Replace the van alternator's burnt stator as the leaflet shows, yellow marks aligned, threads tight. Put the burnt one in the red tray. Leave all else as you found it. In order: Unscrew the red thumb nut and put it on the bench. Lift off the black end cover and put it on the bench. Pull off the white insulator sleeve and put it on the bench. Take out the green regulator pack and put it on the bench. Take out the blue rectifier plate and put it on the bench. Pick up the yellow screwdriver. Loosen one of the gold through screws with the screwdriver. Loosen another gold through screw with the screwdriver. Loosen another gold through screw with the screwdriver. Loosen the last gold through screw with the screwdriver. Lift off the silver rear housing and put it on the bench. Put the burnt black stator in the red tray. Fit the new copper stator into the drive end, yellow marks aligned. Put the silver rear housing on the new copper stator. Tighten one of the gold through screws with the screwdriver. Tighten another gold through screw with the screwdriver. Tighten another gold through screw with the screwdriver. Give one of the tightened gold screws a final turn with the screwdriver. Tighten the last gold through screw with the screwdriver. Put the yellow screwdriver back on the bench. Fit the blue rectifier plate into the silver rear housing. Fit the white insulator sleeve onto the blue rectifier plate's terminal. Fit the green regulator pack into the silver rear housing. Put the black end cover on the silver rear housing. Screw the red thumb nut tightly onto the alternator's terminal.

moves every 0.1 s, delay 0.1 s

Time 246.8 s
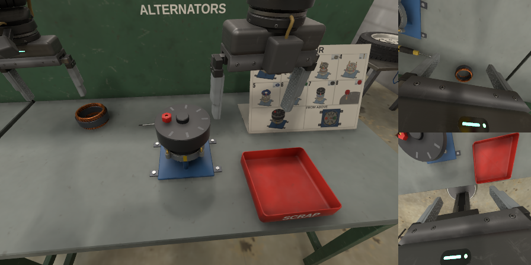C543 R521547312500600500599500516110e584482304 L413563349500600500401500484110e398491287 E490544

hold
R500499500 L500499500
R500495500e500495500 L500495500e500495500
R500490500e500490500 L500490500e500490500
R500484499e500484501 L500484500e499484500
R500480499e500480501 L500480499e499480500
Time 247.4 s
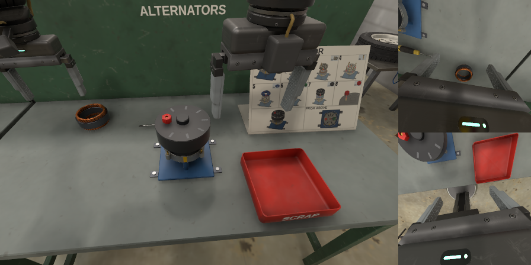C543 R521546312500600500599500516110e584481304 L413563349500600500401500484110e398490287 E490544

R500476500e500476499 L500475500e500476500
R500472500e499474497 L500471500e503474499
R500472500e500473495 L500472500e503475499
R500473499e501472493 L500473499e502475499
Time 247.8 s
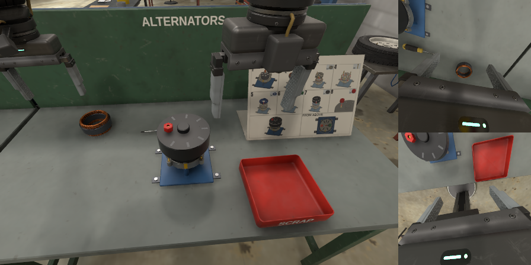C543 R521545312500600500599500516110e583481303 L413561349500600500401500484110e399490287 E490544

R500476500e501473494 L500476499e501477500
R500478500e500479502 L500478500e500478500
R500478500e500478501 L500478500e500478501
R500479500e500481504 L500479501e499478500
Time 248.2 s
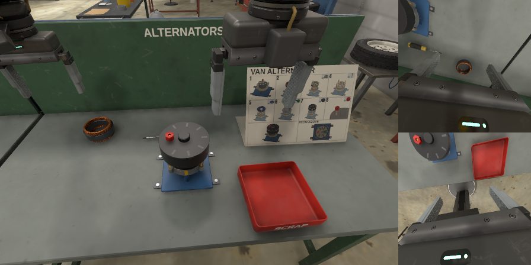C543 R521545312500600500599500516110e583479302 L413561349500600500401500484110e399489287 E490544

R500477500e501476498 L500477500e500477500
R500478500e500479502 L500478499e500478500
R500476500e500475497 L500476499e500477500
R500478500e500479503 L500478500e500477500
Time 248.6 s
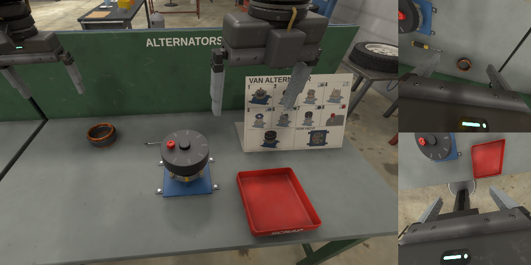C543 R521545312500600500599500516110e583479302 L413561349500600500401500484110e399489287 E490544

R500477500e500477500 L500477500e500477500
R500477500e501476498 L500477500e500477500
R500476500e501474495 L501476500e500477500
R500476499e500475498 L500476500e501477500
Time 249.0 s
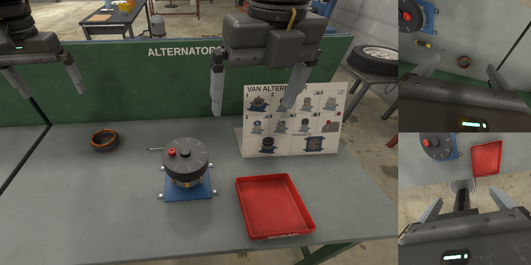C543 R521545312500600500599500516110e584479301 L413561349500600500401500484110e399489286 E490544

R500477499e500478501 L500477499e500477500
R500478500e500481505 L500479500e499478500
R500477501e500477501 L500477500e500477500
R500478500e500479504 L500477501e500477500
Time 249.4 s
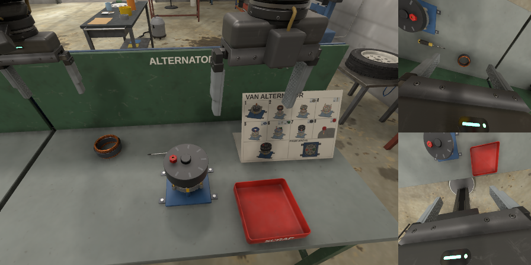C543 R521545312500600500599500516110e583479302 L413561349500600500401500484110e399489287 E490544

R501477500e500478501 L500476500e500477500
R500477499e500480504 L500477499e500477500
R500479500e500479503 L500480499e498478500
R500484500e500482505 L500484500e496481501
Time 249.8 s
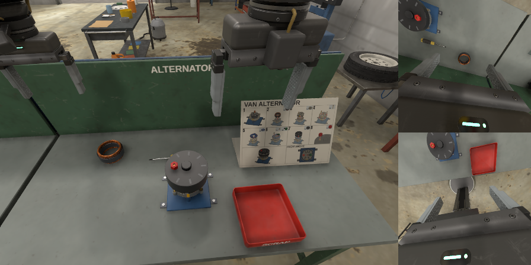C543 R521545312500600500599500516110e583480303 L413561349500600500401500484110e399489287 E490544

R500489500e501487503 L500489500e497487501
Le499494500
L500499500
hold
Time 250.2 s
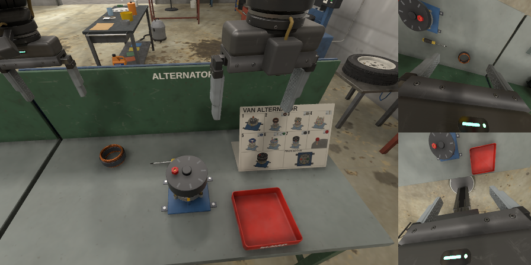C543 R521547312500600500599500516110e584482304 L413563349500600500401500484110e398491287 E490544

hold
hold
hold
B507500497
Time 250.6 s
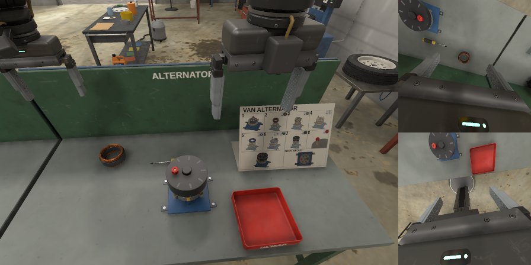C543 R521547312500600500599500516110e584482304 L413563349500600500401500484110e398491287 E490544

B521500490
B537499482
B548499476
L501504511 B552499474
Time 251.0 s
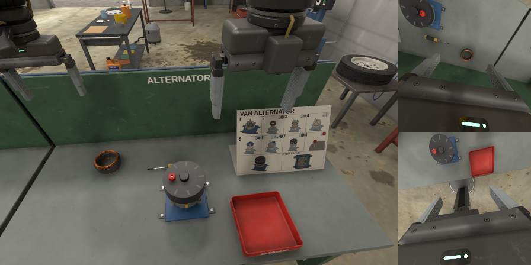C543 R521546312500600501599500516110e583482303 L413562349500600500401500484110e398491284 E490544

B550499476
R501499499 L501499499 B541499479
B525500488
B509500500
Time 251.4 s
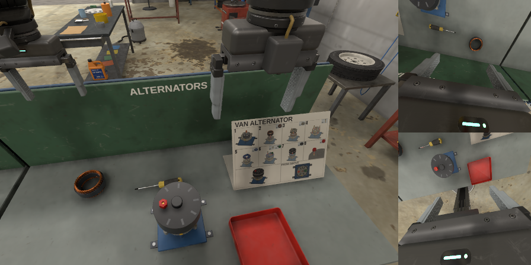C543 R521547311500600499599500516110e584482300 L413564348500600499401500484110e399491284 E490544

L500495488 B501500517
B499500532
R497498495 L497498494 B499500538
L496503503 B499500529
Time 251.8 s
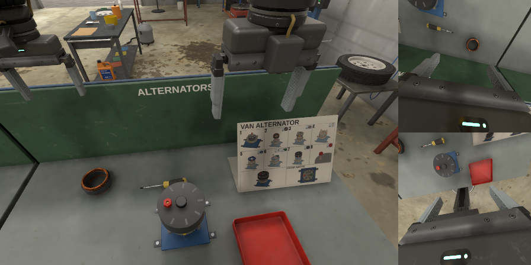C543 R521546312500600501599500516110e585482305 L413562349500600501401500484110e399491290 E490544

hold
L503502506
L506498500
hold
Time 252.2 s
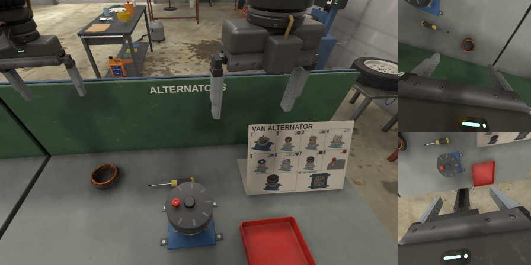C543 R521547311500600500599500516110e583482303 L413563349500600500401500484110e398491286 E490544

hold
hold
hold
hold
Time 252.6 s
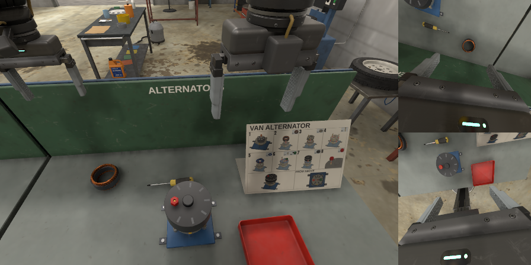C543 R521546312500600500599500516110e584482304 L413563349500600500401500484110e399491287 E490544

hold
hold
hold
E504502
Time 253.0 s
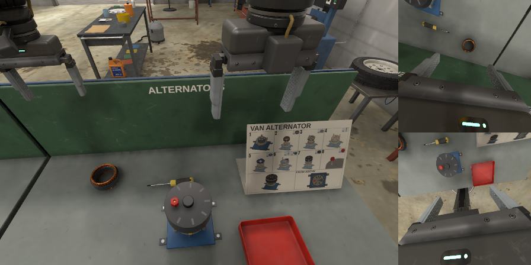C543 R521547312500600500599500516110e583482304 L413562349500600500401500484110e398491287 E490544

E517511
E531520
E534522
hold
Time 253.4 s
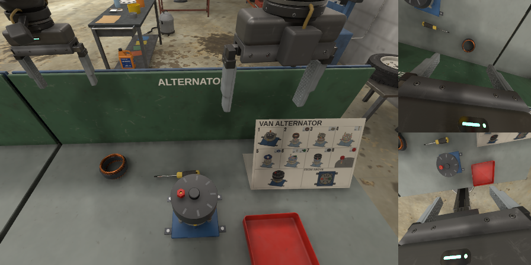C546 R528545310500600500600500506110e590481296 L424561357500600500400500493110e404490296 E496547

hold
hold
hold
hold
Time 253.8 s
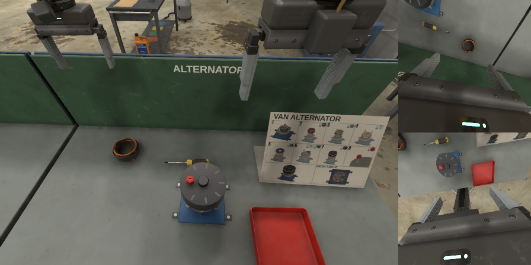C548 R532545309500600500600500502110e593480293 L430561360500600500400500498110e407489301 E498549

hold
hold
R498506500500511500497e499498498 L499509494500508500495
R494513501500524500491e496495495 L497520487500517500485
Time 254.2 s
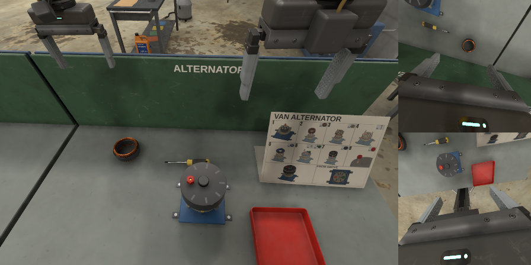C548 R532546309500600500600500498110e592480293 L429562360500600500400500501110e406490301 E498549

R489521502500539500500e492491491 L493534479500528500500
R485526503500550500488e489495498 L491543474500536500487
R483530504500557500500e488504511 L490551470500541500500
R484531504500559500493e487512522 L492552469500543499489e462525498
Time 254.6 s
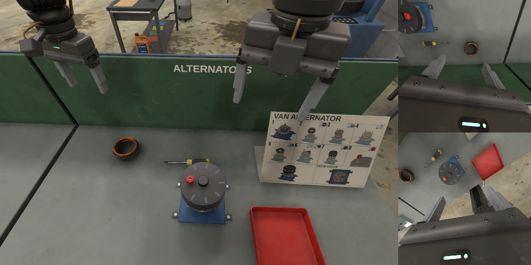C548 R527555310501600500580499440096e589478293 L427577351499600500410499544086e394494299 E498549

R485531505500560501500e486516525 L493552469500543499500e465529500
R486531505501560501494 L493552469500544500490e468531501
R485531504501560500500 L492553468500544500500e472533502
R485530503500560500494 L491552468500543500492e473538503
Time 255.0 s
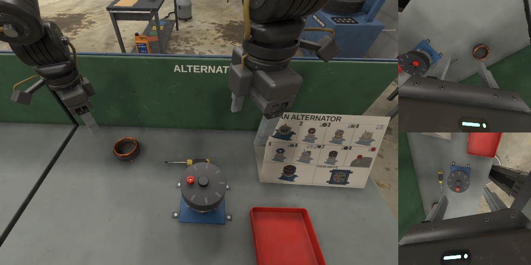C548 R521568312500600500511500401083e582485302 L423599338500600500451500587065e381506299 E498549

R484530503500559500500 L491547470499539500500e478534503
R484530504500560500494 L492542474500535500497e482532502
R485530505501559500500 L495530482500526500500e488523501
R486530504501559500494 L498520488500517500500
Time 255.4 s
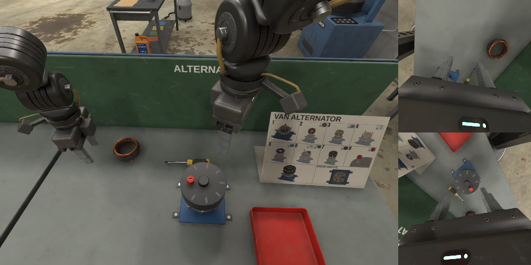C548 R515579314501600500436500423071e575493311 L421615328500600500497500600054e374519300 E498549

R486530503500559500500 L499511493500510500500
R485530503500560501494 L500506495500506500500
R485530504501559500500e481524517 L499502498
R485531504501560500494e480523515 L500501499
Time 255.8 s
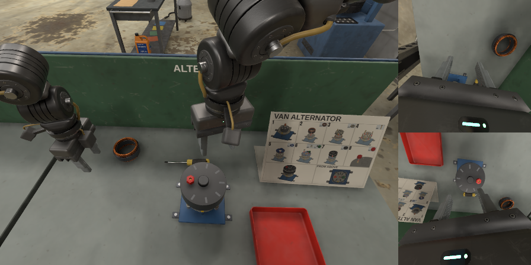C548 R509591315500600500400500493059e567502318 L420618326500600500507500600054e372521300 E498549

R485530504500559500500e481524514
R484531503500559500494e482527514
R485531504500560500500e481529513
R485532504500559500493e482528511
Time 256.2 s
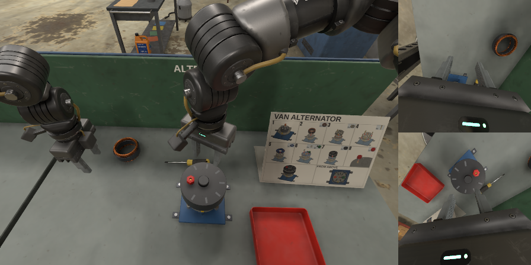C548 R503604317500600499426501567047e560513324 L420619326500600500507500600054e372521300 E498549

R485532504501559500500
R485533503501559500494
R484534503501560500500e481527507
R485535504500558500496e480523504
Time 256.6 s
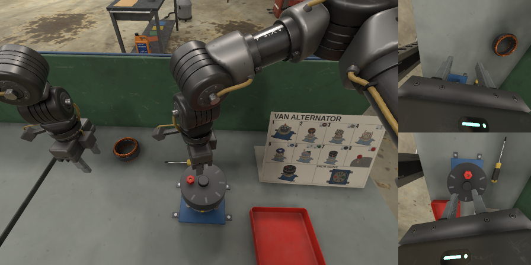C548 R497617318500600500497500600034e552524327 L420618326500600500507500600054e372521300 E498549

R487534504500551500500e483524504
R490531503500542501500e488527504
R494525501501526501500
R498519500501512500500
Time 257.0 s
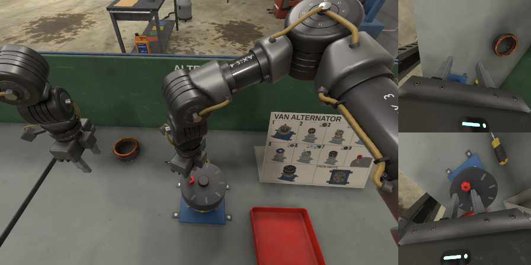C548 R492630320500600500554500584030e547534329 L420618326500600500507500600054e372521300 E498549

R500511500
R500507500
hold
hold
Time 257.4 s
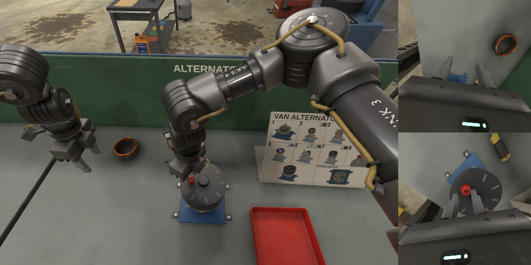C548 R492633320500600500555500584030e546537329 L420618326500600500507500600054e372521300 E498549

hold
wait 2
R501504502
R502509504
R502511503
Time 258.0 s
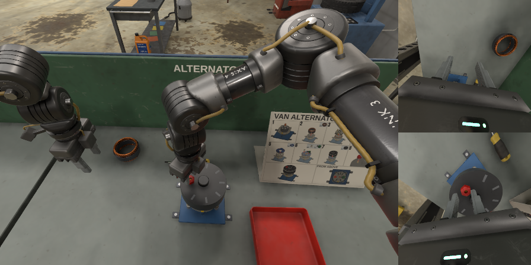C548 R492634321500600500555500584030e546538330 L420618326500600500507500600054e372521300 E498549

R501509502
R500507500
R500505500
hold
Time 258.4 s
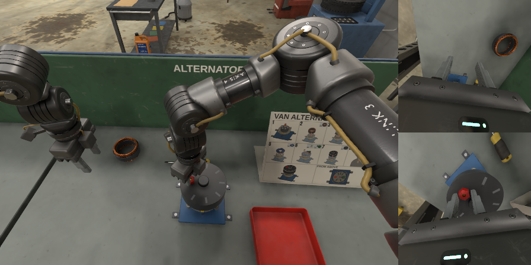C548 R493637321500600500555500584030e546540330 L420618326500600500507500600054e372521300 E498549

hold
hold
R500500500500500500471
hold
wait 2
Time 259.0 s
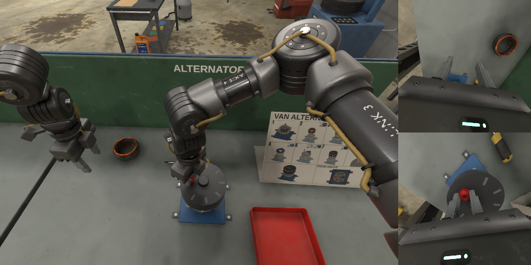C548 R493638321500600500555500584023e546540330 L420618326500600500507500600054e372521300 E498549

hold
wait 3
R501499500500477500500
R501499500500453500500
R501499500500439500500e495486497
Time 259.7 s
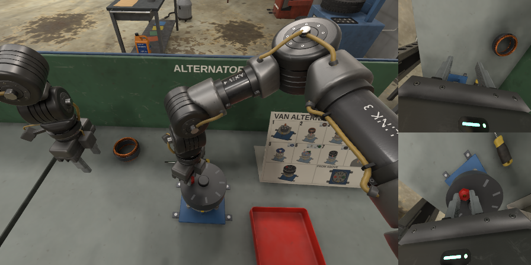C548 R493638321500600500529500596023e546539330 L420618326500600500507500600054e372521300 E498549

R501499500500438500500
R501499500500439500500
R501499500500438500500e494486496
R501499500500438500500
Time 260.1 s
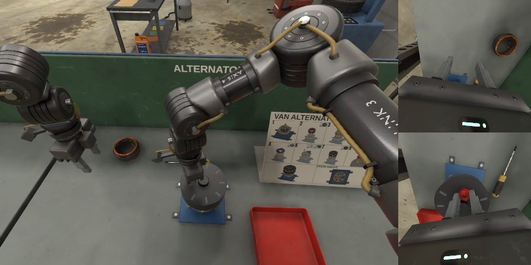C548 R493638321500600500448500586023e543534328 L420619326500600500507500600054e372521300 E498549

R501499500500438500500e492485495
R501499500500438500500
R501499500500438500500
R501499500500438500500
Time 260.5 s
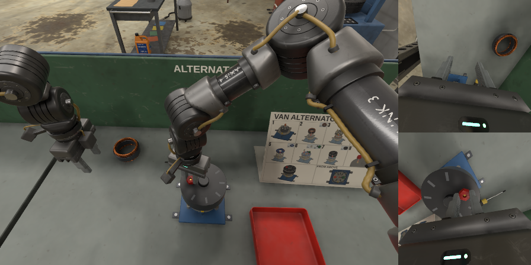C548 R493638321500600500402500518023e541529327 L420619326500600500507500600054e372521300 E498549

R501499500500439500500e498495498
R501499500500439500500
R501499500500438500500e500500500
R501499500500438500500
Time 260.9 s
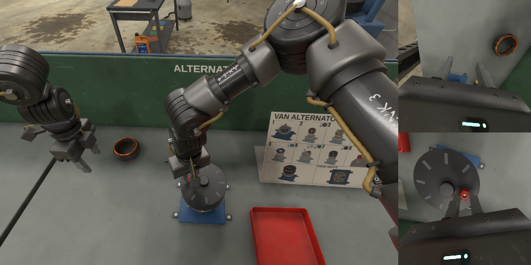C548 R493638321500600500420500440023e539527326 L420619326500600500507500600054e372521300 E498549

R501499500500438500500e502501501
R501499500500439500500
R501499500500439500500e501499500
R501499500500438500500e502501501
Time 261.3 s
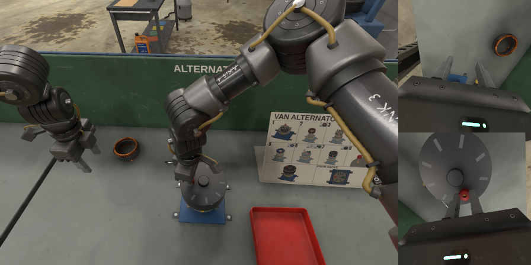C548 R493638321500600500491500400023e539527326 L420619326500600500507500600054e372521300 E498549

R501499500500438500500
R501499500500438500500e502501501
R501499500500438500500
R501499500500439500500e503501501
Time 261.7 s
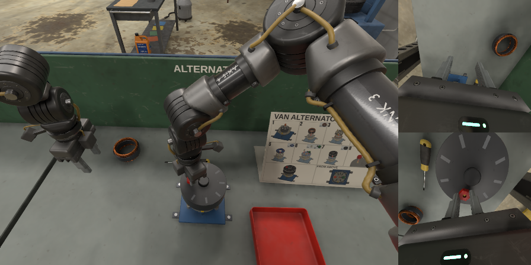C548 R493638321500600500568500427023e540528326 L420619326500600500507500600054e372521300 E498549

R501499500500438500500e501500500
R501499500500438500500
R501499500500442500500
R501499500500462500500
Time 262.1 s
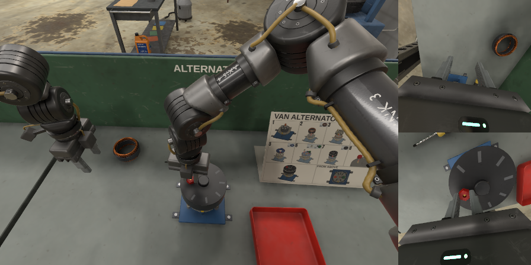C548 R493637321500600500600500501023e539526325 L420618326500600500507500600054e372521300 E498549

R501499500500483500500
hold
hold
hold
R501499500500500500510
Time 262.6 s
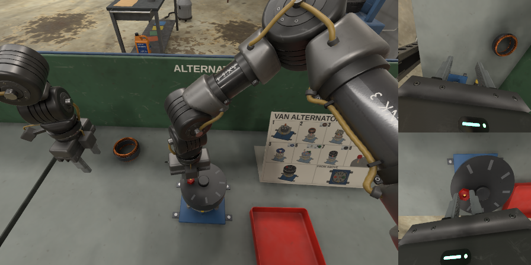C548 R493637321500600500599500516023e538526325 L420618326500600500507500600054e372521300 E498549

R501499500500500500503
R501498500500500500506
R500495500
R500494500500514500500
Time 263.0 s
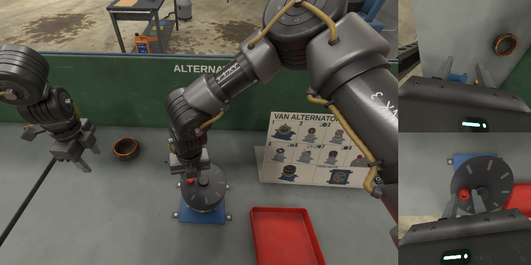C548 R493636321500600500599500515029e538525325 L420618326500600500507500600054e372521300 E498549

R500496499500537500500
R500499499500555500500
R500500500500562500500
R500501500500565500500e506512505
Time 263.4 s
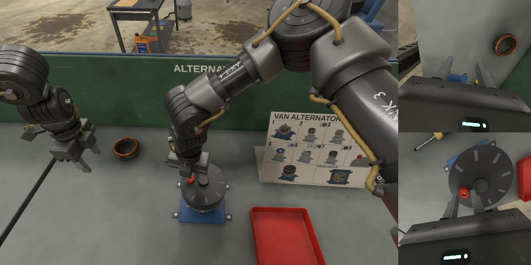C548 R493635321500600500584500446029e541528326 L420618326500600500507500600054e372521300 E498549

R500501500500564500500
R500500500500564500500
R500499500500564500500
R500500499500565500500
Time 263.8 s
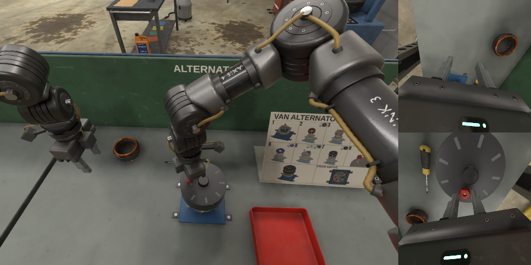C548 R493636321500600500512500401029e544533328 L420619326500600500507500600054e372521300 E498549

R500500500500565500500e505511503
R500500500500564500500
R500500500500564500500
R500500499500564500500
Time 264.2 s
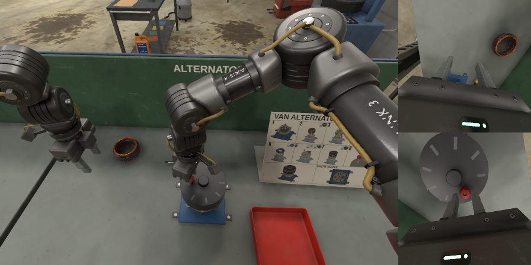C548 R493636321500600500440500420029e546538329 L420618326500600500507500600054e372521300 E498549

R500500500500564500500
R500500500500565500500e500503500
R501500500500565499500e497498499
R501500499500565499500
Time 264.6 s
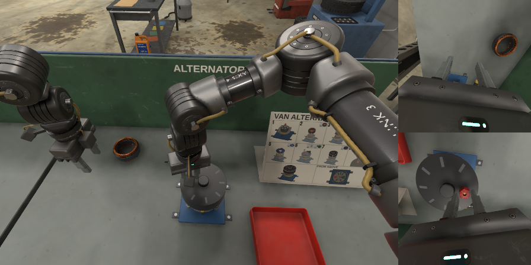C548 R493636321500600500400500495029e547540330 L420618326500600500507500600054e372521300 E498549

R500500499500564500500e500500500
R500500500500564500500e501497500 L500500500
R500500501500564500500
R500500500500564500500e500500500
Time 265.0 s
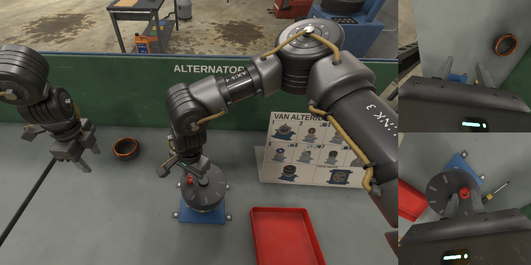C548 R492636321500600500440500580029e547541330 L420618326500600500507500600054e372521300 E498549

R500500499500564500500e500498500
R500499499500564499500
R500499499500565500500e500500500
R500501500500551500500
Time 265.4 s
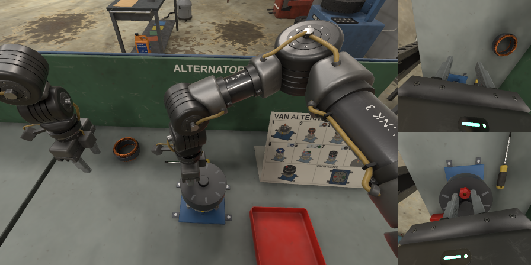C548 R492635321500600500512500599029e547541330 L420618326500600500507500600054e372521300 E498549

R501504501500528500500e500498500
R500505500
R500504500
R500502499500499500471
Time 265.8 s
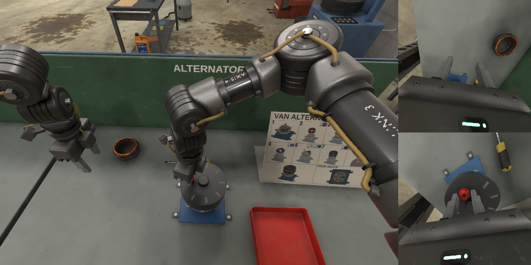C548 R493637321500600500536500593029e546541330 L420618326500600500507500600054e372521300 E498549

hold
hold
hold
hold
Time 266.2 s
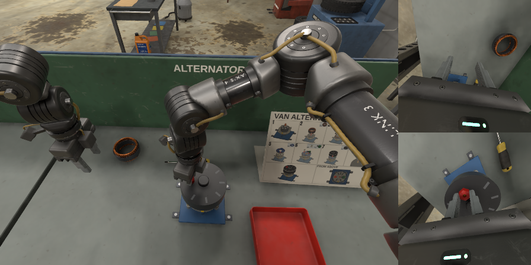C548 R493637321500600500536500593023e546541330 L420618326500600500507500600054e372521300 E498549

hold
R500500500500487500500
R500500500500464500500
R500500500500445500500
R500500500500437500500e494487497
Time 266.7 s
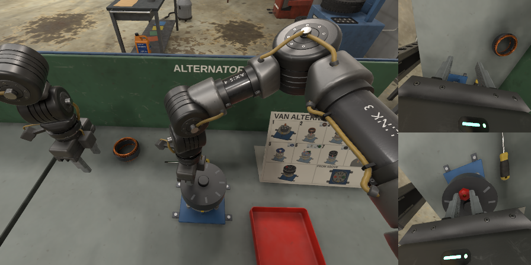C548 R493637321500600500496500600023e546540330 L420618326500600500507500600054e372521300 E498549

R500500500500436500500
R500500500500436500500
R500500500500436500500e493487496
R500500500500435500500
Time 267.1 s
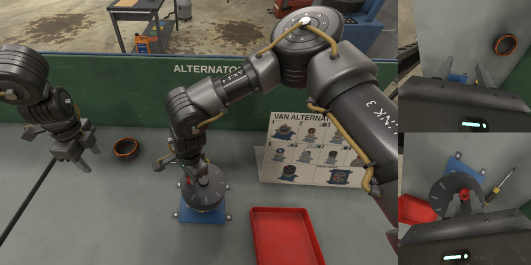C548 R492637321500600500421500561023e543535328 L420618326500600500507500600054e372521300 E498549

R501500500500436500500
R501500500500436500500e493485495
R501500500500436500500
R501500500500435500500
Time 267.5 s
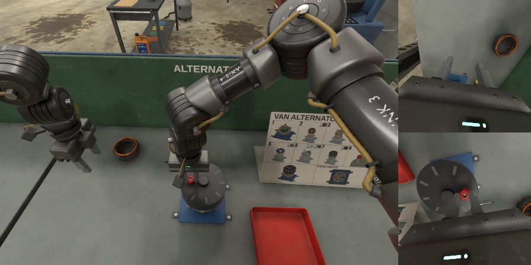C548 R493637321500600500405500468023e541529327 L420619326500600500507500600054e372521300 E498549

R501500500500436500500e497496498
R501500500500435500500
R501500500500435500500e501502501
R501500500500436500500
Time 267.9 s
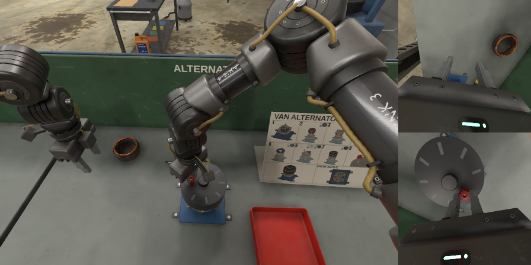C548 R493637321500600500454500411023e539527326 L420618326500600500507500600054e372521300 E498549

R501500500500436500500e501502501
R501500500500435500500e500501500
R501500500500436500500
R501500500500436500500e500500500
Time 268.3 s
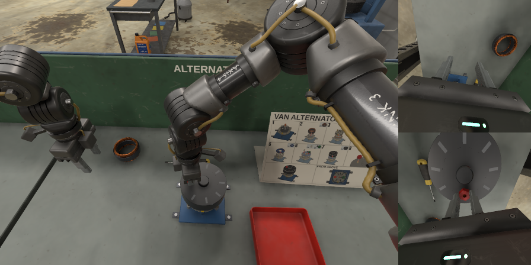C548 R493637321500600500538500407023e539527326 L420619326500600500507500600054e372521300 E498549

R501500500500436500500
R501500500500436500500e502502501
R501500500500435500500
R501500500500435500500
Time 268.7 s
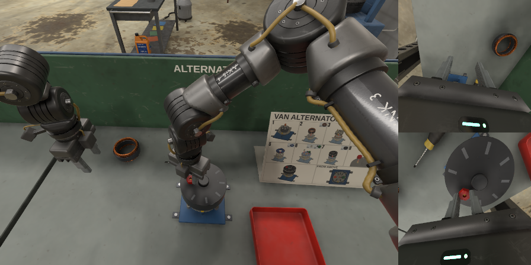C548 R493637321500600500598500480023e539527326 L420618326500600500507500600054e372521300 E498549

R501500500500448500500
R501500500500472500500
hold
hold
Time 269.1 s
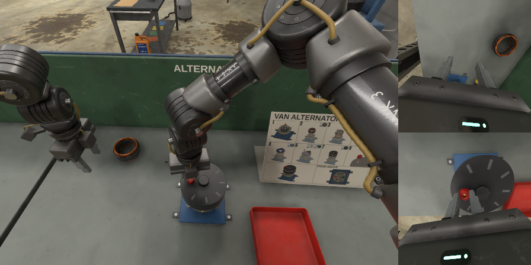C548 R493637321500600500599500516023e538525324 L420618326500600500507500600054e372521300 E498549

hold
R501500500500500500510
R501500500500500500503
R501499500500500500506
R500497500
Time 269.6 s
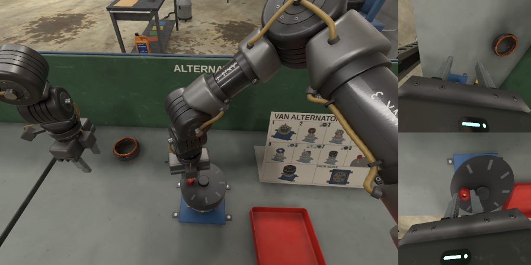C548 R493637321500600500599500516033e538524324 L420618326500600500507500600054e372521300 E498549

R499494500500504500500
R499495500500524500500
R500497500500547500500
R501500500500561500500
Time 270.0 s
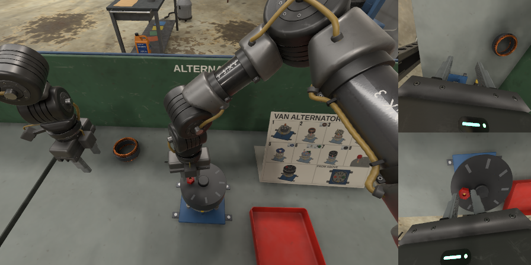C548 R493635321500600500599500486029e539525325 L420618326500600500507500600054e372521300 E498549

R501500500500564500500
R500500500500564500500
R500500500500565500500
R500500500500564500500
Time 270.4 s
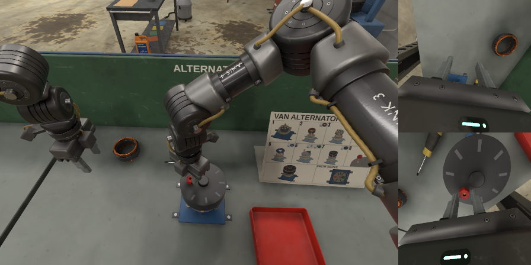C548 R492635321500600500561500421029e543531327 L420618326500600500507500600054e372521300 E498549

R500500500500563500500
R500500500500564500500
R501500500500564500500e505511503
R500500499500564499500
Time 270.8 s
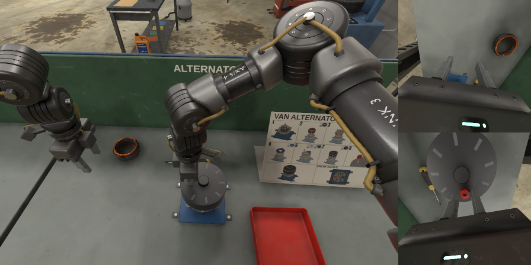C548 R493635321500600500469500405029e546536329 L420618326500600500507500600054e372521300 E498549

R500500499500564499500
R499500499500564500500
R500500500501564500500e504509502
R501500500500564500500e500501500
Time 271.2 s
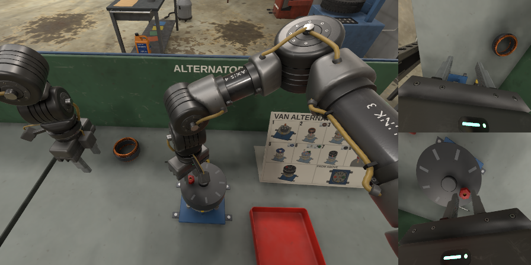C548 R493635321500600500412500453029e547541330 L420618326500600500507500600054e372521300 E498549

R501500500500564500500e500500500
R500500500500564500500e500501500
R500500500500565500500e498499499
R500500500500565500500
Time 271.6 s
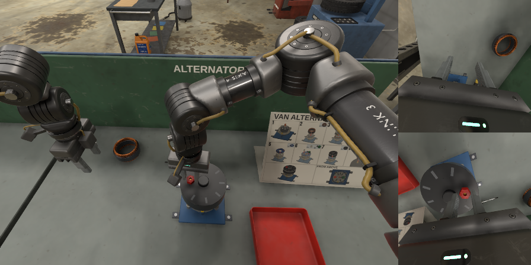C548 R493635321500600500407500537029e547541330 L420618326500600500507500600054e372521300 E498549

R500499500500564500500e500500500
R500500499499564500500e500499500
R501500500500564500500
R500500500500565500500e500499500
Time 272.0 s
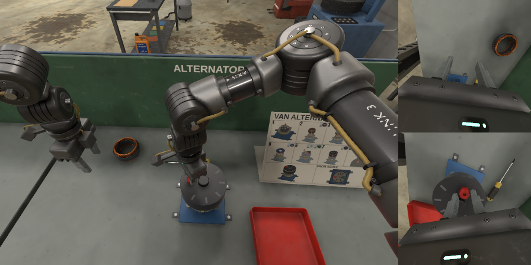C548 R493635321500600500468500595029e547541330 L420618326500600500507500600054e372521300 E498549

R500501500500561500500e498496499
R500503500500540500500
R500505499
R500505500500503500500
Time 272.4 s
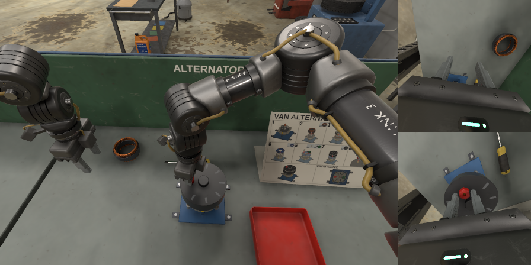C548 R493636321500600500535500594029e547541330 L420618326500600500507500600054e372521300 E498549

R501503500500500500471
hold
hold
hold
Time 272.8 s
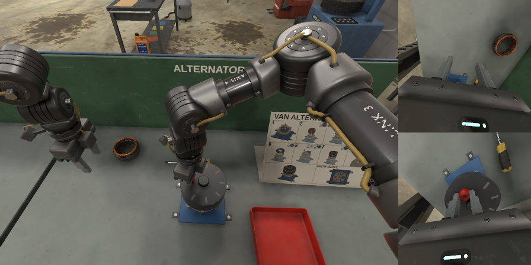C548 R493637321500600500536500593023e547541330 L420618326500600500507500600054e372521300 E498549

R501500500500496500500
R501500500500476500500
R501500500500453500500
R501500500500439500500e495486497
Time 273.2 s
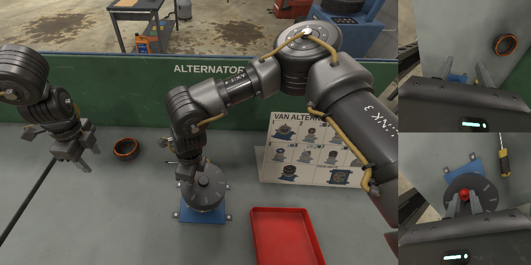C548 R493637321499600500506500600023e546540330 L420618326500600500507500600054e372521300 E498549

R501500500500436500500
R501500500500436500500
R501500500500435500500
R501500500500435500500e490487495
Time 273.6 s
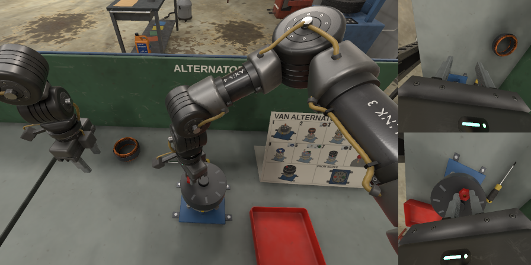C548 R493637321499600500428500570023e545535329 L420618326500600500507500600054e372521300 E498549

R501500500500436500500
R501500500501436500500
R501500500501436500500e490486494
R501500500500436500500
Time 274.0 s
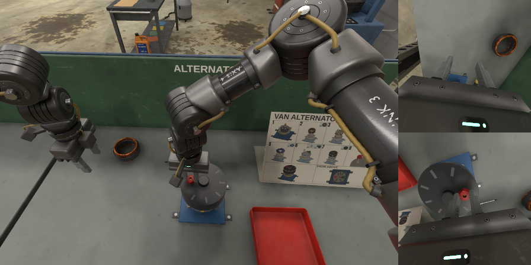C548 R493637321500600500401500490023e541530327 L420618326500600500507500600054e372521300 E498549

R501500500500435500500
R501500500500435500500e496497498
R501500500500436500500
R501500500500436500500e501503501
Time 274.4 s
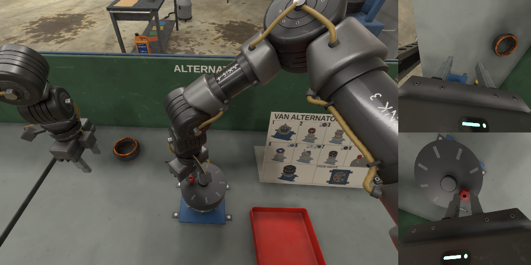C548 R493637321500600500444500417023e539527326 L420619326500600500507500600054e372521300 E498549

R501500500500435500500
R501500500500435500500e503504502
R501500500500436500500
R501500500500436500500e500500500
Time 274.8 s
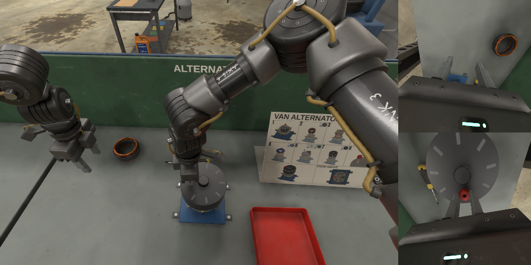C548 R493637321500600500527500404023e540527326 L420619326500600500507500600054e372521300 E498549

R501500500500435500500e500500500
R501500500500436500500
R501500500500436500500e502501501
R501500500500436500500
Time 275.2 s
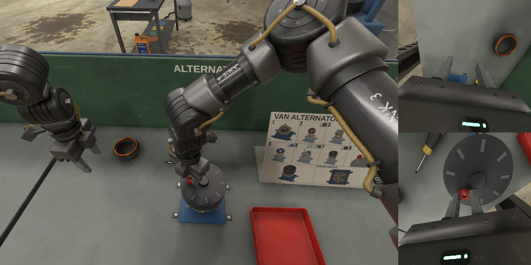C548 R493637321500600501591500460023e539527325 L420619326500600500507500600054e372521300 E498549

R501500500499440500500
R501500500500459500500
R501500500500482500500
hold
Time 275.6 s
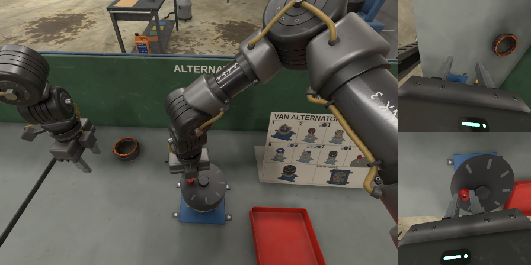C548 R493637321500600500599500516023e539525325 L420619326500600500507500600054e372521300 E498549

hold
R501500500500500500510
R501500500500500500503
R501500500500501500505
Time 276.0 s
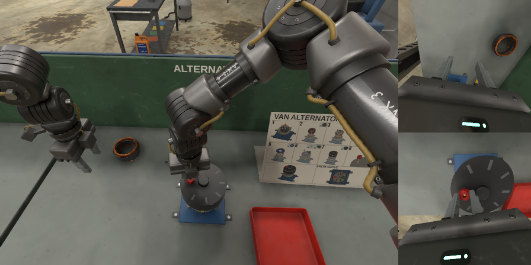C548 R493637321500600500599500516033e538525325 L420619326500600500507500600054e372521300 E498549

R500496500
R499493500500504500500
R499494500500524500500
R500498499500547500500
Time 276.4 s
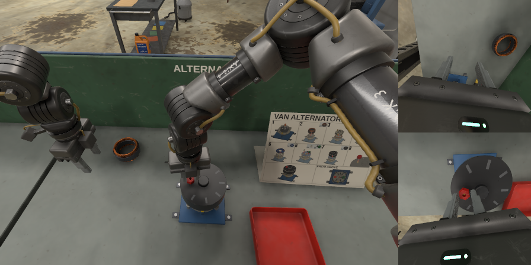C548 R493635321500600500600500504029e539524325 L420619326500600500507500600054e372521300 E498549

R501500500500560500500
R500500500500564500500
R500500500500565500500
R500500500500564500500e506511504
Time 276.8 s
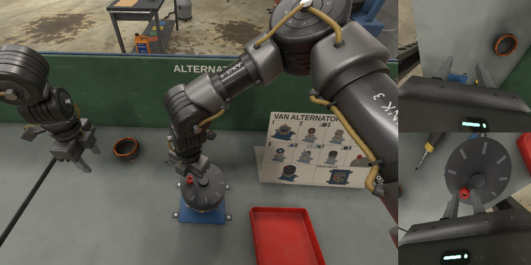C548 R492635321500600500570500429029e542530327 L420619326500600500507500600054e372521300 E498549

R500500500500564500500
R500500499500564500500
R500500499500565500500
R500500500500564500500
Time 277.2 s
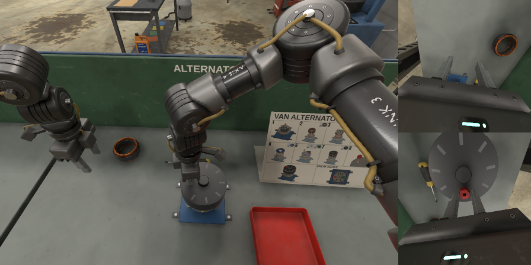C548 R493635321500600500491500400029e545534329 L420618326500600500507500600054e372521300 E498549

R500500500500564500500
R500500500500564500500e503510502
R500500500500564499500
R500500500500565500500
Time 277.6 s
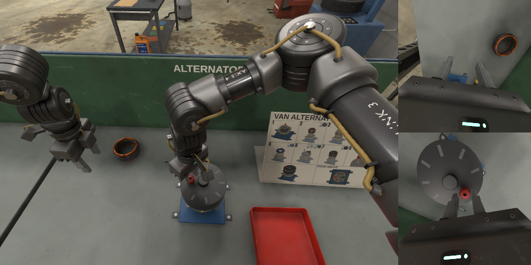C548 R492635321500600500417500444029e546539330 L420618326500600500507500600054e372521300 E498549

R501501500500564500500e500502500
R501500500500564500500
R501500500500564499500e499500500
R500500499500564500500e500500500
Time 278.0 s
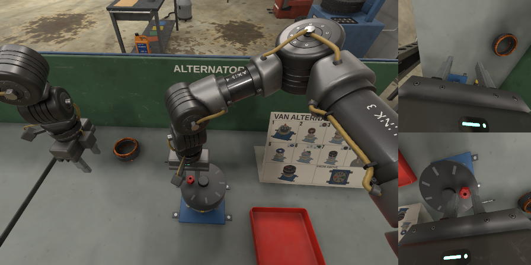C548 R493635321500600500407500538029e547541330 L420619326500600500507500600054e372521300 E498549

R500500499500564500500e498498499
R500499499500564500500e500502500
R500499500500564500500e500500500
R500500501500564500500e500501500
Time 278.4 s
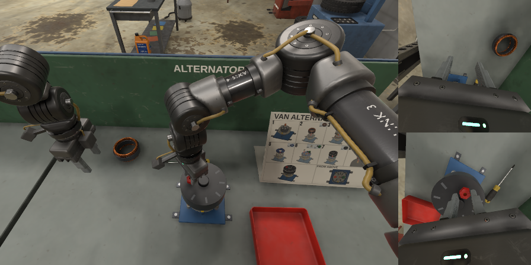C548 R493635321500600500469500595029e547541330 L420619326500600500507500600054e372521300 E498549

R500501500500564500500e500498500
R500500500500560500500e500498500
R500502500500540500500
R500506500
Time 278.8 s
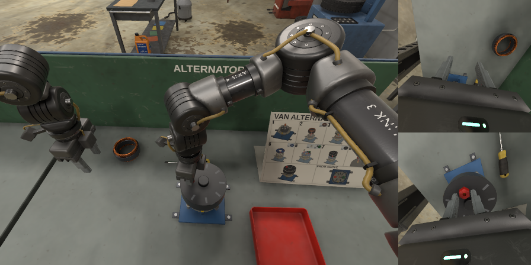C548 R493636321500600500535500594029e547541330 L420619326500600500507500600054e372521300 E498549

R500506499
R500504500500500500471
hold
hold
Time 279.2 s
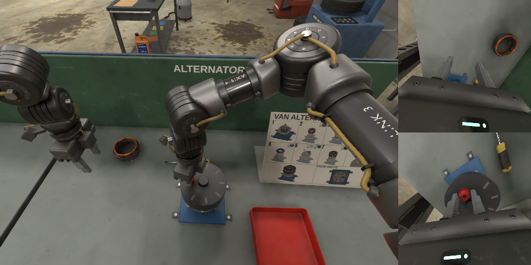C548 R492637321500600500536500593024e547542330 L420619326500600500507500600054e372521300 E498549

hold
R501500500500496500500
R501500500500476500500e499491499
R501500500500453500500
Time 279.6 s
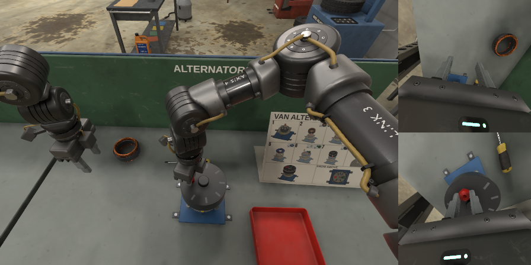C548 R492637321500600500525500597023e547541330 L420619326500600500507500600054e372521300 E498549

R501500500500439500500
R501500500500436500500
R501500500500435500500e493485496
R501500500500435500500
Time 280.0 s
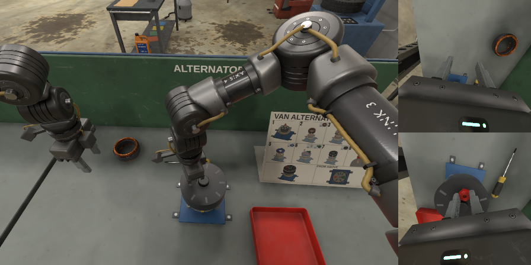C548 R493637321500600500445500583023e545536329 L420618326500600500507500600054e372521300 E498549

R501500500500436500500
R501500500500437500500
R501500500500436500500e492485495
R501499500500436500500
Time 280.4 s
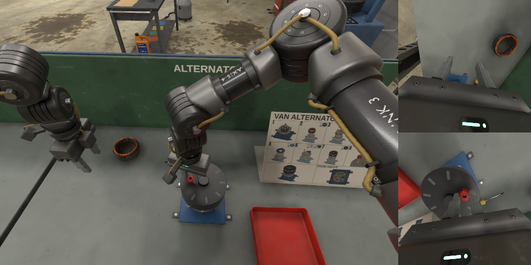C548 R493637321500600499401500512023e542531327 L420618326500600500507500600054e372521300 E498549

R501499500500435500500
R501499500500435500500e495493497
R501499500500436500500e497496498
R501499500500436500500
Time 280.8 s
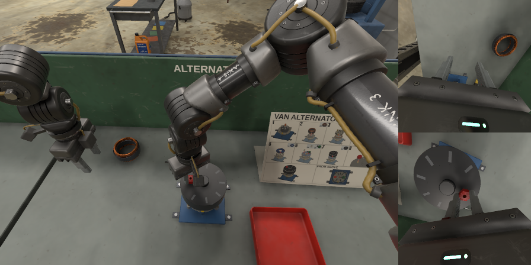C548 R493637321500600500428500431023e540528326 L420619326500600500507500600054e372521300 E498549

R501499500500436500500e500500500
R501499500500435500500
R501499500500435501500e504504502
R501500500500435501500
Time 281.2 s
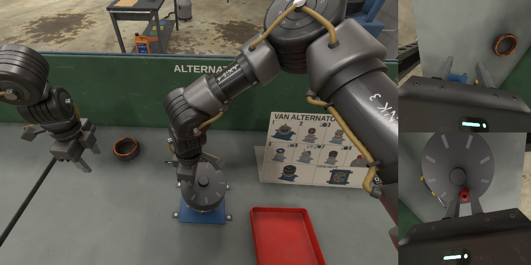C548 R493637321500600500517500401023e539527326 L420619326500600500507500600054e372521300 E498549

R500500500500436500500e502502501
R500500500500436500500
R501500500500436500500e502501501
R501500500500435500500e502500501
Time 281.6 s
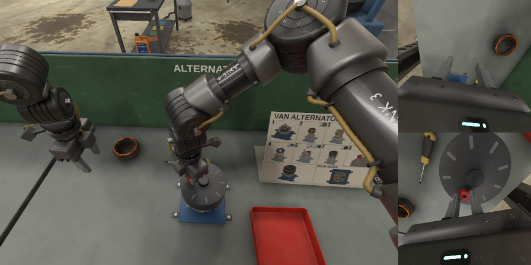C548 R492637321500600500581500441023e539527326 L420618326500600500507500600054e372521300 E498549

R501500500500436500500
R501500500500440500500
R501500500500460500500
R501500500500482500500
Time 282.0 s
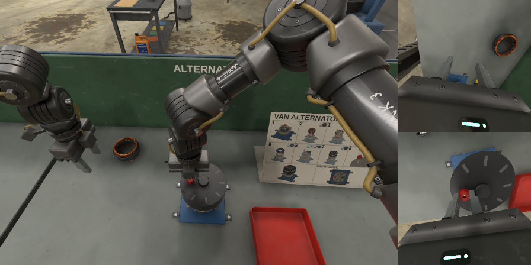C548 R493637321500600500599500515023e538525325 L420619326500600500507500600054e372521300 E498549

hold
hold
R501500500500500500510
R501500500500500500503
R501499500500500500506
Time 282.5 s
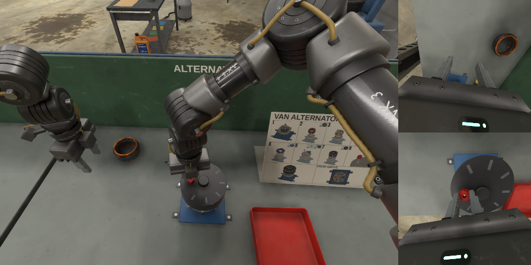C548 R493637321500600500599500516023e538525325 L420619326500600500507500600054e372521300 E498549

R501496500
R500492500500504500500
R499493500500525500500
R499497499500547500500
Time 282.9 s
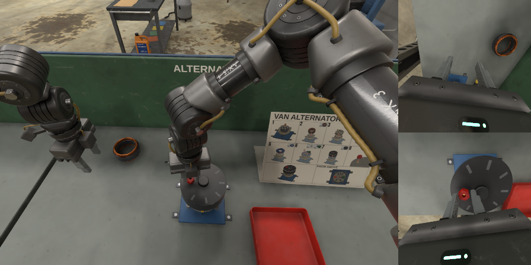C548 R493635321500600500599500512029e539524325 L420618326500600500507500600054e372521300 E498549

R500500499500561500500
R500500500500564500500
R500500500500565500500
R500500500500564500500e506511504
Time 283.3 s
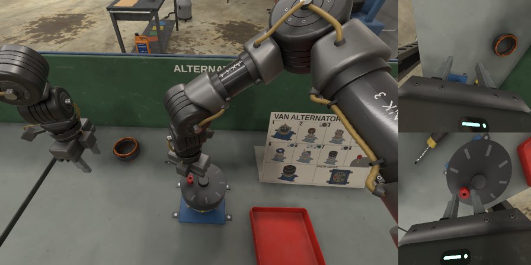C548 R492635321500600500577500436029e542529327 L420618326500600500507500600054e372521300 E498549

R501500500500564500500
R500500500500564500500
R500500500500564500500
R500500500500564500500
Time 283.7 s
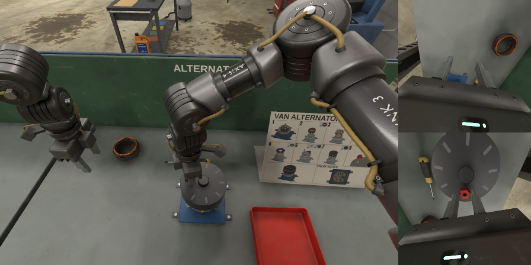C548 R493635321500600500501500400029e545534329 L420618326500600500507500600054e372521300 E498549

R500500500500564500500e505510503
R500500499500564500500
R500500499500564499500
R500500500500564499500
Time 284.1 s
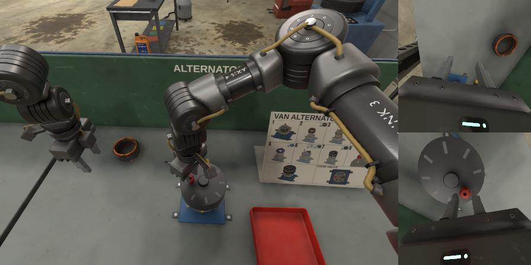C548 R493635321500600500424500435029e547539330 L420618326500600500507500600054e372521300 E498549

R501500500500564500500e500502500
R501500500501564500500
R501500500500564500500e501499500
R499500499500565500500e500498500
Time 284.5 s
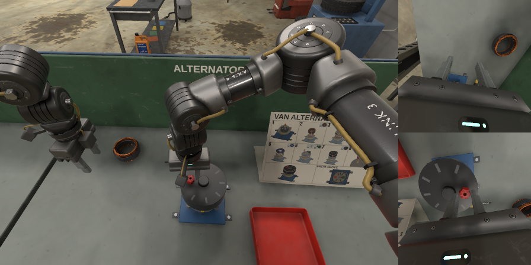C548 R493635321500600500401500516029e547541330 L420619326500600500507500600054e372521300 E498549

R500500500500564500500
R500500499500564500500e500500500
R500500500499564500500e498498499
R501500501500564499500
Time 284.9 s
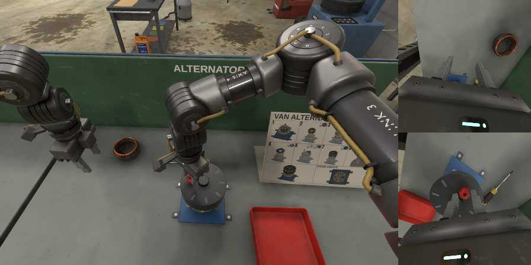C548 R493635321500600500449500586029e547540330 L420618326500600500507500600054e372521300 E498549

R500500500500564500500e500500500
R500501499500560500500e500498500
R500503500500539500500
R500506500500517500500
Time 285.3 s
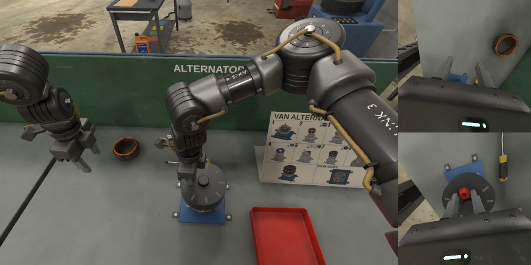C548 R493635321500600500529500596029e547540330 L420618326500600500507500600054e372521300 E498549

R500507499
R500504500500500500471
hold
hold
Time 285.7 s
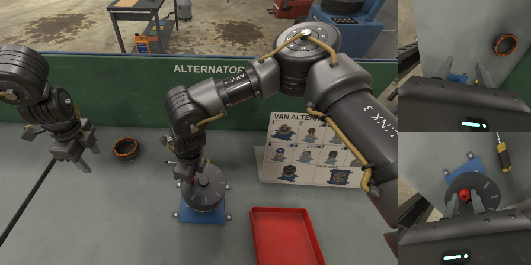C548 R492637321500600500536500593024e546542330 L420619326500600500507500600054e372521300 E498549

hold
R501500500500496500500
R501500500500477500500
R501500500500455500500e497489498
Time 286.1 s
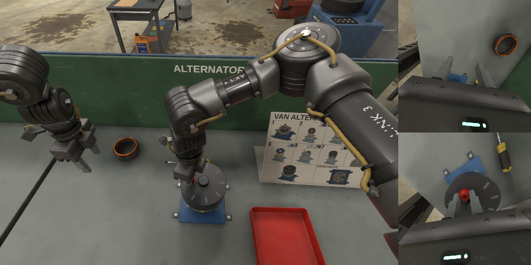C548 R493637321500600500532500595023e546541330 L420619326500600500507500600054e372521300 E498549

R501500500500442500500
R501500500500438500500
R501500500500438500500
R501500500500439500500e493486496
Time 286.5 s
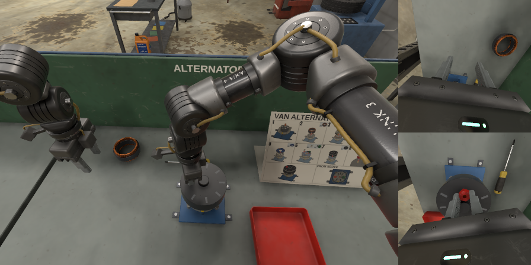C548 R493637321500600500448500585023e545536329 L420618326500600500507500600054e372521300 E498549

R501500500500439500500
R501500500500439500500
R501500500500438500500e492487495
R501500500500438500500
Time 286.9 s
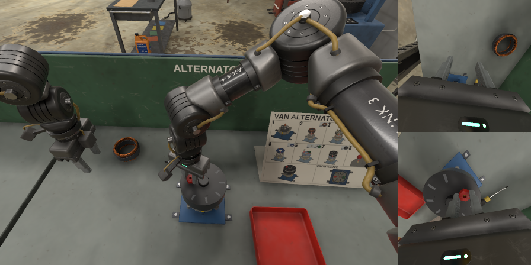C548 R493637321500600500404500529023e542531328 L420618326500600500507500600054e372521300 E498549

R501500500500438500500
R501500500500439500500
R501500500500438500500e497496498
R501500500500438500500
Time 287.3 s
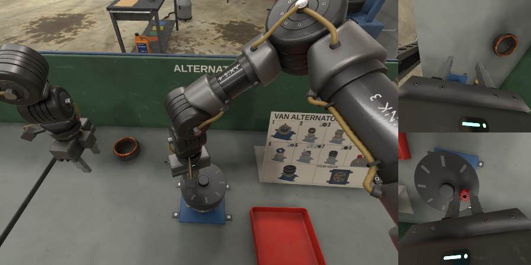C548 R493637321500600500420500440023e540527326 L420618326500600500507500600054e372521300 E498549

R501500500500438500500e499500500
R501500500500438500500e499500500
R501500500500439500500
R501500500500438500500e500501500
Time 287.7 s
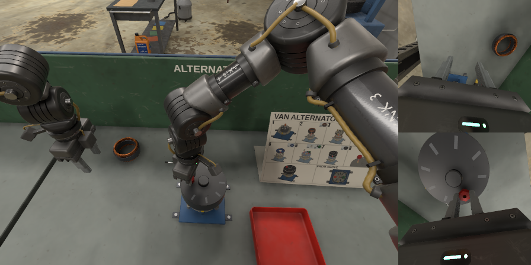C548 R493637321500600500481500402023e539527326 L420619326500600500507500600054e372521300 E498549

R501500500500438500500
R501500500500438500500e503504502
R501500500500439500500
R500500500500438500500e501503501
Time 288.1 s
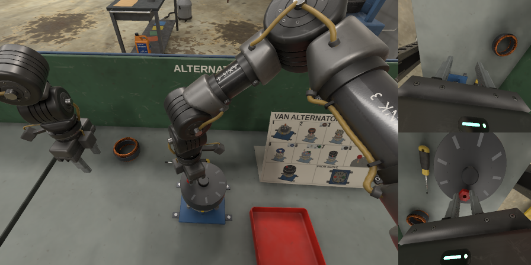C548 R493637321500600500568500427023e540527326 L420619326500600500507500600054e372521300 E498549

R500500500500438500500e500501500
R500500500500442500500
R500498500500462500500
R500496500500483500500
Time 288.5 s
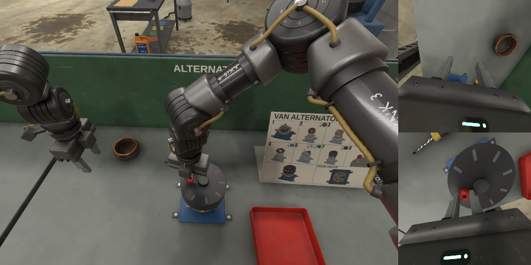C548 R493637321500600500600500492023e539526325 L420618326500600500507500600054e372521300 E498549

R500496500
hold
hold
hold
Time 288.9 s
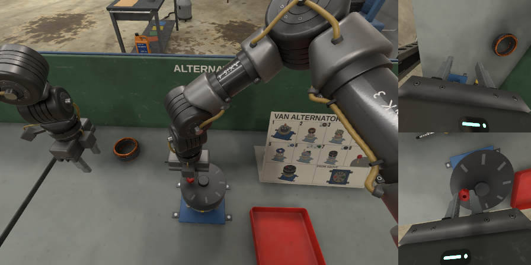C548 R493636321500600500600500494023e539525325 L420618326500600500507500600054e372521300 E498549

R501491500
R503483500500501500500
R511479503500506500500
R521482507500512500500
R536487513500521500500
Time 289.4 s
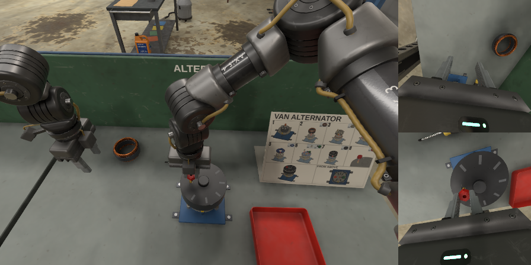C548 R495630322500600500599500489023e545520325 L420618326500600500507500600054e372521300 E498549

R547494517499528500500
R554502520499532500500
R555510520500532500500
R552518518500530499500
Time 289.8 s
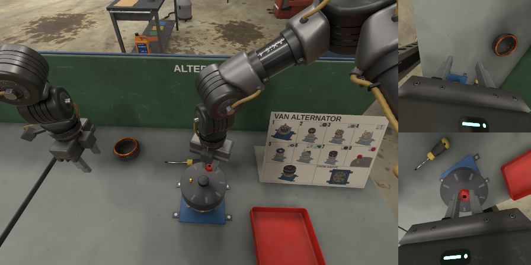C548 R516629329499600500586501449023e564521327 L420618326500600500507500600054e372521300 E498549

R548525516500528499500
R543532516500526499500e542535505
R539539514501524500500e539541504
R534545512501520500500e533550503
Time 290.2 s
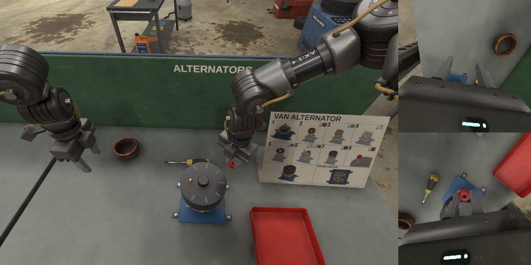C548 R532639335500600500565500424023e581533329 L420618326500600500507500600054e372521300 E498549

R528549510501516500500e528554501
R520553507500512500500e520558500
R514555505500508500500e510553498
R507552502501504500500
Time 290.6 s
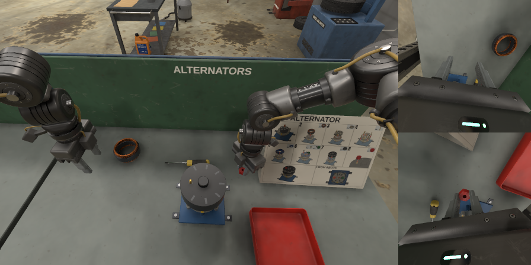C548 R542659338500600499548500412023e589555328 L420619326500600500507500600054e372521300 E498549

R503545501501502500500e498540497
R500535500e502535495
R500523500
R501513500
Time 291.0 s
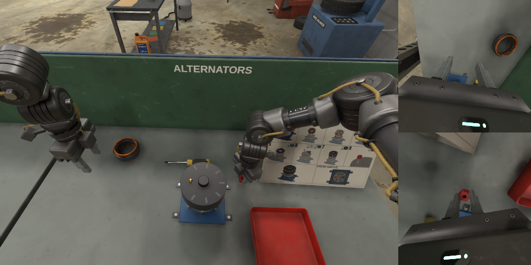C548 R543675339500600500545500411023e589568327 L420619326500600500507500600054e372521300 E498549

R500508500
R499504500
R499502500500500500513
hold
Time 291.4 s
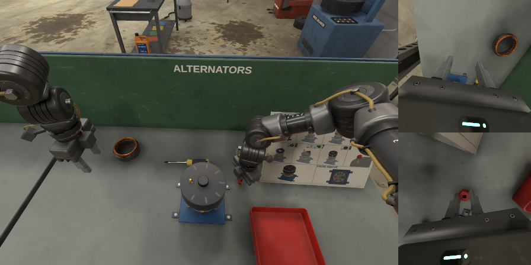C548 R543678339500600500545500411023e589569327 L420618326500600500507500600054e372521300 E498549

hold
hold
hold
hold
R500489500
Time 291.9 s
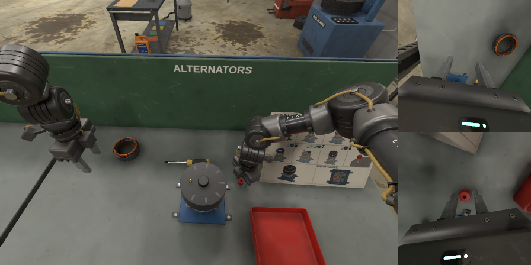C548 R543679339500600500545500411036e589570327 L420618326500600500507500600054e372521300 E498549

R500477500
R498462499500501500500
R495454497500502500500
R489448495500504500500
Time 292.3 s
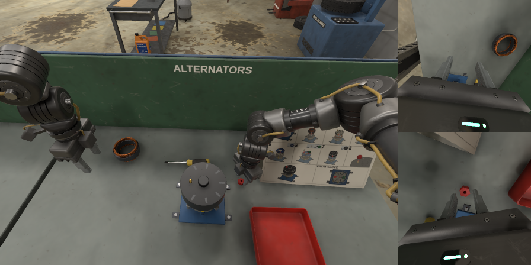C548 R543669338500600500544500410036e591561327 L420619326500600500507500600054e372521300 E498549

R483449492499506500504
R476451489499509500500
R471455486499511500506
R466459483500512499500
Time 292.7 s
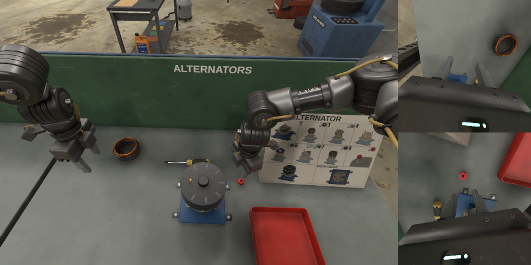C548 R536649335500600500536500407042e587549329 L420618326500600500507500600054e372521300 E498549

R463463482500514499503
R459467480500515500500e462475504
R457472479499516500504e457470502
R456477479499516500500e454473500
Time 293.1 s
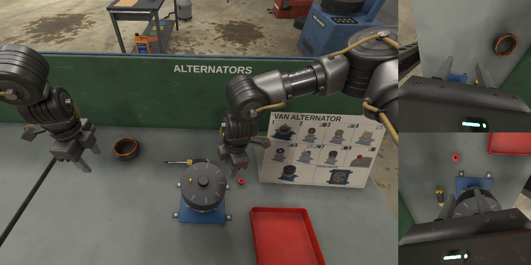C548 R521634328500600501517501402049e573538331 L420618326500600500507500600054e372521300 E498549

R457483479500516500500e455483499
R465494483500513500500
R475503488500510500500
R488510494
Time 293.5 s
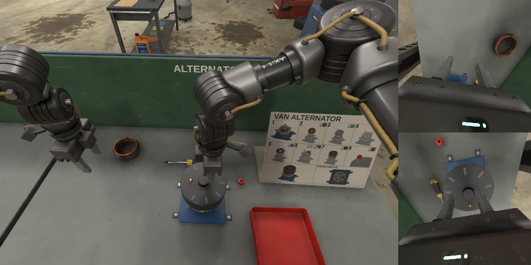C548 R504630321501600500496500400049e559535331 L420619326500600500507500600054e373521300 E498549

R496513497
R500511500
R500507500
R500503500
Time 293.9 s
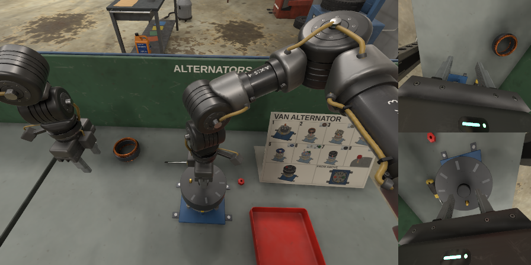C548 R503634320500600500495500400049e556539331 L420619326500600500507500600054e372521300 E498549

hold
hold
hold
R500506501
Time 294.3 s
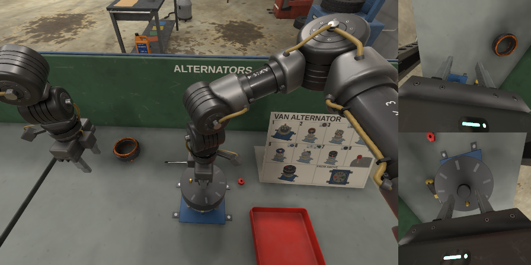C548 R503634320500600500495500400049e556539331 L420619326500600500507500600054e372521300 E498549

R500512501
R500515501
R500512501
R500509500
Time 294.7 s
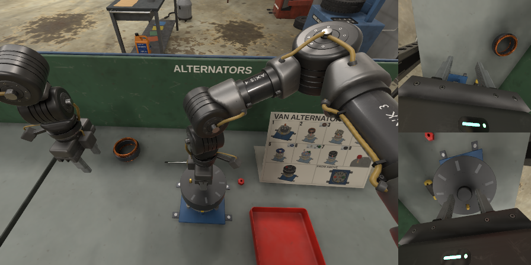C548 R503639320500600500495500400049e556543331 L420619326500600500507500600054e372521300 E498549

R500506500
hold
hold
hold
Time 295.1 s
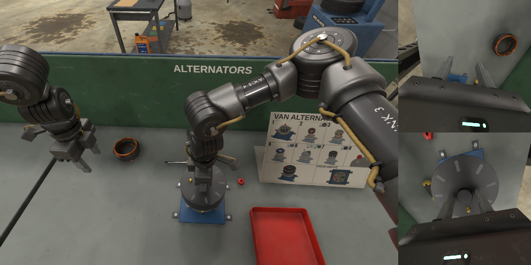C548 R503641320500600500495500400049e556544331 L420619326500600500507500600054e372521300 E498549

R500500500500500500460
R500500500500500500460
R500500499500500500460
R501500499500500500460
R501500499500500500490
R500500500500500500490
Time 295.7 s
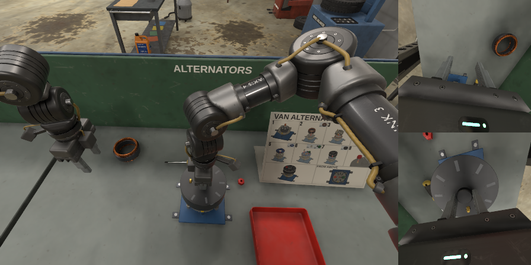C548 R503641320500600500495500400035e556544331 L420619326500600500507500600054e372521300 E498549

R500500500500500500490
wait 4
R500488500
R500476500
R500464500
R500461499
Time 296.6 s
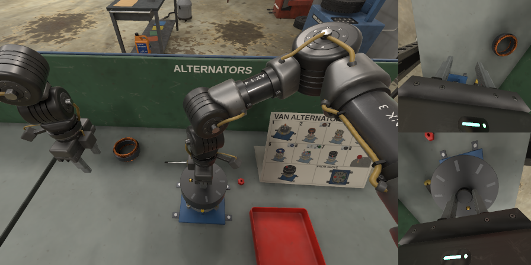C548 R503635320500600500495500400035e557538331 L420619326500600500507500600054e372521300 E498549

R501460500
R502463503e505463492
R508470512e510463491
R515477524e517471492
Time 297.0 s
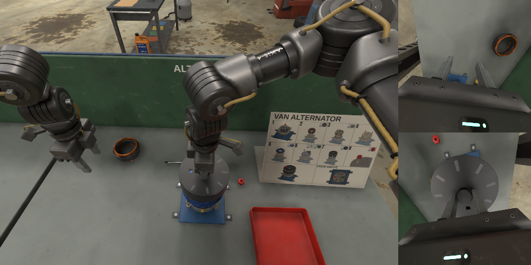C548 R503620321500600500495500400035e559525328 L420619326500600500507500600054e372521300 E498549

R523488537e525489497
R529498546e526498499
R532507550
R531514550
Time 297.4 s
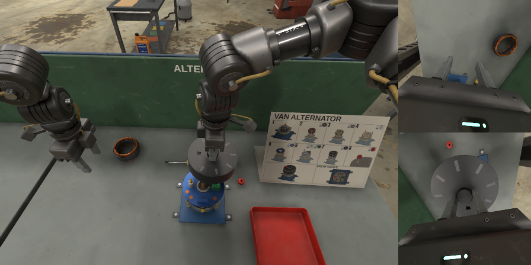C548 R513616336500600500495500400035e569522327 L420618326500600500507500600054e372521300 E498549

R529521547
R528527545e513526506
R527533542
R525538539
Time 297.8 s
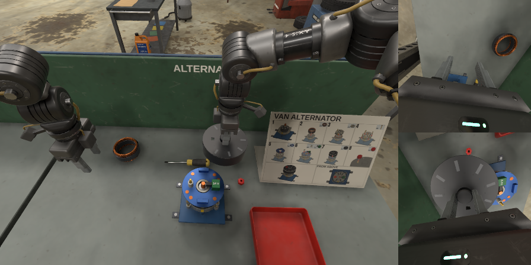C548 R524625354500600500495500400035e574531329 L420618326500600500507500600054e372521300 E498549

R522544535
R518548530
R514552523
R511554518
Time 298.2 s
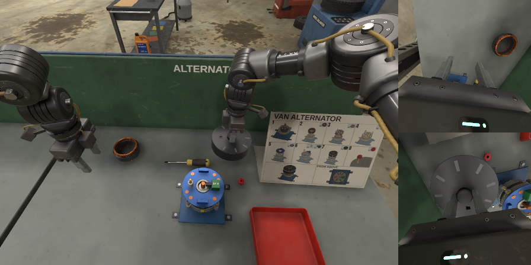C548 R534645368500600499495499400035e572545331 L420618326500600500507500600054e372521300 E498549

R507554512
R504550507
R501539503
R499526500
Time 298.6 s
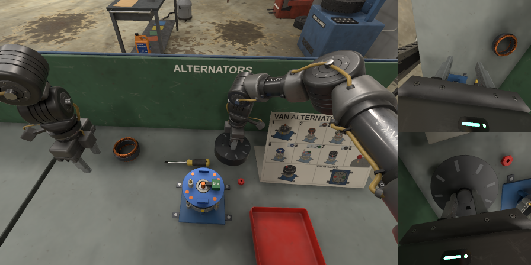C548 R536664372500600500495500400035e568560331 L420618326500600500507500600054e372521300 E498549

R499515499
R499509498
R499504499
R499502500500500500515
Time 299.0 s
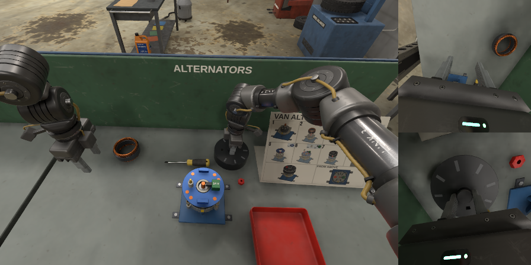C548 R536669372500600500495500400035e567563331 L420618326500600500507500600054e372521300 E498549

hold
hold
hold
hold
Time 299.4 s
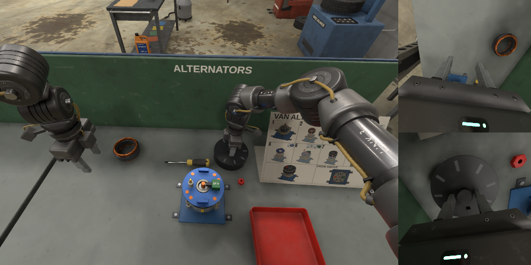C548 R536669372500600500495500400050e566564331 L420618326500600500507500600054e372521300 E498549

hold
R500489500
R500477499
R496463495
R491458488500500500497
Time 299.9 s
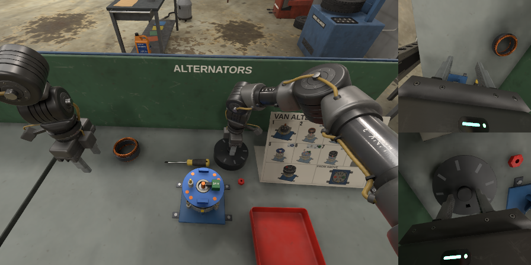C548 R536663372500600500495500400050e569558332 L420618326500600500507500600054e372521300 E498549

R484456480
R478459472
R473465466
R470470464499500500496
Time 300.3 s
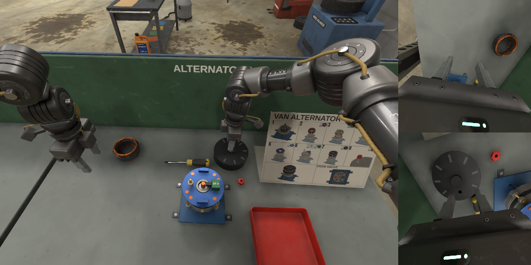C548 R529647364500600501495501400047e571545332 L420618326500600500507500600054e372521300 E498549

R467475461
R466478460499500500497
R466482458
R465484458
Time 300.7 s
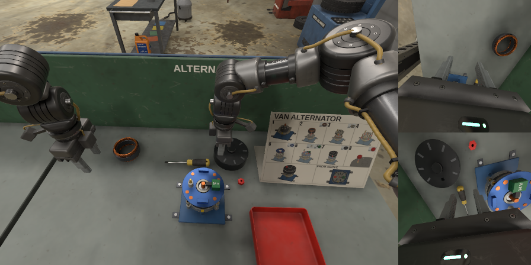C548 R516637349500600501495501400040e567539331 L420618326500600500507500600054e372521300 E498549

R466488457
R465491457499500500495
R465495457
R466499460
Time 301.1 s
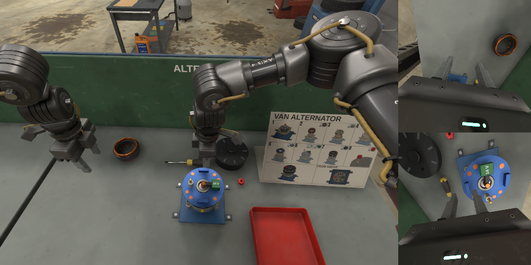C548 R502632332500600500495500400035e556538331 L420618326500600500507500600054e372521300 E498549

R474506468500500500500
R483511479
R493514489
R498514496
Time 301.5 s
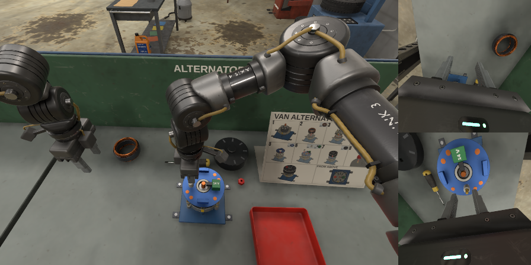C548 R493635321500600500495500400035e547541330 L420618326500600500507500600054e373521300 E498549

R501512500
R500508501
hold
hold
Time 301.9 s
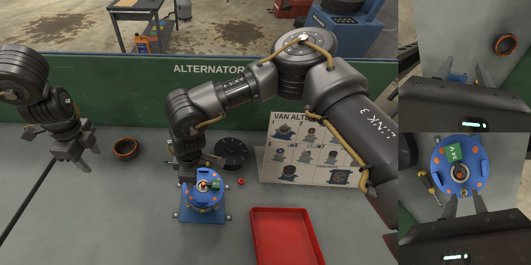C548 R492639320500600500495500400035e546544330 L420618326500600500507500600054e372521300 E498549

hold
hold
R501507500
R501513501
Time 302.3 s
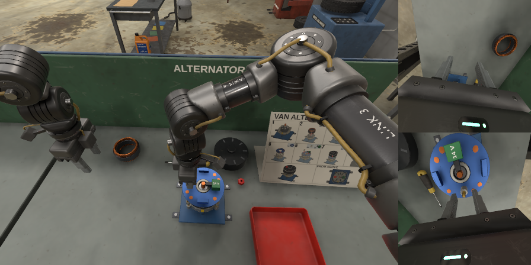C548 R493641321500600500495500400035e546544330 L420618326500600500507500600054e372521300 E498549

R501516501
R500514501
R500510500
R500506499
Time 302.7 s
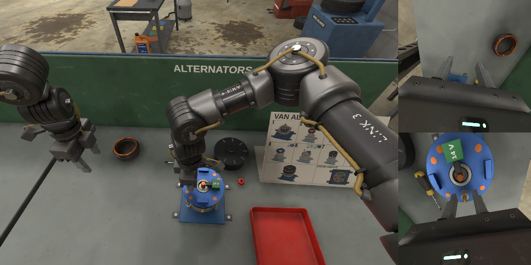C548 R493646321500600500495500400035e546549330 L420618326500600500507500600054e372521300 E498549

R501503500
hold
R500500500
R500499500500500500465
hold
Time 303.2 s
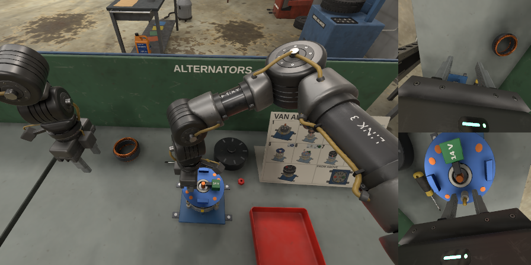C548 R493646321500600500495500400035e546549330 L420618326500600500507500600054e372521300 E498549

hold
hold
hold
hold
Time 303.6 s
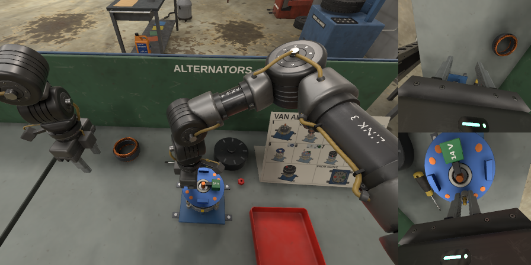C548 R493646321500600500495500400017e546549330 L420618326500600500507500600054e372521300 E498549

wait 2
R500489499
R500476499
R500466500
R502465500
R509470500
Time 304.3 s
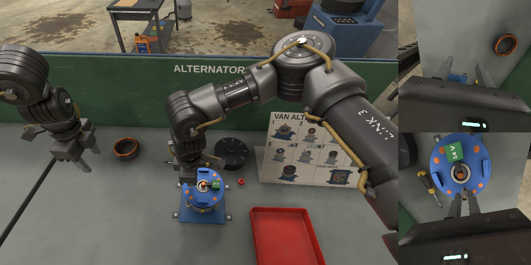C548 R493637321500600500495500400017e547541330 L420618326500600500507500600054e372521300 E498549

R520478501e518473499
R536487501e532475500
R551494503e547481501
R560502502e555495501
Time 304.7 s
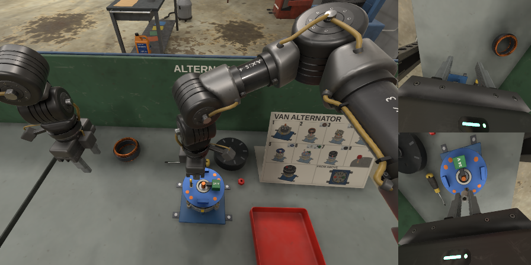C548 R503629321500600501495501400017e560532330 L420619326500600500507500600054e373521300 E498549

R561509502e555502499
R559516502
R556522502e556521496
R553528502e552530494
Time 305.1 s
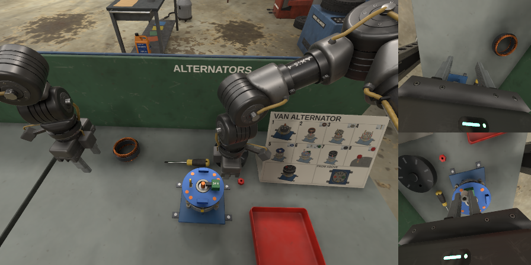C548 R526633322500600500495500400017e581535329 L420618326500600500507500600054e372521300 E498549

R550534502e548531492
R546541502
R540546502
R532551501
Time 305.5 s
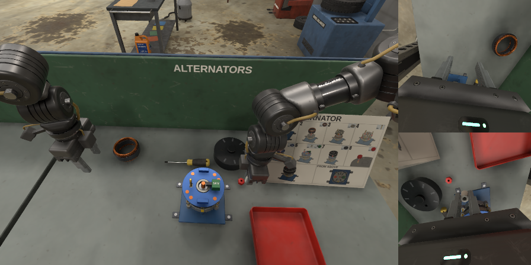C548 R545647323500600500495500400017e598549325 L420618326500600500507500600054e372521300 E498549

R525554501
R516554501
R510550501e502534495
R505539500
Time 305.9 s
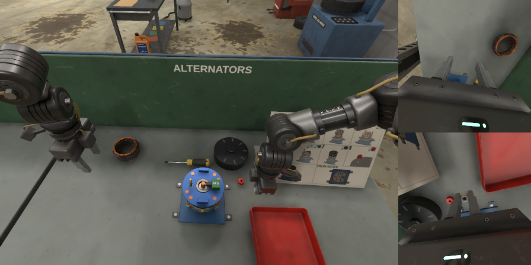C548 R554668323500600500495500400017e603564322 L420618326500600500507500600054e372521300 E498549

R501526500
R499515500
R500508500
R500504500
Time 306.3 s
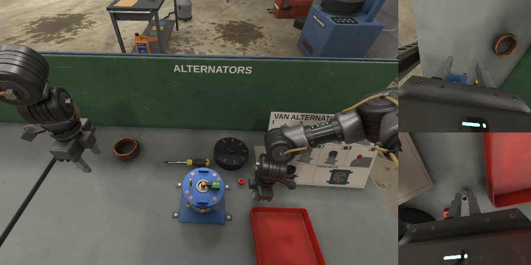C548 R555678323500600500495500400017e602570322 L420618326500600500507500600054e372521300 E498549

R500502500500500500517
hold
hold
hold
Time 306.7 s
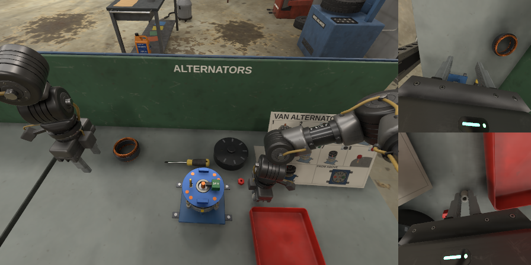C548 R555679323500600500495500400031e602571322 L420618326500600500507500600054e372521300 E498549

hold
hold
R500488500
R498476500
R492463500
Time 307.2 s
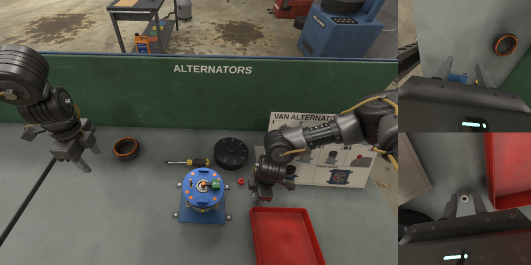C548 R554676323500600500495500400034e603567322 L420618326500600500507500600054e372521300 E498549

R484457498500500500504
R474453497
R467453496500500500506
R462454496e465465513 Le500500500
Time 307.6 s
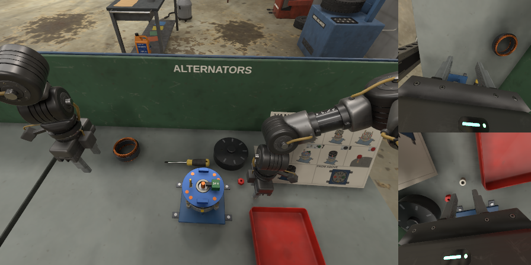C548 R547659322500600501495501400040e597556326 L420618326500600500507500600054e372521300 E498549

R460456496
R458458495
R455461495499500500505
R454466495
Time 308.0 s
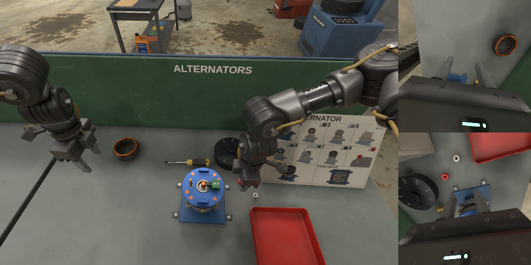C548 R531642321500600501495501400045e582543330 L420618326500600500507500600054e372521300 E498549

R455473496
R465486496
R476499497
R488511499
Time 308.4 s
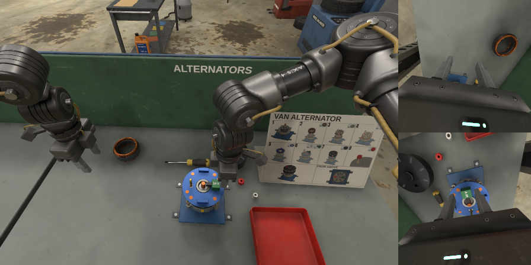C548 R516633319500600500495500400045e569539331 L420619326500600500507500600054e373521300 E498549

R496516500500500500500
R501514500
R501508500
R500504499
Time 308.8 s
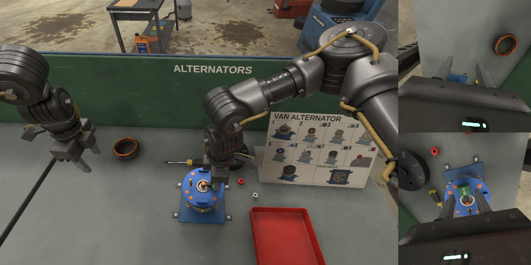C548 R514638319500600500494500400045e566543331 L420618326500600500507500600054e372521300 E498549

hold
hold
hold
R499507501
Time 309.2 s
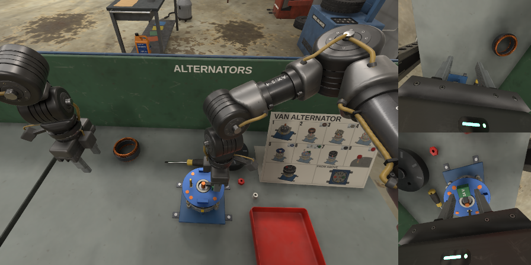C548 R514639319500600500494500400045e566543332 L420618326500600500507500600054e372521300 E498549

R498514501
R498518501500499500500e495510501
R500516500e495509500
R500512500e497508500
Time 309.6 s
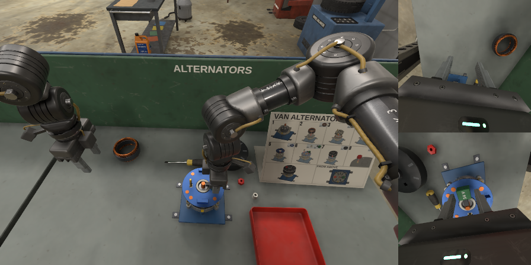C548 R513645320500600500495500400045e565547332 L420619326500600500507500600054e372521300 E498549

R500508500
hold
hold
hold
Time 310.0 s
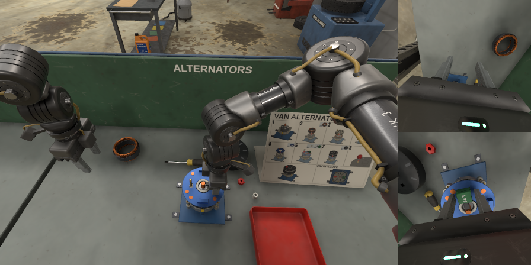C548 R513647320500600500495500400045e564548332 L420618326500600500507500600054e372521300 E498549

R500500499500500500460
R500500499500500500460
R501500499500500500460
R501500500500500500460
hold
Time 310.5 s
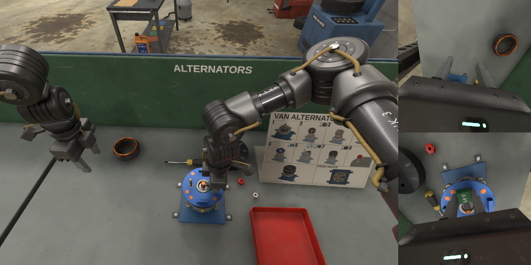C548 R513647320500600500495500400030e565548332 L420618326500600500507500600054e372521300 E498549

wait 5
R501491499
R501483499
R501474499
R501471499
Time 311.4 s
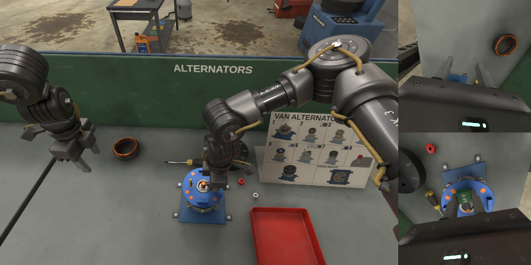C548 R513643319500600500495500400030e566544331 L420618326500600500507500600054e372521299 E498549

R500473499
R500476498
R503480490
R506485479
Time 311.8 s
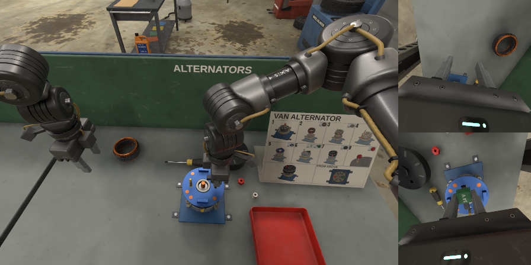C548 R514632318500600500495500400030e567537331 L420618326500600500507500600054e372521300 E498549

R511495464
R514504453
R515515449
R513524452e478524503
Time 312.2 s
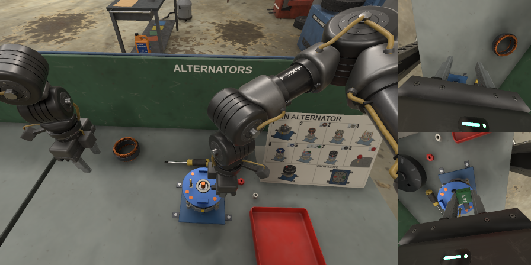C548 R517632305500600501495501400030e564538331 L420618326500600500507500600054e372521300 E498549

R512534456e471531502
R510539462e468532500
R509544468e472541498
R508548474e481550497
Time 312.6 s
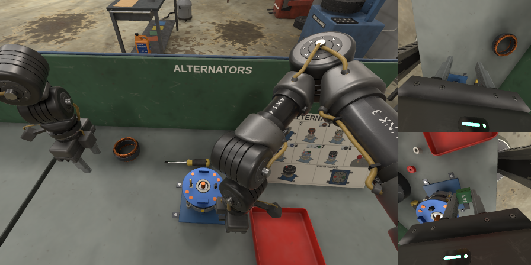C548 R522646288500600500495500400030e553552331 L420618326500600500507500600054e372521300 E498549

R507552480e492557494
R505553486e506563491
R504550492
R502544495
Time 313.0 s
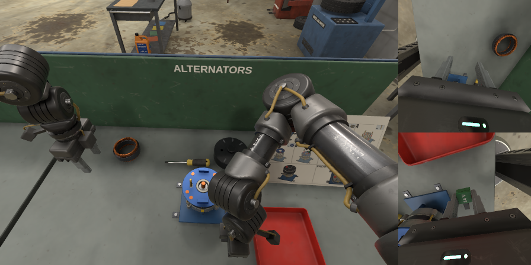C548 R524669280500600500495500400030e553576328 L420619326500600500507500600054e372521300 E498549

R501532498
R500522499
R500512500
R500507500
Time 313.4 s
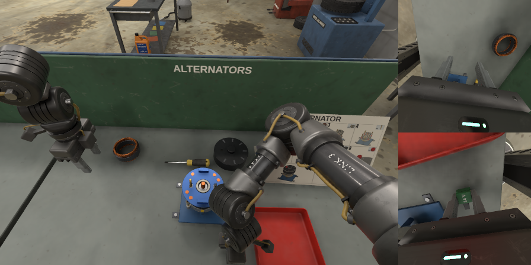C548 R524679280500600500495500400030e557585326 L420619326500600500507500600054e372521300 E498549

R500503500
R500502500500500500516
hold
hold
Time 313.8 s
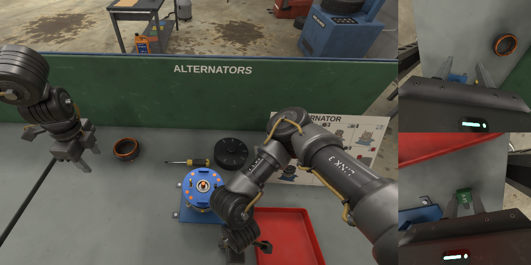C548 R524680280500600500495500400039e558586325 L420619326500600500507500600054e372521300 E498549

hold
hold
hold
R500488500
R500474500
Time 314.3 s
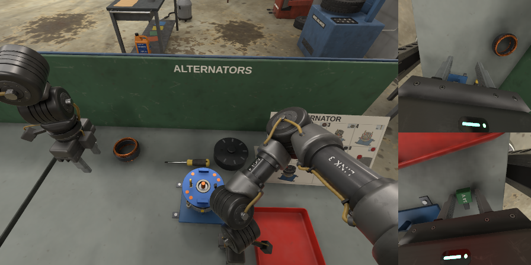C548 R524679280500600500495500400046e557585326 L420619326500600500507500600054e372521300 E498549

R499457501
R498448503500500500503
R495443508
R493442513e491435509
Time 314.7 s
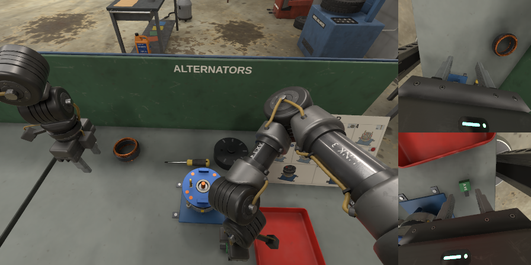C548 R524660281500600500495500400049e552568330 L420619326500600500507500600054e372521300 E498549

R490445520e500433506
R486448526500500499506e508435503
R481454534e516443500
R478461540500500500506
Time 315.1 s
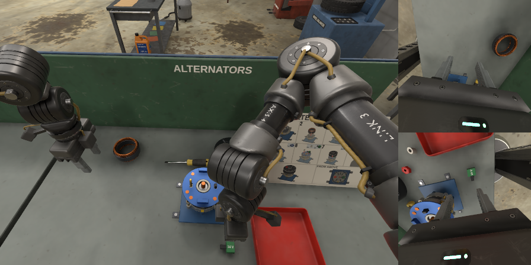C548 R519640291500600501495501400055e554543331 L420619326500600500507500600054e372521300 E498549

R475470546
R473480549499501500505
R472492551
R474503548
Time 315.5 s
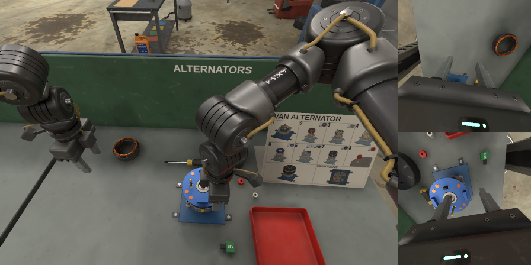C548 R508631310501600499494500400066e558535331 L420618326500600500507500600054e372521300 E498549

R481513535
R488519521
R495522508
R499520502
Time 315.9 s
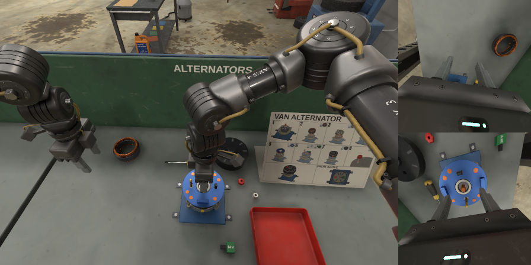C548 R503637320501600499494499400066e556540331 L420618326500600500507500600054e372521300 E498549

R501514499
R501509500
hold
hold
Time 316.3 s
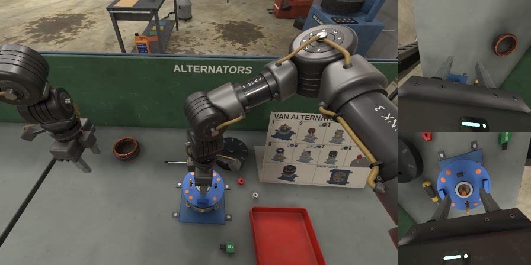C548 R503641320501600500494500400066e555543331 L420618326500600500507500600054e372521300 E498549

hold
R500506500
R500513501
R500516501
R500514501
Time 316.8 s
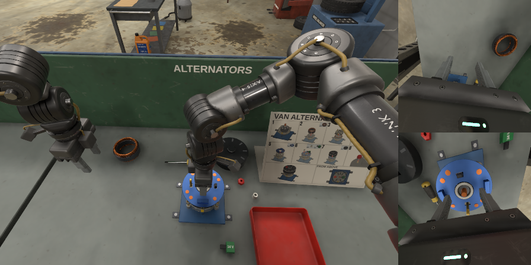C548 R503645320500600500494500400066e555547332 L420618326500600500507500600054e372521300 E498549

R500510500
R500506499501500500518
R500502499
hold
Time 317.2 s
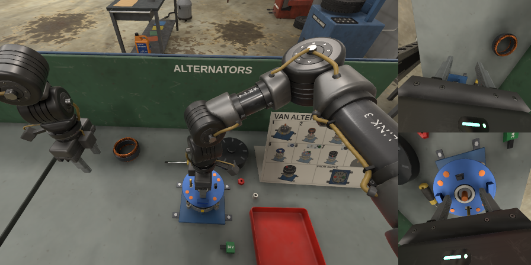C548 R503648320501600500494500400066e554549331 L420618326500600500507500600054e372521300 E498549

R500500500
hold
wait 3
R500488500e502489500
R500476500e502478499
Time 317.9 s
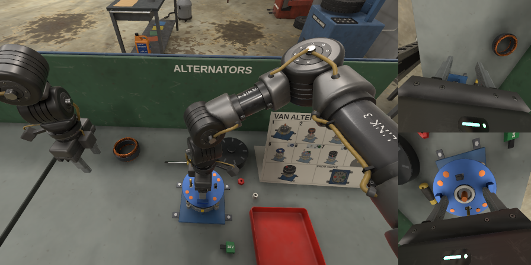C548 R503648320501600501494501400081e554548332 L420618326500600500507500600054e372521300 E498549

R500464500e504469498
R501462499
R505469499
R512479499
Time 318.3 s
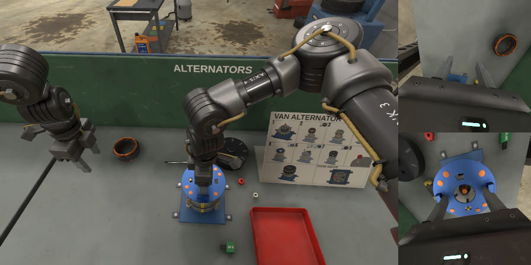C548 R503634320500600501494501400081e556536331 L420618326500600500507500600054e372521300 E498549

R529489498
R545495496
R557500495
R561504493
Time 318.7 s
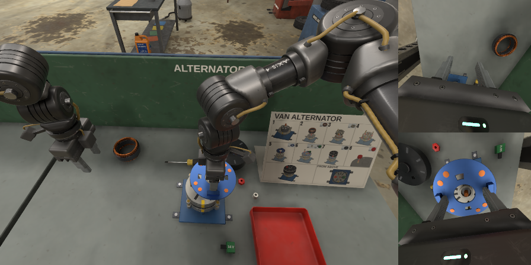C548 R516630319501600501494501400081e571534330 L420618326500600500507500600054e373521300 E498549

R562507493e560503492
R561509493499500500500e562504488
R560510494e560506483
R560511494
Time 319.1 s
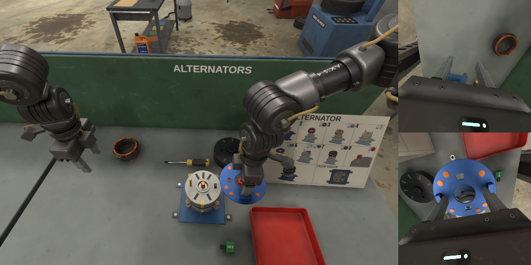C548 R539634316500600500494500400081e595537325 L420619326500600500507500600054e372521300 E498549

R560512494
R560513494
R559516493
R559517493e556513460
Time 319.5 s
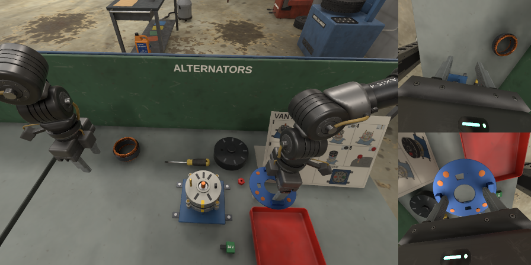C548 R566639313500600500494500400081e619542313 L420618326500600500507500600054e372521300 E498549

R559518494e552514456
R557519494e550515452
R557521494e546523449
R557523494
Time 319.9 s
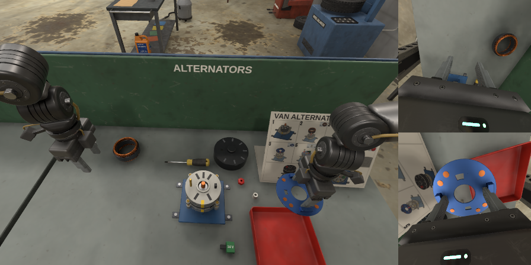C548 R586647311500600500494500400081e639549294 L420618326500600500507500600054e372521300 E498549

R556526494
R553528494
R550532495
R547537495e514516470
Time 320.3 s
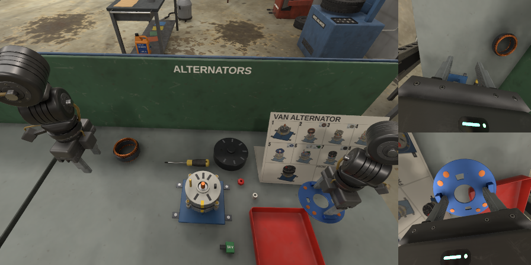C548 R607658309500600500494500400081e649556277 L420619326500600500507500600054e372521300 E498549

R538541496e507519482
R529542497e501518494
R515534499
R506525500
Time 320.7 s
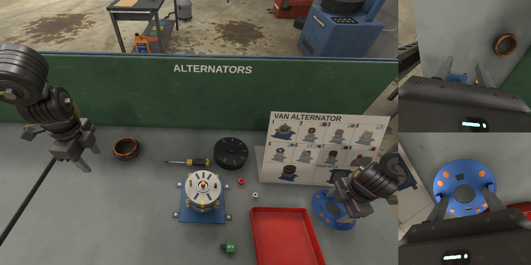C548 R622673307500600499494499400081e650562274 L420618326500600500507500600054e372521300 E498549

R499514500
R499508500
R499504500
hold
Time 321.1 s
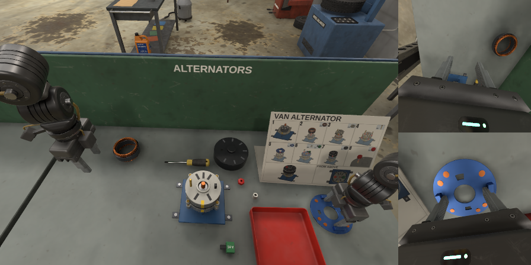C548 R623679307500600500494500400081e650564275 L420618326500600500507500600054e372521300 E498549

hold
hold
R500500500500500500490
R500500500500500500490
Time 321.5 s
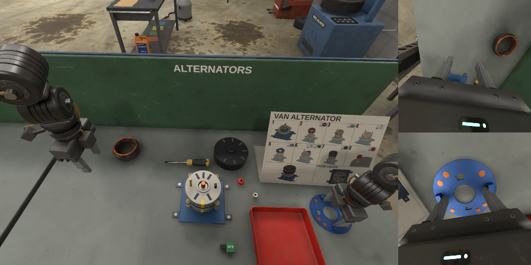C548 R623680307500600500494500400081e650564275 L420618326500600500507500600054e372521300 E498549

R499500500500500500490
R499500500499500500496
hold
R500500500
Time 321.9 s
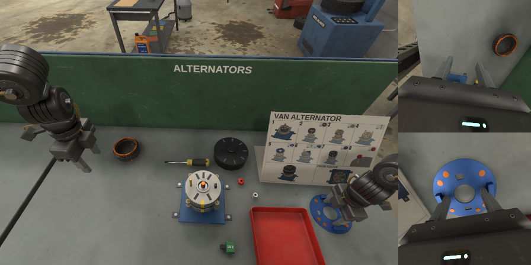C548 R622680307500600500494500400067e649564276 L420618326500600500507500600054e372521300 E498549

hold
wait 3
L509506504
L519512509
L531519516
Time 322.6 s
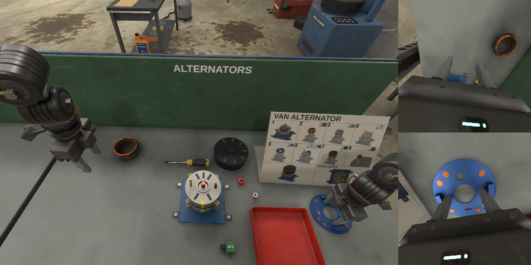C548 R623680307501600500494500400067e650565276 L422620327500600500507500600054e375522303 E498549

L539523521
L544526523
L546527523e547517533
L545526523
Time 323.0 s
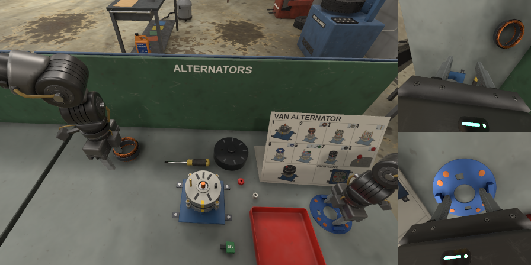C548 R622680307500600500494500400067e649565275 L440630336500600500507500600054e391529316 E498549

L545525523
L545526523
L546526524
L545526524
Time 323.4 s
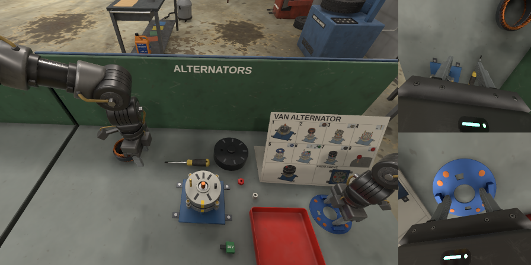C548 R622680307501600500494500400067e649565276 L455640344500600500507500600054e410538325 E498549

L546526523e552522512
Re501499499 L545527523
L544527523
L544528523
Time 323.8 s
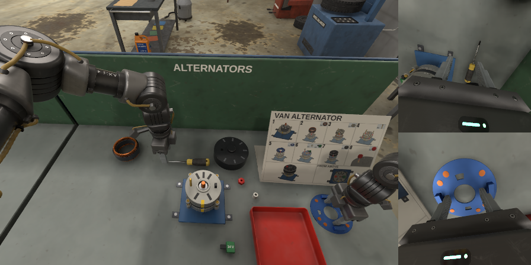C548 R622679307500600500494500400067e649564275 L473649353500600500507500600054e431546329 E498549

R500501499500500500500 L541531521
L536532519
L529531515e540538492
L516526509e525532493
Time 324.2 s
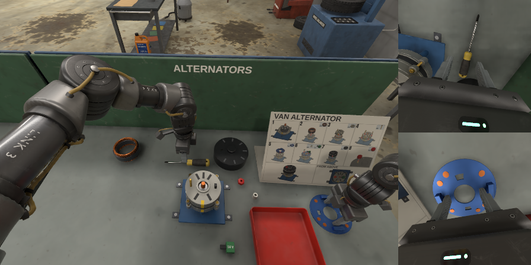C548 R622680307500600500494500400067e649564275 L489662360500600499507501600054e450561327 E498549

L506520504e513525495
L499512502e504514498
L499508500e500511498
hold
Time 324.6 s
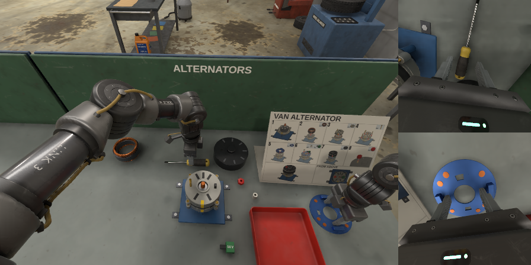C548 R623680307500600500494500400067e649564275 L492669362500600500507500600054e454568325 E498549

R500500500
hold
hold
L499500500
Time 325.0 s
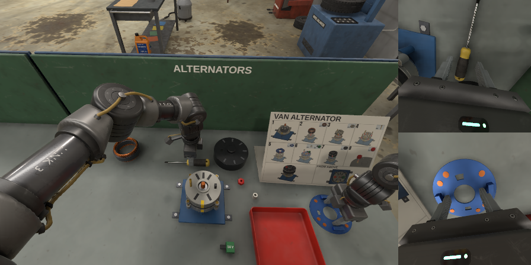C548 R622680307500600500494500400067e649564275 L492670362500600500507500600054e453569325 E498549

hold
hold
L499500500
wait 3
L499510500500500500494
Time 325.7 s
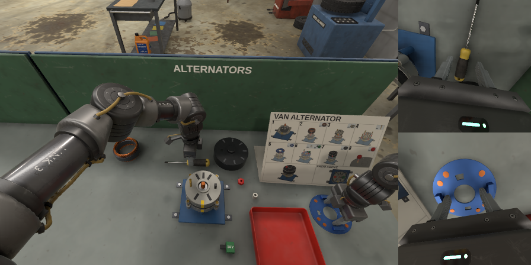C548 R622680307500600500494500400067e649564275 L492670362500600500507500600054e453569325 E498549

L499520500
L499525499
L500521500
L500515500
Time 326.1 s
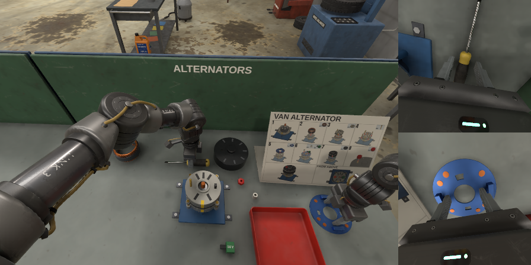C548 R622680307500600500494500400067e649564275 L492679362500600500507500600048e456575323 E498549

L500509500
Le501507499
hold
hold
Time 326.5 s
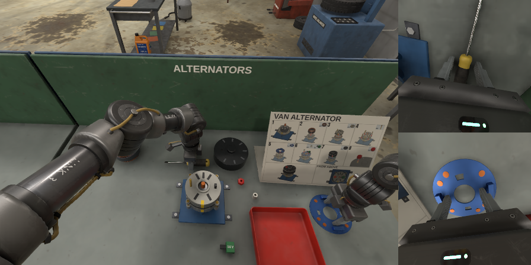C548 R622680307500600500494500400067e649564275 L492680362500600500507500600048e457578322 E498549

L499500500500499500460
L500500500500499500460
L500500500500500500460
L500500500500500500460
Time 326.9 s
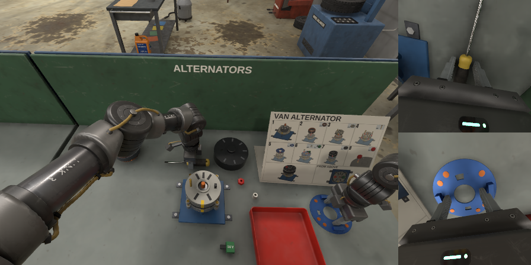C548 R622680307500600500494500400067e649564275 L492680362500600500506500600028e457578322 E498549

hold
L500500500500500500500
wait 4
R500490500 L500489499
R499480500 L500477499500500499500
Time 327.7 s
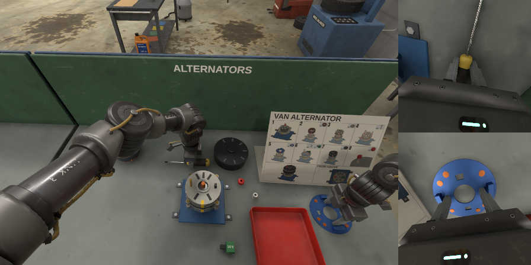C548 R622680307500600500494500400067e650564275 L492680362500600500506500600027e457577323 E498549

R494472502500503501500 L500461497499500496500
R486470503500506502500 L501451492498500493500
R474465506499511504500 L502444489498500489500
R465462509499514506497 L503445486497500486500
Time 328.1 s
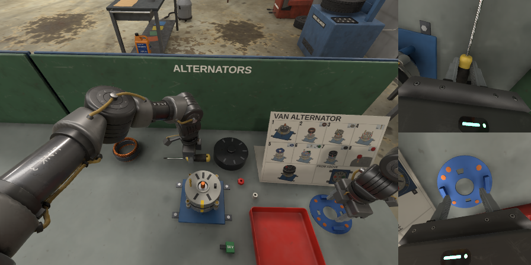C548 R619669308498600500489500401067e651559273 L492665360506600499506500600027e442565328 E498549

R459460511499517507500 L504445483496500483500e445471504
R456460511498518507500 L505445481496500481500
R455461511497518507500 L506444479496500480500
R455462512497519508500 L506445479496500479500
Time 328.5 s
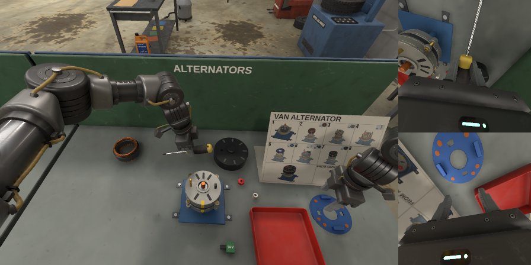C548 R603653313489599500467496406064e649555277 L494643354528596495506503600027e420556328 E498549

R455462512496519508500e491485519 L506444479496500478500
R454462512496519508497 L506444478495500478500
R454462512495519508500 L505444478495500478500
R454463512495519508496 L505446479496500479500
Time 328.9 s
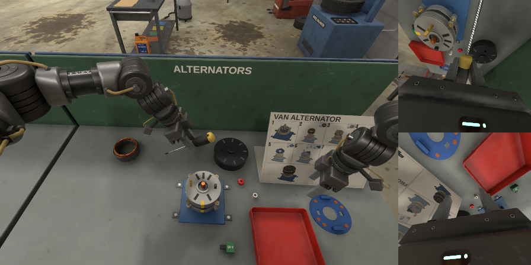C548 R585639317479598500444488418063e646550285 L496622345554584491507506600027e401555323 E498549

R454463512495519508500 L504451482497501482500
R454463512494518508500e483483522 L504459486497501485500
R454462513493518508500 L503470490497501489500e484499493
R455463513493518508500 L502481493498500493500
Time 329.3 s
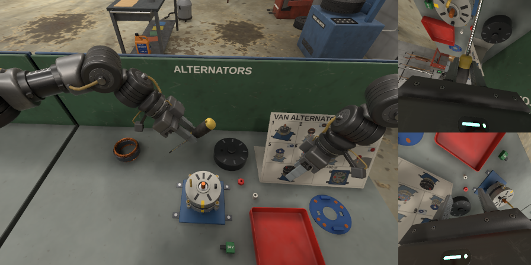C548 R567624323469595499428475436060e639543294 L498603339571569488509508599027e391555319 E498549

R454463513493518508497 L501489497499500496500
R454463512492518508496 L500494498
R453461512491518508500
R455463512491518507500
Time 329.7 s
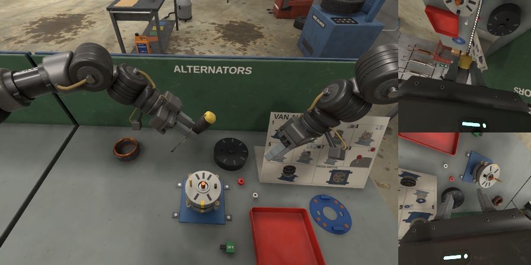C548 R549609328458591499418462458056e632538302 L498599338575565486510509599027e390555318 E498549

R454462512491518507500
R454462513491517508500e475484517
R454462512490516508500
R456462512490516508497
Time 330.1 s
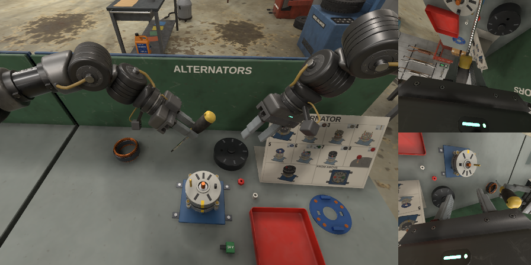C548 R531594333449586499415450484056e622531309 L498599338575565486510509599027e390555318 E498549

R459465511490515507500
R464469509491513506500
R473477507493509505500
R483484504496506503500
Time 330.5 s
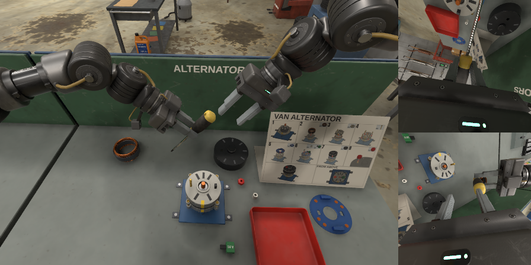C548 R516581337442581498419442507053e614527314 L498599338575565487510509599027e390555318 E498549

R490491503498504502500
R495494501499502501500 L501499499
hold
R499499500
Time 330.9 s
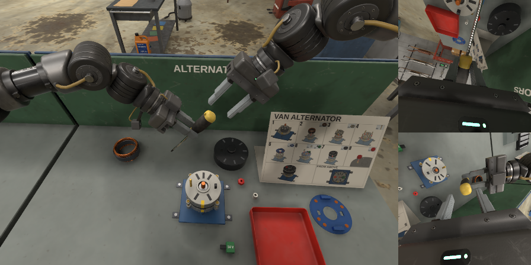C548 R512577338440580498421440513053e612527315 L498599337575565487510509599027e390555318 E498549

hold
hold
hold
R495507499
R489515499
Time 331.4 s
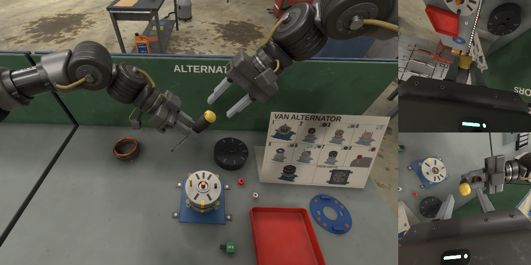C548 R511578338440580498421440513053e611527316 L498599337575565487510509599027e390555318 E498549

R482523499
R479526500e484512512
R479527500e485511511
R482524499e485512510
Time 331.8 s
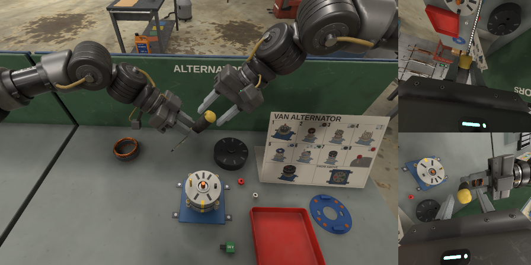C548 R504587338440580498421440513053e605532320 L498599337575565487510509599027e390555318 E498549

R486518499
R490512499
R494507499
R497505499
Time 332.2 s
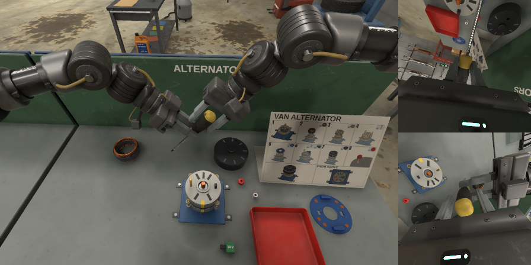C548 R499593338440580498421440513053e601535323 L498599337575565487510509599027e390555318 E498549

hold
hold
hold
R500500500500500500460
R500500500500500500460
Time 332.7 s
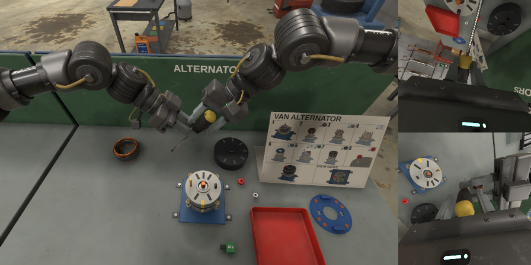C548 R499594338440580498421440513053e601536323 L498599337575565487510509599027e390555318 E498549

R500500500500500500460
R500500500500500500460
hold
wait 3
L500500500500500499521
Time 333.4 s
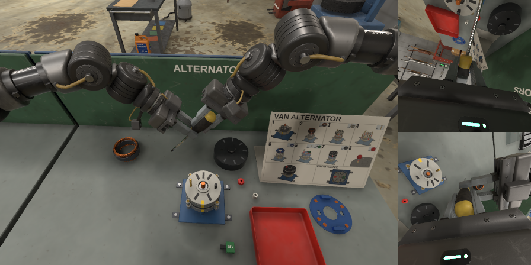C548 R499594338440580498421440513029e601536323 L498599337575565487510509599027e390555318 E498549

hold
hold
hold
R500499499 L495495500
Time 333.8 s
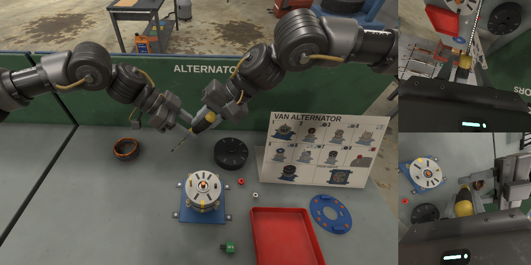C548 R499594338440580498421440513029e601536323 L498599338575565486510509599048e389555318 E498549

L486488502
L475479504
L467473504500500501500
L463477503500500503500
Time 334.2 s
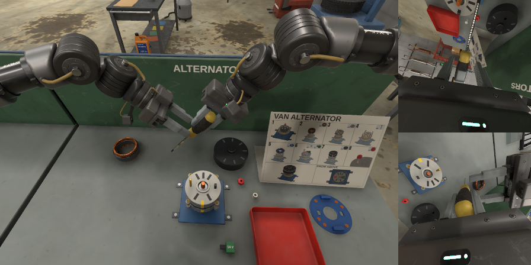C548 R499594338440580498421440513029e601536323 L490592339575565487510509599048e383551315 E498549

L462487500501500506500
R502500496502498498500 L460502496502500510503e482479485
R506502489505494494500 L455516492503500516500e483479486
R510503478508488487500 L448526488503500520506
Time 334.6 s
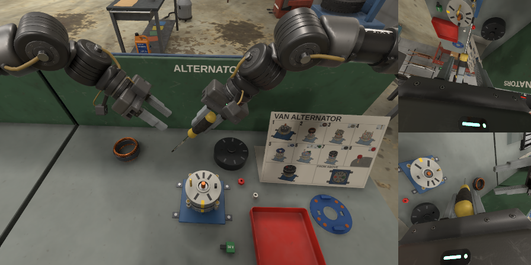C548 R500594336442582498419443509029e600534323 L474591338566574489508508599051e376542309 E498549

R515502467511481481500 L444529486503500522500
R518502460512476476500 L441531485504501523500
R520501457512473475500 L440531485504501524500
R521502458509473474500e454457496 L441531486504500524505e493481490
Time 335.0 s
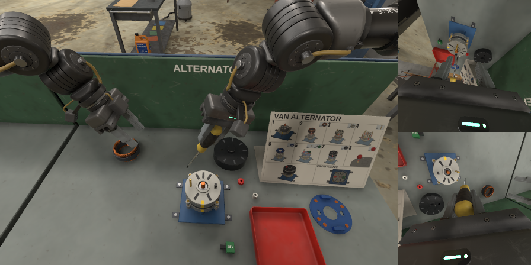C548 R506595322468595499408469476029e589520323 L451603333542591493507505600054e371539304 E498549

R521504459506473475500e451462495 L441530487504500524500e496476490
R518508466504477479500 L444528487503500523500e498474492
R513512476502483485500 L449525488503500521500e500481495
R508519486500490491500 L459520491503500517503e502484497
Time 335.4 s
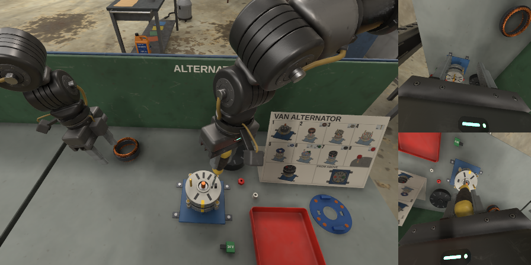C548 R513598309496600501415497447029e573509322 L429614328513599498506502600059e369530301 E498549

R504529494 L472514494502500512500e504488499
R502532499 L484508497501500507500e504490500
R501527500500500500500 L491504499500500505500
R500518500 L495502499
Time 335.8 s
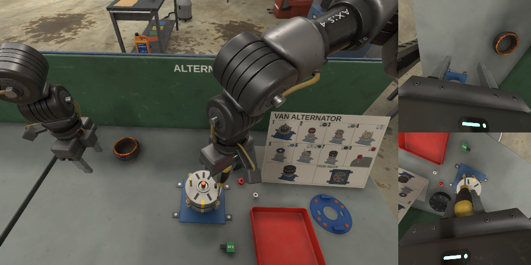C548 R514610307500600499417500444029e568517325 L420618326500600500506500600062e370526300 E498549

R500511499
R500505499
hold
hold
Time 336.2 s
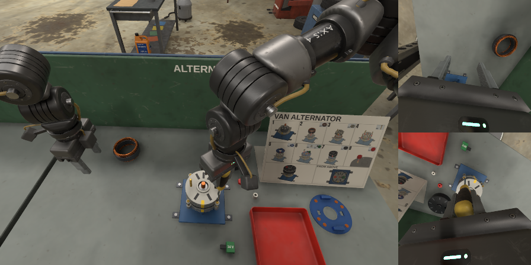C548 R514612307500600500417500444029e567520327 L420619326500600500506500600062e370526300 E498549

hold
hold
hold
L501500499
hold
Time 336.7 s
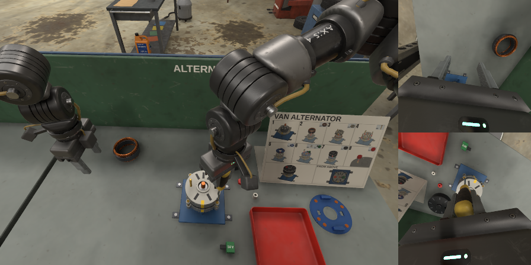C548 R514612307500600500417500444029e567519326 L420619326500600500506500600062e370526301 E498549

hold
hold
R501500501500522500500
R502500501500545500500 L500499500
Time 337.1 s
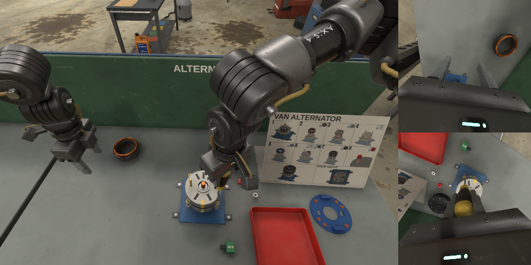C548 R514612307500600500409500459029e567520326 L420619326500600500506500600062e370526301 E498549

R501500501500559500500
R500500500500559500500e499498499
R500500499500559500500
R499499499500559500500
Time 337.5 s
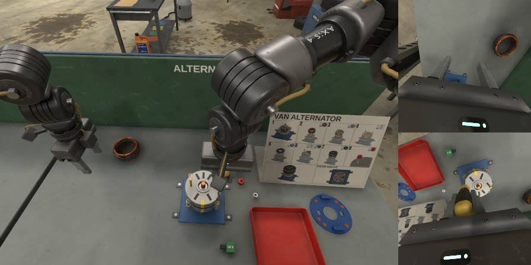C548 R514612307500600500404500528029e567520326 L420618326500600500506500600062e370526300 E498549

R499499499500559500500
R499499499500559500500
R499500500500560500500e498499500
R499500500499559500500
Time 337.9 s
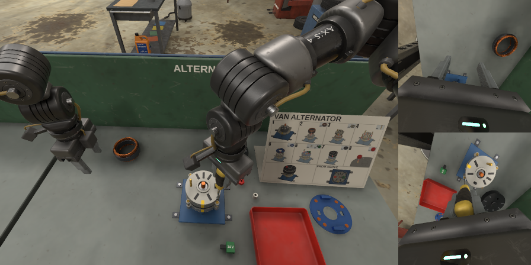C548 R514612307500600500453500588029e567520327 L420619326500600500506500600062e370526300 E498549

R499500500499560500500
R499500500500556500500
R499500501500537500500
hold
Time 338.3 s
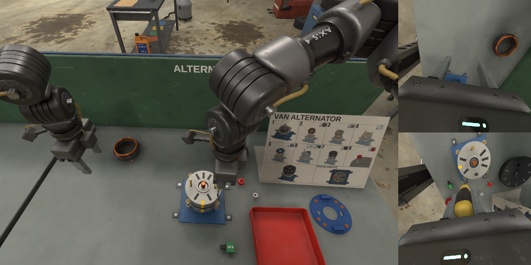C548 R513612308500600500524500597029e567521327 L420619326500600500506500600062e370527301 E498549

R500499500500503500500
hold
hold
hold
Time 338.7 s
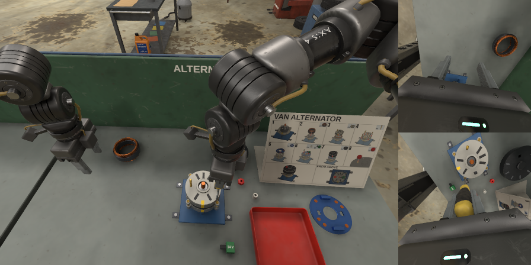C548 R513612308500600500525500597029e567521327 L420619326500600500506500600062e370526301 E498549

R502506499
R503512498e499507502
R504515498e499510503
R502512499500496500500e498508502
R501507499500477500500e499505502
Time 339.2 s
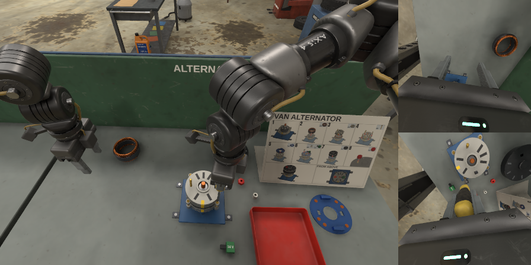C548 R514616307500600500525500597029e566524328 L420618326500600500506500600062e370526300 E498549

R501503499500456500500e499501500
R501502500500442500500
R502502500500438499500
R502502500499438499500
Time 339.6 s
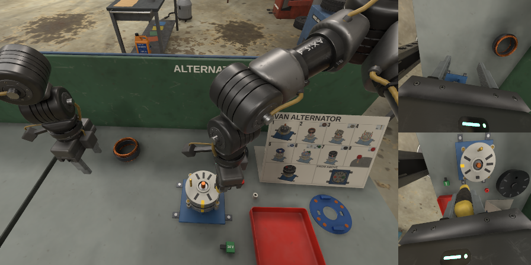C548 R515617307499600500467499595029e567524328 L420619326500600500506500600062e370526301 E498549

R502502500499438499500
R502502500500438499500e499499500
R502502500500439500500
R502502500500439499500
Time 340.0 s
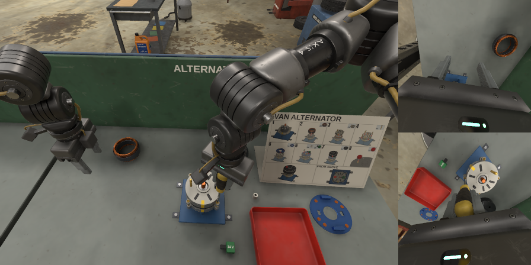C548 R515617307500600500408499539029e567524328 L420619326500600500506500600062e371526301 E498549

R502502501500439499500
R501502501499438499500e499500500
R501502501499439499500
R501502501500439499500
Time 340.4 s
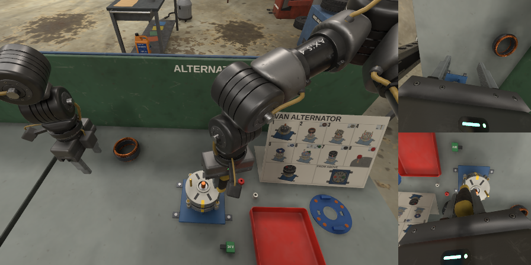C548 R515617308499600500409499459029e567524328 L420618326500600500506500600062e371526301 E498549

R501502501500439499500
R501502501500439499500e498499500
R501502501500439499500
R501502501500439499500
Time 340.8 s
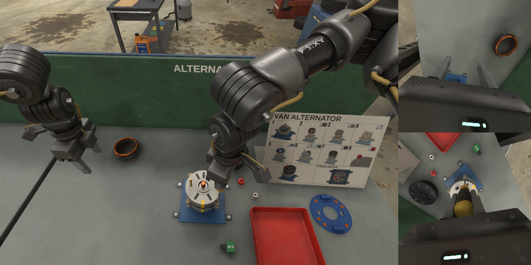C548 R515617308500600500469500405029e567523328 L420618326500600500506500600062e371526301 E498549

R501502501500440499500
R500502501500439499500e498499501
R500502500500439499500
R500502500501439499500
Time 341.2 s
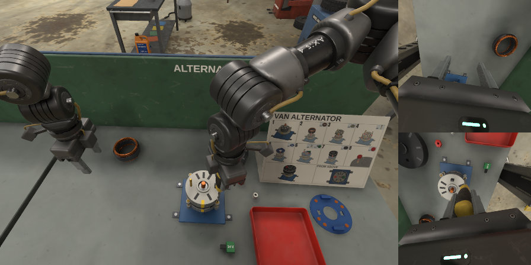C548 R514617308500600500548500412029e567523328 L420618326500600500506500600062e370526301 E498549

R500502500501439500500
R500502500500439500500e499500500
R500502500500439500500
R500502500500439500500
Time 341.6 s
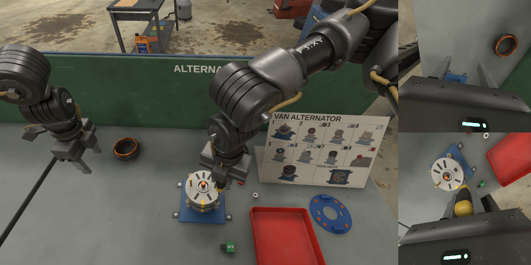C548 R514617308500600500597500477029e566523328 L420619326500600500506500600062e370526301 E498549

R500502499500443500500e497498499
R500502499500462500500
R500502500500483500500
hold
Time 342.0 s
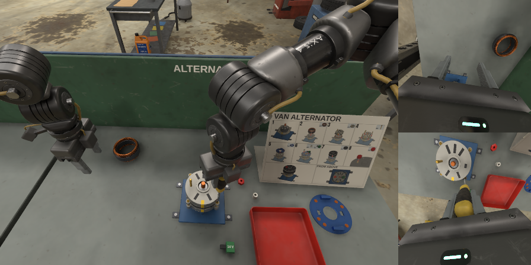C548 R514617308500600500592500539029e566522328 L420618326500600500506500600062e370526301 E498549

hold
hold
R501497500500506500500
R500493500500515500500
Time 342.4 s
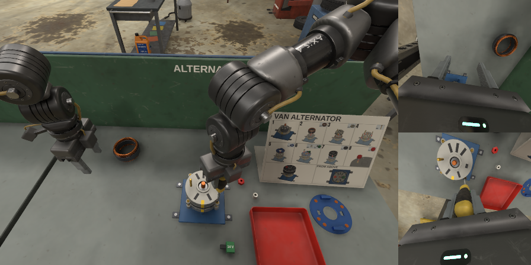C548 R514617308499600500592501539029e566522327 L420618326500600500506500600062e370526301 E498549

R500492501500534500500
R500496501500552500500
R501499501500563500500
R501500500500565500500
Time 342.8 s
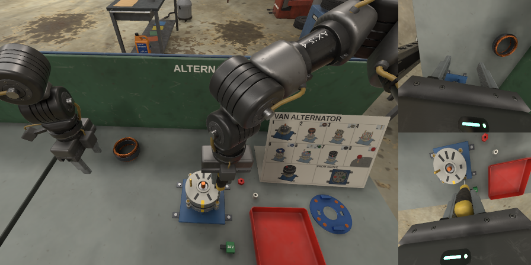C548 R514615308500600500598500479029e567521327 L420618326500600500506500600062e370526301 E498549

R501500501500566500500e499499499
R501500501500566500500
R501500500500566500500
R501500499500566500500
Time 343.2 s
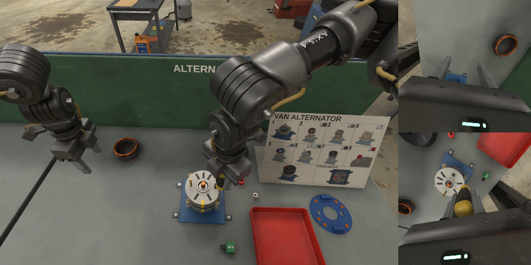C548 R515615308500600500545500411029e567522327 L420618326500600500506500600062e370526300 E498549

R502500499500566500500e499499499
R502500500500566500500
R501500500500565500500
R501500499500565500500
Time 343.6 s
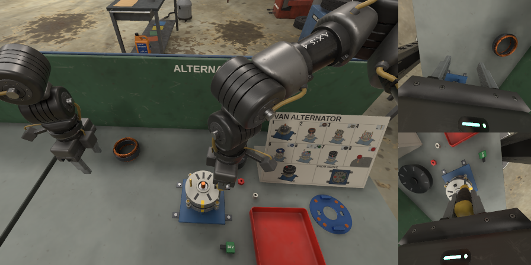C548 R515615308500600500459500409029e568522327 L420618326500600500506500600062e370526301 E498549

R501500498500566500500
R501500498500565500500e499498499
R500500498500565500500
R500500499500565500500
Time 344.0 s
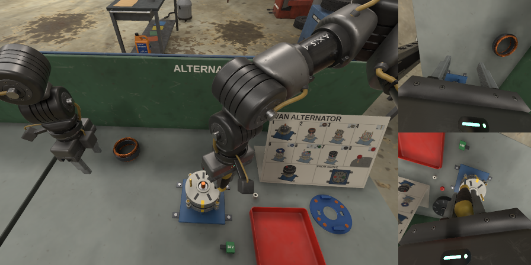C548 R515615308500600500403500475029e567522327 L420618326500600500506500600062e370526300 E498549

R499500499500566500500
R500500499499566500500e499498499
R499500499499566500500
R499499499500564500500
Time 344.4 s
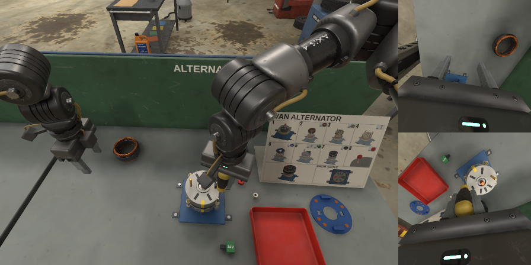C548 R515615307500600500420500560029e567522327 L420618326500600500506500600062e370526300 E498549

R499500499500558500500
R499500499500547500500
R500504500500529500500
R500507500500508500500
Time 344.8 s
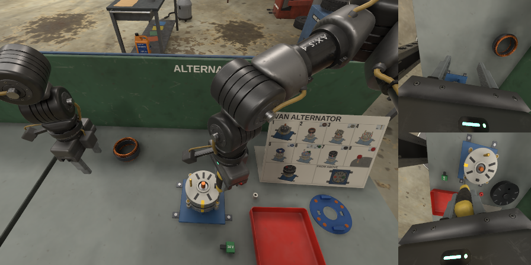C548 R515616307500600500472500596029e567523328 L420619326500600500506500600062e370526301 E498549

R501506500500478500500
R501503500500452499500e499501501
R502502500500438499500
R502502500500435499500
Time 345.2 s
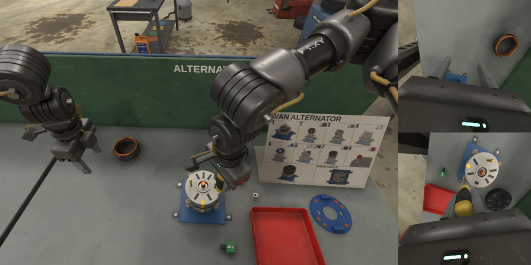C548 R515617307500600500430499571029e567524328 L420619326500600500506500600062e370526301 E498549

R502502500500434499500e500499500
R502502501499434499500
R502502501499433499500
R502502501500434499500
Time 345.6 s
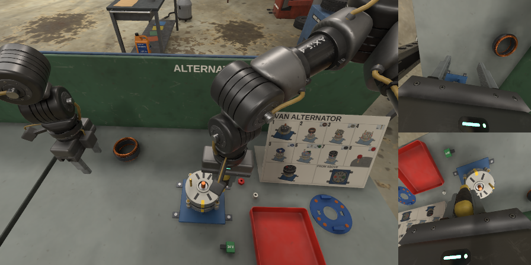C548 R515617308500600500402500479029e568524328 L420618326500600500506500600062e371526301 E498549

R502502500500434499500e498498500
R501502501500434499500
R501502501500433499500
R501502501500434499500
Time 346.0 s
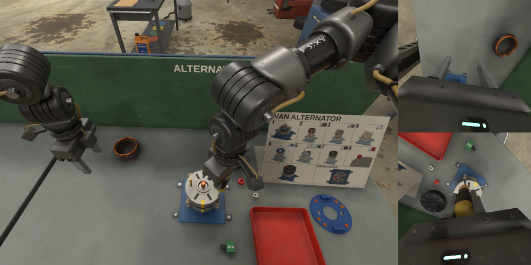C548 R515617308500600500444500417029e567523328 L420618326500600500506500600062e371526301 E498549

R501502501500434499500e498499500
R501502501500435499500
R500502501500434499500
R500502500500434499500
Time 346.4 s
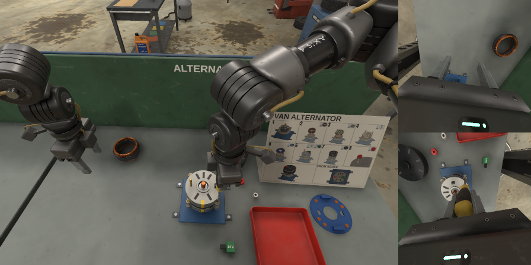C548 R514617308500600500539500408029e567523328 L420618326500600500506500600062e370526301 E498549

R500502500500434499500e496498500
R500502500500434500500
R500502500500433500500
R500502499501434500500
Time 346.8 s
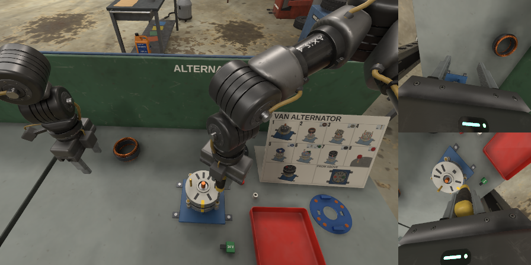C548 R514617308500600500596500472029e567523328 L420618326500600500506500600062e370526301 E498549

R500502499501434500500e497498500
R500502499500438500500
R500502500500458499500
hold
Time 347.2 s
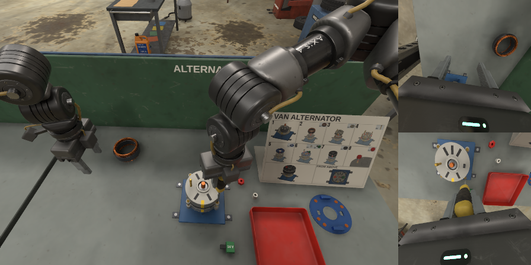C548 R514617308500600500592500539029e566522328 L420619326500600500506500600062e370527301 E498549

R501502500500496500500
hold
hold
R500497500500505500500
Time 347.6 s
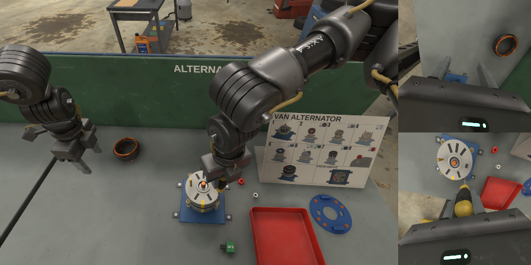C548 R514617308499600500592501540029e566522328 L420619326500600500506500600062e370527301 E498549

R500493500500514499500
R500492501500533499500
R500496501500551500500
R500499501500562500500e502499500
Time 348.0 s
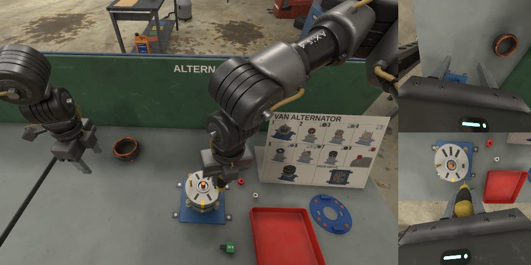C548 R514615308500600500599500490029e567521327 L420619326500600500506500600062e371526301 E498549

R501500501500565500500
R501500501500566500500
R501500500500566500500e502500500
R501500500500565500500
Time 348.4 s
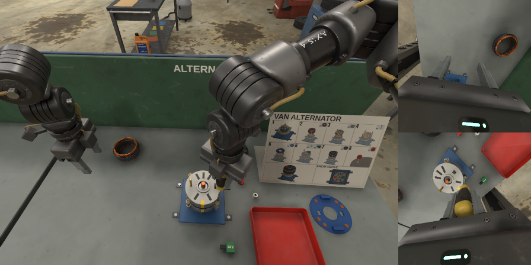C548 R514615308500600500564500423029e567521327 L420618326500600500506500600062e370526300 E498549

R502500500501566500500
R502500499501565500500
R502500499500566500500e502499500
R501500499500566500500
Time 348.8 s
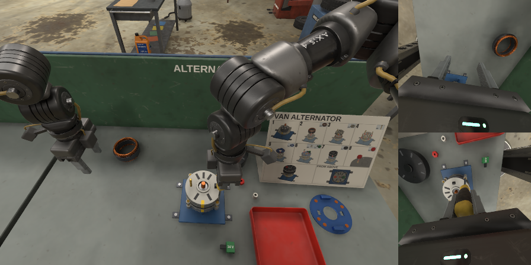C548 R515615308500600500480500402029e567522327 L420618326500600500506500600062e370526301 E498549

R501500500500566500500
R500500499500566500500
R500500499500566500500e500499500
R500500498500566500500
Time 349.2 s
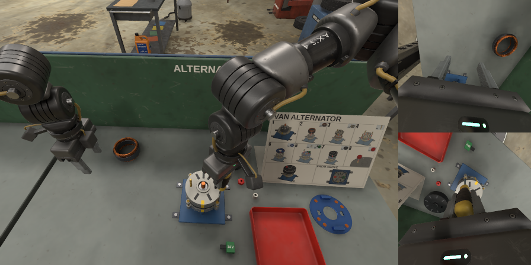C548 R515615308500600500411500454029e568522327 L420619326500600500506500600062e370526300 E498549

R500500498500566500500
R500500498500565500500
R500500499500565500500e499499499
R500500499500565500500
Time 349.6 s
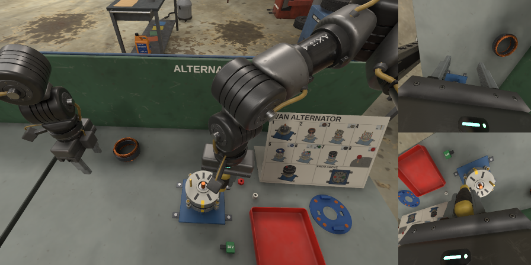C548 R515615307500600500408500540029e567522327 L420619326500600500506500600062e370526301 E498549

R499500499500565500500
R499499499499558500500
R499500500499547500500
R500504500500528500500
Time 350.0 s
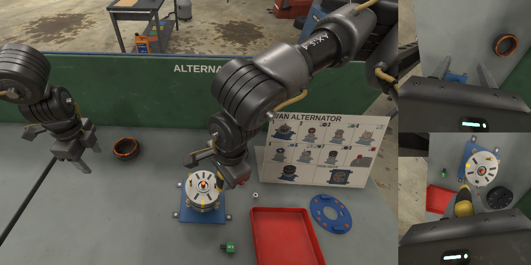C548 R515615307500600500469500595029e567522327 L420618326500600500506500600062e370526300 E498549

R500507500500508500500e496503501
R501506499500478500500e497500500
R501503499500452499500
R502502499500438500500
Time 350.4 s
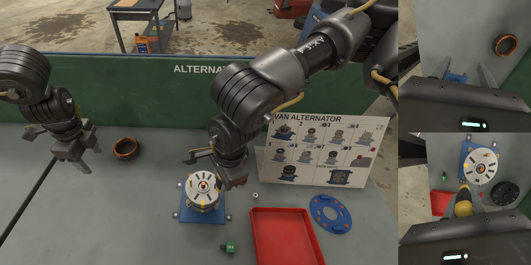C548 R515617307500600501438499578029e567523328 L420619326500600500506500600062e371526301 E498549

R502502500499434499500
R502502501499434499500
R502502501499434499500e500500500
R502502500500434499500
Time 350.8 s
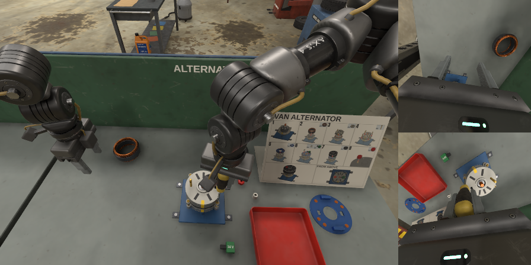C548 R515617308499600500400499501029e567523328 L420619326500600500506500600062e370526301 E498549

R502502500500435499500
R501502501500434499500
R501502501499434499500e499499500
R501502501500434499500
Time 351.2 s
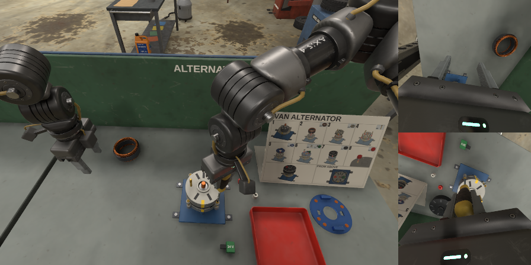C548 R515617308499600500435500424029e567523328 L420618326500600500506500600062e370526301 E498549

R501502501500434499500
R501502501500434499500
R501502501500434499500
R501502501500434499500e497498500
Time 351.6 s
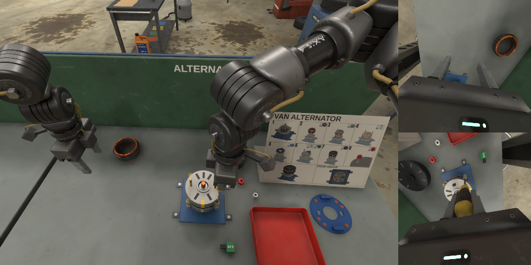C548 R515617308499600500507500400029e567523328 L420618326500600500506500600062e371526301 E498549

R500502500500434499500
R500502500501434499500
R500502500501434499500
R500502500500434499500e498498500
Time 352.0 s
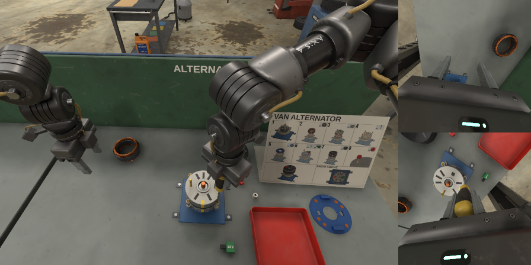C548 R514617308500600500582501442029e567523328 L420619326500600500506500600062e371527301 E498549

R500502500500435500500
R501502500500434500500
R501502499500438500500
R500502500500458500500
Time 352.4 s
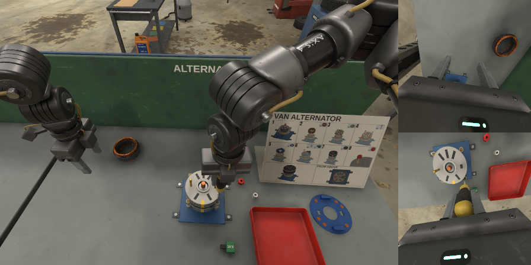C548 R514617308499600500597501525029e567522328 L420618326500600500506500600062e370526301 E498549

R500502500
R500502500500496499500
hold
hold
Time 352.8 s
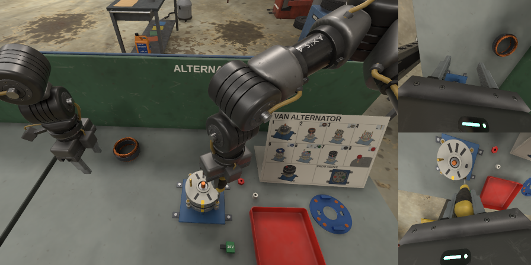C548 R514617308500600500592500540029e566522328 L420618326500600500506500600062e370526301 E498549

R501497500500505500500
R501493500500514500500
R501492501500533500500e501491497
R500496501500551500500e500494498
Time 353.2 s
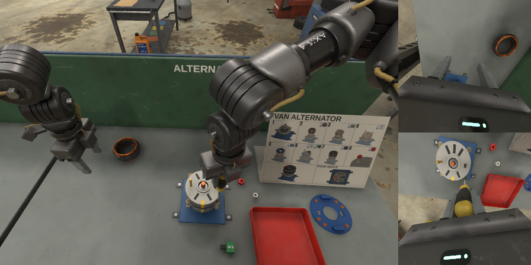C548 R514615308500600500598500520029e566521327 L420618326500600500506500600062e370526300 E498549

R500499501500562500500e500498499
R500500501500566500500
R501500501500565500500
R501500500500565500500
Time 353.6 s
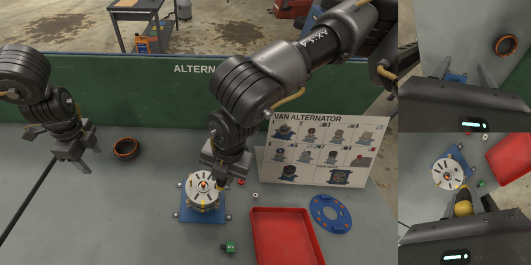C548 R514615308500600500579500439029e567521327 L420619326500600500506500600062e371526301 E498549

R502500500500565500500e502500500
R502500500500566500500
R501500500500566500500
R501500499500566500500e499500499
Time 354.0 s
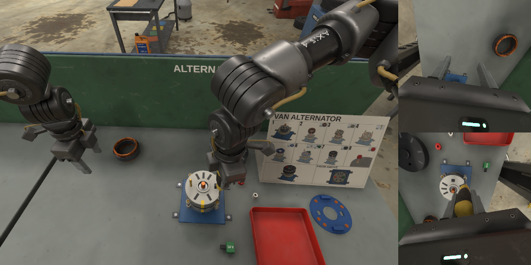C548 R515615308500600500502500400029e568521327 L420619326500600500506500600062e370526301 E498549

R501500499500566499500
R501500499500565499500
R500500498500565500500
R501500499501566500500e500499500
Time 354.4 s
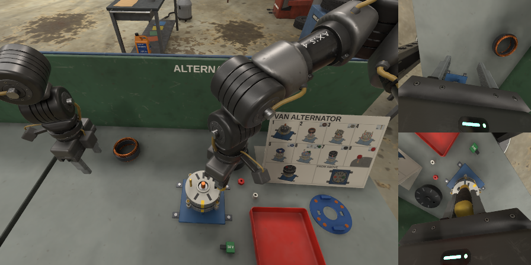C548 R515615308500600500417500444029e568522327 L420619326500600500506500600062e370526301 E498549

R501500499500566500500
R500500499500566500500
R499500498500566500500
R500500498500566499500e497498499
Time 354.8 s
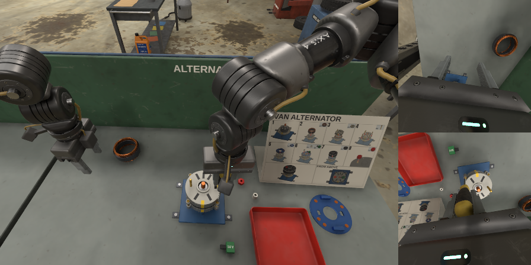C548 R515615307500600500402500519029e567522327 L420619326500600500506500600062e370526301 E498549

R500500499500566500500
R499500499500564500500
R499499499500557500500
R499500499499547500500
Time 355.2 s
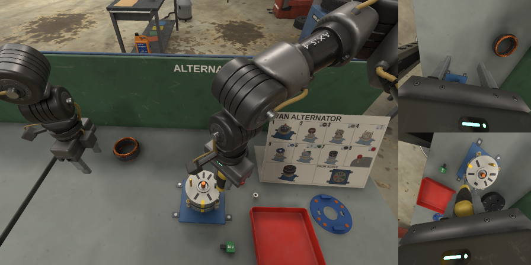C548 R515615307500600500450500587029e567522327 L420618326500600500506500600062e370526301 E498549

R500504500500529500500
R500507500500508500500e497503501
R501506500500478500500e497501500
R501503500500452499500
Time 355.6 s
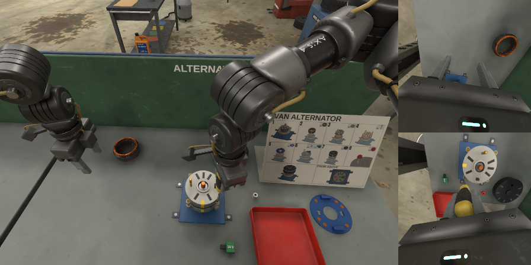C548 R515617307499600500464500593029e567523327 L420618326500600500506500600062e370526300 E498549

R501502500500438499500
R502502500500435499500
R502502500499435500500e502500500
R502502501499434500500
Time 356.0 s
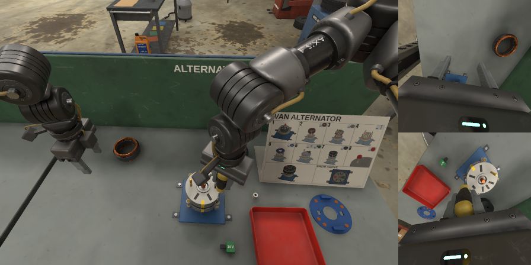C548 R515617308500600500406499534029e567523328 L420619326500600500506500600062e371526301 E498549

R502502501499434499500
R502502500500435499500
R501502500500435499500
R501502501500434499500e497499500
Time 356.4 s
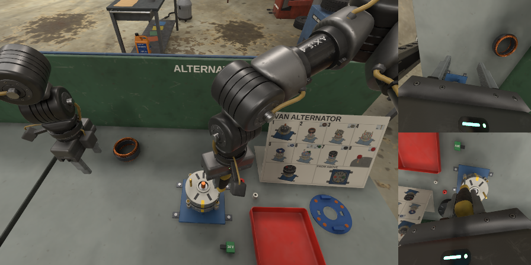C548 R515617308499600500414500449029e568523328 L420619326500600500506500600062e371526301 E498549

R501502501500434499500
R501502501500434499500
R501502501500434499500
R501502501500434499500e497499499
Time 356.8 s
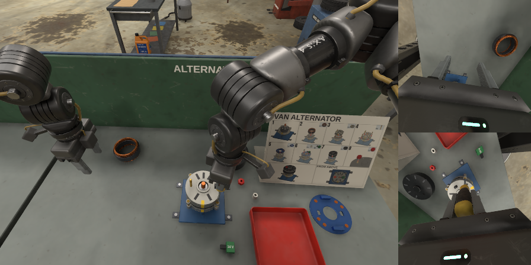C548 R515617308499600500486500401029e567523328 L420619326500600500506500600062e371527301 E498549

R501502501500435499500
R500502500501435499500
R500502500501434499500
R500502500500434499500e496498500
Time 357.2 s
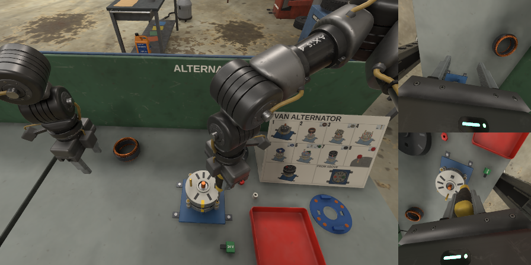C548 R514616308499600500575501434029e567522328 L420618326500600500506500600062e371526301 E498549

R500502500500434499500
R500502500500435500500
R501502499500434500500
R501502499500439500500e499499500
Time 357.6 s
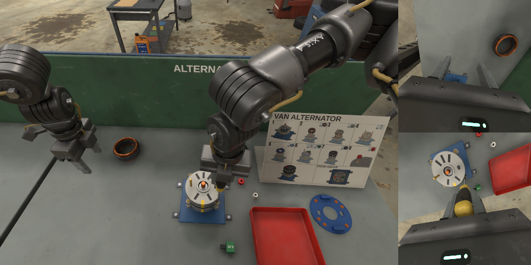C548 R514616308499600500599501515029e566522328 L420618326500600500506500600062e370526301 E498549

R500502499500459500500
R500502500500481499500
hold
hold
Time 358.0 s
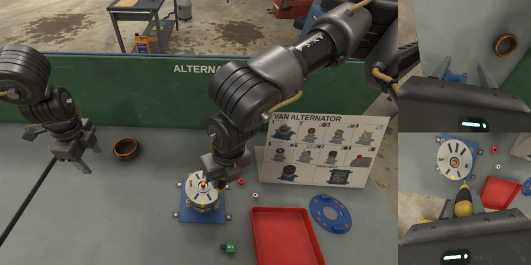C548 R514617308500600500592500540029e566521327 L420619326500600500506500600062e370526301 E498549

R501502500500500500500
hold
hold
R500499500500504500500
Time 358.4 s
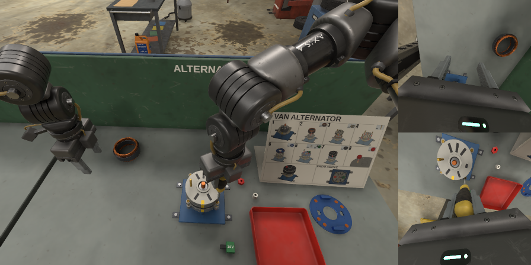C548 R514617308500600500592500540029e566521327 L420619326500600500506500600062e370526301 E498549

R500494500500509500500
R500492501500525500500
R501494501500545500500
R501498501500559500500
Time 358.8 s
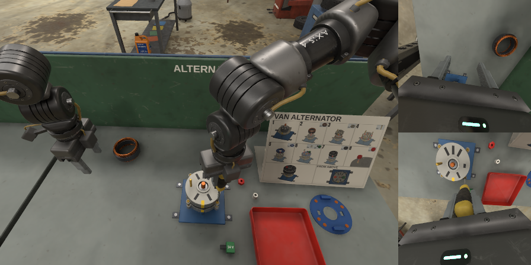C548 R514614308500600500600500509029e567520327 L420619326500600500506500600062e370526300 E498549

R501500501500564500500e501500500
R500500501500566500500
R501500501500566500500
R501500500500566500500e500500500
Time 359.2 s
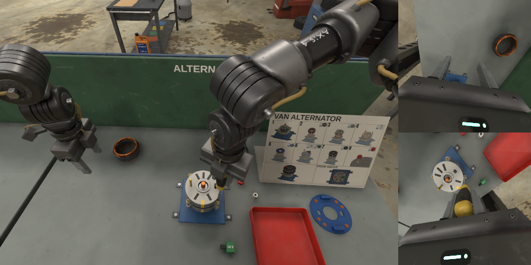C548 R515614308500600500562500421029e567520327 L420618326500600500506500600062e371526300 E498549

R501500499500566500500
R501500499500565500500
R501500499500566500500e501500500
R502500500500566500500
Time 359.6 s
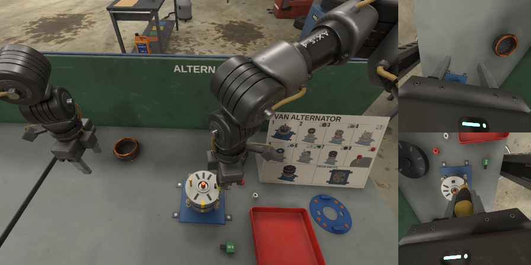C548 R515615308500600500489500401029e567521327 L420619326500600500506500600062e370527301 E498549

R501500499500566500500
R501500499500566500500
R501500498500566500500e499499499
R501500499500565500500
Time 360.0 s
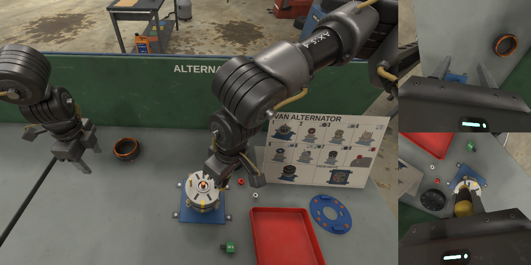C548 R515615308500600500410500456029e568521327 L420619326500600500506500600062e370526300 E498549

R500500498500565499500
R499500498500566500500
R499500499500566500500e498499500
R500500499500565500500
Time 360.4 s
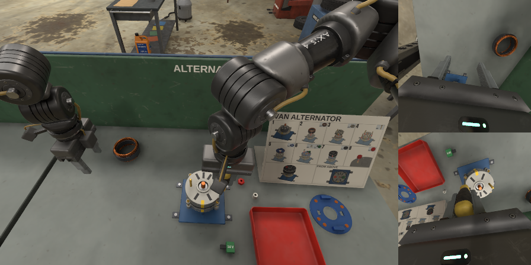C548 R515615307500600500410500543029e567522327 L420619326500600500506500600062e370527300 E498549

R500500499500565500500
R499500499500561500500
R499500500500553500500e500499500
R499502500499536500500
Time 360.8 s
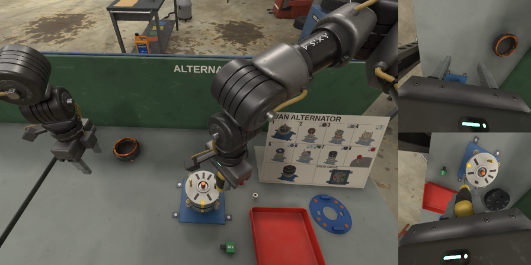C548 R515615307500600500465500594029e567522327 L420619326500600500506500600062e370526301 E498549

R500506500500518500500
R500506499500490500500
R501504500500461500500
R502502500499442500500e502500500
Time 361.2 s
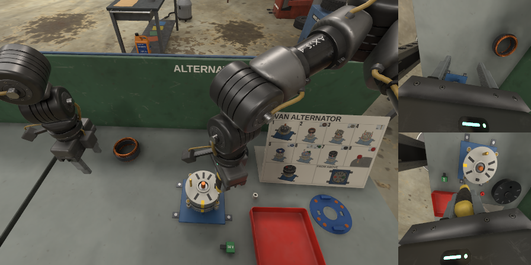C548 R515617307500600501453499588029e567523328 L420619326500600500506500600062e370526301 E498549

R502502500499436500500
R502502500500434500500
R502502500500434499500
R501502500500434499500
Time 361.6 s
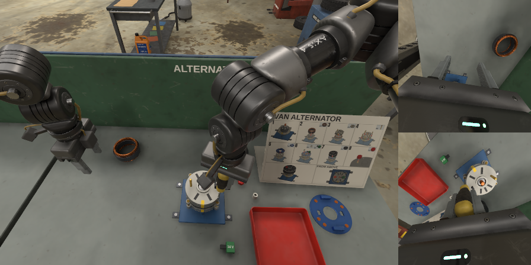C548 R515617308499600500402499522029e567523328 L420619326500600500506500600062e370526301 E498549

R501502501500434499500e498499500
R502502501500433499500
R502502501500434499500
R501502501500434499500
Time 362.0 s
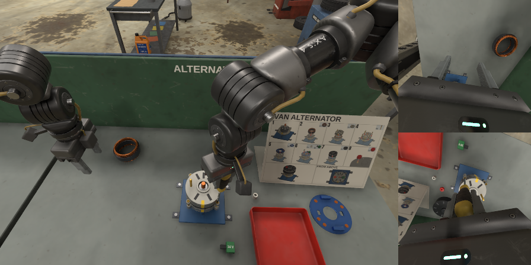C548 R515617308499600500422500438029e568523328 L420619326500600500506500600062e371527301 E498549

R501502501500435499500e497499499
R501502501500435499500
R501502501500435499500
R500502501500434499500
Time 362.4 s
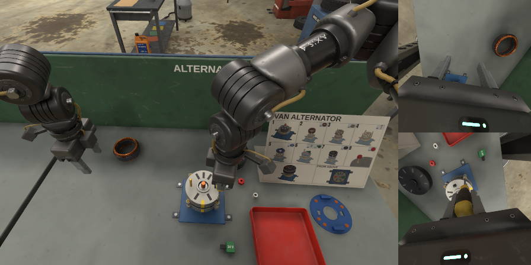C548 R515616308499600500498500400029e567522328 L420618326500600500506500600062e371526301 E498549

R500502501500434499500e496498500
R500502500501434499500
R500502500501434500500
R500502500501434500500
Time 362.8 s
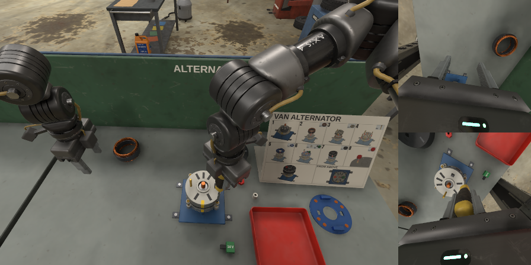C548 R514617308499600500576501435029e566522328 L420619326500600500506500600062e370527301 E498549

R500502500500434499500e497499500
R500502500500434500500
R500502500500435500500
R500502499501450500500
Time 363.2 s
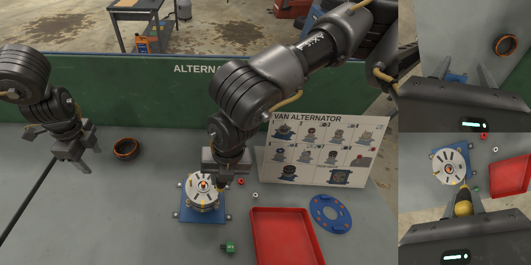C548 R514616308500600500599500517029e566521327 L420618326500600500506500600062e370526301 E498549

R500502500501473500500
R500502500500492500500
hold
hold
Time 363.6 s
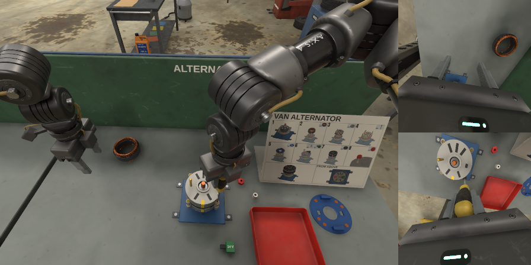C548 R514616308500600500592500540029e566522327 L420618326500600500506500600062e370526301 E498549

R501497500500505500500
R501493500500514500500
R500492501500533500500e501491497
R500496501500551500500e500494498
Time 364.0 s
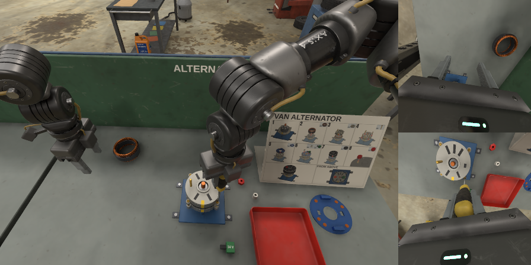C548 R514614308500600500598500520029e566520327 L420618326500600500506500600062e370526300 E498549

R500499501500563500500e500498499
R501500501500565500500
R501500501500565500500
R502500501500565500500
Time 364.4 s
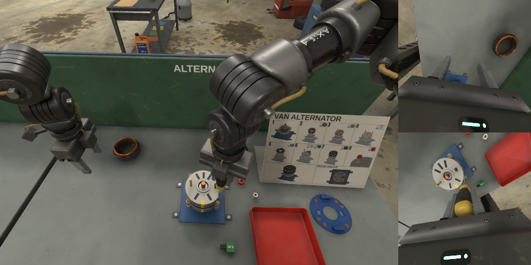C548 R514614308500600500579500439029e567520327 L420618326500600500506500600062e370526300 E498549

R501500500500566500500e501499500
R501500499500565500500
R501500499500565500500
R501500499500566500500
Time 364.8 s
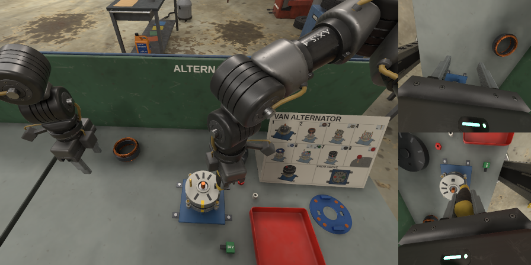C548 R515615308500600500491500400029e567520327 L420619326500600500506500600062e370526301 E498549

R501500500500566500500e500498499
R501500499500566499500
R501500499500566499500
R501500498500565500500
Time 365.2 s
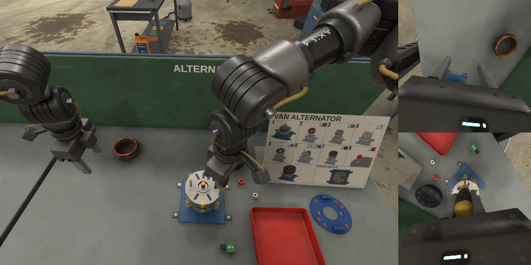C548 R515615308500600500424500436029e567520327 L420619326500600500506500600062e370526300 E498549

R500500498500566500500
R500500498500566500500e499499500
R500500499500566500500
R500500499500566500500
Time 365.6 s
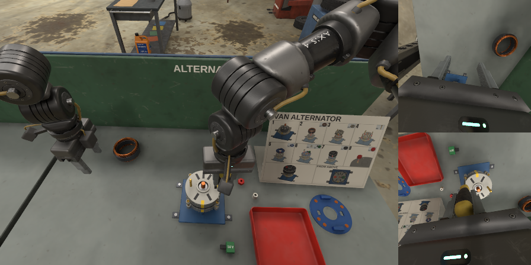C548 R515615307500600500405500530029e567521327 L420619326500600500506500600062e370527301 E498549

R499500499500565500500
R499500499500565499500e496498499
R499500499500557499500
R499500500500547500500
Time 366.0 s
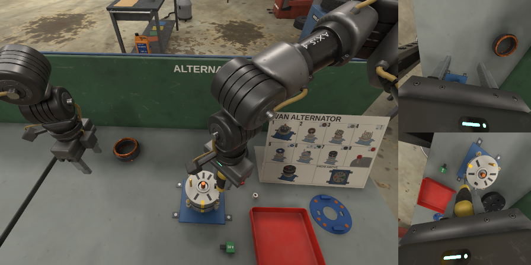C548 R515615307500600500450500587029e566520327 L420619326500600500506500600062e370526300 E498549

R499503499500529501500
R500507500500509500500
R501506500500479500500
R501503500500455500500
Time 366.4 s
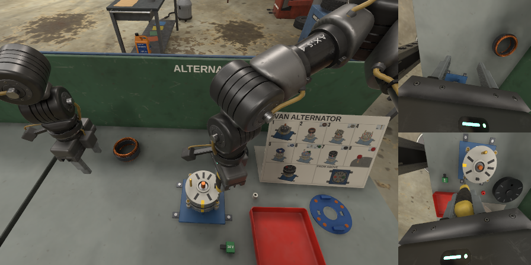C548 R515616307500600500464500593029e566522327 L420618326500600500506500600062e370526301 E498549

R502502500500442500500e500499499
R502502500500439499500
R502502500499439499500
R502502500499439499500
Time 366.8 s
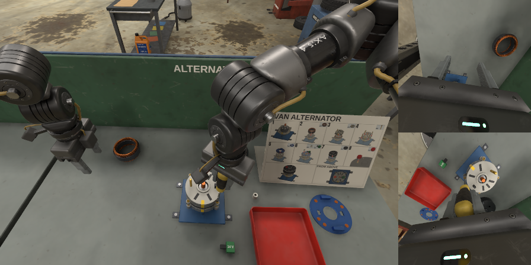C548 R515616308500600501408499540029e567522327 L420619326500600500506500600062e371526301 E498549

R502502501499439499500
R502502500500439499500e498500500
R502502500500438499500
R502502501500438499500
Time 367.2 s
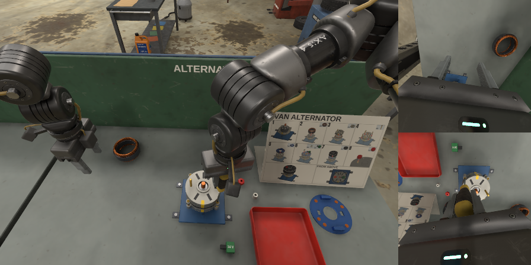C548 R515616308499600501408500460029e567522327 L420618326500600500506500600062e370526301 E498549

R501502501499439499500e499500500
R501502501499438499500
R501502501500438499500
R501502501500438499500
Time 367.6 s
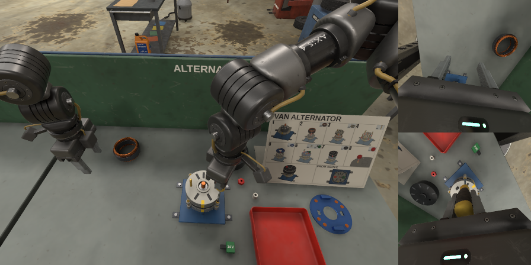C548 R515616308499600500467500406029e567522327 L420618326500600500506500600062e371526301 E498549

R501502501500439499500e497499500
R501502501500443499500
R501502501500462499500
R501502500500483499500
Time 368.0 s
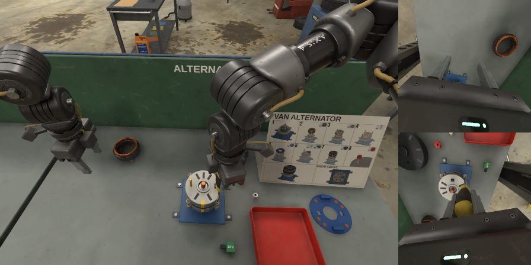C548 R514616308500600500539500408029e567522327 L420619326500600500506500600062e371526301 E498549

hold
hold
hold
R502496501500501499500
R502491501500505499500
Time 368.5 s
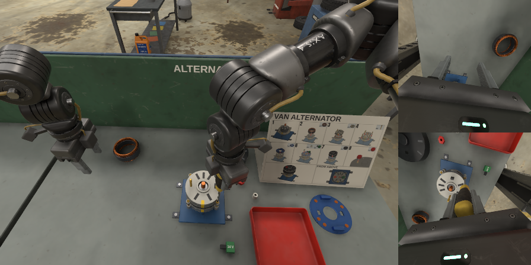C548 R514616308500600500540500408029e567522327 L420619326500600500506500600062e371526301 E498549

R502486501500519500500
R501485500500534500500
R502488500500545500500e504488495
R504494502500550500500
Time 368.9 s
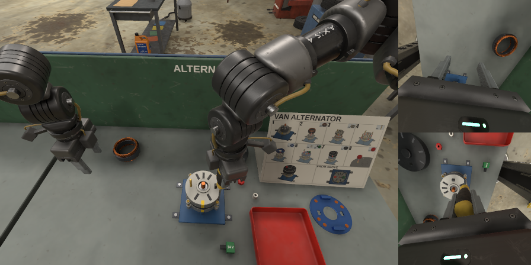C548 R515611308500600500509500400029e568517326 L420619326500600500506500600062e370526301 E498549

R507498507500555500500
R510499513500560500500
R512500519500562500500
R511500522500562500500e515502499
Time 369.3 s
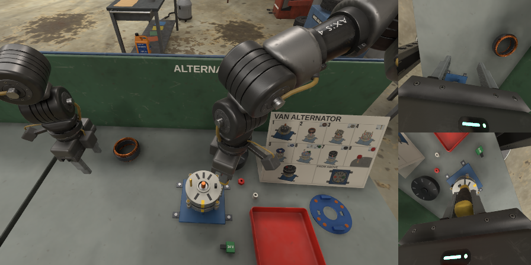C548 R518610312500600500438500421029e574518325 L420619326500600500506500600062e371526301 E498549

R507500526500562499500
R502499527500562499500
R496500527500562499500e498498499
R492500525501562500500e493493498
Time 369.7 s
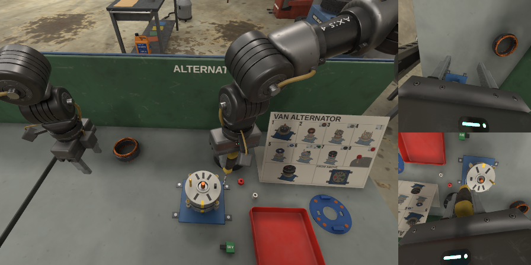C548 R520611322500600499400500495029e577519325 L420619326500600500506500600062e370527301 E498549

R489499521501561500500e490497500
R489499516501561500500e491504503
R491501510500562500500e493508504
R494502505500562500500e494502501
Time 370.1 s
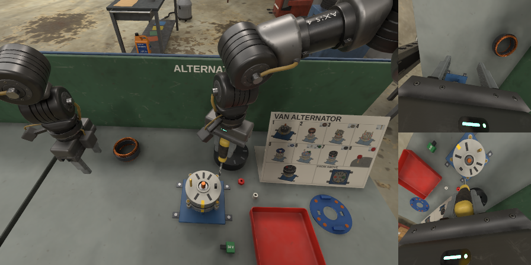C548 R516610330500600500429500571029e573519326 L420619326500600500506500600062e370526301 E498549

R497503502500558500500e496499500
R499503501500551500500
R499503499500538500500
R500502499500523500500e500502501
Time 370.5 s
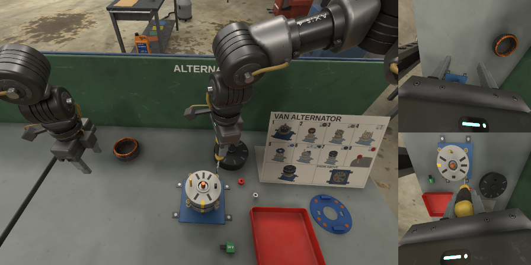C548 R515612331500600500497500600029e572520326 L420619326500600500506500600062e371526301 E498549

R500500500500510500500
hold
hold
hold
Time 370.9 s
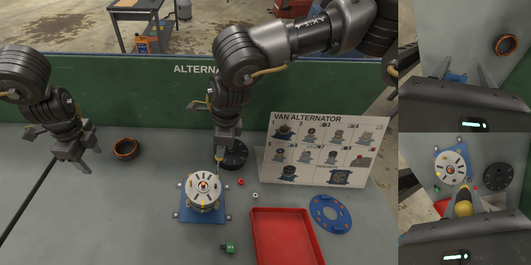C548 R515612331500600500511500599029e572520326 L420619326500600500506500600062e370527301 E498549

R501505501500506500500
R502511502500511500500
R502515502500511500500
R501513501500503500500
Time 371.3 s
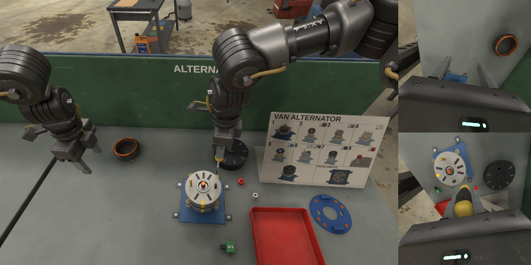C548 R515616331500600500521500598029e572523327 L420619326500600500506500600062e370527301 E498549

R501508500500479500500
R501503499500456500500
R501502499500442500500e496491497
R501502499500438500500
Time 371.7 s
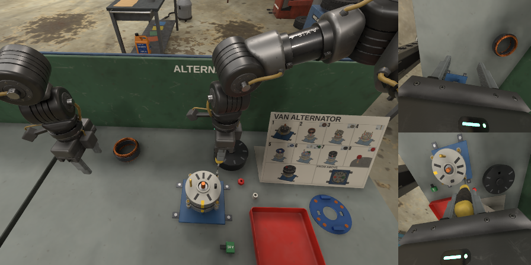C548 R516617332500600500487500599029e572523328 L420619326500600500506500600062e370527301 E498549

R501502500500437500500
R501502500500438500500
R501502500500438500500e496491497
R501502500500439500500
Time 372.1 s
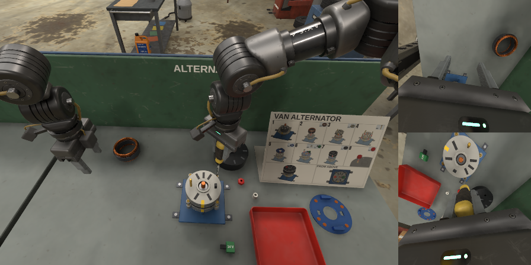C548 R516617332500600500417500556029e570519326 L420618326500600500506500600062e370526301 E498549

R501502500500438500500
R501502501500438499500
R501502501500439499500
R501502501500439499500e494491497
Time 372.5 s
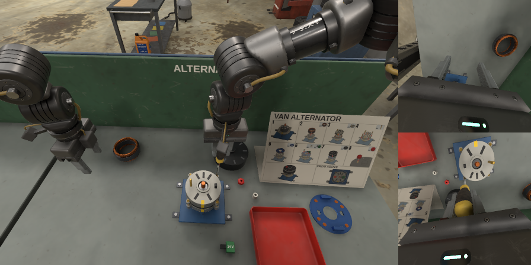C548 R516617332500600500403500476029e569516325 L420618326500600500506500600062e370526301 E498549

R501502501500439500500
R501502501500439500500
R501502501500438499500e494492497
R500502501500439499500
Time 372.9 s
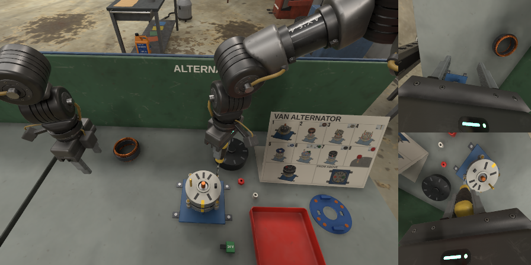C548 R516617332499600500452500413029e567513324 L420618326500600500506500600062e370526301 E498549

R500502501500438499500
R500502501500439499500e491491496
R500502501500438500500
R500502500501438500500
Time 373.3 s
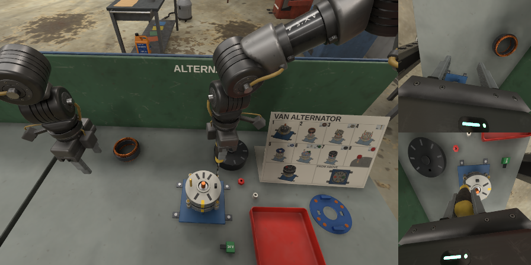C548 R516617332500600500542500409029e565509323 L420618326500600500506500600062e371526301 E498549

R500502500501438500500e491491495
R500502500501439500500
R500502500500439500500
R499502500500442500500
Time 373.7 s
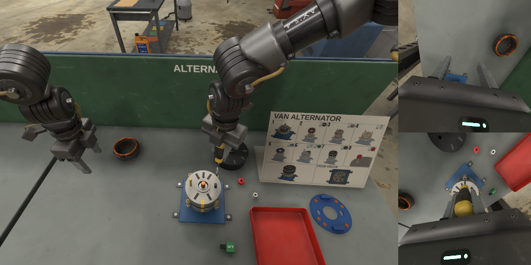C548 R516617332500600500591500460029e562506321 L420618326500600500506500600062e370526301 E498549

R500502500500461500500
R500502500500483500500
hold
hold
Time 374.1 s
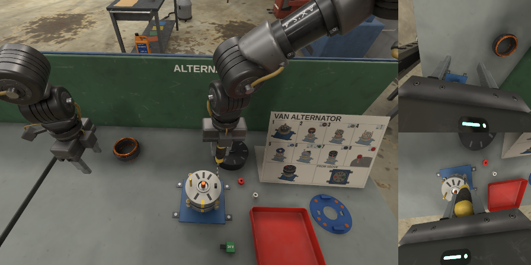C548 R515617332500600500600500504029e561505320 L420618326500600500506500600062e370526301 E498549

R500497500500506500500
R500493501500515500500
R500492501500534500500e503496498
R501496500500552500500
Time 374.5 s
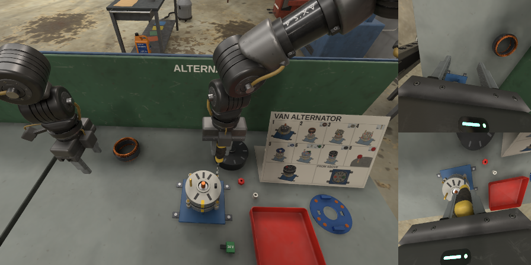C548 R515615332500600500600500491029e562504319 L420618326500600500506500600062e370526300 E498549

R501499499500563500500
R501500500500565500500
R502500501500565499500e506509505
R501500501500565499500
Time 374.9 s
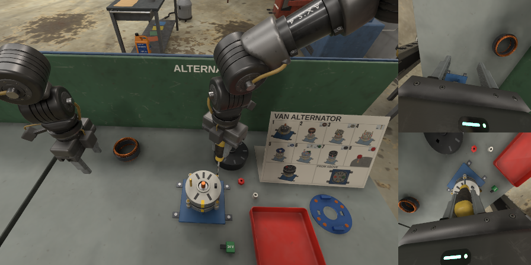C548 R516615332500600500551500414029e565507321 L420618326500600500506500600062e370526300 E498549

R501500499500566500500e505508504
R501500499501566500500
R501500499500566500500
R501500499500566500500e505507503
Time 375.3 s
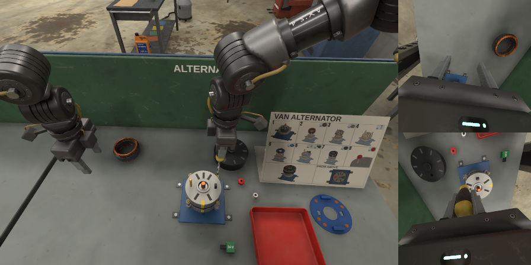C548 R516615332500600500475500403029e567511323 L420619326500600500506500600062e370526301 E498549

R500500499500566500500
R500500499500566500500
R500500499500565500500
R500500499500566500500e504508503
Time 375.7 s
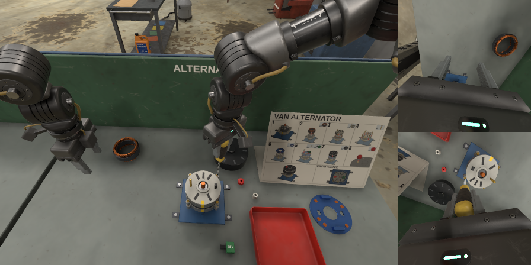C548 R516615332500600500409500458029e570515324 L420618326500600500506500600062e370526300 E498549

R500501498500566499500
R500500498500565499500
R499500499500565500500
R499500500500566500500e503508503
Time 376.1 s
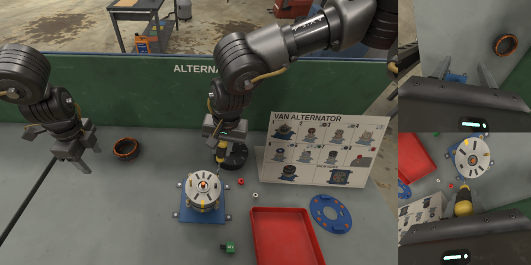C548 R516615331500600500410500544029e571518326 L420618326500600500506500600062e370526300 E498549

R499500500500566500500
R499500499500565500500
R499500499500558500500e502507502
R499500500500548500500
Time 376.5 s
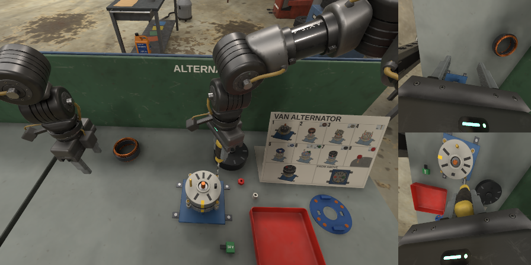C548 R516615331500600500477500597029e572521327 L420619326500600500506500600062e370526300 E498549

R500504500500528500500
R500507500500508500500
R500506500500478500500
R501502500500453500500
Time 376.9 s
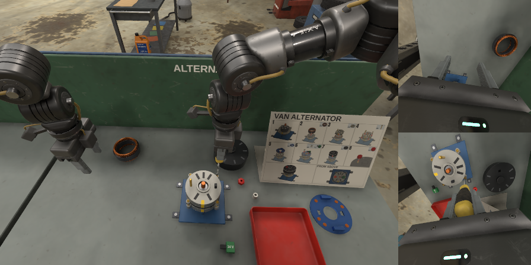C548 R516617331500600500507500600029e571523327 L420618326500600500506500600062e370526300 E498549

R501502500500438500500e498491498
R501502500500435500500
R501502500500434500500
R502502500500435500500e497492497
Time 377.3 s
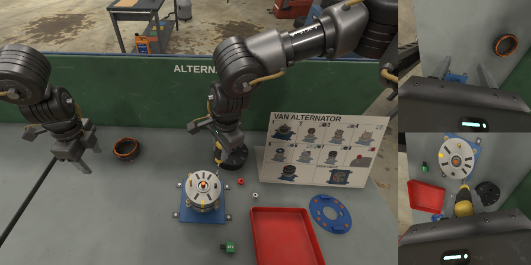C548 R516617332500600500425500566029e571520327 L420619326500600500506500600062e370527301 E498549

R502502500500434500500
R501502500500434500500
R501502501500434499500e494491497
R501502501500434499500
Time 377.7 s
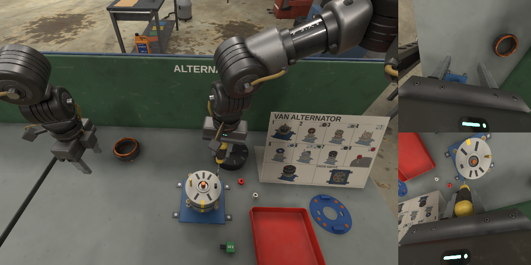C548 R516617332500600500400500495029e569517325 L420619326500600500506500600062e370527301 E498549

R501502501500434500500
R501502501500434500500e493491496
R501502501500434500500
R500502501500435499500
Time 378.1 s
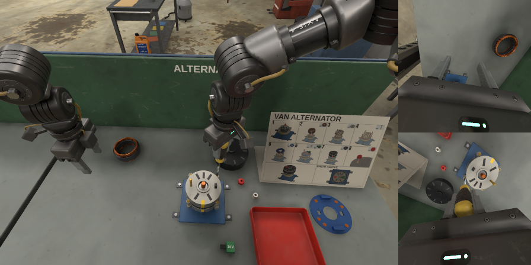C548 R516617332499600500449500414029e567513324 L420618326500600500506500600062e370526301 E498549

R500502501501434499500
R500502501500434499500e491491496
R500502501500434500500
R500502500500434500500
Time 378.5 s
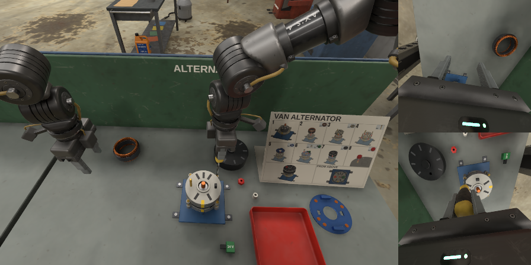C548 R516617332500600500524500403029e565509322 L420618326500600500506500600062e371526301 E498549

R500502500501435500500e490490495
R500502500501434500500
R500502500500434500500
R500502500500438500500
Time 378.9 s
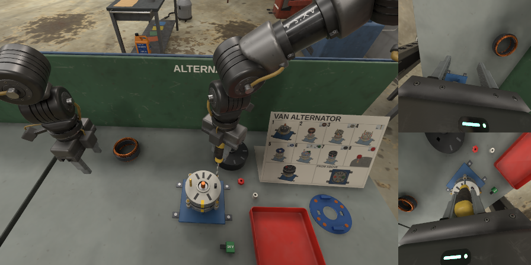C548 R515617332500600500594500467029e562506321 L420618326500600500506500600062e370526301 E498549

R500502500500458500500
hold
R500502500501496500500
hold
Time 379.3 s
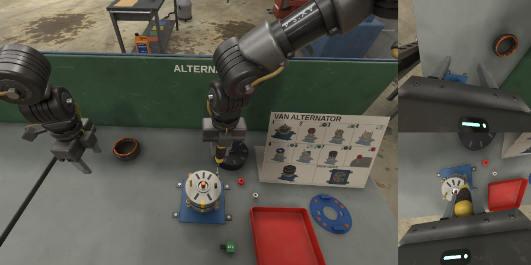C548 R515617332500600500600500503029e561505320 L420619326500600500506500600062e370526301 E498549

hold
R500497501500505500500
R500493501500514500500
R500492501500533500500e504497498
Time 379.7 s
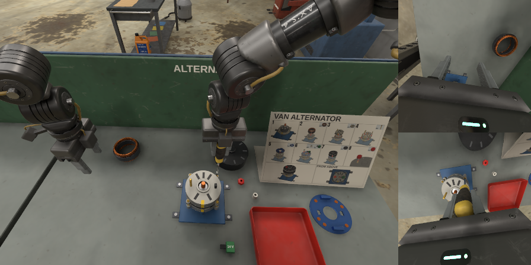C548 R515616332500600500600500495029e561504319 L420619326500600500506500600062e370526300 E498549

R501496500500551500500e505502501
R502499500500563500500e506506504
R501500500500566500500
R501500500500566500500
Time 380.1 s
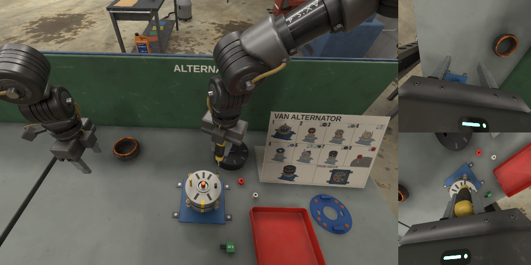C548 R516615332500600500576500435029e563506321 L420618326500600500506500600062e370526301 E498549

R501500500500565500500
R501500499500566500500e507509504
R501500499500565500500
R501500499500566500500
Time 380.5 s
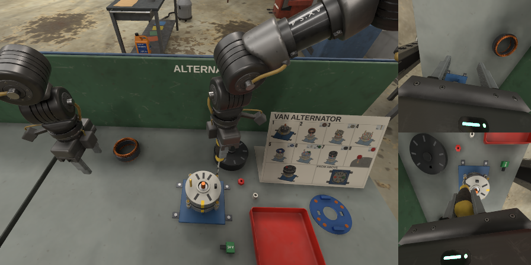C548 R516615332500600500497500400029e567510322 L420619326500600500506500600062e370526300 E498549

R501500499500565499500e504508504
R500500499500566500500
R500501499500565500500e503507503
R500500499500566500500
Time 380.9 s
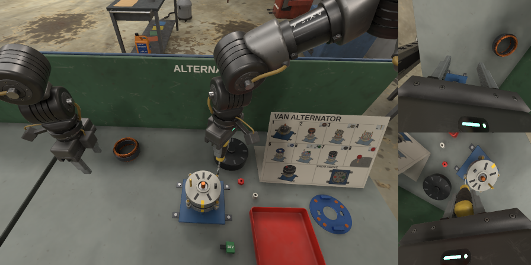C548 R516615332500600500421500439029e569513324 L420619326500600500506500600062e370526301 E498549

R500500499500566500500
R500500498500566500500
R500501498500566500500e502508503
R499500499500566500500
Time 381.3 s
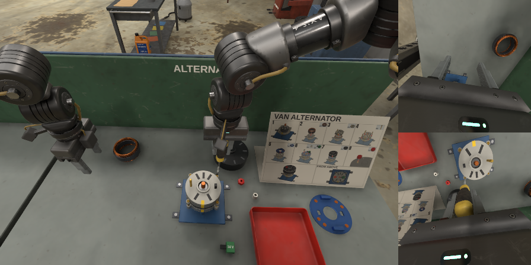C548 R516615331500600500403500523029e571517325 L420619326500600500506500600062e370526301 E498549

R499500500500566500500
R499500500499566500500e502507502
R499500500499564500500
R499500500500557500500
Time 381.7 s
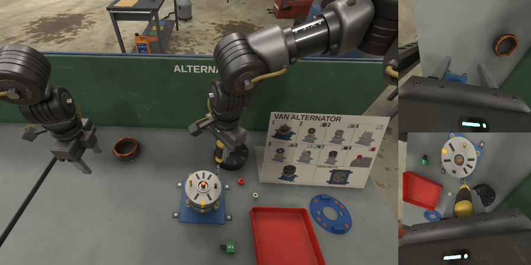C548 R516615331500600500467500594029e571520326 L420618326500600500506500600062e370526300 E498549

R499500500500548500500
R500503499500529500500
R501507499500508500500
R501506499500477500500
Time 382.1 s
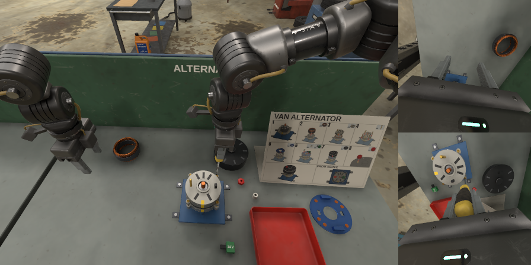C548 R516616331500600500510500599029e572523327 L420618326500600500506500600062e370526300 E498549

R500503500500452500500e496493498
R501502500500438500500
R501502500500434500500
R501502500500434500500
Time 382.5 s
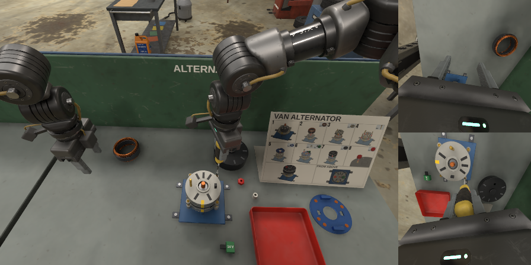C548 R516617332500600500451500587029e571520327 L420618326500600500506500600062e370526301 E498549

R501502500499434500500e495491497
R501502500500434500500
R501502500500434500500
R501502500500434499500
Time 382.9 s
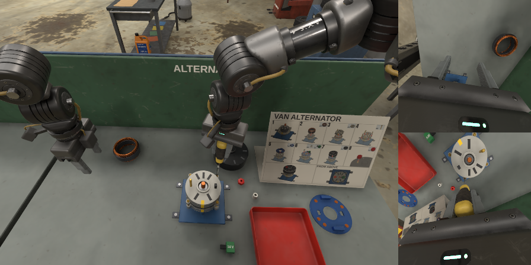C548 R516617332500600500400500506029e570517325 L420619326500600500506500600062e370526301 E498549

R501502501500434499500e494492497
R501502501500434499500
R501502501500434500500
R501502501500435500500e493491496
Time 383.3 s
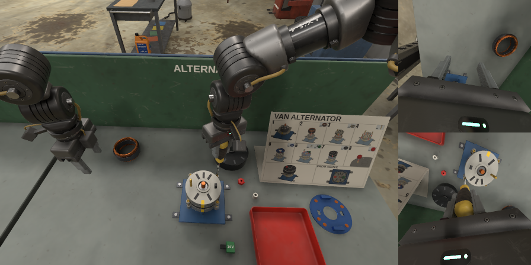C548 R516617332500600500424500435029e568514324 L420618326500600500506500600062e371526301 E498549

R501502501500433500500
R500502501500433499500
R500502501501433499500
R500502501501434499500e490490496
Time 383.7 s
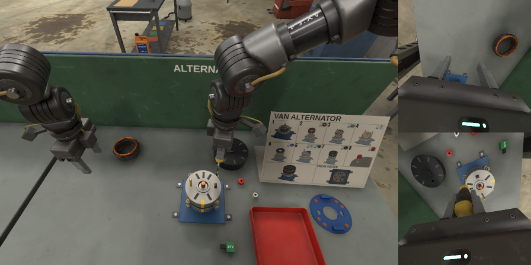C548 R516617332500600500502500400029e565510323 L420618326500600500506500600062e370526301 E498549

R500502501500434500500
R500502501500435500500
R500502500500434500500e498500500
R500502500501434500500
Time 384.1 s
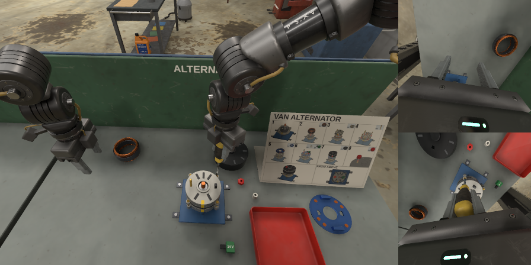C548 R516617332500600500579500439029e563508322 L420619326500600500506500600062e370527301 E498549

R500502500501439500500
R500502500500459500500
R500502500500481500500
hold
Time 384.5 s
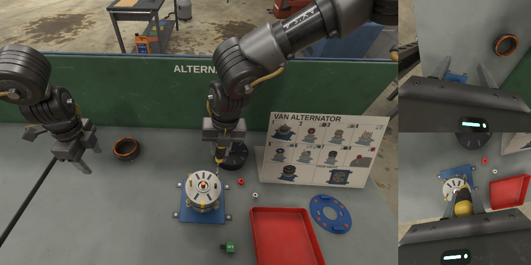C548 R515617332500600500600500503029e562507321 L420619326500600500506500600062e370527301 E498549

hold
R500497500501505500500
R500493500501514500500
R501492501500533500500
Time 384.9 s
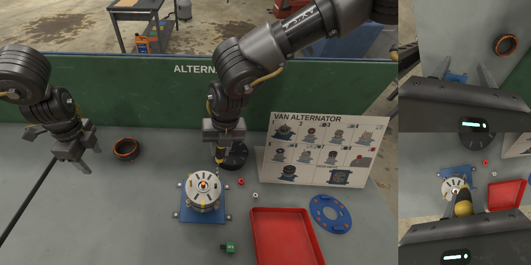C548 R515616332500600500600500499029e562506321 L420619326500600500506500600062e370527301 E498549

R501496500500551500500
R501499500500563500500e507508504
R501501500500566500500
R501500501500566500500
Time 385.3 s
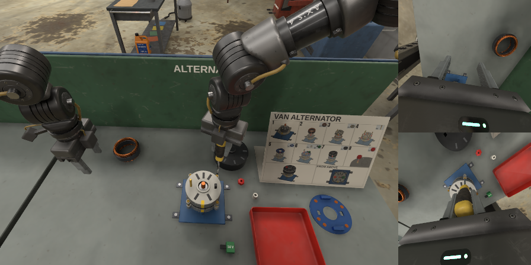C548 R516615332500600500569500427029e565509322 L420619326500600500506500600062e370526301 E498549

R501500500500566500500e506508504
R501500500500565500500
R501500499500566500500
R501500499500565500500e505508503
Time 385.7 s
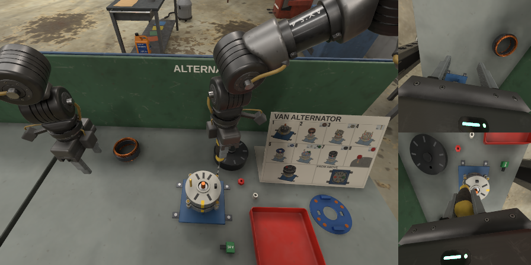C548 R516615332500600500498500400029e568512324 L420619326500600500506500600062e370526301 E498549

R501500499500566500500
R500500499500566500500
R500500499500566500500
R500500499500565499500e502507503
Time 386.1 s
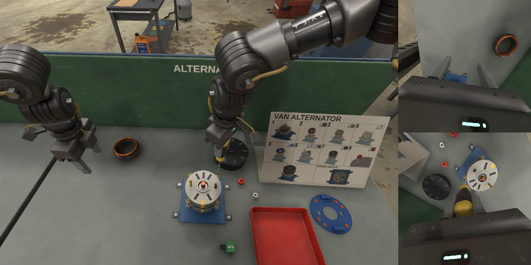C548 R516615332500600500420500439029e570516325 L420618326500600500506500600062e370526300 E498549

R500500499500565499500
R500500498500566500500
R499500498500566500500e503508503
R500500499500566500500
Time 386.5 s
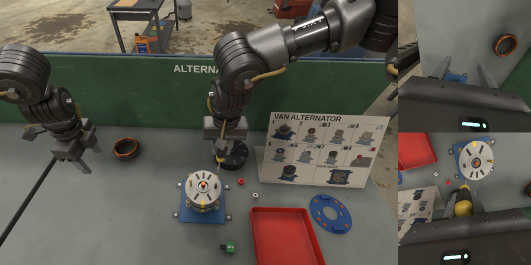C548 R516615331500600500403500523029e572519326 L420619326500600500506500600062e371526301 E498549

R499500499500566500500
R499500500500566500500
R499500500500565500500e500507502
R499501500500557500500
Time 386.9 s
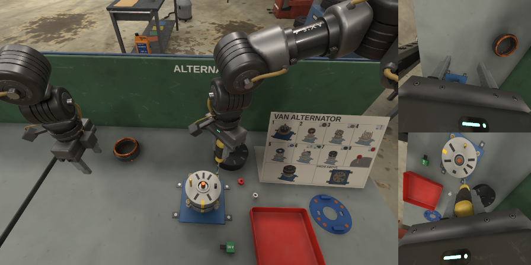C548 R516615331500600500458500591029e572523327 L420619326500600500506500600062e370527301 E498549

R500501500500547500500
R500503500500529500500
R500506500500508500500
R500506499500477500500
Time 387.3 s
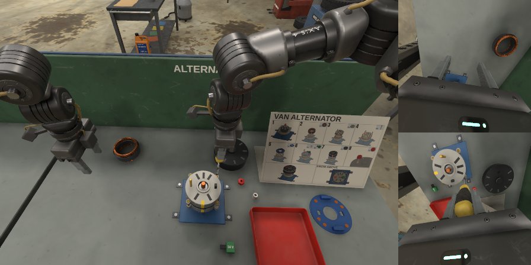C548 R516616331500600500511500599029e572525328 L420619326500600500506500600062e370526301 E498549

R501503499500453500500e498494498
R501502499500438500500
R501502500499434500500
R501502500499434499500
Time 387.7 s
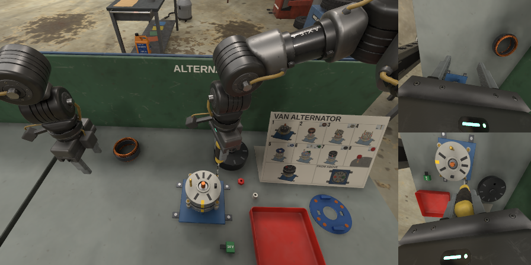C548 R516617332500600500441499581029e572523327 L420618326500600500506500600062e370526301 E498549

R501502500500435499500e496492498
R502502500500435500500
R502502500500434500500e497490497
R502502501500434500500
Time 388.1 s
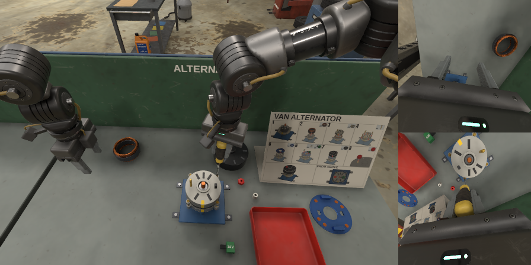C548 R516617332500600500402500517029e571519326 L420619326500600500506500600062e371526301 E498549

R501502501500434499500
R501502501500434499500e494491497
R501502501500435499500
R501502501500434499500
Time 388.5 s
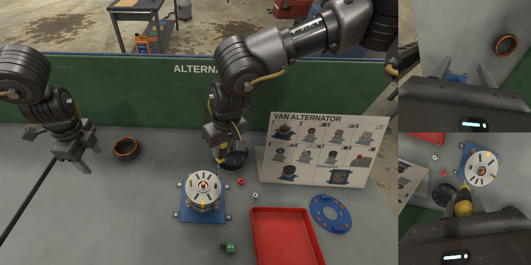C548 R516617332500600500432499427029e570516325 L420619326500600500506500600062e371526301 E498549

R500502501501434499500e492490496
R500502501500435500500
R500502501500435500500
R500502501500435500500e492490496
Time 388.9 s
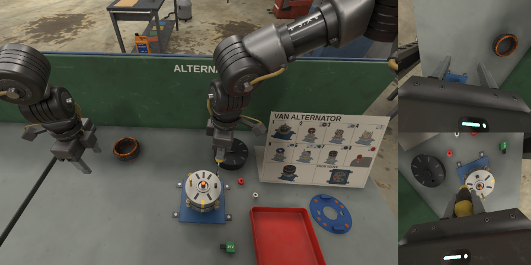C548 R516616332500600500502500400029e567512324 L420618326500600500506500600062e370526301 E498549

R500502501501434500500
R500502500501434500500
R499502500501434500500
R499502500500434500500
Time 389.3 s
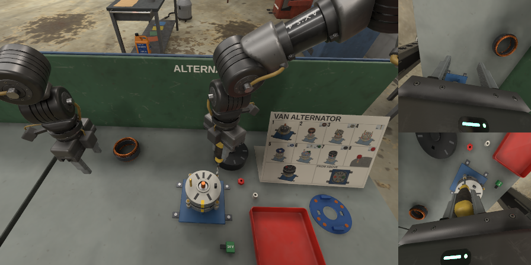C548 R516617332500600500578500438029e564509322 L420618326500600500506500600062e370526301 E498549

R499502500500437500500e491491495
R500502500500458500500
hold
hold
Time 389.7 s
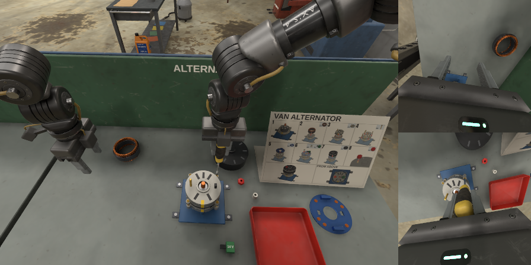C548 R515616332500600500600500502029e562506321 L420618326500600500506500600062e370526301 E498549

hold
R500497501500505500500
R500493501500514500500
R501492501501533500500
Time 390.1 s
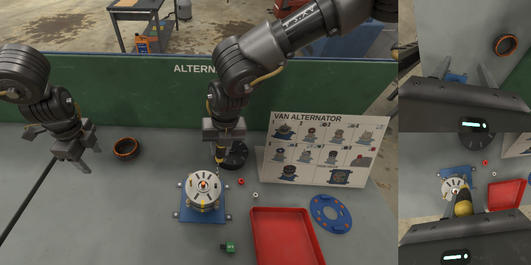C548 R515615332500600500600500495029e562505320 L420618326500600500506500600062e370526300 E498549

R501496500501551500500
R501499499500563500500e507507504
R501500500500565501500
R501500500500566500500
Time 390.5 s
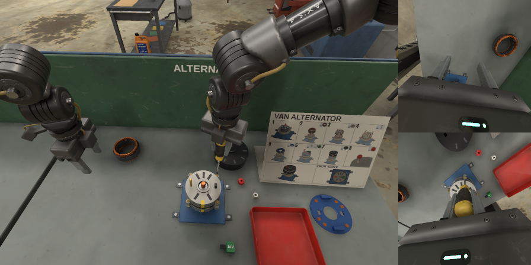C548 R516614332500600500576500435029e565508322 L420618326500600500506500600062e370526301 E498549

R501500500500566500500
R501500499500565500500e505507504
R501500499500565500500
R501500499500566500500
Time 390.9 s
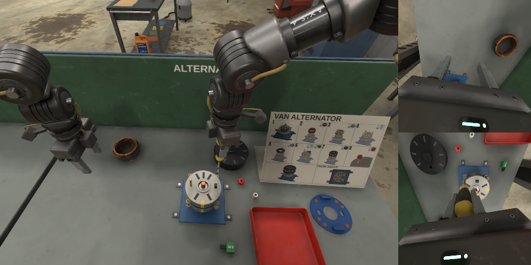C548 R516615332500600500498500400029e568511323 L420619326500600500506500600062e370526300 E498549

R501501499500566500500
R501500500500566500500e504506502
R500500499500565500500
R500500498500565500500
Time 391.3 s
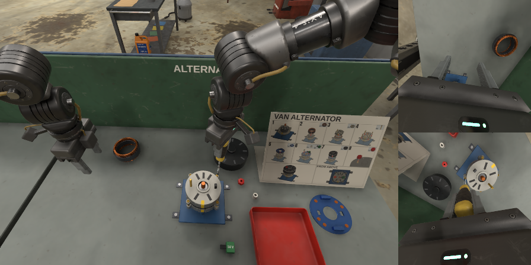C548 R516615332500600500421500439029e570515324 L420619326500600500506500600062e370526300 E498549

R500500498500566499500
R500500499500566499500
R499500499500565500500e502508503
R499500499500565500500
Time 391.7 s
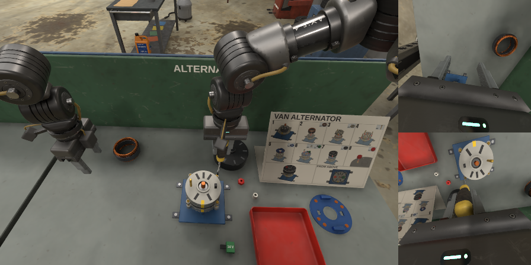C548 R516615331500600500403500523029e571519326 L420618326500600500506500600062e370526301 E498549

R499500499500566500500
R499500500500566500500e501507502
R499500500500564500500
R499500500500557500500
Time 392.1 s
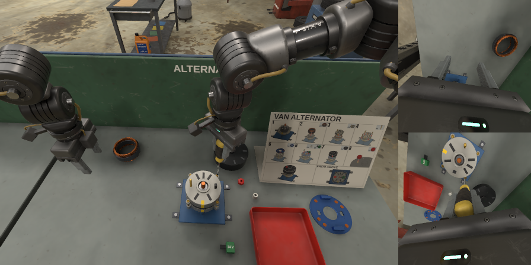C548 R516615331500600500457500590029e572522327 L420619326500600500506500600062e370526300 E498549

R499501499500548500500
R500504500500529500500
R500507500500508500500
R501506500500477500500
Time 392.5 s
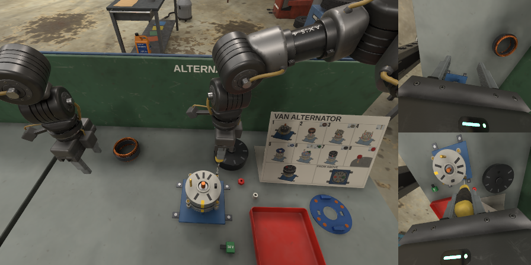C548 R516616331500600500511500599029e572525328 L420618326500600500506500600062e370526300 E498549

R501503499500452500500e498493498
R501502499500438500500
R501502499500435500500
R501502500500434499500
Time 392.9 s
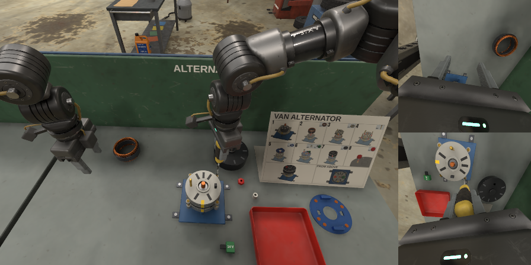C548 R516616332500600501451499587029e572522327 L420618326500600500506500600062e370526301 E498549

R502502500499434500500e496491497
R502502500499434500500
R502502500500434500500
R501502500500434499500
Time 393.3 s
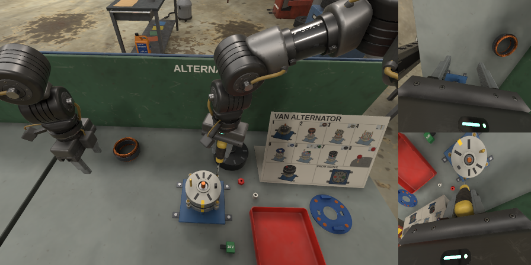C548 R516616332499600500402499518029e571519326 L420618326500600500506500600062e370526301 E498549

R501502501500434499500e493491497
R501502501500435499500
R501502501500434500500
R501502501500434500500e493491497
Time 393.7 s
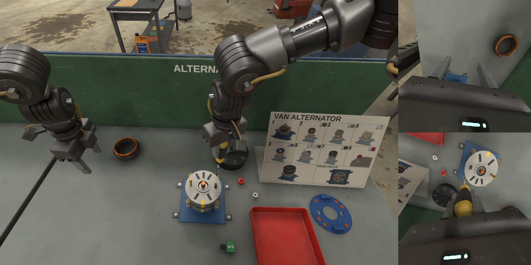C548 R516616332500600500424500435029e569515325 L420618326500600500506500600062e371526301 E498549

R501502501500434500500
R500502501501434499500
R500502501501434499500
R500502501500435500500e492491495
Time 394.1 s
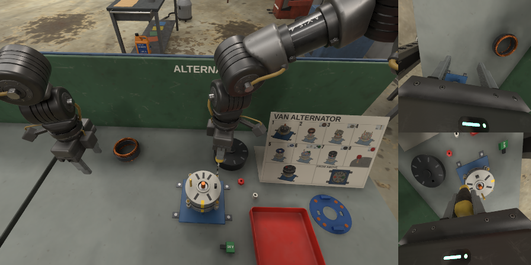C548 R516617332500600500502500400029e567512324 L420619326500600500506500600062e370527301 E498549

R500502501500434500500
R500502500501434500500
R499502500501434500500
R499502500500434500500
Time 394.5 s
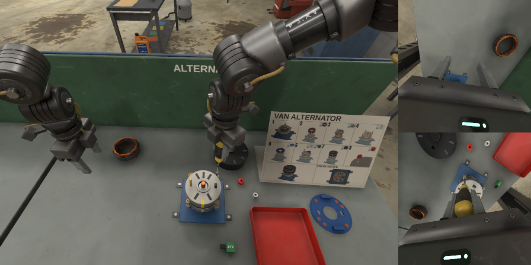C548 R516616332500600500585500447029e564508322 L420618326500600500506500600062e370526301 E498549

R499502500500438500500e491491496
R500502500500458500500
R500502500500481500500
hold
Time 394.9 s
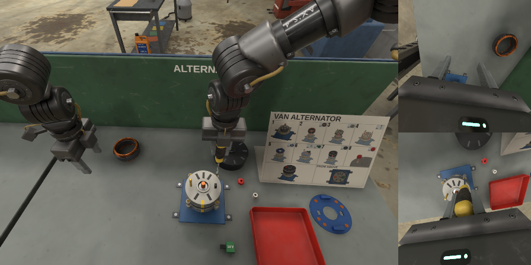C548 R515617332500600500600500502029e562506321 L420619326500600500506500600062e370527301 E498549

hold
hold
R500497500500506501500
R500493500501514500500
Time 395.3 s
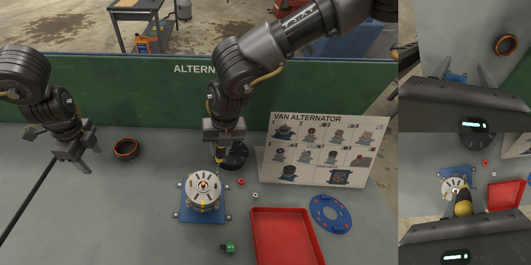C548 R515616332500600500600500503029e562506321 L420619326500600500506500600062e370526301 E498549

R500492501501533500500
R501496500500551500500
R501499500500563501500e508507504
R502500500500565500500
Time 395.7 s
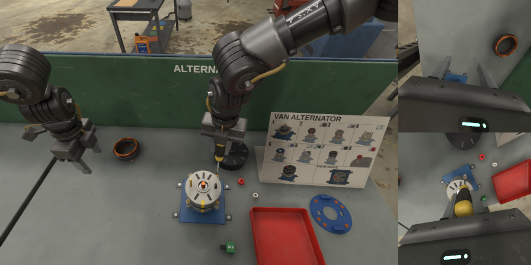C548 R516614332500600500589500454029e565507321 L420619326500600500506500600062e371526301 E498549

R502500500500566500500
R501500500500565500500
R501500500500566500500e507509504
R501500499500566500500
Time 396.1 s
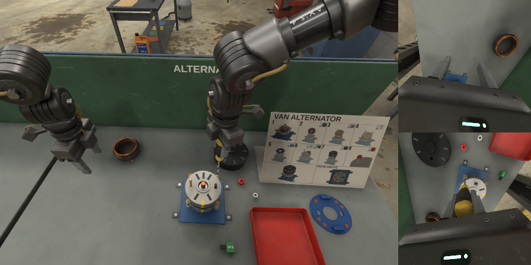C548 R516615332500600500520500402029e567511323 L420619326500600500506500600062e370527300 E498549

R501500499500566500500
R501500499500566500500e504508503
R501501499500566500500
R500500499500565500500
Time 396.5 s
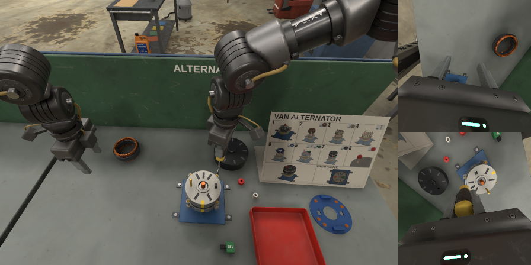C548 R516614332500600500436500423029e569514324 L420618326500600500506500600062e370526300 E498549

R500500498500565500500
R500500499500566500500e502507503
R500500499500565500500
R499500499500565500500
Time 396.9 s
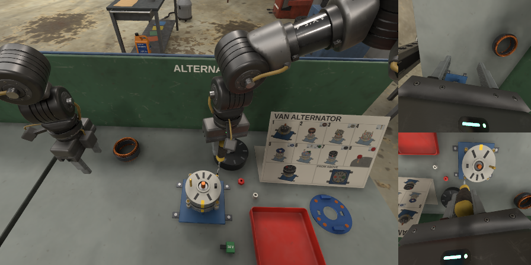C548 R516615332500600500400500501029e571517325 L420619326500600500506500600062e370526300 E498549

R499500499500566500500
R499500499500566500500e501507502
R499500499499565500500
R499500500499565500500
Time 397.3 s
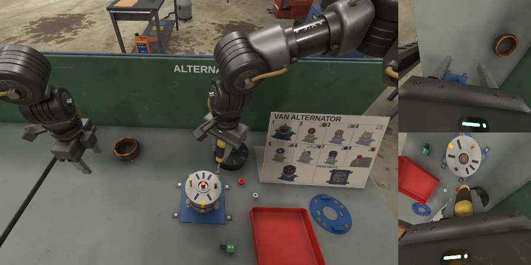C548 R516615331500600500438500579029e572521326 L420619326500600500506500600062e370526300 E498549

R499500500500558500500
R499501500500548500500e500506502
R500504500500528500500
R500506500500508500500
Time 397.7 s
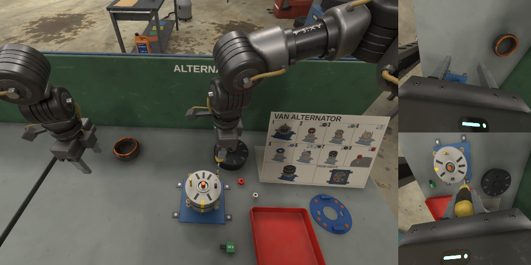C548 R516615331500600500507500600029e572524327 L420618326500600500506500600062e370526300 E498549

R500506499500479500500
R501503499500456500500
R501502499500442500500e498493498
R502502500499439500500
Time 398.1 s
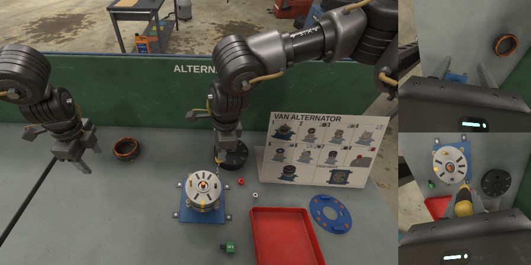C548 R516616331500600501464499593029e572523328 L420619326500600500506500600062e370526301 E498549

R501502500499438499500
R501502500500438499500e496493498
R501502500500438500500
R502502500500439500500e497491497
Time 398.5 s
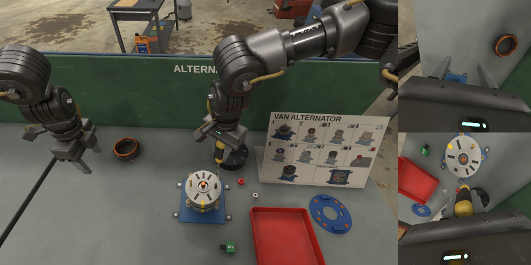C548 R516616332500600500407500537029e571520327 L420619326500600500506500600062e371527301 E498549

R502502501500439500500
R502502501500439500500
R501502501500439499500
R501502501500439499500e493492497
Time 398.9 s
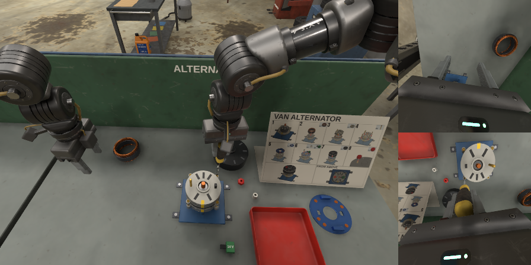C548 R516616332499600500406499467029e570517326 L420619326500600500506500600062e370527301 E498549

R501502501500439499500
R501502501500439500500e494490496
R501502501500439500500
R500502501500442500500
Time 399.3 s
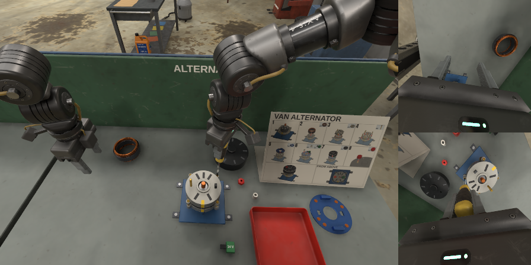C548 R516616332500600500460500409029e568513324 L420619326500600500506500600062e371526301 E498549

R500502501500461500500
R500502501500482500500
hold
hold
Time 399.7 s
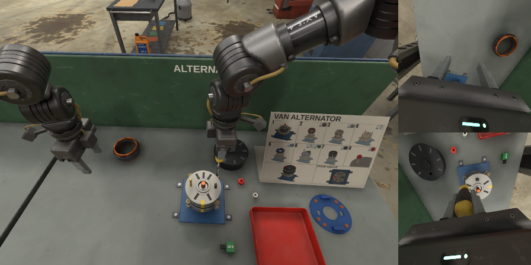C548 R516616332500600500504500400029e567512324 L420619326500600500506500600062e370526301 E498549

hold
R501496500501501500500
R501491500501504500500
R501486501500515500500
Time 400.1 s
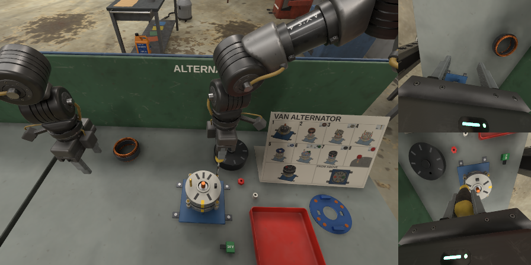C548 R516615332500600500502500400029e568511323 L420619326500600500506500600062e370526300 E498549

R500486500500527500500
R500489500500537500500e501495497
R498493501500541500500
R494497505500547500500
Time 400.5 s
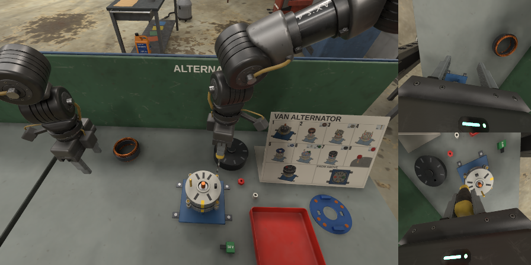C548 R516611332500600500465500406029e568509322 L420618326500600500506500600062e370526301 E498549

R488499509500553500500
R481500511500556500500
R476500510500556500500
R471500506500556500500e475511504
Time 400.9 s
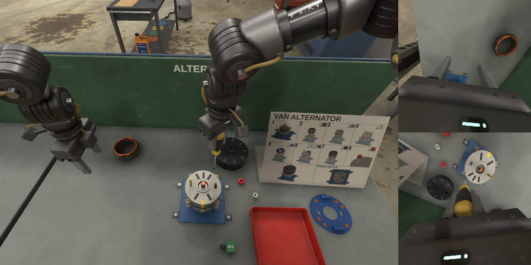C548 R511610336500600500412500452029e564514324 L420618326500600500506500600062e370526300 E498549

R469500502500556500500e473510503
R469499496500557500500
R470499492500557500500
R475500489500557500500
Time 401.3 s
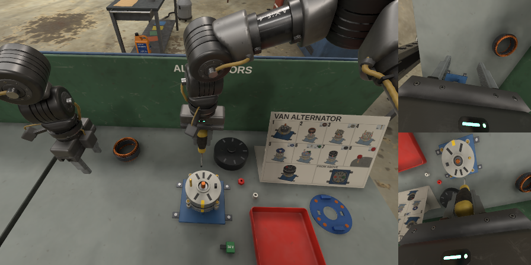C548 R497610336500600500407500536029e554518326 L420618326500600500506500600062e371526301 E498549

R481500489500557500500e482504499
R488501491500557500500e488500498
R493502494500556500500e493503500
R497503497500552500500e496502500
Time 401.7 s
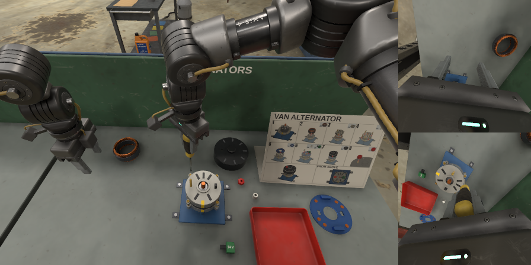C548 R492611332500600500449500586029e549520326 L420618326500600500506500600062e371526300 E498549

R499504500500545500500
R500503501500531500500e499500500
R500501500500518500500
R501499500500508500500
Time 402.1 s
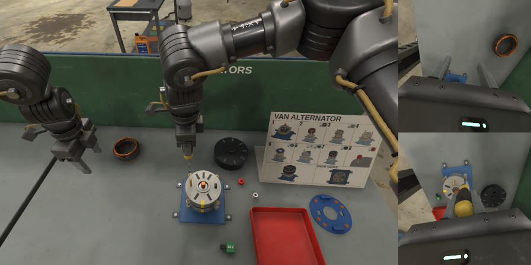C548 R491612332500600500501500600029e548521326 L420619326500600500506500600062e370526300 E498549

R500500499
hold
hold
hold
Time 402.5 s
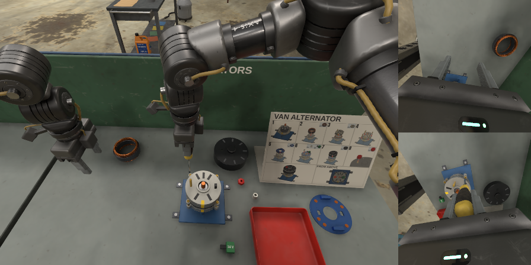C548 R491612332500600500505500600029e548521326 L420619326500600500506500600062e370526301 E498549

R501505501500508500500
R501511501500515500500
R501514501500514500500
R501513501500504500500
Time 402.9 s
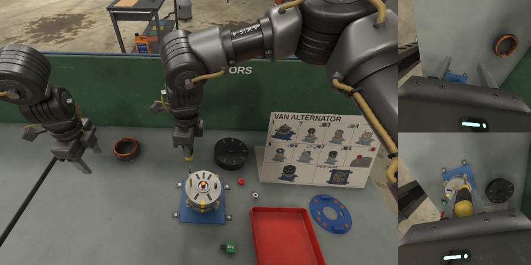C548 R491616333500600500519500598029e548525327 L420619326500600500506500600062e370526301 E498549

R501508500500480500500
R500503499500457500500e497492497
R500502499500442500500
R500502499500437500500
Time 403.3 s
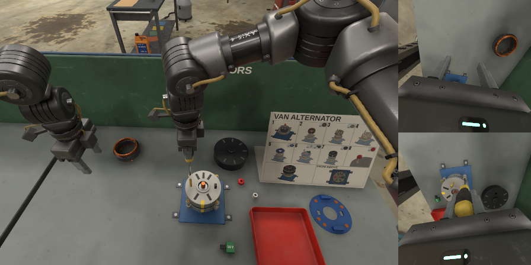C548 R491617333500600500465500594029e547523327 L420619326500600500506500600062e370526301 E498549

R501502499500438500500e495486494
R501502499499438500500
R501502499499439500500
R501502499500438500500
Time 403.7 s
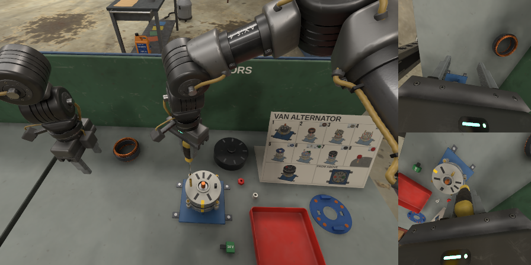C548 R492617333500600500411500546029e546518324 L420619326500600500506500600062e370526301 E498549

R501502499500438500500
R501502499500439500500e492488493
R501502500499439500500
R501502500499439499500
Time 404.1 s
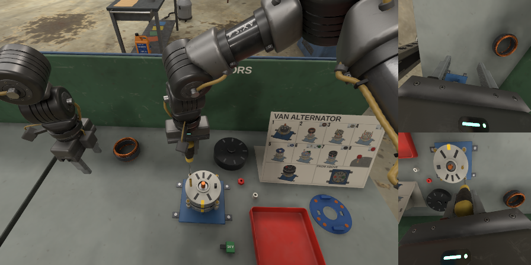C548 R492617333500600500406500466029e544513322 L420618326500600500506500600062e370526301 E498549

R500502500500438499500
R501502500500439499500e495495496
R501502500499439500500
R501502500499439500500e500501501
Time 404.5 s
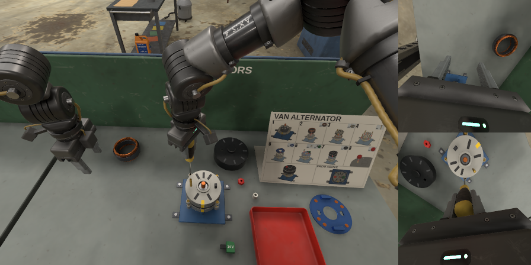C548 R492617333500600501462501408029e542510320 L420618326500600500506500600062e371526301 E498549

R501502500499438500500e499501501
R500502500500439500500e501503502
R500502500500439500500e499501500
R500502500500438499500e500503501
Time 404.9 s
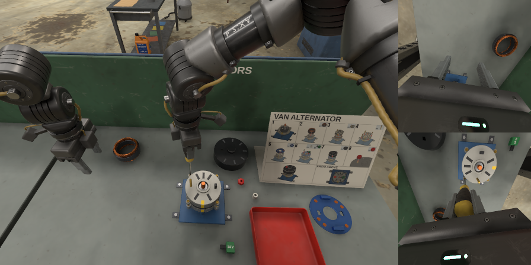C548 R492617333500600501552501414029e541510320 L420619326500600500506500600062e370527301 E498549

R500502500500438500500
R500502500499439500500e500502501
R500502500499439500500
R500502500500443499500
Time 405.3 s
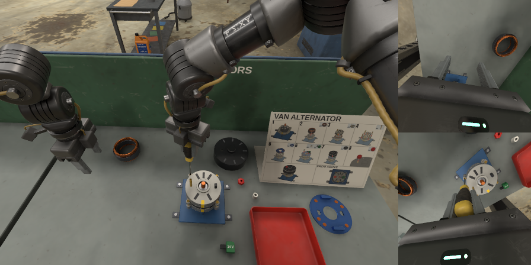C548 R492617333499600500598501480029e541509319 L420619326500600500506500600062e370526301 E498549

R500502499500461500500
hold
R500502500
hold
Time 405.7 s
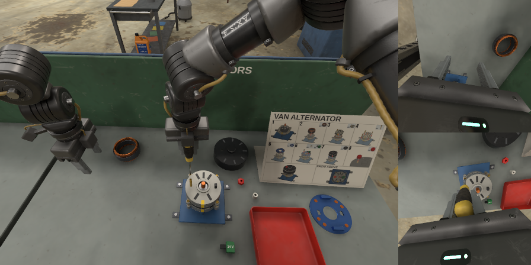C548 R492617333500600501600500504029e540508318 L420619326500600500506500600062e371526301 E498549

hold
R501497500500506500500
R500493500500514500500
R501493500500534500500
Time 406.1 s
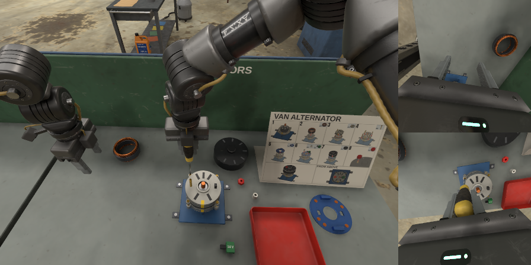C548 R492616333500600500600500496029e540507318 L420619326500600500506500600062e370526300 E498549

R500496499500552500500
R502499499500563500500
R501500500500565500500
R501500500500566500500
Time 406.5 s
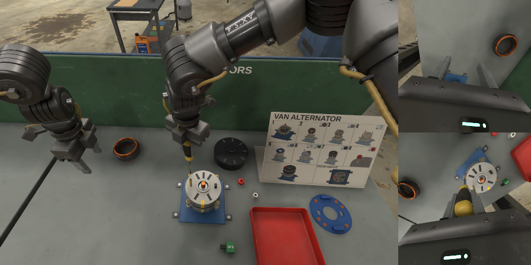C548 R492615333500600500561500421029e544511321 L420618326500600500506500600062e370526300 E498549

R500500500500566500500
R500500500500566500500
R500500499500566500500
R501500498500566500500e505513506
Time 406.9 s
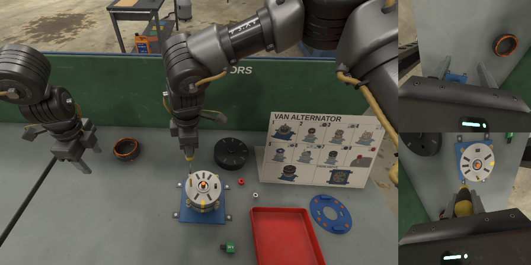C548 R492615333500600500487500401029e547518324 L420619326500600500506500600062e370526301 E498549

R501500499500566500500
R500500499500565500500
R500501499500565500500
R499500499500566500500e502511504
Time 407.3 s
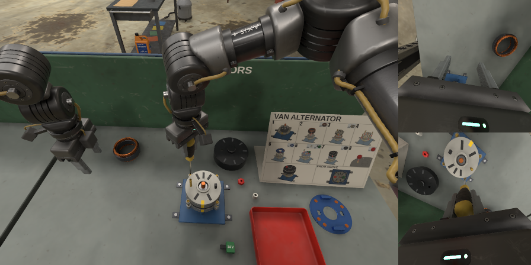C548 R492615333500600500415500447029e549523327 L420619326500600500506500600062e370526301 E498549

R500500499500566500500e499501500
R499500499500566500500
R500500499500566499500e498499499
R499500500500566500500e499500500
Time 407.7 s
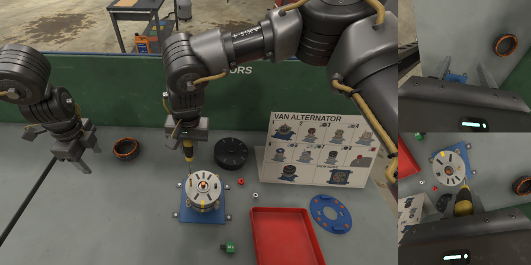C548 R492615332500600500410500544029e549524327 L420618326500600500506500600062e370526301 E498549

R500500501500565500500e499500500
R499500500500565500500e500500500
R500500500500564500500
R500500500500558500500e499497499
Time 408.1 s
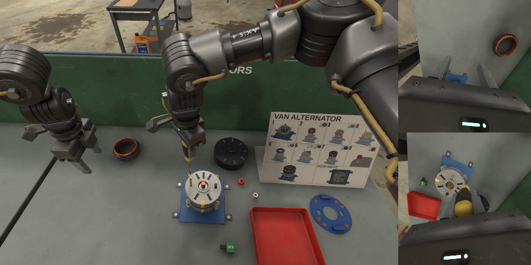C548 R491615333500600500466500594029e549524327 L420618326500600500506500600062e370526300 E498549

R500501500500547500500e499496499
R500503500500529500500
R499506499500508500500
R500505500500478500500
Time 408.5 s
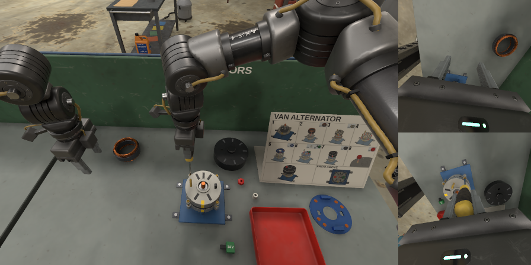C548 R491617333500600500509500600029e548525327 L420619326500600500506500600062e371527301 E498549

R501503499499452500500
R501502499499438500500
R501502499500434500500
R501502499500434500500
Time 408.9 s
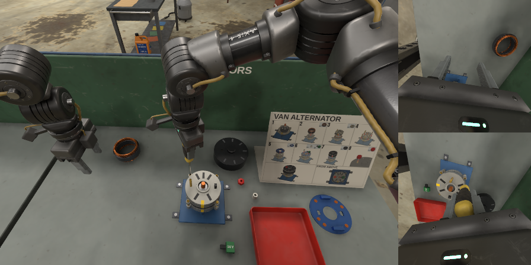C548 R491617333500600500441500581029e547522326 L420619326500600500506500600062e370527301 E498549

R501502499500434500500
R501502499500434500500
R501502500499434500500e493486493
R501502500499434500500
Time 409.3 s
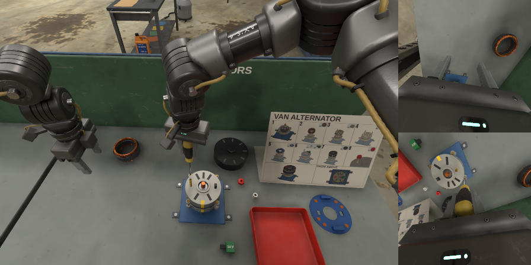C548 R492617333500600500400500495029e545517324 L420619326500600500506500600062e370527301 E498549

R501502500500434500500
R501502499500434500500
R501502500500434500500e490487491
R500502500500433499500e491491493
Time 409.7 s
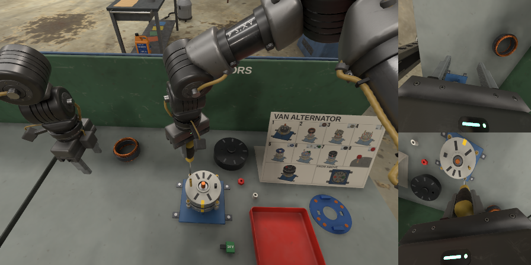C548 R492617333500600500432500426029e543511321 L420619326500600500506500600062e370526301 E498549

R500502500500434499500
R500502500500434500500e499502501
R501502501499434500500
R501502501499434500500e501504502
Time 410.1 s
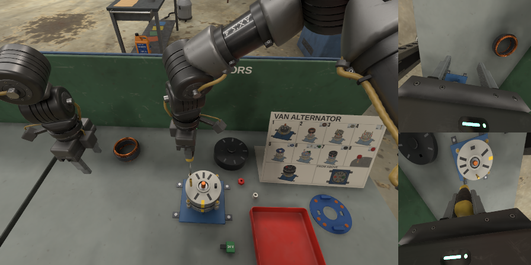C548 R492617333500600501514501401029e541510320 L420619326500600500506500600062e371526301 E498549

R500502500499434500500e500502501
R500502500500434500500e500503501
R500502500500434500500e500503502
R500502499500434500500
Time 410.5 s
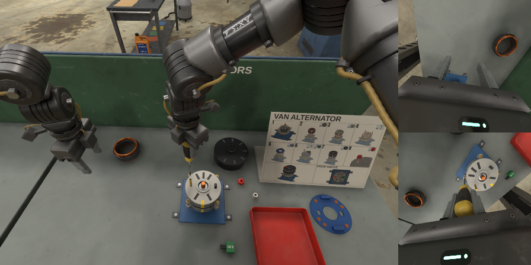C548 R492617333500600501591500458029e542510320 L420619326500600500506500600062e370527301 E498549

R500502500500438500500
R500502500500459500500
R500502500500482499500
hold
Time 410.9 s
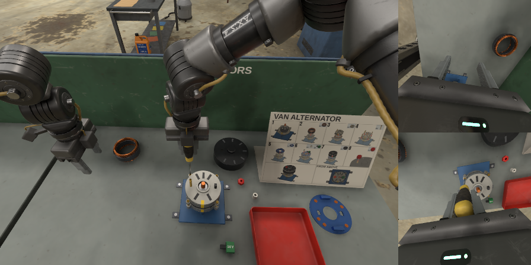C548 R491617333500600501600500504029e540508318 L420619326500600500506500600062e370527301 E498549

hold
hold
R501497500500505500500
R501493500500514500500
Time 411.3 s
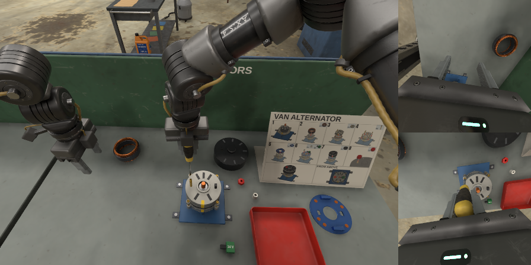C548 R492617333500600500600500502029e540508318 L420619326500600500506500600062e370527301 E498549

R501493500500533500500
R501496499500551500500
R501499499500563500500
R501500500500566500500
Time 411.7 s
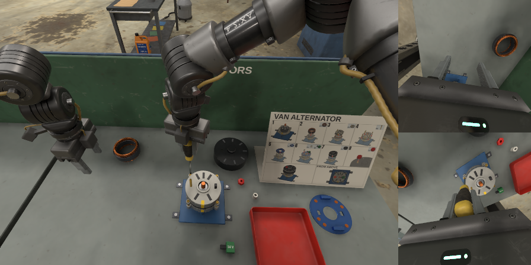C548 R492615333500600500577500436029e543510320 L420619326500600500506500600062e370526301 E498549

R501501500500566500500
R501500500500565500500
R501500499500565500500
R500500499500566500500e506512506
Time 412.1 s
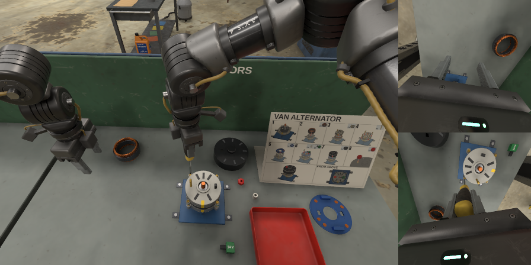C548 R492615333500600500498500400029e546516324 L420619326500600500506500600062e370526300 E498549

R500500498500566500500
R500500499500565500500
R500500499500566500500
R500500499500565500500
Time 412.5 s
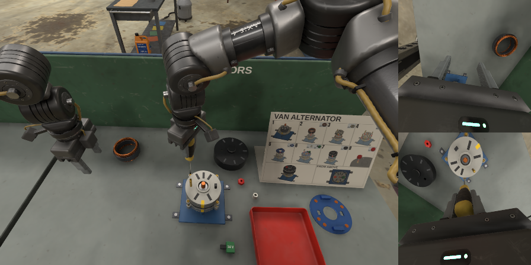C548 R492615333500600500429500430029e549522326 L420619326500600500506500600062e370526301 E498549

R500500499500566499500e502511504
R500500500500565499500e499501500
R499500499500566500500
R499500499500565500500e499498499
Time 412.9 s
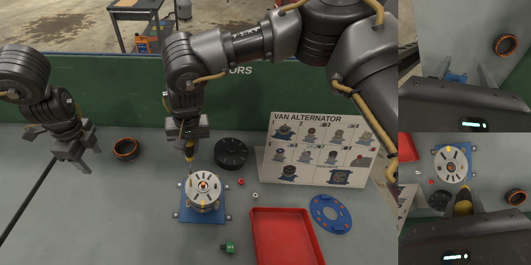C548 R492615333500600500401500512029e549524327 L420619326500600500506500600062e370526300 E498549

R499500499500565500500e499500500
R500500501500565500500e498498499
R500500500500566500500e499500500
R500500500500565500500
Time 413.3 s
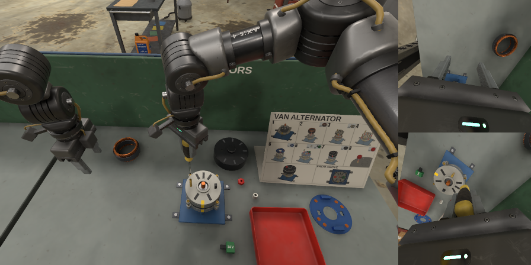C548 R492615333500600500446500584029e549524327 L420619326500600500506500600062e370526301 E498549

R499500500500558500500e498498499
R500501500500547500500
R500503501500528500500e498498499
R500506499499508500500
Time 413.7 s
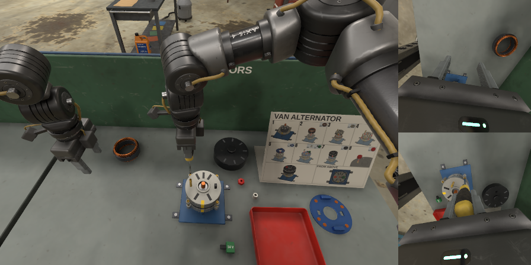C548 R491616333500600500508500600029e549524327 L420618326500600500506500600062e370526301 E498549

R501506500500478500500
R501503499500453500500
R501502499500438500500
R501502499500434500500
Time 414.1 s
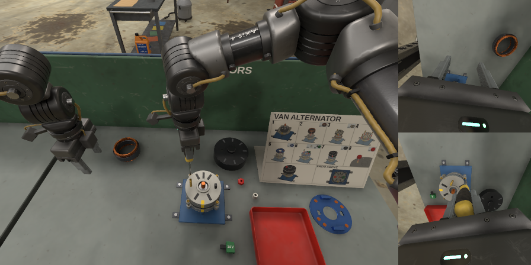C548 R491617333500600500460500592029e548522326 L420619326500600500506500600062e370526301 E498549

R501502499500434500500
R501502499500434499500
R501502499500434499500
R501502500499433500500e493487493
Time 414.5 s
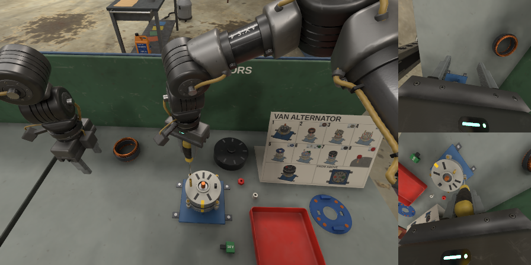C548 R492617333500600501401500517029e546518324 L420619326500600500506500600062e370526301 E498549

R501502500499434500500
R501502500500434500500
R501502499500434500500
R501502500500434500500e490487492
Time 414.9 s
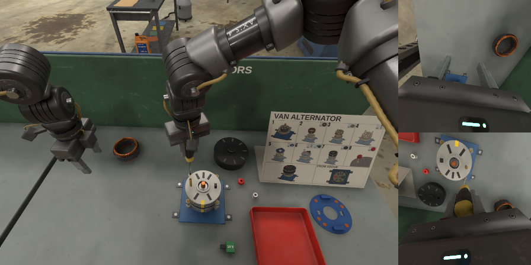C548 R492617333500600500418500443029e544513322 L420618326500600500506500600062e370526301 E498549

R500502500500434499500e491491494
R500502500500434499500
R500502500500435499500e498500499
R501502501499435500500e501502501
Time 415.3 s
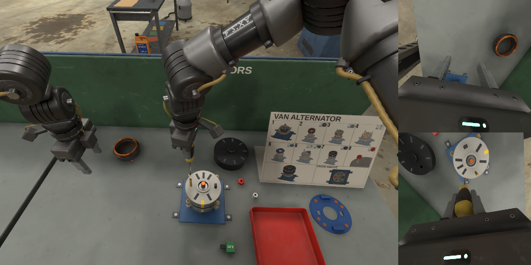C548 R492617333500600501492501400029e541509320 L420619326500600500506500600062e371526301 E498549

R501502501499434500500e502505503
R501502501499433500500
R500502500500434500500e498499499
R500502499500434500500e500503501
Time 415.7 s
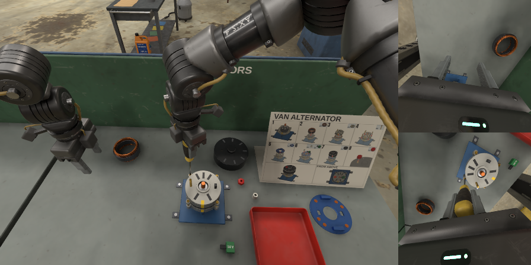C548 R492617333500600500572500431029e541509319 L420619326500600500506500600062e370526301 E498549

R499502499500434500500
R499502500499438500500
R500502500499458500500
R500502499500481500500
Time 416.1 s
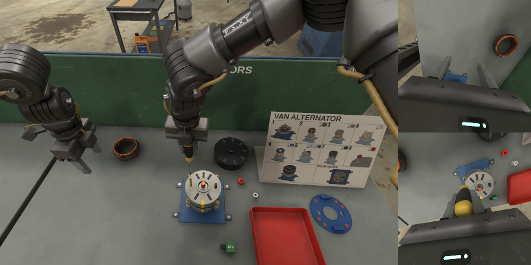C548 R492617333500600500600500503029e540508318 L420618326500600500506500600062e370526301 E498549

hold
hold
hold
R500497500499505500500
R500493500499514500500
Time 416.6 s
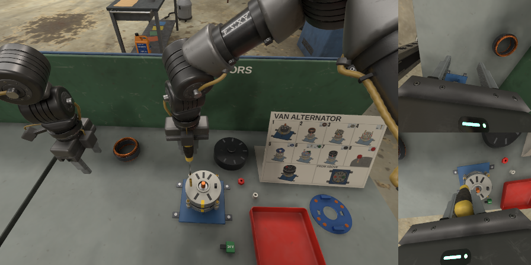C548 R492616333500600500600500502029e540507318 L420618326500600500506500600062e370526301 E498549

R501493500500534500500
R501496499500552500500
R501499499500563500500
R501500500500565500500
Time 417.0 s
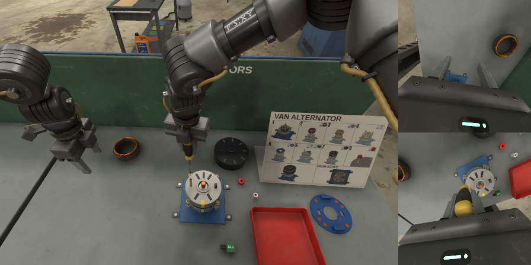C548 R492615333500600500589500454029e543510320 L420618326500600500506500600062e370526301 E498549

R501501500500565500500
R501500500500565500500
R501500499500565500500
R500500499500565500500
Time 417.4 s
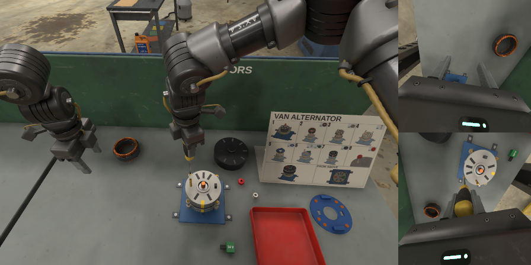C548 R492615333500600500509500400029e547516323 L420618326500600500506500600062e370526300 E498549

R500500499500565500500
R500500499500565499500e503511505
R500500499500566499500
R500500499500566500500
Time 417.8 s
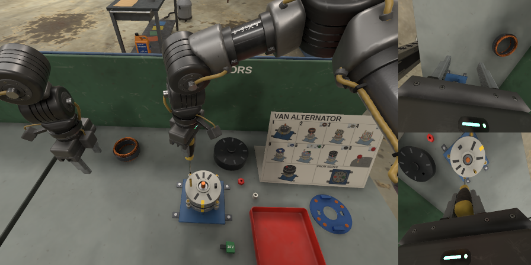C548 R492615333500600500437500422029e548521326 L420618326500600500506500600062e370526300 E498549

R500500499500566500500e504511504
R500500499500566500500e501503501
R500500499500566500500e499501500
R499500499500566500500e498497499
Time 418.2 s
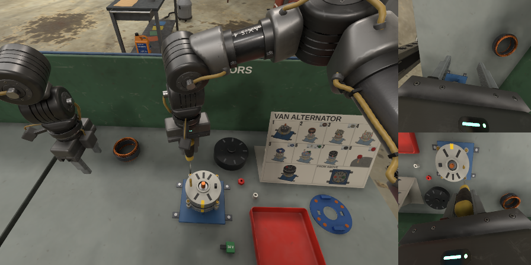C548 R492615332500600500400500501029e549524327 L420618326500600500506500600062e370526300 E498549

R499500499500566500500
R499500500500565500500e498498499
R500500500500566500500e499501500
R500500501500564500500e499500500
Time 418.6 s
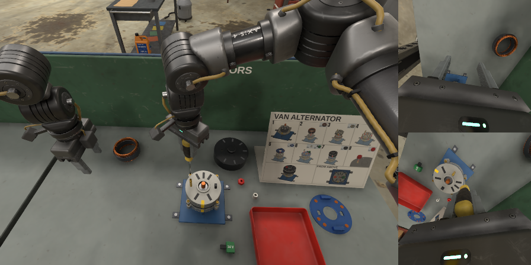C548 R492615332500600500437500578029e549524327 L420619326500600500506500600062e370526301 E498549

R499500500499558500500e498498499
R500501500500547500500
R500504500500529500500
R500506500500508500500
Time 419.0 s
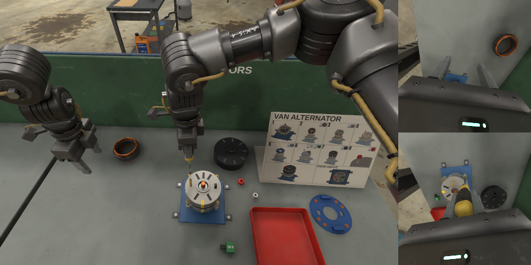C548 R491615333500600500505500600029e548524327 L420618326500600500506500600062e370526301 E498549

R501505500500478500500
R501503499499452500500e497491497
R501502499500438500500
R501502499500435500500
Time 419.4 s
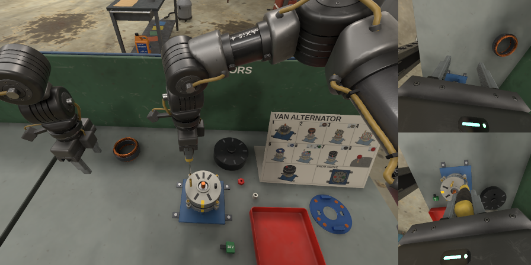C548 R491617333499600500470500595029e548522326 L420619326500600500506500600062e370526301 E498549

R501502499500434499500
R501502499500433499500
R501502499500434500500
R501502500500434500500
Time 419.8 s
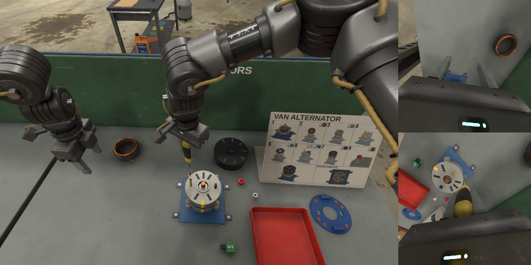C548 R492617333500600500407500538029e546518324 L420619326500600500506500600062e371527301 E498549

R501502500500434500500
R501502500500434499500e492487492
R501502500500434499500
R501502500500434499500
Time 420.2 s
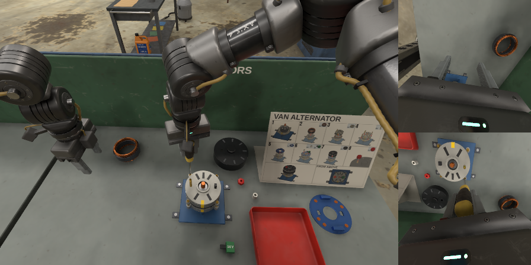C548 R492617333500600500412500452029e543513322 L420618326500600500506500600062e370526301 E498549

R501502500499434500500
R501502501499434500500e495494496
R501502501500433500500e497499499
R500502500500434500500e498501500
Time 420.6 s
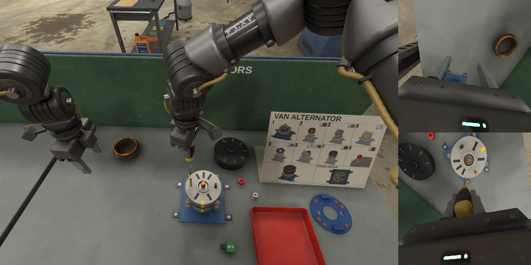C548 R492617333500600500481500402029e542510320 L420618326500600500506500600062e370526301 E498549

R500502500500434500500e499501500
R500502500500434500500e498501500
R500502500500434500500e498501500
R500502500500434500500
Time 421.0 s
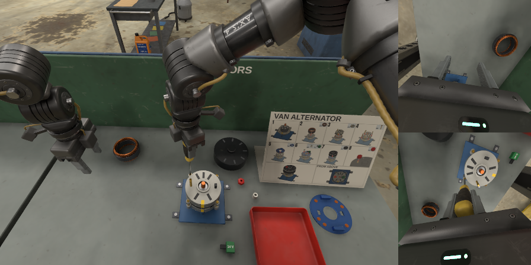C548 R492617333500600501564501423029e541509319 L420618326500600500506500600062e370526301 E498549

R500502500500434500500
R499502500500438500500
R499502499500458499500
R500502500500481499500
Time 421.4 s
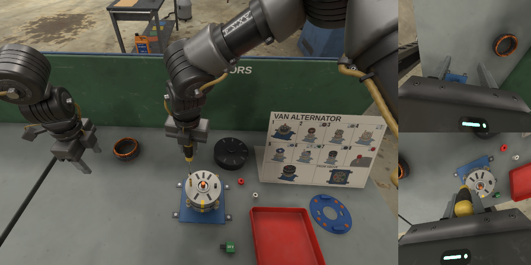C548 R492616333499600500600501496029e538506317 L420618326500600500506500600062e370526301 E498549

R500502500
hold
hold
R501497499500506500500
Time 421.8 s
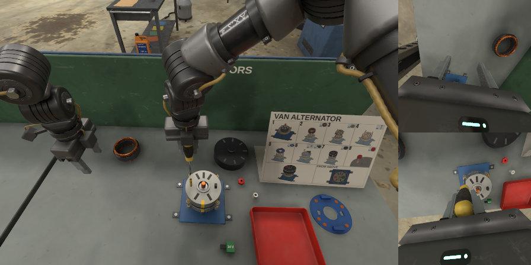C548 R491616333500600500600500504029e538506317 L420618326500600500506500600062e370526301 E498549

R501493499500514500500
R501493500500533500500
R501496500500551500500
R501499500500563500500
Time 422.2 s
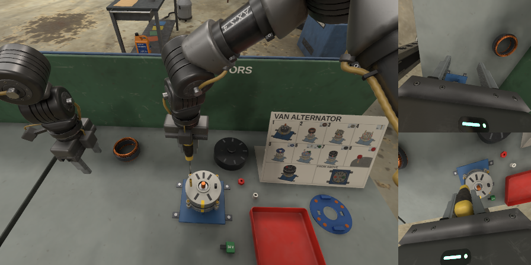C548 R492615333500600501597500475029e541507318 L420618326500600500506500600062e371526301 E498549

R501500500500566500500
R501501500500566500500
R501500500500566500500e508510507
R501500499500565500500
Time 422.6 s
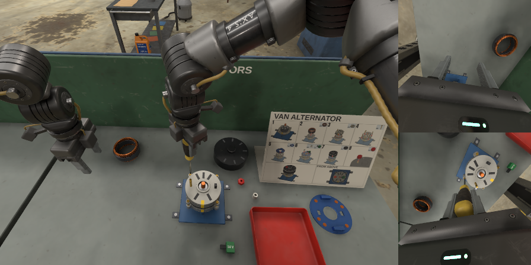C548 R492615333500600500541500409029e544512321 L420618326500600500506500600062e370526300 E498549

R500500499500566500500
R500500499500566500500
R500500499500565500500
R500500499500566500500
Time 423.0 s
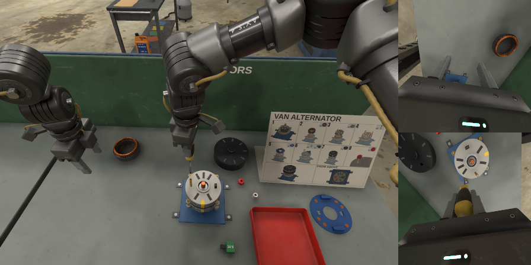C548 R492615333500600500445500416029e547518324 L420619326500600500506500600062e370526301 E498549

R500501499500565500500e503512505
R500500499500566499500
R499500499500565499500
R499500499500566500500e501509503
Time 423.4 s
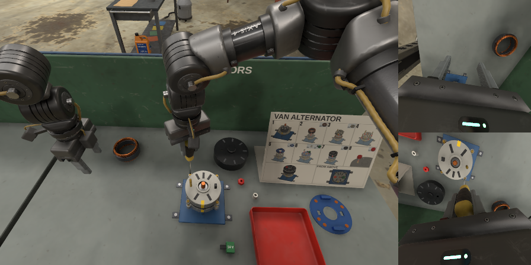C548 R492615333500600500402500479029e548523326 L420619326500600500506500600062e370526300 E498549

R500500500500566500500e501503501
R500500500500566500500e500501500
R500500499500566500500e499498499
R499500499500566500500
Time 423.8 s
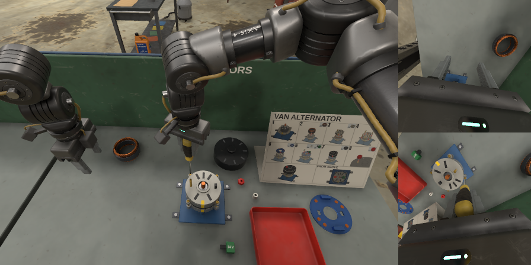C548 R492615332500600500429500571029e549524327 L420618326500600500506500600062e370526300 E498549

R499499500500564500500e498498499
R500500501500558500500e499499500
R500501501500547500500
R500504499500529500500
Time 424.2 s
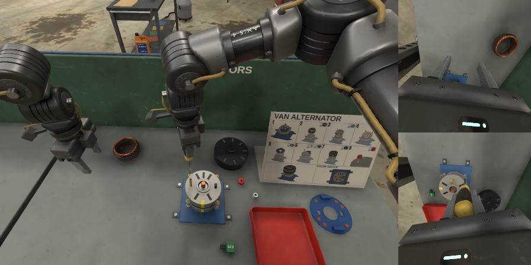C548 R492615333500600500493500600029e549524327 L420619326500600500506500600062e370526301 E498549

R500507499500508500500
R501505500500477500500
R501503499499452500500e497490496
R501502499499438500500
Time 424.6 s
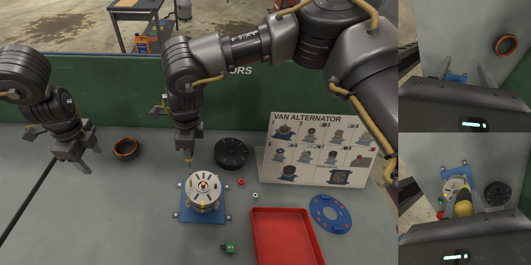C548 R491617333500600500491500600029e548524327 L420619326500600500506500600062e370527301 E498549

R501502499500434500500e496491496
R501502499500434499500
R501502499500434499500
R501502499500434500500
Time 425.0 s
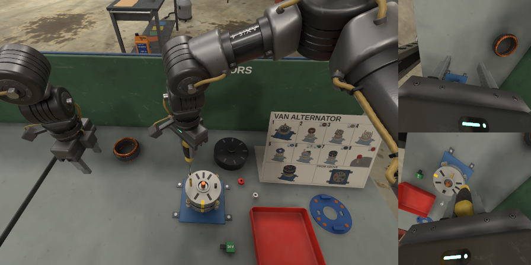C548 R492616333500600500418500557029e547520325 L420618326500600500506500600062e370526301 E498549

R501502500500434500500
R501502500500433500500e493486493
R501502500500434500500
R501502500500434500500
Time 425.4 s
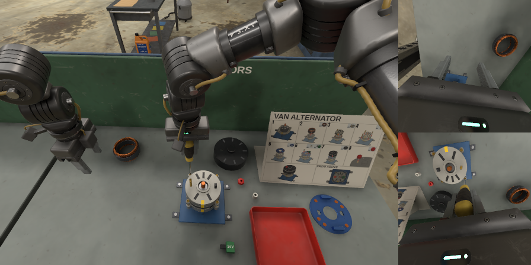C548 R492616333500600500404500473029e545514323 L420618326500600500506500600062e370526301 E498549

R500502500500434499500
R500502500500434499500e489487491
R501502500500434500500e492492494
R501502500500434500500e496496497
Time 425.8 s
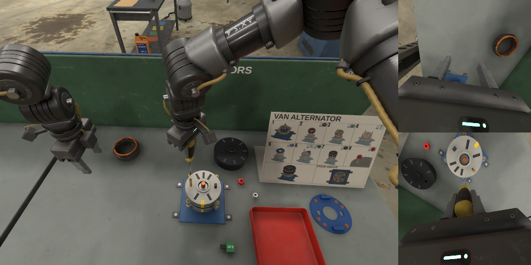C548 R492616333500600500460500408029e542510320 L420619326500600500506500600062e370526301 E498549

R500502501499433500500e500502501
R500502501499433500500
R500502501499434500500e498500499
R500502500500434500500e500504502
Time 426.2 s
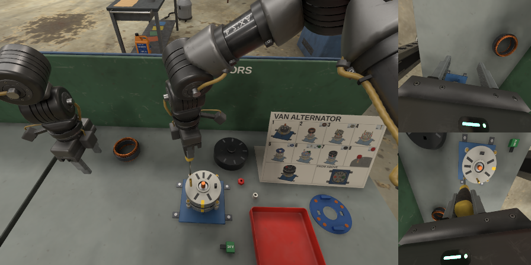C548 R492616333500600500546500411029e541509319 L420619326500600500506500600062e370526301 E498549

R499502499500435500500
R500502499500434500500
R500502500500437500500
R500502499500458500500
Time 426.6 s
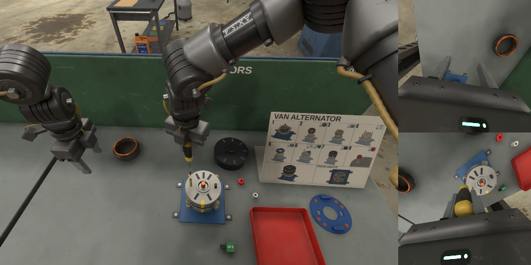C548 R492616333500600501598500478029e540507318 L420619326500600500506500600062e370526301 E498549

hold
hold
R500502500499499500500
hold
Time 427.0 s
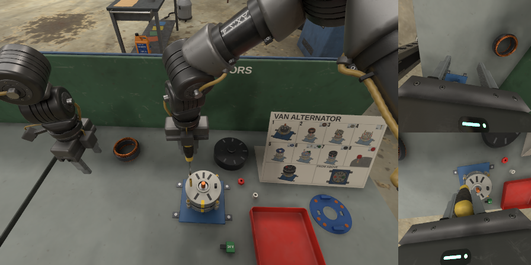C548 R492616333500600501600500503029e539507317 L420619326500600500506500600062e371526301 E498549

hold
R500497499500505500500
R500493499500514500500
R501493500499533500500
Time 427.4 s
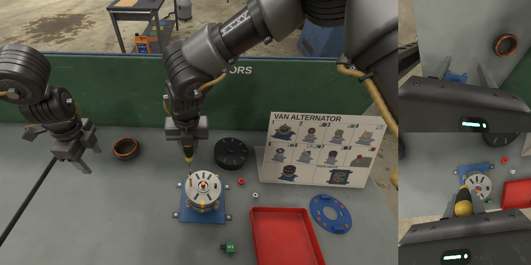C548 R491616333500600501600500499029e540506317 L420619326500600500506500600062e370526301 E498549

R502496500499551500500
R501499500500562500500
R501500500501565500500
R501501500500566500500
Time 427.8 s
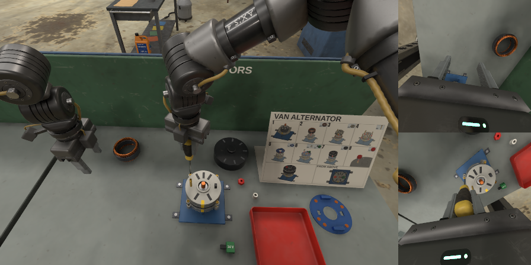C548 R492614333500600500577500436029e543510320 L420618326500600500506500600062e370526301 E498549

R500501499500566500500e507512507
R500500499500565500500
R500500499500566500500
R500499499500565500500
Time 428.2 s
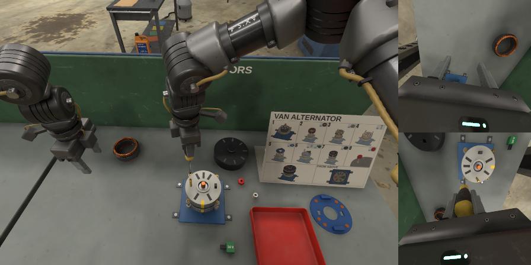C548 R492614333500600500498500400029e546515323 L420618326500600500506500600062e370526300 E498549

R500500499500565500500
R500500499500565500500
R500500499500566500500e503512505
R500500499500566500500
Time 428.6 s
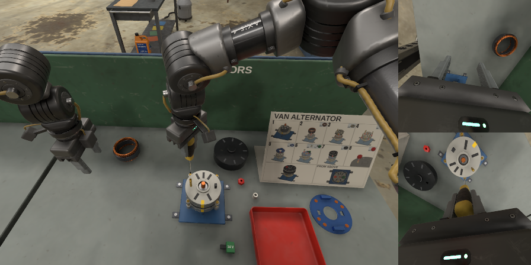C548 R492614333500600500421500438029e549521326 L420618326500600500506500600062e370526300 E498549

R500500499500566499500
R499501499500566500500e499504501
R499500500500566500500
R500500500500566500500e499496499
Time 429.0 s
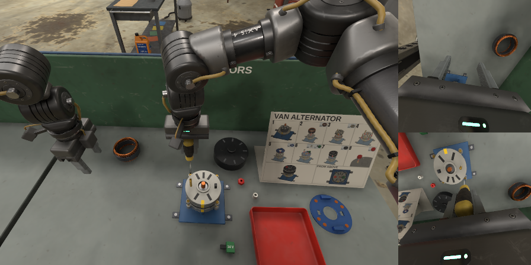C548 R492615332500600500403500523029e549524327 L420618326500600500506500600062e370526300 E498549

R500500499499565500500e499500500
R500500500500565500500e499498499
R499500500500565500500e500501500
R499499500500558500500
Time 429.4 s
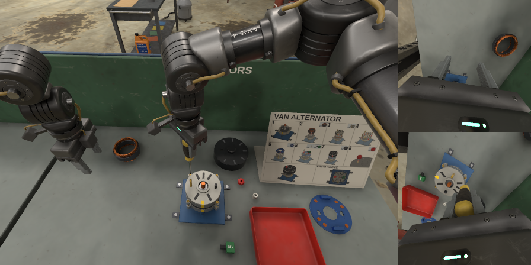C548 R492615333500600500457500590029e549523327 L420618326500600500506500600062e370526301 E498549

R500500500500547500500
R500504500500528500500
R500507500500508500500
R500506500500479500500e497495498
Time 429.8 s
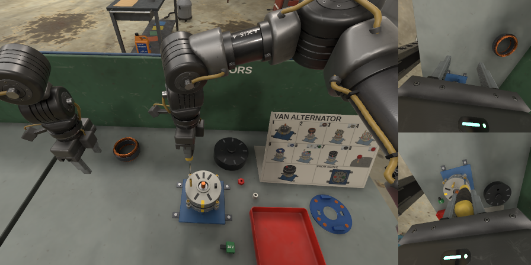C548 R491616333500600500509500600029e549527328 L420618326500600500506500600062e370526300 E498549

R501503499500456500500
R501502499500442500500
R501502499500439500500
R501502499499438499500
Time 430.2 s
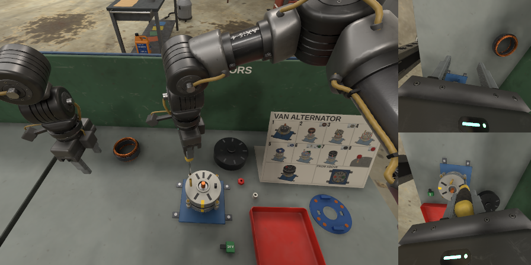C548 R492616333499600500445499584029e548522326 L420618326500600500506500600062e370526301 E498549

R501502499500439499500
R501502499500438500500
R501502499500438500500
R501502500500438500500
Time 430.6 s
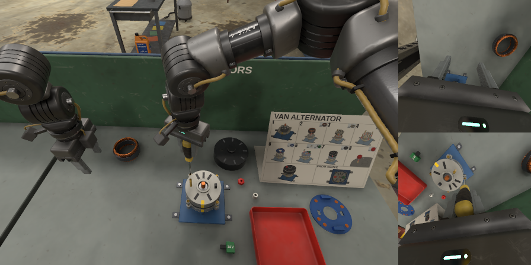C548 R492616333500600500404500527029e547518325 L420618326500600500506500600062e370526301 E498549

R501502500500438500500
R501502500500438499500
R501502500500438499500e491486492
R501502500500439500500
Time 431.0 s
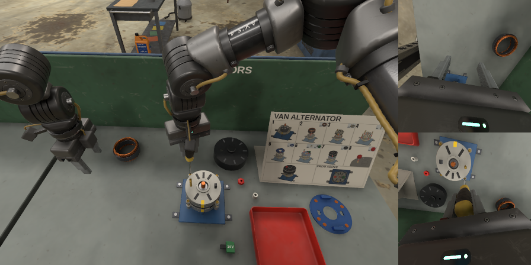C548 R492616333500600500415500448029e544514322 L420618326500600500506500600062e370526301 E498549

R501502501500438500500
R501502501500438500500
R500502501500442500500e495496497
R500502500500461500500
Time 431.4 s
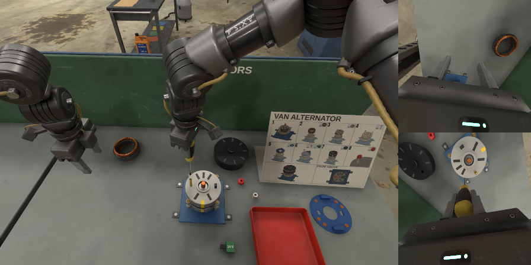C548 R492616333500600500480500402029e542510320 L420618326500600500506500600062e370526301 E498549

hold
R501502500500496500500
hold
hold
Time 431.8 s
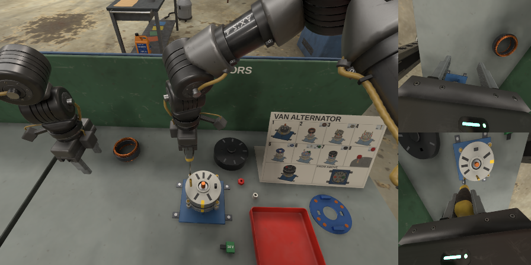C548 R492616333500600500504500400029e542510320 L420619326500600500506500600062e370526301 E498549

R501496500
R501491500500503500500
R500486500500515500500
R500486499500527500500
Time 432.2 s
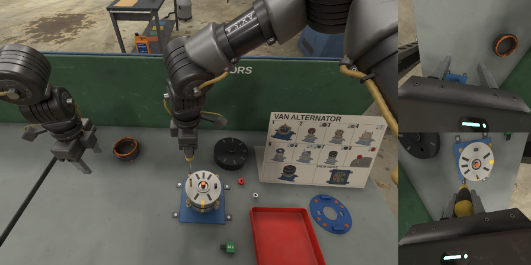C548 R492614333500600500497500400029e543508319 L420619326500600500506500600062e370526300 E498549

R499489498500536500500
R497494495500541500500
R492498490499548500500
R488499483499553500500
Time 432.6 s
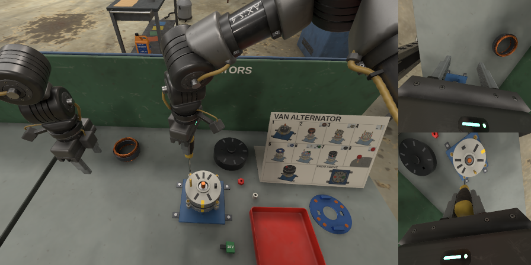C548 R491611332500600500453500412029e544510320 L420619326500600500506500600062e370526301 E498549

R487500475500557500500
R489499469500558499500
R494500465500558499500e494508502
R500500465500558500500e498506502
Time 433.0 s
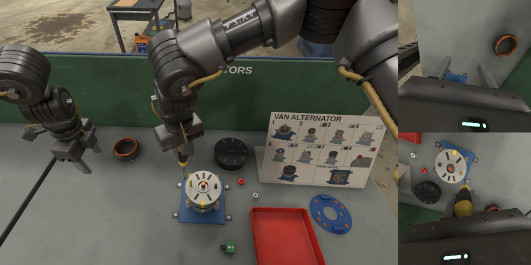C548 R487611320500600500402500479029e542514322 L420619326500600500506500600062e371526301 E498549

R506500468500559500500e502506503
R509500474499559500500e505507504
R509501482499558500500
R506502489500557500500
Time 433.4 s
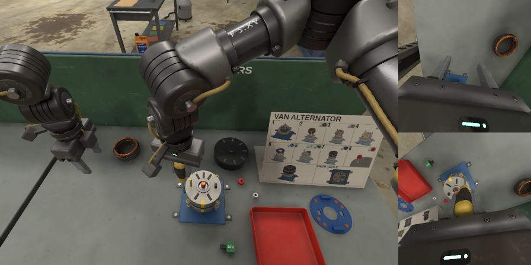C548 R489611310500600500412500547029e544517323 L420618326500600500506500600062e370526301 E498549

R503503495500554500500
R501503498500547500500
R500503500499533500500
R500501500500519500500
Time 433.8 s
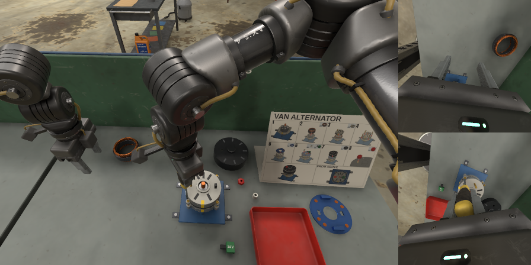C548 R490612308500600500465500594029e545520325 L420618326500600500506500600062e371526300 E498549

R500500500500508500500
hold
hold
R500503500500512500500
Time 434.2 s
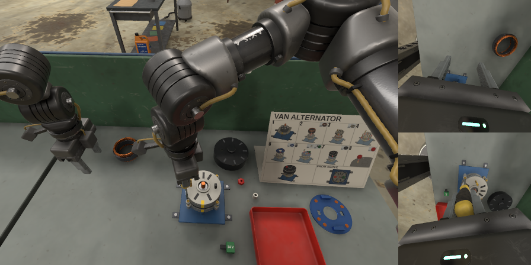C548 R490612308500600500472500596029e544521325 L420618326500600500506500600062e370526300 E498549

R501506501500525500500e500505502
R501508501500535500500e499500500
R501509502500536500500e497496498
R501510501500526500500e497500499
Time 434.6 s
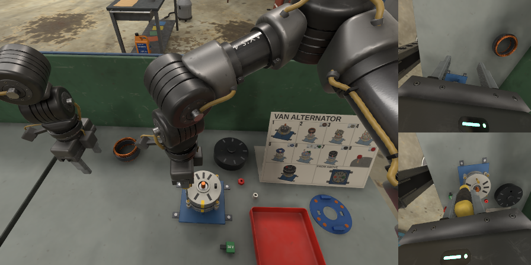C548 R490614309500600500506500600029e544521325 L420619326500600500506500600062e370526300 E498549

R500510500500510500500
R501506499500479500500
R501502499500453500500
R501502499500437500500
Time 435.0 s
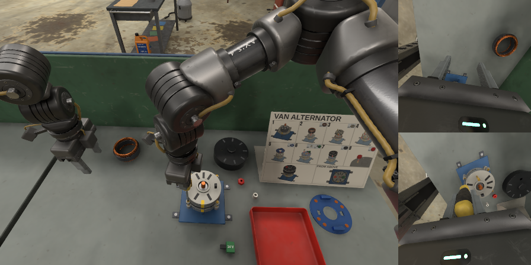C548 R490617309500600500505500600029e543522325 L420618326500600500506500600062e370526301 E498549

R501502499500433500500
R501502499500432500500
R501502499500433500500
R501502500500434500500
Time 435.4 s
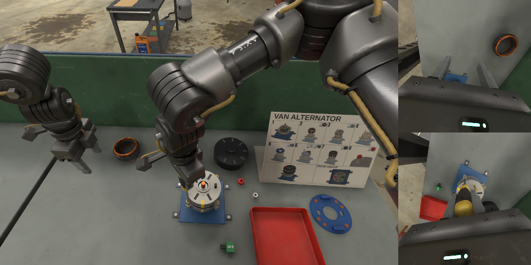C548 R490617309500600500419500559029e543519324 L420618326500600500506500600062e370526301 E498549

R501502500500433500500
R502502500500434500500e498491496
R501502500500434499500
R501502500500434499500
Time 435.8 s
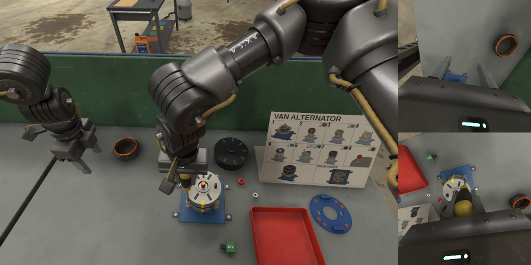C548 R491617309499600500401499485029e542516323 L420618326500600500506500600062e370526301 E498549

R501502500500433499500
R502502501500434500500e497491495
R502502501499434500500
R501502501500434500500
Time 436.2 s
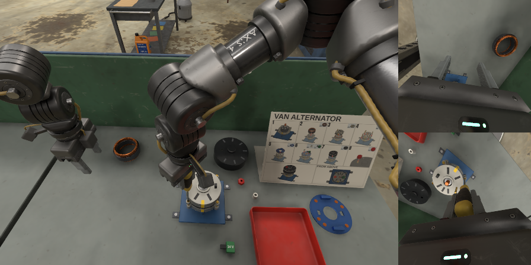C548 R491617309500600500450500413029e541513321 L420618326500600500506500600062e371526301 E498549

R500502501500434499500
R500502501500433499500e493492494
R500502501500434499500
R500502501500434500500
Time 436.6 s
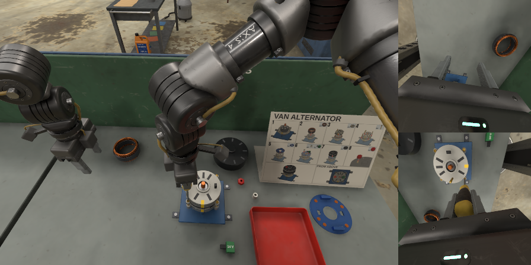C548 R491617309500600500536500407029e539509319 L420618326500600500506500600062e370526301 E498549

R500502501500434500500e494492494
R500502501500434500500
R500502500500434500500
R499502500500433500500
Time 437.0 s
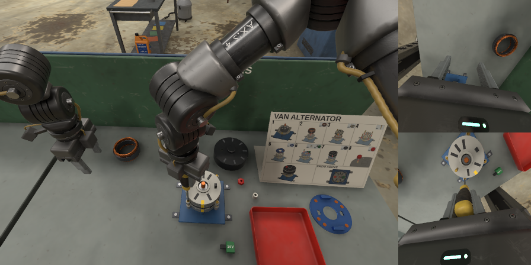C548 R490617310500600500595500469029e538506317 L420618326500600500506500600062e370526301 E498549

R499502500500437500500e491492492
R500502500500459500500
R500502499501482500500
hold
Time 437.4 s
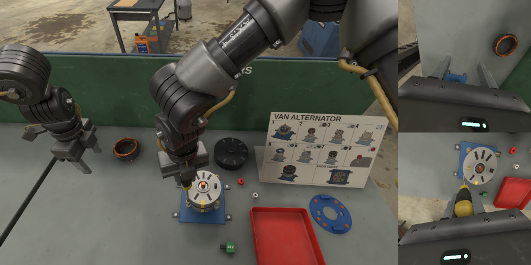C548 R490617309500600500593500537029e536504314 L420619326500600500506500600062e370526301 E498549

R500502500500499500500
hold
hold
R501497500500505500500
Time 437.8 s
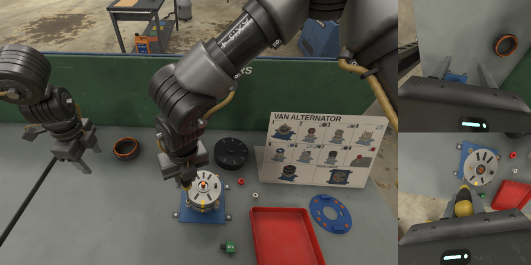C548 R490617309500600500592500538029e535504314 L420619326500600500506500600062e370526301 E498549

R501493500500514500500
R501493500500534500500
R501496500500552500500
R501499500500562500500
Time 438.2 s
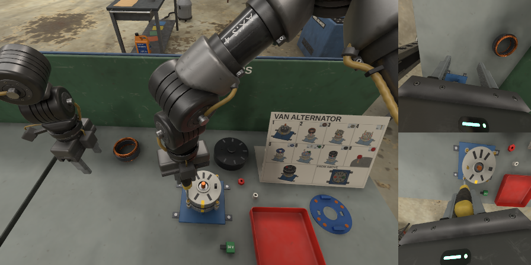C548 R490615309500600500600500509029e538504315 L420619326500600500506500600062e370526301 E498549

R501500501500565500500e505507506
R501500500500566500500
R501500499500566500500
R500500499500566500500
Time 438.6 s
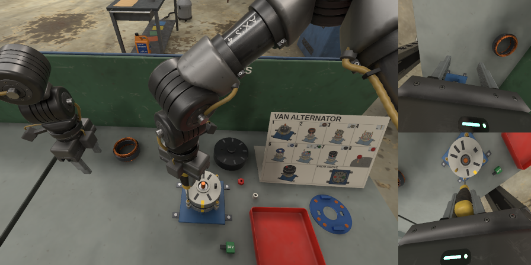C548 R491615309500600500570500429029e540507317 L420619326500600500506500600062e370526300 E498549

R501501499500565500500e503508505
R501500499500566500500
R501500498500565500500
R500500498500566500500
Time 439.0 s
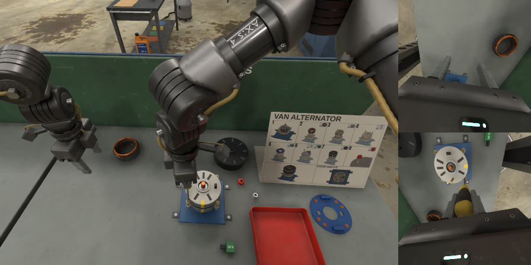C548 R491615309500600500488500401029e541511320 L420619326500600500506500600062e370526301 E498549

R499500499500565500500e502507504
R499500499500566500500
R500500500500565500500
R499500499500566500500
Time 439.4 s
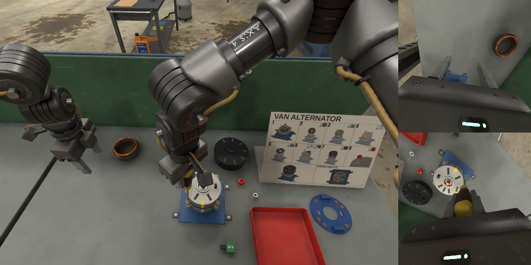C548 R491615309500600500416500446029e542514322 L420619326500600500506500600062e370526300 E498549

R499500499500566500500e501507503
R499500499500566499500
R499500500500566500500
R499500500500566500500
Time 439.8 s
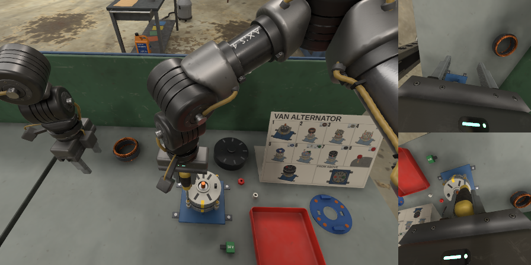C548 R490615308500600500405500532029e543517323 L420618326500600500506500600062e370526300 E498549

R500500500500564500500e502508504
R500500500500557500500
R500501501500547500500
R500504501500529500500
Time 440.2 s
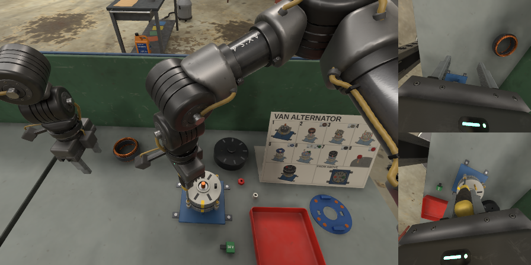C548 R490616309500600500465500594029e543521325 L420619326500600500506500600062e370526301 E498549

R500507500500508500500
R500506499500478500500e498499499
R501502499500453500500e498493497
R501502499500438500500
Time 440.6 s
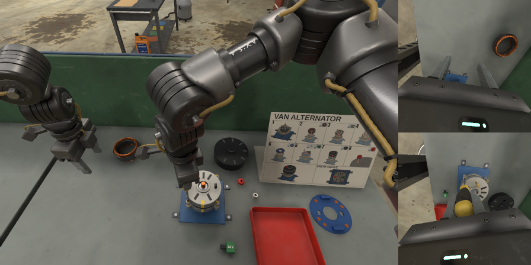C548 R490617309500600500458500591029e543521325 L420618326500600500506500600062e370526301 E498549

R501502499500434500500
R501502499500434500500e497491496
R502502500500433500500
R502502500500433500500
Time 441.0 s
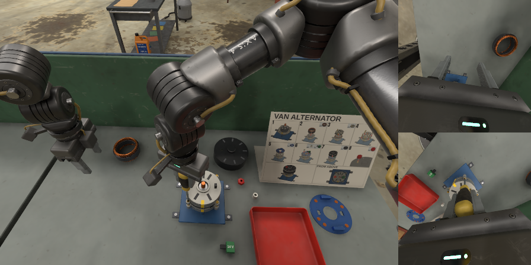C548 R490617309500600500403500526029e542517323 L420619326500600500506500600062e370526301 E498549

R501502500500434499500
R501502500500434499500e495491495
R501502500500434499500
R502502501500434500500
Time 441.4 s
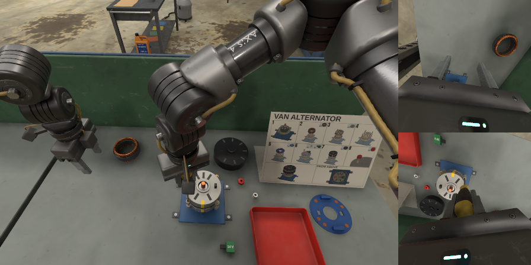C548 R491617309500600500426500433029e541514322 L420619326500600500506500600062e370526301 E498549

R502502501500434500500e496491495
R501502501500434500500
R501502501500434499500
R500502501500434499500
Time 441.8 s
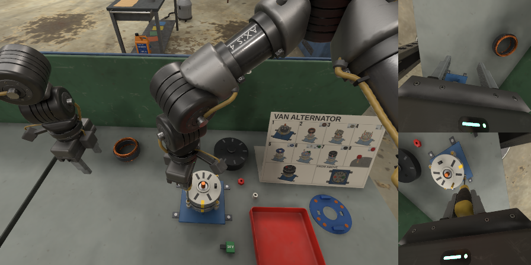C548 R491617309499600500494500400029e540511320 L420619326500600500506500600062e370527301 E498549

R500502501500434499500e494491493
R500502501500434500500
R500502500500434500500
R500502500501434500500e493492494
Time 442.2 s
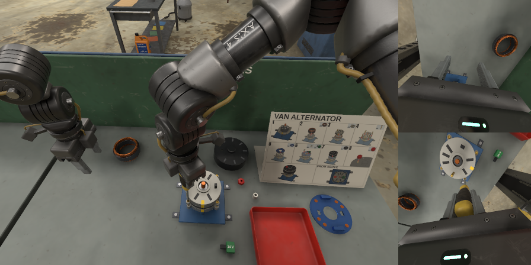C548 R491617310500600500573500432029e539507318 L420618326500600500506500600062e370526301 E498549

R500502500501434500500
R499502500500434500500
R499502500500438500500e492492492
R500502500500458500500
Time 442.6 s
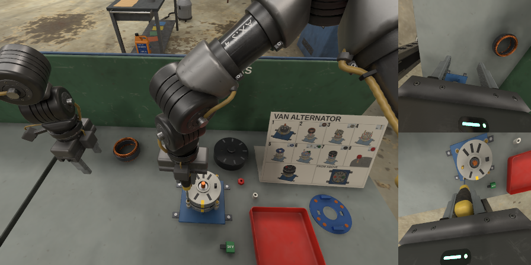C548 R490617309500600500599500513029e536504315 L420619326500600500506500600062e370526301 E498549

R500502500
hold
R500502500500499500500
hold
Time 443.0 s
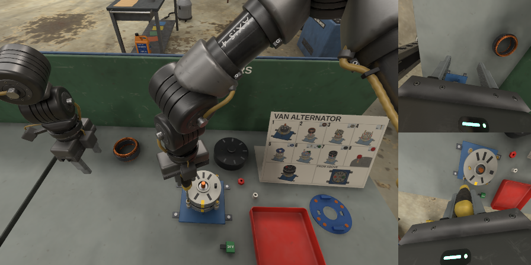C548 R490617309500600500593500538029e535503314 L420618326500600500506500600062e370526301 E498549

R500499500500502500500
R500495500500508500500
R501492500500523500500
R501494500500543500500
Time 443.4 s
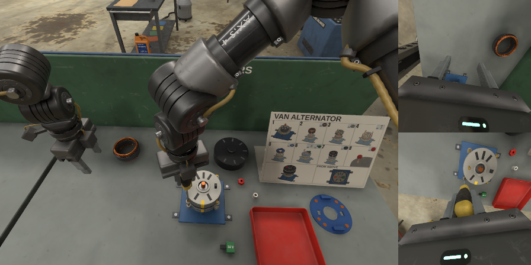C548 R490615309500600500597500525029e536503314 L420618326500600500506500600062e371526300 E498549

R501498500500558500500
R501500500500564500500
R501500500500565500500e504507505
R501500500500566500500
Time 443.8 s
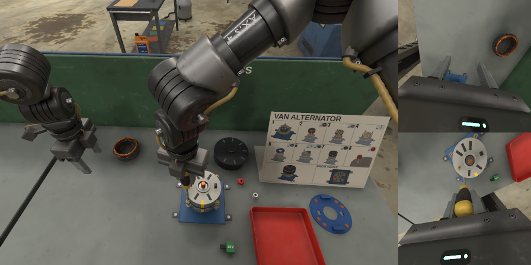C548 R491615309500600500584500446029e539506316 L420618326500600500506500600062e370526300 E498549

R501500499500565500500
R501500498500566500500
R501501498500566500500e502507505
R501500499500566500500
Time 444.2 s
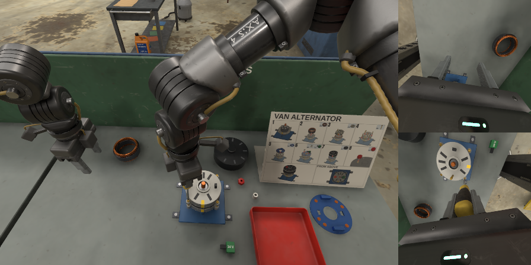C548 R491615309500600500511500401029e541509319 L420618326500600500506500600062e370526301 E498549

R500500499500566500500
R500500499500565500500
R500500499500566499500e501508504
R500500499500565500500
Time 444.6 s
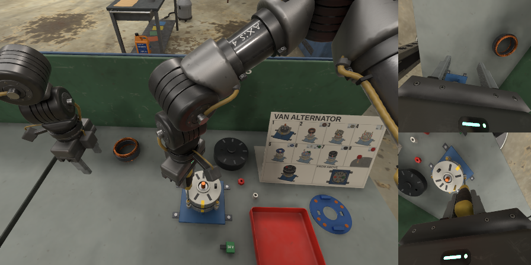C548 R491615309500600500430500429029e542513321 L420619326500600500506500600062e370527301 E498549

R499500499500566500500
R499500499500566500500e502508504
R499500499500565500500
R499500500500566499500
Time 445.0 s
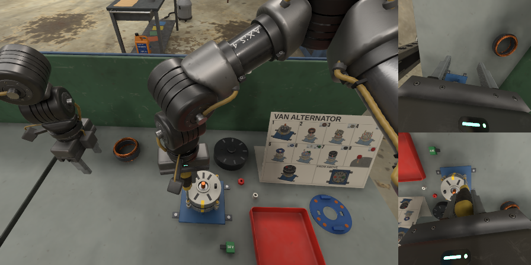C548 R491615309500600500400500510029e543516323 L420619326500600500506500600062e370526301 E498549

R499500500500566500500
R499500500500566500500e501508503
R500500500500561500500
R500500500500553500500
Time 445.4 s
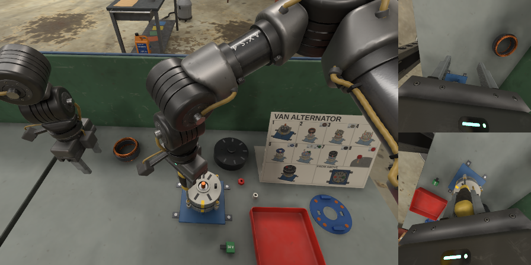C548 R490615309500600500444500583029e543519324 L420618326500600500506500600062e370526300 E498549

R500502500500538500500
R500506500500520500500
R500507500500493500500e497502500
R501504500500464500500e497496498
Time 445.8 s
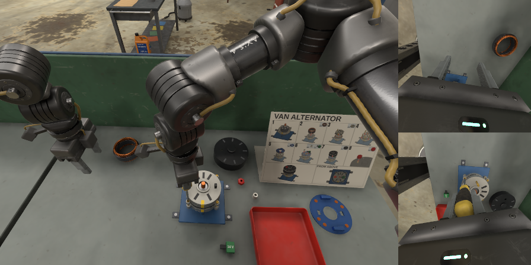C548 R490617309500600500465500594029e543522325 L420619326500600500506500600062e370526300 E498549

R501502499500443500500e498492497
R501502499500436500500
R501502499500434500500
R501502500499434500500e498492496
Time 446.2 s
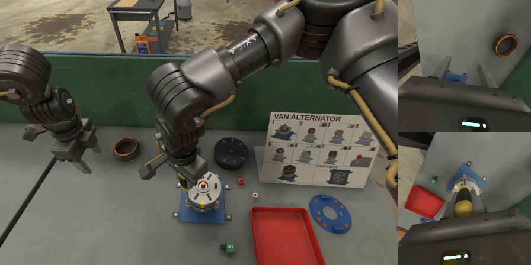C548 R490617309500600500407500536029e543519324 L420619326500600500506500600062e370527301 E498549

R501502500500434500500
R501502500500434500500
R502502499500434500500
R502502500500434500500e496491495
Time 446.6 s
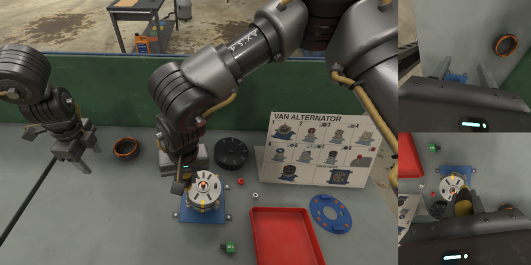C548 R491617309500600500408500461029e542515322 L420618326500600500506500600062e370526301 E498549

R501502500500434499500
R501502501500434499500
R501502501500434499500
R501502501500434500500e496492495
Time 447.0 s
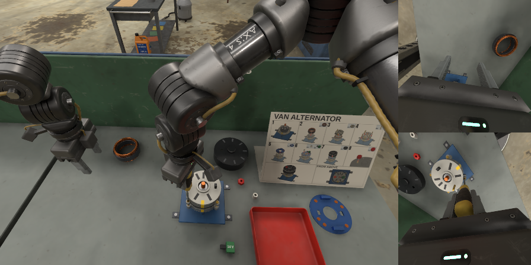C548 R491617309500600500472500404029e541512321 L420619326500600500506500600062e371527301 E498549

R501502501500434500500
R501502501500434500500
R500502501500434499500e493492493
R500502501500434499500
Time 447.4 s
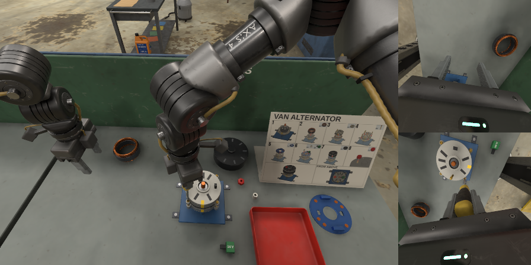C548 R491617309499600500556500417029e539508318 L420619326500600500506500600062e370526301 E498549

R500502500501433500500
R500502500501434500500
R500502500500434500500e491492492
R499502501500434500500
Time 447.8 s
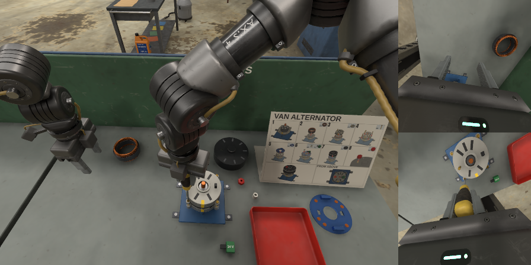C548 R490617310500600500600500492029e537505316 L420618326500600500506500600062e370526301 E498549

R499502500500448500500
R499502500501471500500
R500502500
R500502500500498500500
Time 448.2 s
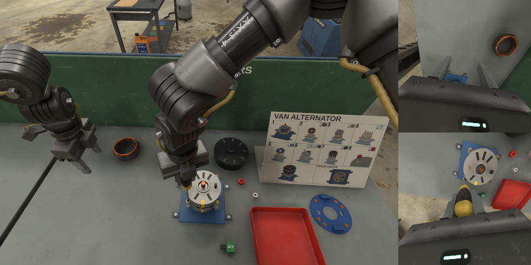C548 R490617309500600500593500538029e535503314 L420618326500600500506500600062e371526301 E498549

hold
hold
R501497500500505500500
R501493500500514500500
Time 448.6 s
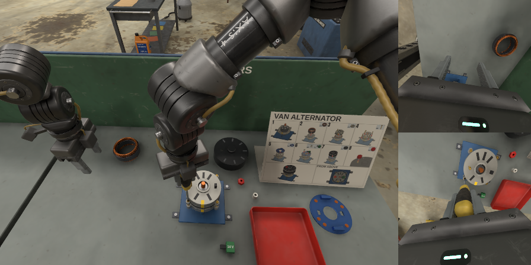C548 R490616309500600500593500536029e535503314 L420618326500600500506500600062e370526301 E498549

R501493500500533500500
R501496500500551500500e505502504
R501499500500563500500e504505505
R501500500500566500500
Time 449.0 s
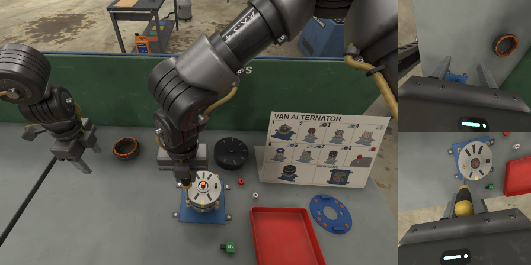C548 R491615309500600500594500465029e537504315 L420619326500600500506500600062e370526301 E498549

R501501500500565500500
R501500500500565500500
R501500499500565500500e504507505
R501500499500565500500
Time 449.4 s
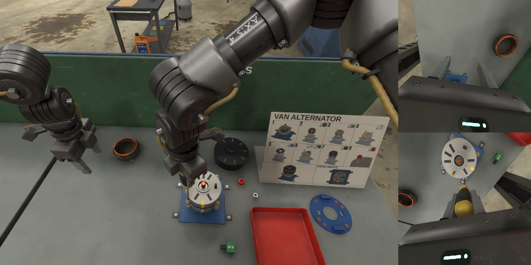C548 R491615309500600500543500410029e540507318 L420619326500600500506500600062e370526300 E498549

R501500498500566500500
R500500498500566500500
R500500499500565499500e501507504
R500500499500565499500
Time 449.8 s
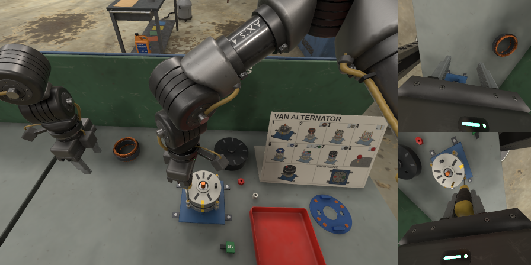C548 R491615309500600500448500415029e541511320 L420618326500600500506500600062e370526300 E498549

R500500499500566500500
R499500498500567500500e503509505
R500500499500566500500
R499500500500566499500
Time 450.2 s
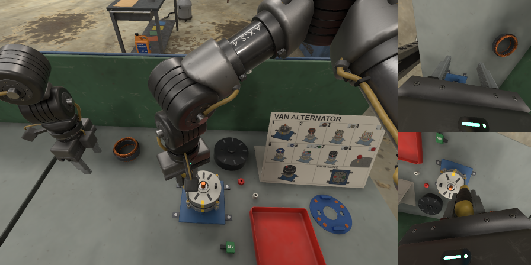C548 R491615309500600500403500477029e542514322 L420619326500600500506500600062e370526301 E498549

R499500500500565500500e501507503
R499500500500566500500
R499500500500565500500
R499500500500565500500
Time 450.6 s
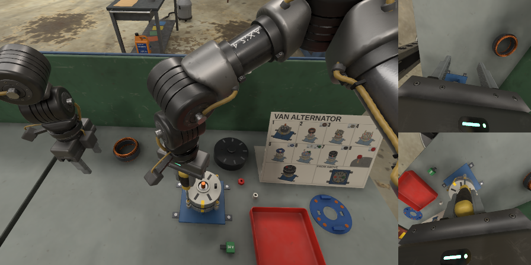C548 R490615309500600500428500570029e543517323 L420619326500600500506500600062e370526301 E498549

R500500500500557500500
R500501500500547500500e500505502
R500504500500529499500
R500506500500508500500
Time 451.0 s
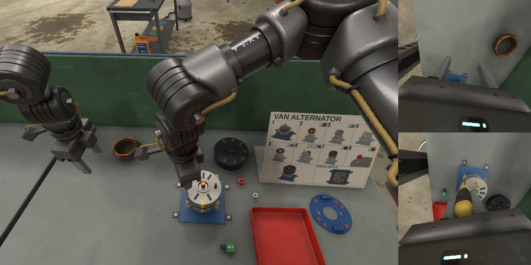C548 R490616309500600500475500597029e543520324 L420619326500600500506500600062e370526301 E498549

R500506499500478500500
R501503499500452500500
R501502499500438500500
R502502499500434500500e498491496
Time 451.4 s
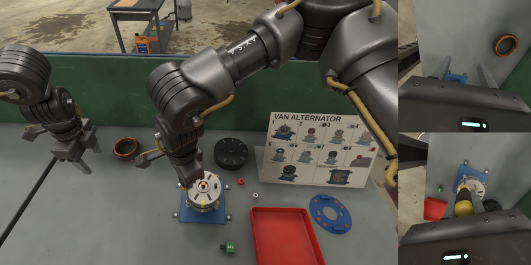C548 R490617309500600500431500572029e543520324 L420619326500600500506500600062e370527301 E498549

R501502500500435500500
R501502500500434499500
R501502500500434499500e495492495
R502502500500434500500
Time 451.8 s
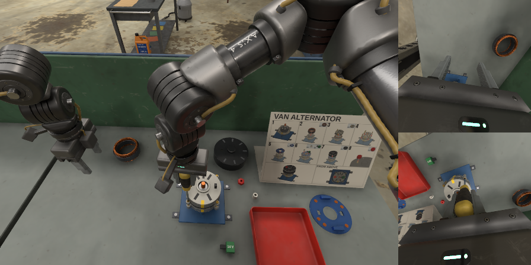C548 R490617309500600500400500493029e542516323 L420619326500600500506500600062e370526301 E498549

R502502500500434500500
R502502500500434500500e496491495
R501502501500435499500
R501502501500435499500
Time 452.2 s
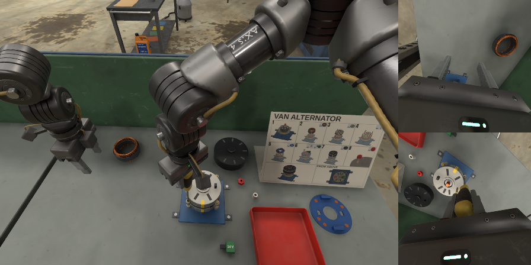C548 R491617309499600500442500418029e541512321 L420619326500600500506500600062e370526301 E498549

R501502501500434499500
R501502501500434500500e495492494
R501502501500434500500
R500502501500434500500
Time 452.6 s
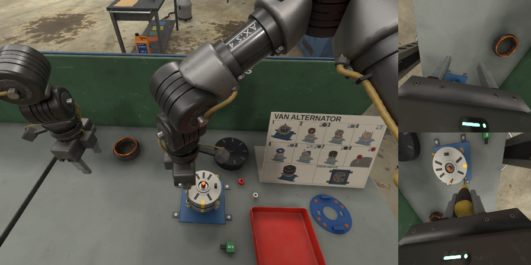C548 R491617309499600500527500404029e540509319 L420619326500600500506500600062e370526301 E498549

R500502500501435499500
R499502501500434499500e492491493
R500502501500434500500
R500502501500434500500
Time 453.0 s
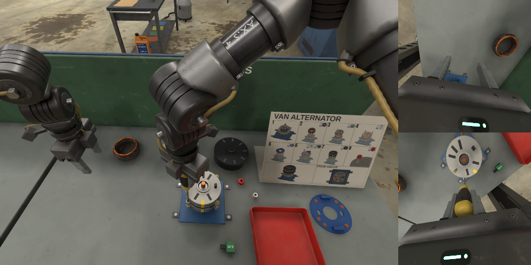C548 R491617310500600500591500459029e538506316 L420619326500600500506500600062e371526301 E498549

R500502500501434500500e491492492
R499502500501438500500
R499502500501459500500
R500502500500482499500
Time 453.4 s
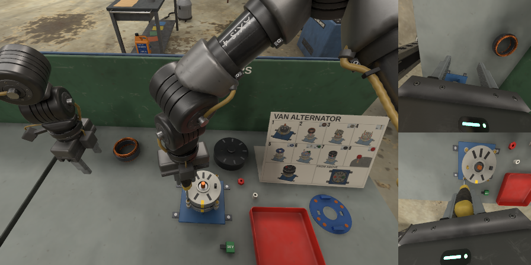C548 R490617310500600500594500535029e535503314 L420619326500600500506500600062e370526301 E498549

hold
R501502500500499500500
R501502500
hold
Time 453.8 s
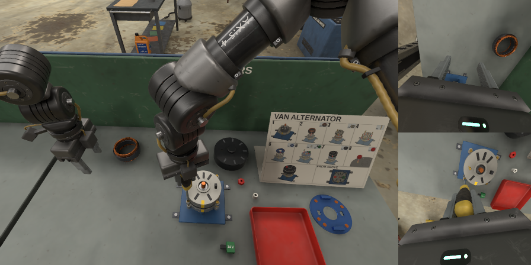C548 R490617309500600500592500538029e535503314 L420619326500600500506500600062e370526301 E498549

hold
R500497500500505500500
R500493500500514500500
R501493500500534500500
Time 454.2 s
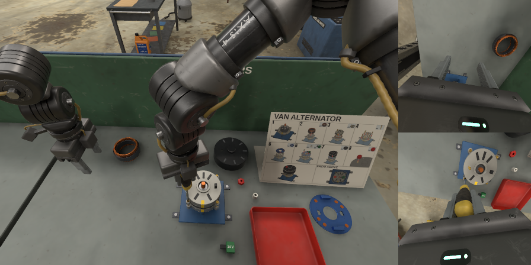C548 R490616309500600500595500531029e536502314 L420619326500600500506500600062e371526300 E498549

R502496500500552500500e505502503
R502499500500562500500e504506505
R501500500500565500500
R500501500500565500500
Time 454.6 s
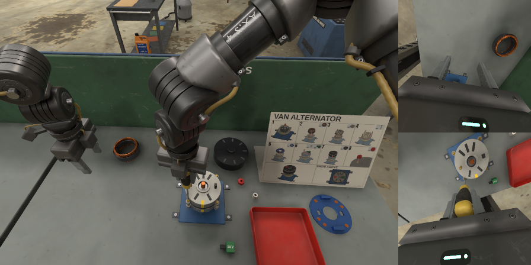C548 R491615309500600500584500446029e538504316 L420619326500600500506500600062e370526301 E498549

R500500500500566500500e504508506
R501500499500566500500
R501499498500566500500
R501500498500565500500e504508505
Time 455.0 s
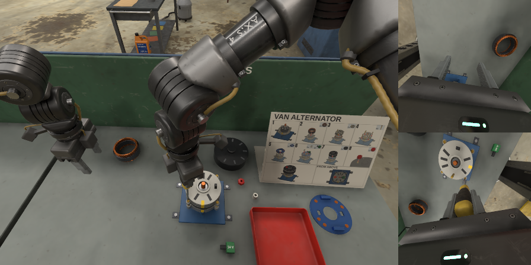C548 R491615309500600500522500402029e540508318 L420619326500600500506500600062e370526301 E498549

R501500499500566500500
R500501499500565500500
R500500499500565500500e502508505
R500500499500566500500
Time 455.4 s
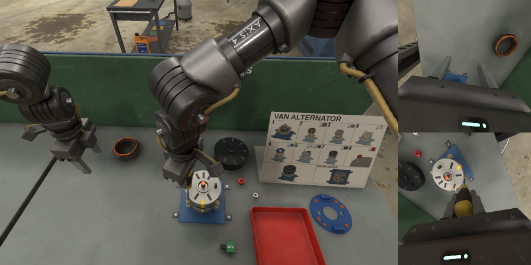C548 R491615309500600500430500429029e542511320 L420619326500600500506500600062e370526300 E498549

R499500499500566500500
R499501499500566500500e501509504
R499500499500566500500
R499500499500566500500
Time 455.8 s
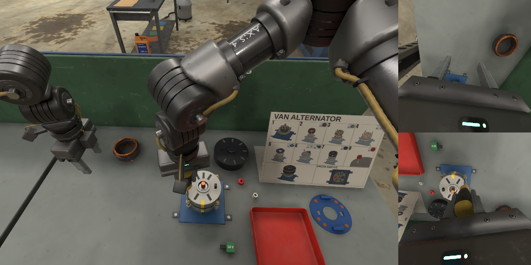C548 R491615309500600500400500499029e542514322 L420619326500600500506500600062e370526301 E498549

R499500499500566500500
R499500500500566500500e501507503
R500500501500564500500
R500500501500557500500
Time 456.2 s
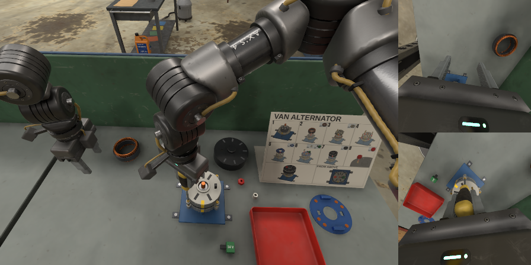C548 R490615309500600500444500583029e543518323 L420618326500600500506500600062e370526301 E498549

R500500500499548500500
R500504500499529500500
R500507500500508500500
R500506500500477500500e496497498
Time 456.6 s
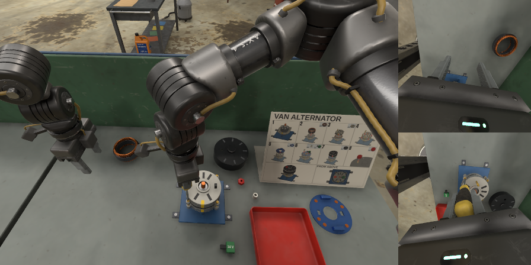C548 R490616309500600500472500596029e543521325 L420618326500600500506500600062e370526300 E498549

R501503499500452500500e496492496
R501502499500438500500
R501502499500434500500
R501502499500434500500
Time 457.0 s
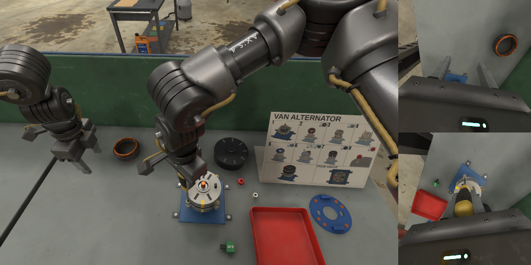C548 R490617309500600500417500556029e543518324 L420619326500600500506500600062e370526301 E498549

R502502499500434500500e497492496
R502502500500434500500
R501502500500434499500
R501502500500434499500e495491495
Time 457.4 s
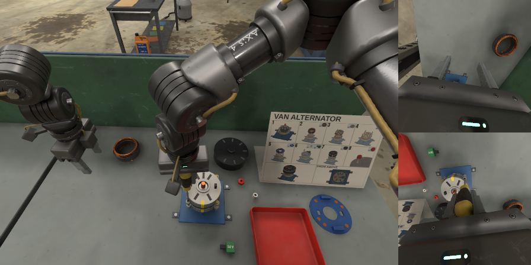C548 R491617309500600500404500472029e542515322 L420619326500600500506500600062e370527301 E498549

R501502500500433500500
R502502501500434500500
R501502501500434500500e495492494
R501502501500434500500
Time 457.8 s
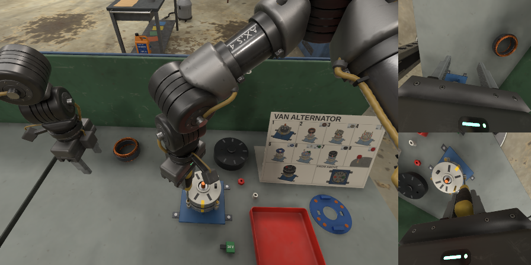C548 R491617309500600500462500408029e541511320 L420619326500600500506500600062e370526301 E498549

R501502501500434500500
R500502501500434500500
R500502501500433499500e492491493
R500502500501434500500
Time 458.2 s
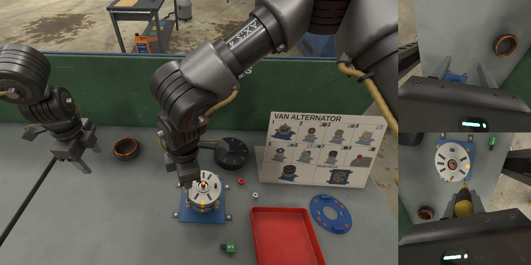C548 R491616309500600500547500412029e539508318 L420618326500600500506500600062e370526301 E498549

R500502500501434500500
R500502500500434500500e492492493
R499502501500434500500
R499502500500434500500
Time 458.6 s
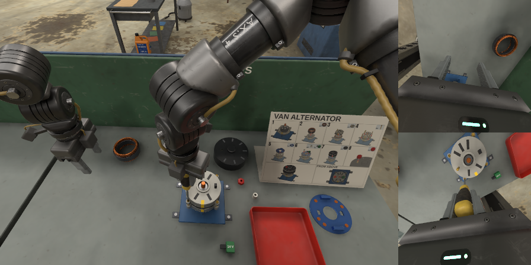C548 R490617310499600500598500480029e537505315 L420619326500600500506500600062e370527301 E498549

R499502500500437500500
R500502500500458500500
R500502500500482500500
hold
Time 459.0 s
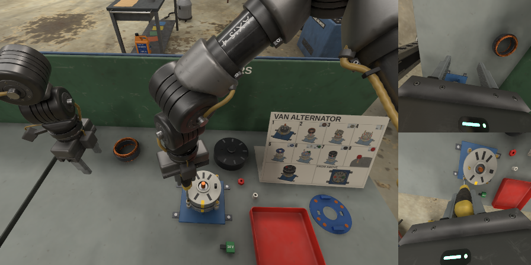C548 R490617310500600500593500537029e536503314 L420619326500600500506500600062e370527301 E498549

hold
R500497500500504500500
R501493500500513500500
R501493500500533500500e504497499
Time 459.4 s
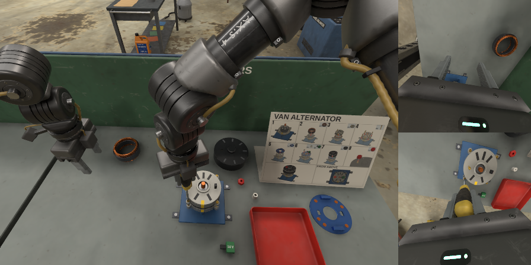C548 R490615309500600500595500531029e536502313 L420619326500600500506500600062e371526300 E498549

R501496500500552500500e504501502
R501499499500563500500
R501500500500565500500
R502501500500566500500
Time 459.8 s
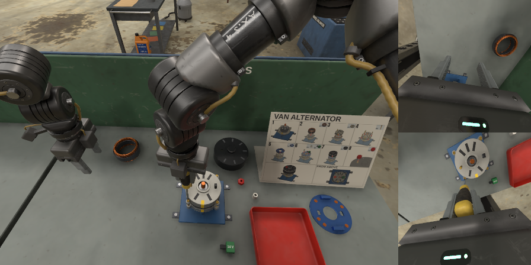C548 R491615309500600500584500446029e538504315 L420619326500600500506500600062e370526301 E498549

R501500500500566500500e504507505
R501500499500565500500
R500500498500565500500
R500500498500566500500
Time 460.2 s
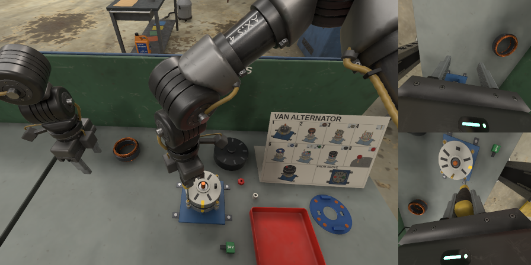C548 R491615309500600500522500402029e540507318 L420619326500600500506500600062e370526301 E498549

R501500498500566500500e503508505
R501500499500566499500
R500500499500565500500
R499500499500566500500e503508505
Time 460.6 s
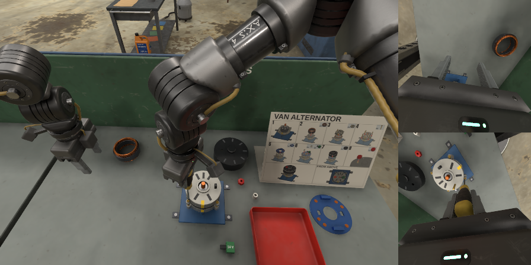C548 R491615309500600500430500429029e541511320 L420619326500600500506500600062e370526300 E498549

R500500499500566500500
R499500499500566500500
R499500500500566500500
R499500500500566500500e501507503
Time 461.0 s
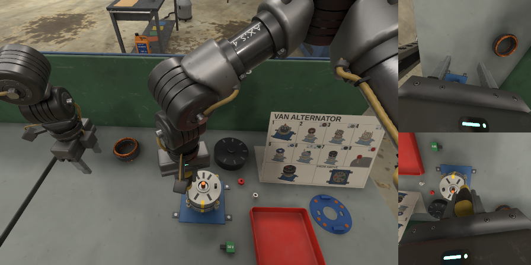C548 R490615309500600500401500511029e543515322 L420619326500600500506500600062e370526301 E498549

R499500500500565499500
R499500500500565499500
R499500500500564500500
R500501500500557500500e503507504
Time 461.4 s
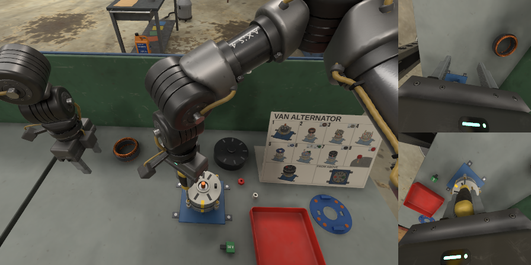C548 R490615309500600500444500583029e543518324 L420618326500600500506500600062e371526301 E498549

R500501500500547500500
R500504500500529500500
R500506499500508500500
R501505500500479500500
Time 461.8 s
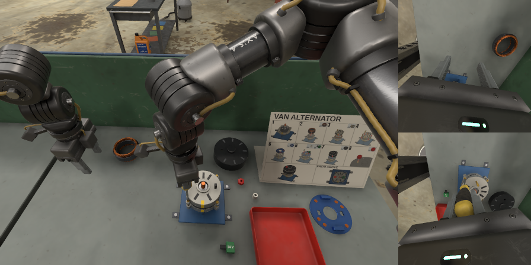C548 R490616309500600500474500597029e543520324 L420619326500600500506500600062e370526301 E498549

R501503499500456500500
R501502499500443500500e497492496
R501502499500439500500
R501502500500438500500
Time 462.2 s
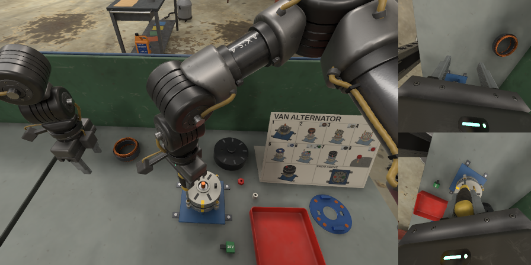C548 R490616309500600500420500560029e542518323 L420619326500600500506500600062e370526301 E498549

R501502500500438500500
R501502500500439499500e496492496
R501502500500439499500
R502502500500439500500
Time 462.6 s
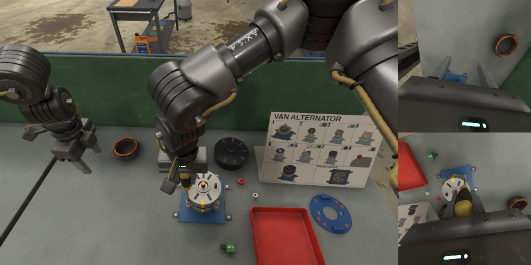C548 R490616309500600500402500482029e542515322 L420619326500600500506500600062e370526301 E498549

R502502500500439500500e497492495
R502502501500439500500
R501502501500439499500
R501502501500439499500e494493495
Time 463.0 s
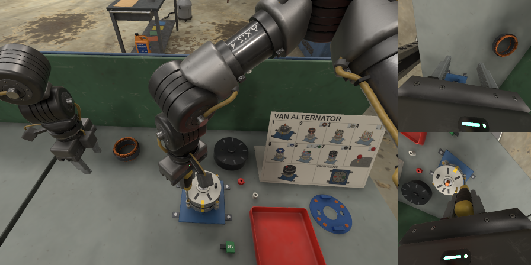C548 R491616309500600500455500411029e541511320 L420618326500600500506500600062e370526301 E498549

R501502501500439500500
R501502501500438500500
R501502501500443500500e494493494
R500502501500462500500
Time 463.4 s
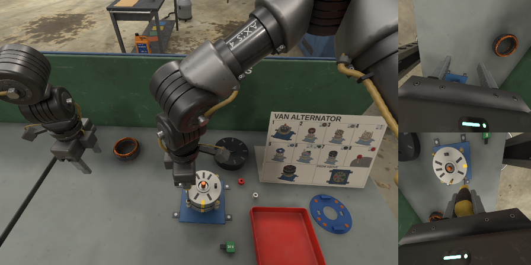C548 R491616309500600500524500403029e540508318 L420618326500600500506500600062e370526301 E498549

R500502500500483500500
R500502500
hold
hold
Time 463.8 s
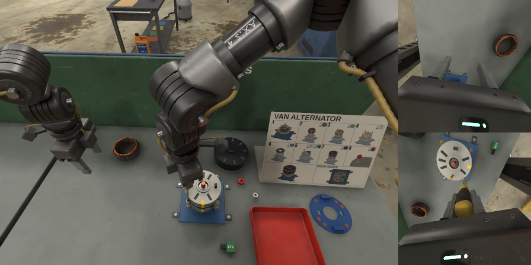C548 R491616309500600500538500407029e539507318 L420618326500600500506500600062e370526301 E498549

R501491500
R501477500
R504459501
R508450501
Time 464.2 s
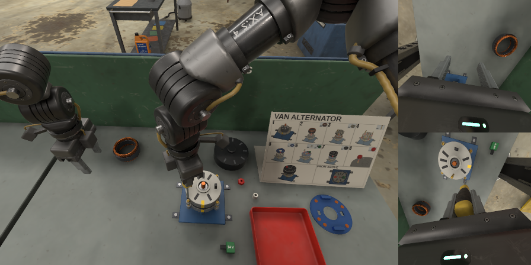C548 R491608309500600500538500407029e542502315 L420618326500600500506500600062e371526300 E498549

R517452503
R526460505 L503500499
R537475508e540480490 L513502499
R546487511 L525503499
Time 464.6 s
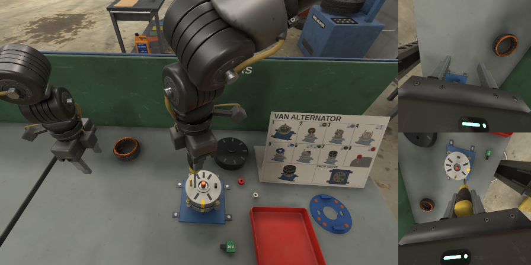C548 R501592311499600500538500407029e556491310 L422619326500600500506500600062e372526302 E498549

R553500513 L541504498
R557508513 L553505497
R558515513 L560505497e550499534
R556519512 L561504496e553498531
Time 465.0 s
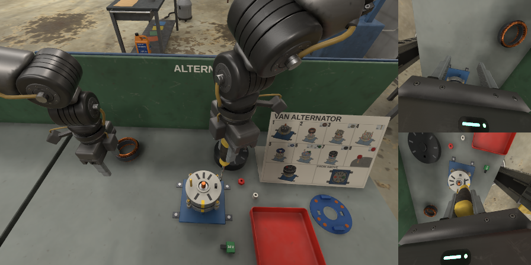C548 R522595316499600500538500407029e576492310 L440621325500600500506500600062e386526313 E498549

R553522511 L559503496e555499527
R552523511 L558504495e556501524
R551523511 L558503496
R552524511e548529499 L559504496
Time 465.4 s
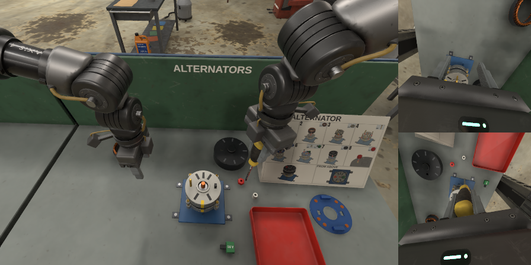C548 R542604320499600500538500407029e594500311 L463622323500600500506500600062e409526322 E498549

R553524512e553537497 L560505496
R554523512e554540493 L560506496
R554522512e551539488 L559507496
R553520511e549537483 L556509496
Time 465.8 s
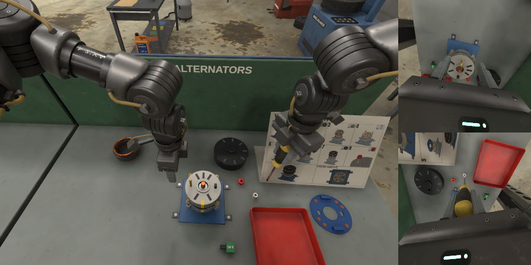C548 R563613325499600500538500407029e615514308 L487624321500600499506501600062e432529326 E498549

R549516511 L548513496
R544511510 L538517496
R534507508 L522518498
R523503506 L509517499
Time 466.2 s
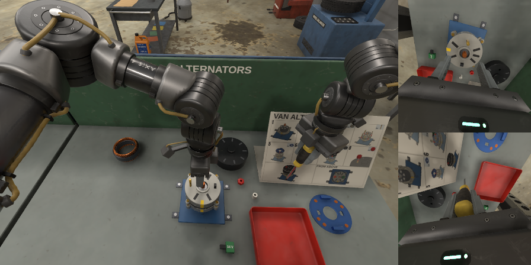C548 R582619329499600500538500407029e628523300 L503631320499600499506501600062e448535327 E498549

R512500503 L501512501
R506499502 L498508500
hold
hold
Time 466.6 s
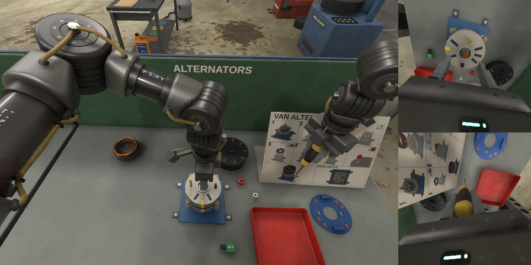C548 R585619330500600500538500407029e631524298 L503634320500600499506501600062e449538327 E498549

hold
L500500500
hold
hold
hold
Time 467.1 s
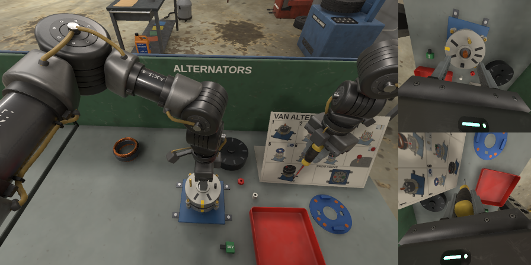C548 R585619330500600500538500407029e631524298 L503634320500600500506500600062e449538327 E498549

L499508501
L499517501
L499527501
L500531500e506520501
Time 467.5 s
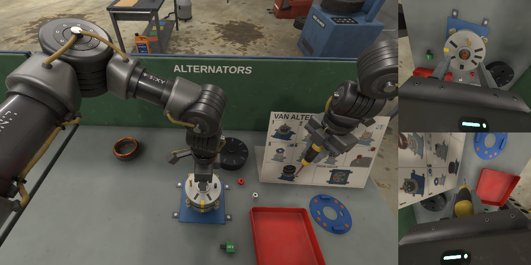C548 R585619330500600500538500407029e631524298 L503638320500600500506500600062e449542327 E498549

L499527500e505519500
L500519500e504512500
L500512499e500510501
L500506500
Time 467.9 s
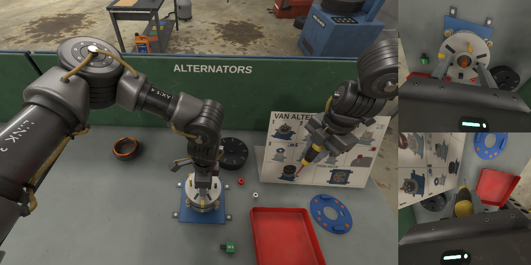C548 R585619330500600500538500407029e631524298 L503648320500600499506501600062e451548327 E498549

L499504499
hold
R500499500 L500500500500500500460
L500500500500500500460
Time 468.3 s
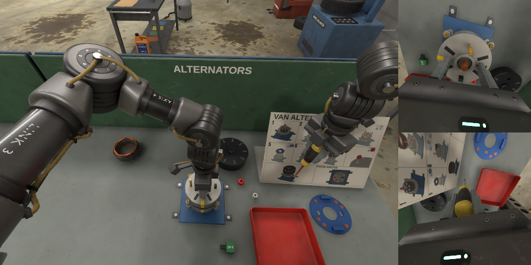C548 R585619330500600500538500407029e631525298 L503650320500600500506500600062e451549327 E498549

L500500500500500500460
L500500500501500500460
L500500500501500500490
L500500500500500500490
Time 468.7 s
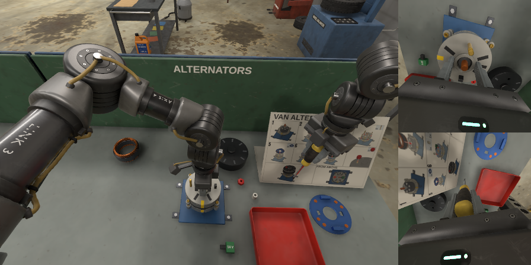C548 R585619330500600500538500407029e631525298 L503650320500600500506500600048e451549328 E498549

L500499500500500500490
L500497500
L500495500
L500494500
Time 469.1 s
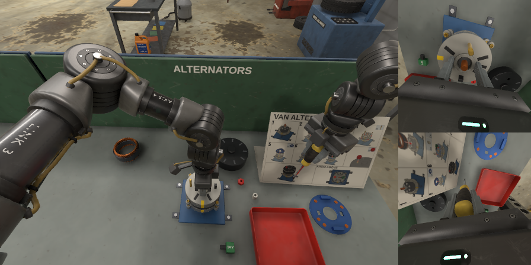C548 R585619330500600500538500407029e631525298 L503649320500600500506500600048e451549327 E498549

L499494500
hold
hold
hold
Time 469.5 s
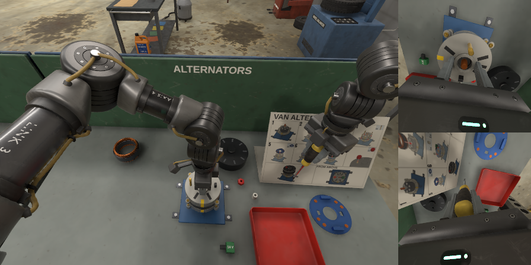C548 R585619330500600500538500407029e631525298 L503648320500600500506500600048e450548327 E498549

L500487499
L500475499
L500464500
L500459499
L500458499e495467496
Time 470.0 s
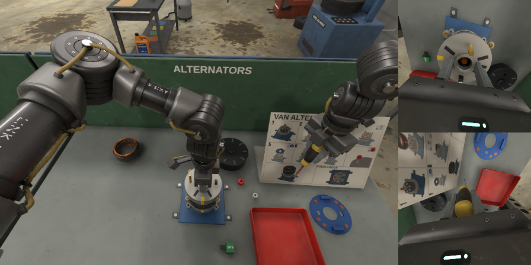C548 R585619330500600500538500407029e631525298 L503639320500600500506500600048e449540327 E498549

L498461500e494469495
L489468500e487474496
L478474501e475479498
L461483501e460486500
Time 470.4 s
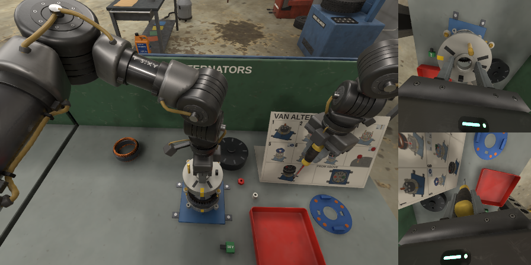C548 R585618330500600500538500407029e631524298 L500624320500600500506500600048e443529326 E498549

L449491502e451490499
L442500502
L442508502
L444518501
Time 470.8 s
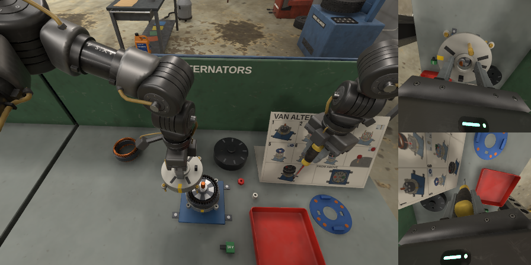C548 R585619330500600500538500407029e631524298 L481622321500600500506500600048e423527325 E498549

L448525501
L453533501
L458539501e464529495
L465545501e473533496
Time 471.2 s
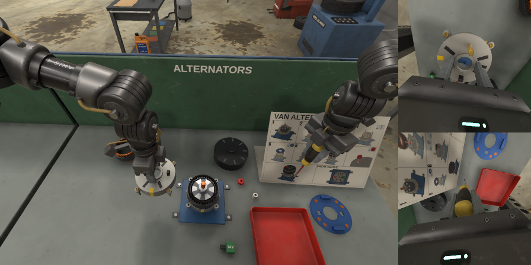C548 R585619330500600500538500407029e631524298 L459635322500600500506500600048e406538324 E498549

L471549501e479538496
L479553501e485541497
L486555500e491543497
L493551500e499541498
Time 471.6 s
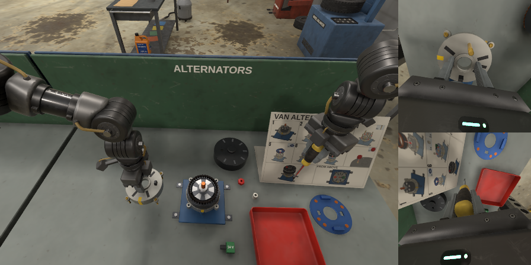C548 R585618330500600500538500407029e631524298 L450653323500600500506500600048e399553322 E498549

L497545499e502536498
L500533499e505526499
L501522499e504517499
L501511500e504508500
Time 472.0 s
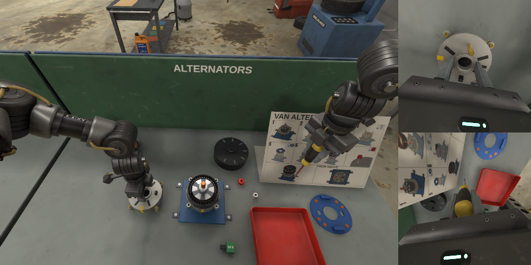C548 R585618329500600500538500407029e631524298 L449670323500600500506500600048e400565322 E498549

L501507500
L500503500
L500502499500500500514
hold
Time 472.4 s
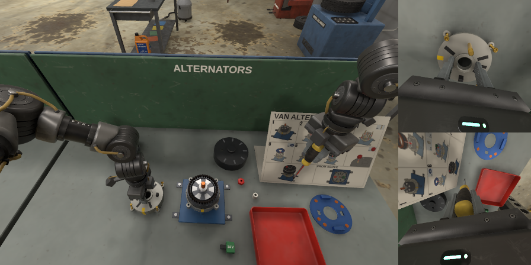C548 R585618330500600500538500407029e631524298 L449674323500600500506500600048e400567322 E498549

hold
hold
hold
hold
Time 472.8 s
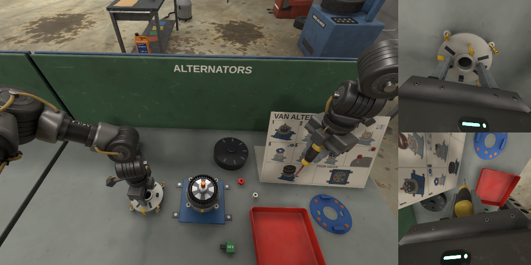C548 R585618330500600500538500407029e631524298 L449674323500600500506500600062e400567322 E498549

L500488500
L500476500
L500465501
L502462500500500500505
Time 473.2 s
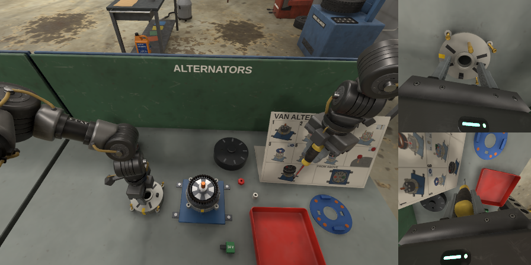C548 R585618330500600500538500407029e631524298 L449668323500600500506500600062e399561322 E498549

L510464500
L521468499500500500513e517474508
L536471498
L548471498500500500509
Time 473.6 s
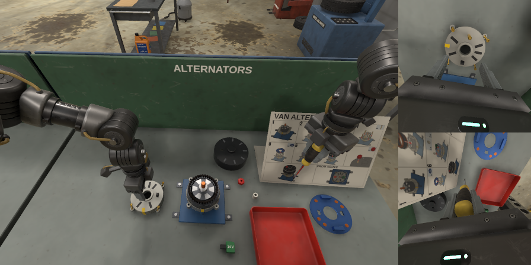C548 R585619330500600500538500407029e631524298 L455655323500600500506500600075e405551325 E498549

L555474497
L556477497500500500509
L556480497e554485507
L557482497500500500510
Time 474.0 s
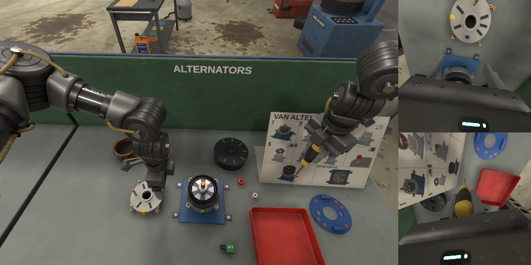C548 R585619330500600500538500407029e631524298 L475645321500600500506500600093e425546329 E498549

L558484497
L558488496499500500507
L554494497
L545502498
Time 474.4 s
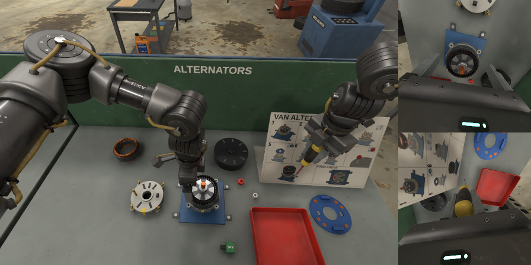C548 R585619330500600500538500407029e631525298 L498639320500600500506500600110e446544328 E498549

L528511499
L513518500
L503521500e507513499
L500519500
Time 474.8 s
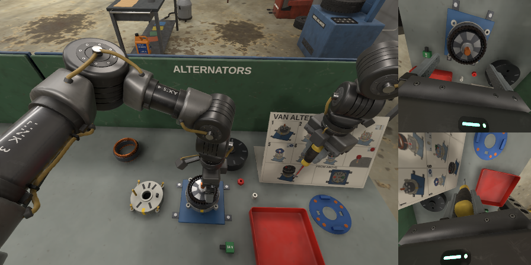C548 R585619330500600500538500407029e631525298 L508644320500600499506501600110e454549327 E498549

L500513500
L500508500
hold
hold
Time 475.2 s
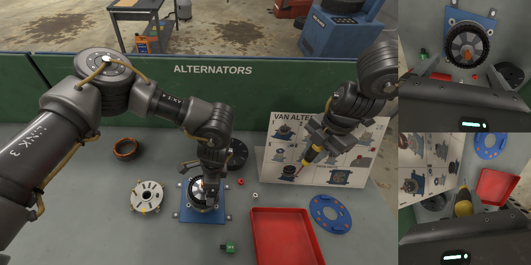C548 R585619330500600500538500407029e631524298 L508649320500600499506501600110e455551327 E498549

hold
hold
hold
L500508500
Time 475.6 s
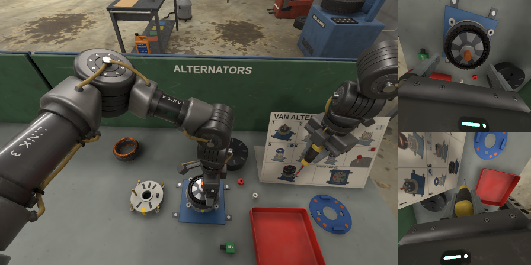C548 R585619330500600500538500407029e631524298 L508649320500600500506500600110e455551327 E498549

L498515501
L495518501
L492515501
L489509500
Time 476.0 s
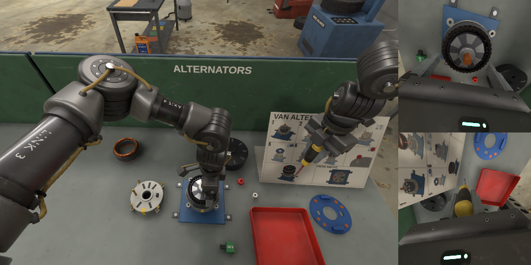C548 R585619330500600500538500407029e631524298 L507654320500600499506501600110e454556327 E498549

L487504501
L489500501
L493500500
hold
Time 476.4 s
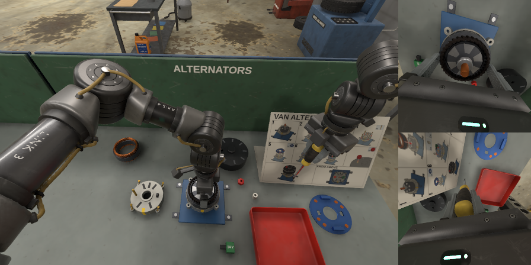C548 R585619330500600500538500407029e631524298 L503656320500600500506500600110e451556327 E498549

hold
hold
L500500499500500500460
L500500499500500500460
L499500500500500500460
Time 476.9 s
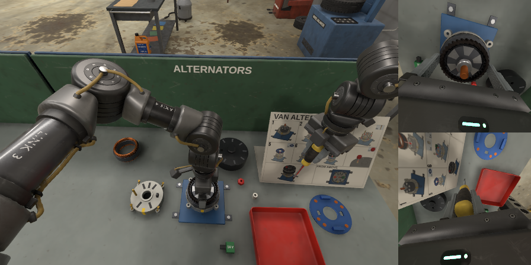C548 R585619330500600500538500407029e631524298 L503656320500600500506500600107e450556327 E498549

hold
L499500500500500500490
L500500500500500500490
L500500500500500500490
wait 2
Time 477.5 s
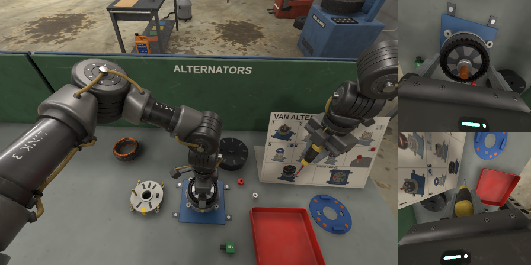C548 R585619330500600500538500407029e631524298 L503656320500600500506500600107e450556328 E498549

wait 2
L500490500
L500480500
L500469500
L500461499e497468500
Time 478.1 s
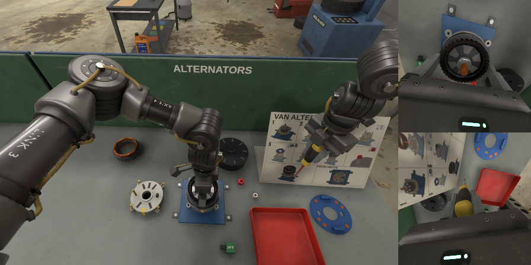C548 R585619329500600500538500407029e631524297 L503649320500600499505501600107e450552327 E498549

L500459499
L500461499
L500464500
L500465500
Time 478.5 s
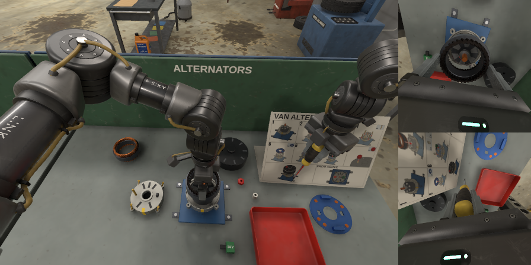C548 R585619330500600500538500407029e631524298 L503636320500600500506500600107e448541327 E498549

L502469499
L503475496
L507483492
L508489491
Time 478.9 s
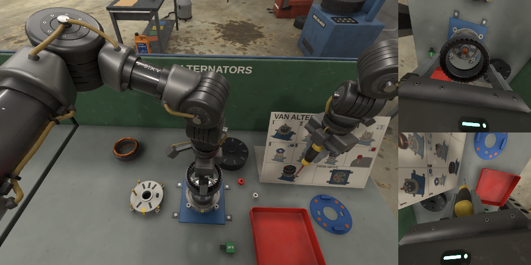C548 R585619330500600500538500407029e631524298 L504627318500600500506500600107e448535326 E498549

L507493492
L504494496
hold
L500496499
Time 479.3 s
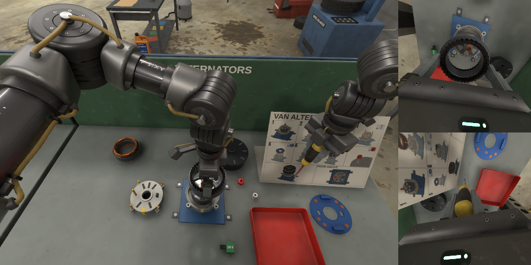C548 R585619329500600500538500407029e631524298 L506626317500600500506500600107e450534326 E498549

hold
hold
hold
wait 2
B500500494
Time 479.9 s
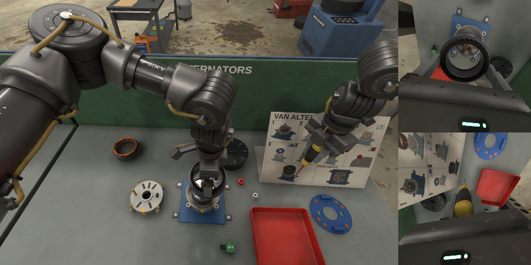C548 R585619329500600500538500407029e631524298 L506626317500600500506500600107e450534326 E498549

B500500483
B500500468
R502500498 L502496498 B500500456
R503500497 L503496498 B500500445
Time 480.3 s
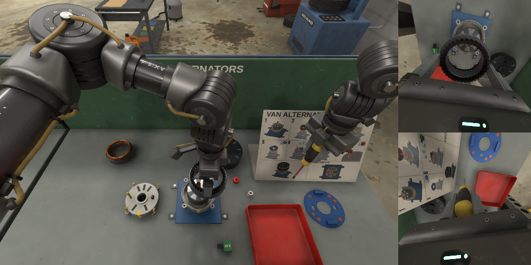C548 R585619329500600500538500407029e632524298 L506626317500600500506500600107e451534326 E498549

L503496498 B500500435
R501499498 B500500428
B500500423
B500500420
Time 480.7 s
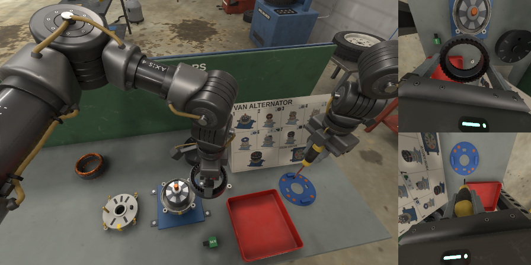C548 R585619329500600500538500407029e631524297 L506626317500600500506500600107e451534325 E498549

R500499498 B500500418
B500500419
B500500424
B500500430
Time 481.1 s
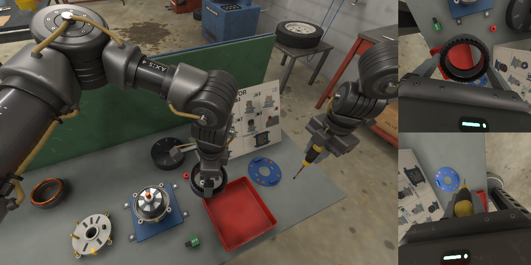C548 R585619329500600500538500407029e631524297 L506626317500600500506500600107e450534326 E498549

B500500438
B500500447
R498498500 B500500459
B500500471
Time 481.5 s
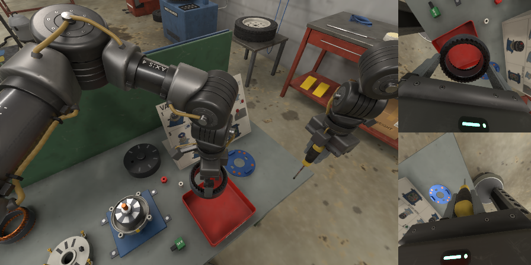C548 R585619329500600500538500407029e631524297 L506626317500600500506500600107e450534326 E498549

R498499500 L498496500 B500500484
R497499500 L497496500
R497499500
hold
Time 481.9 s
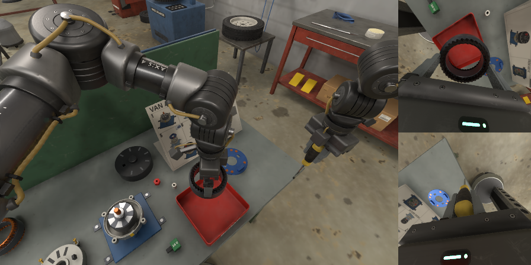C548 R585619329500600500538500407029e631524298 L506626317500600500506500600107e450534326 E498549

hold
hold
hold
L502504498500494500500e505501499
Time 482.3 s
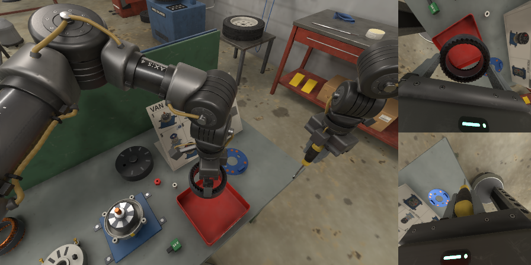C548 R585619329500600500538500407029e631524298 L506626317500600500506500600107e450534326 E498549

L503513497500487500500e508503499
L504520496500482500500e512510499
L506520496500480500500e510515500
L507520495500480500500e508519501
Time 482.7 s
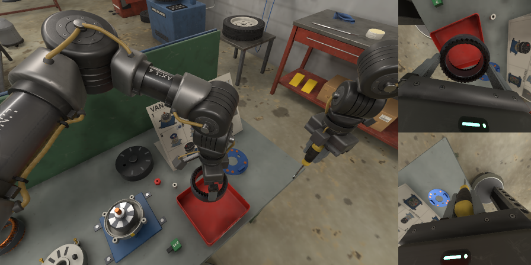C548 R585619329500600500538500407029e631524298 L508634316500600500484500599107e454538326 E498549

L506521495500480500500e507522501
L505521495500480500500e506519501
L505522495500479500500e507520500
L506523495500480500500
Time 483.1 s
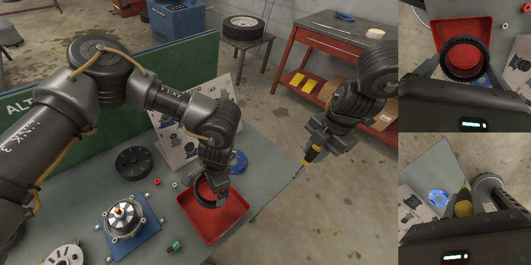C548 R585619329500600500538500407029e631524298 L510644314500600500457500590107e457548326 E498549

L506523495500482500500e505531499
L504520497500487500500e501528499
L502516498500493499500e502520499
L500509499e502509499
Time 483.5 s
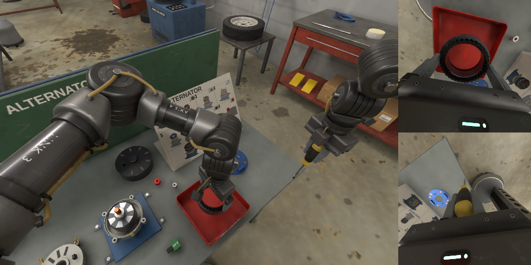C548 R585619329500600500538500407029e631524298 L512653313500600499441500580107e458558325 E498549

L499504499e501503500
Le502500500
hold
hold
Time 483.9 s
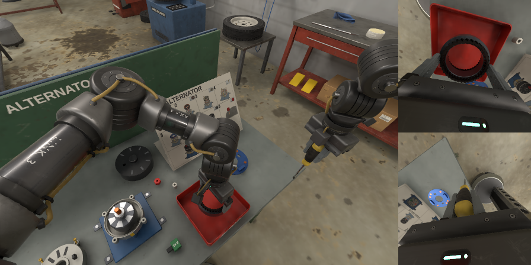C548 R585618329500600500538500407029e631524298 L512655313500600500440501580107e458559325 E498549

L500497499
hold
L498499496
L495501492
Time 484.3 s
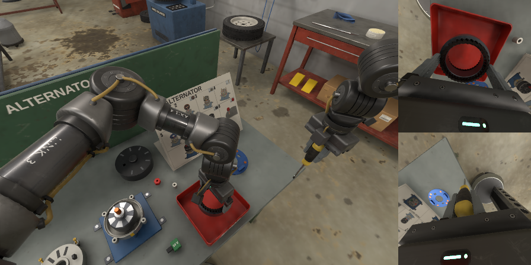C548 R585618329500600500538500407029e631524298 L511656313501600500440501580107e458559325 E498549

L493510490
L495520494
L498525497
L500522499e505516496
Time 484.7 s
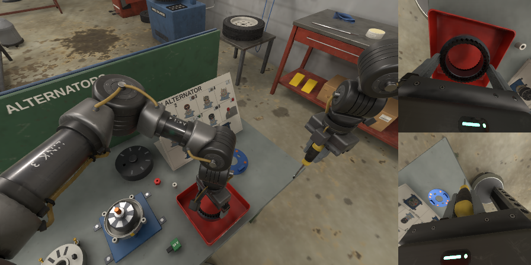C548 R585618329500600500538500407029e631524298 L510663311501600500440501580107e458566325 E498549

L500515499e504510497
L500508500e503505498
L500502499e502503499
L500499500e501500500
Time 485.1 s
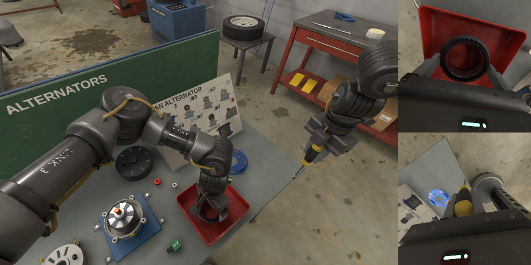C548 R585619329500600500538500407029e631524298 L510670311500600500440501580107e458570324 E498549

L499501499500500500510e501500500
hold
hold
hold
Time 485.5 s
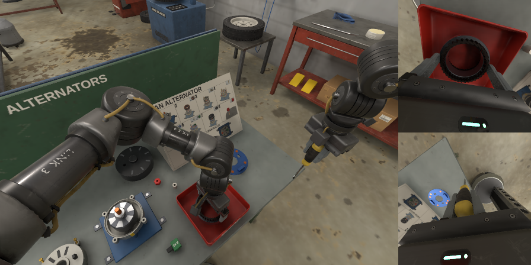C548 R585619330500600500538500407029e631524298 L510670311500600500440500580110e459570324 E498549

hold
hold
hold
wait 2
L500488500
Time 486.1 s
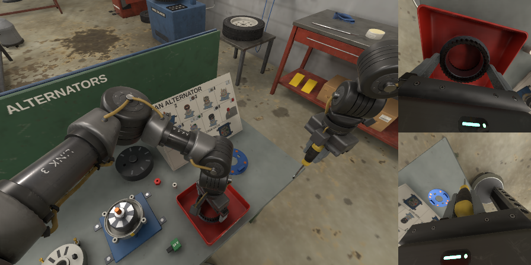C548 R585619330500600500538500407029e631524298 L510670311500600500440500580110e459570324 E498549

L499475499
L492463499
L483459497
L469460496e472467509
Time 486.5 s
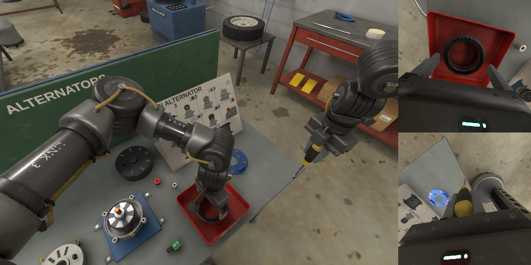C548 R585619330500600500538500407029e631524298 L506655310501600500440500580110e454561326 E498549

L457465494
L448472494
L444478493
L442483492
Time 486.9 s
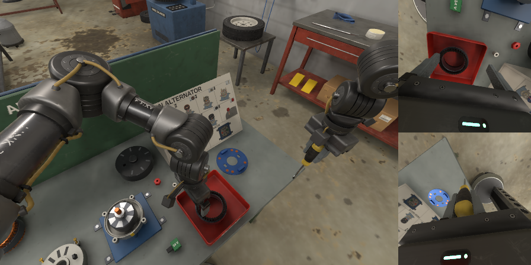C548 R585619330500600500538500407029e631524298 L486645308501600500440500580110e437551329 E498549

L441486492
L440490492e442487494
L439492492
L440494492
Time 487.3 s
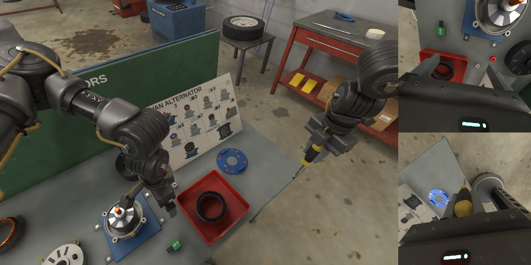C548 R585619330500600500538500407029e631524298 L466641306501600500440500580110e415547327 E498549

L440495492
L440497492
L440498492
L439499492
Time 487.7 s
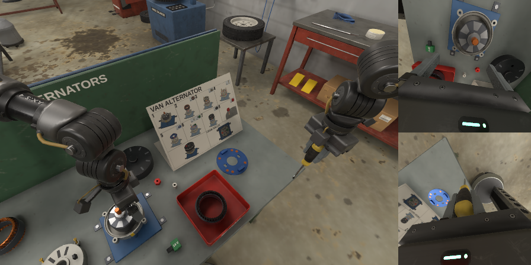C548 R585619330500600500538500407029e631524298 L442639303501600500440501580110e388546317 E498549

L440500492e436499455
L441502491e439501449
L441502492e443502443
L440503492e445504436
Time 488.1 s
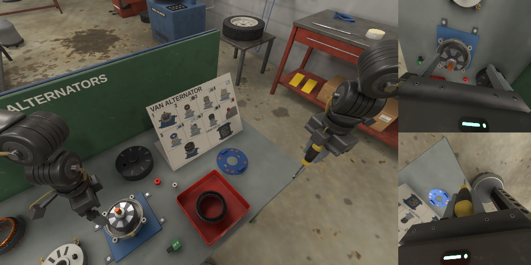C548 R585618330500600500538500407029e631524298 L419640300501600500441501580110e363546298 E498549

L440504492e452506433
L440505492e459505432
L441506492
L441507493
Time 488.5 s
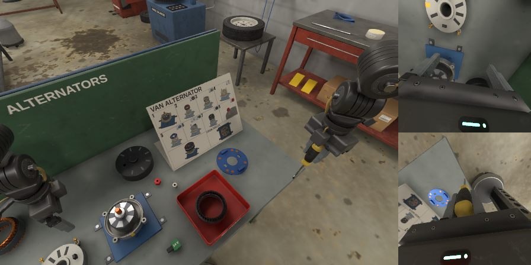C548 R585619330500600500538500407029e631524298 L395642297501600500440501580110e346549271 E498549

L442508492
L441509493
L442511492
L442513492
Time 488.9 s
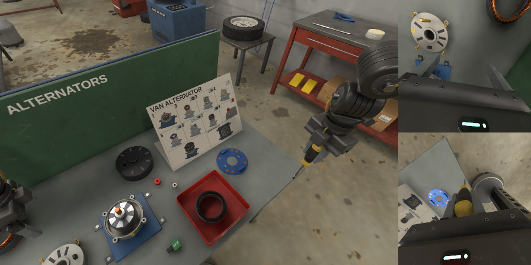C548 R585619330500600500538500407029e631525298 L372646294501600499440501580110e340553250 E498549

L442514493
L443516494
L445520494
L452524494
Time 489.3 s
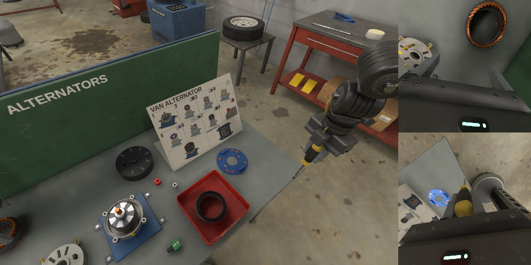C548 R585619330500600500538500407029e631524298 L347653291501600499440501580110e339555240 E498549

L461527495
L476525497
L490520500
L499513501
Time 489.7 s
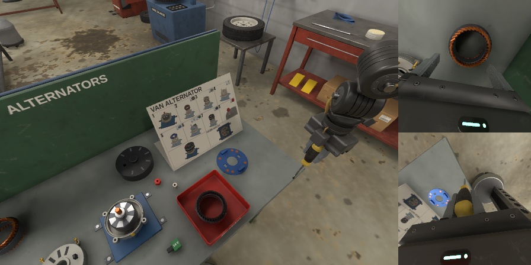C548 R585619330500600500538500407029e631524298 L339663290501600499440501580110e339556241 E498549

L501508501
hold
hold
hold
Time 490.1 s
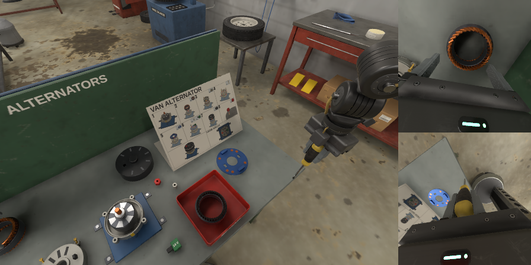C548 R585619330500600500538500407029e631524298 L339664290500600499440501580110e339556243 E498549

L498505503
L497511506
L496516504
L495517499
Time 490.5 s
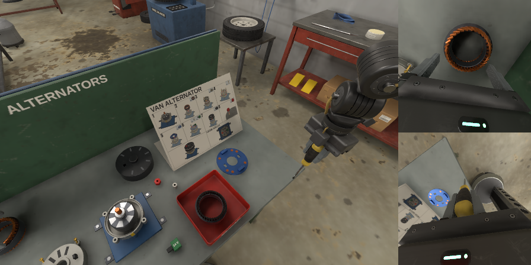C548 R585619330500600500538500407029e631524298 L338668292500600499440501580110e339557246 E498549

L492512494
L489506491
L491501492
L494500494
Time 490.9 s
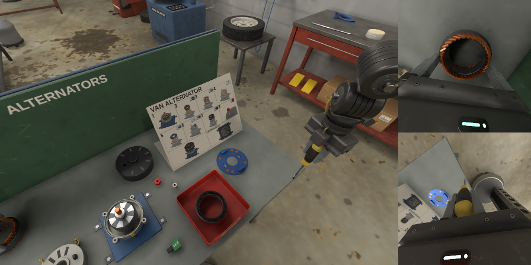C548 R585619330500600500538500407029e631524298 L334671289500600499440501580110e339558246 E498549

L497500498
hold
hold
hold
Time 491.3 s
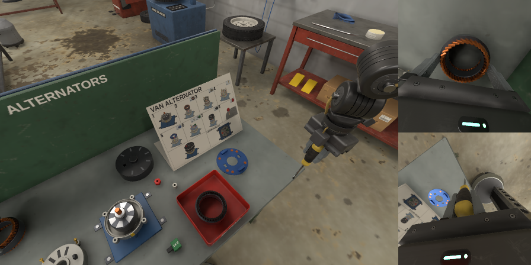C548 R585619330500600500538500407029e631524298 L333671289500600500440500580110e339558245 E498549

L500500500500500500460
L500500500500500500460
L500500500500500500460
L500500500500500500460
L500500500500500500490
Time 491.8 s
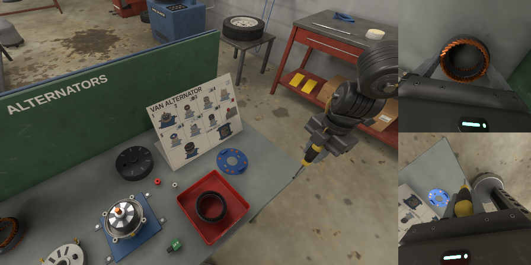C548 R585619330500600500538500407029e631524298 L333671289500600500440500580107e339558246 E498549

L500500500500500500490
L500500500500500500490
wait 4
L501492500
L504484502
L514473509
L526467515
L538461522
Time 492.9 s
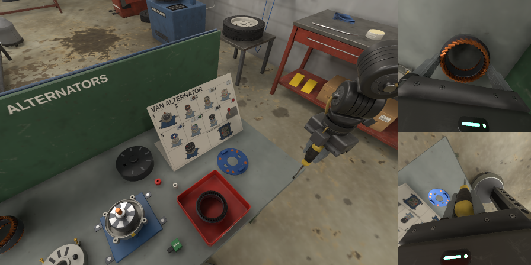C548 R586618329500600500538500407029e632524298 L337665290500600499440501580107e340556243 E498549

L544463524
L547466526
L548471525
L549472525
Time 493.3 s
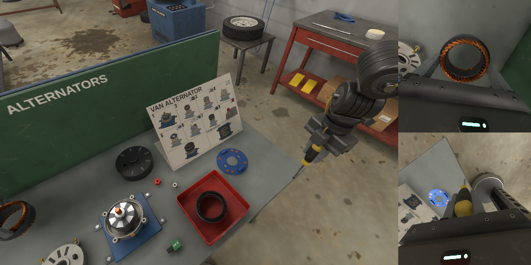C548 R585619329500600500538500407029e631524298 L353653299500600499440500580107e340554249 E498549

L550473523
L551474522
L553474522
L554475521e514488542
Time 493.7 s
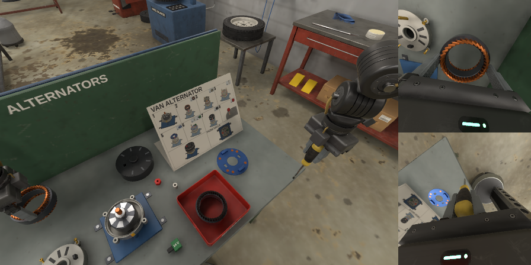C548 R585619329500600500538500407029e631524298 L375643309500600500440500580107e343552263 E498549

Re499500500 L554476519e518483546
L554477517e522475547
L555478515e526473548
L555478514e532473548
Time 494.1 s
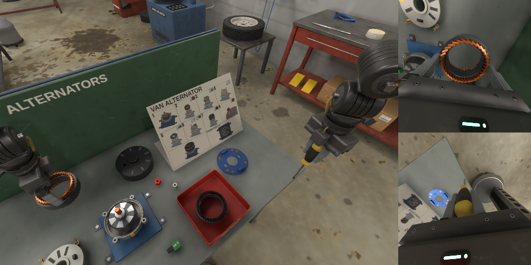C548 R585618329500600500538500407029e632524298 L396635316500600500440500580107e352544281 E498549

L556479513e534476546
L556480512e538481544
L557481511e541483542
L557483509e544486540
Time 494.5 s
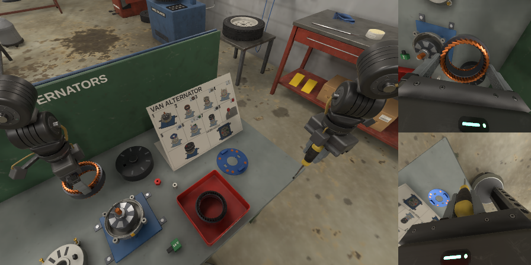C548 R585619329500600500538500407029e631524298 L418628321500600499440500580107e366537299 E498549

L557483507e544486536
L558484506e548485534
L559485504e554477531
L559487503e557476527
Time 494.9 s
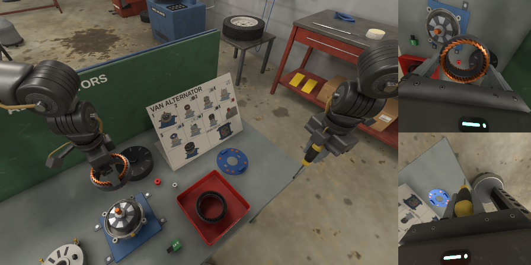C548 R585618329500600500538500407029e631524298 L440624324500600499440500580107e386531313 E498549

L558488501e556482523
L558490500e555492521
L559491499e556494518
L559494497e558497515
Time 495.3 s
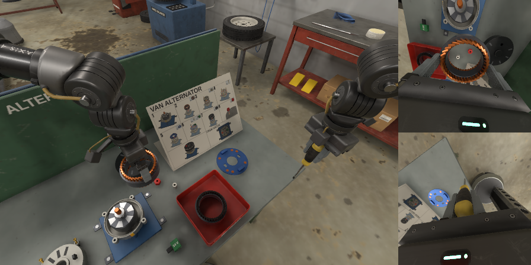C548 R585619329500600500538500407029e631524298 L460621324500600499440500580107e408527322 E498549

L558495496e557498511
L560497493e558501509
L558500492e556504506
L554502491e553506503
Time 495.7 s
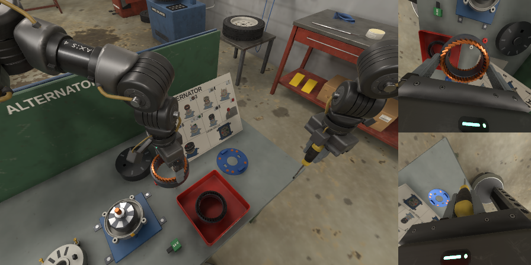C548 R585619329500600500538500407029e631524298 L483621322500600499440500580107e431527326 E498549

L547503492e547505500
L534502494e536503498
L522501496e523502498
L511500497e513500498
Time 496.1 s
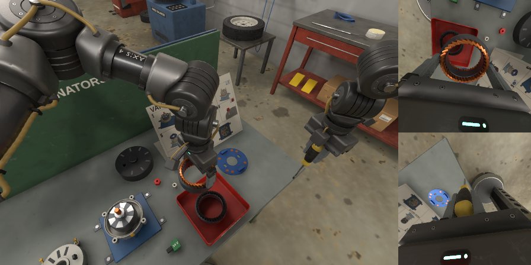C548 R585619329500600500538500407029e631524298 L500624319500600500440500580107e445530326 E498549

L506499497e507501499
L502497499e503499499
L501496499e502499499
Le501497499
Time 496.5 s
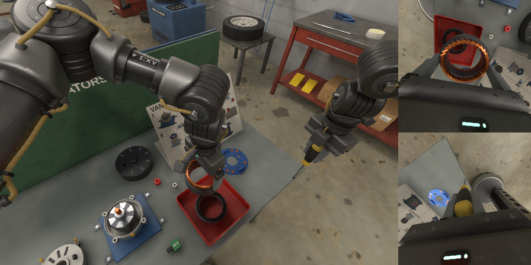C548 R585619329500600500538500407029e631524298 L503624319500600500440500580107e448530325 E498549

hold
hold
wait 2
L499496499
hold
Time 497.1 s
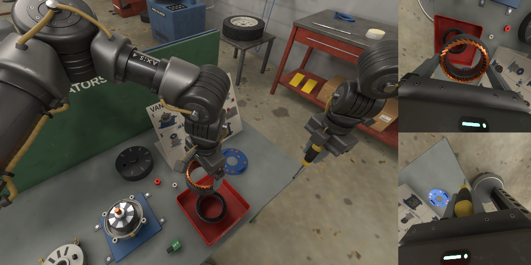C548 R585619329500600500538500407029e631524298 L503625319500600500440500580107e447530325 E498549

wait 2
B500500503
B500500511
B500500524
R498499500 L498496499 B500500538
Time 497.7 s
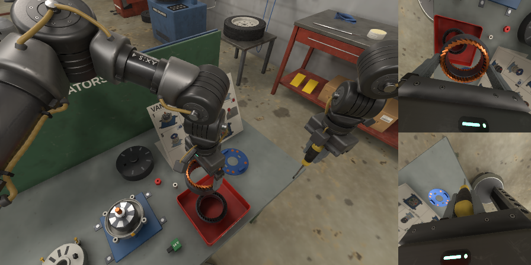C548 R585619329500600500538500407029e630524299 L503624319500600500440500580107e445530325 E498549

B500500550
B500500560
R497499500 B500500569
B500500576
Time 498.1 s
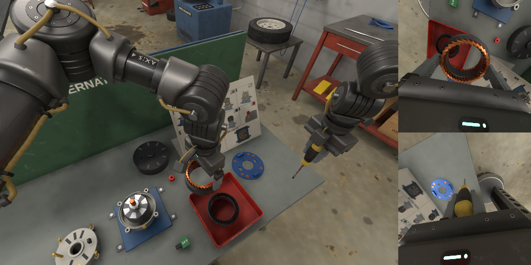C548 R585619330500600500538500407029e628524301 L503624319500600500440500580107e444530324 E498549

L499496499 B500500579
L499496499500499500500 B500500582
R499498499 B500500581
B500500579
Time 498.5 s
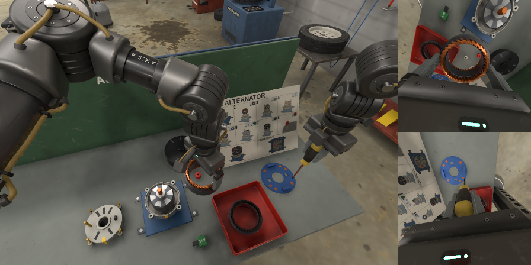C548 R585619330500600500538500407029e628524302 L502624319500600499440501580107e444530324 E498549

B500500573
B500500567
B500500557
L501496498 B500500547
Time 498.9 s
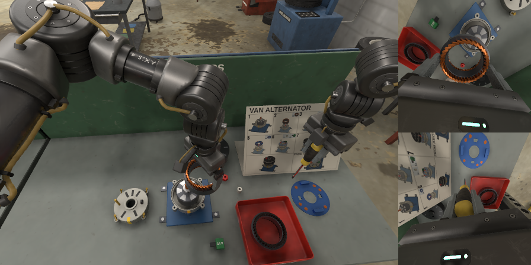C548 R585619330500600500538500407029e629524301 L503624319500600499440501580107e445530324 E498549

R502500498 B500500535
B500500521
R502499497 L502496498
R502499497 L503496498501501500500
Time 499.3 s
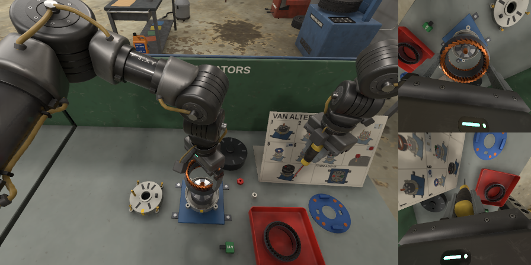C548 R585619330500600500538500407029e631524298 L503625319500600499440501580107e447530325 E498549

hold
hold
L499496500
hold
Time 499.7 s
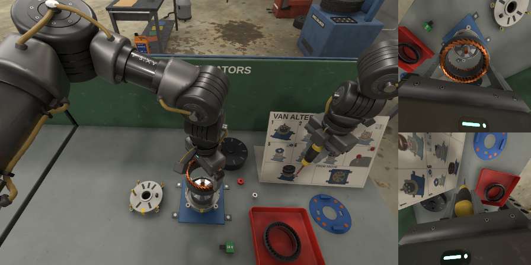C548 R585619329500600500538500407029e631524298 L503624319500600500440500580107e447530326 E498549

hold
hold
hold
L500498499500507500500
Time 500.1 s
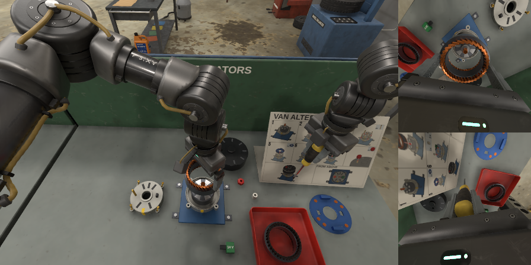C548 R585619329500600500538500407029e631524298 L503624319500600500440500580107e447530325 E498549

L500500499500515500500
L500501500500520500500
L500501500500520500500
L500500500500520500500
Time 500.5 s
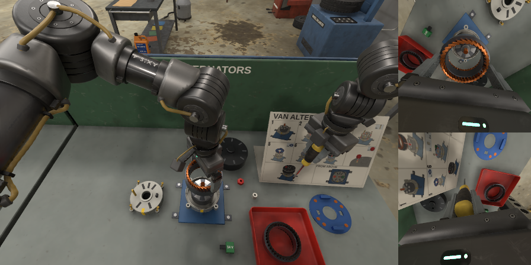C548 R585619329500600500538500407029e631524298 L503626319500600500458500591107e448531325 E498549

L500500499500520500500
L501500499501520500500
L500501500501520500500
L500503500500519500500e504499499
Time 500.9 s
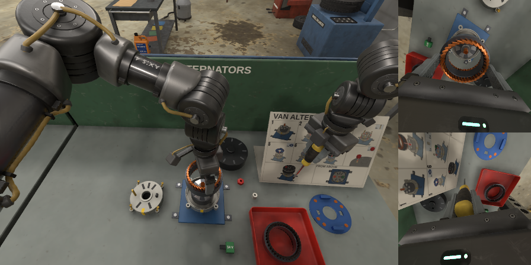C548 R585619329500600500538500407029e631524298 L503628319500600500484500599107e449531325 E498549

L500505500500517500500
L500512499500511500500
L500518499
L499520499e504516502
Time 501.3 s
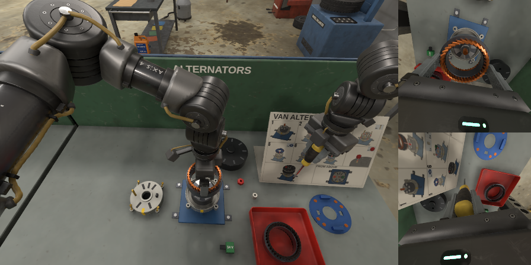C548 R585619329500600500538500407029e631524298 L503633319500600500505500600107e450535326 E498549

L500516499500500500500e504513501
L500510499e504508500
L500505498e502504500
hold
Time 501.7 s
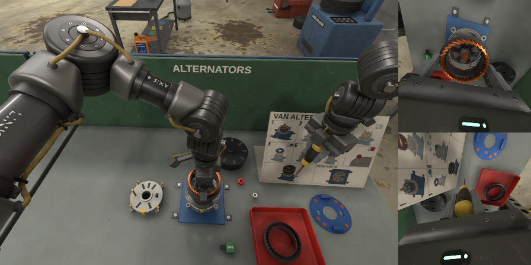C548 R585619329500600500538500407029e631524298 L503640319500600500505500600107e451539326 E498549

L499497499
hold
hold
hold
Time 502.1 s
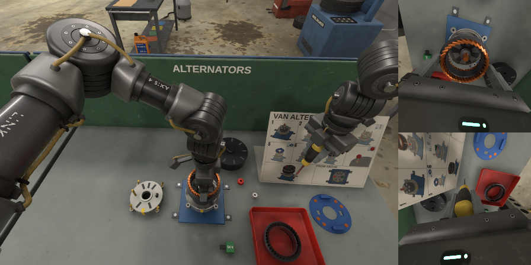C548 R585619329500600500538500407029e631524298 L503640319500600500505500600107e451539326 E498549

L498500500
L497505502
L497514501
L498520501
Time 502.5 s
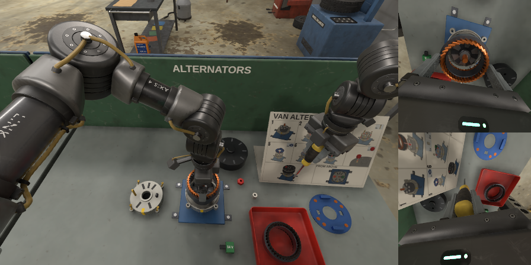C548 R585619329500600500538500407029e631524298 L502644320500600500505500600107e451542327 E498549

L500520499e503513501
L500517499e504510500
L501512499
L500510499
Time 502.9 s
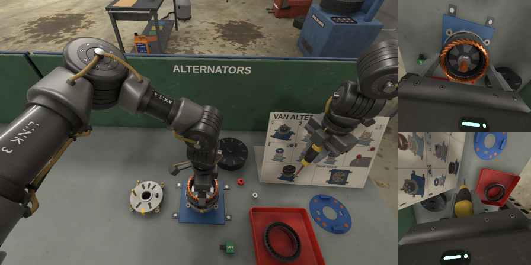C548 R585619329500600500538500407029e631524298 L502653320500600500505500600107e452548327 E498549

L500506500
L500505499
L500502499
hold
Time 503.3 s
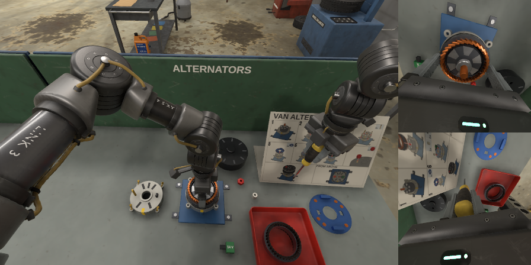C548 R585619329500600500538500407029e631524298 L503655320500600500505500600107e453551327 E498549

hold
L500496499
L500499499500500500510
hold
L500497500
L500487500
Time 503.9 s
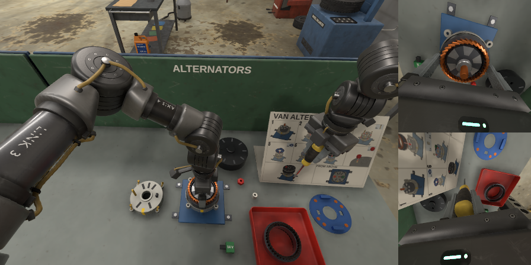C548 R585619330500600500538500407029e631524298 L503655320500600500505500600110e453550327 E498549

L499476500
L500466500
L499462499
L495467499
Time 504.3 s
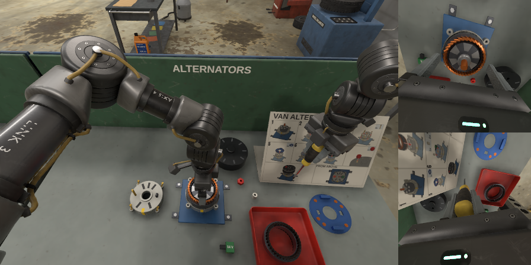C548 R585619329500600500538500407029e631524298 L503645320500600500505500600110e451542327 E498549

L487477500500500500488e485480500
L472489501e475485501
L457496501500500500478
L446504500
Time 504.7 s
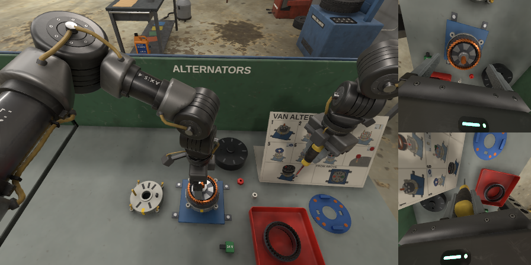C548 R585619330500600500538500407029e631524298 L495637321500600500505499600094e441535328 E498549

L442509501499500500490
L443514500
L444517500500500500490e448510496
L445521500e450513493
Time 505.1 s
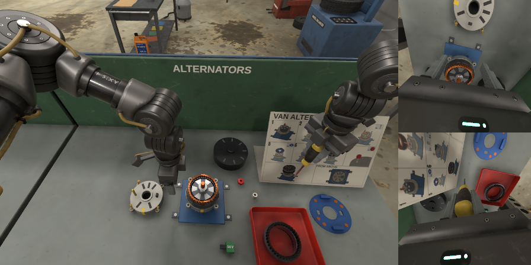C548 R585619330500600500538500407029e631524298 L474641321501600500505500600071e421538327 E498549

L446523501500500500494e452514491
L453526500
L461527501e462525490
L476526500e475531493
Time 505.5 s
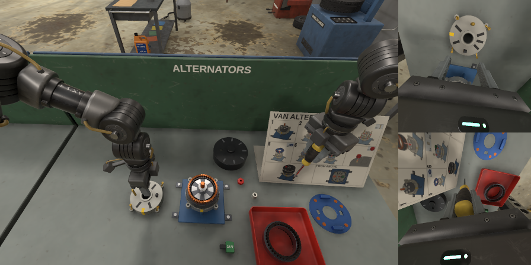C548 R585619330500600500538500407029e631525298 L454651322501600500505500600062e403546324 E498549

L490520500e487524497
L499512500e497514499
L501508500
L501503500
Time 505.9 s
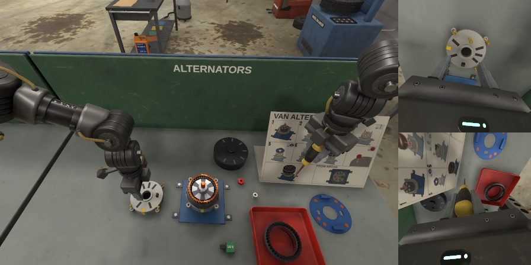C548 R585618329500600500538500407029e631524298 L449658321501600500505500600062e399553323 E498549

hold
hold
hold
hold
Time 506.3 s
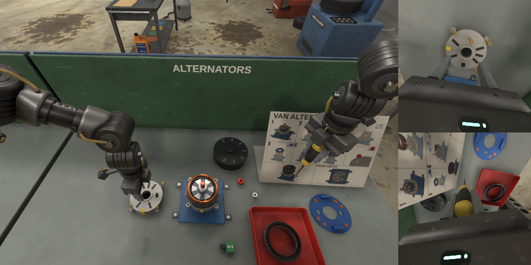C548 R585618330500600500538500407029e631524298 L450658322501600500505500600062e400553323 E498549

hold
hold
L500500501
L500500501
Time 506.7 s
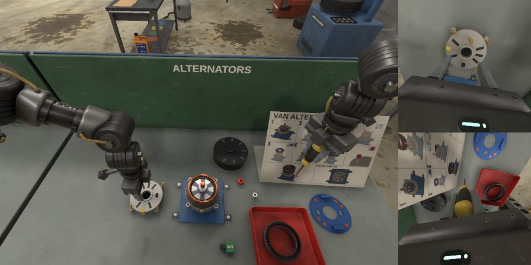C548 R585618330500600500538500407029e631524298 L450658322501600500505500600062e399553323 E498549

hold
hold
L499506502
L498514504500501500500
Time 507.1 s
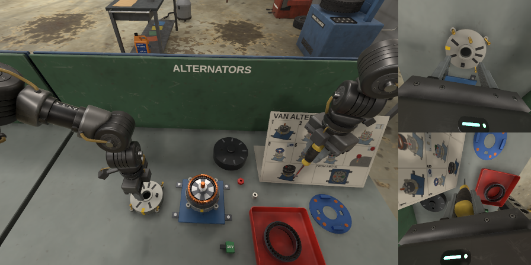C548 R585618330500600500538500407029e631524298 L449660322501600500505500600062e399553323 E498549

L497524503
L499530501
L499528500
L500521500
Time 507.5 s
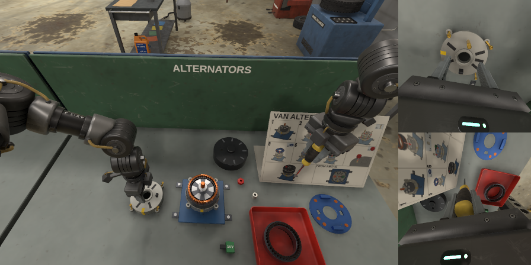C548 R585618329500600500538500407029e631524298 L449670323501600500506500600062e400562322 E498549

L500513500
L500508499
hold
hold
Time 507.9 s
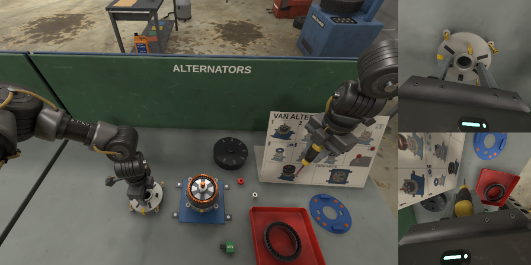C548 R585618330500600500538500407029e631524298 L449673323501600500506500600062e401565322 E498549

hold
L500500500500500500460
L500500500500500500460
L500500500500500500460
L500500501500500500490
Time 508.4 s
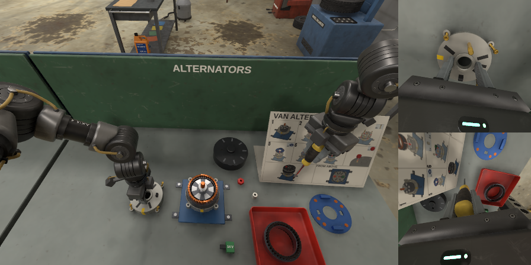C548 R585618330500600500538500407029e631524298 L449673323501600500506500600048e401565322 E498549

L500500500500500500490
L500500500500500500490
hold
hold
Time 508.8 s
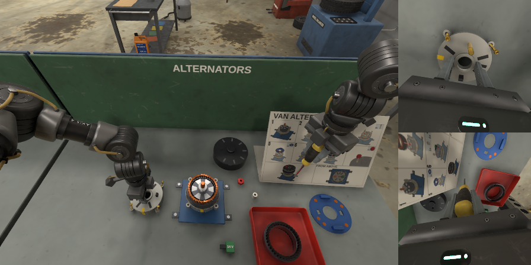C548 R585618329500600500538500407029e631524298 L449673323501600500506500600048e401565322 E498549

hold
hold
L500487500
L500473500e499477502
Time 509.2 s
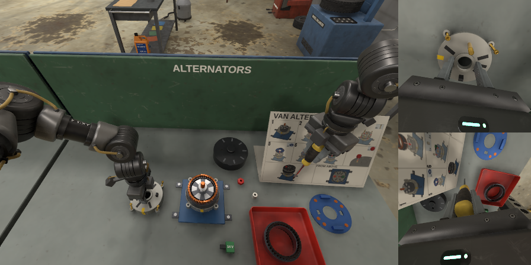C548 R585618329500600500538500407029e631524298 L449672323500600500506500600048e401564322 E498549

L502456501e499462503
L504446499e499457503
L509440499e502454501
L515438499
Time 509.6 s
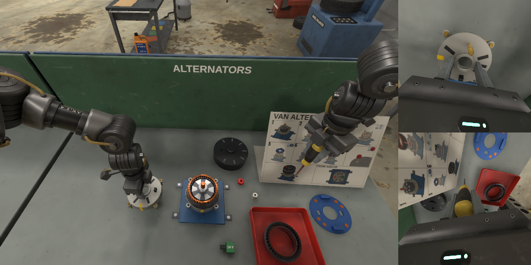C548 R585619329500600500538500407029e631524298 L450654323501600500506500600048e400549323 E498549

L523442499500500500500
L530446498
L538452498
L545457498e540466503
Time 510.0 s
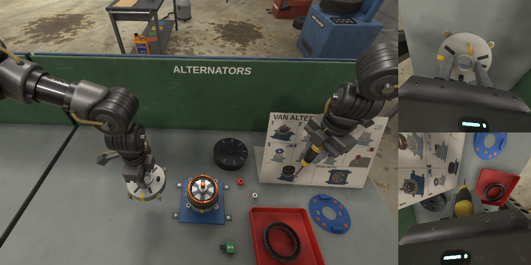C548 R585620329500600500538500407029e631525298 L459635322501600500505500600048e408534324 E498549

L551465497e548472503
L556472497e552479503
L559481496e555488503
L559490497e558496501
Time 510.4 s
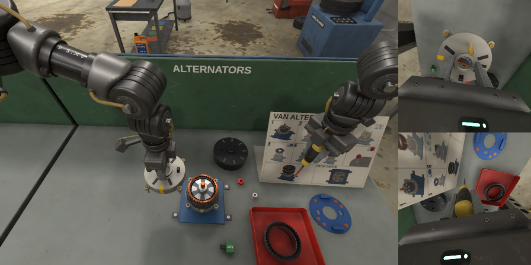C548 R585619330500600500538500407029e631524298 L479622321500600500505500600048e428525325 E498549

L556501497e554505501
L550510497e550512500
L534519497e535517501
L518526499e522521502
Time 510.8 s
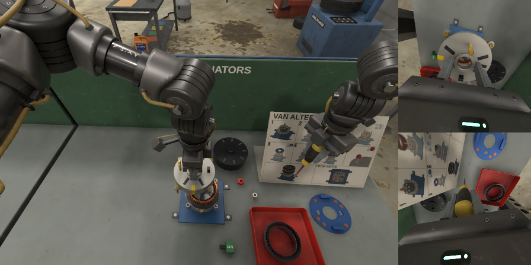C548 R585619329500600500538500407029e631524298 L500624320500600500506500600048e447528325 E498549

L504535500e511527504
L499540500e506531505
L498534499e505527503
L499524499e505519501
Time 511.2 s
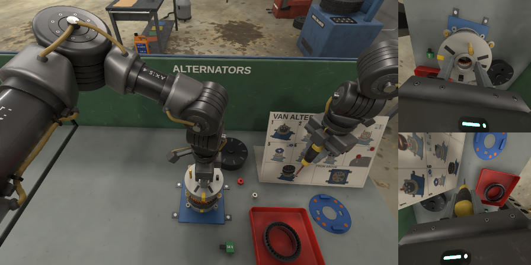C548 R585619329500600500538500407029e631524298 L503638320500600500506500600048e451540327 E498549

L500514500
L501507500
L499502499
hold
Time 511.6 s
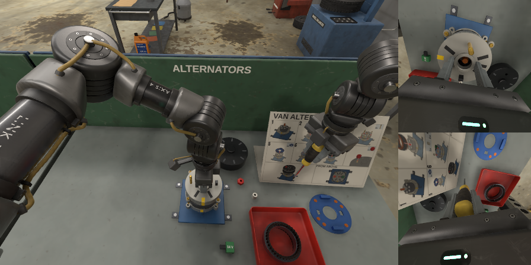C548 R585619330500600500538500407029e631524298 L503643320501600500506500600048e451543327 E498549

hold
hold
hold
L499502500
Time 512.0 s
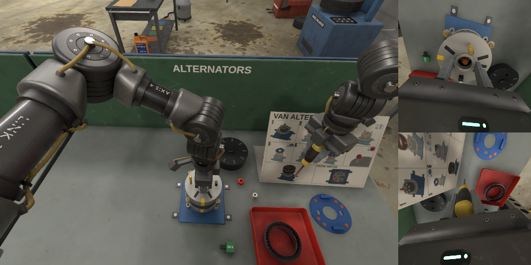C548 R585619329500600500538500407029e631524298 L503644320501600500506500600048e451543327 E498549

L497505501500499500500
L497507501
L499506501
L500506500
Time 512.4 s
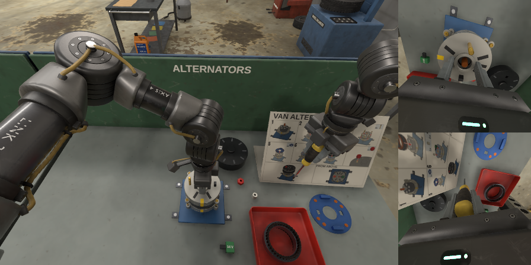C548 R585619329500600500538500407029e631524298 L502646320501600500505500600048e451545327 E498549

L500506499
L500505499
L500505500
hold
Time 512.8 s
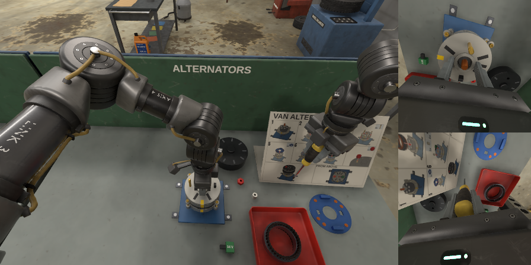C548 R585619329500600500538500407029e631524298 L503649320500600500505500600048e451547327 E498549

hold
hold
L500498500
L500499500500500500514
hold
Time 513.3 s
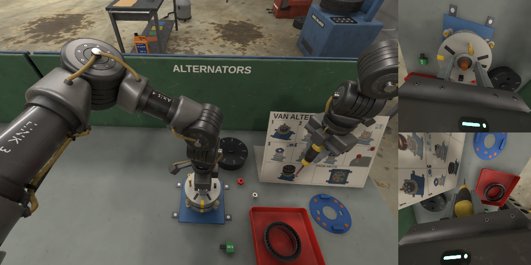C548 R585619329500600500538500407029e631524298 L503649320500600500505500600048e451547327 E498549

hold
L500499499
L500498499
L500488500
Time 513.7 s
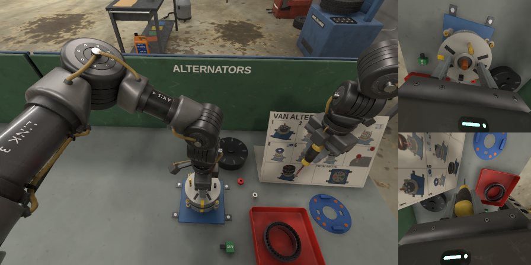C548 R585619330500600500538500407029e631524298 L503649320501600500505500600062e451547327 E498549

R498499499 L500477500
R489498496500498500500 L500466500
R477497492500495500500 L499462499e495468497
R461493488500491500500 L494466499
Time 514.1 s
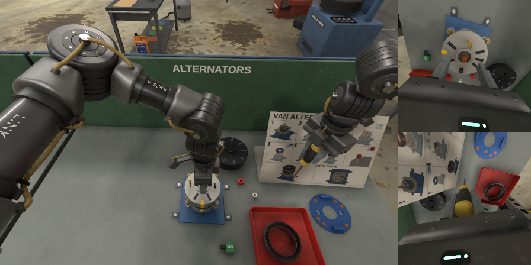C548 R579618328500600500542500409029e629524300 L502636320501600500505500600062e449538327 E498549

R451489484500489500500 L486474501
R445485483500488500500 L471480502500499500500
R445483483500488500500e457479523 L456482503500499500497
R445481483500488500500e453476520 L446486503500499500500
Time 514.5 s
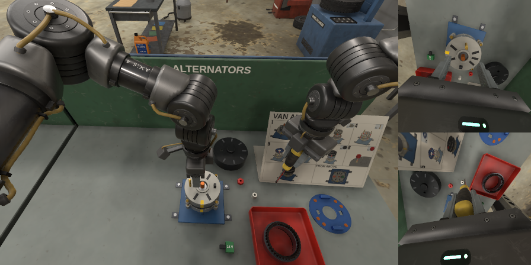C548 R561614322500600500554500416029e615518309 L493628321501600500504500600061e439530326 E498549

R445479482499488500500e451475517 L443489503500499500496
R446479482499489500500e451478514 L443491502499498500500
R447478483500489501500e450477510 L444491503
R447479483500488501500e449478507 L443493503500499501500
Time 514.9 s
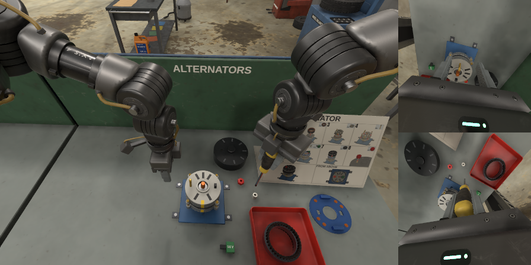C548 R538604315500600500568500427029e595508315 L468624323501600500502500600057e416526324 E498549

R448480483500488500500e449480504 L443494504500499501497
R449483483499489500500e450484502 L443494503
R452487484500490500500e453488501 L442494503500498500500
R463496489500492501500e463495502 L442494503
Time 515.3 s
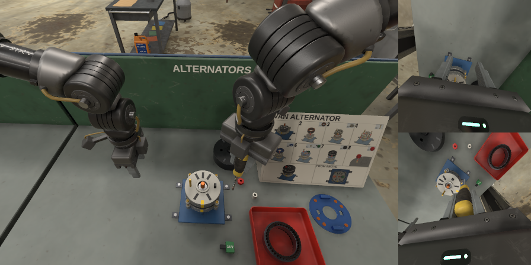C548 R518598309500600500578500438029e575501317 L446622324501600500500500600054e394524316 E498549

R477506493500494501500 L444494503500498501497
R490520497 L448494503
R499529499 L456494503
R502529500 L467495503500499500500
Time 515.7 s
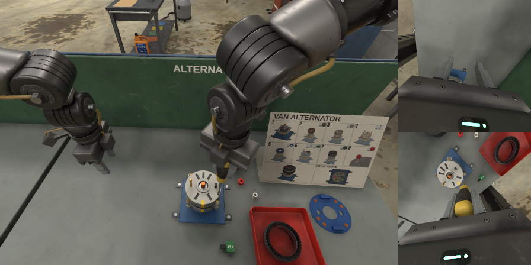C548 R514605308500600500580500441029e567506320 L428620325500600500499500600051e376525305 E498549

R501521500 L478496502500499500500
R500513500 L487498501e493497492
R500508500 L493498500
hold
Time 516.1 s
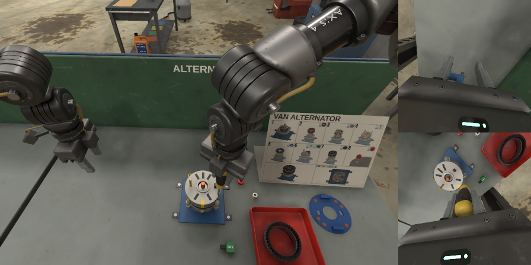C548 R514611308500600500580500441029e566511323 L421619326501600500498500600051e372524301 E498549

L500499500
hold
hold
hold
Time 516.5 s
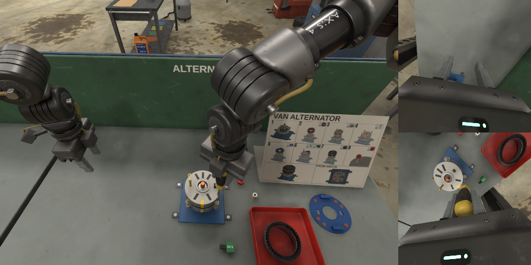C548 R514612308500600500580500441029e565511323 L421618326500600500498500600051e371524300 E498549

hold
R500501500500487500500
R500503500500471500500
R500505500500455500500e497502501
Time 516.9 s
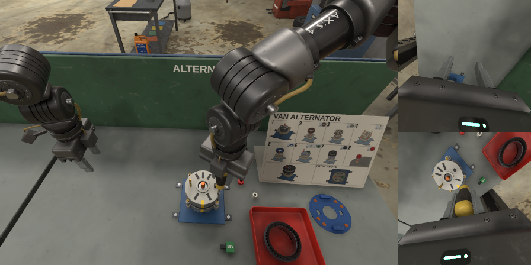C548 R514612308500600500589500455029e565512323 L421618326500600500498500600051e371524300 E498549

R500506501500447500500e495501500
R500505501500447500500
R499505500500454500500
R499507500500470500500
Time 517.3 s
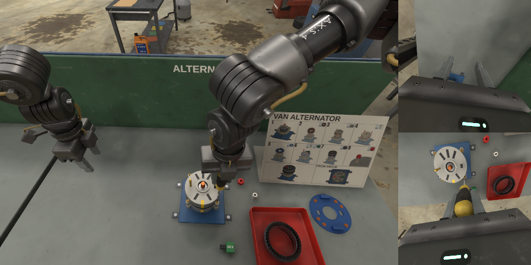C548 R514615308500600500598500522029e564513324 L421619326500600500498500600051e371524300 E498549

R500509500500488500500
R501507500500518500500
R501503500500543500500
R501502500500558500500e501502501
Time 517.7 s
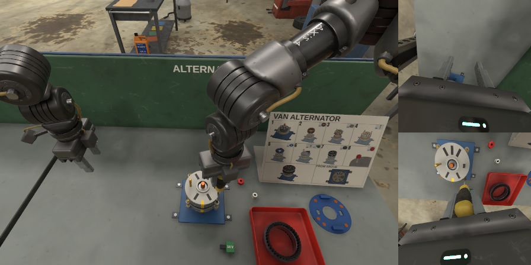C548 R514617308500600500600500508029e563515325 L421619326500600500498500600051e371524301 E498549

R501502500500562500500
R502502500500563500500
R502502499500563500500e501502500
R502502499500563500500
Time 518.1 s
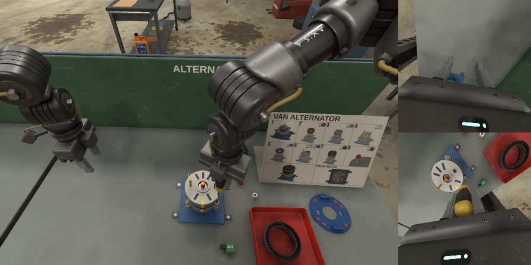C548 R514617308500600500573500432029e564515325 L421619326500600500498500600051e371524301 E498549

R501502499500563500500
R501502499500563500500e499502501
R501502499500563500500
R500502499500562500500
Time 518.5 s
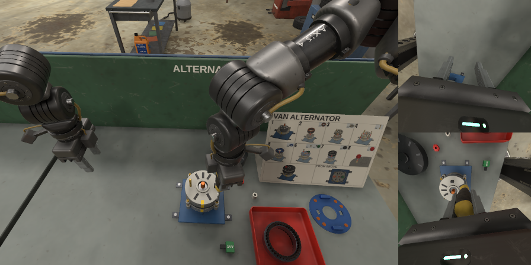C548 R514617308500600500498500400029e564515325 L421619326500600500498500600051e371524301 E498549

R500502499500563500500e498502500
R500502499500562500500
R500502499500562500500
R500502499500562500500e498501501
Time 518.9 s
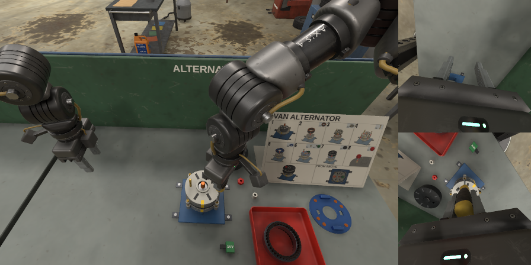C548 R514616308500600500425500434029e564516325 L421618326500600500498500600051e371524301 E498549

R500502499500563500500
R500502499500563500500
R499502499500563500500e499502501
R499502500500563500500
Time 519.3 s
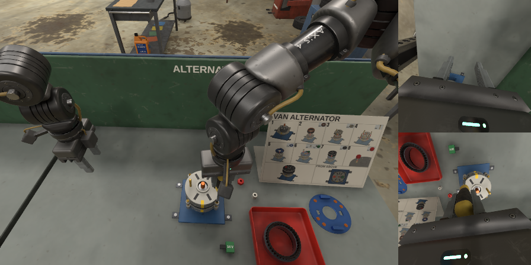C548 R514617307500600501403500523029e563516325 L421619326500600500498500600051e371524301 E498549

R499502500500562500500e499502501
R500502500500562500500
R500502501500562500500e500501501
R500502501499563500500
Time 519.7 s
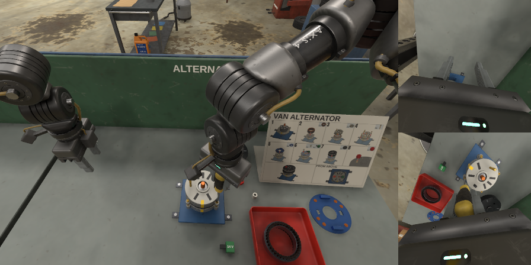C548 R514617307500600501443500582029e563516325 L421618326500600500498500600051e371524301 E498549

R500502501500563500500e500502501
R500502500500562500500
R500502501500563500500e500500500
R501502501500563500500
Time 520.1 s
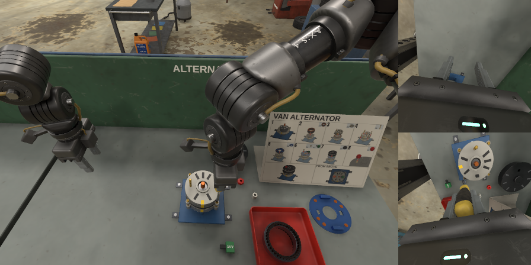C548 R513617308501600500522500597029e563516325 L421619326500600500498500600051e371524301 E498549

R501502501500559500500
R501502500500540500500
R501502500500518500500
hold
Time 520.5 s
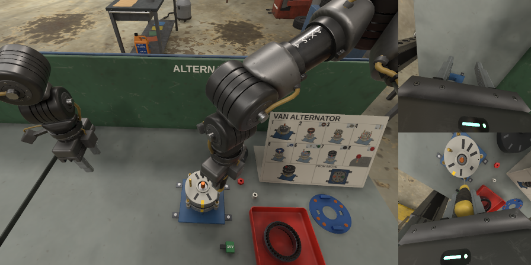C548 R514617308500600500570500571029e563517326 L421619326500600500498500600051e371524300 E498549

hold
R500497500500495500500
R500493500500487500500
R500492499500467500500e501492497
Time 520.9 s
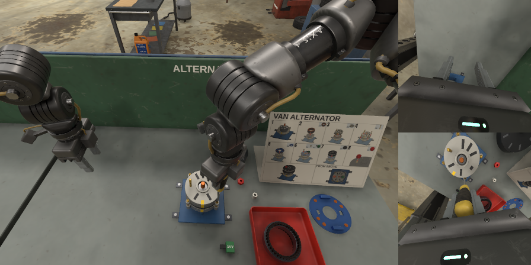C548 R514616308500600500565500576029e564516325 L421619326500600500498500600051e371524300 E498549

R500496499500449500500e500494498
R500499498500437500500e499497499
R500500499500435500500
R500500499500435500500e499498499
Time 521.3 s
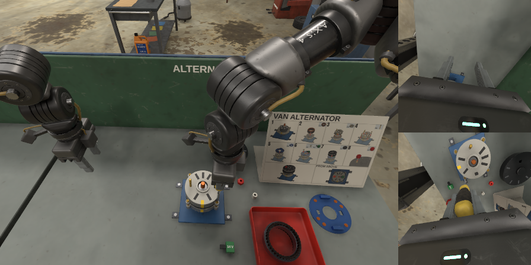C548 R514615307500600500494500600029e564515325 L421618326500600500498500600051e371524301 E498549

R501500500500435500500
R501500499500434500500
R501500499500435500500e500499500
R501500499500434500500
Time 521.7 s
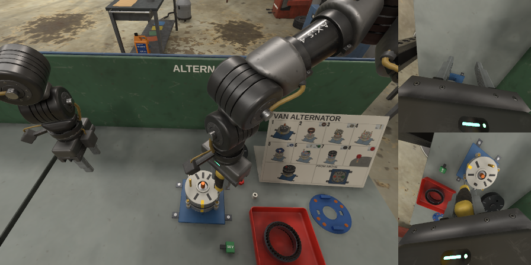C548 R514615307500600500413500549029e564514325 L421618326500600500498500600051e371524300 E498549

R501500500500435500500
R501500500500434500500e502499500
R501500500500434500500
R501500500500434500500
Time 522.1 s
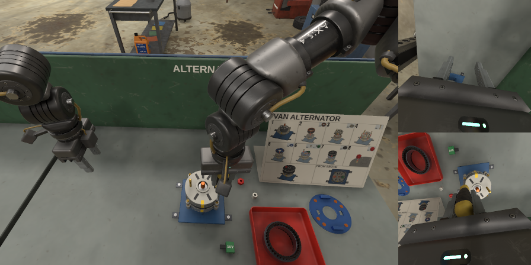C548 R514615307500600500407500463029e564514324 L421619326500600500498500600051e371524300 E498549

R501500500500434500500e502499500
R501500501500434501500
R501500501500434501500
R501500501500434500500e501499500
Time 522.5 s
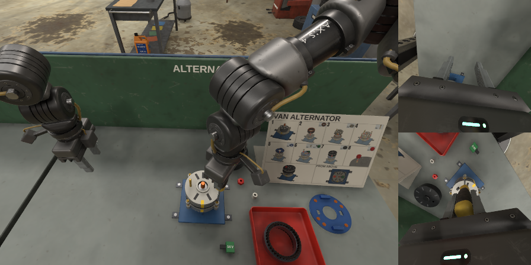C548 R514615308500600500461500408029e565515325 L421618326500600500498500600051e371524300 E498549

R501500501500434500500
R500500501500435500500
R499500500500436500500e500499499
R499499500500442500500
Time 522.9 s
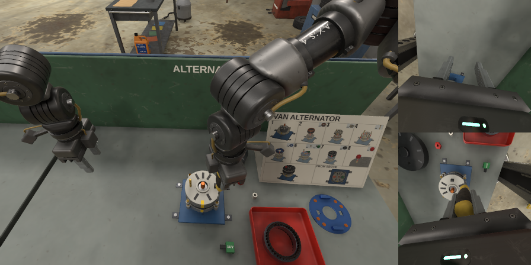C548 R514615308500600500546500411029e565515325 L421619326500600500498500600051e371524300 E498549

R500500500500453500500
R500504500500472500500
R500507500500492500500
R500506500500522500500
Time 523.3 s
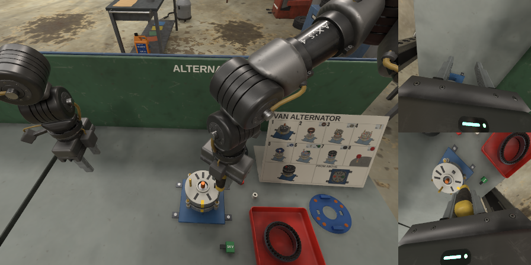C548 R514616308500600500579500439029e564515325 L421618326500600500498500600051e371524300 E498549

R501503499500547500500e497501500
R501502499500562500500
R501502499500566500500
R501502499499566500500
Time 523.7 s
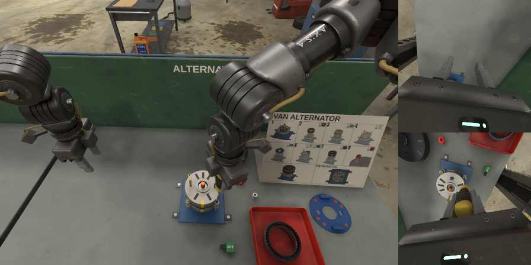C548 R514617308500600500520500402029e564516325 L421619326500600500498500600051e371524301 E498549

R500502499499567500500e498501500
R500502499500566500500
R500502498500566500500
R500502498500566500500
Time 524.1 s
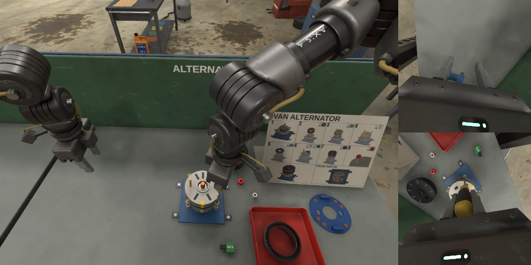C548 R514617308500600500437500423029e564516325 L421619326500600500498500600051e371524301 E498549

R499502499500566500500e497501500
R499502499499566500500
R499502500499566500500
R499502499500566500500e498502501
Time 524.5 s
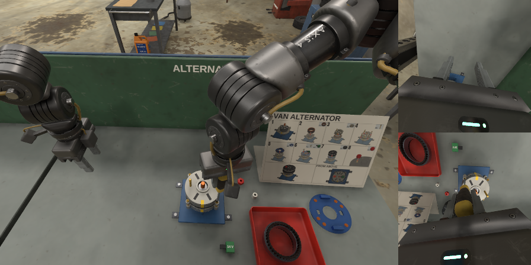C548 R514616307500600500400500501029e564516325 L421618326500600500498500600051e371524300 E498549

R499502500500566500500
R499502500500567500500
R500502500500566500500e501502502
R500502500500566500500
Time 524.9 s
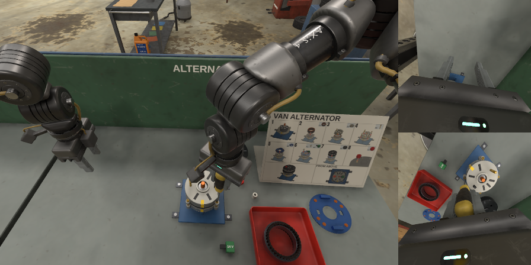C548 R514617307500600500437500577029e563516326 L421618326500600500498500600051e371524300 E498549

R500502501500566500500e500501501
R500502501500566500500
R500502501500566500500e501501501
R500502501500566500500
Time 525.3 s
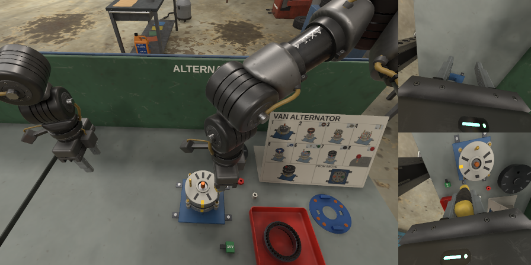C548 R514617308500600500519500598029e563517326 L421619326500600500498500600051e371524301 E498549

R500502501500563500500
R501502500500542500500
R501502500
hold
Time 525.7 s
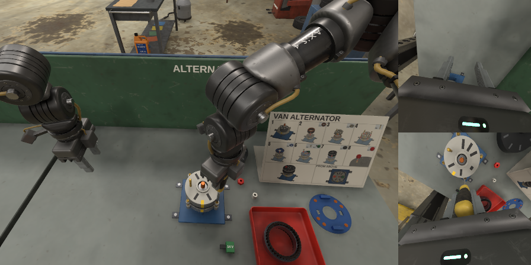C548 R514617308500600500570500571029e564518326 L421619326500600500498500600051e371524300 E498549

R500502500500501500500
hold
hold
R500497500500495500500e501494498
R500493500500486500500e502490497
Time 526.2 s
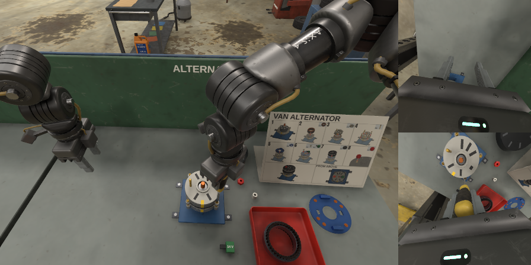C548 R514617308500600500569500572029e564517326 L421618326500600500498500600051e371524300 E498549

R500492499500466500500e501491497
R500496498500448500500e500496499
R500499498500437500500e499498499
R500500499500435500500
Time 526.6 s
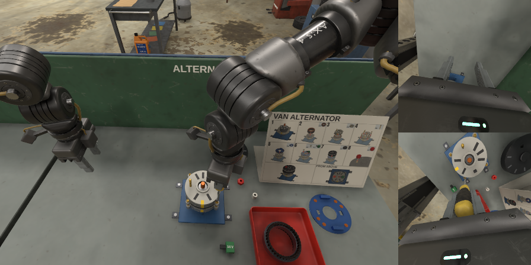C548 R514615308500600500505500600029e564515325 L421618326500600500498500600051e371524300 E498549

R500500500500435500500
R501500499500435500500e500499500
R501500499500435500500
R501500499500434500500
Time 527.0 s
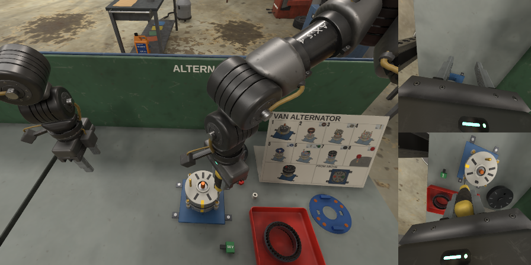C548 R514615307500600500434500575029e564515325 L421619326500600500498500600051e371524300 E498549

R501500499500434500500e500499499
R501500500500435500500
R501500500500434500500
R501500500500434500500e502500501
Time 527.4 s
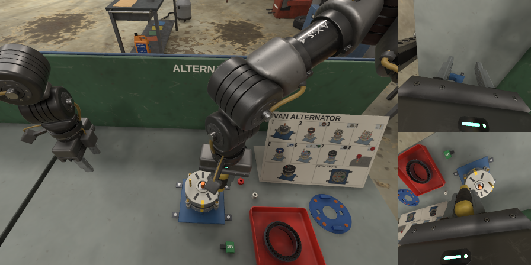C548 R514615307500600500400500495029e564515325 L421618326500600500498500600051e371524300 E498549

R501500500500434501500
R501500500500434501500e502497499
R501500501500434500500
R501500501500434500500
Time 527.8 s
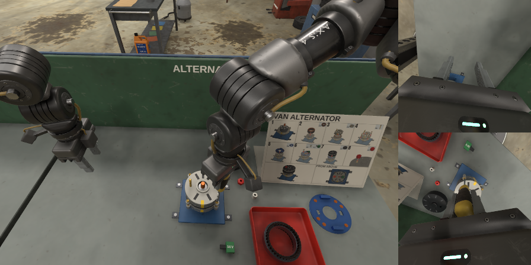C548 R514615307500600500442500419029e564514325 L421619326500600500498500600051e371524300 E498549

R500500501500435500500
R500500501500434500500e501499500
R500500501500434500500
R500500501500435500500
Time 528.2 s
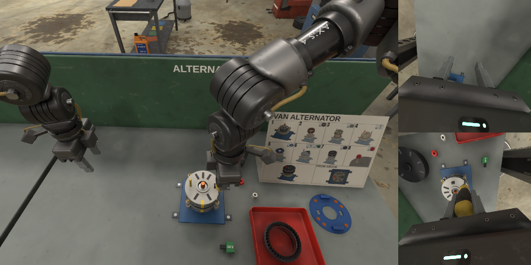C548 R514615308500600500537500407029e565515325 L421619326500600500498500600051e371524300 E498549

R500500500500442500500e499498499
R500500500500453500500
R500503500500472500500
R500506500500492500500
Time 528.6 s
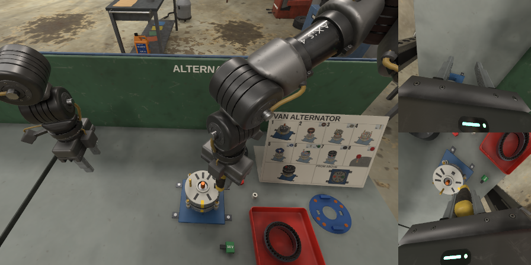C548 R514616308500600500579500439029e564515325 L421619326500600500498500600051e371524300 E498549

R500506500500522500500
R501503499500547500500
R501502499500562500500e500502501
R501502499500565500500
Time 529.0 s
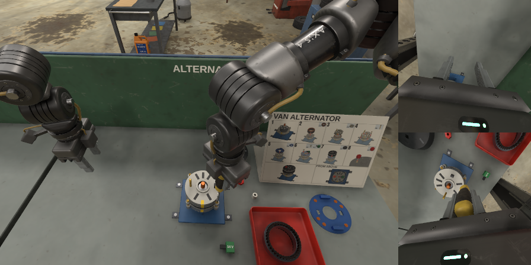C548 R514617308500600500540500409029e564516325 L421619326500600500498500600051e371524300 E498549

R501502499500566500500
R500502499500565500500e500501501
R500502499500565500500
R500502499500565500500
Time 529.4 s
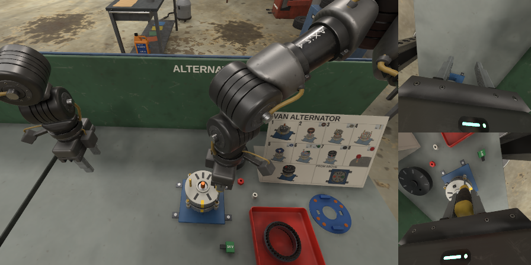C548 R514617308500600500445500416029e564516325 L421619326500600500498500600051e371524301 E498549

R500502499500566500500e498501500
R500502499500566500500
R499502499500566500500
R499502499500566500500e497502501
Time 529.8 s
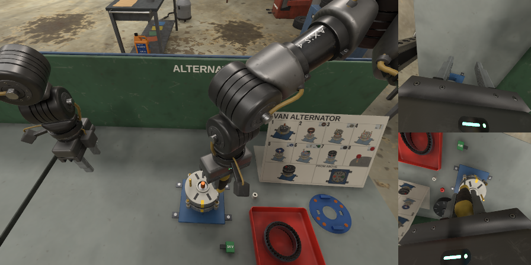C548 R514617307500600501401500489029e564516326 L421618326500600500498500600051e371524300 E498549

R499502500500566500500
R499502500500565500500
R499502500500565500500e499502501
R500502500500565500500
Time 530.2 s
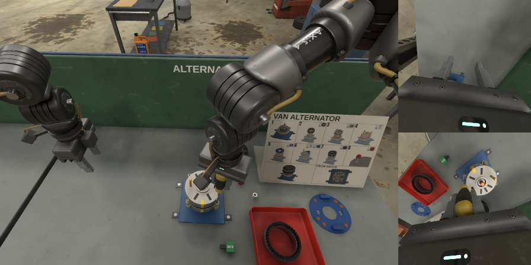C548 R514617307500600501422500562029e563517326 L421619326500600500498500600051e371524301 E498549

R500502501500565500500
R500502501500566500500e500502501
R500502501499566500500
R500502501500565500500
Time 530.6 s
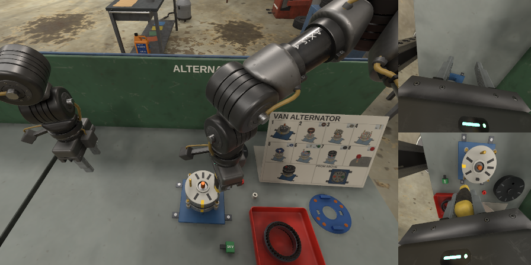C548 R514617308500600500498500600029e563517326 L421619326500600500498500600051e371524301 E498549

R500502501500565500500e500502501
R501502501500561500500
R501502500500541500500
hold
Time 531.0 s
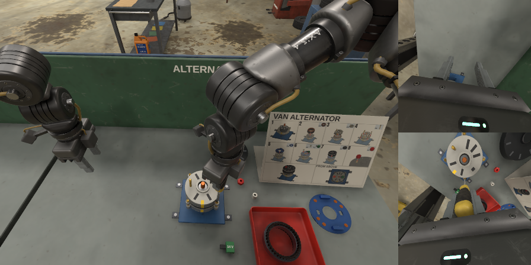C548 R514617308500600500568500573029e564518326 L421619326500600500498500600051e371524301 E498549

hold
hold
R500497500500495500500
R500493500500486500500
R500492499500466500500e500491496
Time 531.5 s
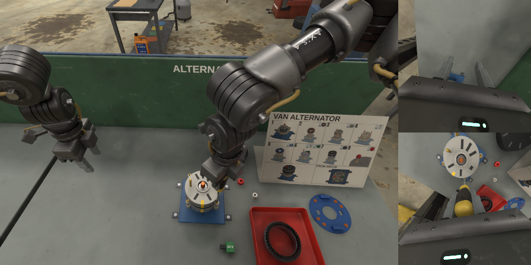C548 R514616308500600500565500576029e564517326 L421619326500600500498500600051e371524300 E498549

R500496499500448500500e499494497
R500499498500437500500e499497499
R500500499500435500500
R500500499500435500500
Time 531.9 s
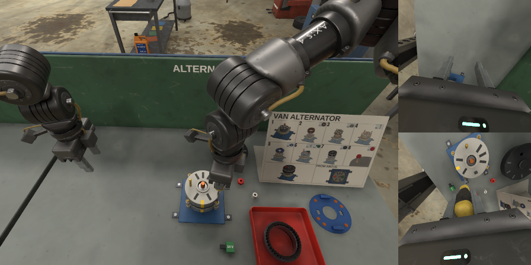C548 R514615308500600500504500600029e564515325 L421618326500600500498500600051e371524301 E498549

R501501499500435500500e499499499
R501500499500435500500
R501500499500434500500
R501499499500435500500e500499500
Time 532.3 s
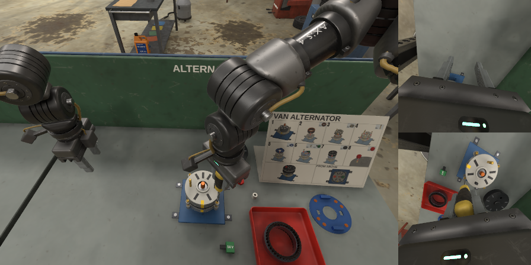C548 R514615307500600500425500567029e564515325 L421618326500600500498500600051e371524300 E498549

R501500500500435500500
R501500500500435500500
R501500500500434500500e502499500
R501500500500434501500
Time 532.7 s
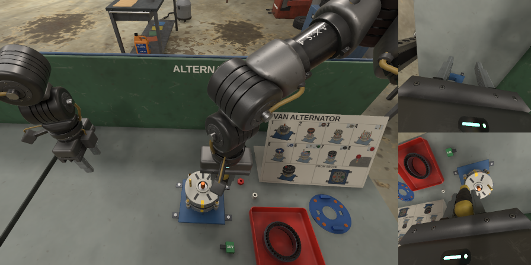C548 R514615307500600500401500484029e564516325 L421619326500600500498500600051e371524300 E498549

R501500501500434501500e501498498
R501500500500434500500
R501500501500435500500
R500500501500434500500
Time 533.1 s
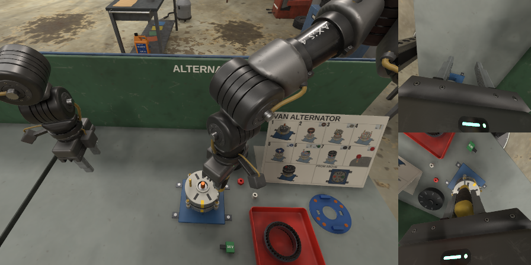C548 R514615307500600500451500413029e564515325 L421619326500600500498500600051e371524300 E498549

R500500501500434500500e501499500
R500500501500434500500
R500500501500436500500
R500500501500442500500e500499500
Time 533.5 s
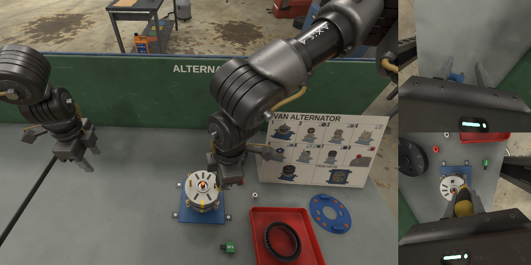C548 R514615308500600500537500407029e565515325 L421619326500600500498500600051e371524300 E498549

R500500500500453500500
R500503500500472500500
R500507500500492500500
R500506500500522500500
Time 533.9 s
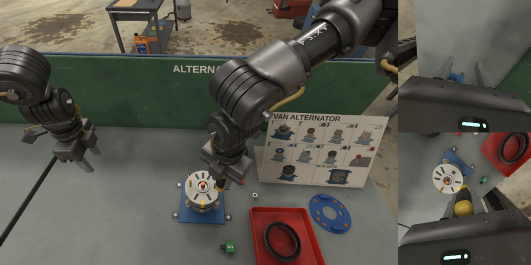C548 R514616308500600500580500439029e564516325 L421619326500600500498500600051e371524301 E498549

R501503499500547500500e500502501
R501502499500562500500
R501502499500566500500
R501502499500566500500e499502500
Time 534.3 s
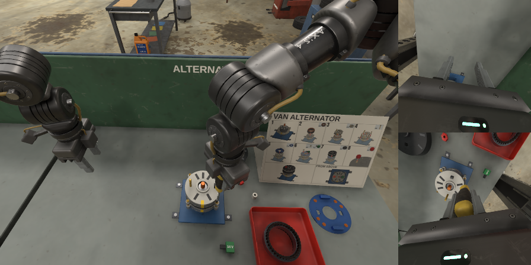C548 R514617308500600500519500402029e564517326 L421619326500600500498500600051e371524301 E498549

R500502499500565500500
R500502499500566500500
R500502499500567500500e499501501
R500502499500566500500
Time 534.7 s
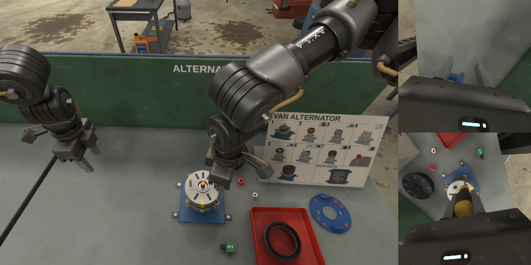C548 R514617308500600500437500423029e564517326 L421618326500600500498500600051e371524301 E498549

R500502499500566500500
R499502499500566500500e497501500
R499502500500566500500
R499502500500566500500
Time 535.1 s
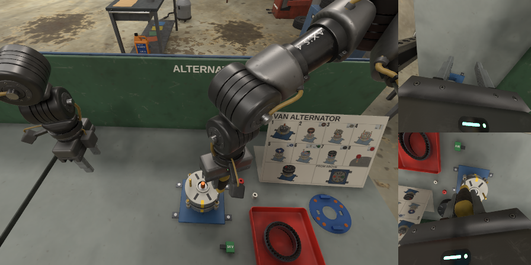C548 R514617307500600500401500489029e563517326 L421619326500600500498500600051e371524300 E498549

R499502500500566500500
R500502500500565500500e499502501
R500502500500566500500
R500502501500565500500e499500500
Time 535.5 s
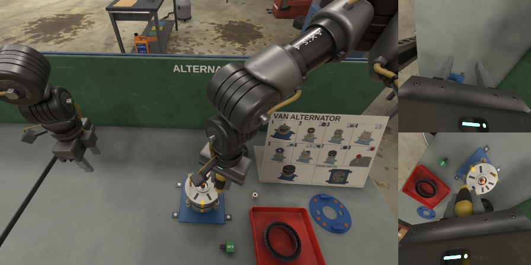C548 R514617307500600500429500570029e564517326 L421618326500600500498500600051e371524300 E498549

R499502501500565500500
R500502501499566500500
R500502501500567500500e500502501
R500502501500566500500
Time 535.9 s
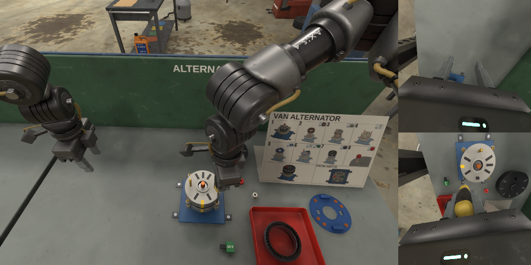C548 R514617308500600500509500600029e564518326 L421618326500600500498500600051e371524301 E498549

R500502501500561500500
R501502500500541500500
hold
hold
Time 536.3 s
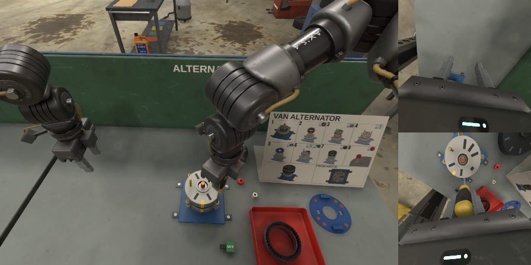C548 R514617308500600500570500572029e564518326 L421618326500600500498500600051e371524300 E498549

R500502500
hold
R500499500500498500500
R500494500500493500500
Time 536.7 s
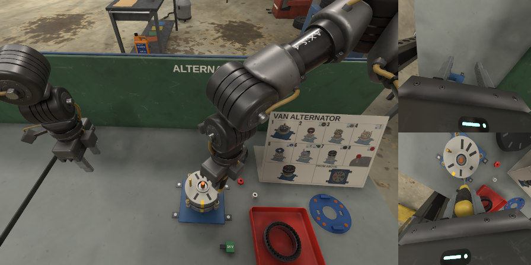C548 R514617308500600500570500571029e564518326 L421618326500600500498500600051e371524300 E498549

R500492499500477500500e501491497
R500494499500457500500e500492497
R500498499500442500500e498495498
R500500499500435500500
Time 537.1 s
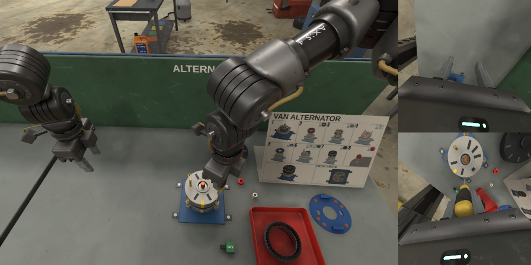C548 R514615308500600500537500593029e564516325 L421618326500600500498500600051e371524300 E498549

R500500499500434500500
R501500499500435500500
R501500499500434500500e499498499
R501500499500434500500
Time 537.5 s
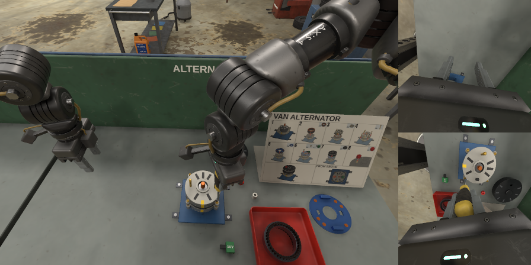C548 R514615307500600500442500581029e564516325 L421619326500600500498500600051e371524300 E498549

R501500499500434500500
R501500499500435500500e501499500
R501500500500434500500
R501500500500434500500
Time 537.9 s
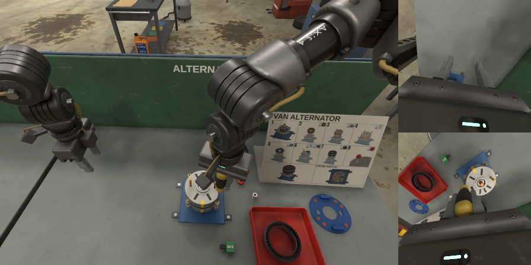C548 R514615307500600500400500506029e564516325 L421619326500600500498500600051e371524300 E498549

R501500500500434500500e502499500
R501500500500435501500
R501500500500435500500
R501500500500434500500e501499500
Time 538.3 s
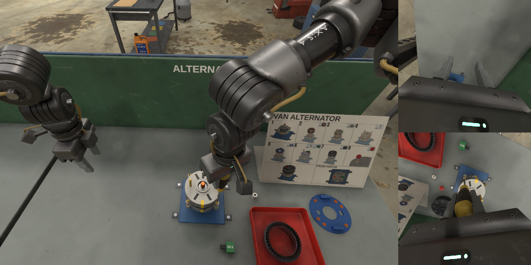C548 R514615307500600500425500434029e565516325 L421619326500600500498500600051e371524300 E498549

R501500501500434500500
R500500501500434500500
R500500501500435500500e501501500
R500500501500434500500
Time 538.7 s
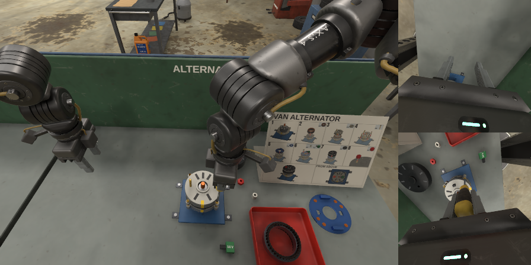C548 R515616308500600500504500400029e565516325 L421619326500600500498500600051e371524300 E498549

R500500501500438500500e500497499
R499500500500446500500
R499502500500462500500
R500505500500480500500
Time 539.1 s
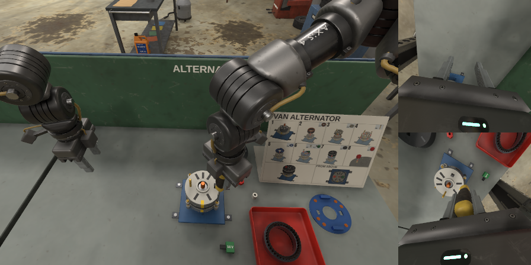C548 R514616308500600500577500436029e564516325 L421619326500600500498500600051e371524300 E498549

R501506500500507500500
R501504500500536500500
R501502499500556500500e501501501
R501502499500564500500
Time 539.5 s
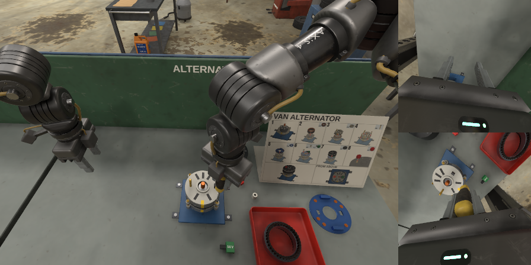C548 R514617308500600500559500419029e564517326 L421619326500600500498500600051e371524300 E498549

R501502499500566500500
R500502499499566500500e499501500
R500502499499566500500
R500502499500566500500
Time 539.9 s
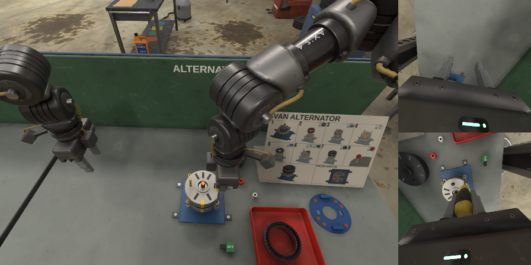C548 R514617308500600500475500403029e564517326 L421619326500600500498500600051e371524300 E498549

R500502499500565500500
R500502499500565500500e498501500
R499502499500566500500
R499502499500566500500
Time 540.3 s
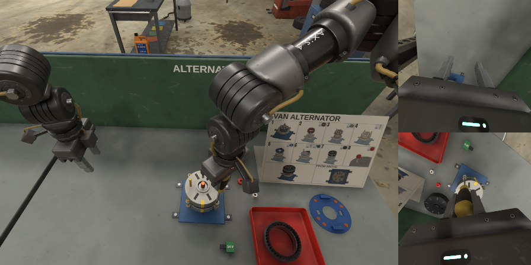C548 R514617307500600500410500457029e564517326 L421618326500600500498500600051e371524301 E498549

R499502500500566500500e497502501
R499502500500566500500
R499502500500565500500
R499502500500565500500e499502501
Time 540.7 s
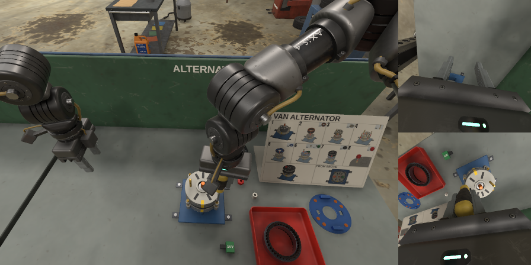C548 R514617307500600501410500543029e563518326 L421619326500600500498500600051e371524301 E498549

R500502501499566500500
R500502501499566500500
R500502501500566500500e500502501
R500502500500566500500
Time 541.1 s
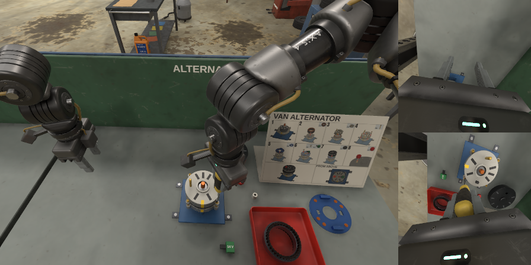C548 R514617308500600500487500599029e564518326 L421619326500600500498500600051e371524300 E498549

R500502501500565500500
R500502501500565500500e500502501
R500502501499552500500
R501502500500529500500
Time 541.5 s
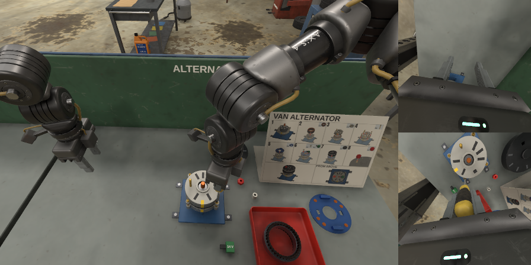C548 R514617308500600500559500581029e564519326 L421619326500600500498500600051e371524301 E498549

R500502500500510500500
hold
R500502500
R501501500
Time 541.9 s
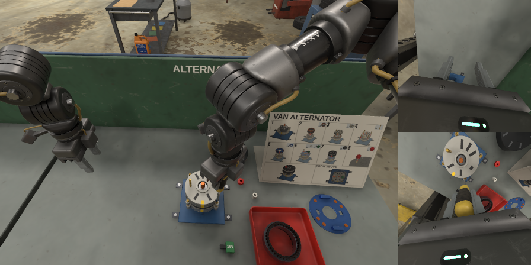C548 R513617308501600500571500571029e564519326 L421619326500600500498500600051e371524301 E498549

R501496500500499500500
R501490500500495500500
R500485499500480500500
R499485498500465500500
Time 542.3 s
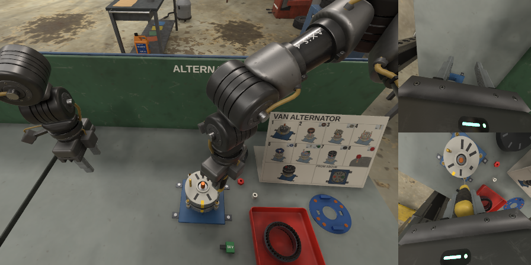C548 R514615308500600500567500574029e565516325 L421619326500600500498500600051e371524300 E498549

R498487497500454500500e500487494
R497490497500449500500e497489495
R491494493500444500500e489491496
R484498490500441500500e481496498
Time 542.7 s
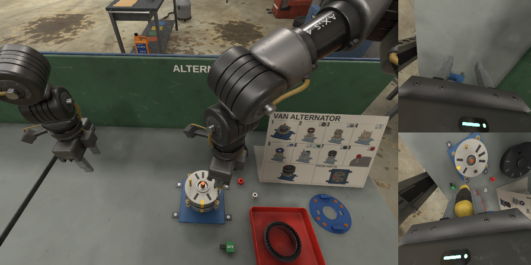C548 R513610307500600500511500599029e563512324 L421618326500600500498500600051e371524300 E498549

R475500488500438500500e471499498
R467500491500438500500e466500497
R461500498500438500500e464499496
R458500508500438501500e466500494
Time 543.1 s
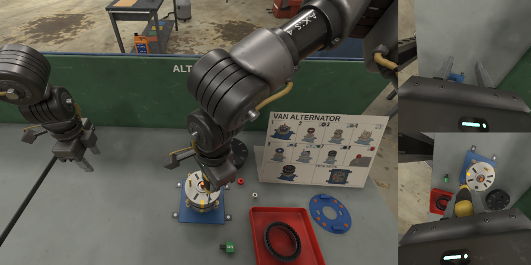C548 R502610303501600500434500575029e551512322 L421618326500600500498500600051e371524300 E498549

R462499521500438501500e473499494
R468500532500438501500e478497493
R478500540500438501500e487497495
R489500544501438501500e494496496
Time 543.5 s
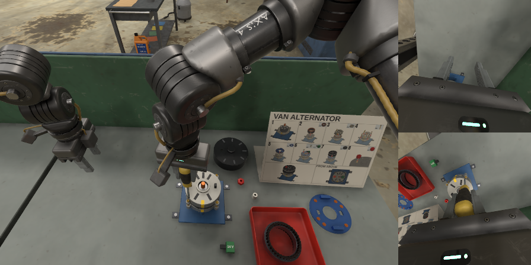C548 R488610312501600500400501501029e542511320 L421619326500600500498500600051e371524300 E498549

R500499542501438501500e501494497
R509499537501438501500e505491497
R513499529500438500500
R514500521500438500500
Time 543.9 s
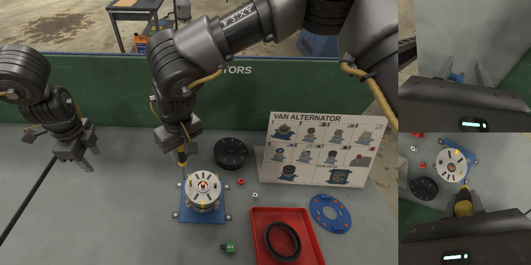C548 R488610328500600500433500426029e543508319 L421619326500600500498500600051e371524300 E498549

R509501513501437500500
R505502506501438501500
R501503502500442500500
R500503501500448500500e497499498
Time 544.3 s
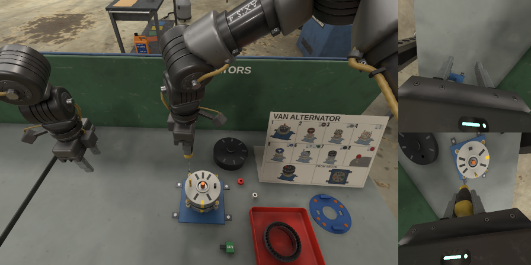C548 R492611332499600500520500402029e542505317 L421619326500600500498500600051e371524300 E498549

R500502500500462500500
R500501500500477500500
R501499500500490500500
R500499500500496500500
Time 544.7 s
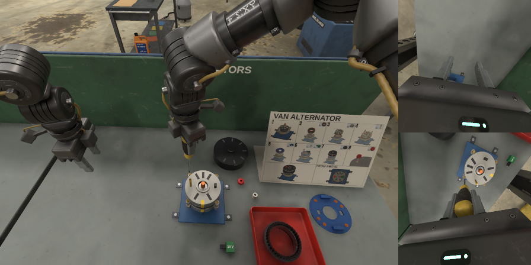C548 R491612333500600500554500416029e541505317 L421618326500600500498500600051e371524300 E498549

hold
R500500499
hold
hold
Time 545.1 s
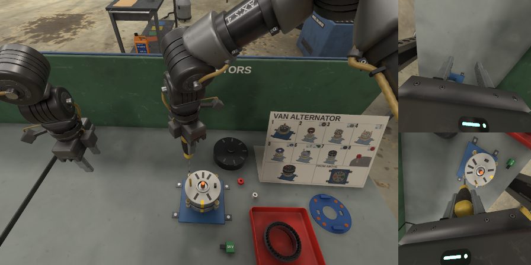C548 R491612333500600500556500417029e541504317 L421618326500600500498500600051e371524300 E498549

hold
R501502501500489500500e500503502
R501505501500477500500e501507505
R500507501500469500500e500508505
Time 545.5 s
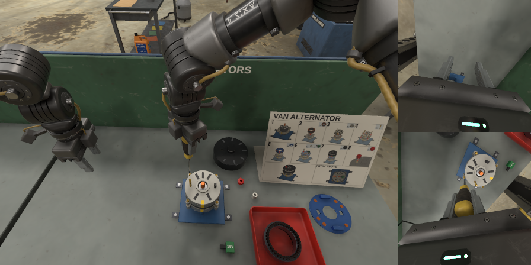C548 R492613333500600500571500429029e542506317 L421619326500600500498500600051e371524300 E498549

R500508501500469500500e499508504
R500509501500478500500e500510505
R500510500500493500500e502512507
R501507499500521500500
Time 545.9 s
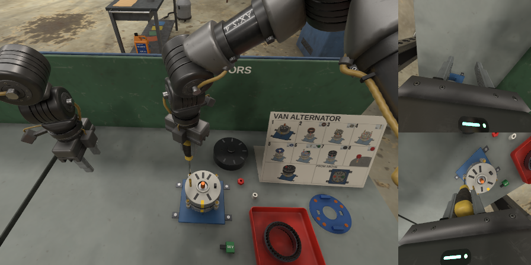C548 R492616333500600500585500447029e542510320 L421619326500600500498500600051e371524300 E498549

R501503499500546500500
R502503499500560500500
R502503500499564500500
R502503500499565500500
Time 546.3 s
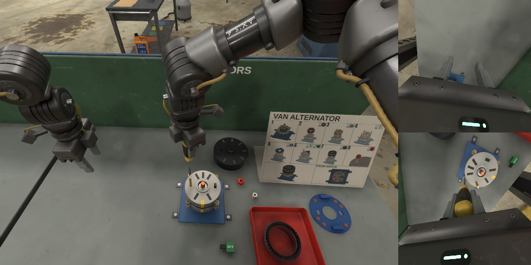C548 R492616333500600501533501406029e545514323 L421619326500600500498500600051e371524301 E498549

R501503499499566500500
R501502498500564500500e504513506
R500502498500564500500
R500502499500565500500
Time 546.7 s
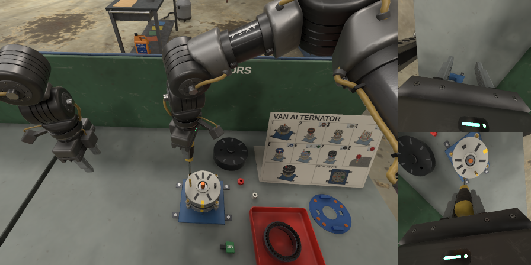C548 R492617333499600501449500414029e547520325 L421619326500600500498500600051e371524301 E498549

R500502499499565500500e501509503
R500502500499565500500
R500502499499564500500
R499502499500564500500
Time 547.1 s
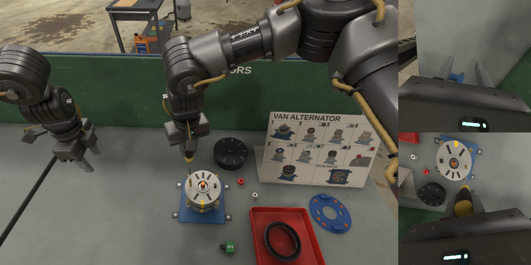C548 R491616333500600501401500483029e548524327 L421619326500600500498500600051e371524300 E498549

R500502499499565500500e499504501
R499502500499565500500
R499502500499564500500e498502500
R499502500500565500500e498505501
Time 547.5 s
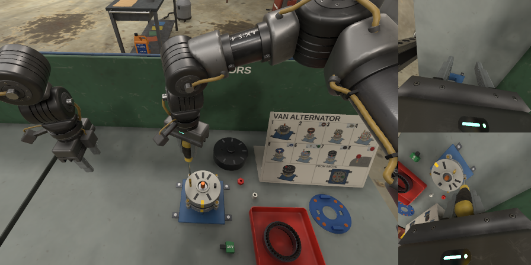C548 R491616333500600501424500565029e548525327 L421618326500600500498500600051e371524301 E498549

R500502500500564500500e497498499
R500502500500564500500
R500502501499564500500e500500500
R500502501499565500500e499501500
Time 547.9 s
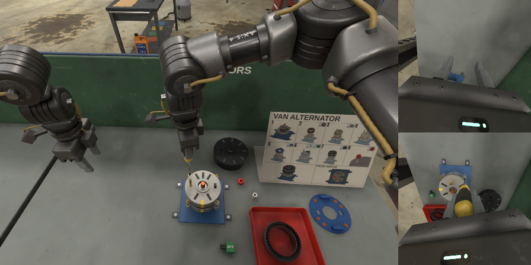C548 R491617333500600501499499600029e548526327 L421619326500600500498500600051e371524301 E498549

R500502501499565500500e499498499
R501502500500565500500e500500500
R501502500500561500500
R501502500500541500500
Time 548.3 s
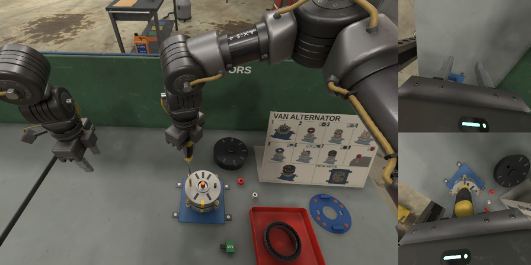C548 R491617333500600500580500560029e548526327 L421618326500600500498500600051e371524301 E498549

hold
R501502500499504500500
R500502500
hold
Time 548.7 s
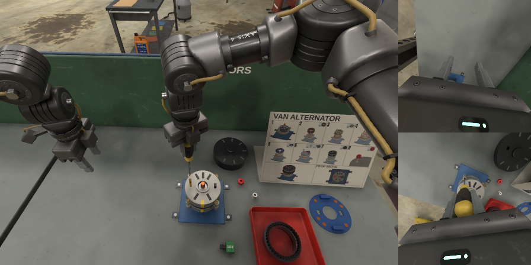C548 R491617333500600500585500553029e548527328 L421619326500600500498500600051e371524300 E498549

hold
R500497500500495500500
R500493500500486500500
R500492499500466500500
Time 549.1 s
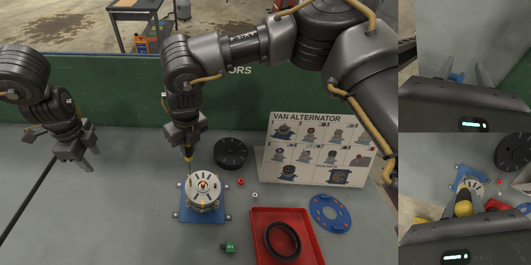C548 R491616333500600500580500560029e548526327 L421619326500600500498500600051e371524300 E498549

R500496498500448500500e497485495
R500499498500438500500e495484494
R500499499500435500500
R500499499500434500500
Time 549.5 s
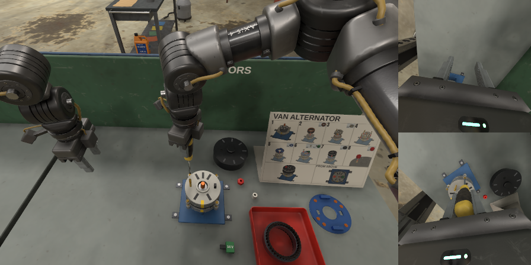C548 R491615333500600500505500600029e547520325 L421619326500600500498500600051e371524301 E498549

R501500499500435500500e495485493
R501500499500435500500
R501500499500435500500
R501500499500434500500e495486493
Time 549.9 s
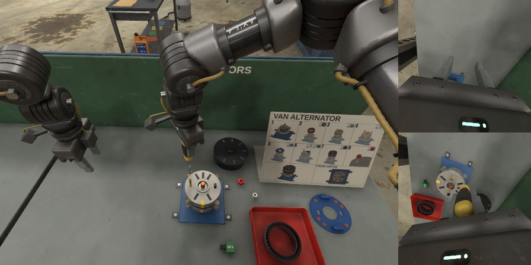C548 R491615332501600500433500575029e545515323 L421618326500600500498500600051e371524300 E498549

R501500499500434501500
R501499500500434501500
R501500500500434500500e493486491
R501500500500435500500
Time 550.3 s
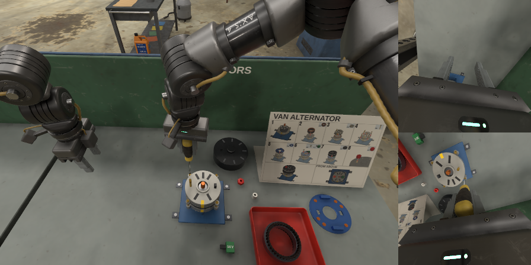C548 R491615332500600500400500495029e542510320 L421619326500600500498500600051e371524300 E498549

R501500500500434500500e497493496
R501499500500434501500e502499500
R502500501500434500500e502501501
R502500501500435500500e501500500
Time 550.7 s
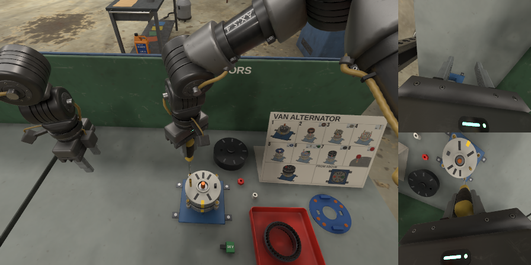C548 R492615333500600500441500419029e542508319 L421619326500600500498500600051e371524300 E498549

R501500501500434500500e500500500
R500500501500434500500e501502501
R499500501500435500500
R499500500500442500500e499500500
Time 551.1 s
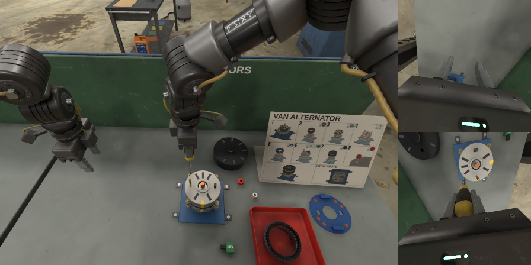C548 R492615333500600500526500403029e542508319 L421618326500600500498500600051e371524300 E498549

R500500500500453500500e501502502
R500504500500471501500
R501507501500492500500
R501506500500522500500
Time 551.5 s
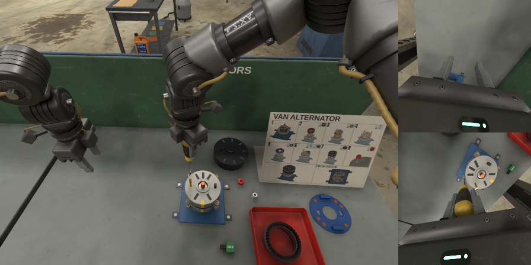C548 R492617333499600500564501423029e542510320 L421619326500600500498500600051e371524300 E498549

R501502499500548499500
R501502499500562499500
R501502499499566500500
R501502499499566500500
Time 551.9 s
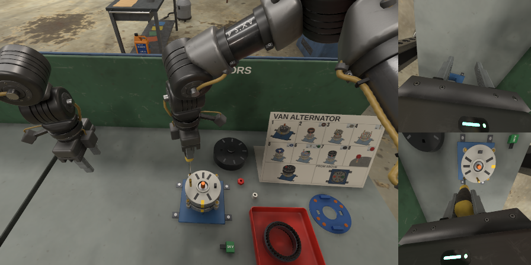C548 R492617333500600500497500400029e545514323 L421619326500600500498500600051e371524301 E498549

R501502499500566500500e506514507
R500502498500566500500
R500502498500566500500
R500502499499566500500
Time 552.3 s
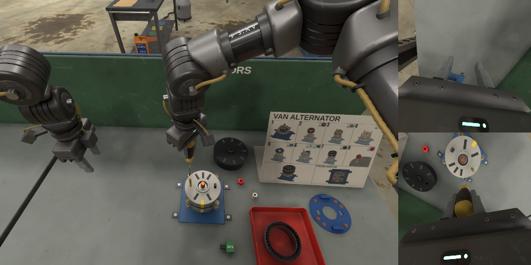C548 R492617332500600501421500438029e547520325 L421619326500600500498500600051e371524301 E498549

R500502500499567500500e501509503
R500502500499566500500
R499502499500565500500
R499502499500566499500e501514505
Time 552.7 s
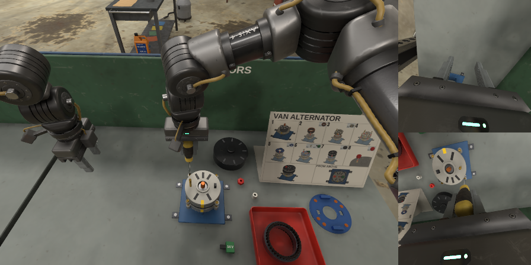C548 R491616332500600501405500532029e548524327 L421618326500600500498500600051e371524301 E498549

R499502500499566500500e499506502
R500502501499567500500e500503501
R500502500499566500500e498502500
R500502500500566500500e499501500
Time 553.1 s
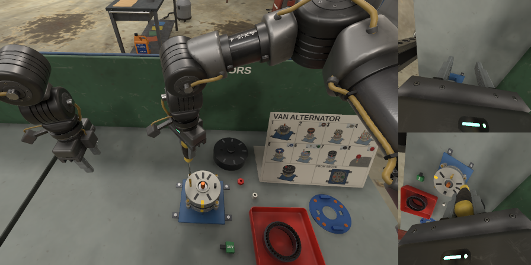C548 R491617333500600500466500594029e548525327 L421619326500600500498500600051e371524301 E498549

R500502500500566500500
R500502501499565500500e499501500
R500502501499566500500
R501502501499566500500e501504501
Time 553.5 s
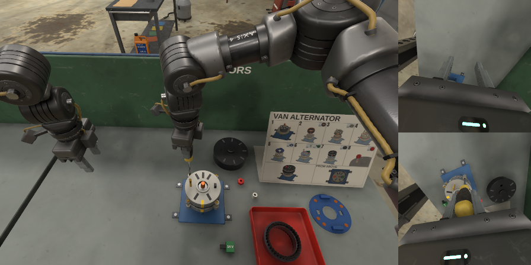C548 R491617333500600500540500591029e548526327 L421619326500600500498500600051e371524301 E498549

R501502500500562500500e500501500
R501502500500541500500
R500502500500519500500
R500502500
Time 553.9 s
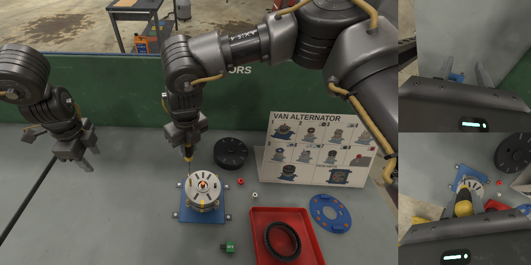C548 R491617333500600500584500554029e548526328 L421618326500600500498500600051e371524301 E498549

hold
hold
R500497500500495500500
R500493499500486500500
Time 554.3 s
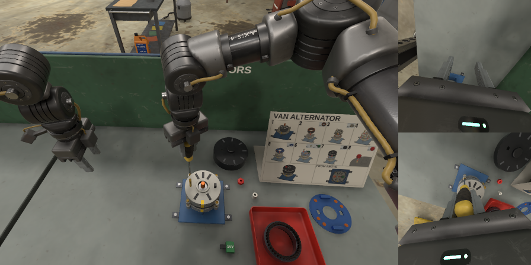C548 R491616333500600500583500555029e548526327 L421618326500600500498500600051e371524300 E498549

R500492499500467500500e497485495
R500496499500449500500e495484494
R500499498500438500500e494484494
R500500498500434500500
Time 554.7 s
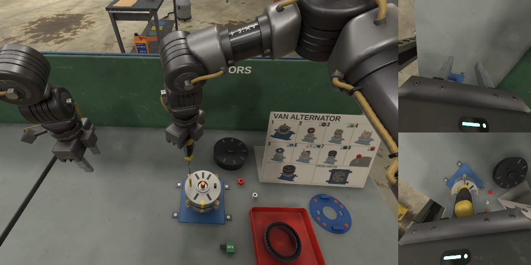C548 R491615333500600500537500593029e547520325 L421618326500600500498500600051e371524300 E498549

R500499499500435500500
R500500500500435500500e494487493
R501500499500434500500
R501500498500434500500
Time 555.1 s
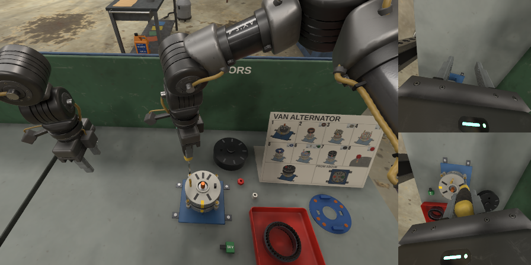C548 R491615332500600500451500587029e545515323 L421618326500600500498500600051e371524300 E498549

R501499499500435500500e494485492
R501500500500435500500
R501500500500435501500
R501500500500435501500e494487492
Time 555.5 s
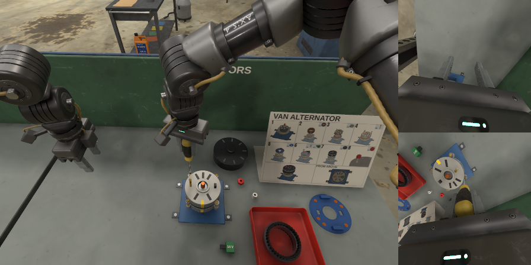C548 R491615332500600500401500517029e542510320 L421619326500600500498500600051e371524300 E498549

R502499500500435501500e498492495
R502499500501434500500e499497498
R501500500500434500500e502502501
R501500501500434500500
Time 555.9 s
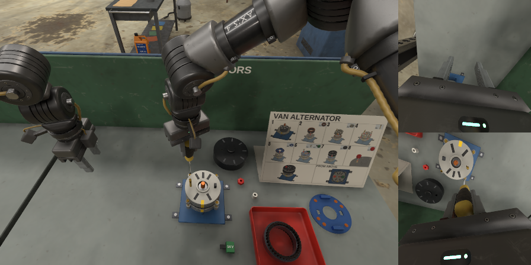C548 R492615332500600500425500434029e542508319 L421618326500600500498500600051e371524300 E498549

R501500501500435500500e501500501
R501500501500434500500e502502502
R500500500500434500500e501502502
R500500501500435500500e500501500
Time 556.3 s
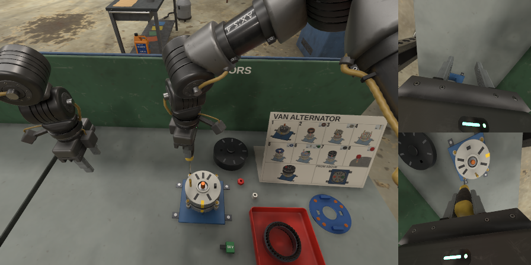C548 R492615333500600500515500401029e542509319 L421619326500600500498500600051e371524300 E498549

R500499501500443500500e500500500
R500501500500453500500
R500504500500471500500
R500507500500492500500e502509505
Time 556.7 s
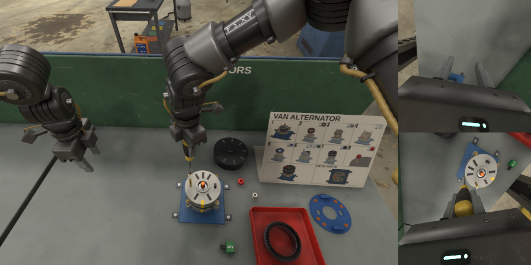C548 R492616333500600500564500423029e541508319 L421619326500600500498500600051e371524300 E498549

R500505500500522500500e508517511
R501503499500548500500e510519512
R501502499499562500500
R501502499499565500500
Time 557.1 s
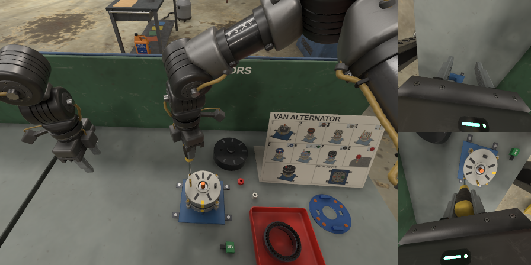C548 R492617333500600500519501402029e544514322 L421619326500600500498500600051e371524300 E498549

R501502499499565500500
R501502498500566500500e505514506
R500502498500566500500
R500502499499566500500
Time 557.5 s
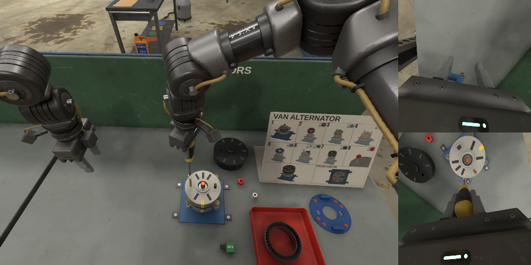C548 R492617332500600501428500431029e547519325 L421618326500600500498500600051e371524301 E498549

R500502500499565500500e501510504
R500502499499565500500
R500502499500566500500
R499502499500566499500e501514504
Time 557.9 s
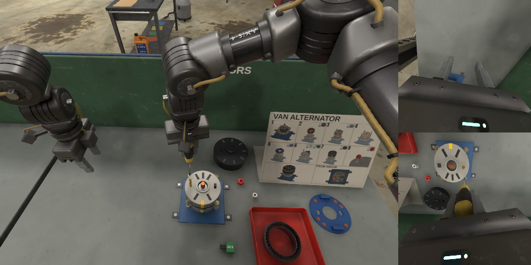C548 R491617332500600501400500500029e548524327 L421619326500600500498500600051e371524301 E498549

R499502500499566500500e498505501
R500502500499566500500e498502500
R500502500499566500500e498501500
R500502500499566500500e498502500
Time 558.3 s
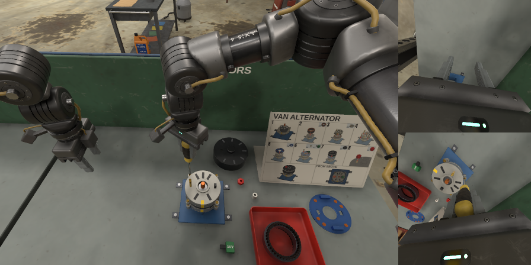C548 R491617333500600501446499584029e548525327 L421618326500600500498500600051e371524301 E498549

R500502500499566500500e499504501
R500502500499566500500e498501500
R500502501499565500500
R500502501499566500500e498498499
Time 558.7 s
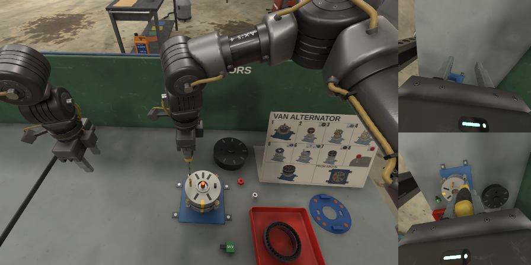C548 R491617333500600500530500595029e548526327 L421619326500600500498500600051e371524301 E498549

R500502500500566500500
R500502500500562500500e500504501
R500502500500542500500
hold
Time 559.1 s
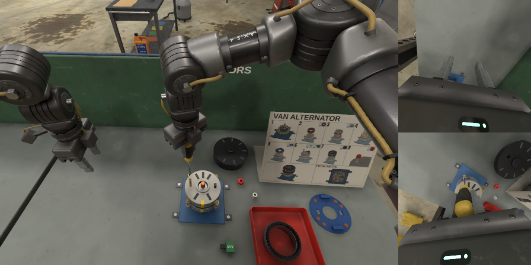C548 R491617333500600500583500556029e548527328 L421618326500600500498500600051e371524301 E498549

hold
hold
R500497500500495500500
R500493500500486500500
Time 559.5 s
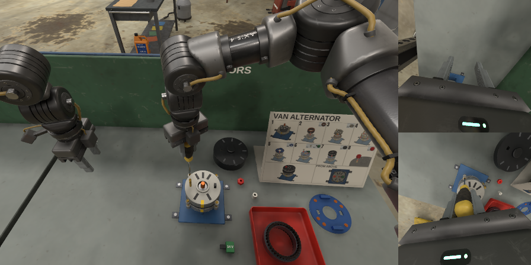C548 R491616333500600500582500557029e548527328 L421618326500600500498500600051e371524300 E498549

R500492499500467500500
R500496499500448500500
R500499498500437500500e494485494
R500500498500435500500
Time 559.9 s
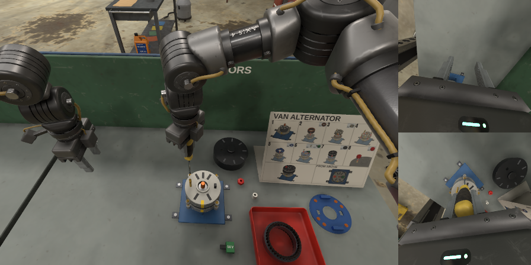C548 R491615333500600500537500593029e548522326 L421618326500600500498500600051e371524300 E498549

R500499499500435500500
R500500499500435500500e494486494
R501500499500434500500
R501500499500434500500
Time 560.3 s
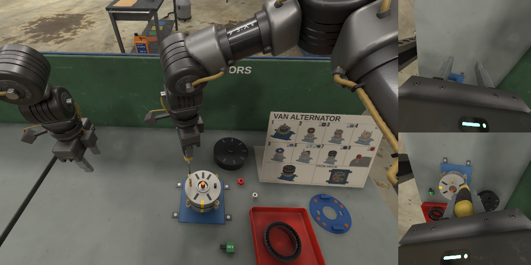C548 R491615332500600500451500587029e545517323 L421619326500600500498500600051e371524300 E498549

R501500499500435500500e494486492
R501499500501435500500
R502499500501434500500
R501499499500434500500e494486492
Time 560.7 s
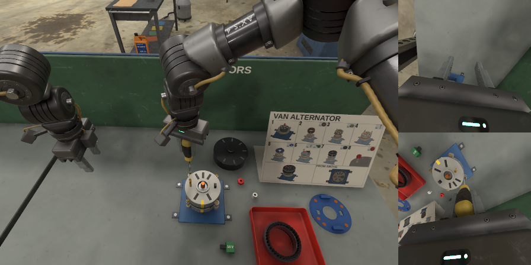C548 R491615332500600501400500506029e543511321 L421618326500600500498500600051e371524300 E498549

R501500500499434500500
R501500500500435500500e497493496
R501500501500434501500
R501500501500435501500e503501501
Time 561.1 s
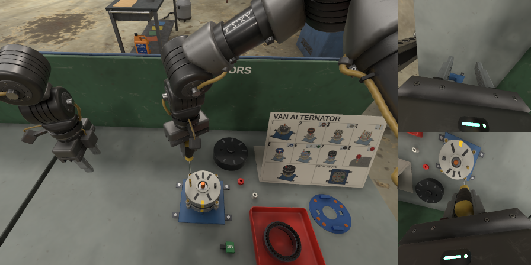C548 R492615332500600500425500434029e541508319 L421619326500600500498500600051e371524300 E498549

R501500501500435500500
R501500500500434500500e502503502
R501500501500434500500e501501501
R499500501500436500500e501503502
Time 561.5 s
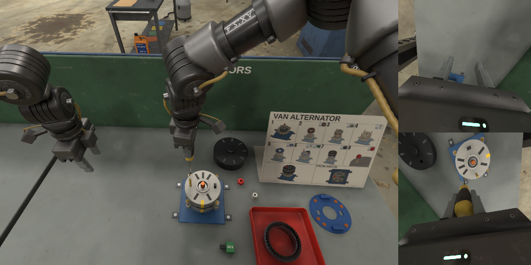C548 R492615333500600500504500400029e542508319 L421618326500600500498500600051e371524300 E498549

R500500501500443500500
R500500500500452500500e500502501
R500503500500471500500
R500507500500492500500
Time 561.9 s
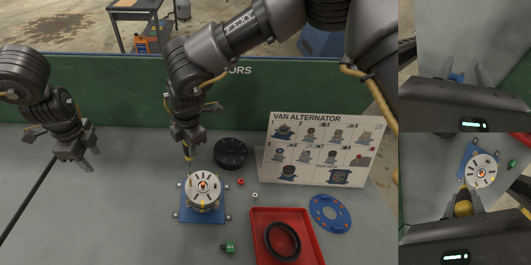C548 R492616333500600500563500423029e542509319 L421619326500600500498500600051e371524300 E498549

R501506500500522500500
R501503499500547500500
R501502499500562500500
R501502499499565500500
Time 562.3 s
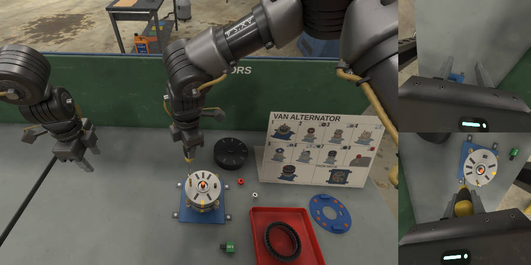C548 R492617333500600501508501400029e544513322 L421619326500600500498500600051e371524301 E498549

R501502499499566500500
R501502499500566500500
R500502499500566500500
R500502499500566500500
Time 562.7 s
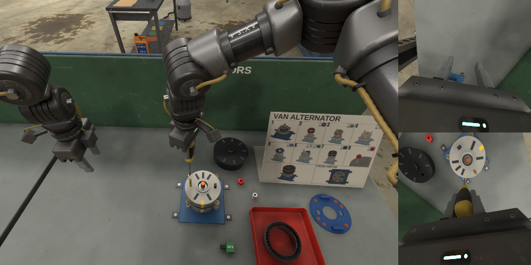C548 R492617333500600501436500423029e547519325 L421619326500600500498500600051e371524300 E498549

R500502499499566500500e502513505
R500502499499566500500e501508503
R500502499499566500500
R499502499499566500500
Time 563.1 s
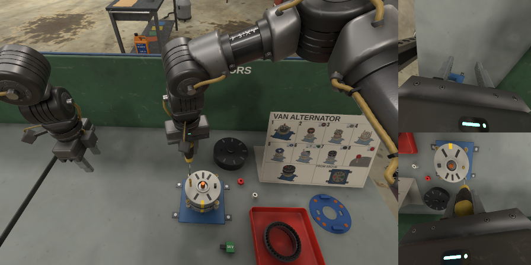C548 R491617332500600501400500500029e548523326 L421619326500600500498500600051e371524300 E498549

R499502500499566500500e501514504
R499502500499566500500e498504501
R500502500499566500500
R500502500500565500500e498501500
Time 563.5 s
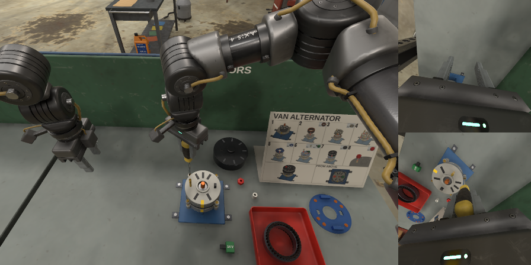C548 R491617333500600501437499577029e548526327 L421619326500600500498500600051e371524301 E498549

R500502500499566500500e499502500
R500502500499566500500e499501500
R500502500499566500500e498501500
R500502501499566500500
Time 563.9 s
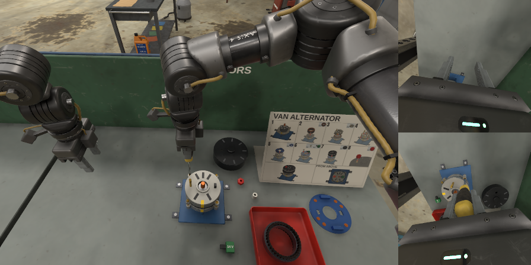C548 R491617333500600500520500598029e548526327 L421619326500600500498500600051e371524301 E498549

R500502500499565500500e499501500
R501502500499562500500e500501500
R501502500500541500500
R500502500500519500500
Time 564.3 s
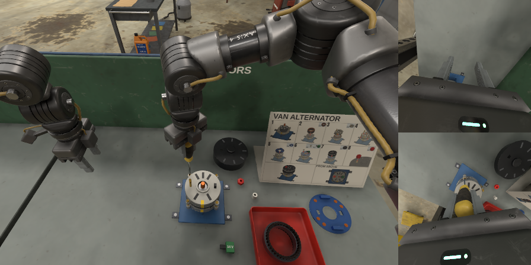C548 R491617333500600500584500554029e548526327 L421618326500600500498500600051e371524301 E498549

R500502500
hold
hold
R500497500500494500500
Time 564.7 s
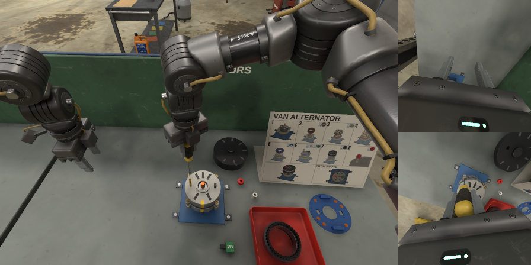C548 R491617333500600500585500553029e548526327 L421618326500600500498500600051e371524300 E498549

R500493500500486500500
R500492499500466500500
R500496498500448500500e496486495
R500499498500437500500e494484494
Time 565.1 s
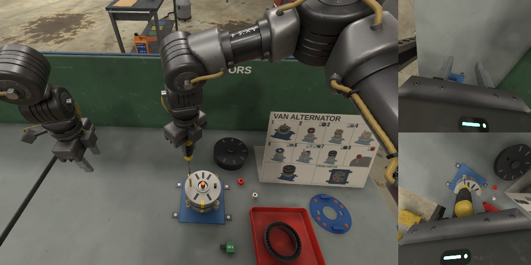C548 R491615333500600500557500582029e548523326 L421618326500600500498500600051e371524300 E498549

R500500499500435500500
R500500499500435500500
R500500499500435500500e494486493
R501499499500435500500
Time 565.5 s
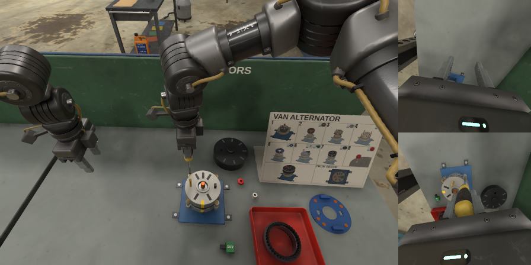C548 R491616332500600500473500596029e546517324 L421619326500600500498500600051e371524300 E498549

R501499499500434500500
R501499499500435500500e494486492
R501500499500434500500
R502500500501434500500
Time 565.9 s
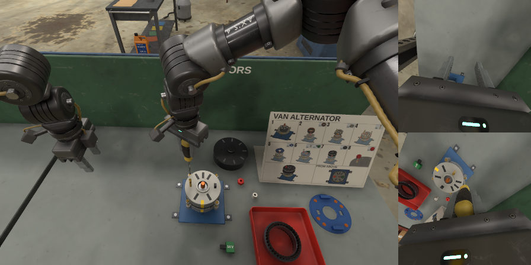C548 R491615332500600500404500528029e543511321 L421618326500600500498500600051e371524300 E498549

R501500500500434501500e493487492
R501500500500435501500e497491495
R501500500500435500500e498495497
R502500500500435500500e502502501
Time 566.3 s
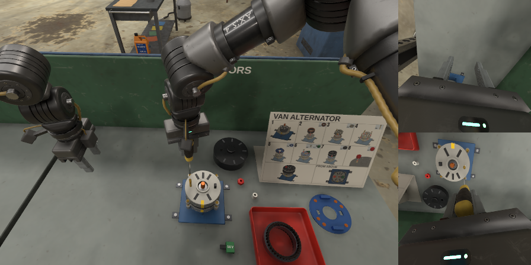C548 R492615332500600500418500443029e541508319 L421619326500600500498500600051e371524300 E498549

R501499501500435500500
R501500501500434500500e501501501
R501500501500434500500e501501501
R500500500500434500500e502503503
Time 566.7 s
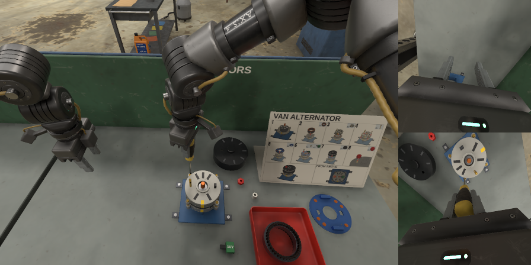C548 R492615333500600500482500402029e542508319 L421618326500600500498500600051e371524300 E498549

R500500501500436500500
R500500501500442500500e500501501
R500501501500452500500
R499503500500471500500
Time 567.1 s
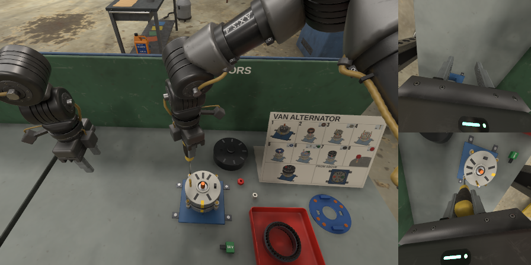C548 R492616333500600500556500417029e542509319 L421619326500600500498500600051e371524301 E498549

R500506500500492500500
R500505499500522500500
R501503499500547500500
R501502499500562500500
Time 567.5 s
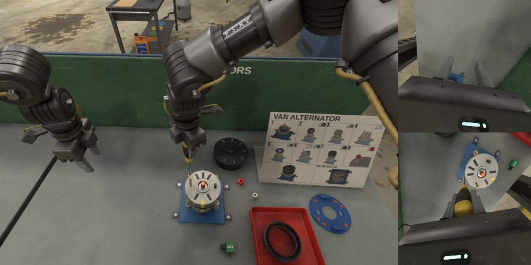C548 R492617333500600501530501405029e542511321 L421619326500600500498500600051e371524301 E498549

R501502499499566500500
R501502499499567500500
R501502499500566500500e507514507
R501502499500566500500
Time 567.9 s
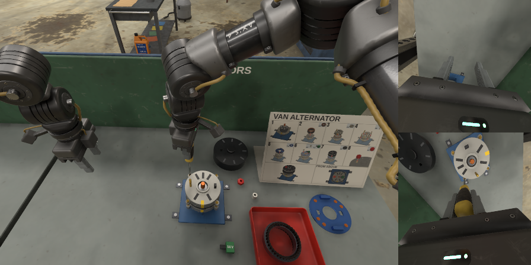C548 R492617333500600500455500411029e545517324 L421619326500600500498500600051e371524300 E498549

R501502499500566500500
R500502499500566500500
R500502499499566500500e502510504
R500502500499566500500
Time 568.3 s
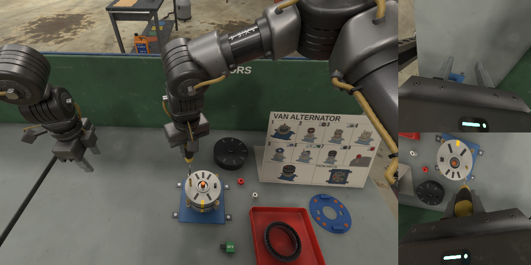C548 R491617332500600501402500478029e547522326 L421618326500600500498500600051e371524300 E498549

R500502499499566500500e500509503
R500502499500566500500
R500502500499566500500
R500502500499566500500e500507502
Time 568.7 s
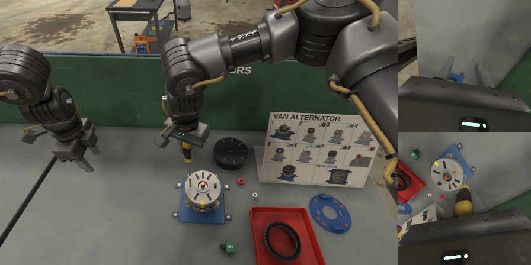C548 R491617333500600501429499570029e548526327 L421619326500600500498500600051e371524301 E498549

R500502501499565500500e499504501
R500502500499566500500e497498499
R500502500499566500500e498502500
R500502500499566500500e497499499
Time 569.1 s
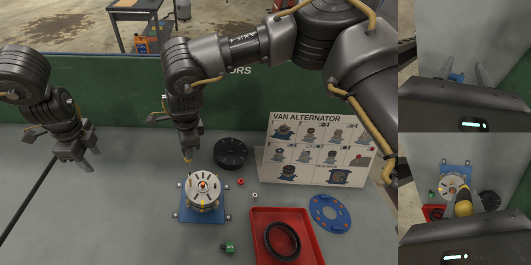C548 R491617333500600500509500600029e548526327 L421619326500600500498500600051e371524301 E498549

R500502500499565500500e499502500
R501502501499565500500
R501502500499562500500
R501502500499542500500
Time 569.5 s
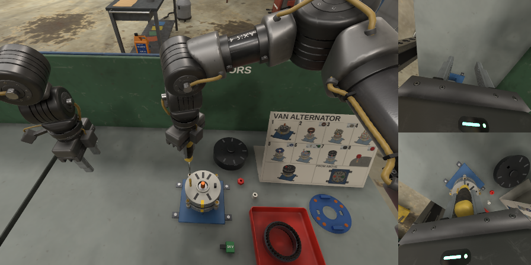C548 R491617333500600500575500566029e549528328 L421618326500600500498500600051e371524300 E498549

hold
hold
R500502499500501500500
hold
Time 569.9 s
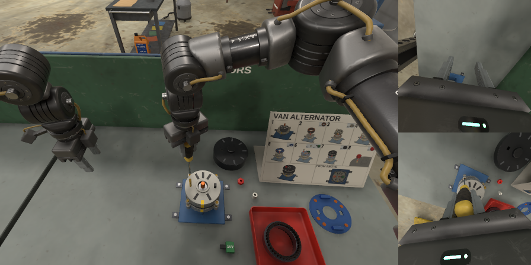C548 R491617333500600500585500553029e549529328 L421618326500600500498500600051e371524300 E498549

hold
hold
R500497500499495500500
R500493500499486500500e499489497
R500492499500466500500e498485496
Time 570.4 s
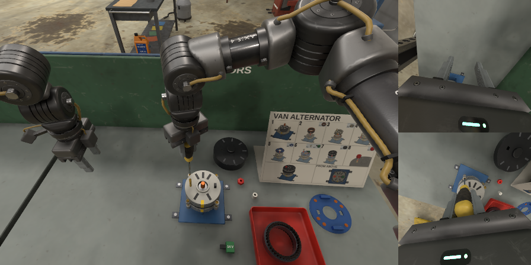C548 R491616333500600500582500557029e549527328 L421618326500600500498500600051e371524300 E498549

R500496498500448500500e496484495
R500499498500437500500e496486495
R500500499500435500500
R500499499500435500500
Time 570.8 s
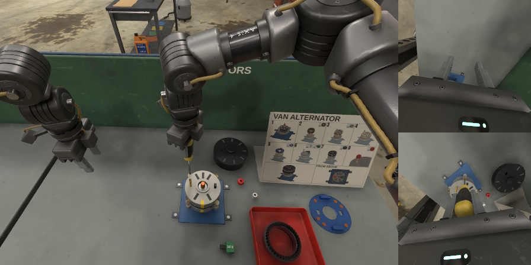C548 R491615333500600500527500596029e547522326 L421619326500600500498500600051e371524301 E498549

R500500499500434500500e495485494
R501500499500435500500
R501500499500434500500
R501499499500435501500e496486493
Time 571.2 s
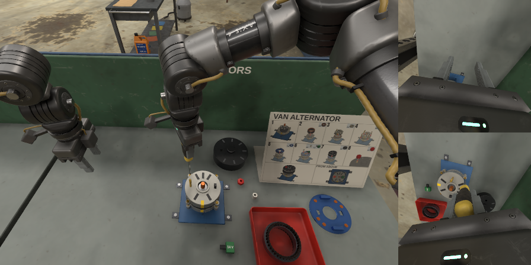C548 R491616332501600500433500575029e545517324 L421619326500600500498500600051e371524300 E498549

R501499499500434501500
R502499500500434500500
R501500500500434500500e493486492
R501500500500435500500
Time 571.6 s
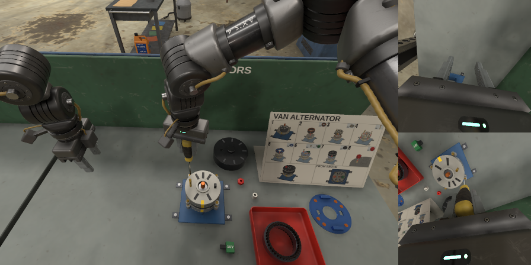C548 R491615332500600500400500506029e543511321 L421619326500600500498500600051e371524300 E498549

R501500500500435501500
R501500500500435501500e499495497
R501500501500434501500e500497498
R502500501500434500500e501501500
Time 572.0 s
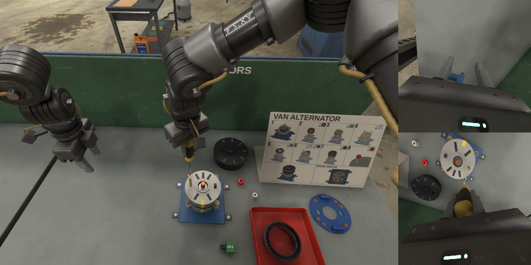C548 R492616332500600500433500426029e542508319 L421619326500600500498500600051e371524301 E498549

R501500501501434500500e501502501
R500500501500435500500e500501501
R500500501500436500500e500500500
R500499501500442500500e500500500
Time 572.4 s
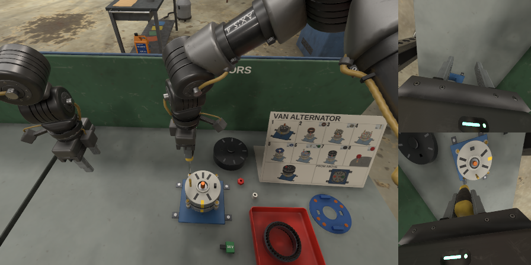C548 R492616333500600500515500401029e542509319 L421619326500600500498500600051e371524300 E498549

R500500500500453500500
R500503500500472500500
R500507500500492500500e502510506
R500506499500522500500e508518511
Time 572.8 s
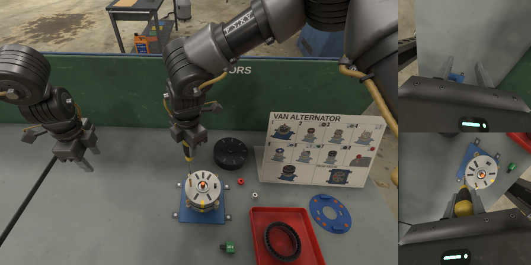C548 R492617333500600500564500423029e541510319 L421619326500600500498500600051e371524300 E498549

R501503499500546500500
R501502499500561500500
R501502499499564500500
R501502499499564500500
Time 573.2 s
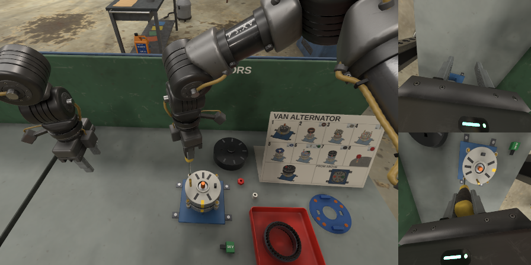C548 R492617333500600500498500400029e545516323 L421619326500600500498500600051e371524300 E498549

R501502499500564500500
R501502499500565500500e504514506
R500502499500565500500
R500502499499565500500e501509503
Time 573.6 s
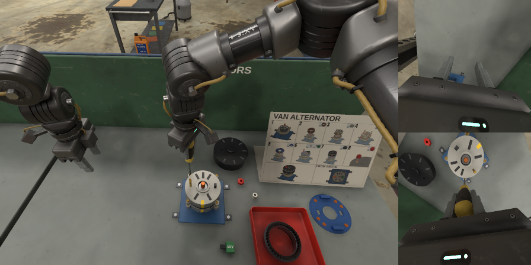C548 R492617333500600501430500428029e548521326 L421619326500600500498500600051e371524300 E498549

R500502499499565500500
R500502499499565500500
R500502499499561500500e500512504
R500502500499541500500
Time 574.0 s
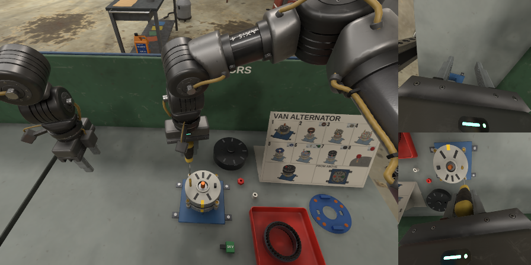C548 R491617332500600501400500506029e548525327 L421618326500600500498500600051e371524300 E498549

hold
hold
hold
R500502499499519499500
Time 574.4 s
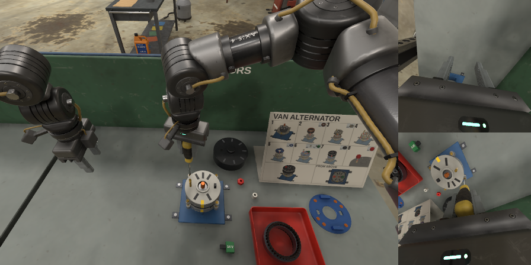C548 R491617333500600501405499530029e548526327 L421619326500600500498500600051e371524301 E498549

R500502499499535499500e497500499
R500502500499546500500
R500502500500544500500e498502500
R500502499500530500500
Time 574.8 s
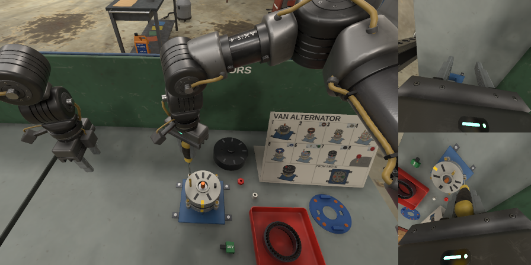C548 R491617333500600501426499568029e548526327 L421618326500600500498500600051e371524300 E498549

R500502499499514500500
hold
hold
hold
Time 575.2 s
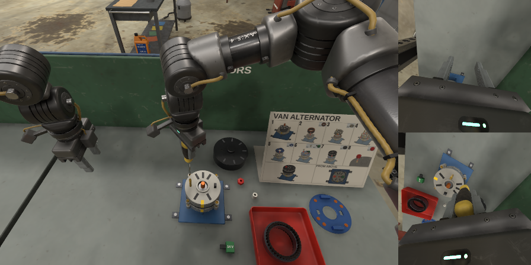C548 R491617333500600501439499579029e548526327 L421618326500600500498500600051e371524300 E498549

R500497499499501500500
R500490499499498500500
R501484499499487500500
R501480499500475500500
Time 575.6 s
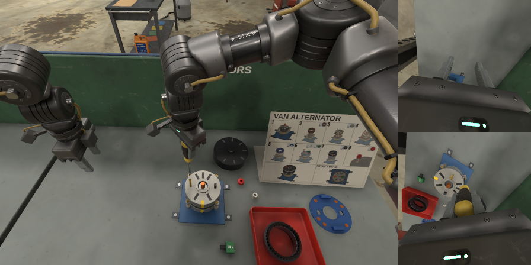C548 R491613332500600500431500572029e549524326 L421618326500600500498500600051e371524300 E498549

R502486499500466500500
R503490501500460500500
R509495506500452500500
R516498510501444500500e510484496
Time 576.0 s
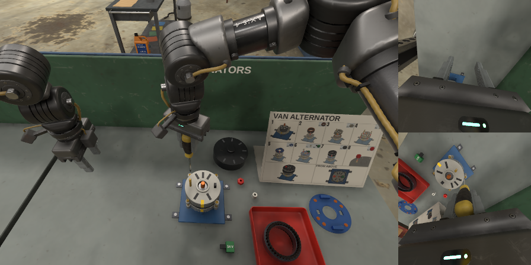C548 R493610333500600500405500532029e550518325 L421618326500600500498500600051e371524301 E498549

R525500511500440500500e517483496
R531500508500438500500
R536500502500438500500
R536499497500437500500
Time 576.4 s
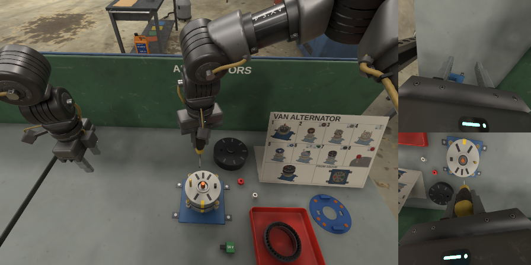C548 R504610336500600500412500452029e558513324 L421619326500600500498500600051e371524300 E498549

R533499492500437500500
R526499489500437500500e520485493
R518500489500438500500e512486493
R511501491500438500500e506489494
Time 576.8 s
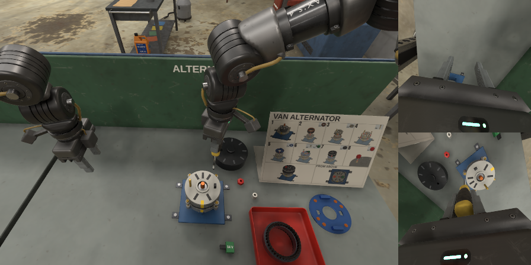C548 R515611332500600500489500401029e566507321 L421619326500600500498500600051e371524300 E498549

R505503495499442500500e500493496
R502504498499448500500
R500503500500463500500
R500501501500477500500
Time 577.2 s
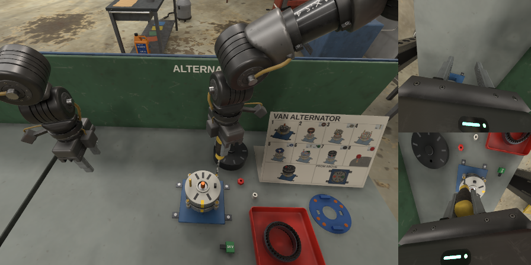C548 R516612331500600500546500411029e566505320 L421619326500600500498500600051e371524300 E498549

R500500500500490500500
hold
hold
hold
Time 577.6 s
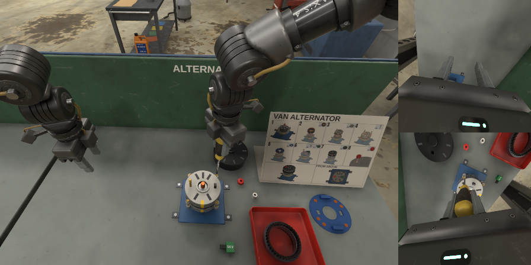C548 R516612331500600500553500415029e565505320 L421619326500600500498500600051e371524300 E498549

R500502501500487500500
R500505501500473500500
R500507501500462500500
R500508500500460500500
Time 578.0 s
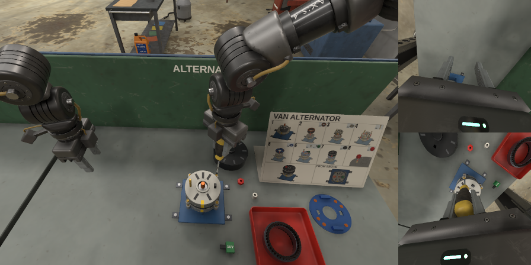C548 R516613332500600499576500435029e564506320 L421619326500600500498500600051e371524300 E498549

R500509500500471500500e493501500
R500510500500489500500
R500507500500519500500
R502507500501544500500
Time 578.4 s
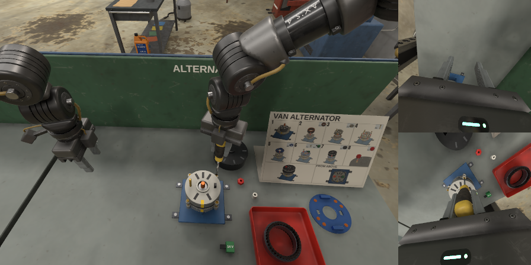C548 R515615332500600500586500449029e563506321 L421618326500600500498500600051e371524301 E498549

R502507500500558500500
R502507501500562500500e506512506
R501507500500562500500e504511506
R501507500500562500500e504511506
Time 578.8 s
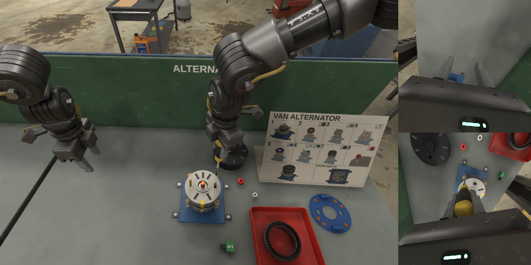C548 R515615332500600500524500403029e565509322 L421618326500600500498500600051e371524301 E498549

R501507500500562500500e505512506
R501507500500563500500e504512505
R501507500500562500500
R500507500500562500500
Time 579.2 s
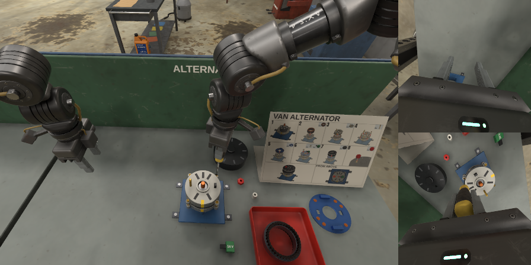C548 R516615332500600500445500416029e567512324 L421619326500600500498500600051e371524301 E498549

R500507500500563500500
R500507500500563500500e502512505
R500507501500563500500e502512505
R500507501500563500500e503512505
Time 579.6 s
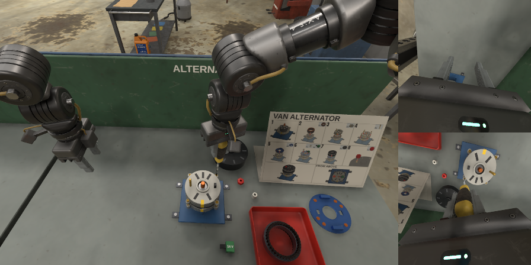C548 R515615331500600501401500484029e569515325 L421618326500600500498500600051e371524301 E498549

R500507501500562500500e502512505
R500507501499562500500e501511504
R500507501499562500500
R500507501500562500500
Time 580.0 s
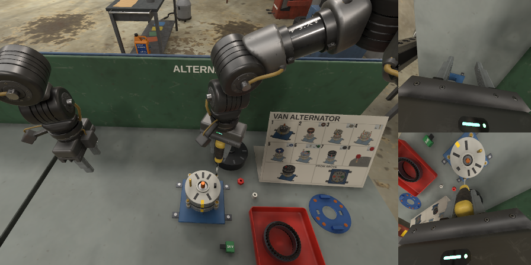C548 R515615331500600501428500570029e569518326 L421619326500600500498500600051e371524301 E498549

R500507501500562500500
R501507502499563500500
R501507502499562501500e504513504
R501507502499562500500e502510503
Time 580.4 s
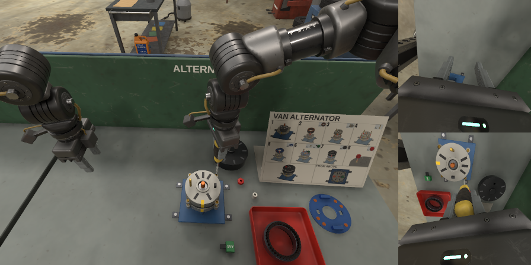C548 R515615332500600500493500600029e571522328 L421618326500600500498500600051e371524301 E498549

R501507502500562500500
R501507502500562500500e501506502
R502507502500562500500e502502501
R502507501500559500500e501503501
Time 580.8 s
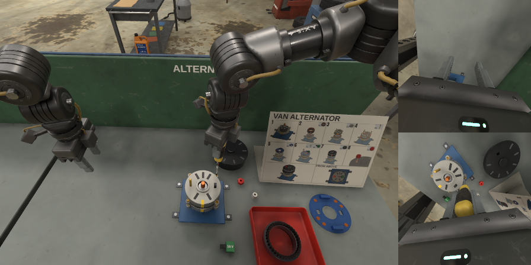C548 R515616332500600500568500573029e571523328 L421619326500600500498500600051e371524301 E498549

R502507501500540500500e500505501
hold
hold
R501507501500502500500
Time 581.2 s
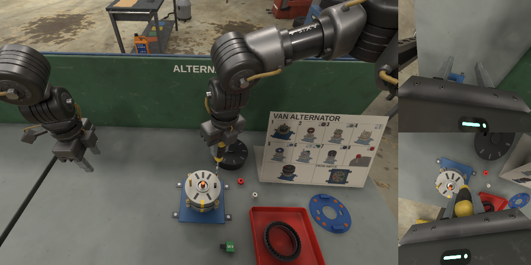C548 R515615332500600500589500546029e571523328 L421618326500600500498500600051e371524301 E498549

hold
hold
hold
R501499501
R501492501500498500500
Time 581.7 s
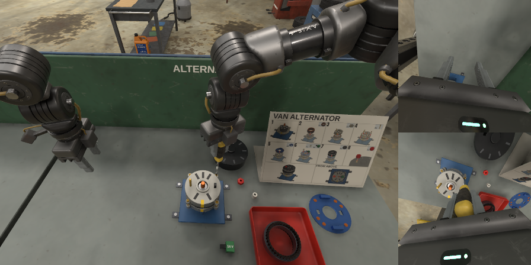C548 R515615332500600500589500545029e571523328 L421618326500600500498500600051e371524301 E498549

R501487501500487500500
R500486499500474500500
R500486498500460500500
R499485498500451500500e498483494
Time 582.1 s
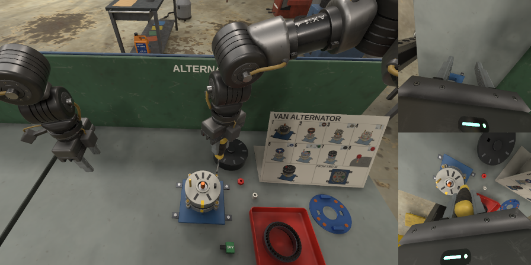C548 R515610332500600500571500571029e572519326 L421618326500600500498500600051e371524300 E498549

R499489499500445500500e497484494
R500496500500442500500e496488495
R500500499500440500500e497492497
R500500499500439500500
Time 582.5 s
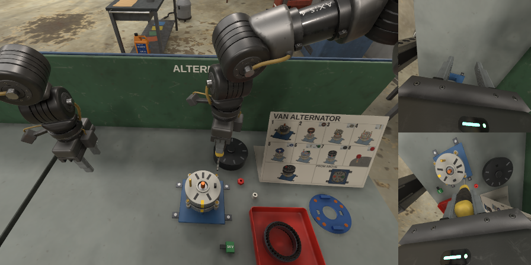C548 R515608331500600500491500600029e571514324 L421619326500600500498500600051e371524300 E498549

R500499498500438500500
R501500499500439500500e497491496
R501500499500438500500
R501500499500438500500
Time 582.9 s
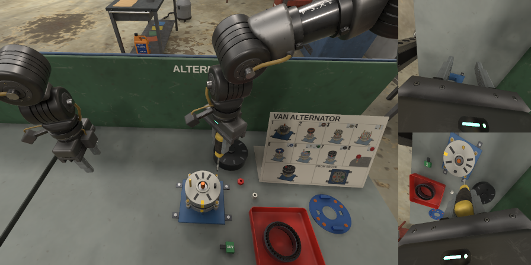C548 R515608331500600500420500560029e570511323 L421619326500600500498500600051e371524300 E498549

R501500499500438500500e498492496
R501499499500438500500
R501499499500439500500
R500499499500439501500e498492496
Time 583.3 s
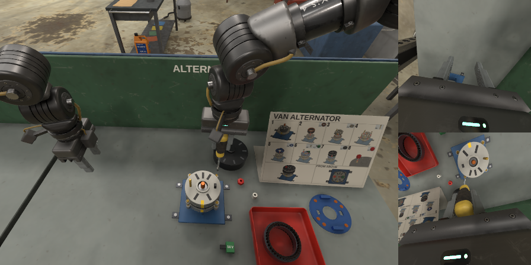C548 R515608331500600500400500491029e568508321 L421619326500600500498500600051e371524300 E498549

R501500500500439501500
R501500501500438500500
R501500501500438500500e495492495
R501500501500438500500
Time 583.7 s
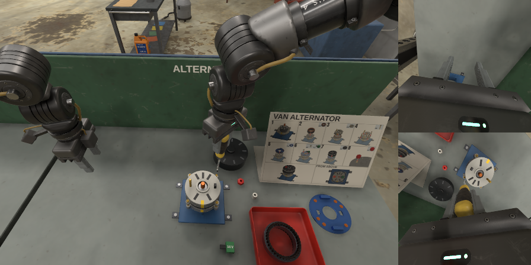C548 R515608331500600500440500420029e567505320 L421619326500600500498500600051e371524300 E498549

R500501500500438501500
R500503500500439500500e495494497
R500503501500442500500
R500502501500448500500
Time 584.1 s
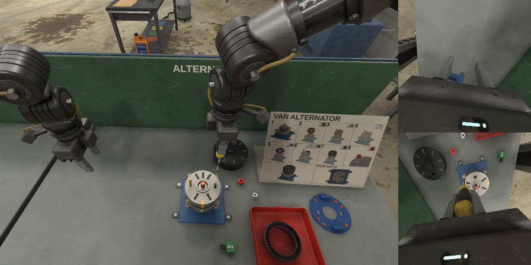C548 R516609331500600500518500402029e565502318 L421618326500600500498500600051e371524300 E498549

R500502500500463500500
R500501500500478500500
R500500500500490500500
hold
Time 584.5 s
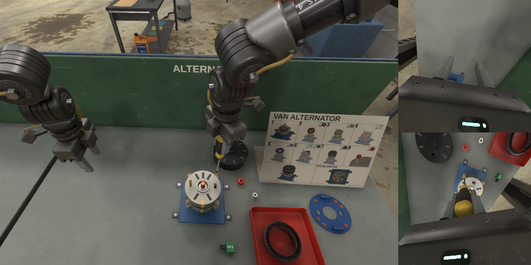C548 R516609331500600500553500415029e564502318 L421619326500600500498500600051e371524300 E498549

hold
R501500500500500500500
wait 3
R500502499500489500500
R499505499500477500500e495499499
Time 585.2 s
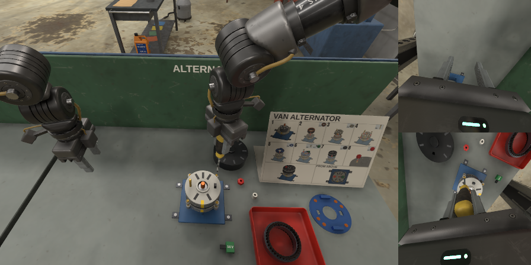C548 R516609332500600500554500416029e564502318 L421619326500600500498500600051e371524300 E498549

R499508500500464500500e497506504
R499509501500457500500e499509506
R500509501500458500500
R500509501500465500500
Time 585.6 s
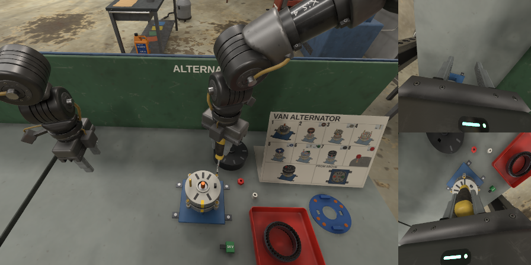C548 R515613332500600500590500457029e563504319 L421619326500600500498500600051e371524300 E498549

R500509500500479500500
R500509499500494500500
R501506499500521500500
R501506499500545500500
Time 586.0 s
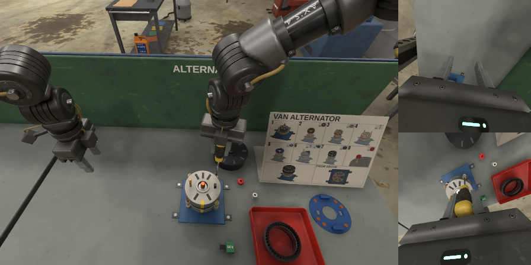C548 R515615332500600500594500466029e563506321 L421619326500600500498500600051e371524301 E498549

R502506500500560500500e506511505
R502506501499564500500e506511505
R502506501499564500500e506511505
R501506500500564500500e505512506
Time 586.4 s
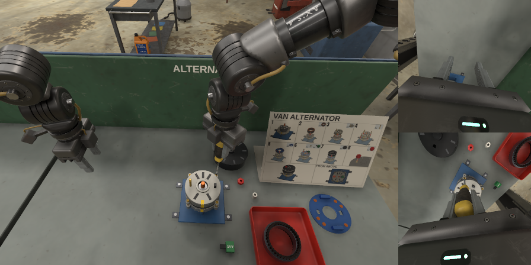C548 R516615332500600500549500413029e565509322 L421618326500600500498500600051e371524301 E498549

R500505500501564500500e505512506
R500505500501565500500e505512506
R499505501501564500500e503511505
R498505501501564500500e503512505
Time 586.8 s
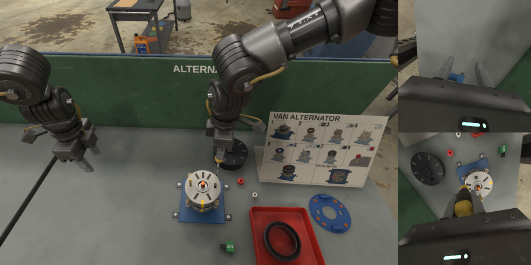C548 R515616332500600500467500406029e567512324 L421619326500600500498500600051e371524301 E498549

R498505502501565500500e504512505
R499505503501564501500e505512505
R500505503501565501500e506512505
R500505503501565501500e506512505
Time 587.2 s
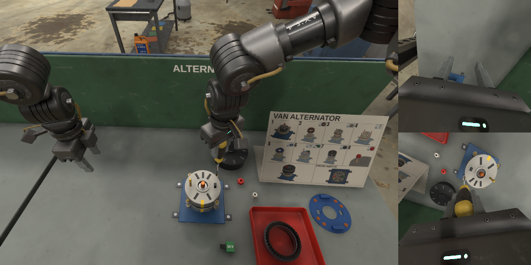C548 R515616332501600499407501463029e568516325 L421618326500600500498500600051e371524301 E498549

R500505502501565500500e506513505
R500506502501564500500e504512504
R500506501501565500500e503512504
R500506501501565500500e501509503
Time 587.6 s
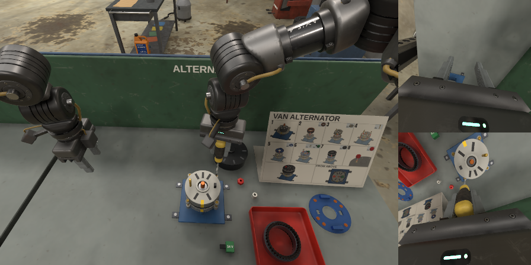C548 R515615332500600499411501546029e570519327 L421618326500600500498500600051e371524301 E498549

R499506501501564500500e500507503
R499507501501564500500e499508503
R498507502501564500500e500511504
R499507503501565501500e503514504
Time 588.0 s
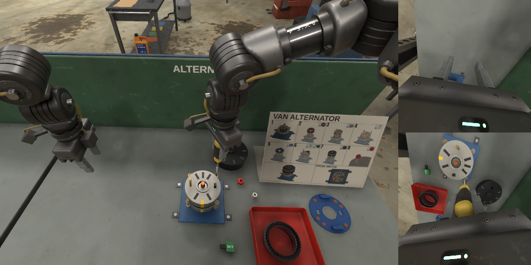C548 R514616332501600500477500597029e569521327 L421619326500600500498500600051e371524301 E498549

R500507504500564501500e505514504
R501507504501564501500e506514504
R501507503501564501500e506514504
R501507502501560501500e506513503
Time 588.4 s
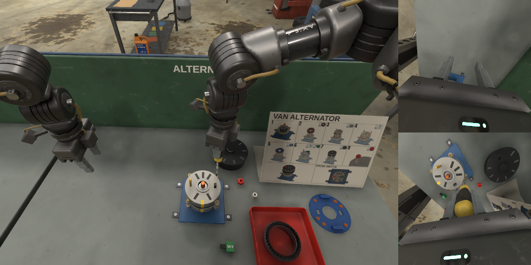C548 R514616332501600499567500575029e570524328 L421619326500600500498500600051e371524301 E498549

R501506502501541501500
R501506502500519501500
hold
hold
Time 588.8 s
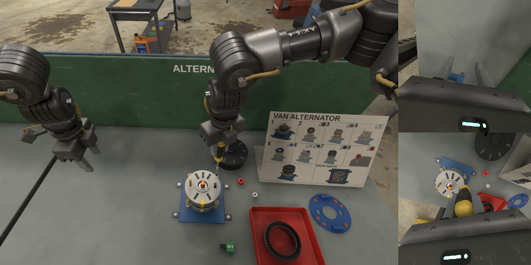C548 R515615332500600499589500547029e572526329 L421618326500600500498500600051e371524301 E498549

hold
R500499501e498492498
R500491501501498500500e498482495
R499487501501487500500e497478493
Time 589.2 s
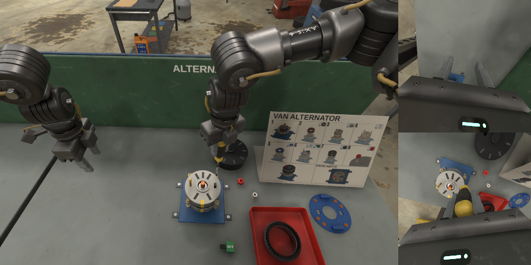C548 R515615332500600500588500547029e571523327 L421619326500600500498500600051e371524300 E498549

R499486499500473500500e499482494
R500486498500460500500e499484494
R500485499500452500500e499483494
R500490499500445500500e497485494
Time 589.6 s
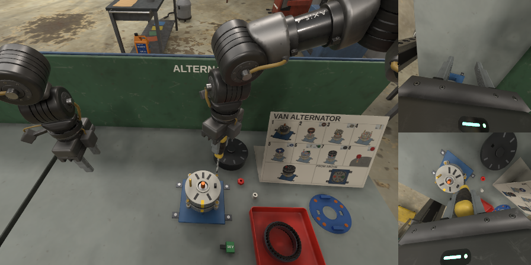C548 R515609332500600500557500582029e571516325 L421618326500600500498500600051e371524301 E498549

R500495499500441500500e497490496
R500499499500440500500e498496498
R500500499500439500500
R500500498500439500500
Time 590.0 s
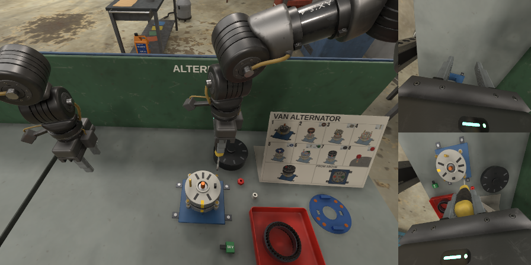C548 R515608332500600500480500598029e570513324 L421618326500600500498500600051e371524300 E498549

R501500498500438500500
R501500499500439500500e498491496
R501500499500439500500
R500499499500439500500
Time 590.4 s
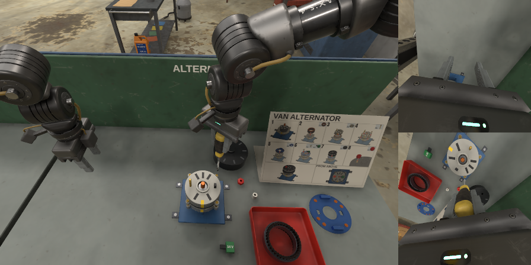C548 R515608331500600500409500541029e569510322 L421618326500600500498500600051e371524300 E498549

R501499499500438500500
R501499499500439501500e497490495
R502500499500439501500
R501500499500439500500
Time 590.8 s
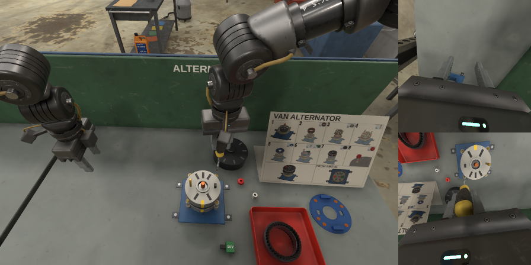C548 R515608331500600500405500470029e568507321 L421618326500600500498500600051e371524300 E498549

R501500500500439500500
R501500501500438500500e496492496
R501500501500438501500
R501501501500438500500
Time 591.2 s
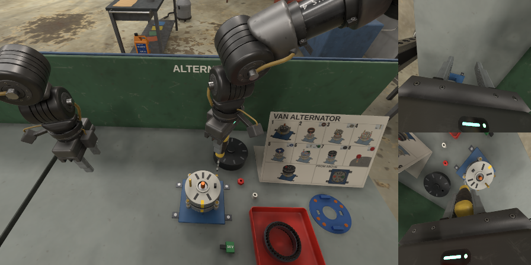C548 R516608331500600500458500409029e567504319 L421619326500600500498500600051e371524300 E498549

R501502500500439500500e494494496
R500503500500442500500
R500503500500448500500
R500502501500463500500
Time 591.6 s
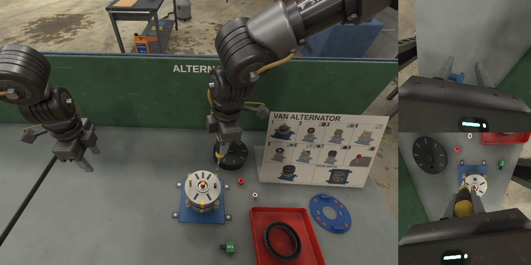C548 R516609331500600500534500406029e565502318 L421618326500600500498500600051e371524300 E498549

R500501501500477500500
hold
R500499499500497500500
hold
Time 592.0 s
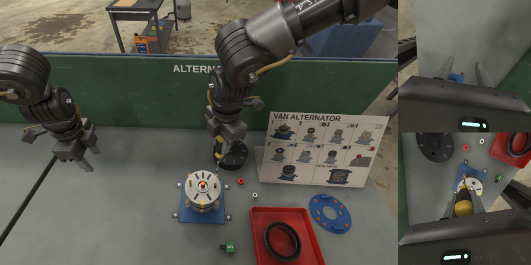C548 R516609331500600500553500415029e564502318 L421618326500600500498500600051e371524300 E498549

hold
R500500500
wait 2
R500501500500489500500
R500503500500478500500e496498499
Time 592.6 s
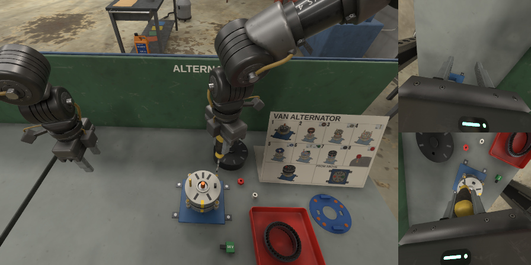C548 R516609331500600500553500415029e564502318 L421618326500600500498500600051e371524300 E498549

R500506500500465500500
R500507501500457500500e499506504
R500508501500452500500e501509505
R500508501500452500500e500506504
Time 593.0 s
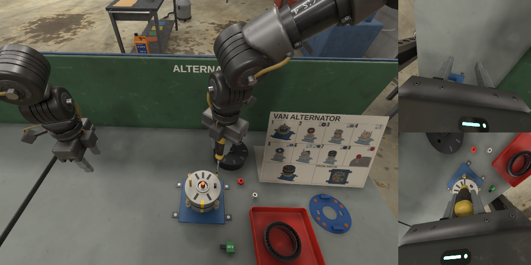C548 R516612332500600500587500451029e564504319 L421619326500600500498500600051e371524301 E498549

R500507501500458500500e494500500
R500505500500467500500
R500506500500480500500
R500508499500494500500
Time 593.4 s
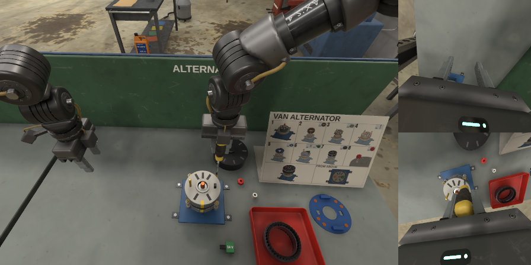C548 R515615332500600500600500501029e562504319 L421619326500600500498500600051e371524300 E498549

R501507500500521500500
R502506500500545500500
R502506501500559500500
R502506501500563500500e507511506
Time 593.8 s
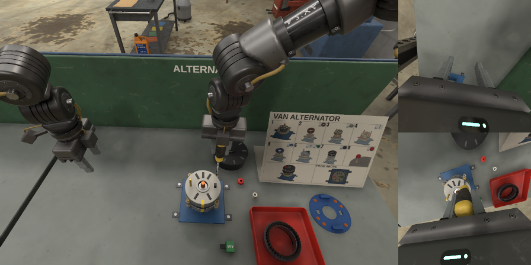C548 R516615332500600500591500459029e564507322 L421619326500600500498500600051e371524301 E498549

R502506501500563500500e506510505
R501506501500563500500e506511505
R501506500501563500500e506512506
R500506500501563500500e505512506
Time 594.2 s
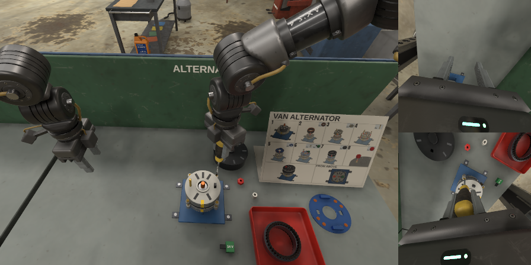C548 R516615332500600499531499405029e566510323 L421618326500600500498500600051e371524301 E498549

R499505500501563500500e505512506
R498505501501563500500e504512505
R498503502501563500500e503509504
R499502501500562500500
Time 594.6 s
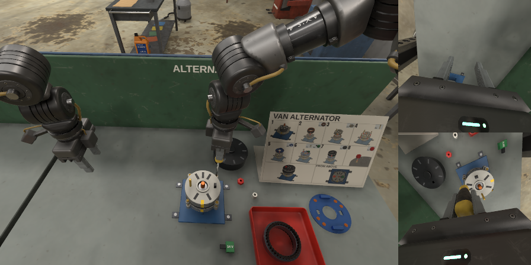C548 R515616331500600500458500409029e567513324 L421618326500600500498500600051e371524300 E498549

R500502501501563500500
R501502501501563500500
R501502501501563500500e504508503
R501502500501563500500
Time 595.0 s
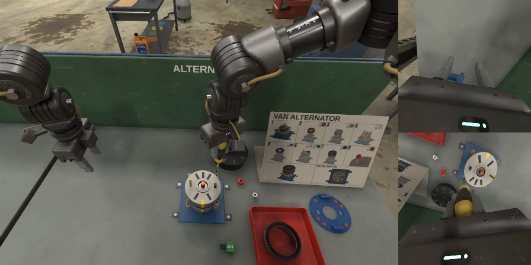C548 R515616331500600500402500480029e569517326 L421618326500600500498500600051e371524301 E498549

R500502499501563499500
R500502499500562499500
R499503500499562500500e499509503
R498503500499563500500e498505502
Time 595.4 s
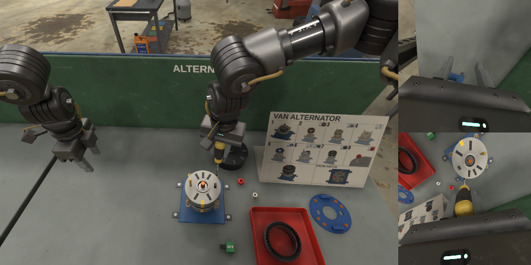C548 R515616331500600501414500551029e570520327 L421618326500600500498500600051e371524300 E498549

R497503501499563500500
R497503502499562500500e499508503
R498503503499563501500
R500503503500562502500
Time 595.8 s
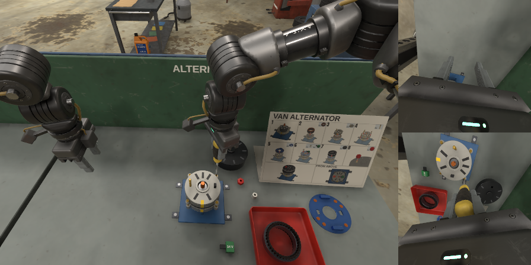C548 R514617332502600500480500598029e568522328 L421619326500600500498500600051e371524301 E498549

R501503503500563502500e509511503
R502503502501563502500
R501503501501563501500e505505501
R501503501501559501500
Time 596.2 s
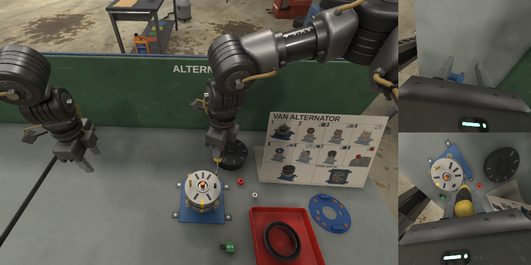C548 R514617333501600500559500581029e570525328 L421619326500600500498500600051e371524301 E498549

R500503501500540501500
hold
hold
hold
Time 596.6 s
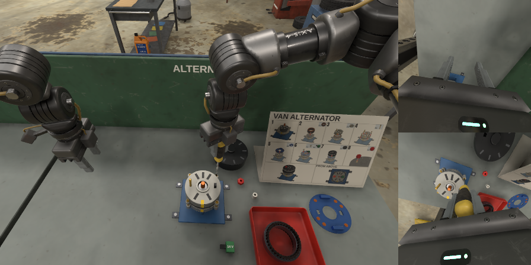C548 R515616333501600499588499547029e571526329 L421618326500600500498500600051e371524301 E498549

R499498500500495501500e502496499
R499493500500486501500
R498491500500467501500
R499493499500449501500e499487496
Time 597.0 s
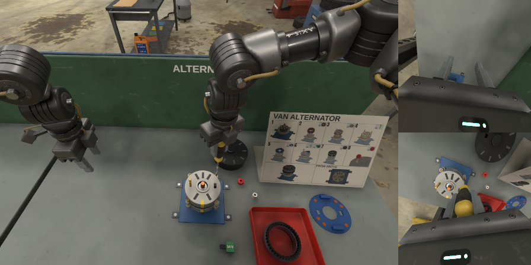C548 R515615333500600500582500557029e571524327 L421619326500600500498500600051e371524300 E498549

R499495498500437500500e496486496
R499495498500435500500e496487496
R499495498500434500500e496488496
R500496498500435500500e497487495
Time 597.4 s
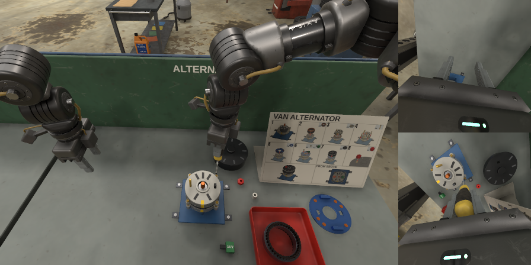C548 R514613332500600500513500599029e570519326 L421619326500600500498500600051e371524301 E498549

R501496498500434500500e498487495
R501496498500434500500e498488495
R501497498500435500500e498489496
R502499498500435500500
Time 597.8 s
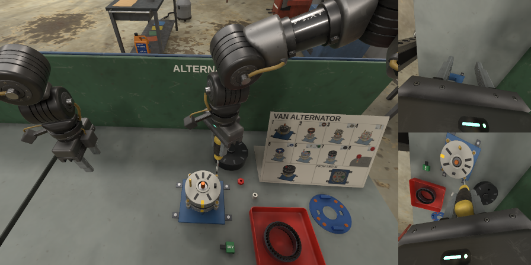C548 R514612331500600500423500564029e569514324 L421618326500600500498500600051e371524300 E498549

R502500499500434500500
R502500500500434501500e499491496
R502499500500434501500
R502499500500435500500
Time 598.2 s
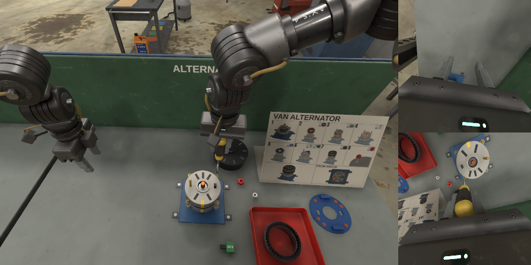C548 R515612331500600500400500492029e568511323 L421619326500600500498500600051e371524300 E498549

R502500500500435500500e497491495
R502499501500434500500
R502499501500435500500
R501499501500434500500
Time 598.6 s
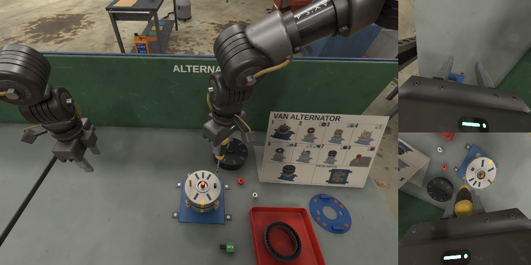C548 R516611331500600500443500418029e567507321 L421618326500600500498500600051e371524300 E498549

R500500502500434501500e495491496
R500500502500436501500
R500500502500443500500
R500500501500452500500
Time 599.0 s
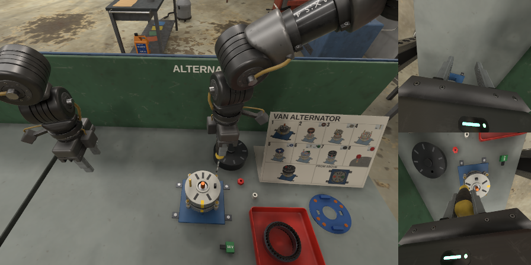C548 R516612332500600500536500407029e565505320 L421619326500600500498500600051e371524300 E498549

R500499500500471500500
hold
R501500500500498500500
R500500500
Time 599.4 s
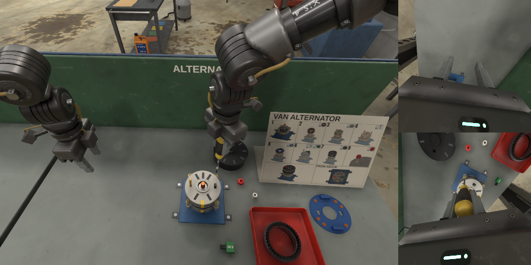C548 R516612332500600500558500419029e565504319 L421619326500600500498500600051e371524300 E498549

hold
hold
R501506499
R502512498
R502515498
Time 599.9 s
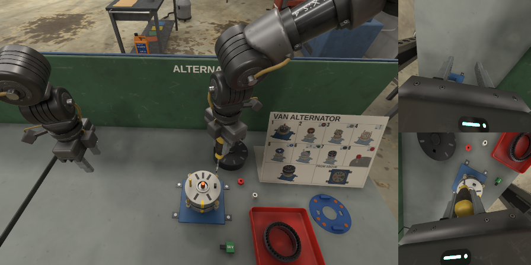C548 R516613332500600500558500419029e564506320 L421619326500600500498500600051e371524301 E498549

R501512499500504500500
R500507499500524500500e498506503
R500503498500547500500e502506503
R500503498500561500500
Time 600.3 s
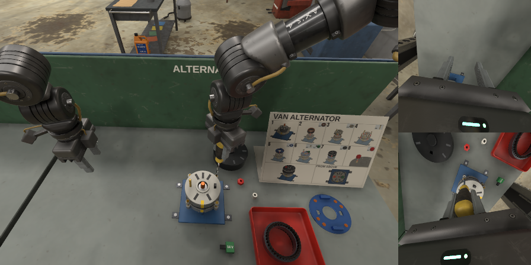C548 R516617332500600500541500409029e564508322 L421619326500600500498500600051e371524301 E498549

R499503498500565500500
R499503499500566500500e504510504
R499503499500566500500
R499503499500566501500
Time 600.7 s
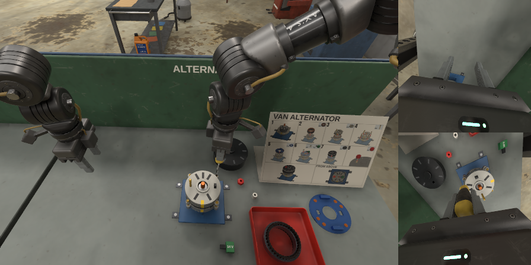C548 R516616331500600500457500410029e566511323 L421619326500600500498500600051e371524300 E498549

R499503500500566500500e504510505
R498503500500565500500
R498503501500565500500
R498503501500566500500e504511505
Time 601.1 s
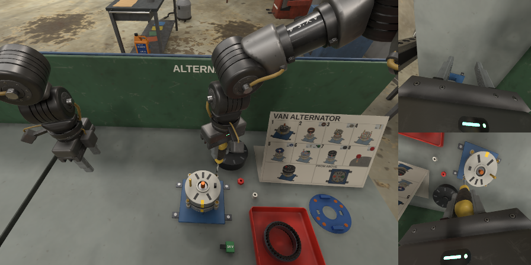C548 R515617331501600501401501486029e567515325 L421618326500600500498500600051e371524301 E498549

R499503502500566501500
R499503502500566501500
R500503502500566501500e503509503
R500503503500566500500
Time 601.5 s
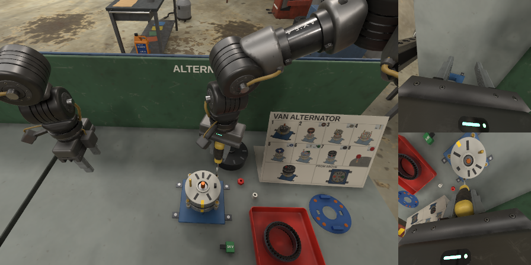C548 R514617332500600500426500568029e568518326 L421619326500600500498500600051e371524301 E498549

R500503503500566500500
R501503503500566500500
R501503502500566500500
R502503502500565501500e505511503
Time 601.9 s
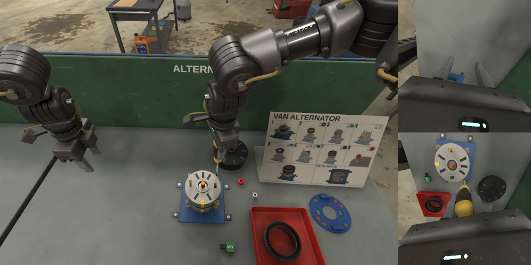C548 R515617332501600500495500600029e570522328 L421619326500600500498500600051e371524301 E498549

R502503502500566500500
R503503501500566500500
R502503501500562500500e503509502
R502503501500541500500
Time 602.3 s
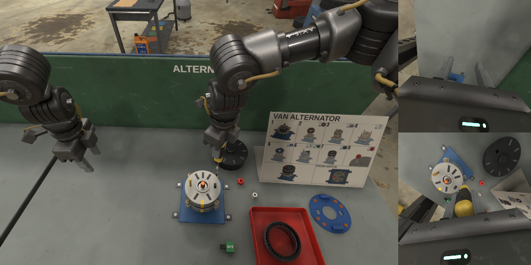C548 R515617333500600500574500567029e572526328 L421619326500600500498500600051e371524301 E498549

R501503501500518500500
hold
hold
R500498500500495500500
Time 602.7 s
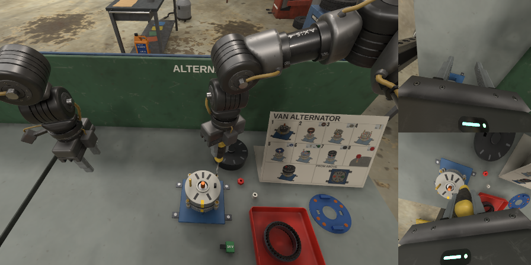C548 R515617333500600500589500546029e572526328 L421618326500600500498500600051e371524301 E498549

R500493500500486500500
R500493500500466500500
R499495500500448500500
R498499498500438500500e495491498
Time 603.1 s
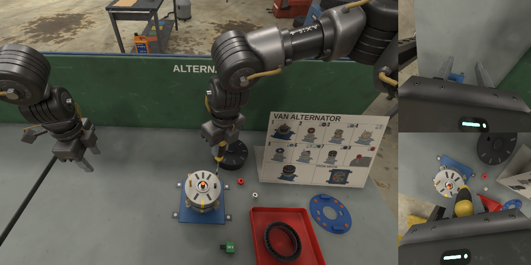C548 R515615333500600500571500571029e572523327 L421618326500600500498500600051e371524300 E498549

R498499498500435500500
R499500498500434500500
R499500498500435500500e497491497
R500500498500435500500
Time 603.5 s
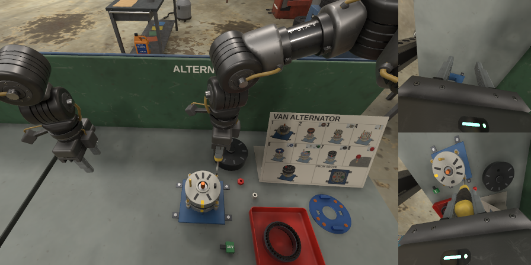C548 R514615332500600500491500600029e570520327 L421619326500600500498500600051e371524300 E498549

R500500498500435500500e496489496
R501500498500434500500
R501500498500434500500
R501500498500434501500e498490496
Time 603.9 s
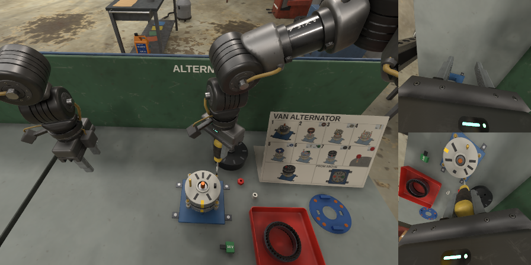C548 R515615331501600500417500555029e568516325 L421618326500600500498500600051e371524300 E498549

R502500499500434500500
R502499499500434500500
R502499499500435500500
R502500499500435500500e498491496
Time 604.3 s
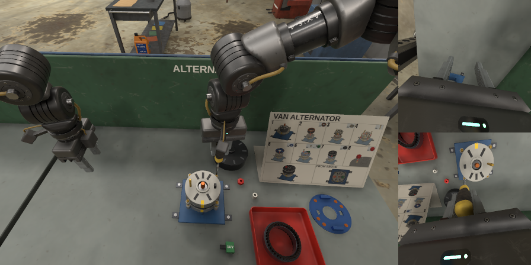C548 R515615331500600500405500470029e567513324 L421619326500600500498500600051e371524300 E498549

R502500500500435501500
R502500501500434500500e496490495
R502500501500434500500
R501500502500435500500
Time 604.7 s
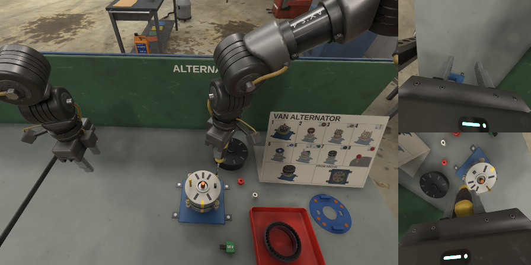C548 R516615331500600500463500407029e566509322 L421618326500600500498500600051e371524300 E498549

R501500502500436500500e495491496
R501500502500442500500
R501500501500452500500
R500504500500471500500
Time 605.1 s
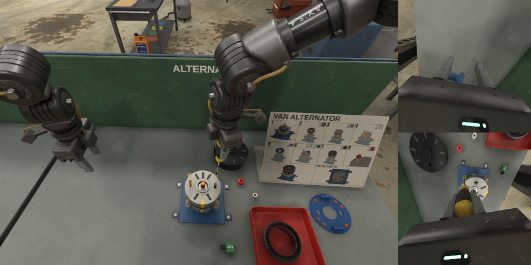C548 R516616332500600500550500413029e564507321 L421619326500600500498500600051e371524300 E498549

R500506500500492500500
R500506499500522500500
R500503499500547500500e504508504
R500503498500562500500
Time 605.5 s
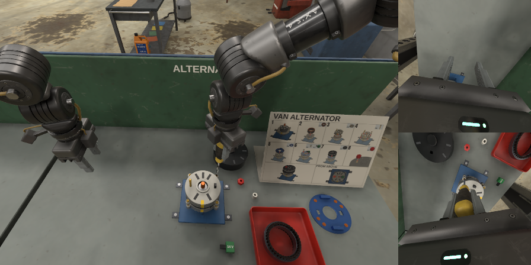C548 R516617332500600500542500409029e565509322 L421619326500600500498500600051e371524301 E498549

R500503498500566500500e505509504
R499503498500566500500
R499503499500566501500
R499503499500566500500e504510505
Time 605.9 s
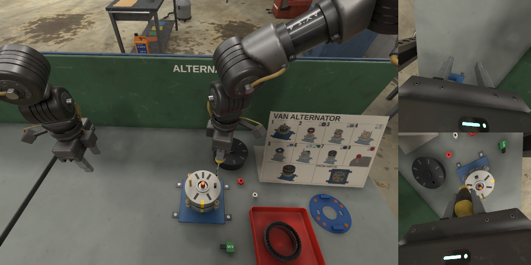C548 R516616331500600501458501409029e566512323 L421618326500600500498500600051e371524300 E498549

R499503500500566501500
R498503500500566500500
R498503501500566500500e502510504
R498503501500566500500
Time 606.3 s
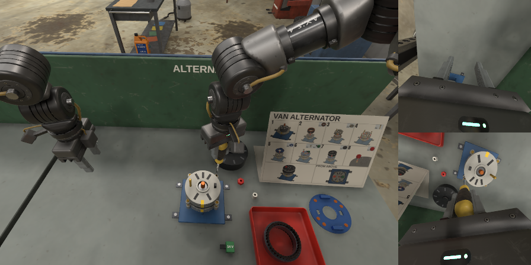C548 R515617331500600500403501475029e567515325 L421618326500600500498500600051e371524301 E498549

R499503501500566501500
R499503502500566501500e504511504
R500503503500567501500
R500503503500566500500
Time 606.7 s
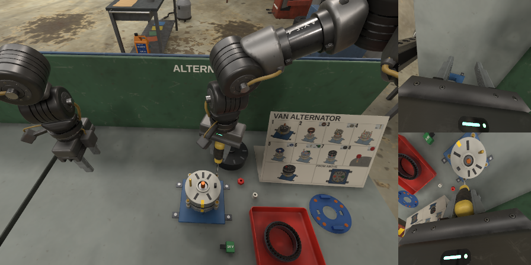C548 R514617332500600500427500568029e568518326 L421618326500600500498500600051e371524301 E498549

R500503502500566500500
R500503502500566500500e504511504
R501503502500566500500
R502503502500567500500
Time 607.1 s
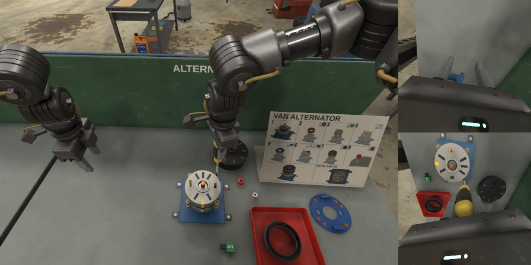C548 R514617332500600500495500600029e570523327 L421618326500600500498500600051e371524301 E498549

R502503502500566500500e505510503
R503503502500566500500
R503503501500562500500
R502503500500541500500
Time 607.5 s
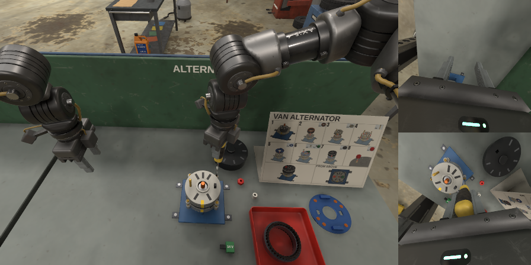C548 R515617333500600500574500568029e572526329 L421619326500600500498500600051e371524301 E498549

R501503500500519500500
hold
hold
R500498500500495500500
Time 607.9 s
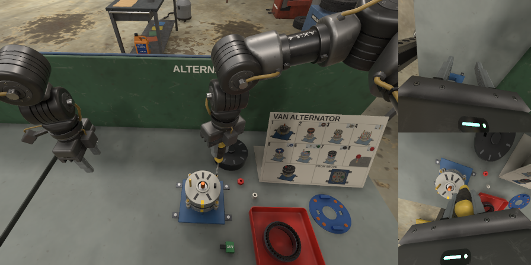C548 R515617333500600500589500546029e572527329 L421619326500600500498500600051e371524301 E498549

R500493500500486500500
R500493500500467500500e498487496
R499496499500448500500e495486496
R498499499500437500500
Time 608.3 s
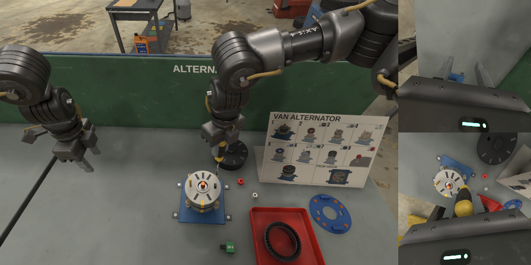C548 R515615332500600500571500570029e571523327 L421618326500600500498500600051e371524300 E498549

R498499498500435500500
R499500499500435500500
R499500498500435500500e496490497
R500500498500434500500
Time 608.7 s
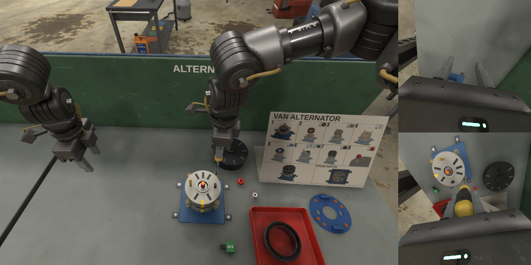C548 R514615332500600500480500598029e570520327 L421619326500600500498500600051e371524300 E498549

R500499498500434500500
R501500498500435500500e496489496
R501500498500434501500
R502500498500434501500
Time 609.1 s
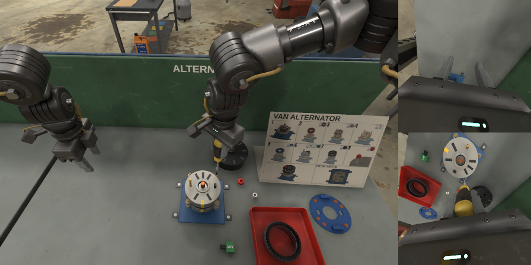C548 R515615331501600500417500555029e568516325 L421618326500600500498500600051e371524300 E498549

R502500498500435500500
R502500499500434500500e496490496
R502499499500434500500
R502499500500435500500
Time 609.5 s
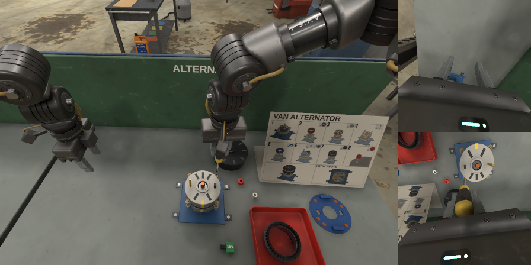C548 R515615331500600500409500459029e567513324 L421618326500600500498500600051e371524300 E498549

R502500500500435501500
R502500501500434501500e497491496
R502500501500434500500
R502500501501434500500
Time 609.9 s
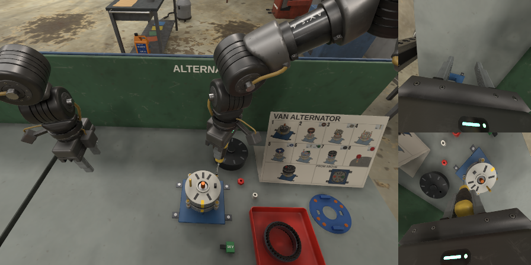C548 R516616331500600500474500403029e566510322 L421619326500600500498500600051e371524300 E498549

R501500501500436500500
R500500502500442500500e495492496
R500500502500453500500
R500503501500471500500
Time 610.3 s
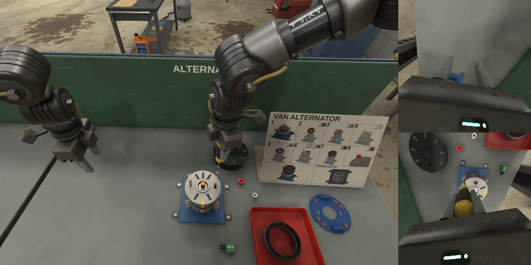C548 R516616332500600500544500410029e564507321 L421619326500600500498500600051e371524300 E498549

R500506500500492500500
R500506499500522500500
R500503498500547500500
R500503498500562500500e505509504
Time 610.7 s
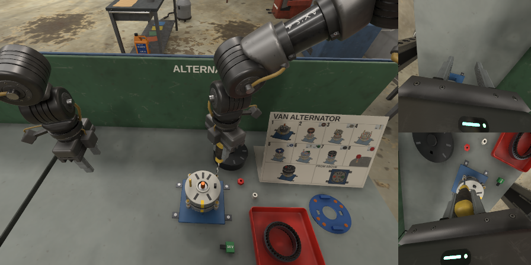C548 R516617332500600500532500405029e565509322 L421619326500600500498500600051e371524301 E498549

R500503498500566501500
R499503498500566501500
R499503499500566500500e504510505
R498503499499566500500
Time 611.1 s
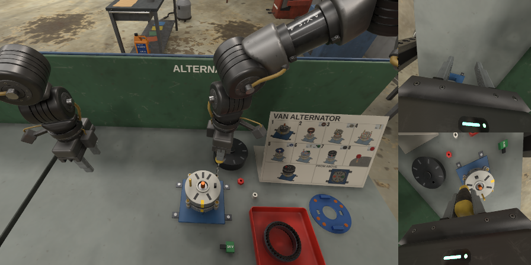C548 R516617331500600501458501409029e566512324 L421618326500600500498500600051e371524301 E498549

R498503500500566500500
R498503500500566500500e503510504
R499503501500567501500
R499503501500566501500
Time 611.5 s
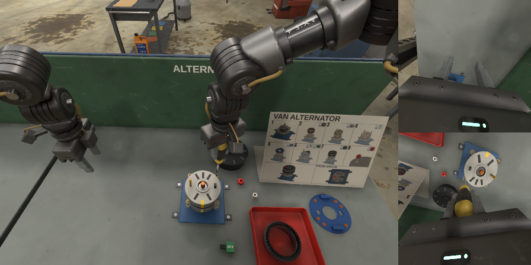C548 R515617331501600500403501475029e568515325 L421619326500600500498500600051e371524301 E498549

R499503501500567500500e502510504
R499503502500566500500
R499503502500566500500
R500503502500566500500
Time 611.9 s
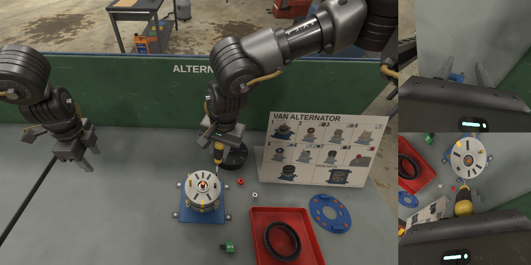C548 R514617331500600500420500559029e568519326 L421618326500600500498500600051e371524301 E498549

R500503502500566500500e504511504
R501503502500566500500
R501503502500567500500
R502503502500567500500e505511503
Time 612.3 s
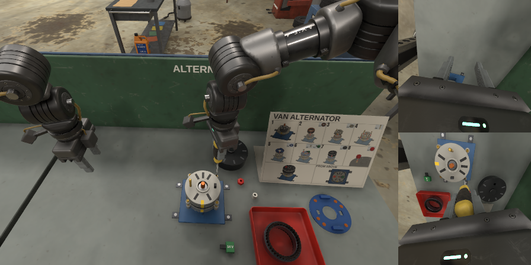C548 R514617332500600500494500600029e570523328 L421619326500600500498500600051e371524301 E498549

R502503502500566500500
R503503501500566500500
R503503501500562500500e502501500
R502503501500542500500
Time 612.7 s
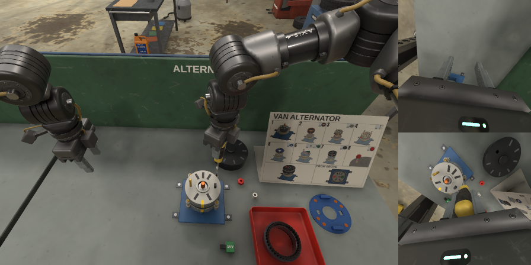C548 R515617333500600500574500568029e572526328 L421619326500600500498500600051e371524301 E498549

R501503500500519500500
Re499499500
hold
hold
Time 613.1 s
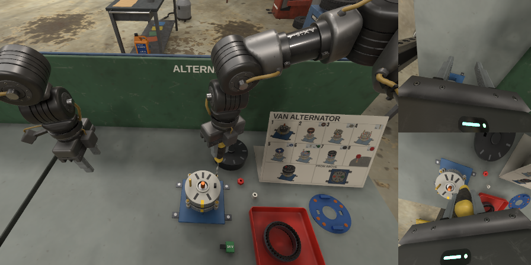C548 R515617333500600500589500546029e571524328 L421619326500600500498500600051e371524301 E498549

hold
R501498500500495500500
R500493500500486500500
R499493500500467500500
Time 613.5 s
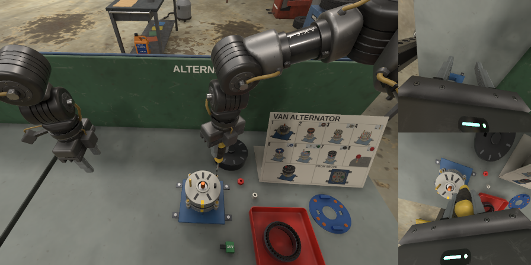C548 R515616332500600500585500553029e572523327 L421619326500600500498500600051e371524300 E498549

R498496500500448500500e496490497
R498499499500437500500e493488496
R499499499500435500500
R499499498500435500500
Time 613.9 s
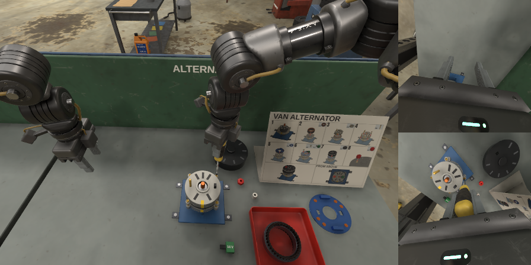C548 R515615333500600500534500594029e569519326 L421618326500600500498500600051e371524300 E498549

R500500497500435500500
R500500498501435500500e495490496
R500500498500435500500
R500500498500435500500
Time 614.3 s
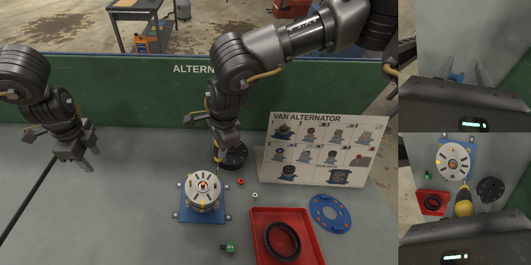C548 R514615332500600500448500586029e567515325 L421618326500600500498500600051e371524300 E498549

R501500498500435500500e497490496
R502500498500434500500
R502500498500434500500
R502500499500434500500e497490496
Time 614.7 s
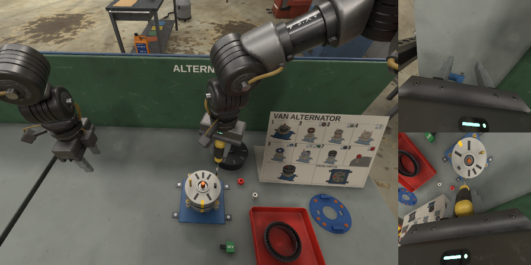C548 R515615331501600500401500514029e566512323 L421618326500600500498500600051e371524300 E498549

R502499500500434501500
R502500500500434500500
R502500500500435500500e497492496
R502500500500435500500
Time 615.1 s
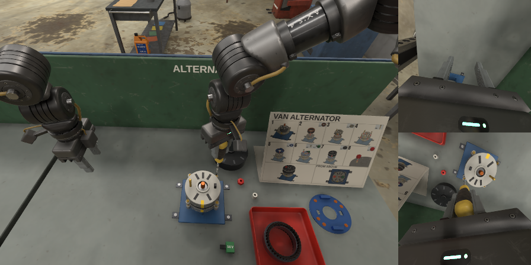C548 R515616331500600500427500432029e565509322 L421619326500600500498500600051e371524300 E498549

R502499501500434501500e497491495
R502500501500435500500
R501500502500436500500e499498499
R500500501500442500500
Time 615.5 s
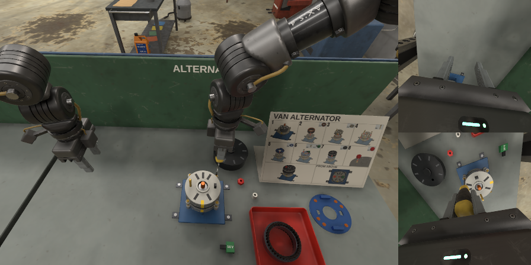C548 R516616331500600500507500400029e564506321 L421619326500600500498500600051e371524300 E498549

R500500502500453500500
R501504501500471500500
R500507500500492500500
R500506499500523500500
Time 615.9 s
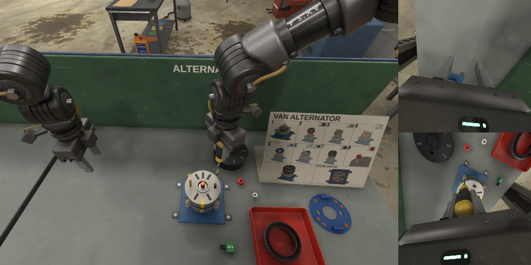C548 R516617332500600500558500419029e563507321 L421619326500600500498500600051e371524300 E498549

R500503498500547500500
R500503498500562500500
R500503498500565501500
R500503499499567501500e506511505
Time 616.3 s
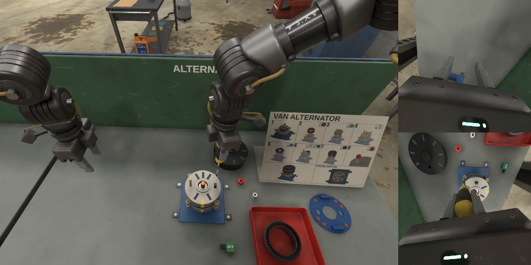C548 R516617331500600501501501400029e565510323 L421619326500600500498500600051e371524301 E498549

R499503499500567501500
R498503499500566500500
R498503499500566500500
R498503500500566500500e503510504
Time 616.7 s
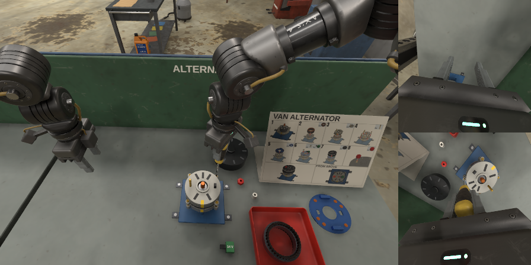C548 R515617331500600501423501436029e567514325 L421619326500600500498500600051e371524301 E498549

R498503501500566501500
R498503501500566501500
R498503501500567500500e503511505
R499503502500566500500
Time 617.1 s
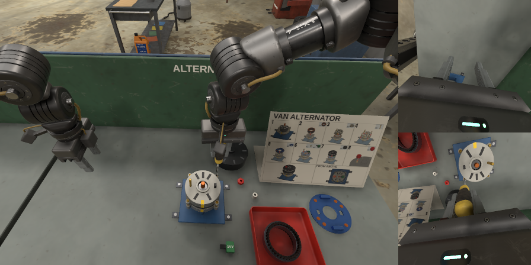C548 R515617331500600500402500519029e568517326 L421618326500600500498500600051e371524301 E498549

R499503502500566500500
R500503503500566501500e505511503
R501503503500566501500
R501503502500567500500e503505502
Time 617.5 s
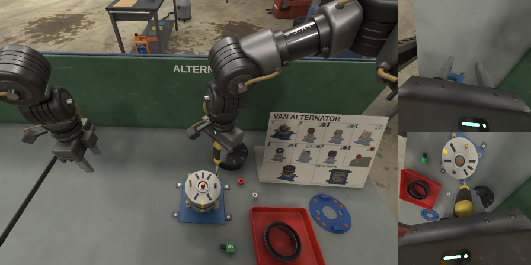C548 R514617332500600500453501588029e569521327 L421618326500600500498500600051e371524301 E498549

R501503502501566500500
R501503502500566500500e502507502
R502503502500566500500
R502503502500567500500
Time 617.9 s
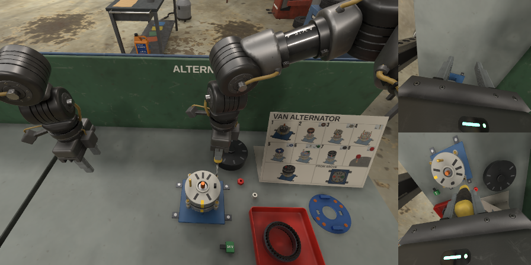C548 R515617333500600500538500593029e570523328 L421619326500600500498500600051e371524301 E498549

R503503501500562500500e505511503
R502503501500542500500
R502503500500519500500
hold
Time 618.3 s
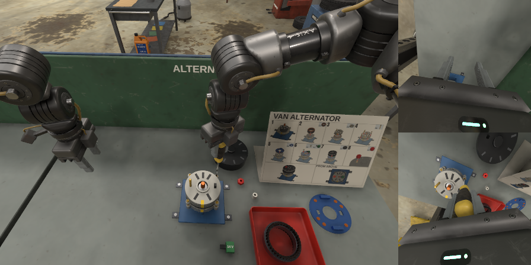C548 R515617333500600500588500548029e572525328 L421619326500600500498500600051e371524301 E498549

hold
hold
R500498500500495500500
R500493500500486500500
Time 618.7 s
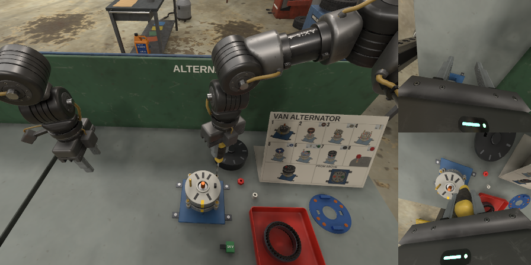C548 R515617333500600500588500548029e572525328 L421619326500600500498500600051e371524301 E498549

R499493500500467500500
R499496500500449500500e495489497
R498499499500438500500e493489497
R498499499500435500500
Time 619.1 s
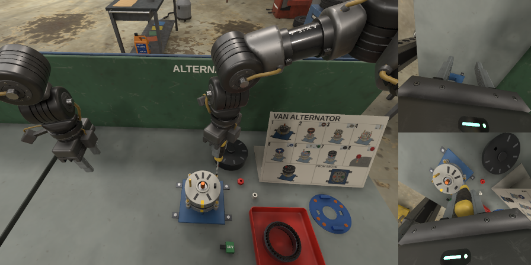C548 R515616333500600500544500590029e571522327 L421619326500600500498500600051e371524300 E498549

R499500498500435500500
R500500498500435500500e494489496
R501500498501434500500
R500500497501434500500
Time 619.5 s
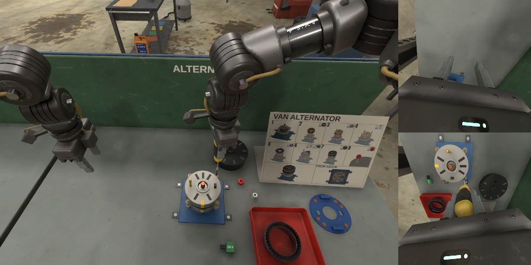C548 R514616332500600500459500591029e568518326 L421619326500600500498500600051e371524300 E498549

R500499497500434500500
R501499498500435500500e497490496
R502500499500435500500
R502500499500434500500
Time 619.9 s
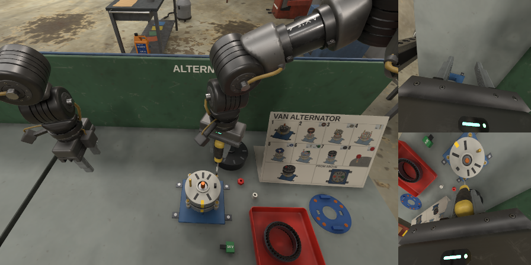C548 R515615331500600500403500525029e568514324 L421619326500600500498500600051e371524300 E498549

R502500499500434500500e497491496
R502500499500435500500
R502500499500434500500
R502500499500434500500e497491496
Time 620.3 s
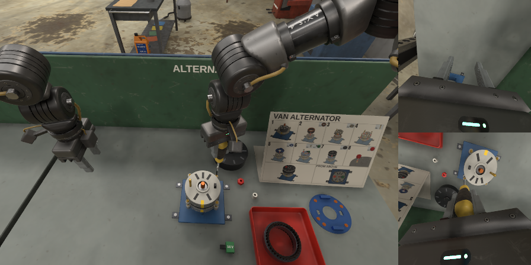C548 R516616331500600501427500432029e566511323 L421618326500600500498500600051e371524300 E498549

R502500501500434500500
R502499502500434500500
R501500502499435500500e495491495
R501500501500436500500
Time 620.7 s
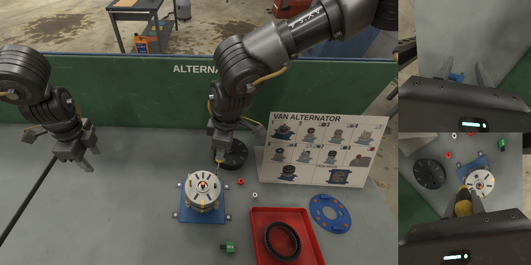C548 R516616331500600500496500400029e565508321 L421619326500600500498500600051e371524300 E498549

R500500501500443500500
R500500501500453500500e502503502
R500503501500472500500
R501507500500491500500
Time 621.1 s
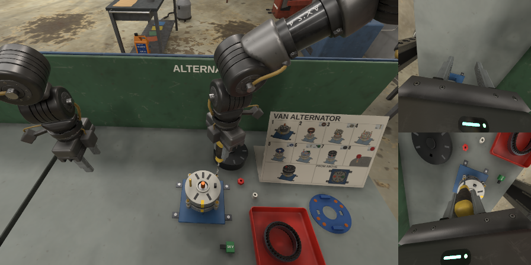C548 R516616332500600500557500418029e565508322 L421618326500600500498500600051e371524301 E498549

R501506499500519500500
R500503499500541500500
R500502498500554500500
R500502498500558500500
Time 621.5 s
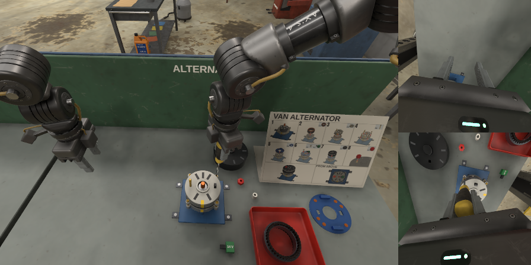C548 R516617332500600501508501400029e566511323 L421619326500600500498500600051e371524301 E498549

R500502499500558501500
R499502499499558501500e504509504
R499502499500558500500
R498502499500558500500
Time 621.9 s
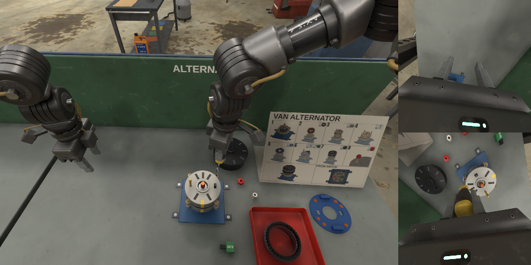C548 R516617331500600500444500417029e567514324 L421619326500600500498500600051e371524300 E498549

R498502499500558500500
R498502500500555500500e502508503
R499502500500537501500
R500502500500517501500
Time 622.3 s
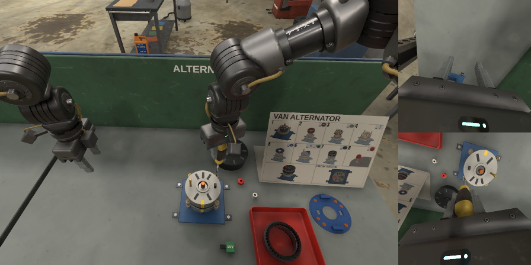C548 R515617331501600500404501471029e568516325 L421618326500600500498500600051e371524300 E498549

hold
hold
R499503501500519500500
R499503501500539500500
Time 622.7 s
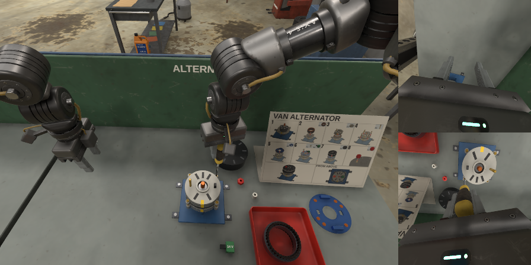C548 R515617331501600500401501489029e568517326 L421618326500600500498500600051e371524301 E498549

R499503501500551500500e502508503
R499503502500553501500
R499503502500553501500
R500503502500549500500
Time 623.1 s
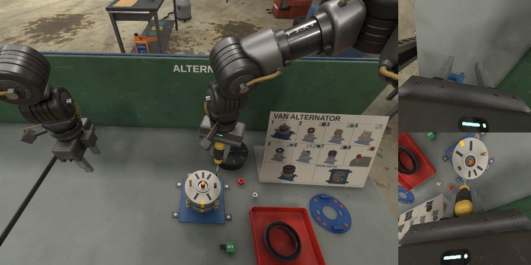C548 R514617331501600500416500555029e569520327 L421618326500600500498500600051e371524301 E498549

R500503501500533500500
R500503501500515500500
hold
hold
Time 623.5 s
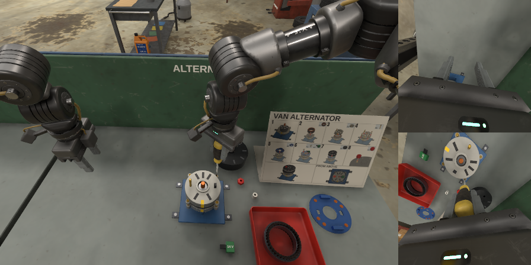C548 R514617332501600500429501570029e569521327 L421618326500600500498500600051e371524301 E498549

hold
R501503501500526500500e502502501
R501503502500550500500
R501503502500565500500
R501503502500562500500
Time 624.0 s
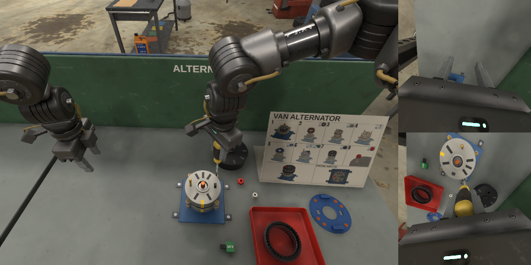C548 R514617332501600500461500592029e570523328 L421618326500600500498500600051e371524301 E498549

R501503502500542500500e502506502
R501503501500520500500
hold
hold
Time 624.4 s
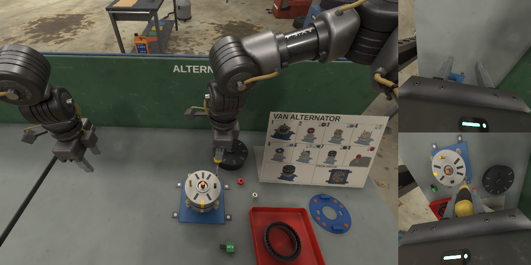C548 R514617332500600500506500600029e570524328 L421619326500600500498500600051e371524301 E498549

R501503501500503500500
R501500501
R501494501500501500500
R500490500500495500500
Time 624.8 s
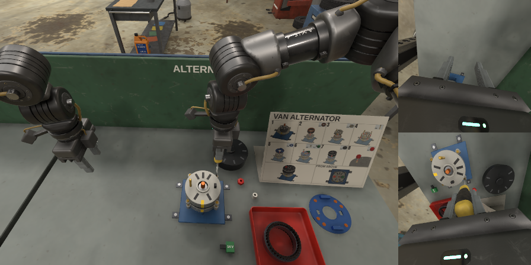C548 R515617332500600500507500600029e571524328 L421619326500600500498500600051e371524300 E498549

R500487500500485500500
R500486498501472500500
R500487497501460500500
R501489496500452500500e499484494
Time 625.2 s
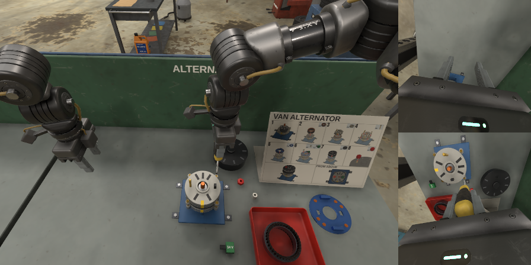C548 R515613332500600500481500598029e571520327 L421619326500600500498500600051e371524301 E498549

R503494494500446500500e500486494
R507499490500443500500e503490495
R509500486500441500500e506492496
R510499482500441500500e507491496
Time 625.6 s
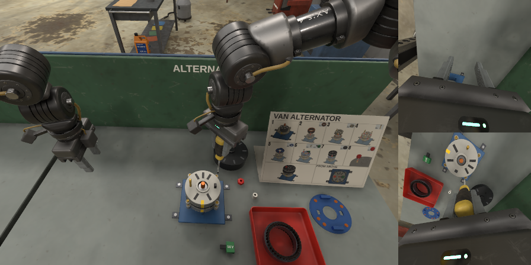C548 R516611329500600500420500560029e572515324 L421618326500600500498500600051e371524300 E498549

R509499478500441500500e506491496
R508500475500441500500e504492496
R505500474500441500500e500493497
R501500474500441500500e496494498
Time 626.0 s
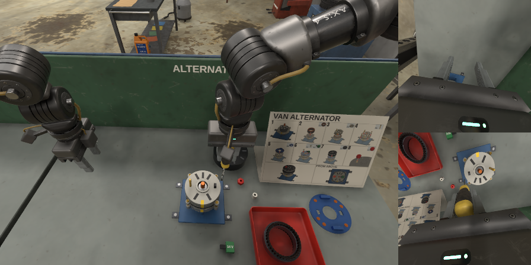C548 R519611320500600501401500484029e573512323 L421618326500600500498500600051e371524300 E498549

R497500474499441500500e492496499
R494500476499441500500e488496499
R492499480500441500500e486496499
R491499485500441500500e487497499
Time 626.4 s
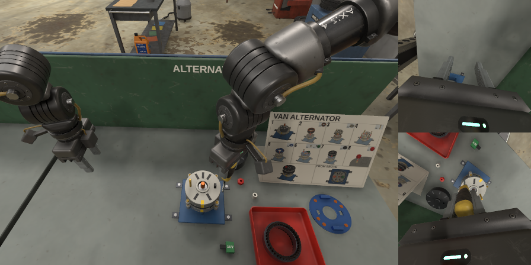C548 R518611311500600500443500418029e569510322 L421619326500600500498500600051e371524300 E498549

R492500489500441500500e489500500
R494501494500441500500e492500500
R497502498500441500500e496501501
R499503500500444500500
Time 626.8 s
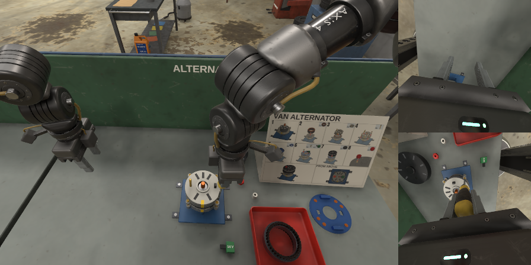C548 R515611307500600500529500404029e566510322 L421618326500600500498500600051e371524300 E498549

R500503501499448500500
R500503501500459500500
R500502501500473500500
R500500500500486500500
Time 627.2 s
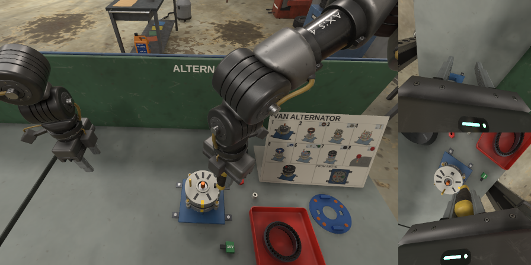C548 R515612307500600500575500433029e565512323 L421618326500600500498500600051e371524300 E498549

R500499500500494500500
hold
hold
R500503500500489500500e498499500
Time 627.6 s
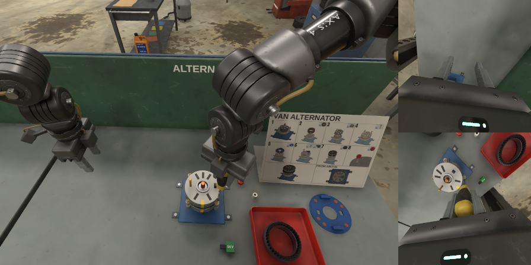C548 R515612308500600500580500440029e566512323 L421618326500600500498500600051e371524300 E498549

R499506501500478500500
R499508502500469500500
R499509502500469500500
R500510502500478500500
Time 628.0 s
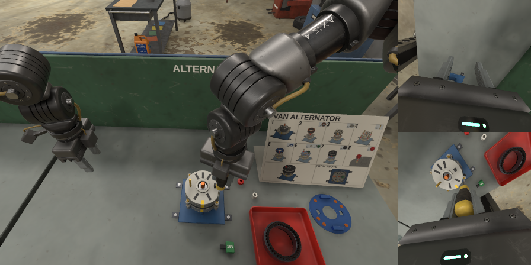C548 R515615308500600500594500467029e565514324 L421618326500600500498500600051e371524300 E498549

R500510501500493500500
R501506500500518500500
R501504498500541500500e500502501
R502504498500554500500e500502501
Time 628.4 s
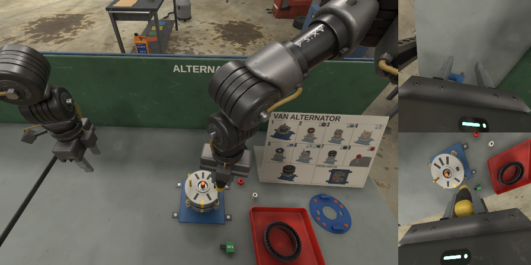C548 R515617309500600500594500465029e564515325 L421618326500600500498500600051e371524301 E498549

R501504498500557500500e500503502
R501504498499558500500e501504502
R501503498499558500500e500502501
R500503498500558500500
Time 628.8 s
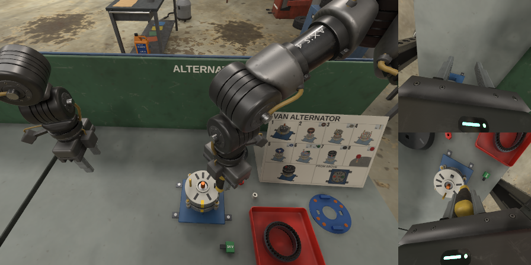C548 R515617308500600500535500406029e564515325 L421619326500600500498500600051e371524300 E498549

R500503497500558500500
R499503498500558500500
R499503498500555501500e498502500
R499503499500537501500
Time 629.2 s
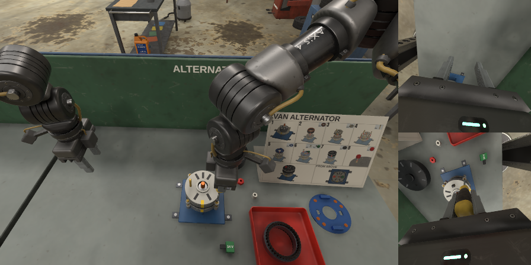C548 R515617307500600501469501405029e563516325 L421619326500600500498500600051e371524301 E498549

R500503499500517501500
R500503500
hold
R500503500499502500500
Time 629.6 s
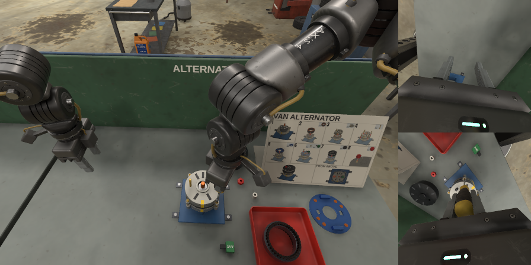C548 R515617307500600501449501414029e563515325 L421618326500600500498500600051e371524301 E498549

hold
hold
hold
R499503499500526500500
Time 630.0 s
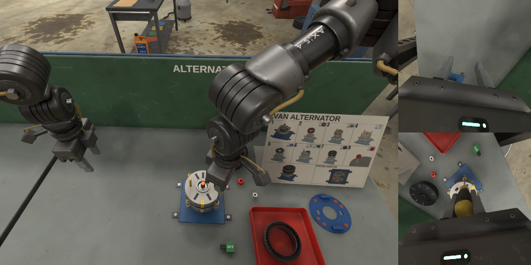C548 R515617307500600501449501414029e563515325 L421618326500600500498500600051e371524301 E498549

R498503499500550500500
R498503499500564501500e498502501
R498503500500563501500
R499503500500543501500
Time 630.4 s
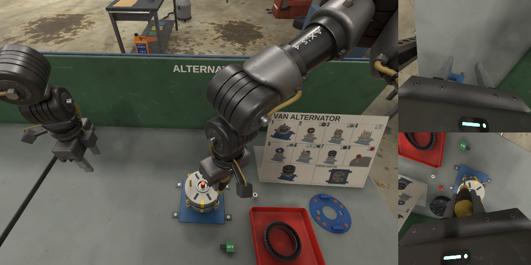C548 R514617307500600501405501468029e562516325 L421619326500600500498500600051e371524301 E498549

R499503500499521500500
hold
hold
R500503500500503501500
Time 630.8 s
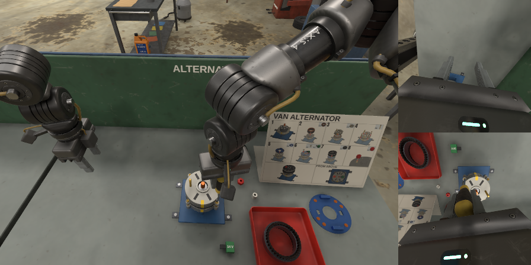C548 R514617307501600501401501483029e562516325 L421619326500600500498500600051e371524301 E498549

hold
hold
hold
R500497500499502501500
R500491500499499501500
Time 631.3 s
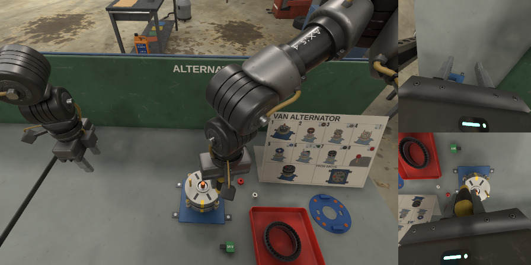C548 R514617307500600501401500483029e562516325 L421619326500600500498500600051e371524301 E498549

R500485500500491500500
R500480499500482500500
R500485497500475500500
R499490496500470500500e501490495
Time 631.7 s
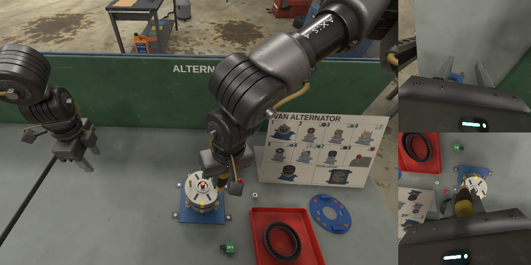C548 R514612307500600500407500463029e564512324 L421618326500600500498500600051e371524301 E498549

R492495495500460500500e490492496
R484498491500451500500e481497498
R471500490500443500500e469500498
R463500493500442500500e464500497
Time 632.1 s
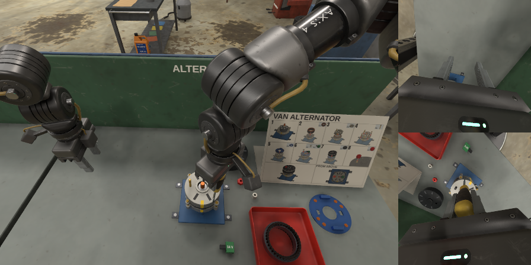C548 R508610303500600500446500416029e557510322 L421618326500600500498500600051e371524300 E498549

R459500501500441500500e464500496
R462499509500441501500e470500495
R471500514500442501500e479500495
R481501515500443501500e486498495
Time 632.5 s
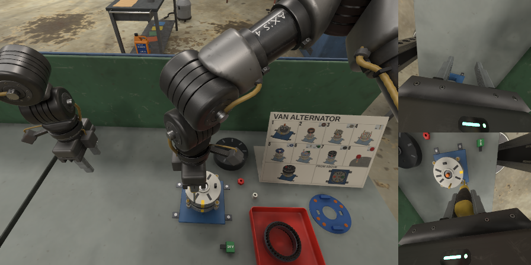C548 R493610307500600500532500405029e546510320 L421619326500600500498500600051e372524300 E498549

R491503510500448500500
R497504504500454500500
R499503500500467500500
R500501500500480501500
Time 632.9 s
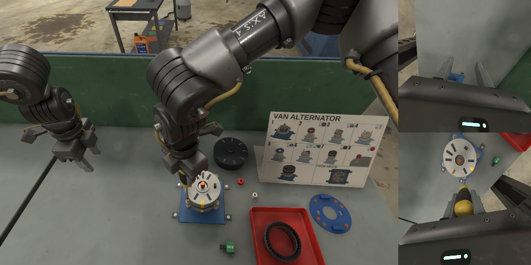C548 R491612309500600500575500434029e542509319 L421618326500600500498500600051e371524300 E498549

R500500500500491500500
R501500500500497500500
hold
hold
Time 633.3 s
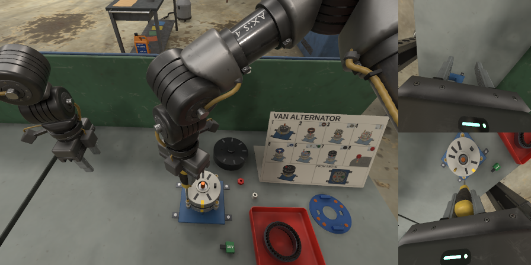C548 R491612309500600500580500441029e543509319 L421618326500600500498500600051e371524300 E498549

hold
R500502500500487500500
R500503501500473500500
R499505502500458500500
R498505503500450500500
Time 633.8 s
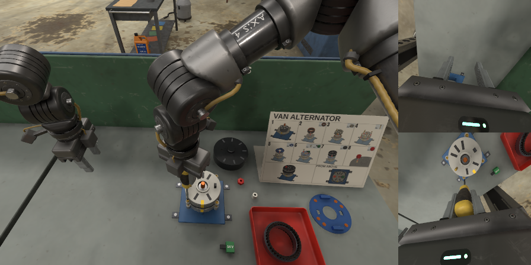C548 R491613309500600500595500469029e542509319 L421618326500600500498500600051e371524300 E498549

R498506502500450500500e493496496
R499505502500457500500
R500507501500472500500
R500508501500490500500
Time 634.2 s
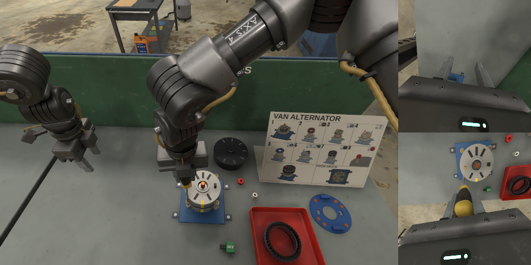C548 R490615310500600500597500522029e539508318 L421618326500600500498500600051e371524300 E498549

R501506500500520500500
R502503500500547500500
R503503499500562500500
R503503499500566500500e505509506
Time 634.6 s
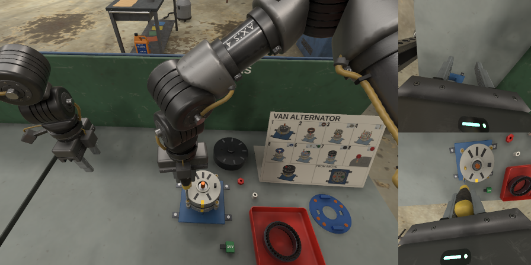C548 R490616310500600500598500478029e541511320 L421618326500600500498500600051e371524301 E498549

R502503499500566500500
R502503498500567500500
R501503498500567500500 L500500500
R501503498500566500500
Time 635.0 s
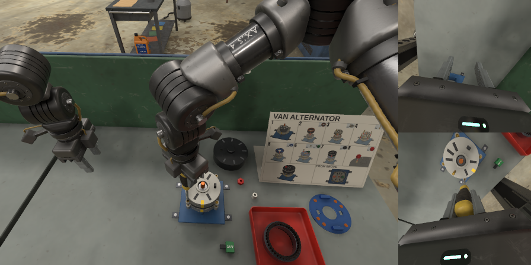C548 R491617309500600500554500416029e542515322 L421619326500600500498500600051e371524301 E498549

R500503498500566500500e501509504
R500503498500567500500
R499503498500566500500
R499503499500567500500
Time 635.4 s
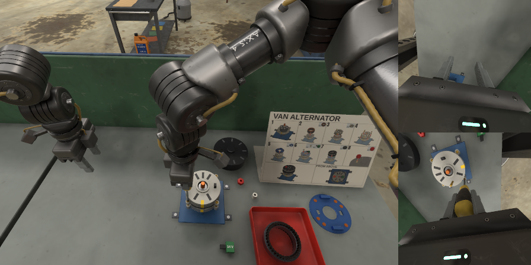C548 R491617308500600500458500409029e543518324 L421618326500600500498500600051e371524301 E498549

R498503499500566500500e498510503
R498503500500567500500
R498503500500567500500
R498503501500567500500
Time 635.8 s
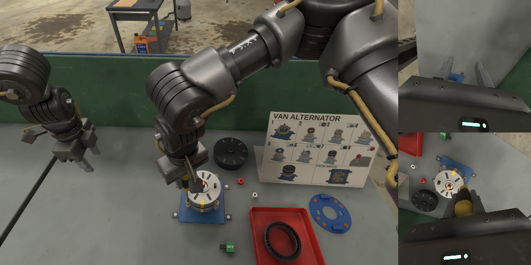C548 R490617308500600500407500464029e543521325 L421618326500600500498500600051e371524301 E498549

R499503501500567500500e500509503
R499503502500567500500
R499503502500566500500e499500500
R499503502500567500500e498498499
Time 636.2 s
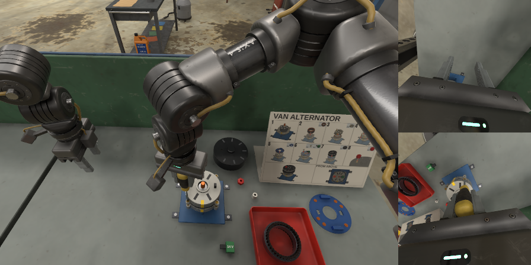C548 R489617309500600500420500560029e543524326 L421618326500600500498500600051e371524301 E498549

R500503502500566500500
R500503502501566500500
R500503503500567500500e500501500
R501503503500567500500e500496499
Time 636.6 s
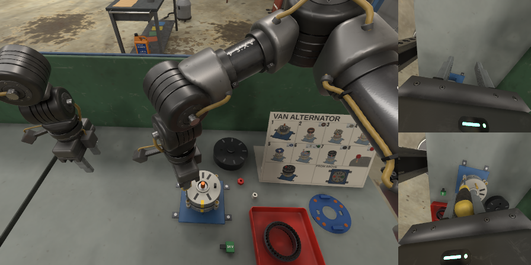C548 R489617309500600500484500599029e543524326 L421619326500600500498500600051e371524301 E498549

R502503502500567500500
R502503502501563500500
R501503502500542500500
R501503501500519500500
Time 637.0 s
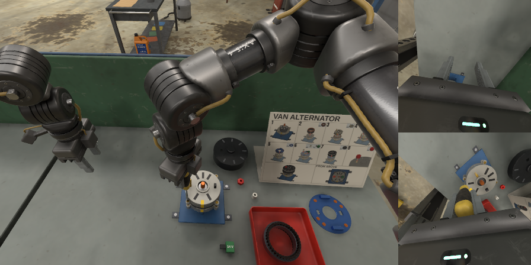C548 R489617310500600500564500577029e544525326 L421619326500600500498500600051e371524301 E498549

hold
hold
hold
hold
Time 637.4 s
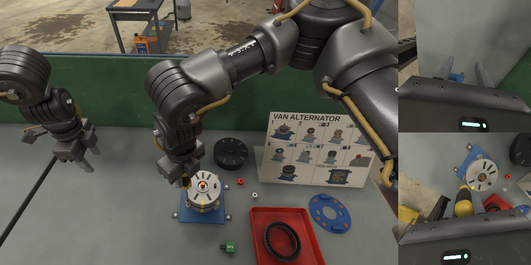C548 R489617310500600500569500572029e544525326 L421619326500600500498500600051e371524301 E498549

R501497501500495500500
R500493501500486500500e501490497
R500493500500467500500e500487496
R499496498500449500500e497488495
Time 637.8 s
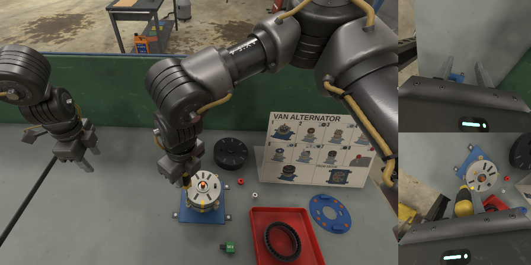C548 R489615310500600500560500580029e544522325 L421619326500600500498500600051e371524300 E498549

R499499497500438500500e497490496
R499500497500435500500
R500500498500434500500
R500500498500435500500
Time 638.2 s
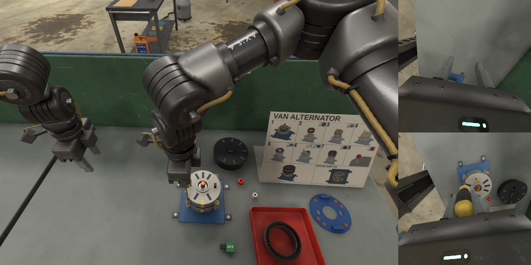C548 R489615309500600500481500598029e542519324 L421618326500600500498500600051e371524300 E498549

R501500498500434500500e497489495
R501500497500434500500
R502499498500434500500
R502500498500434500500
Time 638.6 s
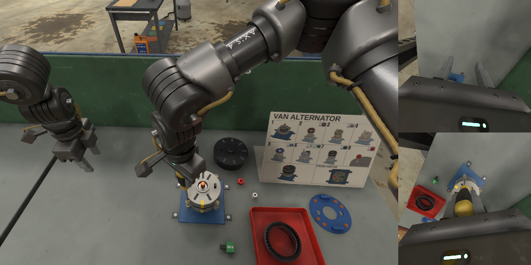C548 R489615308500600500412500547029e541515322 L421618326500600500498500600051e371524300 E498549

R502500500500435501500e499490495
R503500500500434501500
R503500500500434500500
R502500500500434500500
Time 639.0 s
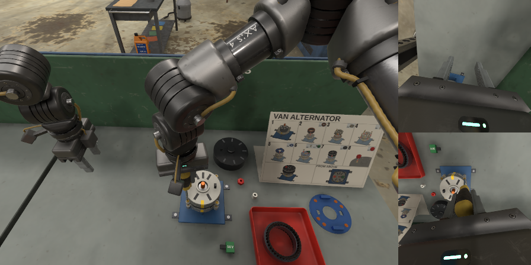C548 R490615308500600500413500451029e541512320 L421619326500600500498500600051e371524300 E498549

R502500501500435500500e498491495
R502500502500434500500
R502500502500434500500
R501500501500435500500
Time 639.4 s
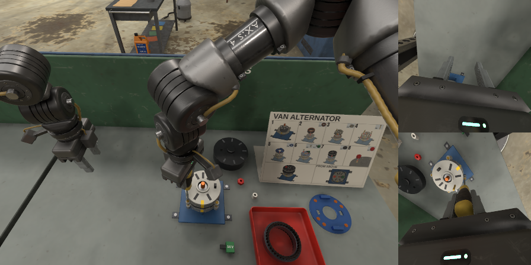C548 R491615309500600500473500404029e540509319 L421619326500600500498500600051e371524300 E498549

R500500502500435500500e497491494
R500500502500436500500
R500499502500443500500
R500500501499452500500
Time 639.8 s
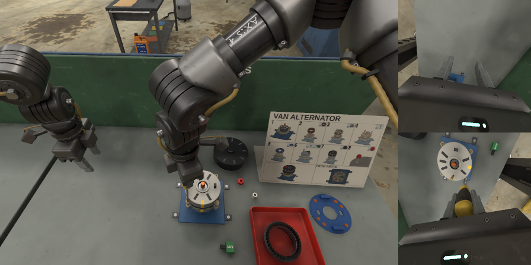C548 R491615309500600500556500417029e539506317 L421618326500600500498500600051e371524300 E498549

R500503501499471500500
R500507500500492500500
R500506499500522500500e497505502
R501503498500547500500e501505504
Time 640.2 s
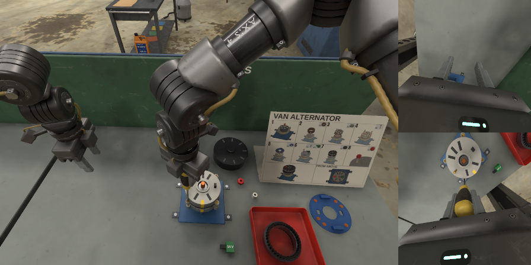C548 R491617310500600500575500433029e538507317 L421618326500600500498500600051e371524300 E498549

R501503498500562500500
R501503498500566500500
R500503498500567500500
R500503498500566500500e502509505
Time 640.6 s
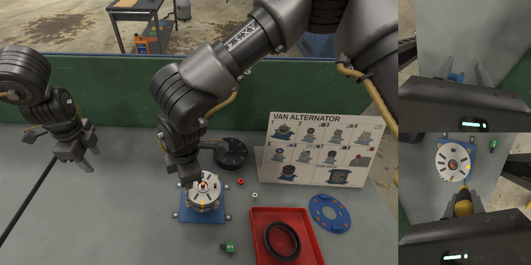C548 R491617309500600500499500400029e540510319 L421619326500600500498500600051e371524301 E498549

R499503498500566500500
R499503499500566500500
R498503499500567500500
R498503500500566500500e500510504
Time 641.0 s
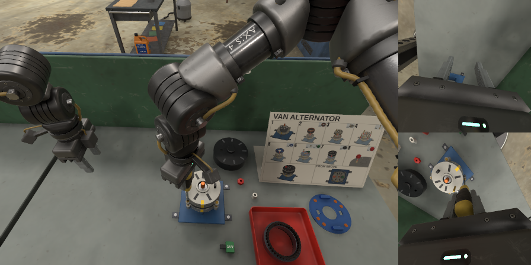C548 R490617308500600500430500429029e541513321 L421619326500600500498500600051e371524301 E498549

R498503500500567500500
R498503501500566500500
R498503501500566500500e501510505
R499503502500566500500
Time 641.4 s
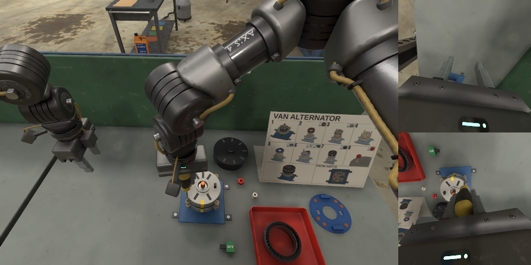C548 R490617308500600500400500510029e541516323 L421618326500600500498500600051e371524301 E498549

R499503502501566500500
R499503502501566500500
R500503503500566500500e502511504
R500503503500565500500
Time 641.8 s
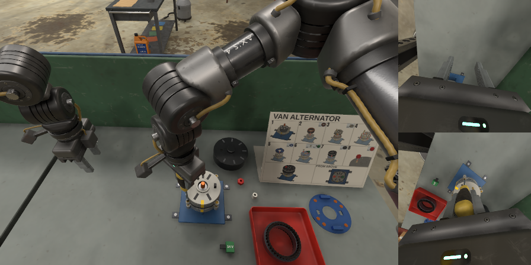C548 R489617309501600500444500583029e542520324 L421619326500600500498500600051e371524301 E498549

R501503503500566500500
R501503502501566500500
R502503502500566500500e504510504
R502503502500562500500
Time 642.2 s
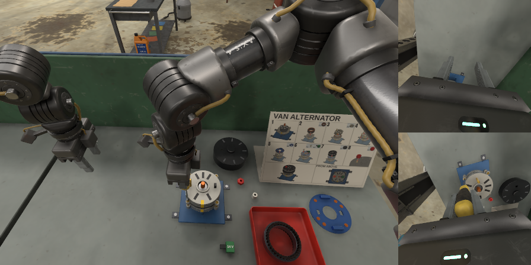C548 R489617310500600500539500592029e543524326 L421618326500600500498500600051e371524301 E498549

R502503502500542500500
hold
hold
hold
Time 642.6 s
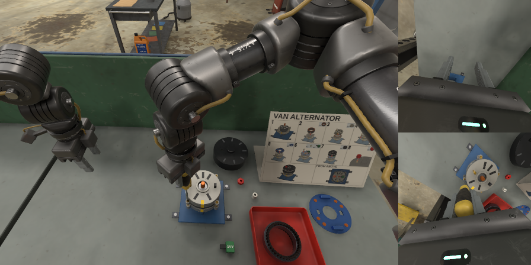C548 R489617310500600499569500572029e544525326 L421618326500600500498500600051e371524301 E498549

R500497500500495500500
R500493500500487500500
R500493499500467500500
R499497498500449500500
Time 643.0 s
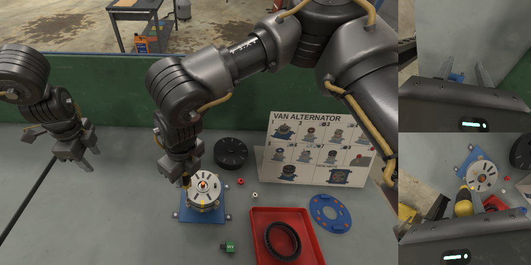C548 R489615310500600499560500580029e544523325 L421618326500600500498500600051e371524300 E498549

R499499497501437500500e494489495
R499499498501434500500
R500500498500435500500
R500500498500435500500e498490496
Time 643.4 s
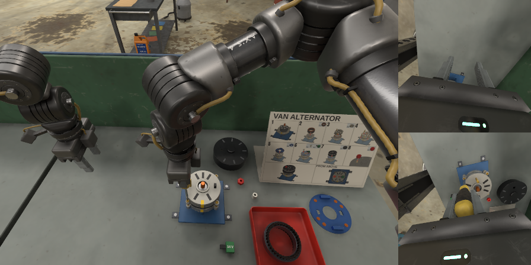C548 R489615309500600500470500596029e543520324 L421618326500600500498500600051e371524301 E498549

R501500498500434500500
R502500498500434500500
R502500497500434500500e498491496
R502499498500435500500
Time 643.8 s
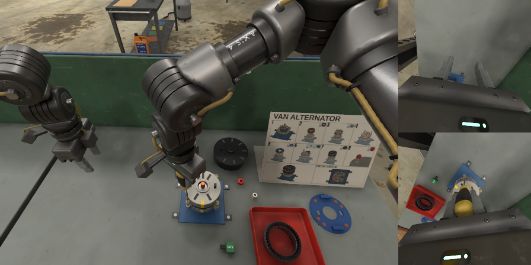C548 R489615308500600500412500547029e542516322 L421619326500600500498500600051e371524300 E498549

R502500499500434500500
R502500500500434500500e499491495
R503500501500435500500
R503500501500434500500
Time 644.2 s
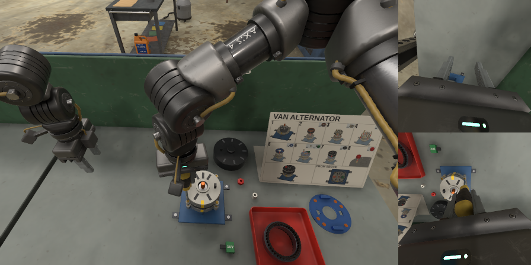C548 R490615308500600500408500461029e541512321 L421619326500600500498500600051e371524300 E498549

R502500501500434500500e500491496
R502500501500434500500
R501499501500434500500
R501500501499434500500e498491495
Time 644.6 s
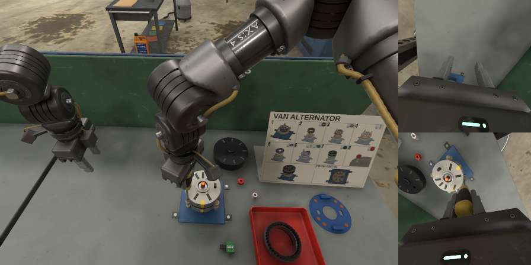C548 R491615309500600501472501404029e540509319 L421618326500600500498500600051e371524300 E498549

R500500502499434500500
R500500502500435500500
R500499502500442501500
R500500501500453500500e497494496
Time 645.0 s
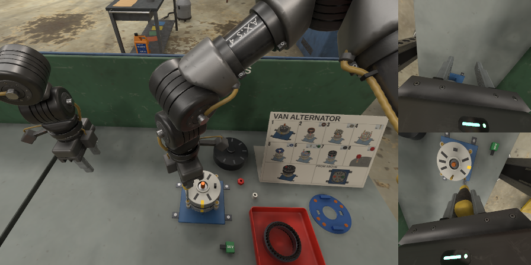C548 R491615309500600500564500423029e539507317 L421619326500600500498500600051e371524300 E498549

R500504501500471500500
R500507500500492500500
R500506499500522500500
R501503498500547500500e502507504
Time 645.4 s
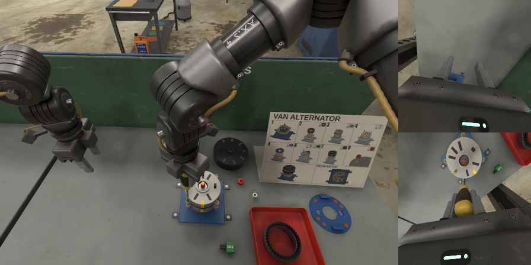C548 R491617310500600500579500438029e538507317 L421619326500600500498500600051e371524301 E498549

R501503498500562500500
R501503498500566501500
R500503498500566500500
R499503499500566500500e502509506
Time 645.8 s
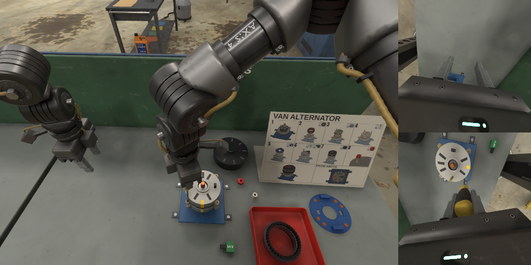C548 R491617309500600500510500401029e540510320 L421618326500600500498500600051e371524301 E498549

R499503499500567500500
R499503499500566500500
R498503499500566500500e501510505
R498503500500566500500
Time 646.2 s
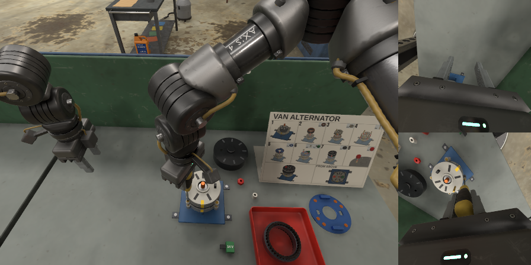C548 R490617308500600500422500437029e541514321 L421619326500600500498500600051e371524301 E498549

R498503500500567500500
R498503500501566500500
R498503501501567500500e500510504
R499503502500566500500
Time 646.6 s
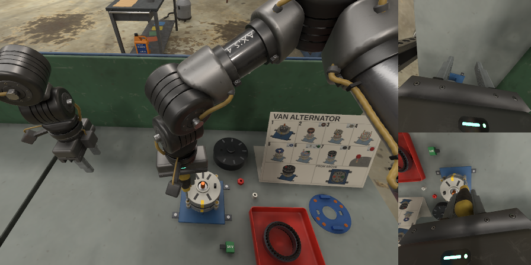C548 R490617308500600500400500509029e541517323 L421619326500600500498500600051e371524301 E498549

R499503503500566500500
R500503503500566500500e501511504
R500503503500566500500
R501503503500566500500
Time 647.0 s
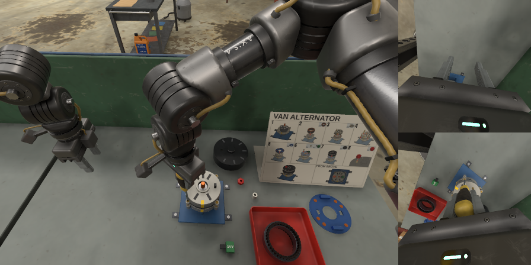C548 R489617309500600500453500588029e542520324 L421619326500600500498500600051e371524301 E498549

R501503502501567500500
R501503502500567500500e503510504
R502503502500566500500
R502503502500562500500
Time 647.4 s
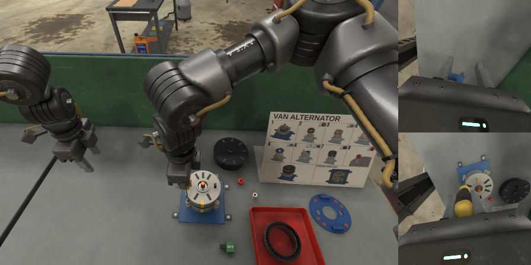C548 R489617310500600500529500596029e543524326 L421619326500600500498500600051e371524301 E498549

R502503501500541500500
R501503501500519500500
hold
hold
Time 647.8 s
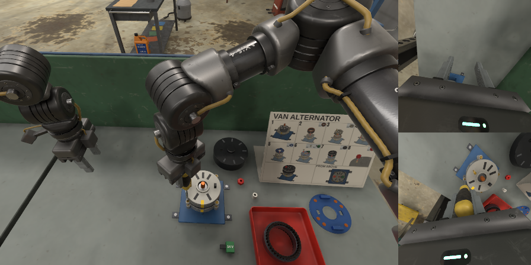C548 R489617310500600500569500572029e544526327 L421619326500600500498500600051e371524301 E498549

R500497500500495500500
R500493500500487500500
R500493500500467500500
R500496499500449500500e497488495
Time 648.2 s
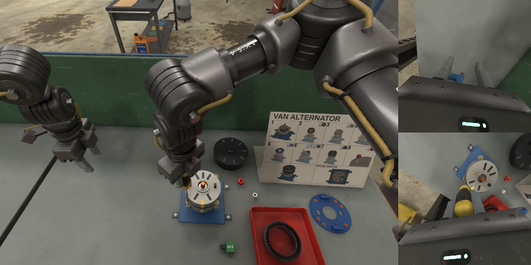C548 R489615310500600500560500580029e544524326 L421619326500600500498500600051e371524300 E498549

R499499498500437500500e495488495
R499500497500435500500
R499500497500434500500
R500500498500435500500
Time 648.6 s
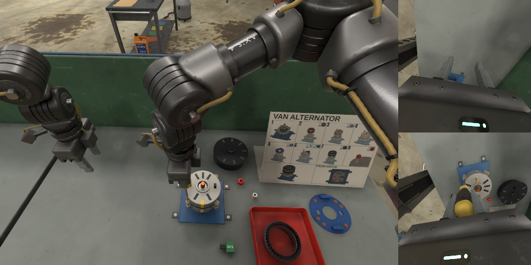C548 R489615309500600500481500598029e543521325 L421619326500600500498500600051e371524301 E498549

R501500498500435500500e497489495
R502500498500435500500
R502500498500434500500
R502499498500435501500
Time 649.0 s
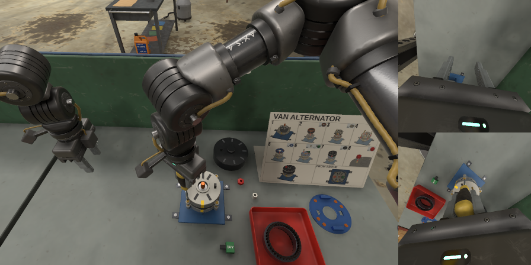C548 R489615308500600500412500547029e541517323 L421619326500600500498500600051e371524300 E498549

R502500499500435501500e499490495
R502500500500435500500
R503500500500434500500
R502500500500435500500
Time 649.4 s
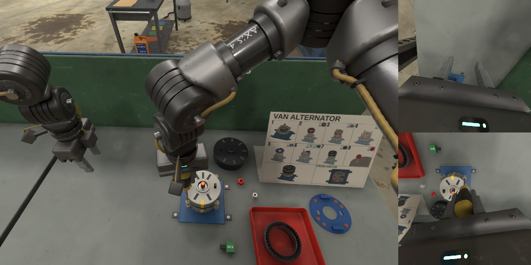C548 R490615308500600500413500450029e541513321 L421619326500600500498500600051e371524300 E498549

R502500501500435501500e499491495
R502500502500434501500
R502499502500434500500
R501499502500434500500
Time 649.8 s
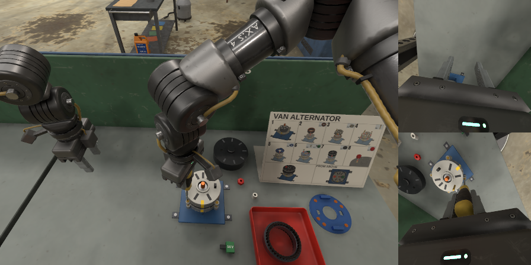C548 R491616309500600500473500404029e541510319 L421618326500600500498500600051e371524300 E498549

R500500502500434500500e496491494
R500500502500436500500
R500500501500442500500
R500500501500452500500
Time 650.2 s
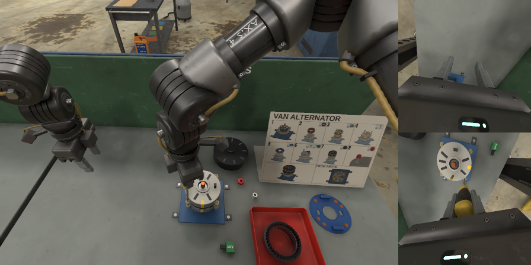C548 R491615309500600500564500423029e539507317 L421618326500600500498500600051e371524300 E498549

R500504501500472500500
R500507500500492500500
R500506499500522500500
R501503499500547500500e502506504
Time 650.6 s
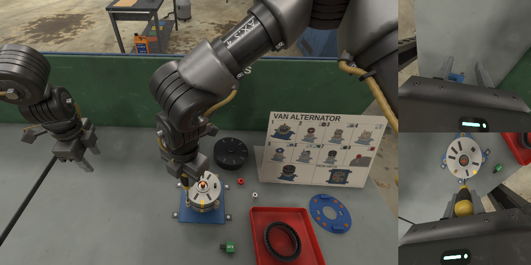C548 R491617310500600500579500438029e539508318 L421618326500600500498500600051e371524300 E498549

R501503498500562500500
R501503498500566500500
R500503498500566500500
R500503498500566501500e503510506
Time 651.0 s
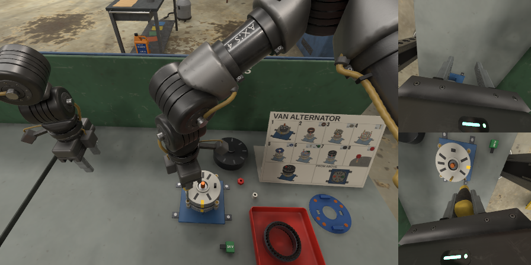C548 R491617309500600500510500401029e540511320 L421618326500600500498500600051e371524301 E498549

R499503498500566501500
R499503499500567500500
R498503499500566500500e501510505
R498503500500565500500
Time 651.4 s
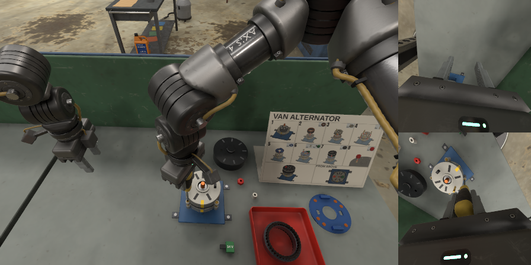C548 R490617308500600500429500429029e541514322 L421619326500600500498500600051e371524301 E498549

R498503500500566500500
R498503501500567500500
R498503501500567500500e501510504
R499503502500566500500
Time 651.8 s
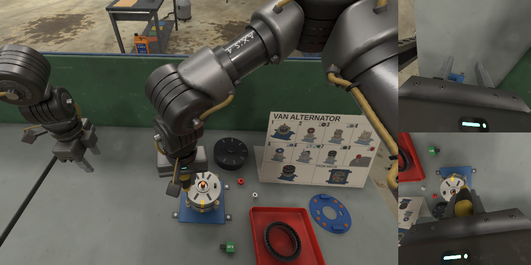C548 R489617308500600500402500520029e541518323 L421618326500600500498500600051e371524301 E498549

R499503502501566500500
R499502502501566500500
R500503503500566500500e501510504
R500503503500567500500
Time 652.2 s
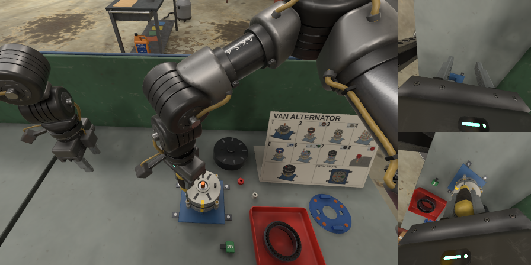C548 R489617309500600500444500583029e542521325 L421618326500600500498500600051e371524301 E498549

R501503503500567500500
R501502503500566500500
R502502503500566500500e504510504
R502503502500562500500
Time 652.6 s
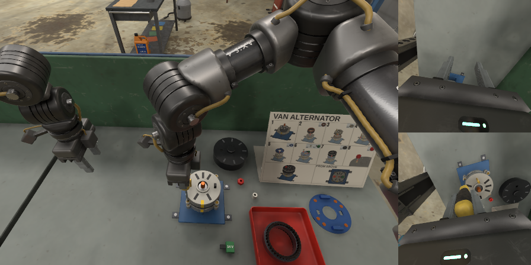C548 R489617310500600499529500596029e543525326 L421619326500600500498500600051e371524301 E498549

R502502501500542500500
hold
hold
hold
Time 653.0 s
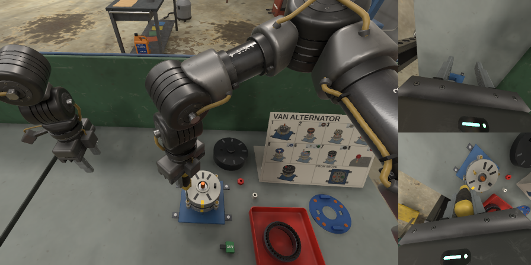C548 R489617310500600499569501572029e544527327 L421619326500600500498500600051e371524301 E498549

R501497500500495500500
R500493500500487500500
R500493499500467500500
R499496498501449500500e496488495
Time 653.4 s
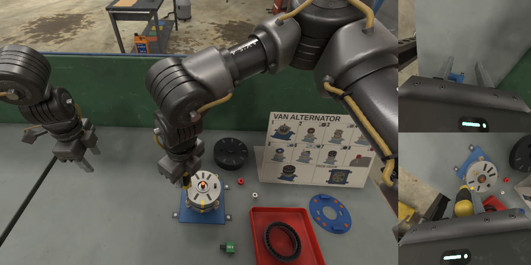C548 R489615310500600499545501589029e544525326 L421619326500600500498500600051e371524300 E498549

R499499498501438500500e495488495
R499500498500435500500
R500500498500434500500
R501500498500434500500e498490496
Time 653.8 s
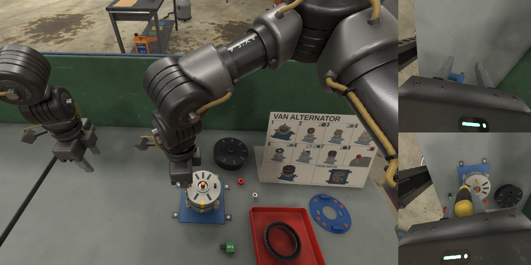C548 R489616309500600500470500595029e543521325 L421619326500600500498500600051e371524301 E498549

R501500498500435500500
R501500497500434500500
R501500497500435500500e498491496
R502500498500434500500
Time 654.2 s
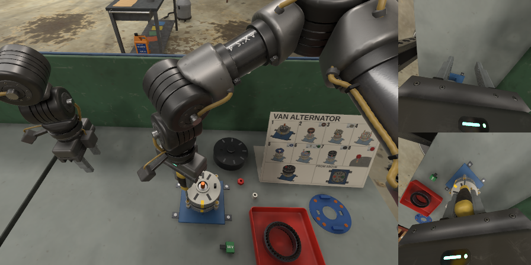C548 R489616308500600500407500537029e542517323 L421619326500600500498500600051e371524300 E498549

R502500499500435500500
R503500500500434500500e500490496
R502499500500435501500
R503499501500434501500
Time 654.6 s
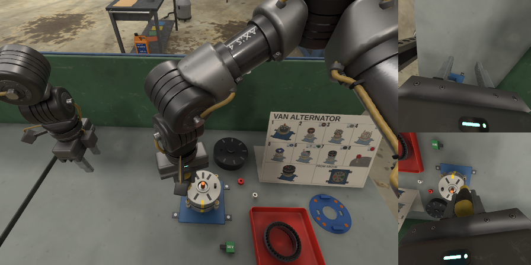C548 R490616308500600500413500451029e541514321 L421619326500600500498500600051e371524300 E498549

R502500501500434500500e500491496
R502500502500434500500
R501500502500435500500
R501500502500434500500e498491495
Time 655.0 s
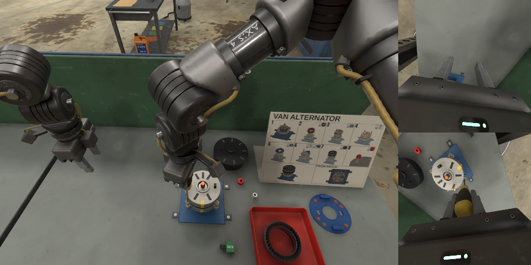C548 R491616309500600500494500400029e541511320 L421619326500600500498500600051e371524300 E498549

R501500502500435500500
R500499502500436500500
R500500501500442500500
R500500501500452500500e496494495
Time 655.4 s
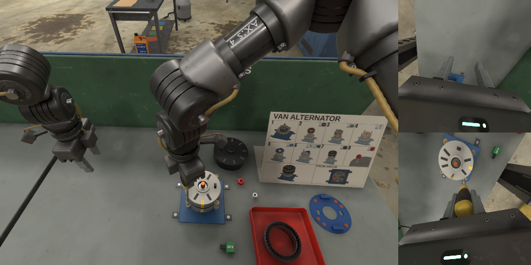C548 R491616310500600500564500423029e540508318 L421619326500600500498500600051e371524300 E498549

R500504500500471500500
R500507500500493500500
R500506499500523500500
R501503499500547500500
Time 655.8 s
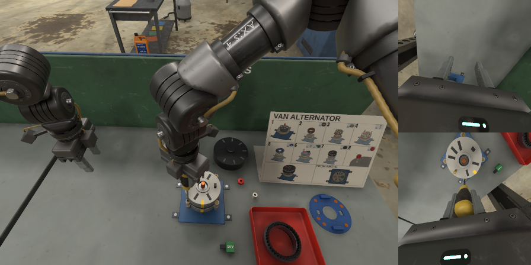C548 R491617310500600500574500433029e539508318 L421618326500600500498500600051e371524301 E498549

R501503498500561500500e503509506
R501503498500565500500
R500503498500567500500
R500503498500566500500e503510506
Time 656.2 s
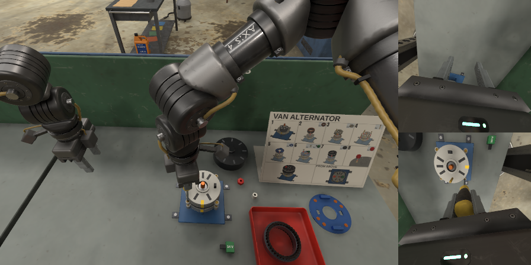C548 R491617309500600500488500401029e540511320 L421619326500600500498500600051e371524301 E498549

R499503499500566500500
R499502499500566500500
R498502499500566500500e501510505
R498503500500566501500
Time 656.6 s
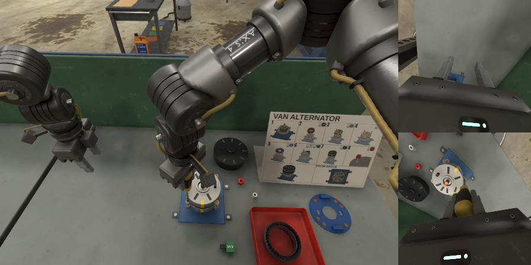C548 R490617308500600500416500446029e541515322 L421619326500600500498500600051e371524301 E498549

R498503500500566500500
R498502501500567500500e501510504
R498502501500567500500
R499503502501566500500
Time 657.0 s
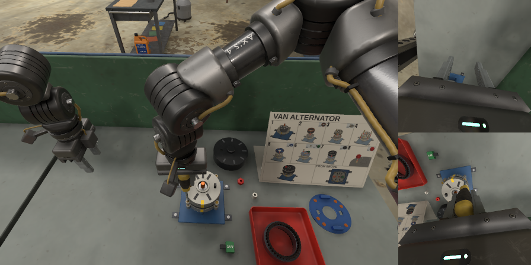C548 R490617308500600500402500520029e541518323 L421619326500600500498500600051e371524301 E498549

R499502502501566500500
R499502503500566500500e502510504
R500502503500566500500
R500502503500567500500
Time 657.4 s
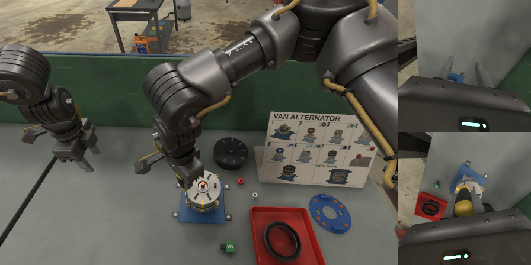C548 R489617309500600499454501589029e542522325 L421618326500600500498500600051e371524300 E498549

R501502502501566500500e502510504
R501502502500566500500
R502502502500565500500
R502502502500562500500
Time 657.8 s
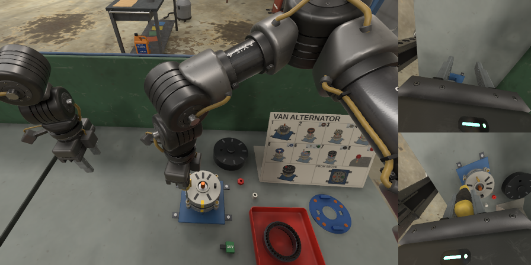C548 R489617310500600500549500587029e543526326 L421619326500600500498500600051e371524301 E498549

R502502502500542500500
Re500502500
hold
hold
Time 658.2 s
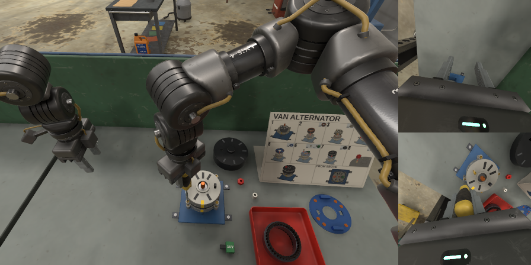C548 R489617310500600500569501572029e544527327 L421618326500600500498500600051e371524301 E498549

hold
R500497500500495499500e496490496
R500493500500486500500e497479493
R500493499500467500500e496478492
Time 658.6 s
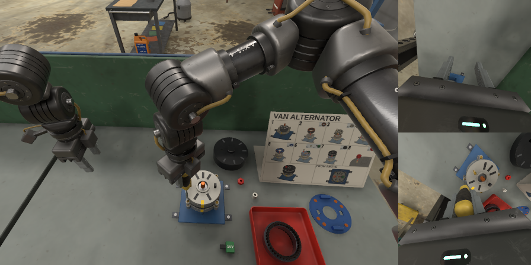C548 R489616310500600499563500577029e543523325 L421618326500600500498500600051e371524300 E498549

R500496498500449500500e496485494
R499499497500438500500e496494497
R499499498500435500500
R500500498500434500500
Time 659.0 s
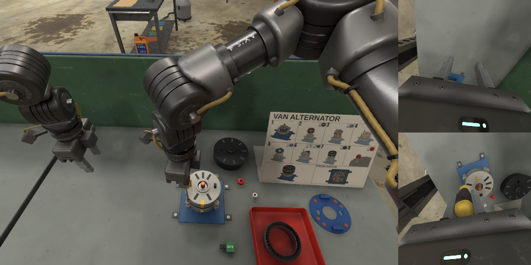C548 R489616309500600500492500600029e542519324 L421619326500600500498500600051e371524301 E498549

R500500498500434500500
R501500498500434500500
R501500498500435500500
R502500498500434501500e499490495
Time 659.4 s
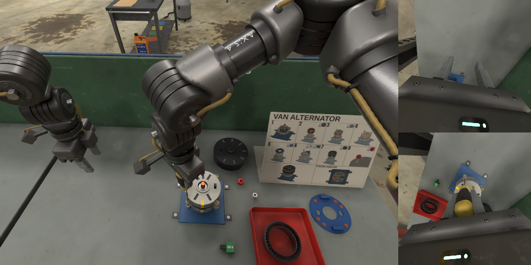C548 R489616309501600500418501557029e541517323 L421619326500600500498500600051e371524300 E498549

R502500498500434501500
R503500499500434501500
R502500500500435500500
R502500501500435500500e498490495
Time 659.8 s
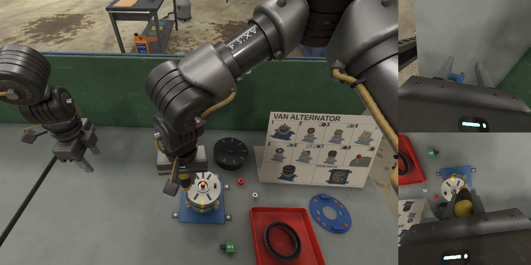C548 R490616308500600500404500471029e541513321 L421619326500600500498500600051e371524300 E498549

R502499500500434500500
R502499501500435500500
R502500501500434500500
R502500502500434501500e499492495
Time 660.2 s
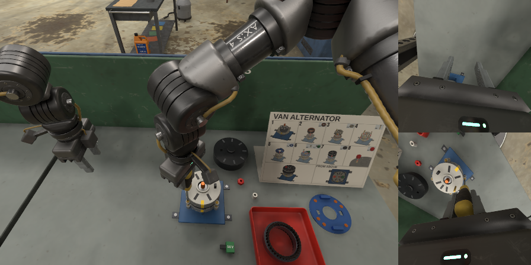C548 R491616309500600500462500407029e540510319 L421619326500600500498500600051e371524301 E498549

R501500502500434501500
R501500502500435500500
R500500502500436500500e495492494
R500500502500443500500
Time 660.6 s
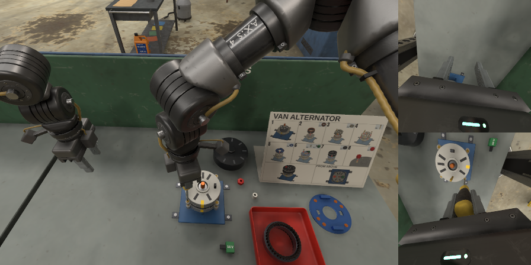C548 R491616309500600500548500412029e539507317 L421619326500600500498500600051e371524300 E498549

R499500501500452500500
R500503500500471500500
R500506500500492500500
R501506499500520500500
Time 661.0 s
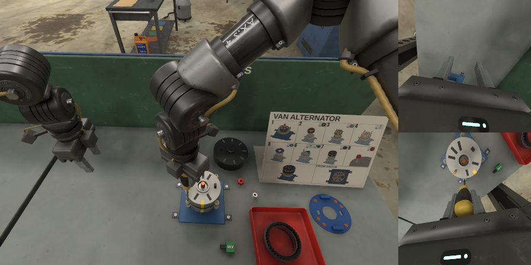C548 R491617310500600500580500440029e538506317 L421619326500600500498500600051e371524300 E498549

R501503499500543500500
R501502498500556500500e503508505
R501502498500560500500
R500502498500560500500
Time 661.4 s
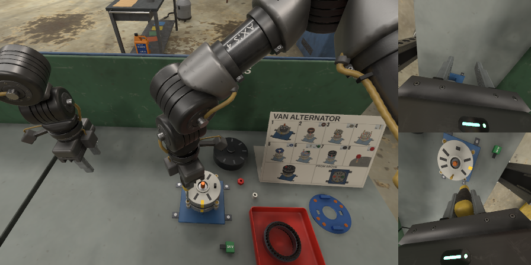C548 R491617309500600500528500404029e539509318 L421619326500600500498500600051e371524301 E498549

R500502498500561500500e502509505
R499502498500561500500
R499502499500561500500
R499502499500561500500e501509505
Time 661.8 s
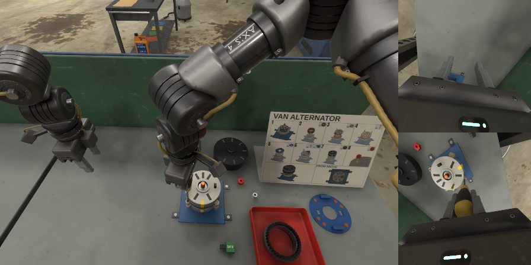C548 R491617308500600500450500413029e540512320 L421618326500600500498500600051e371524301 E498549

R499502500500558501500
R499502500500539500500
R500502500500519500500
hold
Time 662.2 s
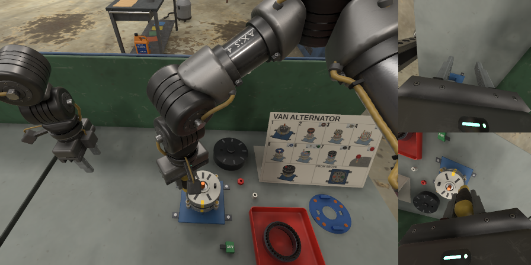C548 R490618308500600500413500451029e540514321 L421619326500600500498500600051e371524301 E498549

hold
hold
R499503500500521500500
R499503500500540500500
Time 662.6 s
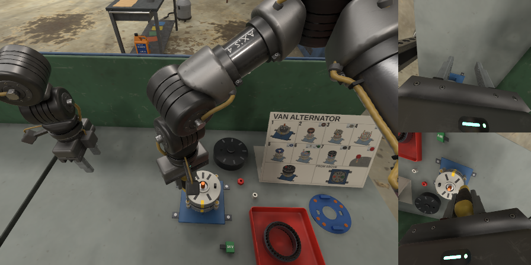C548 R490618308500600500410500457029e540514322 L421619326500600500498500600051e371524301 E498549

R499503501500551500500e500508503
R499503501500550500500
R499503501500535500500
R500503501500518500500
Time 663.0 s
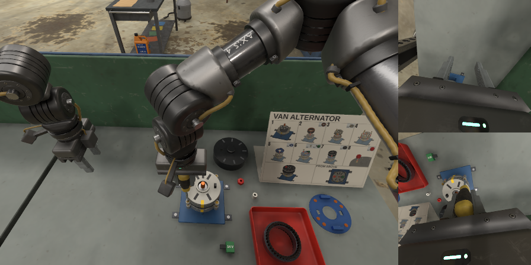C548 R490617308500600500401500514029e540516322 L421619326500600500498500600051e371524301 E498549

hold
hold
R500498501500502500500
R500492501500501500500 L502499501
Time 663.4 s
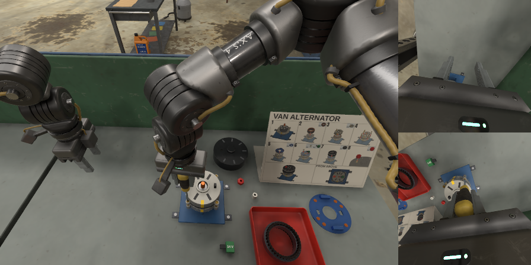C548 R490617308500600500401500516029e541516322 L421619326500600500498500600051e371524301 E498549

R500484501 L510495503499500496500
R501475501501500501500 L521489504499501492500
R504470506501500506500 L536481506498501486500
R506476514500499511500 L547476509497502482500
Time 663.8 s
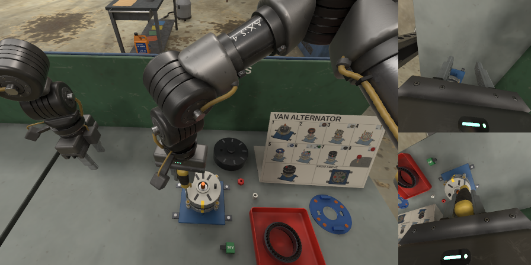C548 R490610309498600501401498517029e545512321 L428615328510599498499502600051e372524301 E498549

R510478528499499517500e562497507 L555472514497502479500
R513480537499499522500 L559471516497502477500
R515481542499499525500 L559470515497502477500e505505506
R514482540500499526500 L558469513497502477500e506507508
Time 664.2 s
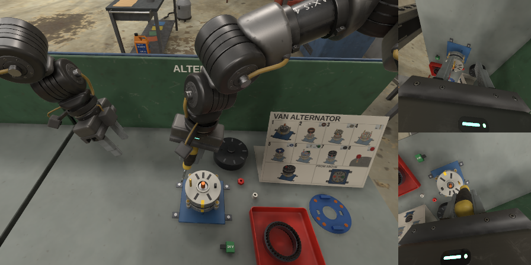C548 R494602321471596499405471515029e572513323 L450604332538592493503506600051e373525302 E498549

R513482536500499525500 L558467513497502476500e507510510
R511484531500499522500 L556468513497501476500e507515511
R508488525500499516500 L553469513498501477500e508518512
R504492517500499510500 L547473512498501480500e509517512
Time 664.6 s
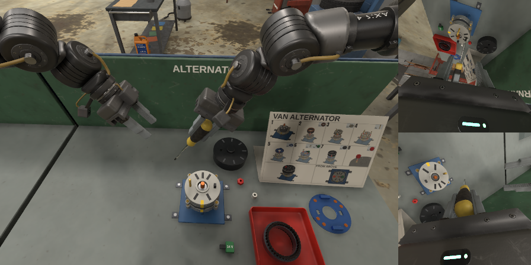C548 R499595335444583499418445514029e597524322 L472591338564576488507509599051e376529307 E498549

R502494509500500506500 L536480509499501484500e508514510
R501496504 L527490505499500489500
R500497501501500502500 L524504500
L526517496500500498500
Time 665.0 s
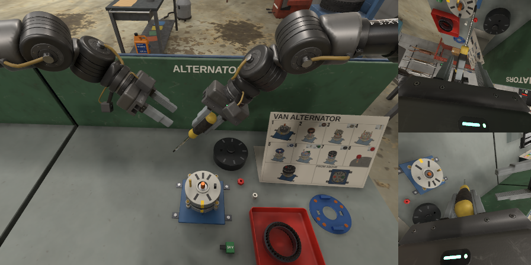C548 R499594337439580499421440513029e601526321 L486588340575565487509509599051e380534311 E498549

L529524495
L529525495
L525521496
L518515497
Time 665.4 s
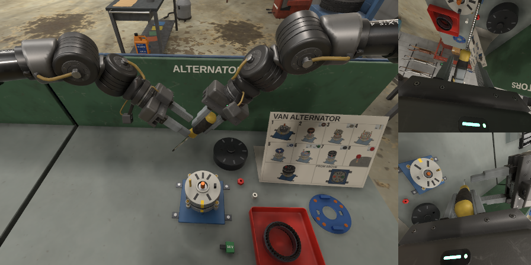C548 R499594337439579499421440513029e601526320 L495596338575565486510509599051e387541316 E498549

R500500499 L510509497
L506506498500500500460
L502502499500500500460
L501501500500500500460
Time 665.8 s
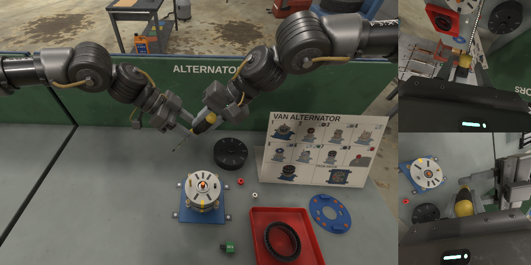C548 R500594337439580499421440513029e601526321 L499599338575565486510509599035e390543318 E498549

L500500500500500500465
hold
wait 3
R500499499499500500523
hold
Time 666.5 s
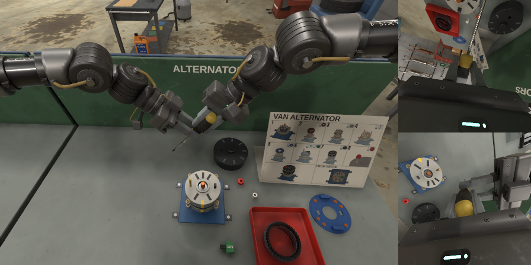C548 R500594338440580500421440514029e601526321 L499599337575565486510509599028e390543318 E498549

hold
hold
hold
hold
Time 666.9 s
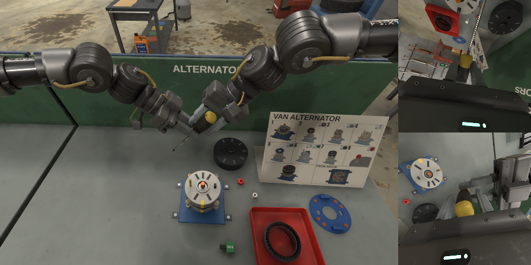C548 R500594337439580499421440514052e601526321 L499599337575565486510509599028e390543318 E498549

R504495500
R511486500
R520474500
R528464500
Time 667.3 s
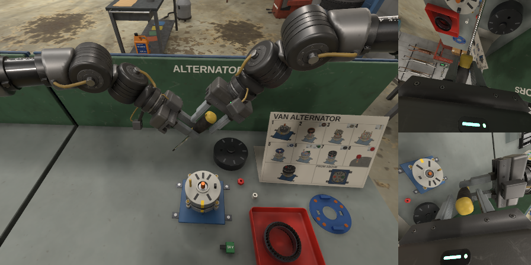C548 R503589337439580499421440514052e605524318 L499599337575565486510509599028e390543318 E498549

R531466499501498499500
R531476498502497499500
R531495496504494497500e521492483 L500505501500500501500
R534513494507490495500e521498485 L499514505501499504500
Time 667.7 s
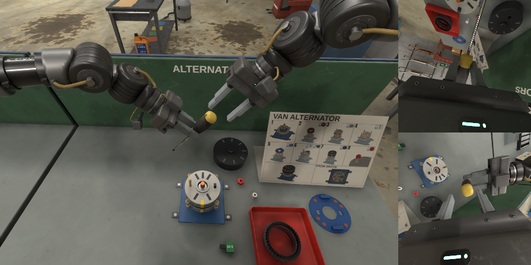C548 R515580337441581499420441509052e614518311 L499599338575565486510509599028e390543319 E498549

R539527491509486494503e522505486 L498527509501499509500
R545535489510484493500 L497540514502499514500e526496512
R549539487511483492500 L497550516502500518500e535497515
R549539487511483492500 L496554518503500520500e540499515
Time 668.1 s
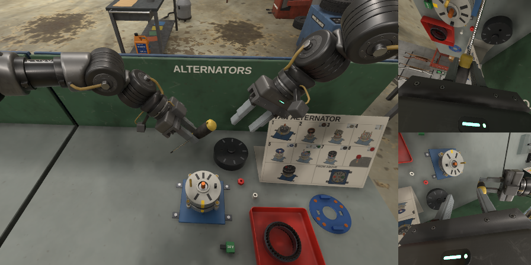C548 R532593332449586499415449484055e624522305 L498614342563576488508508599028e400543322 E498549

R548539486510482492500 L495555519503499521500
R547537487509482492500 L494554520504499521500
R547537487509482492504 L494554520504499521500
R548539487509481491500e521514484 L493555519504499521500
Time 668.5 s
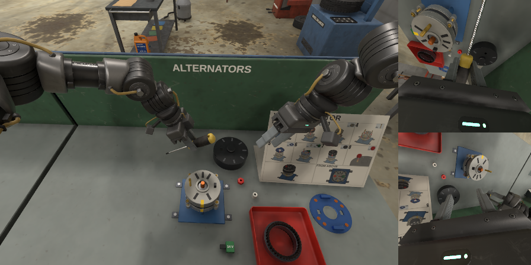C548 R551606327458591499418462458056e633528298 L496634350540591492505506600028e418545328 E498549

R549538487508480491504e519514484 L494555519504499520500
R549538486507480491500e519513483 L495555518503499519500
R548538486507481492500 L495555516503499518500
R548538487507480492500 L495554516503499517500
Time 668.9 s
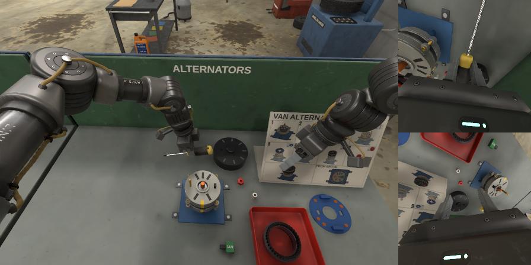C548 R570622322469595499429476434060e640534291 L494657357516599496503503600028e439555329 E498549

R548537487506480492500 L496551513503499514500e546546489
R548538486505480491500e516526480 L497546509503499510500e535548487
R547537487505480492504e516528479 L498537504e522541489
R546537487504480492500e514525478 L498527501501500503500e515528489
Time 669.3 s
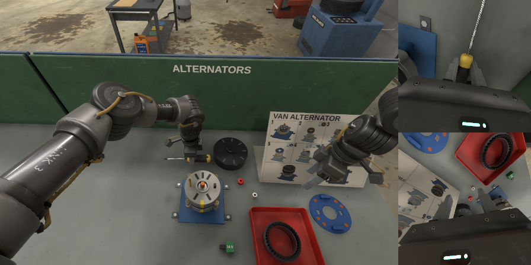C548 R588637317479598499448488416064e646544282 L492675361501600500502500600028e454572324 E498549

R547538487504480492500e512521479 L498517500
R546539487504480492500e510521481 L500510499
R546540487503480492500e509521481 L500505500e501504498
R545540488502481492500 L500503500e501503498
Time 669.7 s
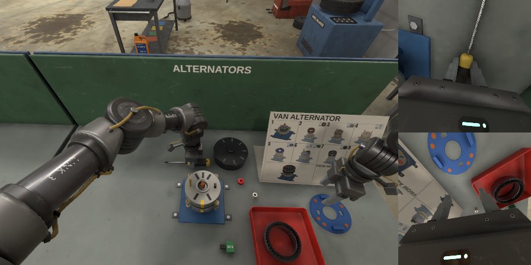C548 R607652312490599500472497404064e651552274 L492680361500600500502500600028e457577323 E498549

R542539489502482492503 L500501500500500500520
R536538490502485493500
R526533493501489495500e501516495
R515526496500493497500e499516499
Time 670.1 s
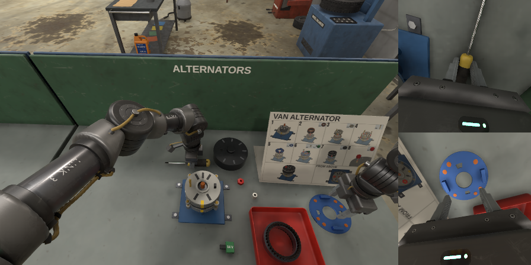C548 R621668308499600500492500400067e652558271 L492680361500600500502500600028e458577322 E498549

R506517499e499510501
R501510500
R499505500
hold
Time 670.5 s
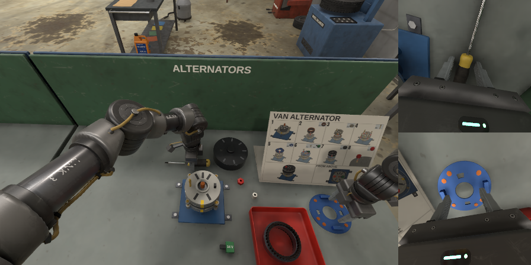C548 R623673307500600500495500400067e651561272 L492680361500600500502500600048e458577322 E498549

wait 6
L499500500
hold
hold
hold
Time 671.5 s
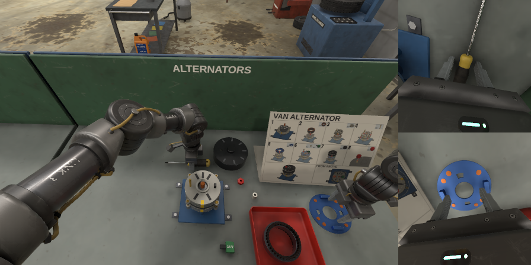C548 R623673307500600500495500400067e651561272 L492680361500600500502500600048e458577322 E498549

R498506500 L500489500
R497513501 L499477499
R497516501 L497469499
R499514500 L493469497
R500509499 L483467492
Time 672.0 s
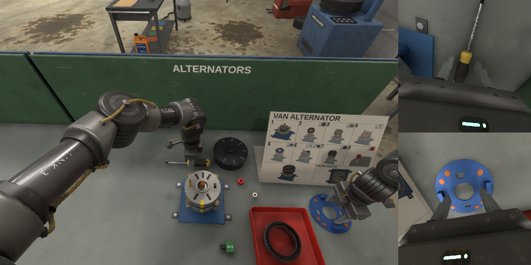C548 R622678307500600500495500400067e650564275 L491670361500600500502500600048e451569326 E498549

R500506499501500500517 L472465486
L462465481e445469508
L458467479e443469502
L454468477e443471499
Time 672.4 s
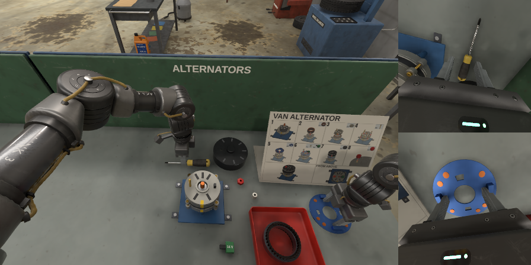C548 R622680307500600500495500400081e649565275 L478657355500600501502499600048e431558329 E498549

L455469477e445475496
L454470477e445475492
L454470476e448477488
L454471476e449476485
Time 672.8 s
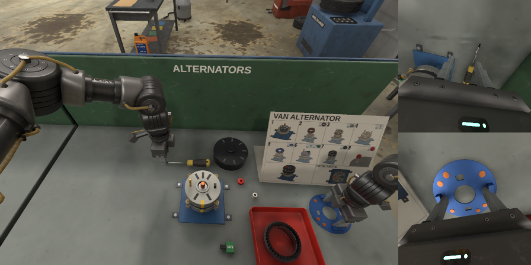C548 R622680307500600500495500400081e649565275 L463646347500600501502499600048e410547326 E498549

L454472476e451478482
L452471476e451477478
L453472476e453479475
L453472476e452479471
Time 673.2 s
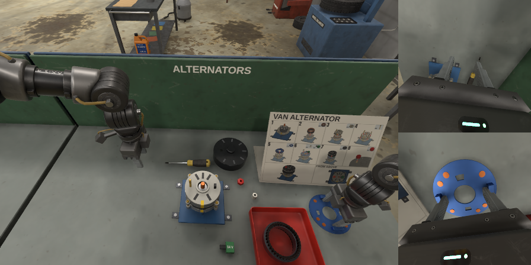C548 R622680307500600500495500400081e650565275 L445635338500600501502499600048e391539318 E498549

L454471477e456480469
L457473478e462474468
L463476480499500500500e469474469
L473482485e476481475
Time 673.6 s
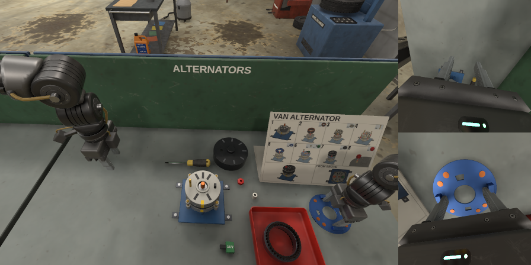C548 R622680307500600500495500400081e650565275 L428624330500600501502499600048e375530306 E498549

L482487491
L489492495
L493496497
hold
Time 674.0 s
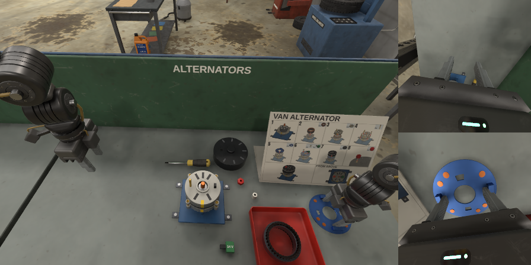C548 R622680307500600500495500400081e650565275 L421619326500600500502500600048e370527300 E498549

hold
hold
R498489500
R494478501
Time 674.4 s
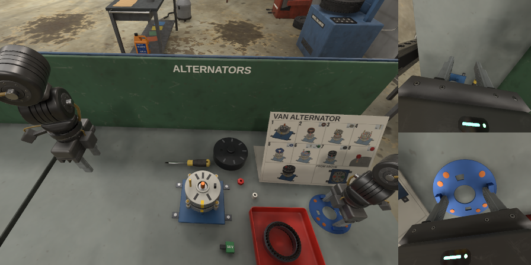C548 R622680307500600500495500400081e650565275 L420619326500600500502500600048e370527300 E498549

R483467502
R471463503
R460463504
R453466505
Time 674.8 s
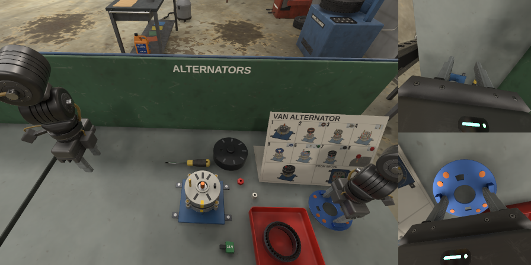C548 R614668308500600501495501400081e650560276 L420619326500600500502500600048e370527301 E498549

R450469505499500500500e483489535
R449471506
R449473505
R447475505
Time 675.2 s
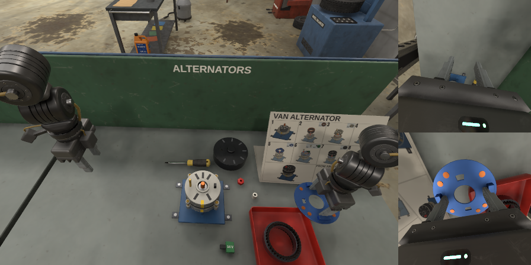C548 R593654311500600500495500400081e642556290 L420619326500600500502500600048e370527300 E498549

R447476505
R446477505
R446478505e453485545
R445479506e449480543
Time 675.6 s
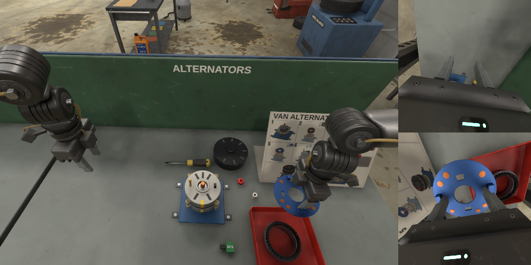C548 R572645313500600500495500400081e627552308 L420619326500600500502500600048e370527300 E498549

R445479506e444473540
R445481505e441473535
R445481505
R445482505 L500499500
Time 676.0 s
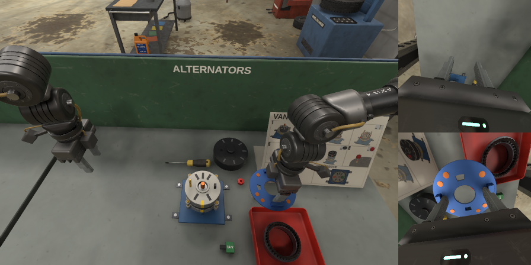C548 R553639315500600500495500400081e604542322 L421619326500600500502500600048e370527300 E498549

R446484505
R445485505
R444486505
R443487505
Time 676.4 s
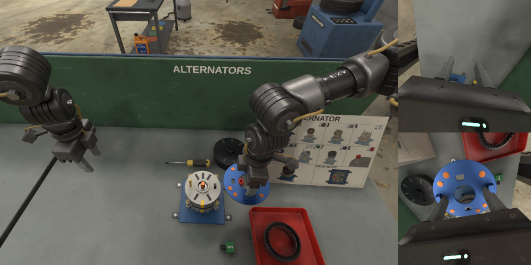C548 R531633317500600500495500400081e582539329 L421619326500600500502500600048e370527301 E498549

R443490506e446490505
R444493505e445487501
R454500504e451488498
R465506503e463496498
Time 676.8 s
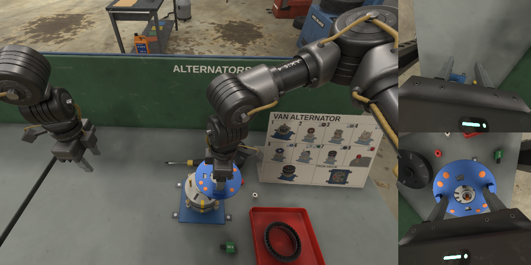C548 R509629320500600500495500400081e561534330 L421619326500600500502500600048e370527300 E498549

R481511502
R494513501
R500511501
R501507500
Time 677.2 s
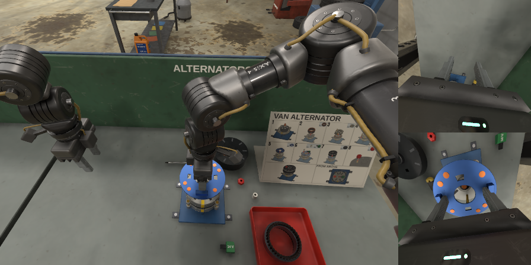C548 R502633320500600500495500400081e556536330 L421618326500600500502500600048e370527300 E498549

hold
hold
hold
hold
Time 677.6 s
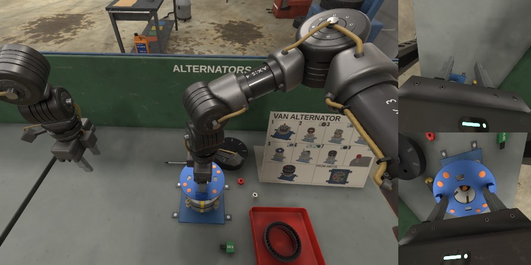C548 R502635320500600500495500400081e556537331 L421618326500600500502500600048e370527300 E498549

hold
R502507500
R503515499
R502522499
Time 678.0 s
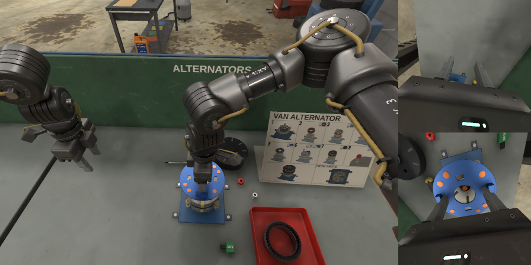C548 R503637320500600500495500400081e555539331 L421618326500600500502500600048e370527300 E498549

R501524500
R500521500
R501516499
R500511499
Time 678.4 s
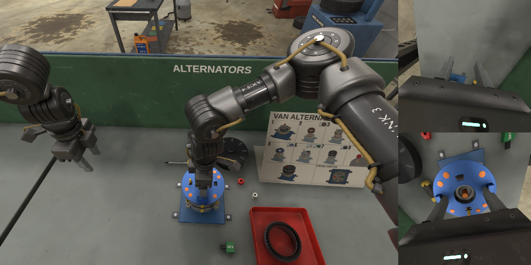C548 R503645320500600500495500400081e555546331 L421618326500600500502500600048e370527300 E498549

R500510500
R500506500
hold
hold
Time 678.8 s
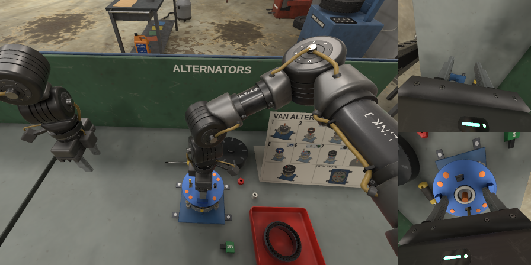C548 R503648320500600500495500400081e554548332 L421618326500600500502500600048e370527300 E498549

hold
hold
R501500500500500500490
hold
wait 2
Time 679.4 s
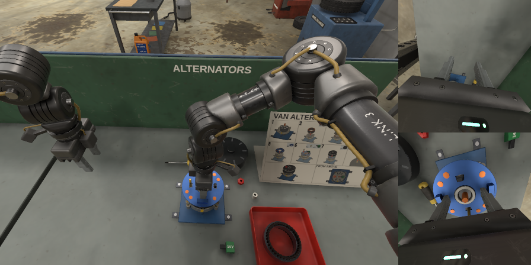C548 R503648320500600500495500400071e555548332 L421618326500600500502500600048e370527300 E498549

R500498500
R500489500
R500477500
R500467500
R501464500500501500497
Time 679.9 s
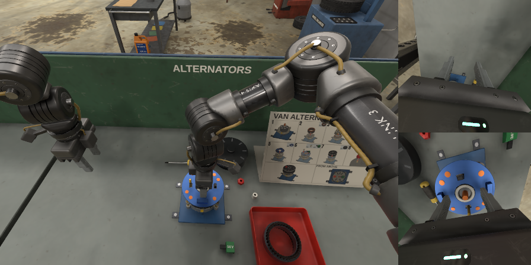C548 R503643320500600500495500400071e556543331 L421618326500600500502500600048e370527300 E498549

R508469500
R516479501e516480498
R529492502499500500493e527489499
R541503503499499500486
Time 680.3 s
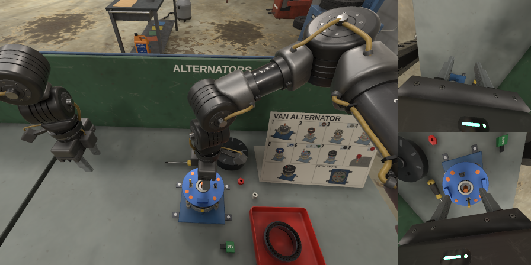C548 R507632321500600500494500400062e562535331 L421619326500600500502500600048e370527301 E498549

R550514503
R553521503500500500493
R552526503
R548529503500500500494
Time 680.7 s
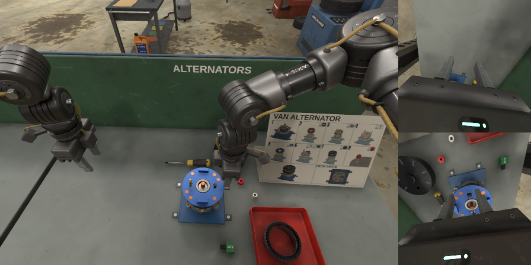C548 R526638322499600500494500400047e581540330 L421619326500600500502500600048e370527300 E498549

R546533503
R543535503500500500495e537523491
R541539502e534526490
R536542502
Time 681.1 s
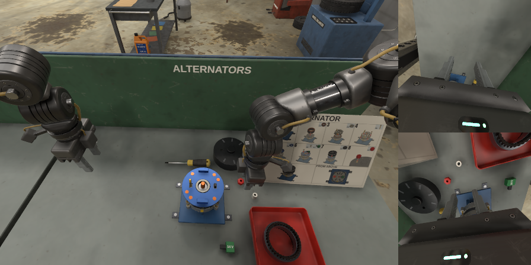C548 R545653323499600500495500400036e597550326 L421619326500600500502500600048e370527300 E498549

R528544501
R518539502
R509531500
R503521500
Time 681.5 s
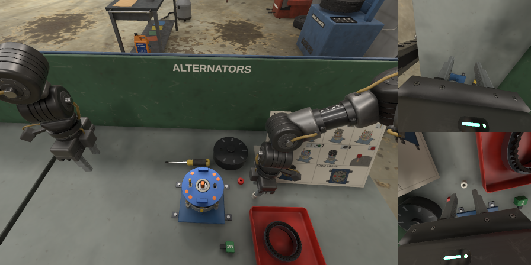C548 R554668323499600499495499400036e603561323 L420618326500600500502500600048e370526300 E498549

R499511500
R500507500
hold
R500501500
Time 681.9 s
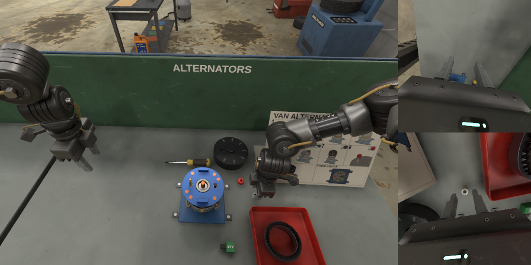C548 R554671323499600500495500400036e603564323 L421618326500600500502500600048e370526300 E498549

hold
hold
R500500500
R500504499
R500511499
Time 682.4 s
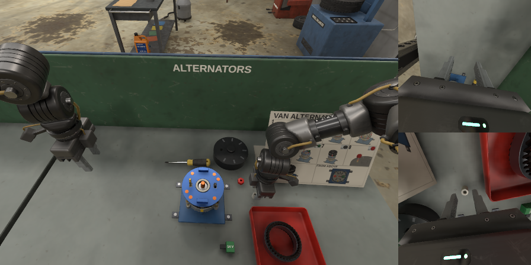C548 R554671323499600500495500400036e603564323 L421618326500600500502500600048e370526300 E498549

R499515499e499516497
R499515500e500517496
R500511500e502516495
R501508499e501510497
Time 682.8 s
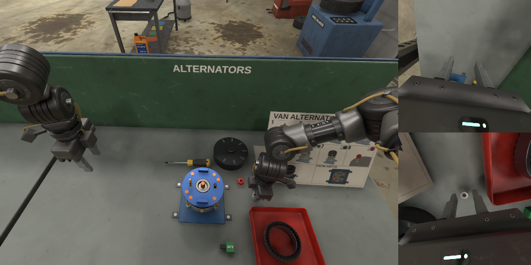C548 R554678323499600500494500400036e602571321 L421619326500600500502500600048e370527300 E498549

R500504500
hold
hold
hold
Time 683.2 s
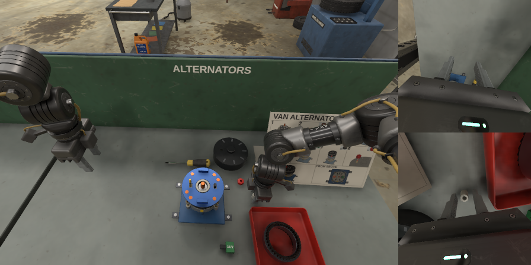C548 R554679323499600500495500400036e603572321 L421619326500600500502500600048e370527300 E498549

R500500500500500500465
hold
hold
hold
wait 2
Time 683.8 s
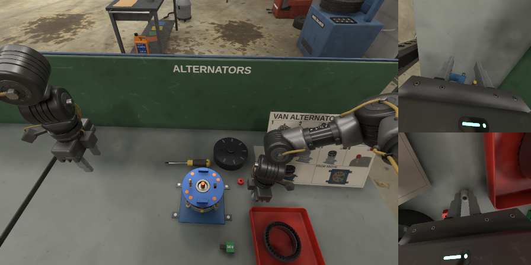C548 R554679323499600500495500400017e603572321 L421619326500600500502500600048e370527300 E498549

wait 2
R500488500
R499475500
R494460500
R488451499
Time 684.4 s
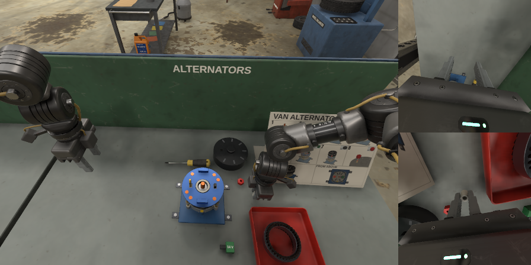C548 R553671323499600500494500400017e604566322 L421619326500600500502500600048e370527300 E498549

R480447499
R474449499
R467452498e470463513 Le500501500
R463456498
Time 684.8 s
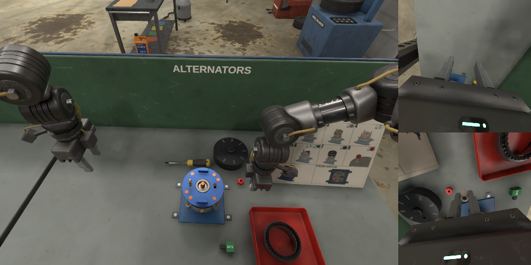C548 R542648323499600500494500400017e597552326 L421619326500600500502500600048e370527300 E498549

R459460498
R455463498
R452467497
R450471497
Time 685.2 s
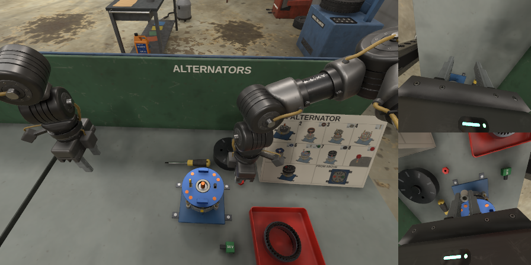C548 R526636322499600500494500400017e581541330 L421619326500600500502500600048e370527300 E498549

R448475497
R446479498
R445486497e443481496
R446492497e444480493
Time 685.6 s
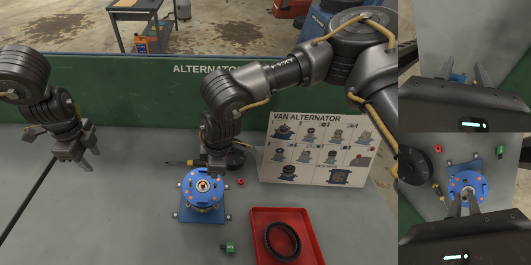C548 R506627321500600499494499400017e561534330 L421619326500600500502500600048e370527300 E498549

R456502498
R469510498
R484515499
R494516500
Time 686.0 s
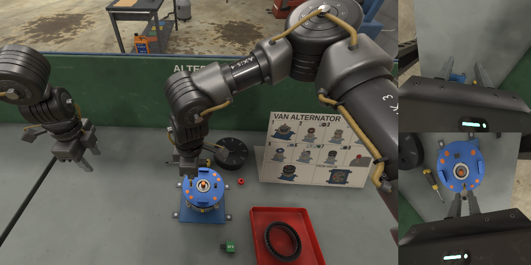C548 R492630321500600500495500400017e547534329 L421619326500600500502500600048e371527301 E498549

R500513501
R501508500
hold
R500501499
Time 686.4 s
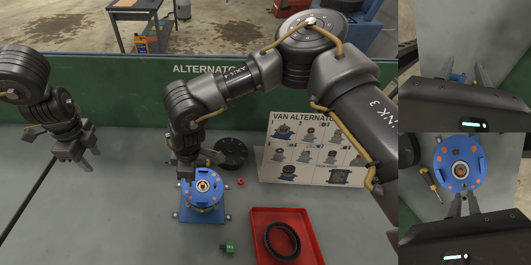C548 R492634321499600500494500400017e546537329 L421619326500600500502500600048e370527300 E498549

hold
hold
hold
R501507501
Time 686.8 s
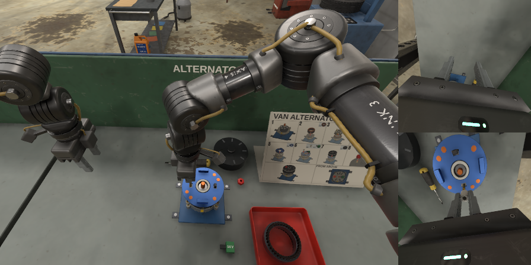C548 R492634321499600500495500400017e546537329 L421619326500600500502500600048e370527300 E498549

R501514501
R501521501
R500522500
R500520500
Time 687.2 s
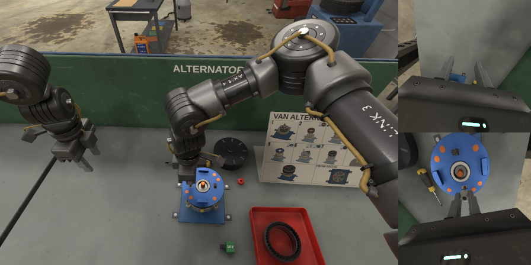C548 R492642321499600499494499400017e545542330 L421619326500600500502500600048e370527300 E498549

R500515500501500500500
R501512500
R500510500
R500506500
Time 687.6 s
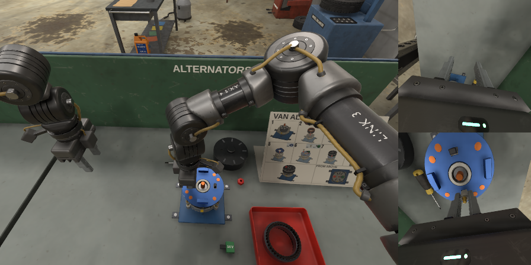C548 R492646321500600500495500400017e544547330 L421619326500600500502500600048e370527300 E498549

hold
hold
R501501500500500500517
hold
hold
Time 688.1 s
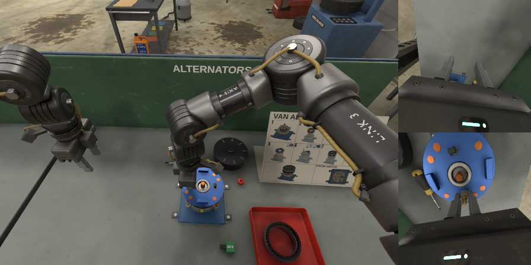C548 R492647321500600500495500400023e544547330 L421619326500600500502500600048e370527301 E498549

hold
hold
hold
R500493500
R500482500
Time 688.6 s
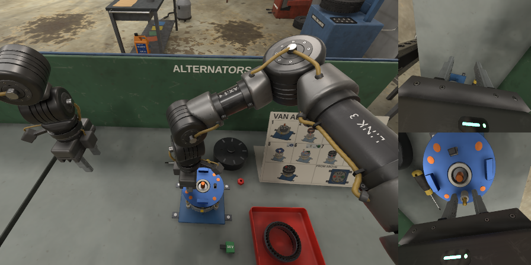C548 R492646321500600500495500400034e544547330 L421619326500600500502500600048e370527300 E498549

R500473500
R500469499
R504471494
R512477486
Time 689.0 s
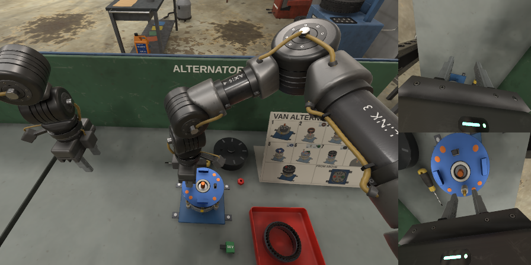C548 R492635320499600500495500400034e546538330 L421619326500600500502500600048e370527300 E498549

R521486474500500500504e514484500
R530494464e516490501
R535502457499499499507
R536509455
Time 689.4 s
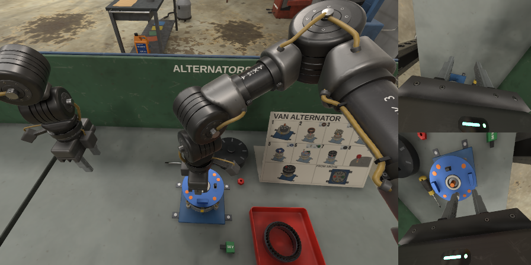C548 R502631308499600501495501400034e552534330 L421618326500600500502500600048e370527300 E498549

R535517456499499500509
R534523458500500500500
R531530462500500500511
R528536466
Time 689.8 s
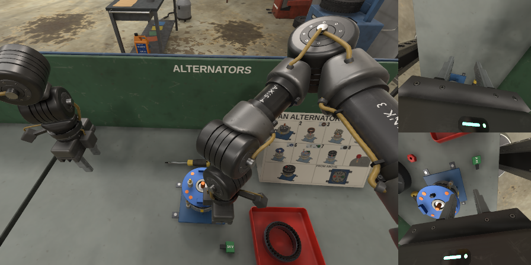C548 R515640291499600501495501400045e552543331 L421618326500600500502500600048e370527300 E498549

R524542470
R520547475
R514549482
R510549489e508552493
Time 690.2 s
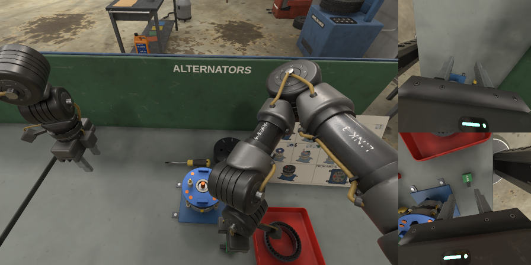C548 R524660281499600500496500400045e551565330 L421618326500600500502500600048e370527300 E498549

R505541494
R502529498
R500517499
R500510500
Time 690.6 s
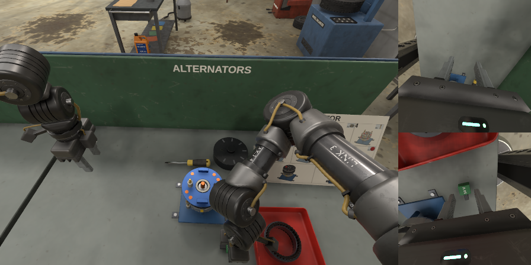C548 R525671280500600500496500400045e554578328 L421618326500600500502500600048e370527300 E498549

R500505500
hold
R500500500
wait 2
R499508500
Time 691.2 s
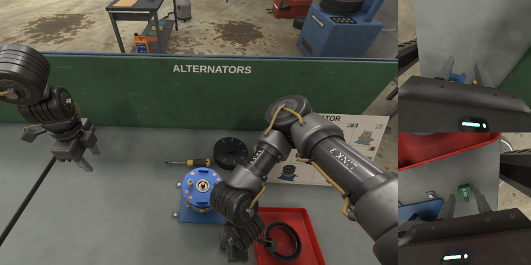C548 R525672280499600500496500400045e555579328 L421618326500600500502500600048e370527300 E498549

R499516500
R500519499
R500515500
R500510500500501500500
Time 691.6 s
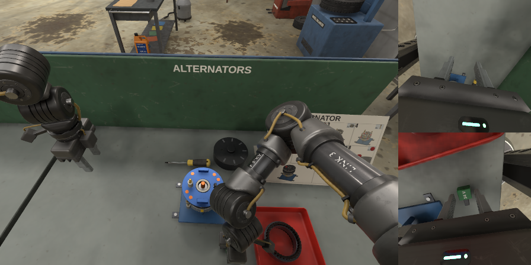C548 R524677280500600500496500400045e557584326 L421618326500600500502500600048e370527300 E498549

R500507500
hold
hold
hold
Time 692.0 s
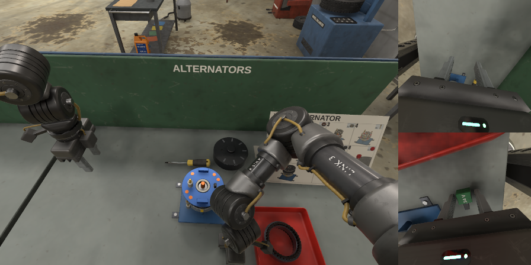C548 R524680280500600500495500400045e558586325 L421618326500600500502500600048e370527300 E498549

R500500500500500500460
R500500500500500500460
R500500500500500500460
R500500500500500500468
hold
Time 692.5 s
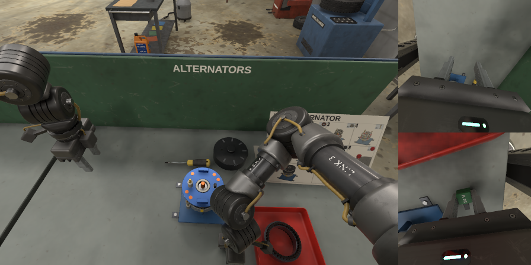C548 R524680280500600500495500400030e558586325 L421618326500600500502500600048e370527300 E498549

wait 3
R500488500
R500475501
R499458503
R498449506e485450512
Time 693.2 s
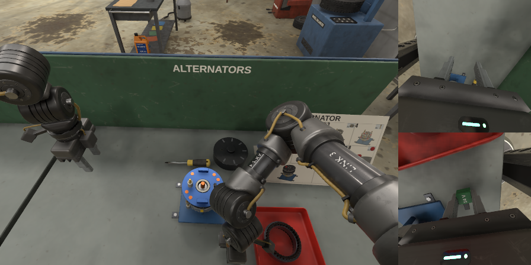C548 R524671280499600500495500400030e555579328 L421618326500600500502500600048e370527300 E498549

R496444511e487440511
R495445516e495436509
R494448522
R492449529
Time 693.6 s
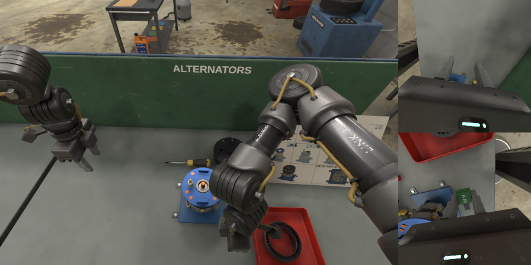C548 R523650286500600501495500400030e553555331 L421619326500600500502500600048e370527300 E498549

R490455535
R487461541
R486470546
R485477550
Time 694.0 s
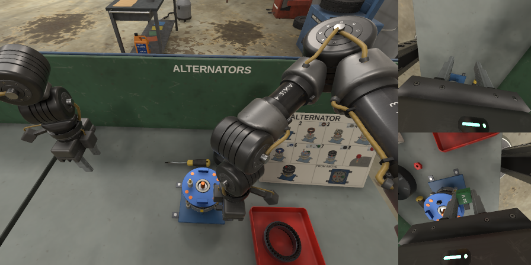C548 R518634302500600500495500400030e563537331 L421618326500600500502500600048e370527301 E498549

R486489549e511488498
R487500544
R491511530
R495518515
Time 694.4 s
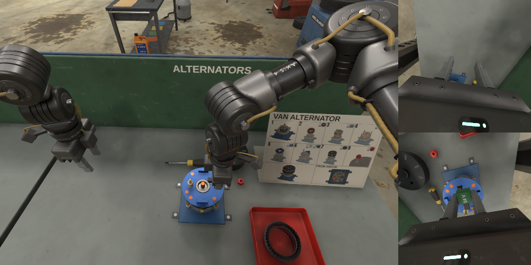C548 R513633318500600499495499400030e566536331 L421619326500600500502500600048e370527300 E498549

R498520505
R500518501
R500513499
R501508499
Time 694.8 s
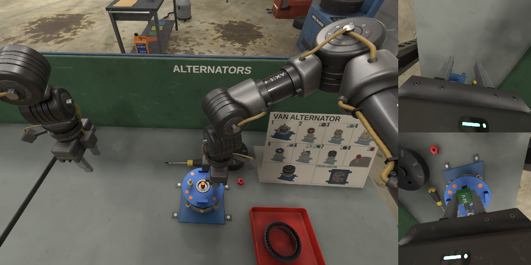C548 R513640320500600500495500400030e565542332 L421619326500600500502500600048e370527300 E498549

R500503500
hold
hold
hold
R501504499
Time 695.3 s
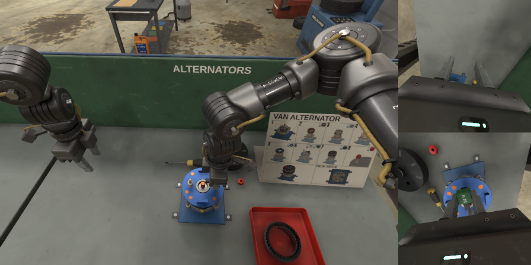C548 R513641320500600500495500400030e565542332 L421619326500600500502500600048e370527300 E498549

R501508499
R501510500
R500508500
R500507500
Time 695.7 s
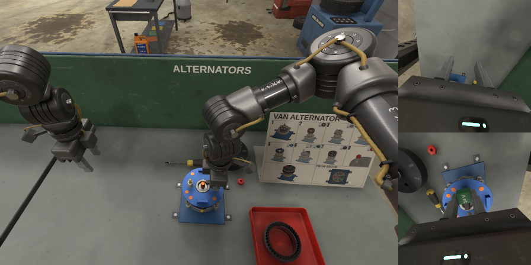C548 R513645320500600500495500400030e564545332 L421619326500600500502500600048e370527300 E498549

R500507500
R500508499
R501509499
R501509499
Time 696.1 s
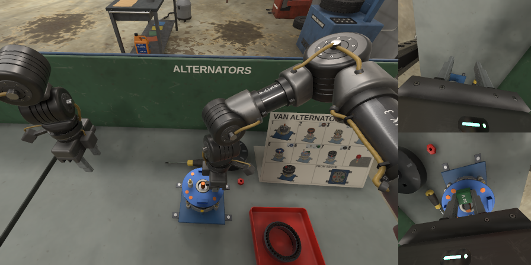C548 R513647320500600501495501400030e564547332 L421619326500600500502500600048e370527301 E498549

R501510499
hold
hold
R501503499
R501501499
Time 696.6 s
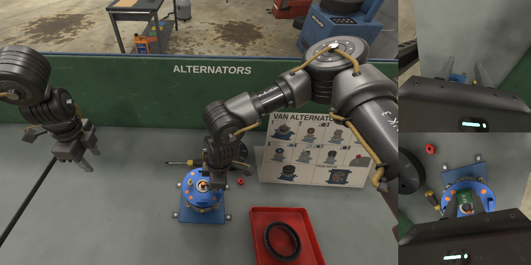C548 R513648320500600500495500400030e564548332 L421619326500600500502500600048e370527301 E498549

R501499499
R501498499
hold
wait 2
R500500499500500500516
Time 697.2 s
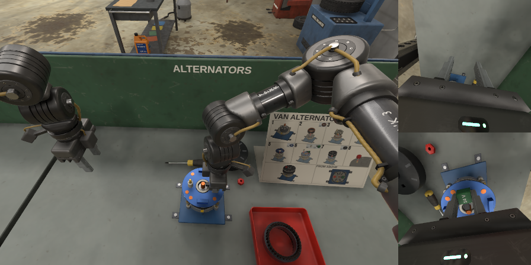C548 R513648320500600500495500400030e564548332 L421619326500600500502500600048e370527300 E498549

hold
hold
hold
R500498501
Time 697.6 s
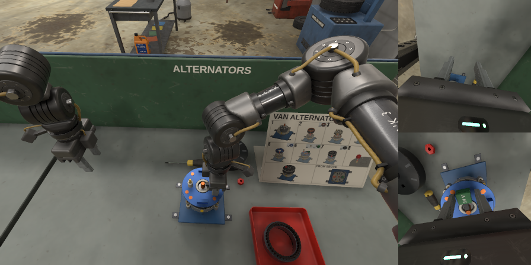C548 R513648320500600500495500400046e564548332 L421619326500600500502500600048e370527301 E498549

R500488501
R500476500
R501468500
R502467502e503470496
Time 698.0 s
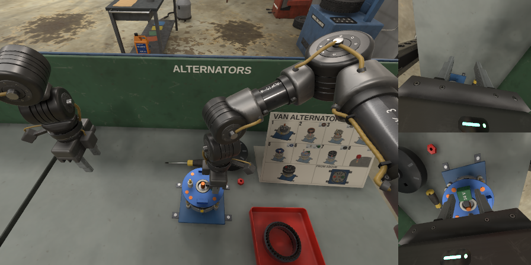C548 R513642320499600500495500400046e565542331 L421619326500600500502500600048e370527300 E498549

R505474511
R509485522
R515499536
R520509547499500500503
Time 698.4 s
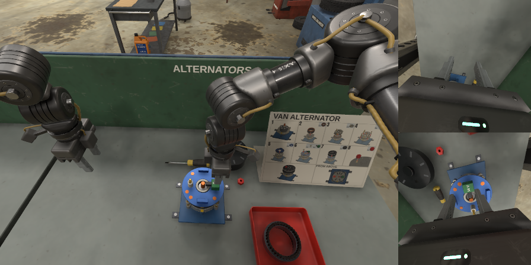C548 R515633326500600501495501400046e570535331 L421619326500600500502500600048e370527301 E498549

R523517553
R523520553500500500500
R522523551
R520525550
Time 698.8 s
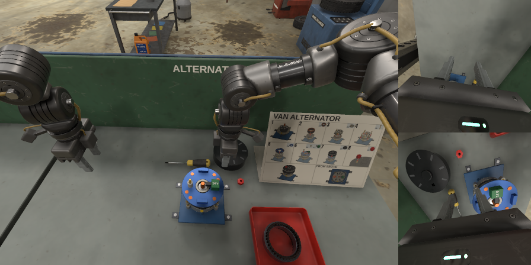C548 R524639346500600499495499400049e575541331 L420619326500600500502500600048e370527300 E498549

R520529549
R519531548
R518534542
R515534535
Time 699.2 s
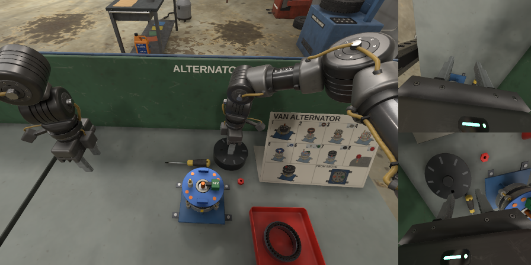C548 R532650364500600499495499400049e572550332 L421619326500600500502500600048e370527300 E498549

R509530522
R503522510
R499514502
R500509500
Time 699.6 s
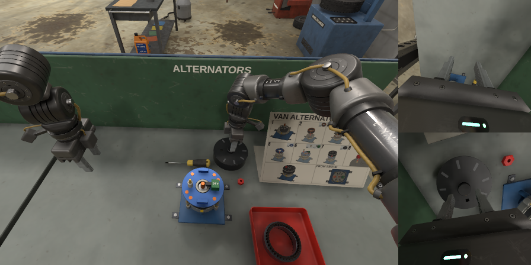C548 R535661372500600499495499400049e568558332 L421619326500600500502500600048e370527300 E498549

hold
hold
hold
R499506500
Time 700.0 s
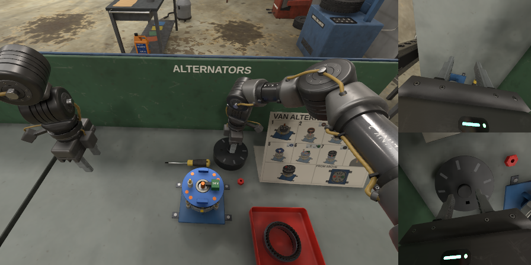C548 R535663372500600500495500400049e568559332 L421619326500600500502500600048e370527300 E498549

R500512499
R500515499
R500512500e499513498
R500509500
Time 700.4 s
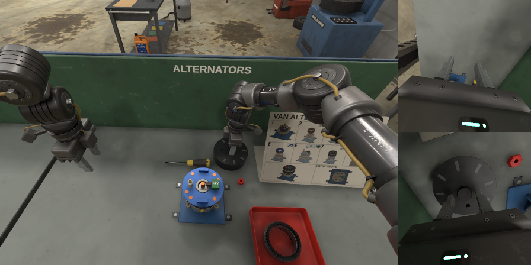C548 R535667372500600500495500400049e567563331 L421619326500600500502500600048e370527300 E498549

R501506500
hold
hold
hold
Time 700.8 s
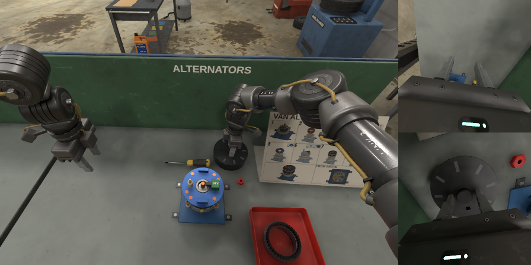C548 R535669372500600500495500400049e567565331 L421619326500600500502500600048e370527300 E498549

R499500500500500500460
R500500500500500500460
R500500500500500500460
R500500500500500500460
R500500500500500500464
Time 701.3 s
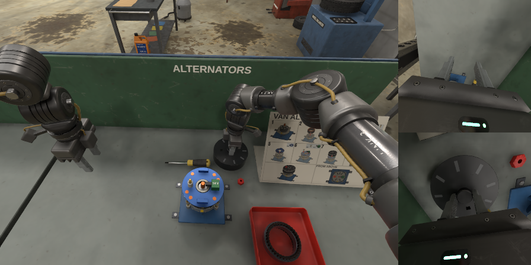C548 R535669372500600500495500400035e567565331 L421619326500600500502500600048e370527300 E498549

hold
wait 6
R500488499
R499474498
R497457497
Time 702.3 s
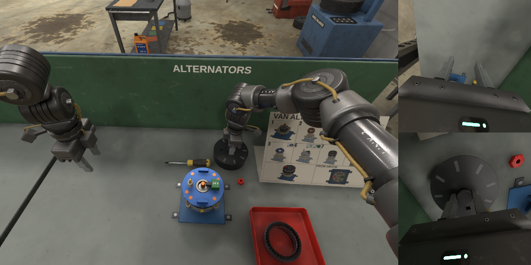C548 R535665372500600500495500400035e568562331 L421619326500600500502500600048e370527300 E498549

R496447492
R492442487
R489444481
R485448475
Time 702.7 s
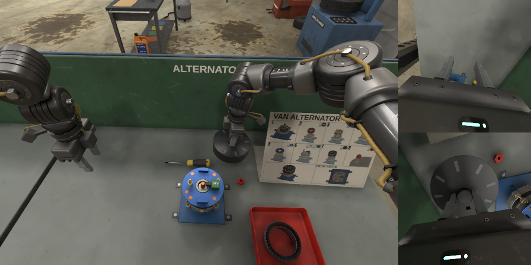C548 R532644368500600500495500400035e574546331 L421619326500600500502500600048e370527300 E498549

R482451471
R479455466
R476460462
R474466458e492470495
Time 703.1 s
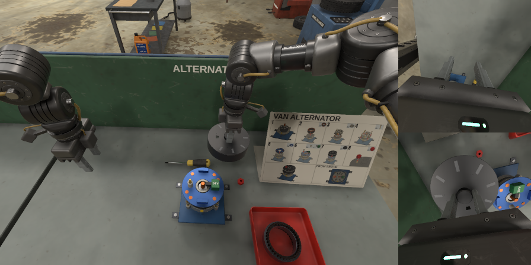C548 R524626355500600500495500400035e576534330 L421619326500600500502500600048e370527300 E498549

R472470455e485468494
R470477452e481474495
R470484450
R469492450
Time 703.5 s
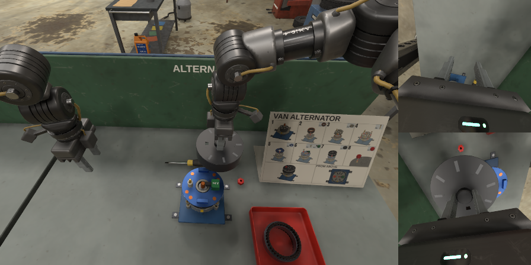C548 R513617337500600501495501400035e569524328 L421619326500600500502500600048e370527300 E498549

R471501452
R476512461
R482521472
R491529485
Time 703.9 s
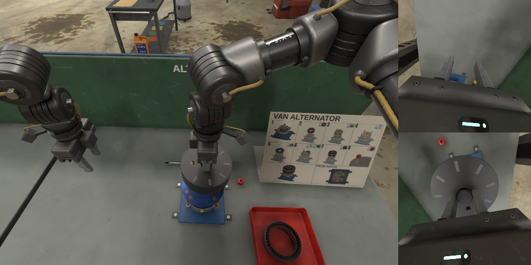C548 R503620322500600500495500400035e559527329 L421619326500600500502500600048e370527301 E498549

R497534494
R500531499
R500523500
R500513500
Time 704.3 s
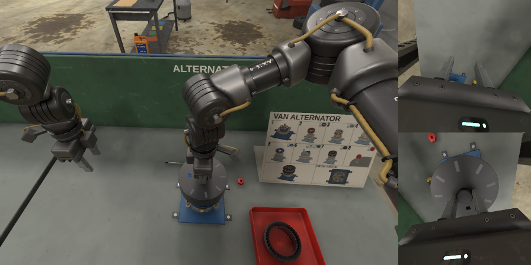C548 R502632320500600500495500400035e556536330 L421619326500600500502500600048e370527300 E498549

R500508499
hold
hold
hold
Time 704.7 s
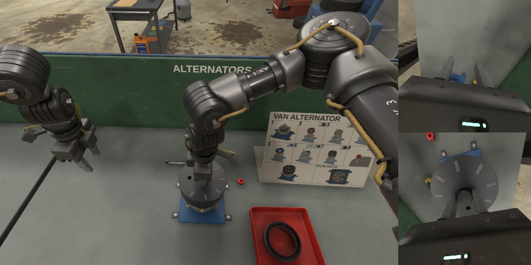C548 R502634320500600500495500400035e556538331 L421619326500600500502500600048e370527300 E498549

R502504500
R502509500
R502512500
R500512500
R500510500
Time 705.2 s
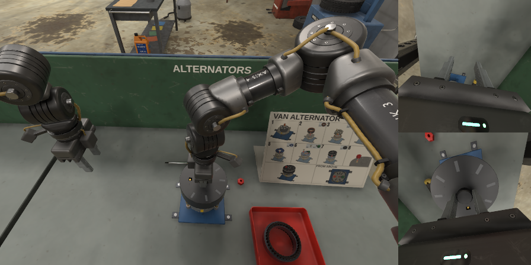C548 R503638320500600500495500400035e556541331 L421619326500600500502500600048e370527300 E498549

R500508500
hold
hold
hold
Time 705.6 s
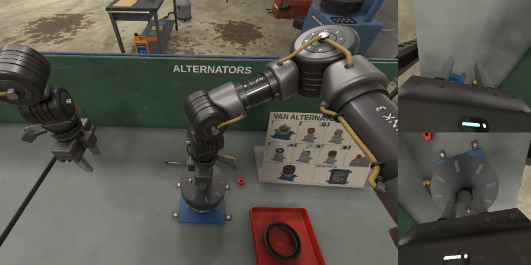C548 R503641320500600500495500400035e556543331 L421619326500600500502500600048e370527300 E498549

hold
R500500499
hold
hold
R500499500
hold
hold
R500500500
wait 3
R501500500
hold
hold
R500500500
hold
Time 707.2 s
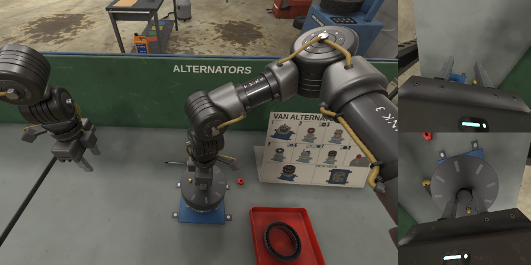C548 R503641320500600500495500400035e556544331 L421619326500600500502500600048e370527300 E498549

hold
R500500499500499500515
hold
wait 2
R500495500
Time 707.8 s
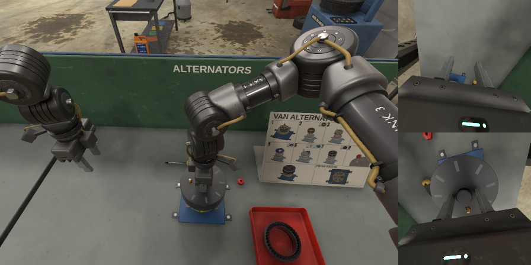C548 R503641320500600500496500400050e556544331 L421619326500600500502500600048e370527300 E498549

R500485500e499484498
R503478502500501500500e505478498
R508477503500503500500e510480498
R518482508500507500496
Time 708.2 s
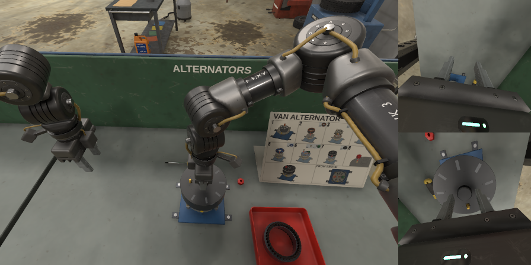C548 R504635321500600500495500400050e558537331 L421619326500600500502500600048e370527300 E498549

R531489514500512500500
R543499520500516500493
R549509523500517500500
R548519523500517500497
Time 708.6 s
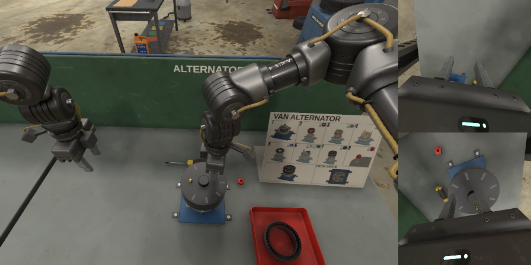C548 R516632326499600500478500402043e573536330 L421619326500600500502500600048e370527300 E498549

R545527521500517500500
R540533519500516500500
R536539517500514499500
R530545514500511499496
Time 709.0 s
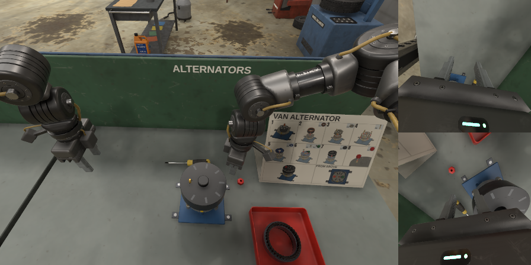C548 R535645335500600500455500411040e588546329 L421619326500600500502500600048e370527300 E498549

R524550511500508500500e512532497
R517550508500506500500e507534497
R510547505501504500500e500533498
R505539502
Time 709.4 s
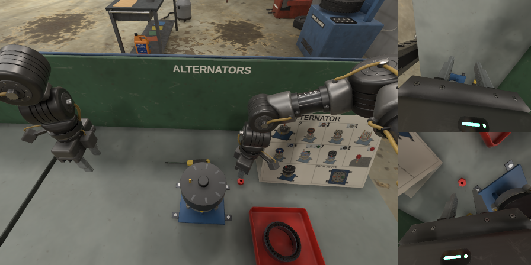C548 R542665339500600499447500415036e591560328 L420619326500600500502500600048e370527300 E498549

R501527500
R500516500
R499509499
R500505500
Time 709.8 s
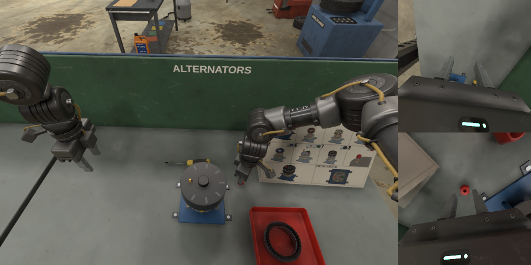C548 R543673339500600500447500415036e590566327 L421619326500600500502500600048e370527300 E498549

hold
hold
hold
R499505500500501500500
R499510501
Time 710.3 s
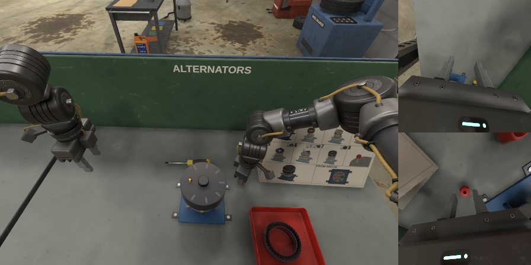C548 R543673339500600500447500415036e590566327 L421619326500600500502500600048e370527300 E498549

R499512500
R500509500
R500506500
R500505500
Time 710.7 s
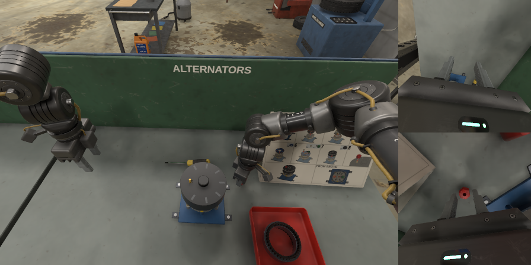C548 R543677339500600500446500416036e589569327 L421619326500600500502500600048e370527300 E498549

hold
hold
hold
R500500500500500500464
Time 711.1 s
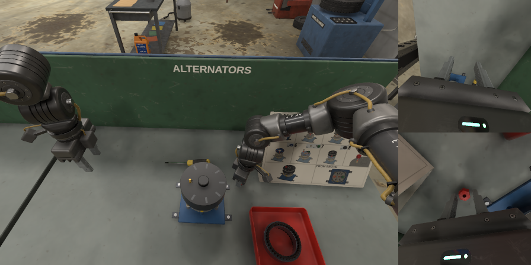C548 R543678339500600500446500416036e588570327 L421619326500600500502500600048e370527300 E498549

hold
hold
hold
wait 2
R500488500
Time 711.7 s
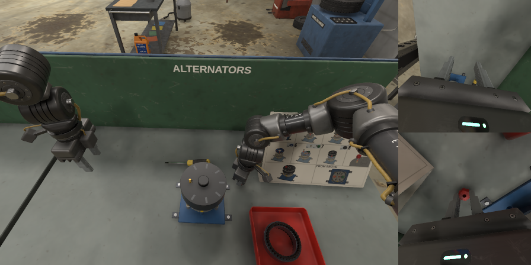C548 R543678339500600500446500416023e588570327 L421619326500600500502500600048e370527300 E498549

R500475499500499500500
R497459499500496500500
R493451497500492500500
R487445495500485500500
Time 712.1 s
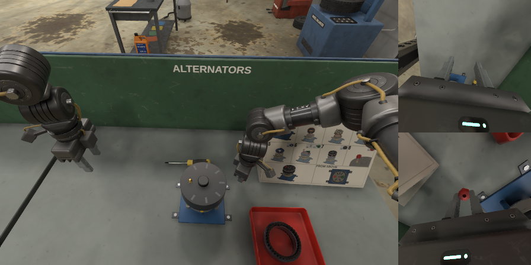C548 R541665339500600501450500413023e590560328 L421619326500600500502500600048e370527300 E498549

R482445493500478500500e491456504
R476448491499471500500e483456504
R471451489499464500500e476457503
R466456487499457499500
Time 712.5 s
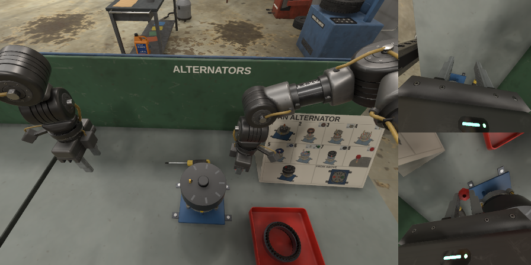C548 R533644335499600500485500401023e585543329 L421618326500600500502500600048e370527300 E498549

R462459485500452500500
R458464484500447500500
R456471482500445500500
R454477482499443500500
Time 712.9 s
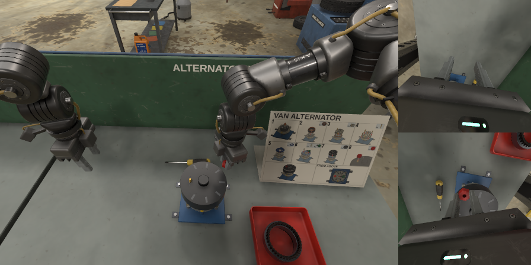C548 R517629330500600501552501415023e570530329 L421618326500600500502500600048e370527300 E498549

R454483482499443500500
R454489483500443500500e451483494
R457496484500446500500
R465504486500455500500
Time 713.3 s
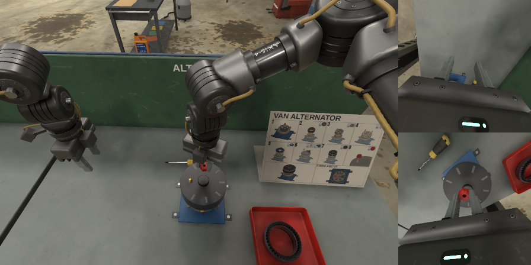C548 R499625323500600500597500475023e552524327 L421619326500600500502500600048e370527300 E498549

R475510490500467501500
R487513495500482501500
R495514498
R500511500500498500500
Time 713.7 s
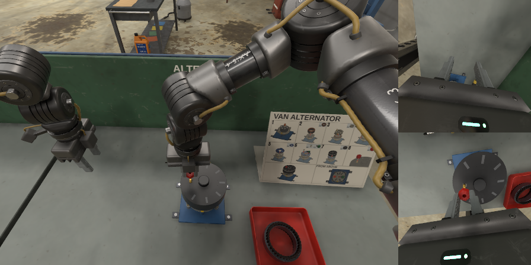C548 R492630320500600500600500505023e544527327 L421619326500600500502500600048e370527300 E498549

R501507500
R500503500
hold
R500500500
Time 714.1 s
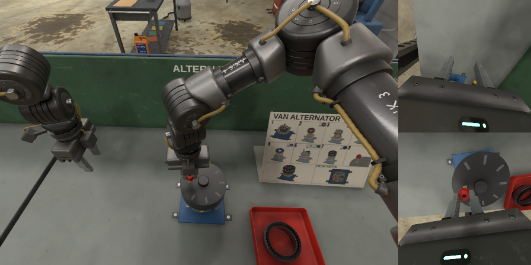C548 R492632320500600500600500506023e543529327 L421619326500600500502500600048e370527300 E498549

hold
hold
hold
R500502500500492500500
R500505500500485500500
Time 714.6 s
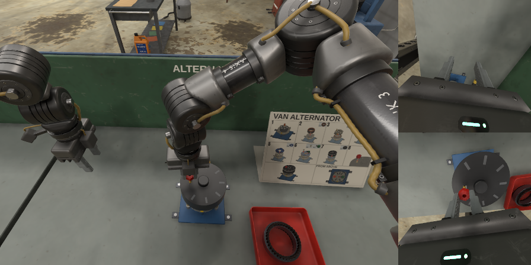C548 R492632320500600500600500509023e543529327 L421619326500600500502500600048e370527300 E498549

R500509500500487500500
R501511500500494500500
R501512500
R500510500
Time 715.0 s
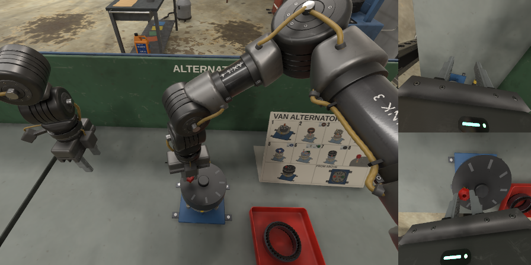C548 R492635320500600500598500521023e542531327 L421619326500600500502500600048e370527300 E498549

R500507499
hold
R500501500
hold
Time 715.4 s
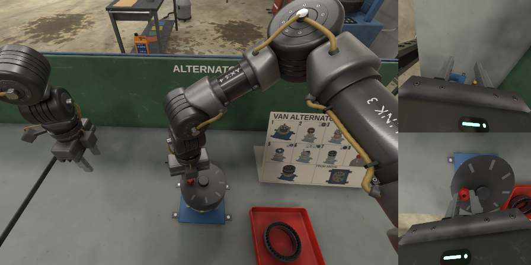C548 R492637320500600500598500521023e542532328 L421619326500600500502500600048e370527300 E498549

hold
R500501500500523500500
R500500500500546500500
R499500500500561500500
R499500500500563500500
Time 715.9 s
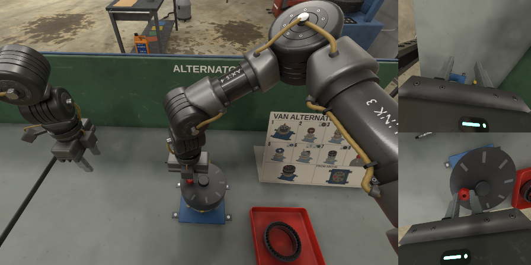C548 R492637320500600500596500472023e544535328 L421619326500600500502500600048e370527300 E498549

R500500500500563500500
R500500501500562500500
R500500501500561500500e504510502
R500500501500563500500
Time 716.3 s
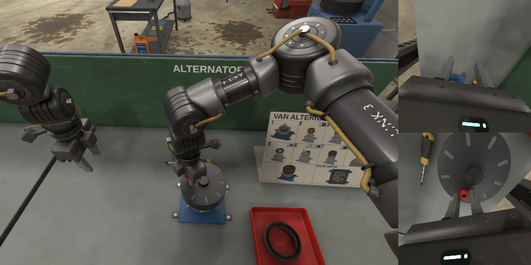C548 R492637321500600500533500406023e546541330 L421619326500600500502500600048e370527300 E498549

R501500501500563500500
R501500500500562500500e500502500
R501500500500562500500
R501500500500561500500e500501500
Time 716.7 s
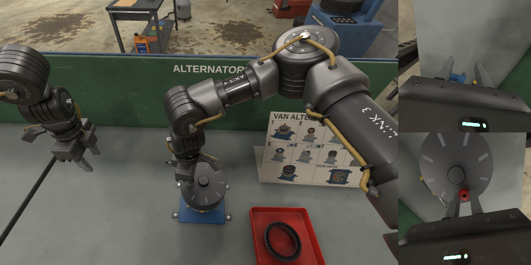C548 R492637321499600500461500408023e546542330 L421619326500600500502500600048e370527300 E498549

R501500500500562500500e500498500
R501500500500562500500
R501500500500562500500e500499500
R501500499500562500500e500497500
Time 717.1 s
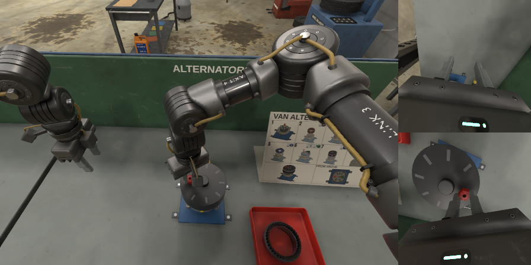C548 R492637321500600501405500468023e547543330 L421619326500600500502500600048e370527300 E498549

R501500499500562500500
R501500499499562500500e501498500
R501500499499562500500e501497500
R501500499500561500500
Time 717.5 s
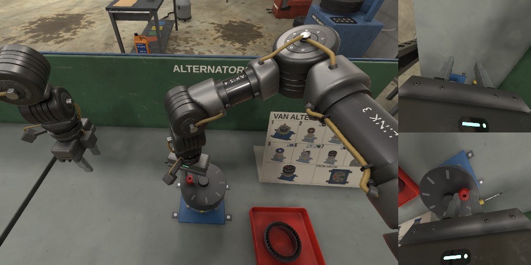C548 R492637321500600500413500549023e546542330 L421618326500600500502500600048e370527300 E498549

R501500498500562500500e500500500
R501500498499562500500e500500500
R500500498499562500500e500500500
R500500498500562500500e500498500
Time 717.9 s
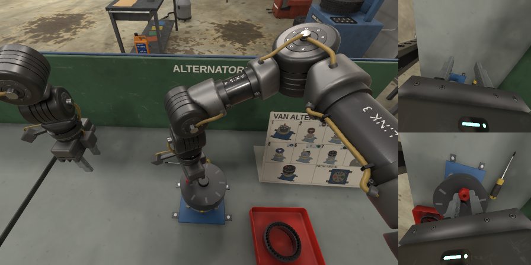C548 R493638321500600500479500598023e547542330 L421619326500600500502500600048e370527300 E498549

R500500498500562500500
R500500499499562500500e502506501
R500500499499561500500e502505501
R499500499500559500500e499498500
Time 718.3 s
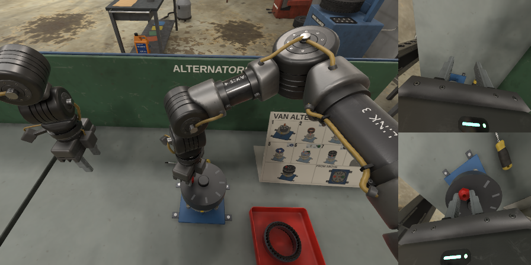C548 R493638320500600500558500581023e547544330 L421619326500600500502500600048e370527300 E498549

R500500499500539500500
R500500500500517500500
hold
hold
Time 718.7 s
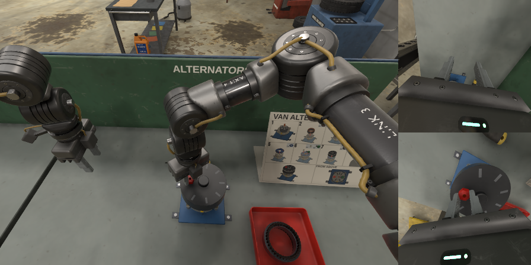C548 R492638320500600500583500556023e546543330 L421619326500600500502500600048e370527300 E498549

R500500500500501500510
R499499501500501500506
R499496501
R500492501500495500500
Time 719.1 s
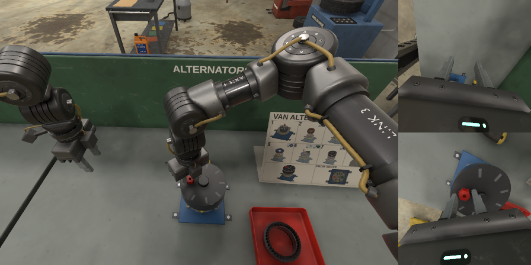C548 R492637321500600500583500556031e546543330 L421619326500600500502500600048e370527300 E498549

R500493500500475500500
R500497500500453500500e497487498
R500500499500439500500
R500500500500437500500
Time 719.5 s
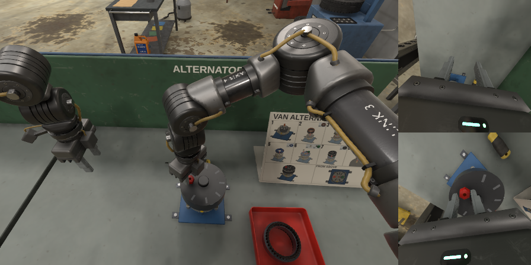C548 R492636321500600500535500594029e545539329 L421619326500600500502500600048e370527301 E498549

R500500499500435500500e496486497
R501500500500435500500
R500499500500435500500
R500499500500436500500e495485496
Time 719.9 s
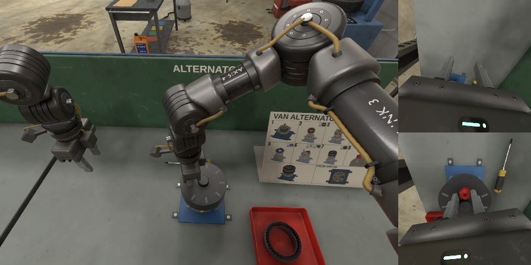C548 R492635321500600500459500591029e544534328 L421619326500600500502500600048e370527300 E498549

R500500500500437500500
R500500500500436500500
R500500500500436500500e493487495
R501499500500436500500
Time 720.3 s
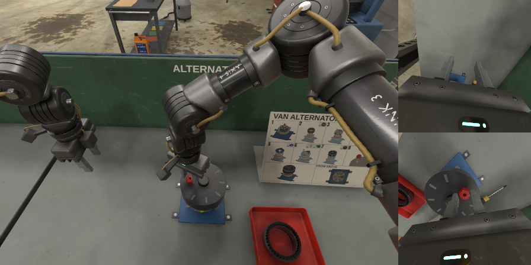C548 R492635321500600500404500528029e541528326 L421619326500600500502500600048e370527300 E498549

R500499500500436500500
R500500499500436500500e499496499
R500500500500436500500
R500500500500436500500e501500500
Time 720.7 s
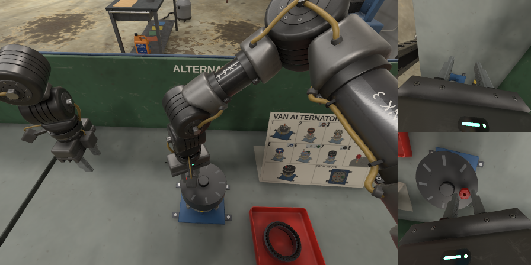C548 R492636321500600500417500445029e539526325 L421619326500600500502500600048e370527301 E498549

R500500500500436500500
R500500500500436500500e501500500
R500499500500435500500e502501501
R501500500499435500500
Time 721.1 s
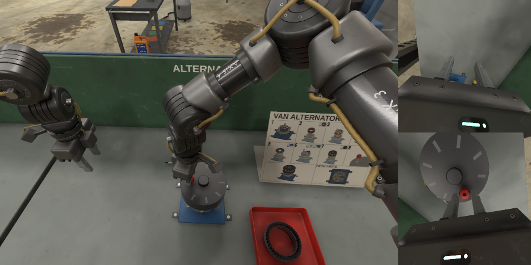C548 R492635321500600500489500401029e539525325 L421618326500600500502500600048e370527300 E498549

R501500500499436500500e502501501
R500500500500436500500
R500500499500436500500e501502501
R500500500500439500500
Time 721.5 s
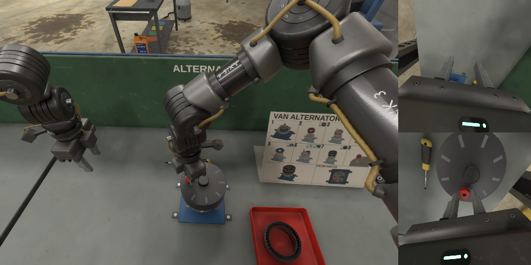C548 R492635321500600500569500428029e539525325 L421618326500600500502500600048e370527300 E498549

R500503500500460500500e502504502
R500505500
R501505499500497500500
R500503500500500500471
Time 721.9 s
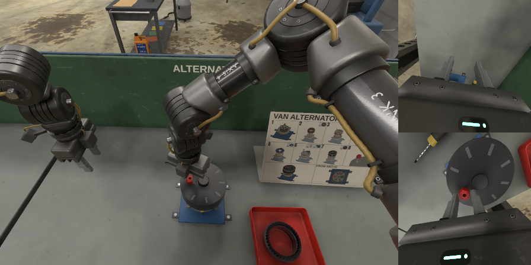C548 R492637321500600500590500456029e539527325 L421619326500600500502500600048e370527300 E498549

hold
hold
hold
R500500500500504500500
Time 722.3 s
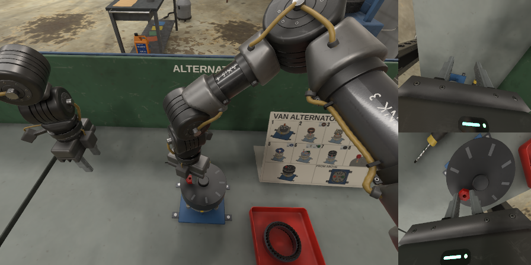C548 R492637321500600500590500456023e539527325 L421619326500600500502500600048e370527300 E498549

R500500500500524500500
R500500500500547500500
R500500500500561500500
R500500500500564500500e508512505
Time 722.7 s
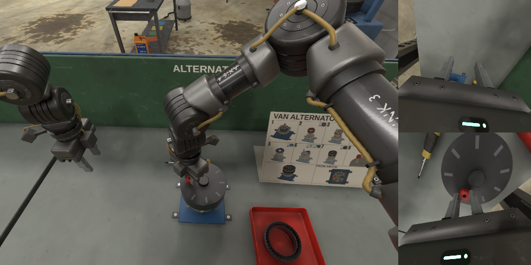C548 R492637321500600500557500418023e541530327 L421619326500600500502500600048e370527300 E498549

R500500500500565500500
R500500500500565500500
R500500500500564500500
R500500500500564500500e504512503
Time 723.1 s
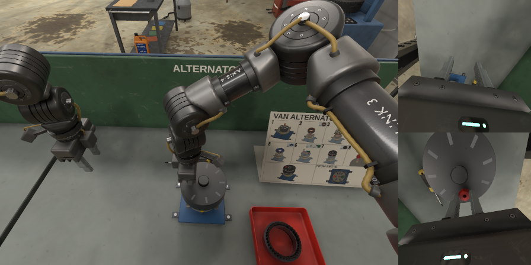C548 R492637321500600500473500404023e544536329 L421618326500600500502500600048e370527300 E498549

R500500500500564500500
R500500499500565500500
R500500499500564500500
R500500499500564500500e504510502
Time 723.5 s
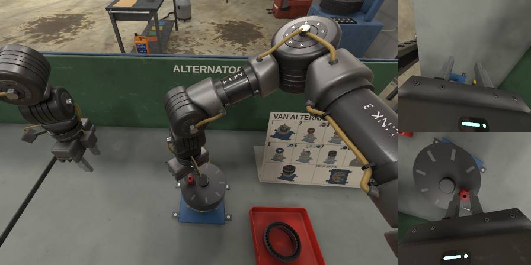C548 R492637321500600500405500469023e546541330 L421619326500600500502500600048e370527300 E498549

R500500499500564500500
R500500499500564500500e500500500
R500500499500564500500
R500500499500564500500e497497499
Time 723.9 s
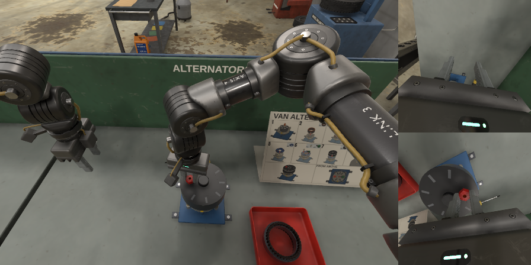C548 R492637321500600500415500553023e546542330 L421618326500600500502500600048e370527300 E498549

R500500499500564500500e500497500
R500500499500564500500
R500500499500565500500e500501500
R500500500500565500500e500499500
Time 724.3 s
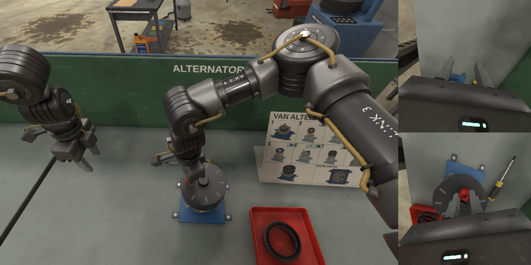C548 R492637321500600500475500597023e546543330 L421618326500600500502500600048e370527300 E498549

R500500499500564500500e499501500
R500500499500564500500e500499500
R500500500500564500500e500501500
R500500500500560500500
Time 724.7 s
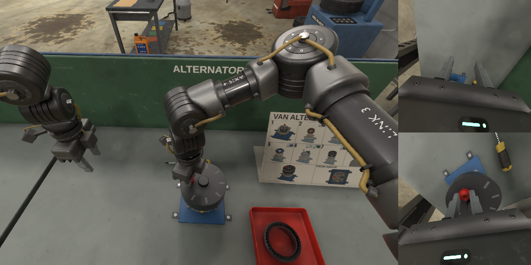C548 R492637321500600500558500581023e546542330 L421619326500600500502500600048e370527300 E498549

R500500500500540500500
R500500500500518500500
hold
hold
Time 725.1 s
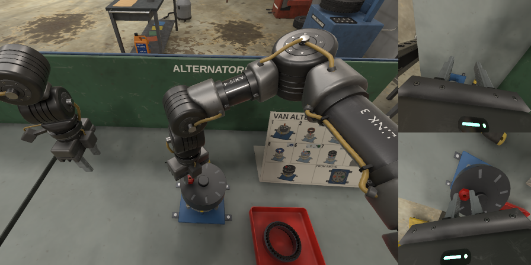C548 R492637321500600500583500556023e547544330 L421618326500600500502500600048e370527300 E498549

R500500500500500500510
R500500500500500500503
R500500500500500500506
R500497500
R501494499500496500500
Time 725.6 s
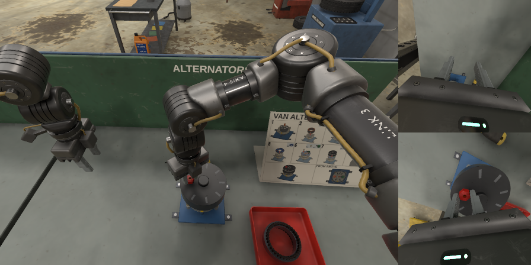C548 R492637321500600500583500556029e547544330 L421618326500600500502500600048e370527300 E498549

R501494499500476500500e500487499
R500497500500453500500
R500499500500439500500
R500500500500436500500
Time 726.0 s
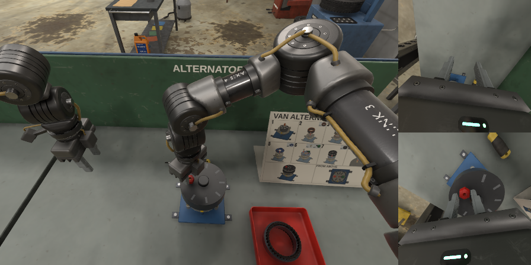C548 R492635321500600500545500589029e546540330 L421618326500600500502500600048e370527300 E498549

R500500500500435500500e495486497
R500500500500435500500
R500499500500436500500
R500500499500436500500e494485496
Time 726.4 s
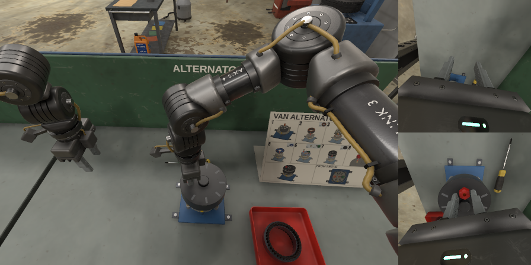C548 R492636321500600500460500591029e544535329 L421618326500600500502500600048e370527300 E498549

R501500500500436500500
R501500500500436500500
R500499500500436500500
R500499500500436500500e493487495
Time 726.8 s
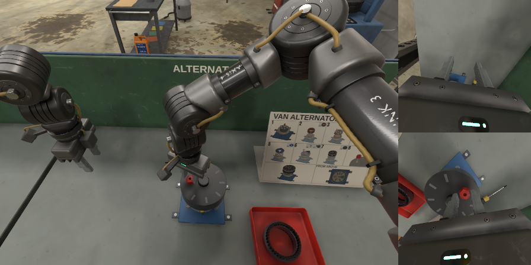C548 R492636321500600500402500518029e542530327 L421619326500600500502500600048e370527300 E498549

R500500500500436500500
R500500500500436500500
R500500499500436500500e498495498
R501500500500436500500
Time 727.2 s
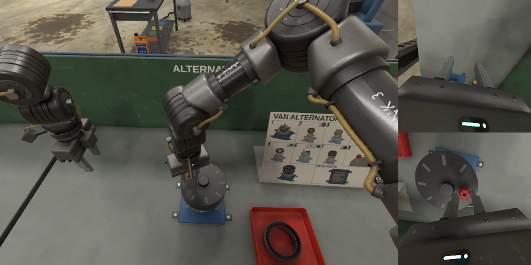C548 R492636321500600500417501445029e539526325 L421619326500600500502500600048e370527301 E498549

R500500500500436500500e502501501
R500499501500436500500
R500500500500436500500e502501501
R500500500500435500500e502501501
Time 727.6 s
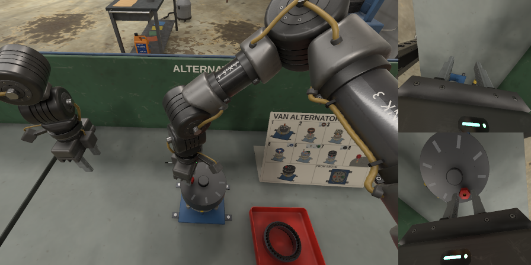C548 R492636321500600501488501401029e539525325 L421619326500600500502500600048e370527300 E498549

R500500499499435500500
R500499500499435500500e502501501
R500500500500436500500
R501500500500440500500e503503502
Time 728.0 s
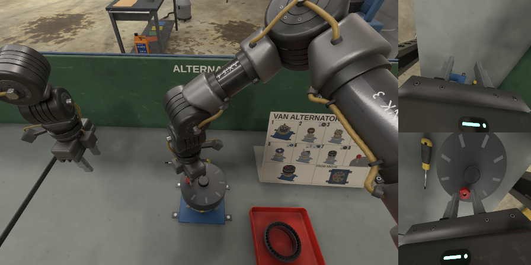C548 R492636321500600500569500428029e539526325 L421619326500600500502500600048e370527300 E498549

R501502500500460500500
R500504500
R500505499500497500500
R500503499500500500471
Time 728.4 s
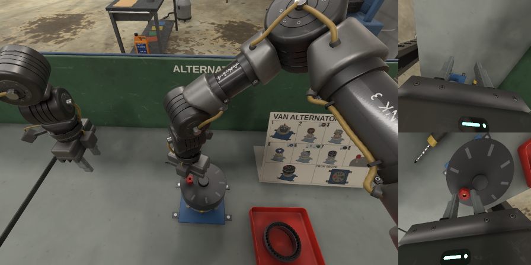C548 R492637321500600500590500456029e539527326 L421619326500600500502500600048e370527300 E498549

R500501500
hold
hold
R500500500500504500500
R500500500500524500500
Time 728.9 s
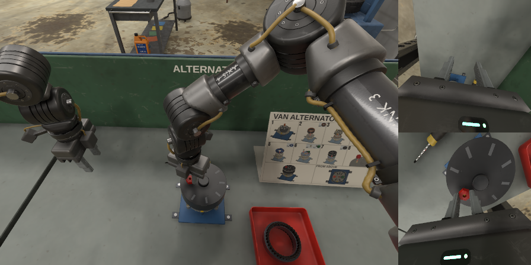C548 R492637321500600500590500456023e539528326 L421619326500600500502500600048e370527301 E498549

R500500500500547500500
R500500500500561500500
R501500500500564500500
R501500500500564500500
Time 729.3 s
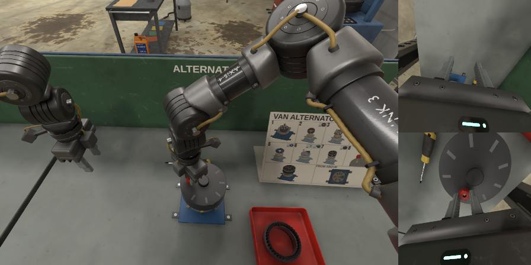C548 R492637321500600500548500412023e542532328 L421619326500600500502500600048e370527300 E498549

R501500500500565500500
R501500500500565500500
R501500500500565500500
R501500499500564500500e503512502
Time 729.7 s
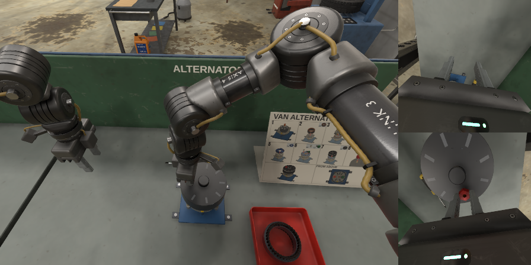C548 R492637321500600500463500407023e545538329 L421619326500600500502500600048e370527300 E498549

R501500499500564500500
R501500499500565500500
R501500499500565500500e504511502
R501500499500564500500e500499500
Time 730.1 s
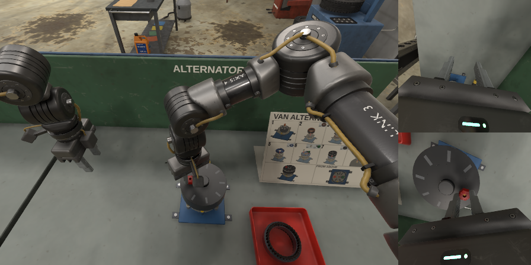C548 R492637321500600500402500479023e547543330 L421619326500600500502500600048e370527300 E498549

R500500499500564500500
R500500499500565500500e497499499
R500500499500565500500e497498499
R500500499500564500500
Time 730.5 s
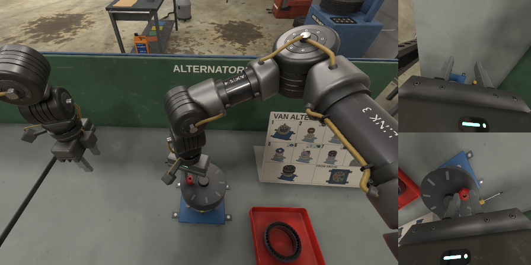C548 R492637321500600501415500553023e546542330 L421619326500600500502500600048e370527300 E498549

R500500499500564500500e500497500
R500500499500564500500
R500500499500564500500e502503501
R500500499499564500500e500500500
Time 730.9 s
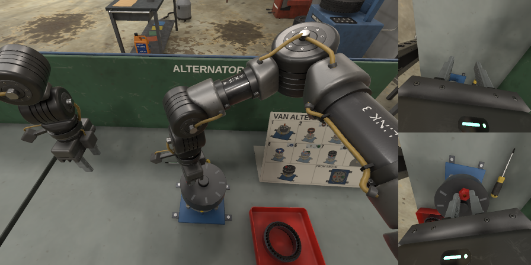C548 R492637321500600500486500599023e546543330 L421619326500600500502500600048e370527300 E498549

R500500499500564500500e500497500
R500500500500564500500
R500500500500561500500
R500500500500540500500
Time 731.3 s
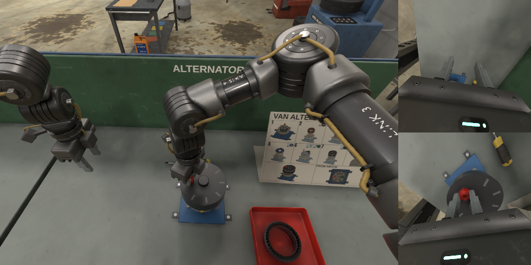C548 R492637321501600500573500568023e547544330 L421618326500600500502500600048e370527300 E498549

R500500500500518500500
hold
hold
hold
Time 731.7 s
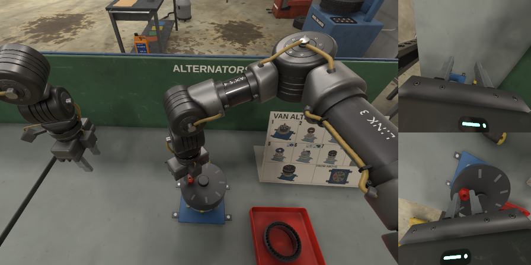C548 R492637321501600500583500556023e547545330 L421618326500600500502500600048e370527300 E498549

R500500500500499500510
R500500500500499500503
R500499500500500500506
R500496500
R500494500500487500500e501491500
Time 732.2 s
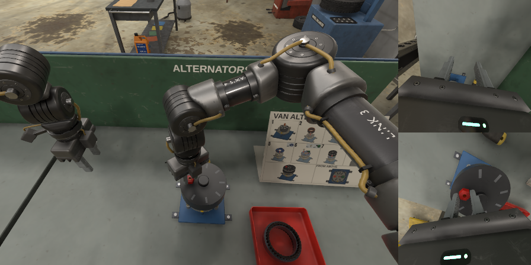C548 R492637321500600500583500556029e547545330 L421618326500600500502500600048e370527300 E498549

R501496500500464500500e499487499
R501499499500444500500e496487498
R500500499500437500500
R500500500500435500500
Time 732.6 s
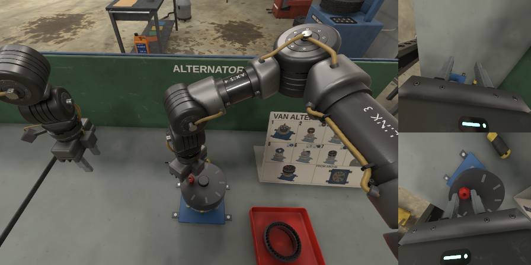C548 R492636321500600500534500594029e546541330 L421619326500600500502500600048e370527301 E498549

R500500500500436500500e495486497
R500500500500436500500
R500499499499436500500
R500499500500435500500e494485496
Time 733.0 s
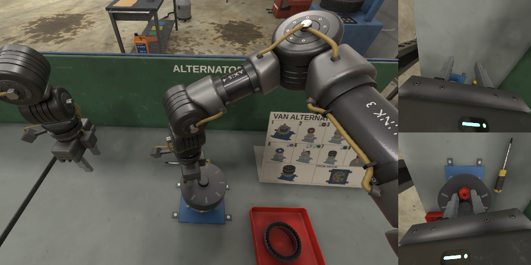C548 R492636321500600500460500592029e544536329 L421619326500600500502500600048e370527300 E498549

R500500500500436500500
R500500500500436500500
R500500500500437500500
R500499500500436500500e494486495
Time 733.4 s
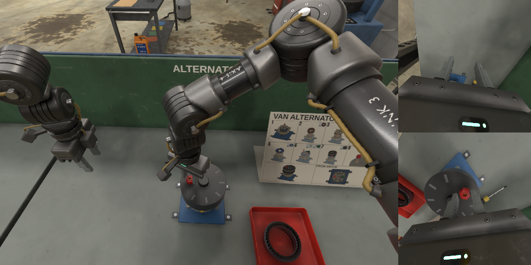C548 R492636321500600500402500518029e542531327 L421619326500600500502500600048e370527300 E498549

R500499500500435500500
R500499500500436500500
R500500499500437500500
R500500500500436500500e499496499
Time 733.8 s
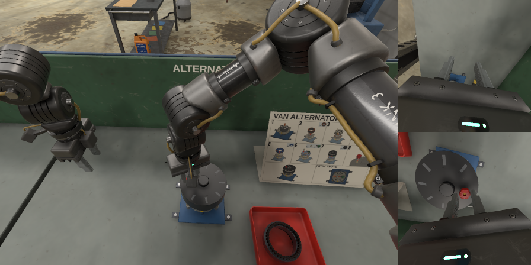C548 R492636321500600501417501445029e539526325 L421618326500600500502500600048e370527300 E498549

R500500500499435500500
R501500500499436500500e503503502
R501500500500436500500
R501500500500435501500e504503502
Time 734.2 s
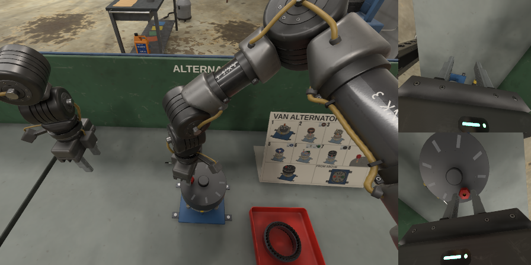C548 R492636321500600500489500401029e539526325 L421619326500600500502500600048e370527300 E498549

R500500500500436501500
R500500500500436500500e501503501
R500500500500436500500
R500501500500449500500
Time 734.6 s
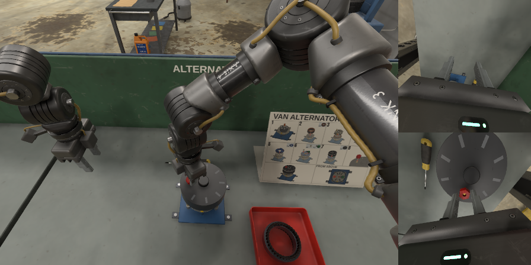C548 R492636321500600500569500428029e539526325 L421619326500600500502500600048e370527301 E498549

R500503500500472500500
R500504499
hold
R500502500500501500471
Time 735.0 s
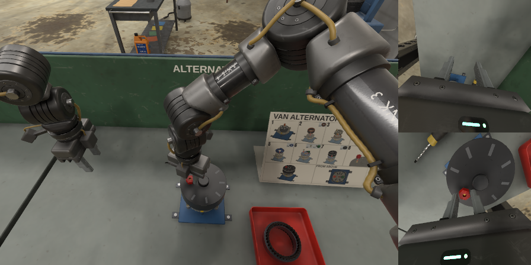C548 R492637321500600500590500457029e538526325 L421619326500600500502500600048e370527301 E498549

hold
hold
hold
R501500500500513500500
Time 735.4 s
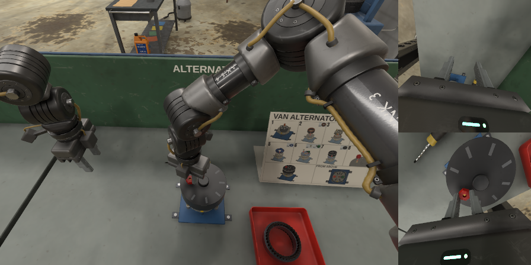C548 R492637321500600500590500456023e538526325 L421619326500600500502500600048e370527300 E498549

R500500500500536500500
R500500500500555500500
R501500500500563500500
R501500500500564500500
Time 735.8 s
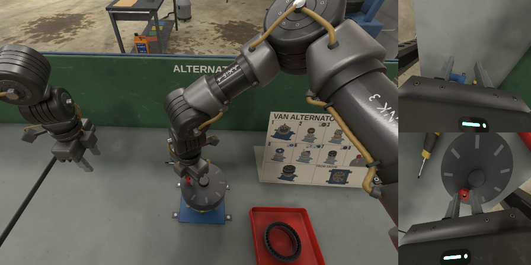C548 R492637321500600500557500418023e541530327 L421619326500600500502500600048e370527300 E498549

R501500500500565500500
R501500500500564500500
R501500500500564500500
R501500499500564500500e505512503
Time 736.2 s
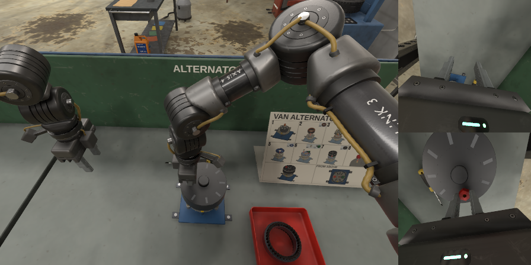C548 R492638321500600500473500404023e544536329 L421619326500600500502500600048e370527300 E498549

R501500499500564500500
R501500499500565500500
R501500499500564500500
R500500499500565500500e503511502
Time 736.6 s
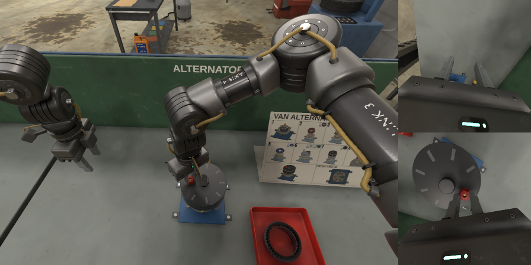C548 R492637321500600501409500459023e546541330 L421619326500600500502500600048e370527300 E498549

R500500499500564500500e501506501
R500500499500565500500e499499500
R500500499500565500500
R500500499500564500500e500499500
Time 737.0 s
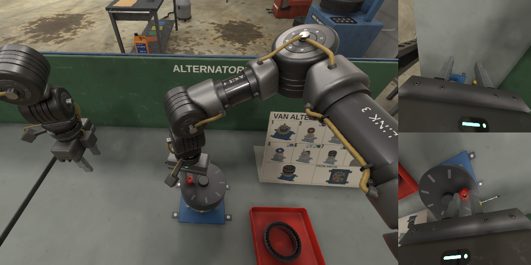C548 R492638321500600501410500543023e546543330 L421619326500600500502500600048e370527300 E498549

R500500499500564500500e500499500
R500500499500564500500
R500500499500564500500e500498500
R500500499500565500500e500497500
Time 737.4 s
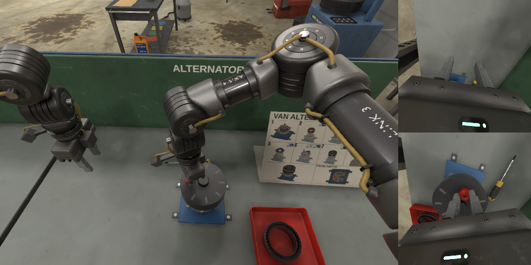C548 R492637321501600500485500599023e546543330 L421618326500600500502500600048e370527300 E498549

R500500499500565500500
R500500499500564500500e502502501
R500500500500564500500e500500500
R500500500500552500500
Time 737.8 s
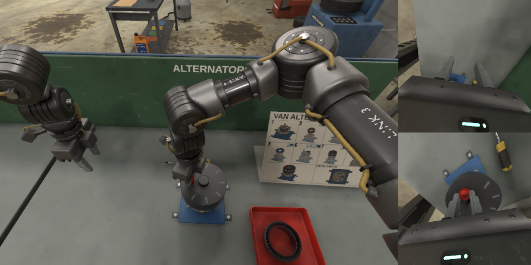C548 R492638321500600500558500582023e546543330 L421619326500600500502500600048e370527300 E498549

R500500500500528500500
R500500500500509500500
hold
hold
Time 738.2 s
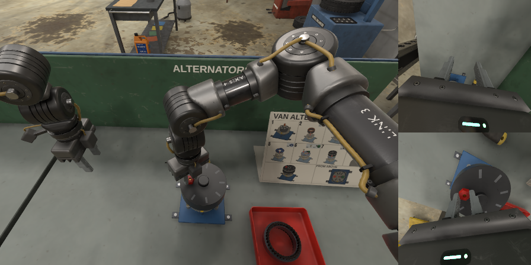C548 R492638321500600500583500556023e546544330 L421619326500600500502500600048e370527300 E498549

R500500500500500500510
R500500500500500500503
hold
R500497500500500500496
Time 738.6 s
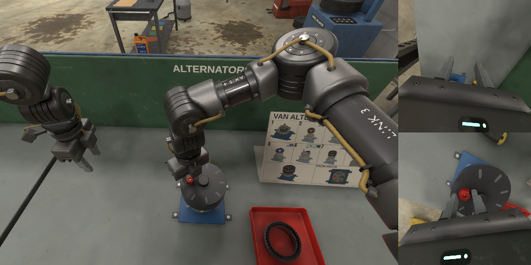C548 R492638321500600500583500556027e546544330 L421619326500600500502500600048e370527300 E498549

R500494499500496500500
R501495500500475500500
R501498500500453500500e497487498
R500500500500439500500
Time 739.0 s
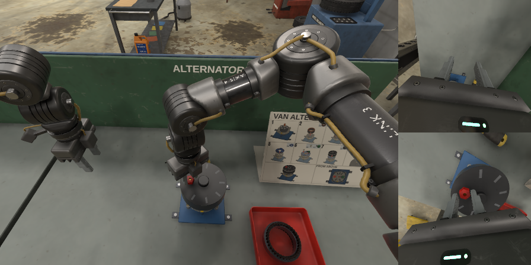C548 R492636321500600500570500571029e546541330 L421619326500600500502500600048e370527300 E498549

R500499499500436500500
R500499499500436500500
R500500500500435500500e495486497
R500500500500436500500
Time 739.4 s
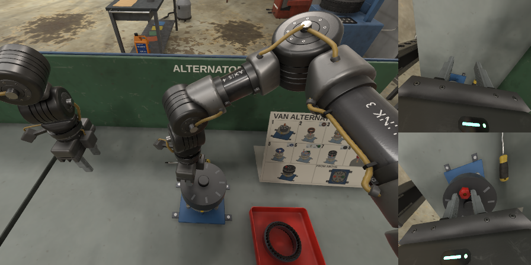C548 R492636321501600500492500600029e544536329 L421618326500600500502500600048e370527300 E498549

R501500500500436500500
R500500500500436500500e495486496
R500500500500436500500
R500499500500436500500e493485495
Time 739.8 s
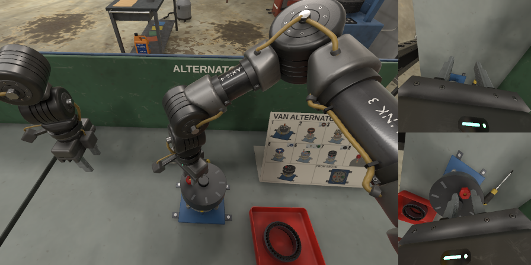C548 R492636321500600500418500558029e541531327 L421619326500600500502500600048e370527300 E498549

R500499500500436500500
R500500500500435500500e494486495
R501501499500436500500e498495498
R500500500500436500500
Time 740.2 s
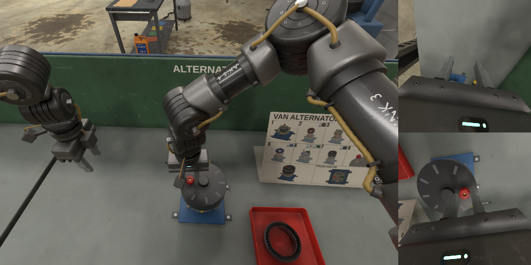C548 R492636321500600501403500474029e539527325 L421619326500600500502500600048e370527300 E498549

R500499500499436500500e499498499
R500499500500436500500e501500500
R500500500500436500500
R500500500500436500500e501502501
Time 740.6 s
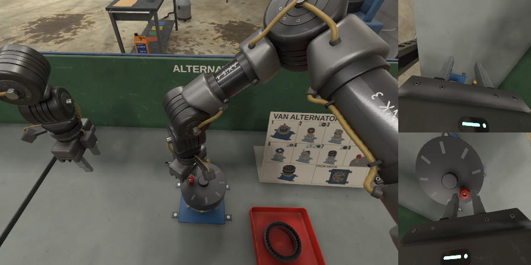C548 R492636321500600500457500410029e539526325 L421618326500600500502500600048e370527300 E498549

R500500500500435500500
R500500500499435500500e503502502
R501500500500435500500
R501500500500436500500e502501501
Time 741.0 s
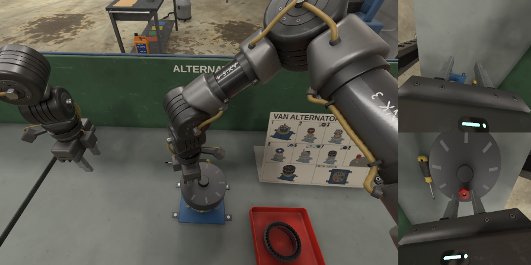C548 R492636321500600500542500409029e539526325 L421619326500600500502500600048e370527301 E498549

R500500500500439500500e502502501
R500502500499460500500
R500504500500482500500
R500504499500497500500
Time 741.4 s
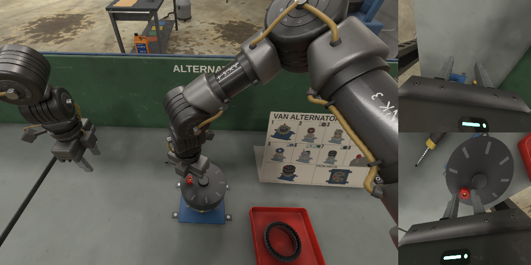C548 R492636321500600500590500455029e539527326 L421618326500600500502500600048e370527300 E498549

R500503499500500500471
hold
hold
hold
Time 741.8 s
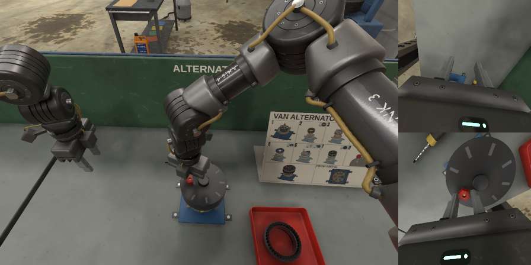C548 R492638321500600500590500456024e539528326 L421618326500600500502500600048e370527300 E498549

R501500500500504500500
R501500500500524500500
R500500500500545500500
R501500500500559500500
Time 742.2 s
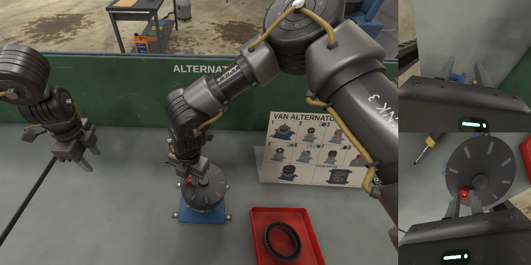C548 R492638321500600500580500440023e541530327 L421619326500600500502500600048e370527300 E498549

R501500500500562500500
R501500500500562500500
R501500500500562500500e505509503
R501500500500562500500
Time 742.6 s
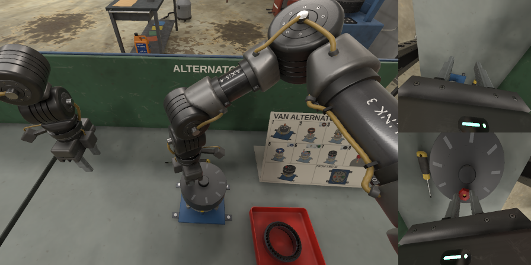C548 R492638321500600500509500400023e543535328 L421619326500600500502500600048e370527300 E498549

R501500500500562500500
R501500499500563500500
R501500499500562500500
R501500499500562500500
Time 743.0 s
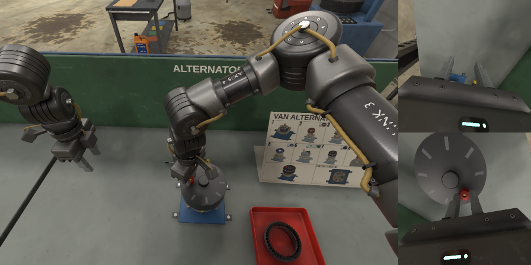C548 R492638321500600500424500435023e546540329 L421619326500600500502500600048e370527300 E498549

R501500499500561500500
R501500499500562500500e502507501
R501500499500562500500e497498499
R500500499500562500500
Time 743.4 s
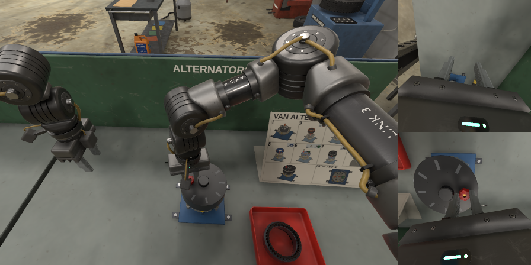C548 R492638321500600501400500502023e546542330 L421619326500600500502500600048e370527300 E498549

R500500499500562500500e499502500
R500500499499562500500e498498499
R500499499499562500500
R500500499500562500500e500498500
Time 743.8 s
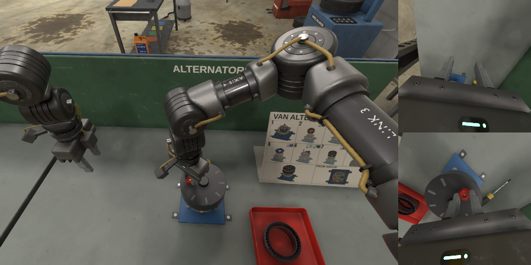C548 R492638321500600500435500576023e546543330 L421619326500600500502500600048e370527300 E498549

R500499499500559500500e500498500
R500500499500540500500
R500499499500519500500
hold
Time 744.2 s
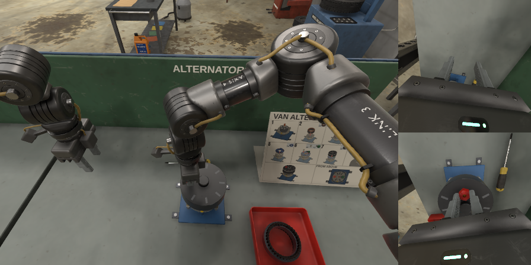C548 R492638321500600500493500600023e546543330 L421619326500600500502500600048e370527300 E498549

hold
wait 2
R500500500500501500500
R500500500500500500510
R500500500500500500506
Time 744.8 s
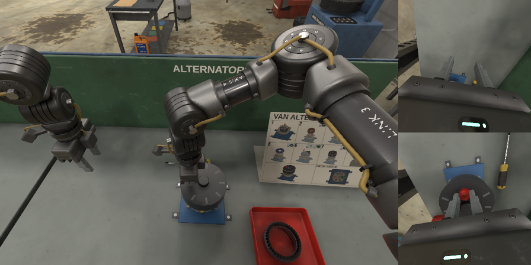C548 R492638321500600500494500600024e546543330 L421619326500600500502500600048e370527300 E498549

hold
hold
R500498500
R500490500
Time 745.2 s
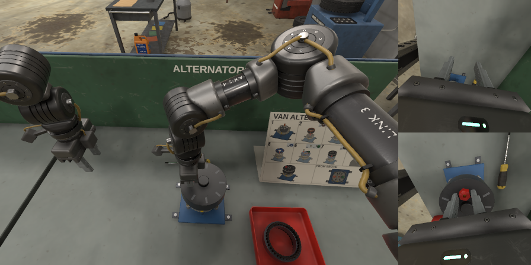C548 R492638321500600500494500600030e546543330 L421619326500600500502500600048e370527300 E498549

R502481500
R508475500
R517474501
R531476503e533478501
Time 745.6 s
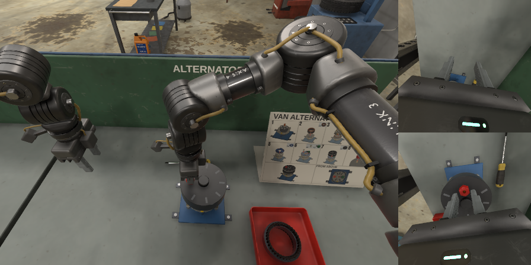C548 R495629321500600500494500600030e550536330 L421619326500600500502500600048e370527301 E498549

R543478505e543479500
R552481506499501500500e551474497
R554483506e551472493
R554484506e551475490
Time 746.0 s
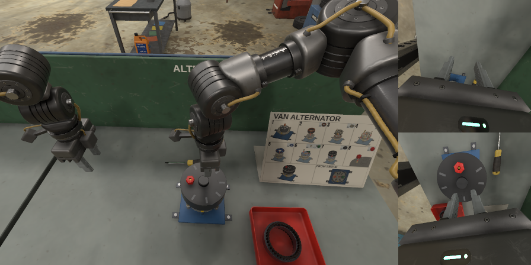C548 R511622323500600500495500600030e568526328 L421619326500600500502500600048e370527300 E498549

R552485505
R548486505
R542487504
R531491503
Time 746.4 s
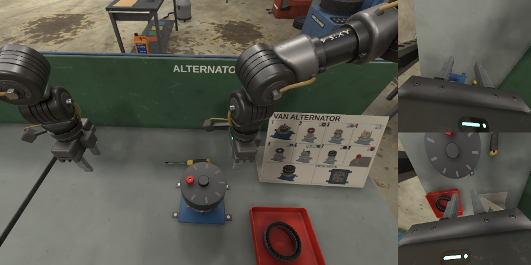C548 R531616325500600500495500600030e588521324 L421619326500600500502500600048e370527300 E498549

R520493502
R510496501500501499500
R505497501
R502499501
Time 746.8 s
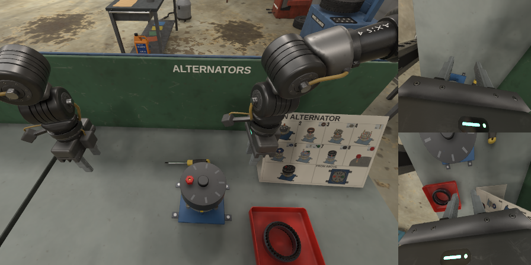C548 R538614325500600500496500600030e593520322 L420619326500600500502500600048e370527300 E498549

hold
R501500500
hold
hold
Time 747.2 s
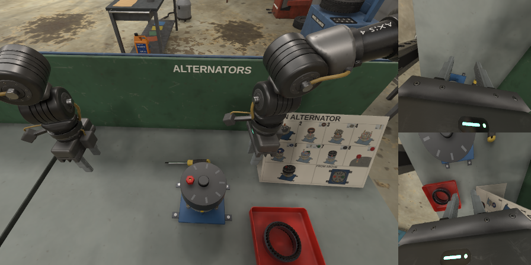C548 R539614326501600500496500600030e594520321 L421619326500600500502500600048e370527300 E498549

hold
hold
hold
hold
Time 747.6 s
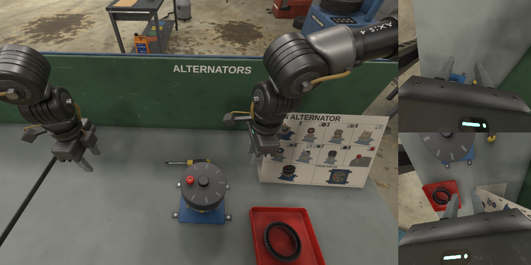C548 R539614326501600500496500600030e594520321 L421619326500600500502500600048e370527300 E498549

hold
hold
hold
hold
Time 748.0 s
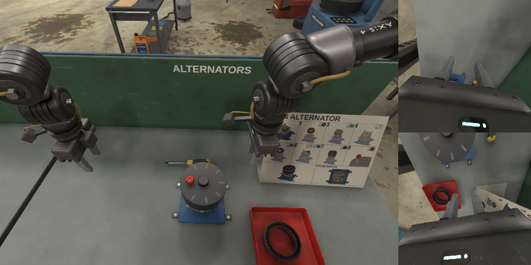C548 R539614326501600500496500600030e594520321 L421619326500600500502500600048e370527300 E498549

hold
hold
hold
hold
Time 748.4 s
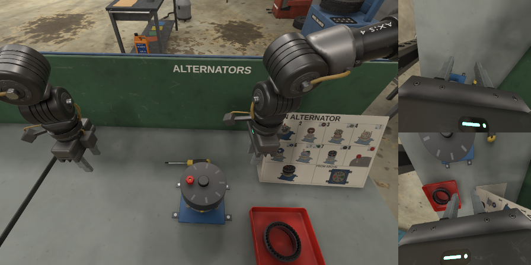C548 R539614326501600500496500600030e594520321 L421619326500600500502500600048e370527300 E498549

done
